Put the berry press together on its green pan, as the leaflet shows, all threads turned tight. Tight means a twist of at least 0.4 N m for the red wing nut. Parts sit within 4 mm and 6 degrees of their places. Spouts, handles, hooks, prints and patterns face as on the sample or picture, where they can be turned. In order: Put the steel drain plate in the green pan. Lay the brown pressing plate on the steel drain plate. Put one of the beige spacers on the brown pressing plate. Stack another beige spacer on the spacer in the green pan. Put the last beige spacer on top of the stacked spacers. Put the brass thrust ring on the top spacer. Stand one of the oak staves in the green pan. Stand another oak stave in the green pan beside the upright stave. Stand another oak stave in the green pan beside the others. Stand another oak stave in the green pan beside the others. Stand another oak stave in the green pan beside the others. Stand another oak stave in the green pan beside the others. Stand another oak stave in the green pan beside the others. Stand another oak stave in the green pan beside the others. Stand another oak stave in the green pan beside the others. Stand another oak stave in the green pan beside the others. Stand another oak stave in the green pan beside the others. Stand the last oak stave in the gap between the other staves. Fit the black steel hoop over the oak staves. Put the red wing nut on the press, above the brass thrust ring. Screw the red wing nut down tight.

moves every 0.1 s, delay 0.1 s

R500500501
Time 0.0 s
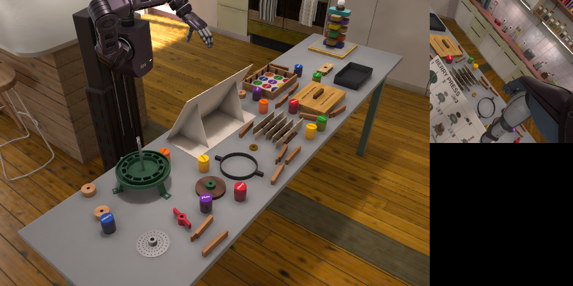C537 R482652613500600500591500459081t513490603i518589604m503590605r489590602l476588586e402615590

Rm500499500
Ri498500500m500484499r500491501l500498501
Ri496500500m500463488r500464495l502480506
Ri496500500m501452468r502446473l505455497
Ri497500500m502464463r502456456l506448473
Rm502483472l504466460
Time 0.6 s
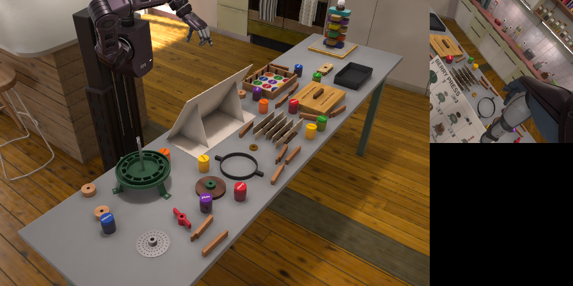C537 R482652613500600500591500459065t513490603i514589604m504545585r490544588l479555590e402615590

Rm501496488
Rm500499494l500500487
Rm500500496r500500498l501500498
Rr500500498l500500498 B500497499
B500490495
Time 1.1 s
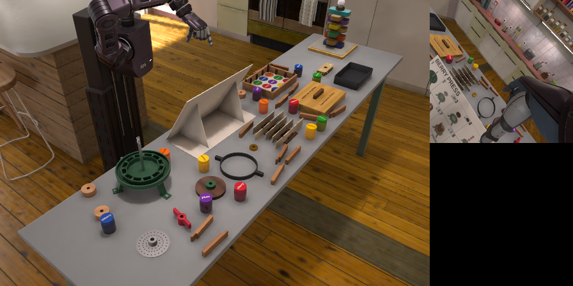C537 R482652613500600500591500459061t513489603i513589604m505537563r491533559l482532552e402615590

Rr500500498 B500480491
B500470486
B499461482
Rr500500499 B499453478
B498447475
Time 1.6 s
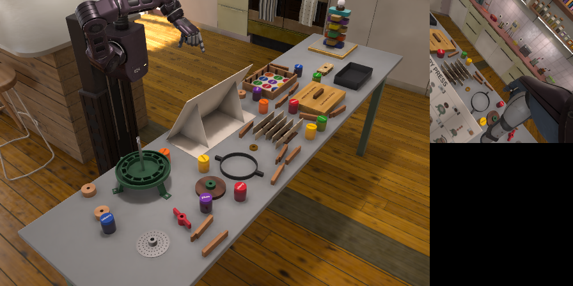C537 R472652593500600500589500454061t513489603i513589604m505537563r491533557l482532550e389615574

B498442473
B498439471
B499437471
B498437471
B498439472
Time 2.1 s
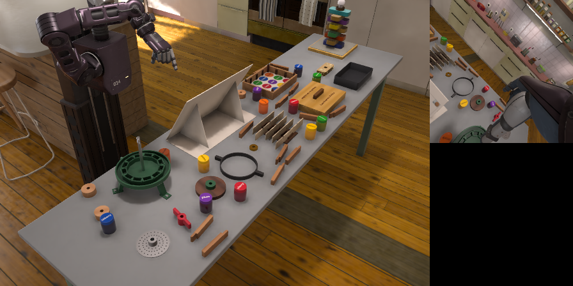C537 R448652558500600500584500445061t513489603i513589604m505537563r491533556l482532550e364615547

B498445474
B499450476
B499457480
B500467484
B500476489
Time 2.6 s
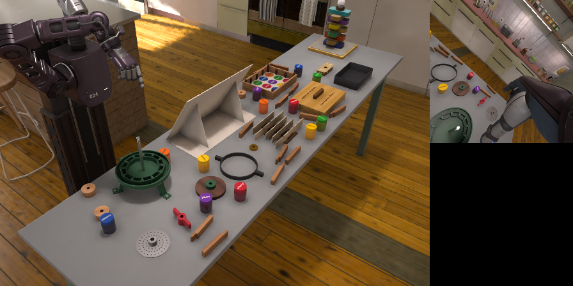C537 R428652533500600500580500439061t513489603i513589604m505537563r491533556l482532550e346615530

B500486493
hold
hold
hold
hold
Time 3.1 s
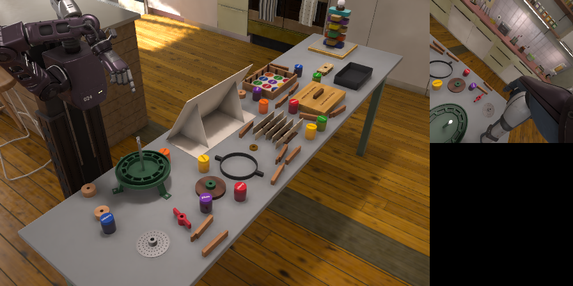C537 R424652529500600500578500438061t513489603i513589604m505537563r491533556l482532550e340615525

hold
hold
hold
hold
hold
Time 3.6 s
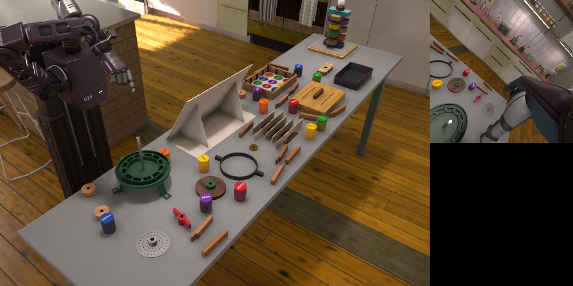C537 R424652528500600500578500438061t513489603i513589604m505537563r491533556l482532550e340615525

hold
R501503499500501500500t500503501i500497501
R502507495501502499500t500512501i500489501
R504516488502505498500
R506525482502508498500t500513500i500487500
R508535475503511497500t500511500i500488500
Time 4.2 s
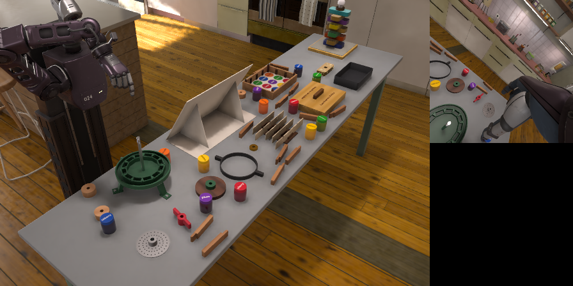C537 R425657525502600502575500434045t513500605i513578605m505537563r491533556l482532550e341618522

R509541471504513496500t500505500i500494500e508520479
R509543468504514496500t501520498i501480498m500500498r500500498l501501498e509524477
R509544467503515496500t500507500i500493500m500500499r500501499l501500499e510528476
R510544468503515495500t501523496i502478496m500500498r500501498l500500498e510529478
R510545468503515494500t499494501i499508501m500500501r500500501l500500501e510533477
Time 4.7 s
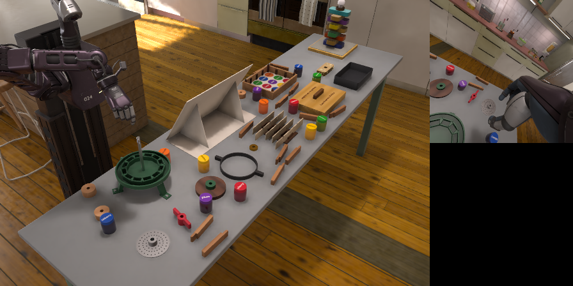C537 R429676510508599507560500420018t513517604i514559605m505537561r491533555l482533549e344627514

R509545468502514494500r500500501e510532480
R509544468502514495500e510535481
R509544468502514495500t500494500e511533484
R509544468502515494500e511534486
R509544469501514494500e511535488
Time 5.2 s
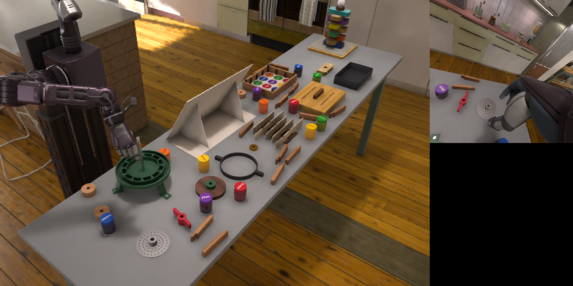C537 R435701491521597508535501406028t512512605i513567606m505537562r492534556l482533550e351647502

R509545470501514494500
R509545470500514494500
R509544471500515494500
R508546472500515494500
R508547473500515493500e521529501
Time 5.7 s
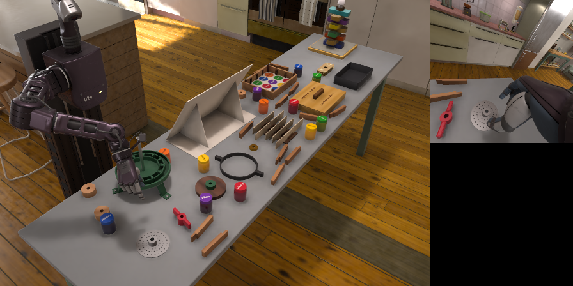C537 R439722477531595504513500401028t513511605i513567606m505537562r492534556l482533550e357660499

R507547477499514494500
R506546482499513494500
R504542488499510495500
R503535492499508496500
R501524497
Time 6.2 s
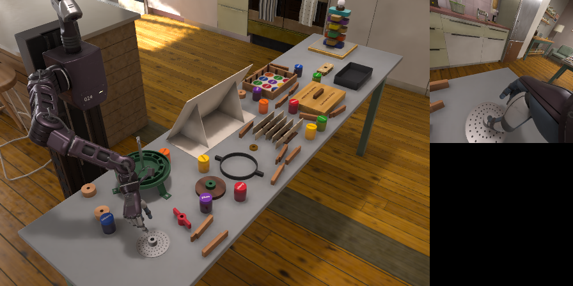C537 R442746465540591496490500401028t513511605i513567606m505537562r492534556l482533550e367677501

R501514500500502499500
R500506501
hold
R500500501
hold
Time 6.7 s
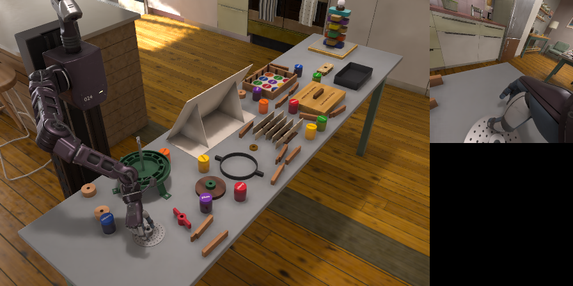C537 R443754464542591494485500401028t513511605i513567606m505537562r492534556l482533550e370683502

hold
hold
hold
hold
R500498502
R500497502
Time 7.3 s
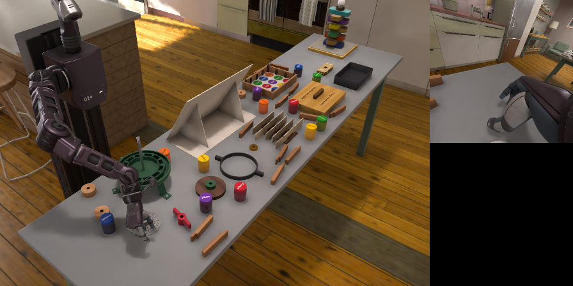C537 R443754464542591494485500401028t513511605i513567606m505537562r492534556l482533550e370683502

hold
hold
hold
R499500504
R497500507
R494500513
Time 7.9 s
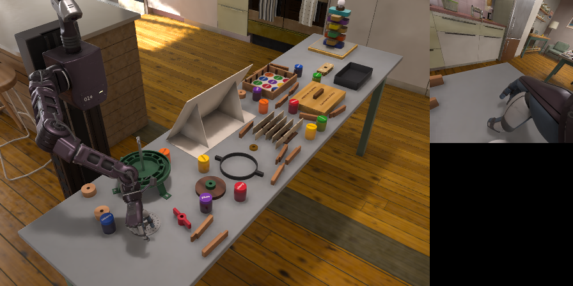C537 R443754464542591494485500401028t513511605i513567606m505537562r492534556l482533550e369682502

R492500518e490502496
R489501525e487502495
R487503529e489500496
R487503532
R487504531
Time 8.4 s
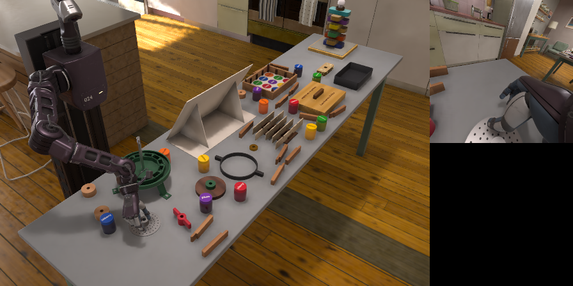C537 R438755475542591494485500401028t513511605i513567606m505537562r492534556l482533550e364682500

R489508527
R491512521
R494516513
R497518507
R499515503
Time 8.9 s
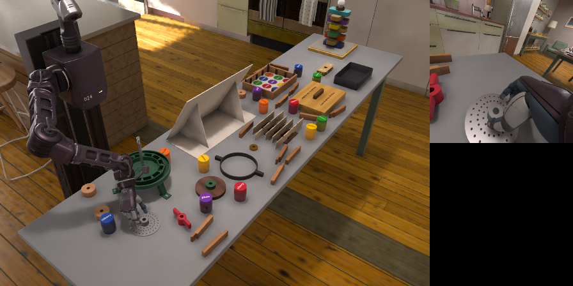C537 R433761486542591494485500401028t513511605i513567606m505537562r492534556l482533550e362685500

R500511502e500514502
R500506502
R499503501
hold
R500500501
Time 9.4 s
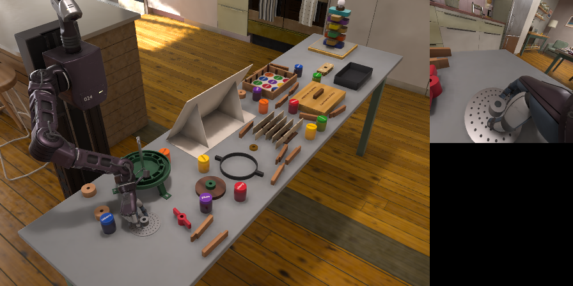C537 R433765486542591494485500401028t513511605i513567606m505537562r492534556l482533550e362690500

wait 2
Rt500506500i500495500
hold
Ri500495500
Rt500504500i500494500
Rt500504500i500494500
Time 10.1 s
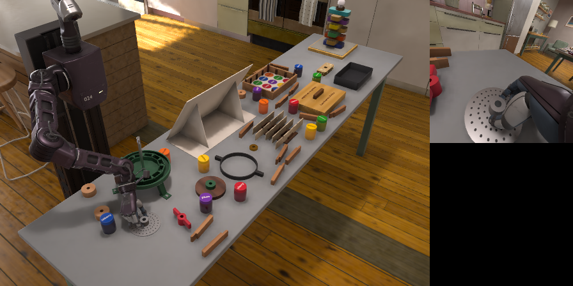C537 R433765486542591494485500401020t513517605i513562606m505537562r492534556l482533550e362690500

Rt500504500i500494500
Rt500504500i500494500
Rt500504499i500494499
Rt501512497i502487496m500500498r500500498l500500498
Rt502520494i503481493m500500497
Rt502522493i503480492r500500497l501500498
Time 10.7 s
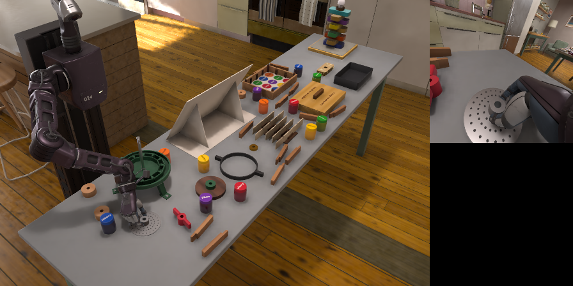C537 R433765486542591494485500401015t513519605i512557606m505537562r492534555l482533550e362690500

R500497501t502522493i503480493m500500497l501501498
R500493501r500500498
R500483501499499500500m500500497r500500498l500500498
R499474502499498500500i504479493r500500498l500500498
R499463505500494500500t501518495i503482494m500500497r500500498
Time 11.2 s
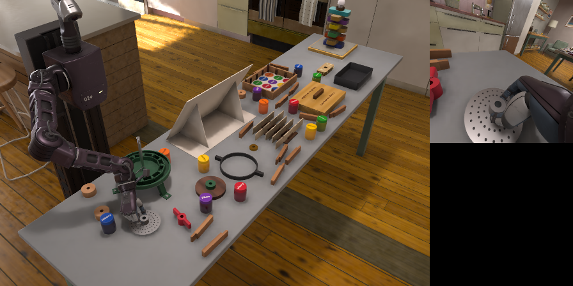C537 R433761486542591494486500401013t513521604i512556605m505537557r492534552l482534546e361687499

R499457508500490500500t501520494i503480493r500500498l500500498e484473493
R499454512500486500500i502479492m500500498r500500498e480469493
R499455516500483500500t502521493m500500498r500501498l500501498
R499456519500481500500m500501498
R498458521500480500500
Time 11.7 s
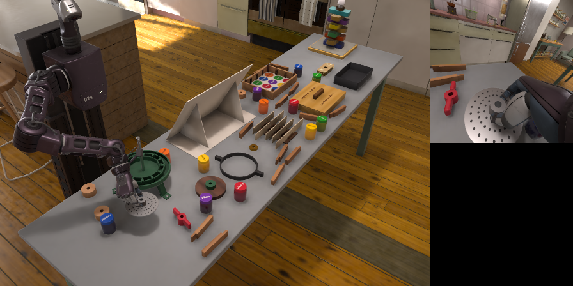C537 R433742491542591502505500400013t513521604i512556605m506537554r492534549l482534544e353676497

R499458523501479500500e478476499
R499458523500479500500r500501499e482476501
R499459524500480500500
R499460526500480500500
R498460527501479500500
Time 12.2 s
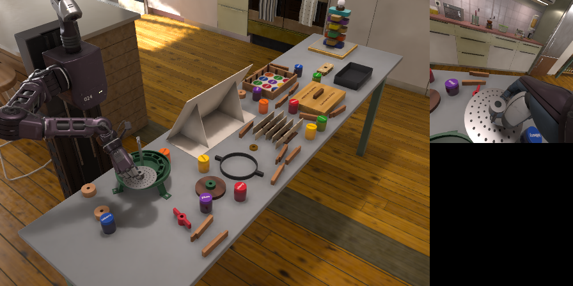C537 R432721502539591516540500408014t513521604i512556605m506538553r492535548l482535543e343665497

R498462529500479500500
R497465531500480500500
R496469534500480500500e492485504
R495475536500480500500e494485504
R494481538500480500500
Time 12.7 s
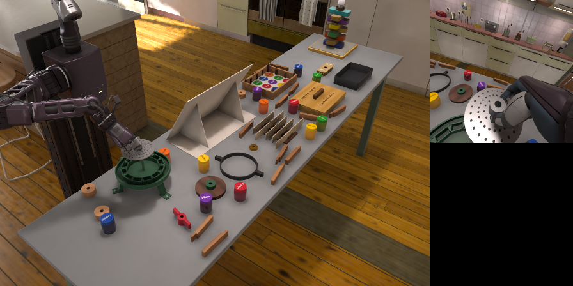C537 R430703517530591529570500428014t513521604i512556605m506538553r492535547l482535543e337657498

R494489538501480500500
R494497535501481501500
R495505528500485501500
R496511521500489500500
R498512512500493500500
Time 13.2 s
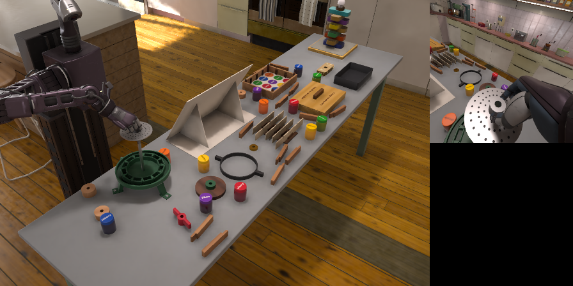C537 R427698535519591537589500455014t513521604i512556605m506538553r492535547l482535543e337654499

R499510505
R500506502
R500503501
R500501501
hold
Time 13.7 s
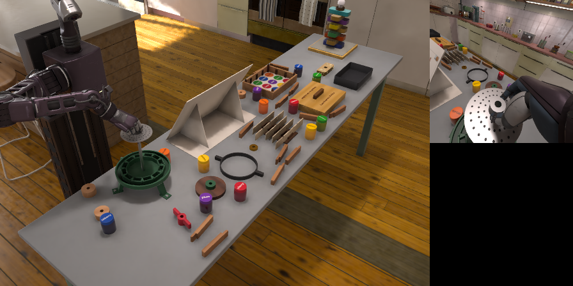C537 R426703538516591539592500460014t513521604i512556605m506538553r492535547l482535543e338656498

hold
Rt501521494r500501499
hold
R501500501
R501502501500500499500
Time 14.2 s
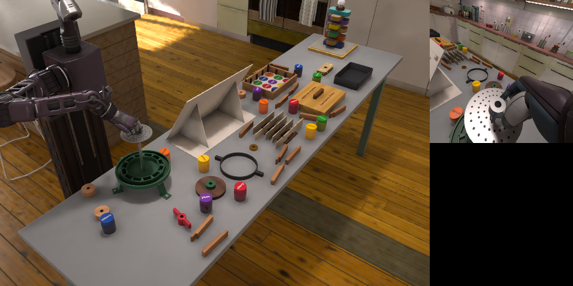C537 R426703538516591539592500460014t513520604i512556605m506538553r492536547l482535543e338656498

R502504501501500499500
R501506500501500499500
R501508500
R501508501500500499500
R501507501
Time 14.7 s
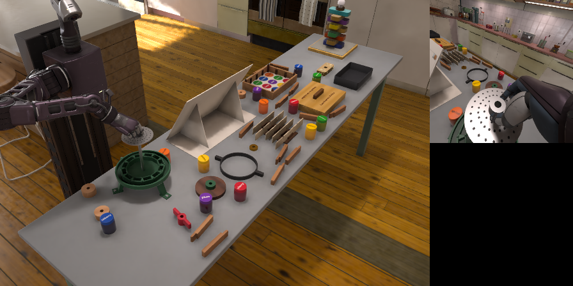C537 R427706537518590540592500460014t513520605i512556605m506538553r492536547l482535543e338658498

R500506501
R500504501
hold
R500501502
hold
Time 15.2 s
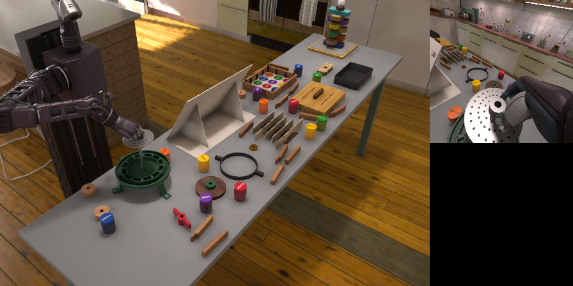C537 R427709537518590540592499460014t513520605i512556605m506538553r492536547l482535543e339660497

hold
R500499501
hold
R500502501
R500506501
R500512501e500503499
R500515501
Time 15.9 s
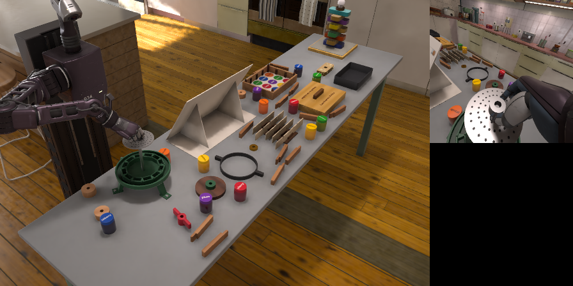C537 R427711537518590540592499460014t513520605i512556605m506538553r492536547l482535543e339661497

R500513502
R500509501
R500504501
hold
hold
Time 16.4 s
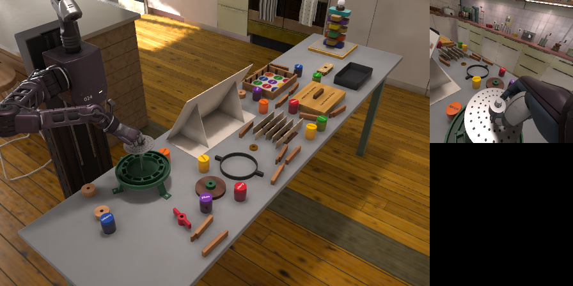C537 R427716537518590540592499460014t513520605i512556605m506538553r492536547l482535543e340663497

R500504502
R500510501
R500521501
R500531501
R500539501
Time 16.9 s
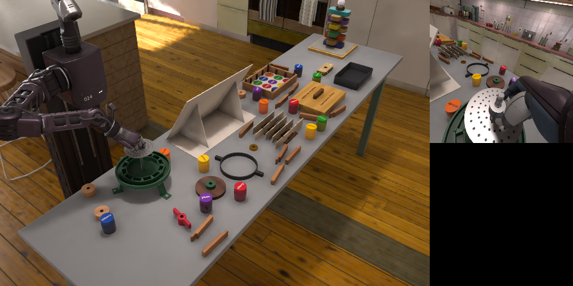C537 R427722537518590540592499460014t513520605i512556605m506538553r492536547l482535543e340666496

R500542501
R500541501t500522493
R500540502e505523500
R499532502
R499523501
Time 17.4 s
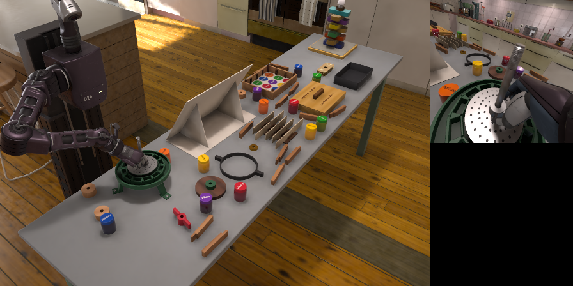C537 R427743537518590540592499460014t511521604i512556605m506538553r492536547l482535543e343680496

R500513501
R500505501
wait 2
Rt501511497i502489497
R500500501t500500501i500499500
Rt500498500i500502500
Rt500496500i500504500
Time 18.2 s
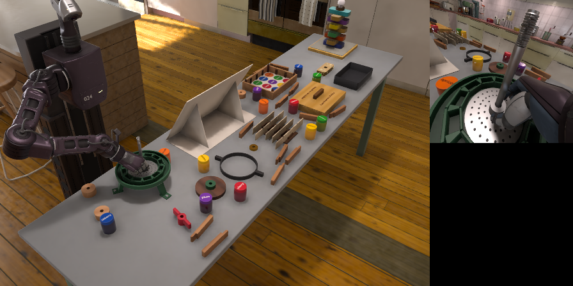C537 R427748537518590540592499460016t511519605i512557605m506538553r492536547l482535543e344684496

Rt500491499i500510500m500499502r500500501l500500501
Rt501485499i501516499m500499506r500497503l501498502
Rt501489500i500512500m500498506r500499504l500498504
Rt501494500i500506500m500499506r500497504l500499503
Rt501499500m500500504r500500505l500500502
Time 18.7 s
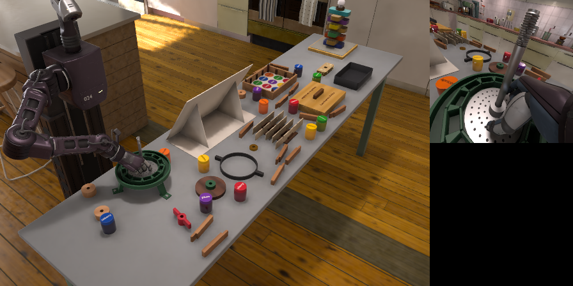C537 R427748537518590540592499460036t512506604i513573605m506536558r492534550l482533546e344684496

Rt500501500i500499500m500501503l500500501
Rl500500501
Rr500500502l500500501
R500498501l500500501
R500494501l501500503
R500486501
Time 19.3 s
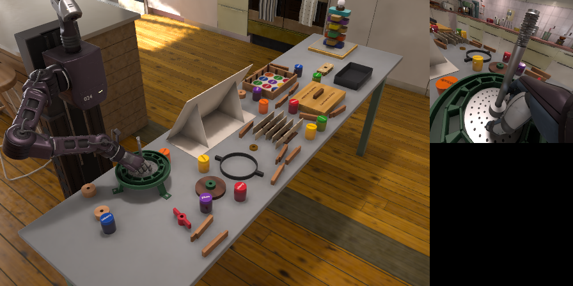C537 R427747537518590540592499460036t512506604i512572605m506537562r492534555l482533548e344684496

R500475501
R500463501
R500453501
R500448501e493462501
R501445502
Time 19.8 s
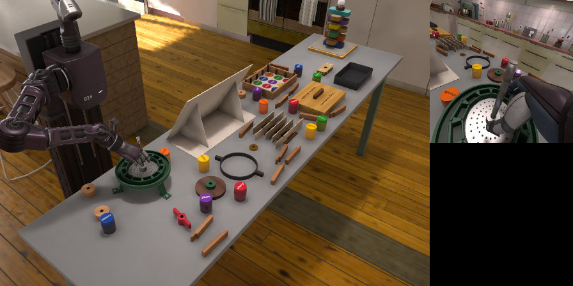C537 R427733537518590539592499460036t512506604i512572605m506537562r492534555l482533550e342675496

R501445502
R500446501
R500450501
R500457501
R501468502e495482505
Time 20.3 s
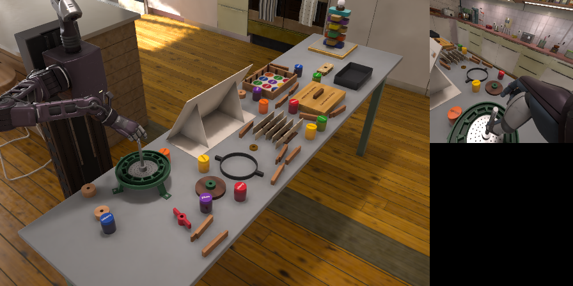C537 R427706537518590539592499460036t512506604i512572605m506537562r492534555l482533550e338658498

R501480502
R501490501
hold
R500499501
hold
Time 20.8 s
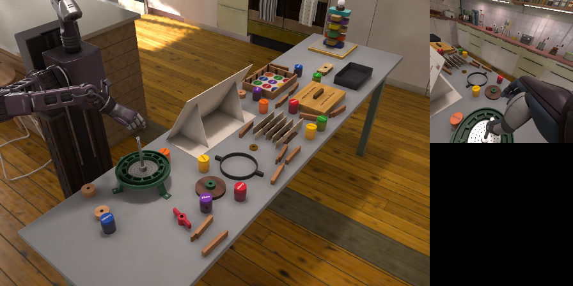C537 R427696537518590540592499460036t512506604i512572605m506537562r492534555l482533550e337653499

hold
hold
hold
R501501501
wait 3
R500500501 B504500500
B516499500
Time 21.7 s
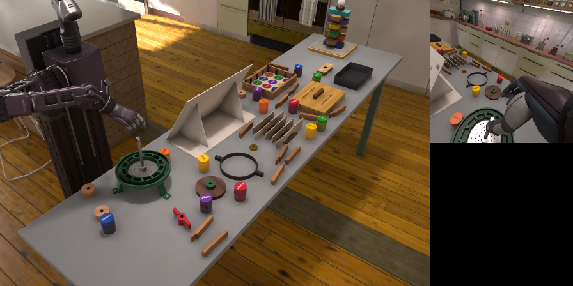C537 R427696537518590540592499460036t512506604i512572605m506537562r492534555l482533550e337653499

B532498500
B545497500
B550497500
B546498500
B533499500
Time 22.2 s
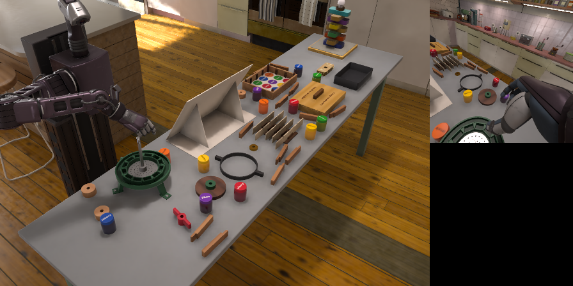C537 R439697526518590540592499460036t512506604i512572605m506537562r492534555l482533550e349653488

B516499500
hold
hold
hold
hold
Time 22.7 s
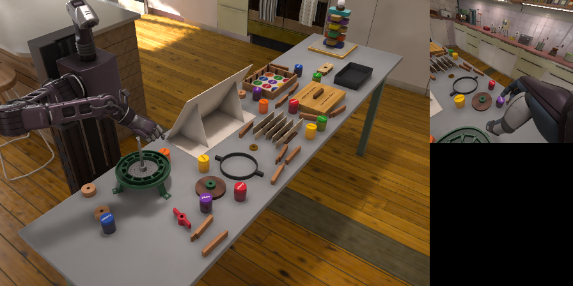C537 R445696521519590539592499460036t512506604i512572605m506537562r492534555l482533550e355653483

hold
hold
hold
R502502502
R507506503500501500500
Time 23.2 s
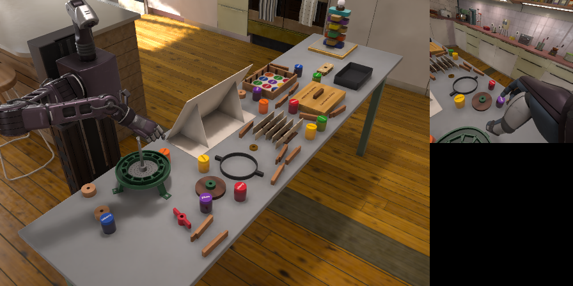C537 R446696521518590540592499460036t512506604i512572605m506537562r492534555l482533550e356653483

R516513504500502500500
R524519505500503500500
R532527507500505500500
R538533508499506500500
R541536509499506500500
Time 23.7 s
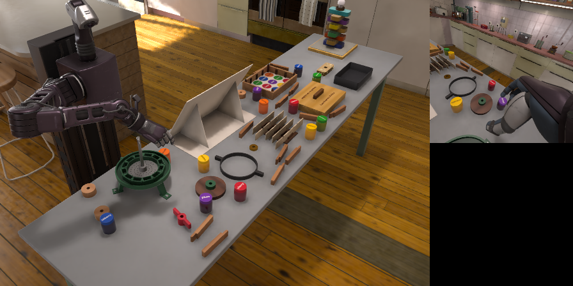C537 R455704522520590539590499456036t512506604i512572605m506537562r492534555l482533550e367655483

R541536509500506500500
R540536509500506500500e545522511
R540537509499506500500e544524514
R538538509499506500500e539527515
R536541508499507500500e538531518
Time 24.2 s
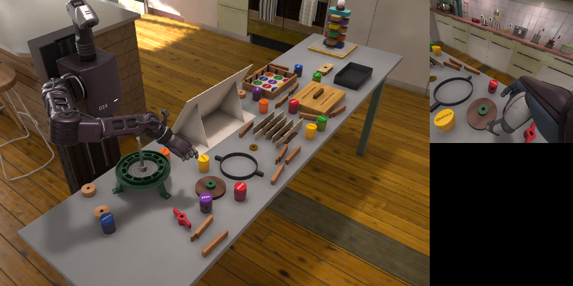C537 R478725527523590536585500447036t512506604i512572605m506537562r492534555l482533550e395668489

R531543507499507500500e532532517
R526542506499506499500
R519539504500505499500
R512533503
R505522502500502500500
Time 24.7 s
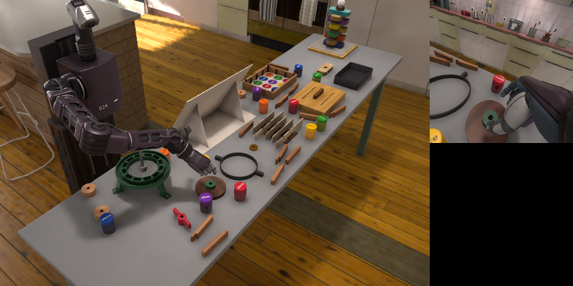C537 R491746529526590534579500439036t512506604i512572605m506537562r492534555l482533550e407684497

R501514502
R500507501
R500503500
Re502497501
hold
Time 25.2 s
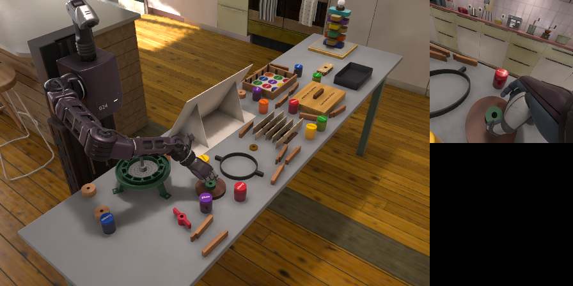C537 R492751529526590534578500438036t512506604i512572605m506537562r492534555l482533550e407687498

hold
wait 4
R499499502
hold
R499499501
hold
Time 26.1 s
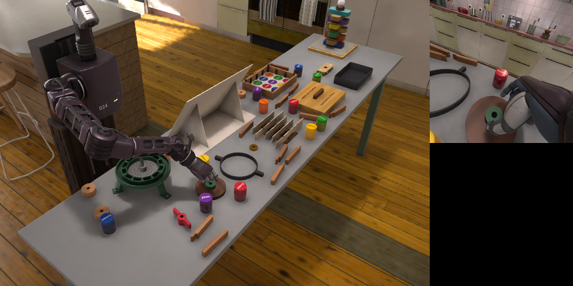C537 R492751529526590534578500438036t512506604i512572605m506537562r492534555l482533550e407686498

hold
R500501501
R500504501
R500509502
R500514502
R500518502
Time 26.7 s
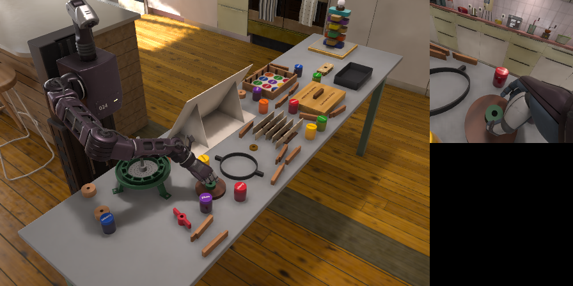C537 R492755529526590534578500438036t512506604i512572605m506537562r492534555l482533550e408689498

R499518501
R499515501
R500511501
R500506502
R500503501
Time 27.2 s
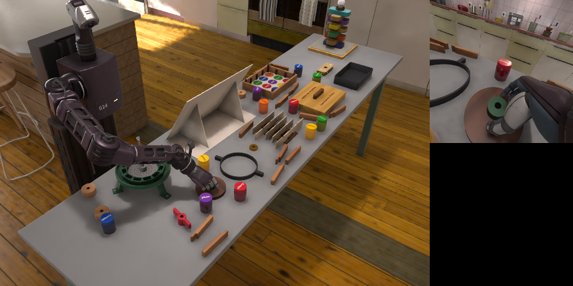C537 R492762529526590534579500438036t512506604i512572605m506537562r492534555l482533550e408694500

hold
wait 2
Rt500505500i500495500
hold
Rt500505500i500495500
Rt500504500i500495500
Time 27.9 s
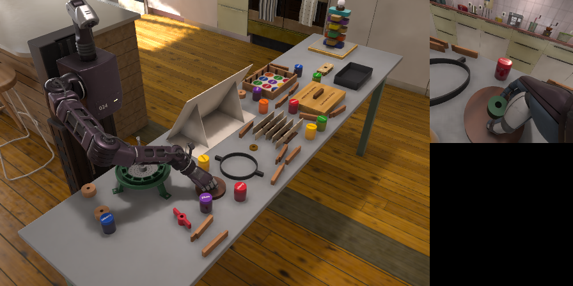C537 R492762529526590534578500438031t512509604i512569605m506537562r492534555l482533550e408695500

Rt500504500i500495500
Rt500504500i500495500
Rt500504500i501500500
Rt500504500i500501500
Rt500501500i500497500
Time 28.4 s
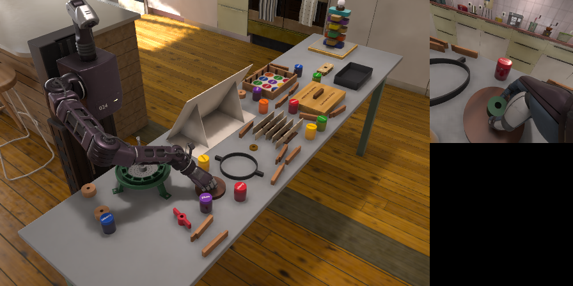C537 R492762529526590534578500438023t513515605i513565605m506537562r492534555l482533550e408695500

Rt501508499i501490499m500500499r500500499l500500499
Rt501511498i501486498m500500497r500500497l500500498
hold
R500498502t501513497i501487497m500500497l501500498
R500496502t501514497m500500497r500500498l501500498
R499489501i502486497r500500498e502489498
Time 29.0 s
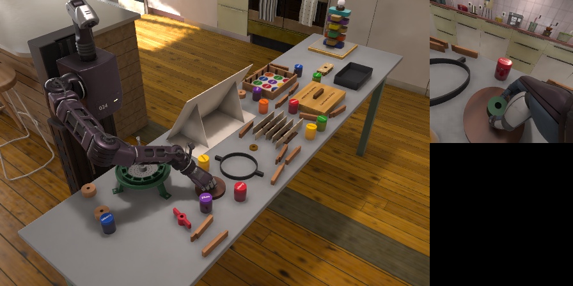C537 R492762529526591534578500438021t513516604i512562605m506537558r492534553l483533548e408695500

R499479501499499500500t501515497m500500497r500500498l500500498
R497467502499497500500t501516497i502485497r499500498l500500498
R493456503500493500500t501517496i502483496m500500498r499500498l500500498
R487450504500489500500m500500498r500500498l500500498e487460485
R481447505500485500500r500501498
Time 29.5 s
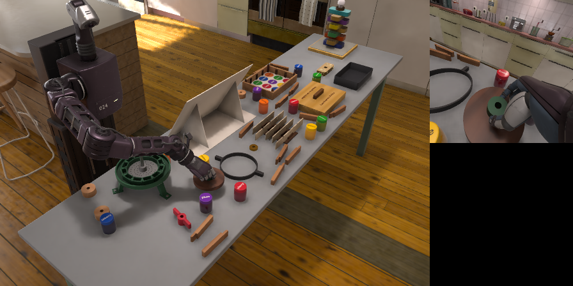C537 R489745530523591535584500445020t512517604i513562605m506537554r492534549l482533545e405681495

R475449507500483500500t502517496m500501498l500501499
R469451508501482500500e474454487
R466453508501481500500e471453490
R464455508500481501500e469455493
R462456508500481501500r500501499l500501499e466458495
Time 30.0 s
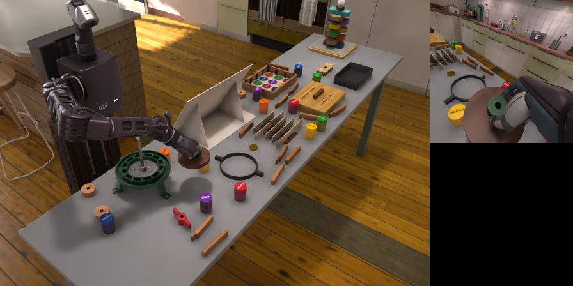C537 R476723533513591540595500470021t512517604i513562605m506538553r492534548l482534544e395663489

R461458509500482500500e464465496
R459459509501482500500
R457461508500481501500
R455466507500481501500
R452471507501481500500
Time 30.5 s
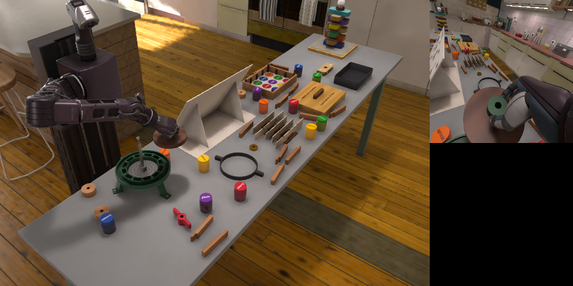C537 R454703536500591542600500501021t512517604i513562605m506538553r492535547l482535543e376648486

R451478505501481500500
R452487504500481501500
R458497503500483501500
R468506503501487501500
R480511502501491501500e487510498
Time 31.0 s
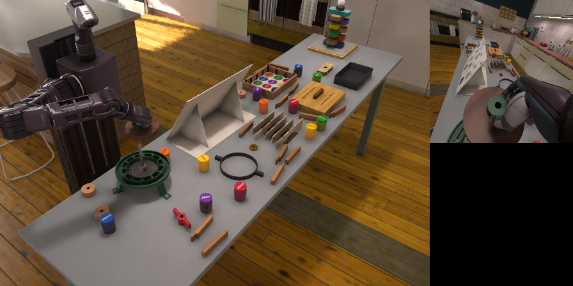C537 R431696538487591540595500531021t513517604i513562605m506538553r492535547l482535543e357655482

R491511501500495501500
R497508501
R499504501
R500502501
hold
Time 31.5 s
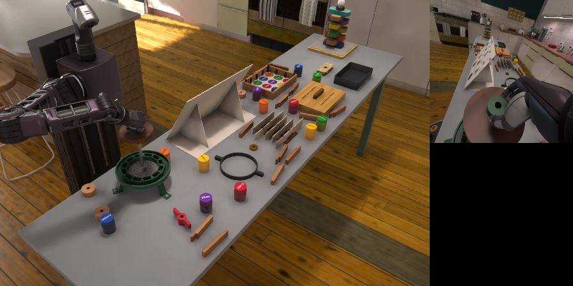C537 R427700538484590539593501537021t513517604i513562605m506538553r492535547l482535543e353658481

hold
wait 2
R500500501
R501501501
R501503501
R502505500501500500500
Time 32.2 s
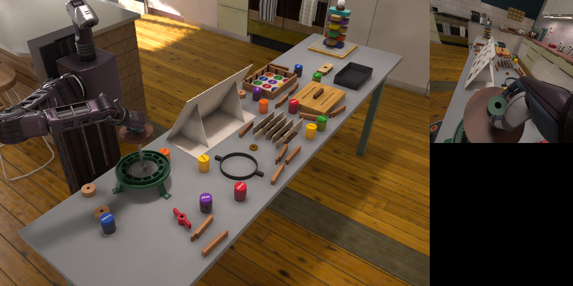C537 R427701538484590539593501537021t513517604i513562605m506538553r492535547l482535543e354658481

R501506500
R501506501
R500506502
R500505501
R500503501
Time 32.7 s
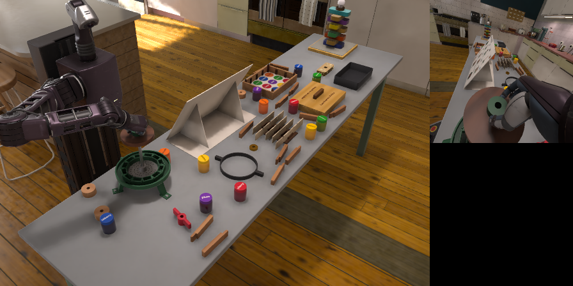C537 R427704538484590540593500537021t513517604i513562605m506538553r492535547l482535543e354660481

R500502501
hold
hold
hold
R500502501
R500505501
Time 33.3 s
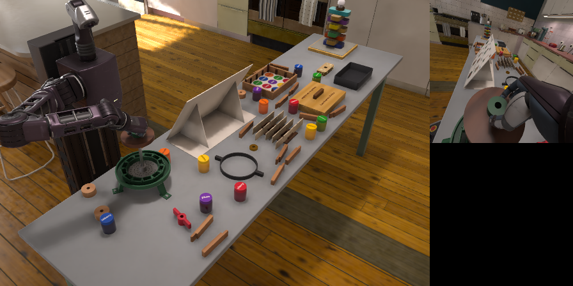C537 R427705538484590540593500537021t513517604i513562605m506538553r492535547l482535543e354661481

R500511501
R500516501
R500514501
R500509502
hold
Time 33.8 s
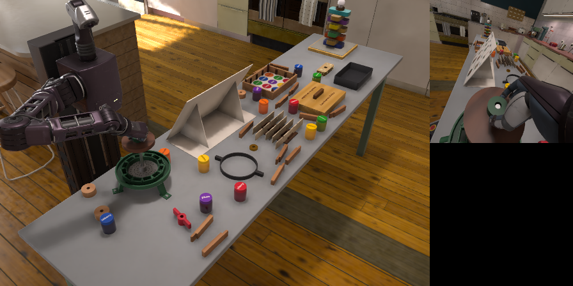C537 R427711538484590541593500537021t513517604i513562605m506538553r492535547l482535543e355663480

hold
hold
hold
R500503501
R500507501
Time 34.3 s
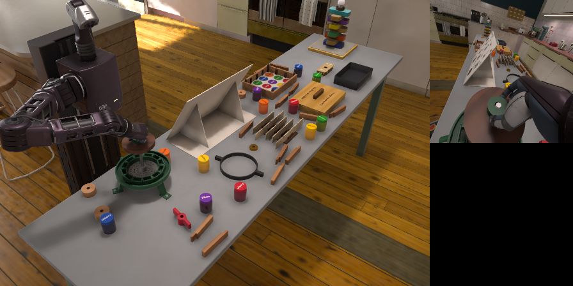C537 R427712538484590540593500537021t513517604i513562605m506538553r492535547l482535543e355664480

R500516501
R500525501e504508499
R500533501e505511498
R500536501e508514499
R500536501e508514499
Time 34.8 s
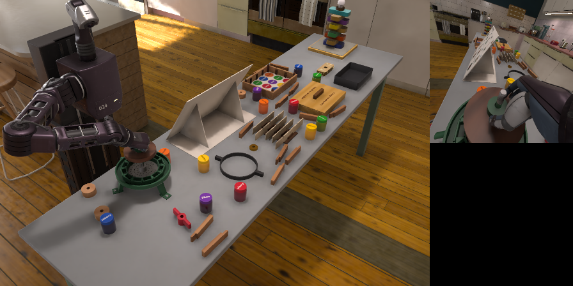C537 R427726538484590541593500537021t513517604i513562605m506538553r492535547l482535543e358669479

R500532501
R500524501
R499517501
R500509501
hold
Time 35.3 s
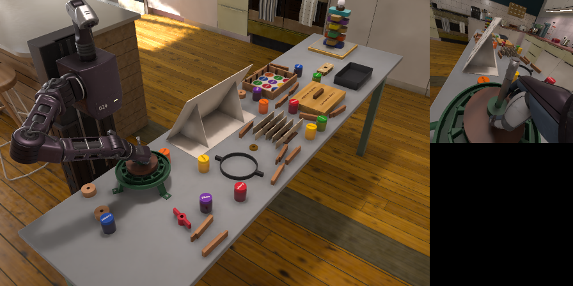C537 R427738538484590541593500537021t513517604i513562605m506538553r492535547l482535543e360674479

R500500501
hold
hold
R500499502t501508499i501491499
Rt500499500i500499500
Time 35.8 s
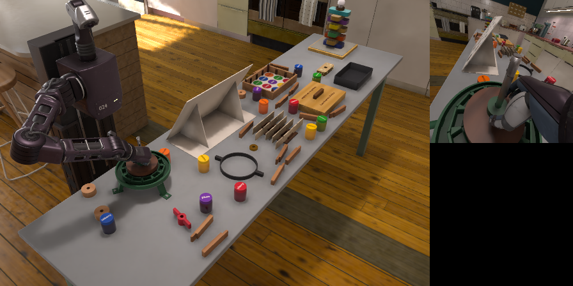C537 R427738538484590540593500537021t513517604i513562606m506538553r492535547l482535543e360674479

Rt500498500i500502500
Rt500496500i500504500
Rt500490500i500510500m500499502r500500501l500500501
R500500501t500484500i500516500m500500505r500498503l500499503
Rt500487500i500512500m500500506r500499505
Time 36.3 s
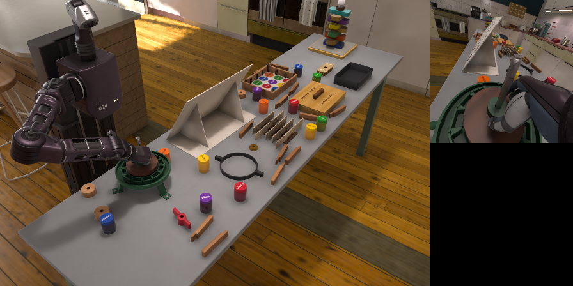C537 R427738538484590540593500537036t512507605i513573606m506537555r492535548l482535544e360674479

Rm500500505l500498504
Rm500500504r500500502l500500503
Rm500499504r500500502
Rl500500501
Rt500501500r500500502l500500501
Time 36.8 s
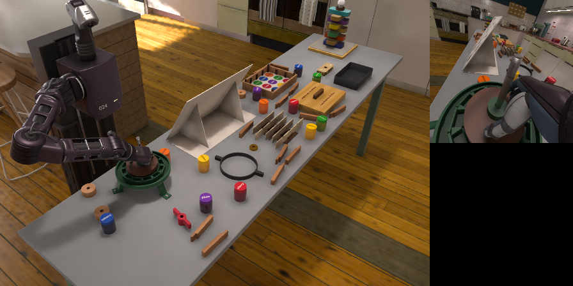C537 R427738538484590540593500537046t512499604i513579606m506537561r492534553l481534548e360674479

R500497501r500500502
R500494501r500500502l501499502
R500485501
R500474501
R500462501
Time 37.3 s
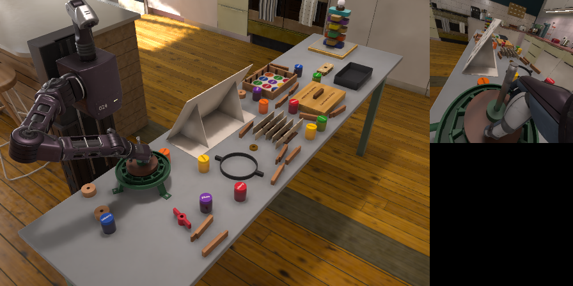C537 R427734538484590540593500537045t512500604i513579606m506536562r492534555l482533550e360673479

R500452502
R500446502e490476503
R501444501e492475504
R501448501e493478504
R500455502
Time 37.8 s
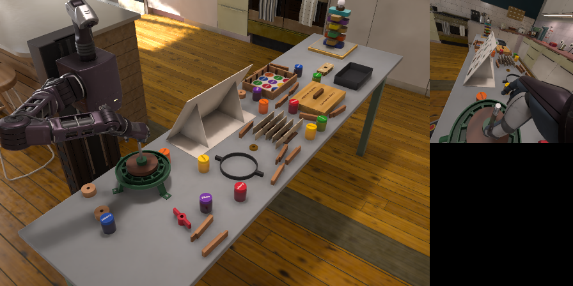C537 R427708538484590540593500537045t512500604i513579606m506536562r492534555l482533550e355663480

R500467502
R500480501
R501490501
R501496501
hold
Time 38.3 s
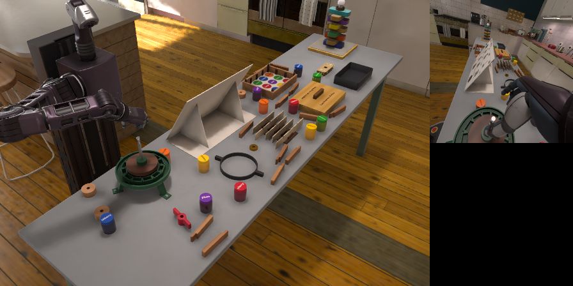C537 R427696538484590540593500537045t512500604i513579606m506536562r492534555l482533550e353657481

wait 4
R501501501
hold
hold
hold
B498497500
B493488500
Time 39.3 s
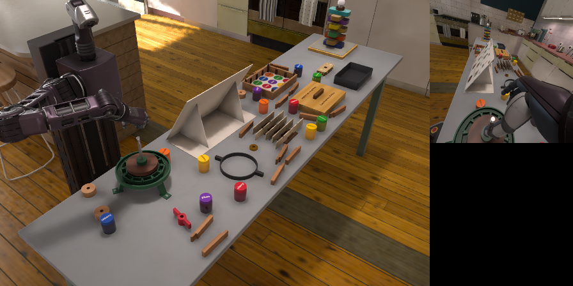C537 R427696538484590540593500537045t512500604i513579606m506536562r492534555l482533550e353657481

B486476500
B479463500
R495499499500500499500 B474453500
B470446500
B469445500
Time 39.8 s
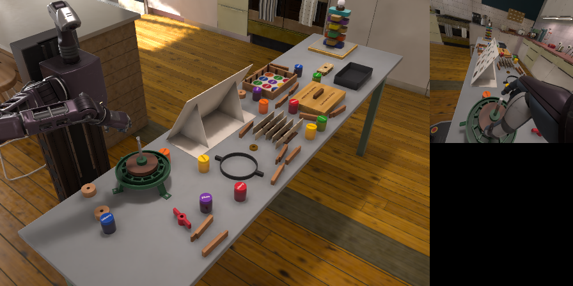C537 R410696531484590540593500537045t512500604i513579606m506536562r492534555l482533550e339657476

B469446500
B472450500
B477458500
R503500502 B482469500
B489481500
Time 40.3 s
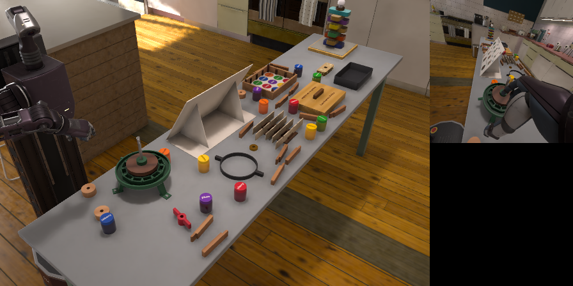C537 R381696519484590540593500537045t512500604i513579606m506536562r492534555l482533550e308657463

hold
hold
hold
hold
hold
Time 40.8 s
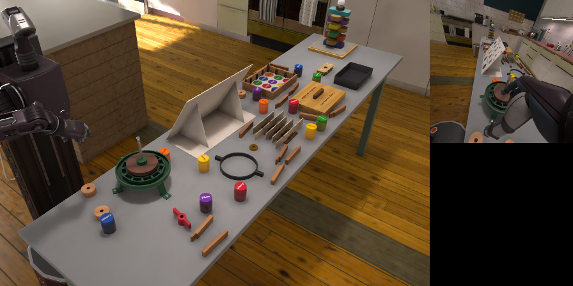C537 R381696519484590540593500537045t512500604i513579606m506536562r492534555l482533550e306657462

hold
hold
hold
R500504502500499500500
R499510503500497500500
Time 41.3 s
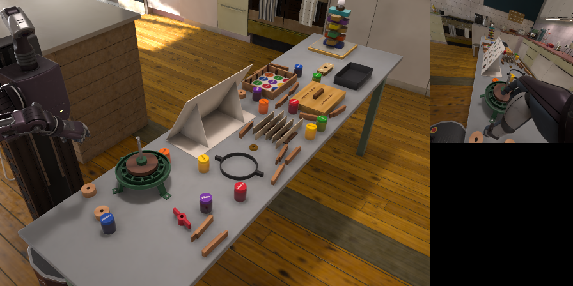C537 R380696518484590540593500537045t512500604i513579606m506536562r492534555l482533550e306657462

R498522505500493500500
R497534507500490500500
R495547508499487500500
R494554509499485500500e515524496
R495556510500484500500e521525498
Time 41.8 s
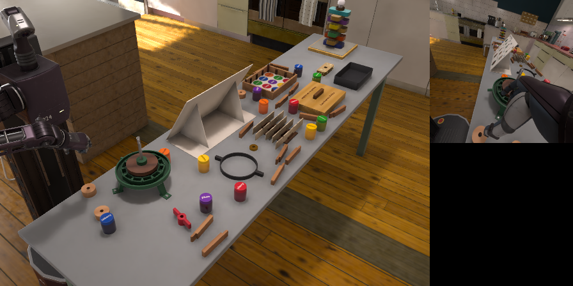C537 R378713521478590537586500551045t512500604i513579606m506536562r492534555l482533550e310664461

R495557510500483500500
R495558509499483499500
R496556508499485499500
R497549506499488500500e519527504
R498541504499490500500e515522504
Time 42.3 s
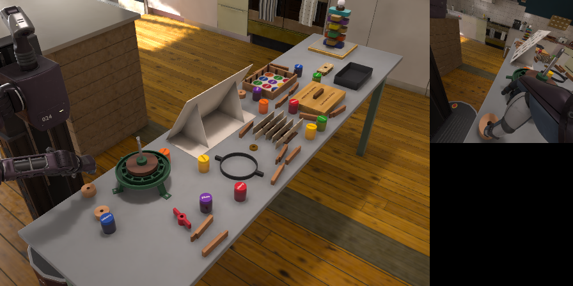C537 R375742525469590529568500573045t512500604i513579606m506536562r492534555l482533550e321680460

R499529503e509515503
R499518502500498499500e503510502
R499508501
R500503501
hold
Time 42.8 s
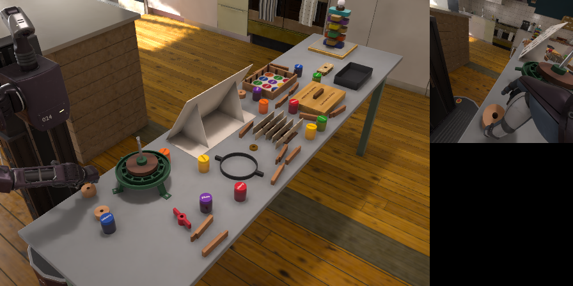C537 R375753525467591527562500578045t512500604i513579606m506536562r492534555l482533550e325687462

hold
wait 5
R500501500
R500504500
R501509501
R501515501
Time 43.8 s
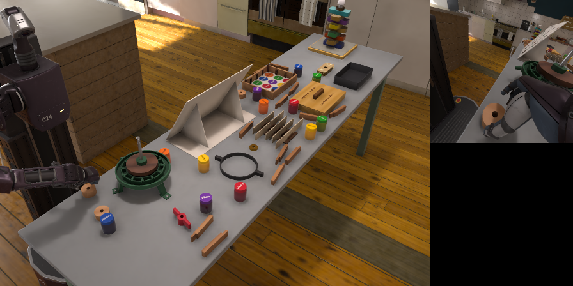C537 R375754525467591527563500578045t512500604i513579606m506536562r492534555l482533550e325688462

R501518501
R501519501
R500516501
R500512501
R500507501
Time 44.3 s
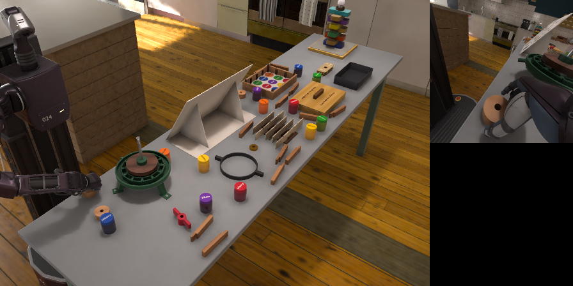C537 R375763525467591527562500578045t512500604i513579606m506536562r492534555l482533550e327693463

hold
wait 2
Rt500505500i500497499
hold
Rt500505500i500497500
Rt500504500i500494500
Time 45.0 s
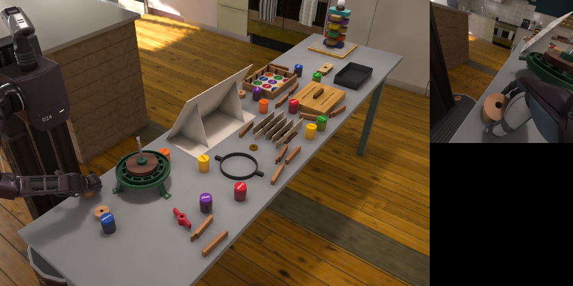C537 R375764525467591527563500578040t512504604i513576605m506536562r492534555l482533550e327695464

Rt500504500i500494500
Rt500504500
Rt500504500i500495500
Rt500502500i500496500
Rt501506500i501492500m500500498r500500498l500500498
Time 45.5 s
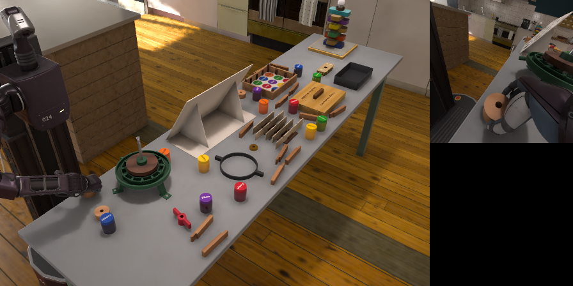C537 R375764525467591527563500578034t512507604i513571605m506536562r492534555l482533550e327694464

Rm500500497
Rt501508500i501492500r500500497l501500498
R500497501t500509500m500500497l501500498
R501490501m500500497r500500498
R501480501i500492499r500500498l500500498
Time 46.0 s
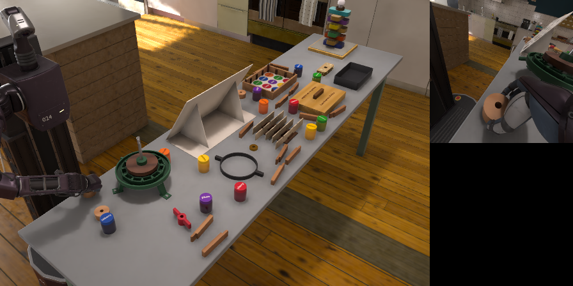C537 R375764525467591527562500578033t512508605i513569606m506537559r492534552l483533548e327694464

R503469502500501501500m500500497r500500498l500500498e499478495
R507458502500503501500
R513451504500506500500t501508500r500501498l500501498
R519449505500508500500
R525450507500510500500
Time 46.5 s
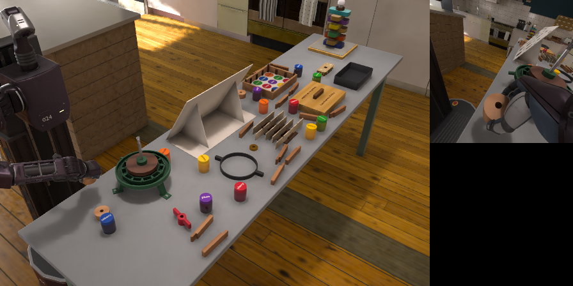C537 R379745526469591528567500574033t512508605i513569605m506537555r492534550l482533545e326684462

R530452508500510500500
R533454509500510500500m500501499r499501499l500501499e519469506
R535455510500510500500
R536456510500511500500
R537457510500511500500
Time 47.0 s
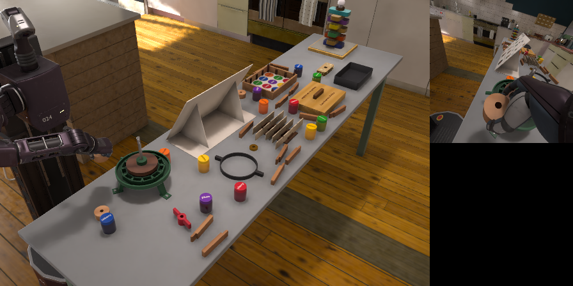C537 R397718530475591534580500560033t512508605i513569605m506538554r491535548l482535544e336666465

R538460510500510500500
R541462511500510500500e525474517
R542468512500510499500e526476519
R542476513500511499500
R537487511500510499500
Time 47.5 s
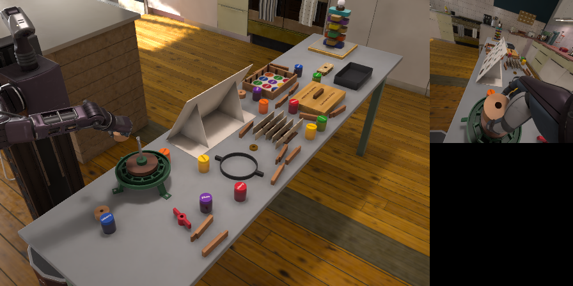C537 R416702535480591537589500546033t512508605i513569605m506538554r491535548l482535544e347656471

R530498509500507500500
R520506506500505500500
R510509504
R503507502500501499500
R500504501
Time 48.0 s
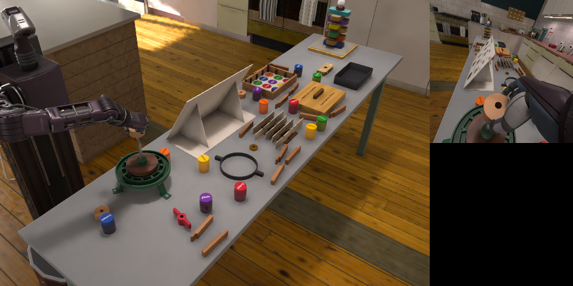C537 R428702538484590540593500537033t512507605i513569605m506538554r491535548l482535544e356655478

hold
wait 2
R500501502
R500502502500500501500
R500504502501500502500
R500506502501500502500
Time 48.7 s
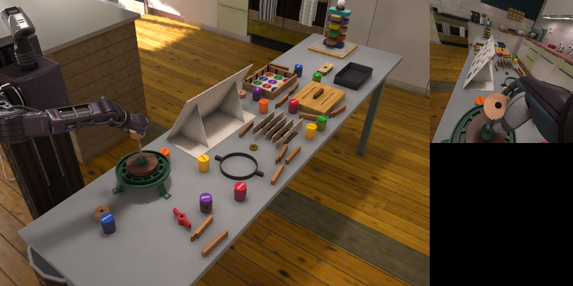C537 R428703538484590540593500537033t512507605i513569605m506538554r491535548l482535544e356656478

R500507502
R500507502500500501500
R500506501
R500506501
R500504501
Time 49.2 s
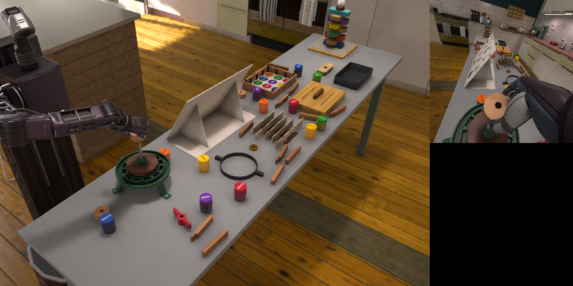C537 R428707538482590541593502537033t512507605i513569605m506538554r491535548l482535544e357658478

hold
R499501502
hold
hold
R500499501
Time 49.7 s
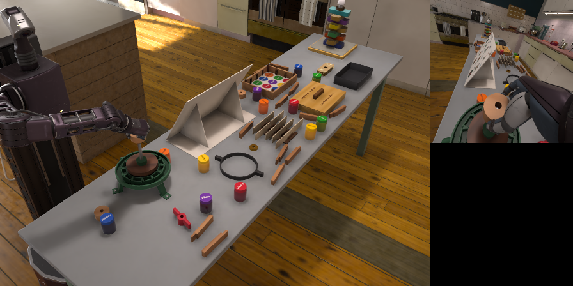C537 R428708538482590541593502537033t512507605i513569605m506538554r491535548l482535544e357659478

hold
R500502501e500497501
R500506501
R500512502
R500516502
R499514502
R500509501
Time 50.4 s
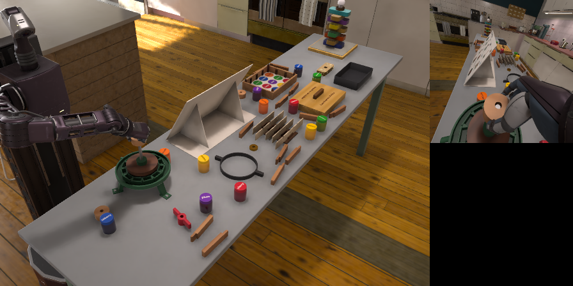C537 R428713538482590541593502537033t512507605i513569605m506538554r491535548l482535544e358661478

hold
hold
hold
R499503502
R499508502t502508499
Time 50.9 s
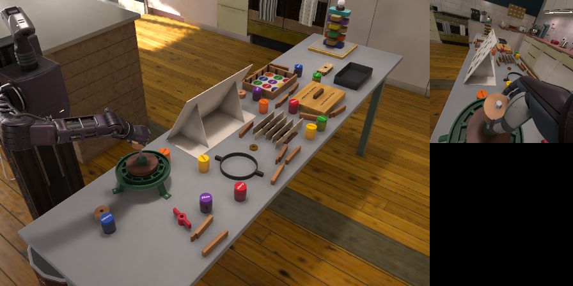C537 R428715538482590541593502537033t512507605i513569605m506538554r491535548l482535544e358662478

R499517501
R500525501
R500530501
R500531501e504516501
R500524501e503513501
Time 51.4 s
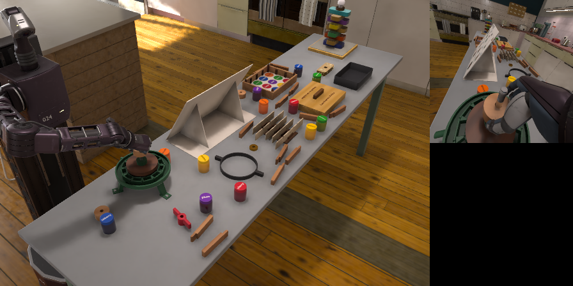C537 R428726538482589541593502537033t513508604i513569605m506538554r491535548l482535544e359667478

R499517502e502508501
R500509502
R500504501
hold
Rt499508500
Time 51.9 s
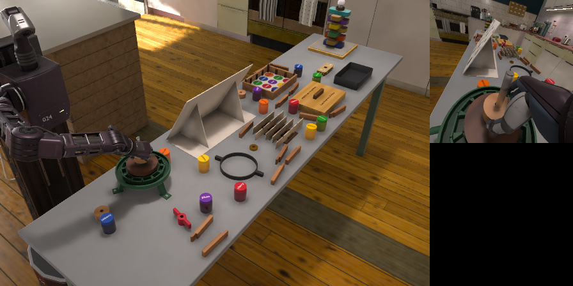C537 R428733538482590541593502537033t513507604i513569605m506538554r491535548l482535544e361672478

hold
hold
Rt500504500i500496500
Rt501500500i500501500
Rt501498500i500502500
Rt501496500i500504500
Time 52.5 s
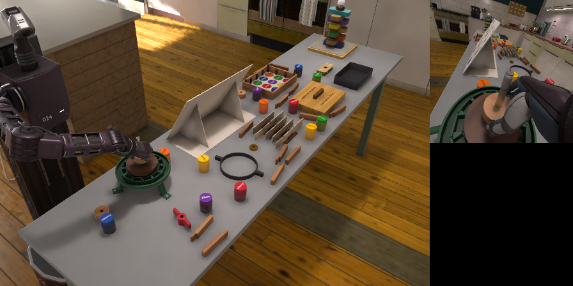C537 R428733538482590541593502537035t513506604i513570605m506538554r491535548l482535544e361672478

Rt500491500i500510500m500500502r500500502l500500501
Rt500494500i500508500m500499504r500500503
Rm500500505l500499504
Rm500500505r500500503l500499503
Rm500500504l500500503
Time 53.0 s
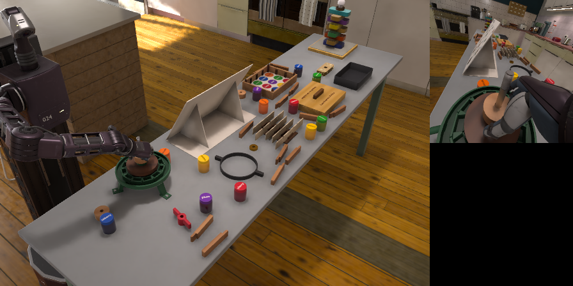C537 R428733538482590541593502537046t513499604i513579605m506537558r491535551l482534546e361672478

Rl500500501
R500497502r500500502l500500501
R499493502m500500501l500500501
R499484502
R500471501r500499501
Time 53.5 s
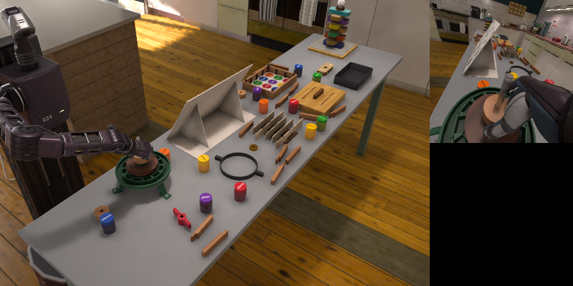C537 R428731538482590541593502537046t513499604i513579605m506537562r491535554l481534548e361671478

R501459500l501500501
R501450498500501500500e492472499
R504451492500504500500r500499501e491473499
R508459482500508500500l500499501e490478498
R512474470500512500500e489486496
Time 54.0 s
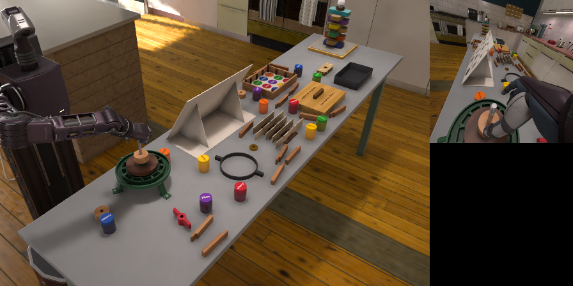C537 R429709535484590541594502533046t513499604i513579605m506537562r491534555l482534549e357660477

R515489458500515500500e489494494
R514504452500517500500e489501492
R510515450499518499500
R503523451499518499500
R494528453499518499500
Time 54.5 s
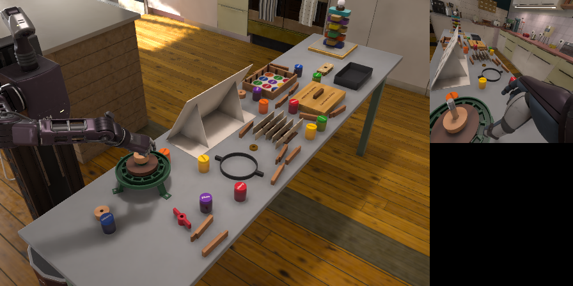C537 R436709512496590544600501506046t513499604i513579605m506537562r491534556l482533550e351657474

R484531459499518500500
R474533466498519500500
R468531476498518500500e477485493
R465527486499515500500e479489494
R465524493500513500500e472509487
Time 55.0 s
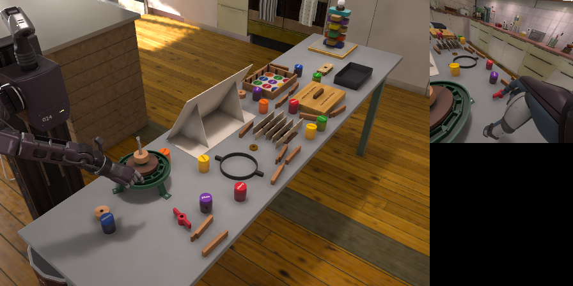C537 R423726493511590541596501472046t513499604i513579605m506537562r491534556l482533550e338655468

R461526498500514500500e461533480
R455528500500516500500e452548479
R453531503499517500500e454549485
R456533507499517500500
R465534508499514499500
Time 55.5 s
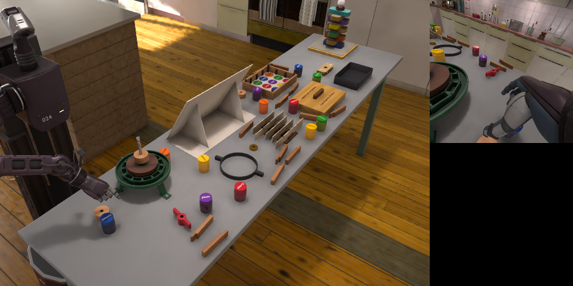C537 R403739493521591537586501450046t513499604i513579605m506537562r491534556l482533550e321671460

R475532507499511499500
R486526505499507500500
R494518503
R498511502
R500505501500500500500
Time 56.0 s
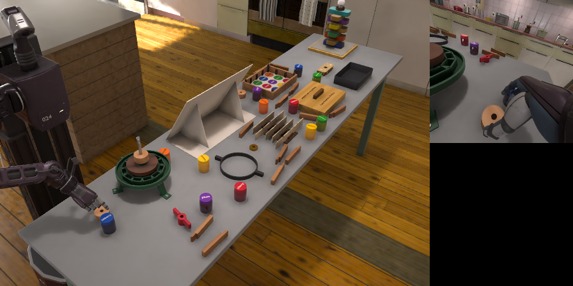C537 R394752495526591533578500438046t513499604i513579605m506537562r491534556l482533550e312687460

hold
hold
R500502501
R500505501
R501510501e504502500
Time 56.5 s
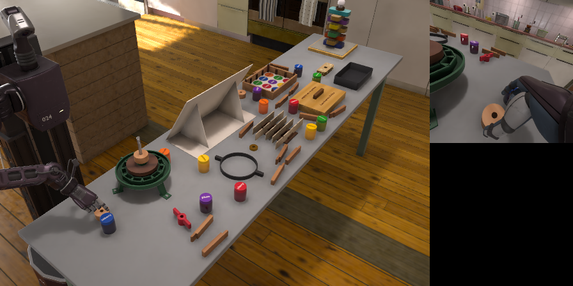C537 R394754495526591533578500438046t513499604i513579605m506537562r491534556l482533550e312688461

R501514501e504506501
R501518501e504510502
R500519501
R500516501
R500512501
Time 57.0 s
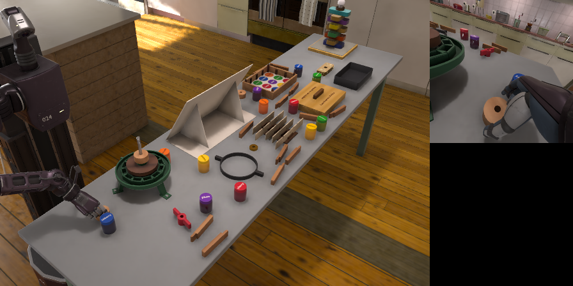C537 R394762495526591533578500438046t513499604i513579605m506537562r491534556l482533550e314692461

R500507501
R500503501
hold
R500500501
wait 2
Rt500505500i500494500
hold
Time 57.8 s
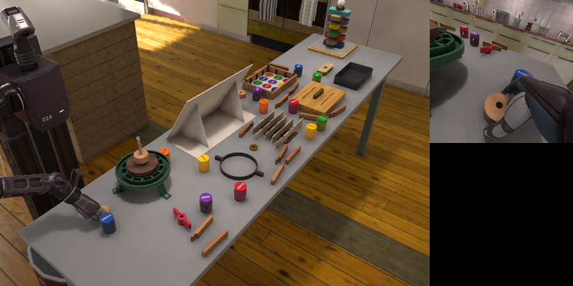C537 R394765495526591533578500438046t513499604i513579605m506537562r491534556l482533550e315694462

Rt500505500i500494500
Rt500505500i500494500
Rt500504500i500494500
Rt500504500i500494500
Rt500504500i500495500
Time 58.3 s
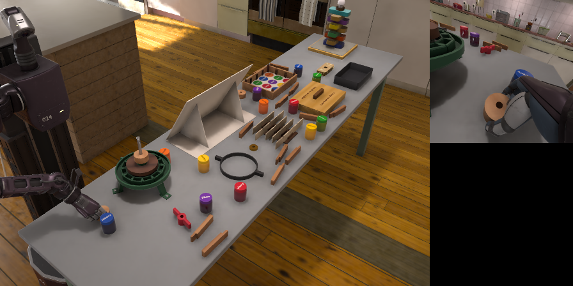C537 R394765495526591533578500438034t513507604i513569605m506537562r491534556l482533550e315694462

Rt499500500i500499500
Rt500505500i501494500m500500499r500500499l501500499
Rt500507500i501492500m500500497r500500497l501500498
Rt501509500
R500498501i500492499m500500497l501500498
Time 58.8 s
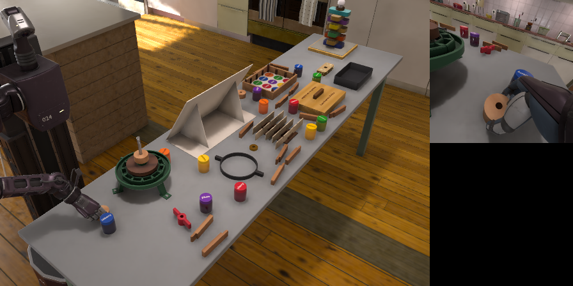C537 R394765495526591533578500438032t513507604i513567606m506537560r491534554l482533549e315694462

R500494501m500500497r500500498l500500498
R500485501r500500498
R501475502500499500500m500500497r500500498l500500498
R504463505500497500500e500473495
R507454509500495500500m500500498r500501498l500501498
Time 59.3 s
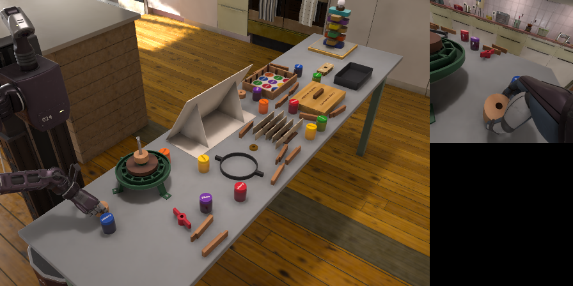C537 R394757496526591533579500439032t513508605i512567605m506537556r492533551l482533546e314691461

R511449514500493500500
R514450519500491501500
R517451523500490500500
R520453527500490500500m500500499r500501499l500501499e523464504
R522454529500490500500e528461508
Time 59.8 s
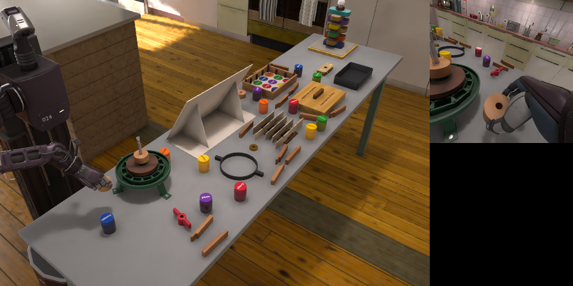C537 R401732504521591537587500450032t513508605i512567605m506537555r492534550l482534544e319674460

R523456530500490500500
R524457531500489500500
R524458532500489500500
R526460534500490500500e528467519
R527464535500490500500e529470522
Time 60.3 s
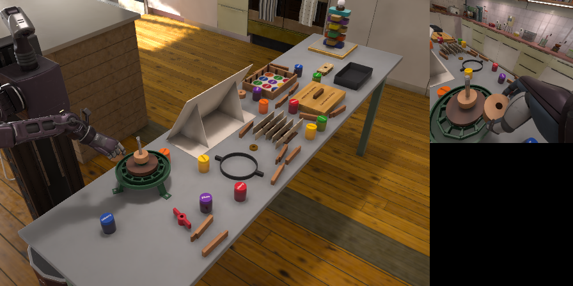C537 R413710519514591539594500467032t513508605i512566605m506537554r492535549l482535544e333656466

R528472536500490500500e530478522
R527480535500490500500e531486522
R523492529500492500500e528496518
R518501522500494499500e521502512
R510507513501496499500e513506506
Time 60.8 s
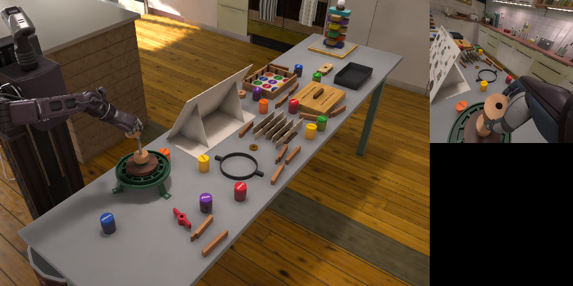C537 R426700536507591541599501483032t513508605i512566605m506537554r492535549l482535544e349646477

R504508506
R501506502
R500503501
hold
hold
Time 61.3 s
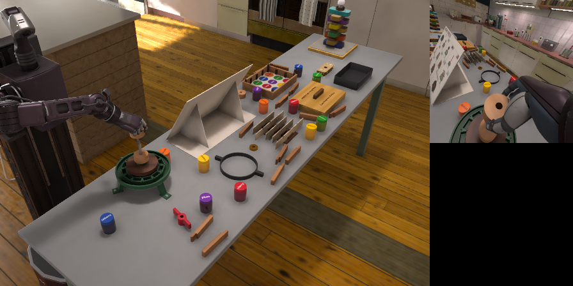C537 R428703538506591542599500485032t513508605i512566605m506537554r492535549l482535544e353648478

hold
R500501501
R500502501
R500505502500500501500
R500507502501500501500
R501507502
R501507501
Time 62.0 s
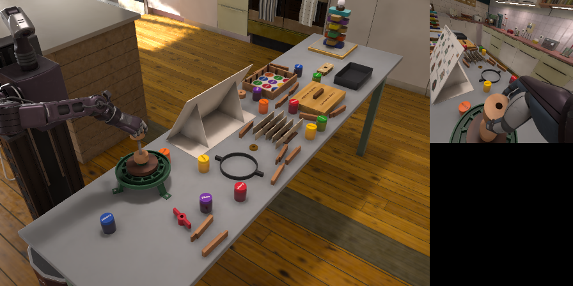C537 R428705538505590543599501485032t513508605i512566605m506537554r492535549l482535544e353649478

R500507501
R499506501
R499504502
R500502502t499509499r500501499
hold
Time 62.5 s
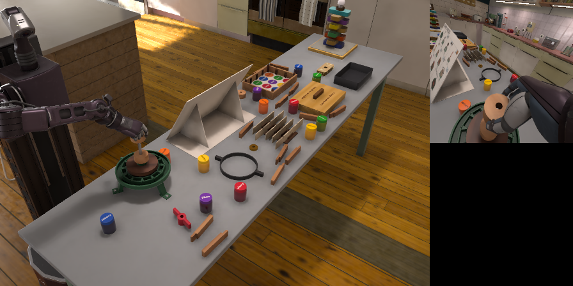C537 R428708538505590543599501485032t513508605i512566605m506537554r492535549l482535544e354652478

hold
hold
R500502501t501508500
R500506501
R500512501
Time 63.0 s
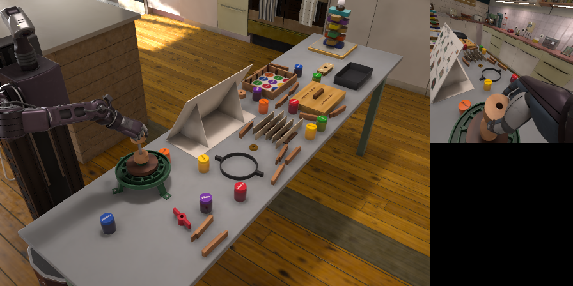C537 R428709538506590543599501485031t512508604i512567605m506537554r492536548l482535544e354652478

R499516502
R499514502
R500509501
R500504501
hold
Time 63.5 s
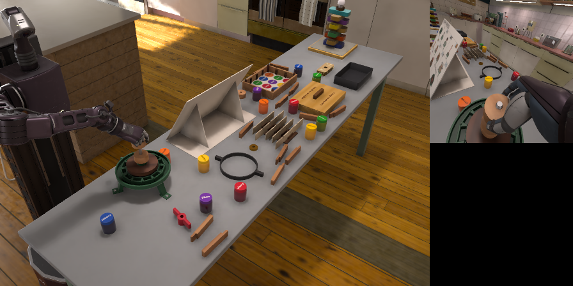C537 R428715538506590543599501485032t512508605i512567605m506537554r492536548l482535544e356657477

hold
hold
R500503501
R500508501
R500516501e503511499
R500522501e504515499
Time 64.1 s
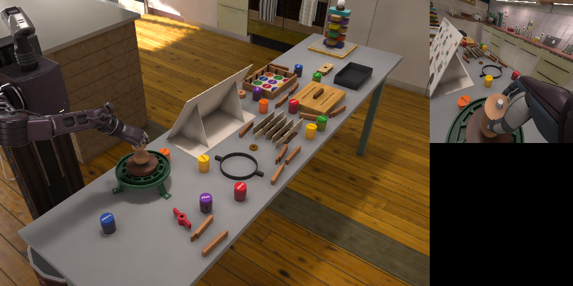C537 R428717538505590543599501485032t512508605i512567605m506537554r492536548l482535544e356659477

R500523501e504517499
R500517501e503512500
R499510501t502509499
R499505501
hold
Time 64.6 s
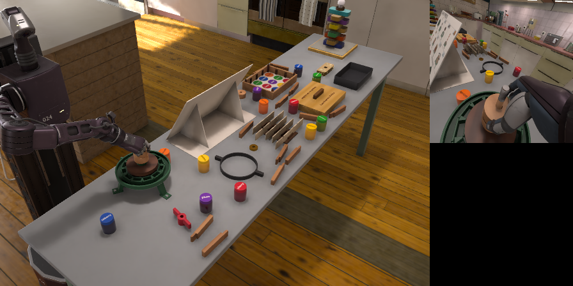C537 R428726538505590543599501485032t512508604i512567605m506537554r492536548l482535544e357665476

hold
Rt500504500i500496500
Rt499500500i500499500
Rt500498500i500502500
Rt500496500i500504500
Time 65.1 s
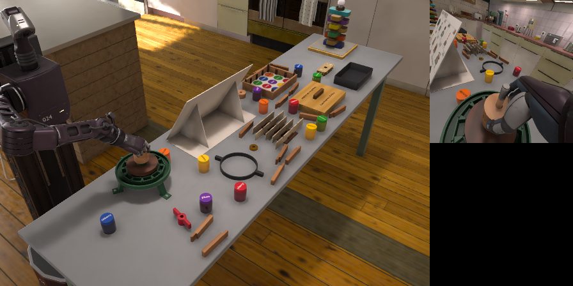C537 R428726538506590543599501485033t513507604i512568605m506537554r492536548l482535544e357665476

Rt500490500i500512500m500500502r500500501l500500501
R500500502t500492500m500500505r500498503l500498502
Rt499496500i500507500m500499506r500499503l500499502
Rm500500505r500498503l501499504
Rt500501500m500500504r500498503
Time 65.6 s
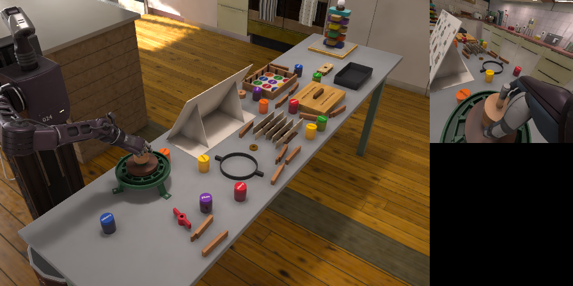C537 R428727538505590543599501485046t512499604i512579605m506536560r492534551l482534546e358665476

Rl501499503
R500498501r500500502l500499502
R500495501
R500487501l500500501
R500477501r500500501
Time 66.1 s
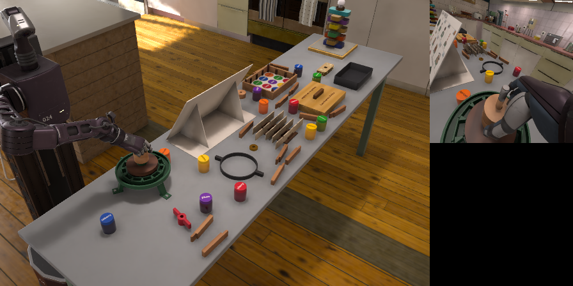C537 R428725538505590543599501485046t513499604i512579605m506537562r492533554l482532549e357665476

R500466502r500500501
R500456502
R500450502r500501501e490463506
R500449501e488464507
R500453502
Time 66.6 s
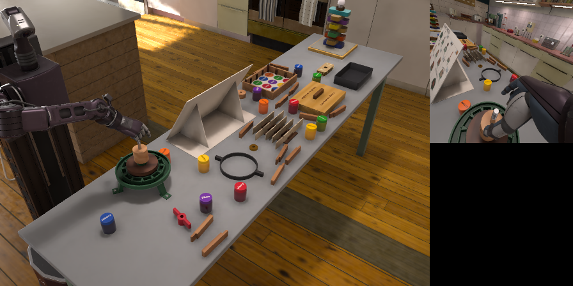C537 R428703538506590543599501485046t513499604i512579605m506537562r492534555l482533550e353648479

R500460502
R500470501
R500482501
R500490501
hold
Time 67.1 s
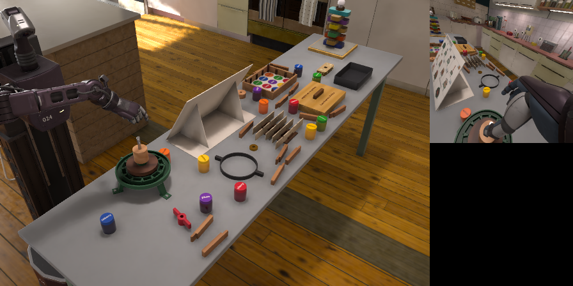C537 R428689538506590543599501485046t513499604i512579605m506537562r492534555l482533550e350642480

hold
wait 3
R500501502
hold
hold
hold
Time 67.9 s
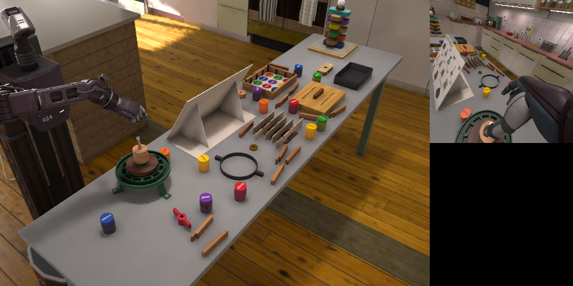C537 R428689538506590543599501485046t513499604i512579605m506537562r492534555l482533550e350642480

B500502500
B499506500
B498512500
B496518500
B495525500
B494531500
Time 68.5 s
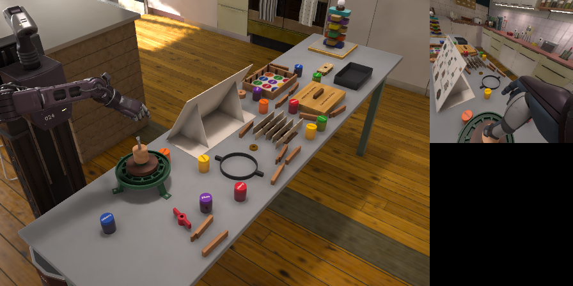C537 R430689543505590543599501485046t513499604i512579605m506537562r492534555l482533550e353642487

B493537500
B491543500
B490548500
B489552500
B488557499
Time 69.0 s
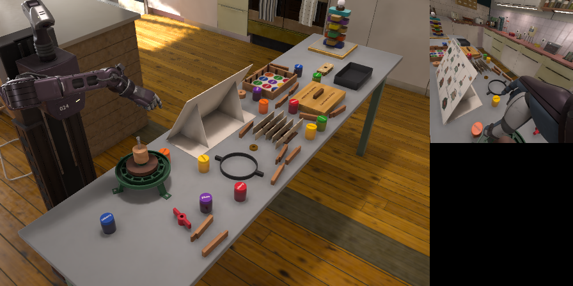C537 R439689560505590543599501485046t513499604i512579605m506537562r492534555l482533550e361642502

B488562499
B487566500
B486569500
B485572500
B486572500
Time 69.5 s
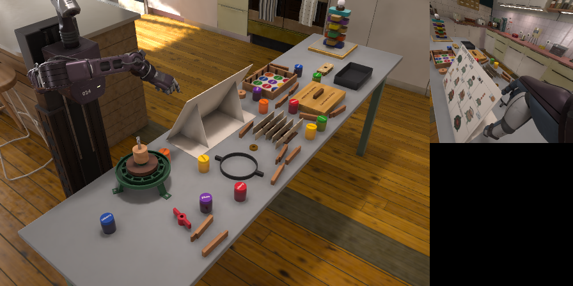C537 R456689592506590543599501485046t513499604i512579605m506537562r492534555l482533550e379642538

B485575500
B485576500
B484576500
B484577500
B484576499
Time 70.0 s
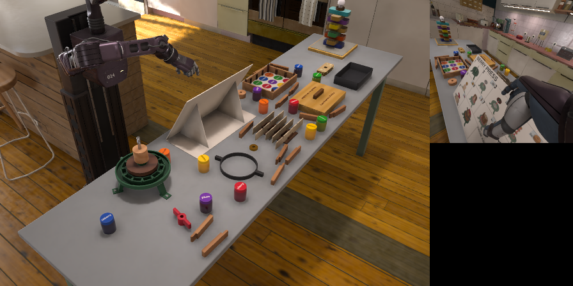C537 R471689624506590543599501485046t513499604i512579605m506537562r492534555l482533550e393642566

B486574499
B486572500
B486570500
B486567500
B487563500
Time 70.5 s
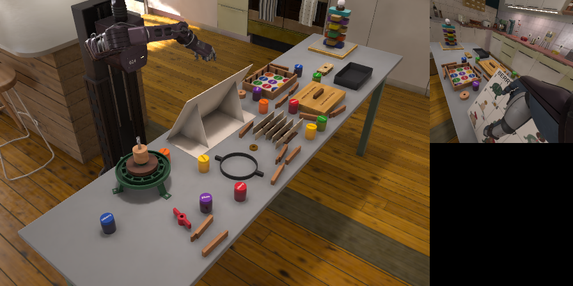C537 R491689661506590543599501485046t513499604i512579605m506537562r492534555l482533550e414642606

B488560500
B489556500
B490551500
B491545500
B492540500
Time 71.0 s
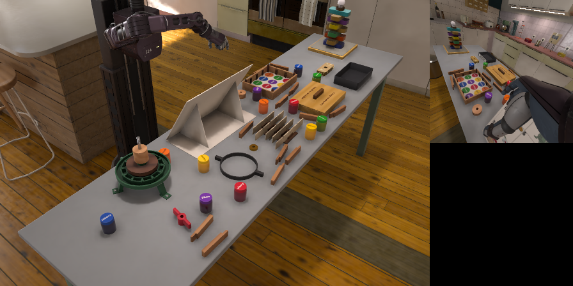C537 R503689686506590543599501485046t513499604i512579605m506537562r492534555l482533550e425642627

B493534500
B494528500
B495522500
B497516500
B498509500
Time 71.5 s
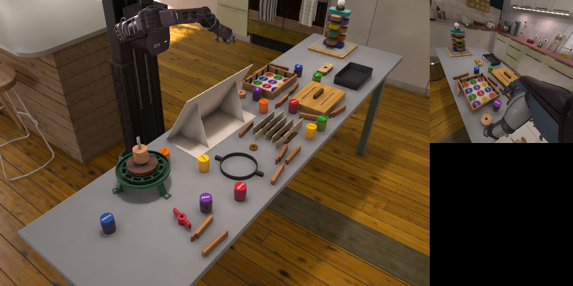C537 R511689701506590543599501485046t513499604i512579605m506537562r492534555l482533550e433642643

hold
hold
hold
hold
hold
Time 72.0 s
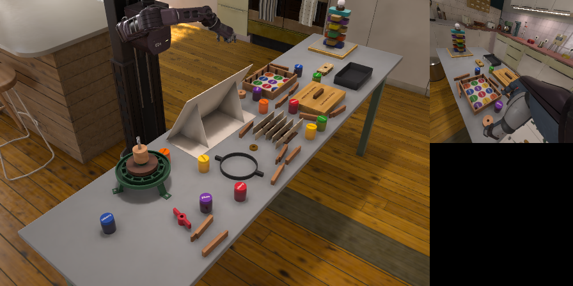C537 R512689703506590543599501485046t513499604i512579605m506537562r492534555l482533550e434642645

R502504502
R504509502499500500500
R508520503
R512531504498500500500
R517542504497500500500
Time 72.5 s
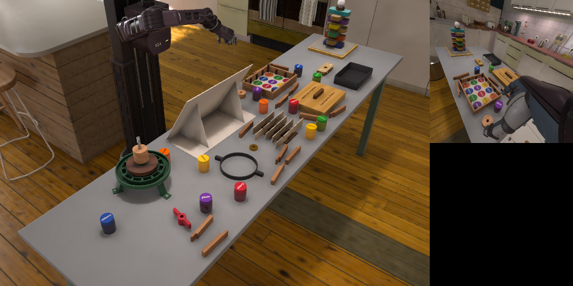C537 R513693703506591542599501485046t513499604i512579605m506537562r492534555l482533550e436644645

R520550504496500500500e525522510
R520554504496500500500
R520554504496500500500
R519554504496500500500
R518555504496500500500
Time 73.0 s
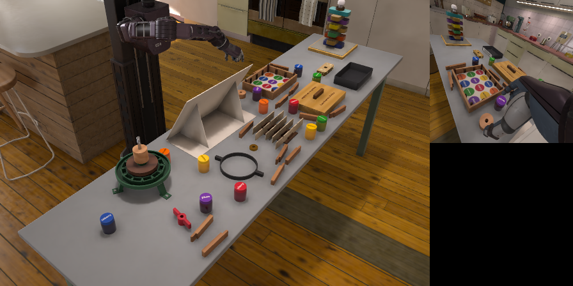C537 R524721704505593536599501486046t513499604i512579605m506537562r492534555l482533550e451661651

R516554504497500500500e519537514
R513552504497500500500e516534515
R509546503497501500500
R505538502
R502527500498500499500
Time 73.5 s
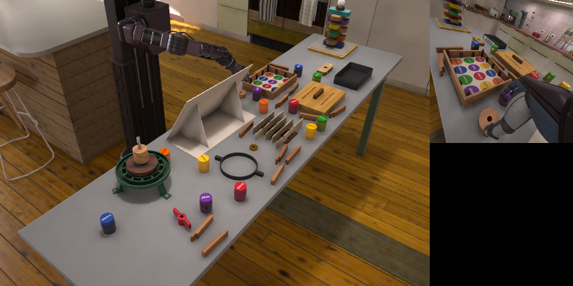C537 R530745706504595532599501486046t513499604i512579605m506537562r492534556l482533550e457675657

R501517501
R500508501
R500503501
hold
hold
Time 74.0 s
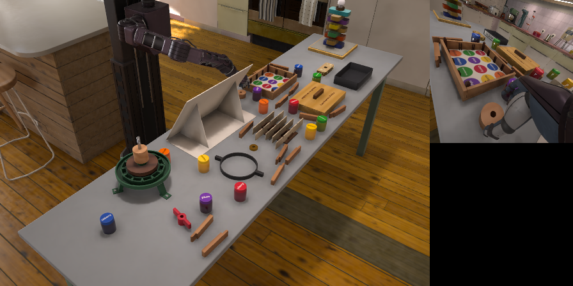C537 R531754705505595530599500486046t513499604i512579605m506537562r492534555l482533550e458682658

hold
hold
hold
R499498500
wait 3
R499502501
R499505501
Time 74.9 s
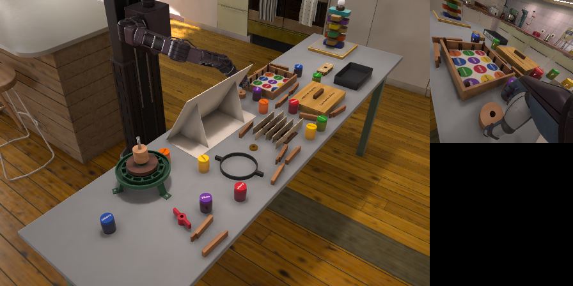C537 R531753705505595530599500486046t513499604i512579605m506537562r492534556l482533550e458682658

R499510501
R500514501
R500518501
R500519501e501512505
R499517501
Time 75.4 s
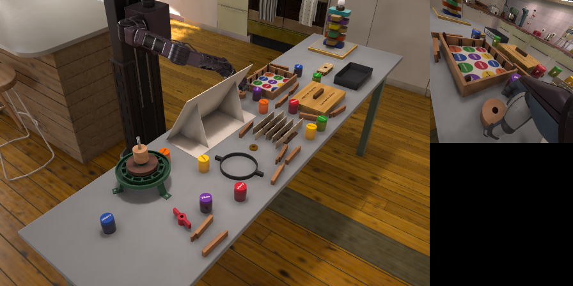C537 R531759705505595530599500486046t513499604i512579605m506537562r492534556l482533550e458687659

R500511500
R500507501
R500503501e499507500
Re497505498
hold
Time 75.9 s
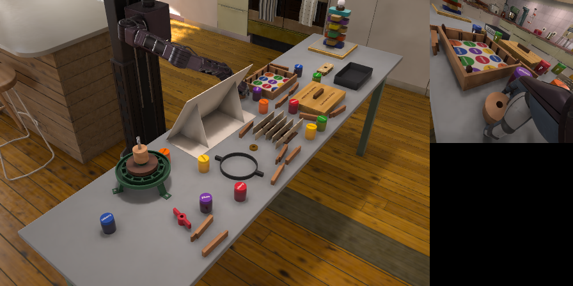C537 R531765705505595530599500486046t513499604i512579605m506537562r492534556l482533550e458691660

hold
hold
Rt500506500i501496500
hold
Ri500496500
Rt500505500i500496500
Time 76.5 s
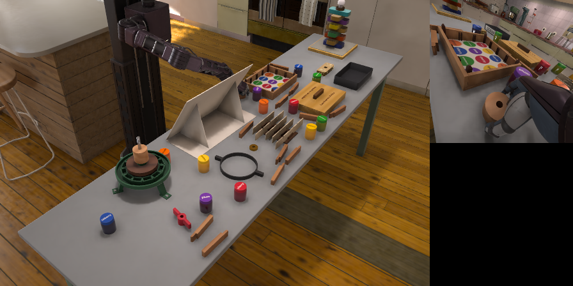C537 R531765705505595530599500486036t513506604i513574605m506537562r492534556l482533550e458692660

Rt500504500i500496500
Rt500504500i500496500
Rt500504500i500496500
Rt500504500i500495500
Rt500501500i500498500
Rt500506500i500494500m500500499r500500498l500500499
Rt500507500i500493500m500500497l501500498
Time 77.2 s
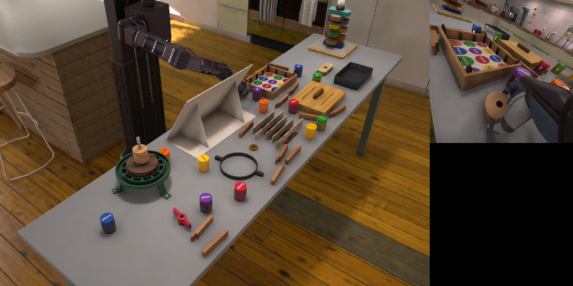C537 R531765705505595530599500486033t513508604i513571605m506537562r492534555l482533550e458692660

R499497501t500508500i500492500r500500497
R499494501t501508499m500500497l501500498
R499484500500501500500m500500497r500500498l500500498
R498473499500502500500i501492499r500500498l500500498
R494461497500504500500m500500497r500500498l500500498
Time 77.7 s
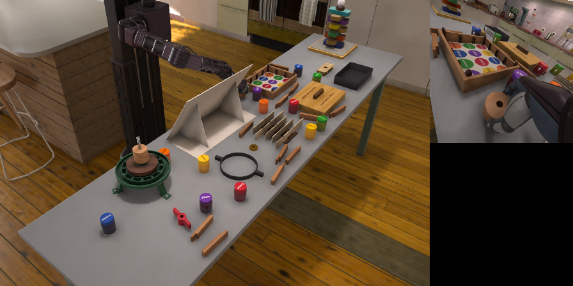C537 R531759705505595530599500484031t513510604i512570606m506537557r492534552l483533546e457688658

R489454495500507500500e492467484
R482450488500510500500t500508500m500500498r500500498l500501499e487464479
R476453482500512501500e481468477
R472459473500514501500e474471474
R471464467500515500500e470475473
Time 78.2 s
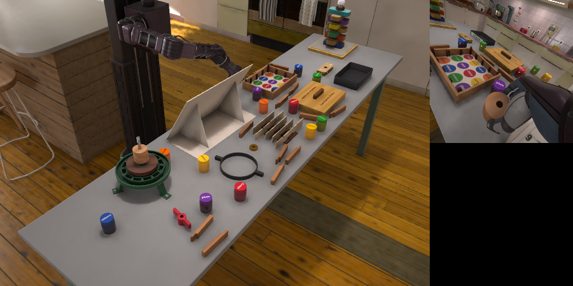C537 R523737699509595529595500470031t513509604i513570605m506537555r492534549l482534545e452675650

R470470461500515500500m500501499r499501499l500501499e465476473
R471471458500514500500
R470476455500514501500
R470477454500514501500
R471479454500514501500e458485482
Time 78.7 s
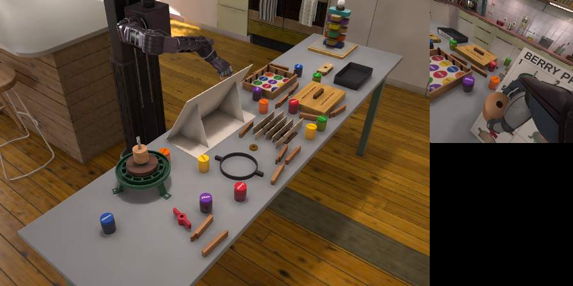C537 R508723678517595526584500446032t512509605i513570605m506538554r491535549l482535544e434664637

R472480453500515501500e458486485
R472480453499515501500e457488487
R471480453499514500500e455492489
R471481454500514500500e456494492
R472481454500514500500e457496494
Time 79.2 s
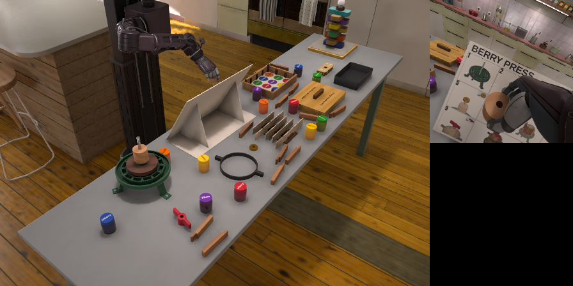C537 R494713653523595521568500427032t512509605i513570605m506538554r491535549l482535544e411658629

R472482454499514501500e460498496
R472482454499514501500e462499498
R472483454500514501500e464500500
R471483453500514500500
R471484453499514500500
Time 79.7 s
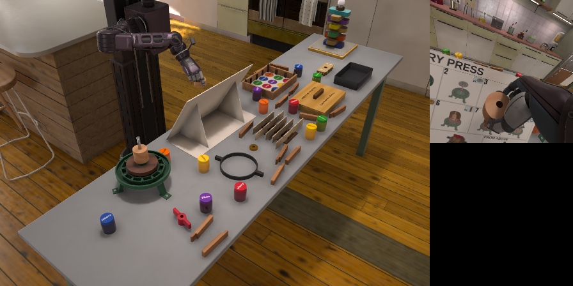C537 R479704628527595515548500412032t512509605i513570605m506538554r491535549l482535544e391657627

R471484454499514500500
R471485453500515500500
R471486454500515500500e481504503
R471487453499514501500e482500504
R470488453499514501500
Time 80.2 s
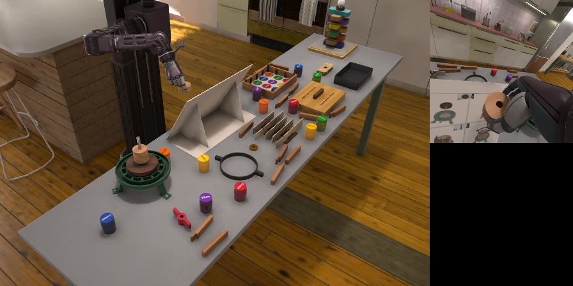C537 R462696601530595507522500402032t512509605i513570605m506538554r491535549l482535544e376660629

R471490452499514500500
R471491452499514500500
R471493451499514500500
R472494451499514500500
R473495451499514500500
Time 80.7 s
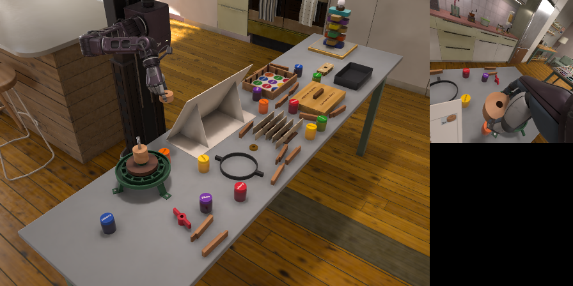C537 R448692578531595500500500400032t512509605i513570605m506538554r491535549l482535544e373661629

R474497451499514501500e511495498
R473499450499515501500
R474501451499514500500
R475507454499514500500
R478513458499514500500
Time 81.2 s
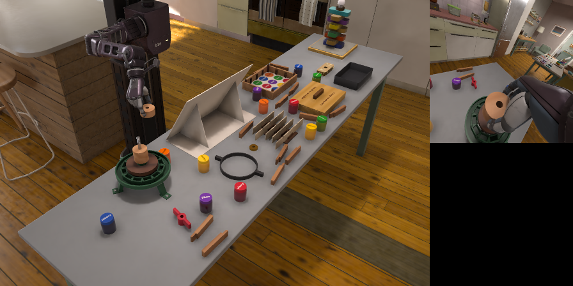C537 R434692552530595493476500403032t512509605i513570605m506538554r491535549l482535544e379660628

R483519467499512500500
R490521478499509500500
R495518489
R498512497499502500500
R499506501
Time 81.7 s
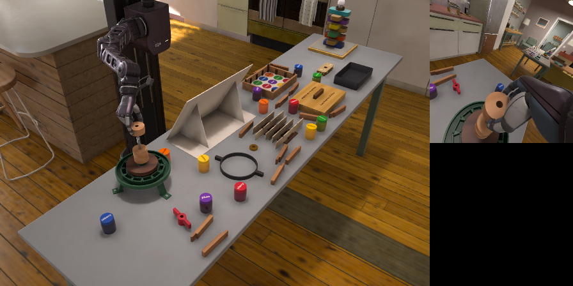C537 R427701539529595488461500408032t512509605i513570605m506538554r491535549l482535544e390664626

hold
R501500501
hold
hold
hold
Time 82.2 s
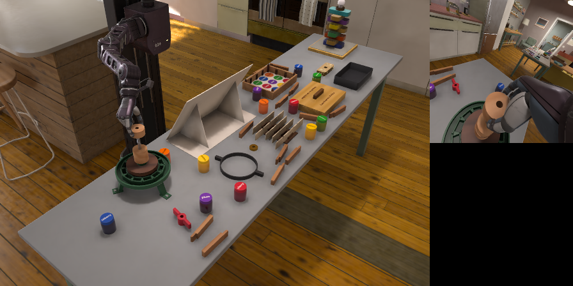C537 R427703538528595488461500408032t512509605i513570605m506538554r491535549l482535544e390665626

hold
hold
R500498503
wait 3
R500500502
R500502502
R499505502501500500500
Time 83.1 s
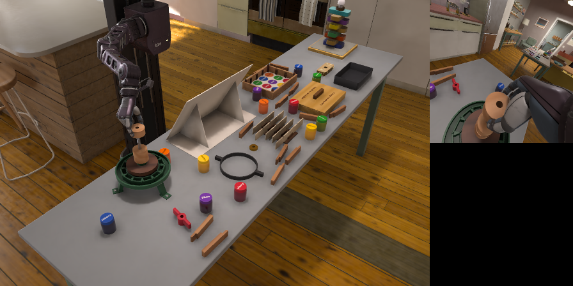C537 R427703539528595488461500408032t512509605i513570605m506538554r491535549l482535544e390665626

R499506502502500499500
R500507502
R500507502
R499507502
R500505502
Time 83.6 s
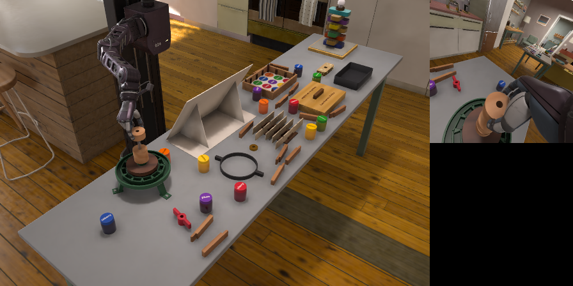C537 R427707539529595490461502408032t512509605i513570605m506538554r491535549l482535544e390666625

R500504502
hold
hold
R500499502
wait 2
R500502502
R500505502
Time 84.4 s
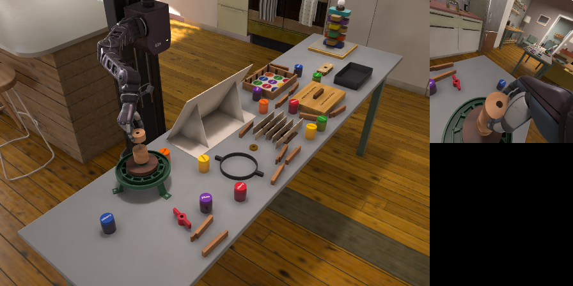C537 R427708539529595490461502408032t512509605i513570605m506538554r491535549l482535544e390668625

R500511501
R500515501e502503500
R500513502
R500508502
R499503502
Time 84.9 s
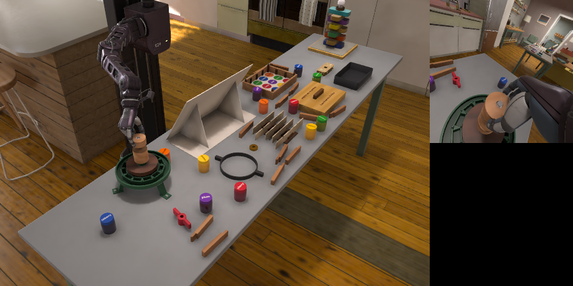C537 R427715539529595489461502408032t512509605i513570605m506538554r491535549l482535544e390669625

Rt502508499r500501499
R500499502
hold
hold
R501497501
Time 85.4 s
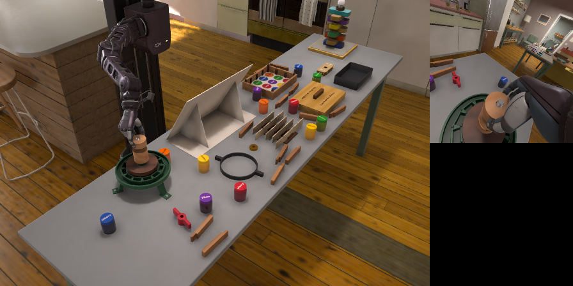C537 R427715539529595489461502408032t514510604i513570605m506538554r491536548l482535544e390669625

R501496501
R502497503
R501498504
R500499504
R498499504t500507500
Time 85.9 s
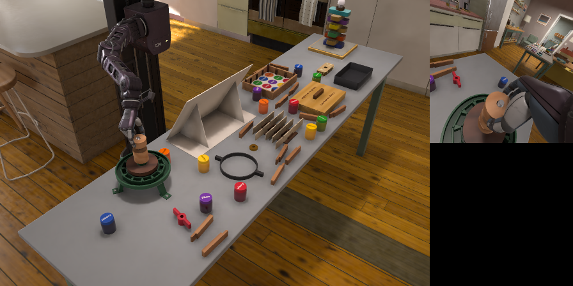C537 R427715539529595489460502408031t513510604i513570605m506538554r491536548l482535544e390669625

R497499503
R497499501
R498499500
R499499499
R500500499
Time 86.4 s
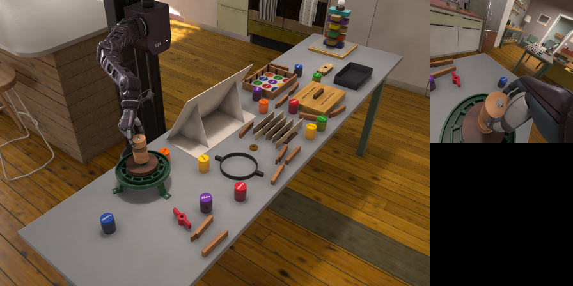C537 R426715539529595490461502408031t514510605i513570605m506538554r491536548l482535544e389669625

R502500500
R503500501
R503500502
R501500503
R499501504
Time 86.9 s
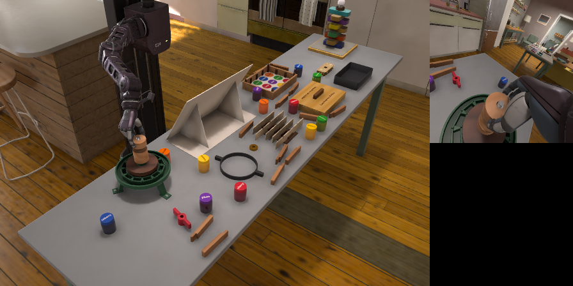C537 R427715538529595490461502408032t512509605i513569605m506538554r491536548l482535544e391670625

R498501503
hold
hold
hold
R500502502
R500505502
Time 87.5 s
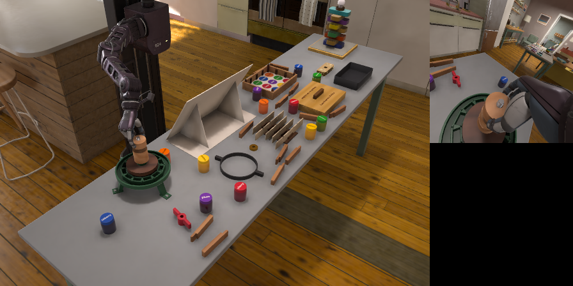C537 R427716539529595490461502408032t513509605i513569605m506538554r491536548l482535544e390670625

R500509502
R500510502
R500507502
R500504502
hold
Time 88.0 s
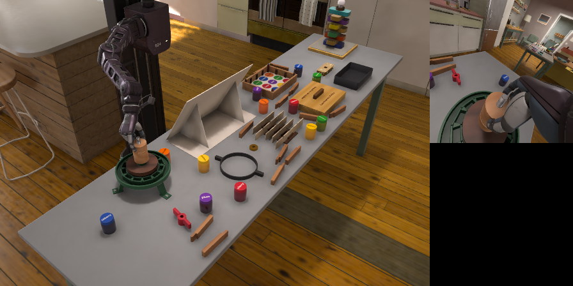C537 R427720539529595489461502408031t513509605i513569605m506538554r491536548l482535544e390671625

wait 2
Rt499504500i500496500
Rt500501500i500500501
Rt500498500i500502500
Rt500496500i500504500
Rt500490500i500509500m500499502r500500501l500500501
Ri500508500m500499505r500498503l500500502
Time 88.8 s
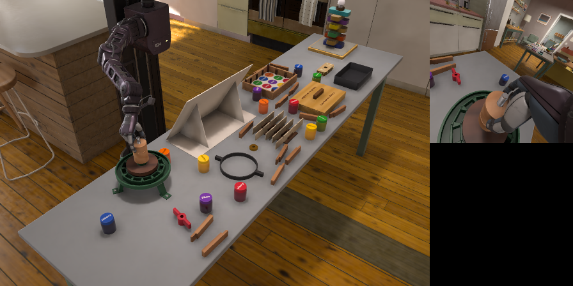C537 R427721539529595490461502408036t513507605i513573605m506538554r491536548l482535544e390672625

Ri500505500m500500505r500499505l500500503
Rt499498500i500501500m500500505l500498504
Rm500500504r500500503
Rl501499502
R500496501r500500502l501500501
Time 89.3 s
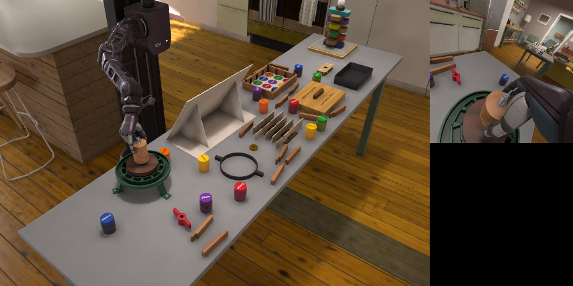C537 R427721539529595490461502408046t513499605i513580606m506537560r491534553l482533548e390672625

R500492502l501500501
R500483502l500500501
R500472503500499500500r500500501
R502463505500496500500
R505459510500492500500
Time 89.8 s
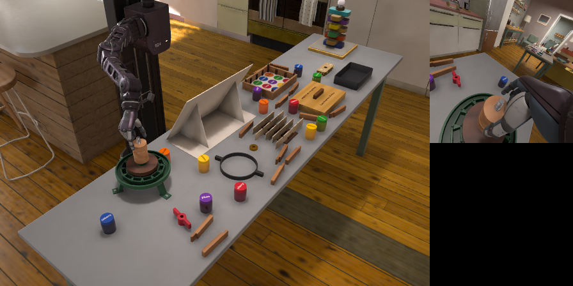C537 R427714539529595490461502408046t512499605i513580606m506537562r492534555l482533550e389669625

R509461516500488500500
R514466523500483500500
R518474529500481500500e481489504
R521479533500480500500
R523482536500479500500
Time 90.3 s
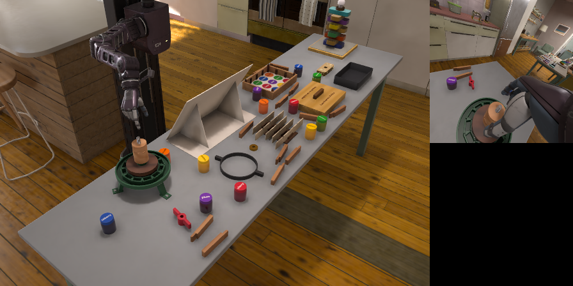C537 R434696549531595498486502401046t512499605i513580606m506537562r492534555l482533550e380662627

R524485538500479500500
R525487538500480500500
R526488539500479500500
R526488540500479500500
R526488540501480499500
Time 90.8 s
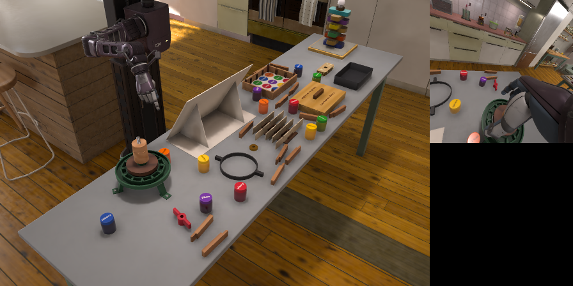C537 R445689566530595507520501402046t512499605i513580606m506537562r492534555l482533550e375662628

R524489537501481499500e500495501
R521491533500483500500e501494501
R517493526500487500500
R511496517500492500500
R506498508501496500500
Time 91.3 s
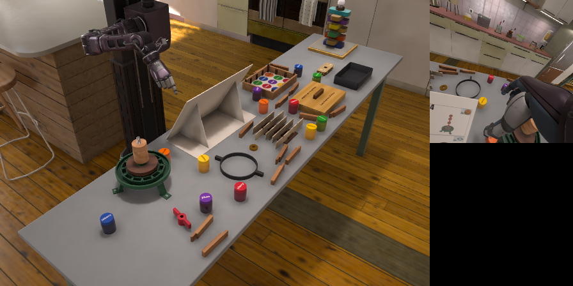C537 R457684584526595516550501413046t512499605i513580606m506537562r492534555l482533550e376660629

R502499504
hold
hold
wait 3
R500500500
hold
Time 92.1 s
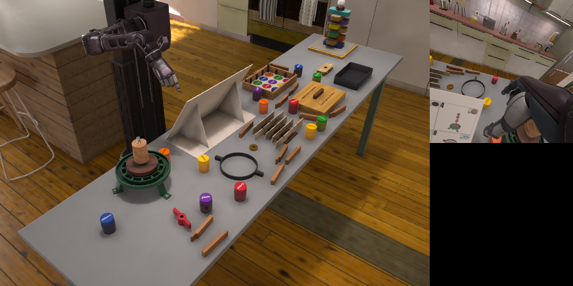C537 R457684586526595517551502414046t512499605i513580606m506537562r492534555l482533550e376659629

hold
hold
B501498502
B505492507
B511483515
B518473524
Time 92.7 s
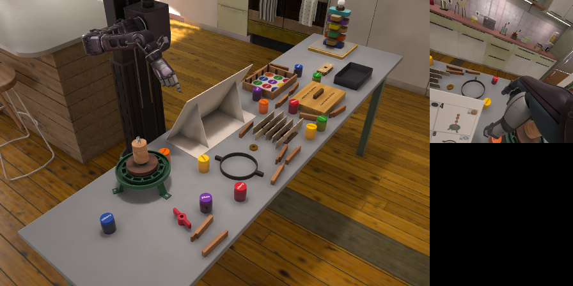C537 R458684585526595517552501415046t512499605i513580606m506537562r492534555l482533550e377660627

R501502497500500500500 B524464532
R502501498 B530457538
B534452544
B538447548
B539445551
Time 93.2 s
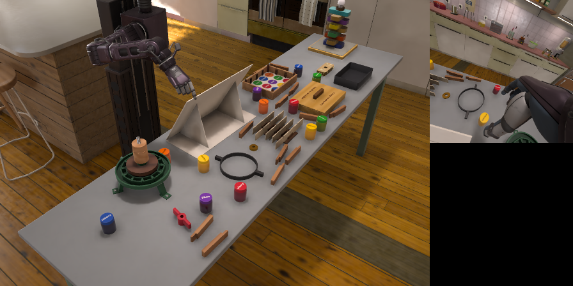C537 R478684567523595520563501422046t512499605i513580606m506537562r492534555l482533550e394660595

B540443552
B541443552
B540443551
B537447548
B534452545
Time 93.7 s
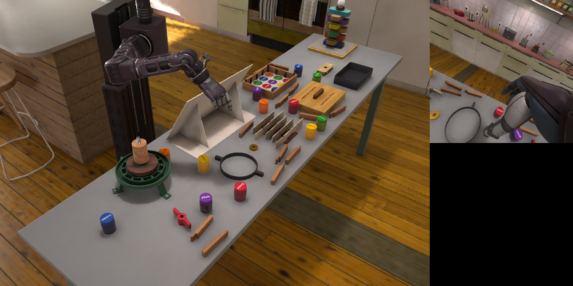C537 R506684549520595524575501434046t512499605i513580606m506537562r492534555l482533550e416659566

B530458539
B525464532
B518473524
B512481517
B506491509
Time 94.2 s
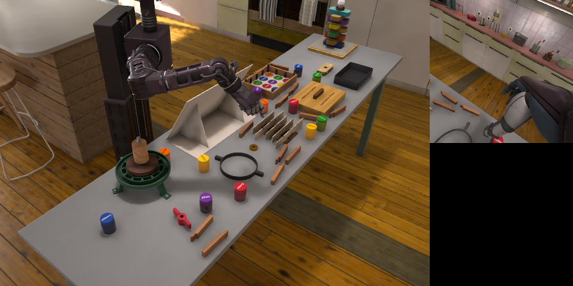C537 R531685538516595526583501444046t512499605i513580606m506537562r492534555l482533550e438659543

hold
hold
hold
hold
hold
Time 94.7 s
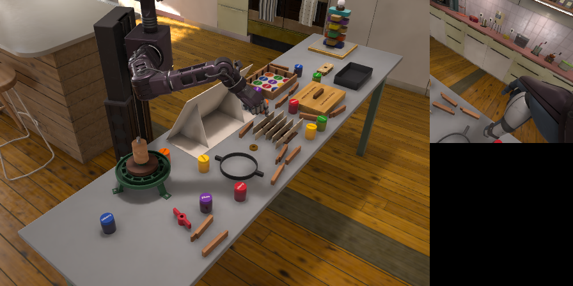C537 R533684539516595526584501446046t512499605i513580606m506537562r492534555l482533550e441659541

hold
hold
R500502505500499500500t500501500i500499500
R500507508500497500500t500504500i500496500
R501515516500493500500
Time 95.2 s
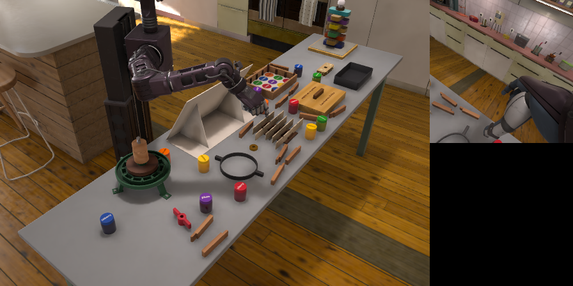C537 R533684539516595527584501446046t512499605i513579606m506537562r492534555l482533550e441660541

R503524525500489500500t500503500i500496500
R504532534500486500500t500503500i500496500
R505537539500484500500t500503500i500496500
R505540541500482500500i500497500
R505541542500482499500t500503500
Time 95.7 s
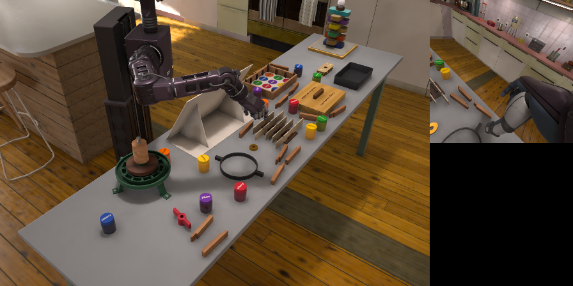C537 R535698552510595529593501464038t512504605i513573606m506537562r492534555l482533550e442664541

R505541542500482499500i500497500e512509502
R504541541500482500500t500506500i500493500m500500498r500500498l500500498e517507504
R504541541500482500500t500501500i500499500m500500501r500499500l501500500
R505542540501482500500i500502500r500500501l500500501
R505544539501482499500
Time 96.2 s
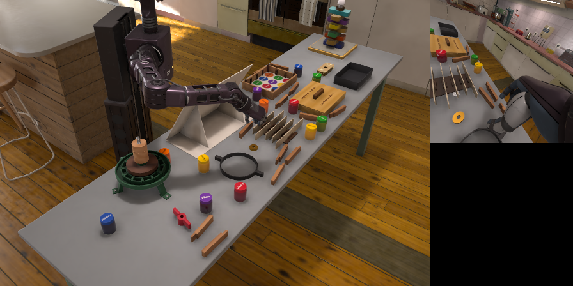C537 R538721574500595530600501498031t512509605i513568606m506537562r492534555l482533549e452671543

R504544537500482499500
R503545533500482500500
R503546529500483500500
R503543521500486499500
R502537514500490499500e513522510
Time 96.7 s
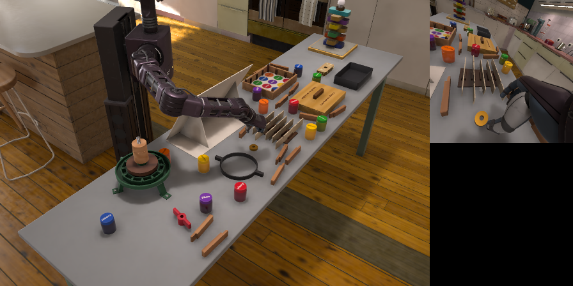C537 R540745591490595529596501530033t512508605i513571606m506537563r492534556l482533550e464683549

R500525507500494500500
R499516504
R499507502
R499503501
hold
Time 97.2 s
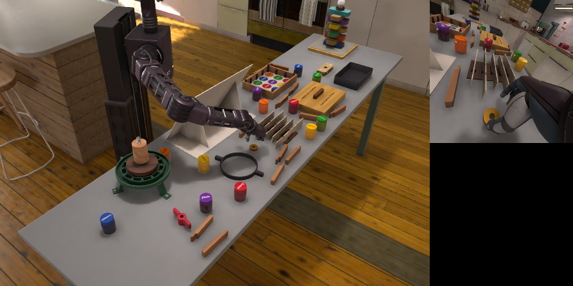C537 R540755594488595529593500537033t512508605i513571606m506537563r492534556l482533550e467688551

hold
hold
R500501500
R500504500
R499509501
R499514501
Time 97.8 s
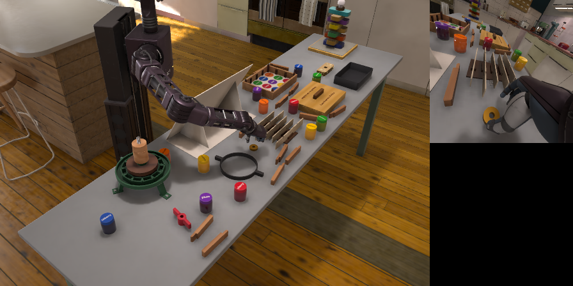C537 R540757593488595529593500537033t512508605i513571606m506537563r492534556l482533550e467689551

R500518501
R500519501
R500516501
R499511501
R499506501
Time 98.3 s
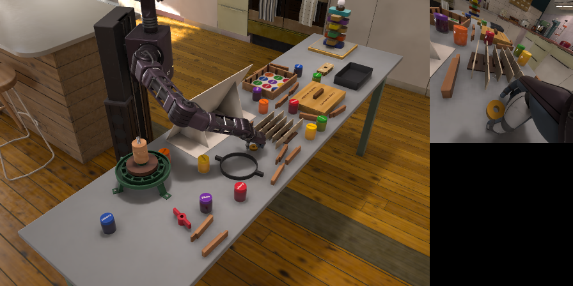C537 R540765593488595529593500537033t512508605i513571606m506537563r492534556l482533550e468694553

R500502501
hold
R499500501
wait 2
Rt500504500i500496500
hold
Rt500504500i500496500
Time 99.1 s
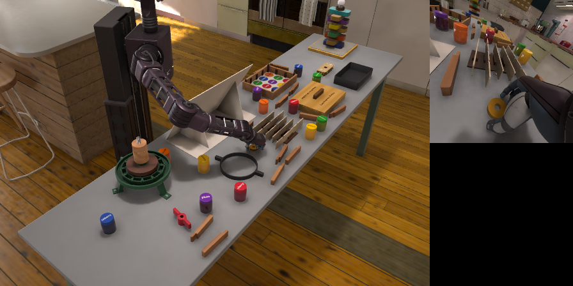C537 R540767593488595529593500537033t512508605i513570606m506537563r492534556l482533550e468695553

Rt500504500i500495500
Rt500504500i500495500
Rt500504500i500495500
Rt500504500i500494500
Rt500505500i500494500
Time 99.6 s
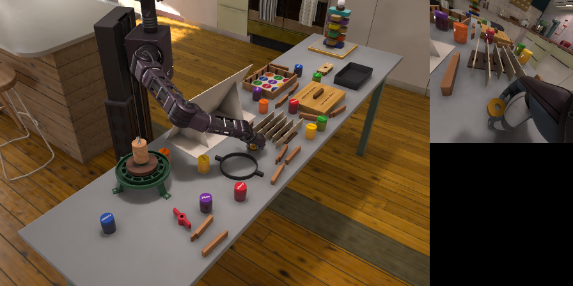C537 R540767593488595529593500537024t513514605i513563606m506537563r492534556l482533550e468695553

Rt500504499i500496499m500500499r500500499
Rt501508498i501492498m500500498r500500498l501500498
Rt501511498i502489497m500500497
R500498501r500500497
R500494501t501511498i501489498m500500497l501500498
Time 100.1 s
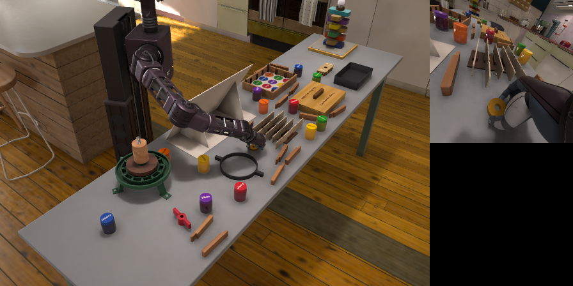C537 R540767593488595529593500537021t513515604i513561605m506537561r492534554l482533549e468695553

R500486501m500500497r500500498
R499478501r500500498l500500498e497483494
R500466500500502500500m500500497r500500498l500500498
R502457500500504500500
R504450499500505500500m500500497r500500498l500500498
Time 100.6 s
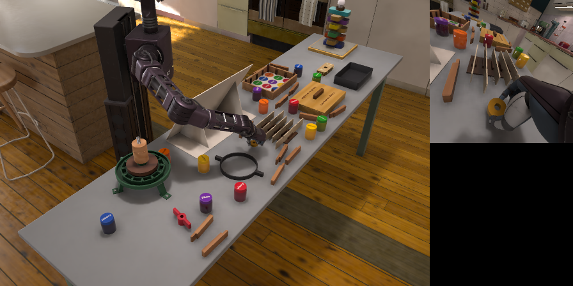C537 R540758593489595529593500536021t513516604i513561605m506537557r492534551l482533546e467689551

R505448497500507500500
R507446496500508500500e496470495
R509448495500509500500m500501498r500501498l500501499e497470498
R510447495500509500500
R510449495500508500500
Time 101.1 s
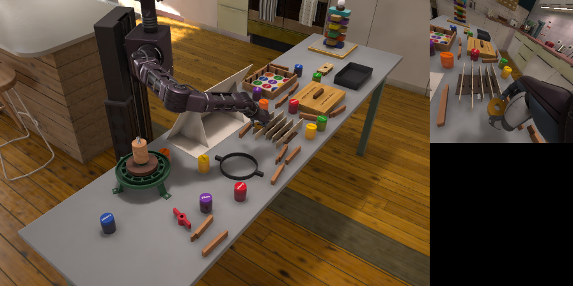C537 R544732591493595530597500523021t513516604i513561605m506537554r492534549l482533544e464674548

R511447494500508500500
R510450495500508500500
R509456496500508500500r500501499l500501499e501480504
R507465497500506500500e503482505
R505476498500504500500
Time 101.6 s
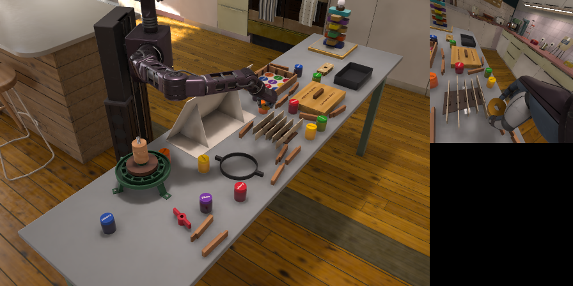C537 R549708588497595531600500509021t513516604i513561605m506538552r492535548l482534544e464664549

R502487499500502500500
R501494500
hold
hold
hold
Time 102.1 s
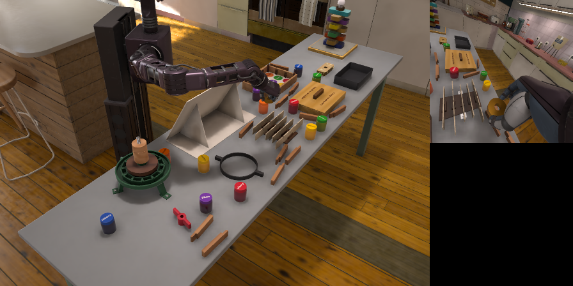C537 R551701587498595531600500505021t513516604i513561605m506538552r492536547l482535543e465660551

hold
hold
R498499502
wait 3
B497499498
B490496491
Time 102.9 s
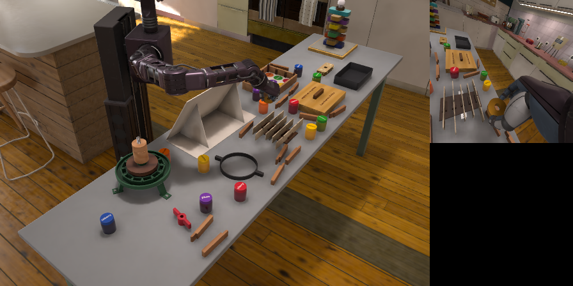C537 R551701587498595531600500505021t513516604i513561605m506538552r492536547l482535543e465660550

B480492481
B468487471
B458483462
R496498501 B449480455
B443478449
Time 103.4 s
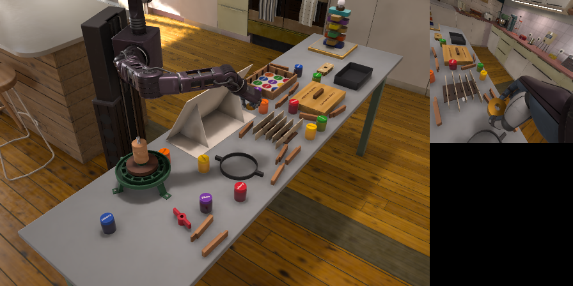C537 R528701572501595531600500496021t513516604i513561605m506538552r492536547l482535543e443660545

B438477444
B436476442
B434476441
B437477444
B441478447
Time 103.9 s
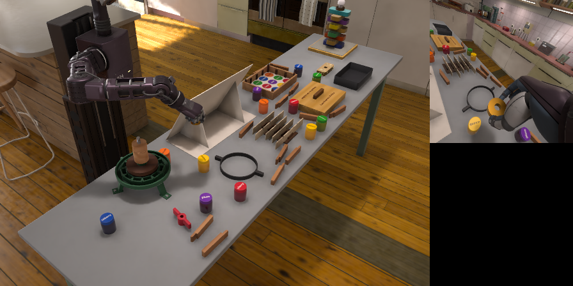C537 R474701549507595531597500476021t513516604i513561605m506538552r492536547l482535543e387660539

B446479451
B455482458
B463486466
B474490476
B485494486
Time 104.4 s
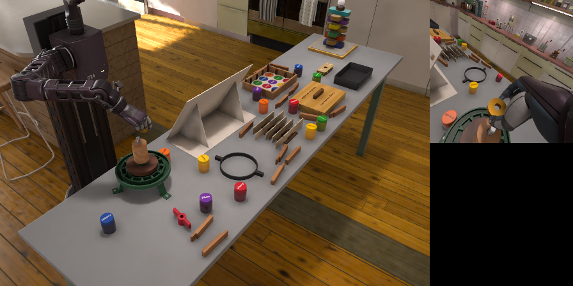C537 R431701539512595529592500462021t513516604i513561605m506538552r492536547l482535543e341660542

hold
hold
hold
hold
hold
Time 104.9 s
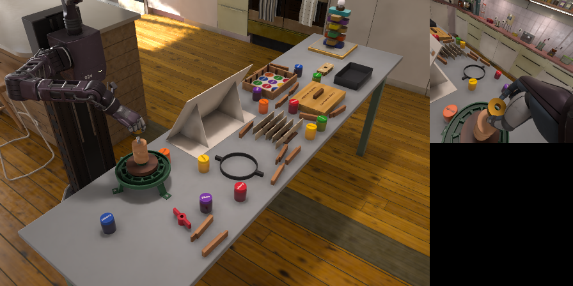C537 R428701538512595529592500460021t513516604i513561605m506538552r492536547l482535543e334660543

hold
hold
hold
R500500502
R500501502
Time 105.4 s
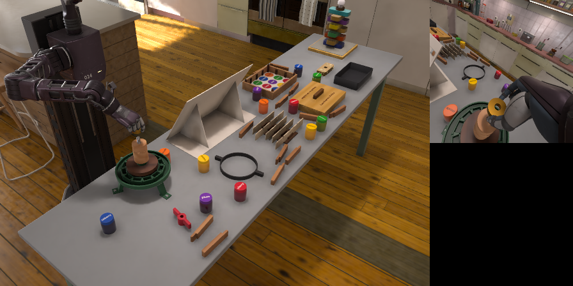C537 R427701538512595529592500460021t513516604i513561605m506538552r492536547l482535543e334660543

R500504501
R500506501501500500500
R500507502
R500507502
R500504502
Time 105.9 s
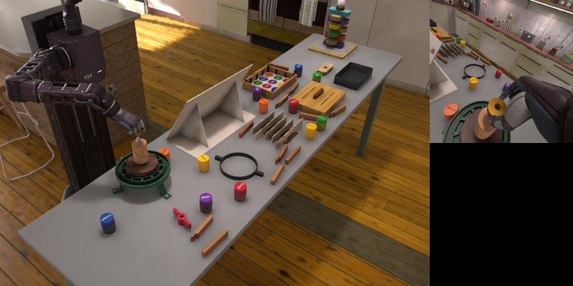C537 R427704538512595530592501460021t513516604i513561605m506538552r492536547l482535543e334662543

R500501501
hold
hold
R500499502
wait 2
R500500502500500499500
R500501501501500499500
R499504501503500499500
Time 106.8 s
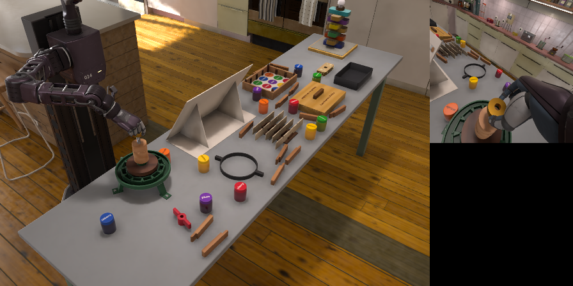C537 R428705538513594530592500460021t513516604i513561605m506538552r492536547l482535543e334663543

R499506501503500498500
R499507501502500498500
R500506502501500499500
R500506502501500500500
R500506502
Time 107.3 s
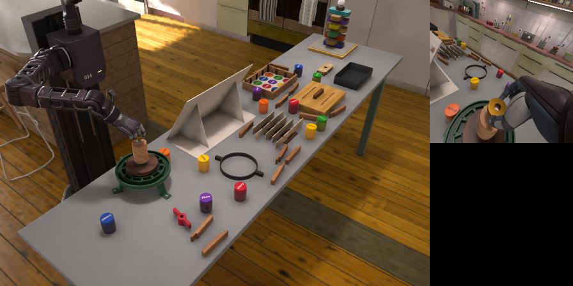C537 R427708538515593534592500460021t513516604i513561605m506538552r492536547l482535543e333665543

R500504501
hold
R500500502
hold
hold
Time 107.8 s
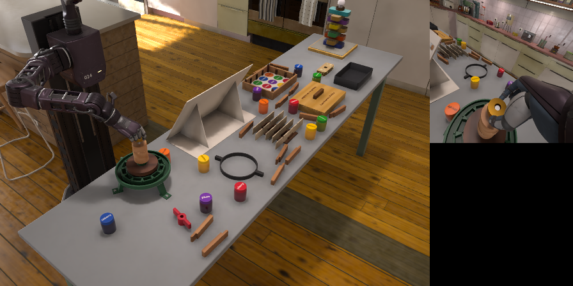C537 R427711538515593534592500460021t512516604i513561605m506538552r492536547l482535543e333666542

hold
R500502501
R500505502
R500510502
R500511502
R500508502
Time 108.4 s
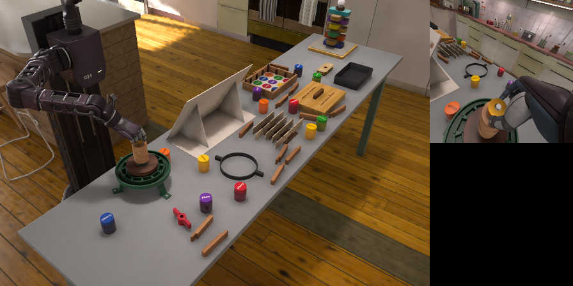C537 R427713538515593534592500460021t512516604i513561605m506538552r492536547l482535543e334667542

R500504502
hold
hold
R500502502t502508499i501491498
Rt500503500i500497500
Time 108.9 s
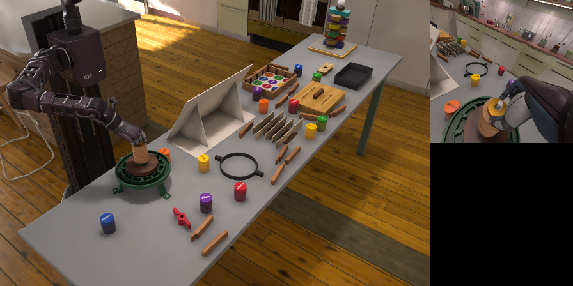C537 R428715538515593534592500460021t512516604i513561605m506538552r492536547l482535543e334668542

Rt500499500i500501500
Rt500497500i500503500
Rt500495500i500505500
Rt500490500i500510500m500499504r500500503l500499503
Rt500489500i500508500m500499505r500499503
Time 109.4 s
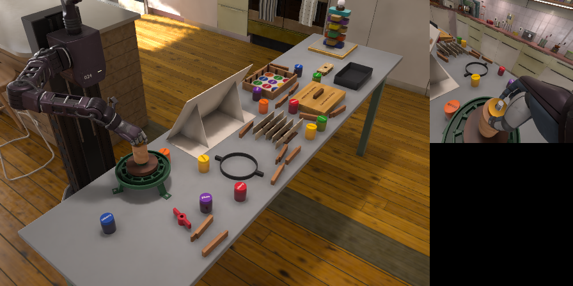C537 R428715538515593534592500460025t513514604i512565605m506538552r492536547l482535543e334668542

Ri500505500m500500506r500500505l501498505
Rt500499500i500501500m500500505r500500503l500500503
Rt500503500m500500505r500500503
Rl500500501
Rr500500502l500500501
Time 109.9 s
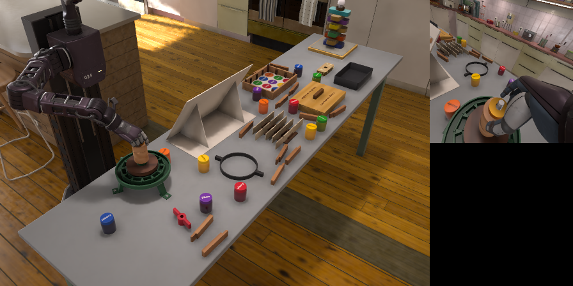C537 R428716538515593534592500460035t512506604i512571606m506537561r492535553l482534548e334669542

R500498501
R500496501r500500501l500500501
R500493501r500499502l501499502
R500487502l501499501
R501481502498501500500e500489501
R503477502495502502500e503482503
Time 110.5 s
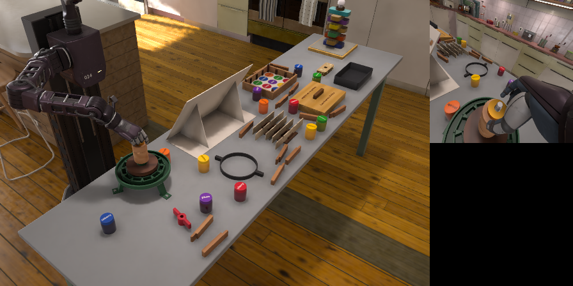C537 R428713538515593534592500460034t512508604i512571606m506537562r492534555l482533550e333668542

R505478503492503504500
R509482504488504506500
R512485503485505508500
R514487503483506509500
R514487503483506509500
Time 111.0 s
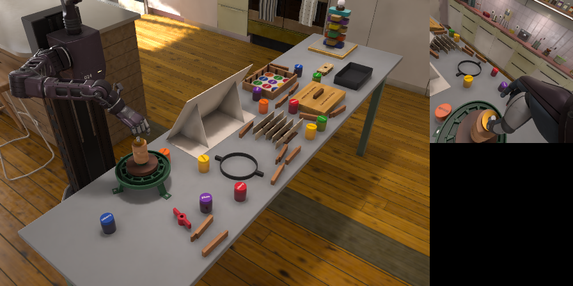C537 R431703538507599515589501454034t512508604i512571606m506537562r492534556l482533550e342655546

R513489503484505508500
R511491503487504507500
R508494503491503505500
R505496502495502503500
R501498502498501501500
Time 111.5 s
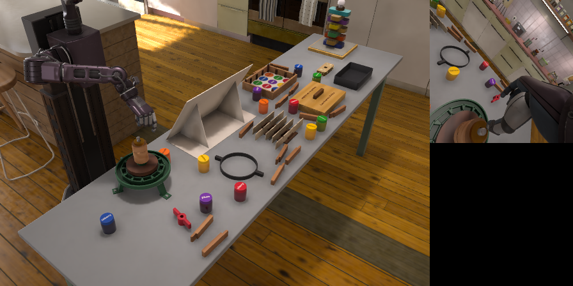C537 R437699538495600493585500447034t512508604i512571606m506537562r492534556l482533550e351649551

R500499501
hold
hold
hold
B505499500
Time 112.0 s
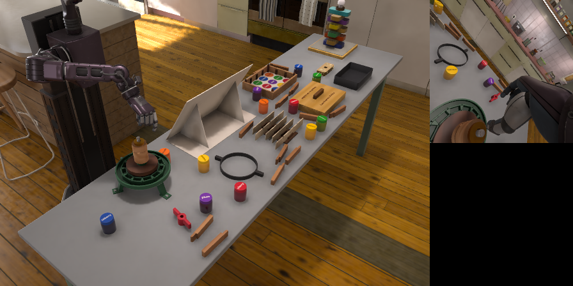C537 R437699538495600492585500447034t512508604i512571606m506537562r492534556l482533550e352649551

B514498500
B524496500
B534495500
B542493500
B550492500
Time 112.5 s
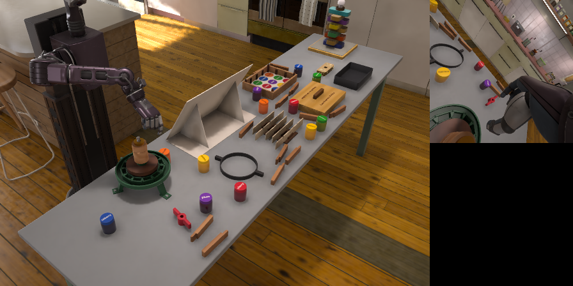C537 R444698530495600492585500447034t512508604i512571606m506537562r492534556l482533550e357649544

B556491500
B561491500
B565490500
B567489500
B567489500
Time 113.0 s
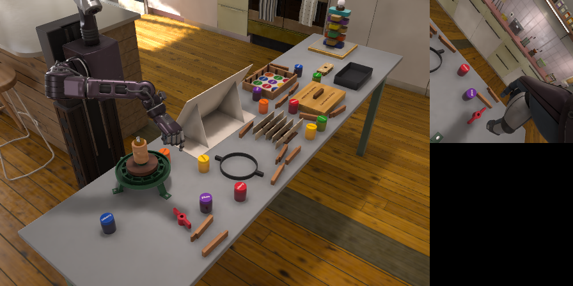C537 R467699504495600492585500447034t512508604i512571606m506537562r492534556l482533550e382649517

B565490500
B562490500
R499499503499500500500 B558491500
B553491500
B545493500
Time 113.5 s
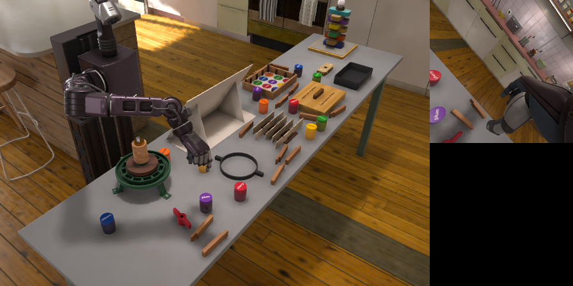C537 R487699483495600492585500447034t512508604i512571606m506537562r492534556l482533550e399648498

R499498503 B538494500
B528496500
B518497500
B508498500
hold
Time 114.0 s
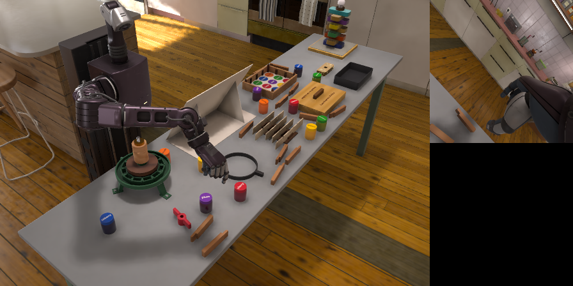C537 R497699471495600492585500447034t512508604i512571606m506537562r492534556l482533550e411648485

hold
hold
hold
R502504501499500501500t500505500i500496500
R502509502498501501500t500513500i500489500
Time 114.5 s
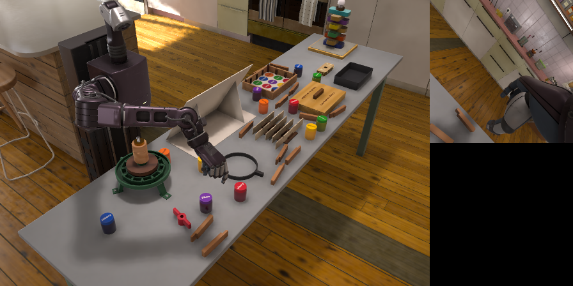C537 R497699471495600492585500447034t512508604i512571606m506537562r492534556l482533550e412649484

R505521502495502503500i500489500
R508532502492503505500t500510500i500489500
R511545502489504507500t501503500i501495499r500500499
R513551502488505508500t500501500i500496500e536519512
R513555503488505509500t500499500i500497500e540524516
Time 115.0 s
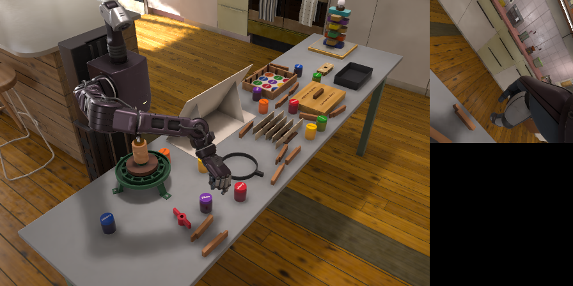C537 R500714471486597480582500443014t513521604i513558605m506537562r492534555l482533550e420653486

R513557503487505509500t500504499i500493499m500500499l500500499e542530520
R512557503487504509500t500502500i500497500m499500500l500500501e538540520
R510554502488504509500t501507499i501494498m500500499l500500499e530550518
R507548502491504507500t500500501i500503501m500500501r500500501l500500501
R504541502493503505500m500500501
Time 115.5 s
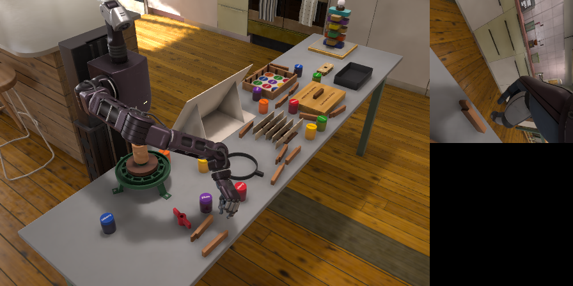C537 R506745471467586462576501435007t513525604i513552604m506537561r492534555l482533549e442676497

R502527502496501503500
R500517501
R500507500499500500500
R499503501
hold
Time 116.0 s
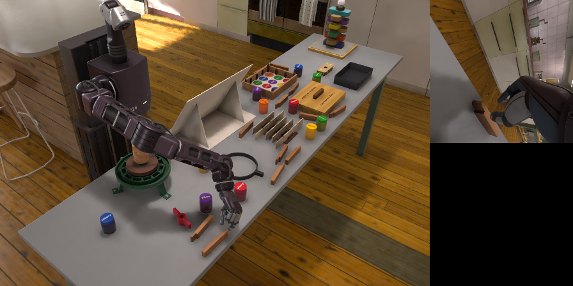C537 R507754471464584459575500434011t513523605i513556606m505537562r492534556l482533550e445683501

R500500501
hold
hold
R500501502
R500503502
R499508502
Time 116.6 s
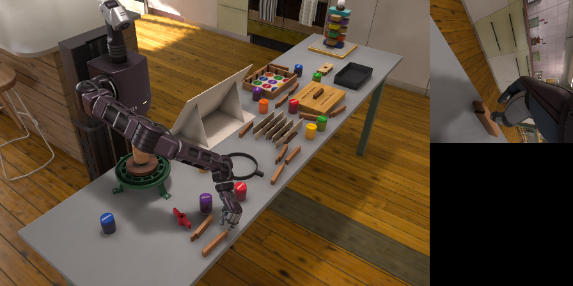C537 R507754471464584459575500434011t513523605i513556606m505537562r492534556l482533550e445683501

R499513502e499515501
R500518501e499521503
R499519501e500520504
R500515501
R500511502
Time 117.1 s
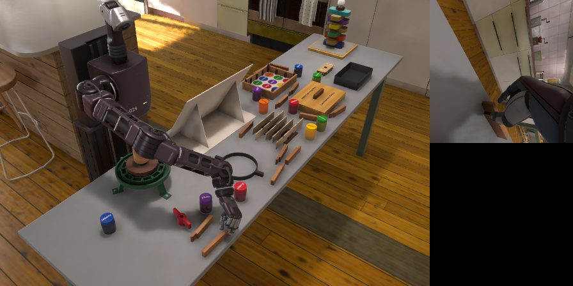C537 R506761471464584459575500434011t513523605i513556606m505537562r492534556l482533550e445690502

R500506501
R499503501
hold
hold
hold
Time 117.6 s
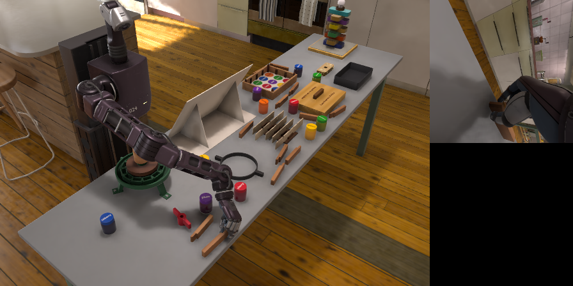C537 R506765471464584459576500434011t513523605i513556606m505537562r492534556l482533550e445693503

hold
hold
hold
R500498500
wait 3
Rt500507500i500493500
hold
Rt500507500i501492500
Rt500506499i501492499
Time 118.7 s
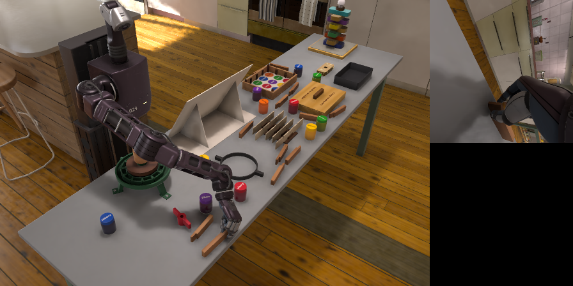C537 R507764471464584459576500434003t513528605i513550606m505537562r492534556l482533550e445693503

Rt500506499i501493499
Rt500503499i501496499
Rt500507497i501493497m500500498r500500498l500500498
Rm500500497
R499499501t501508498i501492498r500500497
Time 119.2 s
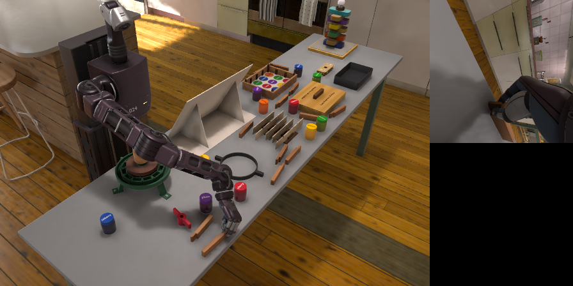C537 R507764471464584459576500434000t513530604i514547606m505537562r492534555l482533549e445693503

R499497501501500499500i501492498m500500497l501500498
R498494500504500496500
R497490498507500494500m500500497r500500498l501500498
R496486496511500491500
R495482495513500489500
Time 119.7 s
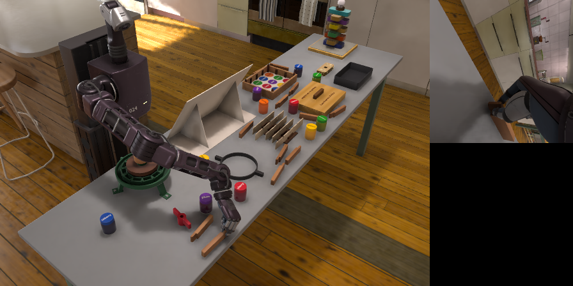C537 R506763471468587463576500434000t513530605i513546606m505537558r492534552l483533547e442691499

R493480494515500487500m500500499r499501498l500501499
R492480493515500487500
R492481492515501487500
R492483491515500487500e470491481
R491483490515500487500
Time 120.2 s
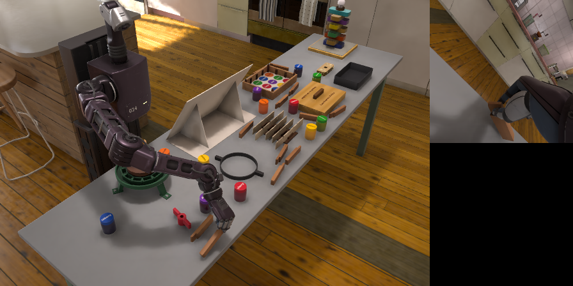C537 R503753467491599489575500434000t513530605i513546606m505537556r491535550l482534546e425683485

R489484489515500487500
R489485489516500487500
R488486488516500487500
R488486488516500487500
R487485487515500487500
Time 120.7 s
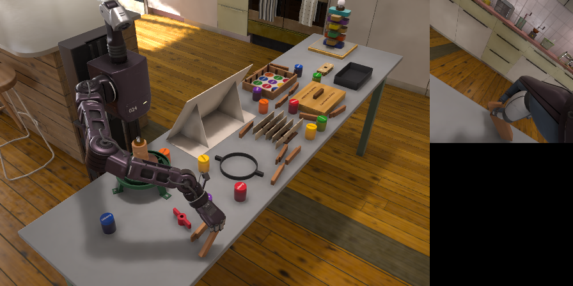C537 R498745462514598517575501434000t513530605i513546606m505537556r491535550l482534546e409683478

R487483486515500487500
R487482486515500487500
R487480486515500487500
R486479487515500487500
R485478490514498488500
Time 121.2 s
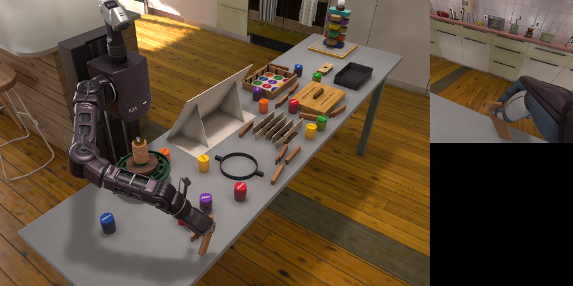C537 R493737456533586539576501434000t513530605i513546606m505537556r491535550l482534546e399686476

R484479495513495489500
R483481504510491492500
R481485516507487495500
R479487526505483497500
R478489534504481498500e484499499
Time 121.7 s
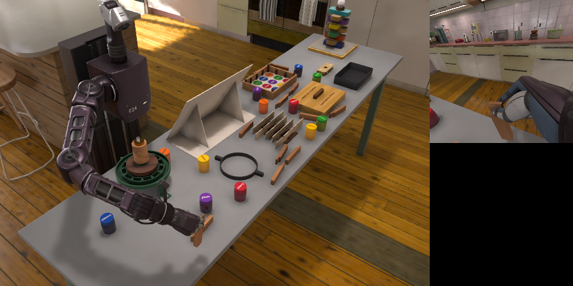C537 R485727455540570559582500443000t512530605i513546606m505537556r491535550l482534546e390691476

R479489537504480498500e484497500
R479488539503480499500
R481488537503481499500
R484489533503483500500
R488492525503488500500
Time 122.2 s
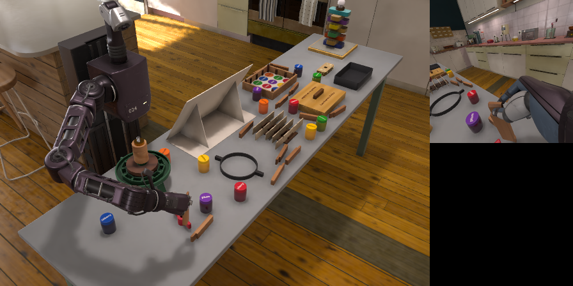C537 R472721475518565574597500477000t512530605i513546606m505537556r491535550l482534546e382690476

R493494516502492500500
R496497509
hold
hold
hold
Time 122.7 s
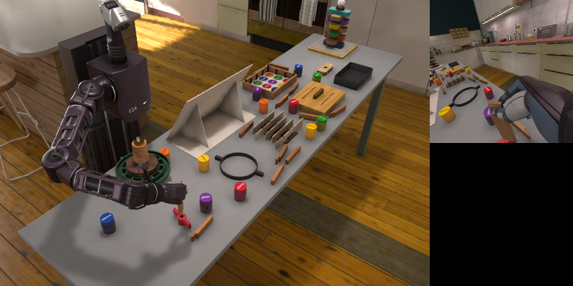C537 R469719481511563577599500486000t512530605i513546606m505537556r491535550l482534546e381690476

hold
hold
R501500502
hold
hold
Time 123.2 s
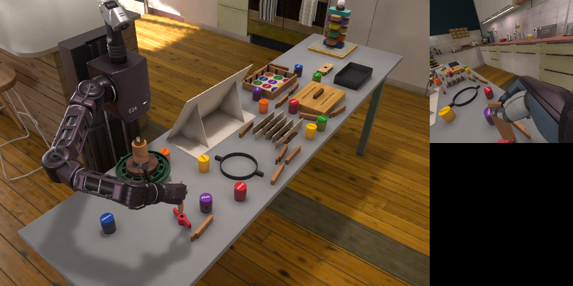C537 R470719481511563577599500486000t512530605i513546606m505537556r491535550l482534546e381690476

hold
Rt502508498l500500499 B498498502
B492492510
B483483522
B474473534
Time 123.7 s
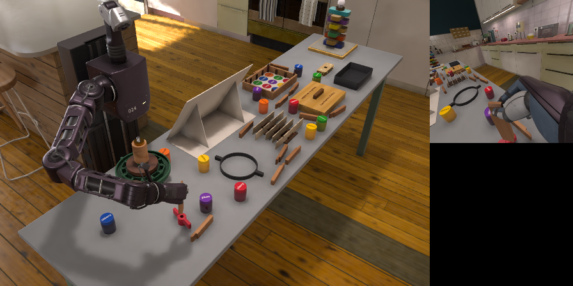C537 R470719482509563577599501488000t513530605i513546606m505537556r491535550l482534545e381690476

B467465543
B462459550
B458454557
B456450561
B454448563
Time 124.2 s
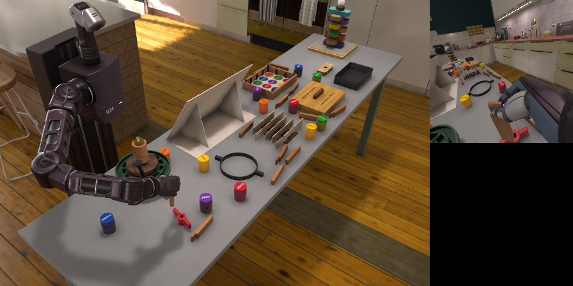C537 R461719490496563578600500505000t513530605i513546606m505537556r491535550l482534545e375690470

B455450561
B457453558
B461458552
B467464545
B474472535
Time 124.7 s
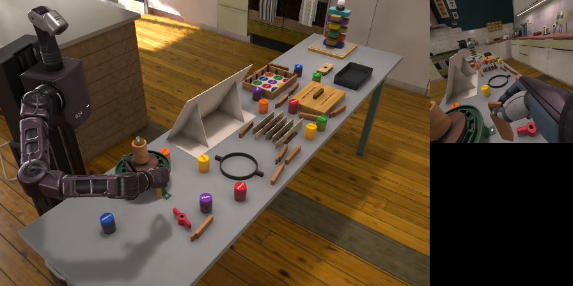C537 R448719498480563575597500525000t513530605i513546606m505537556r491535550l482534545e369690461

B481481525
B490490513
hold
hold
hold
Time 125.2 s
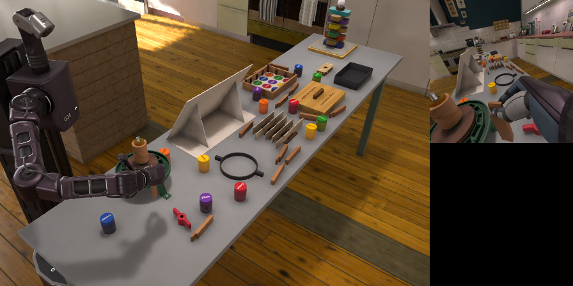C537 R445719501476563574595500531000t513530605i513546606m505537556r491535550l482534545e368690457

hold
hold
hold
hold
hold
R497498502500499500500
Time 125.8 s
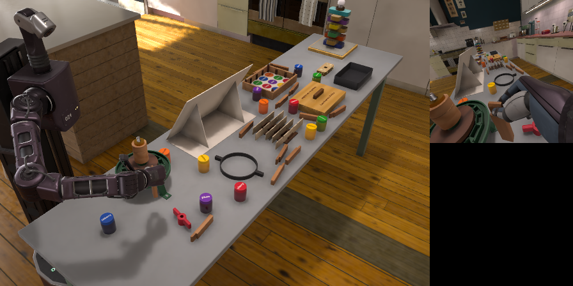C537 R445719500476563574595500531000t513530605i513546606m505537556r491535550l482534545e368690457

R493495503500497500500
R486491507501494500500
R479487510502490501500
R471485515502486501500
R466483519502484501500
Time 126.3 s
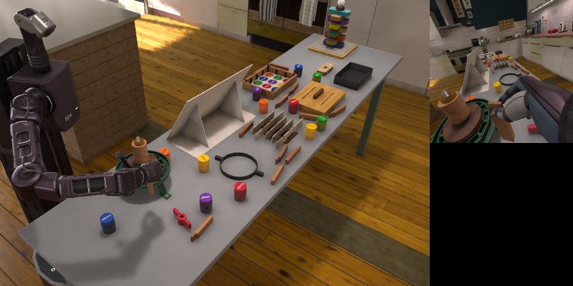C537 R438715503467561572591500541000t513530605i513546606m505537556r491535550l482534545e365689456

R462485523503483502500
R462488525503482503500
R467493526503482503500
R473498525502484502500e503500501
R482504523502487502500e508502503
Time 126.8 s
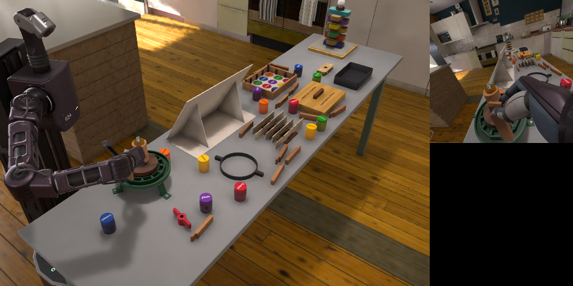C537 R421709513447557563577501564000t513530605i513546606m505537556r491535550l482534545e363689455

R490509520501491501500
R497511515501495501500
R501510510
R503508506500499500500
R502506504
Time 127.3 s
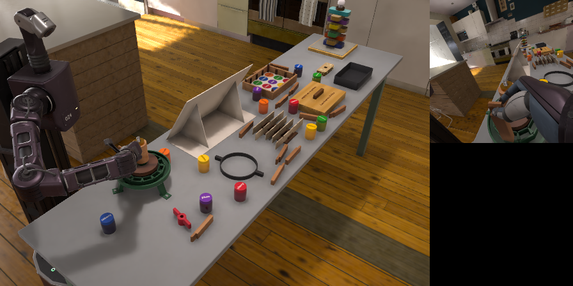C537 R417714522438555556567501574000t513530605i513546606m505537556r491535550l482534545e367691457

hold
R500501502
hold
hold
hold
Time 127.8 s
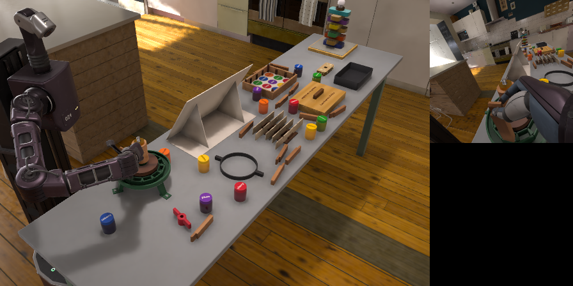C537 R417715522437555555566500575000t513530605i513546606m505537556r491535550l482534545e368692458

hold
R500501502
R501502504
R502504506
R502505506
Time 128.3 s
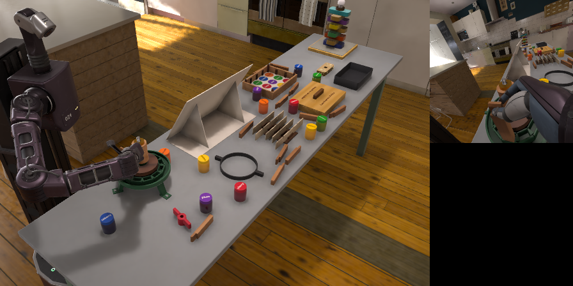C537 R418716523437555555566500575000t513530605i513546606m505537556r491535550l482534545e369693458

R501507504
R501508503
R500509501
R500510500
R499511500
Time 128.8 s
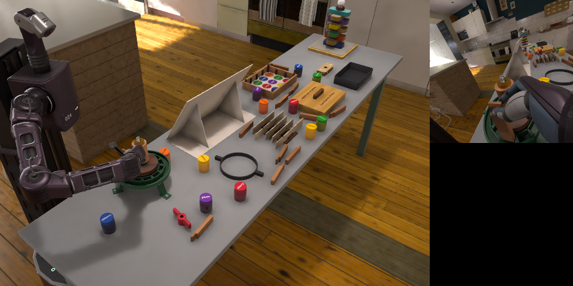C537 R418719524437555555566500575000t513530605i513546606m505537556r491535550l482534545e369694459

R499510500
R499508500
R499505500
hold
R500501501
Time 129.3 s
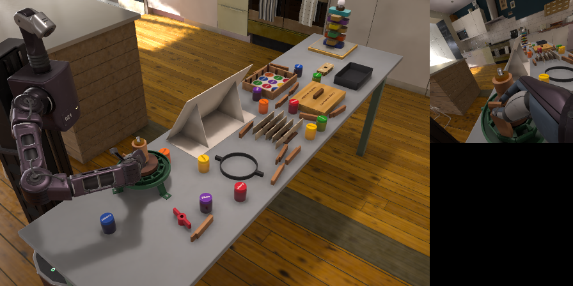C537 R418724524437555555566500575000t513530605i513546606m505537556r491535550l482534545e369696459

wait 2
R499500501
Rt501506498i501494498
Rt500502499i500498499
Rt500499500i500501500
Rt500497500i500503500
Rt500495500i499505500
Rt500490500i499511499m500500502r500500502l500500501
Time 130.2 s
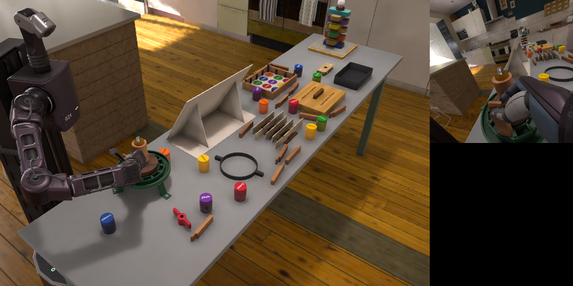C537 R418724524437555555566501575003t513527605i513549606m505537556r491535550l482534545e369696459

Rt500494499i499508499r500500503l500500503
Rt500497500r500500503
Ri500501500m500500502r500500503
Rt499501500l500500501
Rm500500502r500500502l500500501
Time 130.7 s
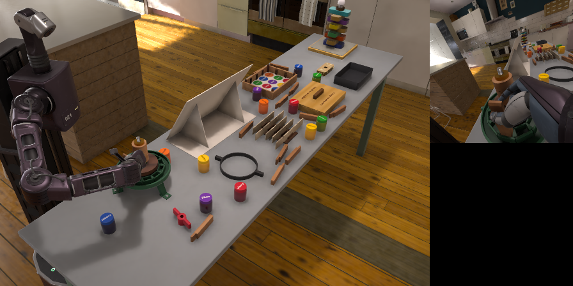C537 R418724524437555555566500575013t513521605i513557605m505537559r491535553l482534548e369696459

Ri500499500m500500502l500500501
R500499501
R500497501m500500502r500499501l501500501
R500494501m500500502
R500488500
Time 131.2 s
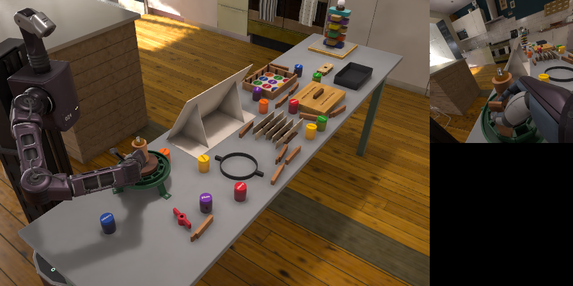C537 R418723524437555555566501575011t512522604i513556605m505536561r491534555l482534549e369696459

R502483497499502499500l500499501
R506481492498507499500
R510483486498511498500
R514489478497515497500e486487492
R518496473496517497500
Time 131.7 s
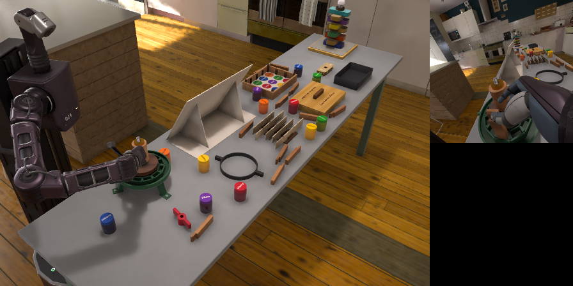C537 R422716519445558560574501567011t512522604i513556605m505536562r491534556l482533550e367692457

R520504470496518497500
R521510470495519497500
R522514469495519497500
R522515469495519497500
R521516469495519498500
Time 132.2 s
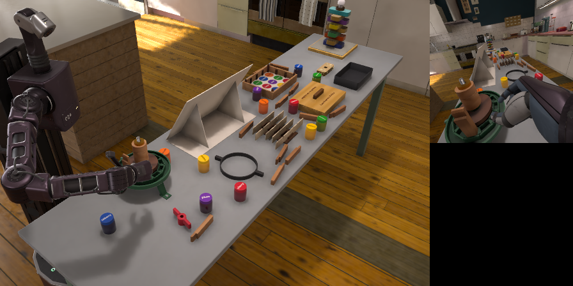C537 R434721502472566570593500537011t512522604i513556605m505536562r491534556l482533550e360690454

R521517469494519498500
R521518470494519498500
R522518470494520499500
R522518470494520499500
R522518471494519500500
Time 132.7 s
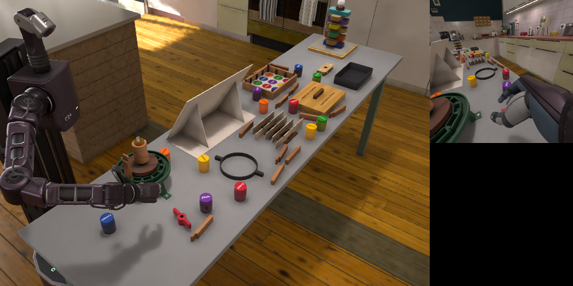C537 R446730485498573569600500503011t512522604i513556605m505536562r491534556l482533550e358691454

R521519472494519500500e506498501
R522518471494519500500e508499502
R521518471494519501500
R521518472494519501500
R522518472494519501500
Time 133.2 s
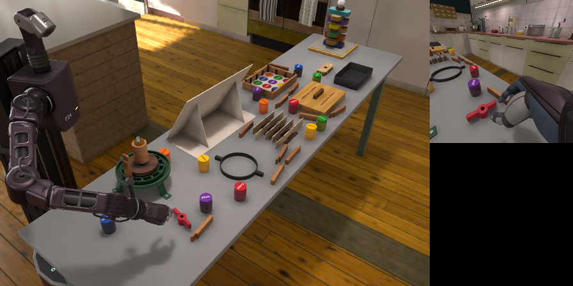C537 R458740469518579558595501470011t512522604i513556605m505536562r491534556l482533550e363691456

R522517472495519502500
R519516475495517502500
R516513480496514502500
R511508488497510501500
R506505493498506500500
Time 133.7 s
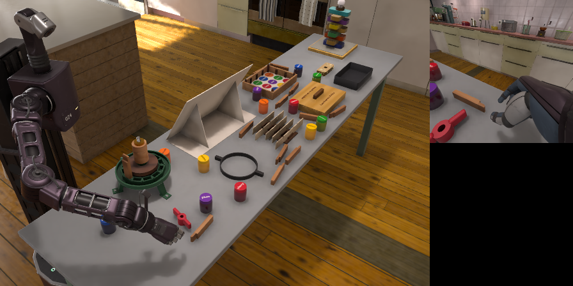C537 R467747458529583547585501447011t512522604i513556605m505536562r491534556l482533550e370692459

hold
hold
hold
R500499501 B502504500
B508515500
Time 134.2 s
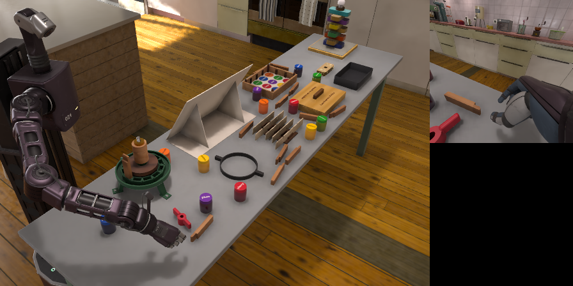C537 R468748456531584545583500445011t512522604i513556605m505536562r491534556l482533550e372692460

B516527500
B520533500
B517530500
B509517500
hold
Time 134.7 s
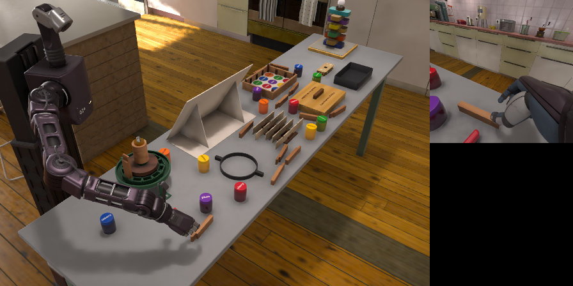C537 R480749468530584545583500445011t512522604i513556605m505536562r491534556l482533550e381692470

R494498496
hold
hold
hold
hold
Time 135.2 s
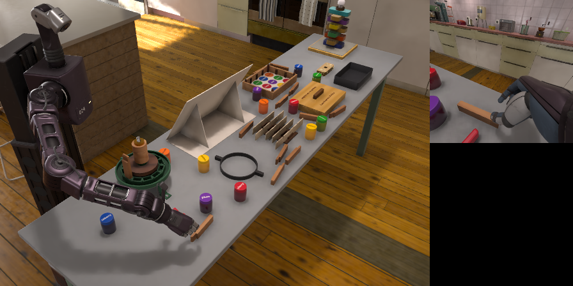C537 R478748467530584545583500445011t512522604i513556605m505536562r491534556l482533550e382692471

hold
R499501501
R499503501
R499506502
R499508501
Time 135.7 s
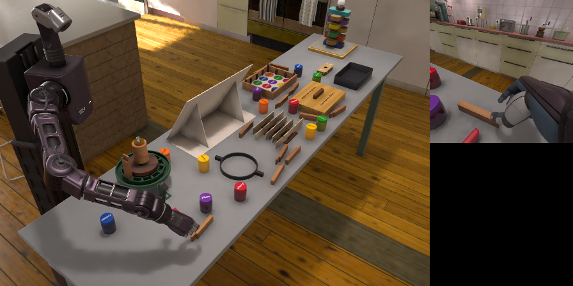C537 R478749467530584545583500445011t512522604i513556605m505536562r491534556l482533550e382693471

R499508501
R499507501
R499505501
hold
hold
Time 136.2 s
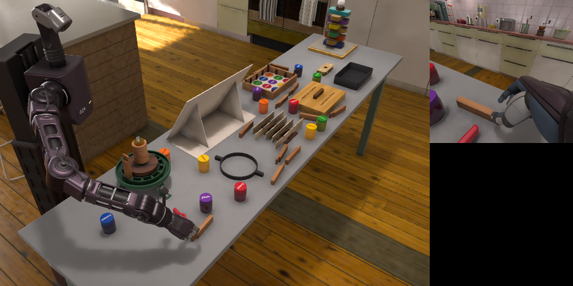C537 R478753467530584545583500445011t512522604i513556605m505536562r491534556l482533550e383695472

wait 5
R499500502
R500503502
R500509501
R500514501
R499519502
R499519502
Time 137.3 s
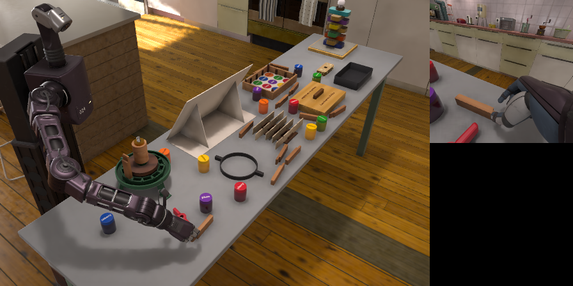C537 R478758467530584546583500445011t512522604i513556605m505536562r491534556l482533550e384699474

R499516501
R500511501
R500506501
R500502502
R499500501
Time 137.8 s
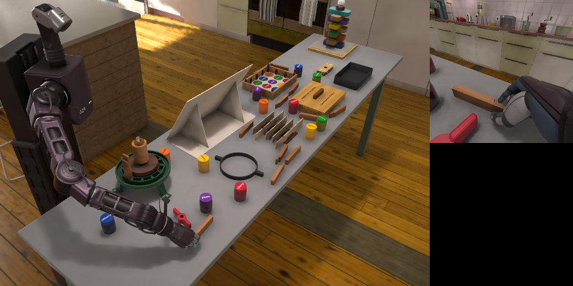C537 R478764467530584546583500445011t512522604i513556605m505536562r491534556l482533550e385703476

hold
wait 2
Rt500505500i500495500
hold
Rt500505500i500495500
Rt500505500i500495500
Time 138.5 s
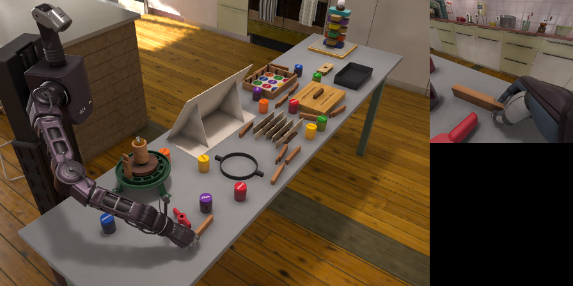C537 R478764467530584545583500445005t512527604i513552605m505536562r491534556l482533550e385703476

Rt500504500i500495500
Rt500504500i501494500
Rt500505500i501494500
Rt501503499i501496499
Rt501507497i501494497m500500498r500500498l501500498
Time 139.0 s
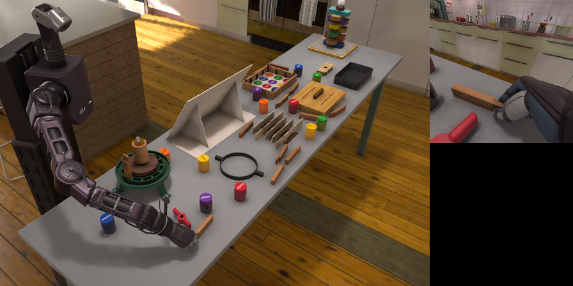C537 R478764467531584545583500445000t512530605i513548607m505537562r491534556l482533550e385703476

Rm500500497
R500499502499500501500t500511497i501491497r500500497
R500497502498500501500t500510498m500500497l500500498
R501493503496500503500m500500497r500500498
R501489504492500506500
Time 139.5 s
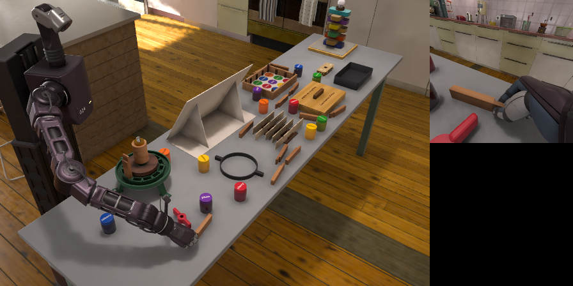C537 R479764467529586543583500445000t512531605i513547606m505537558r492533552l482533547e386701475

R502485507489500508500t502509498i502490497m500500498r500501498l500501498
R503482509486500509500e512470498
R505480510484500510500
R506480510483500511500
R506481511483500511500
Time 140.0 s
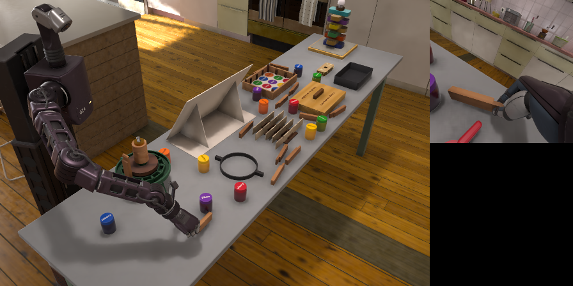C537 R480757470515596523583500445000t512531605i514547607m506537556r492534551l482534545e390690475

R507482512483500511500
R507483513483500511500
R508484515483500511500
R508484515483500511500
R509485515483500511500
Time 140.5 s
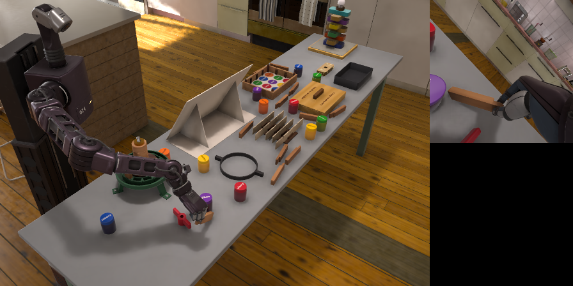C537 R484748476494599491583500445000t512531605i514547607m506537556r492534550l482534545e403682483

R510484516483500511500
R510484517483500512500
R510482518483500512500r500501499
R510482519483500511500
R511480519483500511500
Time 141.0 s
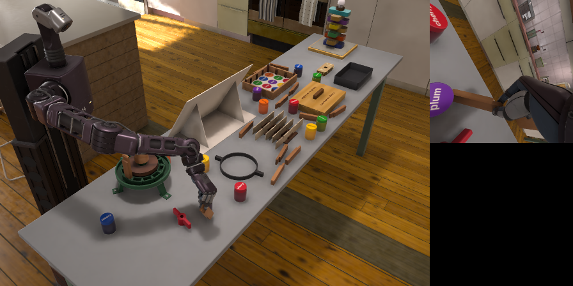C537 R489739483475589463583500445000t513531605i514547607m506537556r492535550l482534545e416679499

R511478518483500511500
R509474517485500509500
R508468515487500508500e513492537
R505464510490500506500e509486530
R503462506494500503500e506481518
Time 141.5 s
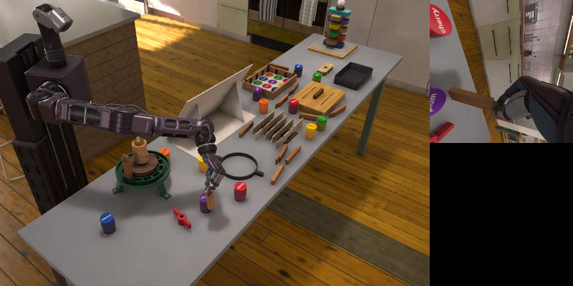C537 R493726489462574444583500444000t513531605i514547607m506537556r492535550l482534545e424678515

R500469503e502480507
R499479501e501484503
R499489501500500501500
R499495501
hold
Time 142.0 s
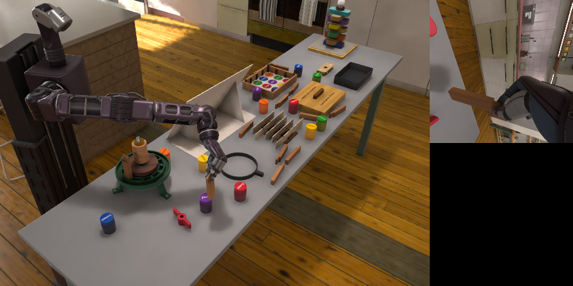C537 R493715490461571441583500444000t513531605i514547607m506537556r492535550l482534545e425669520

hold
R499497501
R499490502e500491499
R499481502t503509497e500481499
R499476501e500475500
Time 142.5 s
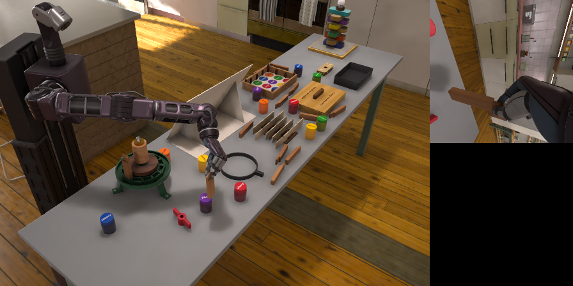C537 R493712490460571441583500444000t513531605i514547607m506537556r492535550l482534545e425668520

R499476501e500477500
R499479501e500480501
R499488501
hold
hold
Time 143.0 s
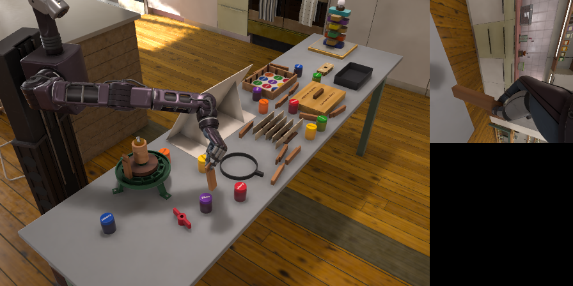C537 R493703490460571441583500444000t514531605i514547607m506537556r492535550l482534545e425658520

hold
hold
hold
Rt500509497 B501503498
B502509494
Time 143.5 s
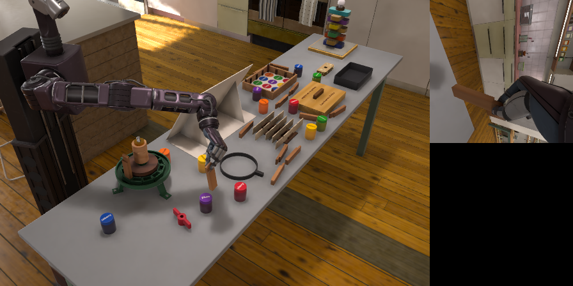C537 R493703490460571442583500444000t514531605i514547607m506537556r492535550l482534545e425658521

B503516489
B504522484
B506528480
B508534476
B509540472
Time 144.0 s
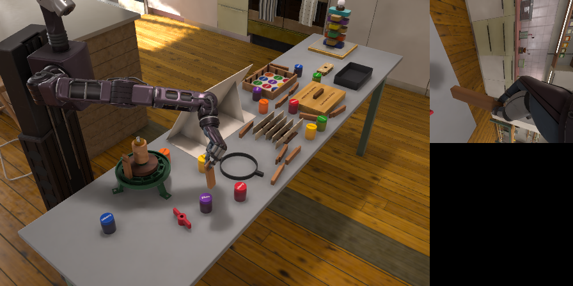C537 R493703492458571443580500440000t513531605i514547607m506537556r492535550l482534545e426658525

B510545468
B511550465
B513555461
B514559458
B516563455
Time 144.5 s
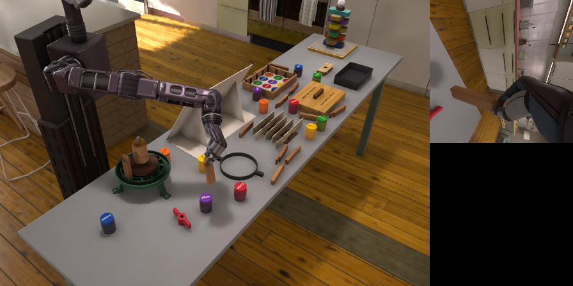C537 R492703496451571449572500431000t513531605i514547607m506537556r492535550l482534545e430658537

B516566453
B517568451
B518571449
B518572449
B519575447
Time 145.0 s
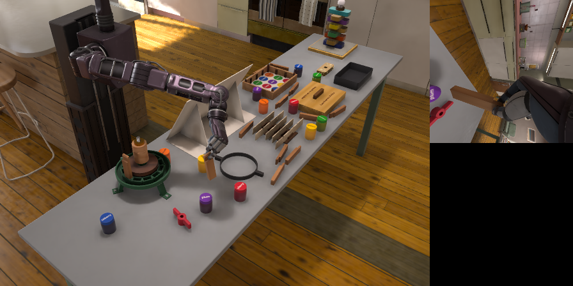C537 R492703503443571458559500419000t513531605i514547607m506537556r492535550l482534545e438658554

B519576446
B519575446
B519576446
B519576446
B518573449
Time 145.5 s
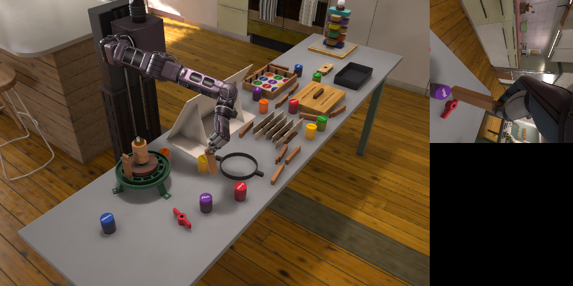C537 R494703510436571470543500410000t513531605i514547607m506537556r492535550l482534545e450658571

B517571449
B517568451
B516566452
B515564455
B514560458
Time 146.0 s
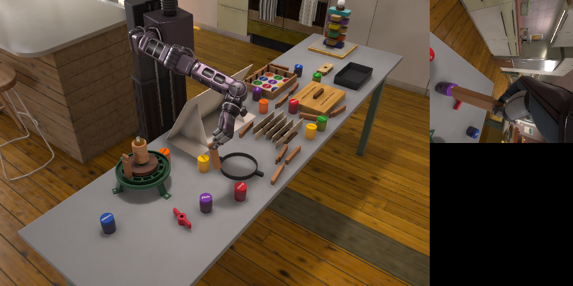C537 R497703517431571483524500403000t513531605i514547607m506537556r492535550l482534545e467658586

B513556461
B512550464
B511546467
B509540472
B508535475
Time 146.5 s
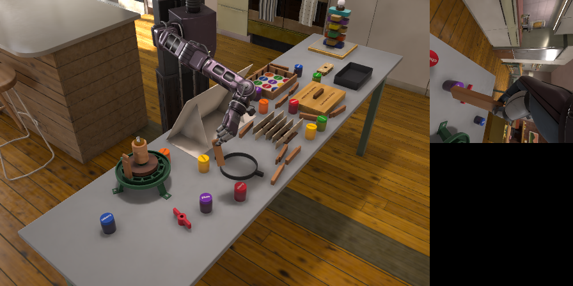C537 R500703521430571491513500401000t513531605i514547607m506537556r492535550l482534545e476658592

B506529479
B505523484
B504517488
B503510493
hold
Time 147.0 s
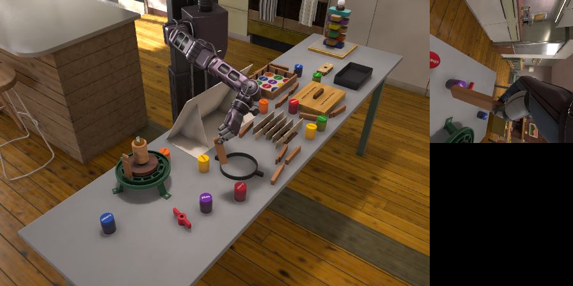C537 R501703523429571495507500400000t513531605i514547607m506537556r492535550l482534545e483658596

hold
hold
hold
hold
hold
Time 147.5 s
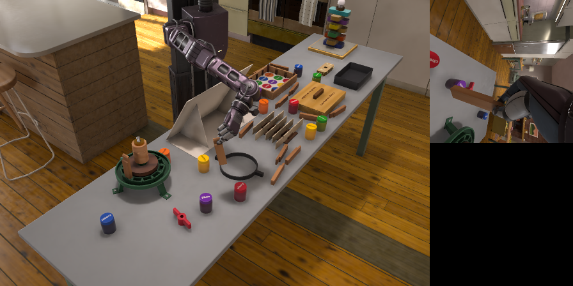C537 R501703523429571496507500400000t513531605i514547607m506537556r492535550l482534545e484658596

R496499501
R490499500500501501500
R477498497499502501500
R466498495498503502500
R454497493498504503500
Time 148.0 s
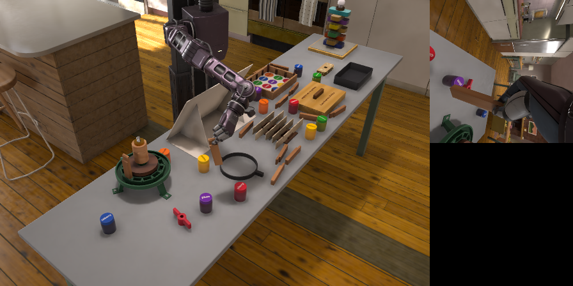C537 R495703522428570496505500400000t513531605i514547607m506537556r492535550l482534545e480657595

R448497491499505504500e466492494
R445498491499505504500e466493495
R444497491498505504500e466494496
R443498492498505504500e467496497
R443498492498505504500e469497499
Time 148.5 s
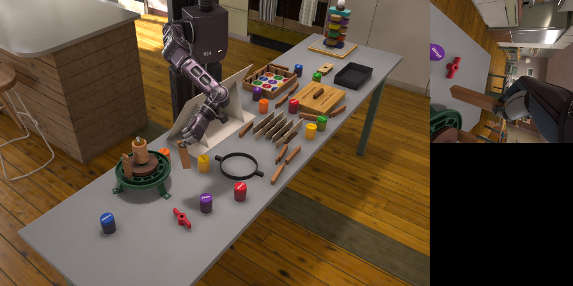C537 R467702517424565501497497400000t513531605i514547607m506537556r492535550l482534545e462653591

R443500492498505504500
R444502494499505504500
R445506497499505504500
R448510501499504504500
R459516506498504503500
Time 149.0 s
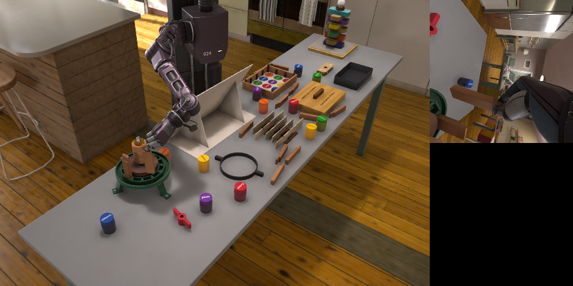C537 R435705514420559506488494401000t513531605i514547607m506537556r492535550l482534545e444654591

R470520511499503503500
R484519513499502502500
R494516512
R499512509
R500507506
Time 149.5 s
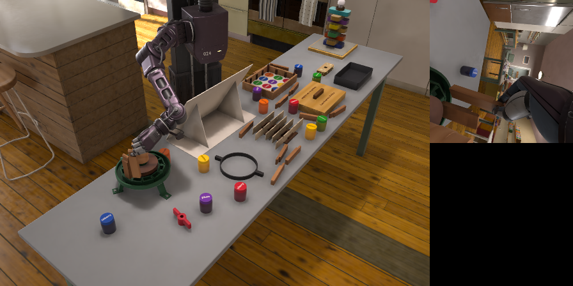C537 R427713518418557508485492401000t513531605i514547607m506537556r492535550l482534545e438657591

R501503504
hold
hold
hold
R500499502
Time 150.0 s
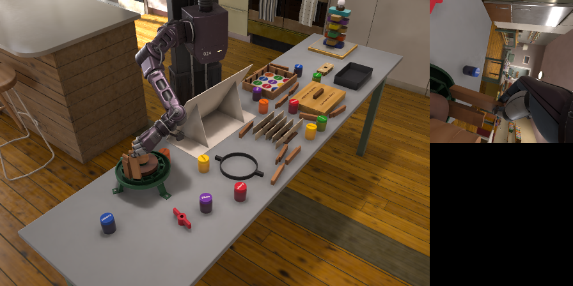C537 R427715519418557508485492401000t513531605i514547607m506537556r492535550l482534545e438658591

R500500503
R499501505500499500500
R499502506500498500500
R498503507500498500500
R498504507500498500500
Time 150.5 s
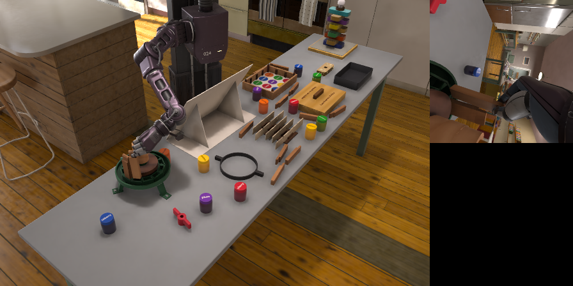C537 R426716521418557507487492401000t513531605i514547607m506537556r492535550l482534545e435657592

R499506505
R499507503
R501508502
R502508501
R502508500
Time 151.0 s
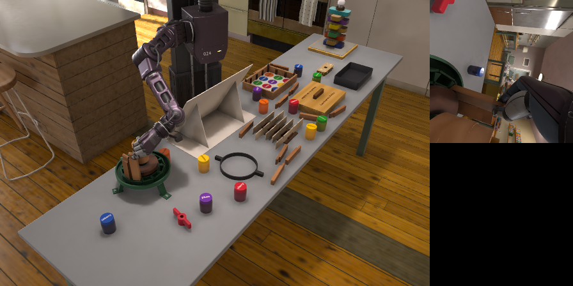C537 R426720522418557506488493401000t513531605i514547607m506537556r492535550l482534545e435659592

R502509500
R502508500
R502505500e499509500
R501503501e496508501
Re496505501
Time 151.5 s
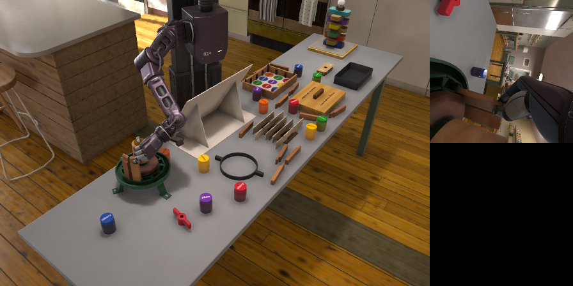C537 R426724521418557506488493401000t513531605i514547607m506537556r492535550l482534545e435663592

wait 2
R501500501
hold
Rt502506498i501492497
R500500501t500502499i500497499
Rt500499500i500501500
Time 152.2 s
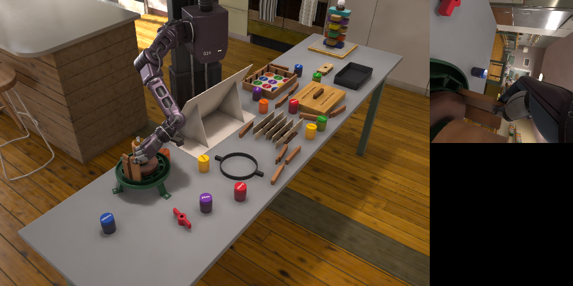C537 R427724521418557506488493401000t513531605i514547606m506537556r492535550l482534545e435663592

Rt500497500i500503500
Rt501495500i500505500
Rt500489500i499511499m500500503r500499502l500500501
Rt500493500i499508499m500500504r500499504l501499502
Rt500497499i499504499m500500504l501498503
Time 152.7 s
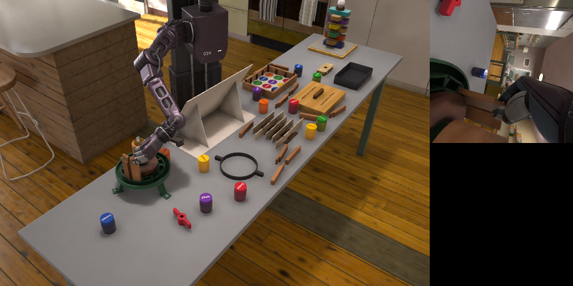C537 R426724521418557506488493401007t513525605i514553606m506537557r492535550l482534545e435664592

Rm500499503r500499504
Rt500501500m500500502r500500502l500500501
Ri500499500m500500502r500500502l500500501
hold
Rl500500501
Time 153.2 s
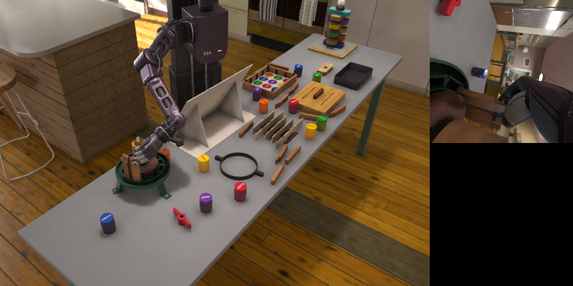C537 R426724521418557506488493401012t513522605i513557605m506536561r492534555l482532548e435664592

R500497501
R500495501
R501490502l500501501
R501484502
R501477502
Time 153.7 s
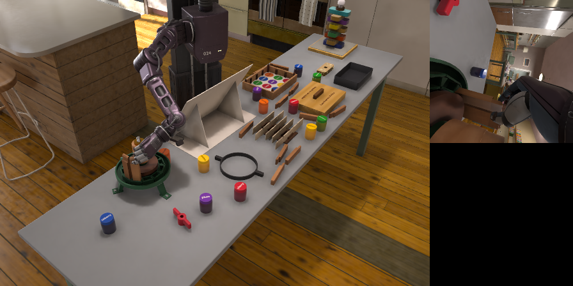C537 R427722521418557506488493401011t513522605i513556605m506536562r492534556l482533550e434661592

R500471501
R500471501
R500475501
R501482502
R501488501e500493501
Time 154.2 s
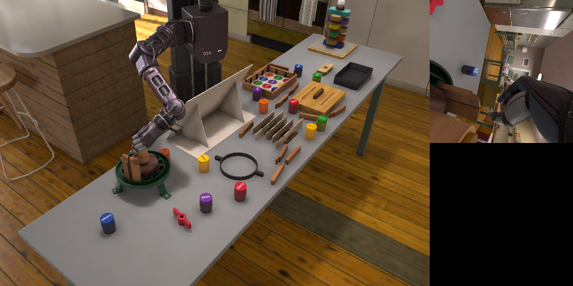C537 R426710521418557506488493401011t513522605i513556605m506536562r492534556l482533550e431656593

Re501495501
hold
hold
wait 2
B500501501
B497506508
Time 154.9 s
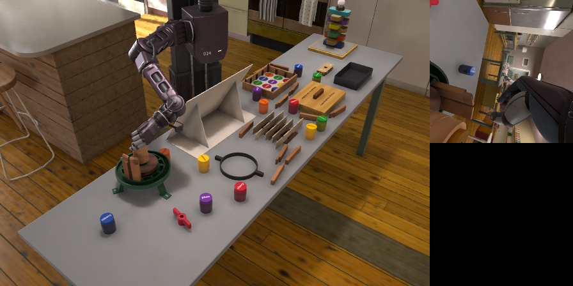C537 R426707521418557506488493401011t513522605i513556605m506536562r492534556l482533550e431654594

B492516522
B486528539
R504496505499499501500 B480539553
B476547563
B472552571
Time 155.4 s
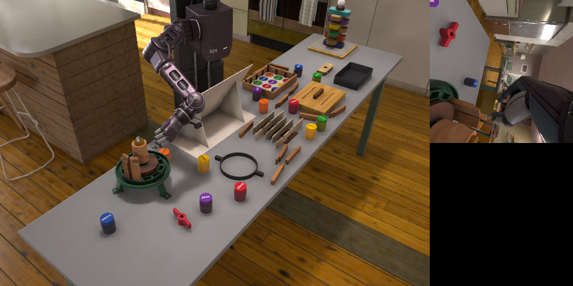C537 R451708525418557497498493400011t513522605i513556605m506536562r492534556l482533550e449653598

B471553574
B470553575
B473550569
B477544560
B482536549
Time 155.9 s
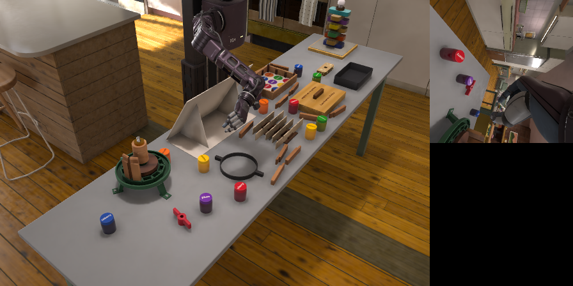C537 R518707552422557474526492404011t513522605i513556605m506536562r492534556l482533550e499654623

B488524534
B494512517
B500507510
B506512516
B511524532
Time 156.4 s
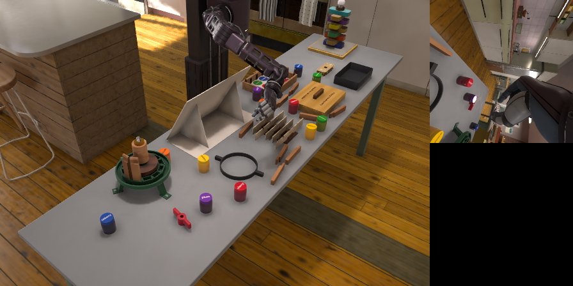C537 R537707564424557468534492406011t513522605i513556605m506536562r492534556l482533550e509654630

B514538549
B517548561
B519555569
B521558574
B520557574
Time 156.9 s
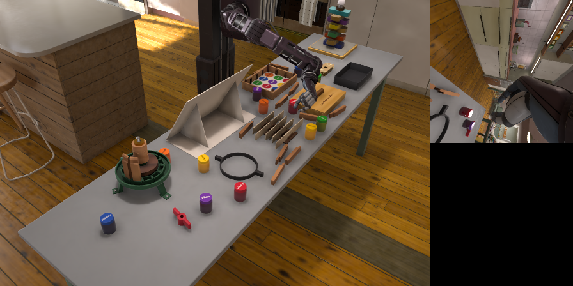C537 R587707583431557455550492414011t513522605i513556605m506536562r492534556l482533550e547653643

B519554571
B517549564
B515541554
B512530539
B507518523
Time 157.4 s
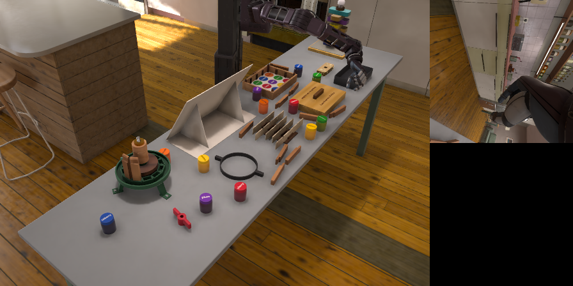C537 R647707623444557440569492428011t513522605i513556605m506536562r492534556l482533550e594654671

hold
hold
hold
R500499501
hold
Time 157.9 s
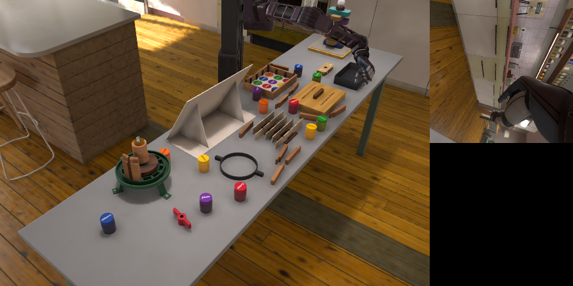C537 R655708629446557438572492431011t513522605i513556605m506536562r492534556l482533550e601654677

hold
hold
hold
R499500502501500500500t500502500i500498500
R498501503503501499500t500506499i500495499m500500499r500500499l500500499
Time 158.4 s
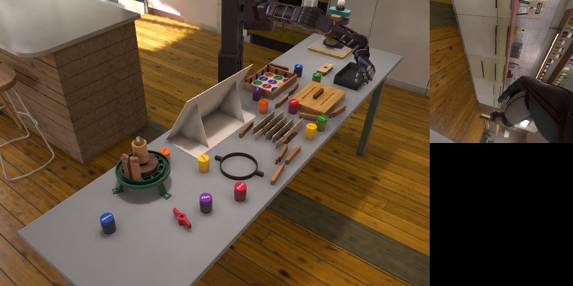C537 R656707630446557438572492431011t513522605i513556605m506536562r492534556l482533550e601654678

R497504505507503498500t500501500i500499500m499500500r499500500l501500500
R495506506510504497500r499500500
R494509507514505496500t500498500m500500501r500500501
R493511508516506495500
R492512509517507494500
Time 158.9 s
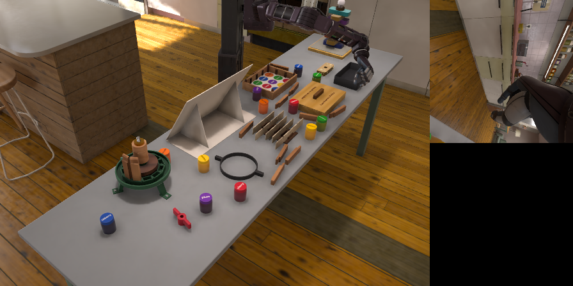C537 R654710633446567449568499427009t513524605i513555605m505536562r491534556l482533550e599654676

R492512509518507493500
R492512509518507493500r500500499
R492512508517507493500
R492513508517507492500
R492513508517507491500
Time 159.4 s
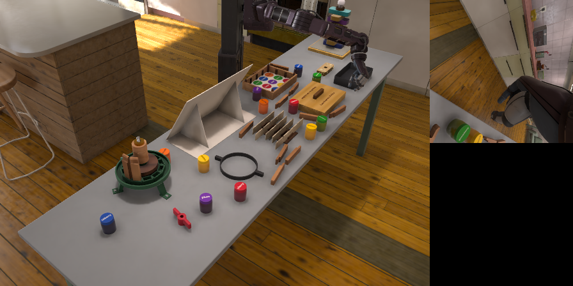C537 R651718637450584479560516421009t513524604i513555605m505536563r492534556l483533550e594656673

R491513508517507491500e485503492
R491513509516506491500
R492513509516506491500
R492513508516507491500
R491514508516507490500
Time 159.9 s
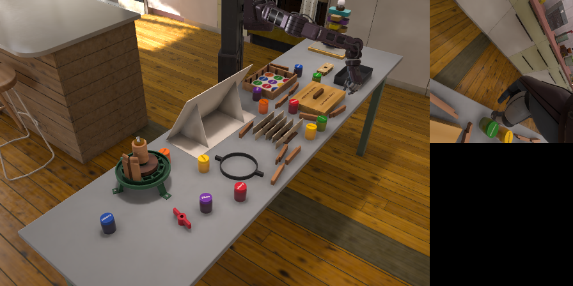C537 R647725642464593510554530422009t513524604i513555605m505536563r492534555l483533550e586659668

R491514508516507489500
R491515508516507489500
R492515508515507489500
R492515507514506488500
R492515507514506488500
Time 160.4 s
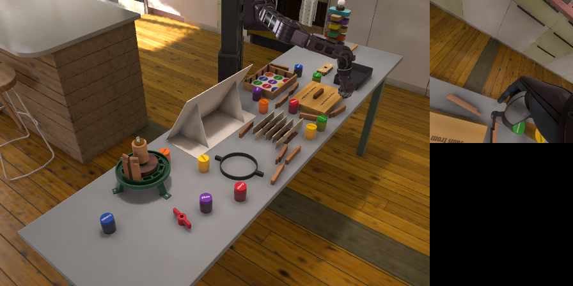C537 R644733647484590539551542425009t513524604i513555605m505536563r492534555l483533550e576664665

R492515507514507488500
R492516508514507488500
R493517507514507487500
R494517506514506486500
R495517505513506487500
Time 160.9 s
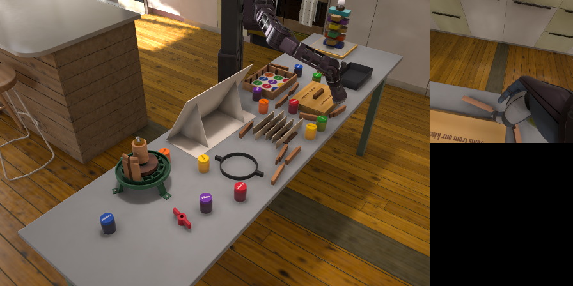C537 R641741651509579561553548430009t513524604i513555605m505536563r492534555l483533550e566670663

R495518504511506488500
R496519503509506490500
R497518502506504492500
R499515502504502496500
R500511502502501498500
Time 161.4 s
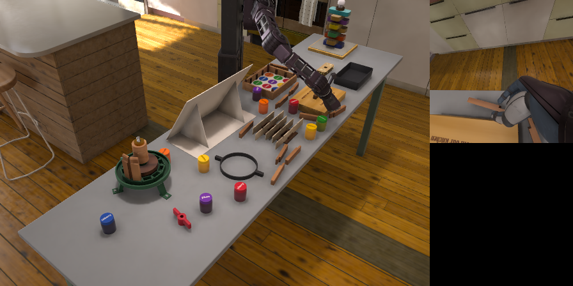C537 R640750652529563572556550434009t513524604i513555605m505536563r492534555l483533550e563677663

R500506502
R500502501
hold
hold
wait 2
R499499502499500499500
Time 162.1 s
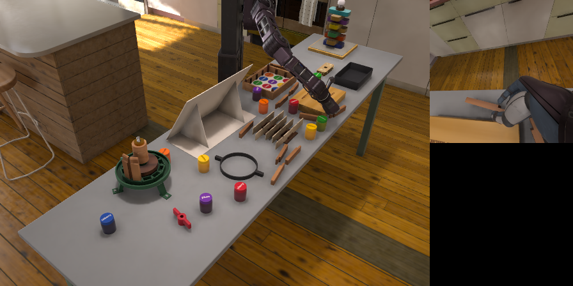C537 R640754652531561573557550435009t513524604i513555605m505536563r492534555l483533550e564679664

R499500502498500498500
R499501501496500497500
R499503502494500495500
R500507502493500494500
R500511502494500495500
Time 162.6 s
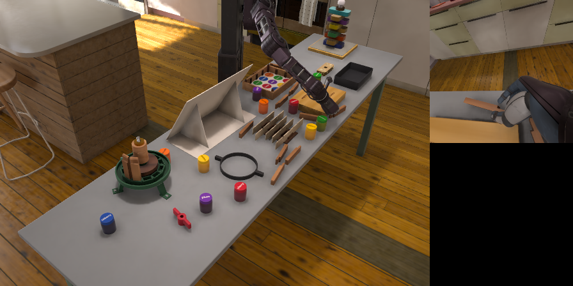C537 R640755653534564569559542431009t513524604i513555605m505536563r492534555l483533550e562679664

R499515502496500497500e498515503
R499517501497500498500e499518504
R499515501
R500510501
R501506501
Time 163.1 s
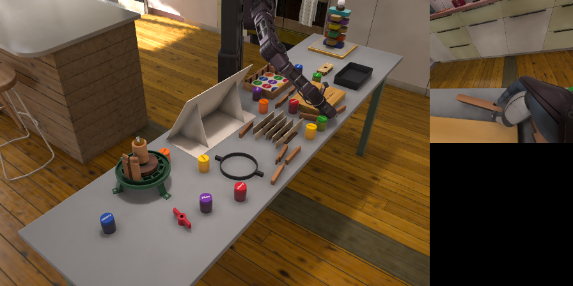C537 R640763653537566565561536429009t513524604i513555605m505536563r492534555l483533550e561685665

hold
R500501502
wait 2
Rt499504500i500495500
hold
Rt499504500i500495500
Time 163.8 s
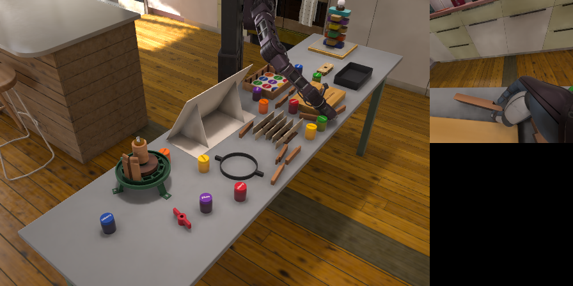C537 R640764653537566565561536429006t513526604i513553606m505536563r492534555l483533550e562687665

Rt500504500i501494500
Rt500504500i501495500
Rt500502500
Rt501504498i501495498m500500499l500500499
Rt501507497i501493497m500500497r500500497l500500498
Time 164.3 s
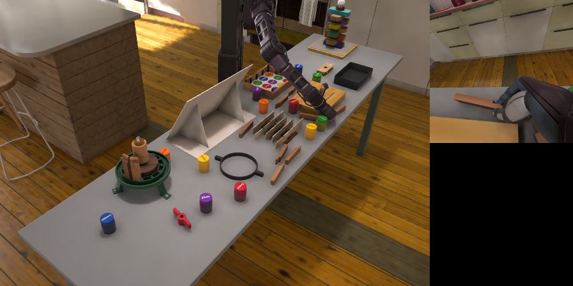C537 R640764653537566565561536429001t512529605i514548606m505536563r492534555l483533550e562687665

hold
R500498501499500500500t501508498i501493498m500500497l500500498
R501496501497500501500t500507498m500500497r500500498l500500498e498499499
R503491502493500504500r500500498e498491497
R504487503490500506500i501492497m500500497r500500498l500500498
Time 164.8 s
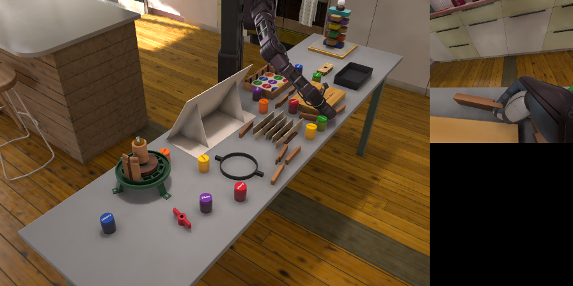C537 R640763653536568564561535428000t513531604i514548606m506536558r492534552l482533547e561685665

R507484504487499507500
R507483505485498508500
R508483506484498508500t500506499m500501499r500501499l500501499
R509482506483498509500
R511482506482498509500
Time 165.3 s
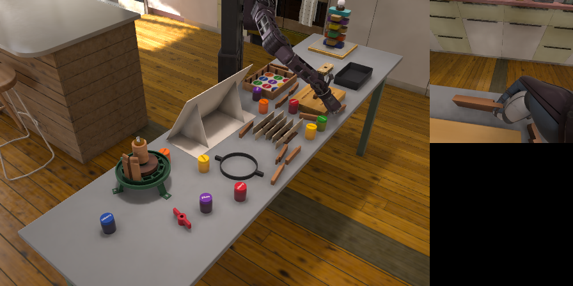C537 R643756654524586545559524423000t513530604i514547605m506537556r492534550l482534545e564675663

R512482506481497509500
R512484508482497509500t501507498i501493498r500501499
R513484509482496510500
R513485510483496510500
R513486511483496511500
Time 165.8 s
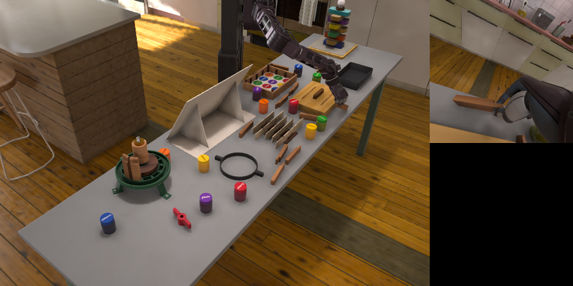C537 R648749656509598520560511421000t513531604i513547606m506537555r492535549l482534545e569673664

R514486512484496511500e530493507
R514485513484496512500e533491509
R515483514485497513500e536492512
R515483515485498515500e535492514
R516481515486498515500e540486518
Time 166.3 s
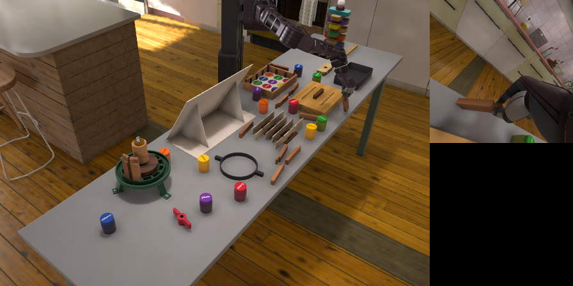C537 R655740661485598489564501423000t513531604i513547606m506537555r492535549l482534545e588669669

R515480515486499515500
R516475513487498514500
R515472510488497514500e536471527
R514468499490494511500e527462524
R513462488491491508500e510467513
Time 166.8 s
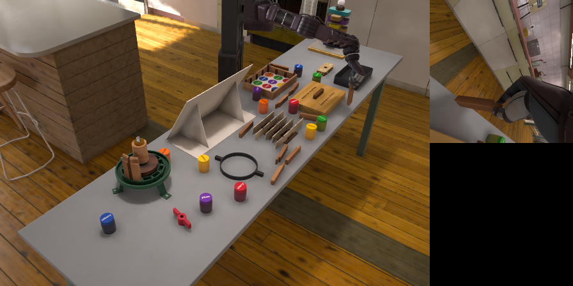C537 R662730666464588468567500426000t513531604i513547606m506537555r492535549l482534545e603661678

R509461476494488506500
R506461466495487504500
R503465464496487503500
R502470468497489502500
R502478477497492501500
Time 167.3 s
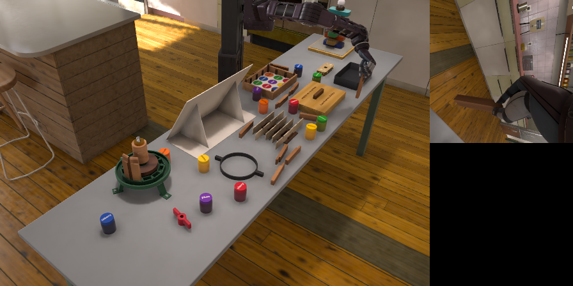C537 R667711653463580452580500440000t513531604i513547606m506537555r492535549l482534545e601649679

R501486487498495501500
R500493494
hold
hold
hold
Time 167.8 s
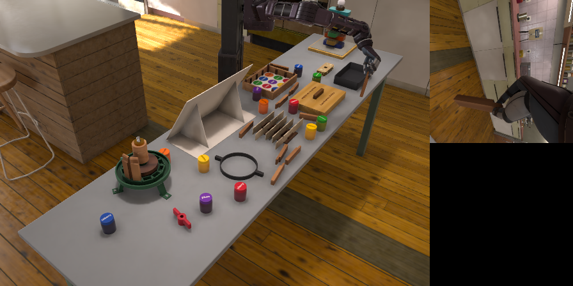C537 R667705645466578447585500447000t513531604i513547606m506537555r492535549l482534545e598648677

hold
B500499498
B498493490
B496484475
B493473459
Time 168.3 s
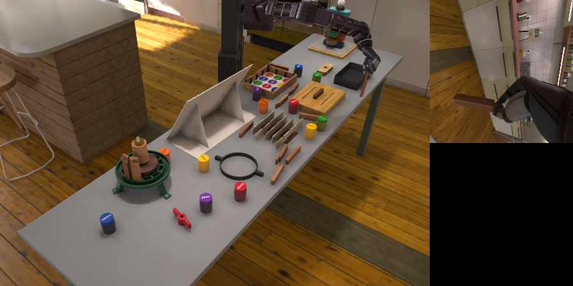C537 R665705643465577447584500445000t513531604i513547606m506537555r492535549l482534545e594648673

R496500497500500499500 B490464445
B487457435
B486454428
B485452425
B486453426
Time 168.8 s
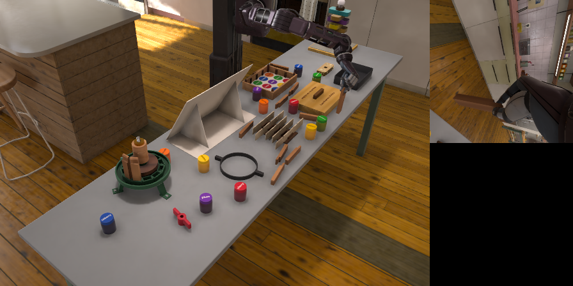C537 R620705602455578456570500428000t513531604i513547606m506537555r492535549l482534545e554648646

B487457432
B489462440
B491469452
B494478467
B497489482
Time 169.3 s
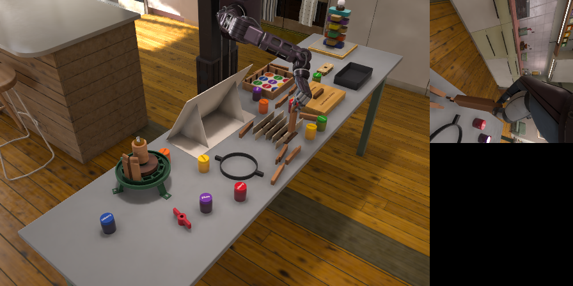C537 R572705574447578466554500416000t513531604i513547606m506537555r492535549l482534545e523648633

B500494490
B503490484
B505478468
B507467451
B508458438
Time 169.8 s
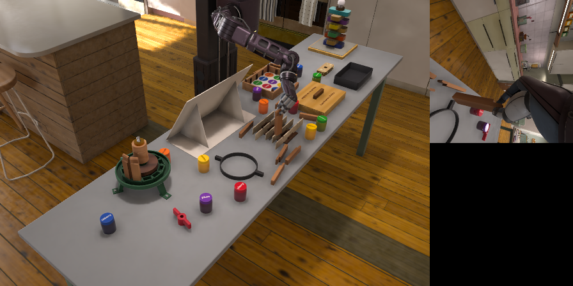C537 R557704567444577469548500412000t513531604i513547606m506537555r492535549l482534545e510648627

B508453431
B508450427
B508450425
B508453429
B508457436
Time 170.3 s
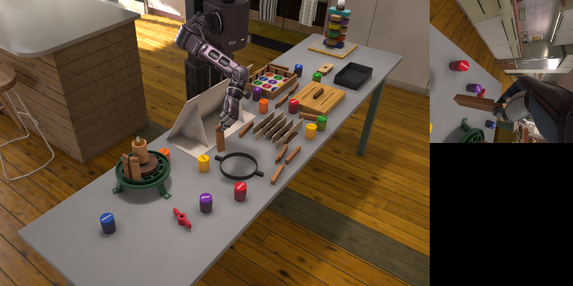C537 R497705542439578484525500403000t513531604i513547606m506537555r492535549l482534545e468648613

B507464447
B505474461
B503485476
hold
hold
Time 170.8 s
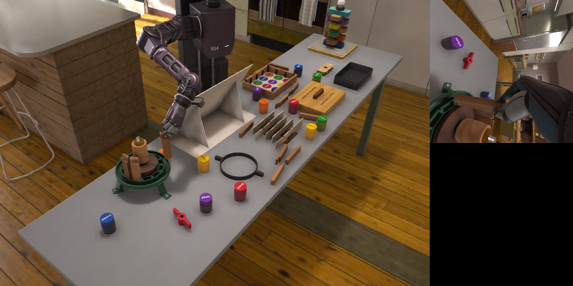C537 R452705535438578495508500400000t513531604i513547606m506537555r492535549l482534545e437648610

hold
hold
hold
hold
hold
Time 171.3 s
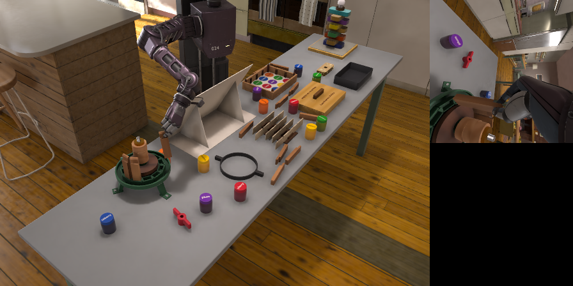C537 R453705535437578495508500400000t513531604i513547606m506537555r492535549l482534545e437648610

hold
R499499499t499507497i501492497m500500499
R495500495499498501500t499508497i501491497l500500499
R489501487499496501500r500500499e495509500
R483503480498494502500t501508498e492519499
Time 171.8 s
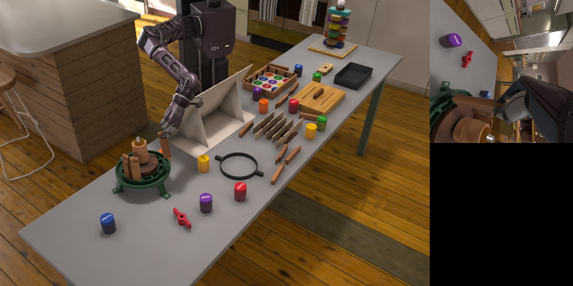C537 R452705534437578494509499400000t512531604i513547606m506537555r492535549l482534545e436648610

R477505474497492502500e491523499
R474509473496490503500e491523500
R476511480496491502500e491518501
R481513489497493502500e492515501
R488512498498496501500
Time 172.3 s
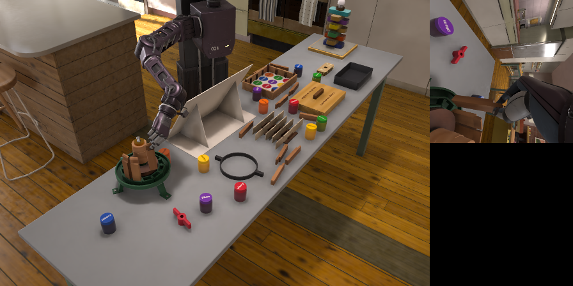C537 R441709522436575483522496403000t512531604i513547606m506537555r492535548l482534544e433658609

R493511504
R498508505499499500500
R499505504
R500502503
R500501502
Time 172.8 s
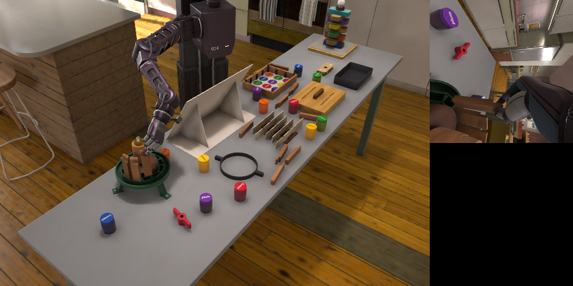C537 R437714521436574479526494404000t512531604i513547606m506537555r492535548l482534544e430661610

hold
hold
hold
hold
R500500502
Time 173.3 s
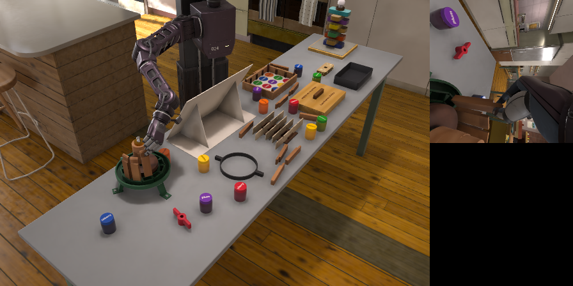C537 R437715521436574479526494404000t512531604i513547606m506537555r492535548l482534544e430661611

R498502502500501500500
R497504502
R497505501
R498507501
R500508502
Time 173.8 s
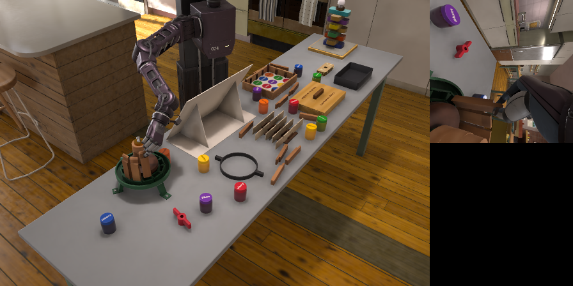C537 R436717522436574479525495403000t512531604i513547606m506537555r492535548l482534544e429662611

R501509503
R501509504
R501510505
R501508505
R501506504
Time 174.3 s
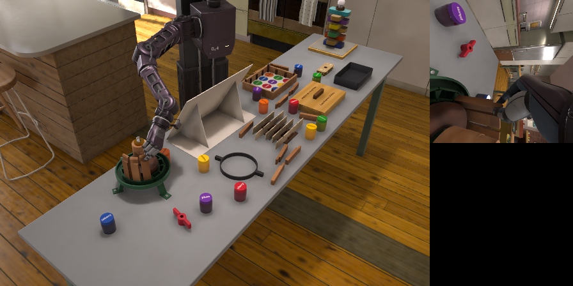C537 R436722523436574479525495403000t512531604i513547606m506537555r492535548l482534544e430665610

R501504503
hold
R501500502
hold
hold
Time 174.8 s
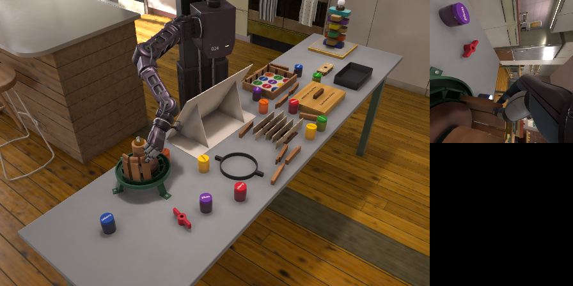C537 R436724523436574479525494403000t513531604i513547606m506537555r492535548l482534544e429666610

Rt500506498i501493498
Rt500502499i500498499
Rt500499500i500501500
Rt500497500i499503500
Rt500495500i499505500
Rt500491500i499509499m500499503r500499503l500499503
Rt500494500i499507499r500499504
Ri500504500m500498504r500499503
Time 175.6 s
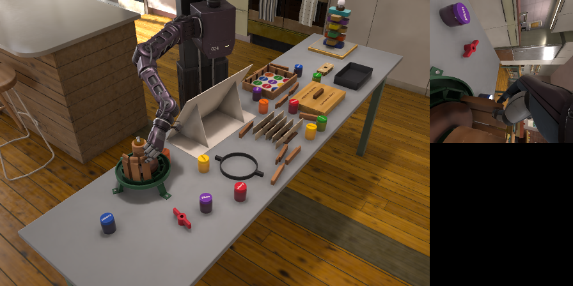C537 R436724523436574479525495403007t512526604i513553606m506537555r492535549l481534544e429666610

Rm500499503
Rm500499503r500500502l501500501
Ri500499500
R501497501m500500502l501500501
R501494501r500500502l500500501
R502486502m500501501l500500501
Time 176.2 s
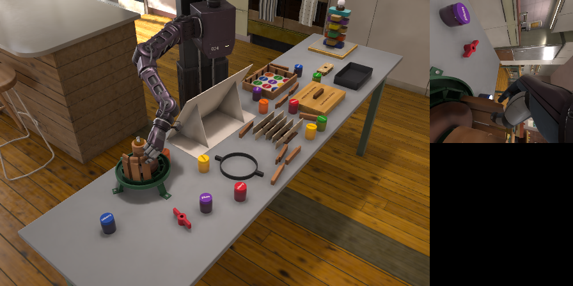C537 R436724523436574479525495403011t512522604i513557606m506535560r492534553l482533548e429666610

R503479503500499499500l500500501
R508470505501496496500r500500501l500500501e489484506
R514464508503493494500m499501501l500500501e486480509
R522461512504490492500l500500501e485480510
R529460515504488491500e485483511
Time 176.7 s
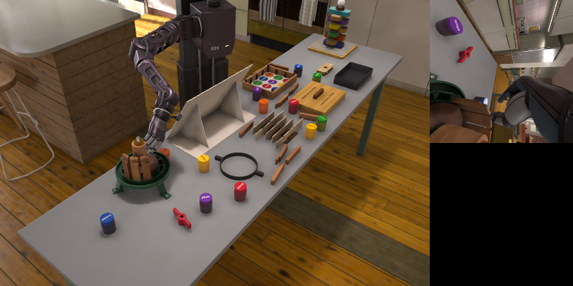C537 R439713525441577477530495405012t512522604i513556606m506536561r492534555l482533549e425659613

R535462516505487490500e490485508
R538465517506487490500e495487505
R539467518506488490500e499486503
R538469518506488491500
R535473516506489492500
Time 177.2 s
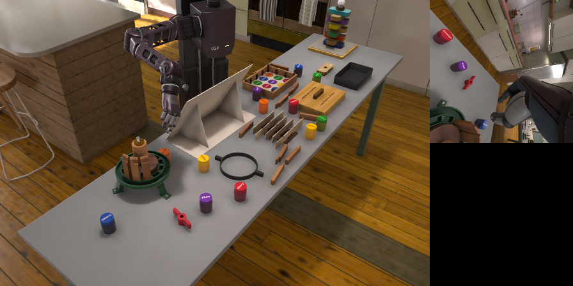C537 R459693533462589474551496414012t512522604i513556606m505536562r492534555l482533550e421650617

R529478513505491493500
R519485509503495496500
R511491505502497498500
R505496503
hold
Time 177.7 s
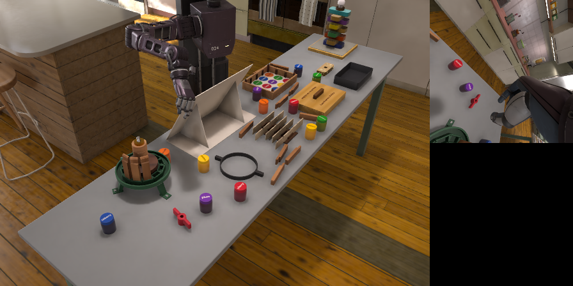C537 R470685538472593476560497420012t512522604i513556606m505536562r492534555l482533550e423648616

hold
hold
B499501500
B497505500
B493510500
B489516500
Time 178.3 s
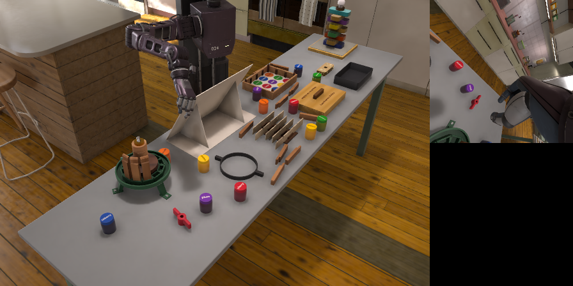C537 R470685538472593476560497420012t512522604i513556606m505536562r492534555l482533550e423648617

B485522500
B481527500
B478532500
B475537500
B472541500
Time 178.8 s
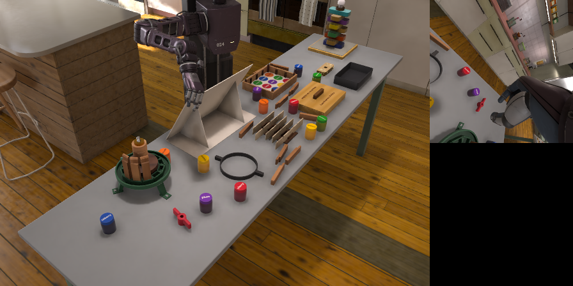C537 R478685550472593476560497420012t512522604i513556606m505536562r492534555l482533550e431648629

B469545500
R501499502 B466549500
B464552500
B462556500
B461558500
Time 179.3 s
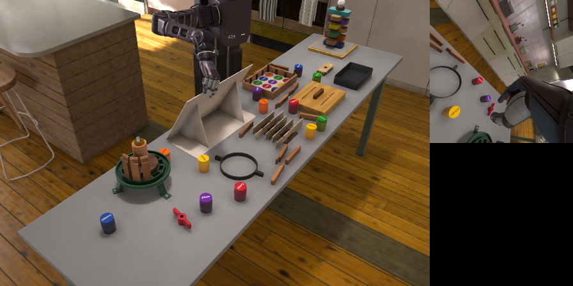C537 R493685575472593476560497420012t512522604i513556606m505536562r492534555l482533550e446648654

B459560499
B457562499
B456564500
B456564500
B457564500
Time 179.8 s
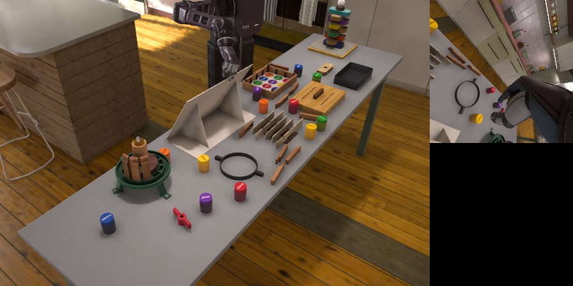C537 R512685607472593476560497420012t512522604i513556606m505536562r492534555l482533550e465648686

B456564500
B457562500
B458561500
B459560500
B461558500
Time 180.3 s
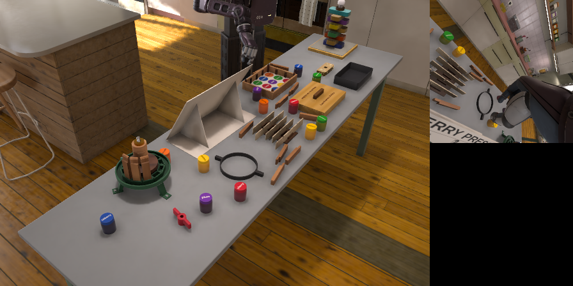C537 R533685641472593476560497420012t512522604i513556606m505536562r492534555l482533550e486648719

B463554500
B465551500
B467548500
B470544500
B473540500
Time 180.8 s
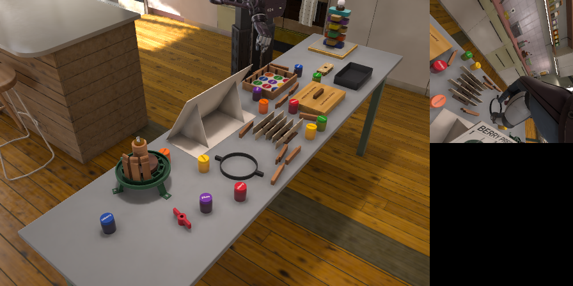C537 R551685672472593476560497420012t512522604i513556606m505536562r492534555l482533550e506648752

B476535500
B479530499
B483524500
B487519500
B491514500
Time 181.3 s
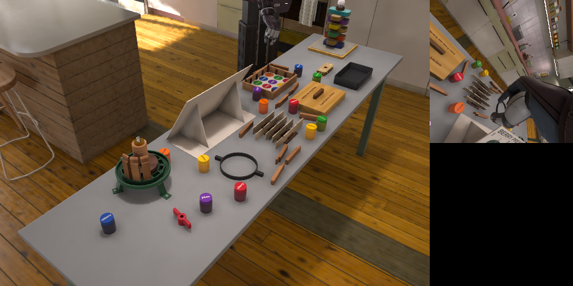C537 R561685688472593476560497420012t512522604i513556606m505536562r492534555l482533550e514648766

B494508500
hold
hold
hold
hold
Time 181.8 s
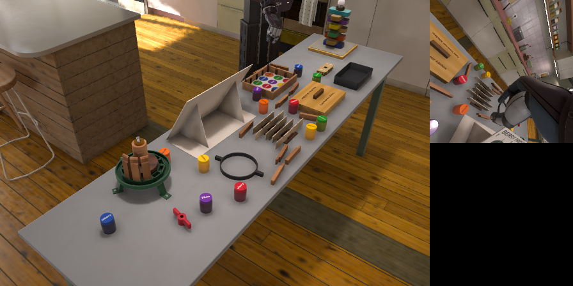C537 R563685692472593476560497420012t512522604i513556606m505536562r492534555l482533550e516648770

hold
hold
hold
hold
R503503502500499500500
R506507504501498499500
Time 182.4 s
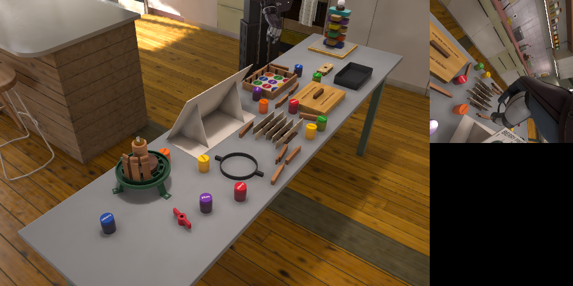C537 R563685691472593476560497420012t512522604i513556606m505536562r492534555l482533550e516648770

R512517507502497498500
R517526510503495496500
R523536512505493495500
R527543514506491495500
R529546515506491495500
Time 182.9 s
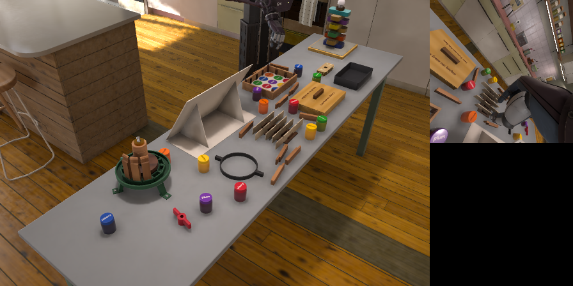C537 R570695695478595478566498425012t512522604i513556606m505536562r492534555l482533550e517652769

R529546515506491494500e509515493
R529547515506490494500
R528547514507490495500
R528548514507491495500
R526547512507491495500
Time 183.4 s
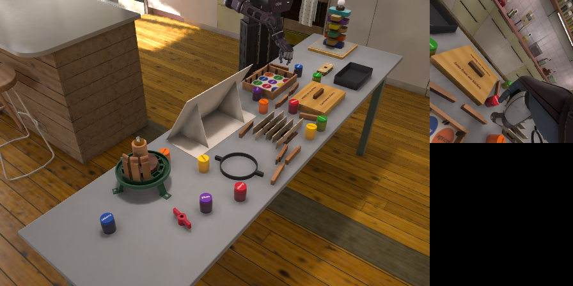C537 R585720702490599487577499437012t512522604i513556606m505536562r492534555l482533550e523661765

R523550512507491496500
R519549510506491496500
R513544508505493497500
R508536505504495497500e514524499
R505525503
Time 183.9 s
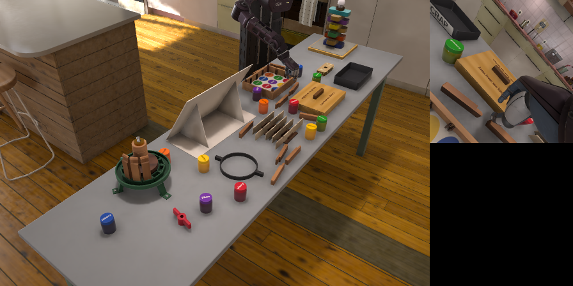C537 R596745707498600498586500449012t512522604i513556606m505536562r492534555l482533550e532676762

R502516502
R501507501
R500503501500500500500
hold
hold
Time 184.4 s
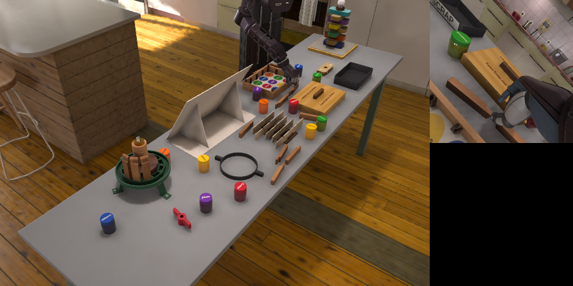C537 R597753708500600500587500451012t512522604i513556606m505536562r492534555l482533550e535681761

R501501501
R500504501
R500509502
R500513502
R500517502
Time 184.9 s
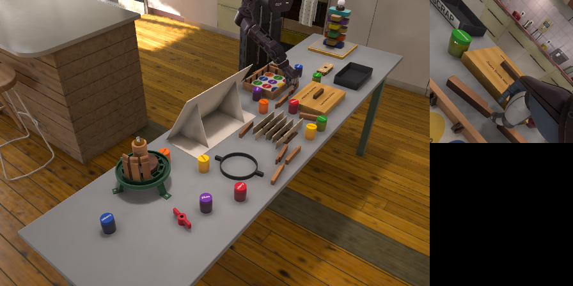C537 R597755708500600500587500451012t512522604i513556606m505536562r492534555l482533550e536683762

R500519502
R500516501
R501511501
R501506501
hold
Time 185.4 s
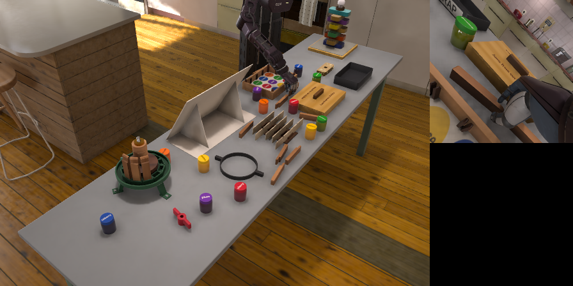C537 R597764708500600500587500451012t512522604i513556606m505536562r492534555l482533550e539689763

R500500501
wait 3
Rt500505500i500494500
hold
Ri500494500
Rt501504500i501493500
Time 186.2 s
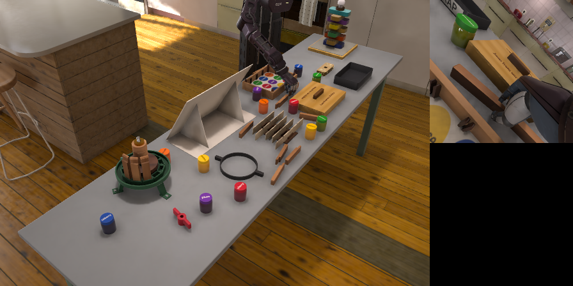C537 R597764708500600500587500451007t512525604i513553606m505536562r492534555l482533550e539689763

Rt501504500i501494500
Rt500504500i501493499
hold
Rt500504499i501494498
Rt501506498i501493498m501500497r500500497l500500498
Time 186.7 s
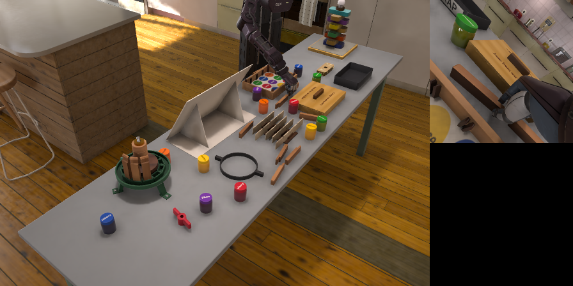C537 R597764708500600500587500451000t513528605i514546606m505537562r492534555l482533550e539689763

Rt501508498i501492498l501500498
hold
R501497502498500501500m500500497r500500498l501500498
R502495503495500503500t500507498r500500498
R502491504492500505500
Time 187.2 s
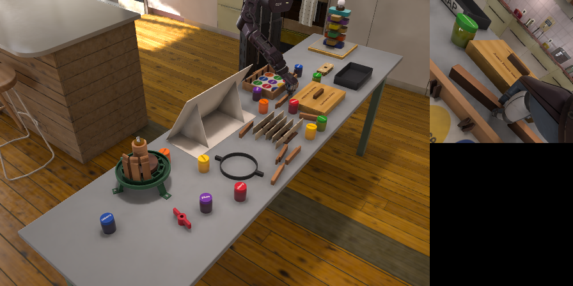C537 R597764708498600497587500451000t513529605i514545606m506537558r492534552l483533547e538687762

R503488505490500506500t501507498m500500498r499501498l500501499
R503486508488500507500
R504485511486499508500
R505483511485500509500
R506482509483501509500e491501503
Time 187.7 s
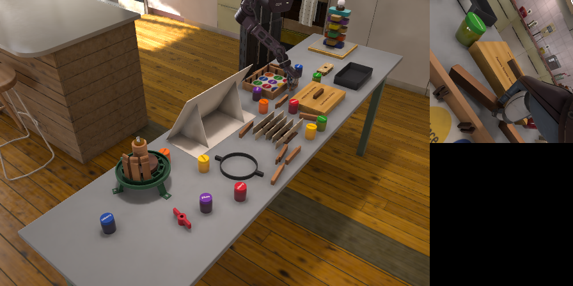C537 R598757711485596476587501451000t513528605i514545606m506537556r491535550l482534546e535679761

R507482510482500509500e496504502
R507482511482500509500e499503501
R507480512483500509500e501502500
R508477513484500509500
R508474513484500509500
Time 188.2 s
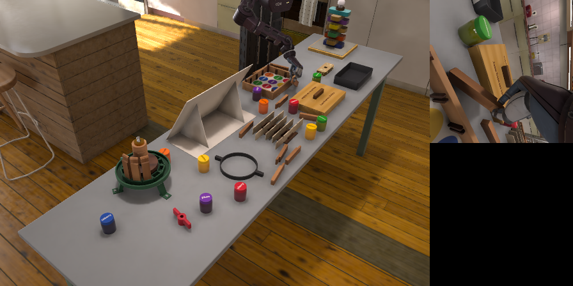C537 R601748715473583451587500451000t513528605i514545606m506537556r491535550l482534546e534680762

R508470513484500509500
R507468513485500508500
R507468512487500508500
R505472510490500506500
R504477508492500505500e507490497
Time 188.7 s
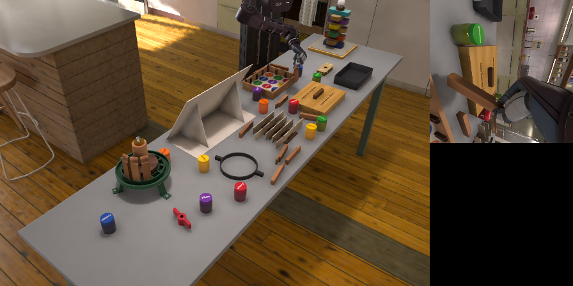C537 R604732720462563432587500451000t513528605i514545606m506537556r491535550l482534546e538678760

R503486506495500503500
R503491504
hold
hold
hold
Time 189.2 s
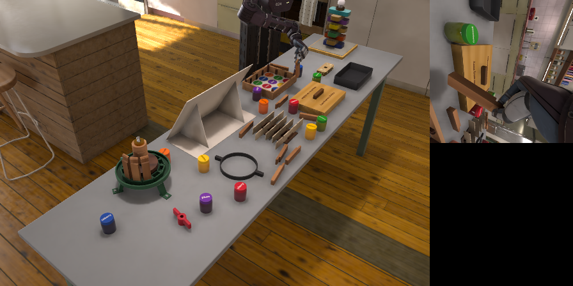C537 R605726722460558429587500451000t513528605i514545606m506537556r491535550l482534546e540675759

hold
hold
R500500501
hold
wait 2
R499496499499500501500
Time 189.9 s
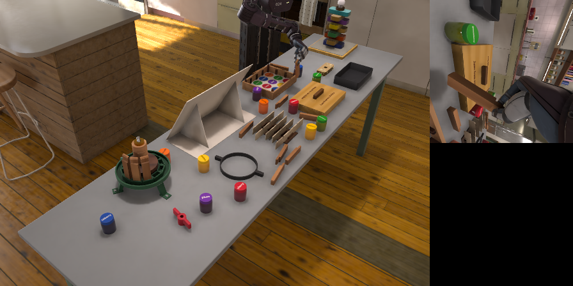C537 R605727722460558429587500451000t513528605i514545606m506537556r491535550l482534546e540675759

R498491497
R495480494498501501500
R492470490497502501500
R488460486496502502500e486478502
R485452483495502502500e484473503
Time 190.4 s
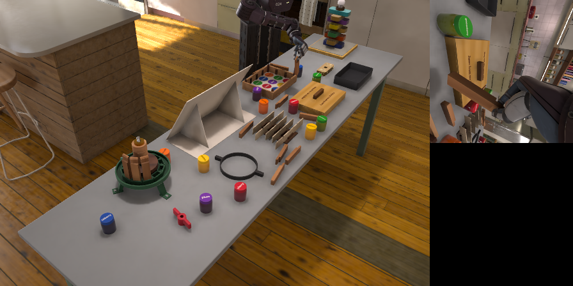C537 R603720719458555428587500450000t513528605i514545606m506537556r491535550l482534546e537671759

R485449482495502502500t501508497i501495498l500500499
R485449482495502502500
R485448481495502503500
R485448481495502503500e487476507
R485448481495502503500e490477507
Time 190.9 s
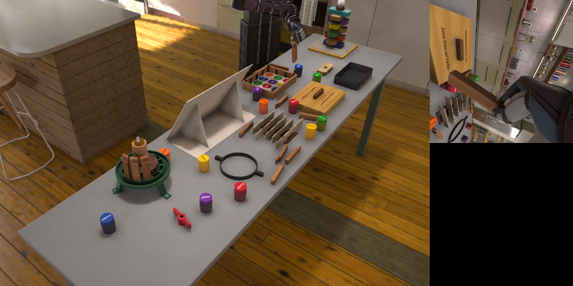C537 R594695709454548425585499447000t513530604i514546606m506537556r491535550l482534545e530659762

R485449482495502502500e491480507
R487454484495502502500e492483506
R489463488496502502500i501492498
R493475492
R497486496
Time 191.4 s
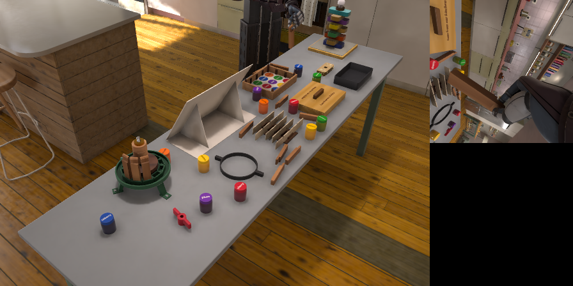C537 R587671700450540423583498445000t513530604i514547606m506537556r491535550l482534545e526649765

R499493499499500500500
hold
hold
hold
B501499500
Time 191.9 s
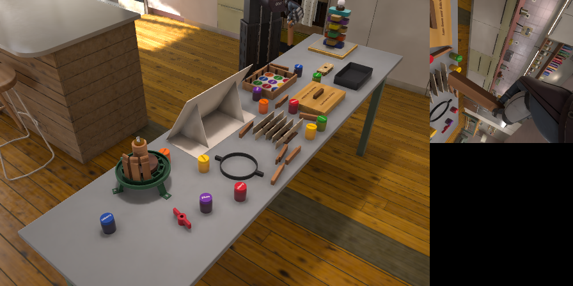C537 R586667698449539423583498444000t513529604i514545606m506537556r491535550l482534545e525648765

B502495500
B505490500
B507485500
B510480500
B513474501
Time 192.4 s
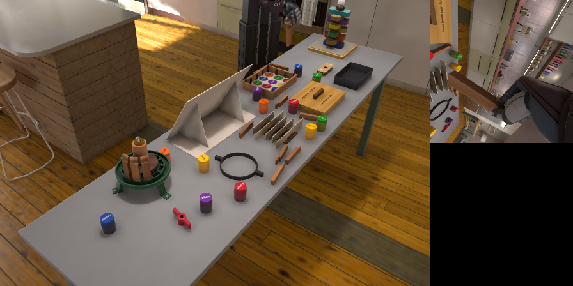C537 R582667694449539423583498444000t513529604i514545606m506537556r491535550l482534545e521648761

B516469501
B518464501
B519460500
B522456500
B524452500
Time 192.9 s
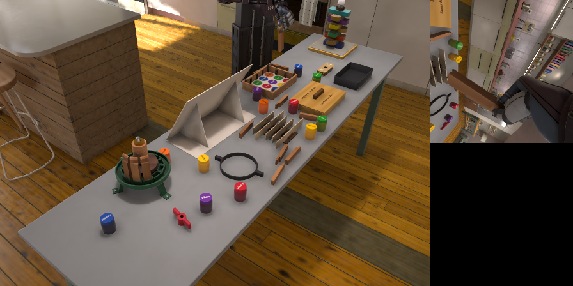C537 R571667679449539423583498444000t513529604i514545606m506537556r491535550l482534545e511648748

B526448501
B527445501
B529442501
B530439501
B531436501
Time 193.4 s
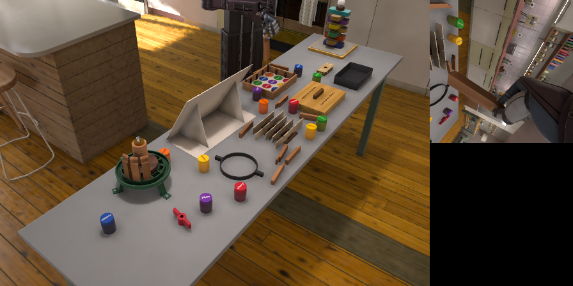C537 R551667656450539423583498445000t513529604i514545606m506537556r491535550l482534545e493648725

B532435501
R500499501 B533434501
B533434501
B533433501
B533432501
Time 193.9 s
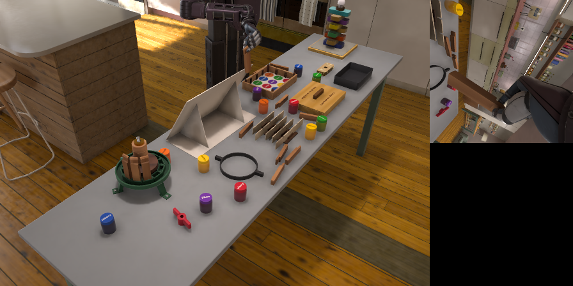C537 R528667626450539423583498445000t513529604i514545606m506537556r491535550l482534545e469648696

B533433500
B533433500
B532435501
B531437501
B530439501
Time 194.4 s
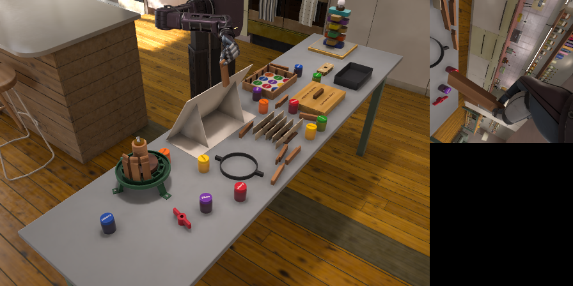C537 R502667594450539423584498445000t513529604i514545606m506537556r491535550l482534545e441648660

B529441501
B528445501
B527447501
B524451500
B522454500
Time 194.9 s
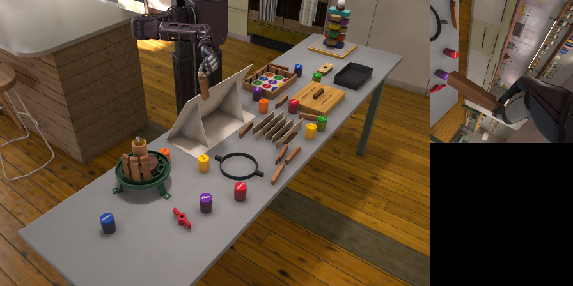C537 R485667571450539422584498445000t513529604i514545606m506537556r491535550l482534545e425648640

B520458500
B518463501
B516468501
B514473501
B512478500
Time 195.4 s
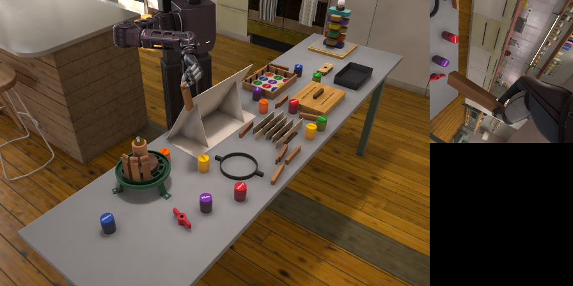C537 R471667554451539422584498446000t513529604i514545606m506537556r491535550l482534545e411648622

B508483500
B505488500
B503493500
hold
hold
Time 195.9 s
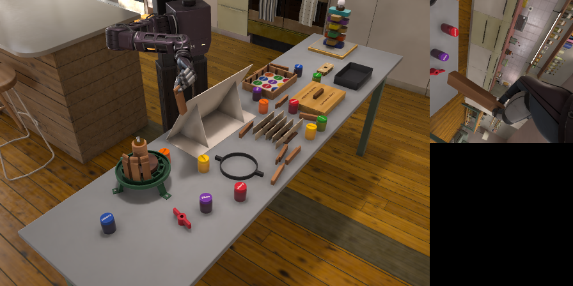C537 R466667548451539422584498446000t513529604i514545606m506537556r491535550l482534545e405648614

hold
hold
hold
hold
Rt500506498
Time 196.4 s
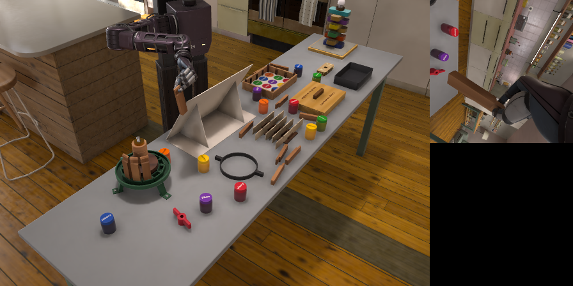C537 R466667548451539422584498446000t513529604i514545606m506537556r491535550l482534545e405648614

hold
hold
hold
R499502499
R497507496499500501500
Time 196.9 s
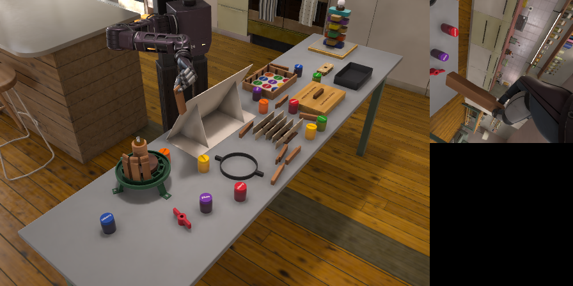C537 R467667548451539422584498446000t513528604i514545606m506537556r491535550l482534545e405648614

R493517489497501501500
R490526483496502502500
R486536476495502503500
R483541473495502503500
R481544472494502503500
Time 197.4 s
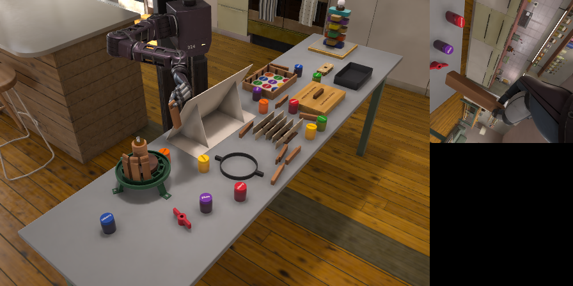C537 R461680539447533422583498444000t512528604i514545606m506537556r491535550l482534545e404654614

R480544473494502503500e503523497
R479545476494502504500e504522497
R479545482494502504500e505524498
R481543490495502503500e502525500
R482538497496502502500e502522500
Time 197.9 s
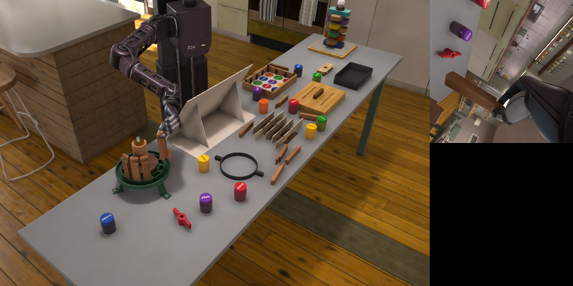C537 R449705526442521421580497440000t512528604i514545606m506537556r491535550l482534545e406669612

R486528502497501501500
R490520505
R494512505
R496506504t502507499
R499503503
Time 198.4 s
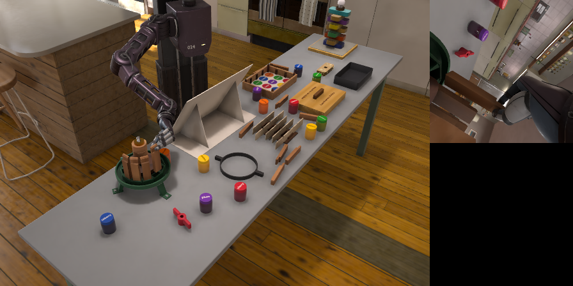C537 R444715527441518421580496440000t512528604i514545606m506537556r491535550l482534545e405674613

hold
R501499502
hold
hold
hold
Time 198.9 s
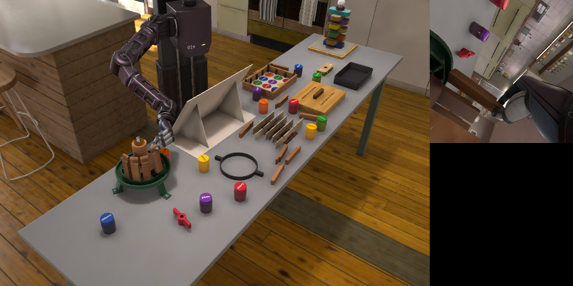C537 R444716528441518421580496440000t513528605i514545606m506537556r491535550l482534545e405675613

hold
hold
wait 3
R499499501
R497500501
R495501501t500508498
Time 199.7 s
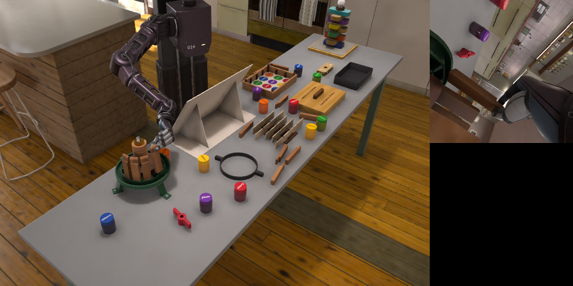C537 R444715528441518421580496440000t513528605i514545606m506537556r491535550l482534545e405675613

R494503501
R494504501
R496505501
R498507501
R500508501
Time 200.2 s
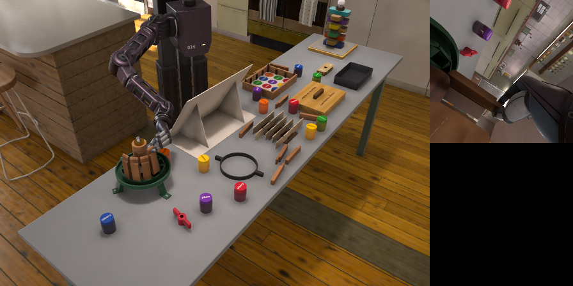C537 R441718528441518421580496440000t513528605i514545606m506537556r491535550l482534545e404676614

R502508502
R503509503
R503511504
R503511503t504508498i501494498
R502511502
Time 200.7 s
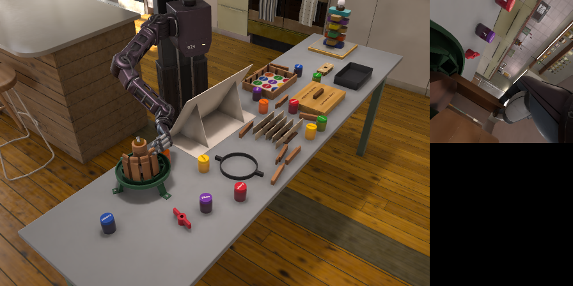C537 R442721528441518421580495440000t511529605i514545606m506537556r491535550l482534545e405678614

R501511502
R500511502t502505498i502491497
hold
R499511501502499501500
hold
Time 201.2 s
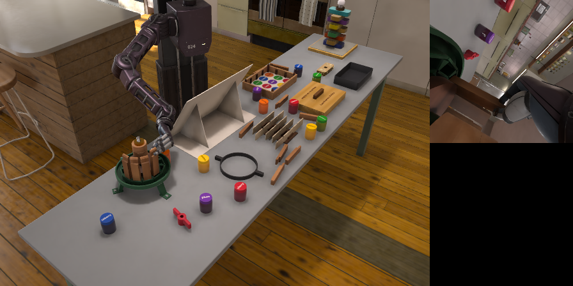C537 R443721529441517421579494440000t512530604i513547606m506537556r491535550l482534545e406679614

hold
R499510502
R499507502
R499502501
R500496501
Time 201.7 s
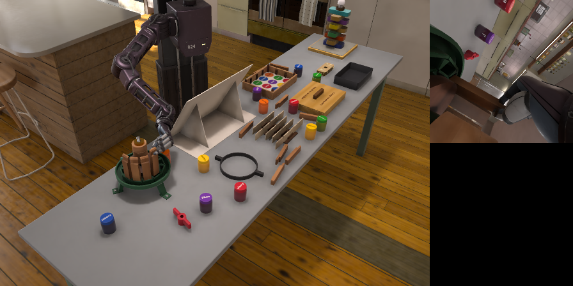C537 R442721529442517421580495440000t512529604i514545606m506537556r491535550l482534545e405679614

R501491501
R502487501t500508498i501495498e497490500
R502487501t499507499i500497499e499491499
R501490501m500500501l500500501
R501493501t499507498r500500501
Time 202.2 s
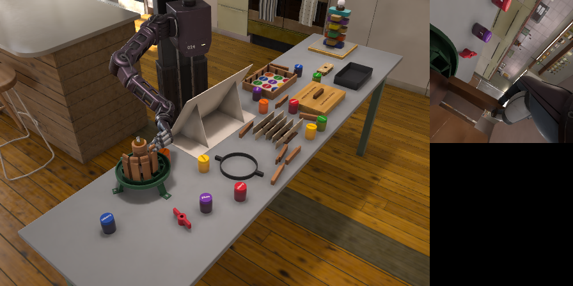C537 R443717528442518421580496440001t513527605i514543605m506537556r491535550l482534545e404675614

R501495500
R501496500
R501497501
hold
hold
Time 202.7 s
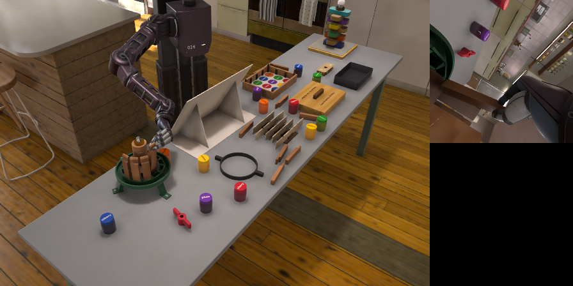C537 R443715528442518421580496440000t512527605i514543605m506537557r491535551l482534546e403674614

hold
R501499501
R501499501499501499500
R502500500498502497500
R502501500497503496500
R503501499497504494500
R503502499496504494500
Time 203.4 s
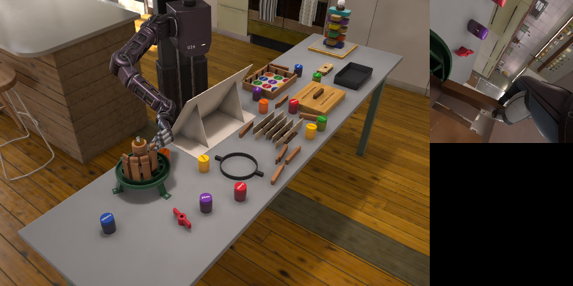C537 R443715528440518422578492438000t512527605i514543606m506537557r491535551l482534546e405676613

R503502499496504494500
R503501500497503495500
R502500500498503497500
R501499501499502498500t501507498i500497499
R501499501499501499500
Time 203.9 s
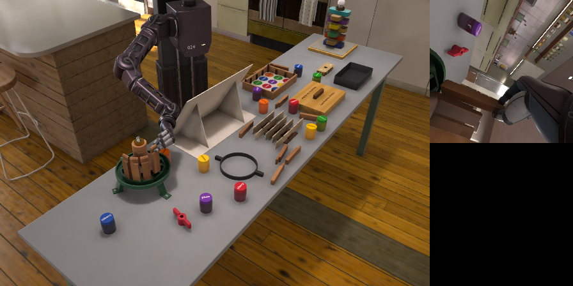C537 R444717527437520425573481434000t512527605i514543606m506537557r491535551l482534546e408679612

hold
hold
hold
R500499502
R499500502
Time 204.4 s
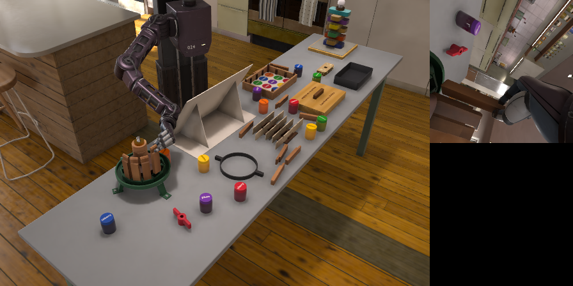C537 R444717527437520425572481434000t512527605i514544606m506537557r491535551l482534546e408679612

R498502503
R497504503
R497505503
R498506503
R499508502
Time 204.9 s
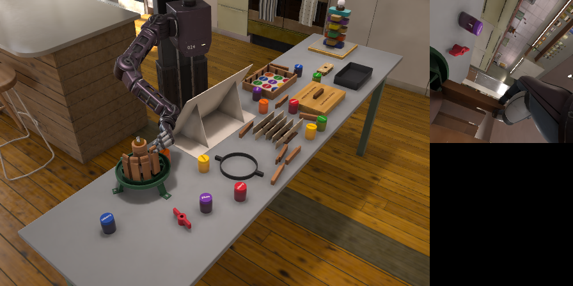C537 R443718527437520425572481434000t512527605i514544606m506537557r491535551l482534546e408680613

R500509502
R500510502
R500510502
R500508501
R500507501
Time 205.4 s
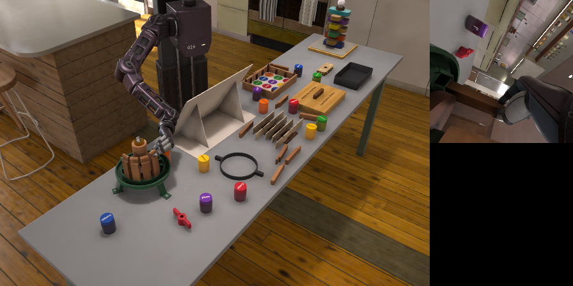C537 R442724528437520425572481434000t512527605i514544606m506537557r491535551l482534546e409683613

R500504502
R500501502
hold
R501499501
hold
hold
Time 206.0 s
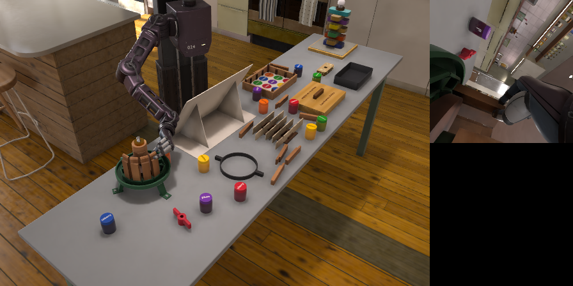C537 R442726528437520425572481434000t512527604i514544606m506537557r491535551l482534546e409684613

R500499501t501505499i500498499
Rt500502500i500499500
Rt500499500i500501500
Rt500497500i499504501
Rt500495499i499506500
Rt501491499i499516499m500500503r500500502l500500501
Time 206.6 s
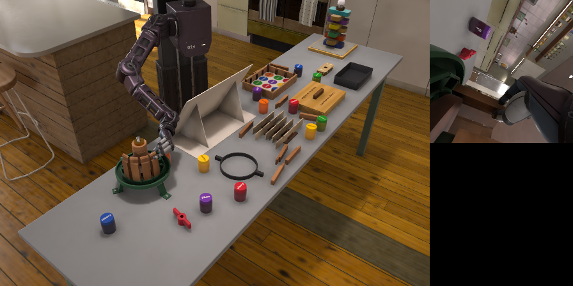C537 R442726528437520425572481434002t511525605i514544606m506537557r491535551l482534546e410684613

Rt501495500i499516498m500500504
Rt501500500i500509498m500500504l500500501
Ri500502499r500500502l500500501
Rt500503500i500497500m500500502l500500501
Rr500500502l501500501
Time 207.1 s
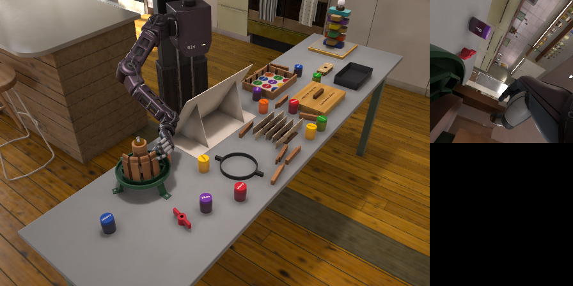C537 R442726528437520425572481434013t513521604i513558605m506536561r491535553l481534547e410684613

Rl501500501
hold
Rr500499501l500500501
hold
hold
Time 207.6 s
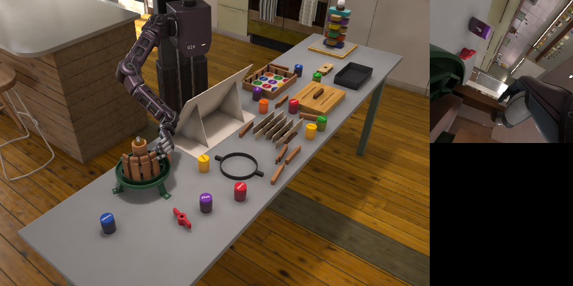C537 R442726528437520425572481434012t512522604i513556605m506536562r491535555l482534549e410684613

Rl500499501
R501497501
R501493501e498493500
R501485502501499499500l501500500e495488499
R502478503503499498500l501500500
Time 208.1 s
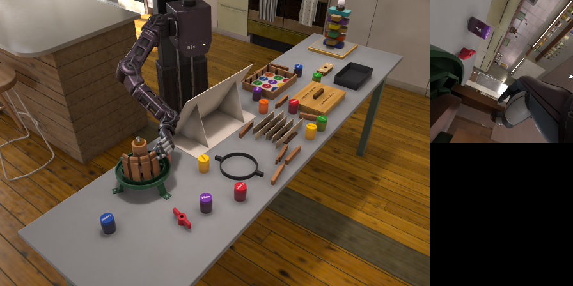C537 R443724528437520425572481434012t512522604i513556605m506536562r491534555l481533550e409681613

R504471505506498495500
R507465506509498493500
R511462508513497490500
R514463509515496489500
R516462511516496488500
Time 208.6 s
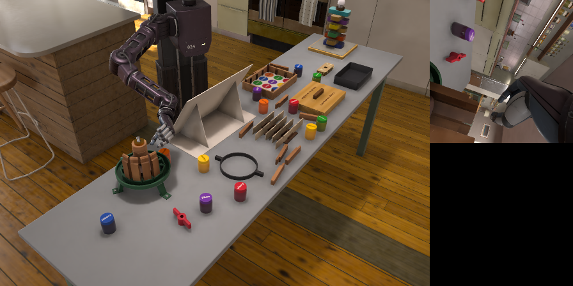C537 R445711530442535427573482434012t512522604i513556605m506536562r491534555l482533550e403673614

R518463512516496488500
R519464512516496488500e498473502
R518466512516496489500
R517468511515496490500
R514474510513497491500
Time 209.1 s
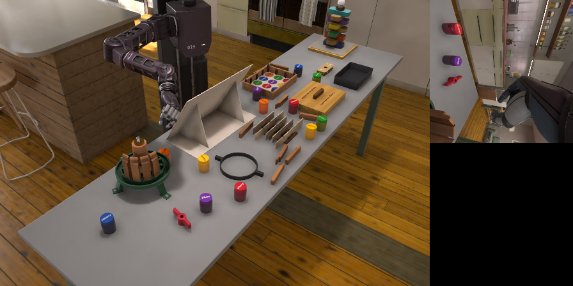C537 R454693535458565437574485435012t512522604i513556605m506536562r491534555l482533550e400660615

R510482507509498494500
R506490505506498497500
R504495503
hold
hold
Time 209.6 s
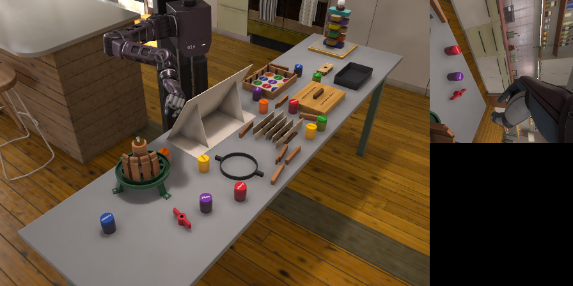C537 R459686538467577446576488436012t512522604i513556605m506536562r491534555l482533550e401655615

hold
hold
hold
R500500501
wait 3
B499501500
B497506500
B494512500
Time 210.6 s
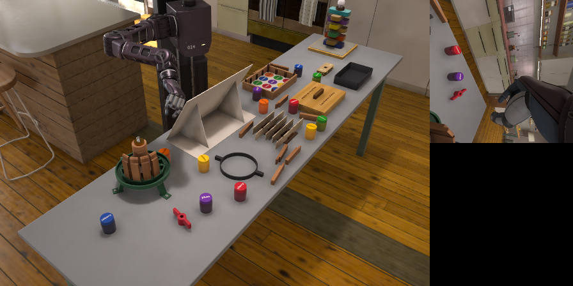C537 R459686539467577446576488436012t512522604i513556605m506536562r491534555l482533550e401655616

B491519500
B488525499
B485531499
B482537499
B479542499
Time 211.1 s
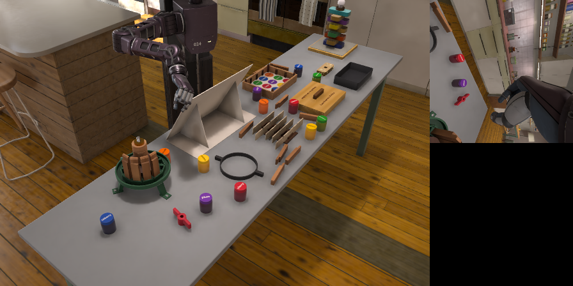C537 R467686549467577446576488436012t512522604i513556605m506536562r491534555l482533550e408655624

B476548499
B474551499
B472556499
B471559499
B469563499
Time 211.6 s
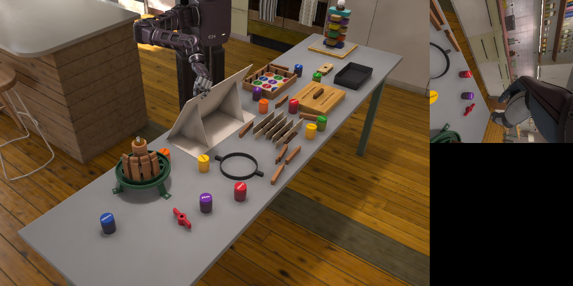C537 R485686572466577446575488435012t512522604i513556605m506536562r491534555l482533550e425655646

B467566499
B467567499
R500499502 B466568499
B466569498
B466569498
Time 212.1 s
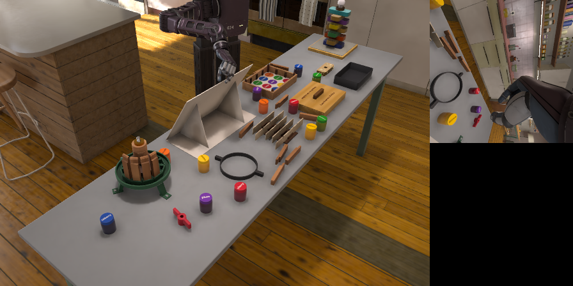C537 R508686601466577446575488435012t512522604i513556605m506536562r491534555l482533550e448655675

B466569498
B467568499
B468565499
B469562499
B470559499
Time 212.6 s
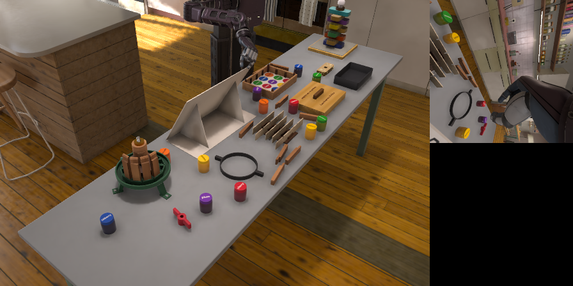C537 R532686631466577446575488435012t512522604i513556605m506536562r491534555l482533550e472655706

B473555499
B475551499
B477547499
B479542499
B482535499
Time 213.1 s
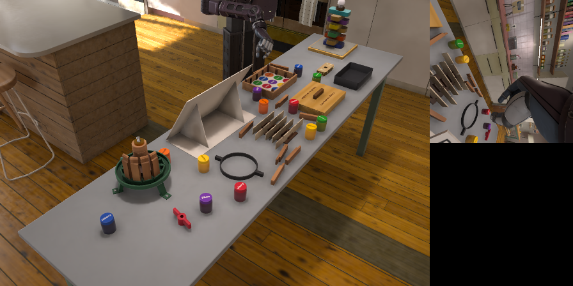C537 R550686655466577447574488434012t512522604i513556605m506536562r491534555l482533550e492655730

B485530500
B488524500
B491519500
B494512499
hold
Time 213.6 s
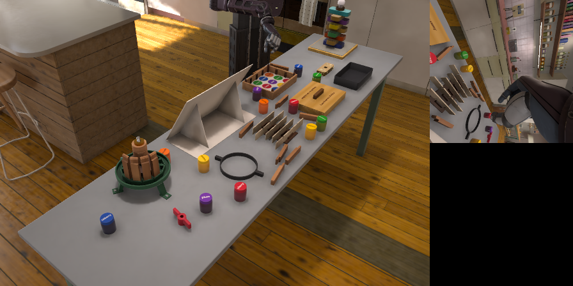C537 R559686666466577447574488434012t512522604i513556605m506536562r491534555l482533550e502655744

hold
hold
hold
hold
hold
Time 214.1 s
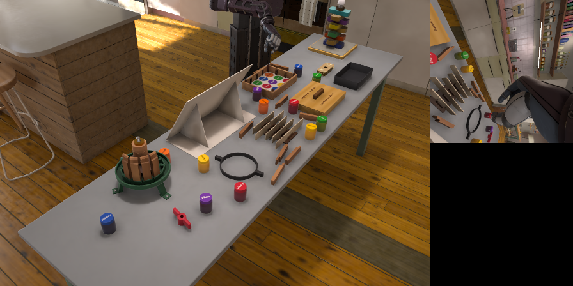C537 R559686666466577447574488434012t512522604i513556605m506536562r491534555l482533550e502655744

hold
hold
R502503502501500499500
R504509503503499498500
R507521505506498497500
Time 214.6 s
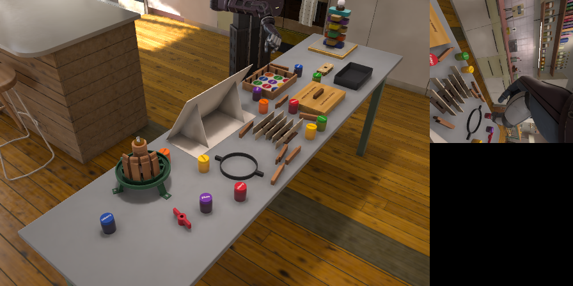C537 R560687667466578448574488434012t512522604i513556605m506536562r491534555l482533550e503655744

R510532507509498495500
R514543509512497493500
R516550510514496491500
R516552510515496491500
R516554510515496491500e510517495
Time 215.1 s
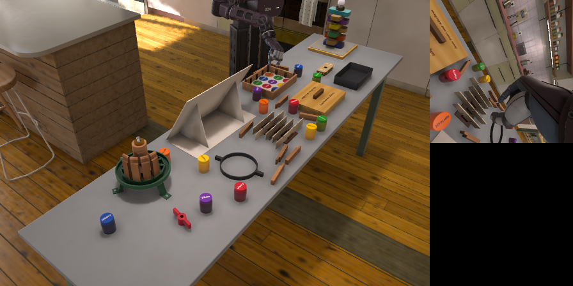C537 R566708670478590462577492436012t512522604i513556605m506536562r491534555l482533550e505662743

R516554510515496491500
R515554509516496492500
R513555508516496492500
R511553507515497493500
R508548505512497494500
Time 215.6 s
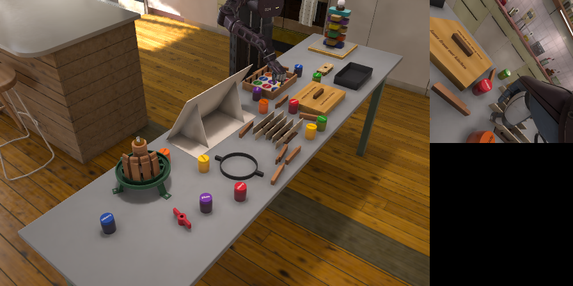C537 R574736675494599488580498440012t512522604i513556605m506536562r491534555l482533550e512673740

R506540504509498495500
R503529503505499497500
R501518502
R501508502
R501503501
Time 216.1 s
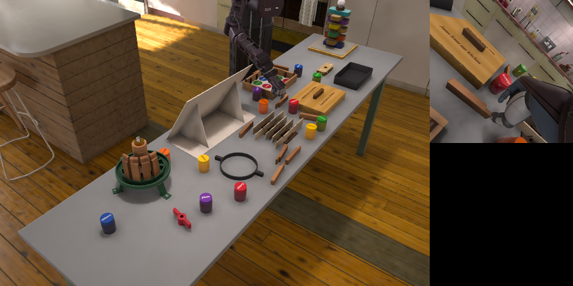C537 R576753676500600500581500442012t512522604i513556605m506536562r491534555l482533550e520686740

R501500501500500500500
R500499501
hold
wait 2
R500501501
R500504501
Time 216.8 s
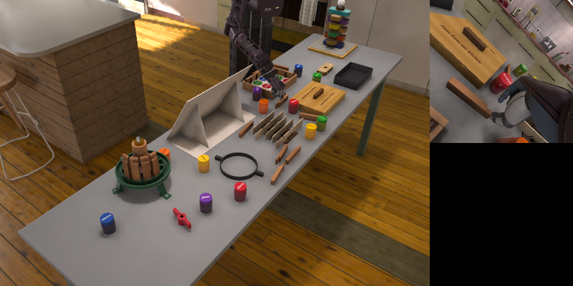C537 R576753676500600500581500442012t512522604i513556605m506536562r491534555l482533550e521687740

R501509501
R501514502500499500500
R501518502
R500519501
R500515501
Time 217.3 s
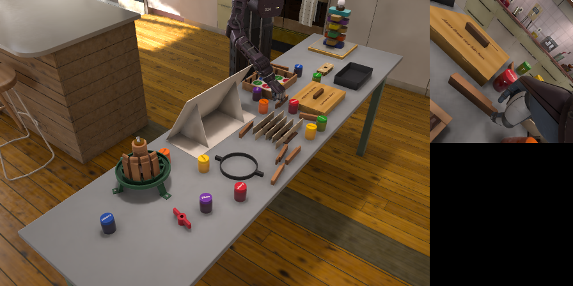C537 R576760676500600500582500443012t512522604i513556605m506536562r491534555l482533550e525692741

R500511501
R500506501
R501503501
hold
hold
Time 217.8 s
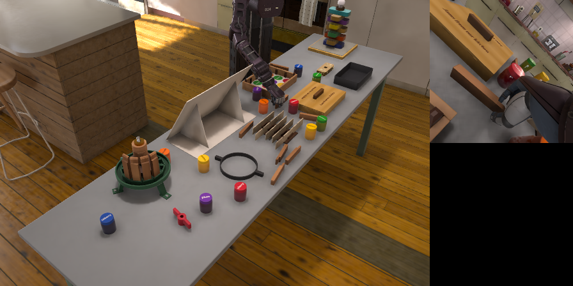C537 R576765676500600500582500443012t512522604i513556605m506536562r491534555l482533550e527694742

hold
hold
hold
R500498501
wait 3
Rt500505500i500497500
hold
hold
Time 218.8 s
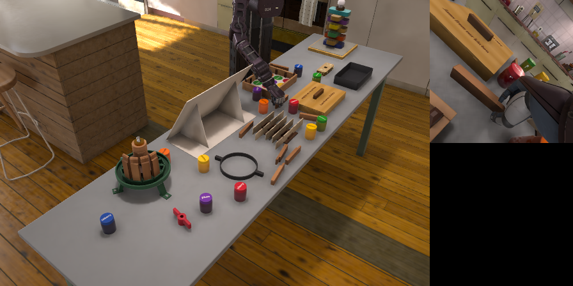C537 R576764676500600500582500443011t512523604i513556605m506536562r491534555l482533550e527694742

Rt500504500i500497500
Rt500504500
Rt500504500i500497500
Rt500504500i500497500
Rt500504500i500497500
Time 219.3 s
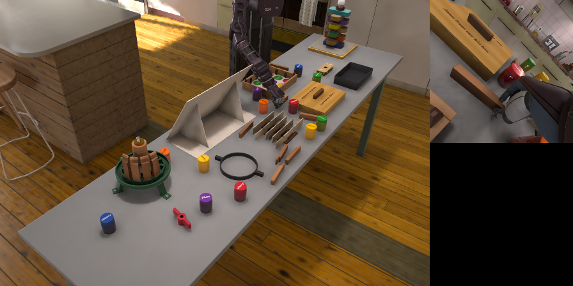C537 R576764676500600500582500443001t513530604i513551605m506536562r491534555l482533550e527694742

Rt500504500i500497500
Rt500502499i500499499
Rt501505498i501495498m500500498r500500498l500500499
Rm500500497l500500498
R500498501499500500500t501505498i501494499r500500497
R501497502498500501500m500500497l501500498
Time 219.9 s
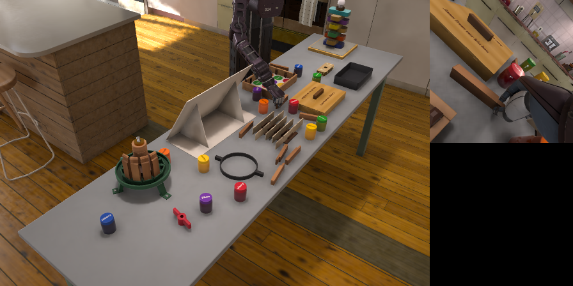C537 R576764676500600500582500443000t513533604i513550605m506537560r491534554l482533548e526694742

R501494503496500503500m500500497r500500498l501500498e493489497
R503491504493500505500r500500498
R503487505490500508500
R504485508487500510500
R505483510486500510500m500500499r500501499l500501499
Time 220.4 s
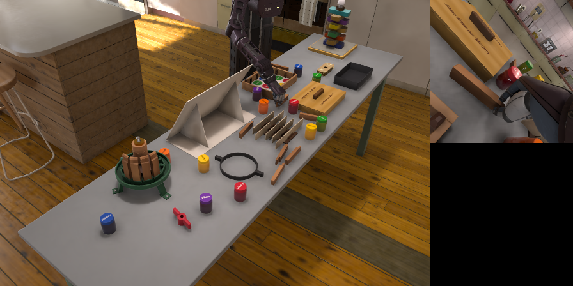C537 R576760677491599488582501443000t513532604i513549605m506537557r492534551l482533546e522685739

R507483511485500510500
R507483510485500510500
R508483510484500511500
R508481511484500511500
R508479511484500511500
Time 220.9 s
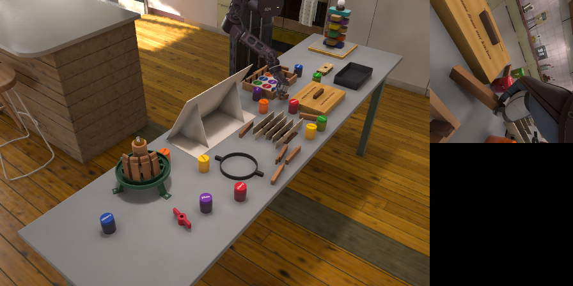C537 R579752681473589463582501443000t513532604i513549605m506537556r492534550l482534545e519682739

R508476512484500511500
R509473513484500510500e506493497
R509470513485500510500
R509468512487500509500
R508469511489500508500
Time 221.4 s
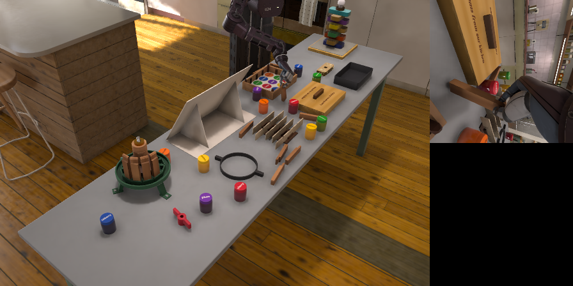C537 R582740686460572443582500443000t513532604i513549605m506537556r492534550l482534545e520680738

R506472509491500507500
R504479507493500506500
R503486505
R502493503498500502500
R501497502
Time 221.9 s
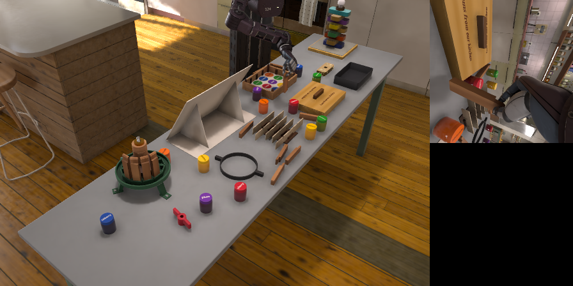C537 R585727689453558433582500443000t513532604i513549605m506537556r492534550l482534545e523676737

hold
hold
hold
R501495499499499500500
R502489497498497500500e498491499
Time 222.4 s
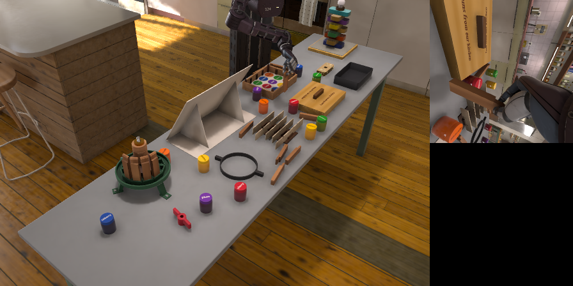C537 R585726689453557433582500443000t513532604i513549605m506537556r492534550l482534545e523676737

R503478494497493501500
R504467490495489501500
R504456486494485501500
R505449482493483501500
R505446481492482501500e482474505
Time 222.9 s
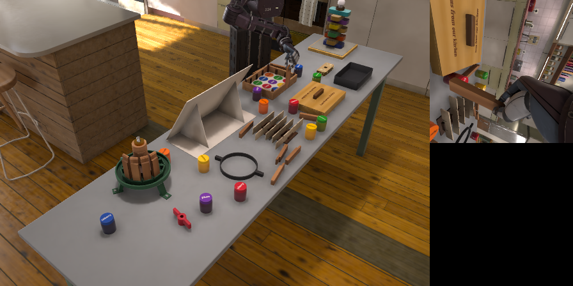C537 R587711683465551422591498458000t513532604i513549605m506537556r492534550l482534545e517666738

R505447481492482501500e483474506
R505451483492483501500e486476506
R504460487494486500500
R503472491496491499500
R502483495497494499500
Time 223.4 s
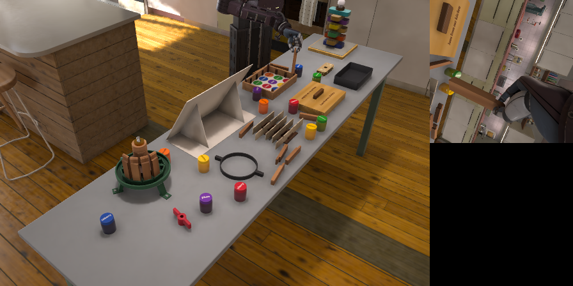C537 R589688675487541410599496484000t513532604i513549605m506537556r492534550l482534545e511657740

hold
R500497500
R500499501
hold
hold
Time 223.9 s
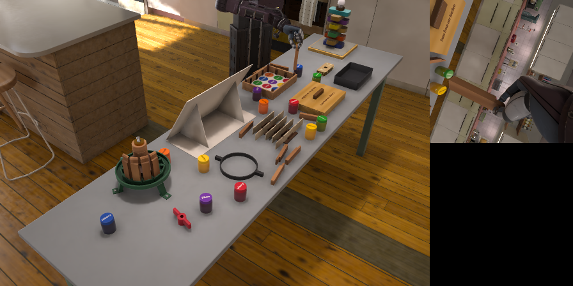C537 R590684673492539408599495489000t513532604i513549605m506537556r492534550l482534545e510655741

hold
R501500502
hold
R501500502
hold
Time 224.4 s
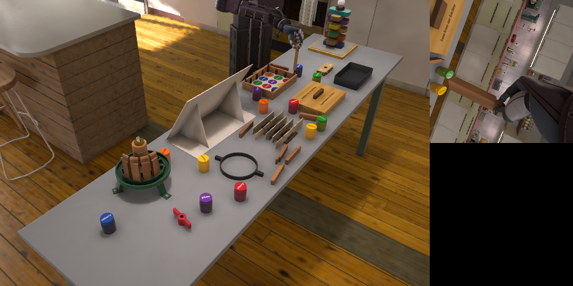C537 R590684673492539408599495489000t513532604i513549605m506537556r492534550l482534545e510655741

hold
hold
B500499500
B502496500
B503491500
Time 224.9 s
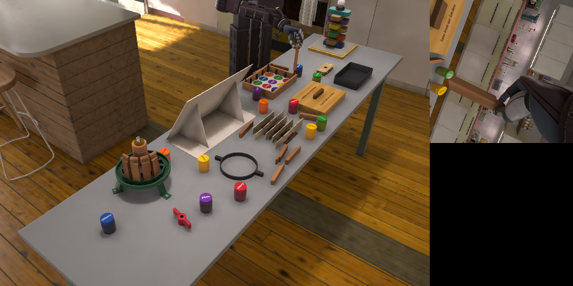C537 R590684673492539408599495489000t513532604i513549605m506537556r492534550l482534545e510656741

B505485500
B507480500
B509475501
B510471501
B512466501
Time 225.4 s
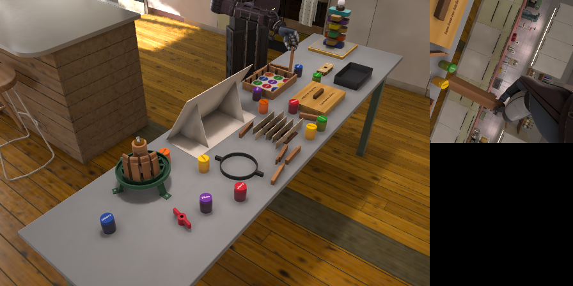C537 R583684666492539408599495489000t513532604i513549605m506537556r492534550l482534545e504656735

B514462500
B515458500
B516454500
B517450501
B519446501
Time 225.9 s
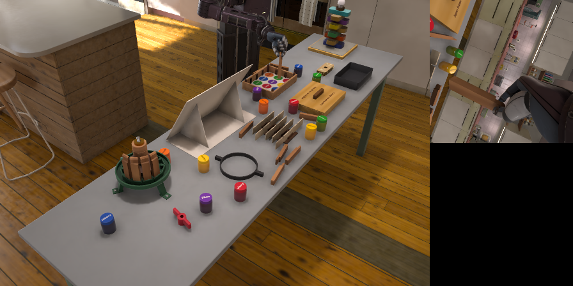C537 R567684651492539408599495489000t513532604i513549605m506537556r492534550l482534545e488656720

B520443501
B521440501
B521439501
B522437501
B523434501
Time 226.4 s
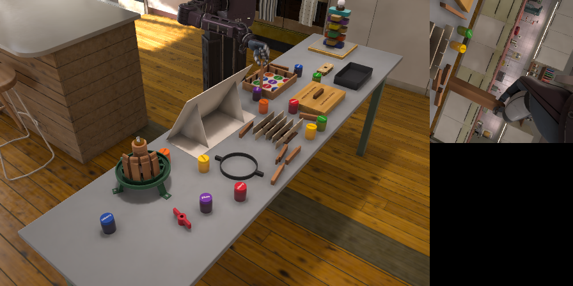C537 R542684627493539408599495490000t513532604i513549605m506537556r492534550l482534545e461656694

B524432501
B524432501
B525431501
B524431501
B524432501
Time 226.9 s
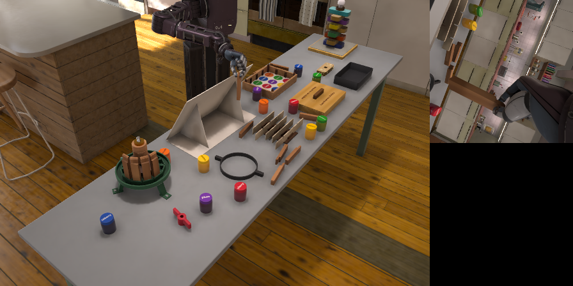C537 R518684603493539408599495490000t513532604i513549605m506537556r492534550l482534545e440656673

B523433501
B524434501
B523435501
B523436501
B521439501
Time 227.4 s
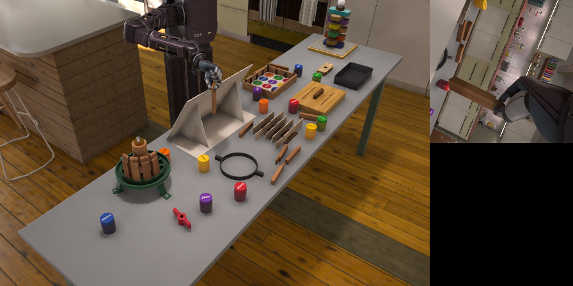C537 R490685576493539408599495491000t513532604i513549605m506537556r492534550l482534545e409656643

B521441500
B519445500
B519447501
B517450501
B516455501
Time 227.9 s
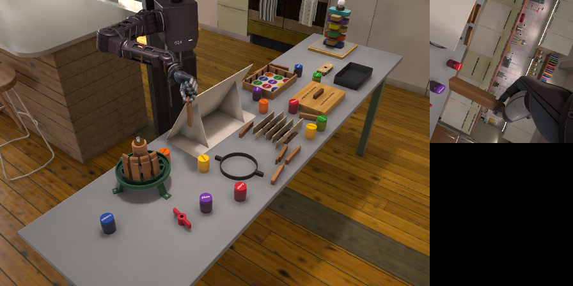C537 R471685557494539408599495491000t513532604i513549605m506537556r492534550l482534545e392655625

B515458500
B513463501
B511466500
B510471501
B509476500
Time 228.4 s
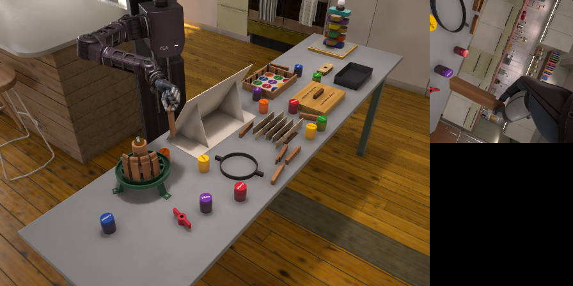C537 R456685542494539408599495491000t513532604i513549605m506537556r492534550l482534545e376655610

B507481500
B505487500
B503492500
hold
hold
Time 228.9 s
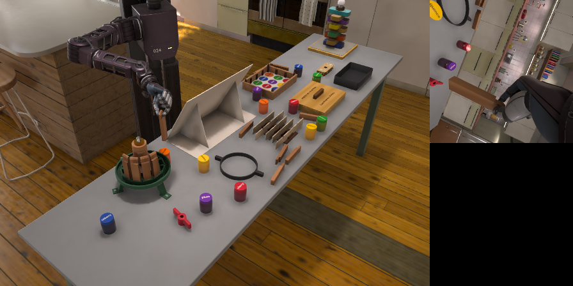C537 R450685537494539408599495491000t513532604i513549605m506537556r492534550l482534545e369655603

hold
R501503501t500506498i501493497m500500499r500501499l500500499
R501509501r500501498
R502519501i501493497m500501498
R503529502
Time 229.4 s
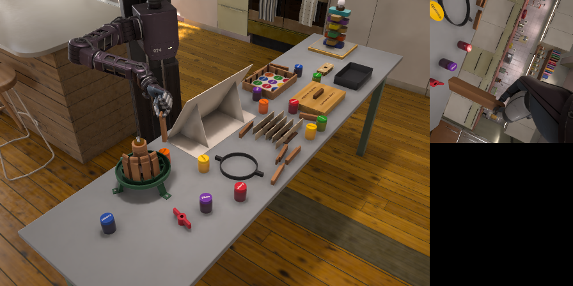C537 R451687537494539408599494491000t513532604i513549605m506537555r492535549l482534545e369657603

R502540501t500507498
R499545501
R494544501
R490537502e495522503
R490527503e495514503
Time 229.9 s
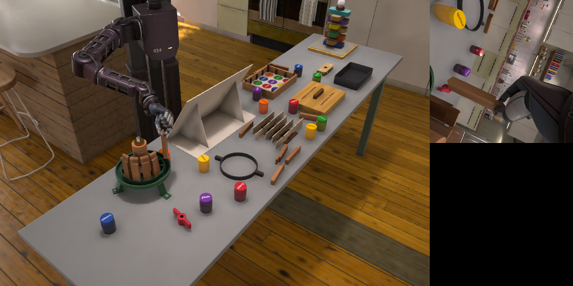C537 R450708537494539408599495491000t512532604i513548605m506538554r492535549l482534544e370670602

R491517503
R494510502500501501500
R497506501
R499503501
hold
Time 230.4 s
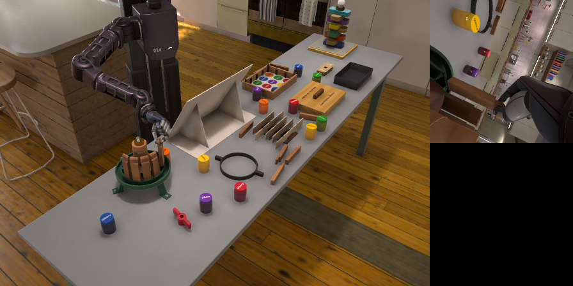C537 R446715537493539408599495490000t512532604i513548605m506538554r492535549l482534544e368674604

hold
hold
hold
R500500501500501500500
R499501500500502500500
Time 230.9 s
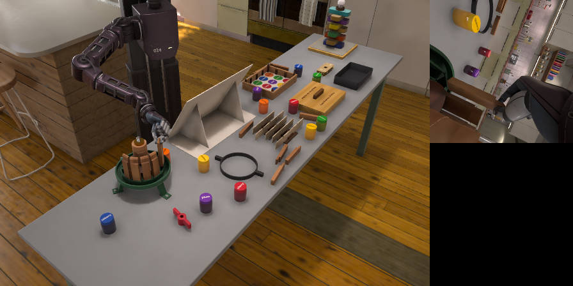C537 R446715537493539408599495490000t512532604i513548605m506538554r492535549l482534544e368675604

R499502499500503500500
R499503499500503500500
R498504499499503500500t502507498l500501499
R498505499499502500500
R499507500
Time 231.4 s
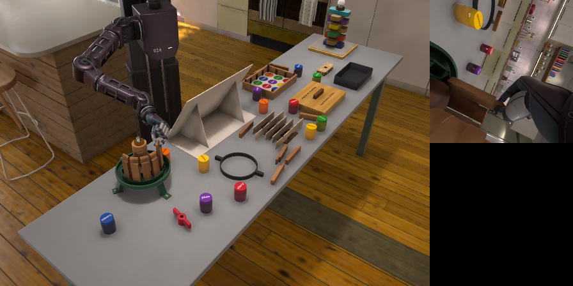C537 R445717536488539409599495485000t513532604i513548605m506538554r492535549l482535544e369676603

R500508502500501500500
R500509503
R500510504
R500511504
R500511504
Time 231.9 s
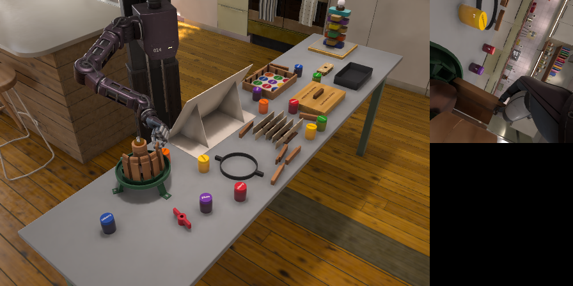C537 R444721537487538408599495484000t512532604i513549604m506538554r492535548l482535543e370679604

R500513503
R500514502
hold
hold
hold
R501512501
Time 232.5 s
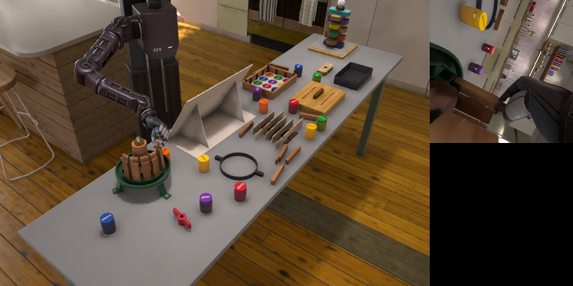C537 R444721537487536408598493484000t512533604i513550605m506538554r492535548l482535543e369680604

R501509501
R501504501
R501498501
R501493501t501507498i501493498
R501488501
R502487502t500505498i501496499
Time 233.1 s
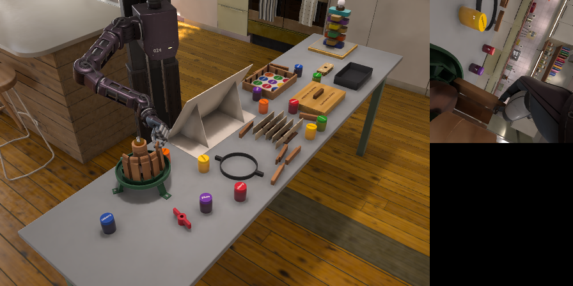C537 R444720537487539409599495484000t513533604i513549605m506538554r492535548l482535543e369679604

R502490502m500499501l501499501
R502493501r500500501
R502495501
Ri500495499l500500501
R501498501
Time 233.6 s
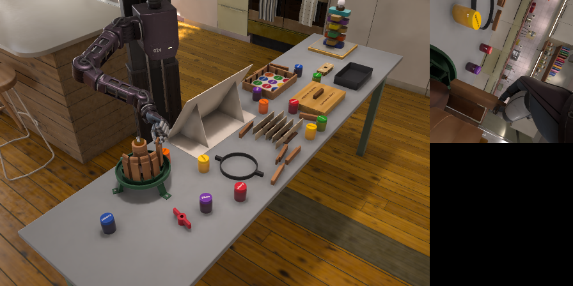C537 R445716537487539409599495484000t513533604i514550605m506537555r492535549l482534544e369676604

hold
Ri501494498
Rt500506499
hold
Rt500507498i501494498r500500499l500500499
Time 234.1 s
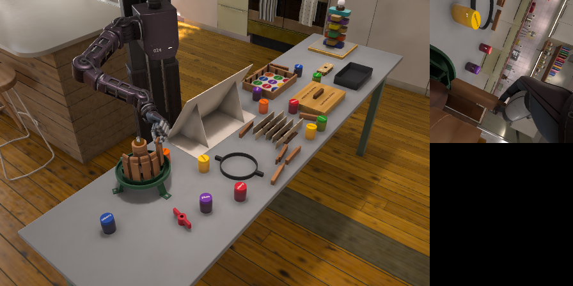C537 R445715537487539409599495484000t513533604i513549605m506537555r492535549l482534545e369676604

R500499502500499500500
R500500501
R500502500500498500500i501493498m500501499
R500504500500497500500
R499506499500496500500
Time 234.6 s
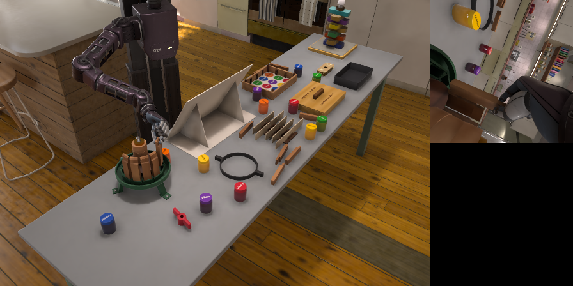C537 R445716537489539409599495486000t512533604i513550605m506537555r492535549l482534544e368676604

R498507499500496500500
R499507500500497500500
R500507501
R500508501e501503500
R500509502e501503500
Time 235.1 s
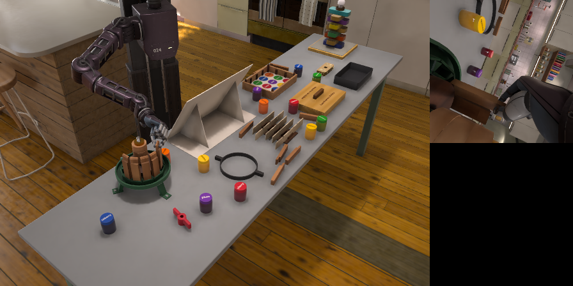C537 R444720536494539408599495491000t512533604i513550605m506538554r492535549l482534544e367678605

R500509503
R500510504
R500508503
R499506503
R500503503
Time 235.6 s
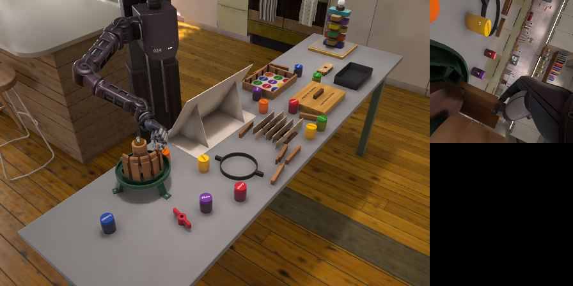C537 R444725537493539408599495491000t512533604i513550605m506538554r492535549l482534544e368681605

R500501502
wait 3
Rt501505498i501495498
Rt500502499i500498499
Rt500499500i500501500
Rt500497500i500503500
Rt500495500i500505500
Rt500490500i499508500m500500502r500500502l500500501
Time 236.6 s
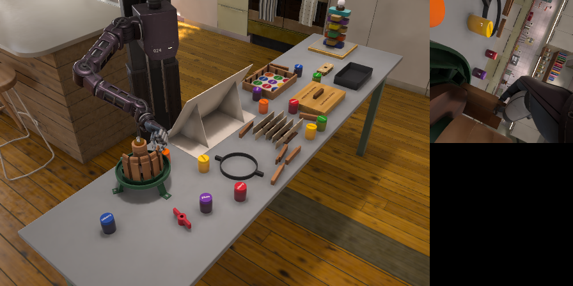C537 R444726537494539408599495491000t512532604i513551605m506538554r492535549l482534544e368681605

Rt500492500i499508500m500498504
Rm500499503r500499505l500499504
Ri500501500m499500505
Ri500497500m499500505r500499504l500500503
Ri500496500l500500501
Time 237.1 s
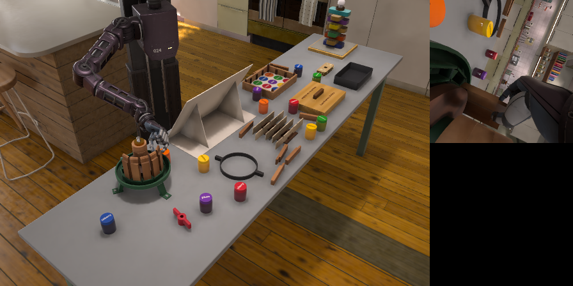C537 R444726537493539408599495491013t512523604i512560605m506537558r492534553l482533547e368681605

R501497501m500500502l500500501
R501494501i500498500r500500501l501499502
R500487502500500501500
R501481503501500502500
R502475506504501505500
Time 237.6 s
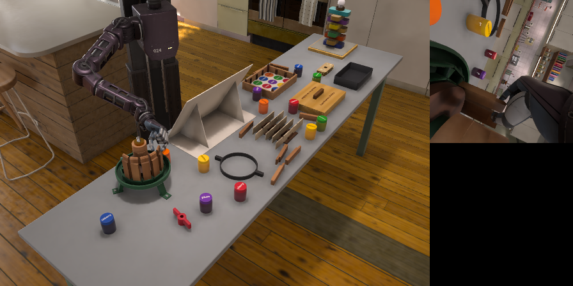C537 R444723537493539408599496491011t512523604i512557605m505536562r492534555l482533550e367680605

R504471509507501508500
R505471513510500511500
R506473517512499513500
R506475521514497513500e510451499
R507477523515495512500e511455501
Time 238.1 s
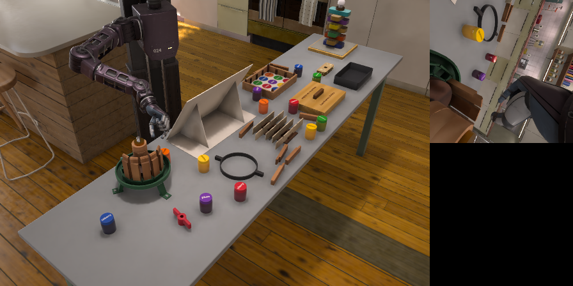C537 R445709543486551415599514492011t512522604i513556605m505536562r492534556l482533550e370658603

R507479524515493510500e508460504
R507481525515491508500e507467505
R506481525515489506500e501476506
R506483525514487504500e497487505
R506484524514485502500e494494504
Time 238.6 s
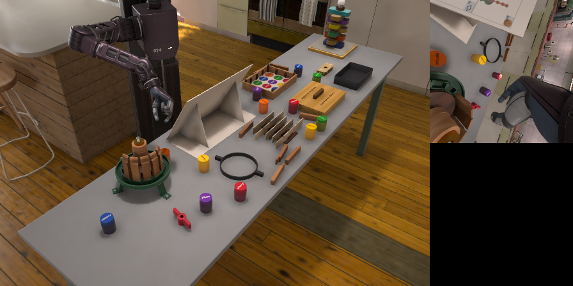C537 R448701554488567427595528510011t512523604i513556605m505536562r492534556l482533550e372644605

R506484524513485501500
R505485523512484498500
R505485524511484496500
R505486523510483494500
R505487522508484493500
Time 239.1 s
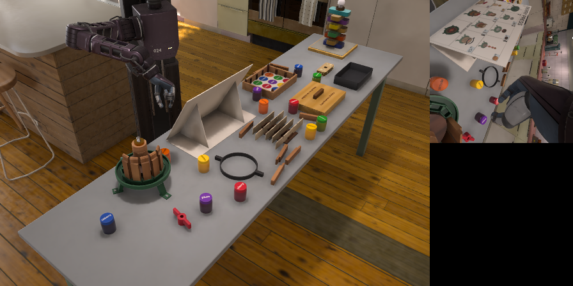C537 R451693566507581442589522541011t512523604i513556605m505536562r492534556l482533550e369644606

R505488521507484492500
R504489520507485491500
R504490517506487491500
R503491514504489492500
R502494510502493494500
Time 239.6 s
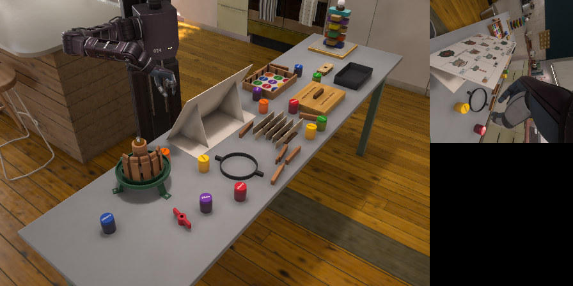C537 R455687577534584459575502566011t512523604i513556605m505536562r492534556l482533550e364651606

R501497507502496496500
hold
hold
hold
hold
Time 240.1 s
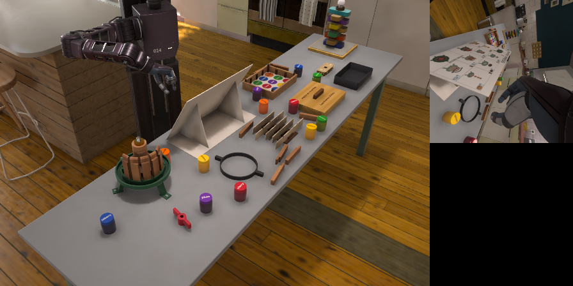C537 R455686580541583463571497570011t512523604i513556605m505536562r492534556l482533550e363652606

hold
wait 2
B501499501
B503498507
B506496516
B511494527
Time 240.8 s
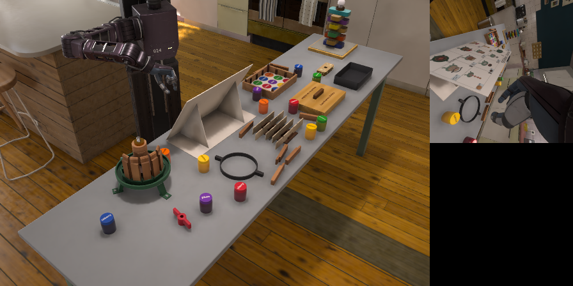C537 R456686579541583463570497571011t512523604i513556605m505536562r492534556l482533550e364652605

B515492538
B520490548
B523488557
B527487564
B529486571
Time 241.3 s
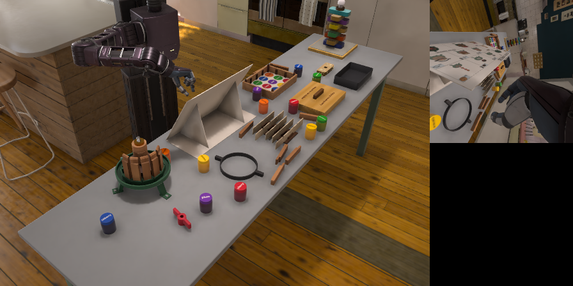C537 R476686575546583470558497581011t512523604i513556605m505536562r492534556l482533550e379652589

B532484577
R502500501 B533483581
B535483584
B534484584
B534484584
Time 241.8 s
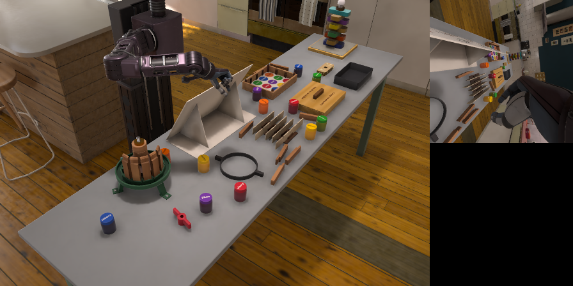C537 R516686577553583486530497595011t512522604i513556605m505536562r492534556l482533550e423652558

B534484582
B533484580
B531485575
B528486569
B526487563
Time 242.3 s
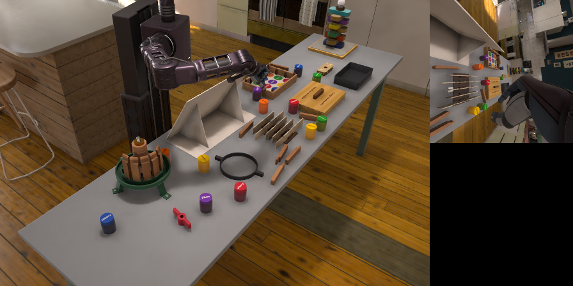C537 R547686588555583500505497600011t512523604i513556605m505536562r492534556l482533550e458652547

B523489555
B519490546
B514492536
B510494527
B506497516
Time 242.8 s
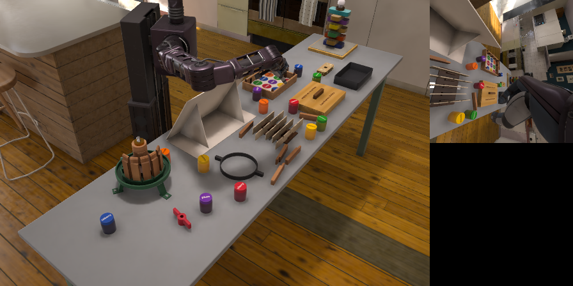C537 R566686599554583509488497599011t512523604i513556605m505536562r492534556l482533550e487652543

hold
hold
hold
hold
hold
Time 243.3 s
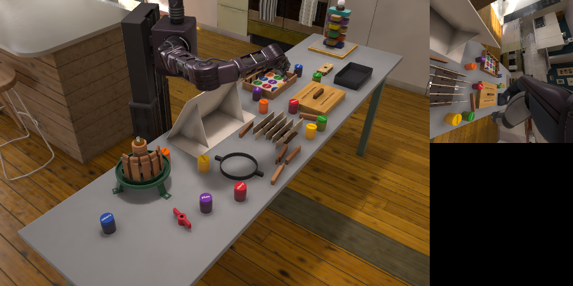C537 R567686601554583510486497599011t512523604i513556605m505536562r492534556l482533550e491652543

hold
hold
R498502503500499501500t500502500i500497500
R496506506499497502500t501502500
R492515511499493504500t501507499i501493498m500500498r500500498l500500498
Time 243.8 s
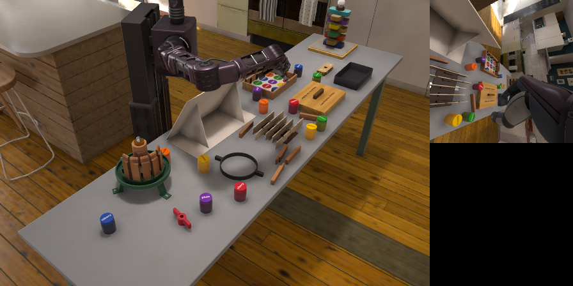C537 R567687601553584511485497599010t512523604i513555605m505536562r492534556l482533550e491652544

R488523517498490506500t501500500i500498500m500500501r499500500l500501500
R484531522497487508500t501504499i501495499m500500499r500500499l500500499
R482535525496484510500t500499501i500502501m500500501r500500501l500500501
R480537526496483511500t500505499i501496499m500500499r500500499l500500499e521510513
R480539527495483510500t500499500i499500500m500500501r500500501l500500501e522510515
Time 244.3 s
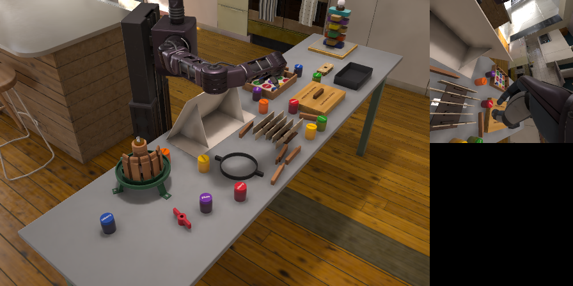C537 R559703612537591517462498592004t513527604i514551605m505536561r492534555l482533550e500658548

R480540527494483510500t499498501i499502501e524512518
R480540527494483510500e524513520
R481539527493483509500e526513524
R481540527493483508500i500501500e527516527
R482540525492483508500e525517529
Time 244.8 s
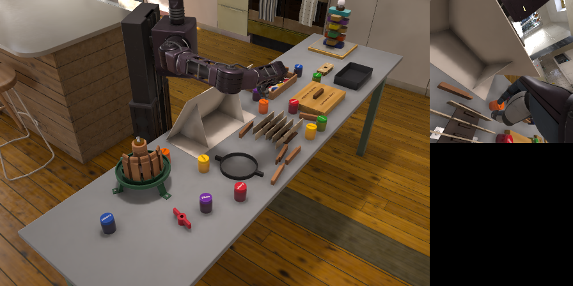C537 R550722624518597515439499579007t512525605i513553606m505536562r492534556l482533550e510663556

R483541523492483508500e524519532
R486542521491484507500e522520534
R488543518492485506500e521521537
R491539513493487504500e514521530
R494533509494490503500e510519526
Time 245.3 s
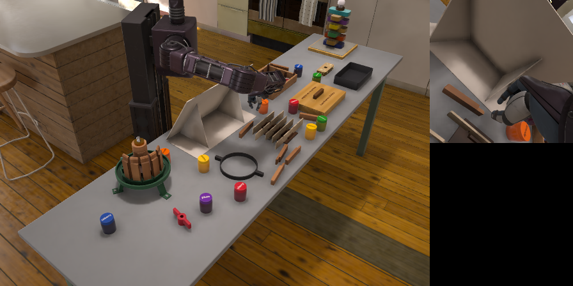C537 R542745635501600503418499557007t512525605i513553605m505536562r492534556l482533550e524675576

R497524505
R498515503499498500500
R499508501
R499503501
R499501501
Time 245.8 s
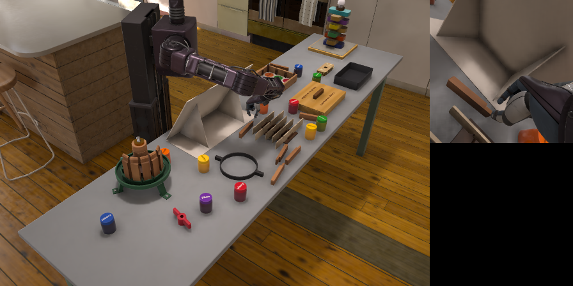C537 R541753636500600500415500553007t512525605i513553605m505536562r492534556l482533550e525680581

hold
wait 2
R500501501
R500504501
R499509501
R499514501
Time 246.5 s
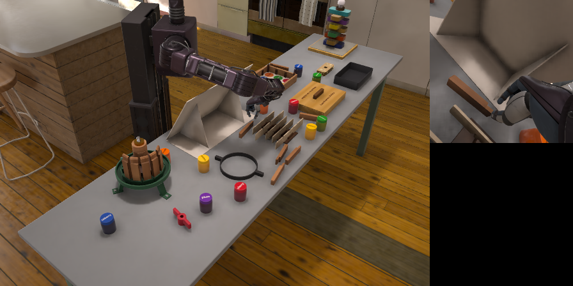C537 R541755636500600501415500553007t512525605i513553605m505536562r492534556l482533550e525681581

R499518501
R499519501499500500500
R499516501
R499512501
R499507501
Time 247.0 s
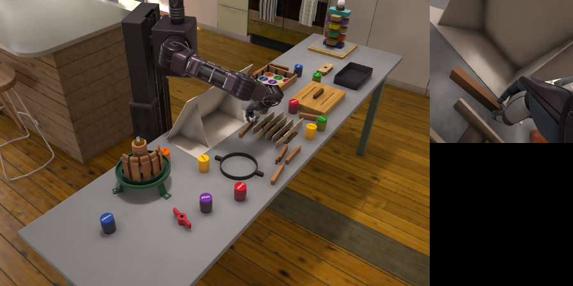C537 R541763636500600500415500553007t512525605i513553605m505536562r492534556l482533550e524687584

hold
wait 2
Rt500507500i500495500
hold
Rt500507500i500494500
Rt501507500i501494500
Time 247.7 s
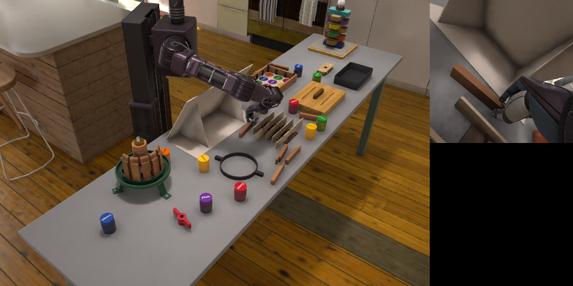C537 R541764636500600500415500553000t512530605i513549606m505536562r492534556l482533550e524688584

Rt501504499i501496499
Rt501508497i501492497m500500498r500500498l500500498
R499500500501500500500m500500497l501500498e501497500
R499499500502500499500t501511497i502490497r500500497
R499495500504500497500m500500497l501500498
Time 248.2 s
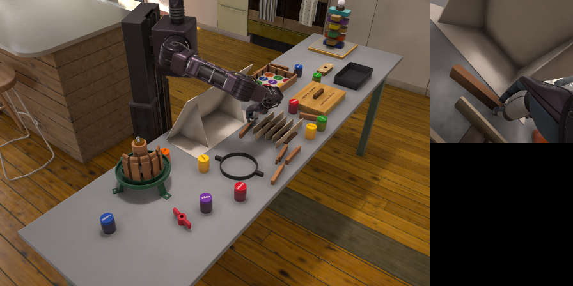C537 R541764636500600500415500553000t513531605i513548606m505536561r492534554l482533549e524687584

R498491498507500496500
R496487496511500494500m500500497r500500498l500500498
R495485494513500492500
R495484493515500490500
R494483492516500490500m500501498r500501498l500501498
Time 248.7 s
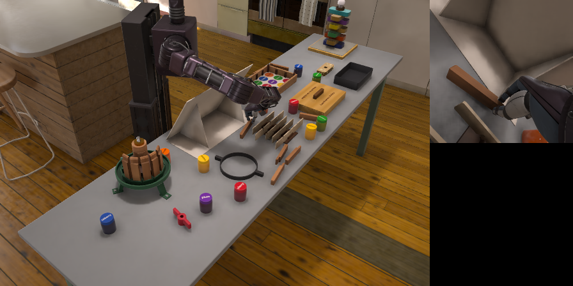C537 R540759634511598517415500553000t513532605i514548606m505536556r492534551l482533546e518685570

R493483492516500490500
R493483491516500490500
R493483490516500490500e473501471
R493481490516500490500e471500472
R492478489516500491500e470500474
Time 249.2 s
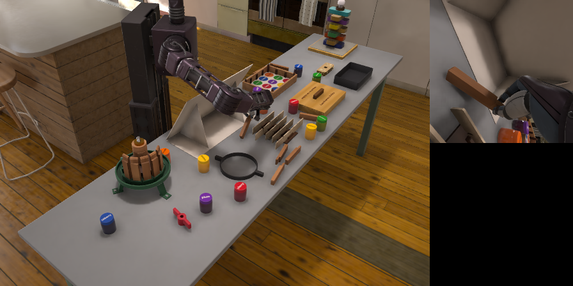C537 R537751630526587541415501553000t513532605i514548606m505538555r492535550l482534545e507685557

R491474489516500491500e468500475
R492471489515499491500e469498478
R493468490514499492500e471496481
R494469491512500493500e474495484
R494472493510500494500e478495487
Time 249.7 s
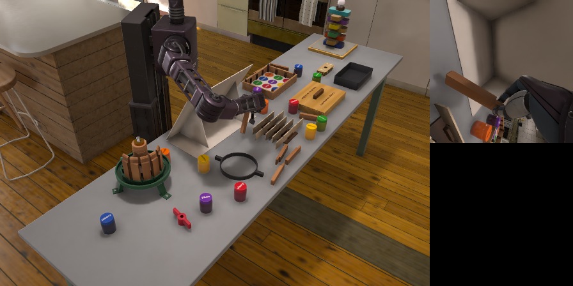C537 R534736625539568562415500553000t513532605i514548606m505538555r492535550l482534545e492684545

R495479495507500496500
R497487497504500498500
R499494499502500499500
hold
hold
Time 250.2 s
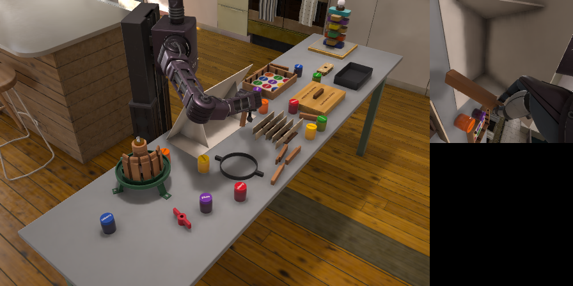C537 R532727622543558569415500553000t513532605i514548606m505538555r492535550l482534545e485682541

hold
hold
R500496500500501500500
R501491498501503500500
R503482493502507499500t502510497r500501499
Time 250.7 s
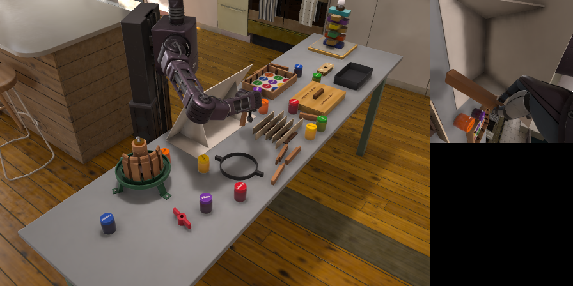C537 R532726622544557569416500554000t513532605i514548606m505538555r492535550l482534545e484682541

R504472489503510498500
R505462485503514498500
R507455482504517497500
R508451480505518497500e469478489
R508450480505518497500
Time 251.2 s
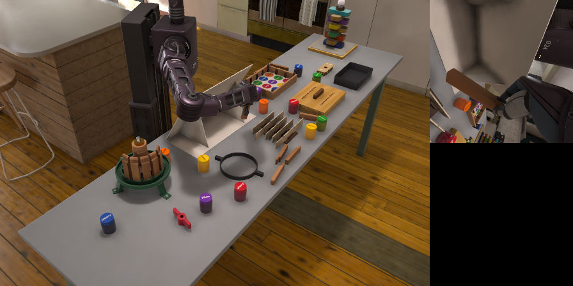C537 R535711615558553562428499569000t513532605i514548606m505538555r492535549l482534544e474676536

R508450480504518496500
R509451481504519496500
R509451481504519496500
R509450481504519495500
R509451481503518495500
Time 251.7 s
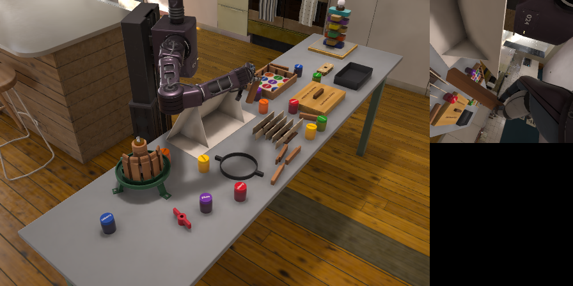C537 R540685603579544542454497589000t513532605i514548606m505538555r492535549l482534544e460667533

R509452482503518495500
R508458484502516496500
R507465487502513496500
R505477492501508497500
R503487496501505498500
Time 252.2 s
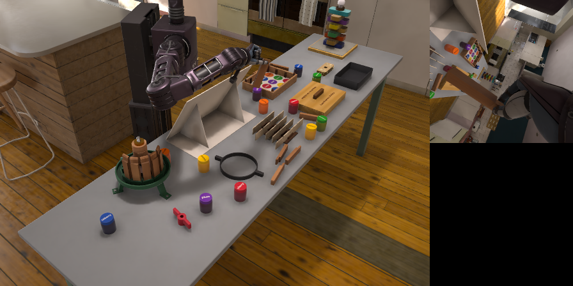C537 R545662593591536520481495598000t513532605i514548606m505538555r492535549l482534544e454663533

R501494499
hold
Rt503510497
hold
hold
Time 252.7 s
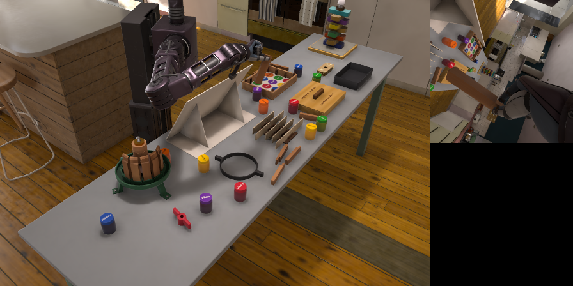C537 R545659592593535516485495599000t513532605i514548606m505538555r492535549l482534544e454662533

hold
R501501502
hold
hold
hold
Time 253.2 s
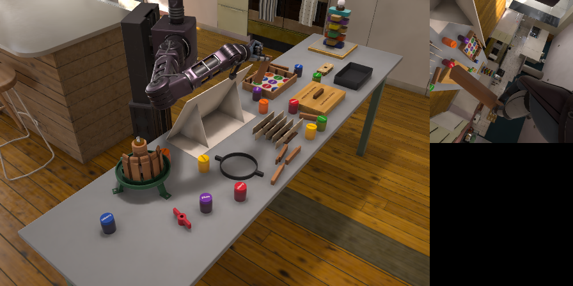C537 R546659592593534516485495599000t514532605i514548606m505538555r492535549l482534544e454662533

B497500497
B489500488
B476501476
B463502463
B452502452
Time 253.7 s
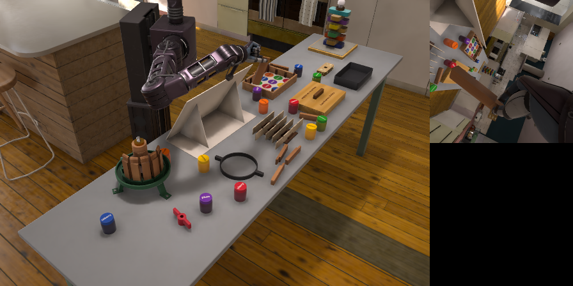C537 R541660589593535513488495599000t514532605i514548606m505538555r492535549l482534544e446662534

B443503443
Rt501510497i501489497 B436504436
B433504433
B434504433
B437504436
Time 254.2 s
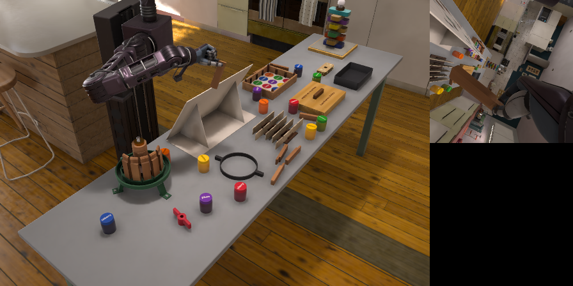C537 R497659581594534494508495600000t514532606i514548607m505537555r492535549l482534544e394662545

R502500501 B442504441
B449503449
B459502458
B472501471
B485500484
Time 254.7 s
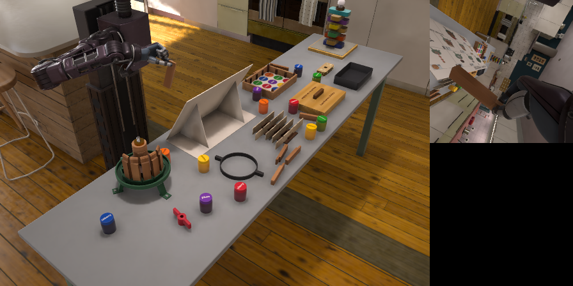C537 R451659582590534474529495596000t514532606i514548607m505537555r492535549l482534544e343662569

hold
hold
hold
hold
hold
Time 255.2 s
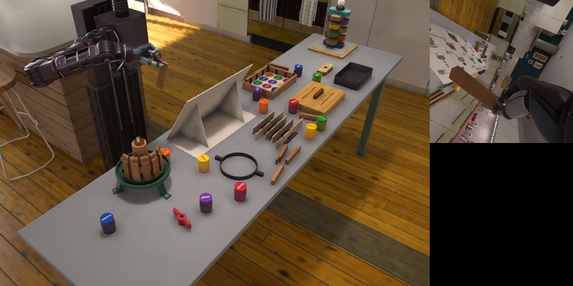C537 R449659581590535473531495595000t514532606i514548607m505537555r492535549l482534544e341662570

hold
hold
hold
R505500500500501500500
R510501499500502499500t500510497i501489496
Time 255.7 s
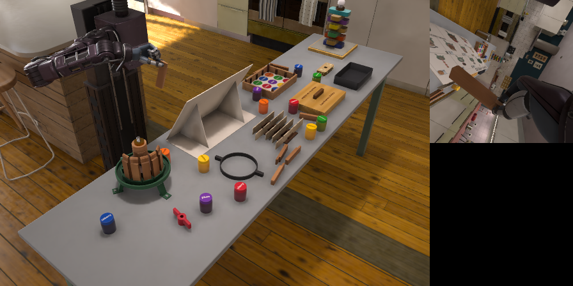C537 R449659582590535473531495595000t514532606i514548607m505537555r492535549l482534544e341662570

R521503496500505499500
R532505493499508498500
R543507488499511497500
R549511485499513496500
R549517483499515496500
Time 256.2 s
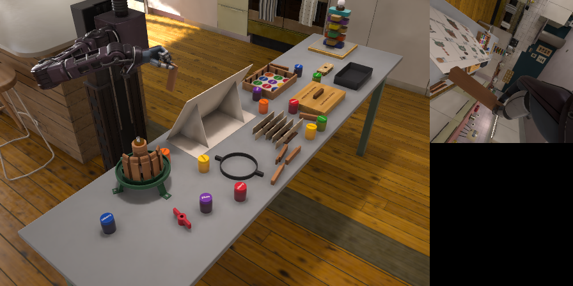C537 R461661578587532463540494591000t513532606i514547606m505537555r492535549l482534544e351662566

R545522482498515496500
R536530480498516495500
R526536478498516495500
R509541477497516495500
R494543477497517496500
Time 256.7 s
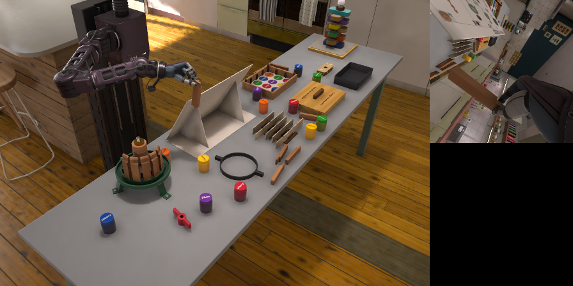C537 R482676565576524439564493577000t513532606i514547606m505537555r492535549l482534544e369675562

R478542479497517496500
R468538481497516496500
R461535483496515497500
R458533486496515497500
R458531488496514497500
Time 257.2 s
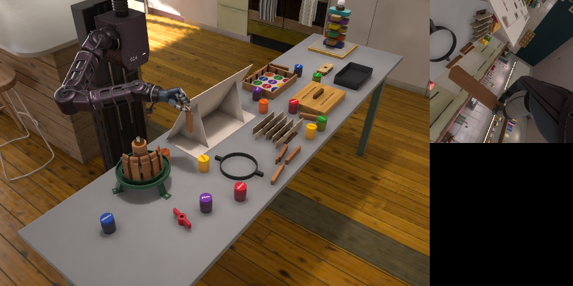C537 R469694555559517421580491559000t513532606i514547606m505537555r492535549l482534544e359690568

R458531489496514498500
R463529491497512498500
R469527492498509499500
R478523494499505499500
R486518496499503500500
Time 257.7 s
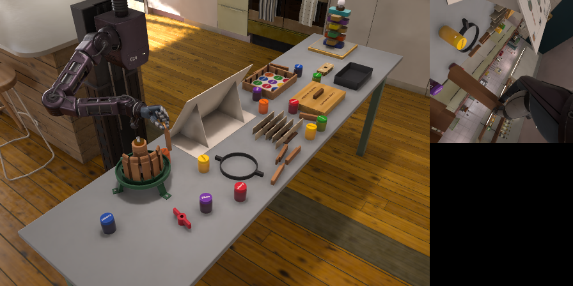C537 R448710548541511410591490540000t513532606i514547606m505537555r492535549l482534544e342697577

R493512498
R497507499
R499504500
hold
R500500501
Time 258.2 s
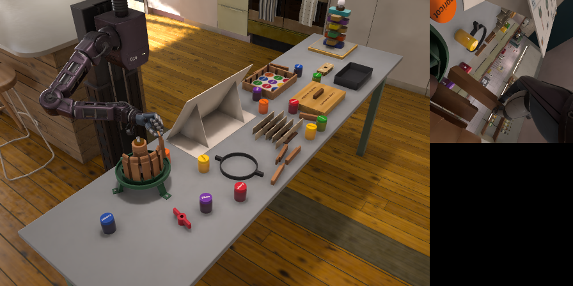C537 R445715547540510409592491539000t513532606i514547606m505537555r492535549l482534544e340698579

hold
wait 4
R501499501
hold
hold
hold
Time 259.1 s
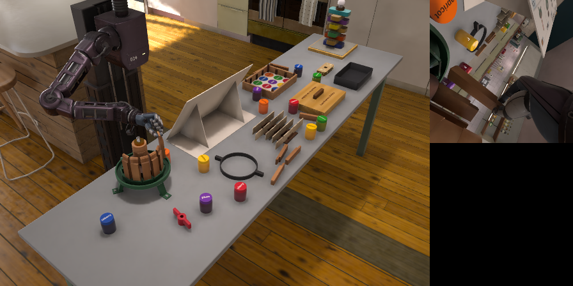C537 R444715547540510409592491539000t513532606i514547606m505537555r492535549l482534544e340698579

R500500500
R500500499e499496498
R498501497
R497502495
R496504494
R497505495
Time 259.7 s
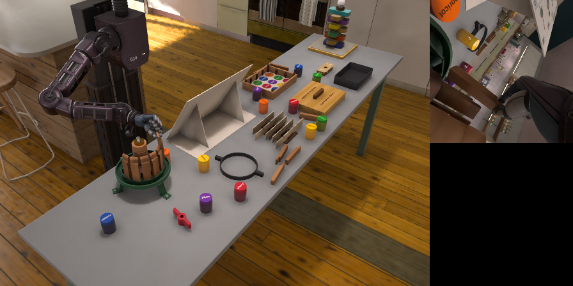C537 R444716546540510409592490539000t513532606i514547606m505537555r492535549l482534544e340697578

R497507496
R499508498
R500508500
R501509502
R501510505
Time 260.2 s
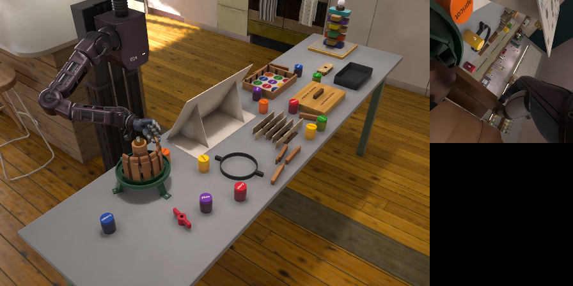C537 R442720544540510409592491539000t513532606i514547606m505537555r492535549l482534544e339700580

R500510506
R500508506
R501506505
R501504504
R501503503
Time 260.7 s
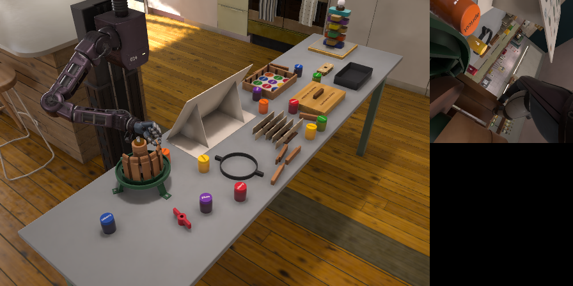C537 R442724546540510409592491539000t513532606i514547606m505537555r492535549l482534544e339703582

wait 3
Rt502505499i501495499
Rt501500500i500499500
Rt500498500i500502500
Rt500496499i499504499
Rt500490499i499509499m500500502r500500501l500500501
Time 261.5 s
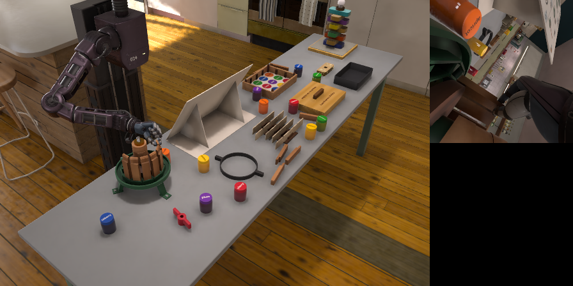C537 R442725546540510409592491539000t512530606i514549607m505537555r492535549l482534544e339704582

Rt501490499i499510499m500499503r500499504l500500502
Rt501494499i500505499m500500503l500500503
Rr499500503
Rt500501500i500499500m500500502r500500502l500500502
Rm500500502r500500502
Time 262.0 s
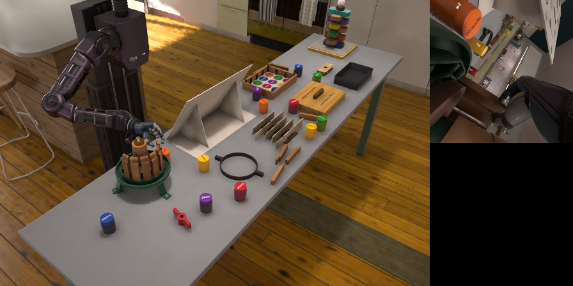C537 R442725546540510409592491539013t513522604i513557605m505537558r492535553l482534548e339704582

Rl500500501e501494496
Rm500500502l500500501e503485489
Ri500499500r500499501e505480485
Rm500500502e506479485
Re506480486
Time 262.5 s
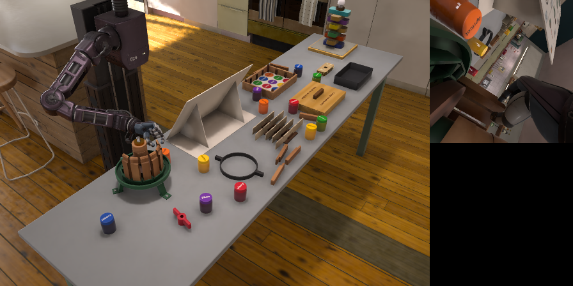C537 R442725546540510409592491539012t513522605i513557605m505537561r492534555l482534549e341699579

Rl501499501e507482488
Rm500500501e507483489
Re507485491
Re507487492
Re507487492
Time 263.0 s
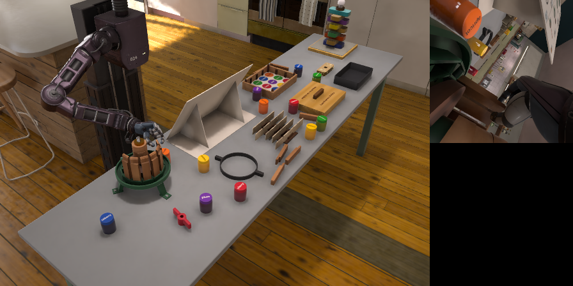C537 R442725546540510409592490539012t513522605i513556605m505537562r492534555l482533550e345689572

Re507486492
Re507487493
Re507489494
Re508489494
Re507488494
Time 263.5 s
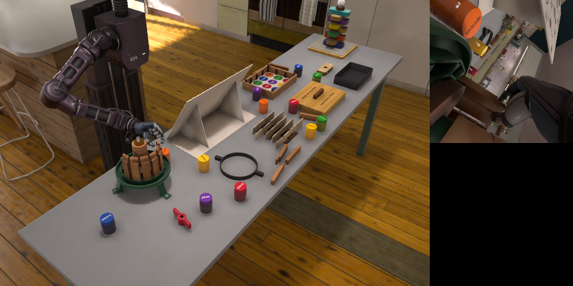C537 R442725546540510409592491539012t513522605i513556605m505537562r492534555l482533550e348684569

hold
R500499501
R500497501
R500493501
R500486500500501501500
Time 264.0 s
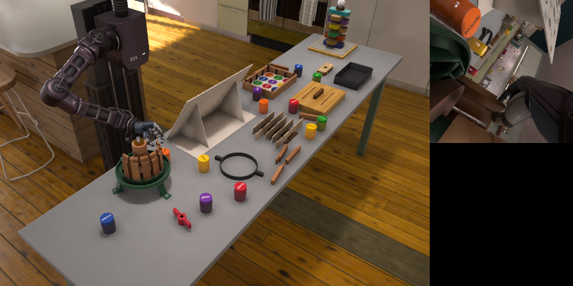C537 R442723546540510409592491539012t513522605i513556605m505537562r492534555l483533550e350681568

R501479499501503502500
R501473498502507503500
R500471496504511504500
R500470494505515506500
R499471492506517507500
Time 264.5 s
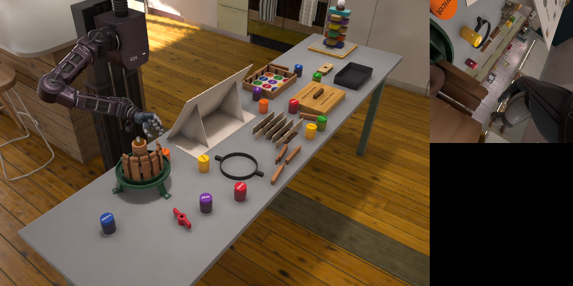C537 R442712544528516405596494527012t513522605i513556605m505537562r492534555l483533550e348677568

R499472491507518508500
R499472490508518507500
R499472490508518507500e519487493
R499473489508517506500e520482493
R500478491507514504500e517482494
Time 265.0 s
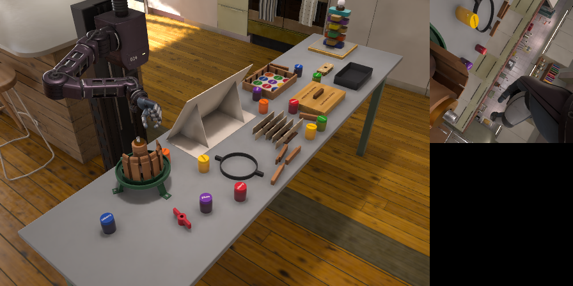C537 R440698539495529405600505497012t513522605i513556605m505537562r492534555l483533550e355671565

R500483494506511503500
R501486496505509503500
R499484494505510503500e518442501
R498481492505512503500e520432505
R496480491504512502500e516444508
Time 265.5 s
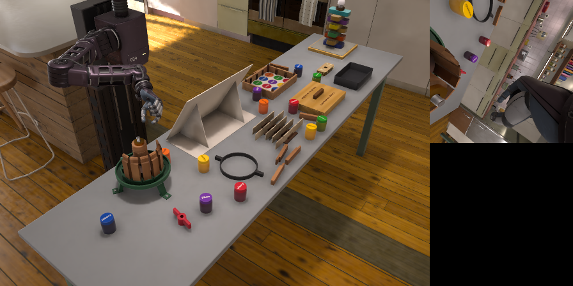C537 R439690535476538411597512479012t512522605i513556605m505537562r492534555l483533550e363658563

R498487494503508501500
R499493498502504501500
hold
hold
hold
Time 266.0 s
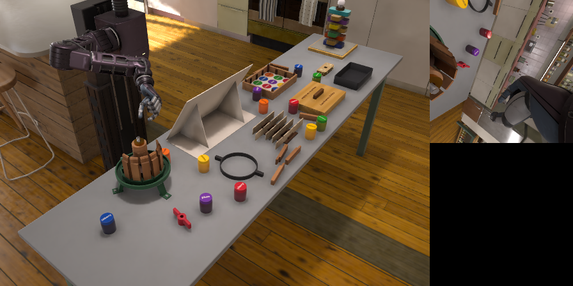C537 R438686533466541415594515469012t512522605i513556605m505537562r492534555l483533550e368643565

B501500501
B506503506
B515509516
R503500500500500500500 B527515529
B538522541
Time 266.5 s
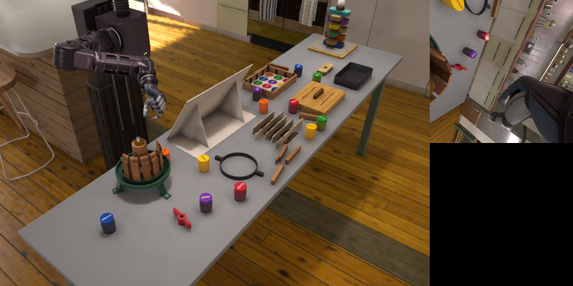C537 R449685535470541414595514474012t512522605i513556605m505537562r492534555l483533550e380643563

B546527549
B553531556
B557533561
B558535563
R500500501 B558535563
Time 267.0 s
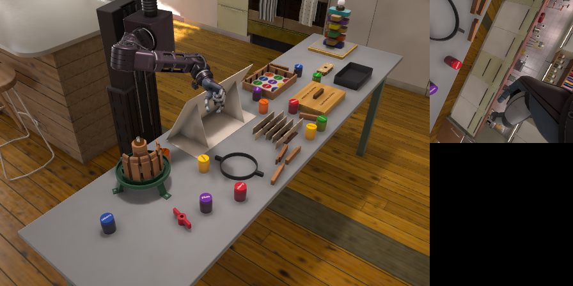C537 R503686545486541410599514491012t512522605i513556605m505537562r492534555l483533550e422643561

B555534560
B549530554
B543525547
B534519537
B523513525
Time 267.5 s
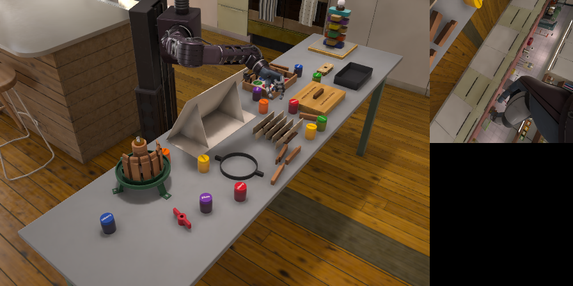C537 R558686568503541409598515510012t512522605i513556605m505537562r492534555l483533550e476643568

B512507513
hold
hold
hold
hold
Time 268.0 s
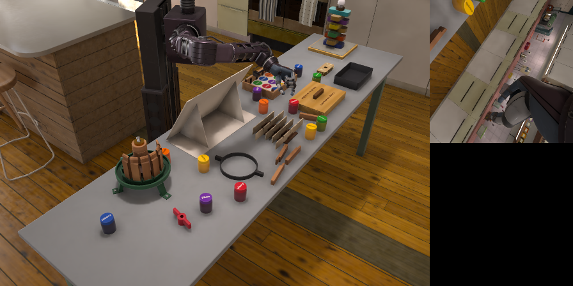C537 R565685572506541409598514513012t512522605i513556605m505537562r492534555l483533550e488644571

hold
hold
hold
hold
R500502500500501500500t500502500i500498500
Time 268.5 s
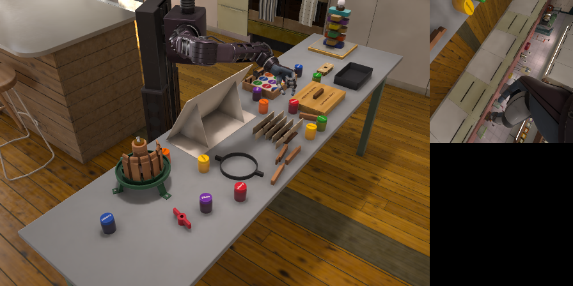C537 R566686572506541409598514513012t512522605i513556605m505537562r492534555l483533550e489643571

R500507499501503501500t501507498i501493498m500500499r500500499l500500499e505497503
R501517497503506502500t500503499i500497499m499500500r499500500l499500500e510497505
R502527495504509503500t500506498i500494498m500500498r500501498l500500499e517501507
R503538492506512505500t500499500i500501500m500500501r500500501l500500501e521507507
R504544490507515505500t500503500i500497500m500500499r500500499l501500499e525513508
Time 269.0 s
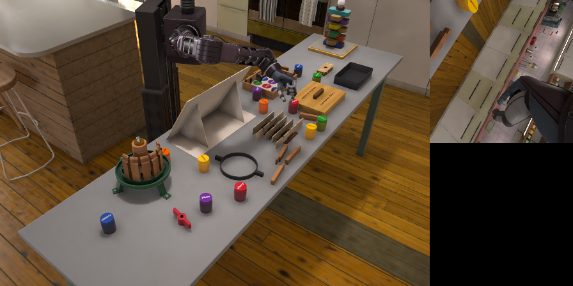C537 R566694570496545411598517504003t513528603i513550604m505537561r492534554l482533549e493643573

R504548489508516505500t500502500m500500497r500500498l500500498e525518508
R503548489508516504500m500500497l501500498e523520508
R503548489508516504500t499496501i499504501m500500502r500500501l500500501
R503548489508516503500m500499503
R503549489509516503500t500496501
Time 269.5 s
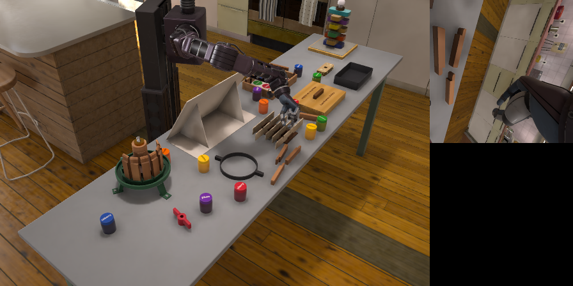C537 R567720564467555423594527479003t513528604i513551605m505537560r492534554l482533549e506652577

R502549490509516502500m500500501r500500501l500500501
R502548491509516501500
R501546493508514501500e516530514
R501540495506511500500e513525514
R501532497504508500500
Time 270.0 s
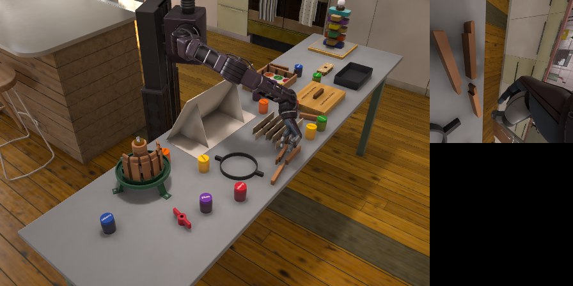C537 R568745560447564445584535459007t513525604i513553605m505536562r492534555l482533550e515668583

R500521499
R499512500501501499500
R499506501
hold
R500500502500500500500
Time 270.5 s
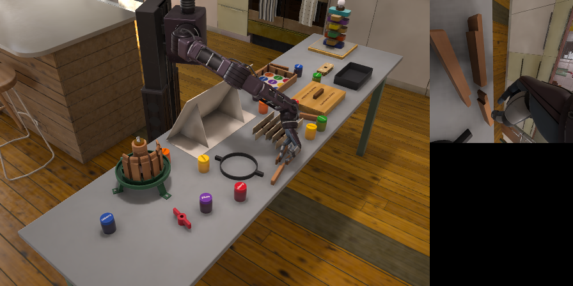C537 R568754559444566449582536456007t513525604i513553605m505536562r492534555l482533550e518675587

R500499501
hold
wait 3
R498498501
hold
hold
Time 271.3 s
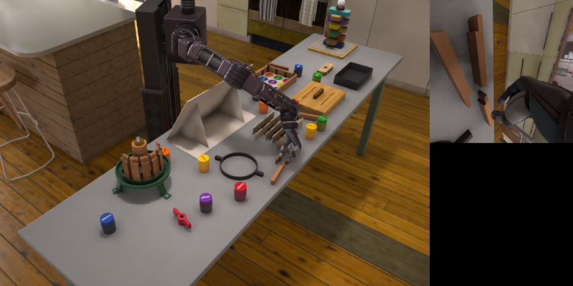C537 R568753559444566450582536456007t513525604i513553605m505536562r492534555l482533550e518675587

hold
R499501501
R499504501
R499509501
R500514501
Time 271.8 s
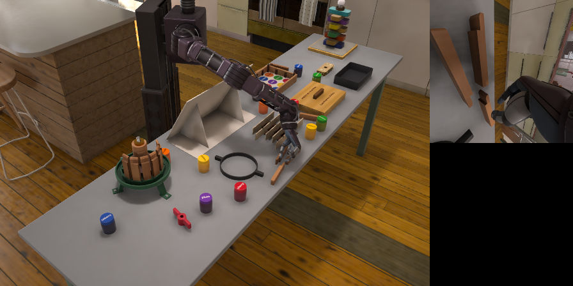C537 R568755559444566450582536456007t513525604i513553605m505536562r492534555l482533550e518676587

R500518500e500519505
R499519500
R499516500
R499511501
R499506502
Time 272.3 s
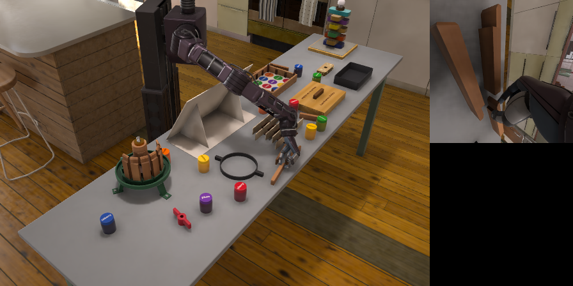C537 R568763559444566450582536456007t513525604i513553605m505536562r492534555l482533550e519684590

R499502501
hold
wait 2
Rt500505500i501495500
R500499501
hold
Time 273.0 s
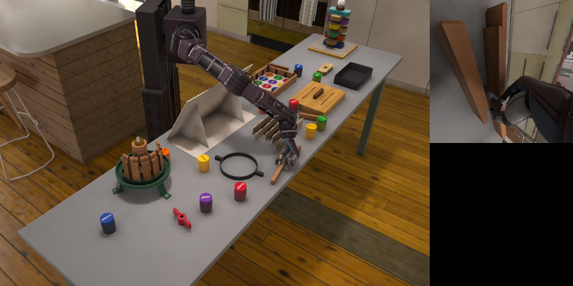C537 R568765559444566450582536456004t513527604i513551605m505536562r492534555l482533550e519685591

Rt500504500i500495500
Rt500502499i500497499
Rt501506498i501493498m500500498r500500498l500500498
R499499501m500500497
R499497501501500499500t501507498i501494498r500500497l501500498
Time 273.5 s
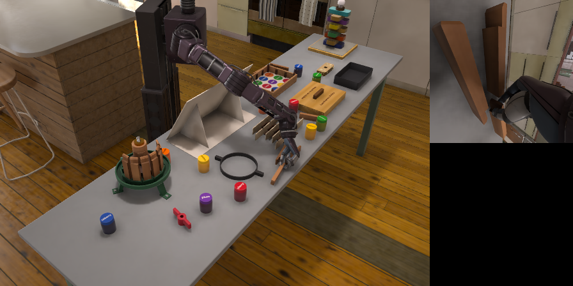C537 R568765559444566450582536456000t513530604i513548605m505536562r492534555l482533550e519685591

R499494499504501496500m500500497l501501498
R499489497506501492500m500500497r500500498
R498486495508501489500i501494498r500500498l500500498
R498483494511501487500
R498481492512502486500m500500498r500501498l500500498
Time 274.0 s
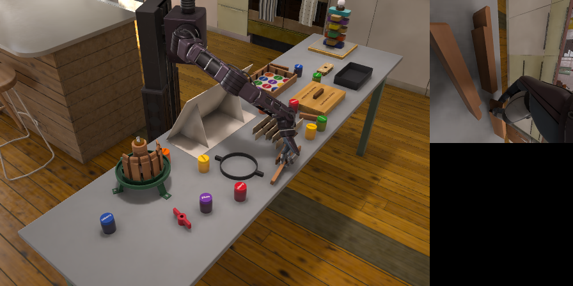C537 R568761557452577457586530458000t513530604i514547605m505537557r492534551l482533546e512679582

R497481491513502485500
R496482491513502485500
R496482490513503485500
R496483489513503486500
R495484488513504486500
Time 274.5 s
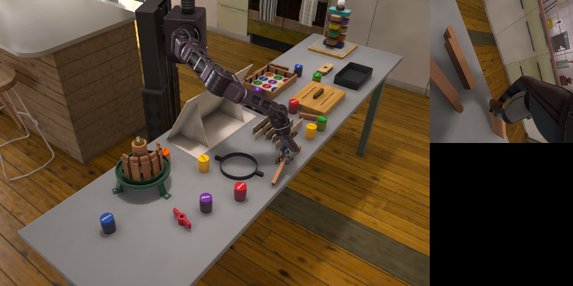C537 R567753553471593476590517460000t513530604i514547605m505537556r492535550l482534545e500675573

R494485487513504486500
R493486487513504486500
R492486487514504487500
R491486487514504487500e477495493
R491485485515504488500
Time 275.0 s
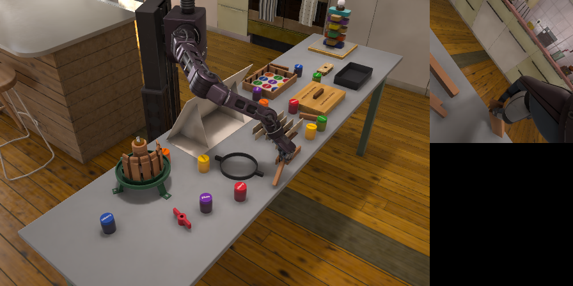C537 R565746547496600503590504456000t513530604i514547605m505537556r492535550l482534545e484672567

R491483484516503489500
R490482484516502490500
R490480484516501490500
R491478484517501490500
R491475484517501490500
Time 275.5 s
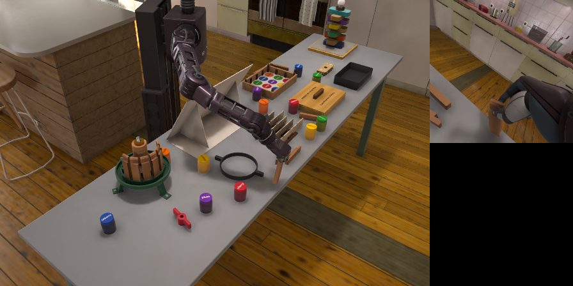C537 R561738539514595527588501453000t513530604i514547605m505537556r492535550l482534545e478673565

R494469486514503491500
R498463489511505493500
R504457494509508495500
R510452499506511496500
R516450504504513497500
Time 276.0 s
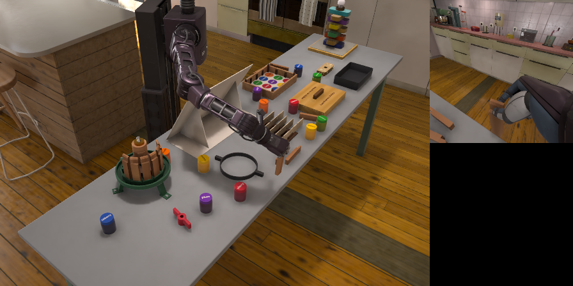C537 R560719533531583547583500445000t513530604i514547605m505537556r492535550l482534545e474671564

R521449508503513498500
R524450512502513498500
R525451514502512498500
R523455513502511498500
R520461511502510498500e511484503
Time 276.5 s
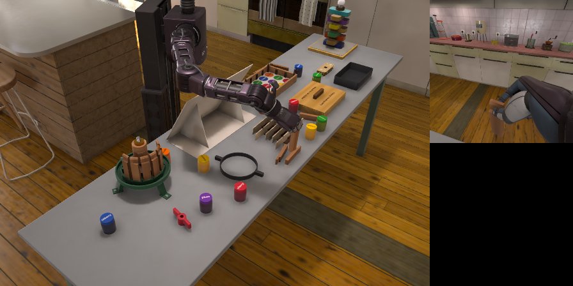C537 R571696536543580542570500429000t513530604i514547605m505537556r492535550l482534545e475664564

R515470509501508498500e510484502
R509481506501505498500e507491501
R505491504
R501497502500501500500
hold
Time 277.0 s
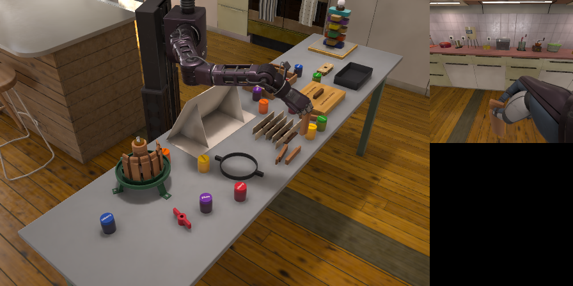C537 R578682539550578539562500421000t513530604i514547605m505537556r492535550l482534545e479659565

hold
hold
hold
hold
R500500502
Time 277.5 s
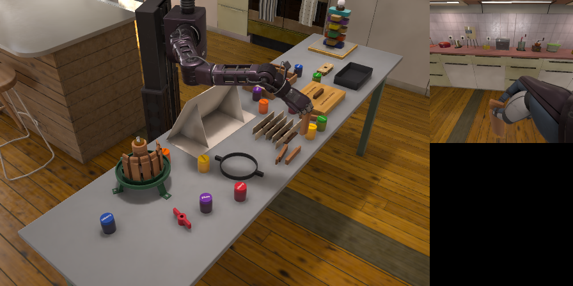C537 R578682539550578538561500421000t513530604i514547605m505537556r492535550l482534545e479659565

hold
hold
hold
B499501498
B497504491
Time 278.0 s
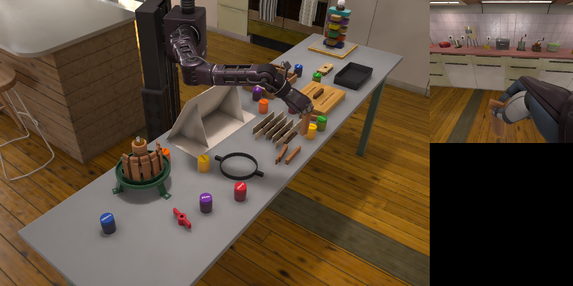C537 R578683539550578539561500421000t513530604i514547605m505537556r492535550l482534545e479659565

B494510480
B491515468
B488520458
Rt503506499m500501499r500501499l500501500 B485525449
B483530441
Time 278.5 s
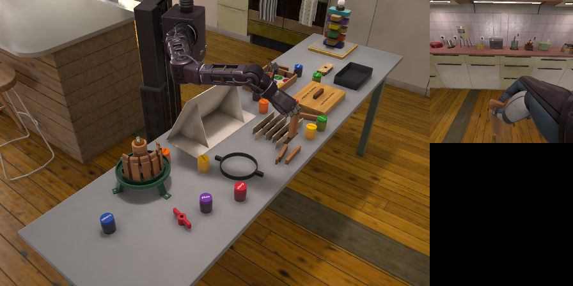C537 R564683536553578534555500416000t513530604i514547605m505537556r492535550l482534545e467658570

B481533434
B480537426
B479539421
Rt500506498 B478540419
B477542416
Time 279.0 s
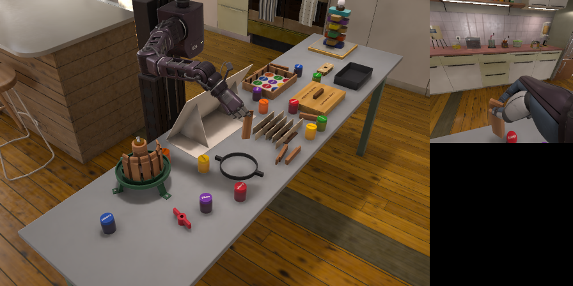C537 R515682534560578519530500405000t514530605i514547605m505538555r492535549l482534545e428659596

B477543415
B478542417
B478540419
B479538422
B480536427
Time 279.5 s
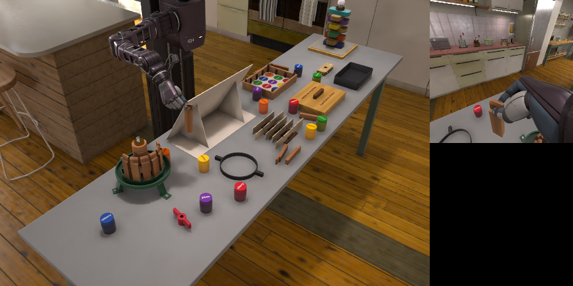C537 R468682546563578502504500400000t513531604i514547605m505538555r492535549l482534545e403659624

B482533434
B484529441
B486524450
B488520459
B491514471
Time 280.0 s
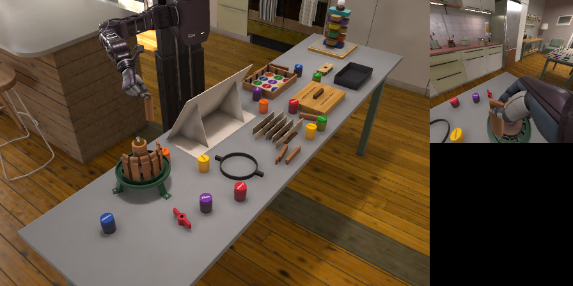C537 R432682564562578488481500402000t513531604i514547605m505538555r492535549l482534545e386659655

B494509481
hold
hold
hold
hold
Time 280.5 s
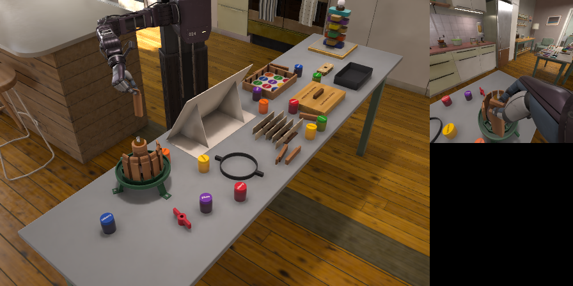C537 R423682570561578484475500403000t513531604i514547605m505538555r492535549l482534545e383659664

hold
hold
hold
hold
R503502500500501500500
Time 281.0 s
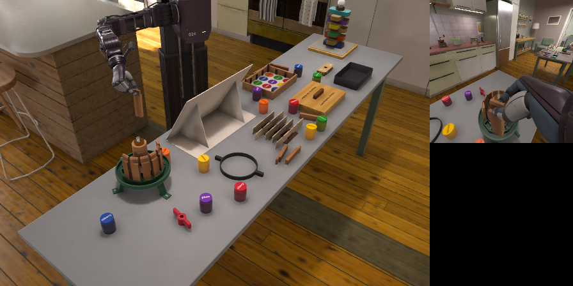C537 R423683570561578484475500403000t513531604i514547605m505538555r492535549l482534545e383659664

R506505499500502500500t501507498i501493498
R513512495500505499500l500500499
R519519492500508498500m500500499
R525528488500511498500r499500499
R528535485500514498500
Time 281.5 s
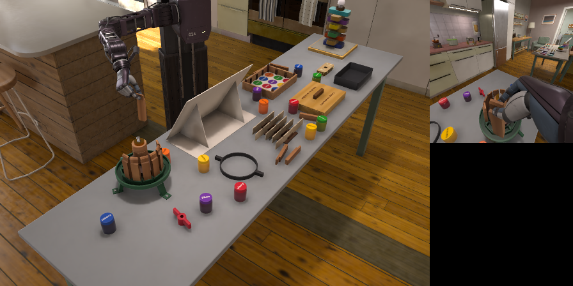C537 R427687568561577480469501405000t513531604i514547606m505538554r492535549l482534544e385659662

R527538483500515498500
R522537482499514497500
R514534484499511498500
R507529486500508498500
R501521490500505499500
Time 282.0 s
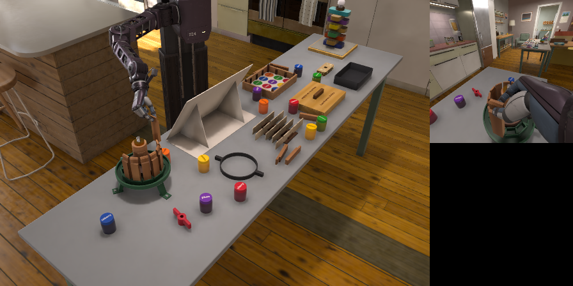C537 R439706558558575467448502414000t513531604i514547606m506538554r491535548l482534544e397665654

R498515493
R497508497
R498504499500501500500e504500498
R499502500
hold
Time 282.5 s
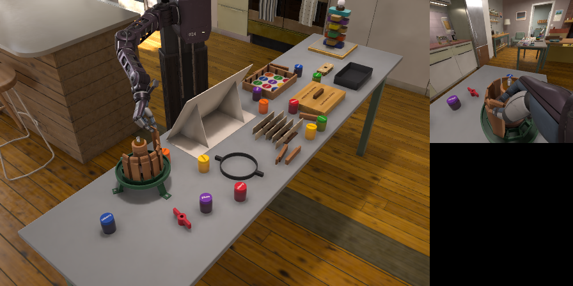C537 R438714554557574465444503417000t513531604i514547606m506538554r491535548l482534544e402669652

hold
hold
hold
hold
R501498502
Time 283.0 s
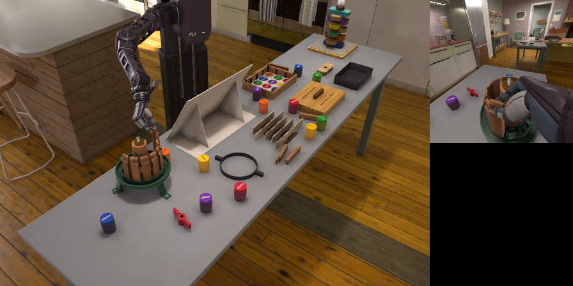C537 R438714554557574464444503417000t513531604i514547606m506538554r491535548l482534544e403669652

hold
hold
hold
R500499501
R499500500
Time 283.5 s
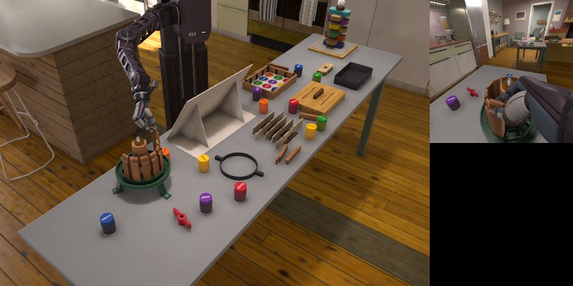C537 R438714554557574464444503417000t513531604i514547606m506538554r491535548l482534544e403668652

R499501499
R498503498
R497504497
R496505496
R497507497
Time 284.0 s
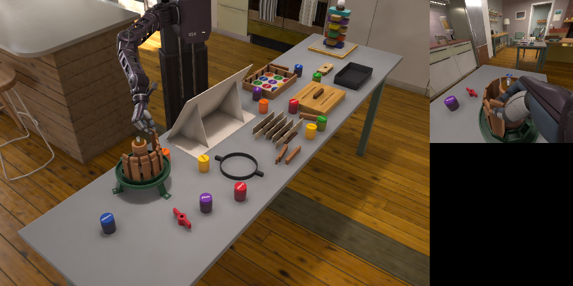C537 R437715552557574464444503417000t513531604i514547606m506538554r491535548l482534544e404670651

R498508499
R500508501
R501508502
R502509503
R502509504
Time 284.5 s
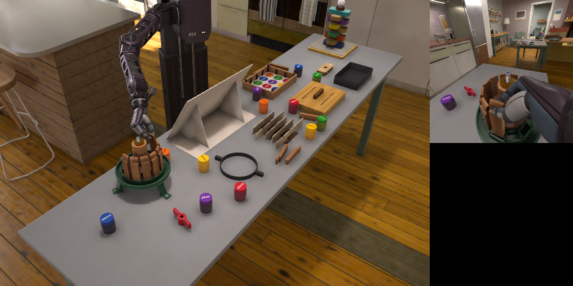C537 R436720551557574464444503417000t513531604i514547606m506538554r491535548l482534544e407672650

R502509505
R502507505
hold
R501501503
hold
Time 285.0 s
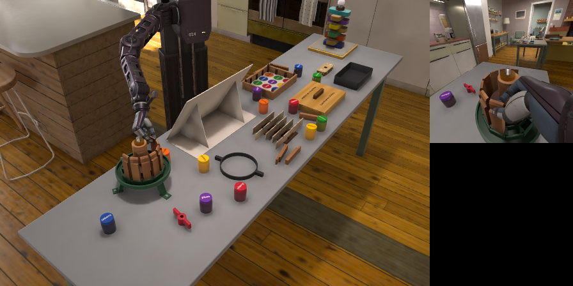C537 R437724552557574464444503417000t513531604i514547606m506538554r491535548l482534544e406674651

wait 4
Rt501504499i500496499
Rt499500500i500499500
Rt500498500i500502500
Rt500496500i500504500
Rt500492500i499509500m500500502r500500501l500500501
Ri499508500m500499503
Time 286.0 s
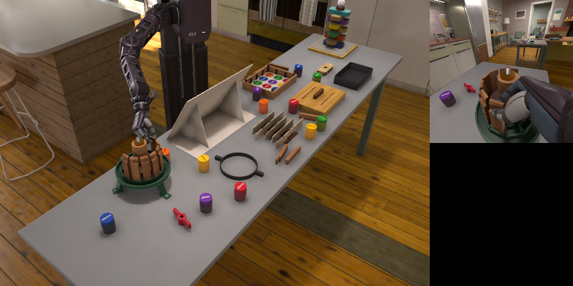C537 R437725553557574464444503417004t513528604i514550606m506538554r491535548l482534544e406674651

Rt500496500i499505500r500499505l501499504
Rm500498504l500499503
Rm500499504
Rm500499503l500500501
Rm500500502r500500502l501500501
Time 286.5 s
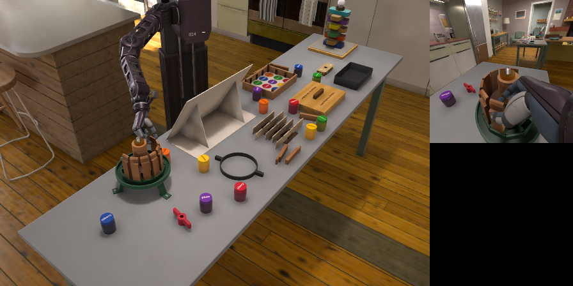C537 R437724553557574464444503417011t513522604i513557606m506535560r491534553l482533548e406674651

Rm500500502l501500501
R501498501l500500501
R501496501m500501501r500500501l500500501
R501491502m500501501l500500501
R500486503500499501500
R501483504502498503500
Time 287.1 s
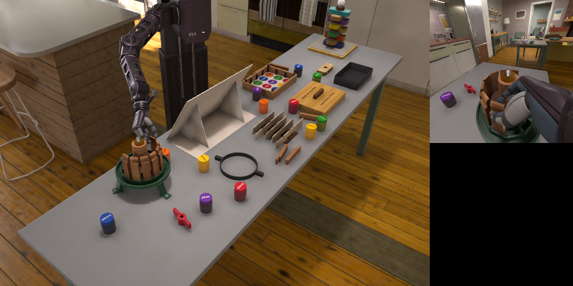C537 R437722552557574464444503417011t513522604i512557606m506536562r491534555l482533549e406674651

R502483505504496505500l501500501
R504484507507494508500
R505488509509493510500
R507491511510492512500
R508494512510491513500
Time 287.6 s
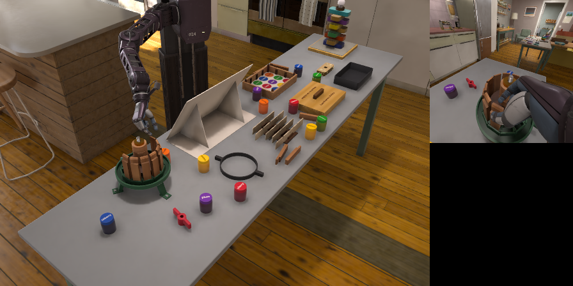C537 R438716556550584478451506413011t513522604i512557606m506536562r491534555l482533550e406669650

R508496514510491513500e510489496
R508497515509491514500e511488497
R508498516509491514500
R508499516509491514500
R509499515508492514500
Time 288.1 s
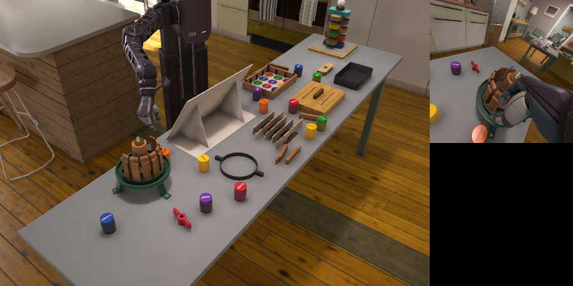C537 R441715563530595499464511407011t513522604i512557606m506536562r491534555l482533550e411663648

R509499516507492515500
R509499515506492514500
R507499513506493512500
R505500510504495508500
R504499506502497505500
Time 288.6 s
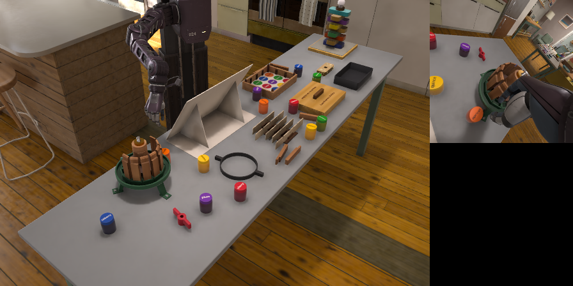C537 R444715570506599513473514405011t513522604i512557606m506536562r491534555l482533550e417660647

R502499504501498503500
hold
hold
hold
B501499502
B503497509
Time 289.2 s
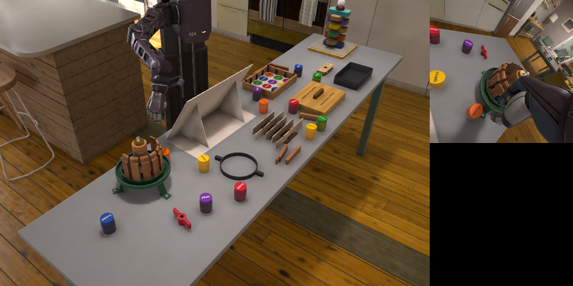C537 R445715571502599515475515404011t513522604i512557606m506536562r491534555l482533550e418660647

B506493520
B509489532
B513485542
B516482551
B519480559
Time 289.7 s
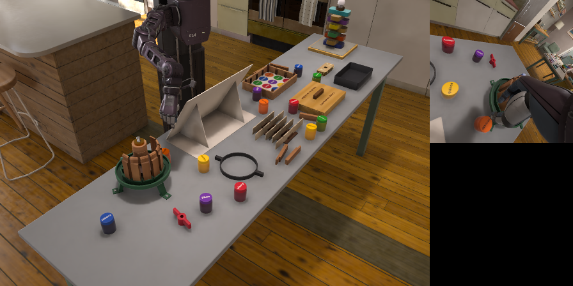C537 R460715564501599515485515402011t513522604i512557606m506536562r491534555l482533550e425660639

B521478567
B523476572
B525474577
B526473581
B527472584
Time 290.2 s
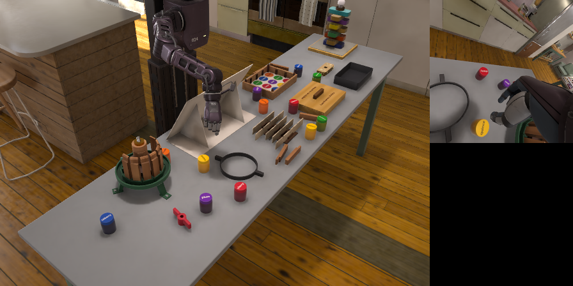C537 R503715554497599515510515402011t513522604i512557606m506536562r491534555l482533550e449660618

B527472585
B527473584
R500499502 B526473582
B525474578
B523476571
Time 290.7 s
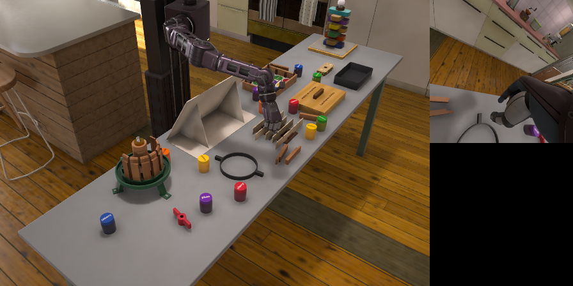C537 R560715556492599513541515410011t513522604i512557606m506536562r491534555l482533550e491660599

B521478567
B518480559
B515483550
B513486541
B509490530
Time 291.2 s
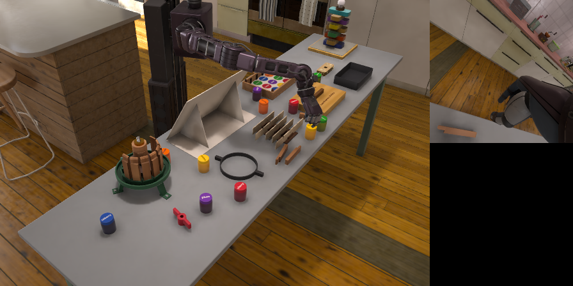C537 R594715567490599511558515420011t513522604i512557606m506536562r491534555l482533550e518660595

B506493520
B503497509
hold
hold
hold
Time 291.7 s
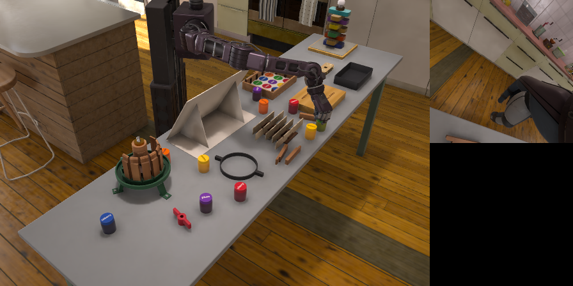C537 R600715570490599511561515422011t513522604i512557606m506536562r491534555l482533550e523660595

hold
hold
hold
hold
R498501503499499501500t500503499i500496499
R498503504498498502500t500507499i501491498m500500498r500500498l500500498
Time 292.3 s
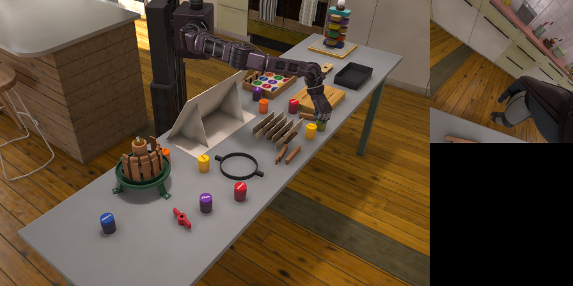C537 R600715570489599511561515422011t513522604i512557606m506536562r491534555l482533550e523660595

R497508507497497505500t500502499i501496499m499500500r500499500l500499500
R495514511495495508500t500505499i501495499m500500499r500500499l500500499
R493519515492493511500t500498501i500503501m500500501r500500501l500500501
R492523517490492513500i499503501
R492525518489491514500
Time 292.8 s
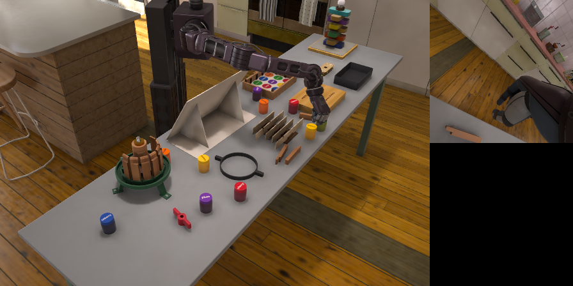C537 R597722574476597500565516426004t513527604i513551605m506536561r491534555l482533549e526662598

R492525519489491513500
R492525519489491513500
R491526518488491513500
R492526517488491512500
R492526516488491511500e514512517
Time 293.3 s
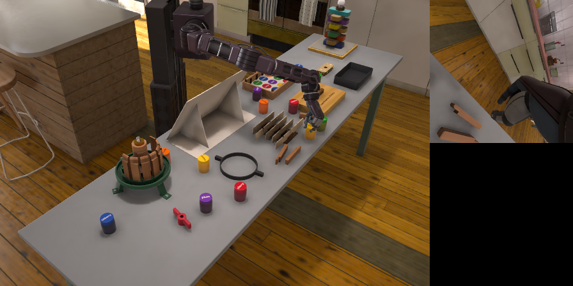C537 R593736582456586476573519434007t513525605i513553605m506536562r491534555l482533550e532668605

R493527514488491511500
R494527512488492510500
R496526509490494507500
R497523507493495505500
R498517504496497503500
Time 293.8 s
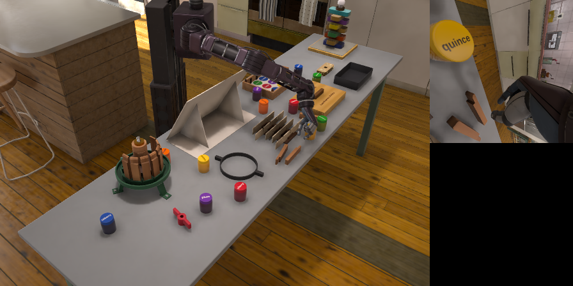C537 R590749587447572454578519440007t513525605i513553605m506536562r491534555l482533550e538677614

R499511502
R499506501
hold
R499500501
hold
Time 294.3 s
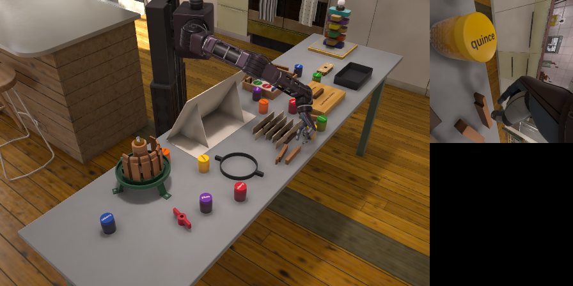C537 R589754588447569451579519441007t513525605i513553605m506536562r491534555l482533550e538680615

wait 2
R500501501
R500504501
R499509502
R499514502500499500500
R499517501
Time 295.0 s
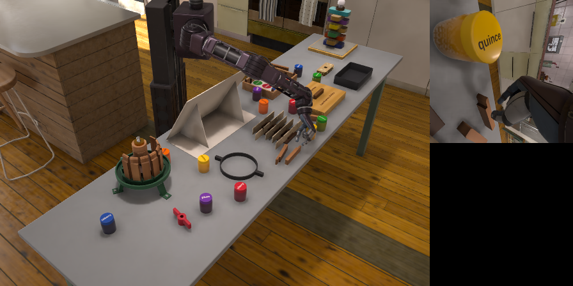C537 R589756588447569452579519441007t513525605i513553605m506536562r491534555l482533550e538682617

R499519501
R500516502
R500511502
R499506501
hold
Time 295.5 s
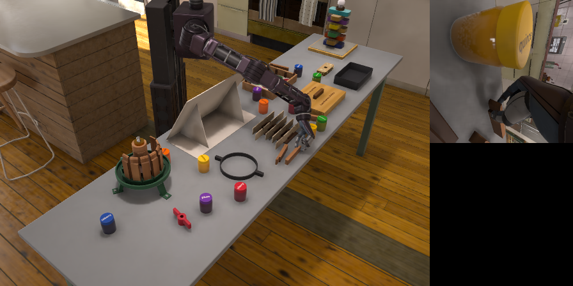C537 R590764588447569451579519442007t513525605i513553605m506536562r491534555l482533550e538689621

hold
R500499501
hold
hold
Rt500506500i501495500
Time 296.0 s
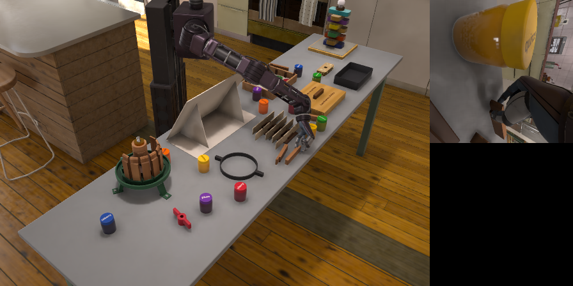C537 R590765588447569451579519442007t513525605i513553605m506536562r491534555l482533550e538690622

hold
Rt500506500i501495500
Rt500505500i500495500
Rt500502499i500498499
Rt501506498i501494498m500500499r500500499l501500499
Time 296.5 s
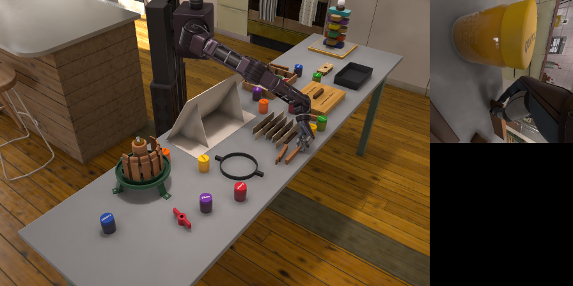C537 R590765588447569451579519442000t513530605i513549606m506536562r491534555l482533550e538690622

Rt501507497i501493497m500500497r500500497l501500498
R499498500501500499500t501508498i501493498
R498495500502500497500m500500497l500500498
R498491498505500494500m500500497r500500498l500500498
R497487497508500491500r500500498
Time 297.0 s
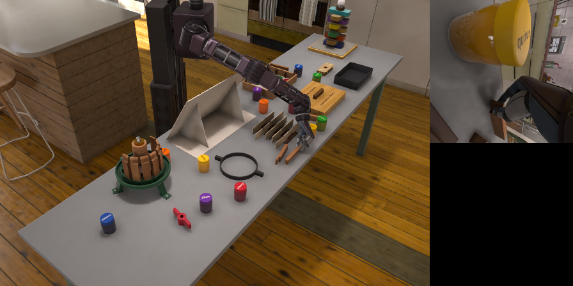C537 R589764588449572453580518442000t513531605i513548606m506537559r491534553l482533547e538689620

R496483494511501488500
R495480493513501486500t500506498m500500498r500501498l500501498
R494479492514501485500
R494479491514502484500
R493481490514502485500
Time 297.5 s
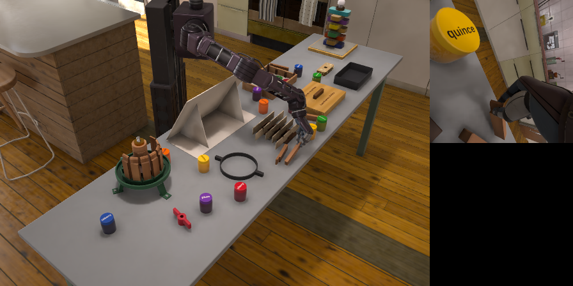C537 R588756585467590470582511444000t512531605i513548606m506537556r491535550l482534545e528677602

R492482489514502485500
R491483488514502485500
R490484487515503485500
R490484486515502486500
R489484486515502486500
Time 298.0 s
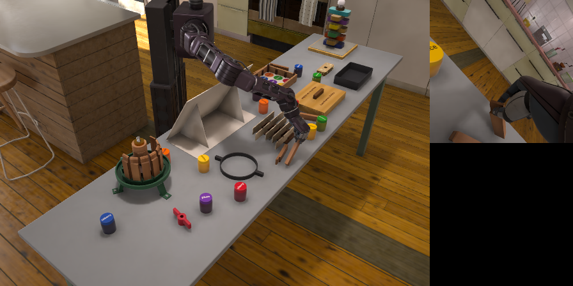C537 R584747578495600498582503443000t512531605i513548606m506537555r491535550l482534545e507671585

R488483486515502486500
R487483485516502487500
R487482485516501488500
R487480484516501488500
R487477484516501488500
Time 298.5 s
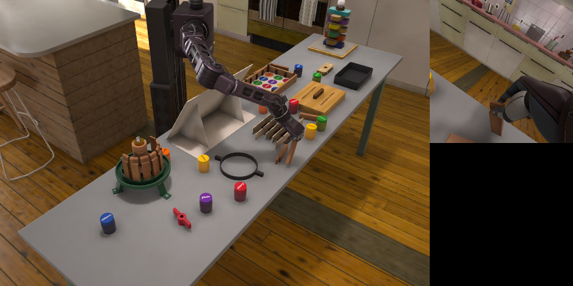C537 R580739572516596522581501441000t512531605i513548606m506537555r491535550l482534545e493670579

R488473483516501488500
R491467485514501489500
R495460487512502490500
R503453492509503492500
R511449497507504494500
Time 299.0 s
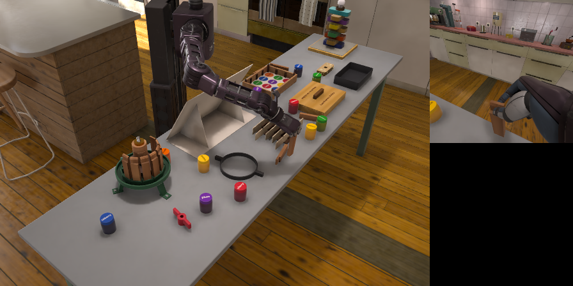C537 R576720564536582544579499438000t512531605i513548606m506537555r491535550l482534545e480668577

R518446502506505496500
R522447505506506496500t502506498m500501499r500501499
R524446507505506496500e515485503
R524448508505505496500e517484503
R522453508504504496500e516484504
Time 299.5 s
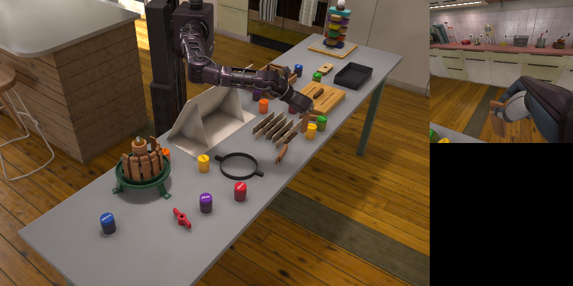C537 R586695565545575548573500432000t512531604i513548606m506538555r492536549l482534545e483663577

R520461507503504496500
R513473505
R507485503501501499500
R503493502501501499500
hold
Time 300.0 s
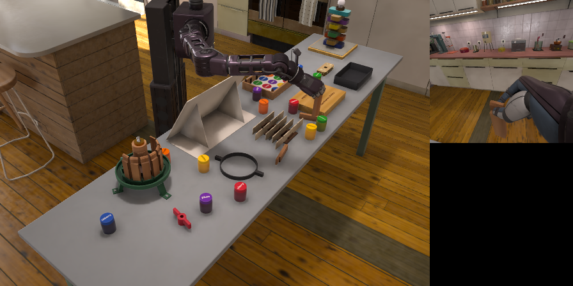C537 R594680567551571549570500428000t512531604i513548605m506538555r492536549l482534545e490657579

hold
hold
R499500501
hold
B498501495
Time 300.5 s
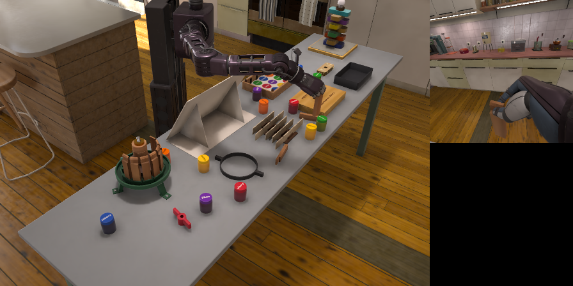C537 R594680567551571549569500428000t512531604i513548605m506538555r492536549l482534545e490657579

B496504485
B493507474
R497497503 B490509463
B486511454
B484514444
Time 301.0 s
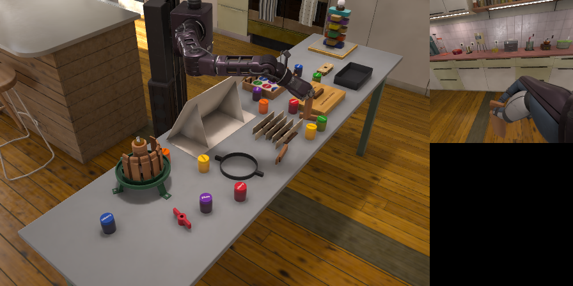C537 R581680560555571545563500423000t512531604i513548605m506538555r492536549l482534545e480657580

B482516436
B480518429
B479519425
B477521419
B477522416
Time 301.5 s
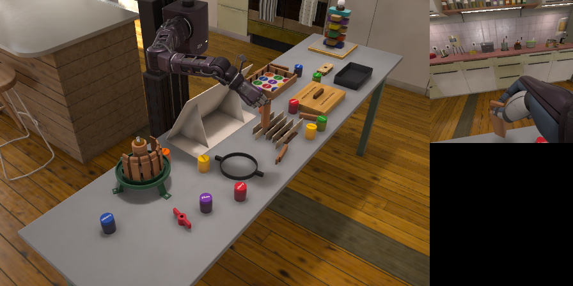C537 R531680546565570529540500408000t512531604i513548605m506538555r492536549l482534545e438657594

B476522414
B477522416
B477521418
B478521420
B479519425
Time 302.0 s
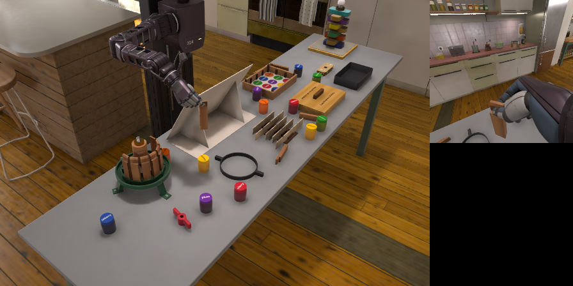C537 R481680547570570510514500401000t512531604i513548605m506538555r492536549l482534545e407657615

B481517431
B483515439
B485514446
B488511457
B490508467
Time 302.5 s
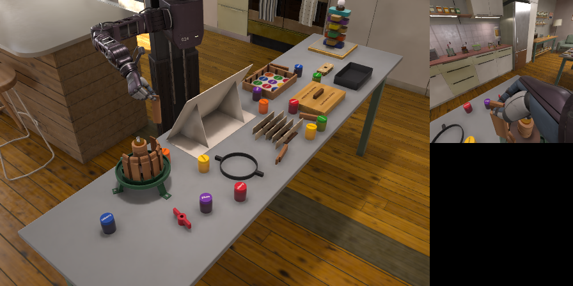C537 R440680557571570494491500400000t512531604i513548605m506538555r492536549l482534545e382657641

B493505477
B496503487
hold
hold
hold
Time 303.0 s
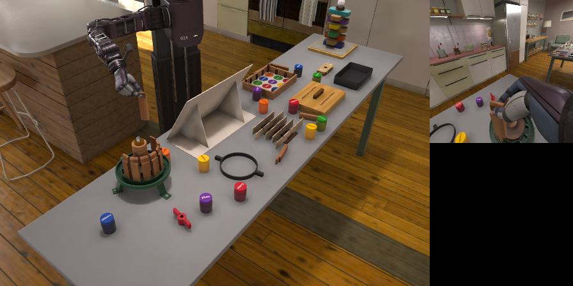C537 R430680561570570490486500401000t512531604i513548605m506538555r492536549l482534545e376657651

hold
hold
R501503503t502507498i501492497
R500509504
R499521506r500500499l500500499
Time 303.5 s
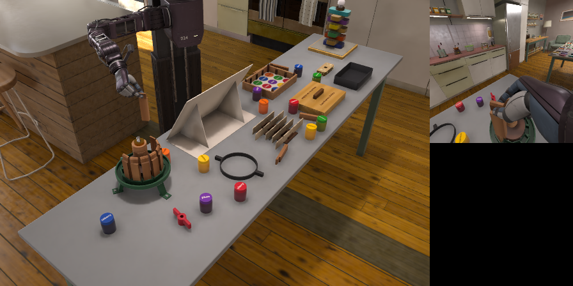C537 R430681562570571490486500401000t513531604i513548605m506538555r492536549l482534545e376657651

R499533507
R500544506499499500500m500500499
R500550502
R500549497
R500542492
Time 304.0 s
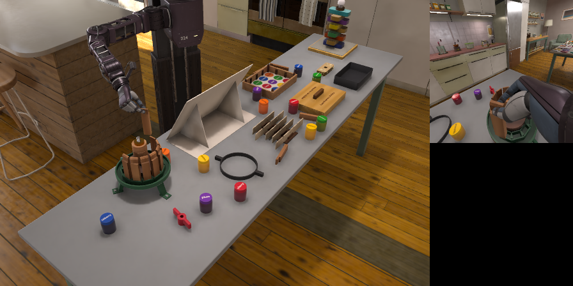C537 R429701563570570490487499401000t513531604i513547605m506538554r492536548l482534544e374664652

R500531491
R500522491
R500512494
R500507497
hold
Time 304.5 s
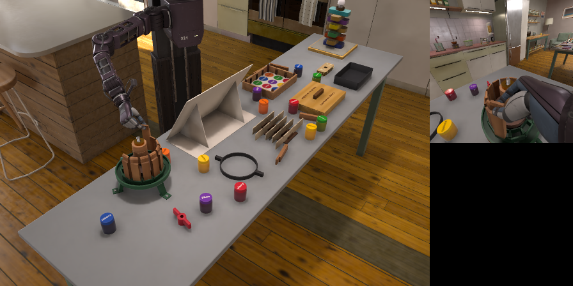C537 R429714558570570490487499401000t513531604i513547605m506538554r492536548l482534544e379671648

R501500500
R500499501
hold
hold
hold
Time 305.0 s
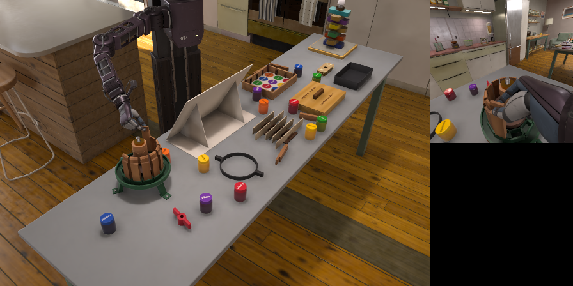C537 R429715558570570490486499401000t513531604i513547605m506538554r492536548l482534544e379671648

R501499501500499500500
R501500499
R500501497500499500500
R499502496500498501500
R499504497
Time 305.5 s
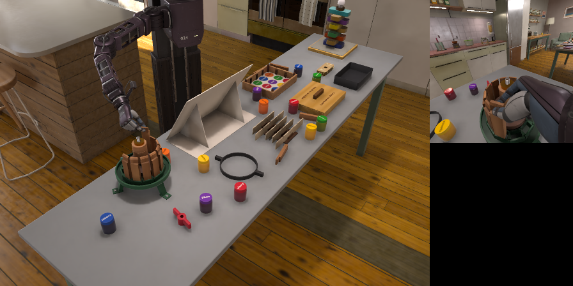C537 R429715557570570491488500401000t513531604i513547605m506538554r492536548l482534544e380672647

R500506498499499500500
R500508499
R500509500
R501510501
R501510501500500500500
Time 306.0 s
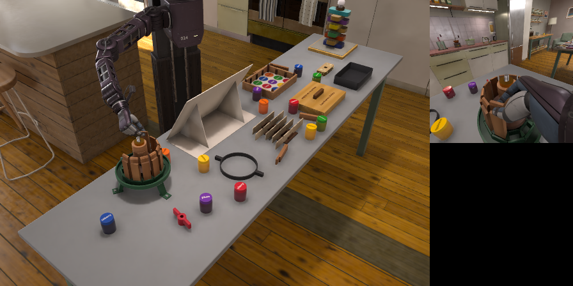C537 R428720555570571492489499401000t513531604i513547605m506538554r492536548l482534544e383676646

R500509501
R500507501
R501504501
R501502502
R501500502
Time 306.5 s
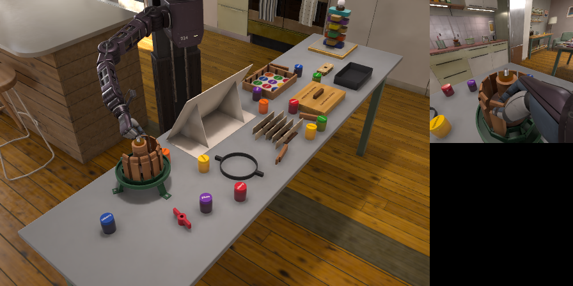C537 R428724555570571492490499401000t513531604i513547605m506538554r492536548l482534544e384679646

hold
R501500501
hold
Rt501506498i501494498
Rt500502499i500498499
Rt500499500i500501500
Rt500497500i500503500
Rt500495500i499505500
Rt500492500i499508500m500500503r500499503l501499502
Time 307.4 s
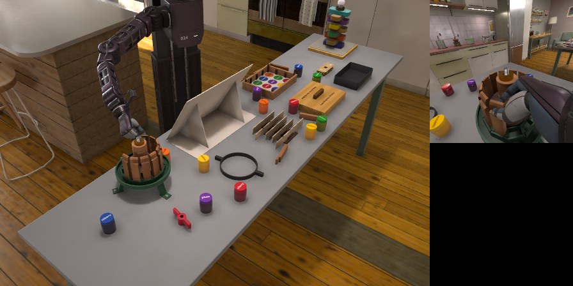C537 R428724555570571492490499401002t513529605i513549605m506538554r492536548l482534544e384679646

Ri499506500m500499506l501499504
Rt500496500m500500504
Rt500499500r500500502l500499503
Rm499500502l500499502
Rr500500502l500500501
Rl500500501
Rm500500502r500500502l500500501
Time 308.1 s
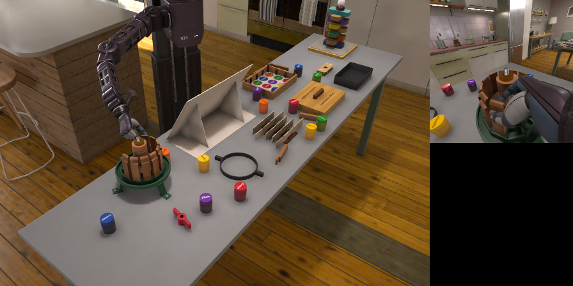C537 R428724555570571492489499401012t513522605i512556605m505537560r492535553l482533549e384679646

R501497502
R501494502500499500500m500500502r500500502l500500501e500494498
R500487502500498501500e499490498
R501481503500497502500r500499501
R502477506501494503500
R502476510501490505500
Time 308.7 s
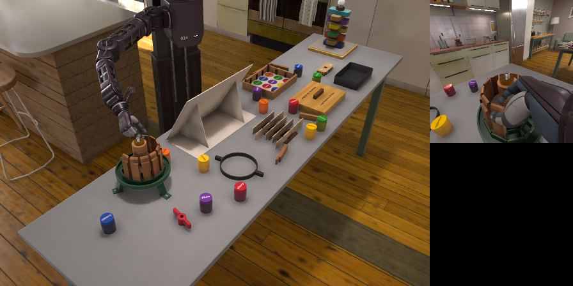C537 R428719556569572494493499400012t513522605i512557605m505537562r492534555l482532550e383674646

R503477515501486507500
R505480519501483508500
R506484522501482508500
R506487524500482508500
R506490527500482509500
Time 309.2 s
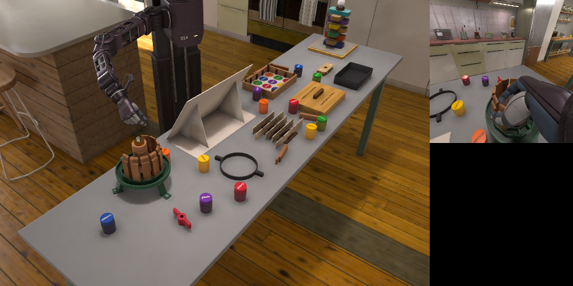C537 R430709565559580513519502402012t513522605i512557605m505537562r492534555l482532550e381669646

R507491529499482509500
R507493530499482509500
R507494530498482508500
R507495530498482508500
R507495531497481508500
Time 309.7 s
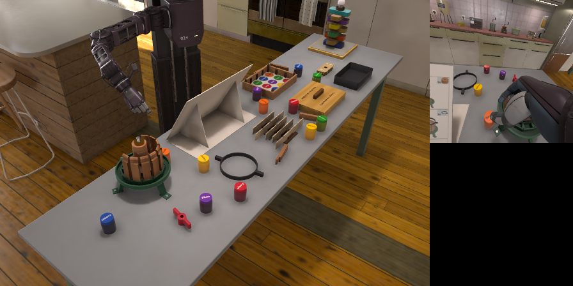C537 R432706578541587525546504411012t513522605i512557605m505537562r492534555l482532550e378667649

R507495531497482508500
R507496531496482507500
R507497532495482507500
R508497532495482507500
R508497532495482507500e494495507
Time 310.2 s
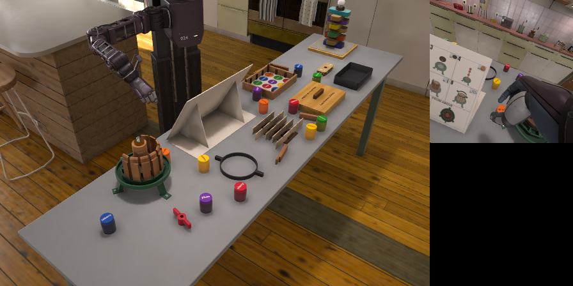C537 R435705593520594529571507430012t513522605i512557605m505537562r492534555l482532550e373665652

R507497532495482506500e494494507
R507497532494482506500
R507497532494482505500
R507497532493482505500
R507498532493482505500
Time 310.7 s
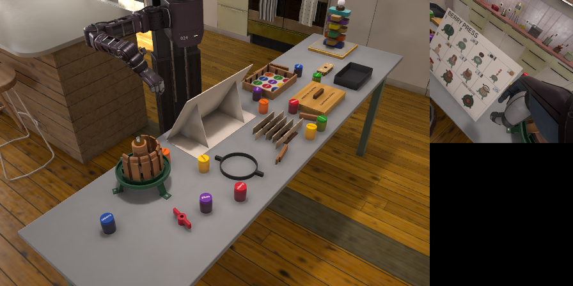C537 R437704609501598522589509454012t513522605i512557605m505537562r492534555l482532550e370663656

R507498533493482504500
R506498532493482503500
R505498529494484503500
R504499523495487502500
R504499516496491501500
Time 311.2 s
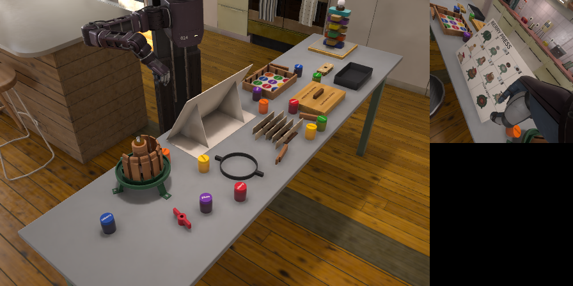C537 R440703625489599507598512482012t513522605i512557605m505537562r492534555l482532550e367663659

R503499509498495501500
R502499504
hold
hold
hold
hold
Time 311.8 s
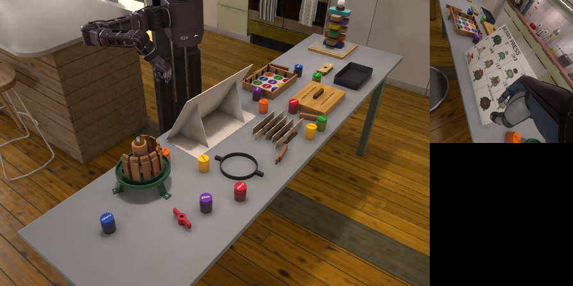C537 R441703629487599502599513490012t513522605i512557605m505537562r492534555l482532550e366663660

R501500500
R501501500
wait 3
R501497501
R501491501e499491501
R501483500e499482501
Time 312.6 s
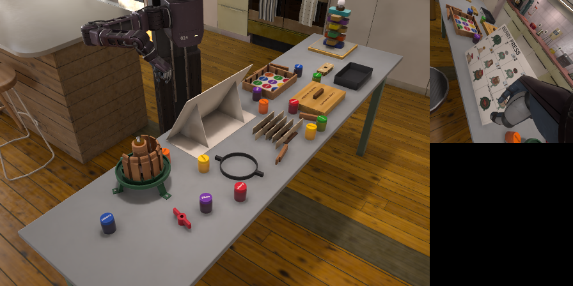C537 R441702629487599502599513490012t513522605i512557605m505537562r492534555l482532550e366663660

R501476501e499475501
R501472501e499475501
R501471501e500475501
R501477501e500480500
R501482500e499483501
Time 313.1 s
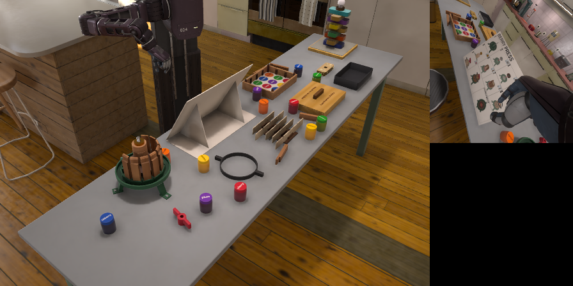C537 R441689629487599502599513490012t513522605i512557605m505537562r492534555l482532550e366652659

R501484500e499485500
R501485501e499483501
R501490501e498484502
hold
hold
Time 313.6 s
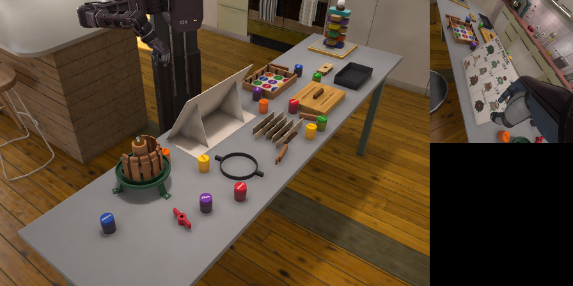C537 R441683628487599502599513490012t513522605i512557605m505537562r492534555l482532550e366643660

hold
hold
hold
B501502503
B502506510
B504512521
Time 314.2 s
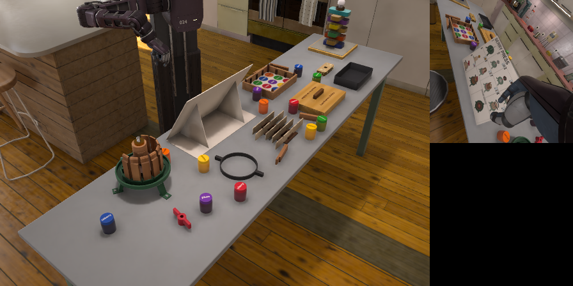C537 R441683628487599502599513491012t513522605i512557605m505537562r492534555l482532550e368642659

B505519532
B507526543
B509532552
B510536560
B511540567
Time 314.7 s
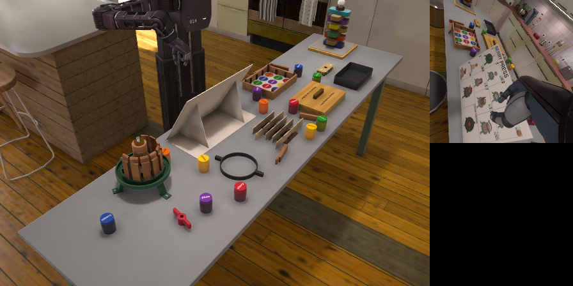C537 R466683630487599501599513503012t513522605i512557605m505537562r492534555l482532550e388642651

B511544573
B512547578
B512549582
B512551584
B512551584
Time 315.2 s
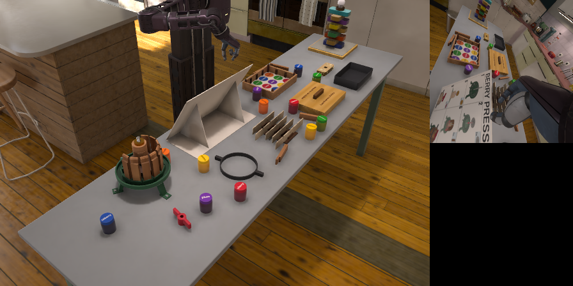C537 R519683643487599497595513529012t513522605i512557605m505537562r492534555l482532550e438642643

R499499502 B512551584
B512549582
B512547579
B511543573
B510539565
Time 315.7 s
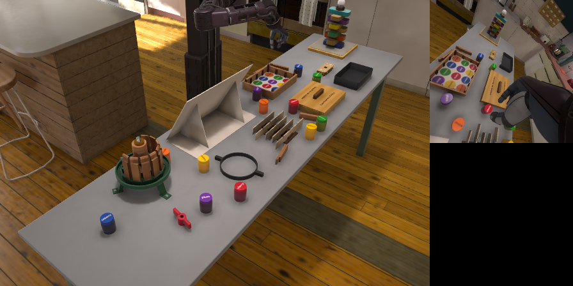C537 R570683674488599494582513555012t513522605i512557605m505537562r492534555l482532550e493642650

B509534557
B509529549
B507523539
B505518530
B503512519
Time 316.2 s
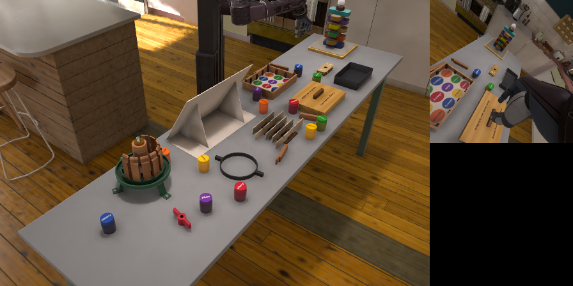C537 R600683703490599491569513571012t513522605i512557605m505537562r492534555l482532550e530642665

hold
hold
hold
hold
hold
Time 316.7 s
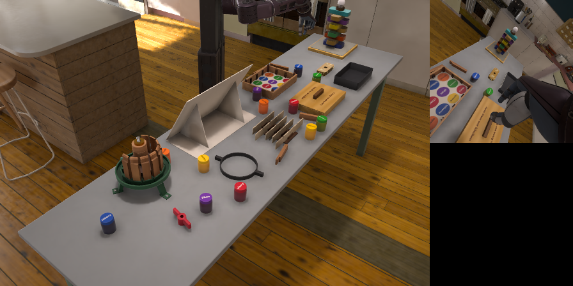C537 R603683706490599491568513572012t513522605i512557605m505537562r492534555l482532550e533642667

hold
R500502503499499500500t500503500i501497500
R498506503499497500500t500508498i501493498m500500498r500500498l501501499
R497512505498493499500t500502500i500498500m500500501r500501500l501500500
R496518509497489498500t500506499i500495499m500500499r500500499l501500499
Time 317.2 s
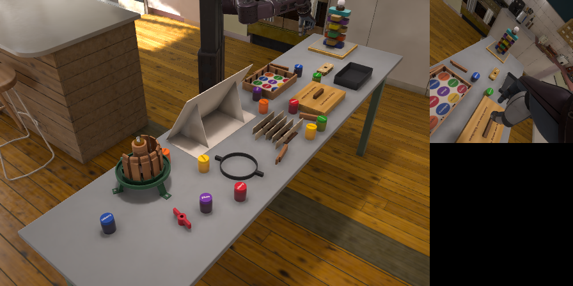C537 R603684707490599490566514574008t513525604i513554605m505537562r492534555l482533550e533642667

R495525513497485497500t500499500i500501500m500500501r500500501l500500501
R494529515496483497500t500505499i501495499m500500499r500500499l500500499
R492530515496482497500t499497501i499503501m500500501r500500501l500500501
R491529516497481497500
R489529517498481496500i499503501
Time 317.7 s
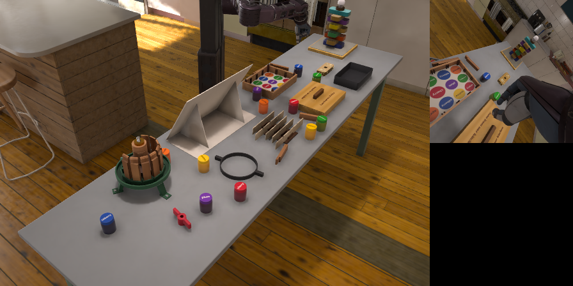C537 R600697713499598483546516587002t513529604i514550604m505536561r492534554l482533549e535645667

R488529517498481496500t500498500
R487527517499481495500
R486526518500481495500
R485526519501481495500
R484525519501482495500
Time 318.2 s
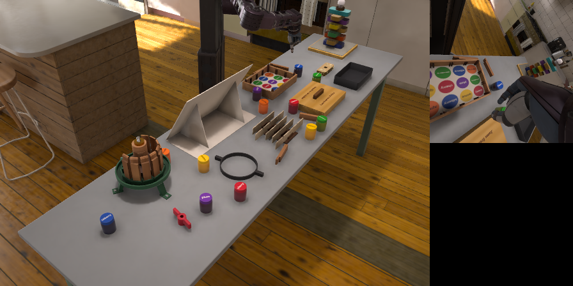C537 R594713722514597483512516598007t512525604i513553605m505536562r492534555l482533550e538651667

R482523519501482494500
R480522520502482493500
R479521521503482493500e500507501
R478521522503482493500e501508501
R477520523503483492500e500509501
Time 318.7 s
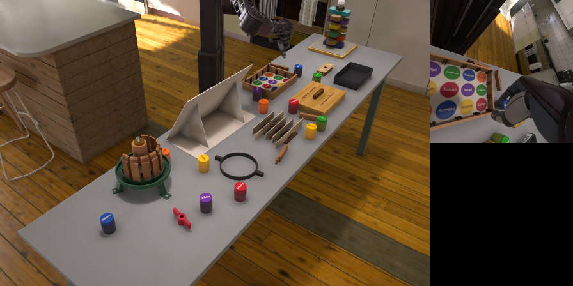C537 R586723731528596491485513598007t512525604i513553605m505536562r492534555l482533550e538655668

R475519524504483492500
R473518524505483491500
R472518524505484490500
R470517525505485489500
R470517526505485489500
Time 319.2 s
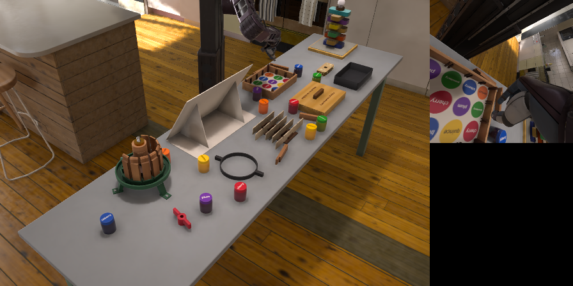C537 R573733743543590508458511590007t512525604i513553605m505536562r492534555l482533550e538661669

R469517526506485489500
R470518525506486488500
R471521523505487487500
R474524520504489488500
R480525515503491490500
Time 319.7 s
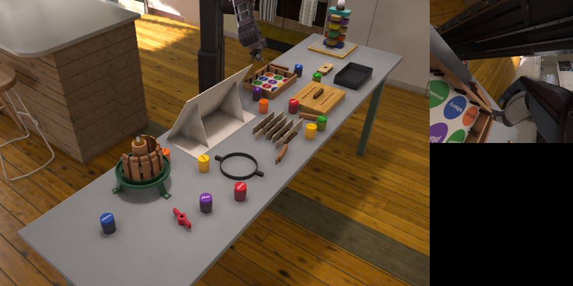C537 R557744757557576531438515577007t512525604i513553605m505536562r492534555l482533550e533674672

R487524510502494493500
R494519506501496496500
R498513503501498498500
R500507501
R500504500
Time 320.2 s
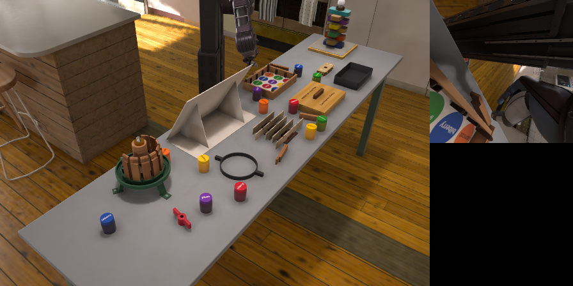C537 R552752761561570538433519572007t512525604i513553605m505536562r492534555l482533550e532680675

hold
hold
hold
R500500500499500499500
R500501500498499498500
R500503498495498496500
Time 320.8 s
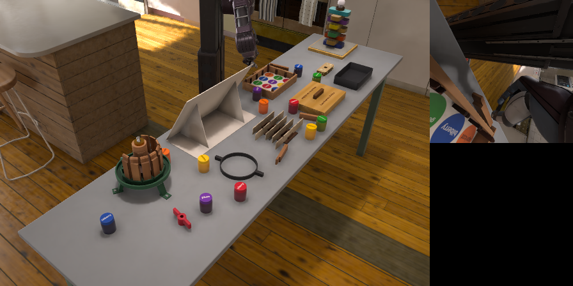C537 R552754761562569538434520572007t512525604i513553605m505536562r492534555l482533550e532680675

R500505497494497494500
R499510497493496493500
R500514497493496494500
R500517498495498496500
R500518499497499498500
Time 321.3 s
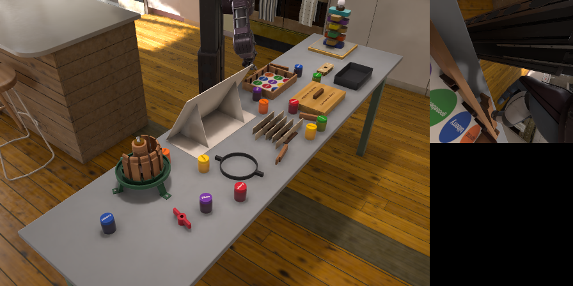C537 R552757759566567535432533566007t512525604i513553605m505536562r492534555l482533550e530683676

R500516500499499499500
R501512501
R500507501
R500504501
hold
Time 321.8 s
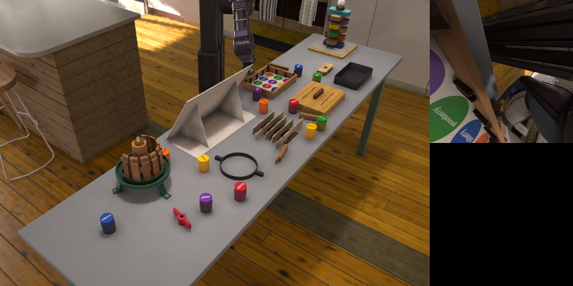C537 R552764759567566534432536564007t512525604i513553605m505536562r492534555l482533550e530686679

hold
hold
Rt500505500i500495500
hold
Ri501495500
Rt500504500i501494500
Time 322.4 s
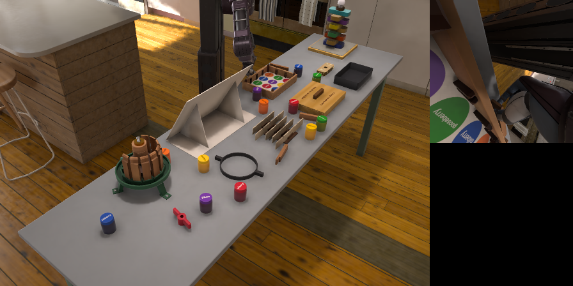C537 R552765759567566534432536564002t512529604i513550606m505536562r492534555l482533550e530687679

Rt500501499i500497499
Rt501506498i501493497m500500498r500500498l500500498
Rt501507498m500500497
R501498501499500502500t501508498i501494498r500500497
R501494503497501505500m500500497l501500498
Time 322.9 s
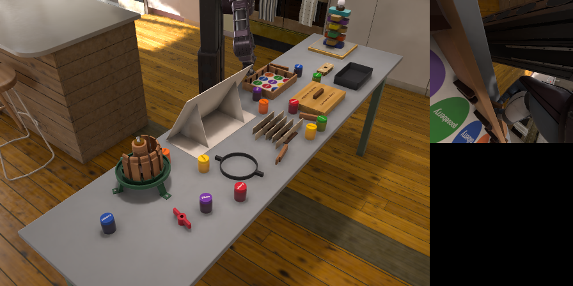C537 R552765759567566534432536564000t513530604i514547605m505537560r492534554l482533549e530687679

R502490505496501509500m500500497r500500498
R503486506494501513500t501506498i501493498r500500498l501500498
R504483508493501516500m500500497r500500498l500500498
R505482509491501518500
R505483510491502518500
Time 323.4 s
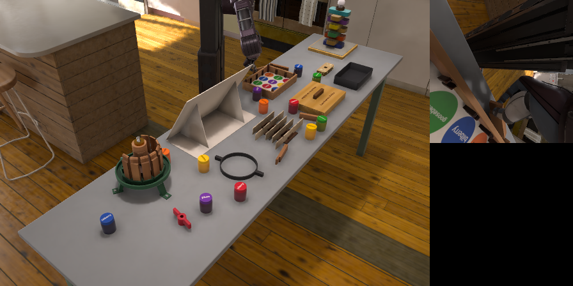C537 R553759761552581526427527563000t512531604i513547605m505537556r492534551l483533546e539686679

R506483511491503519500r500501499l500501499
R506483512491503518500
R507484512491503518500
R509485512491504518500
R510485513491504518500r499501499l500501499
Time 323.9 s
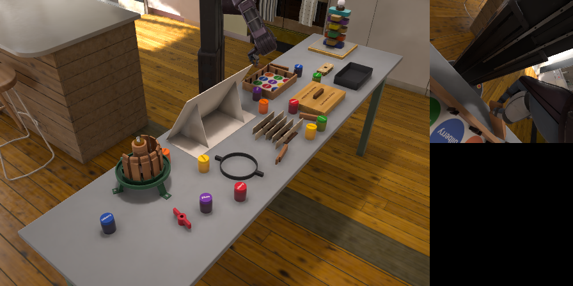C537 R555750766521597508424511564000t512531604i513547605m505537555r492534550l482534545e560687687

R511486514490504517500
R511486514489504517500
R512485514489504516500
R512485515488504516500
R513484515487503515500e536488531
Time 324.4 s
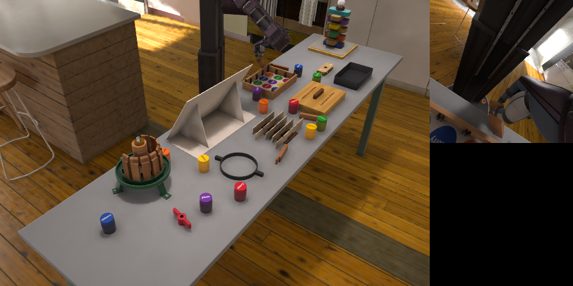C537 R560743771494599491426502567000t512531604i513547605m505537555r491535549l482535544e573686697

R514481516486502515500e541478535
R515479516486501514500e540472536
R514476516486500513500e535471536
R512472514488500512500e530468534
R510469512490500510500e522470526
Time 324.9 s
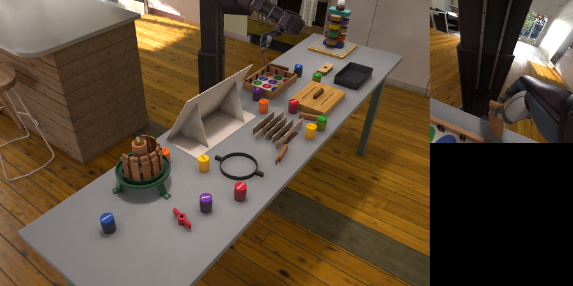C537 R567731779468589466427500569000t512531604i513547605m505537555r491535549l482535544e595672717

R506469508493500507500e514475515
R503473505496500503500e510476508
R500481502498500501500e507480504
R500489501e504486502
hold
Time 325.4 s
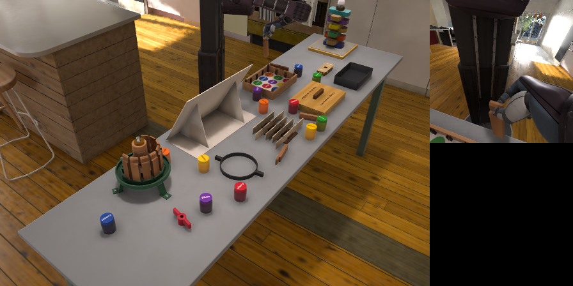C537 R569719781463584460427500569000t512531604i513547605m505537555r491535549l482535544e600662722

hold
hold
hold
hold
R498500500
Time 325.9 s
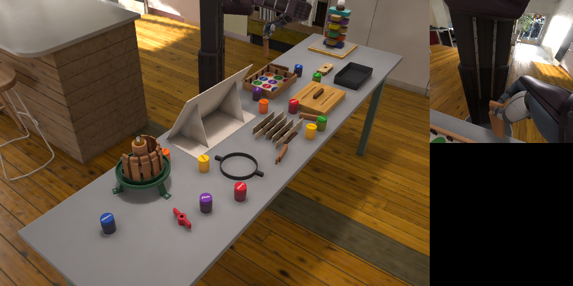C537 R569719781463584460427500569000t512531604i513547605m505537555r491535549l482535544e600661722

hold
hold
Rt502506499
R500500501
hold
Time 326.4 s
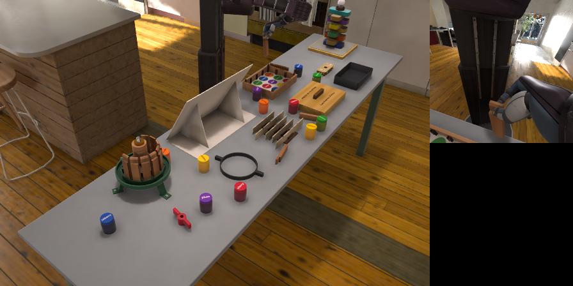C537 R568719781463584460427500569000t513530604i513547605m505537555r491535549l482535544e600661722

B497496497
B493489493
B488481487
B483473482
B477466476
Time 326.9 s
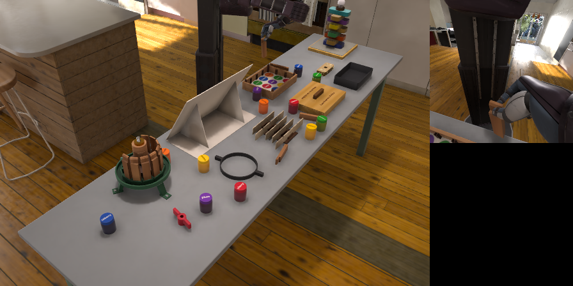C537 R563719774461584461430500571000t513530605i513547605m505537555r491535549l482535544e593661714

B472459472
B469454468
B466449465
B463444462
B460441460
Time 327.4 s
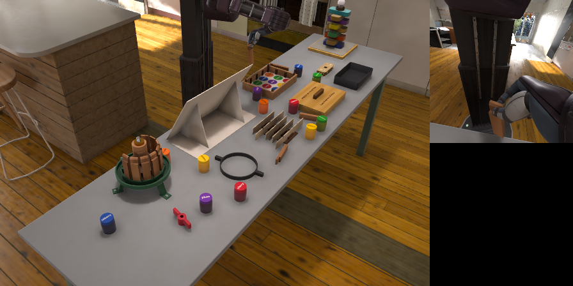C537 R542719752457584465437500578000t513530605i513547605m505537555r491535549l482535544e570661693

B459441459
B458439457
B458439457
B460441459
B461444461
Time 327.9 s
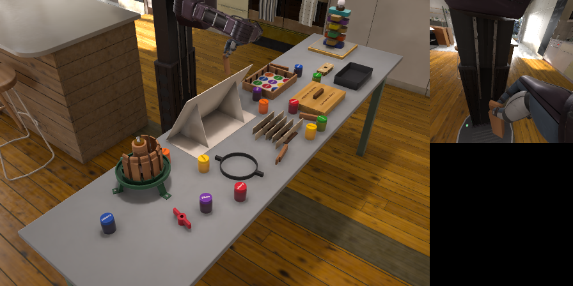C537 R505719721453584473451500587000t513530605i513547605m505537555r491535549l482535544e518661656

B464446463
B467452467
B471456470
B475463475
B480469479
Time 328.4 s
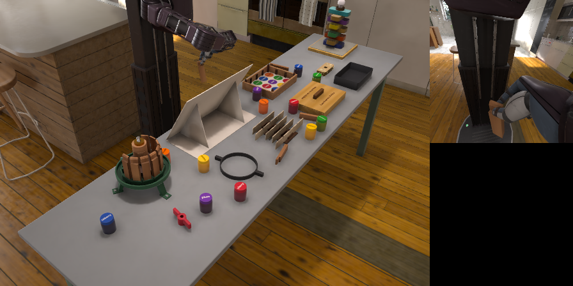C537 R475719704450584479461500592000t513530605i513547605m505537555r491535549l482535544e481661638

B485477484
B490484489
hold
hold
hold
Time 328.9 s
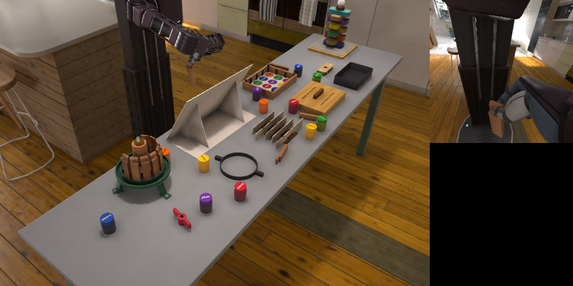C537 R466719699449584480464500593000t513530605i513547605m505537555r491535549l482535544e470661633

hold
hold
hold
hold
hold
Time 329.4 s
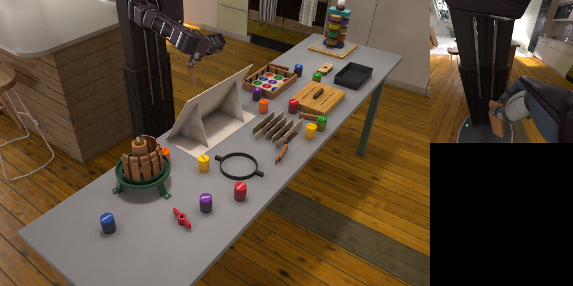C537 R467719699449584480464500593000t513530605i513547605m505537555r491535549l482535544e470661633

R500500499501501500500
R498499496502503500500t502507498
R496498490504506500500m500501499
R494497484507509500500t502508497r500500499
R492497478509513501500
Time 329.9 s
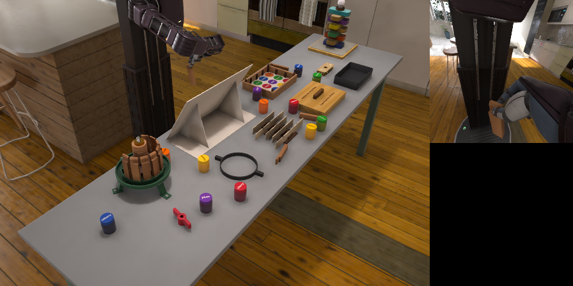C537 R466718697448584487470496595000t513530604i513547605m505537555r491535549l482535544e467661630

R490496474510516501500
R490496472510517501500
R490497472510517502500e448501474
R490497473510517503500e451500480
R490497473509517503500
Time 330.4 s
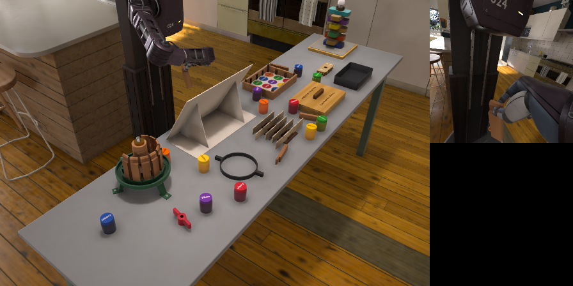C537 R460716682447582521501477597000t513531604i513548606m505538555r491535548l482535544e438663613

R490497473509517503500
R490496473508517503500t501506498i501492497m500500499
R490497473508517504500
R490497473508518505500
R490497474508518505500
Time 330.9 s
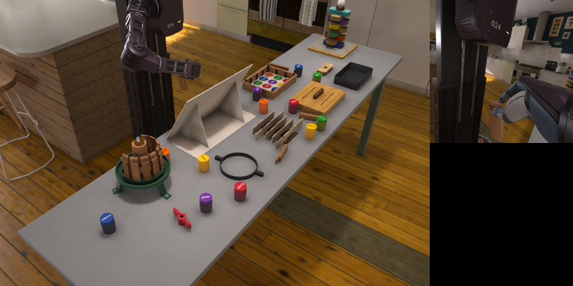C537 R456715670453575546529464589000t513530604i513547605m505538554r491535548l482535544e419664609

R489497474507518505500
R489497473506518505500
R489497474506518506500e472491502
R490497474506518506500e474492503
R490497474506517506500
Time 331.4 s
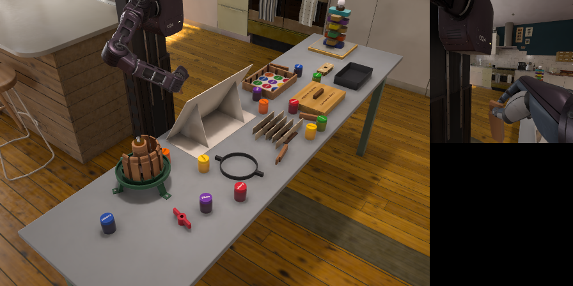C537 R451713657465564568559459569000t513530604i513547605m505538554r491535548l482535544e400661610

R489497474506517507500
R489497474505518507500
R489497474504518507500
R489497474505518507500e478499508
R490497475504517507500e477503510
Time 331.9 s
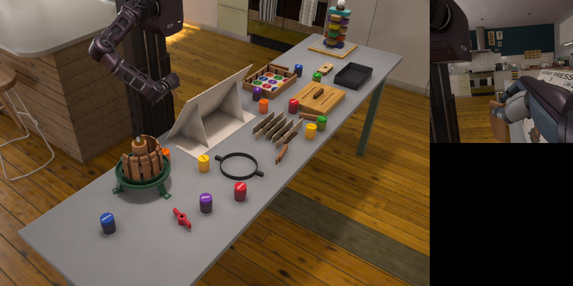C537 R445711643482554582582461543000t513530604i513547605m505538554r491535548l482535544e388658612

R490497476504517507500e476506512
R490496477503516506500e476505513
R490497478503515506500e480505512
R490497478502514506500e482503511
R491497478502515507500e483502511
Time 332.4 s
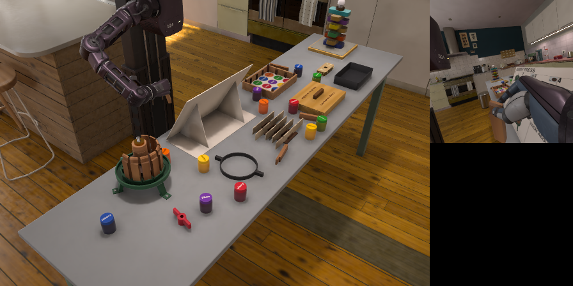C537 R441709631501548588594470515000t513530604i513547605m505538554r491535548l482535544e376660618

R490496476502516507500e483501511
R489496474502517507500e484500511
R488496473502518508500e485500511
R488495472501518508500e485498511
R488495471501518508500e485503513
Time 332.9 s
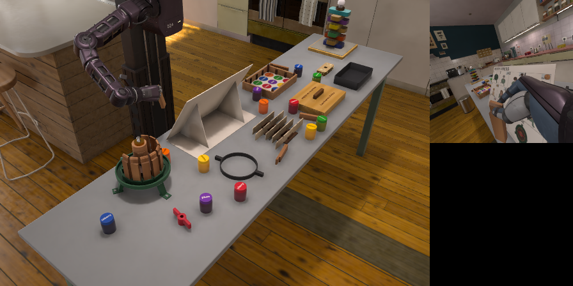C537 R435708617521546586597482486000t513530604i513547605m505538554r491535548l482535544e368660624

R488495471500518508500e485509515
R487494470500519508500e486513516
R487494469499519508500e489512514
R487494468499518508500e492512513
R488495468498518508500t500507498e495510509
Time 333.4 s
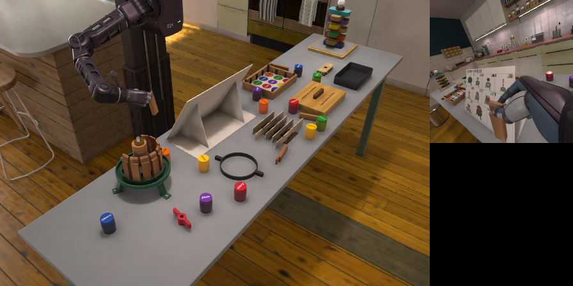C537 R429705601541550576589496455000t513530604i513547605m505538554r491535548l482535544e361664631

R487495467498519508500
R487496466497518508500e498501503
R487496464496518508500
R488497463495518507500
R489499462494518507500
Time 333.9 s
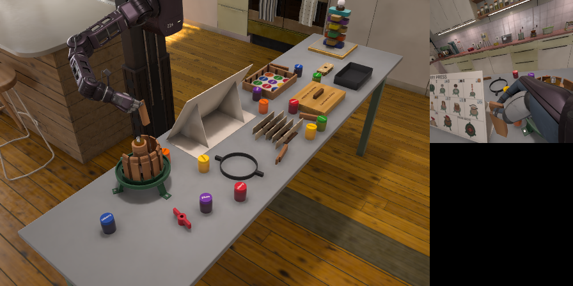C537 R422703582555560558570504429000t512530604i513547605m505538554r491535548l482535544e359666634

R491503461493517507500
R493507461493517506500
R496512464493515505500
R499517470494511504500
R502518478496507503500
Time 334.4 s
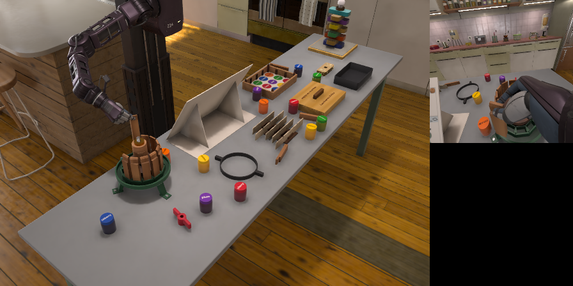C537 R418707562562571534547501412000t512530604i513547605m505538554r491535548l482535544e362664630

R504515485498504501500
R504510492e511502491
R503507497
R501504500499500501500
Rt503507498i501493498
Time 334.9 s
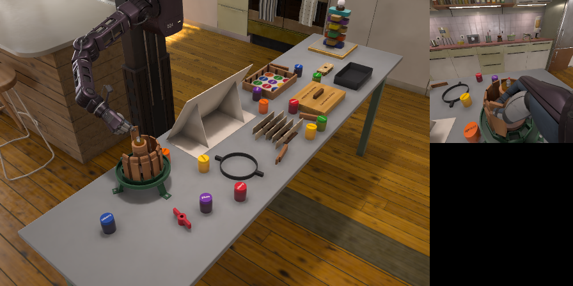C537 R419714555562573529543500410000t512530604i514547605m505538554r491535548l482535544e368665626

hold
hold
R501499501
hold
R501500501
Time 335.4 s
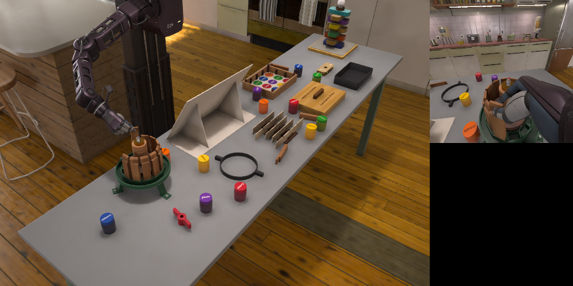C537 R419714555562573529543499410000t513530604i513547606m505538554r491535548l482535544e368665626

R501501501500501500500
R501503501
R502504501500502500500
R502506501
R502507501
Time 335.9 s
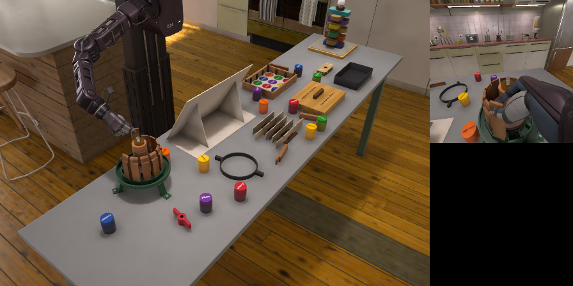C537 R419716555562573528541499409000t513530604i513547606m505538554r491535548l482535544e368666626

R501508500500501500500
R501509500
R500510499
R500512500t499507498
R501511499
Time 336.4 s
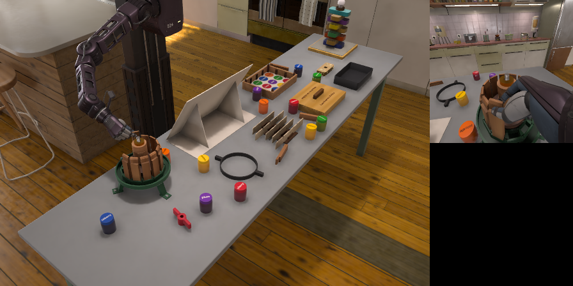C537 R419720554563573527540499408000t516531604i513547606m505538554r491535548l482535544e370670625

R501512500t495506498
R501512501t493504499
R502511502
Rt490501500i502489496
Rt493502499i502489496
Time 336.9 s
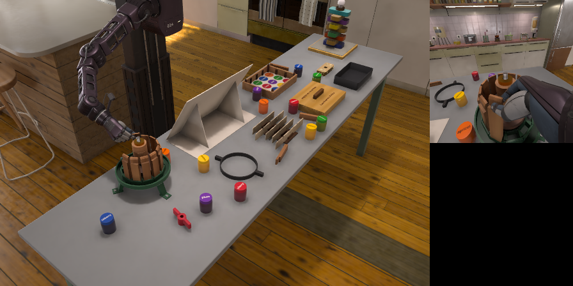C537 R419721553564572526540499408000t521536602i513550606m505538554r491535548l482535544e373672624

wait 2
R501507503
R501505503
R502499503
R502493503
R501489503
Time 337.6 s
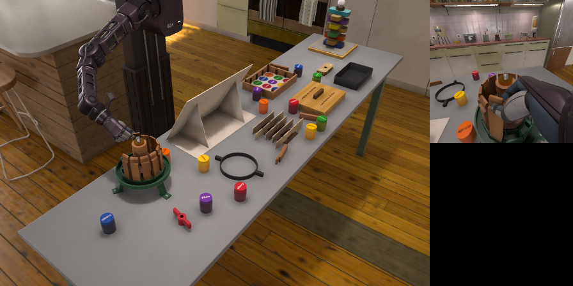C537 R420721553563573527540499408000t519534603i513549606m505538554r491535548l482535544e372672625

R501486503t497503500i501493498
R501487503t500504499i501495498m500499501r500500501
R501490503t501505499m500499502l500500501
R500493503
R500494503
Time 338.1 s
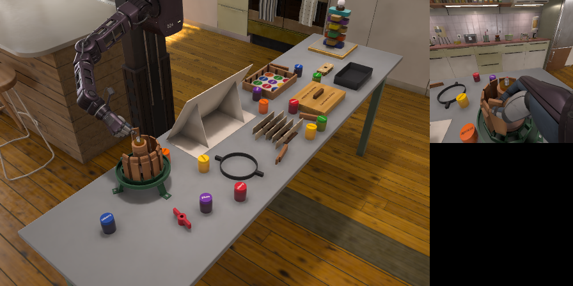C537 R420716553563573527540500408000t515531604i514548605m505537555r491535549l482535544e369667625

R500496502
hold
Rt500506498i500494499
hold
hold
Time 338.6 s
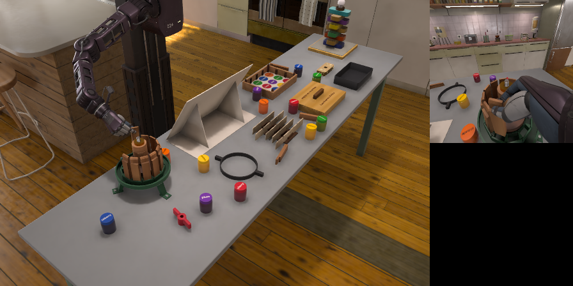C537 R419715554563573527540500408000t516532604i513549606m505537555r491535549l482535545e368666625

Rt501506498i501493498
Rm500500499
hold
R501498502t500507498r500500499l501500499
R502498503
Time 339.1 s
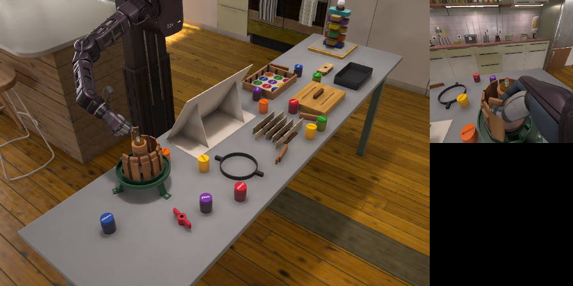C537 R419715554563573527540500408000t516532604i513549606m505537555r491535549l482535545e368666625

hold
R501499502i501493498m500501499
hold
hold
hold
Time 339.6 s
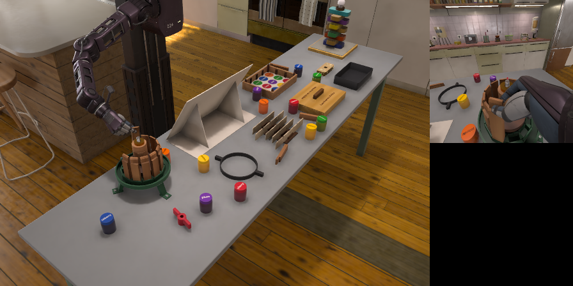C537 R420714554563573527540500408000t516533604i513549606m505538554r491535548l482535544e368666626

R501500500
R502501499
R503502498
R503504498
R503506498
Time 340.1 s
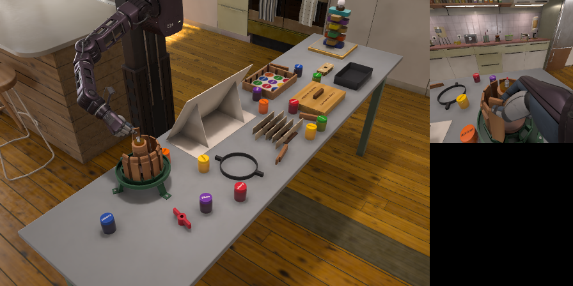C537 R420716553563573527540500408000t516533604i513549606m505538554r491535548l482535544e370667625

R502507499
R501507500
R500508501
R499509503
R498509504
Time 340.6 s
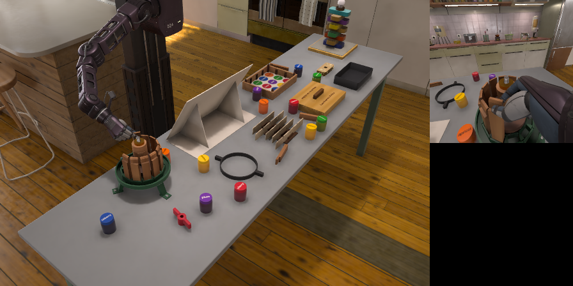C537 R421720552563573527540500408000t516533604i513549606m505538554r491535548l482535544e372670624

R497508505e500502501
R497509506
R497510505
Rt496504499i501491497r500501499
R500508502
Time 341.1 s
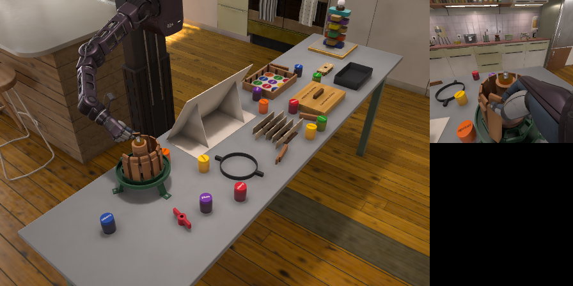C537 R419722553564573527540499408000t523536602i513550606m505538554r491535548l482535544e372671625

Rt492502500
R500507503
hold
hold
R501505502
R501503502t490501500i502489497
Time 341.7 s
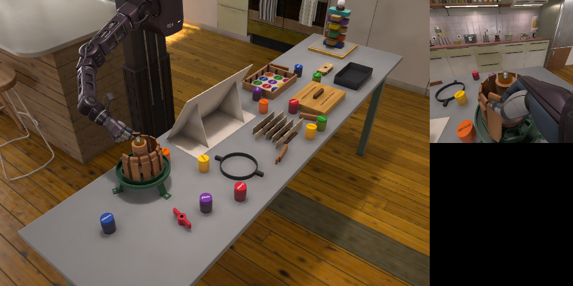C537 R419722553564572527540499408000t524537602i513550606m505538554r492536548l482535544e372671625

R501498502
R500492503
R500487503
R501486502i501493498
R501487503t498505498i500495498m500499501r500500501l500500501
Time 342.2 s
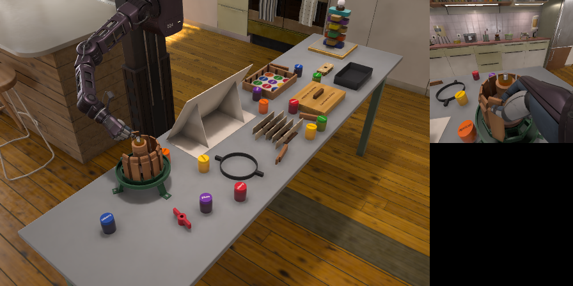C537 R419719554563573527540500408000t517532604i513548606m505538554r492536548l482535544e370669625

R501490503e497499502
R500493503m500499502r500499501
R500495502t500505498i501494498m500500501
R500496502
Rt500506498
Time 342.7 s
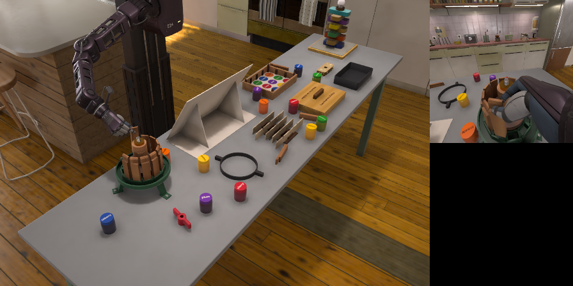C537 R419715554563573527540500408000t516532604i513549606m505537555r492535549l482535544e368666626

hold
hold
Rt500506498i501493498
R501501502500501500500
R503503502500502500500m500500499
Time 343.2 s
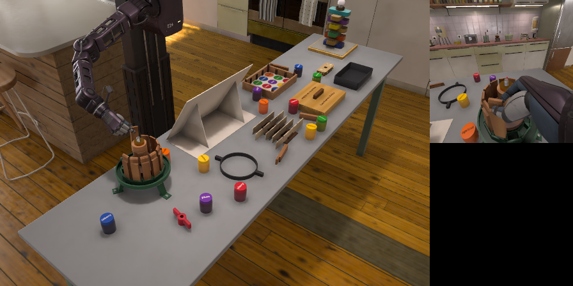C537 R419715554563573527540500408000t516532604i513549606m506537555r492535549l482535544e368666626

R504504502500502500500t500507498r500501499
R504506501500503500500
R504507501500503500500l500500499
R503508501
R502508501500501500500t501507498
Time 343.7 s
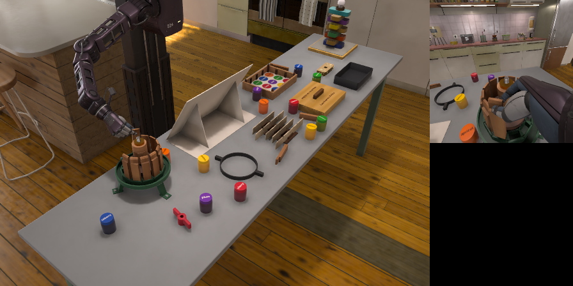C537 R420718554564573524536500407000t516533604i513549606m506537555r492536548l482535544e368668627

R500509501
R499509501
R499509501
R498512502
R498513502500500501500
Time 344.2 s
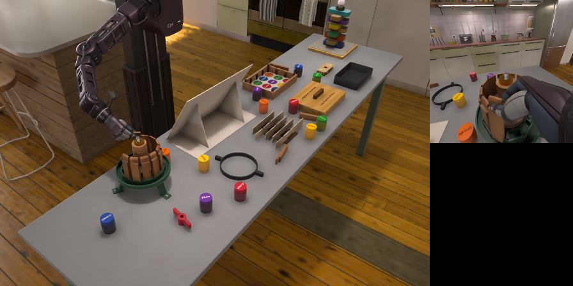C537 R420721554565572524535499406000t520534603i513549606m506537555r492536548l482535544e369671627

R499513502t493503499i501490497m500500499
R500512502
R500511503t489499501
Rt487499501i502488496
hold
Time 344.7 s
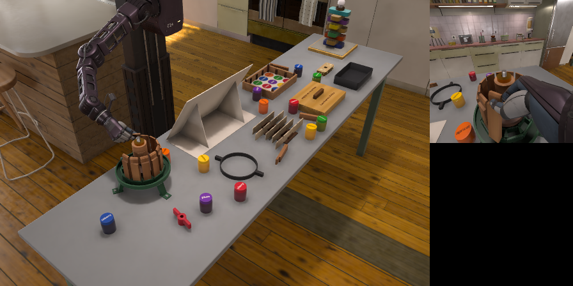C537 R419723553565572523535498406000t526539601i513551607m506537554r492536548l482535544e371673627

hold
R501508503
R501506503
R500501503
R500495503
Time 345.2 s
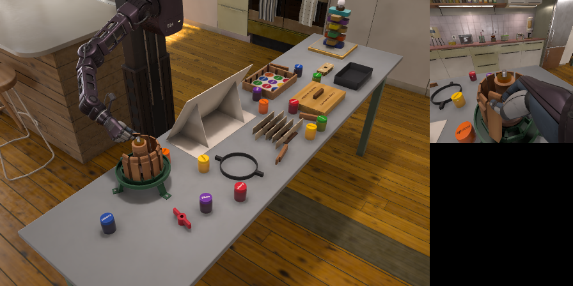C537 R419722554565572523535499406000t526538601i513550606m506537554r492536548l482535544e370673627

R501491502
R501488502t492502500i501490497
R501489503t497504499i501493498
R501490503t499503499i501495499m500500501r500500501l500500501
R501493503m500500502r500499501
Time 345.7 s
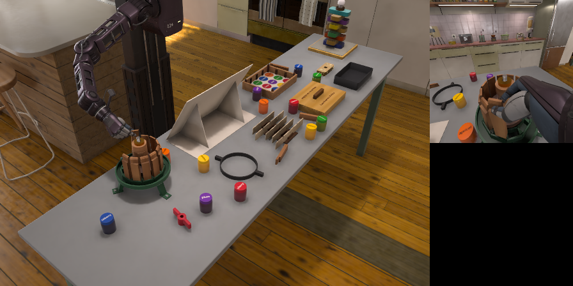C537 R419718554564573524535500406000t516532604i513548606m506537554r492536548l482535544e367669627

R500494503r500499502l501499502
Rm500500502
hold
R501499501
Rt499505499
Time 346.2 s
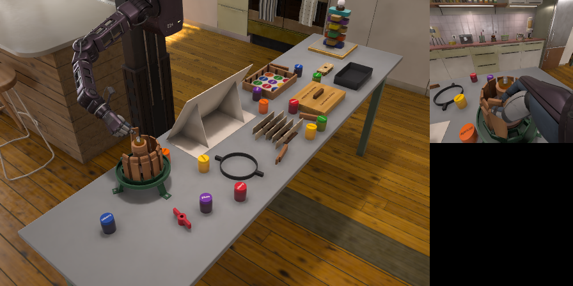C537 R419716554564573524535500406000t516531604i513548606m506537556r492535550l482534546e366667628

Ri501494498
hold
Rt500505498
hold
R502500501t500506498m500500499r500500499
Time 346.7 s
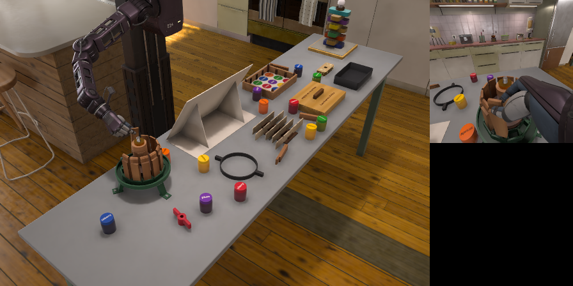C537 R419716554564573524535500406000t516531604i514548606m506537556r492535550l482534546e366667628

R504502501l500501499
R505503500
R504505500e504501497
R504507500t500506498i501493498
R502508501
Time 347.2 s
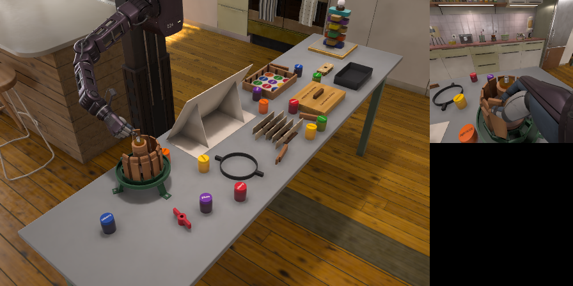C537 R420718554564573524535500406000t516532604i514548606m506537556r492535549l482535545e367668627

R500509501m500500499r500501499
R498510501t500507498
R498510501
R498509501
R498508501l500500499
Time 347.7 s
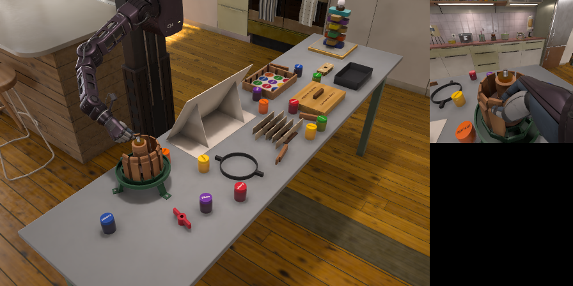C537 R420724554564573524535500406000t516532604i513548606m506537555r492536549l482535545e370672627

R498504501
R499501501i501492497m500500499
R500501501
hold
hold
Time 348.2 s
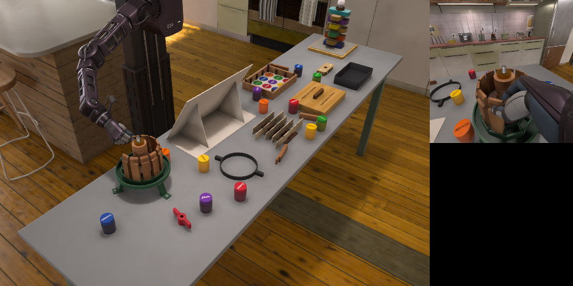C537 R419725553564573524535499406000t517532604i513548606m506537554r492536548l482535544e371674627

Rt500505498i501495498
Rt500502500i500498500
Rt500499500i500501500
Rt500496500i500503500
Rt500495500i500505500
Rt497491500i499508499m500499503r500498502l500499503
Rt496494500i499505499m500499506r500499504
hold
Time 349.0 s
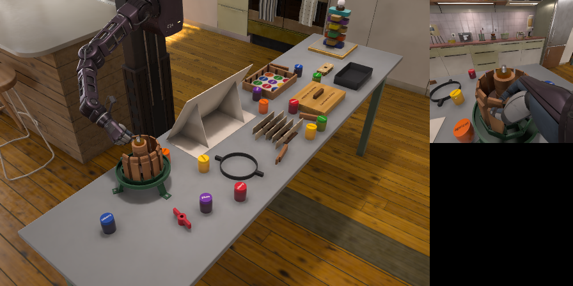C537 R419726553564573524535500406006t517527604i513554606m506537554r492535549l482534544e371674627

Rr500500502
Rm499501503r500500502l500500501
Rm500500502l500500501
R501496501m500500502r500500502l500500501
R501493501r500499502l501499503
R500484502m500501501
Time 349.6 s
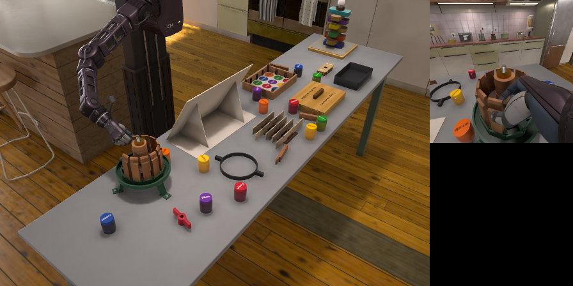C537 R419725553564573524535500406011t513523604i512557605m506536561r492534554l482534548e371673627

R500474502l500500501
R500462502l500500501
R501454501
R502452501
R502457502
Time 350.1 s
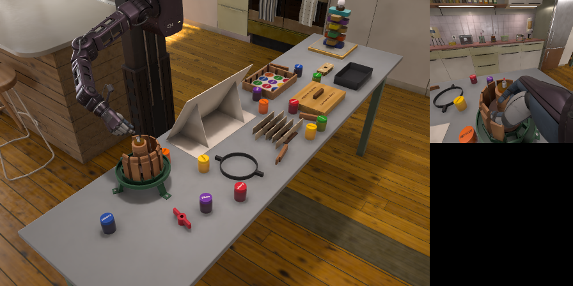C537 R419708553564573524535499406011t513523604i512557605m506537562r492533555l482533550e364661627

R501470502e495490502
R500482502e497493501
R501492501
R501497501
hold
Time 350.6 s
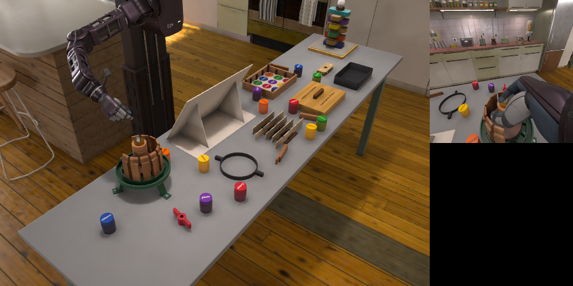C537 R419697554564573524535500406011t513523604i512557605m506537562r492533555l482533550e362658628

hold
B500499502
B500494508
B499487517
B499479526
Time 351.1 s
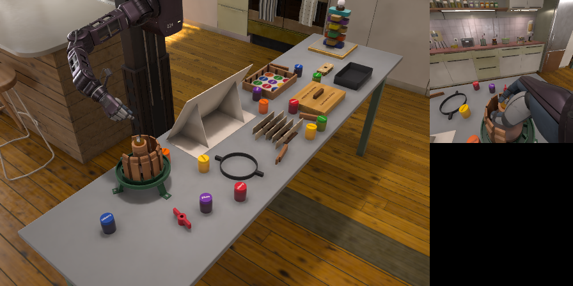C537 R421697552564573525537499407011t513523604i512557605m506537562r492533555l482533550e363658625

B499473534
B499466543
B499460551
B499456557
B499451563
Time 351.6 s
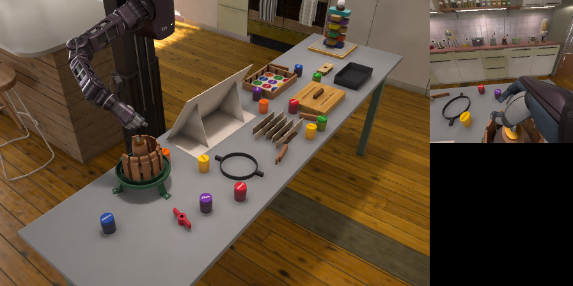C537 R438697539559573535551499414011t513523604i512557605m506537562r492533555l482533550e369658602

B499447568
B500445571
B500442575
B500441576
B500440577
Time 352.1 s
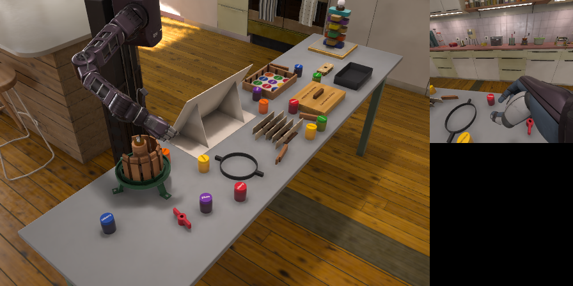C537 R465697526549573547570500428011t513523604i512557605m506537562r492533555l482533550e382658575

B500441576
B500443574
B500446570
B499448567
B499452561
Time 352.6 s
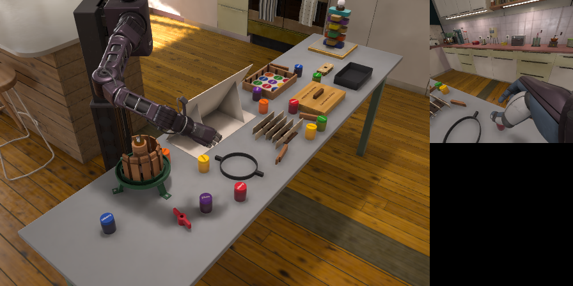C537 R500697519535573559586500449011t513523604i512557605m506537562r492533555l482533550e407658545

B499457555
B499462549
B499469541
B499475533
B499482524
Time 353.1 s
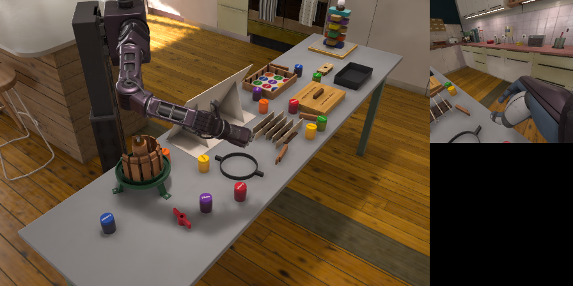C537 R524697520524573564594500465011t513523604i512557605m506537562r492533555l482533550e429658527

B499489514
B500495506
hold
hold
hold
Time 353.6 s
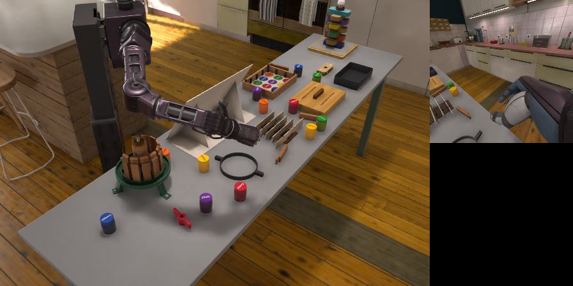C537 R529697521522573565595499469011t513523604i512557605m506537562r492533555l482533550e436658524

hold
hold
R500502501
R499508502e501509500
R499517502e501517500
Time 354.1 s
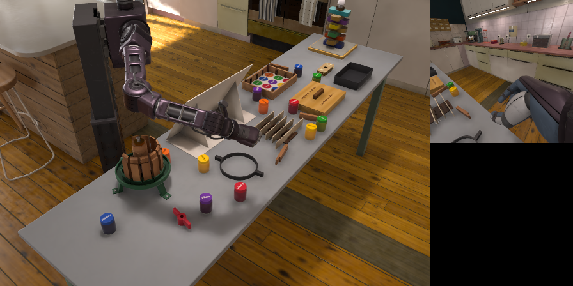C537 R529699521522573565595499469011t513523604i512557605m506537562r492533555l482533550e436659524

R499524502e501523500
R500525501e502523500
R500524501e502523500
R500522501e501523500
R499523502e501524500
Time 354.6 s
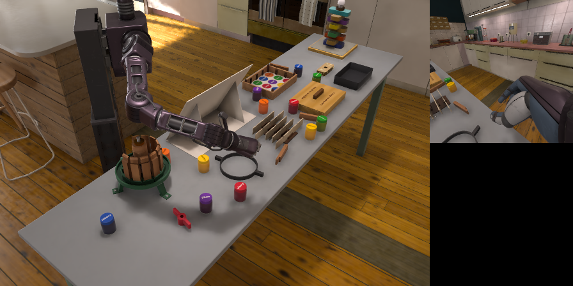C537 R529710521522573565595500469011t513523604i512557605m506537562r492533555l482533550e436669524

R500519502e500522500
R500512501e500518500
hold
hold
hold
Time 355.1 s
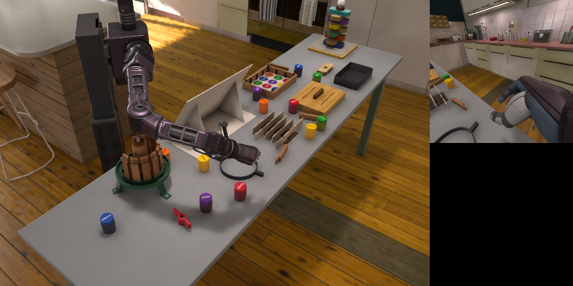C537 R529717521522573565595500469011t513523604i512557605m506537562r492533555l482533550e436678524

R499499502
hold
R500500503
R502502505
R506504511501501500500
R512508519
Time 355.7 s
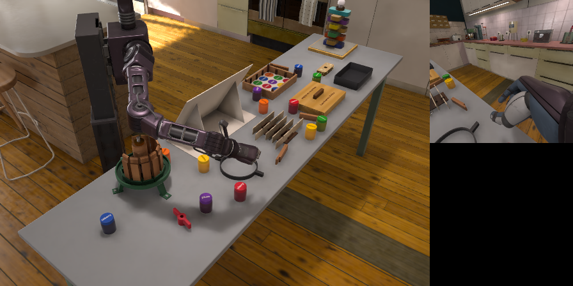C537 R530718522522573565595500468011t513523604i512557605m506537562r492533555l482533550e436678524

R518511528502502499500
R522514534503503499500
R523516535503503499500e521493504
R520514530502503499500e518498505
R517511525501503499500e514507505
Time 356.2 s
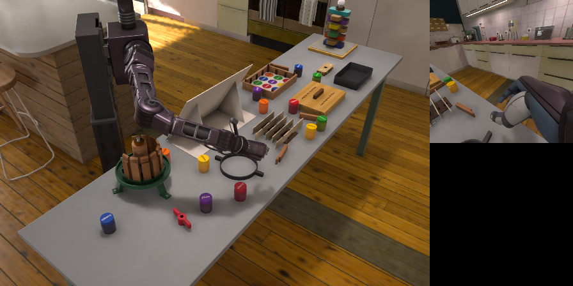C537 R540724536525570567594500465011t513523604i512557605m506537562r492533555l482533550e443675525

R515511525501503499500e510518506
R518516529502503499500e513526509
R524519536503503499500
R528523541503503499500
R528525541503503499500
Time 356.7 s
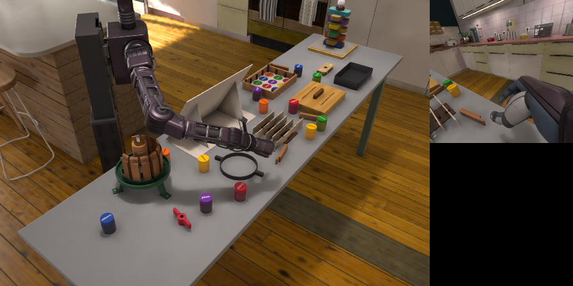C537 R550732551530566568592500460011t513523604i512557605m506537562r492533555l482533550e450684529

R524529536503504498500
R520532531503504498500
R514531523502503499500
R509529515502502499500
R504523508
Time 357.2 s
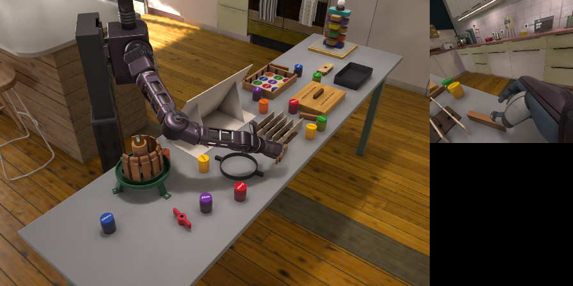C537 R562749567535562570589500455011t513523604i512557605m506537562r492533555l482533550e462702543

R501516504
R499507501
R499503501
hold
hold
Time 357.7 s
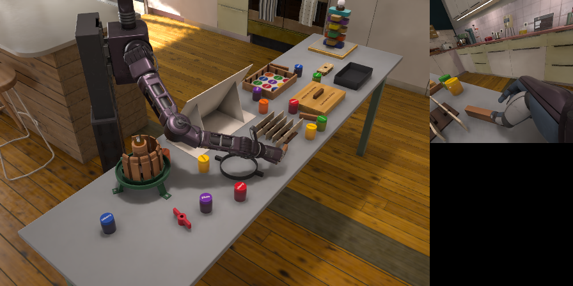C537 R562754568536562570589500455011t513523604i512557605m506537562r492533555l482533550e462706546

hold
R499499501
hold
R499501501
R499503501
R499507501500501500500
R499512501
R499517501
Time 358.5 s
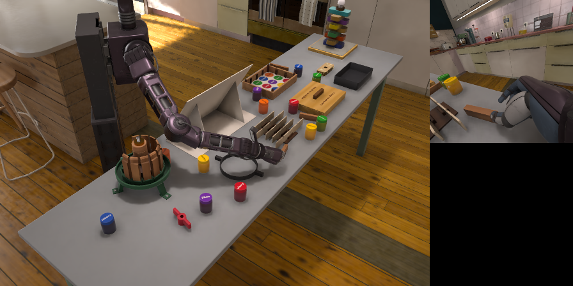C537 R562756568536562570589500454011t513523604i512557605m506537562r492533555l482533550e462709548

R499519501
R500516500
R500512501
R499507501
R499503501
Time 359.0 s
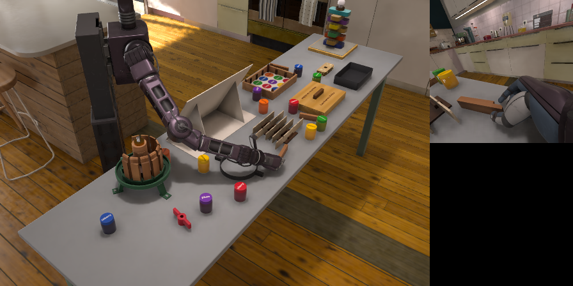C537 R562764568536561570589500454011t513523604i512557605m506537562r492533555l482533550e464714554

R499501501
hold
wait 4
R499499500
hold
R499499500
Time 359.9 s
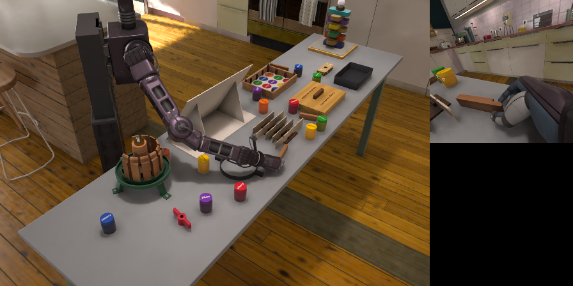C537 R562765568536562570589500454011t513523604i512557605m506537562r492533555l482533550e464715555

hold
hold
Rt499504500i500496500
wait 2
Rt500504500i500496500
Ri500496500
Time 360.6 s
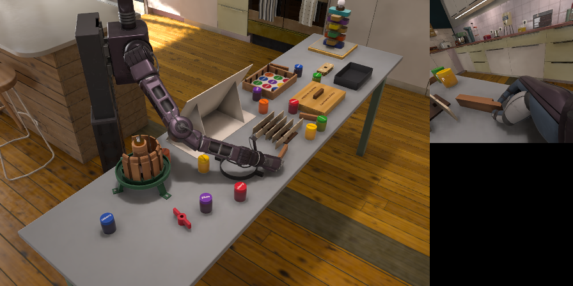C537 R562765567536562570589500454006t512527604i513553605m506537562r492533555l482533550e464715555

Rt500503500
Rt500504500i501496500
Ri501496500
Rt500504500i500496500
Rt500503499i500497499l500500499
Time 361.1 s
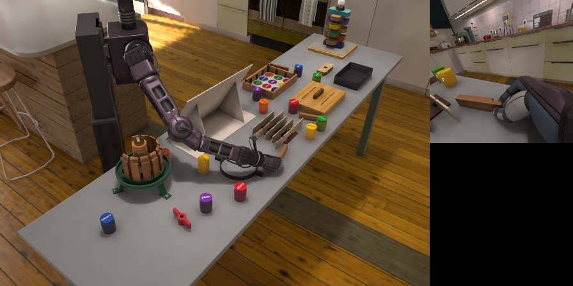C537 R562765567536562570589500454000t513530605i514549606m506537562r492533555l482533550e464715555

Rt501505498i501495498m500500497r500500498l500500498
Rl501500498
R500498501t500507498i501493498r500500497l501500498
R500497501498500501500m500500497l501500498
R501494502496500502500r500500498l500500498
R501489505492500504500
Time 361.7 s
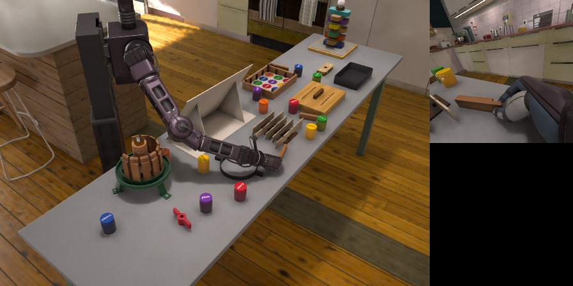C537 R563764568535564568589500454000t512531604i513548605m506537558r492533552l483533547e464713553

R501486506489500506500t501507498m500500498r500501498l500501499
R500485506487499506500
R501484506487500507500
R502483508486500508500r499501499l500501499
R504482510484501508500
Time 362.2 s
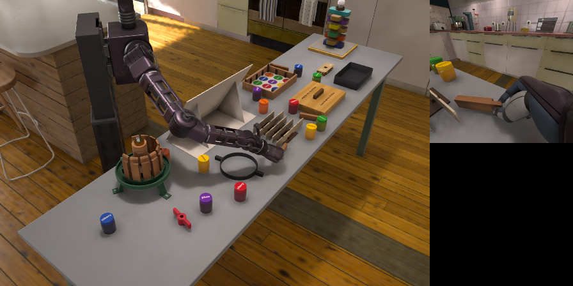C537 R564757570527581553589500454000t512531604i513548605m506537556r492534550l482534546e468700546

R505481511482500509500
R506481513481500509500
R506482514482500509500
R506483515482500509500
R507483516482500509500
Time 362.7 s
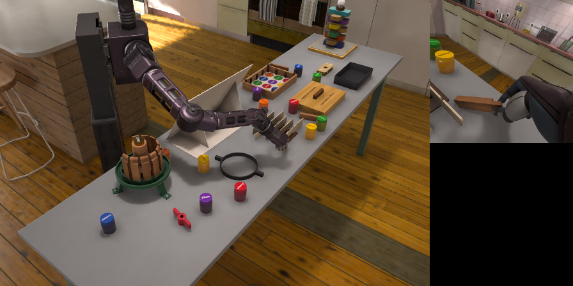C537 R566749575513596524589500454000t512531604i513548605m506537556r491535550l482534545e477697552

R507484517482500510500
R508484517482500510500
R508483518481500510500
R508481519481500509500
R508479520481500509500
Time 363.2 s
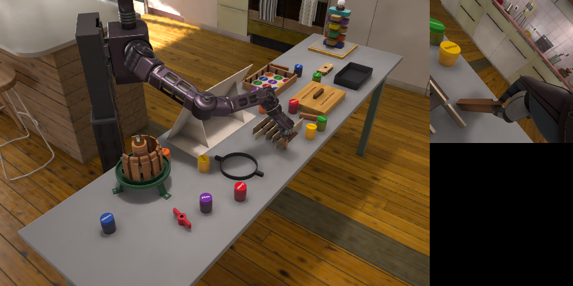C537 R570742582497600495589500454000t512531604i513548606m506537556r491535550l482534545e487694564

R508478521482499509500e525476540
R508477521483499509500e526464542
R507474518485497508500e520462537
R505472516489494507500e512468527
R501473514494489505500e506474508
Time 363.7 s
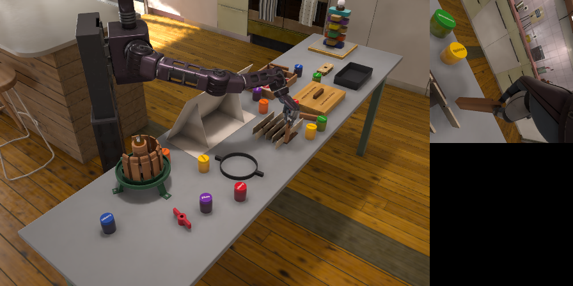C537 R574730591483593467590501456000t512531604i513548606m506537556r491535550l482534545e499680584

R497474512498485504500e501477490
R492474509501482503500e498476476
R487475509503480502500
R485474508503480502500
R483474507503480502500
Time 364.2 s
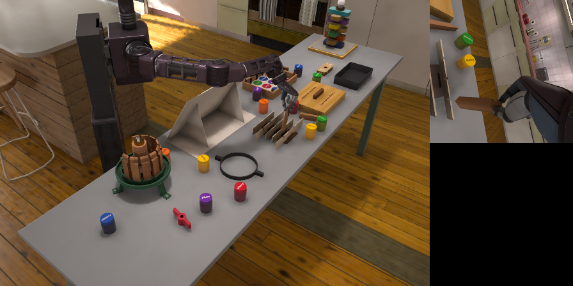C537 R571716596490591461599506488000t512531604i513548606m506537556r491535550l482534545e498667575

R482475506502480501500
R480476505501480500500e486462474
R479475504501480500500e484457475
R478475503501480500500e483471475
R479477504500480499500
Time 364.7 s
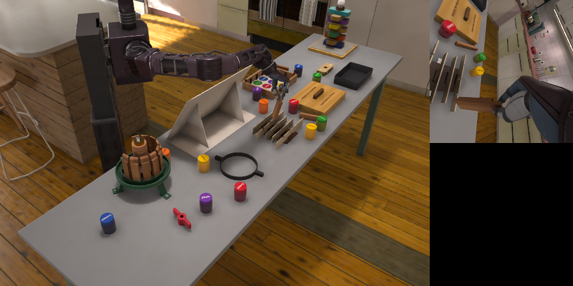C537 R563705598502592461598506520000t512531604i513548606m506537556r491535550l482534545e493654564

R479477503499480498500
R478476503499480498500
R477475503499480497500
R477476503498480497500
R478477503498481496500
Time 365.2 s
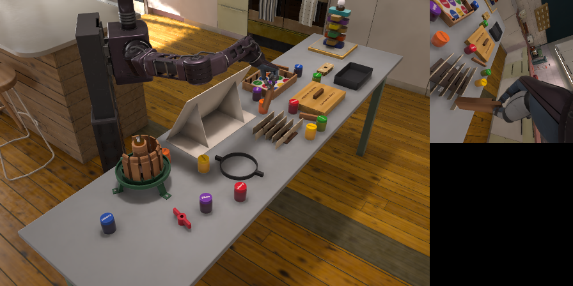C537 R551692599522590463582503557000t512531604i513548606m506537556r491535550l482534545e482650549

R478478503498481496500
R478478503497481495500
R479479502497482495500
R482482502497485496500
R486486502498489497500
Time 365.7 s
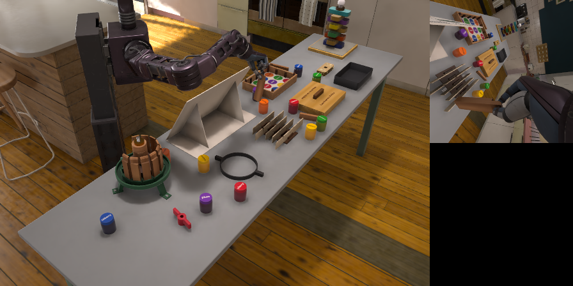C537 R542682600539586469562500578000t512531604i513548606m506537556r491535550l482534545e474650542

R491491502498493498500
R495495501499496499500t502506498
hold
hold
hold
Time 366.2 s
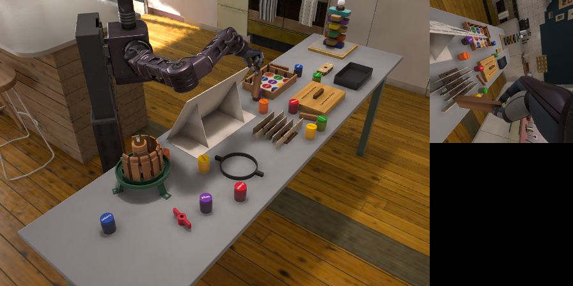C537 R539678601544585471555500584000t513531604i513548605m506537556r491535550l482534545e471650539

hold
R499500502
hold
hold
R500500501
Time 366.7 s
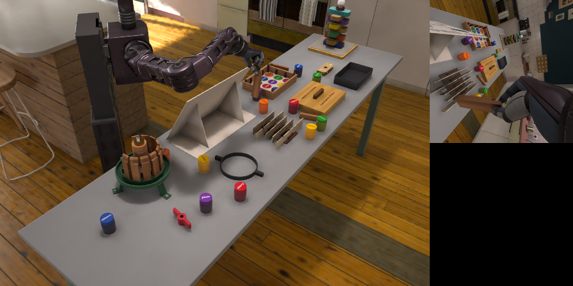C537 R539679601544585471555500584000t513531604i513548605m506537556r491535550l482534545e471650539

hold
R499500501
hold
B496499500
B488496500
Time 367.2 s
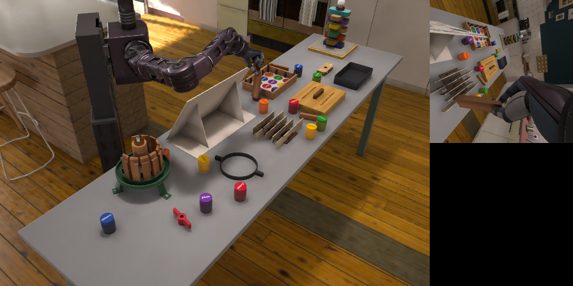C537 R539679601544585471555500584000t513531604i513548605m506537556r491535550l482534545e472650539

B478493500
B469489500
B461487500
Rt500506499 B453484501
B447483501
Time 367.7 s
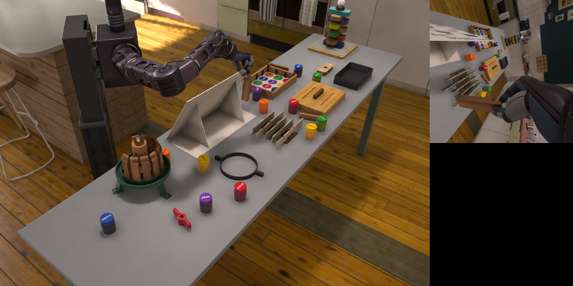C537 R527679593544585471555500584000t514531604i513548605m506537556r491535550l482534545e460650532

B442481501
B437479500
B434477501
B431477501
B430477501
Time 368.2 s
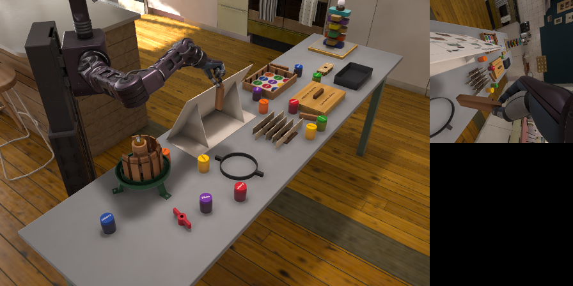C537 R495679574544585471554500584000t513531605i513548605m506537556r491535550l482534545e428650512

B430477500
B432477500
B434478501
Rt500507498 B438479501
B444481501
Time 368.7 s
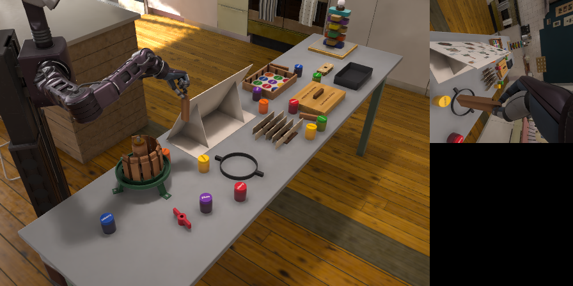C537 R467679556545585471554500584000t513531605i513548605m506537556r491535550l482534545e402650497

B449483500
B457486500
B464488500
B473491501
B482494501
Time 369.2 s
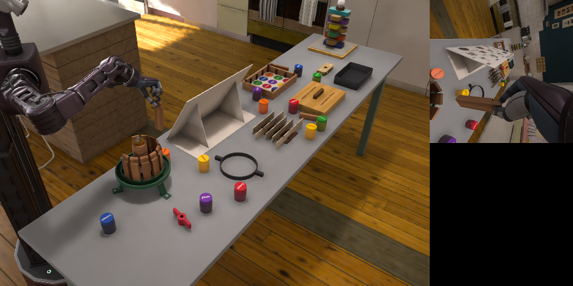C537 R446678544545585471554500584000t513531605i513548605m506537556r491535550l482534545e380650483

B491497500
hold
hold
hold
hold
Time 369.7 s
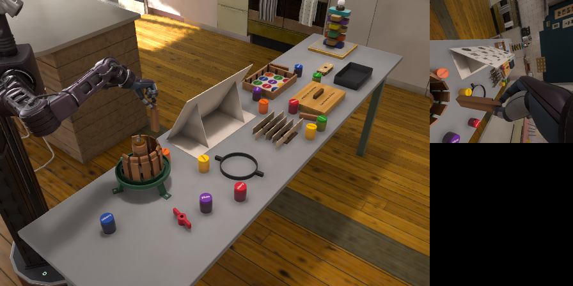C537 R444679542544585471554500584000t513531605i513548605m506537556r491535550l482534545e376650480

hold
R496499502500499500500t500508497i501493497
R494500504500496500500t501509497i502492497m500500499r500501499l500500499
R489500506500492499500
R483500508500488499500m500500498
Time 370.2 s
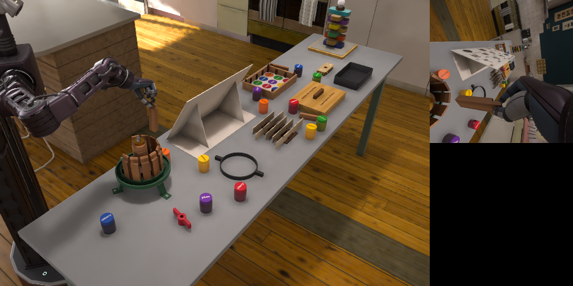C537 R442679543546585473551500586000t513532605i514548605m506537556r491535549l482535545e376650480

R477501509500484499500r500500499
R473502511500481499500l500500499
R471502510500480499500
R471503510500479499500
R471504509500479499500
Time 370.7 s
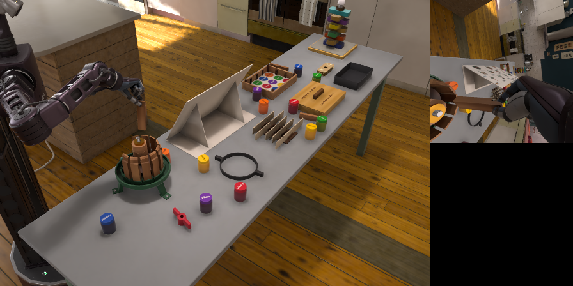C537 R429680548554583490519499598000t513532605i515548605m506537554r491535548l481534544e369655474

R471505508500480500500
R472507507500480500500
R472509506500479499500
R475509505501479499500
R476511505501479499500
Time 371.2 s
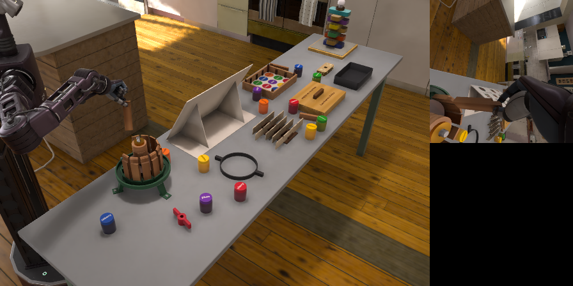C537 R416683552556582508486499599000t513532605i515548605m506537554r491535548l481534544e364658471

R480514504500480500500
R482516503500480500500
R487519502501480499500
R491522501501479499500t502508497i500492497
R496524500500479499500
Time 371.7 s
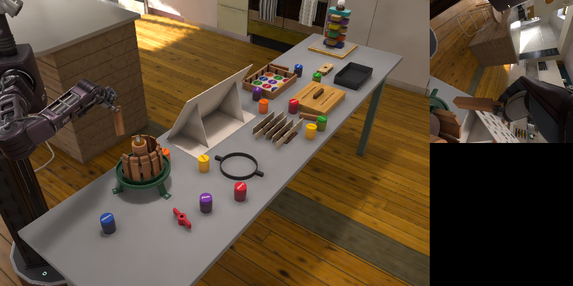C537 R406693554549581531449498586000t513532605i514548605m506537554r491535548l481534544e360662469

R500525499500479499500
R503526497501480499500
R505527495501481500500
R507526494500483500500e514501508
R509524494500486499500e513500508
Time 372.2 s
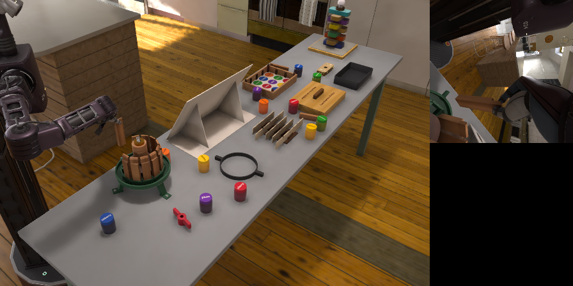C537 R408706552536581547423497564000t513531604i513548605m506537554r491535548l481534544e366664472

R509520494500492499500e509502506
R508517495500496499500e506504505
R505511496e503503502
R503507498e501501501
R501503499499500500500
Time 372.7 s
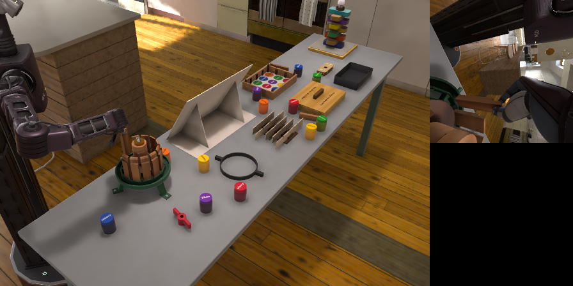C537 R411713549533580550418498557000t513531604i513548605m506537554r491535548l481534544e369665474

R500502500
hold
hold
hold
R500499501
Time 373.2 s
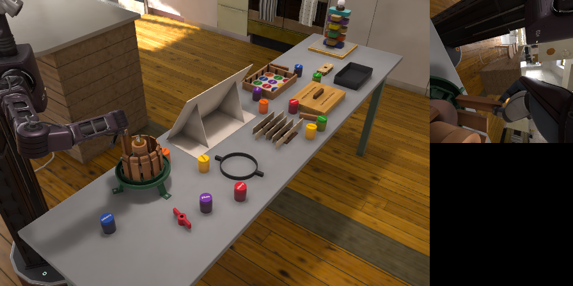C537 R411714549533580550418498557000t513531604i513548605m506537554r491535548l481534544e369665474

R501500500500501500500
R502502500500502500500
R503504499500502500500
R503506499500502500500
R503507500
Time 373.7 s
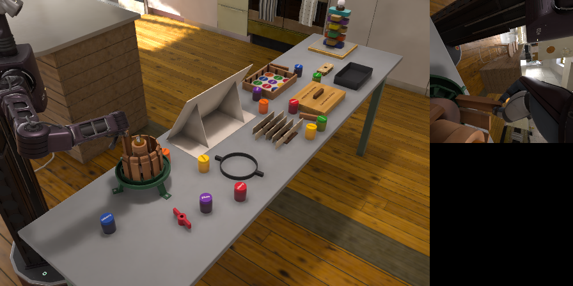C537 R413716548534580549419498559000t513531604i513548605m506537554r491535548l481534544e369665474

R501509500500501500500
R500510500
R499510500
R499510500
R499510500
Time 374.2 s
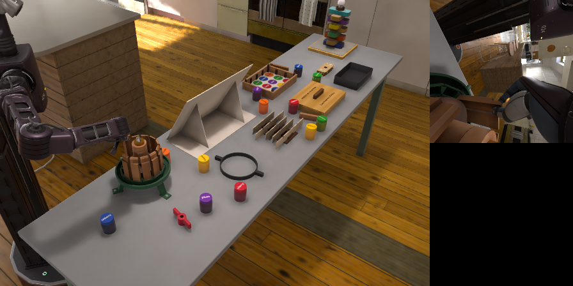C537 R413721548534580549420498560000t513531604i513548605m506537554r491535548l481534544e370666474

R500508500
R500505500
hold
hold
R499501501t501506498i501494498
Rt500502499i500498499
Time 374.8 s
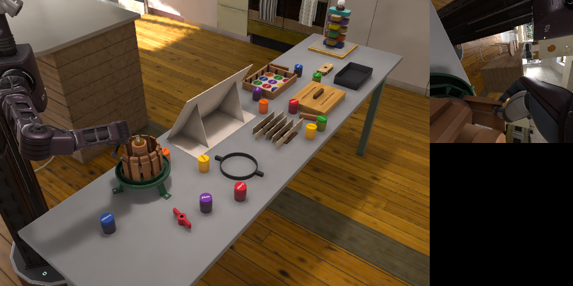C537 R413724548535580549420498560000t513532604i513548605m506537554r491535548l481534544e370667474

Rt500499500i500501500
Rt501497500i500503500
Rt501495500i500505500
Rt500492500i499508500m500499504r500499503l500500502
R500499501i499505500m500500504l500499503
Rm500500503
Rt500499500m500500502r500500502l501498503
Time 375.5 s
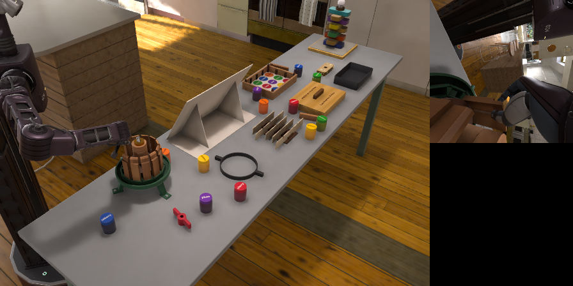C537 R413724548534580549420498560010t513524604i513556605m506536557r492534550l481534545e370667475

Rl501499503
Rm500500502r500500502
R499497501
R499494501m499500502r500500502l500500501
R499489501499501500500l500500501
R500485502497502500500m500500502r500500502
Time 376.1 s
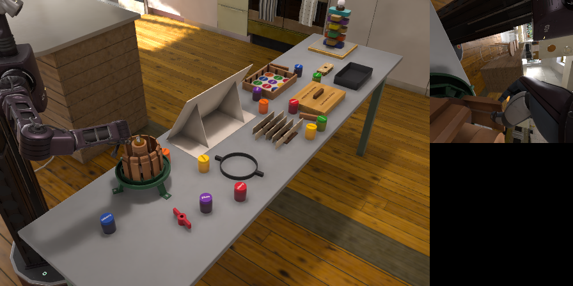C537 R413723548535580549420498560011t513523604i512556605m506536560r492534553l482533549e370667474

R500483504493503500500m500500502
R500484507490505501500
R500488510487507501500
R501492513485509500500e511487508
R501494515484512498500e514485511
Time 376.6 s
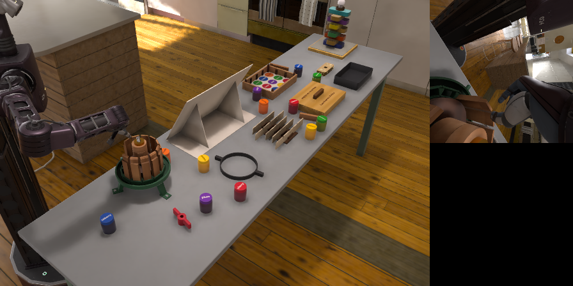C537 R414716549537586535424506565011t513523604i513556605m505536562r492534555l482533550e371664475

R502496516485513497500e514485511
R502499518487514496500
R502501519489514494500
R502502521491515492500
R502502522494516490500
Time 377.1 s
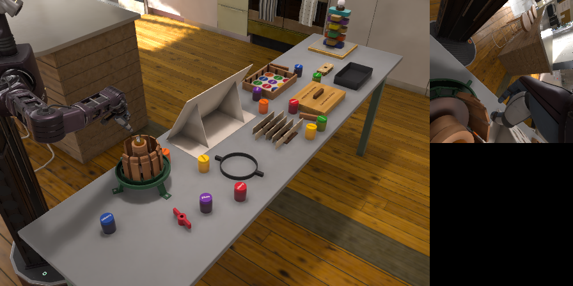C537 R415715556546589504442527576011t513523604i513556605m505536562r492534555l482533550e380657482

R502503523498516488500
R503504524502515488500
R503505524507513488500
R504506524510511488500
R503506523514508490500
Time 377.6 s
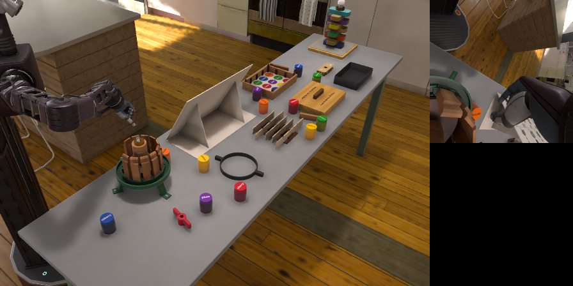C537 R418716567561578488470537588011t513523604i513556605m505536562r492534555l482533550e388655491

R504506523516506491500e504520503
R504505521518504493500
R504505521518501495500
R503504517517499497500
R503504514514498498500
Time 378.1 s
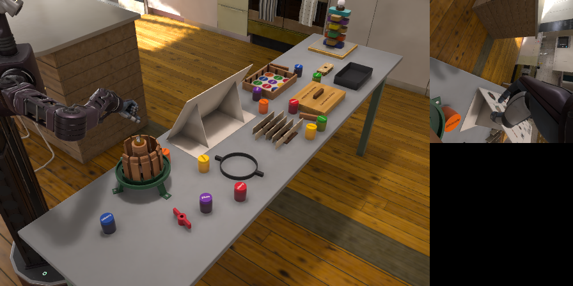C537 R420719579571571502483514597011t513523604i513556605m505536562r492534555l482533550e390666492

R502503509510498499500
R501502506506499500500
R500500503
hold
hold
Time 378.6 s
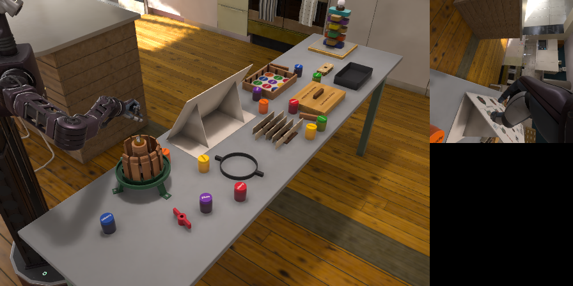C537 R421720584571569515481499598011t513523604i513556605m505536562r492534555l482533550e388672491

hold
B501501500
B504503500
B509506500
B513509500
B518512500
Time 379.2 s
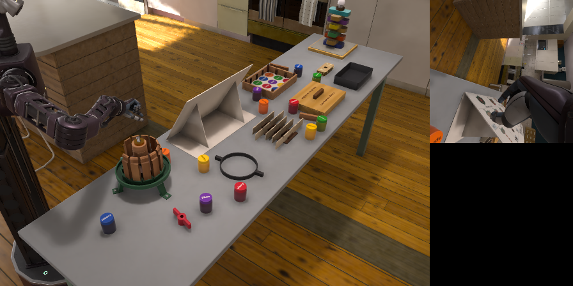C537 R422720585571568515481499598011t513523604i513556605m505536562r492534555l482533550e390672493

B522515500
B527518500
B531521500
B535525500
B539527500
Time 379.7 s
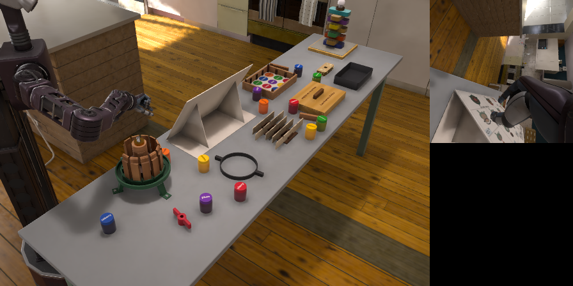C537 R434720597571568515481499598011t513523604i513556605m505536562r492534555l482533550e403672507

B542529500
B545531500
B549534500
B552536500
B555538500
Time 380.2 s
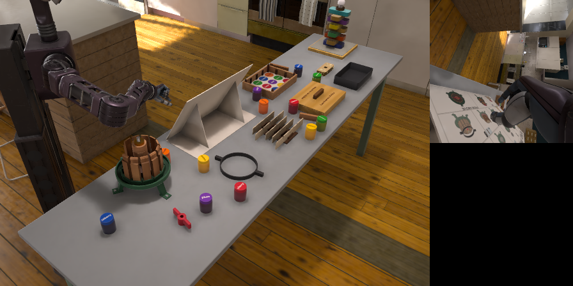C537 R452720618571568515481499598011t513523604i513556605m505536562r492534555l482533550e422672529

B556539499
B559540499
B561542500
B562543500
B563544500
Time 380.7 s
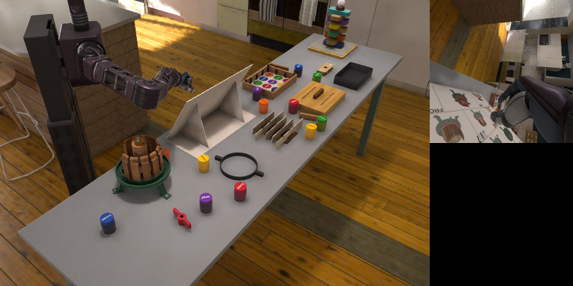C537 R474720642571568515481499598011t513523604i513556605m505536562r492534555l482533550e441672550

B565545500
B564545500
B564544500
B565544500
B564544500
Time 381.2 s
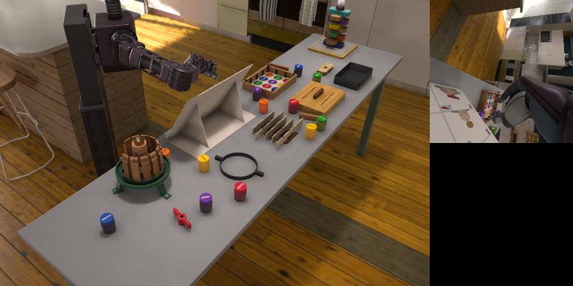C537 R501720673571569514481499598011t513523604i513556605m505536562r492534555l482533550e468672580

B564544500
B562543500
B560542500
B559541499
B556539499
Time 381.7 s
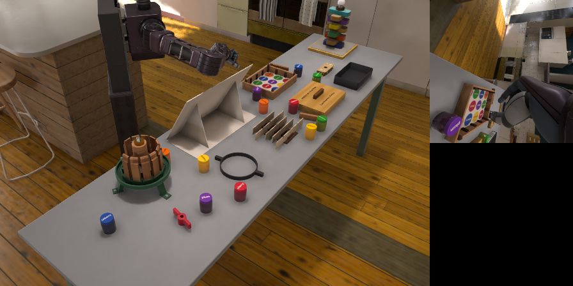C537 R527720702571569514481499598011t513523604i513556605m505536562r492534555l482533550e494672609

B554537500
B551535500
B549534500
B545531500
B542529500
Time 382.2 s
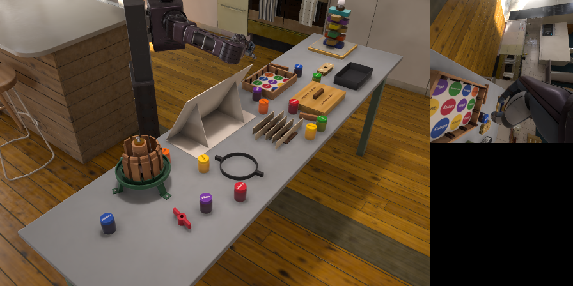C537 R552720729571569514481499598011t513523604i513556605m505536562r492534555l482533550e520672638

B538526500
B534524500
B530521500
B526518500
B522515500
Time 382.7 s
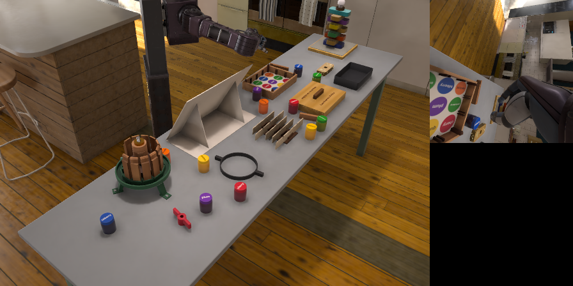C537 R565720744571569514481499598011t513523604i513556605m505536562r492534555l482533550e532672651

B517511500
B512508500
B507505500
B503503500
hold
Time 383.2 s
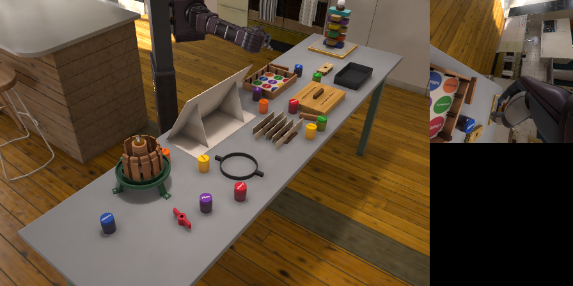C537 R572720751571569514481499598011t513523604i513556605m505536562r492534555l482533550e538672659

hold
hold
R500501504500501500500
R501504508500503499500
R503509517500508498500
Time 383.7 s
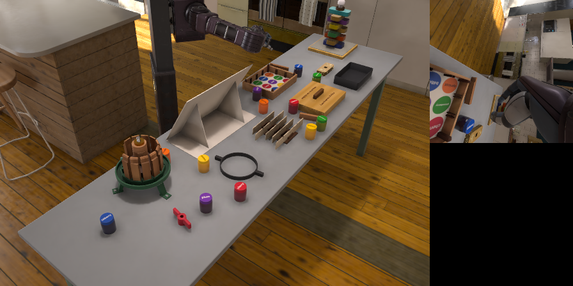C537 R572721752572568514482499598011t513523604i513556605m505536562r492534555l482533550e539673660

R505513525500512497500
R506518534500515496500
R507521539500517495500
R508523542499519495500
R508524542499520495500e510533565
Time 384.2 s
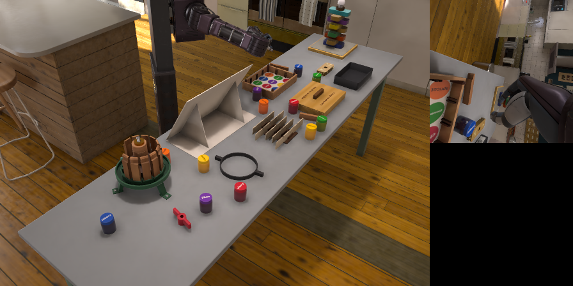C537 R576729766577564496506499600011t513523604i513556605m505536562r492534555l482533550e548689683

R508525540499520495500e503529565
R508526538499519494500
R506527533498518495500e488531556
R504527529498517495500e469550547
R503527521498514496500e461553536
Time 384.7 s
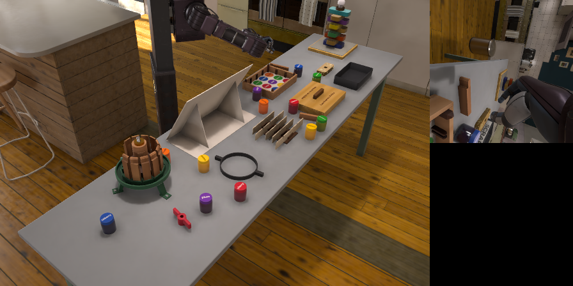C537 R580741783576558471536500593011t513523604i513556605m505536562r492534555l482533550e547701708

R502528512498511498500e467537527
R502523506499507498500
R501516503
R500509501
R499504501
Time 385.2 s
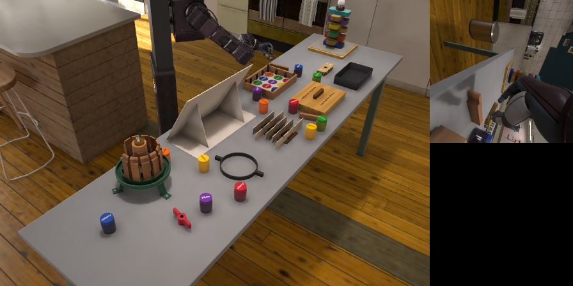C537 R581753789572555457552500586011t513523604i513556605m505536562r492534555l482533550e534717721

hold
hold
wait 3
R500499499
hold
hold
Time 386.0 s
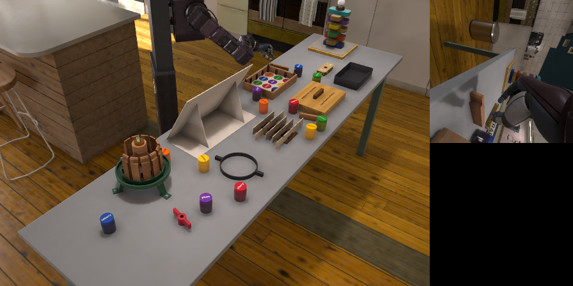C537 R581754789572555457551500586011t513523604i513556605m505536562r492534555l482533550e534717721

hold
R499502501
R499505501
R499510501
R499514500
R499518500
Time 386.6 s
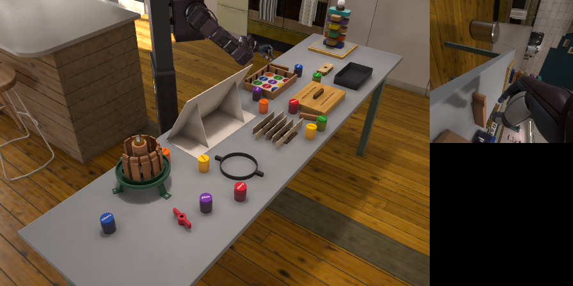C537 R581756789572555457551500586011t513523604i513556605m505536562r492534555l482533550e533718721

R500520500
R499516501
R499511501
R499506501
R499504500
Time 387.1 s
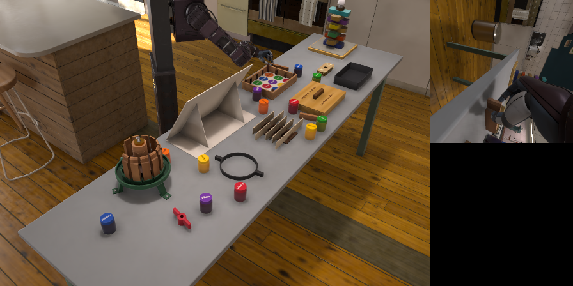C537 R581764789572554457551500586011t513523604i513556605m505536562r492534555l482533550e530721723

hold
hold
hold
Rt500504500i501495500
hold
Rt500504500
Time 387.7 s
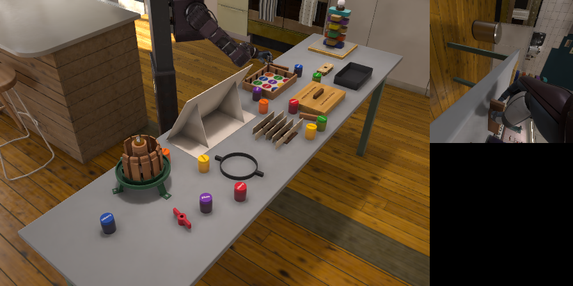C537 R581765789572555457551500586008t513524604i513554605m505536562r492534555l482533550e530721723

Rt500504500i500495500
Rt500504500i500495500
Rt500504500i500495500
Rt500504500i501495500
Rt500501499i501497499
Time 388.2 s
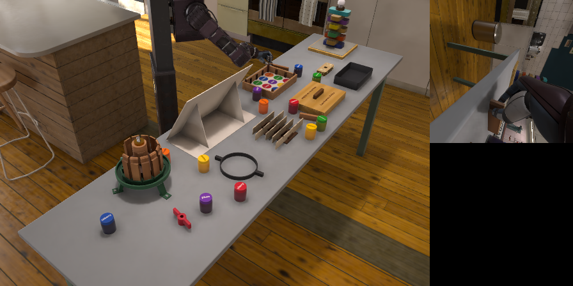C537 R581765789572555457551500586000t513529605i513548606m505536562r492534555l482533550e530721723

Rt500505498i501494497m500500498r500500499l501501499
Rm500500497r500500498l501500498
R500499500500501501500t501507498i501494498
R500497500501501502500m500500497r500500498l500500498
R501494500502500504500m500500497r500500498l500500498
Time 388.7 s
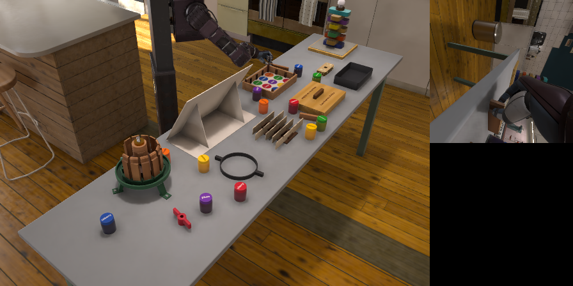C537 R581765789571555457552500585000t513530604i514547605m505536559r492534553l482533548e530721723

R502490499504500507500r500500498
R504486498507500511500
R506482497509500514500m500501499r500501498l500501499
R507480496510500516500e516487483
R508480495510500517500
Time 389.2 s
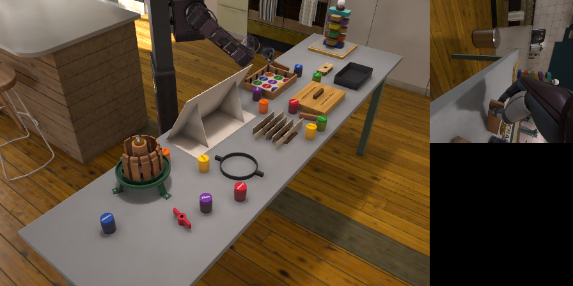C537 R583759788560571464552500586000t513530604i514547605m505537556r492535551l482533546e533718719

R509481494510500517500
R510482494510500517500
R511483493510500517500
R512483493510500516500
R513484492510500516500
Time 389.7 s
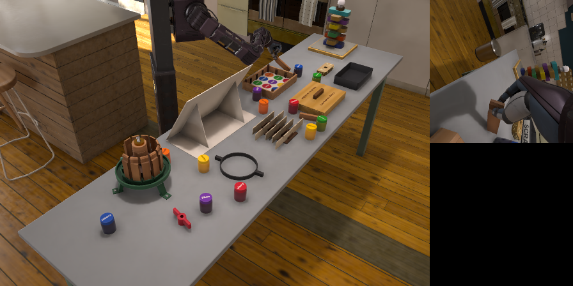C537 R588750784533592480552500586000t513530604i514547605m505537556r492535550l482534546e541710709

R513485492510500517500
R514484491510500517500
R515484492510500517500
R516483491510500517500
R515482491510500517500
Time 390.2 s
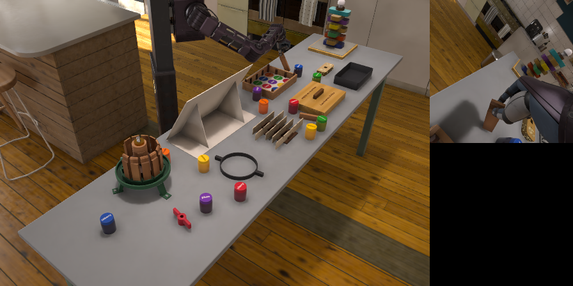C537 R594743781506600496552500586000t513530604i514547605m505537556r492535550l482534546e545705706

R516480490510501517500
R516478490510501516500
R515474491509500515500
R514469492508500514500
R511463495506500510500
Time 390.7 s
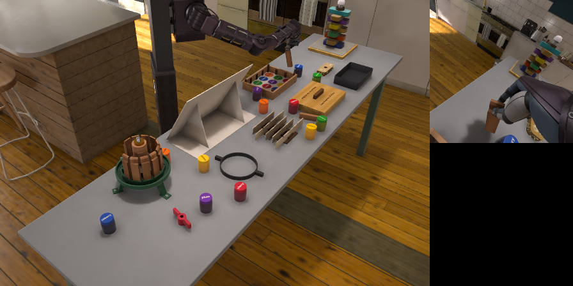C537 R602731776478597513552500585000t513530604i514547605m505537556r492535550l482534546e549697708

R508456497504500506500e512469503
R504450498502500503500e513462495
R501446499e512458492
R498448500e509461493
R497454501e506465495
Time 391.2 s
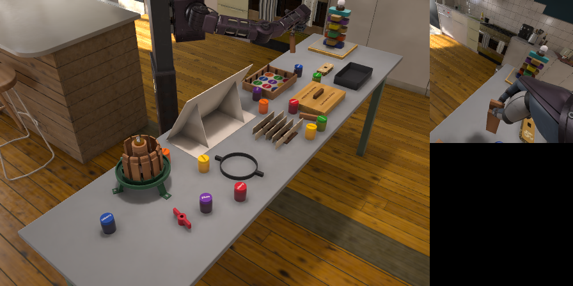C537 R605705775470593519552500585000t513530604i514547605m505537556r492535550l482534546e555677707

R496467501e503475496
R498478501e501483498
R498489501
hold
hold
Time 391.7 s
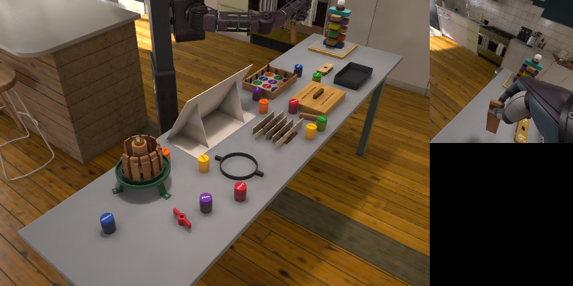C537 R604695775470593518552500585000t513530604i514547605m505537556r492535550l482534546e556669706

R499499501
Rt502507498i500494498l500500499
hold
B499499499
B497496497
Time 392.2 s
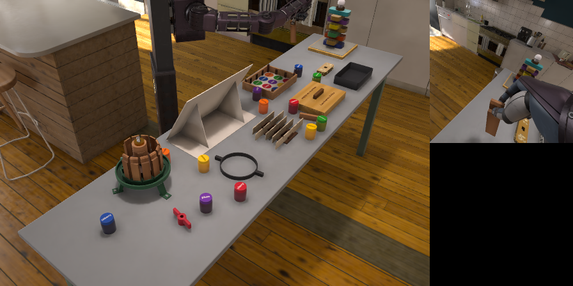C537 R604695775470593519552500585000t514530604i513547605m505537556r492535550l482534545e556669706

B495490493
B491484489
B488479485
B484474481
B482469477
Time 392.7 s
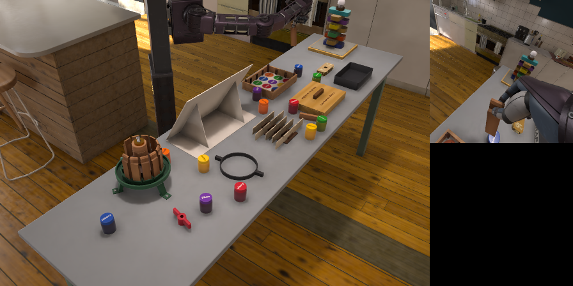C537 R603695759470593520556500583000t514530604i513547605m505537556r492535550l482534545e551669692

B479465474
B476461471
B473457468
B470452464
Rt500506498 B469449462
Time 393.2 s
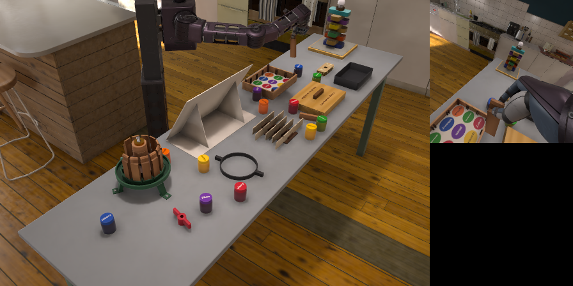C537 R597695724472593522563500577000t514530604i513547605m505537556r492535550l482534545e541669666

B467446460
B464443457
B462441455
B461439454
B460437453
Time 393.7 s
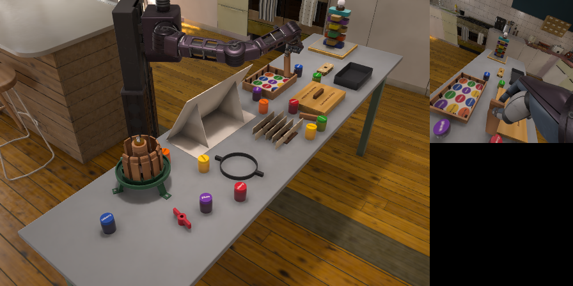C537 R580695671476593527574500567000t513530604i513547605m505537556r492535550l482534545e517669623

B459435451
B458434450
B459435451
B458433450
B458434451
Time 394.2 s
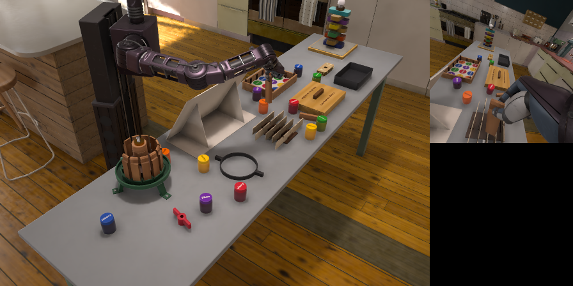C537 R548695607482593531586500551000t513530604i513547605m505537556r492535550l482534545e473669568

B459435452
B459436452
B461438453
B462440454
B464442457
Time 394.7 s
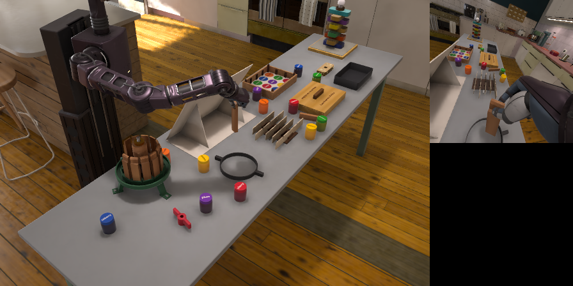C537 R513695561487593533593500538000t513530604i513547605m505537556r492535550l482534545e438669538

B466446460
B468448462
B470452464
B472455466
B475459469
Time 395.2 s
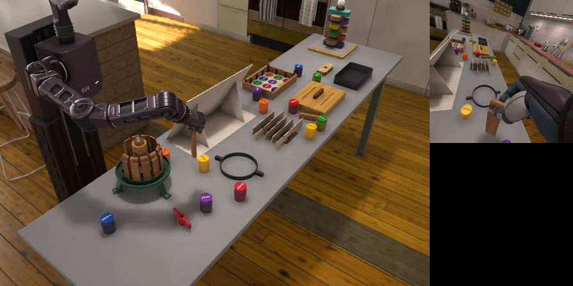C537 R476695525491593535597500524000t513530604i513547605m505537556r492535550l482534545e397669512

B478464473
B481468477
B484474481
B488478484
B491484488
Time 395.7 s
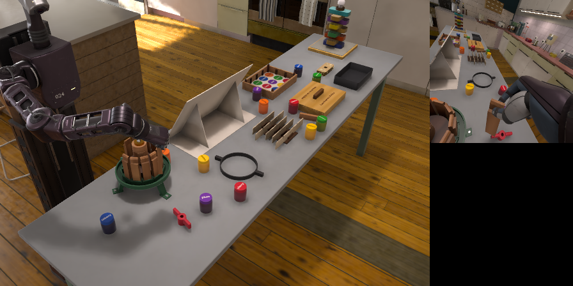C537 R449695504495593535599500515000t513530604i513547605m505537556r492535550l482534545e366669497

B494489492
B496495496
hold
hold
hold
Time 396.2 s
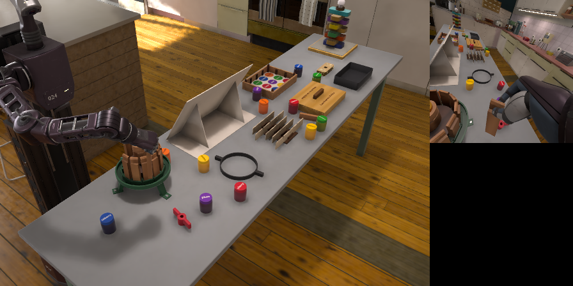C537 R444695501495593535599500514000t513530604i513547605m505537556r492535550l482534545e361669495

hold
hold
hold
hold
R499499502
R496500501t500507498i501492497m500500499r500500499
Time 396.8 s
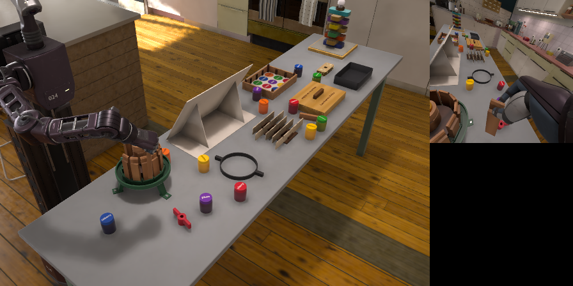C537 R444695501495593535599500514000t513530604i513547605m505537556r492535550l482534545e360669495

R490500500500501500500l500501499
R479500500501503500500m500500498
R467501500502504500500t501508498r500501499
R455503503503505500500
R448503507503507501500
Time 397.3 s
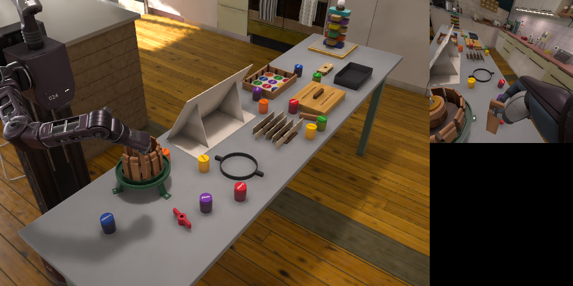C537 R437695501496593536599500510000t513530604i514546605m505538555r492535549l482535544e351672489

R446504515504507501500
R449505522504507501500e447506486
R455506532504507501500e451502490
R462507539504508501500
R470509546504508500500
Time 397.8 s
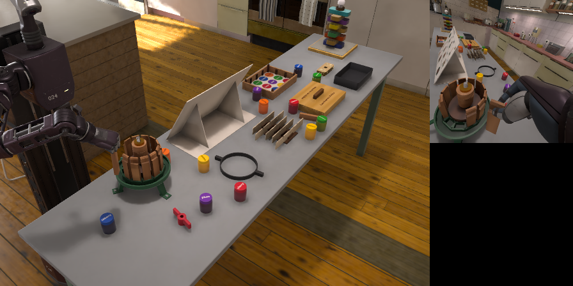C537 R411698509501591542600500498000t513530604i514546605m505537554r492536548l482535544e324676480

R478511550504507500500
R489515550504507500500
R498518548504507500500
R506521538503506500500
R511523528503504500500
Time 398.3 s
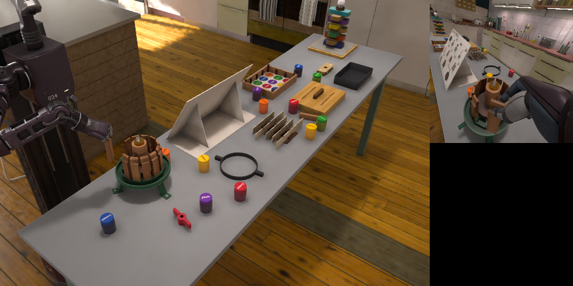C537 R403705535508588547599500483000t513530604i514546605m505537554r492536548l482535544e322682481

R512521515
R510516506501501500500
R507511502500501500500
R505507501
hold
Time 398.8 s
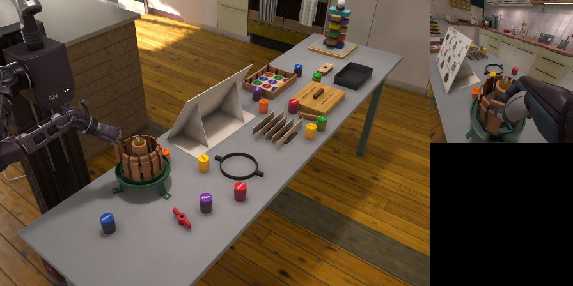C537 R407714540510587549598500480000t513530604i514546605m505537554r492536548l482535544e327688483

R501501501
R500500501
hold
hold
R501500501
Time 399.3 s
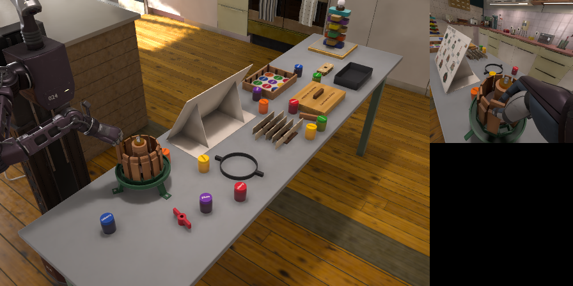C537 R408715540510587549598500480000t513530604i514546605m505537554r492536548l482535544e327689483

R502501501
R504502501499499500500
R505503501
R505505501500498500500
R504507502
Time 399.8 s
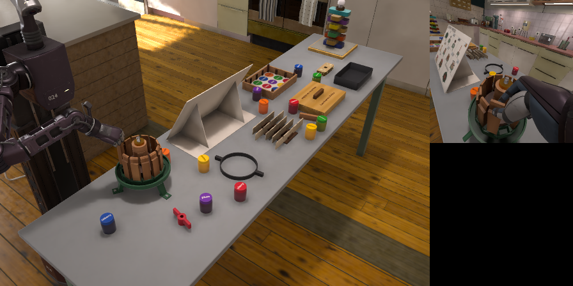C537 R409716540509587548598500481000t513530604i514546605m505537554r492536548l482535544e328689484

R503508502
R501509502499500500500
R500509501497500500500
R500508501496500501500
R500507501493500501500
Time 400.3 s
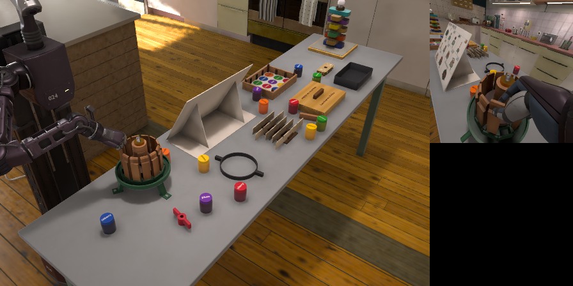C537 R411721540508588547598500482000t513530604i514546605m505537554r492536548l482535544e329691485

R500507501491500502500
R500506502491500502500
R500505502492500501500
R499503501495500501500
R499502501497500501500
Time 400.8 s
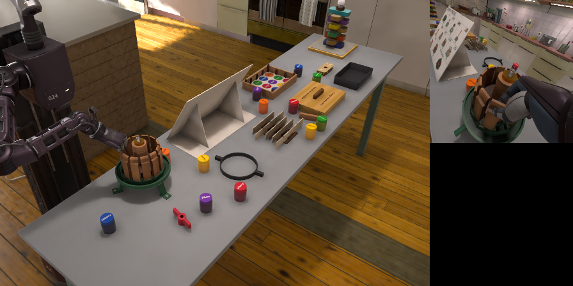C537 R411724540506593536598500482000t513530604i514546605m505537554r492536548l482535544e332692486

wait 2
Rt501506498i501495498
Rt500502500i500498500
Rt500499500i500501500
Rt500497500i500503500
Rt500495500i499505500
Rt500492500i499509500m500500502r500500501l500500501
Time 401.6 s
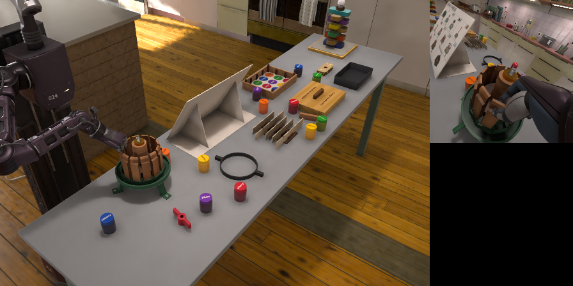C537 R410724540505594533598501482002t513529605i513548605m505537554r492536548l482535544e333691486

Rt500495500i499507500m500498504r500498505l501498503
Rm500498504l500499503
Rm500499504r500500503
Rm500500502r500500502l500500501
Rm500500502r500500502l500500501
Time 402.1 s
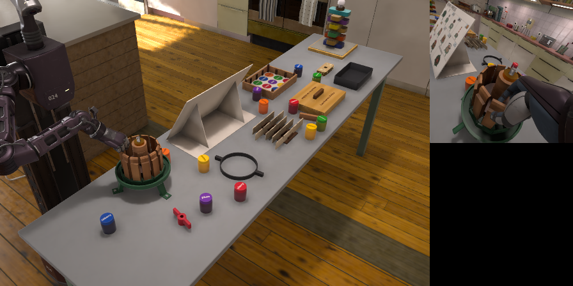C537 R410724540505594533598501482011t513522604i513556605m505536558r492534553l482534547e333692486

Rm500500502l500500501
Rl500500501
R500498501l501499502
R500494501m500501501l501499502
R500488500499501500500
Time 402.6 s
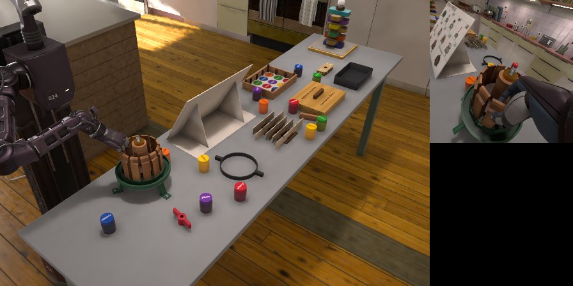C537 R410724540505594533598501482011t513522604i512557605m505536561r492534555l482533549e333691486

R499482498499503500500m500501501
R497477493498506500500
R496476486497510501500e498476492
R494479479496514501500e495466490
R492483472495517502500e491464490
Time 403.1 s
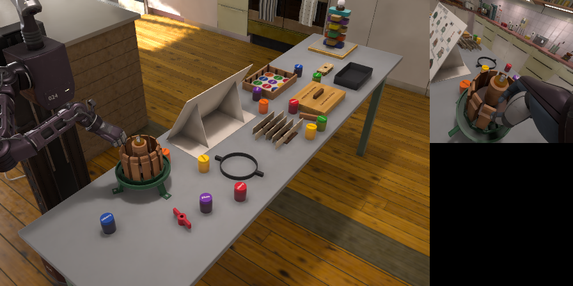C537 R409715536508595530597500474012t513522604i512557605m506536562r492534555l482532550e333685484

R490487467495518502500e486466491
R489491464495518503500e483470492
R489495462495518503500e483471494
R489497460495519503500e485473496
R489498459495519504500e485476498
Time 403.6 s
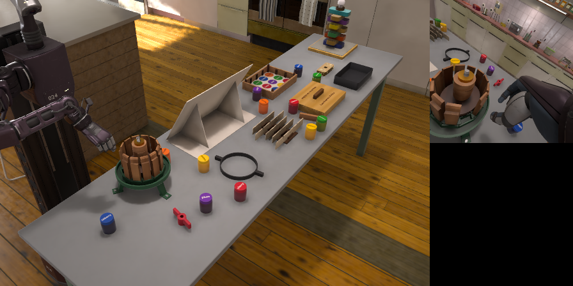C537 R404709516512598518582500443012t513522604i512557605m506537562r492534555l482532550e325666479

R489498459495519504500e486477498
R490499459496519504500e490479500
R490499461496518504500e492479501
R491499466496516504500e494482501
R492500471497513504500e497485502
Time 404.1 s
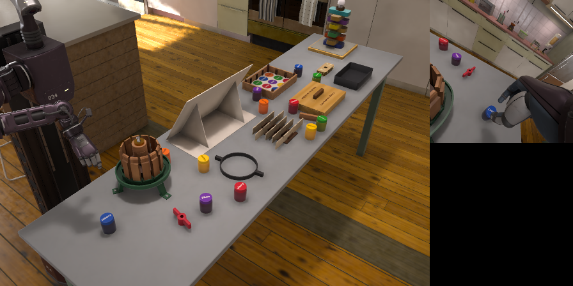C537 R399709497510599509561500421012t513522604i512557605m506537562r492534555l482532550e320657479

R495500481498509503500e498489501
R498499490499505501500e499492501
R500499497
hold
hold
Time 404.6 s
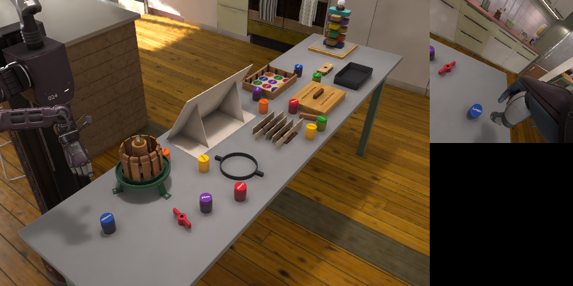C537 R396709487508600505549500413012t513522604i512557605m506537562r492534555l482532550e319652480

hold
hold
R500500502
hold
hold
R500499502
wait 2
B500502500
B501505500
B502510500
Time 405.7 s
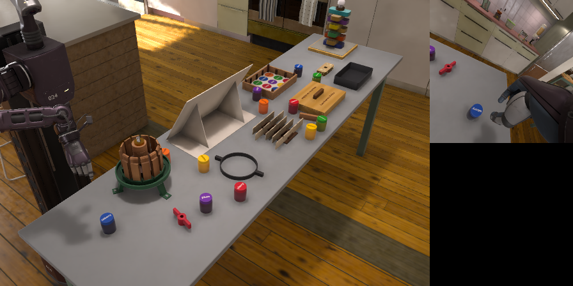C537 R397709488508600505549500413012t513522604i512557605m506537562r492534555l482532550e320652480

B503514500
B504518500
B505522500
B506526500
B506529501
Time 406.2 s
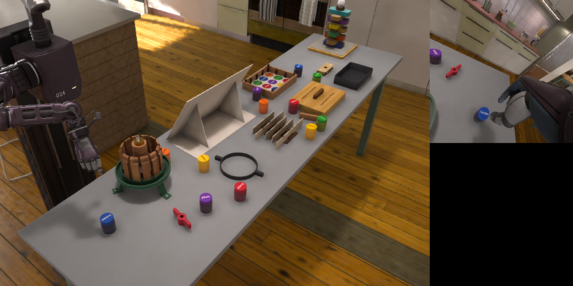C537 R404709494508600505549500413012t513522604i512557605m506537562r492534555l482532550e328652487

B507533501
B508537501
B509540500
B510544500
B510547500
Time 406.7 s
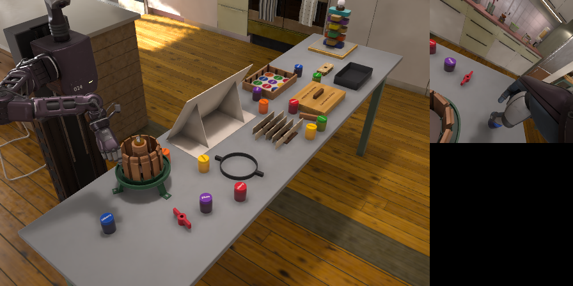C537 R418709506508600505550500413012t513522604i512557605m506537562r492534555l482532550e340652497

B511551501
B512553501
B513557500
B513559500
B513561501
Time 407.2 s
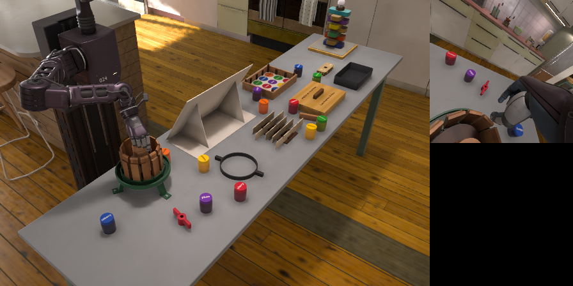C537 R439709524508600505550500413012t513522604i512557605m506537562r492534555l482532550e360652514

B514564501
B514567501
B515568500
B515570501
B516572501
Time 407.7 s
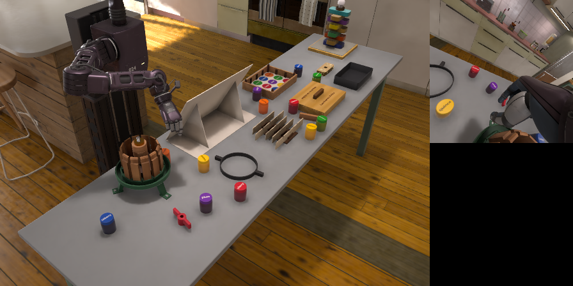C537 R466709547508600505550500413012t513522604i512557605m506537562r492534555l482532550e386652536

B516574501
B517576500
B516576500
B516576501
B517578501
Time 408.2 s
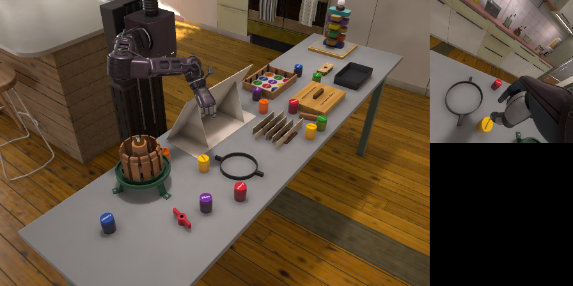C537 R499709575508600505550500413012t513522604i512557605m506537562r492534555l482532550e422652567

B518579501
B518580501
B517578501
B517578501
B517578500
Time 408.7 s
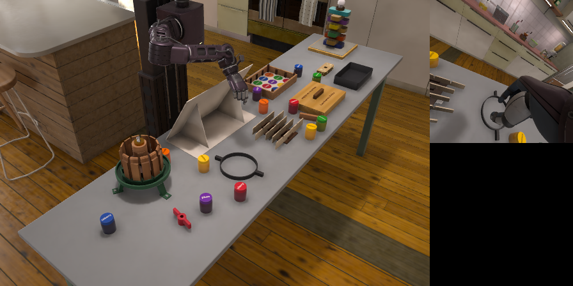C537 R531709603507600505550500414012t513522604i512557605m506537562r492534555l482532550e454652594

B517578500
B516576501
B516577501
B516575501
B516574501
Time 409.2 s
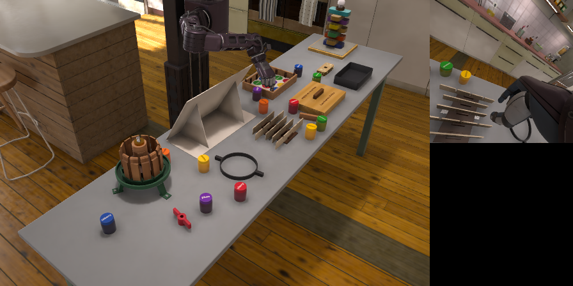C537 R558709627508600505551500414012t513522604i512557605m506537562r492534555l482532550e478652616

B516573501
B516571500
B515568500
B514565501
B514564501
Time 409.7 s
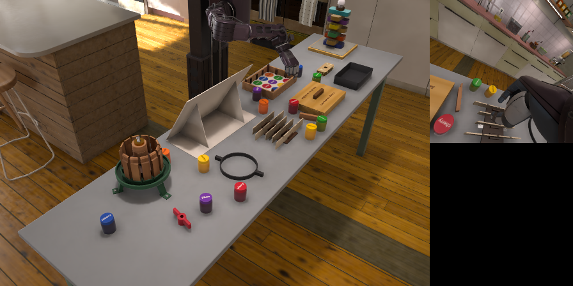C537 R586709652507600505551500414012t513522604i512557605m506537562r492534555l482532550e507652641

B514562501
B512558500
B512555501
B511552500
B511549501
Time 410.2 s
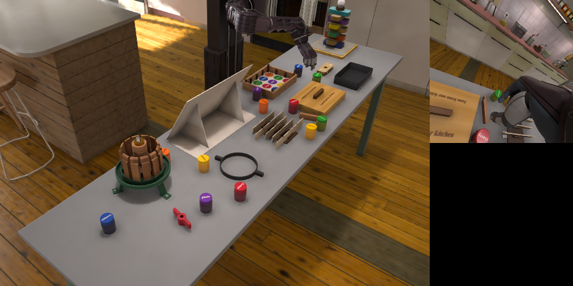C537 R612709675508600505551500414012t513522604i512557605m506537562r492534555l482532550e535652665

B510547500
B510543501
B509540500
B508535500
B506532500
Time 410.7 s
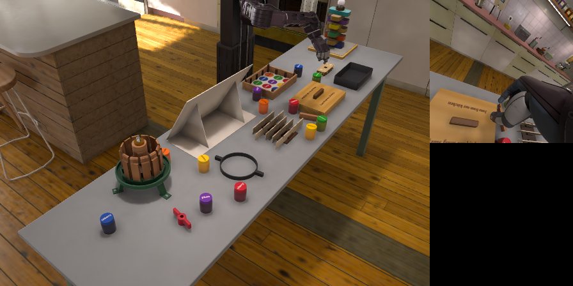C537 R629709689507600505551500414012t513522604i512557605m506537562r492534555l482532550e552652680

B506528501
B505524501
B505520500
B503517500
B503513500
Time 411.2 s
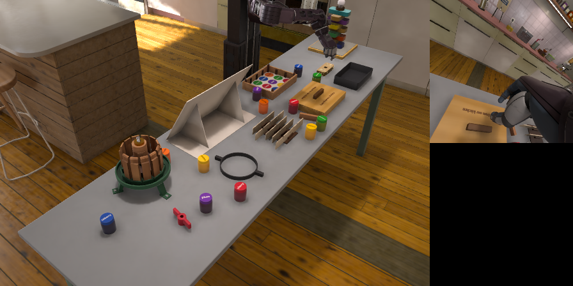C537 R638709698507600505551500414012t513522604i512557605m506537562r492534555l482532550e561652688

B502509500
hold
hold
hold
hold
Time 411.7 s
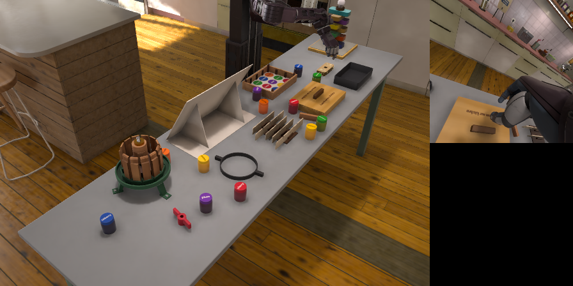C537 R640709699508600505551500414012t513522604i512557605m506537562r492534555l482532550e563652690

hold
hold
R500502501
R500509501e499509500
R500517501e499518500
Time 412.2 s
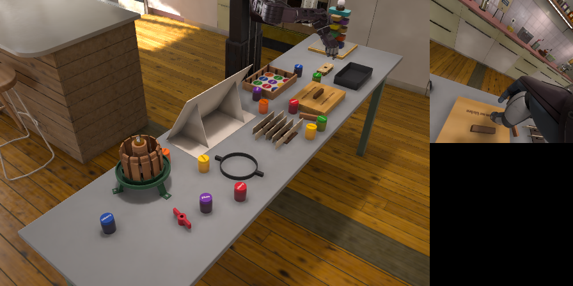C537 R640710699508600505551500414012t513522604i512557605m506537562r492534555l482532550e563652690

R500524501e499525500
R500527501e499527499
R500526501e500525499
R500519502e499519500
R500519501e499519500
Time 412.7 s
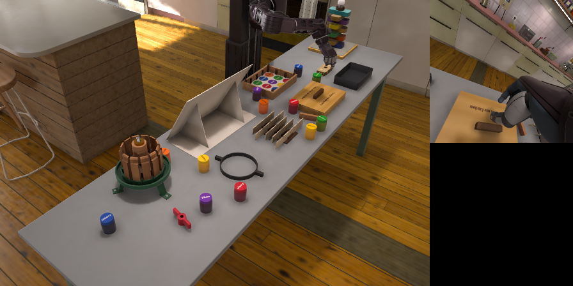C537 R640722699507600505551500414012t513522604i512557605m506537562r492534555l482532550e563663690

R500520502e499521500
R500515501e498519500
R500506501
hold
hold
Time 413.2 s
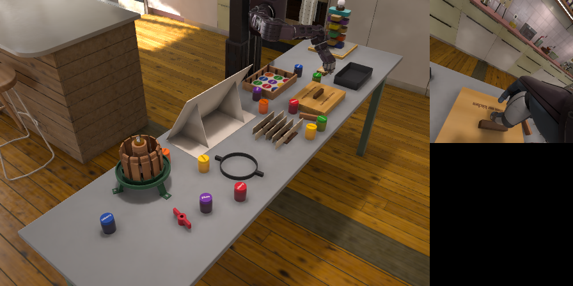C537 R640729699508600505551500414012t513522604i512557605m506537562r492534555l482532550e563672690

hold
hold
R499501498500501500500t500501500i500499500
R498502493499504501500t500506499i501494499m500500499e500496501
R496503482499508502500t500503500i500497500m500500501e499489502
R494504473498512503500t500504499i501496499m499500500e501486503
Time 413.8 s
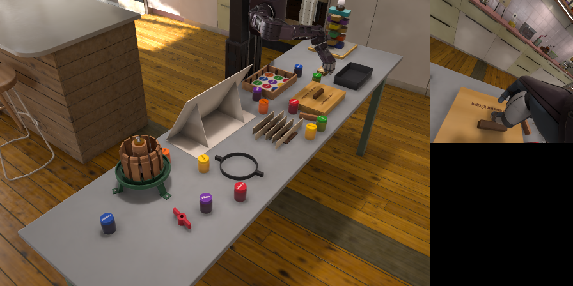C537 R639730697507600504548500412008t513525604i513554605m506537562r492534555l482532550e563670690

R491505463498516504500t500498500i500501500m500500501e501492502
R490507457498518505500t500503499i500496499m500500499e501500500
R489508454498519506500t500506499i500494499m500500497r500500497l500500498e505502500
R489509453498520506500l501500498e511497502
R489510454498520506500t500497501i500503501m500500501r500500501l500500501e515497503
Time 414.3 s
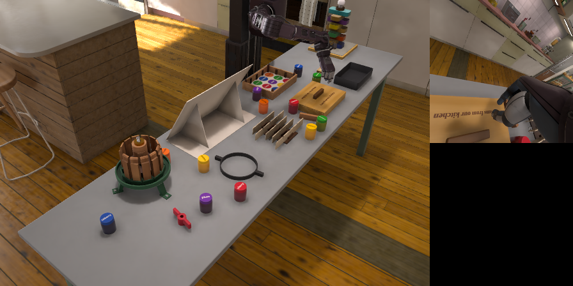C537 R634733676499600501520501402001t513529603i513549604m505536560r492534554l482533549e565668691

R490510455499520506500m500500502r500500502l500500501
R490512456499520506500i499505501
R490515458499520506500m500500501r500500501l500500501
R491520463500519506500
R493523468500518505500
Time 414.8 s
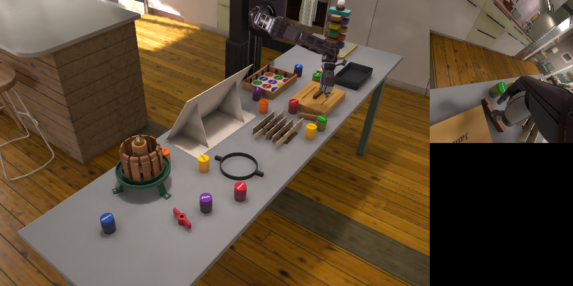C537 R629739655490599502488501401006t513525604i513552605m505537562r492534555l482532550e573671692

R495525477500515504500
R497525485500511503500
R498521493500506502500
R499514498
R499507501499501500500
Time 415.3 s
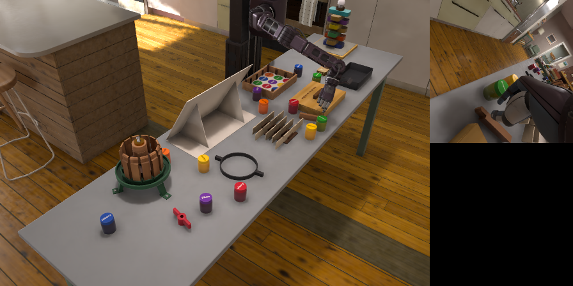C537 R626751643484598507465501406007t513525604i513552605m505536562r492534555l482532550e585683694

R499503501
hold
hold
hold
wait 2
R500498501
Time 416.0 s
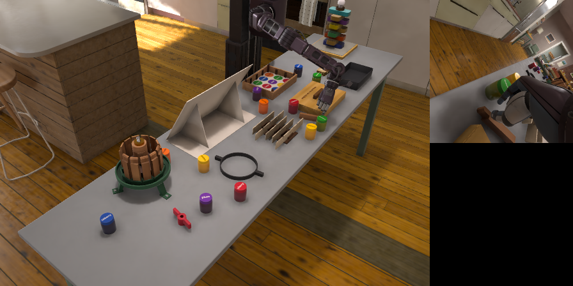C537 R626754643484599506464500407007t513525604i513552605m505536562r492534555l482532550e586685695

hold
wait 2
R499501502
R499503502
R500508502
R501512502
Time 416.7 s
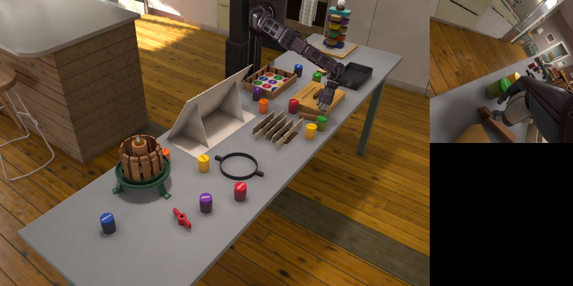C537 R626754643484599506464500407007t513525604i513552605m505536562r492534555l482532550e586685695

R501516502e506510503
R500517503e505509503
R500514502e505508503
R499510502
R500505501
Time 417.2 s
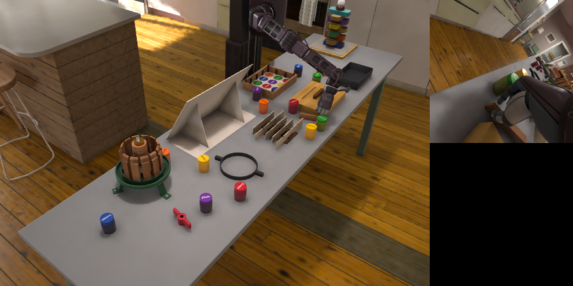C537 R626762643484599506464500407007t513525604i513552605m505536562r492534555l482532550e588690696

R500502501
hold
hold
hold
Rt500505500i501496500
hold
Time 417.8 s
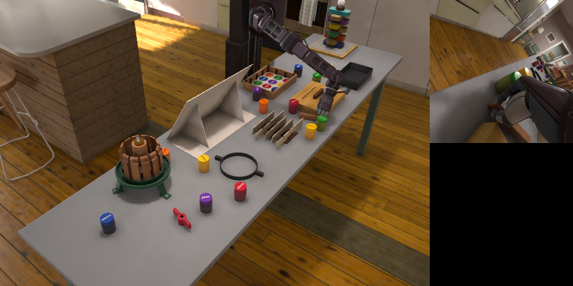C537 R626763643484599506464500407006t513526604i513552605m505536562r492534555l482532550e589691696

Ri501496500
Rt500504500i500496500
Rt500504500i500496500
Rt500502499i500498499
Rt500506498i501494498m500500498r500500498l500501498
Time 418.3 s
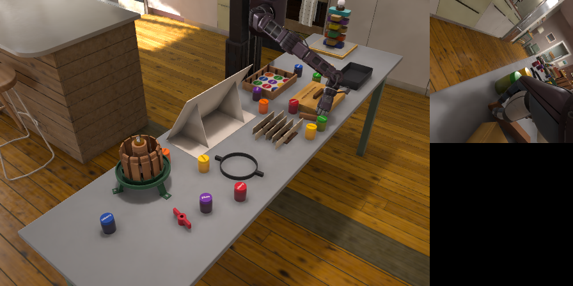C537 R626763643484599506464500407000t513530605i513548606m505536562r492534555l482532550e589691696

Ri501494497m500500497l501500498
R499499501t500507498i501493498r500500497
R499497502499500498500m500500497l501500498
R497493502498500495500m500500497r500500498l500500498
R495489502496500490500r500500498l500500498
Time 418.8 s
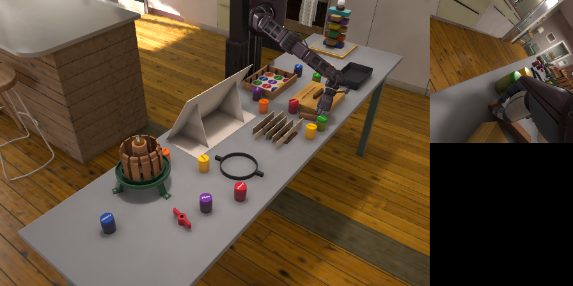C537 R626763644486599505464500407000t513531604i513547605m505537559r492534552l483533548e588690696

R492485503495500486500
R491482505494500483500t501507498m500500498r500500498l500501498
R489481506493500482500e453488488
R488482506493500481500e451493491
R487482505493500480500r499501499l500501499
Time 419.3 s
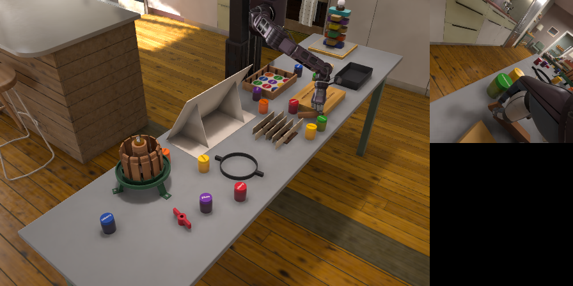C537 R622754645516599493464499407000t513531604i514547605m505537556r492534550l482534545e565681689

R487484506493500481500
R486483507493500481500e451506500
R485483508493500481500e452510502
R483481507493500480500
R483479507493500480500
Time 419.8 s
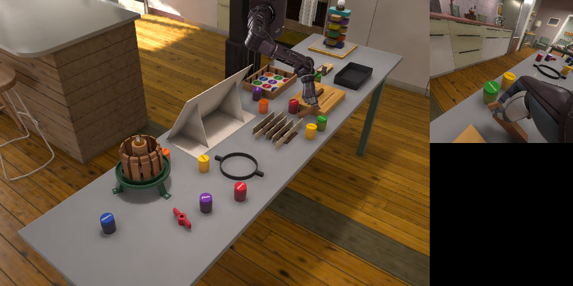C537 R616746647545588483464500407000t513531604i514547605m505537555r491535549l482534544e546683689

R483477508493500481500
R482472508493500481500
R483472508493499483500
R485472507494500484500
R489478505495500488500
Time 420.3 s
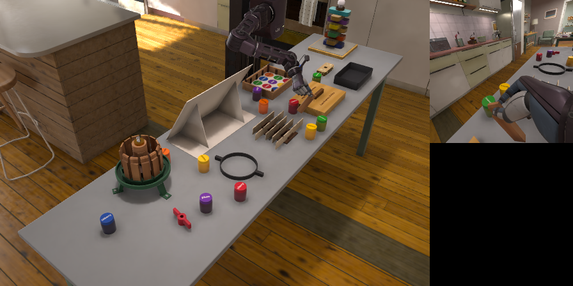C537 R608733650570566473465500406000t513531604i514547605m505537555r491535549l482534544e524686695

R493486503497500493500
R497493502499500496500
hold
hold
hold
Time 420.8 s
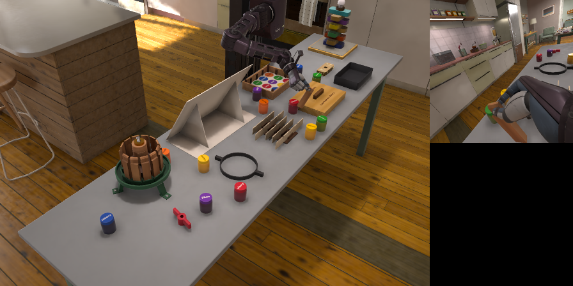C537 R606727651577557471464500407000t513531604i513547605m505537555r491535549l482534544e517686698

hold
hold
R501501500
hold
hold
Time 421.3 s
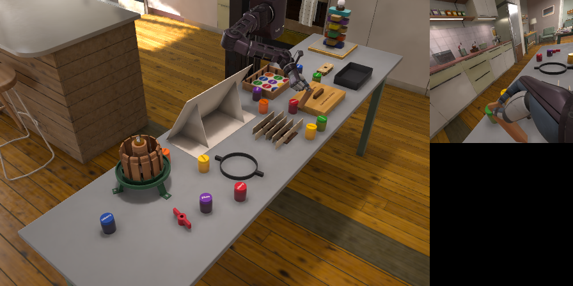C537 R606727651577557471464500407000t513531604i514547605m505537555r491535549l482534544e517686698

hold
hold
hold
hold
hold
Re499504501
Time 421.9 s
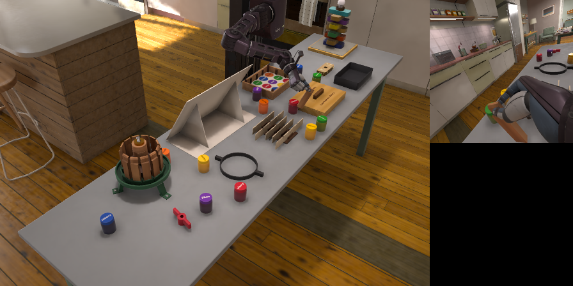C537 R606727651577557471464500407000t513531604i513547605m505537555r491535549l482534544e517686698

hold
hold
hold
hold
Re500499500
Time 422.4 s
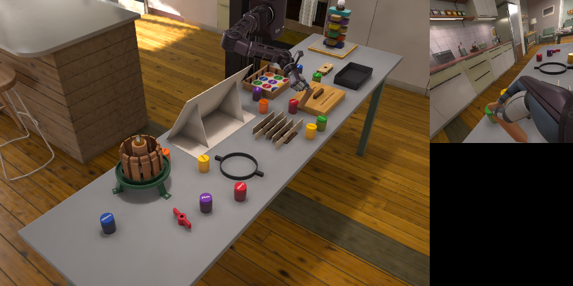C537 R606727651577557471464500407000t513531604i514547605m505537555r491535549l482534544e517687698

Re500499500
Re500500500
Re500501500
Re500500500
Re500500500
Re500500500
Re500501500
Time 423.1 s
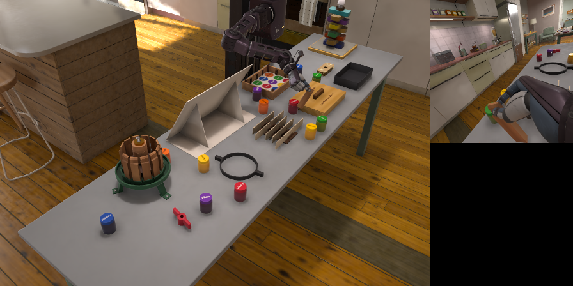C537 R606727651577557471464500407000t513531604i513547605m505537555r491535549l482534544e517687698

Re500500500
Re500500500
R501499501e500500500
Re500501500
Re493539508
Re492553512
Re494526505
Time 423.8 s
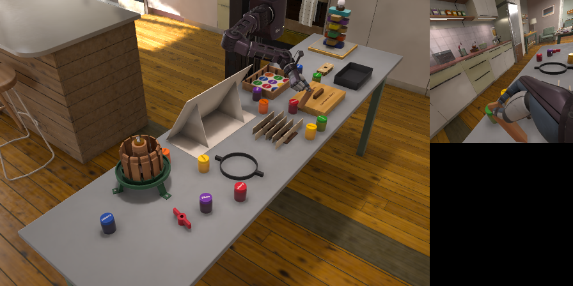C537 R606727651577557471464500407000t513531604i514547605m505537555r491535549l482534544e517687698

Re492561513
R499497501500500500500e495596526
R494496499499501499500e493593528
R481509495501504496500
R470510490500505493500
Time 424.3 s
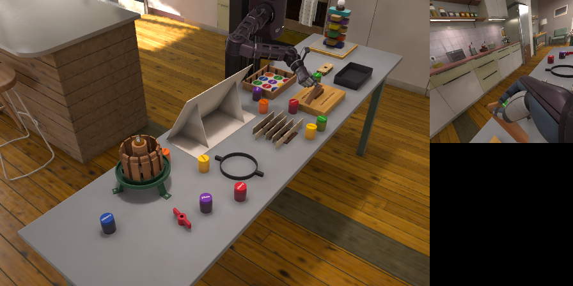C537 R620724657579557479476497403000t513531604i514547605m505537555r491535549l482534544e524699696

R467506489499505489500
R473502492498503485500
R484499497497501483500
R492498500497501483500
R488501499498504485500e492524523
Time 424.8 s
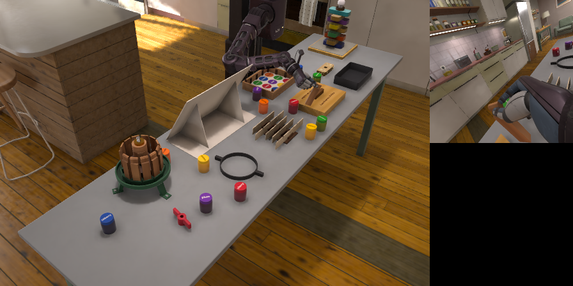C537 R615725656588542479476500403000t513531604i513547605m505537555r491535549l482534544e519721708

R478506495498508488500e491524526
R477507495497509492500
R484506497498507496500
R492504499499505498500e502514513
Re503509507
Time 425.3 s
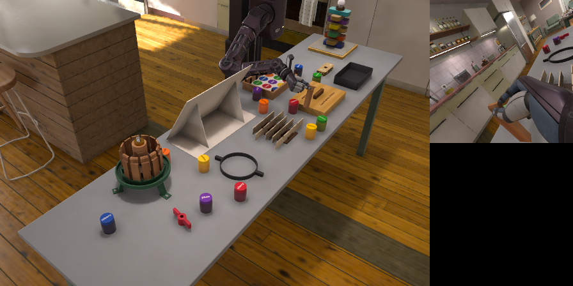C537 R606727654591525468466502406000t513531604i513547605m505537555r491535549l482534544e515732719

R500500500
hold
hold
R501498501
R501493501e500494500
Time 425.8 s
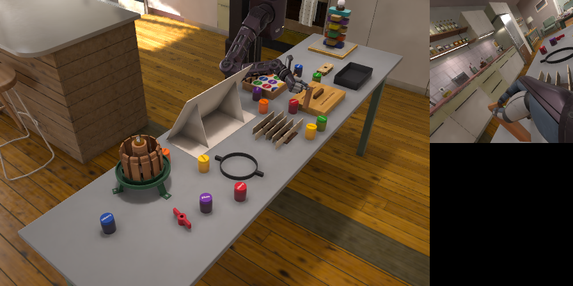C537 R605727654591524466464502407000t513531604i513547605m505537555r491535549l482534544e516734721

R501485501e500485500
R501477501e500478500
R501472501e499475499
R501472501e499475498
R501476501e499477499
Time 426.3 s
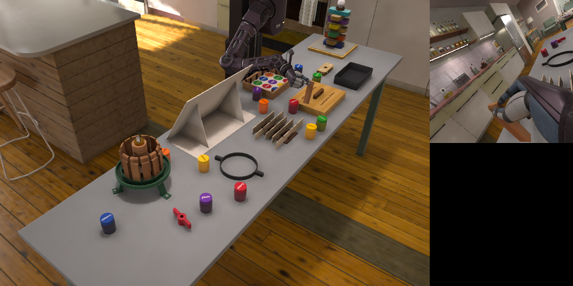C537 R605717654591524466464502407000t513531604i513547605m505537555r491535549l482534544e516724720

R500479501e499478500
R500480501e499479501
R501483501e500481503
R501491501e501488503
hold
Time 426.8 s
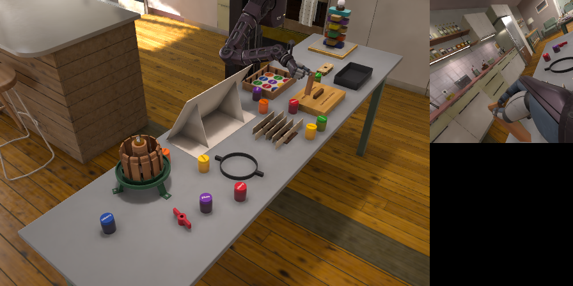C537 R605707654591524466464502407000t513531604i513547605m505537555r491535549l482534544e516714721

hold
hold
hold
hold
B503499496
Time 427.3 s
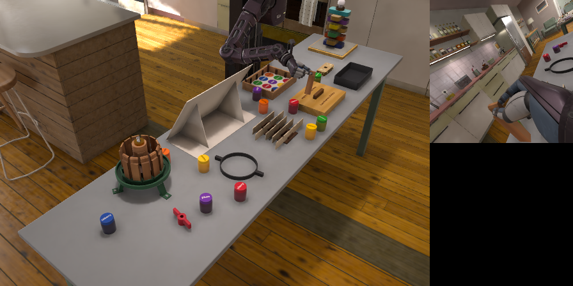C537 R605708654591524466464502407000t513531604i513547605m505537555r491535549l482534544e516715721

B508499492
B508499492
hold
hold
hold
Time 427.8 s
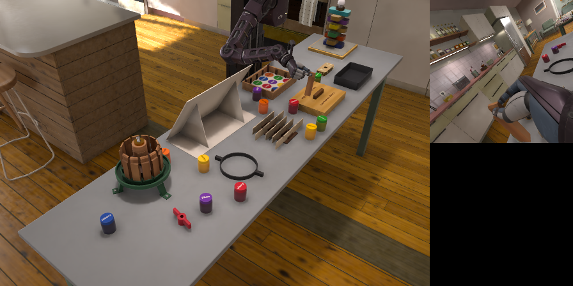C537 R605708651590524464463502407000t513531604i513547605m505537555r491535549l482534544e516715720

hold
hold
hold
R501503501t502508498m500501499
R501507501r500501499
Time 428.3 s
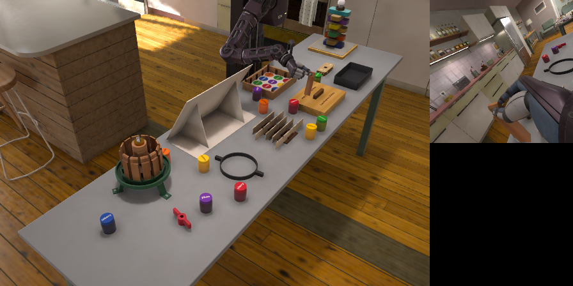C537 R604707652590524464463502407000t513531604i513547605m505537555r491535549l482534544e516715720

R501517501i501493497
R501527500m500500499
R501537500e506518518
R501543500e509520520
R501543501e511519520
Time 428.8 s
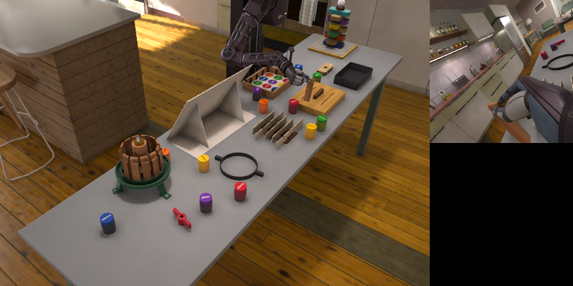C537 R605721651590524464463502407000t513531605i513547605m506538554r491536548l482534544e520722727

R501539501e512517518
R501530501
R500521501
R500512500
R500507501
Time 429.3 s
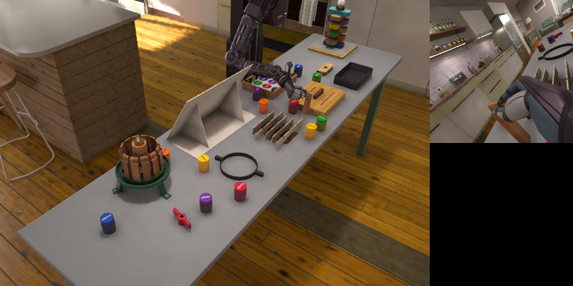C537 R605736651590524464463501407000t513531605i513547605m506538554r491536548l482534544e524728733

R500503501
R500502501
hold
hold
hold
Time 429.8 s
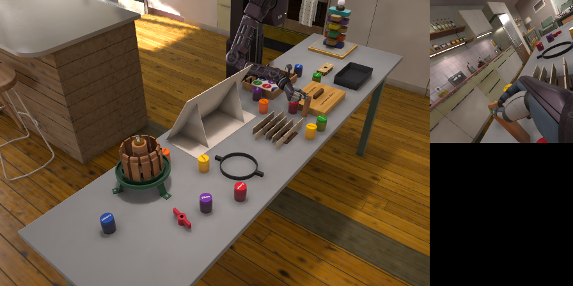C537 R604738651590524464463502407000t513531605i513547605m506538554r491536548l482534544e525729735

hold
R501499501499499499500
R501499501498499498500
R501500501498499497500
R500500500498499497500
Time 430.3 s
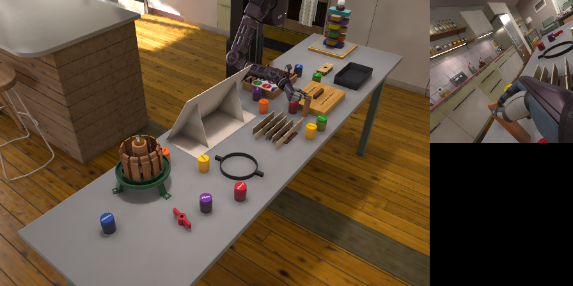C537 R605738652591522465464501407000t513531605i513547605m506538554r491536548l482534544e526730736

R500500500498499497500
hold
R501499501499500499500
hold
hold
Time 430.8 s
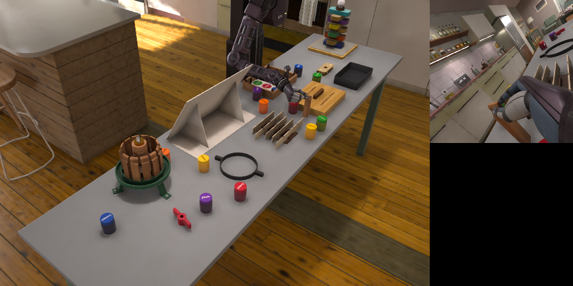C537 R605738651592518465465500406000t513531605i513547605m506538554r491536548l482534544e527731737

R500501501
hold
R501503501
R502504501t500508497i501493498
R502506501
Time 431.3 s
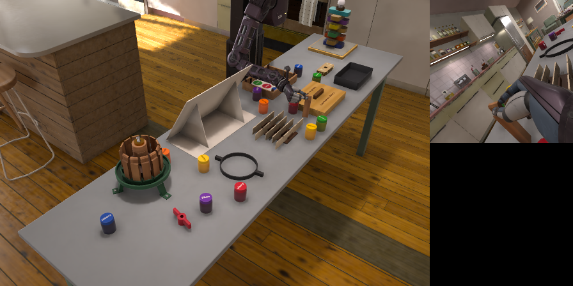C537 R605739652592517465465500406000t513531605i513547605m506538554r491536548l482534544e528732738

R501506501
R500506501
R500505501
R500503501
R500502500
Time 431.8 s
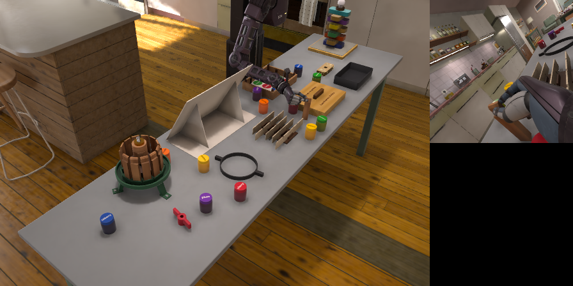C537 R605742652592517465465500406000t512532604i513548605m506538554r491536548l482534544e529733740

R500502500
R500501500
hold
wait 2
R501501501500500500500t500503499i501496499
Rt499500500i500499500
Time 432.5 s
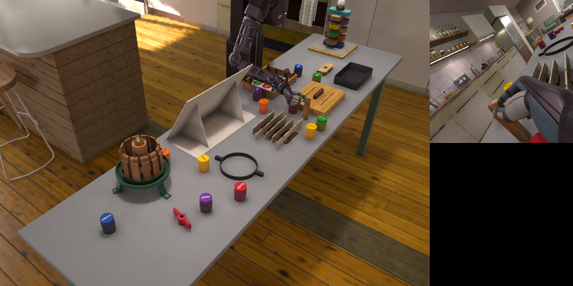C537 R604742652592517465465500406000t513532604i513548605m506538554r491536548l482534544e529733740

Rt500498500i500502500
Rt500496500i499504500
Rt500490500i499510500m500500502r500500501l500500501
Rt500490500i499510500m500499503r500500503l500500502
Rt500493500i500506500r500498505l500499503
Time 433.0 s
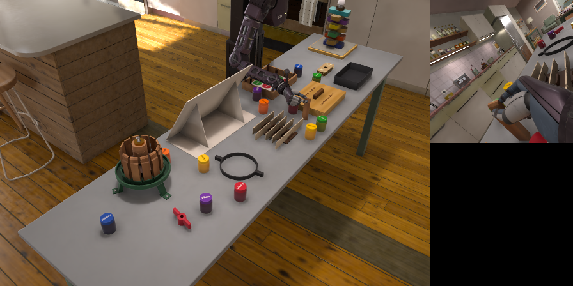C537 R604743652592517465465500406009t513525604i513555606m506537555r491536549l482534544e530733740

Rm500498504r500499504l500500503
Rr500500502l500500501
Rm500500505r500500502l500500501
Rl500500501
hold
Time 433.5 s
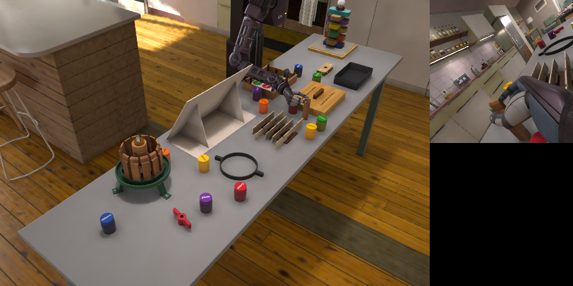C537 R604742652592517465465500406014t513520604i513559606m506535560r491535553l481534547e530733740

R500498501r500500501
R500496501l500500501
R501491501
R501484500
R501477500500500501500l501499501
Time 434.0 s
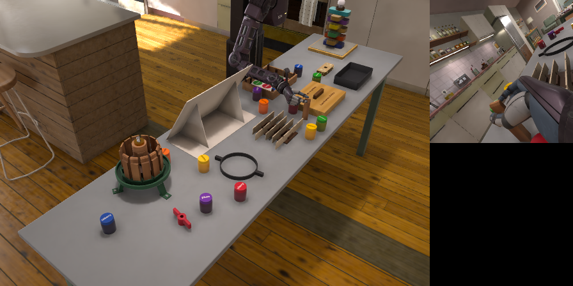C537 R604741652592517465465500406015t513520604i513559606m506536562r492534555l481534549e529733739

R501474500501500503500e482483480
R501475500503500507500
R502481500504500511500
R503487500505500515500
R504491500507500518500
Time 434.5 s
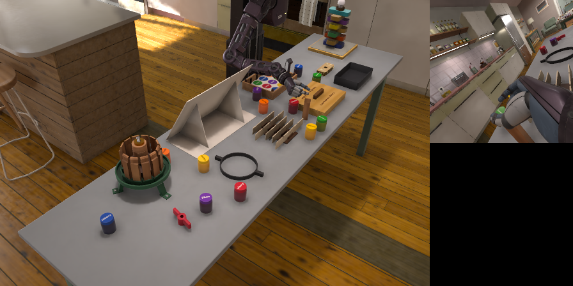C537 R604730651590526466464500407015t513520604i513559606m506536562r492534555l482533550e520724729

R504492500507500519500
R504493500507500520500e499465465
R504493499507500520500
R504493499508500520500
R504494499508500520500
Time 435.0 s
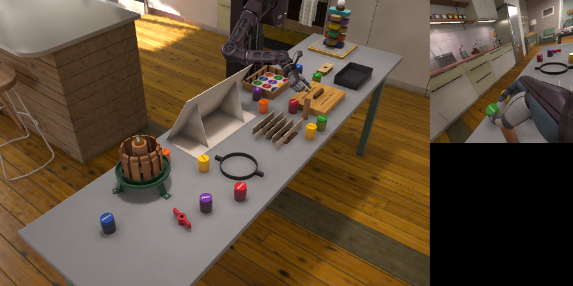C537 R606727651576558470464499407015t513520604i513559606m506536562r492534555l482533550e519708712

R504494499508500520500
R504496499507499519500e519485481
R505498500507499518500e520482480
R504500500506500516500e517475480
R503504500505500513500e513471482
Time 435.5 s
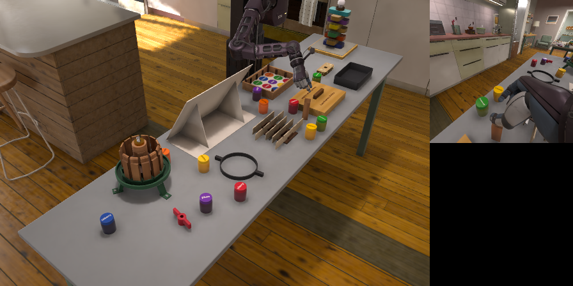C537 R607726651552583480465500406015t513520604i513559606m506536562r492534555l482533550e527698701

R501508499503500509500e508475487
R500509500502500505500e504487493
R500507501e502497498
R501504502
R501502502
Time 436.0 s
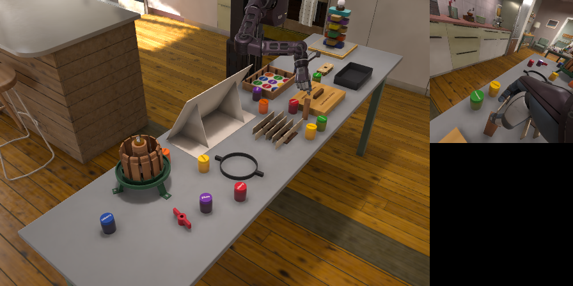C537 R607730650539591485464500407015t513520604i513559606m506536562r492534555l482533550e532689695

hold
hold
hold
R500501500500499500500
R499503500500498500500
R498507500500496500500
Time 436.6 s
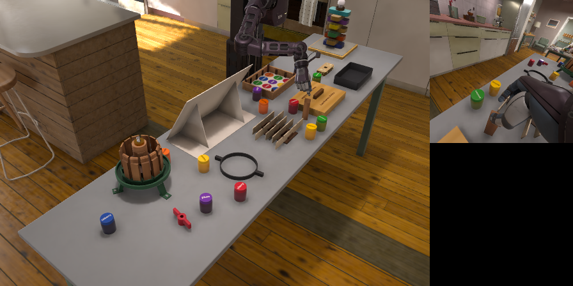C537 R607730650539591485465500406015t513520604i513559606m506536562r492534555l482533550e532690695

R498512500500494500500
R499517499500495500500
R499519500500497500500
R500517500
R500513501
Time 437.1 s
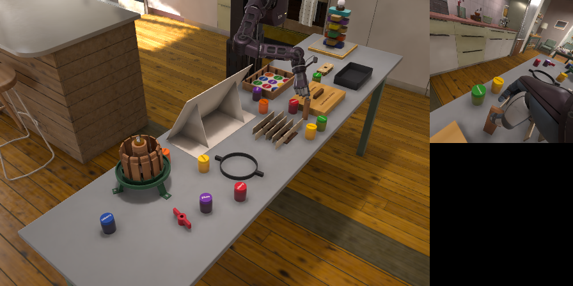C537 R606737650540591488472500404015t513520604i513559606m506536562r492534555l482533550e530691696

R501508501
hold
R500501501
hold
hold
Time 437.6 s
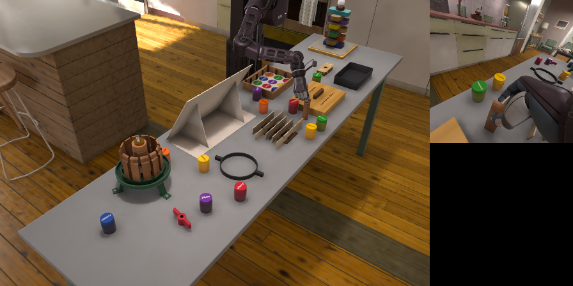C537 R606741650540591489472500404015t513520604i513559606m506536562r492534555l482533550e530692697

hold
Rt500504500i500494499
hold
Rt500504500i500494500
Rt500504500i500496500
Ri500496500
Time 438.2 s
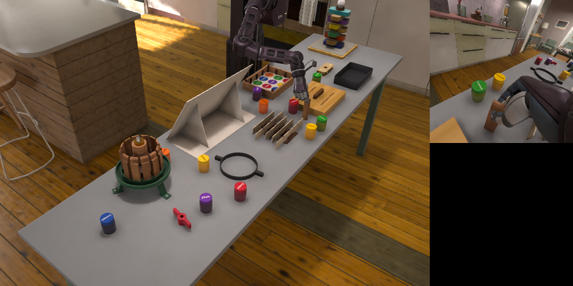C537 R606742650540591489472500404008t513524604i513553605m506536562r492534555l482533550e530692697

Rt500503500i501495500
Rt500504500
Rt500504500i501496500
Rt499504500i500495500
Ri500497500
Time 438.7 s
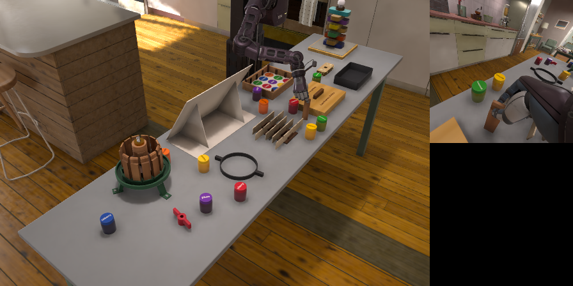C537 R606742650540591489472500404001t513529604i514548606m506536562r492534555l482533550e530692697

Rt500504499i500496498
Rt501506498i501494497m500500498r500500498l500500498
R501499501t501508498i501493498m500500497
R501497501r500500498
R500492501i501492498m500500497r500500498l501500498
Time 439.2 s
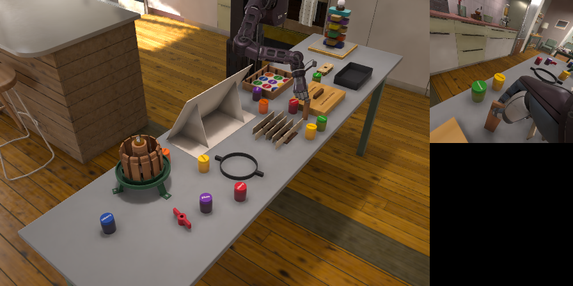C537 R606741650540591489472500404000t513530605i513547606m506536560r492534553l482533548e530692697

R500486501499499500500m500500497r500500498
R500478502499498500500
R501470504500496500500m500500498r500500498l500501498
R502464507500492500500
R504463511500488500500
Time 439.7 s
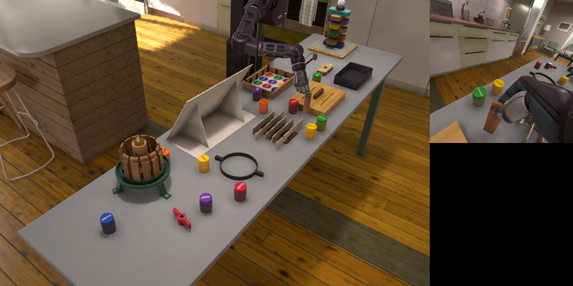C537 R606731650541591490476500403000t513530605i513546606m506536556r492534551l482534546e529688696

R505463516500485500500
R506466521500482500500m500501500r500501499
R508467525500480500500
R510468528500480500500
R511468530501480500500
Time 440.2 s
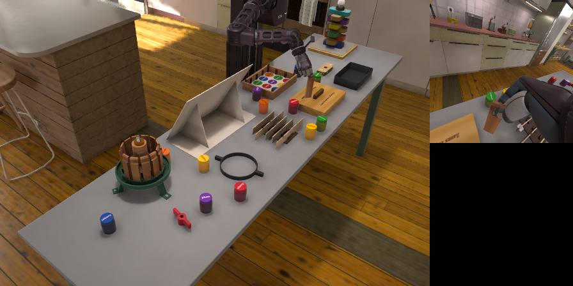C537 R609714660542591502505499400000t513530605i513546606m506537556r492535550l482534545e523678695

R511469531501480500500
R512469531501480500500
R513470532500480500500
R514470533500480500500
R514470532500480499500e508498496
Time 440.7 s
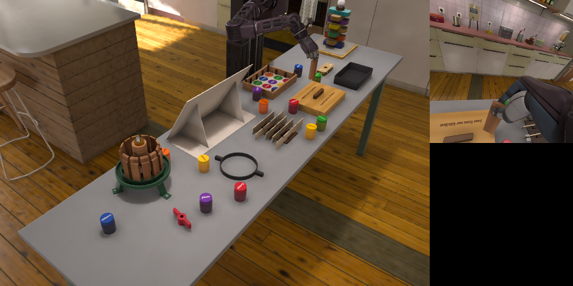C537 R615698676538591516539500408000t513530605i513546606m506537556r492535550l482534545e522673695

R513470532501480500500e512499495
R513470532501481500500e516499493
R513473530500482500500e516496493
R511477527500484500500e514493494
R508482520500488500500e510491496
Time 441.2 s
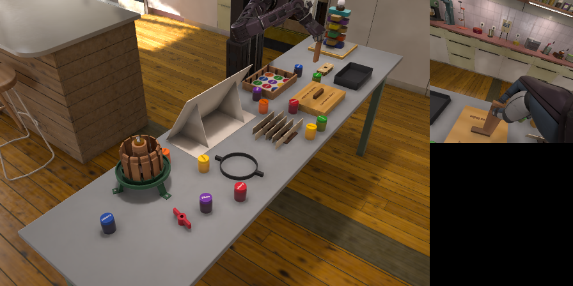C537 R622682693530591529569500428000t513530605i513546606m506537556r492535550l482534545e531672691

R505489513501493500500e505492498
R503494507501496500500
hold
hold
hold
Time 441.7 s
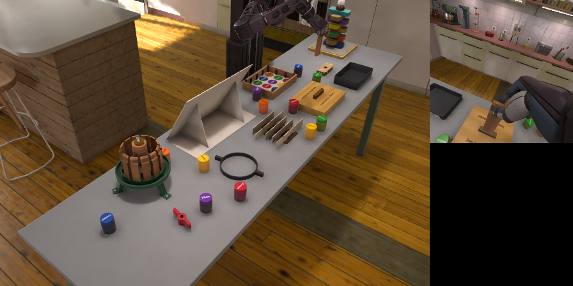C537 R623680697528591532574500433000t513530605i513546606m506537556r492535550l482534545e532670691

hold
B500497500
B499494500
B498491500
B497488500
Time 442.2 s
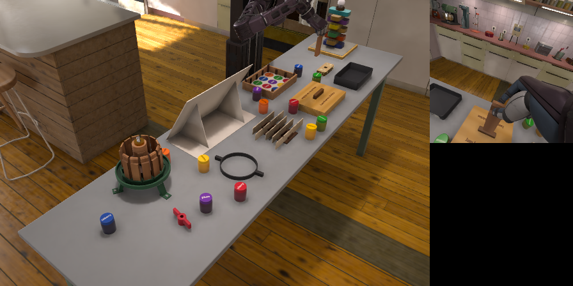C537 R622680696528591532574500433000t513530605i513546606m506537556r492535550l482534545e532670690

B497485500
B497482500
B497479500
B496476500
B495473500
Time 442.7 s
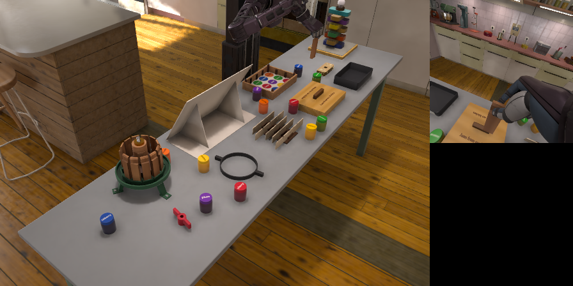C537 R615680690528591532574500433000t513530605i513546606m506537556r492535550l482534545e526670684

B494471500
B494468500
B493465500
B493462500
B493460500
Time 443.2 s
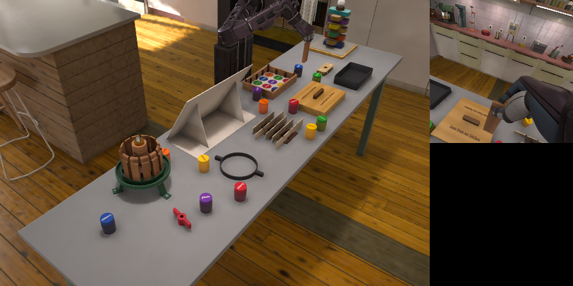C537 R603680679528591532574500433000t513530605i513546606m506537556r492535550l482534545e514670674

B493457500
B492455500
B491452500
B490450499
B490448499
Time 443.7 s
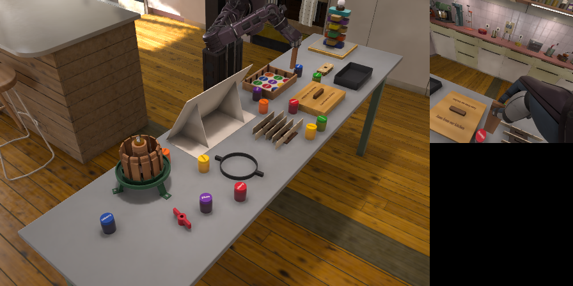C537 R586680663528591532574501433000t513530605i513546606m506537556r492535550l482534545e497670658

B490446500
B490444500
B490442500
B490442500
B489440500
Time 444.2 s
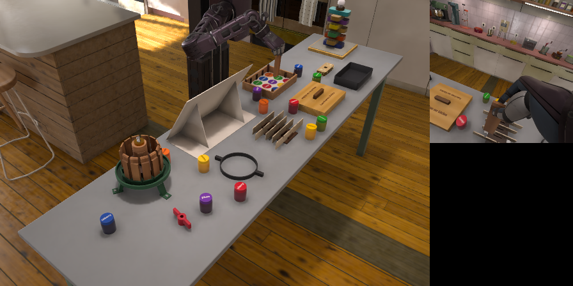C537 R564680643528591532574500433000t513530605i513546606m506537556r492535550l482534545e476670639

B488439500
B488436500
B488435500
B488434500
B488434500
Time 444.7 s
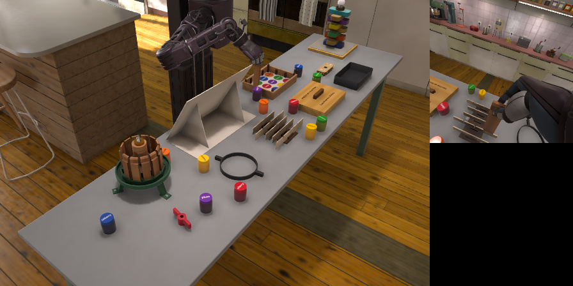C537 R540680621528591532574500433000t513530605i513546606m506537556r492535550l482534545e452670617

B488433500
B488433500
B487431500
B487431499
B487431499
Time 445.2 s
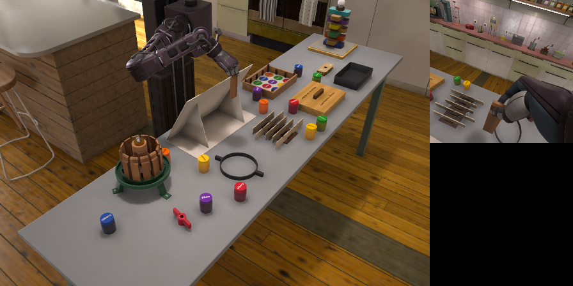C537 R511680594528591532574500433000t513530605i513546606m506537556r492535550l482534545e421670588

B488432500
B488432500
B487431500
B487432500
B488432500
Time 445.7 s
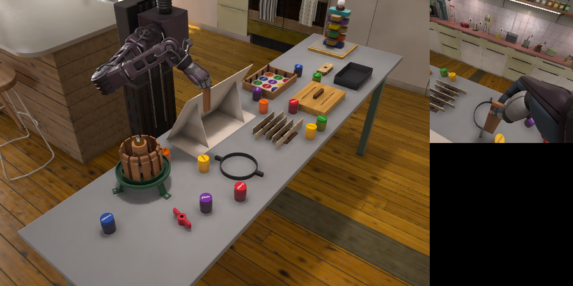C537 R487680572528591532574501433000t513530605i513546606m506537556r492535550l482534545e400670569

B488434500
B488435500
B488436500
B488436500
B488437500
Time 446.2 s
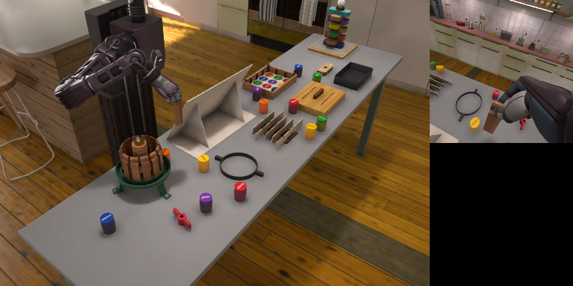C537 R462680549528591532574500433000t513530605i513546606m506537556r492535550l482534545e374670545

B489438500
B489439499
B489442499
B490443500
B490445500
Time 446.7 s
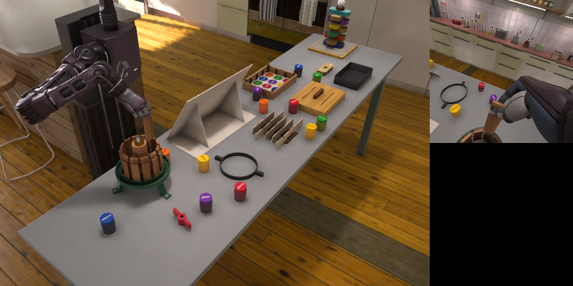C537 R436680526528591532574500433000t513530605i513546606m506537556r492535550l482534545e346670520

B490447500
B490449500
B491451500
B492453500
B492455500
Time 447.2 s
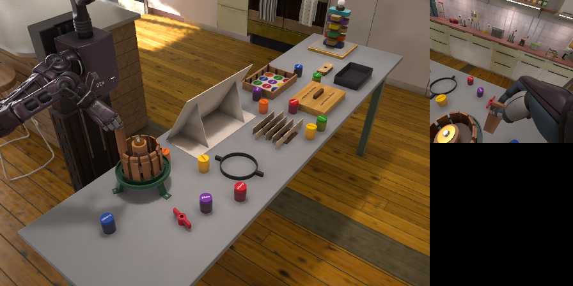C537 R417680508528591532574500433000t513530605i513546606m506537556r492535550l482534545e326670502

B493458500
B493461500
B493463500
B493466500
B494469500
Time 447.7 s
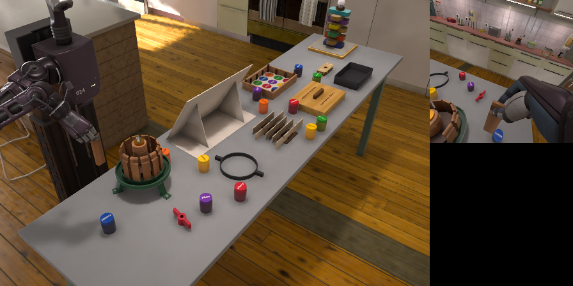C537 R403680495528591532574500433000t513530605i513546606m506537556r492535550l482534545e314670491

B495472500
B496474500
B496477500
B496480500
B497484500
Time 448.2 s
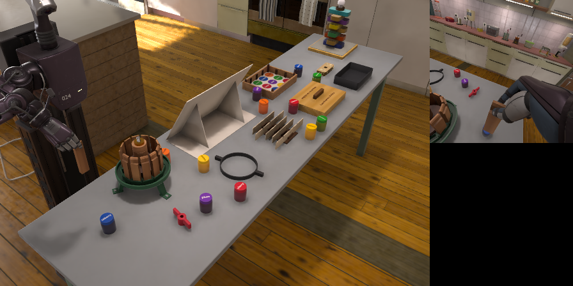C537 R393680486528591532574500433000t513530605i513546606m506537556r492535550l482534545e303670481

B498486500
B498489500
B498492500
B499496500
hold
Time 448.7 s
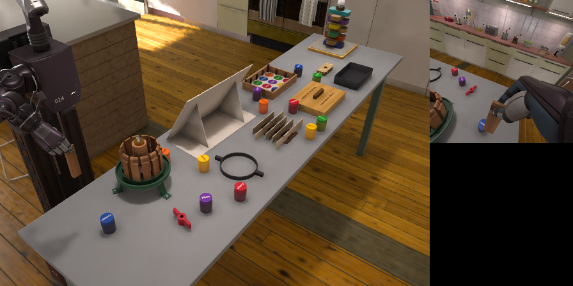C537 R388680482528591532574500433000t513530605i513546606m506537556r492535550l482534545e298670476

hold
hold
hold
hold
R501501504500499500500
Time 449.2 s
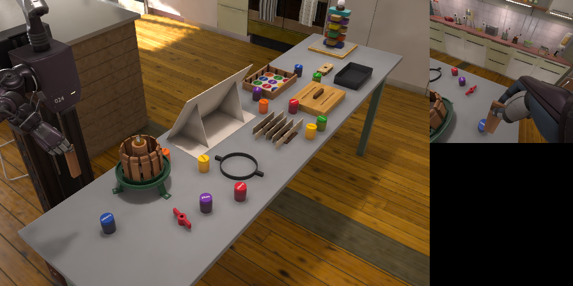C537 R388680482528591532574500433000t513530605i513546606m506537556r492535550l482534545e298670476

R503502507500497500500
R505506514500492500500e499497500
R506509521499488500500
R508512528499485500500
R510515533500482499500
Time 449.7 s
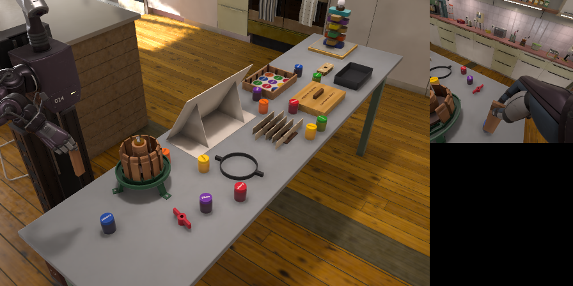C537 R390682488524591534582500442000t513530605i513546606m506537556r492535550l482534545e298669476

R512517535500480499500
R512517536500480499500
R512517536500480500500
R512517535499480500500
R512518534499480499500
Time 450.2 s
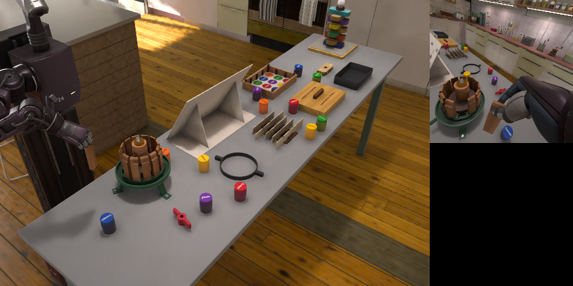C537 R395691506512591540596499474000t513530605i513546606m506537556r492535550l482534545e306675474

R512518534500480499500
R512518533500480499500
R513520531500481500500
R514521528500481500500
R514522525500482499500
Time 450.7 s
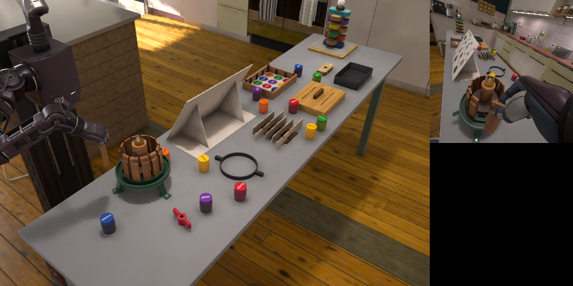C537 R401701522498591541600498509000t513530605i513546606m506537556r492535550l482534545e320684475

R514523521500485499500
R514522517500488499500
R513518511500493500500
R510515507500497500500e509505503
R506510504
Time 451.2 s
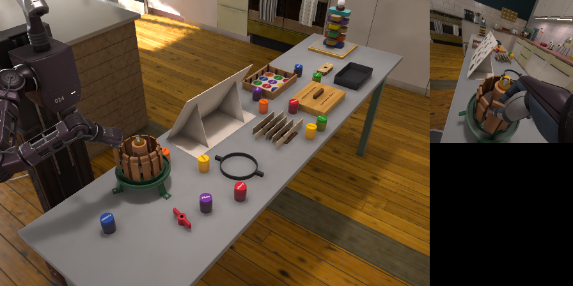C537 R409713530490591540595497530000t513530605i513546606m506537556r492535550l482534545e332692478

R504507503
hold
R501501502
R500500501
hold
hold
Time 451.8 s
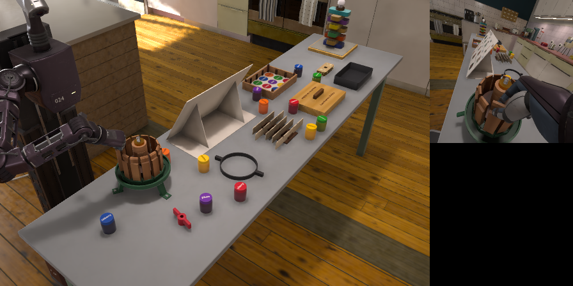C537 R410715531490591540595497530000t513530605i513546606m506537556r492535550l482534545e333693479

hold
R501500502499499500500
R502501502
R503503503
R503504503
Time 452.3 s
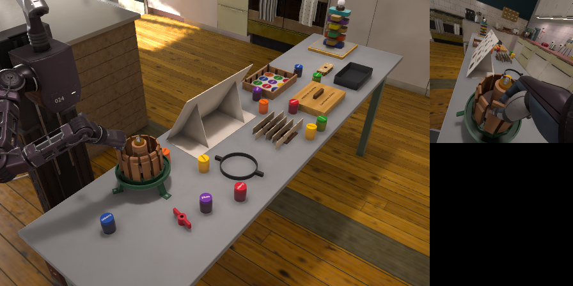C537 R410715531490591540595497531000t513530605i513546606m506537556r492535550l482534545e334693479

R503506503500499500500
R503507503
R502509503
R501509502
R500511501
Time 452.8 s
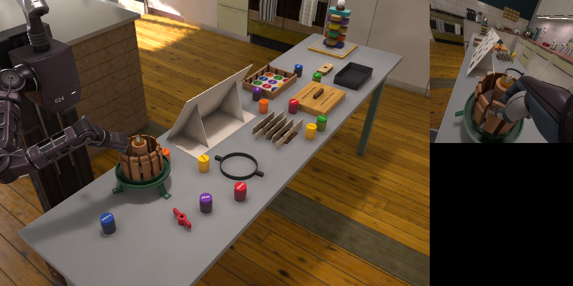C537 R411719532489591540595497531000t513530605i513546606m506537556r492535550l482534545e335695480

R500511501
R501510501
R501508501
R501505501
R500502502
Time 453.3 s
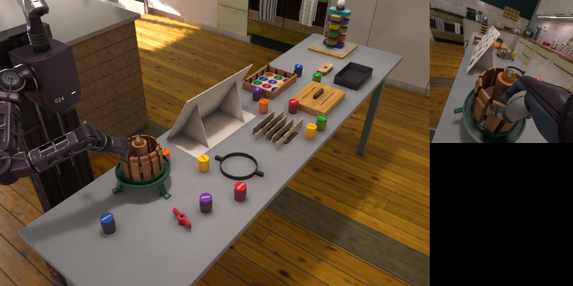C537 R412724531490591540595497531000t513530605i513546606m506537556r492535550l482534545e334697481

hold
R500502501
hold
R500501501
Rt501505499i501494498
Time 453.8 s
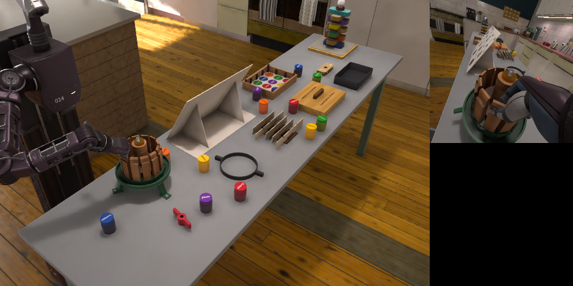C537 R412724532490591540595497531000t513530605i514546606m506537556r492535550l482534545e334698481

Rt500502499i500498499
Rt500499500i500501500
Rt500497500i500503500
Rt500495500i499505500
Rt500491499i499511499m500499503r500500502l500499502
Rt500495500i499508500r500500504l500498502
Rm500499503r500500505l500498503
Ri500501500m500499503r500500505
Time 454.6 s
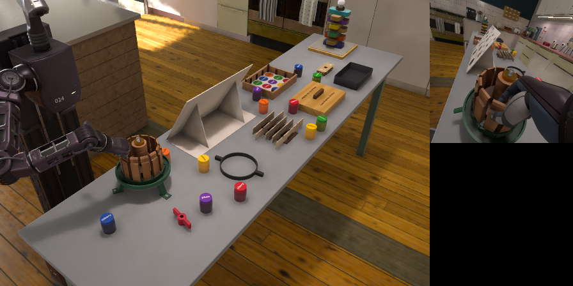C537 R412724532490591540595497531012t513522604i513555605m506537558r492535551l482533546e334698481

Rt500501500m500500502r500500504
Rm500500502r500499504l501500501
R500499501
R500496501m499501501
R500489501l500501501
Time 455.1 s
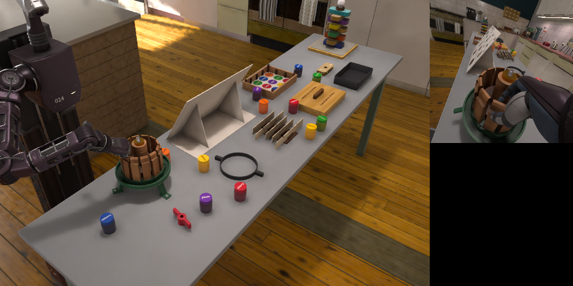C537 R412724532490591539595497531011t513522605i513557605m506536561r492534558l483532549e334697481

R500482501r500500499
R500472501r500500498
R501464502
R503458503
R507459504r500500499
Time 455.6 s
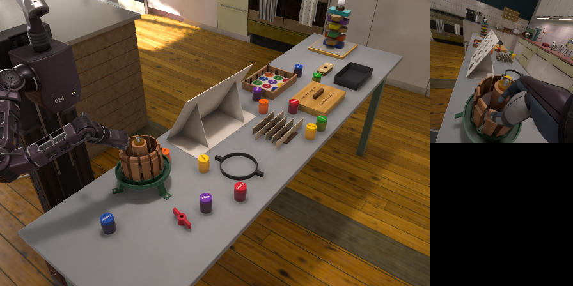C537 R412711532490591539595497531012t513522605i513557605m505537562r492534556l482533550e338691479

R516466505e522479499
R523475507e524477500
R528485509e527482504
R527493509
R520498507
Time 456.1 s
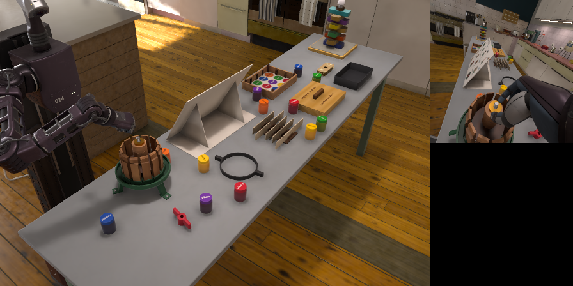C537 R420698534489591540595497532012t513522605i513557605m505537562r492533556l482533550e348682479

R511500504
R504500502
hold
hold
R500500502
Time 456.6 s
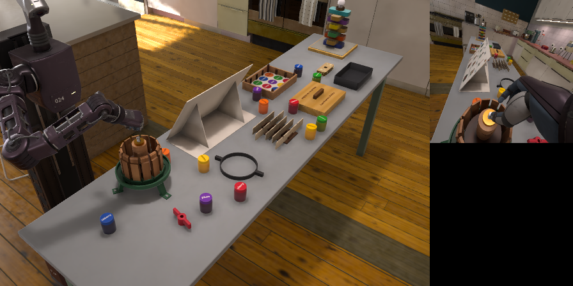C537 R426697535489591540595497531012t513522605i513557605m505537562r492533556l482533550e353682481

hold
hold
R499500503
hold
hold
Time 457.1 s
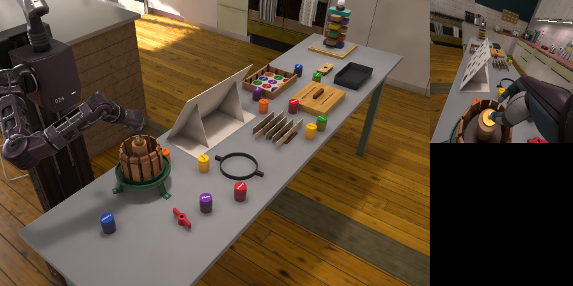C537 R426697536490591540595497531012t513522605i513557605m505537562r492533556l482533550e353682481

R500499501
hold
hold
hold
hold
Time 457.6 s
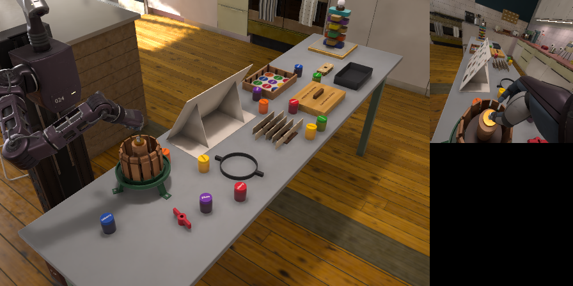C537 R426697536489591540595497531012t513522605i513557605m505537562r492533556l482533550e353682481

Rt500498500i500502501m500500502
Rt499490502i500512502m500501513
Rt500479501i504523501m499515532
Rt500472499i504525499m498542540
Rt501476497i506521497m500550530
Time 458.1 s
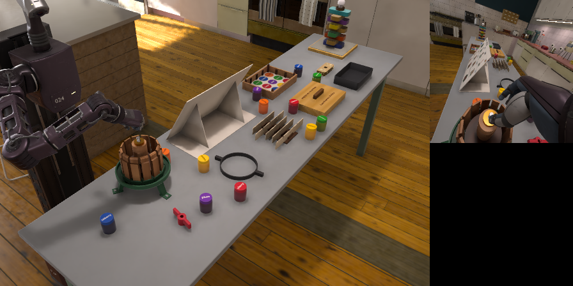C537 R426697536489591540595497531027t512513606i513568607m505538576r492533556l482533550e353682481

Rt500485497i505511497m501534512
Rm502519500
Ri501502499
hold
Rm500502500
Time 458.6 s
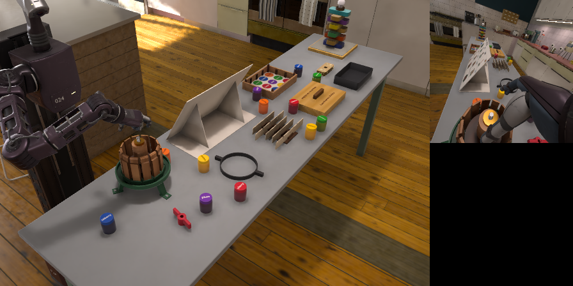C537 R426697536490591540595497531081t513490603i520586605m505588605r492533556l482533550e353682481

hold
B504502504
B512507513
B523513525
B534520537
B544525547
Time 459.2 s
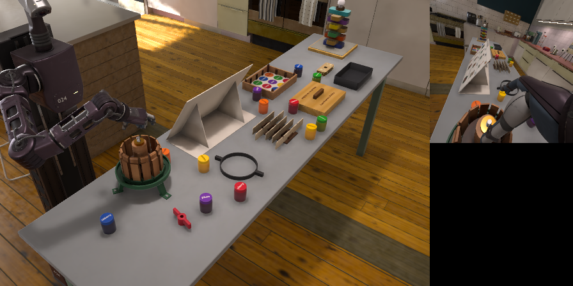C537 R432697539489591539594497535081t513489603i519585605m505590605r492533556l482533550e362682481

B552530555
B556533560
B558536563
R500500502 B557536563
B554533559
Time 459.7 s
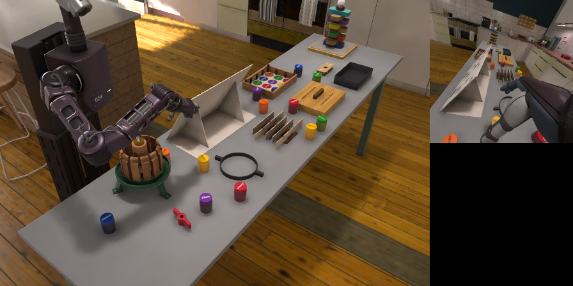C537 R472697557481591536585497552081t513489603i519585605m505590605r492533556l482533550e414682487

B550530555
B543526547
B534520537
B525514527
B513507514
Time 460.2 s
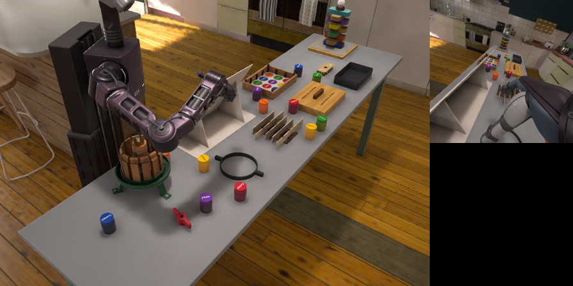C537 R504698582474591532574497567081t513489603i519585605m505590605r492533556l482533550e459682502

hold
hold
hold
hold
hold
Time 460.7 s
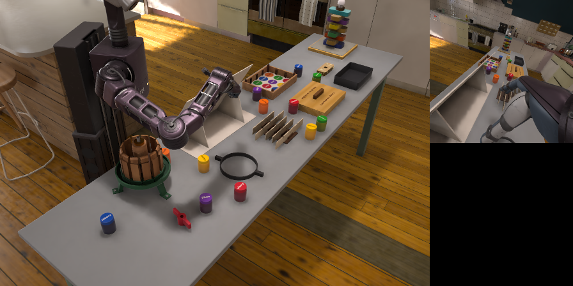C537 R507697585474591532573497569081t513489603i519585605m505590605r492533556l482533550e465682505

hold
hold
R499500501t500501500i501502499m500498500
R502503500499501500500t500512501i500490500m500488500
R505508498498502500500t500514501m500488500
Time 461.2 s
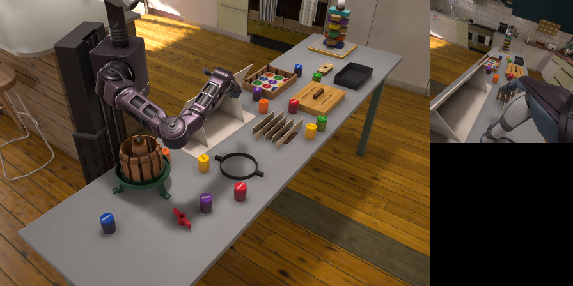C537 R508697585474591532573497569081t513489603i519585606m505589605r492533556l482533550e465682505

R512516494495505499500t500515501i500492499m500488500
R519526490492507499500t500513500i500493499m500488500
R526535487489509499500t500513500i501489500m500488500
R531540485488511499500t500513500i500488500m500488500
R533543484487512499500t500511500i500488500m500488500
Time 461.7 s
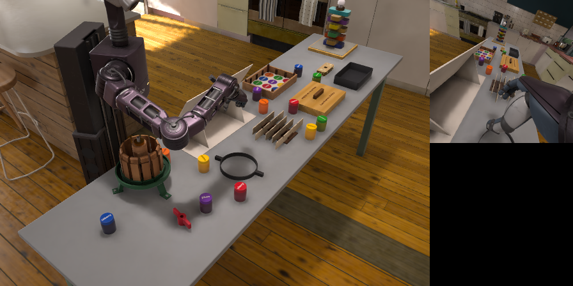C537 R516708580477594524579504562048t513510605i520571605m505570605r492533556l482533550e466684506

R532544484487512500500t500504500i500494500m500494500
R531545485487512500500t500503499m500498499r500500499
R531547485486513500500t500502500i500495500m500496500
R528548487486512501500t500503500
R524549489487511501500
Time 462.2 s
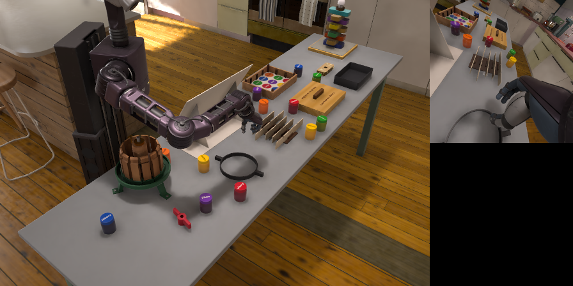C537 R532731571479598507590516541027t513520604i520559606m505560605r492533555l482533550e470688514

R517546492490510501500t500503499i500497499e508510524
R511539495492508501500t500506499i500497499m500498499r500501498l500500498
R506527498495505500500t500501500i500499500m500499500r500501500l500500501
R502518501t500504499i500498500m500497499r500500499l500500499
R500509501t500498501i500502501m500500501r500500501l500500501
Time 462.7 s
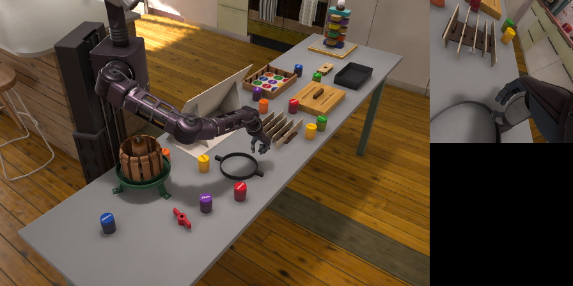C537 R541752566476597495594524524017t513525604i520554605m505555605r492534554l482533549e474693526

Ri500502500
R499500501r500500501
Rm500501500
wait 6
R499500501
R499503501
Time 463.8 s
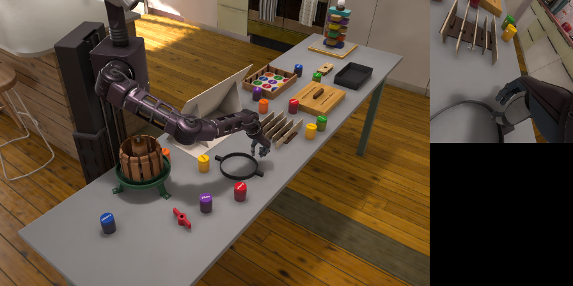C537 R541755566477597495594524524020t513523605i520556605m505556605r492534555l482533550e473695527

R499509501
R500515501
R500519500
R499519501
R499515501
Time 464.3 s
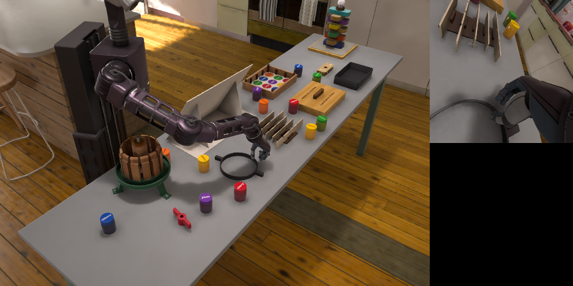C537 R541761566477597495594524524020t513523605i520556605m505556605r492534555l482533550e473698530

R499511501499501500500
R500506501
R499503501
hold
hold
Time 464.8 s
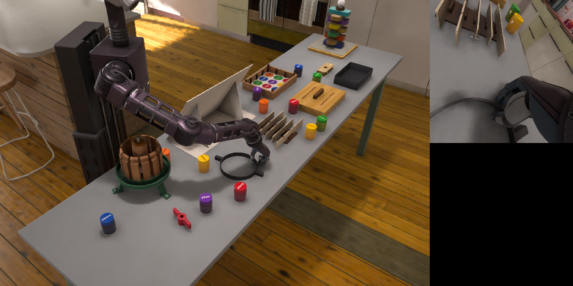C537 R541766566477597494594524523020t513523605i520556605m505556605r492534555l482533550e473700532

hold
Rt500506500i500496500m500495500
hold
Rt500506500i500496500m500495500
Rt500505500i500496500m500494500
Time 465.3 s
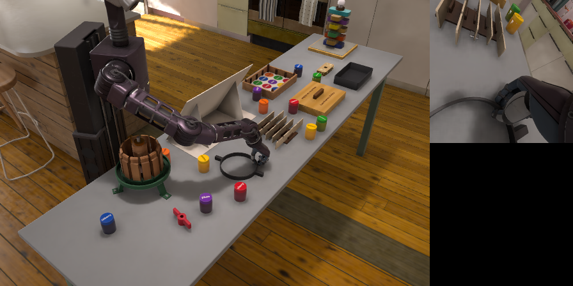C537 R541766566477597494594524523011t513528605i520552605m505551606r492534555l482533550e472700531

Rt500505500i500496500m500495500
Rt500505500i500496500m500494500
Rt500505500i500495500m500494500
Rt500501499i500495500
Ri500495500m500499499
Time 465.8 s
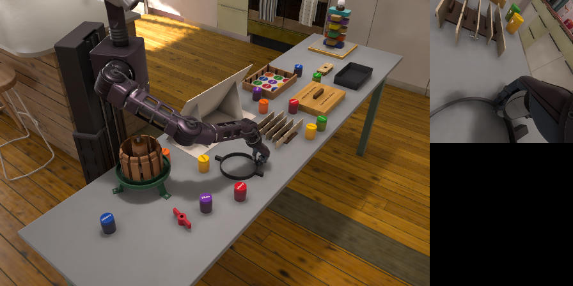C537 R541766566477597494594524523001t513532605i520546606m505545607r492534555l482533550e472700531

Rt501511497i499497499m500495497
Rt503528488i497491495m499488493r500500498l500500499
Rt506540476i496484491m498482488l501500498
Rt506542471i496481489m498479486r500500497
Rt506541472l501500498
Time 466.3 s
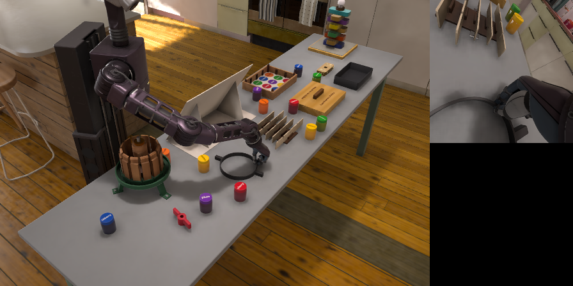C537 R541766566477597494594524523000t513534605i519544605m506544606r492534553l482533548e472700531

Rr500500498l500500498
R499498501m498479486r500500498l500500498
R499497501r500500498l500500498
R500492501
R499487501r500500498l500501498
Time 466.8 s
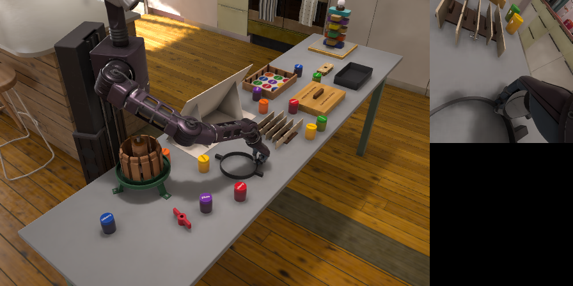C537 R541765566477597494594524523000t513535605i519544605m505544606r492534550l482533545e472699531

R499480501
R499475501
R500473501r499501499l500501499
R500475501
R500481501
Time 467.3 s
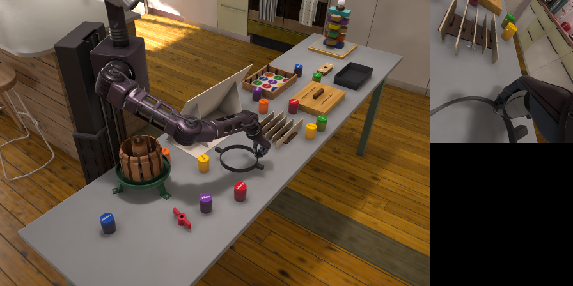C537 R541755566477597494594524523000t513535605i519544605m505544606r492534548l482534544e473696527

R499489501r500501499l500501499
R499495501
hold
hold
R498497501500498501500
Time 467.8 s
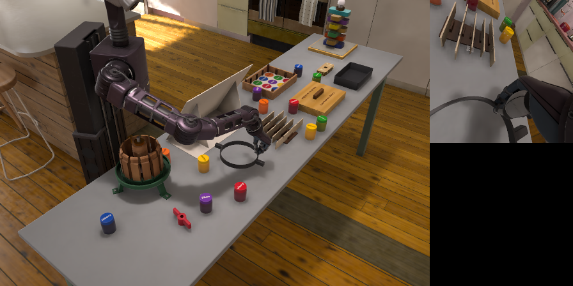C537 R541751566477597494594524523000t513535605i519544605m505544606r492535547l482535543e473694526

R495494502500496500500
R489489502500493500500e496494487
R483484502500489499500e495492481
R478479502500485499500e493491478
R475475503500482499500e491491477
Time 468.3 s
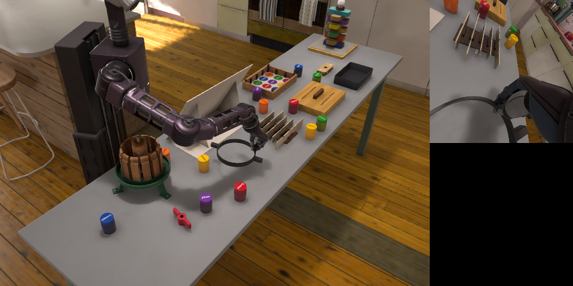C537 R535745567480597491590522537000t513535605i519544605m505544606r492535547l482536543e471691519

R473474503501481499500e490490477
R472474503501481499500e490489478
R472473503501481499500t505540472i497483491r500501499
R472473503501480499500
R472473503501480499500
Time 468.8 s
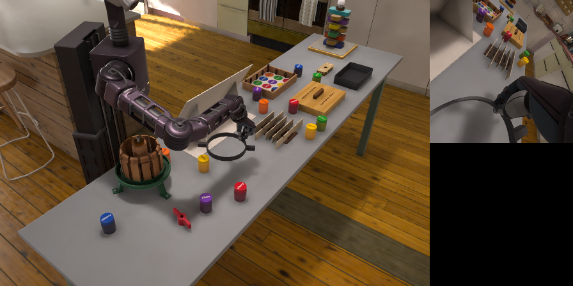C537 R523733567486598487576519563000t513535605i519544605m505544606r492536547l482536543e467687510

R472473503501480500500
R472473502501480500500e493486486
R472473502502480500500e493479485
R472473502502481499500e493478486
R472473503502481499500e492483487
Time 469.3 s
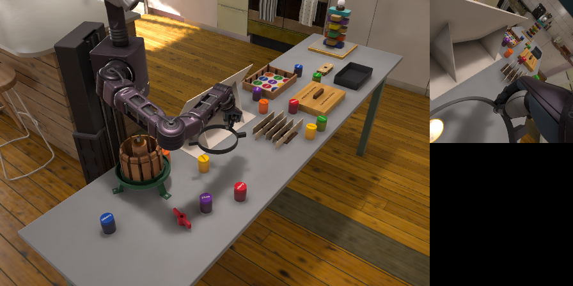C537 R509720568493599486550516585000t513535605i519544605m505544606r492536547l482536543e463680501

R471474503501480500500e493484489
R472474503501480500500e494478490
R472473503501480500500e494480491
R472473503502480500500e493480491
R472473502502481501500e494478493
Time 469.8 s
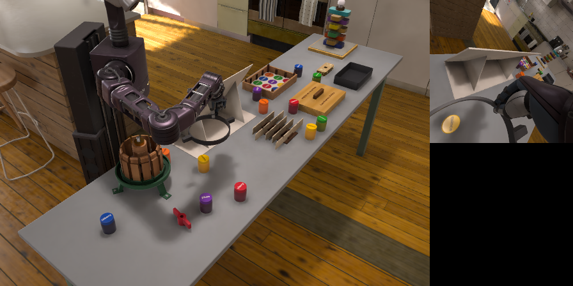C537 R495707569499599487518512598000t513535605i519544605m505544606r492536547l482536543e459670496

R473475502502481501500
R476477502501483500500
R481482502501486500500e495482496
R487487502501491501500e497480499
R492492502500495501500e498487499
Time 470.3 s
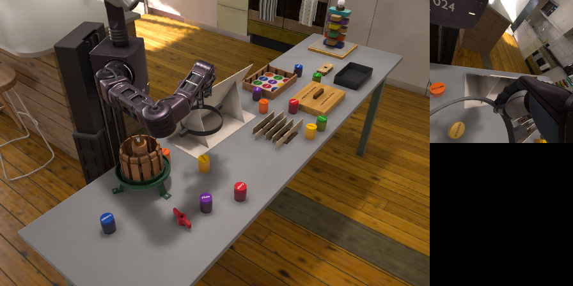C537 R483696569503600491489509599000t513535605i519544605m505544606r492536547l482536543e456662493

R496496502e499495499
hold
hold
hold
hold
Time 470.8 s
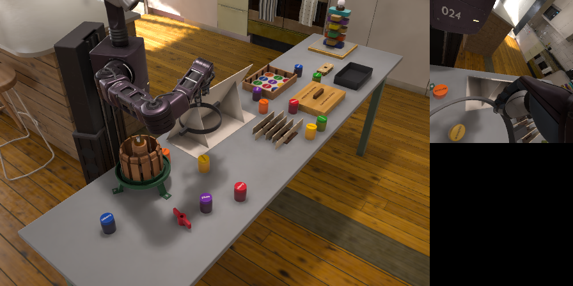C537 R482695569502600491487509599000t513535605i519544605m505544606r492536547l482536543e456658493

hold
R500500502
hold
hold
hold
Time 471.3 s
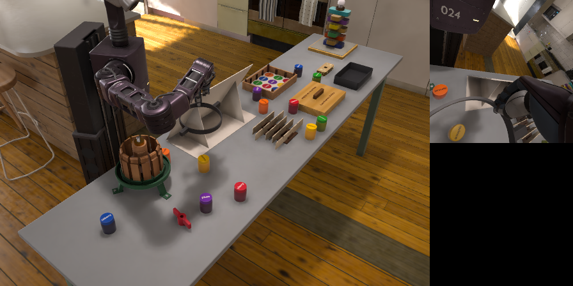C537 R482695570502600491487509599000t513535605i519544605m505544606r492536547l482536543e456658493

B497499500
B488495500
B476489500
B463483500
B453478499
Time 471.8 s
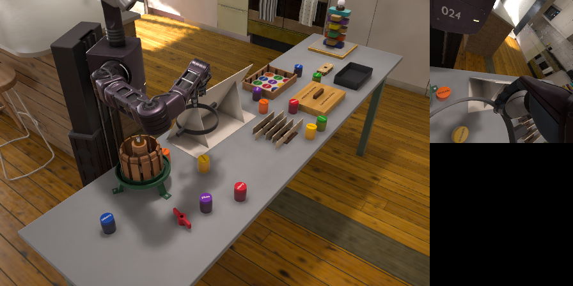C537 R476696569502600491486509599000t513535605i519544605m505545606r492536547l482536543e451658492

R497498500500500499500 B445475499
B441473499
R501500501 B440473500
B443474500
B448476500
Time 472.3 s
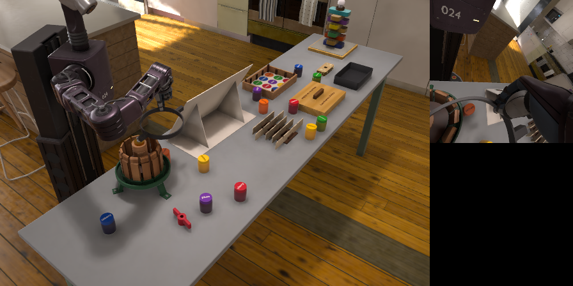C537 R444695561503600492487509599000t513535605i519544605m505544606r492536547l482536543e421658486

B457480499
Rt504540473m498478485 B467484500
B479490500
hold
hold
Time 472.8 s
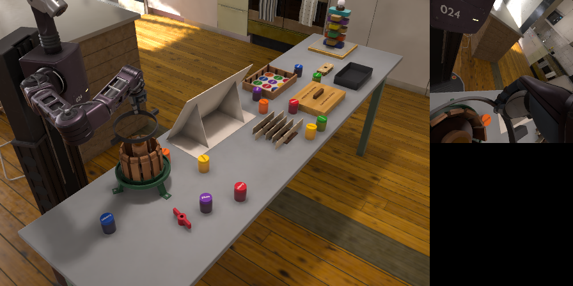C537 R424695557503600492487509599000t512535605i519544605m505544606r492536547l482536543e400658481

hold
hold
hold
hold
hold
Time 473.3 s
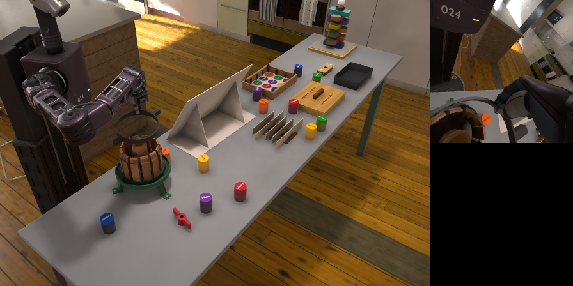C537 R426695557503600491487509599000t512535605i519544605m505544606r492536547l482536543e399658481

hold
R500501501
R499504501
R498509501
R498515502499500500500
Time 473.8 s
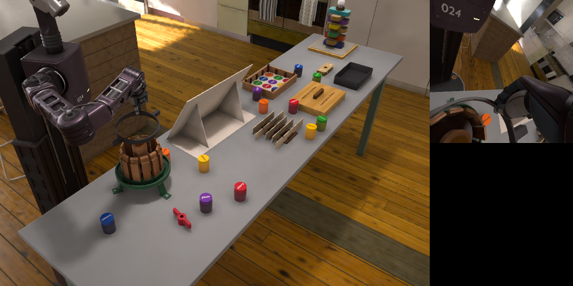C537 R426696557503600491487509599000t512535605i519544605m505544606r492536547l482536543e399659481

R499519502
R499521501
R499519501
R499515501
R499511501
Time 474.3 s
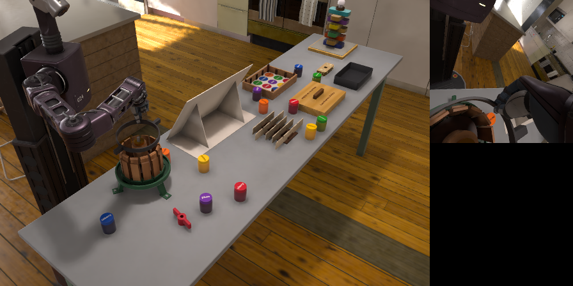C537 R425706557502600491487509599000t512535605i519544605m505544606r492536547l482536543e399664480

R499508501
R500506501
R500504501
R499502502
R499501502
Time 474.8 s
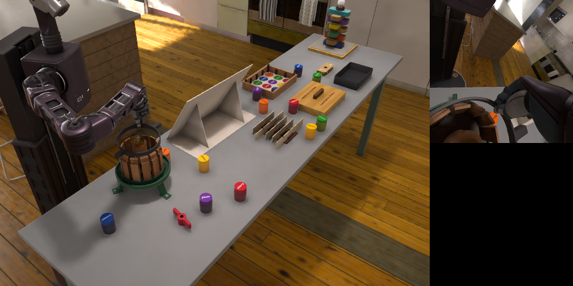C537 R425710557502600491487509599000t512535605i519544605m505544606r492536547l482536543e399666480

hold
hold
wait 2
R499500501
R499502501500501499500
R499505501
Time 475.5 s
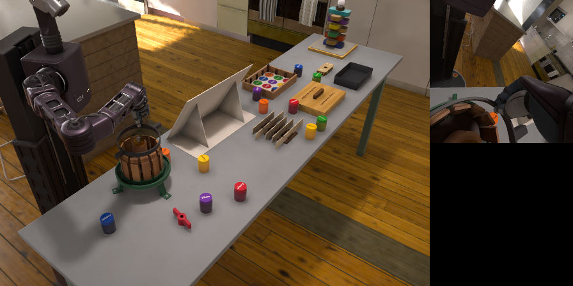C537 R425710557502600491487509599000t512535605i519544605m505544606r492536547l482536543e399667480

R499507501
R499508502
R499509502
R499509502
R499509502i497484492
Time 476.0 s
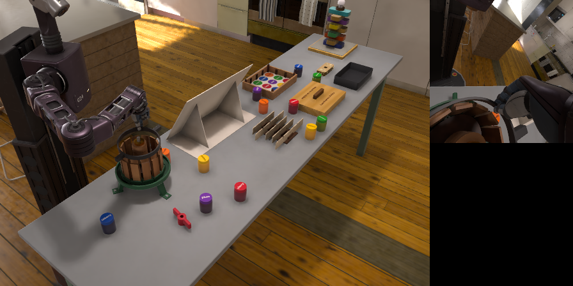C537 R425714557503600491488509599000t512535605i519544605m505544606r492536547l482536543e399669480

R499508502
R499506501
R500505501i496486493e499498498
hold
Ri496488494
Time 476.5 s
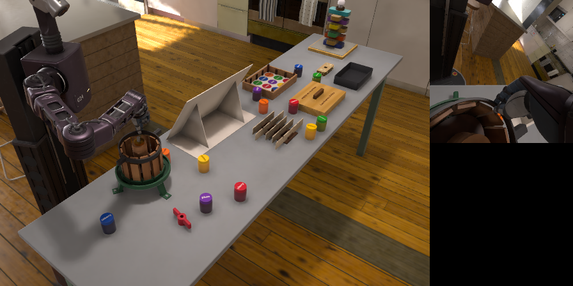C537 R425719557503600492488509599000t512535605i522543605m505545606r492536547l482536543e399670480

Ri495493497
R499500501
hold
Rt505539473i495488494
hold
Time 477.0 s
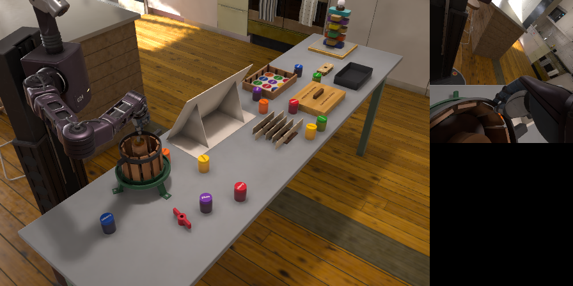C537 R425719557503600491488509599000t512536604i522545605m505545606r492536547l482536543e399670480

hold
Ri494491496m498477484
hold
hold
Rt505539473i494487494
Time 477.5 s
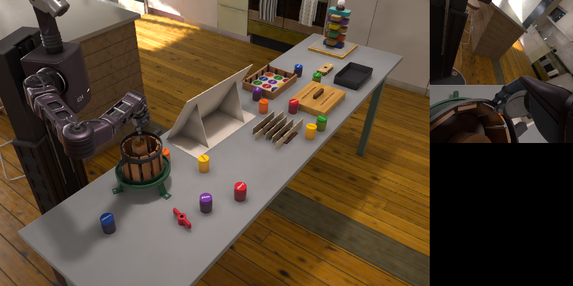C537 R425719557503600491488509599000t512536604i522544605m505545606r492536547l482536543e398670480

R499499501
R498499501i495485492
R497499501
R497499500t506539473i496483490
Ri498481489
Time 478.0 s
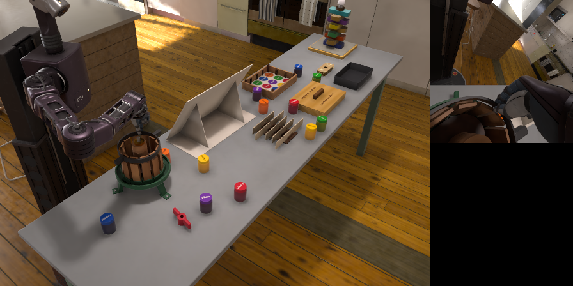C537 R424719557503600491488509599000t512536604i517545605m505545606r492536547l482536543e398670480

hold
Ri497483492
hold
hold
Rt505539473i497482490
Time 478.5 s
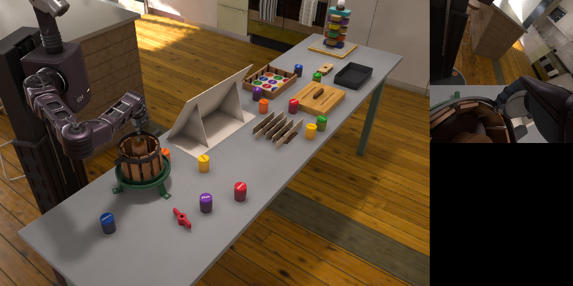C537 R424719557503600491488509599000t512536604i519545605m505545606r492536547l482536543e398670480

hold
hold
Rt502522489i498491496m499488493
Rt501500500i499501500m500499500
Rt500498500i500503500m500502500
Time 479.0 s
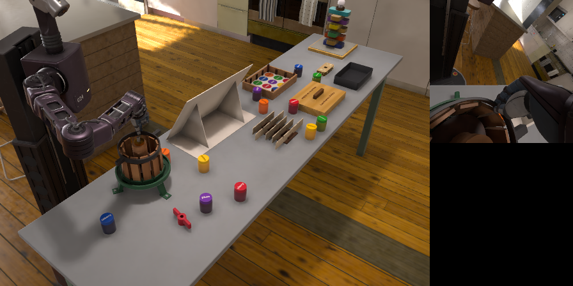C537 R424719557503600491488509599000t513534605i519544605m506545606r492536547l482536543e398670480

Rt500497500i500505500m499504500
R499500501t499493499i500508500m499508499r500500501l500500501
Rt500493499r500498505l501498503
Rt500495500i501503501m500504500r500499504l500499503
Rr500498506l501498505
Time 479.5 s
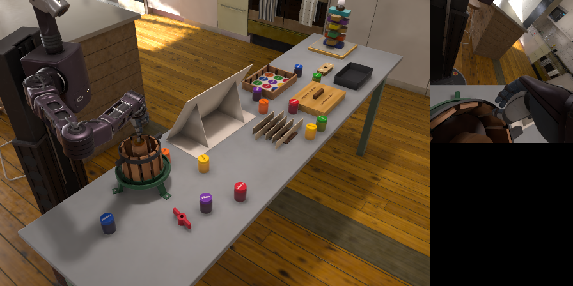C537 R424719557503600491488509599013t512527604i519553605m505552605r492535549l482534544e398670480

Rl500499503
Rt500501500r500499504l500500502
R500498502l500500501
R500497502l500500501
R500492501l500499502
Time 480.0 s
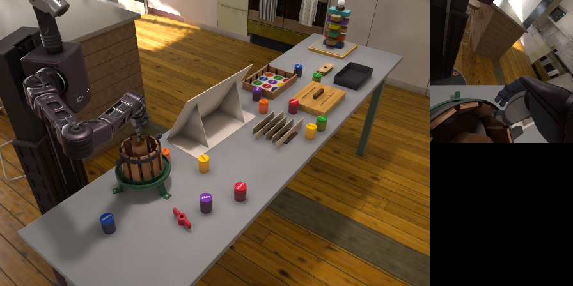C537 R424718557503600491488509599013t513526605i520552606m505553606r492533555l482533548e398670480

R499486501l500500501
R499482501
R499481501
R499484501
R500489501
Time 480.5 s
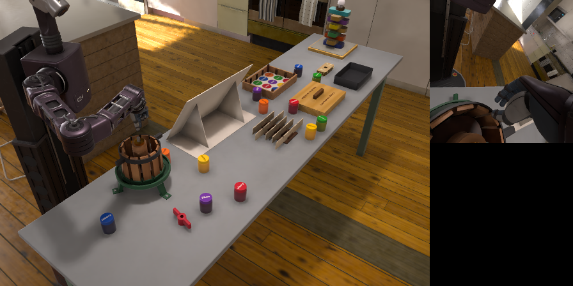C537 R424712557503600491488509599013t513527605i520552606m505553606r492534555l482533549e398667479

R500494502
hold
hold
hold
R498500498t500505500i500494500m500494500
R497500493501498500500
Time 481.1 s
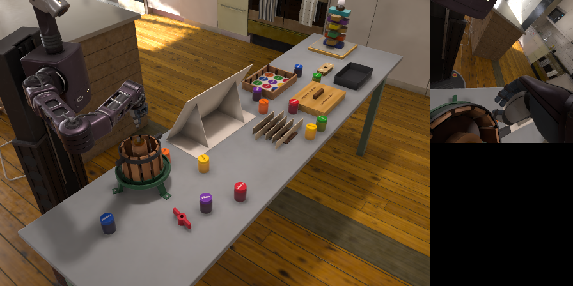C537 R424709557503600491488509599013t513527605i520552606m505553606r492534555l482533549e398665480

R495501484502495500500t500505500i500494500m500494500
R492502475503492501500t500505500i500493500m500494500
R491505466503490502500t500505500m500495500
R491508461503488503500t500505500m500496499
R492509464503488502500t500505498i499496499m500497498e476502488
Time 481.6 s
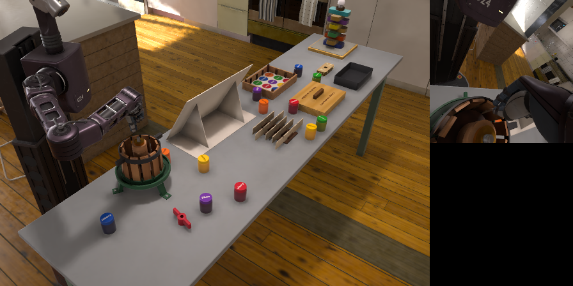C537 R421710547503600495478505597000t513534605i520543606m505544606r492534555l482533549e389668474

R495509471503490502500t501508497i499495498m500495497r500501498l501500499e482494491
R497507481502493501500t501506498i499496499m500496499r500500497l501500498e489494495
R499505489501496501500t500505499i499498499m499497499e494494497
Rr500500498l500500498e498497499
Rt500504499m499498499
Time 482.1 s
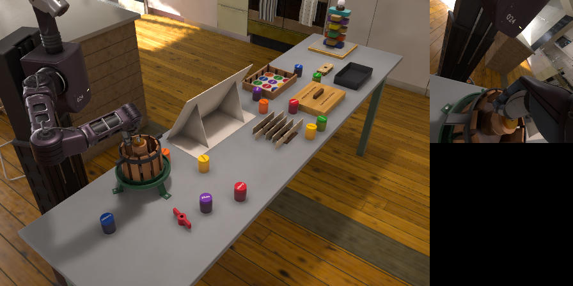C537 R419714533500600501463499593000t513535605i520542605m505542605r492534553l482533548e381666469

Rm500498499
hold
Rr500500501l500500501
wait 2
R499502501
R499505501
R500510501
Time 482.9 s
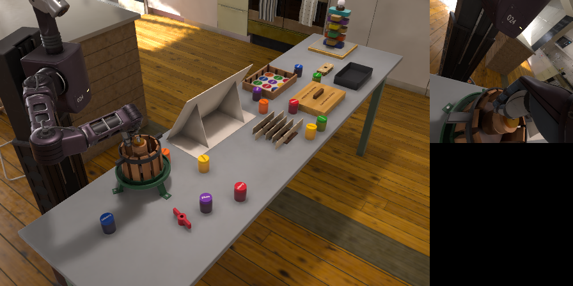C537 R419715533500600500463500593000t512535605i520542605m505542605r492534553l482533548e381667469

R500514501
R499515501
R498512500
R496509499499500500500
R494509498
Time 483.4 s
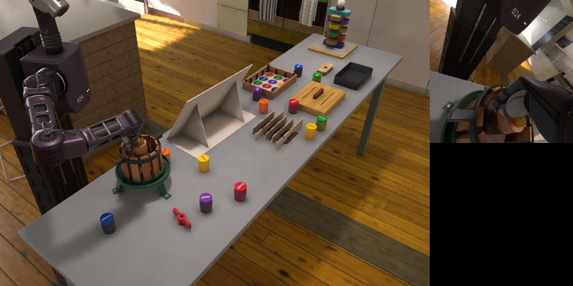C537 R419719533501600501463499593000t512535605i520542605m505542605r492534553l482533547e381669469

R494509497
R494508497
R498503499
R498500501
R497499501
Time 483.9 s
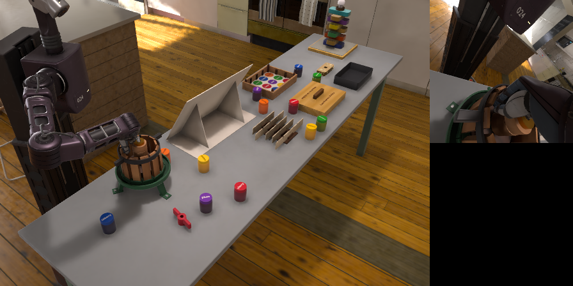C537 R416722532500600500463500593000t512535605i520542605m505542605r492534553l482533548e379670469

R497499500
R497499500
R498500500
R498500500
hold
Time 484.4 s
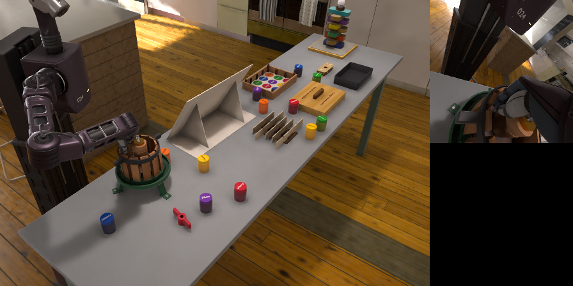C537 R415722531500600500463500593000t512535605i520542605m505542605r492534553l482533548e378670468

R498499501
hold
R500500501
R502500502
R505500503
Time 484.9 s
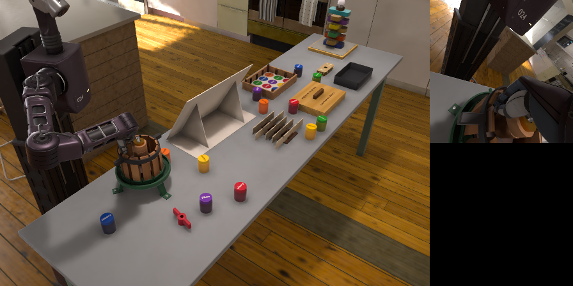C537 R415722531500600500463500593000t512535605i520542605m505542605r492534553l482533548e377670468

R507499504
R506495504
R505489504
R503482502
R502476501
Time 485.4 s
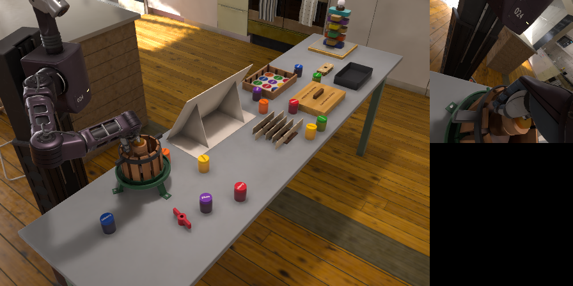C537 R417720533500600500462500593000t512535605i520542605m505542605r492534553l482533548e380669469

R500474501e500484499
R500475502
R500481501e499486500
R500488501
R500494501
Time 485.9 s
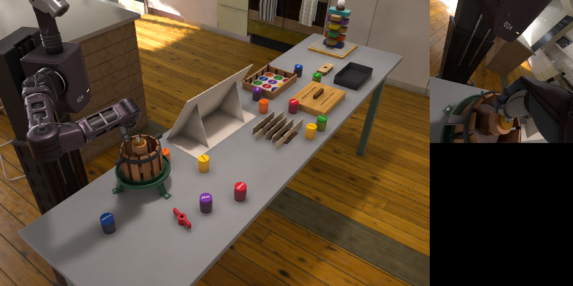C537 R418708533500600500463500593000t512535605i520542605m505542605r492534553l482533548e380662469

hold
hold
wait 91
R500500498500501500500
R502500494500503500500t500500499i500502501m500502500
R506500486500507500500t500488501i501513502m501514501r500500501l500500501
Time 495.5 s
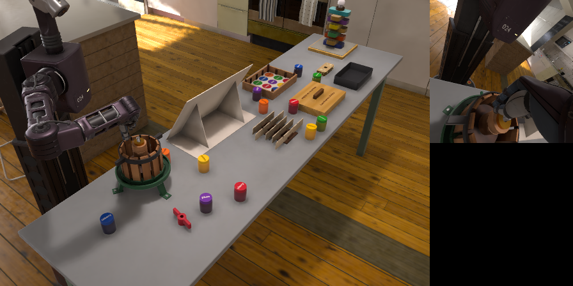C537 R418707532500600500464500593000t512535605i520542605m505542605r492534553l482533548e380662469

R510501479500511500500t500478500i501522501m501524501r500500502
R515503473500515500500t500477500i501522499m500520500l500500501
R520506469500518500500i499516498m499515499r500500502l500500501
R525509469499519500500i499508498
R529512471499519500500l500500501
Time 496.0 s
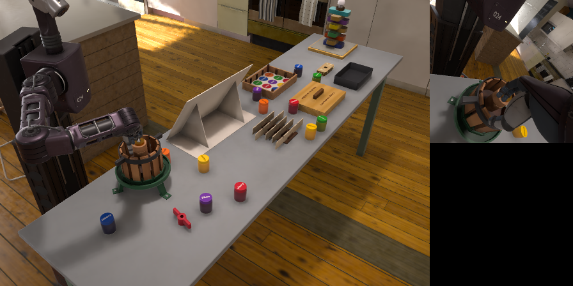C537 R427709517500600500490500600043t512512605i520567606m505567606r492534555l482533549e373664466

R531515473499519499500e502503500
R532517475499520499500e505504502
R532520476499520499500e509506503
R532523478500519500500e511507504
R533525479500519500500
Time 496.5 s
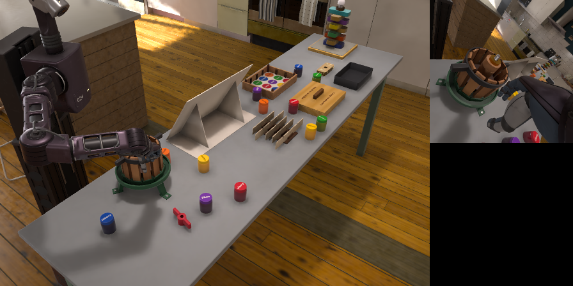C537 R441717505500600500521500598045t512511605i520568605m505569605r492534556l482533550e375666467

R532526480499520499500
R532527481499520499500
R530528482499520499500
R528529483499519499500
R526531485499519499500
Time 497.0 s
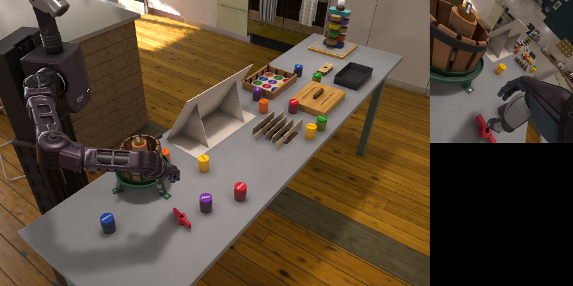C537 R458732494499600500553500585045t512510605i520568605m505569605r492534556l482533550e383671471

R523532488500519500500
R518533491500517500500e512514510
R513531494500514499500e510513509
R508526497499510499500
R503519499
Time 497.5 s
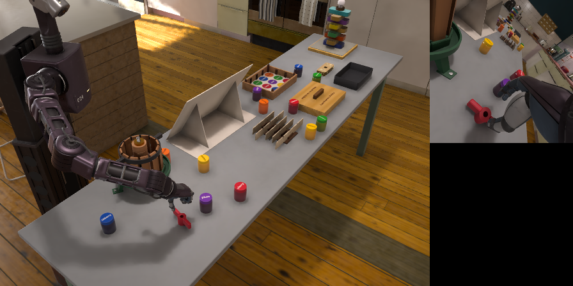C537 R467748488500600500575500566045t512510605i520568605m505569605r492534556l482533550e390679476

R501512501499502499500
R500506501500501499500
R499503501
hold
hold
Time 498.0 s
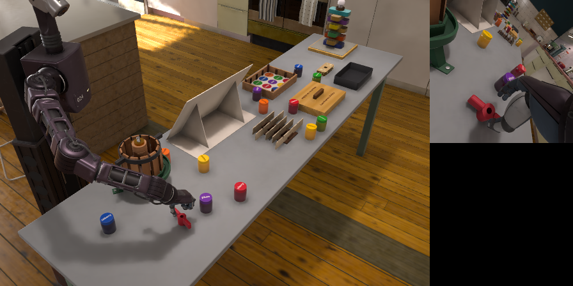C537 R468753487500600500578500563045t512510605i520568605m505569605r492534556l482533550e391682477

hold
hold
hold
R500498501
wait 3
R499501501
R499504501
R499509502
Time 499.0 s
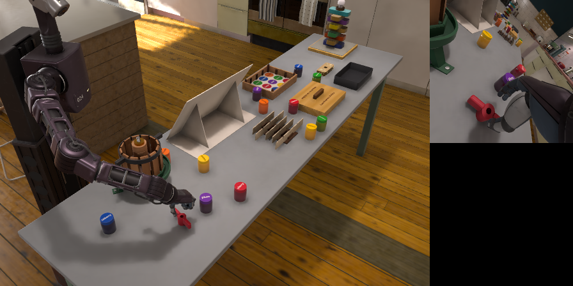C537 R468753487500600500577500563045t512510605i520568605m505569605r492534556l482533550e391683478

R500514502500501500500
R500518501
R499519501
R499516501
R499512501
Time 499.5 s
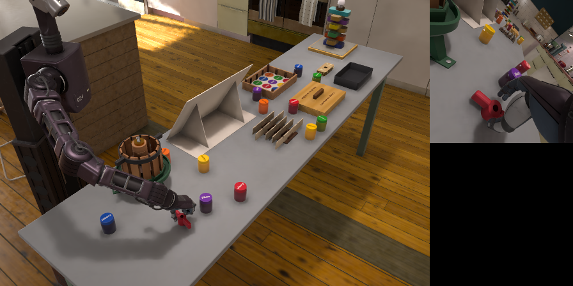C537 R468760488500600500578500563045t512510605i520568605m505569605r492534556l482533550e393687480

R499506501
R499502501
hold
R500500501
hold
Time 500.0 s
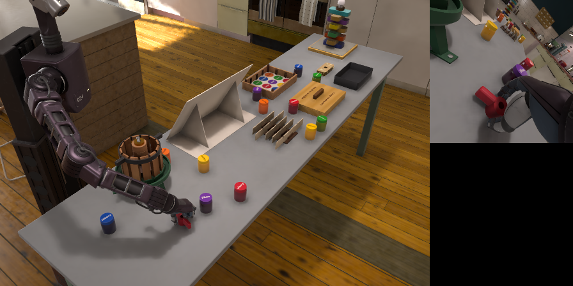C537 R468764487500600500578500563045t512510605i520568605m505569605r492534556l482533550e394690482

hold
Rt500506500i500495500m500495500
hold
Ri500495500m500495500
Rt500505500i500495500m500495500
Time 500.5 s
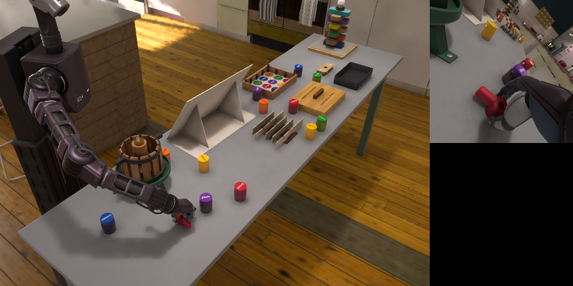C537 R468764487500600500578500563036t512515605i520563605m505564605r492534556l482533550e394690482

Rt500504500i500495500m500495500
Rt500499500i500495500m500495500
Ri500495500m500495500
Ri500499500m500495500
R499499501m500495500
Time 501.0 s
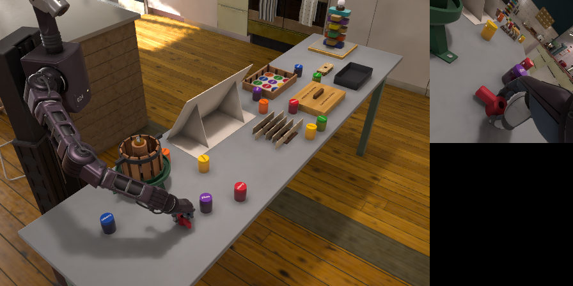C537 R468764488500600500578500563029t512516605i520557606m505557605r492534556l482533550e394690482

Rm500495500
hold
Rt501511498i500494499m500496498r500500499
Rt501518497i499491498m500494497r500500497l501500498
hold
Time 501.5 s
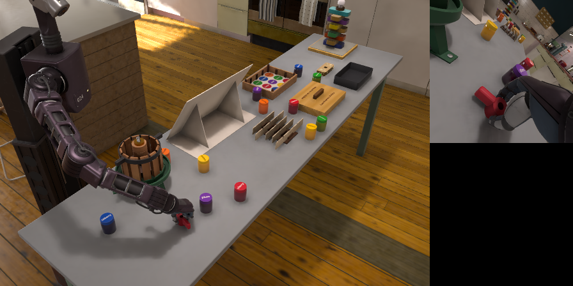C537 R468764487500600500578500563025t513517604i520555605m505553605r492534555l482533549e394690482

Rt501518496i499492498m500492497
R499497501t501520495i499490497m500490496r500500498l500500498
R499494501t502523493i499488496m500488495r500500498
R499487501r500500498l500500498
R500478501500501500500t502526492i498487496m499487494r500500498l500500498
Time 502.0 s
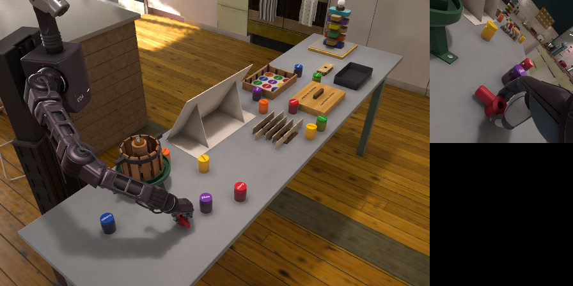C537 R468762487500600500578500563023t513518604i521555605m506553605r492534551l482533546e393689481

R500465503t503529490i497486495m499486493r500500498e495475487
R500454503500501500500t503532488i497484494m499485492r500500498l500501498
R501447505500502500500r500501498
R503443507500503500500
R504441509500504500500t503531488l500501499
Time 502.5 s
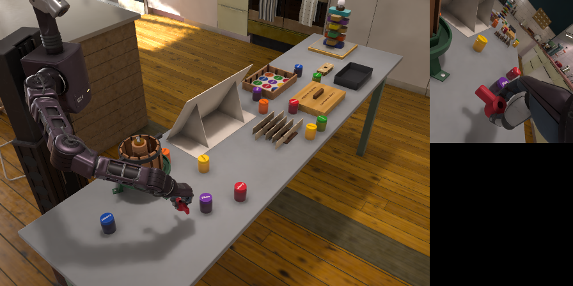C537 R469743489500600500580500561022t513519605i520555605m506553605r492534548l482534544e390678475

R504440510500504500500e495467494
R504441510500504500500r499501499e497469496
R505440511500504500500e498471499
R505442512500503500500e500474501
R505443512500503500500e501474503
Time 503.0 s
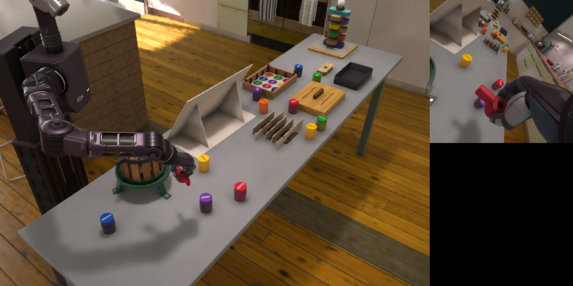C537 R471713493500600500584500555022t513519604i520555605m506553605r491535547l482535543e388662473

R505449511500503500500e502478504
R503457509500503500500e502481504
R502470506
R501482504
R500492503
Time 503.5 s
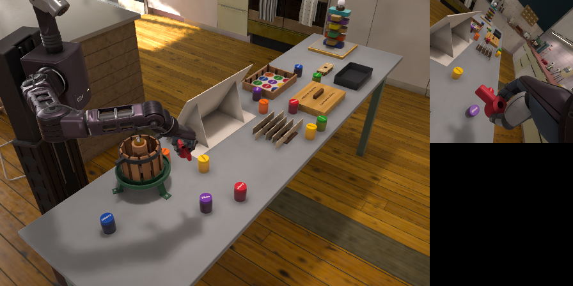C537 R473693497500600500586500551022t513519604i520555605m506553605r491535547l482535543e389651474

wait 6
R499499502
hold
hold
hold
B499502498
B497509493
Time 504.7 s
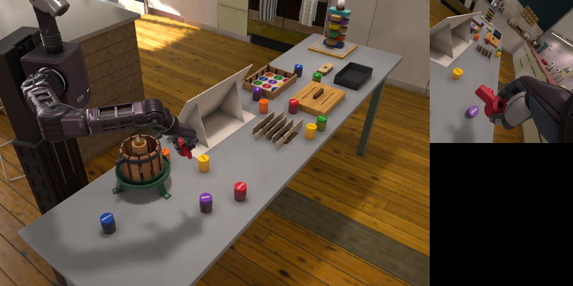C537 R474692497500600500586500551022t513519604i520555605m506553605r491535547l482535543e389651475

B493519485
R498497504 B489530477
B485540469
B483548463
B481556457
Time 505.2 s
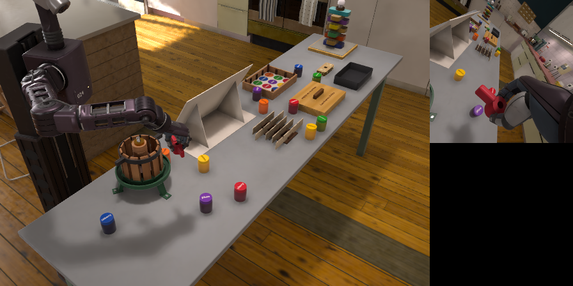C537 R465692502501600500589500545022t513519604i520555605m506553605r491535547l482535543e377650488

B479561453
B478565449
B477567448
B477568448
B478566449
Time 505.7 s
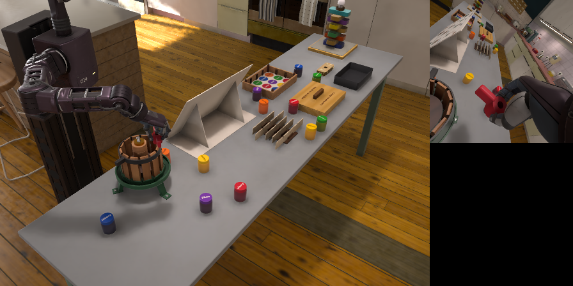C537 R446692516501600500596500529022t513519604i520555605m506553605r491535547l482535543e357651518

B479562451
B480558455
B482553459
B485544465
B488535473
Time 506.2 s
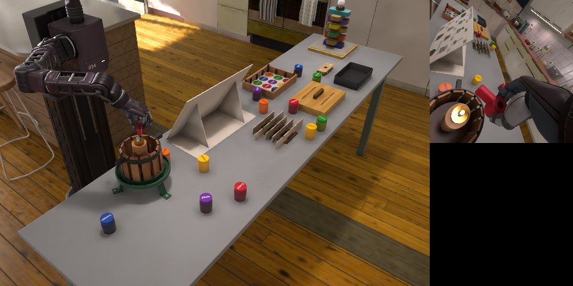C537 R432692530501600500599500514022t513519604i520555605m506553605r491535547l482535543e346651542

B490525481
B494515488
hold
hold
hold
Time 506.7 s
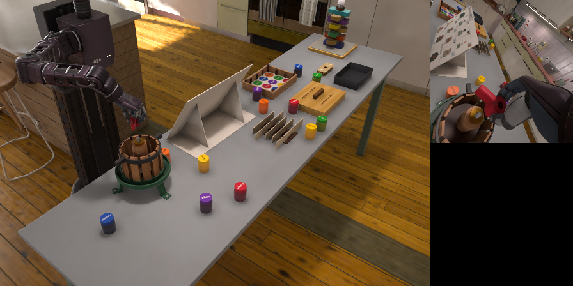C537 R427692537500600500600500507022t513519604i520555605m506553605r491535547l482535543e341651555

hold
hold
hold
hold
hold
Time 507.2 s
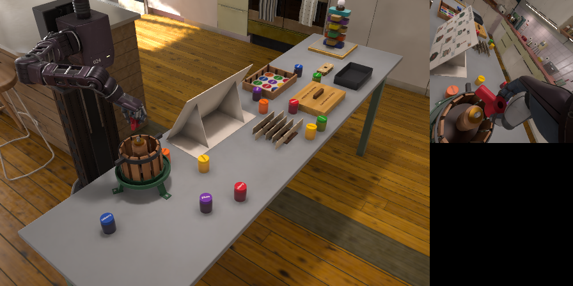C537 R428692537500600500600500508022t513519604i520555605m506553605r491535547l482535543e342651554

R500501502
R500504502500499500500
R500510503501498501500
R500514503501497501500
R500517503501497501500
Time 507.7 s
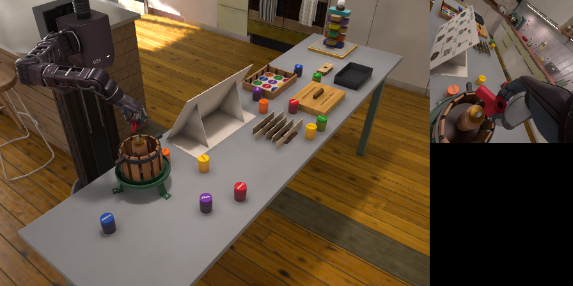C537 R428694537500600500600500509022t513519604i520555605m506553605r491535547l482535543e342652554

R500516502501498500500
R500512502501499500500
R500507502t504531488m499485493r500501499
hold
R500500502
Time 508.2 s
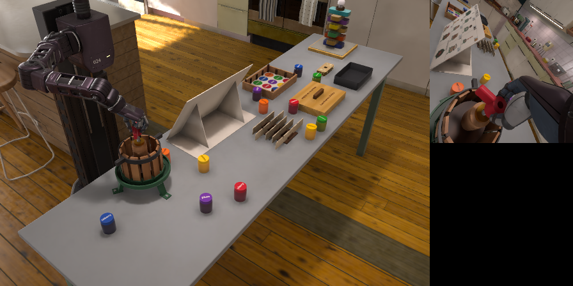C537 R428702537499600502599501512022t513519604i520555605m506553605r491536547l482535543e343656554

hold
hold
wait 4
R500497502
hold
hold
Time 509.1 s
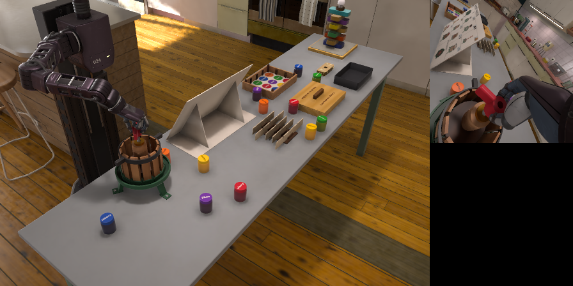C537 R428702537499600502599501512022t514519605i520555605m506553605r491536547l482535543e343656554

hold
R499499501500499500500
R499500501
R499502502500499499500
R499504502500499498500
R499505502500499498500
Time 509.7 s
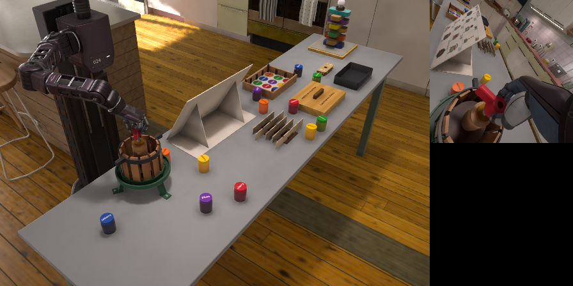C537 R428703537501600502599499513022t514519605i520555605m506553605r491536547l482535543e342657554

R500505502500499498500
R500504502
R500504502
R499504502
R500503502
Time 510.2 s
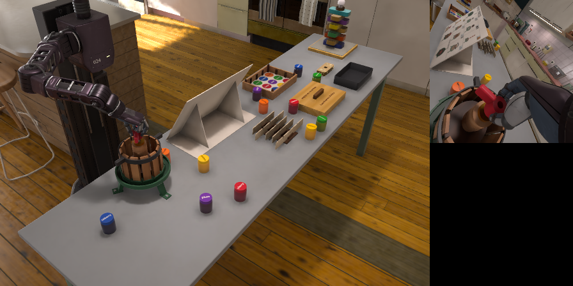C537 R428706537502600502599497514022t514519605i520555605m506553605r491536547l482535543e342659553

R500501502
hold
hold
R499501502500502500500
R499501502500504500500
R499500502500509500500
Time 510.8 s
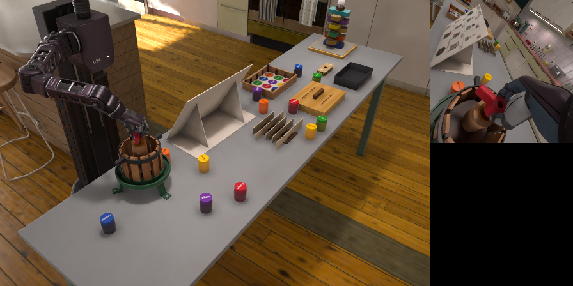C537 R428707537502600502599497513022t513519604i520555605m506553605r491536547l482535543e342659553

R499500501500514500500e495491500
R499501501500517500500
R499501501500518501500
R499501501500519500500
R499500502500519500500
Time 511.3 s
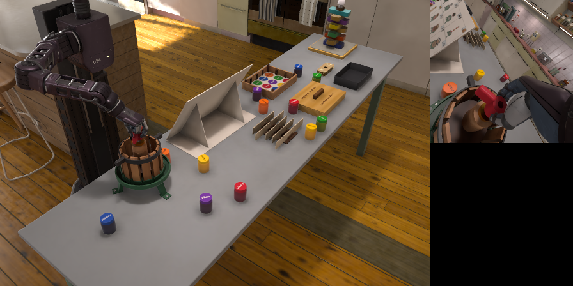C537 R428707537502600502599498490022t513519604i521555605m506553606r491536547l482535543e340655554

R499500502500519500500
R499500502500519500500
R499501502500518500500
R499501502500518500500
R499500502500519500500e505494501
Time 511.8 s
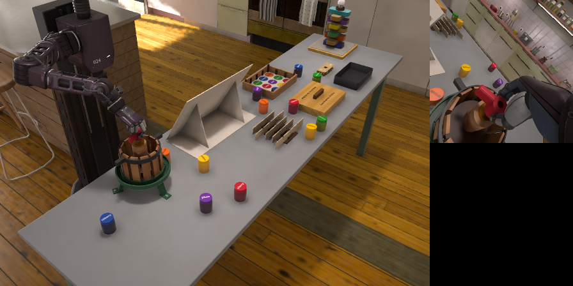C537 R427707537503600501591497458022t513519604i521555605m506553606r491536547l482535543e339652554

R500500502500519500500
R500500502500518500500
R500500502500516500500
R500500502500512500500
R500500502500507500500
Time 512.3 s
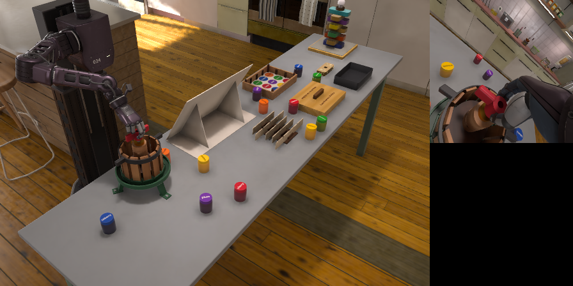C537 R427707537503600500573497432022t512519604i521555605m506553606r491536547l482535543e342650554

hold
R500500502500501500500
hold
hold
R500501502t504524492i498487496m498488495
Rt501508499i499496499m499496499
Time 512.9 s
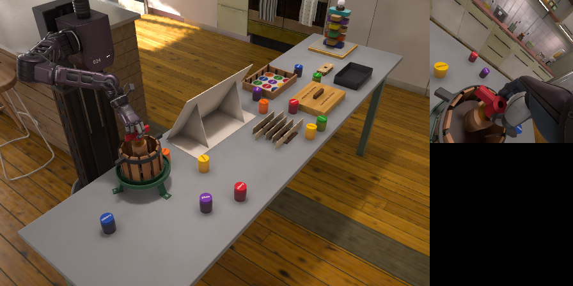C537 R427707537503600500569497427022t512519604i521555605m506553606r491536547l482535543e343649555

Rt500499500i500501500m500501500
R500501501t500497500i500503500m501503500
Rt500495500i500505500m501505500
Rt501491500i500511500m501513499r500499503l501498502
Rt501494500i499508500m500511499l500499502
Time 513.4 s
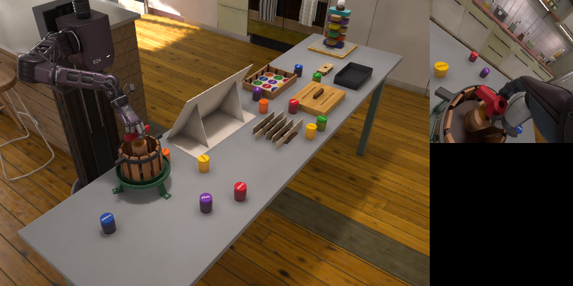C537 R427708537503600500569498427031t512515605i521560605m506558606r491536547l482535543e343650555

Rt500498500i499504500m499507500r500498506l500498505
Rt500502500m499501500r500500504l500499504
Rr500500502l500500503
Rr500500502l501500501
Rl501500501
hold
R500497502r500500502l500500501
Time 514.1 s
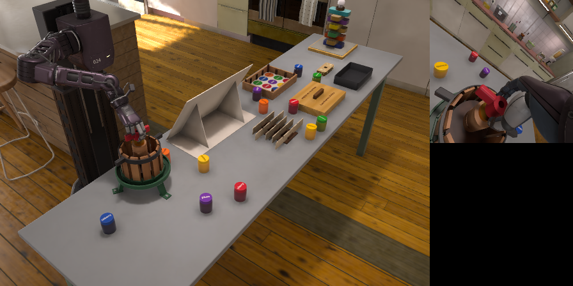C537 R427708537503600500569498427041t513513605i520566605m505566605r492534553l482533549e343650555

R500495501l500500501
R500489500
R500485499
R501482494
R502482489e502491502
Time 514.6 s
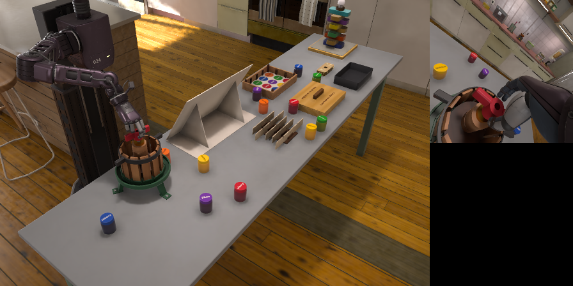C537 R427703537503600500569497427041t513513605i520566605m505566605r492534555l482533550e342648555

R502485485
R503489484
R502494487
R501497493
R500498498
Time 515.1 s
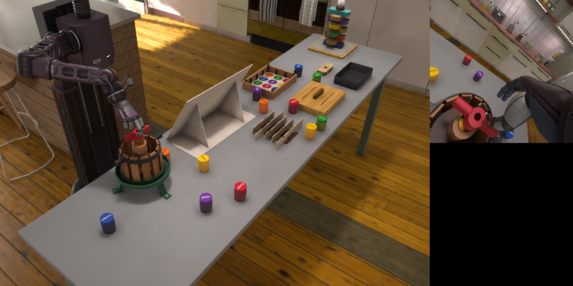C537 R428698530503600500569498427041t513513605i520566605m505566605r492534555l482533550e343646555

hold
hold
hold
Rt504502500i500503500
Rt525515498i501516499m500510502r500498505l500500501
Rt542533488i502534492m500532500r499507529l500500514
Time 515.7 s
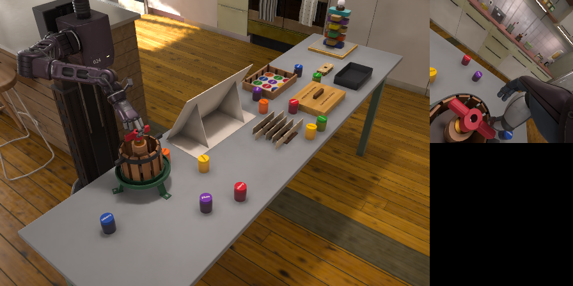C537 R428697529503600500569497427041t519516605i520570606m505568606r492534556l482533550e343646555

Rt541550473i502546480m499550490r495543545l494518534
Rt518557463i502538479m498549481r494580527l485554531
Rt491548467m498531481r495580498l484566510
Rt485528480i500508492r497550481l488552490
Rt493509493i499499500m500503497l496522487
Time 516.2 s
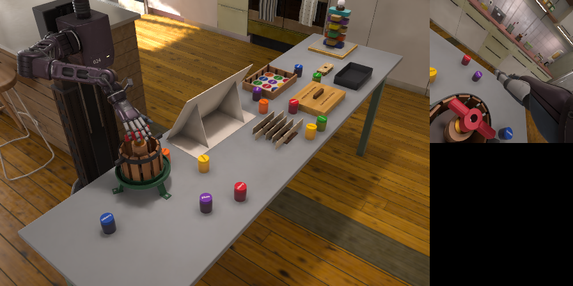C537 R428697529503600500569498427028t554581566i523618584m504625590r486611591l468588584e343646555

Rt498496503i494481515m499482512r500498502
Rt496483510i491454524m499442516r502463517l501487508
Rt487471511i494431519m501416489r505425504l509452509
Rt477463503i498441507m502431465r506424471l514435485
Rt476467496i500464498m503466462r504451458l512450468
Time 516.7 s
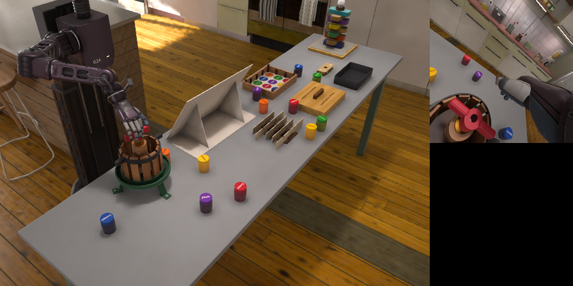C537 R428697529503600500569498427000t541567574i514566608m503554596r489564598l471569587e343646555

Ri500488498l508479467
Rt490490496m500498494
Rt496495499m500500496r500500495
R500502502t497497499i500496499r500500496l501500498
R500506502
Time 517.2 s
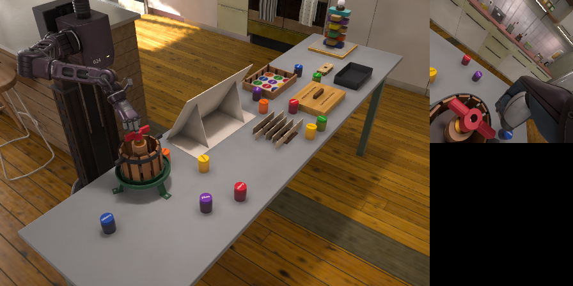C537 R428697529503600500569497427000t519539568i514544606m505537564r491534557l481533551e343646555

R499512501m500500499
R498518501
R493518502
R487512504
R482504508
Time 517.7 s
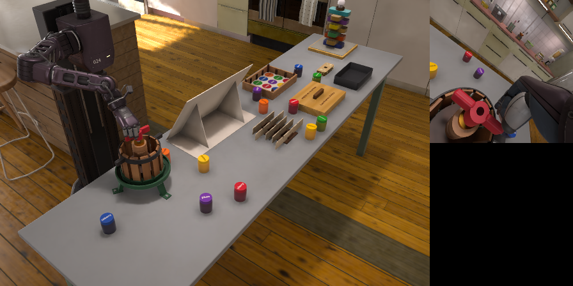C537 R426705529503600500569498427000t518537568i514540605m505537563r491534555l482533550e343649555

R481500512
R484499519
R489500528500500501500e489496501
R499500534e500494501
R513500535i500497499e515494501
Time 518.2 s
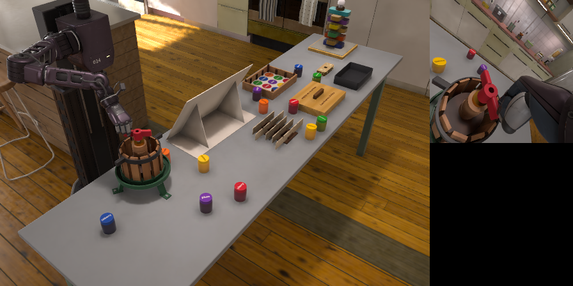C537 R419706539503600499569497427000t518537568i514542605m505537563r491534555l482533550e335649554

R526500526
R535500513i501497499
R535500496
R529501480
R515501469
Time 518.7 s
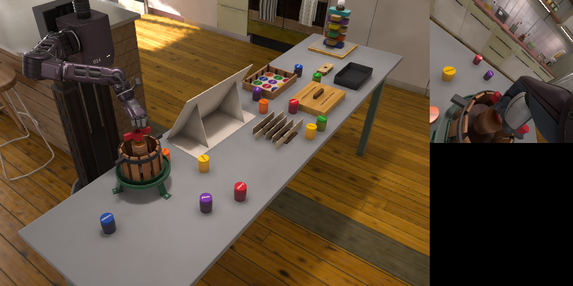C537 R432706544502600500569498427000t518537568i515537603m505537563r491534555l482533550e347648555

R498500464i499502501
R481500470e483502497
R468500482i499503501e470500496
R464499499i499504501
R466500516i499503501
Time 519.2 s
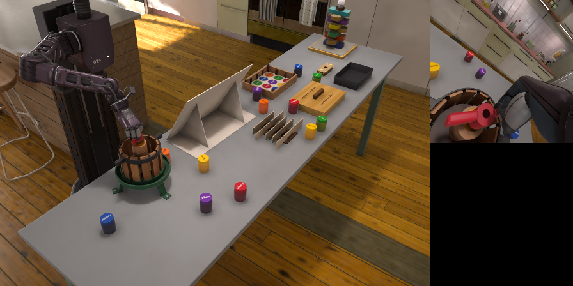C537 R427706530503600500569498427000t518537568i515539604m505537563r491534555l482533550e344649555

R478500529i499503501
R494500537
R512500536
R527500528e528494502
R536500513i500498499e535495503
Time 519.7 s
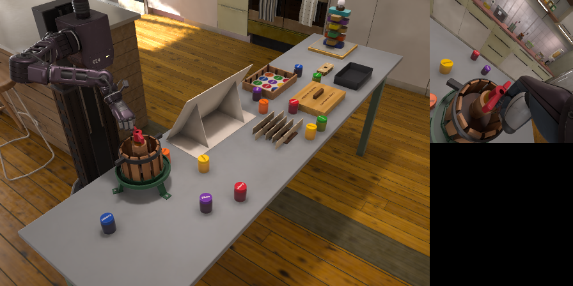C537 R422706544503600499568497427000t518537568i514544606m505537563r491534555l482533550e337650554

R537500495i500497499e534498504
R528501479e524502503
R514500467e512502502
R496500465
R480499470
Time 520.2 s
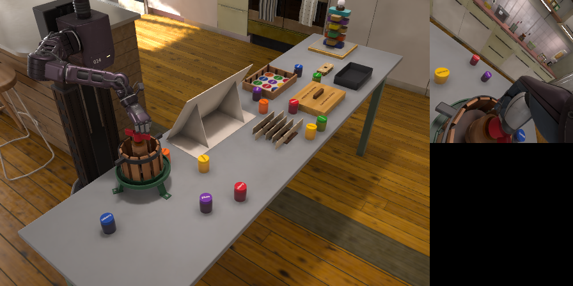C537 R435707536502600500569498427000t518537568i515538604m505537562r491534555l482533550e351649556

R468500484
R464499500
R469500517i500501500
R478500531
R495500536i500499500
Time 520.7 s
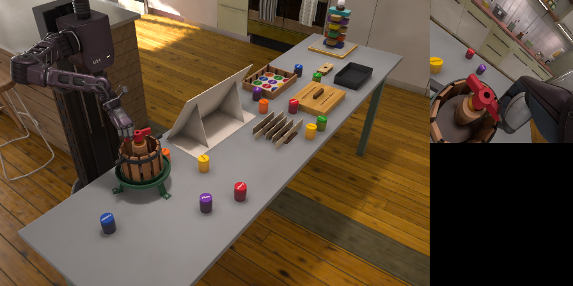C537 R420707534503600499569497427000t518537568i514542605m505537562r491534555l482533550e337651554

R512500536e514494501
R527500526e529493502
R537500512e536496503
R536501494i500498499e534499504
R528500478i500499500
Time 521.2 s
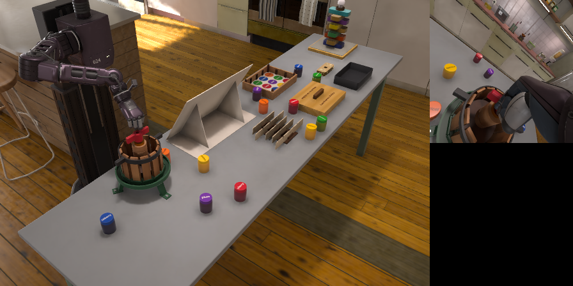C537 R431707545503600500569498427000t518537568i515539604m505537562r491534555l482533550e348649555

R512500468
R495500465i499500500
R479500472i500501500
R468500484i499502501
R465499501
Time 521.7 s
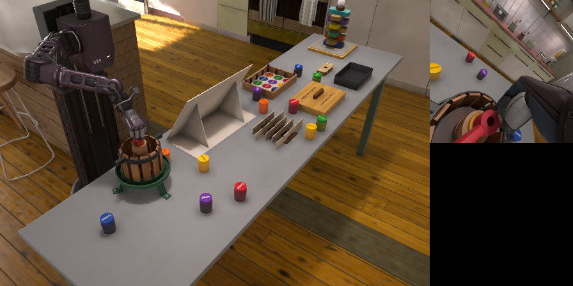C537 R428708530503600500569498427000t518537568i515538604m505537562r491534555l482533550e344651554

R467499518e467497499
R480500531i500501500e479497500
R496500538e495498500
R512500535e514496501
R523500526
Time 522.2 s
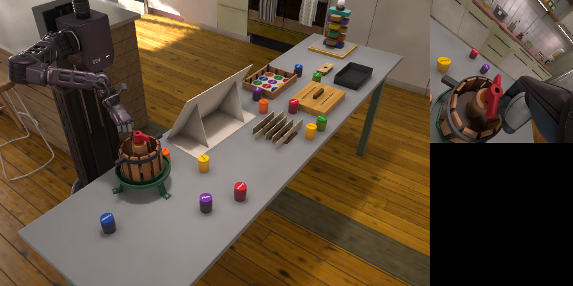C537 R420708541503600499569497427000t518537568i514543605m505537562r491534555l482533550e335650554

R529500515i500498499
R530500502i500498499
R527500491i500498500
R522500481i500500501
R513500476i500499500
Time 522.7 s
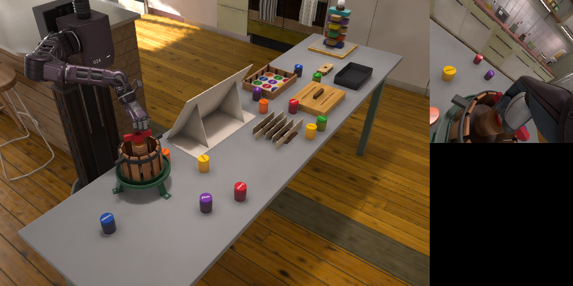C537 R433708544503600500569498427000t518537568i515538604m505537562r491534555l482533550e349649555

R504500473
R495500474i500500499
R487500478i500500499
R483500484e485498498
R482500490i500502500e483498498
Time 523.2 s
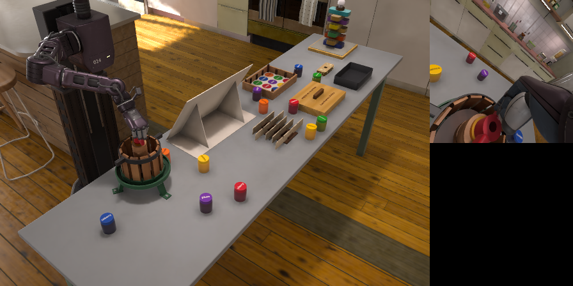C537 R431709530503600500569498427000t517536568i515536603m505537562r491534555l482533550e348651555

R482499496
R481499500
R481499504i499502500
R483499508i499502500
R486499510i499502501
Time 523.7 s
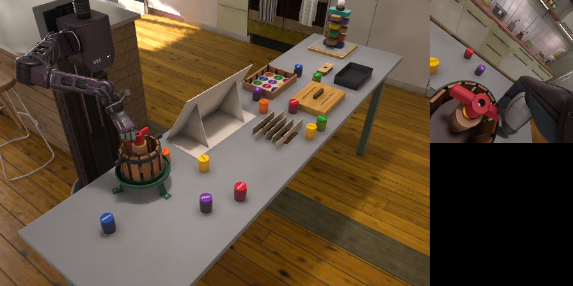C537 R423708529503600500569498427000t517536568i515537604m505537562r491534555l482533550e340651554

R491499509i499503501
R495500506i499504501
Ri499504501
R499500502
Ri499504501
hold
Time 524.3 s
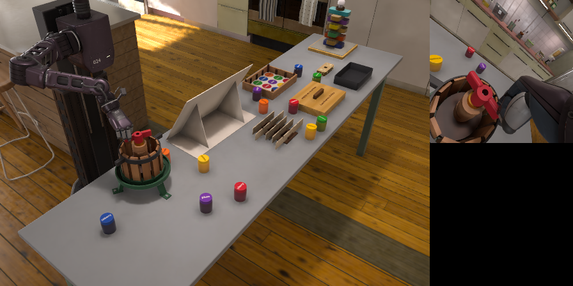C537 R420709532503600500569498427000t517537568i514541605m505537562r491534555l482533550e336652554

R500499503
R499499504
R498499505
R496499508
R496499511i500501500
R496499512
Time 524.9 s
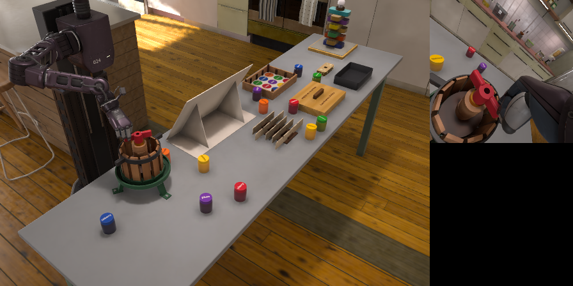C537 R419709533503600500569498427000t518537568i514543605m505537562r491534555l482533550e335652554

R498499512i499500500
R499499514i500499500
R500499513i500497499
R501499511i500496499
R502500509i501493498
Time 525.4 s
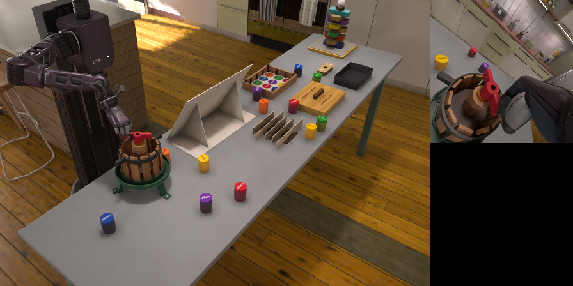C537 R417708538503600499568498427000t518537568i513549607m505537562r491534555l482533550e333652554

Ri501490498
Ri502489497
Ri502488497
Ri502488497
Ri502489497
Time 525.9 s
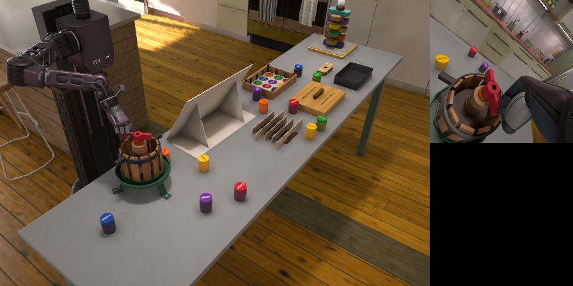C537 R417708538503600499568498427000t518537568i513548607m505537562r491534555l482533550e334651554

R502499509i502487496
R503499510i502486496
R504499513i502485495
R506499516i503484495
R507499518i503484494
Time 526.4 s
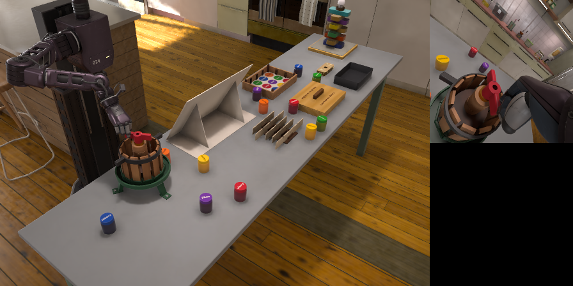C537 R418708539503600499567498426000t518537568i513547607m505537562r491534555l482533550e334651554

R508499518i503482494
R508499517
Ri503481493
Ri502480492
R508499517i502479492
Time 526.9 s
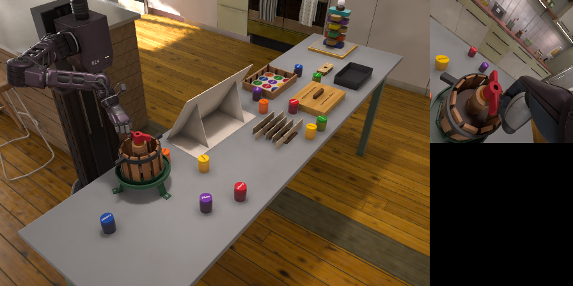C537 R418709540503600499567498425000t518537568i515547607m505537562r491534555l482533550e335651554

Ri503479491
R507499515i504478491
R507499514i505477490e500498500
R506499510i505477490e499499500
R504499505i505476490e497500500
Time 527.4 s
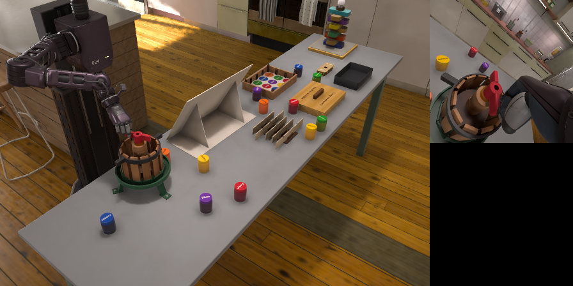C537 R418709540503600499567498426000t518537568i514545606m505537562r491534555l482533550e335651554

R503497499i505476489e496500500
R502495493i505476488
R501487491
R500477492i505482489
R498468497i504486491
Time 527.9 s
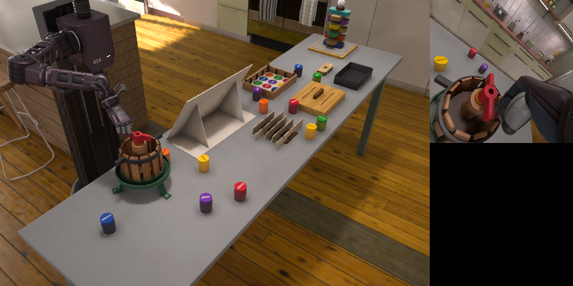C537 R419706536503600500569498427000t517536568i516530600m505537562r491534555l482533550e335650554

R495463505i500499499
R491463516i499506503
R488464525i499507504e486485505
R486469528i499507504
R487474526
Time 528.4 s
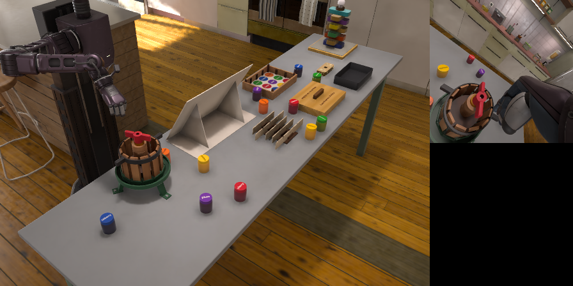C537 R415688542503600499569497427000t517536568i516534602m505537562r491534555l482533550e330644556

R491481520i499503501
R495488512i499504501
R498494507
R499498503i500501501
hold
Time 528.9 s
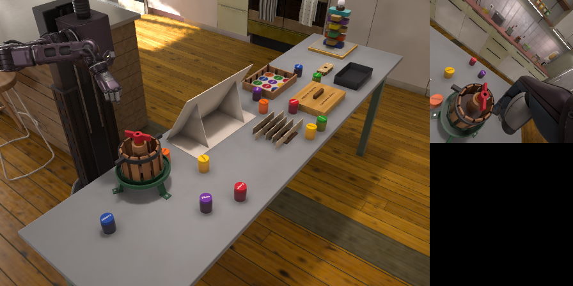C537 R411681549503600500569498427000t517536568i515538604m505537562r491534555l482533550e326641557

Ri500501500
Ri499502501
hold
hold
R501500501
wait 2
R500500502
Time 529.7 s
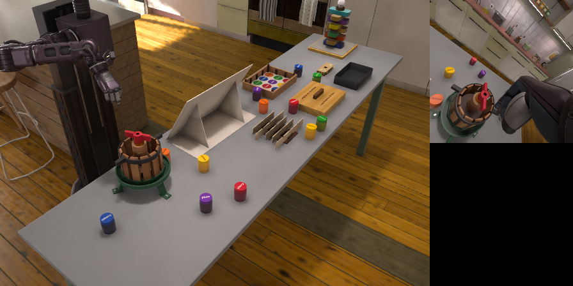C537 R411681549503600500569498427000t517537568i514541605m505537562r491534555l482533550e326641557

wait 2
Rt500500506i499507502m500500503r500500501
Rt498493524i499523504m499501517r500499511l500498504
Rt496473535i501536502m498519535r499509533l500500522
Rt496457529i502539498m498546538r498540545l497521539
Rt497461514i502524497m499545525r498554535l494550533
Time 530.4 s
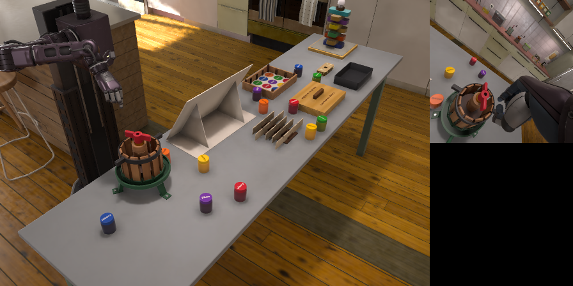C537 R411681549503600500569498427018t515524597i514566608m504544589r491535578l482530564e326641557

Rt499474501i503517496m500535508r499542515l494552515
Rm500517500r500523500l498533499
Rr500510498l501513495
Rr500507499l501507496
Rm500501500
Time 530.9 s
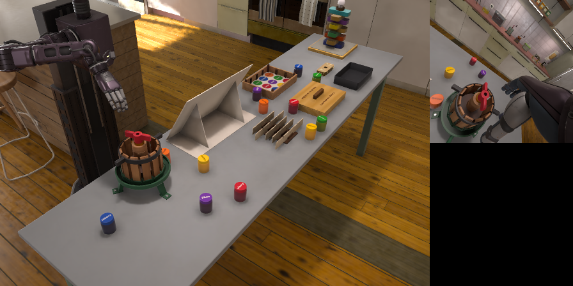C537 R411681549503600500569498427081t513490603i517589604m503589605r489588602l477584588e326641557

hold
Rl499503498
hold
hold
hold
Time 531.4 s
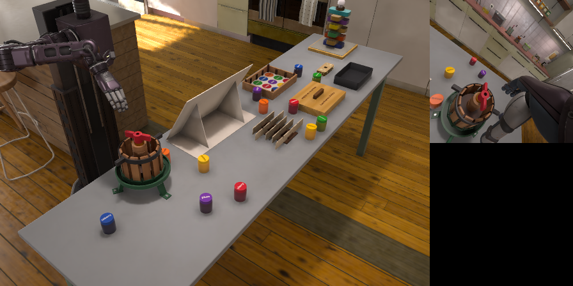C537 R411681549503600500569498427081t513490603i517589604m503590605r489590602l477585587e326641557

hold
hold
hold
hold
hold
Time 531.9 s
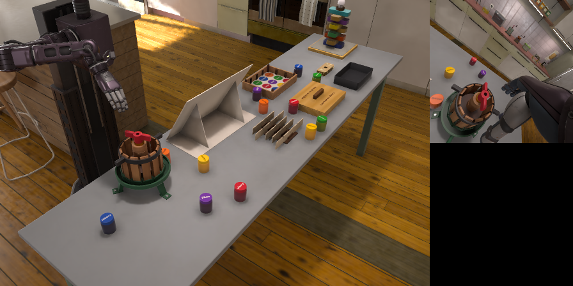C537 R411681549503600500569498427081t513490603i517589604m503590605r489590602l477585587e326641557

done
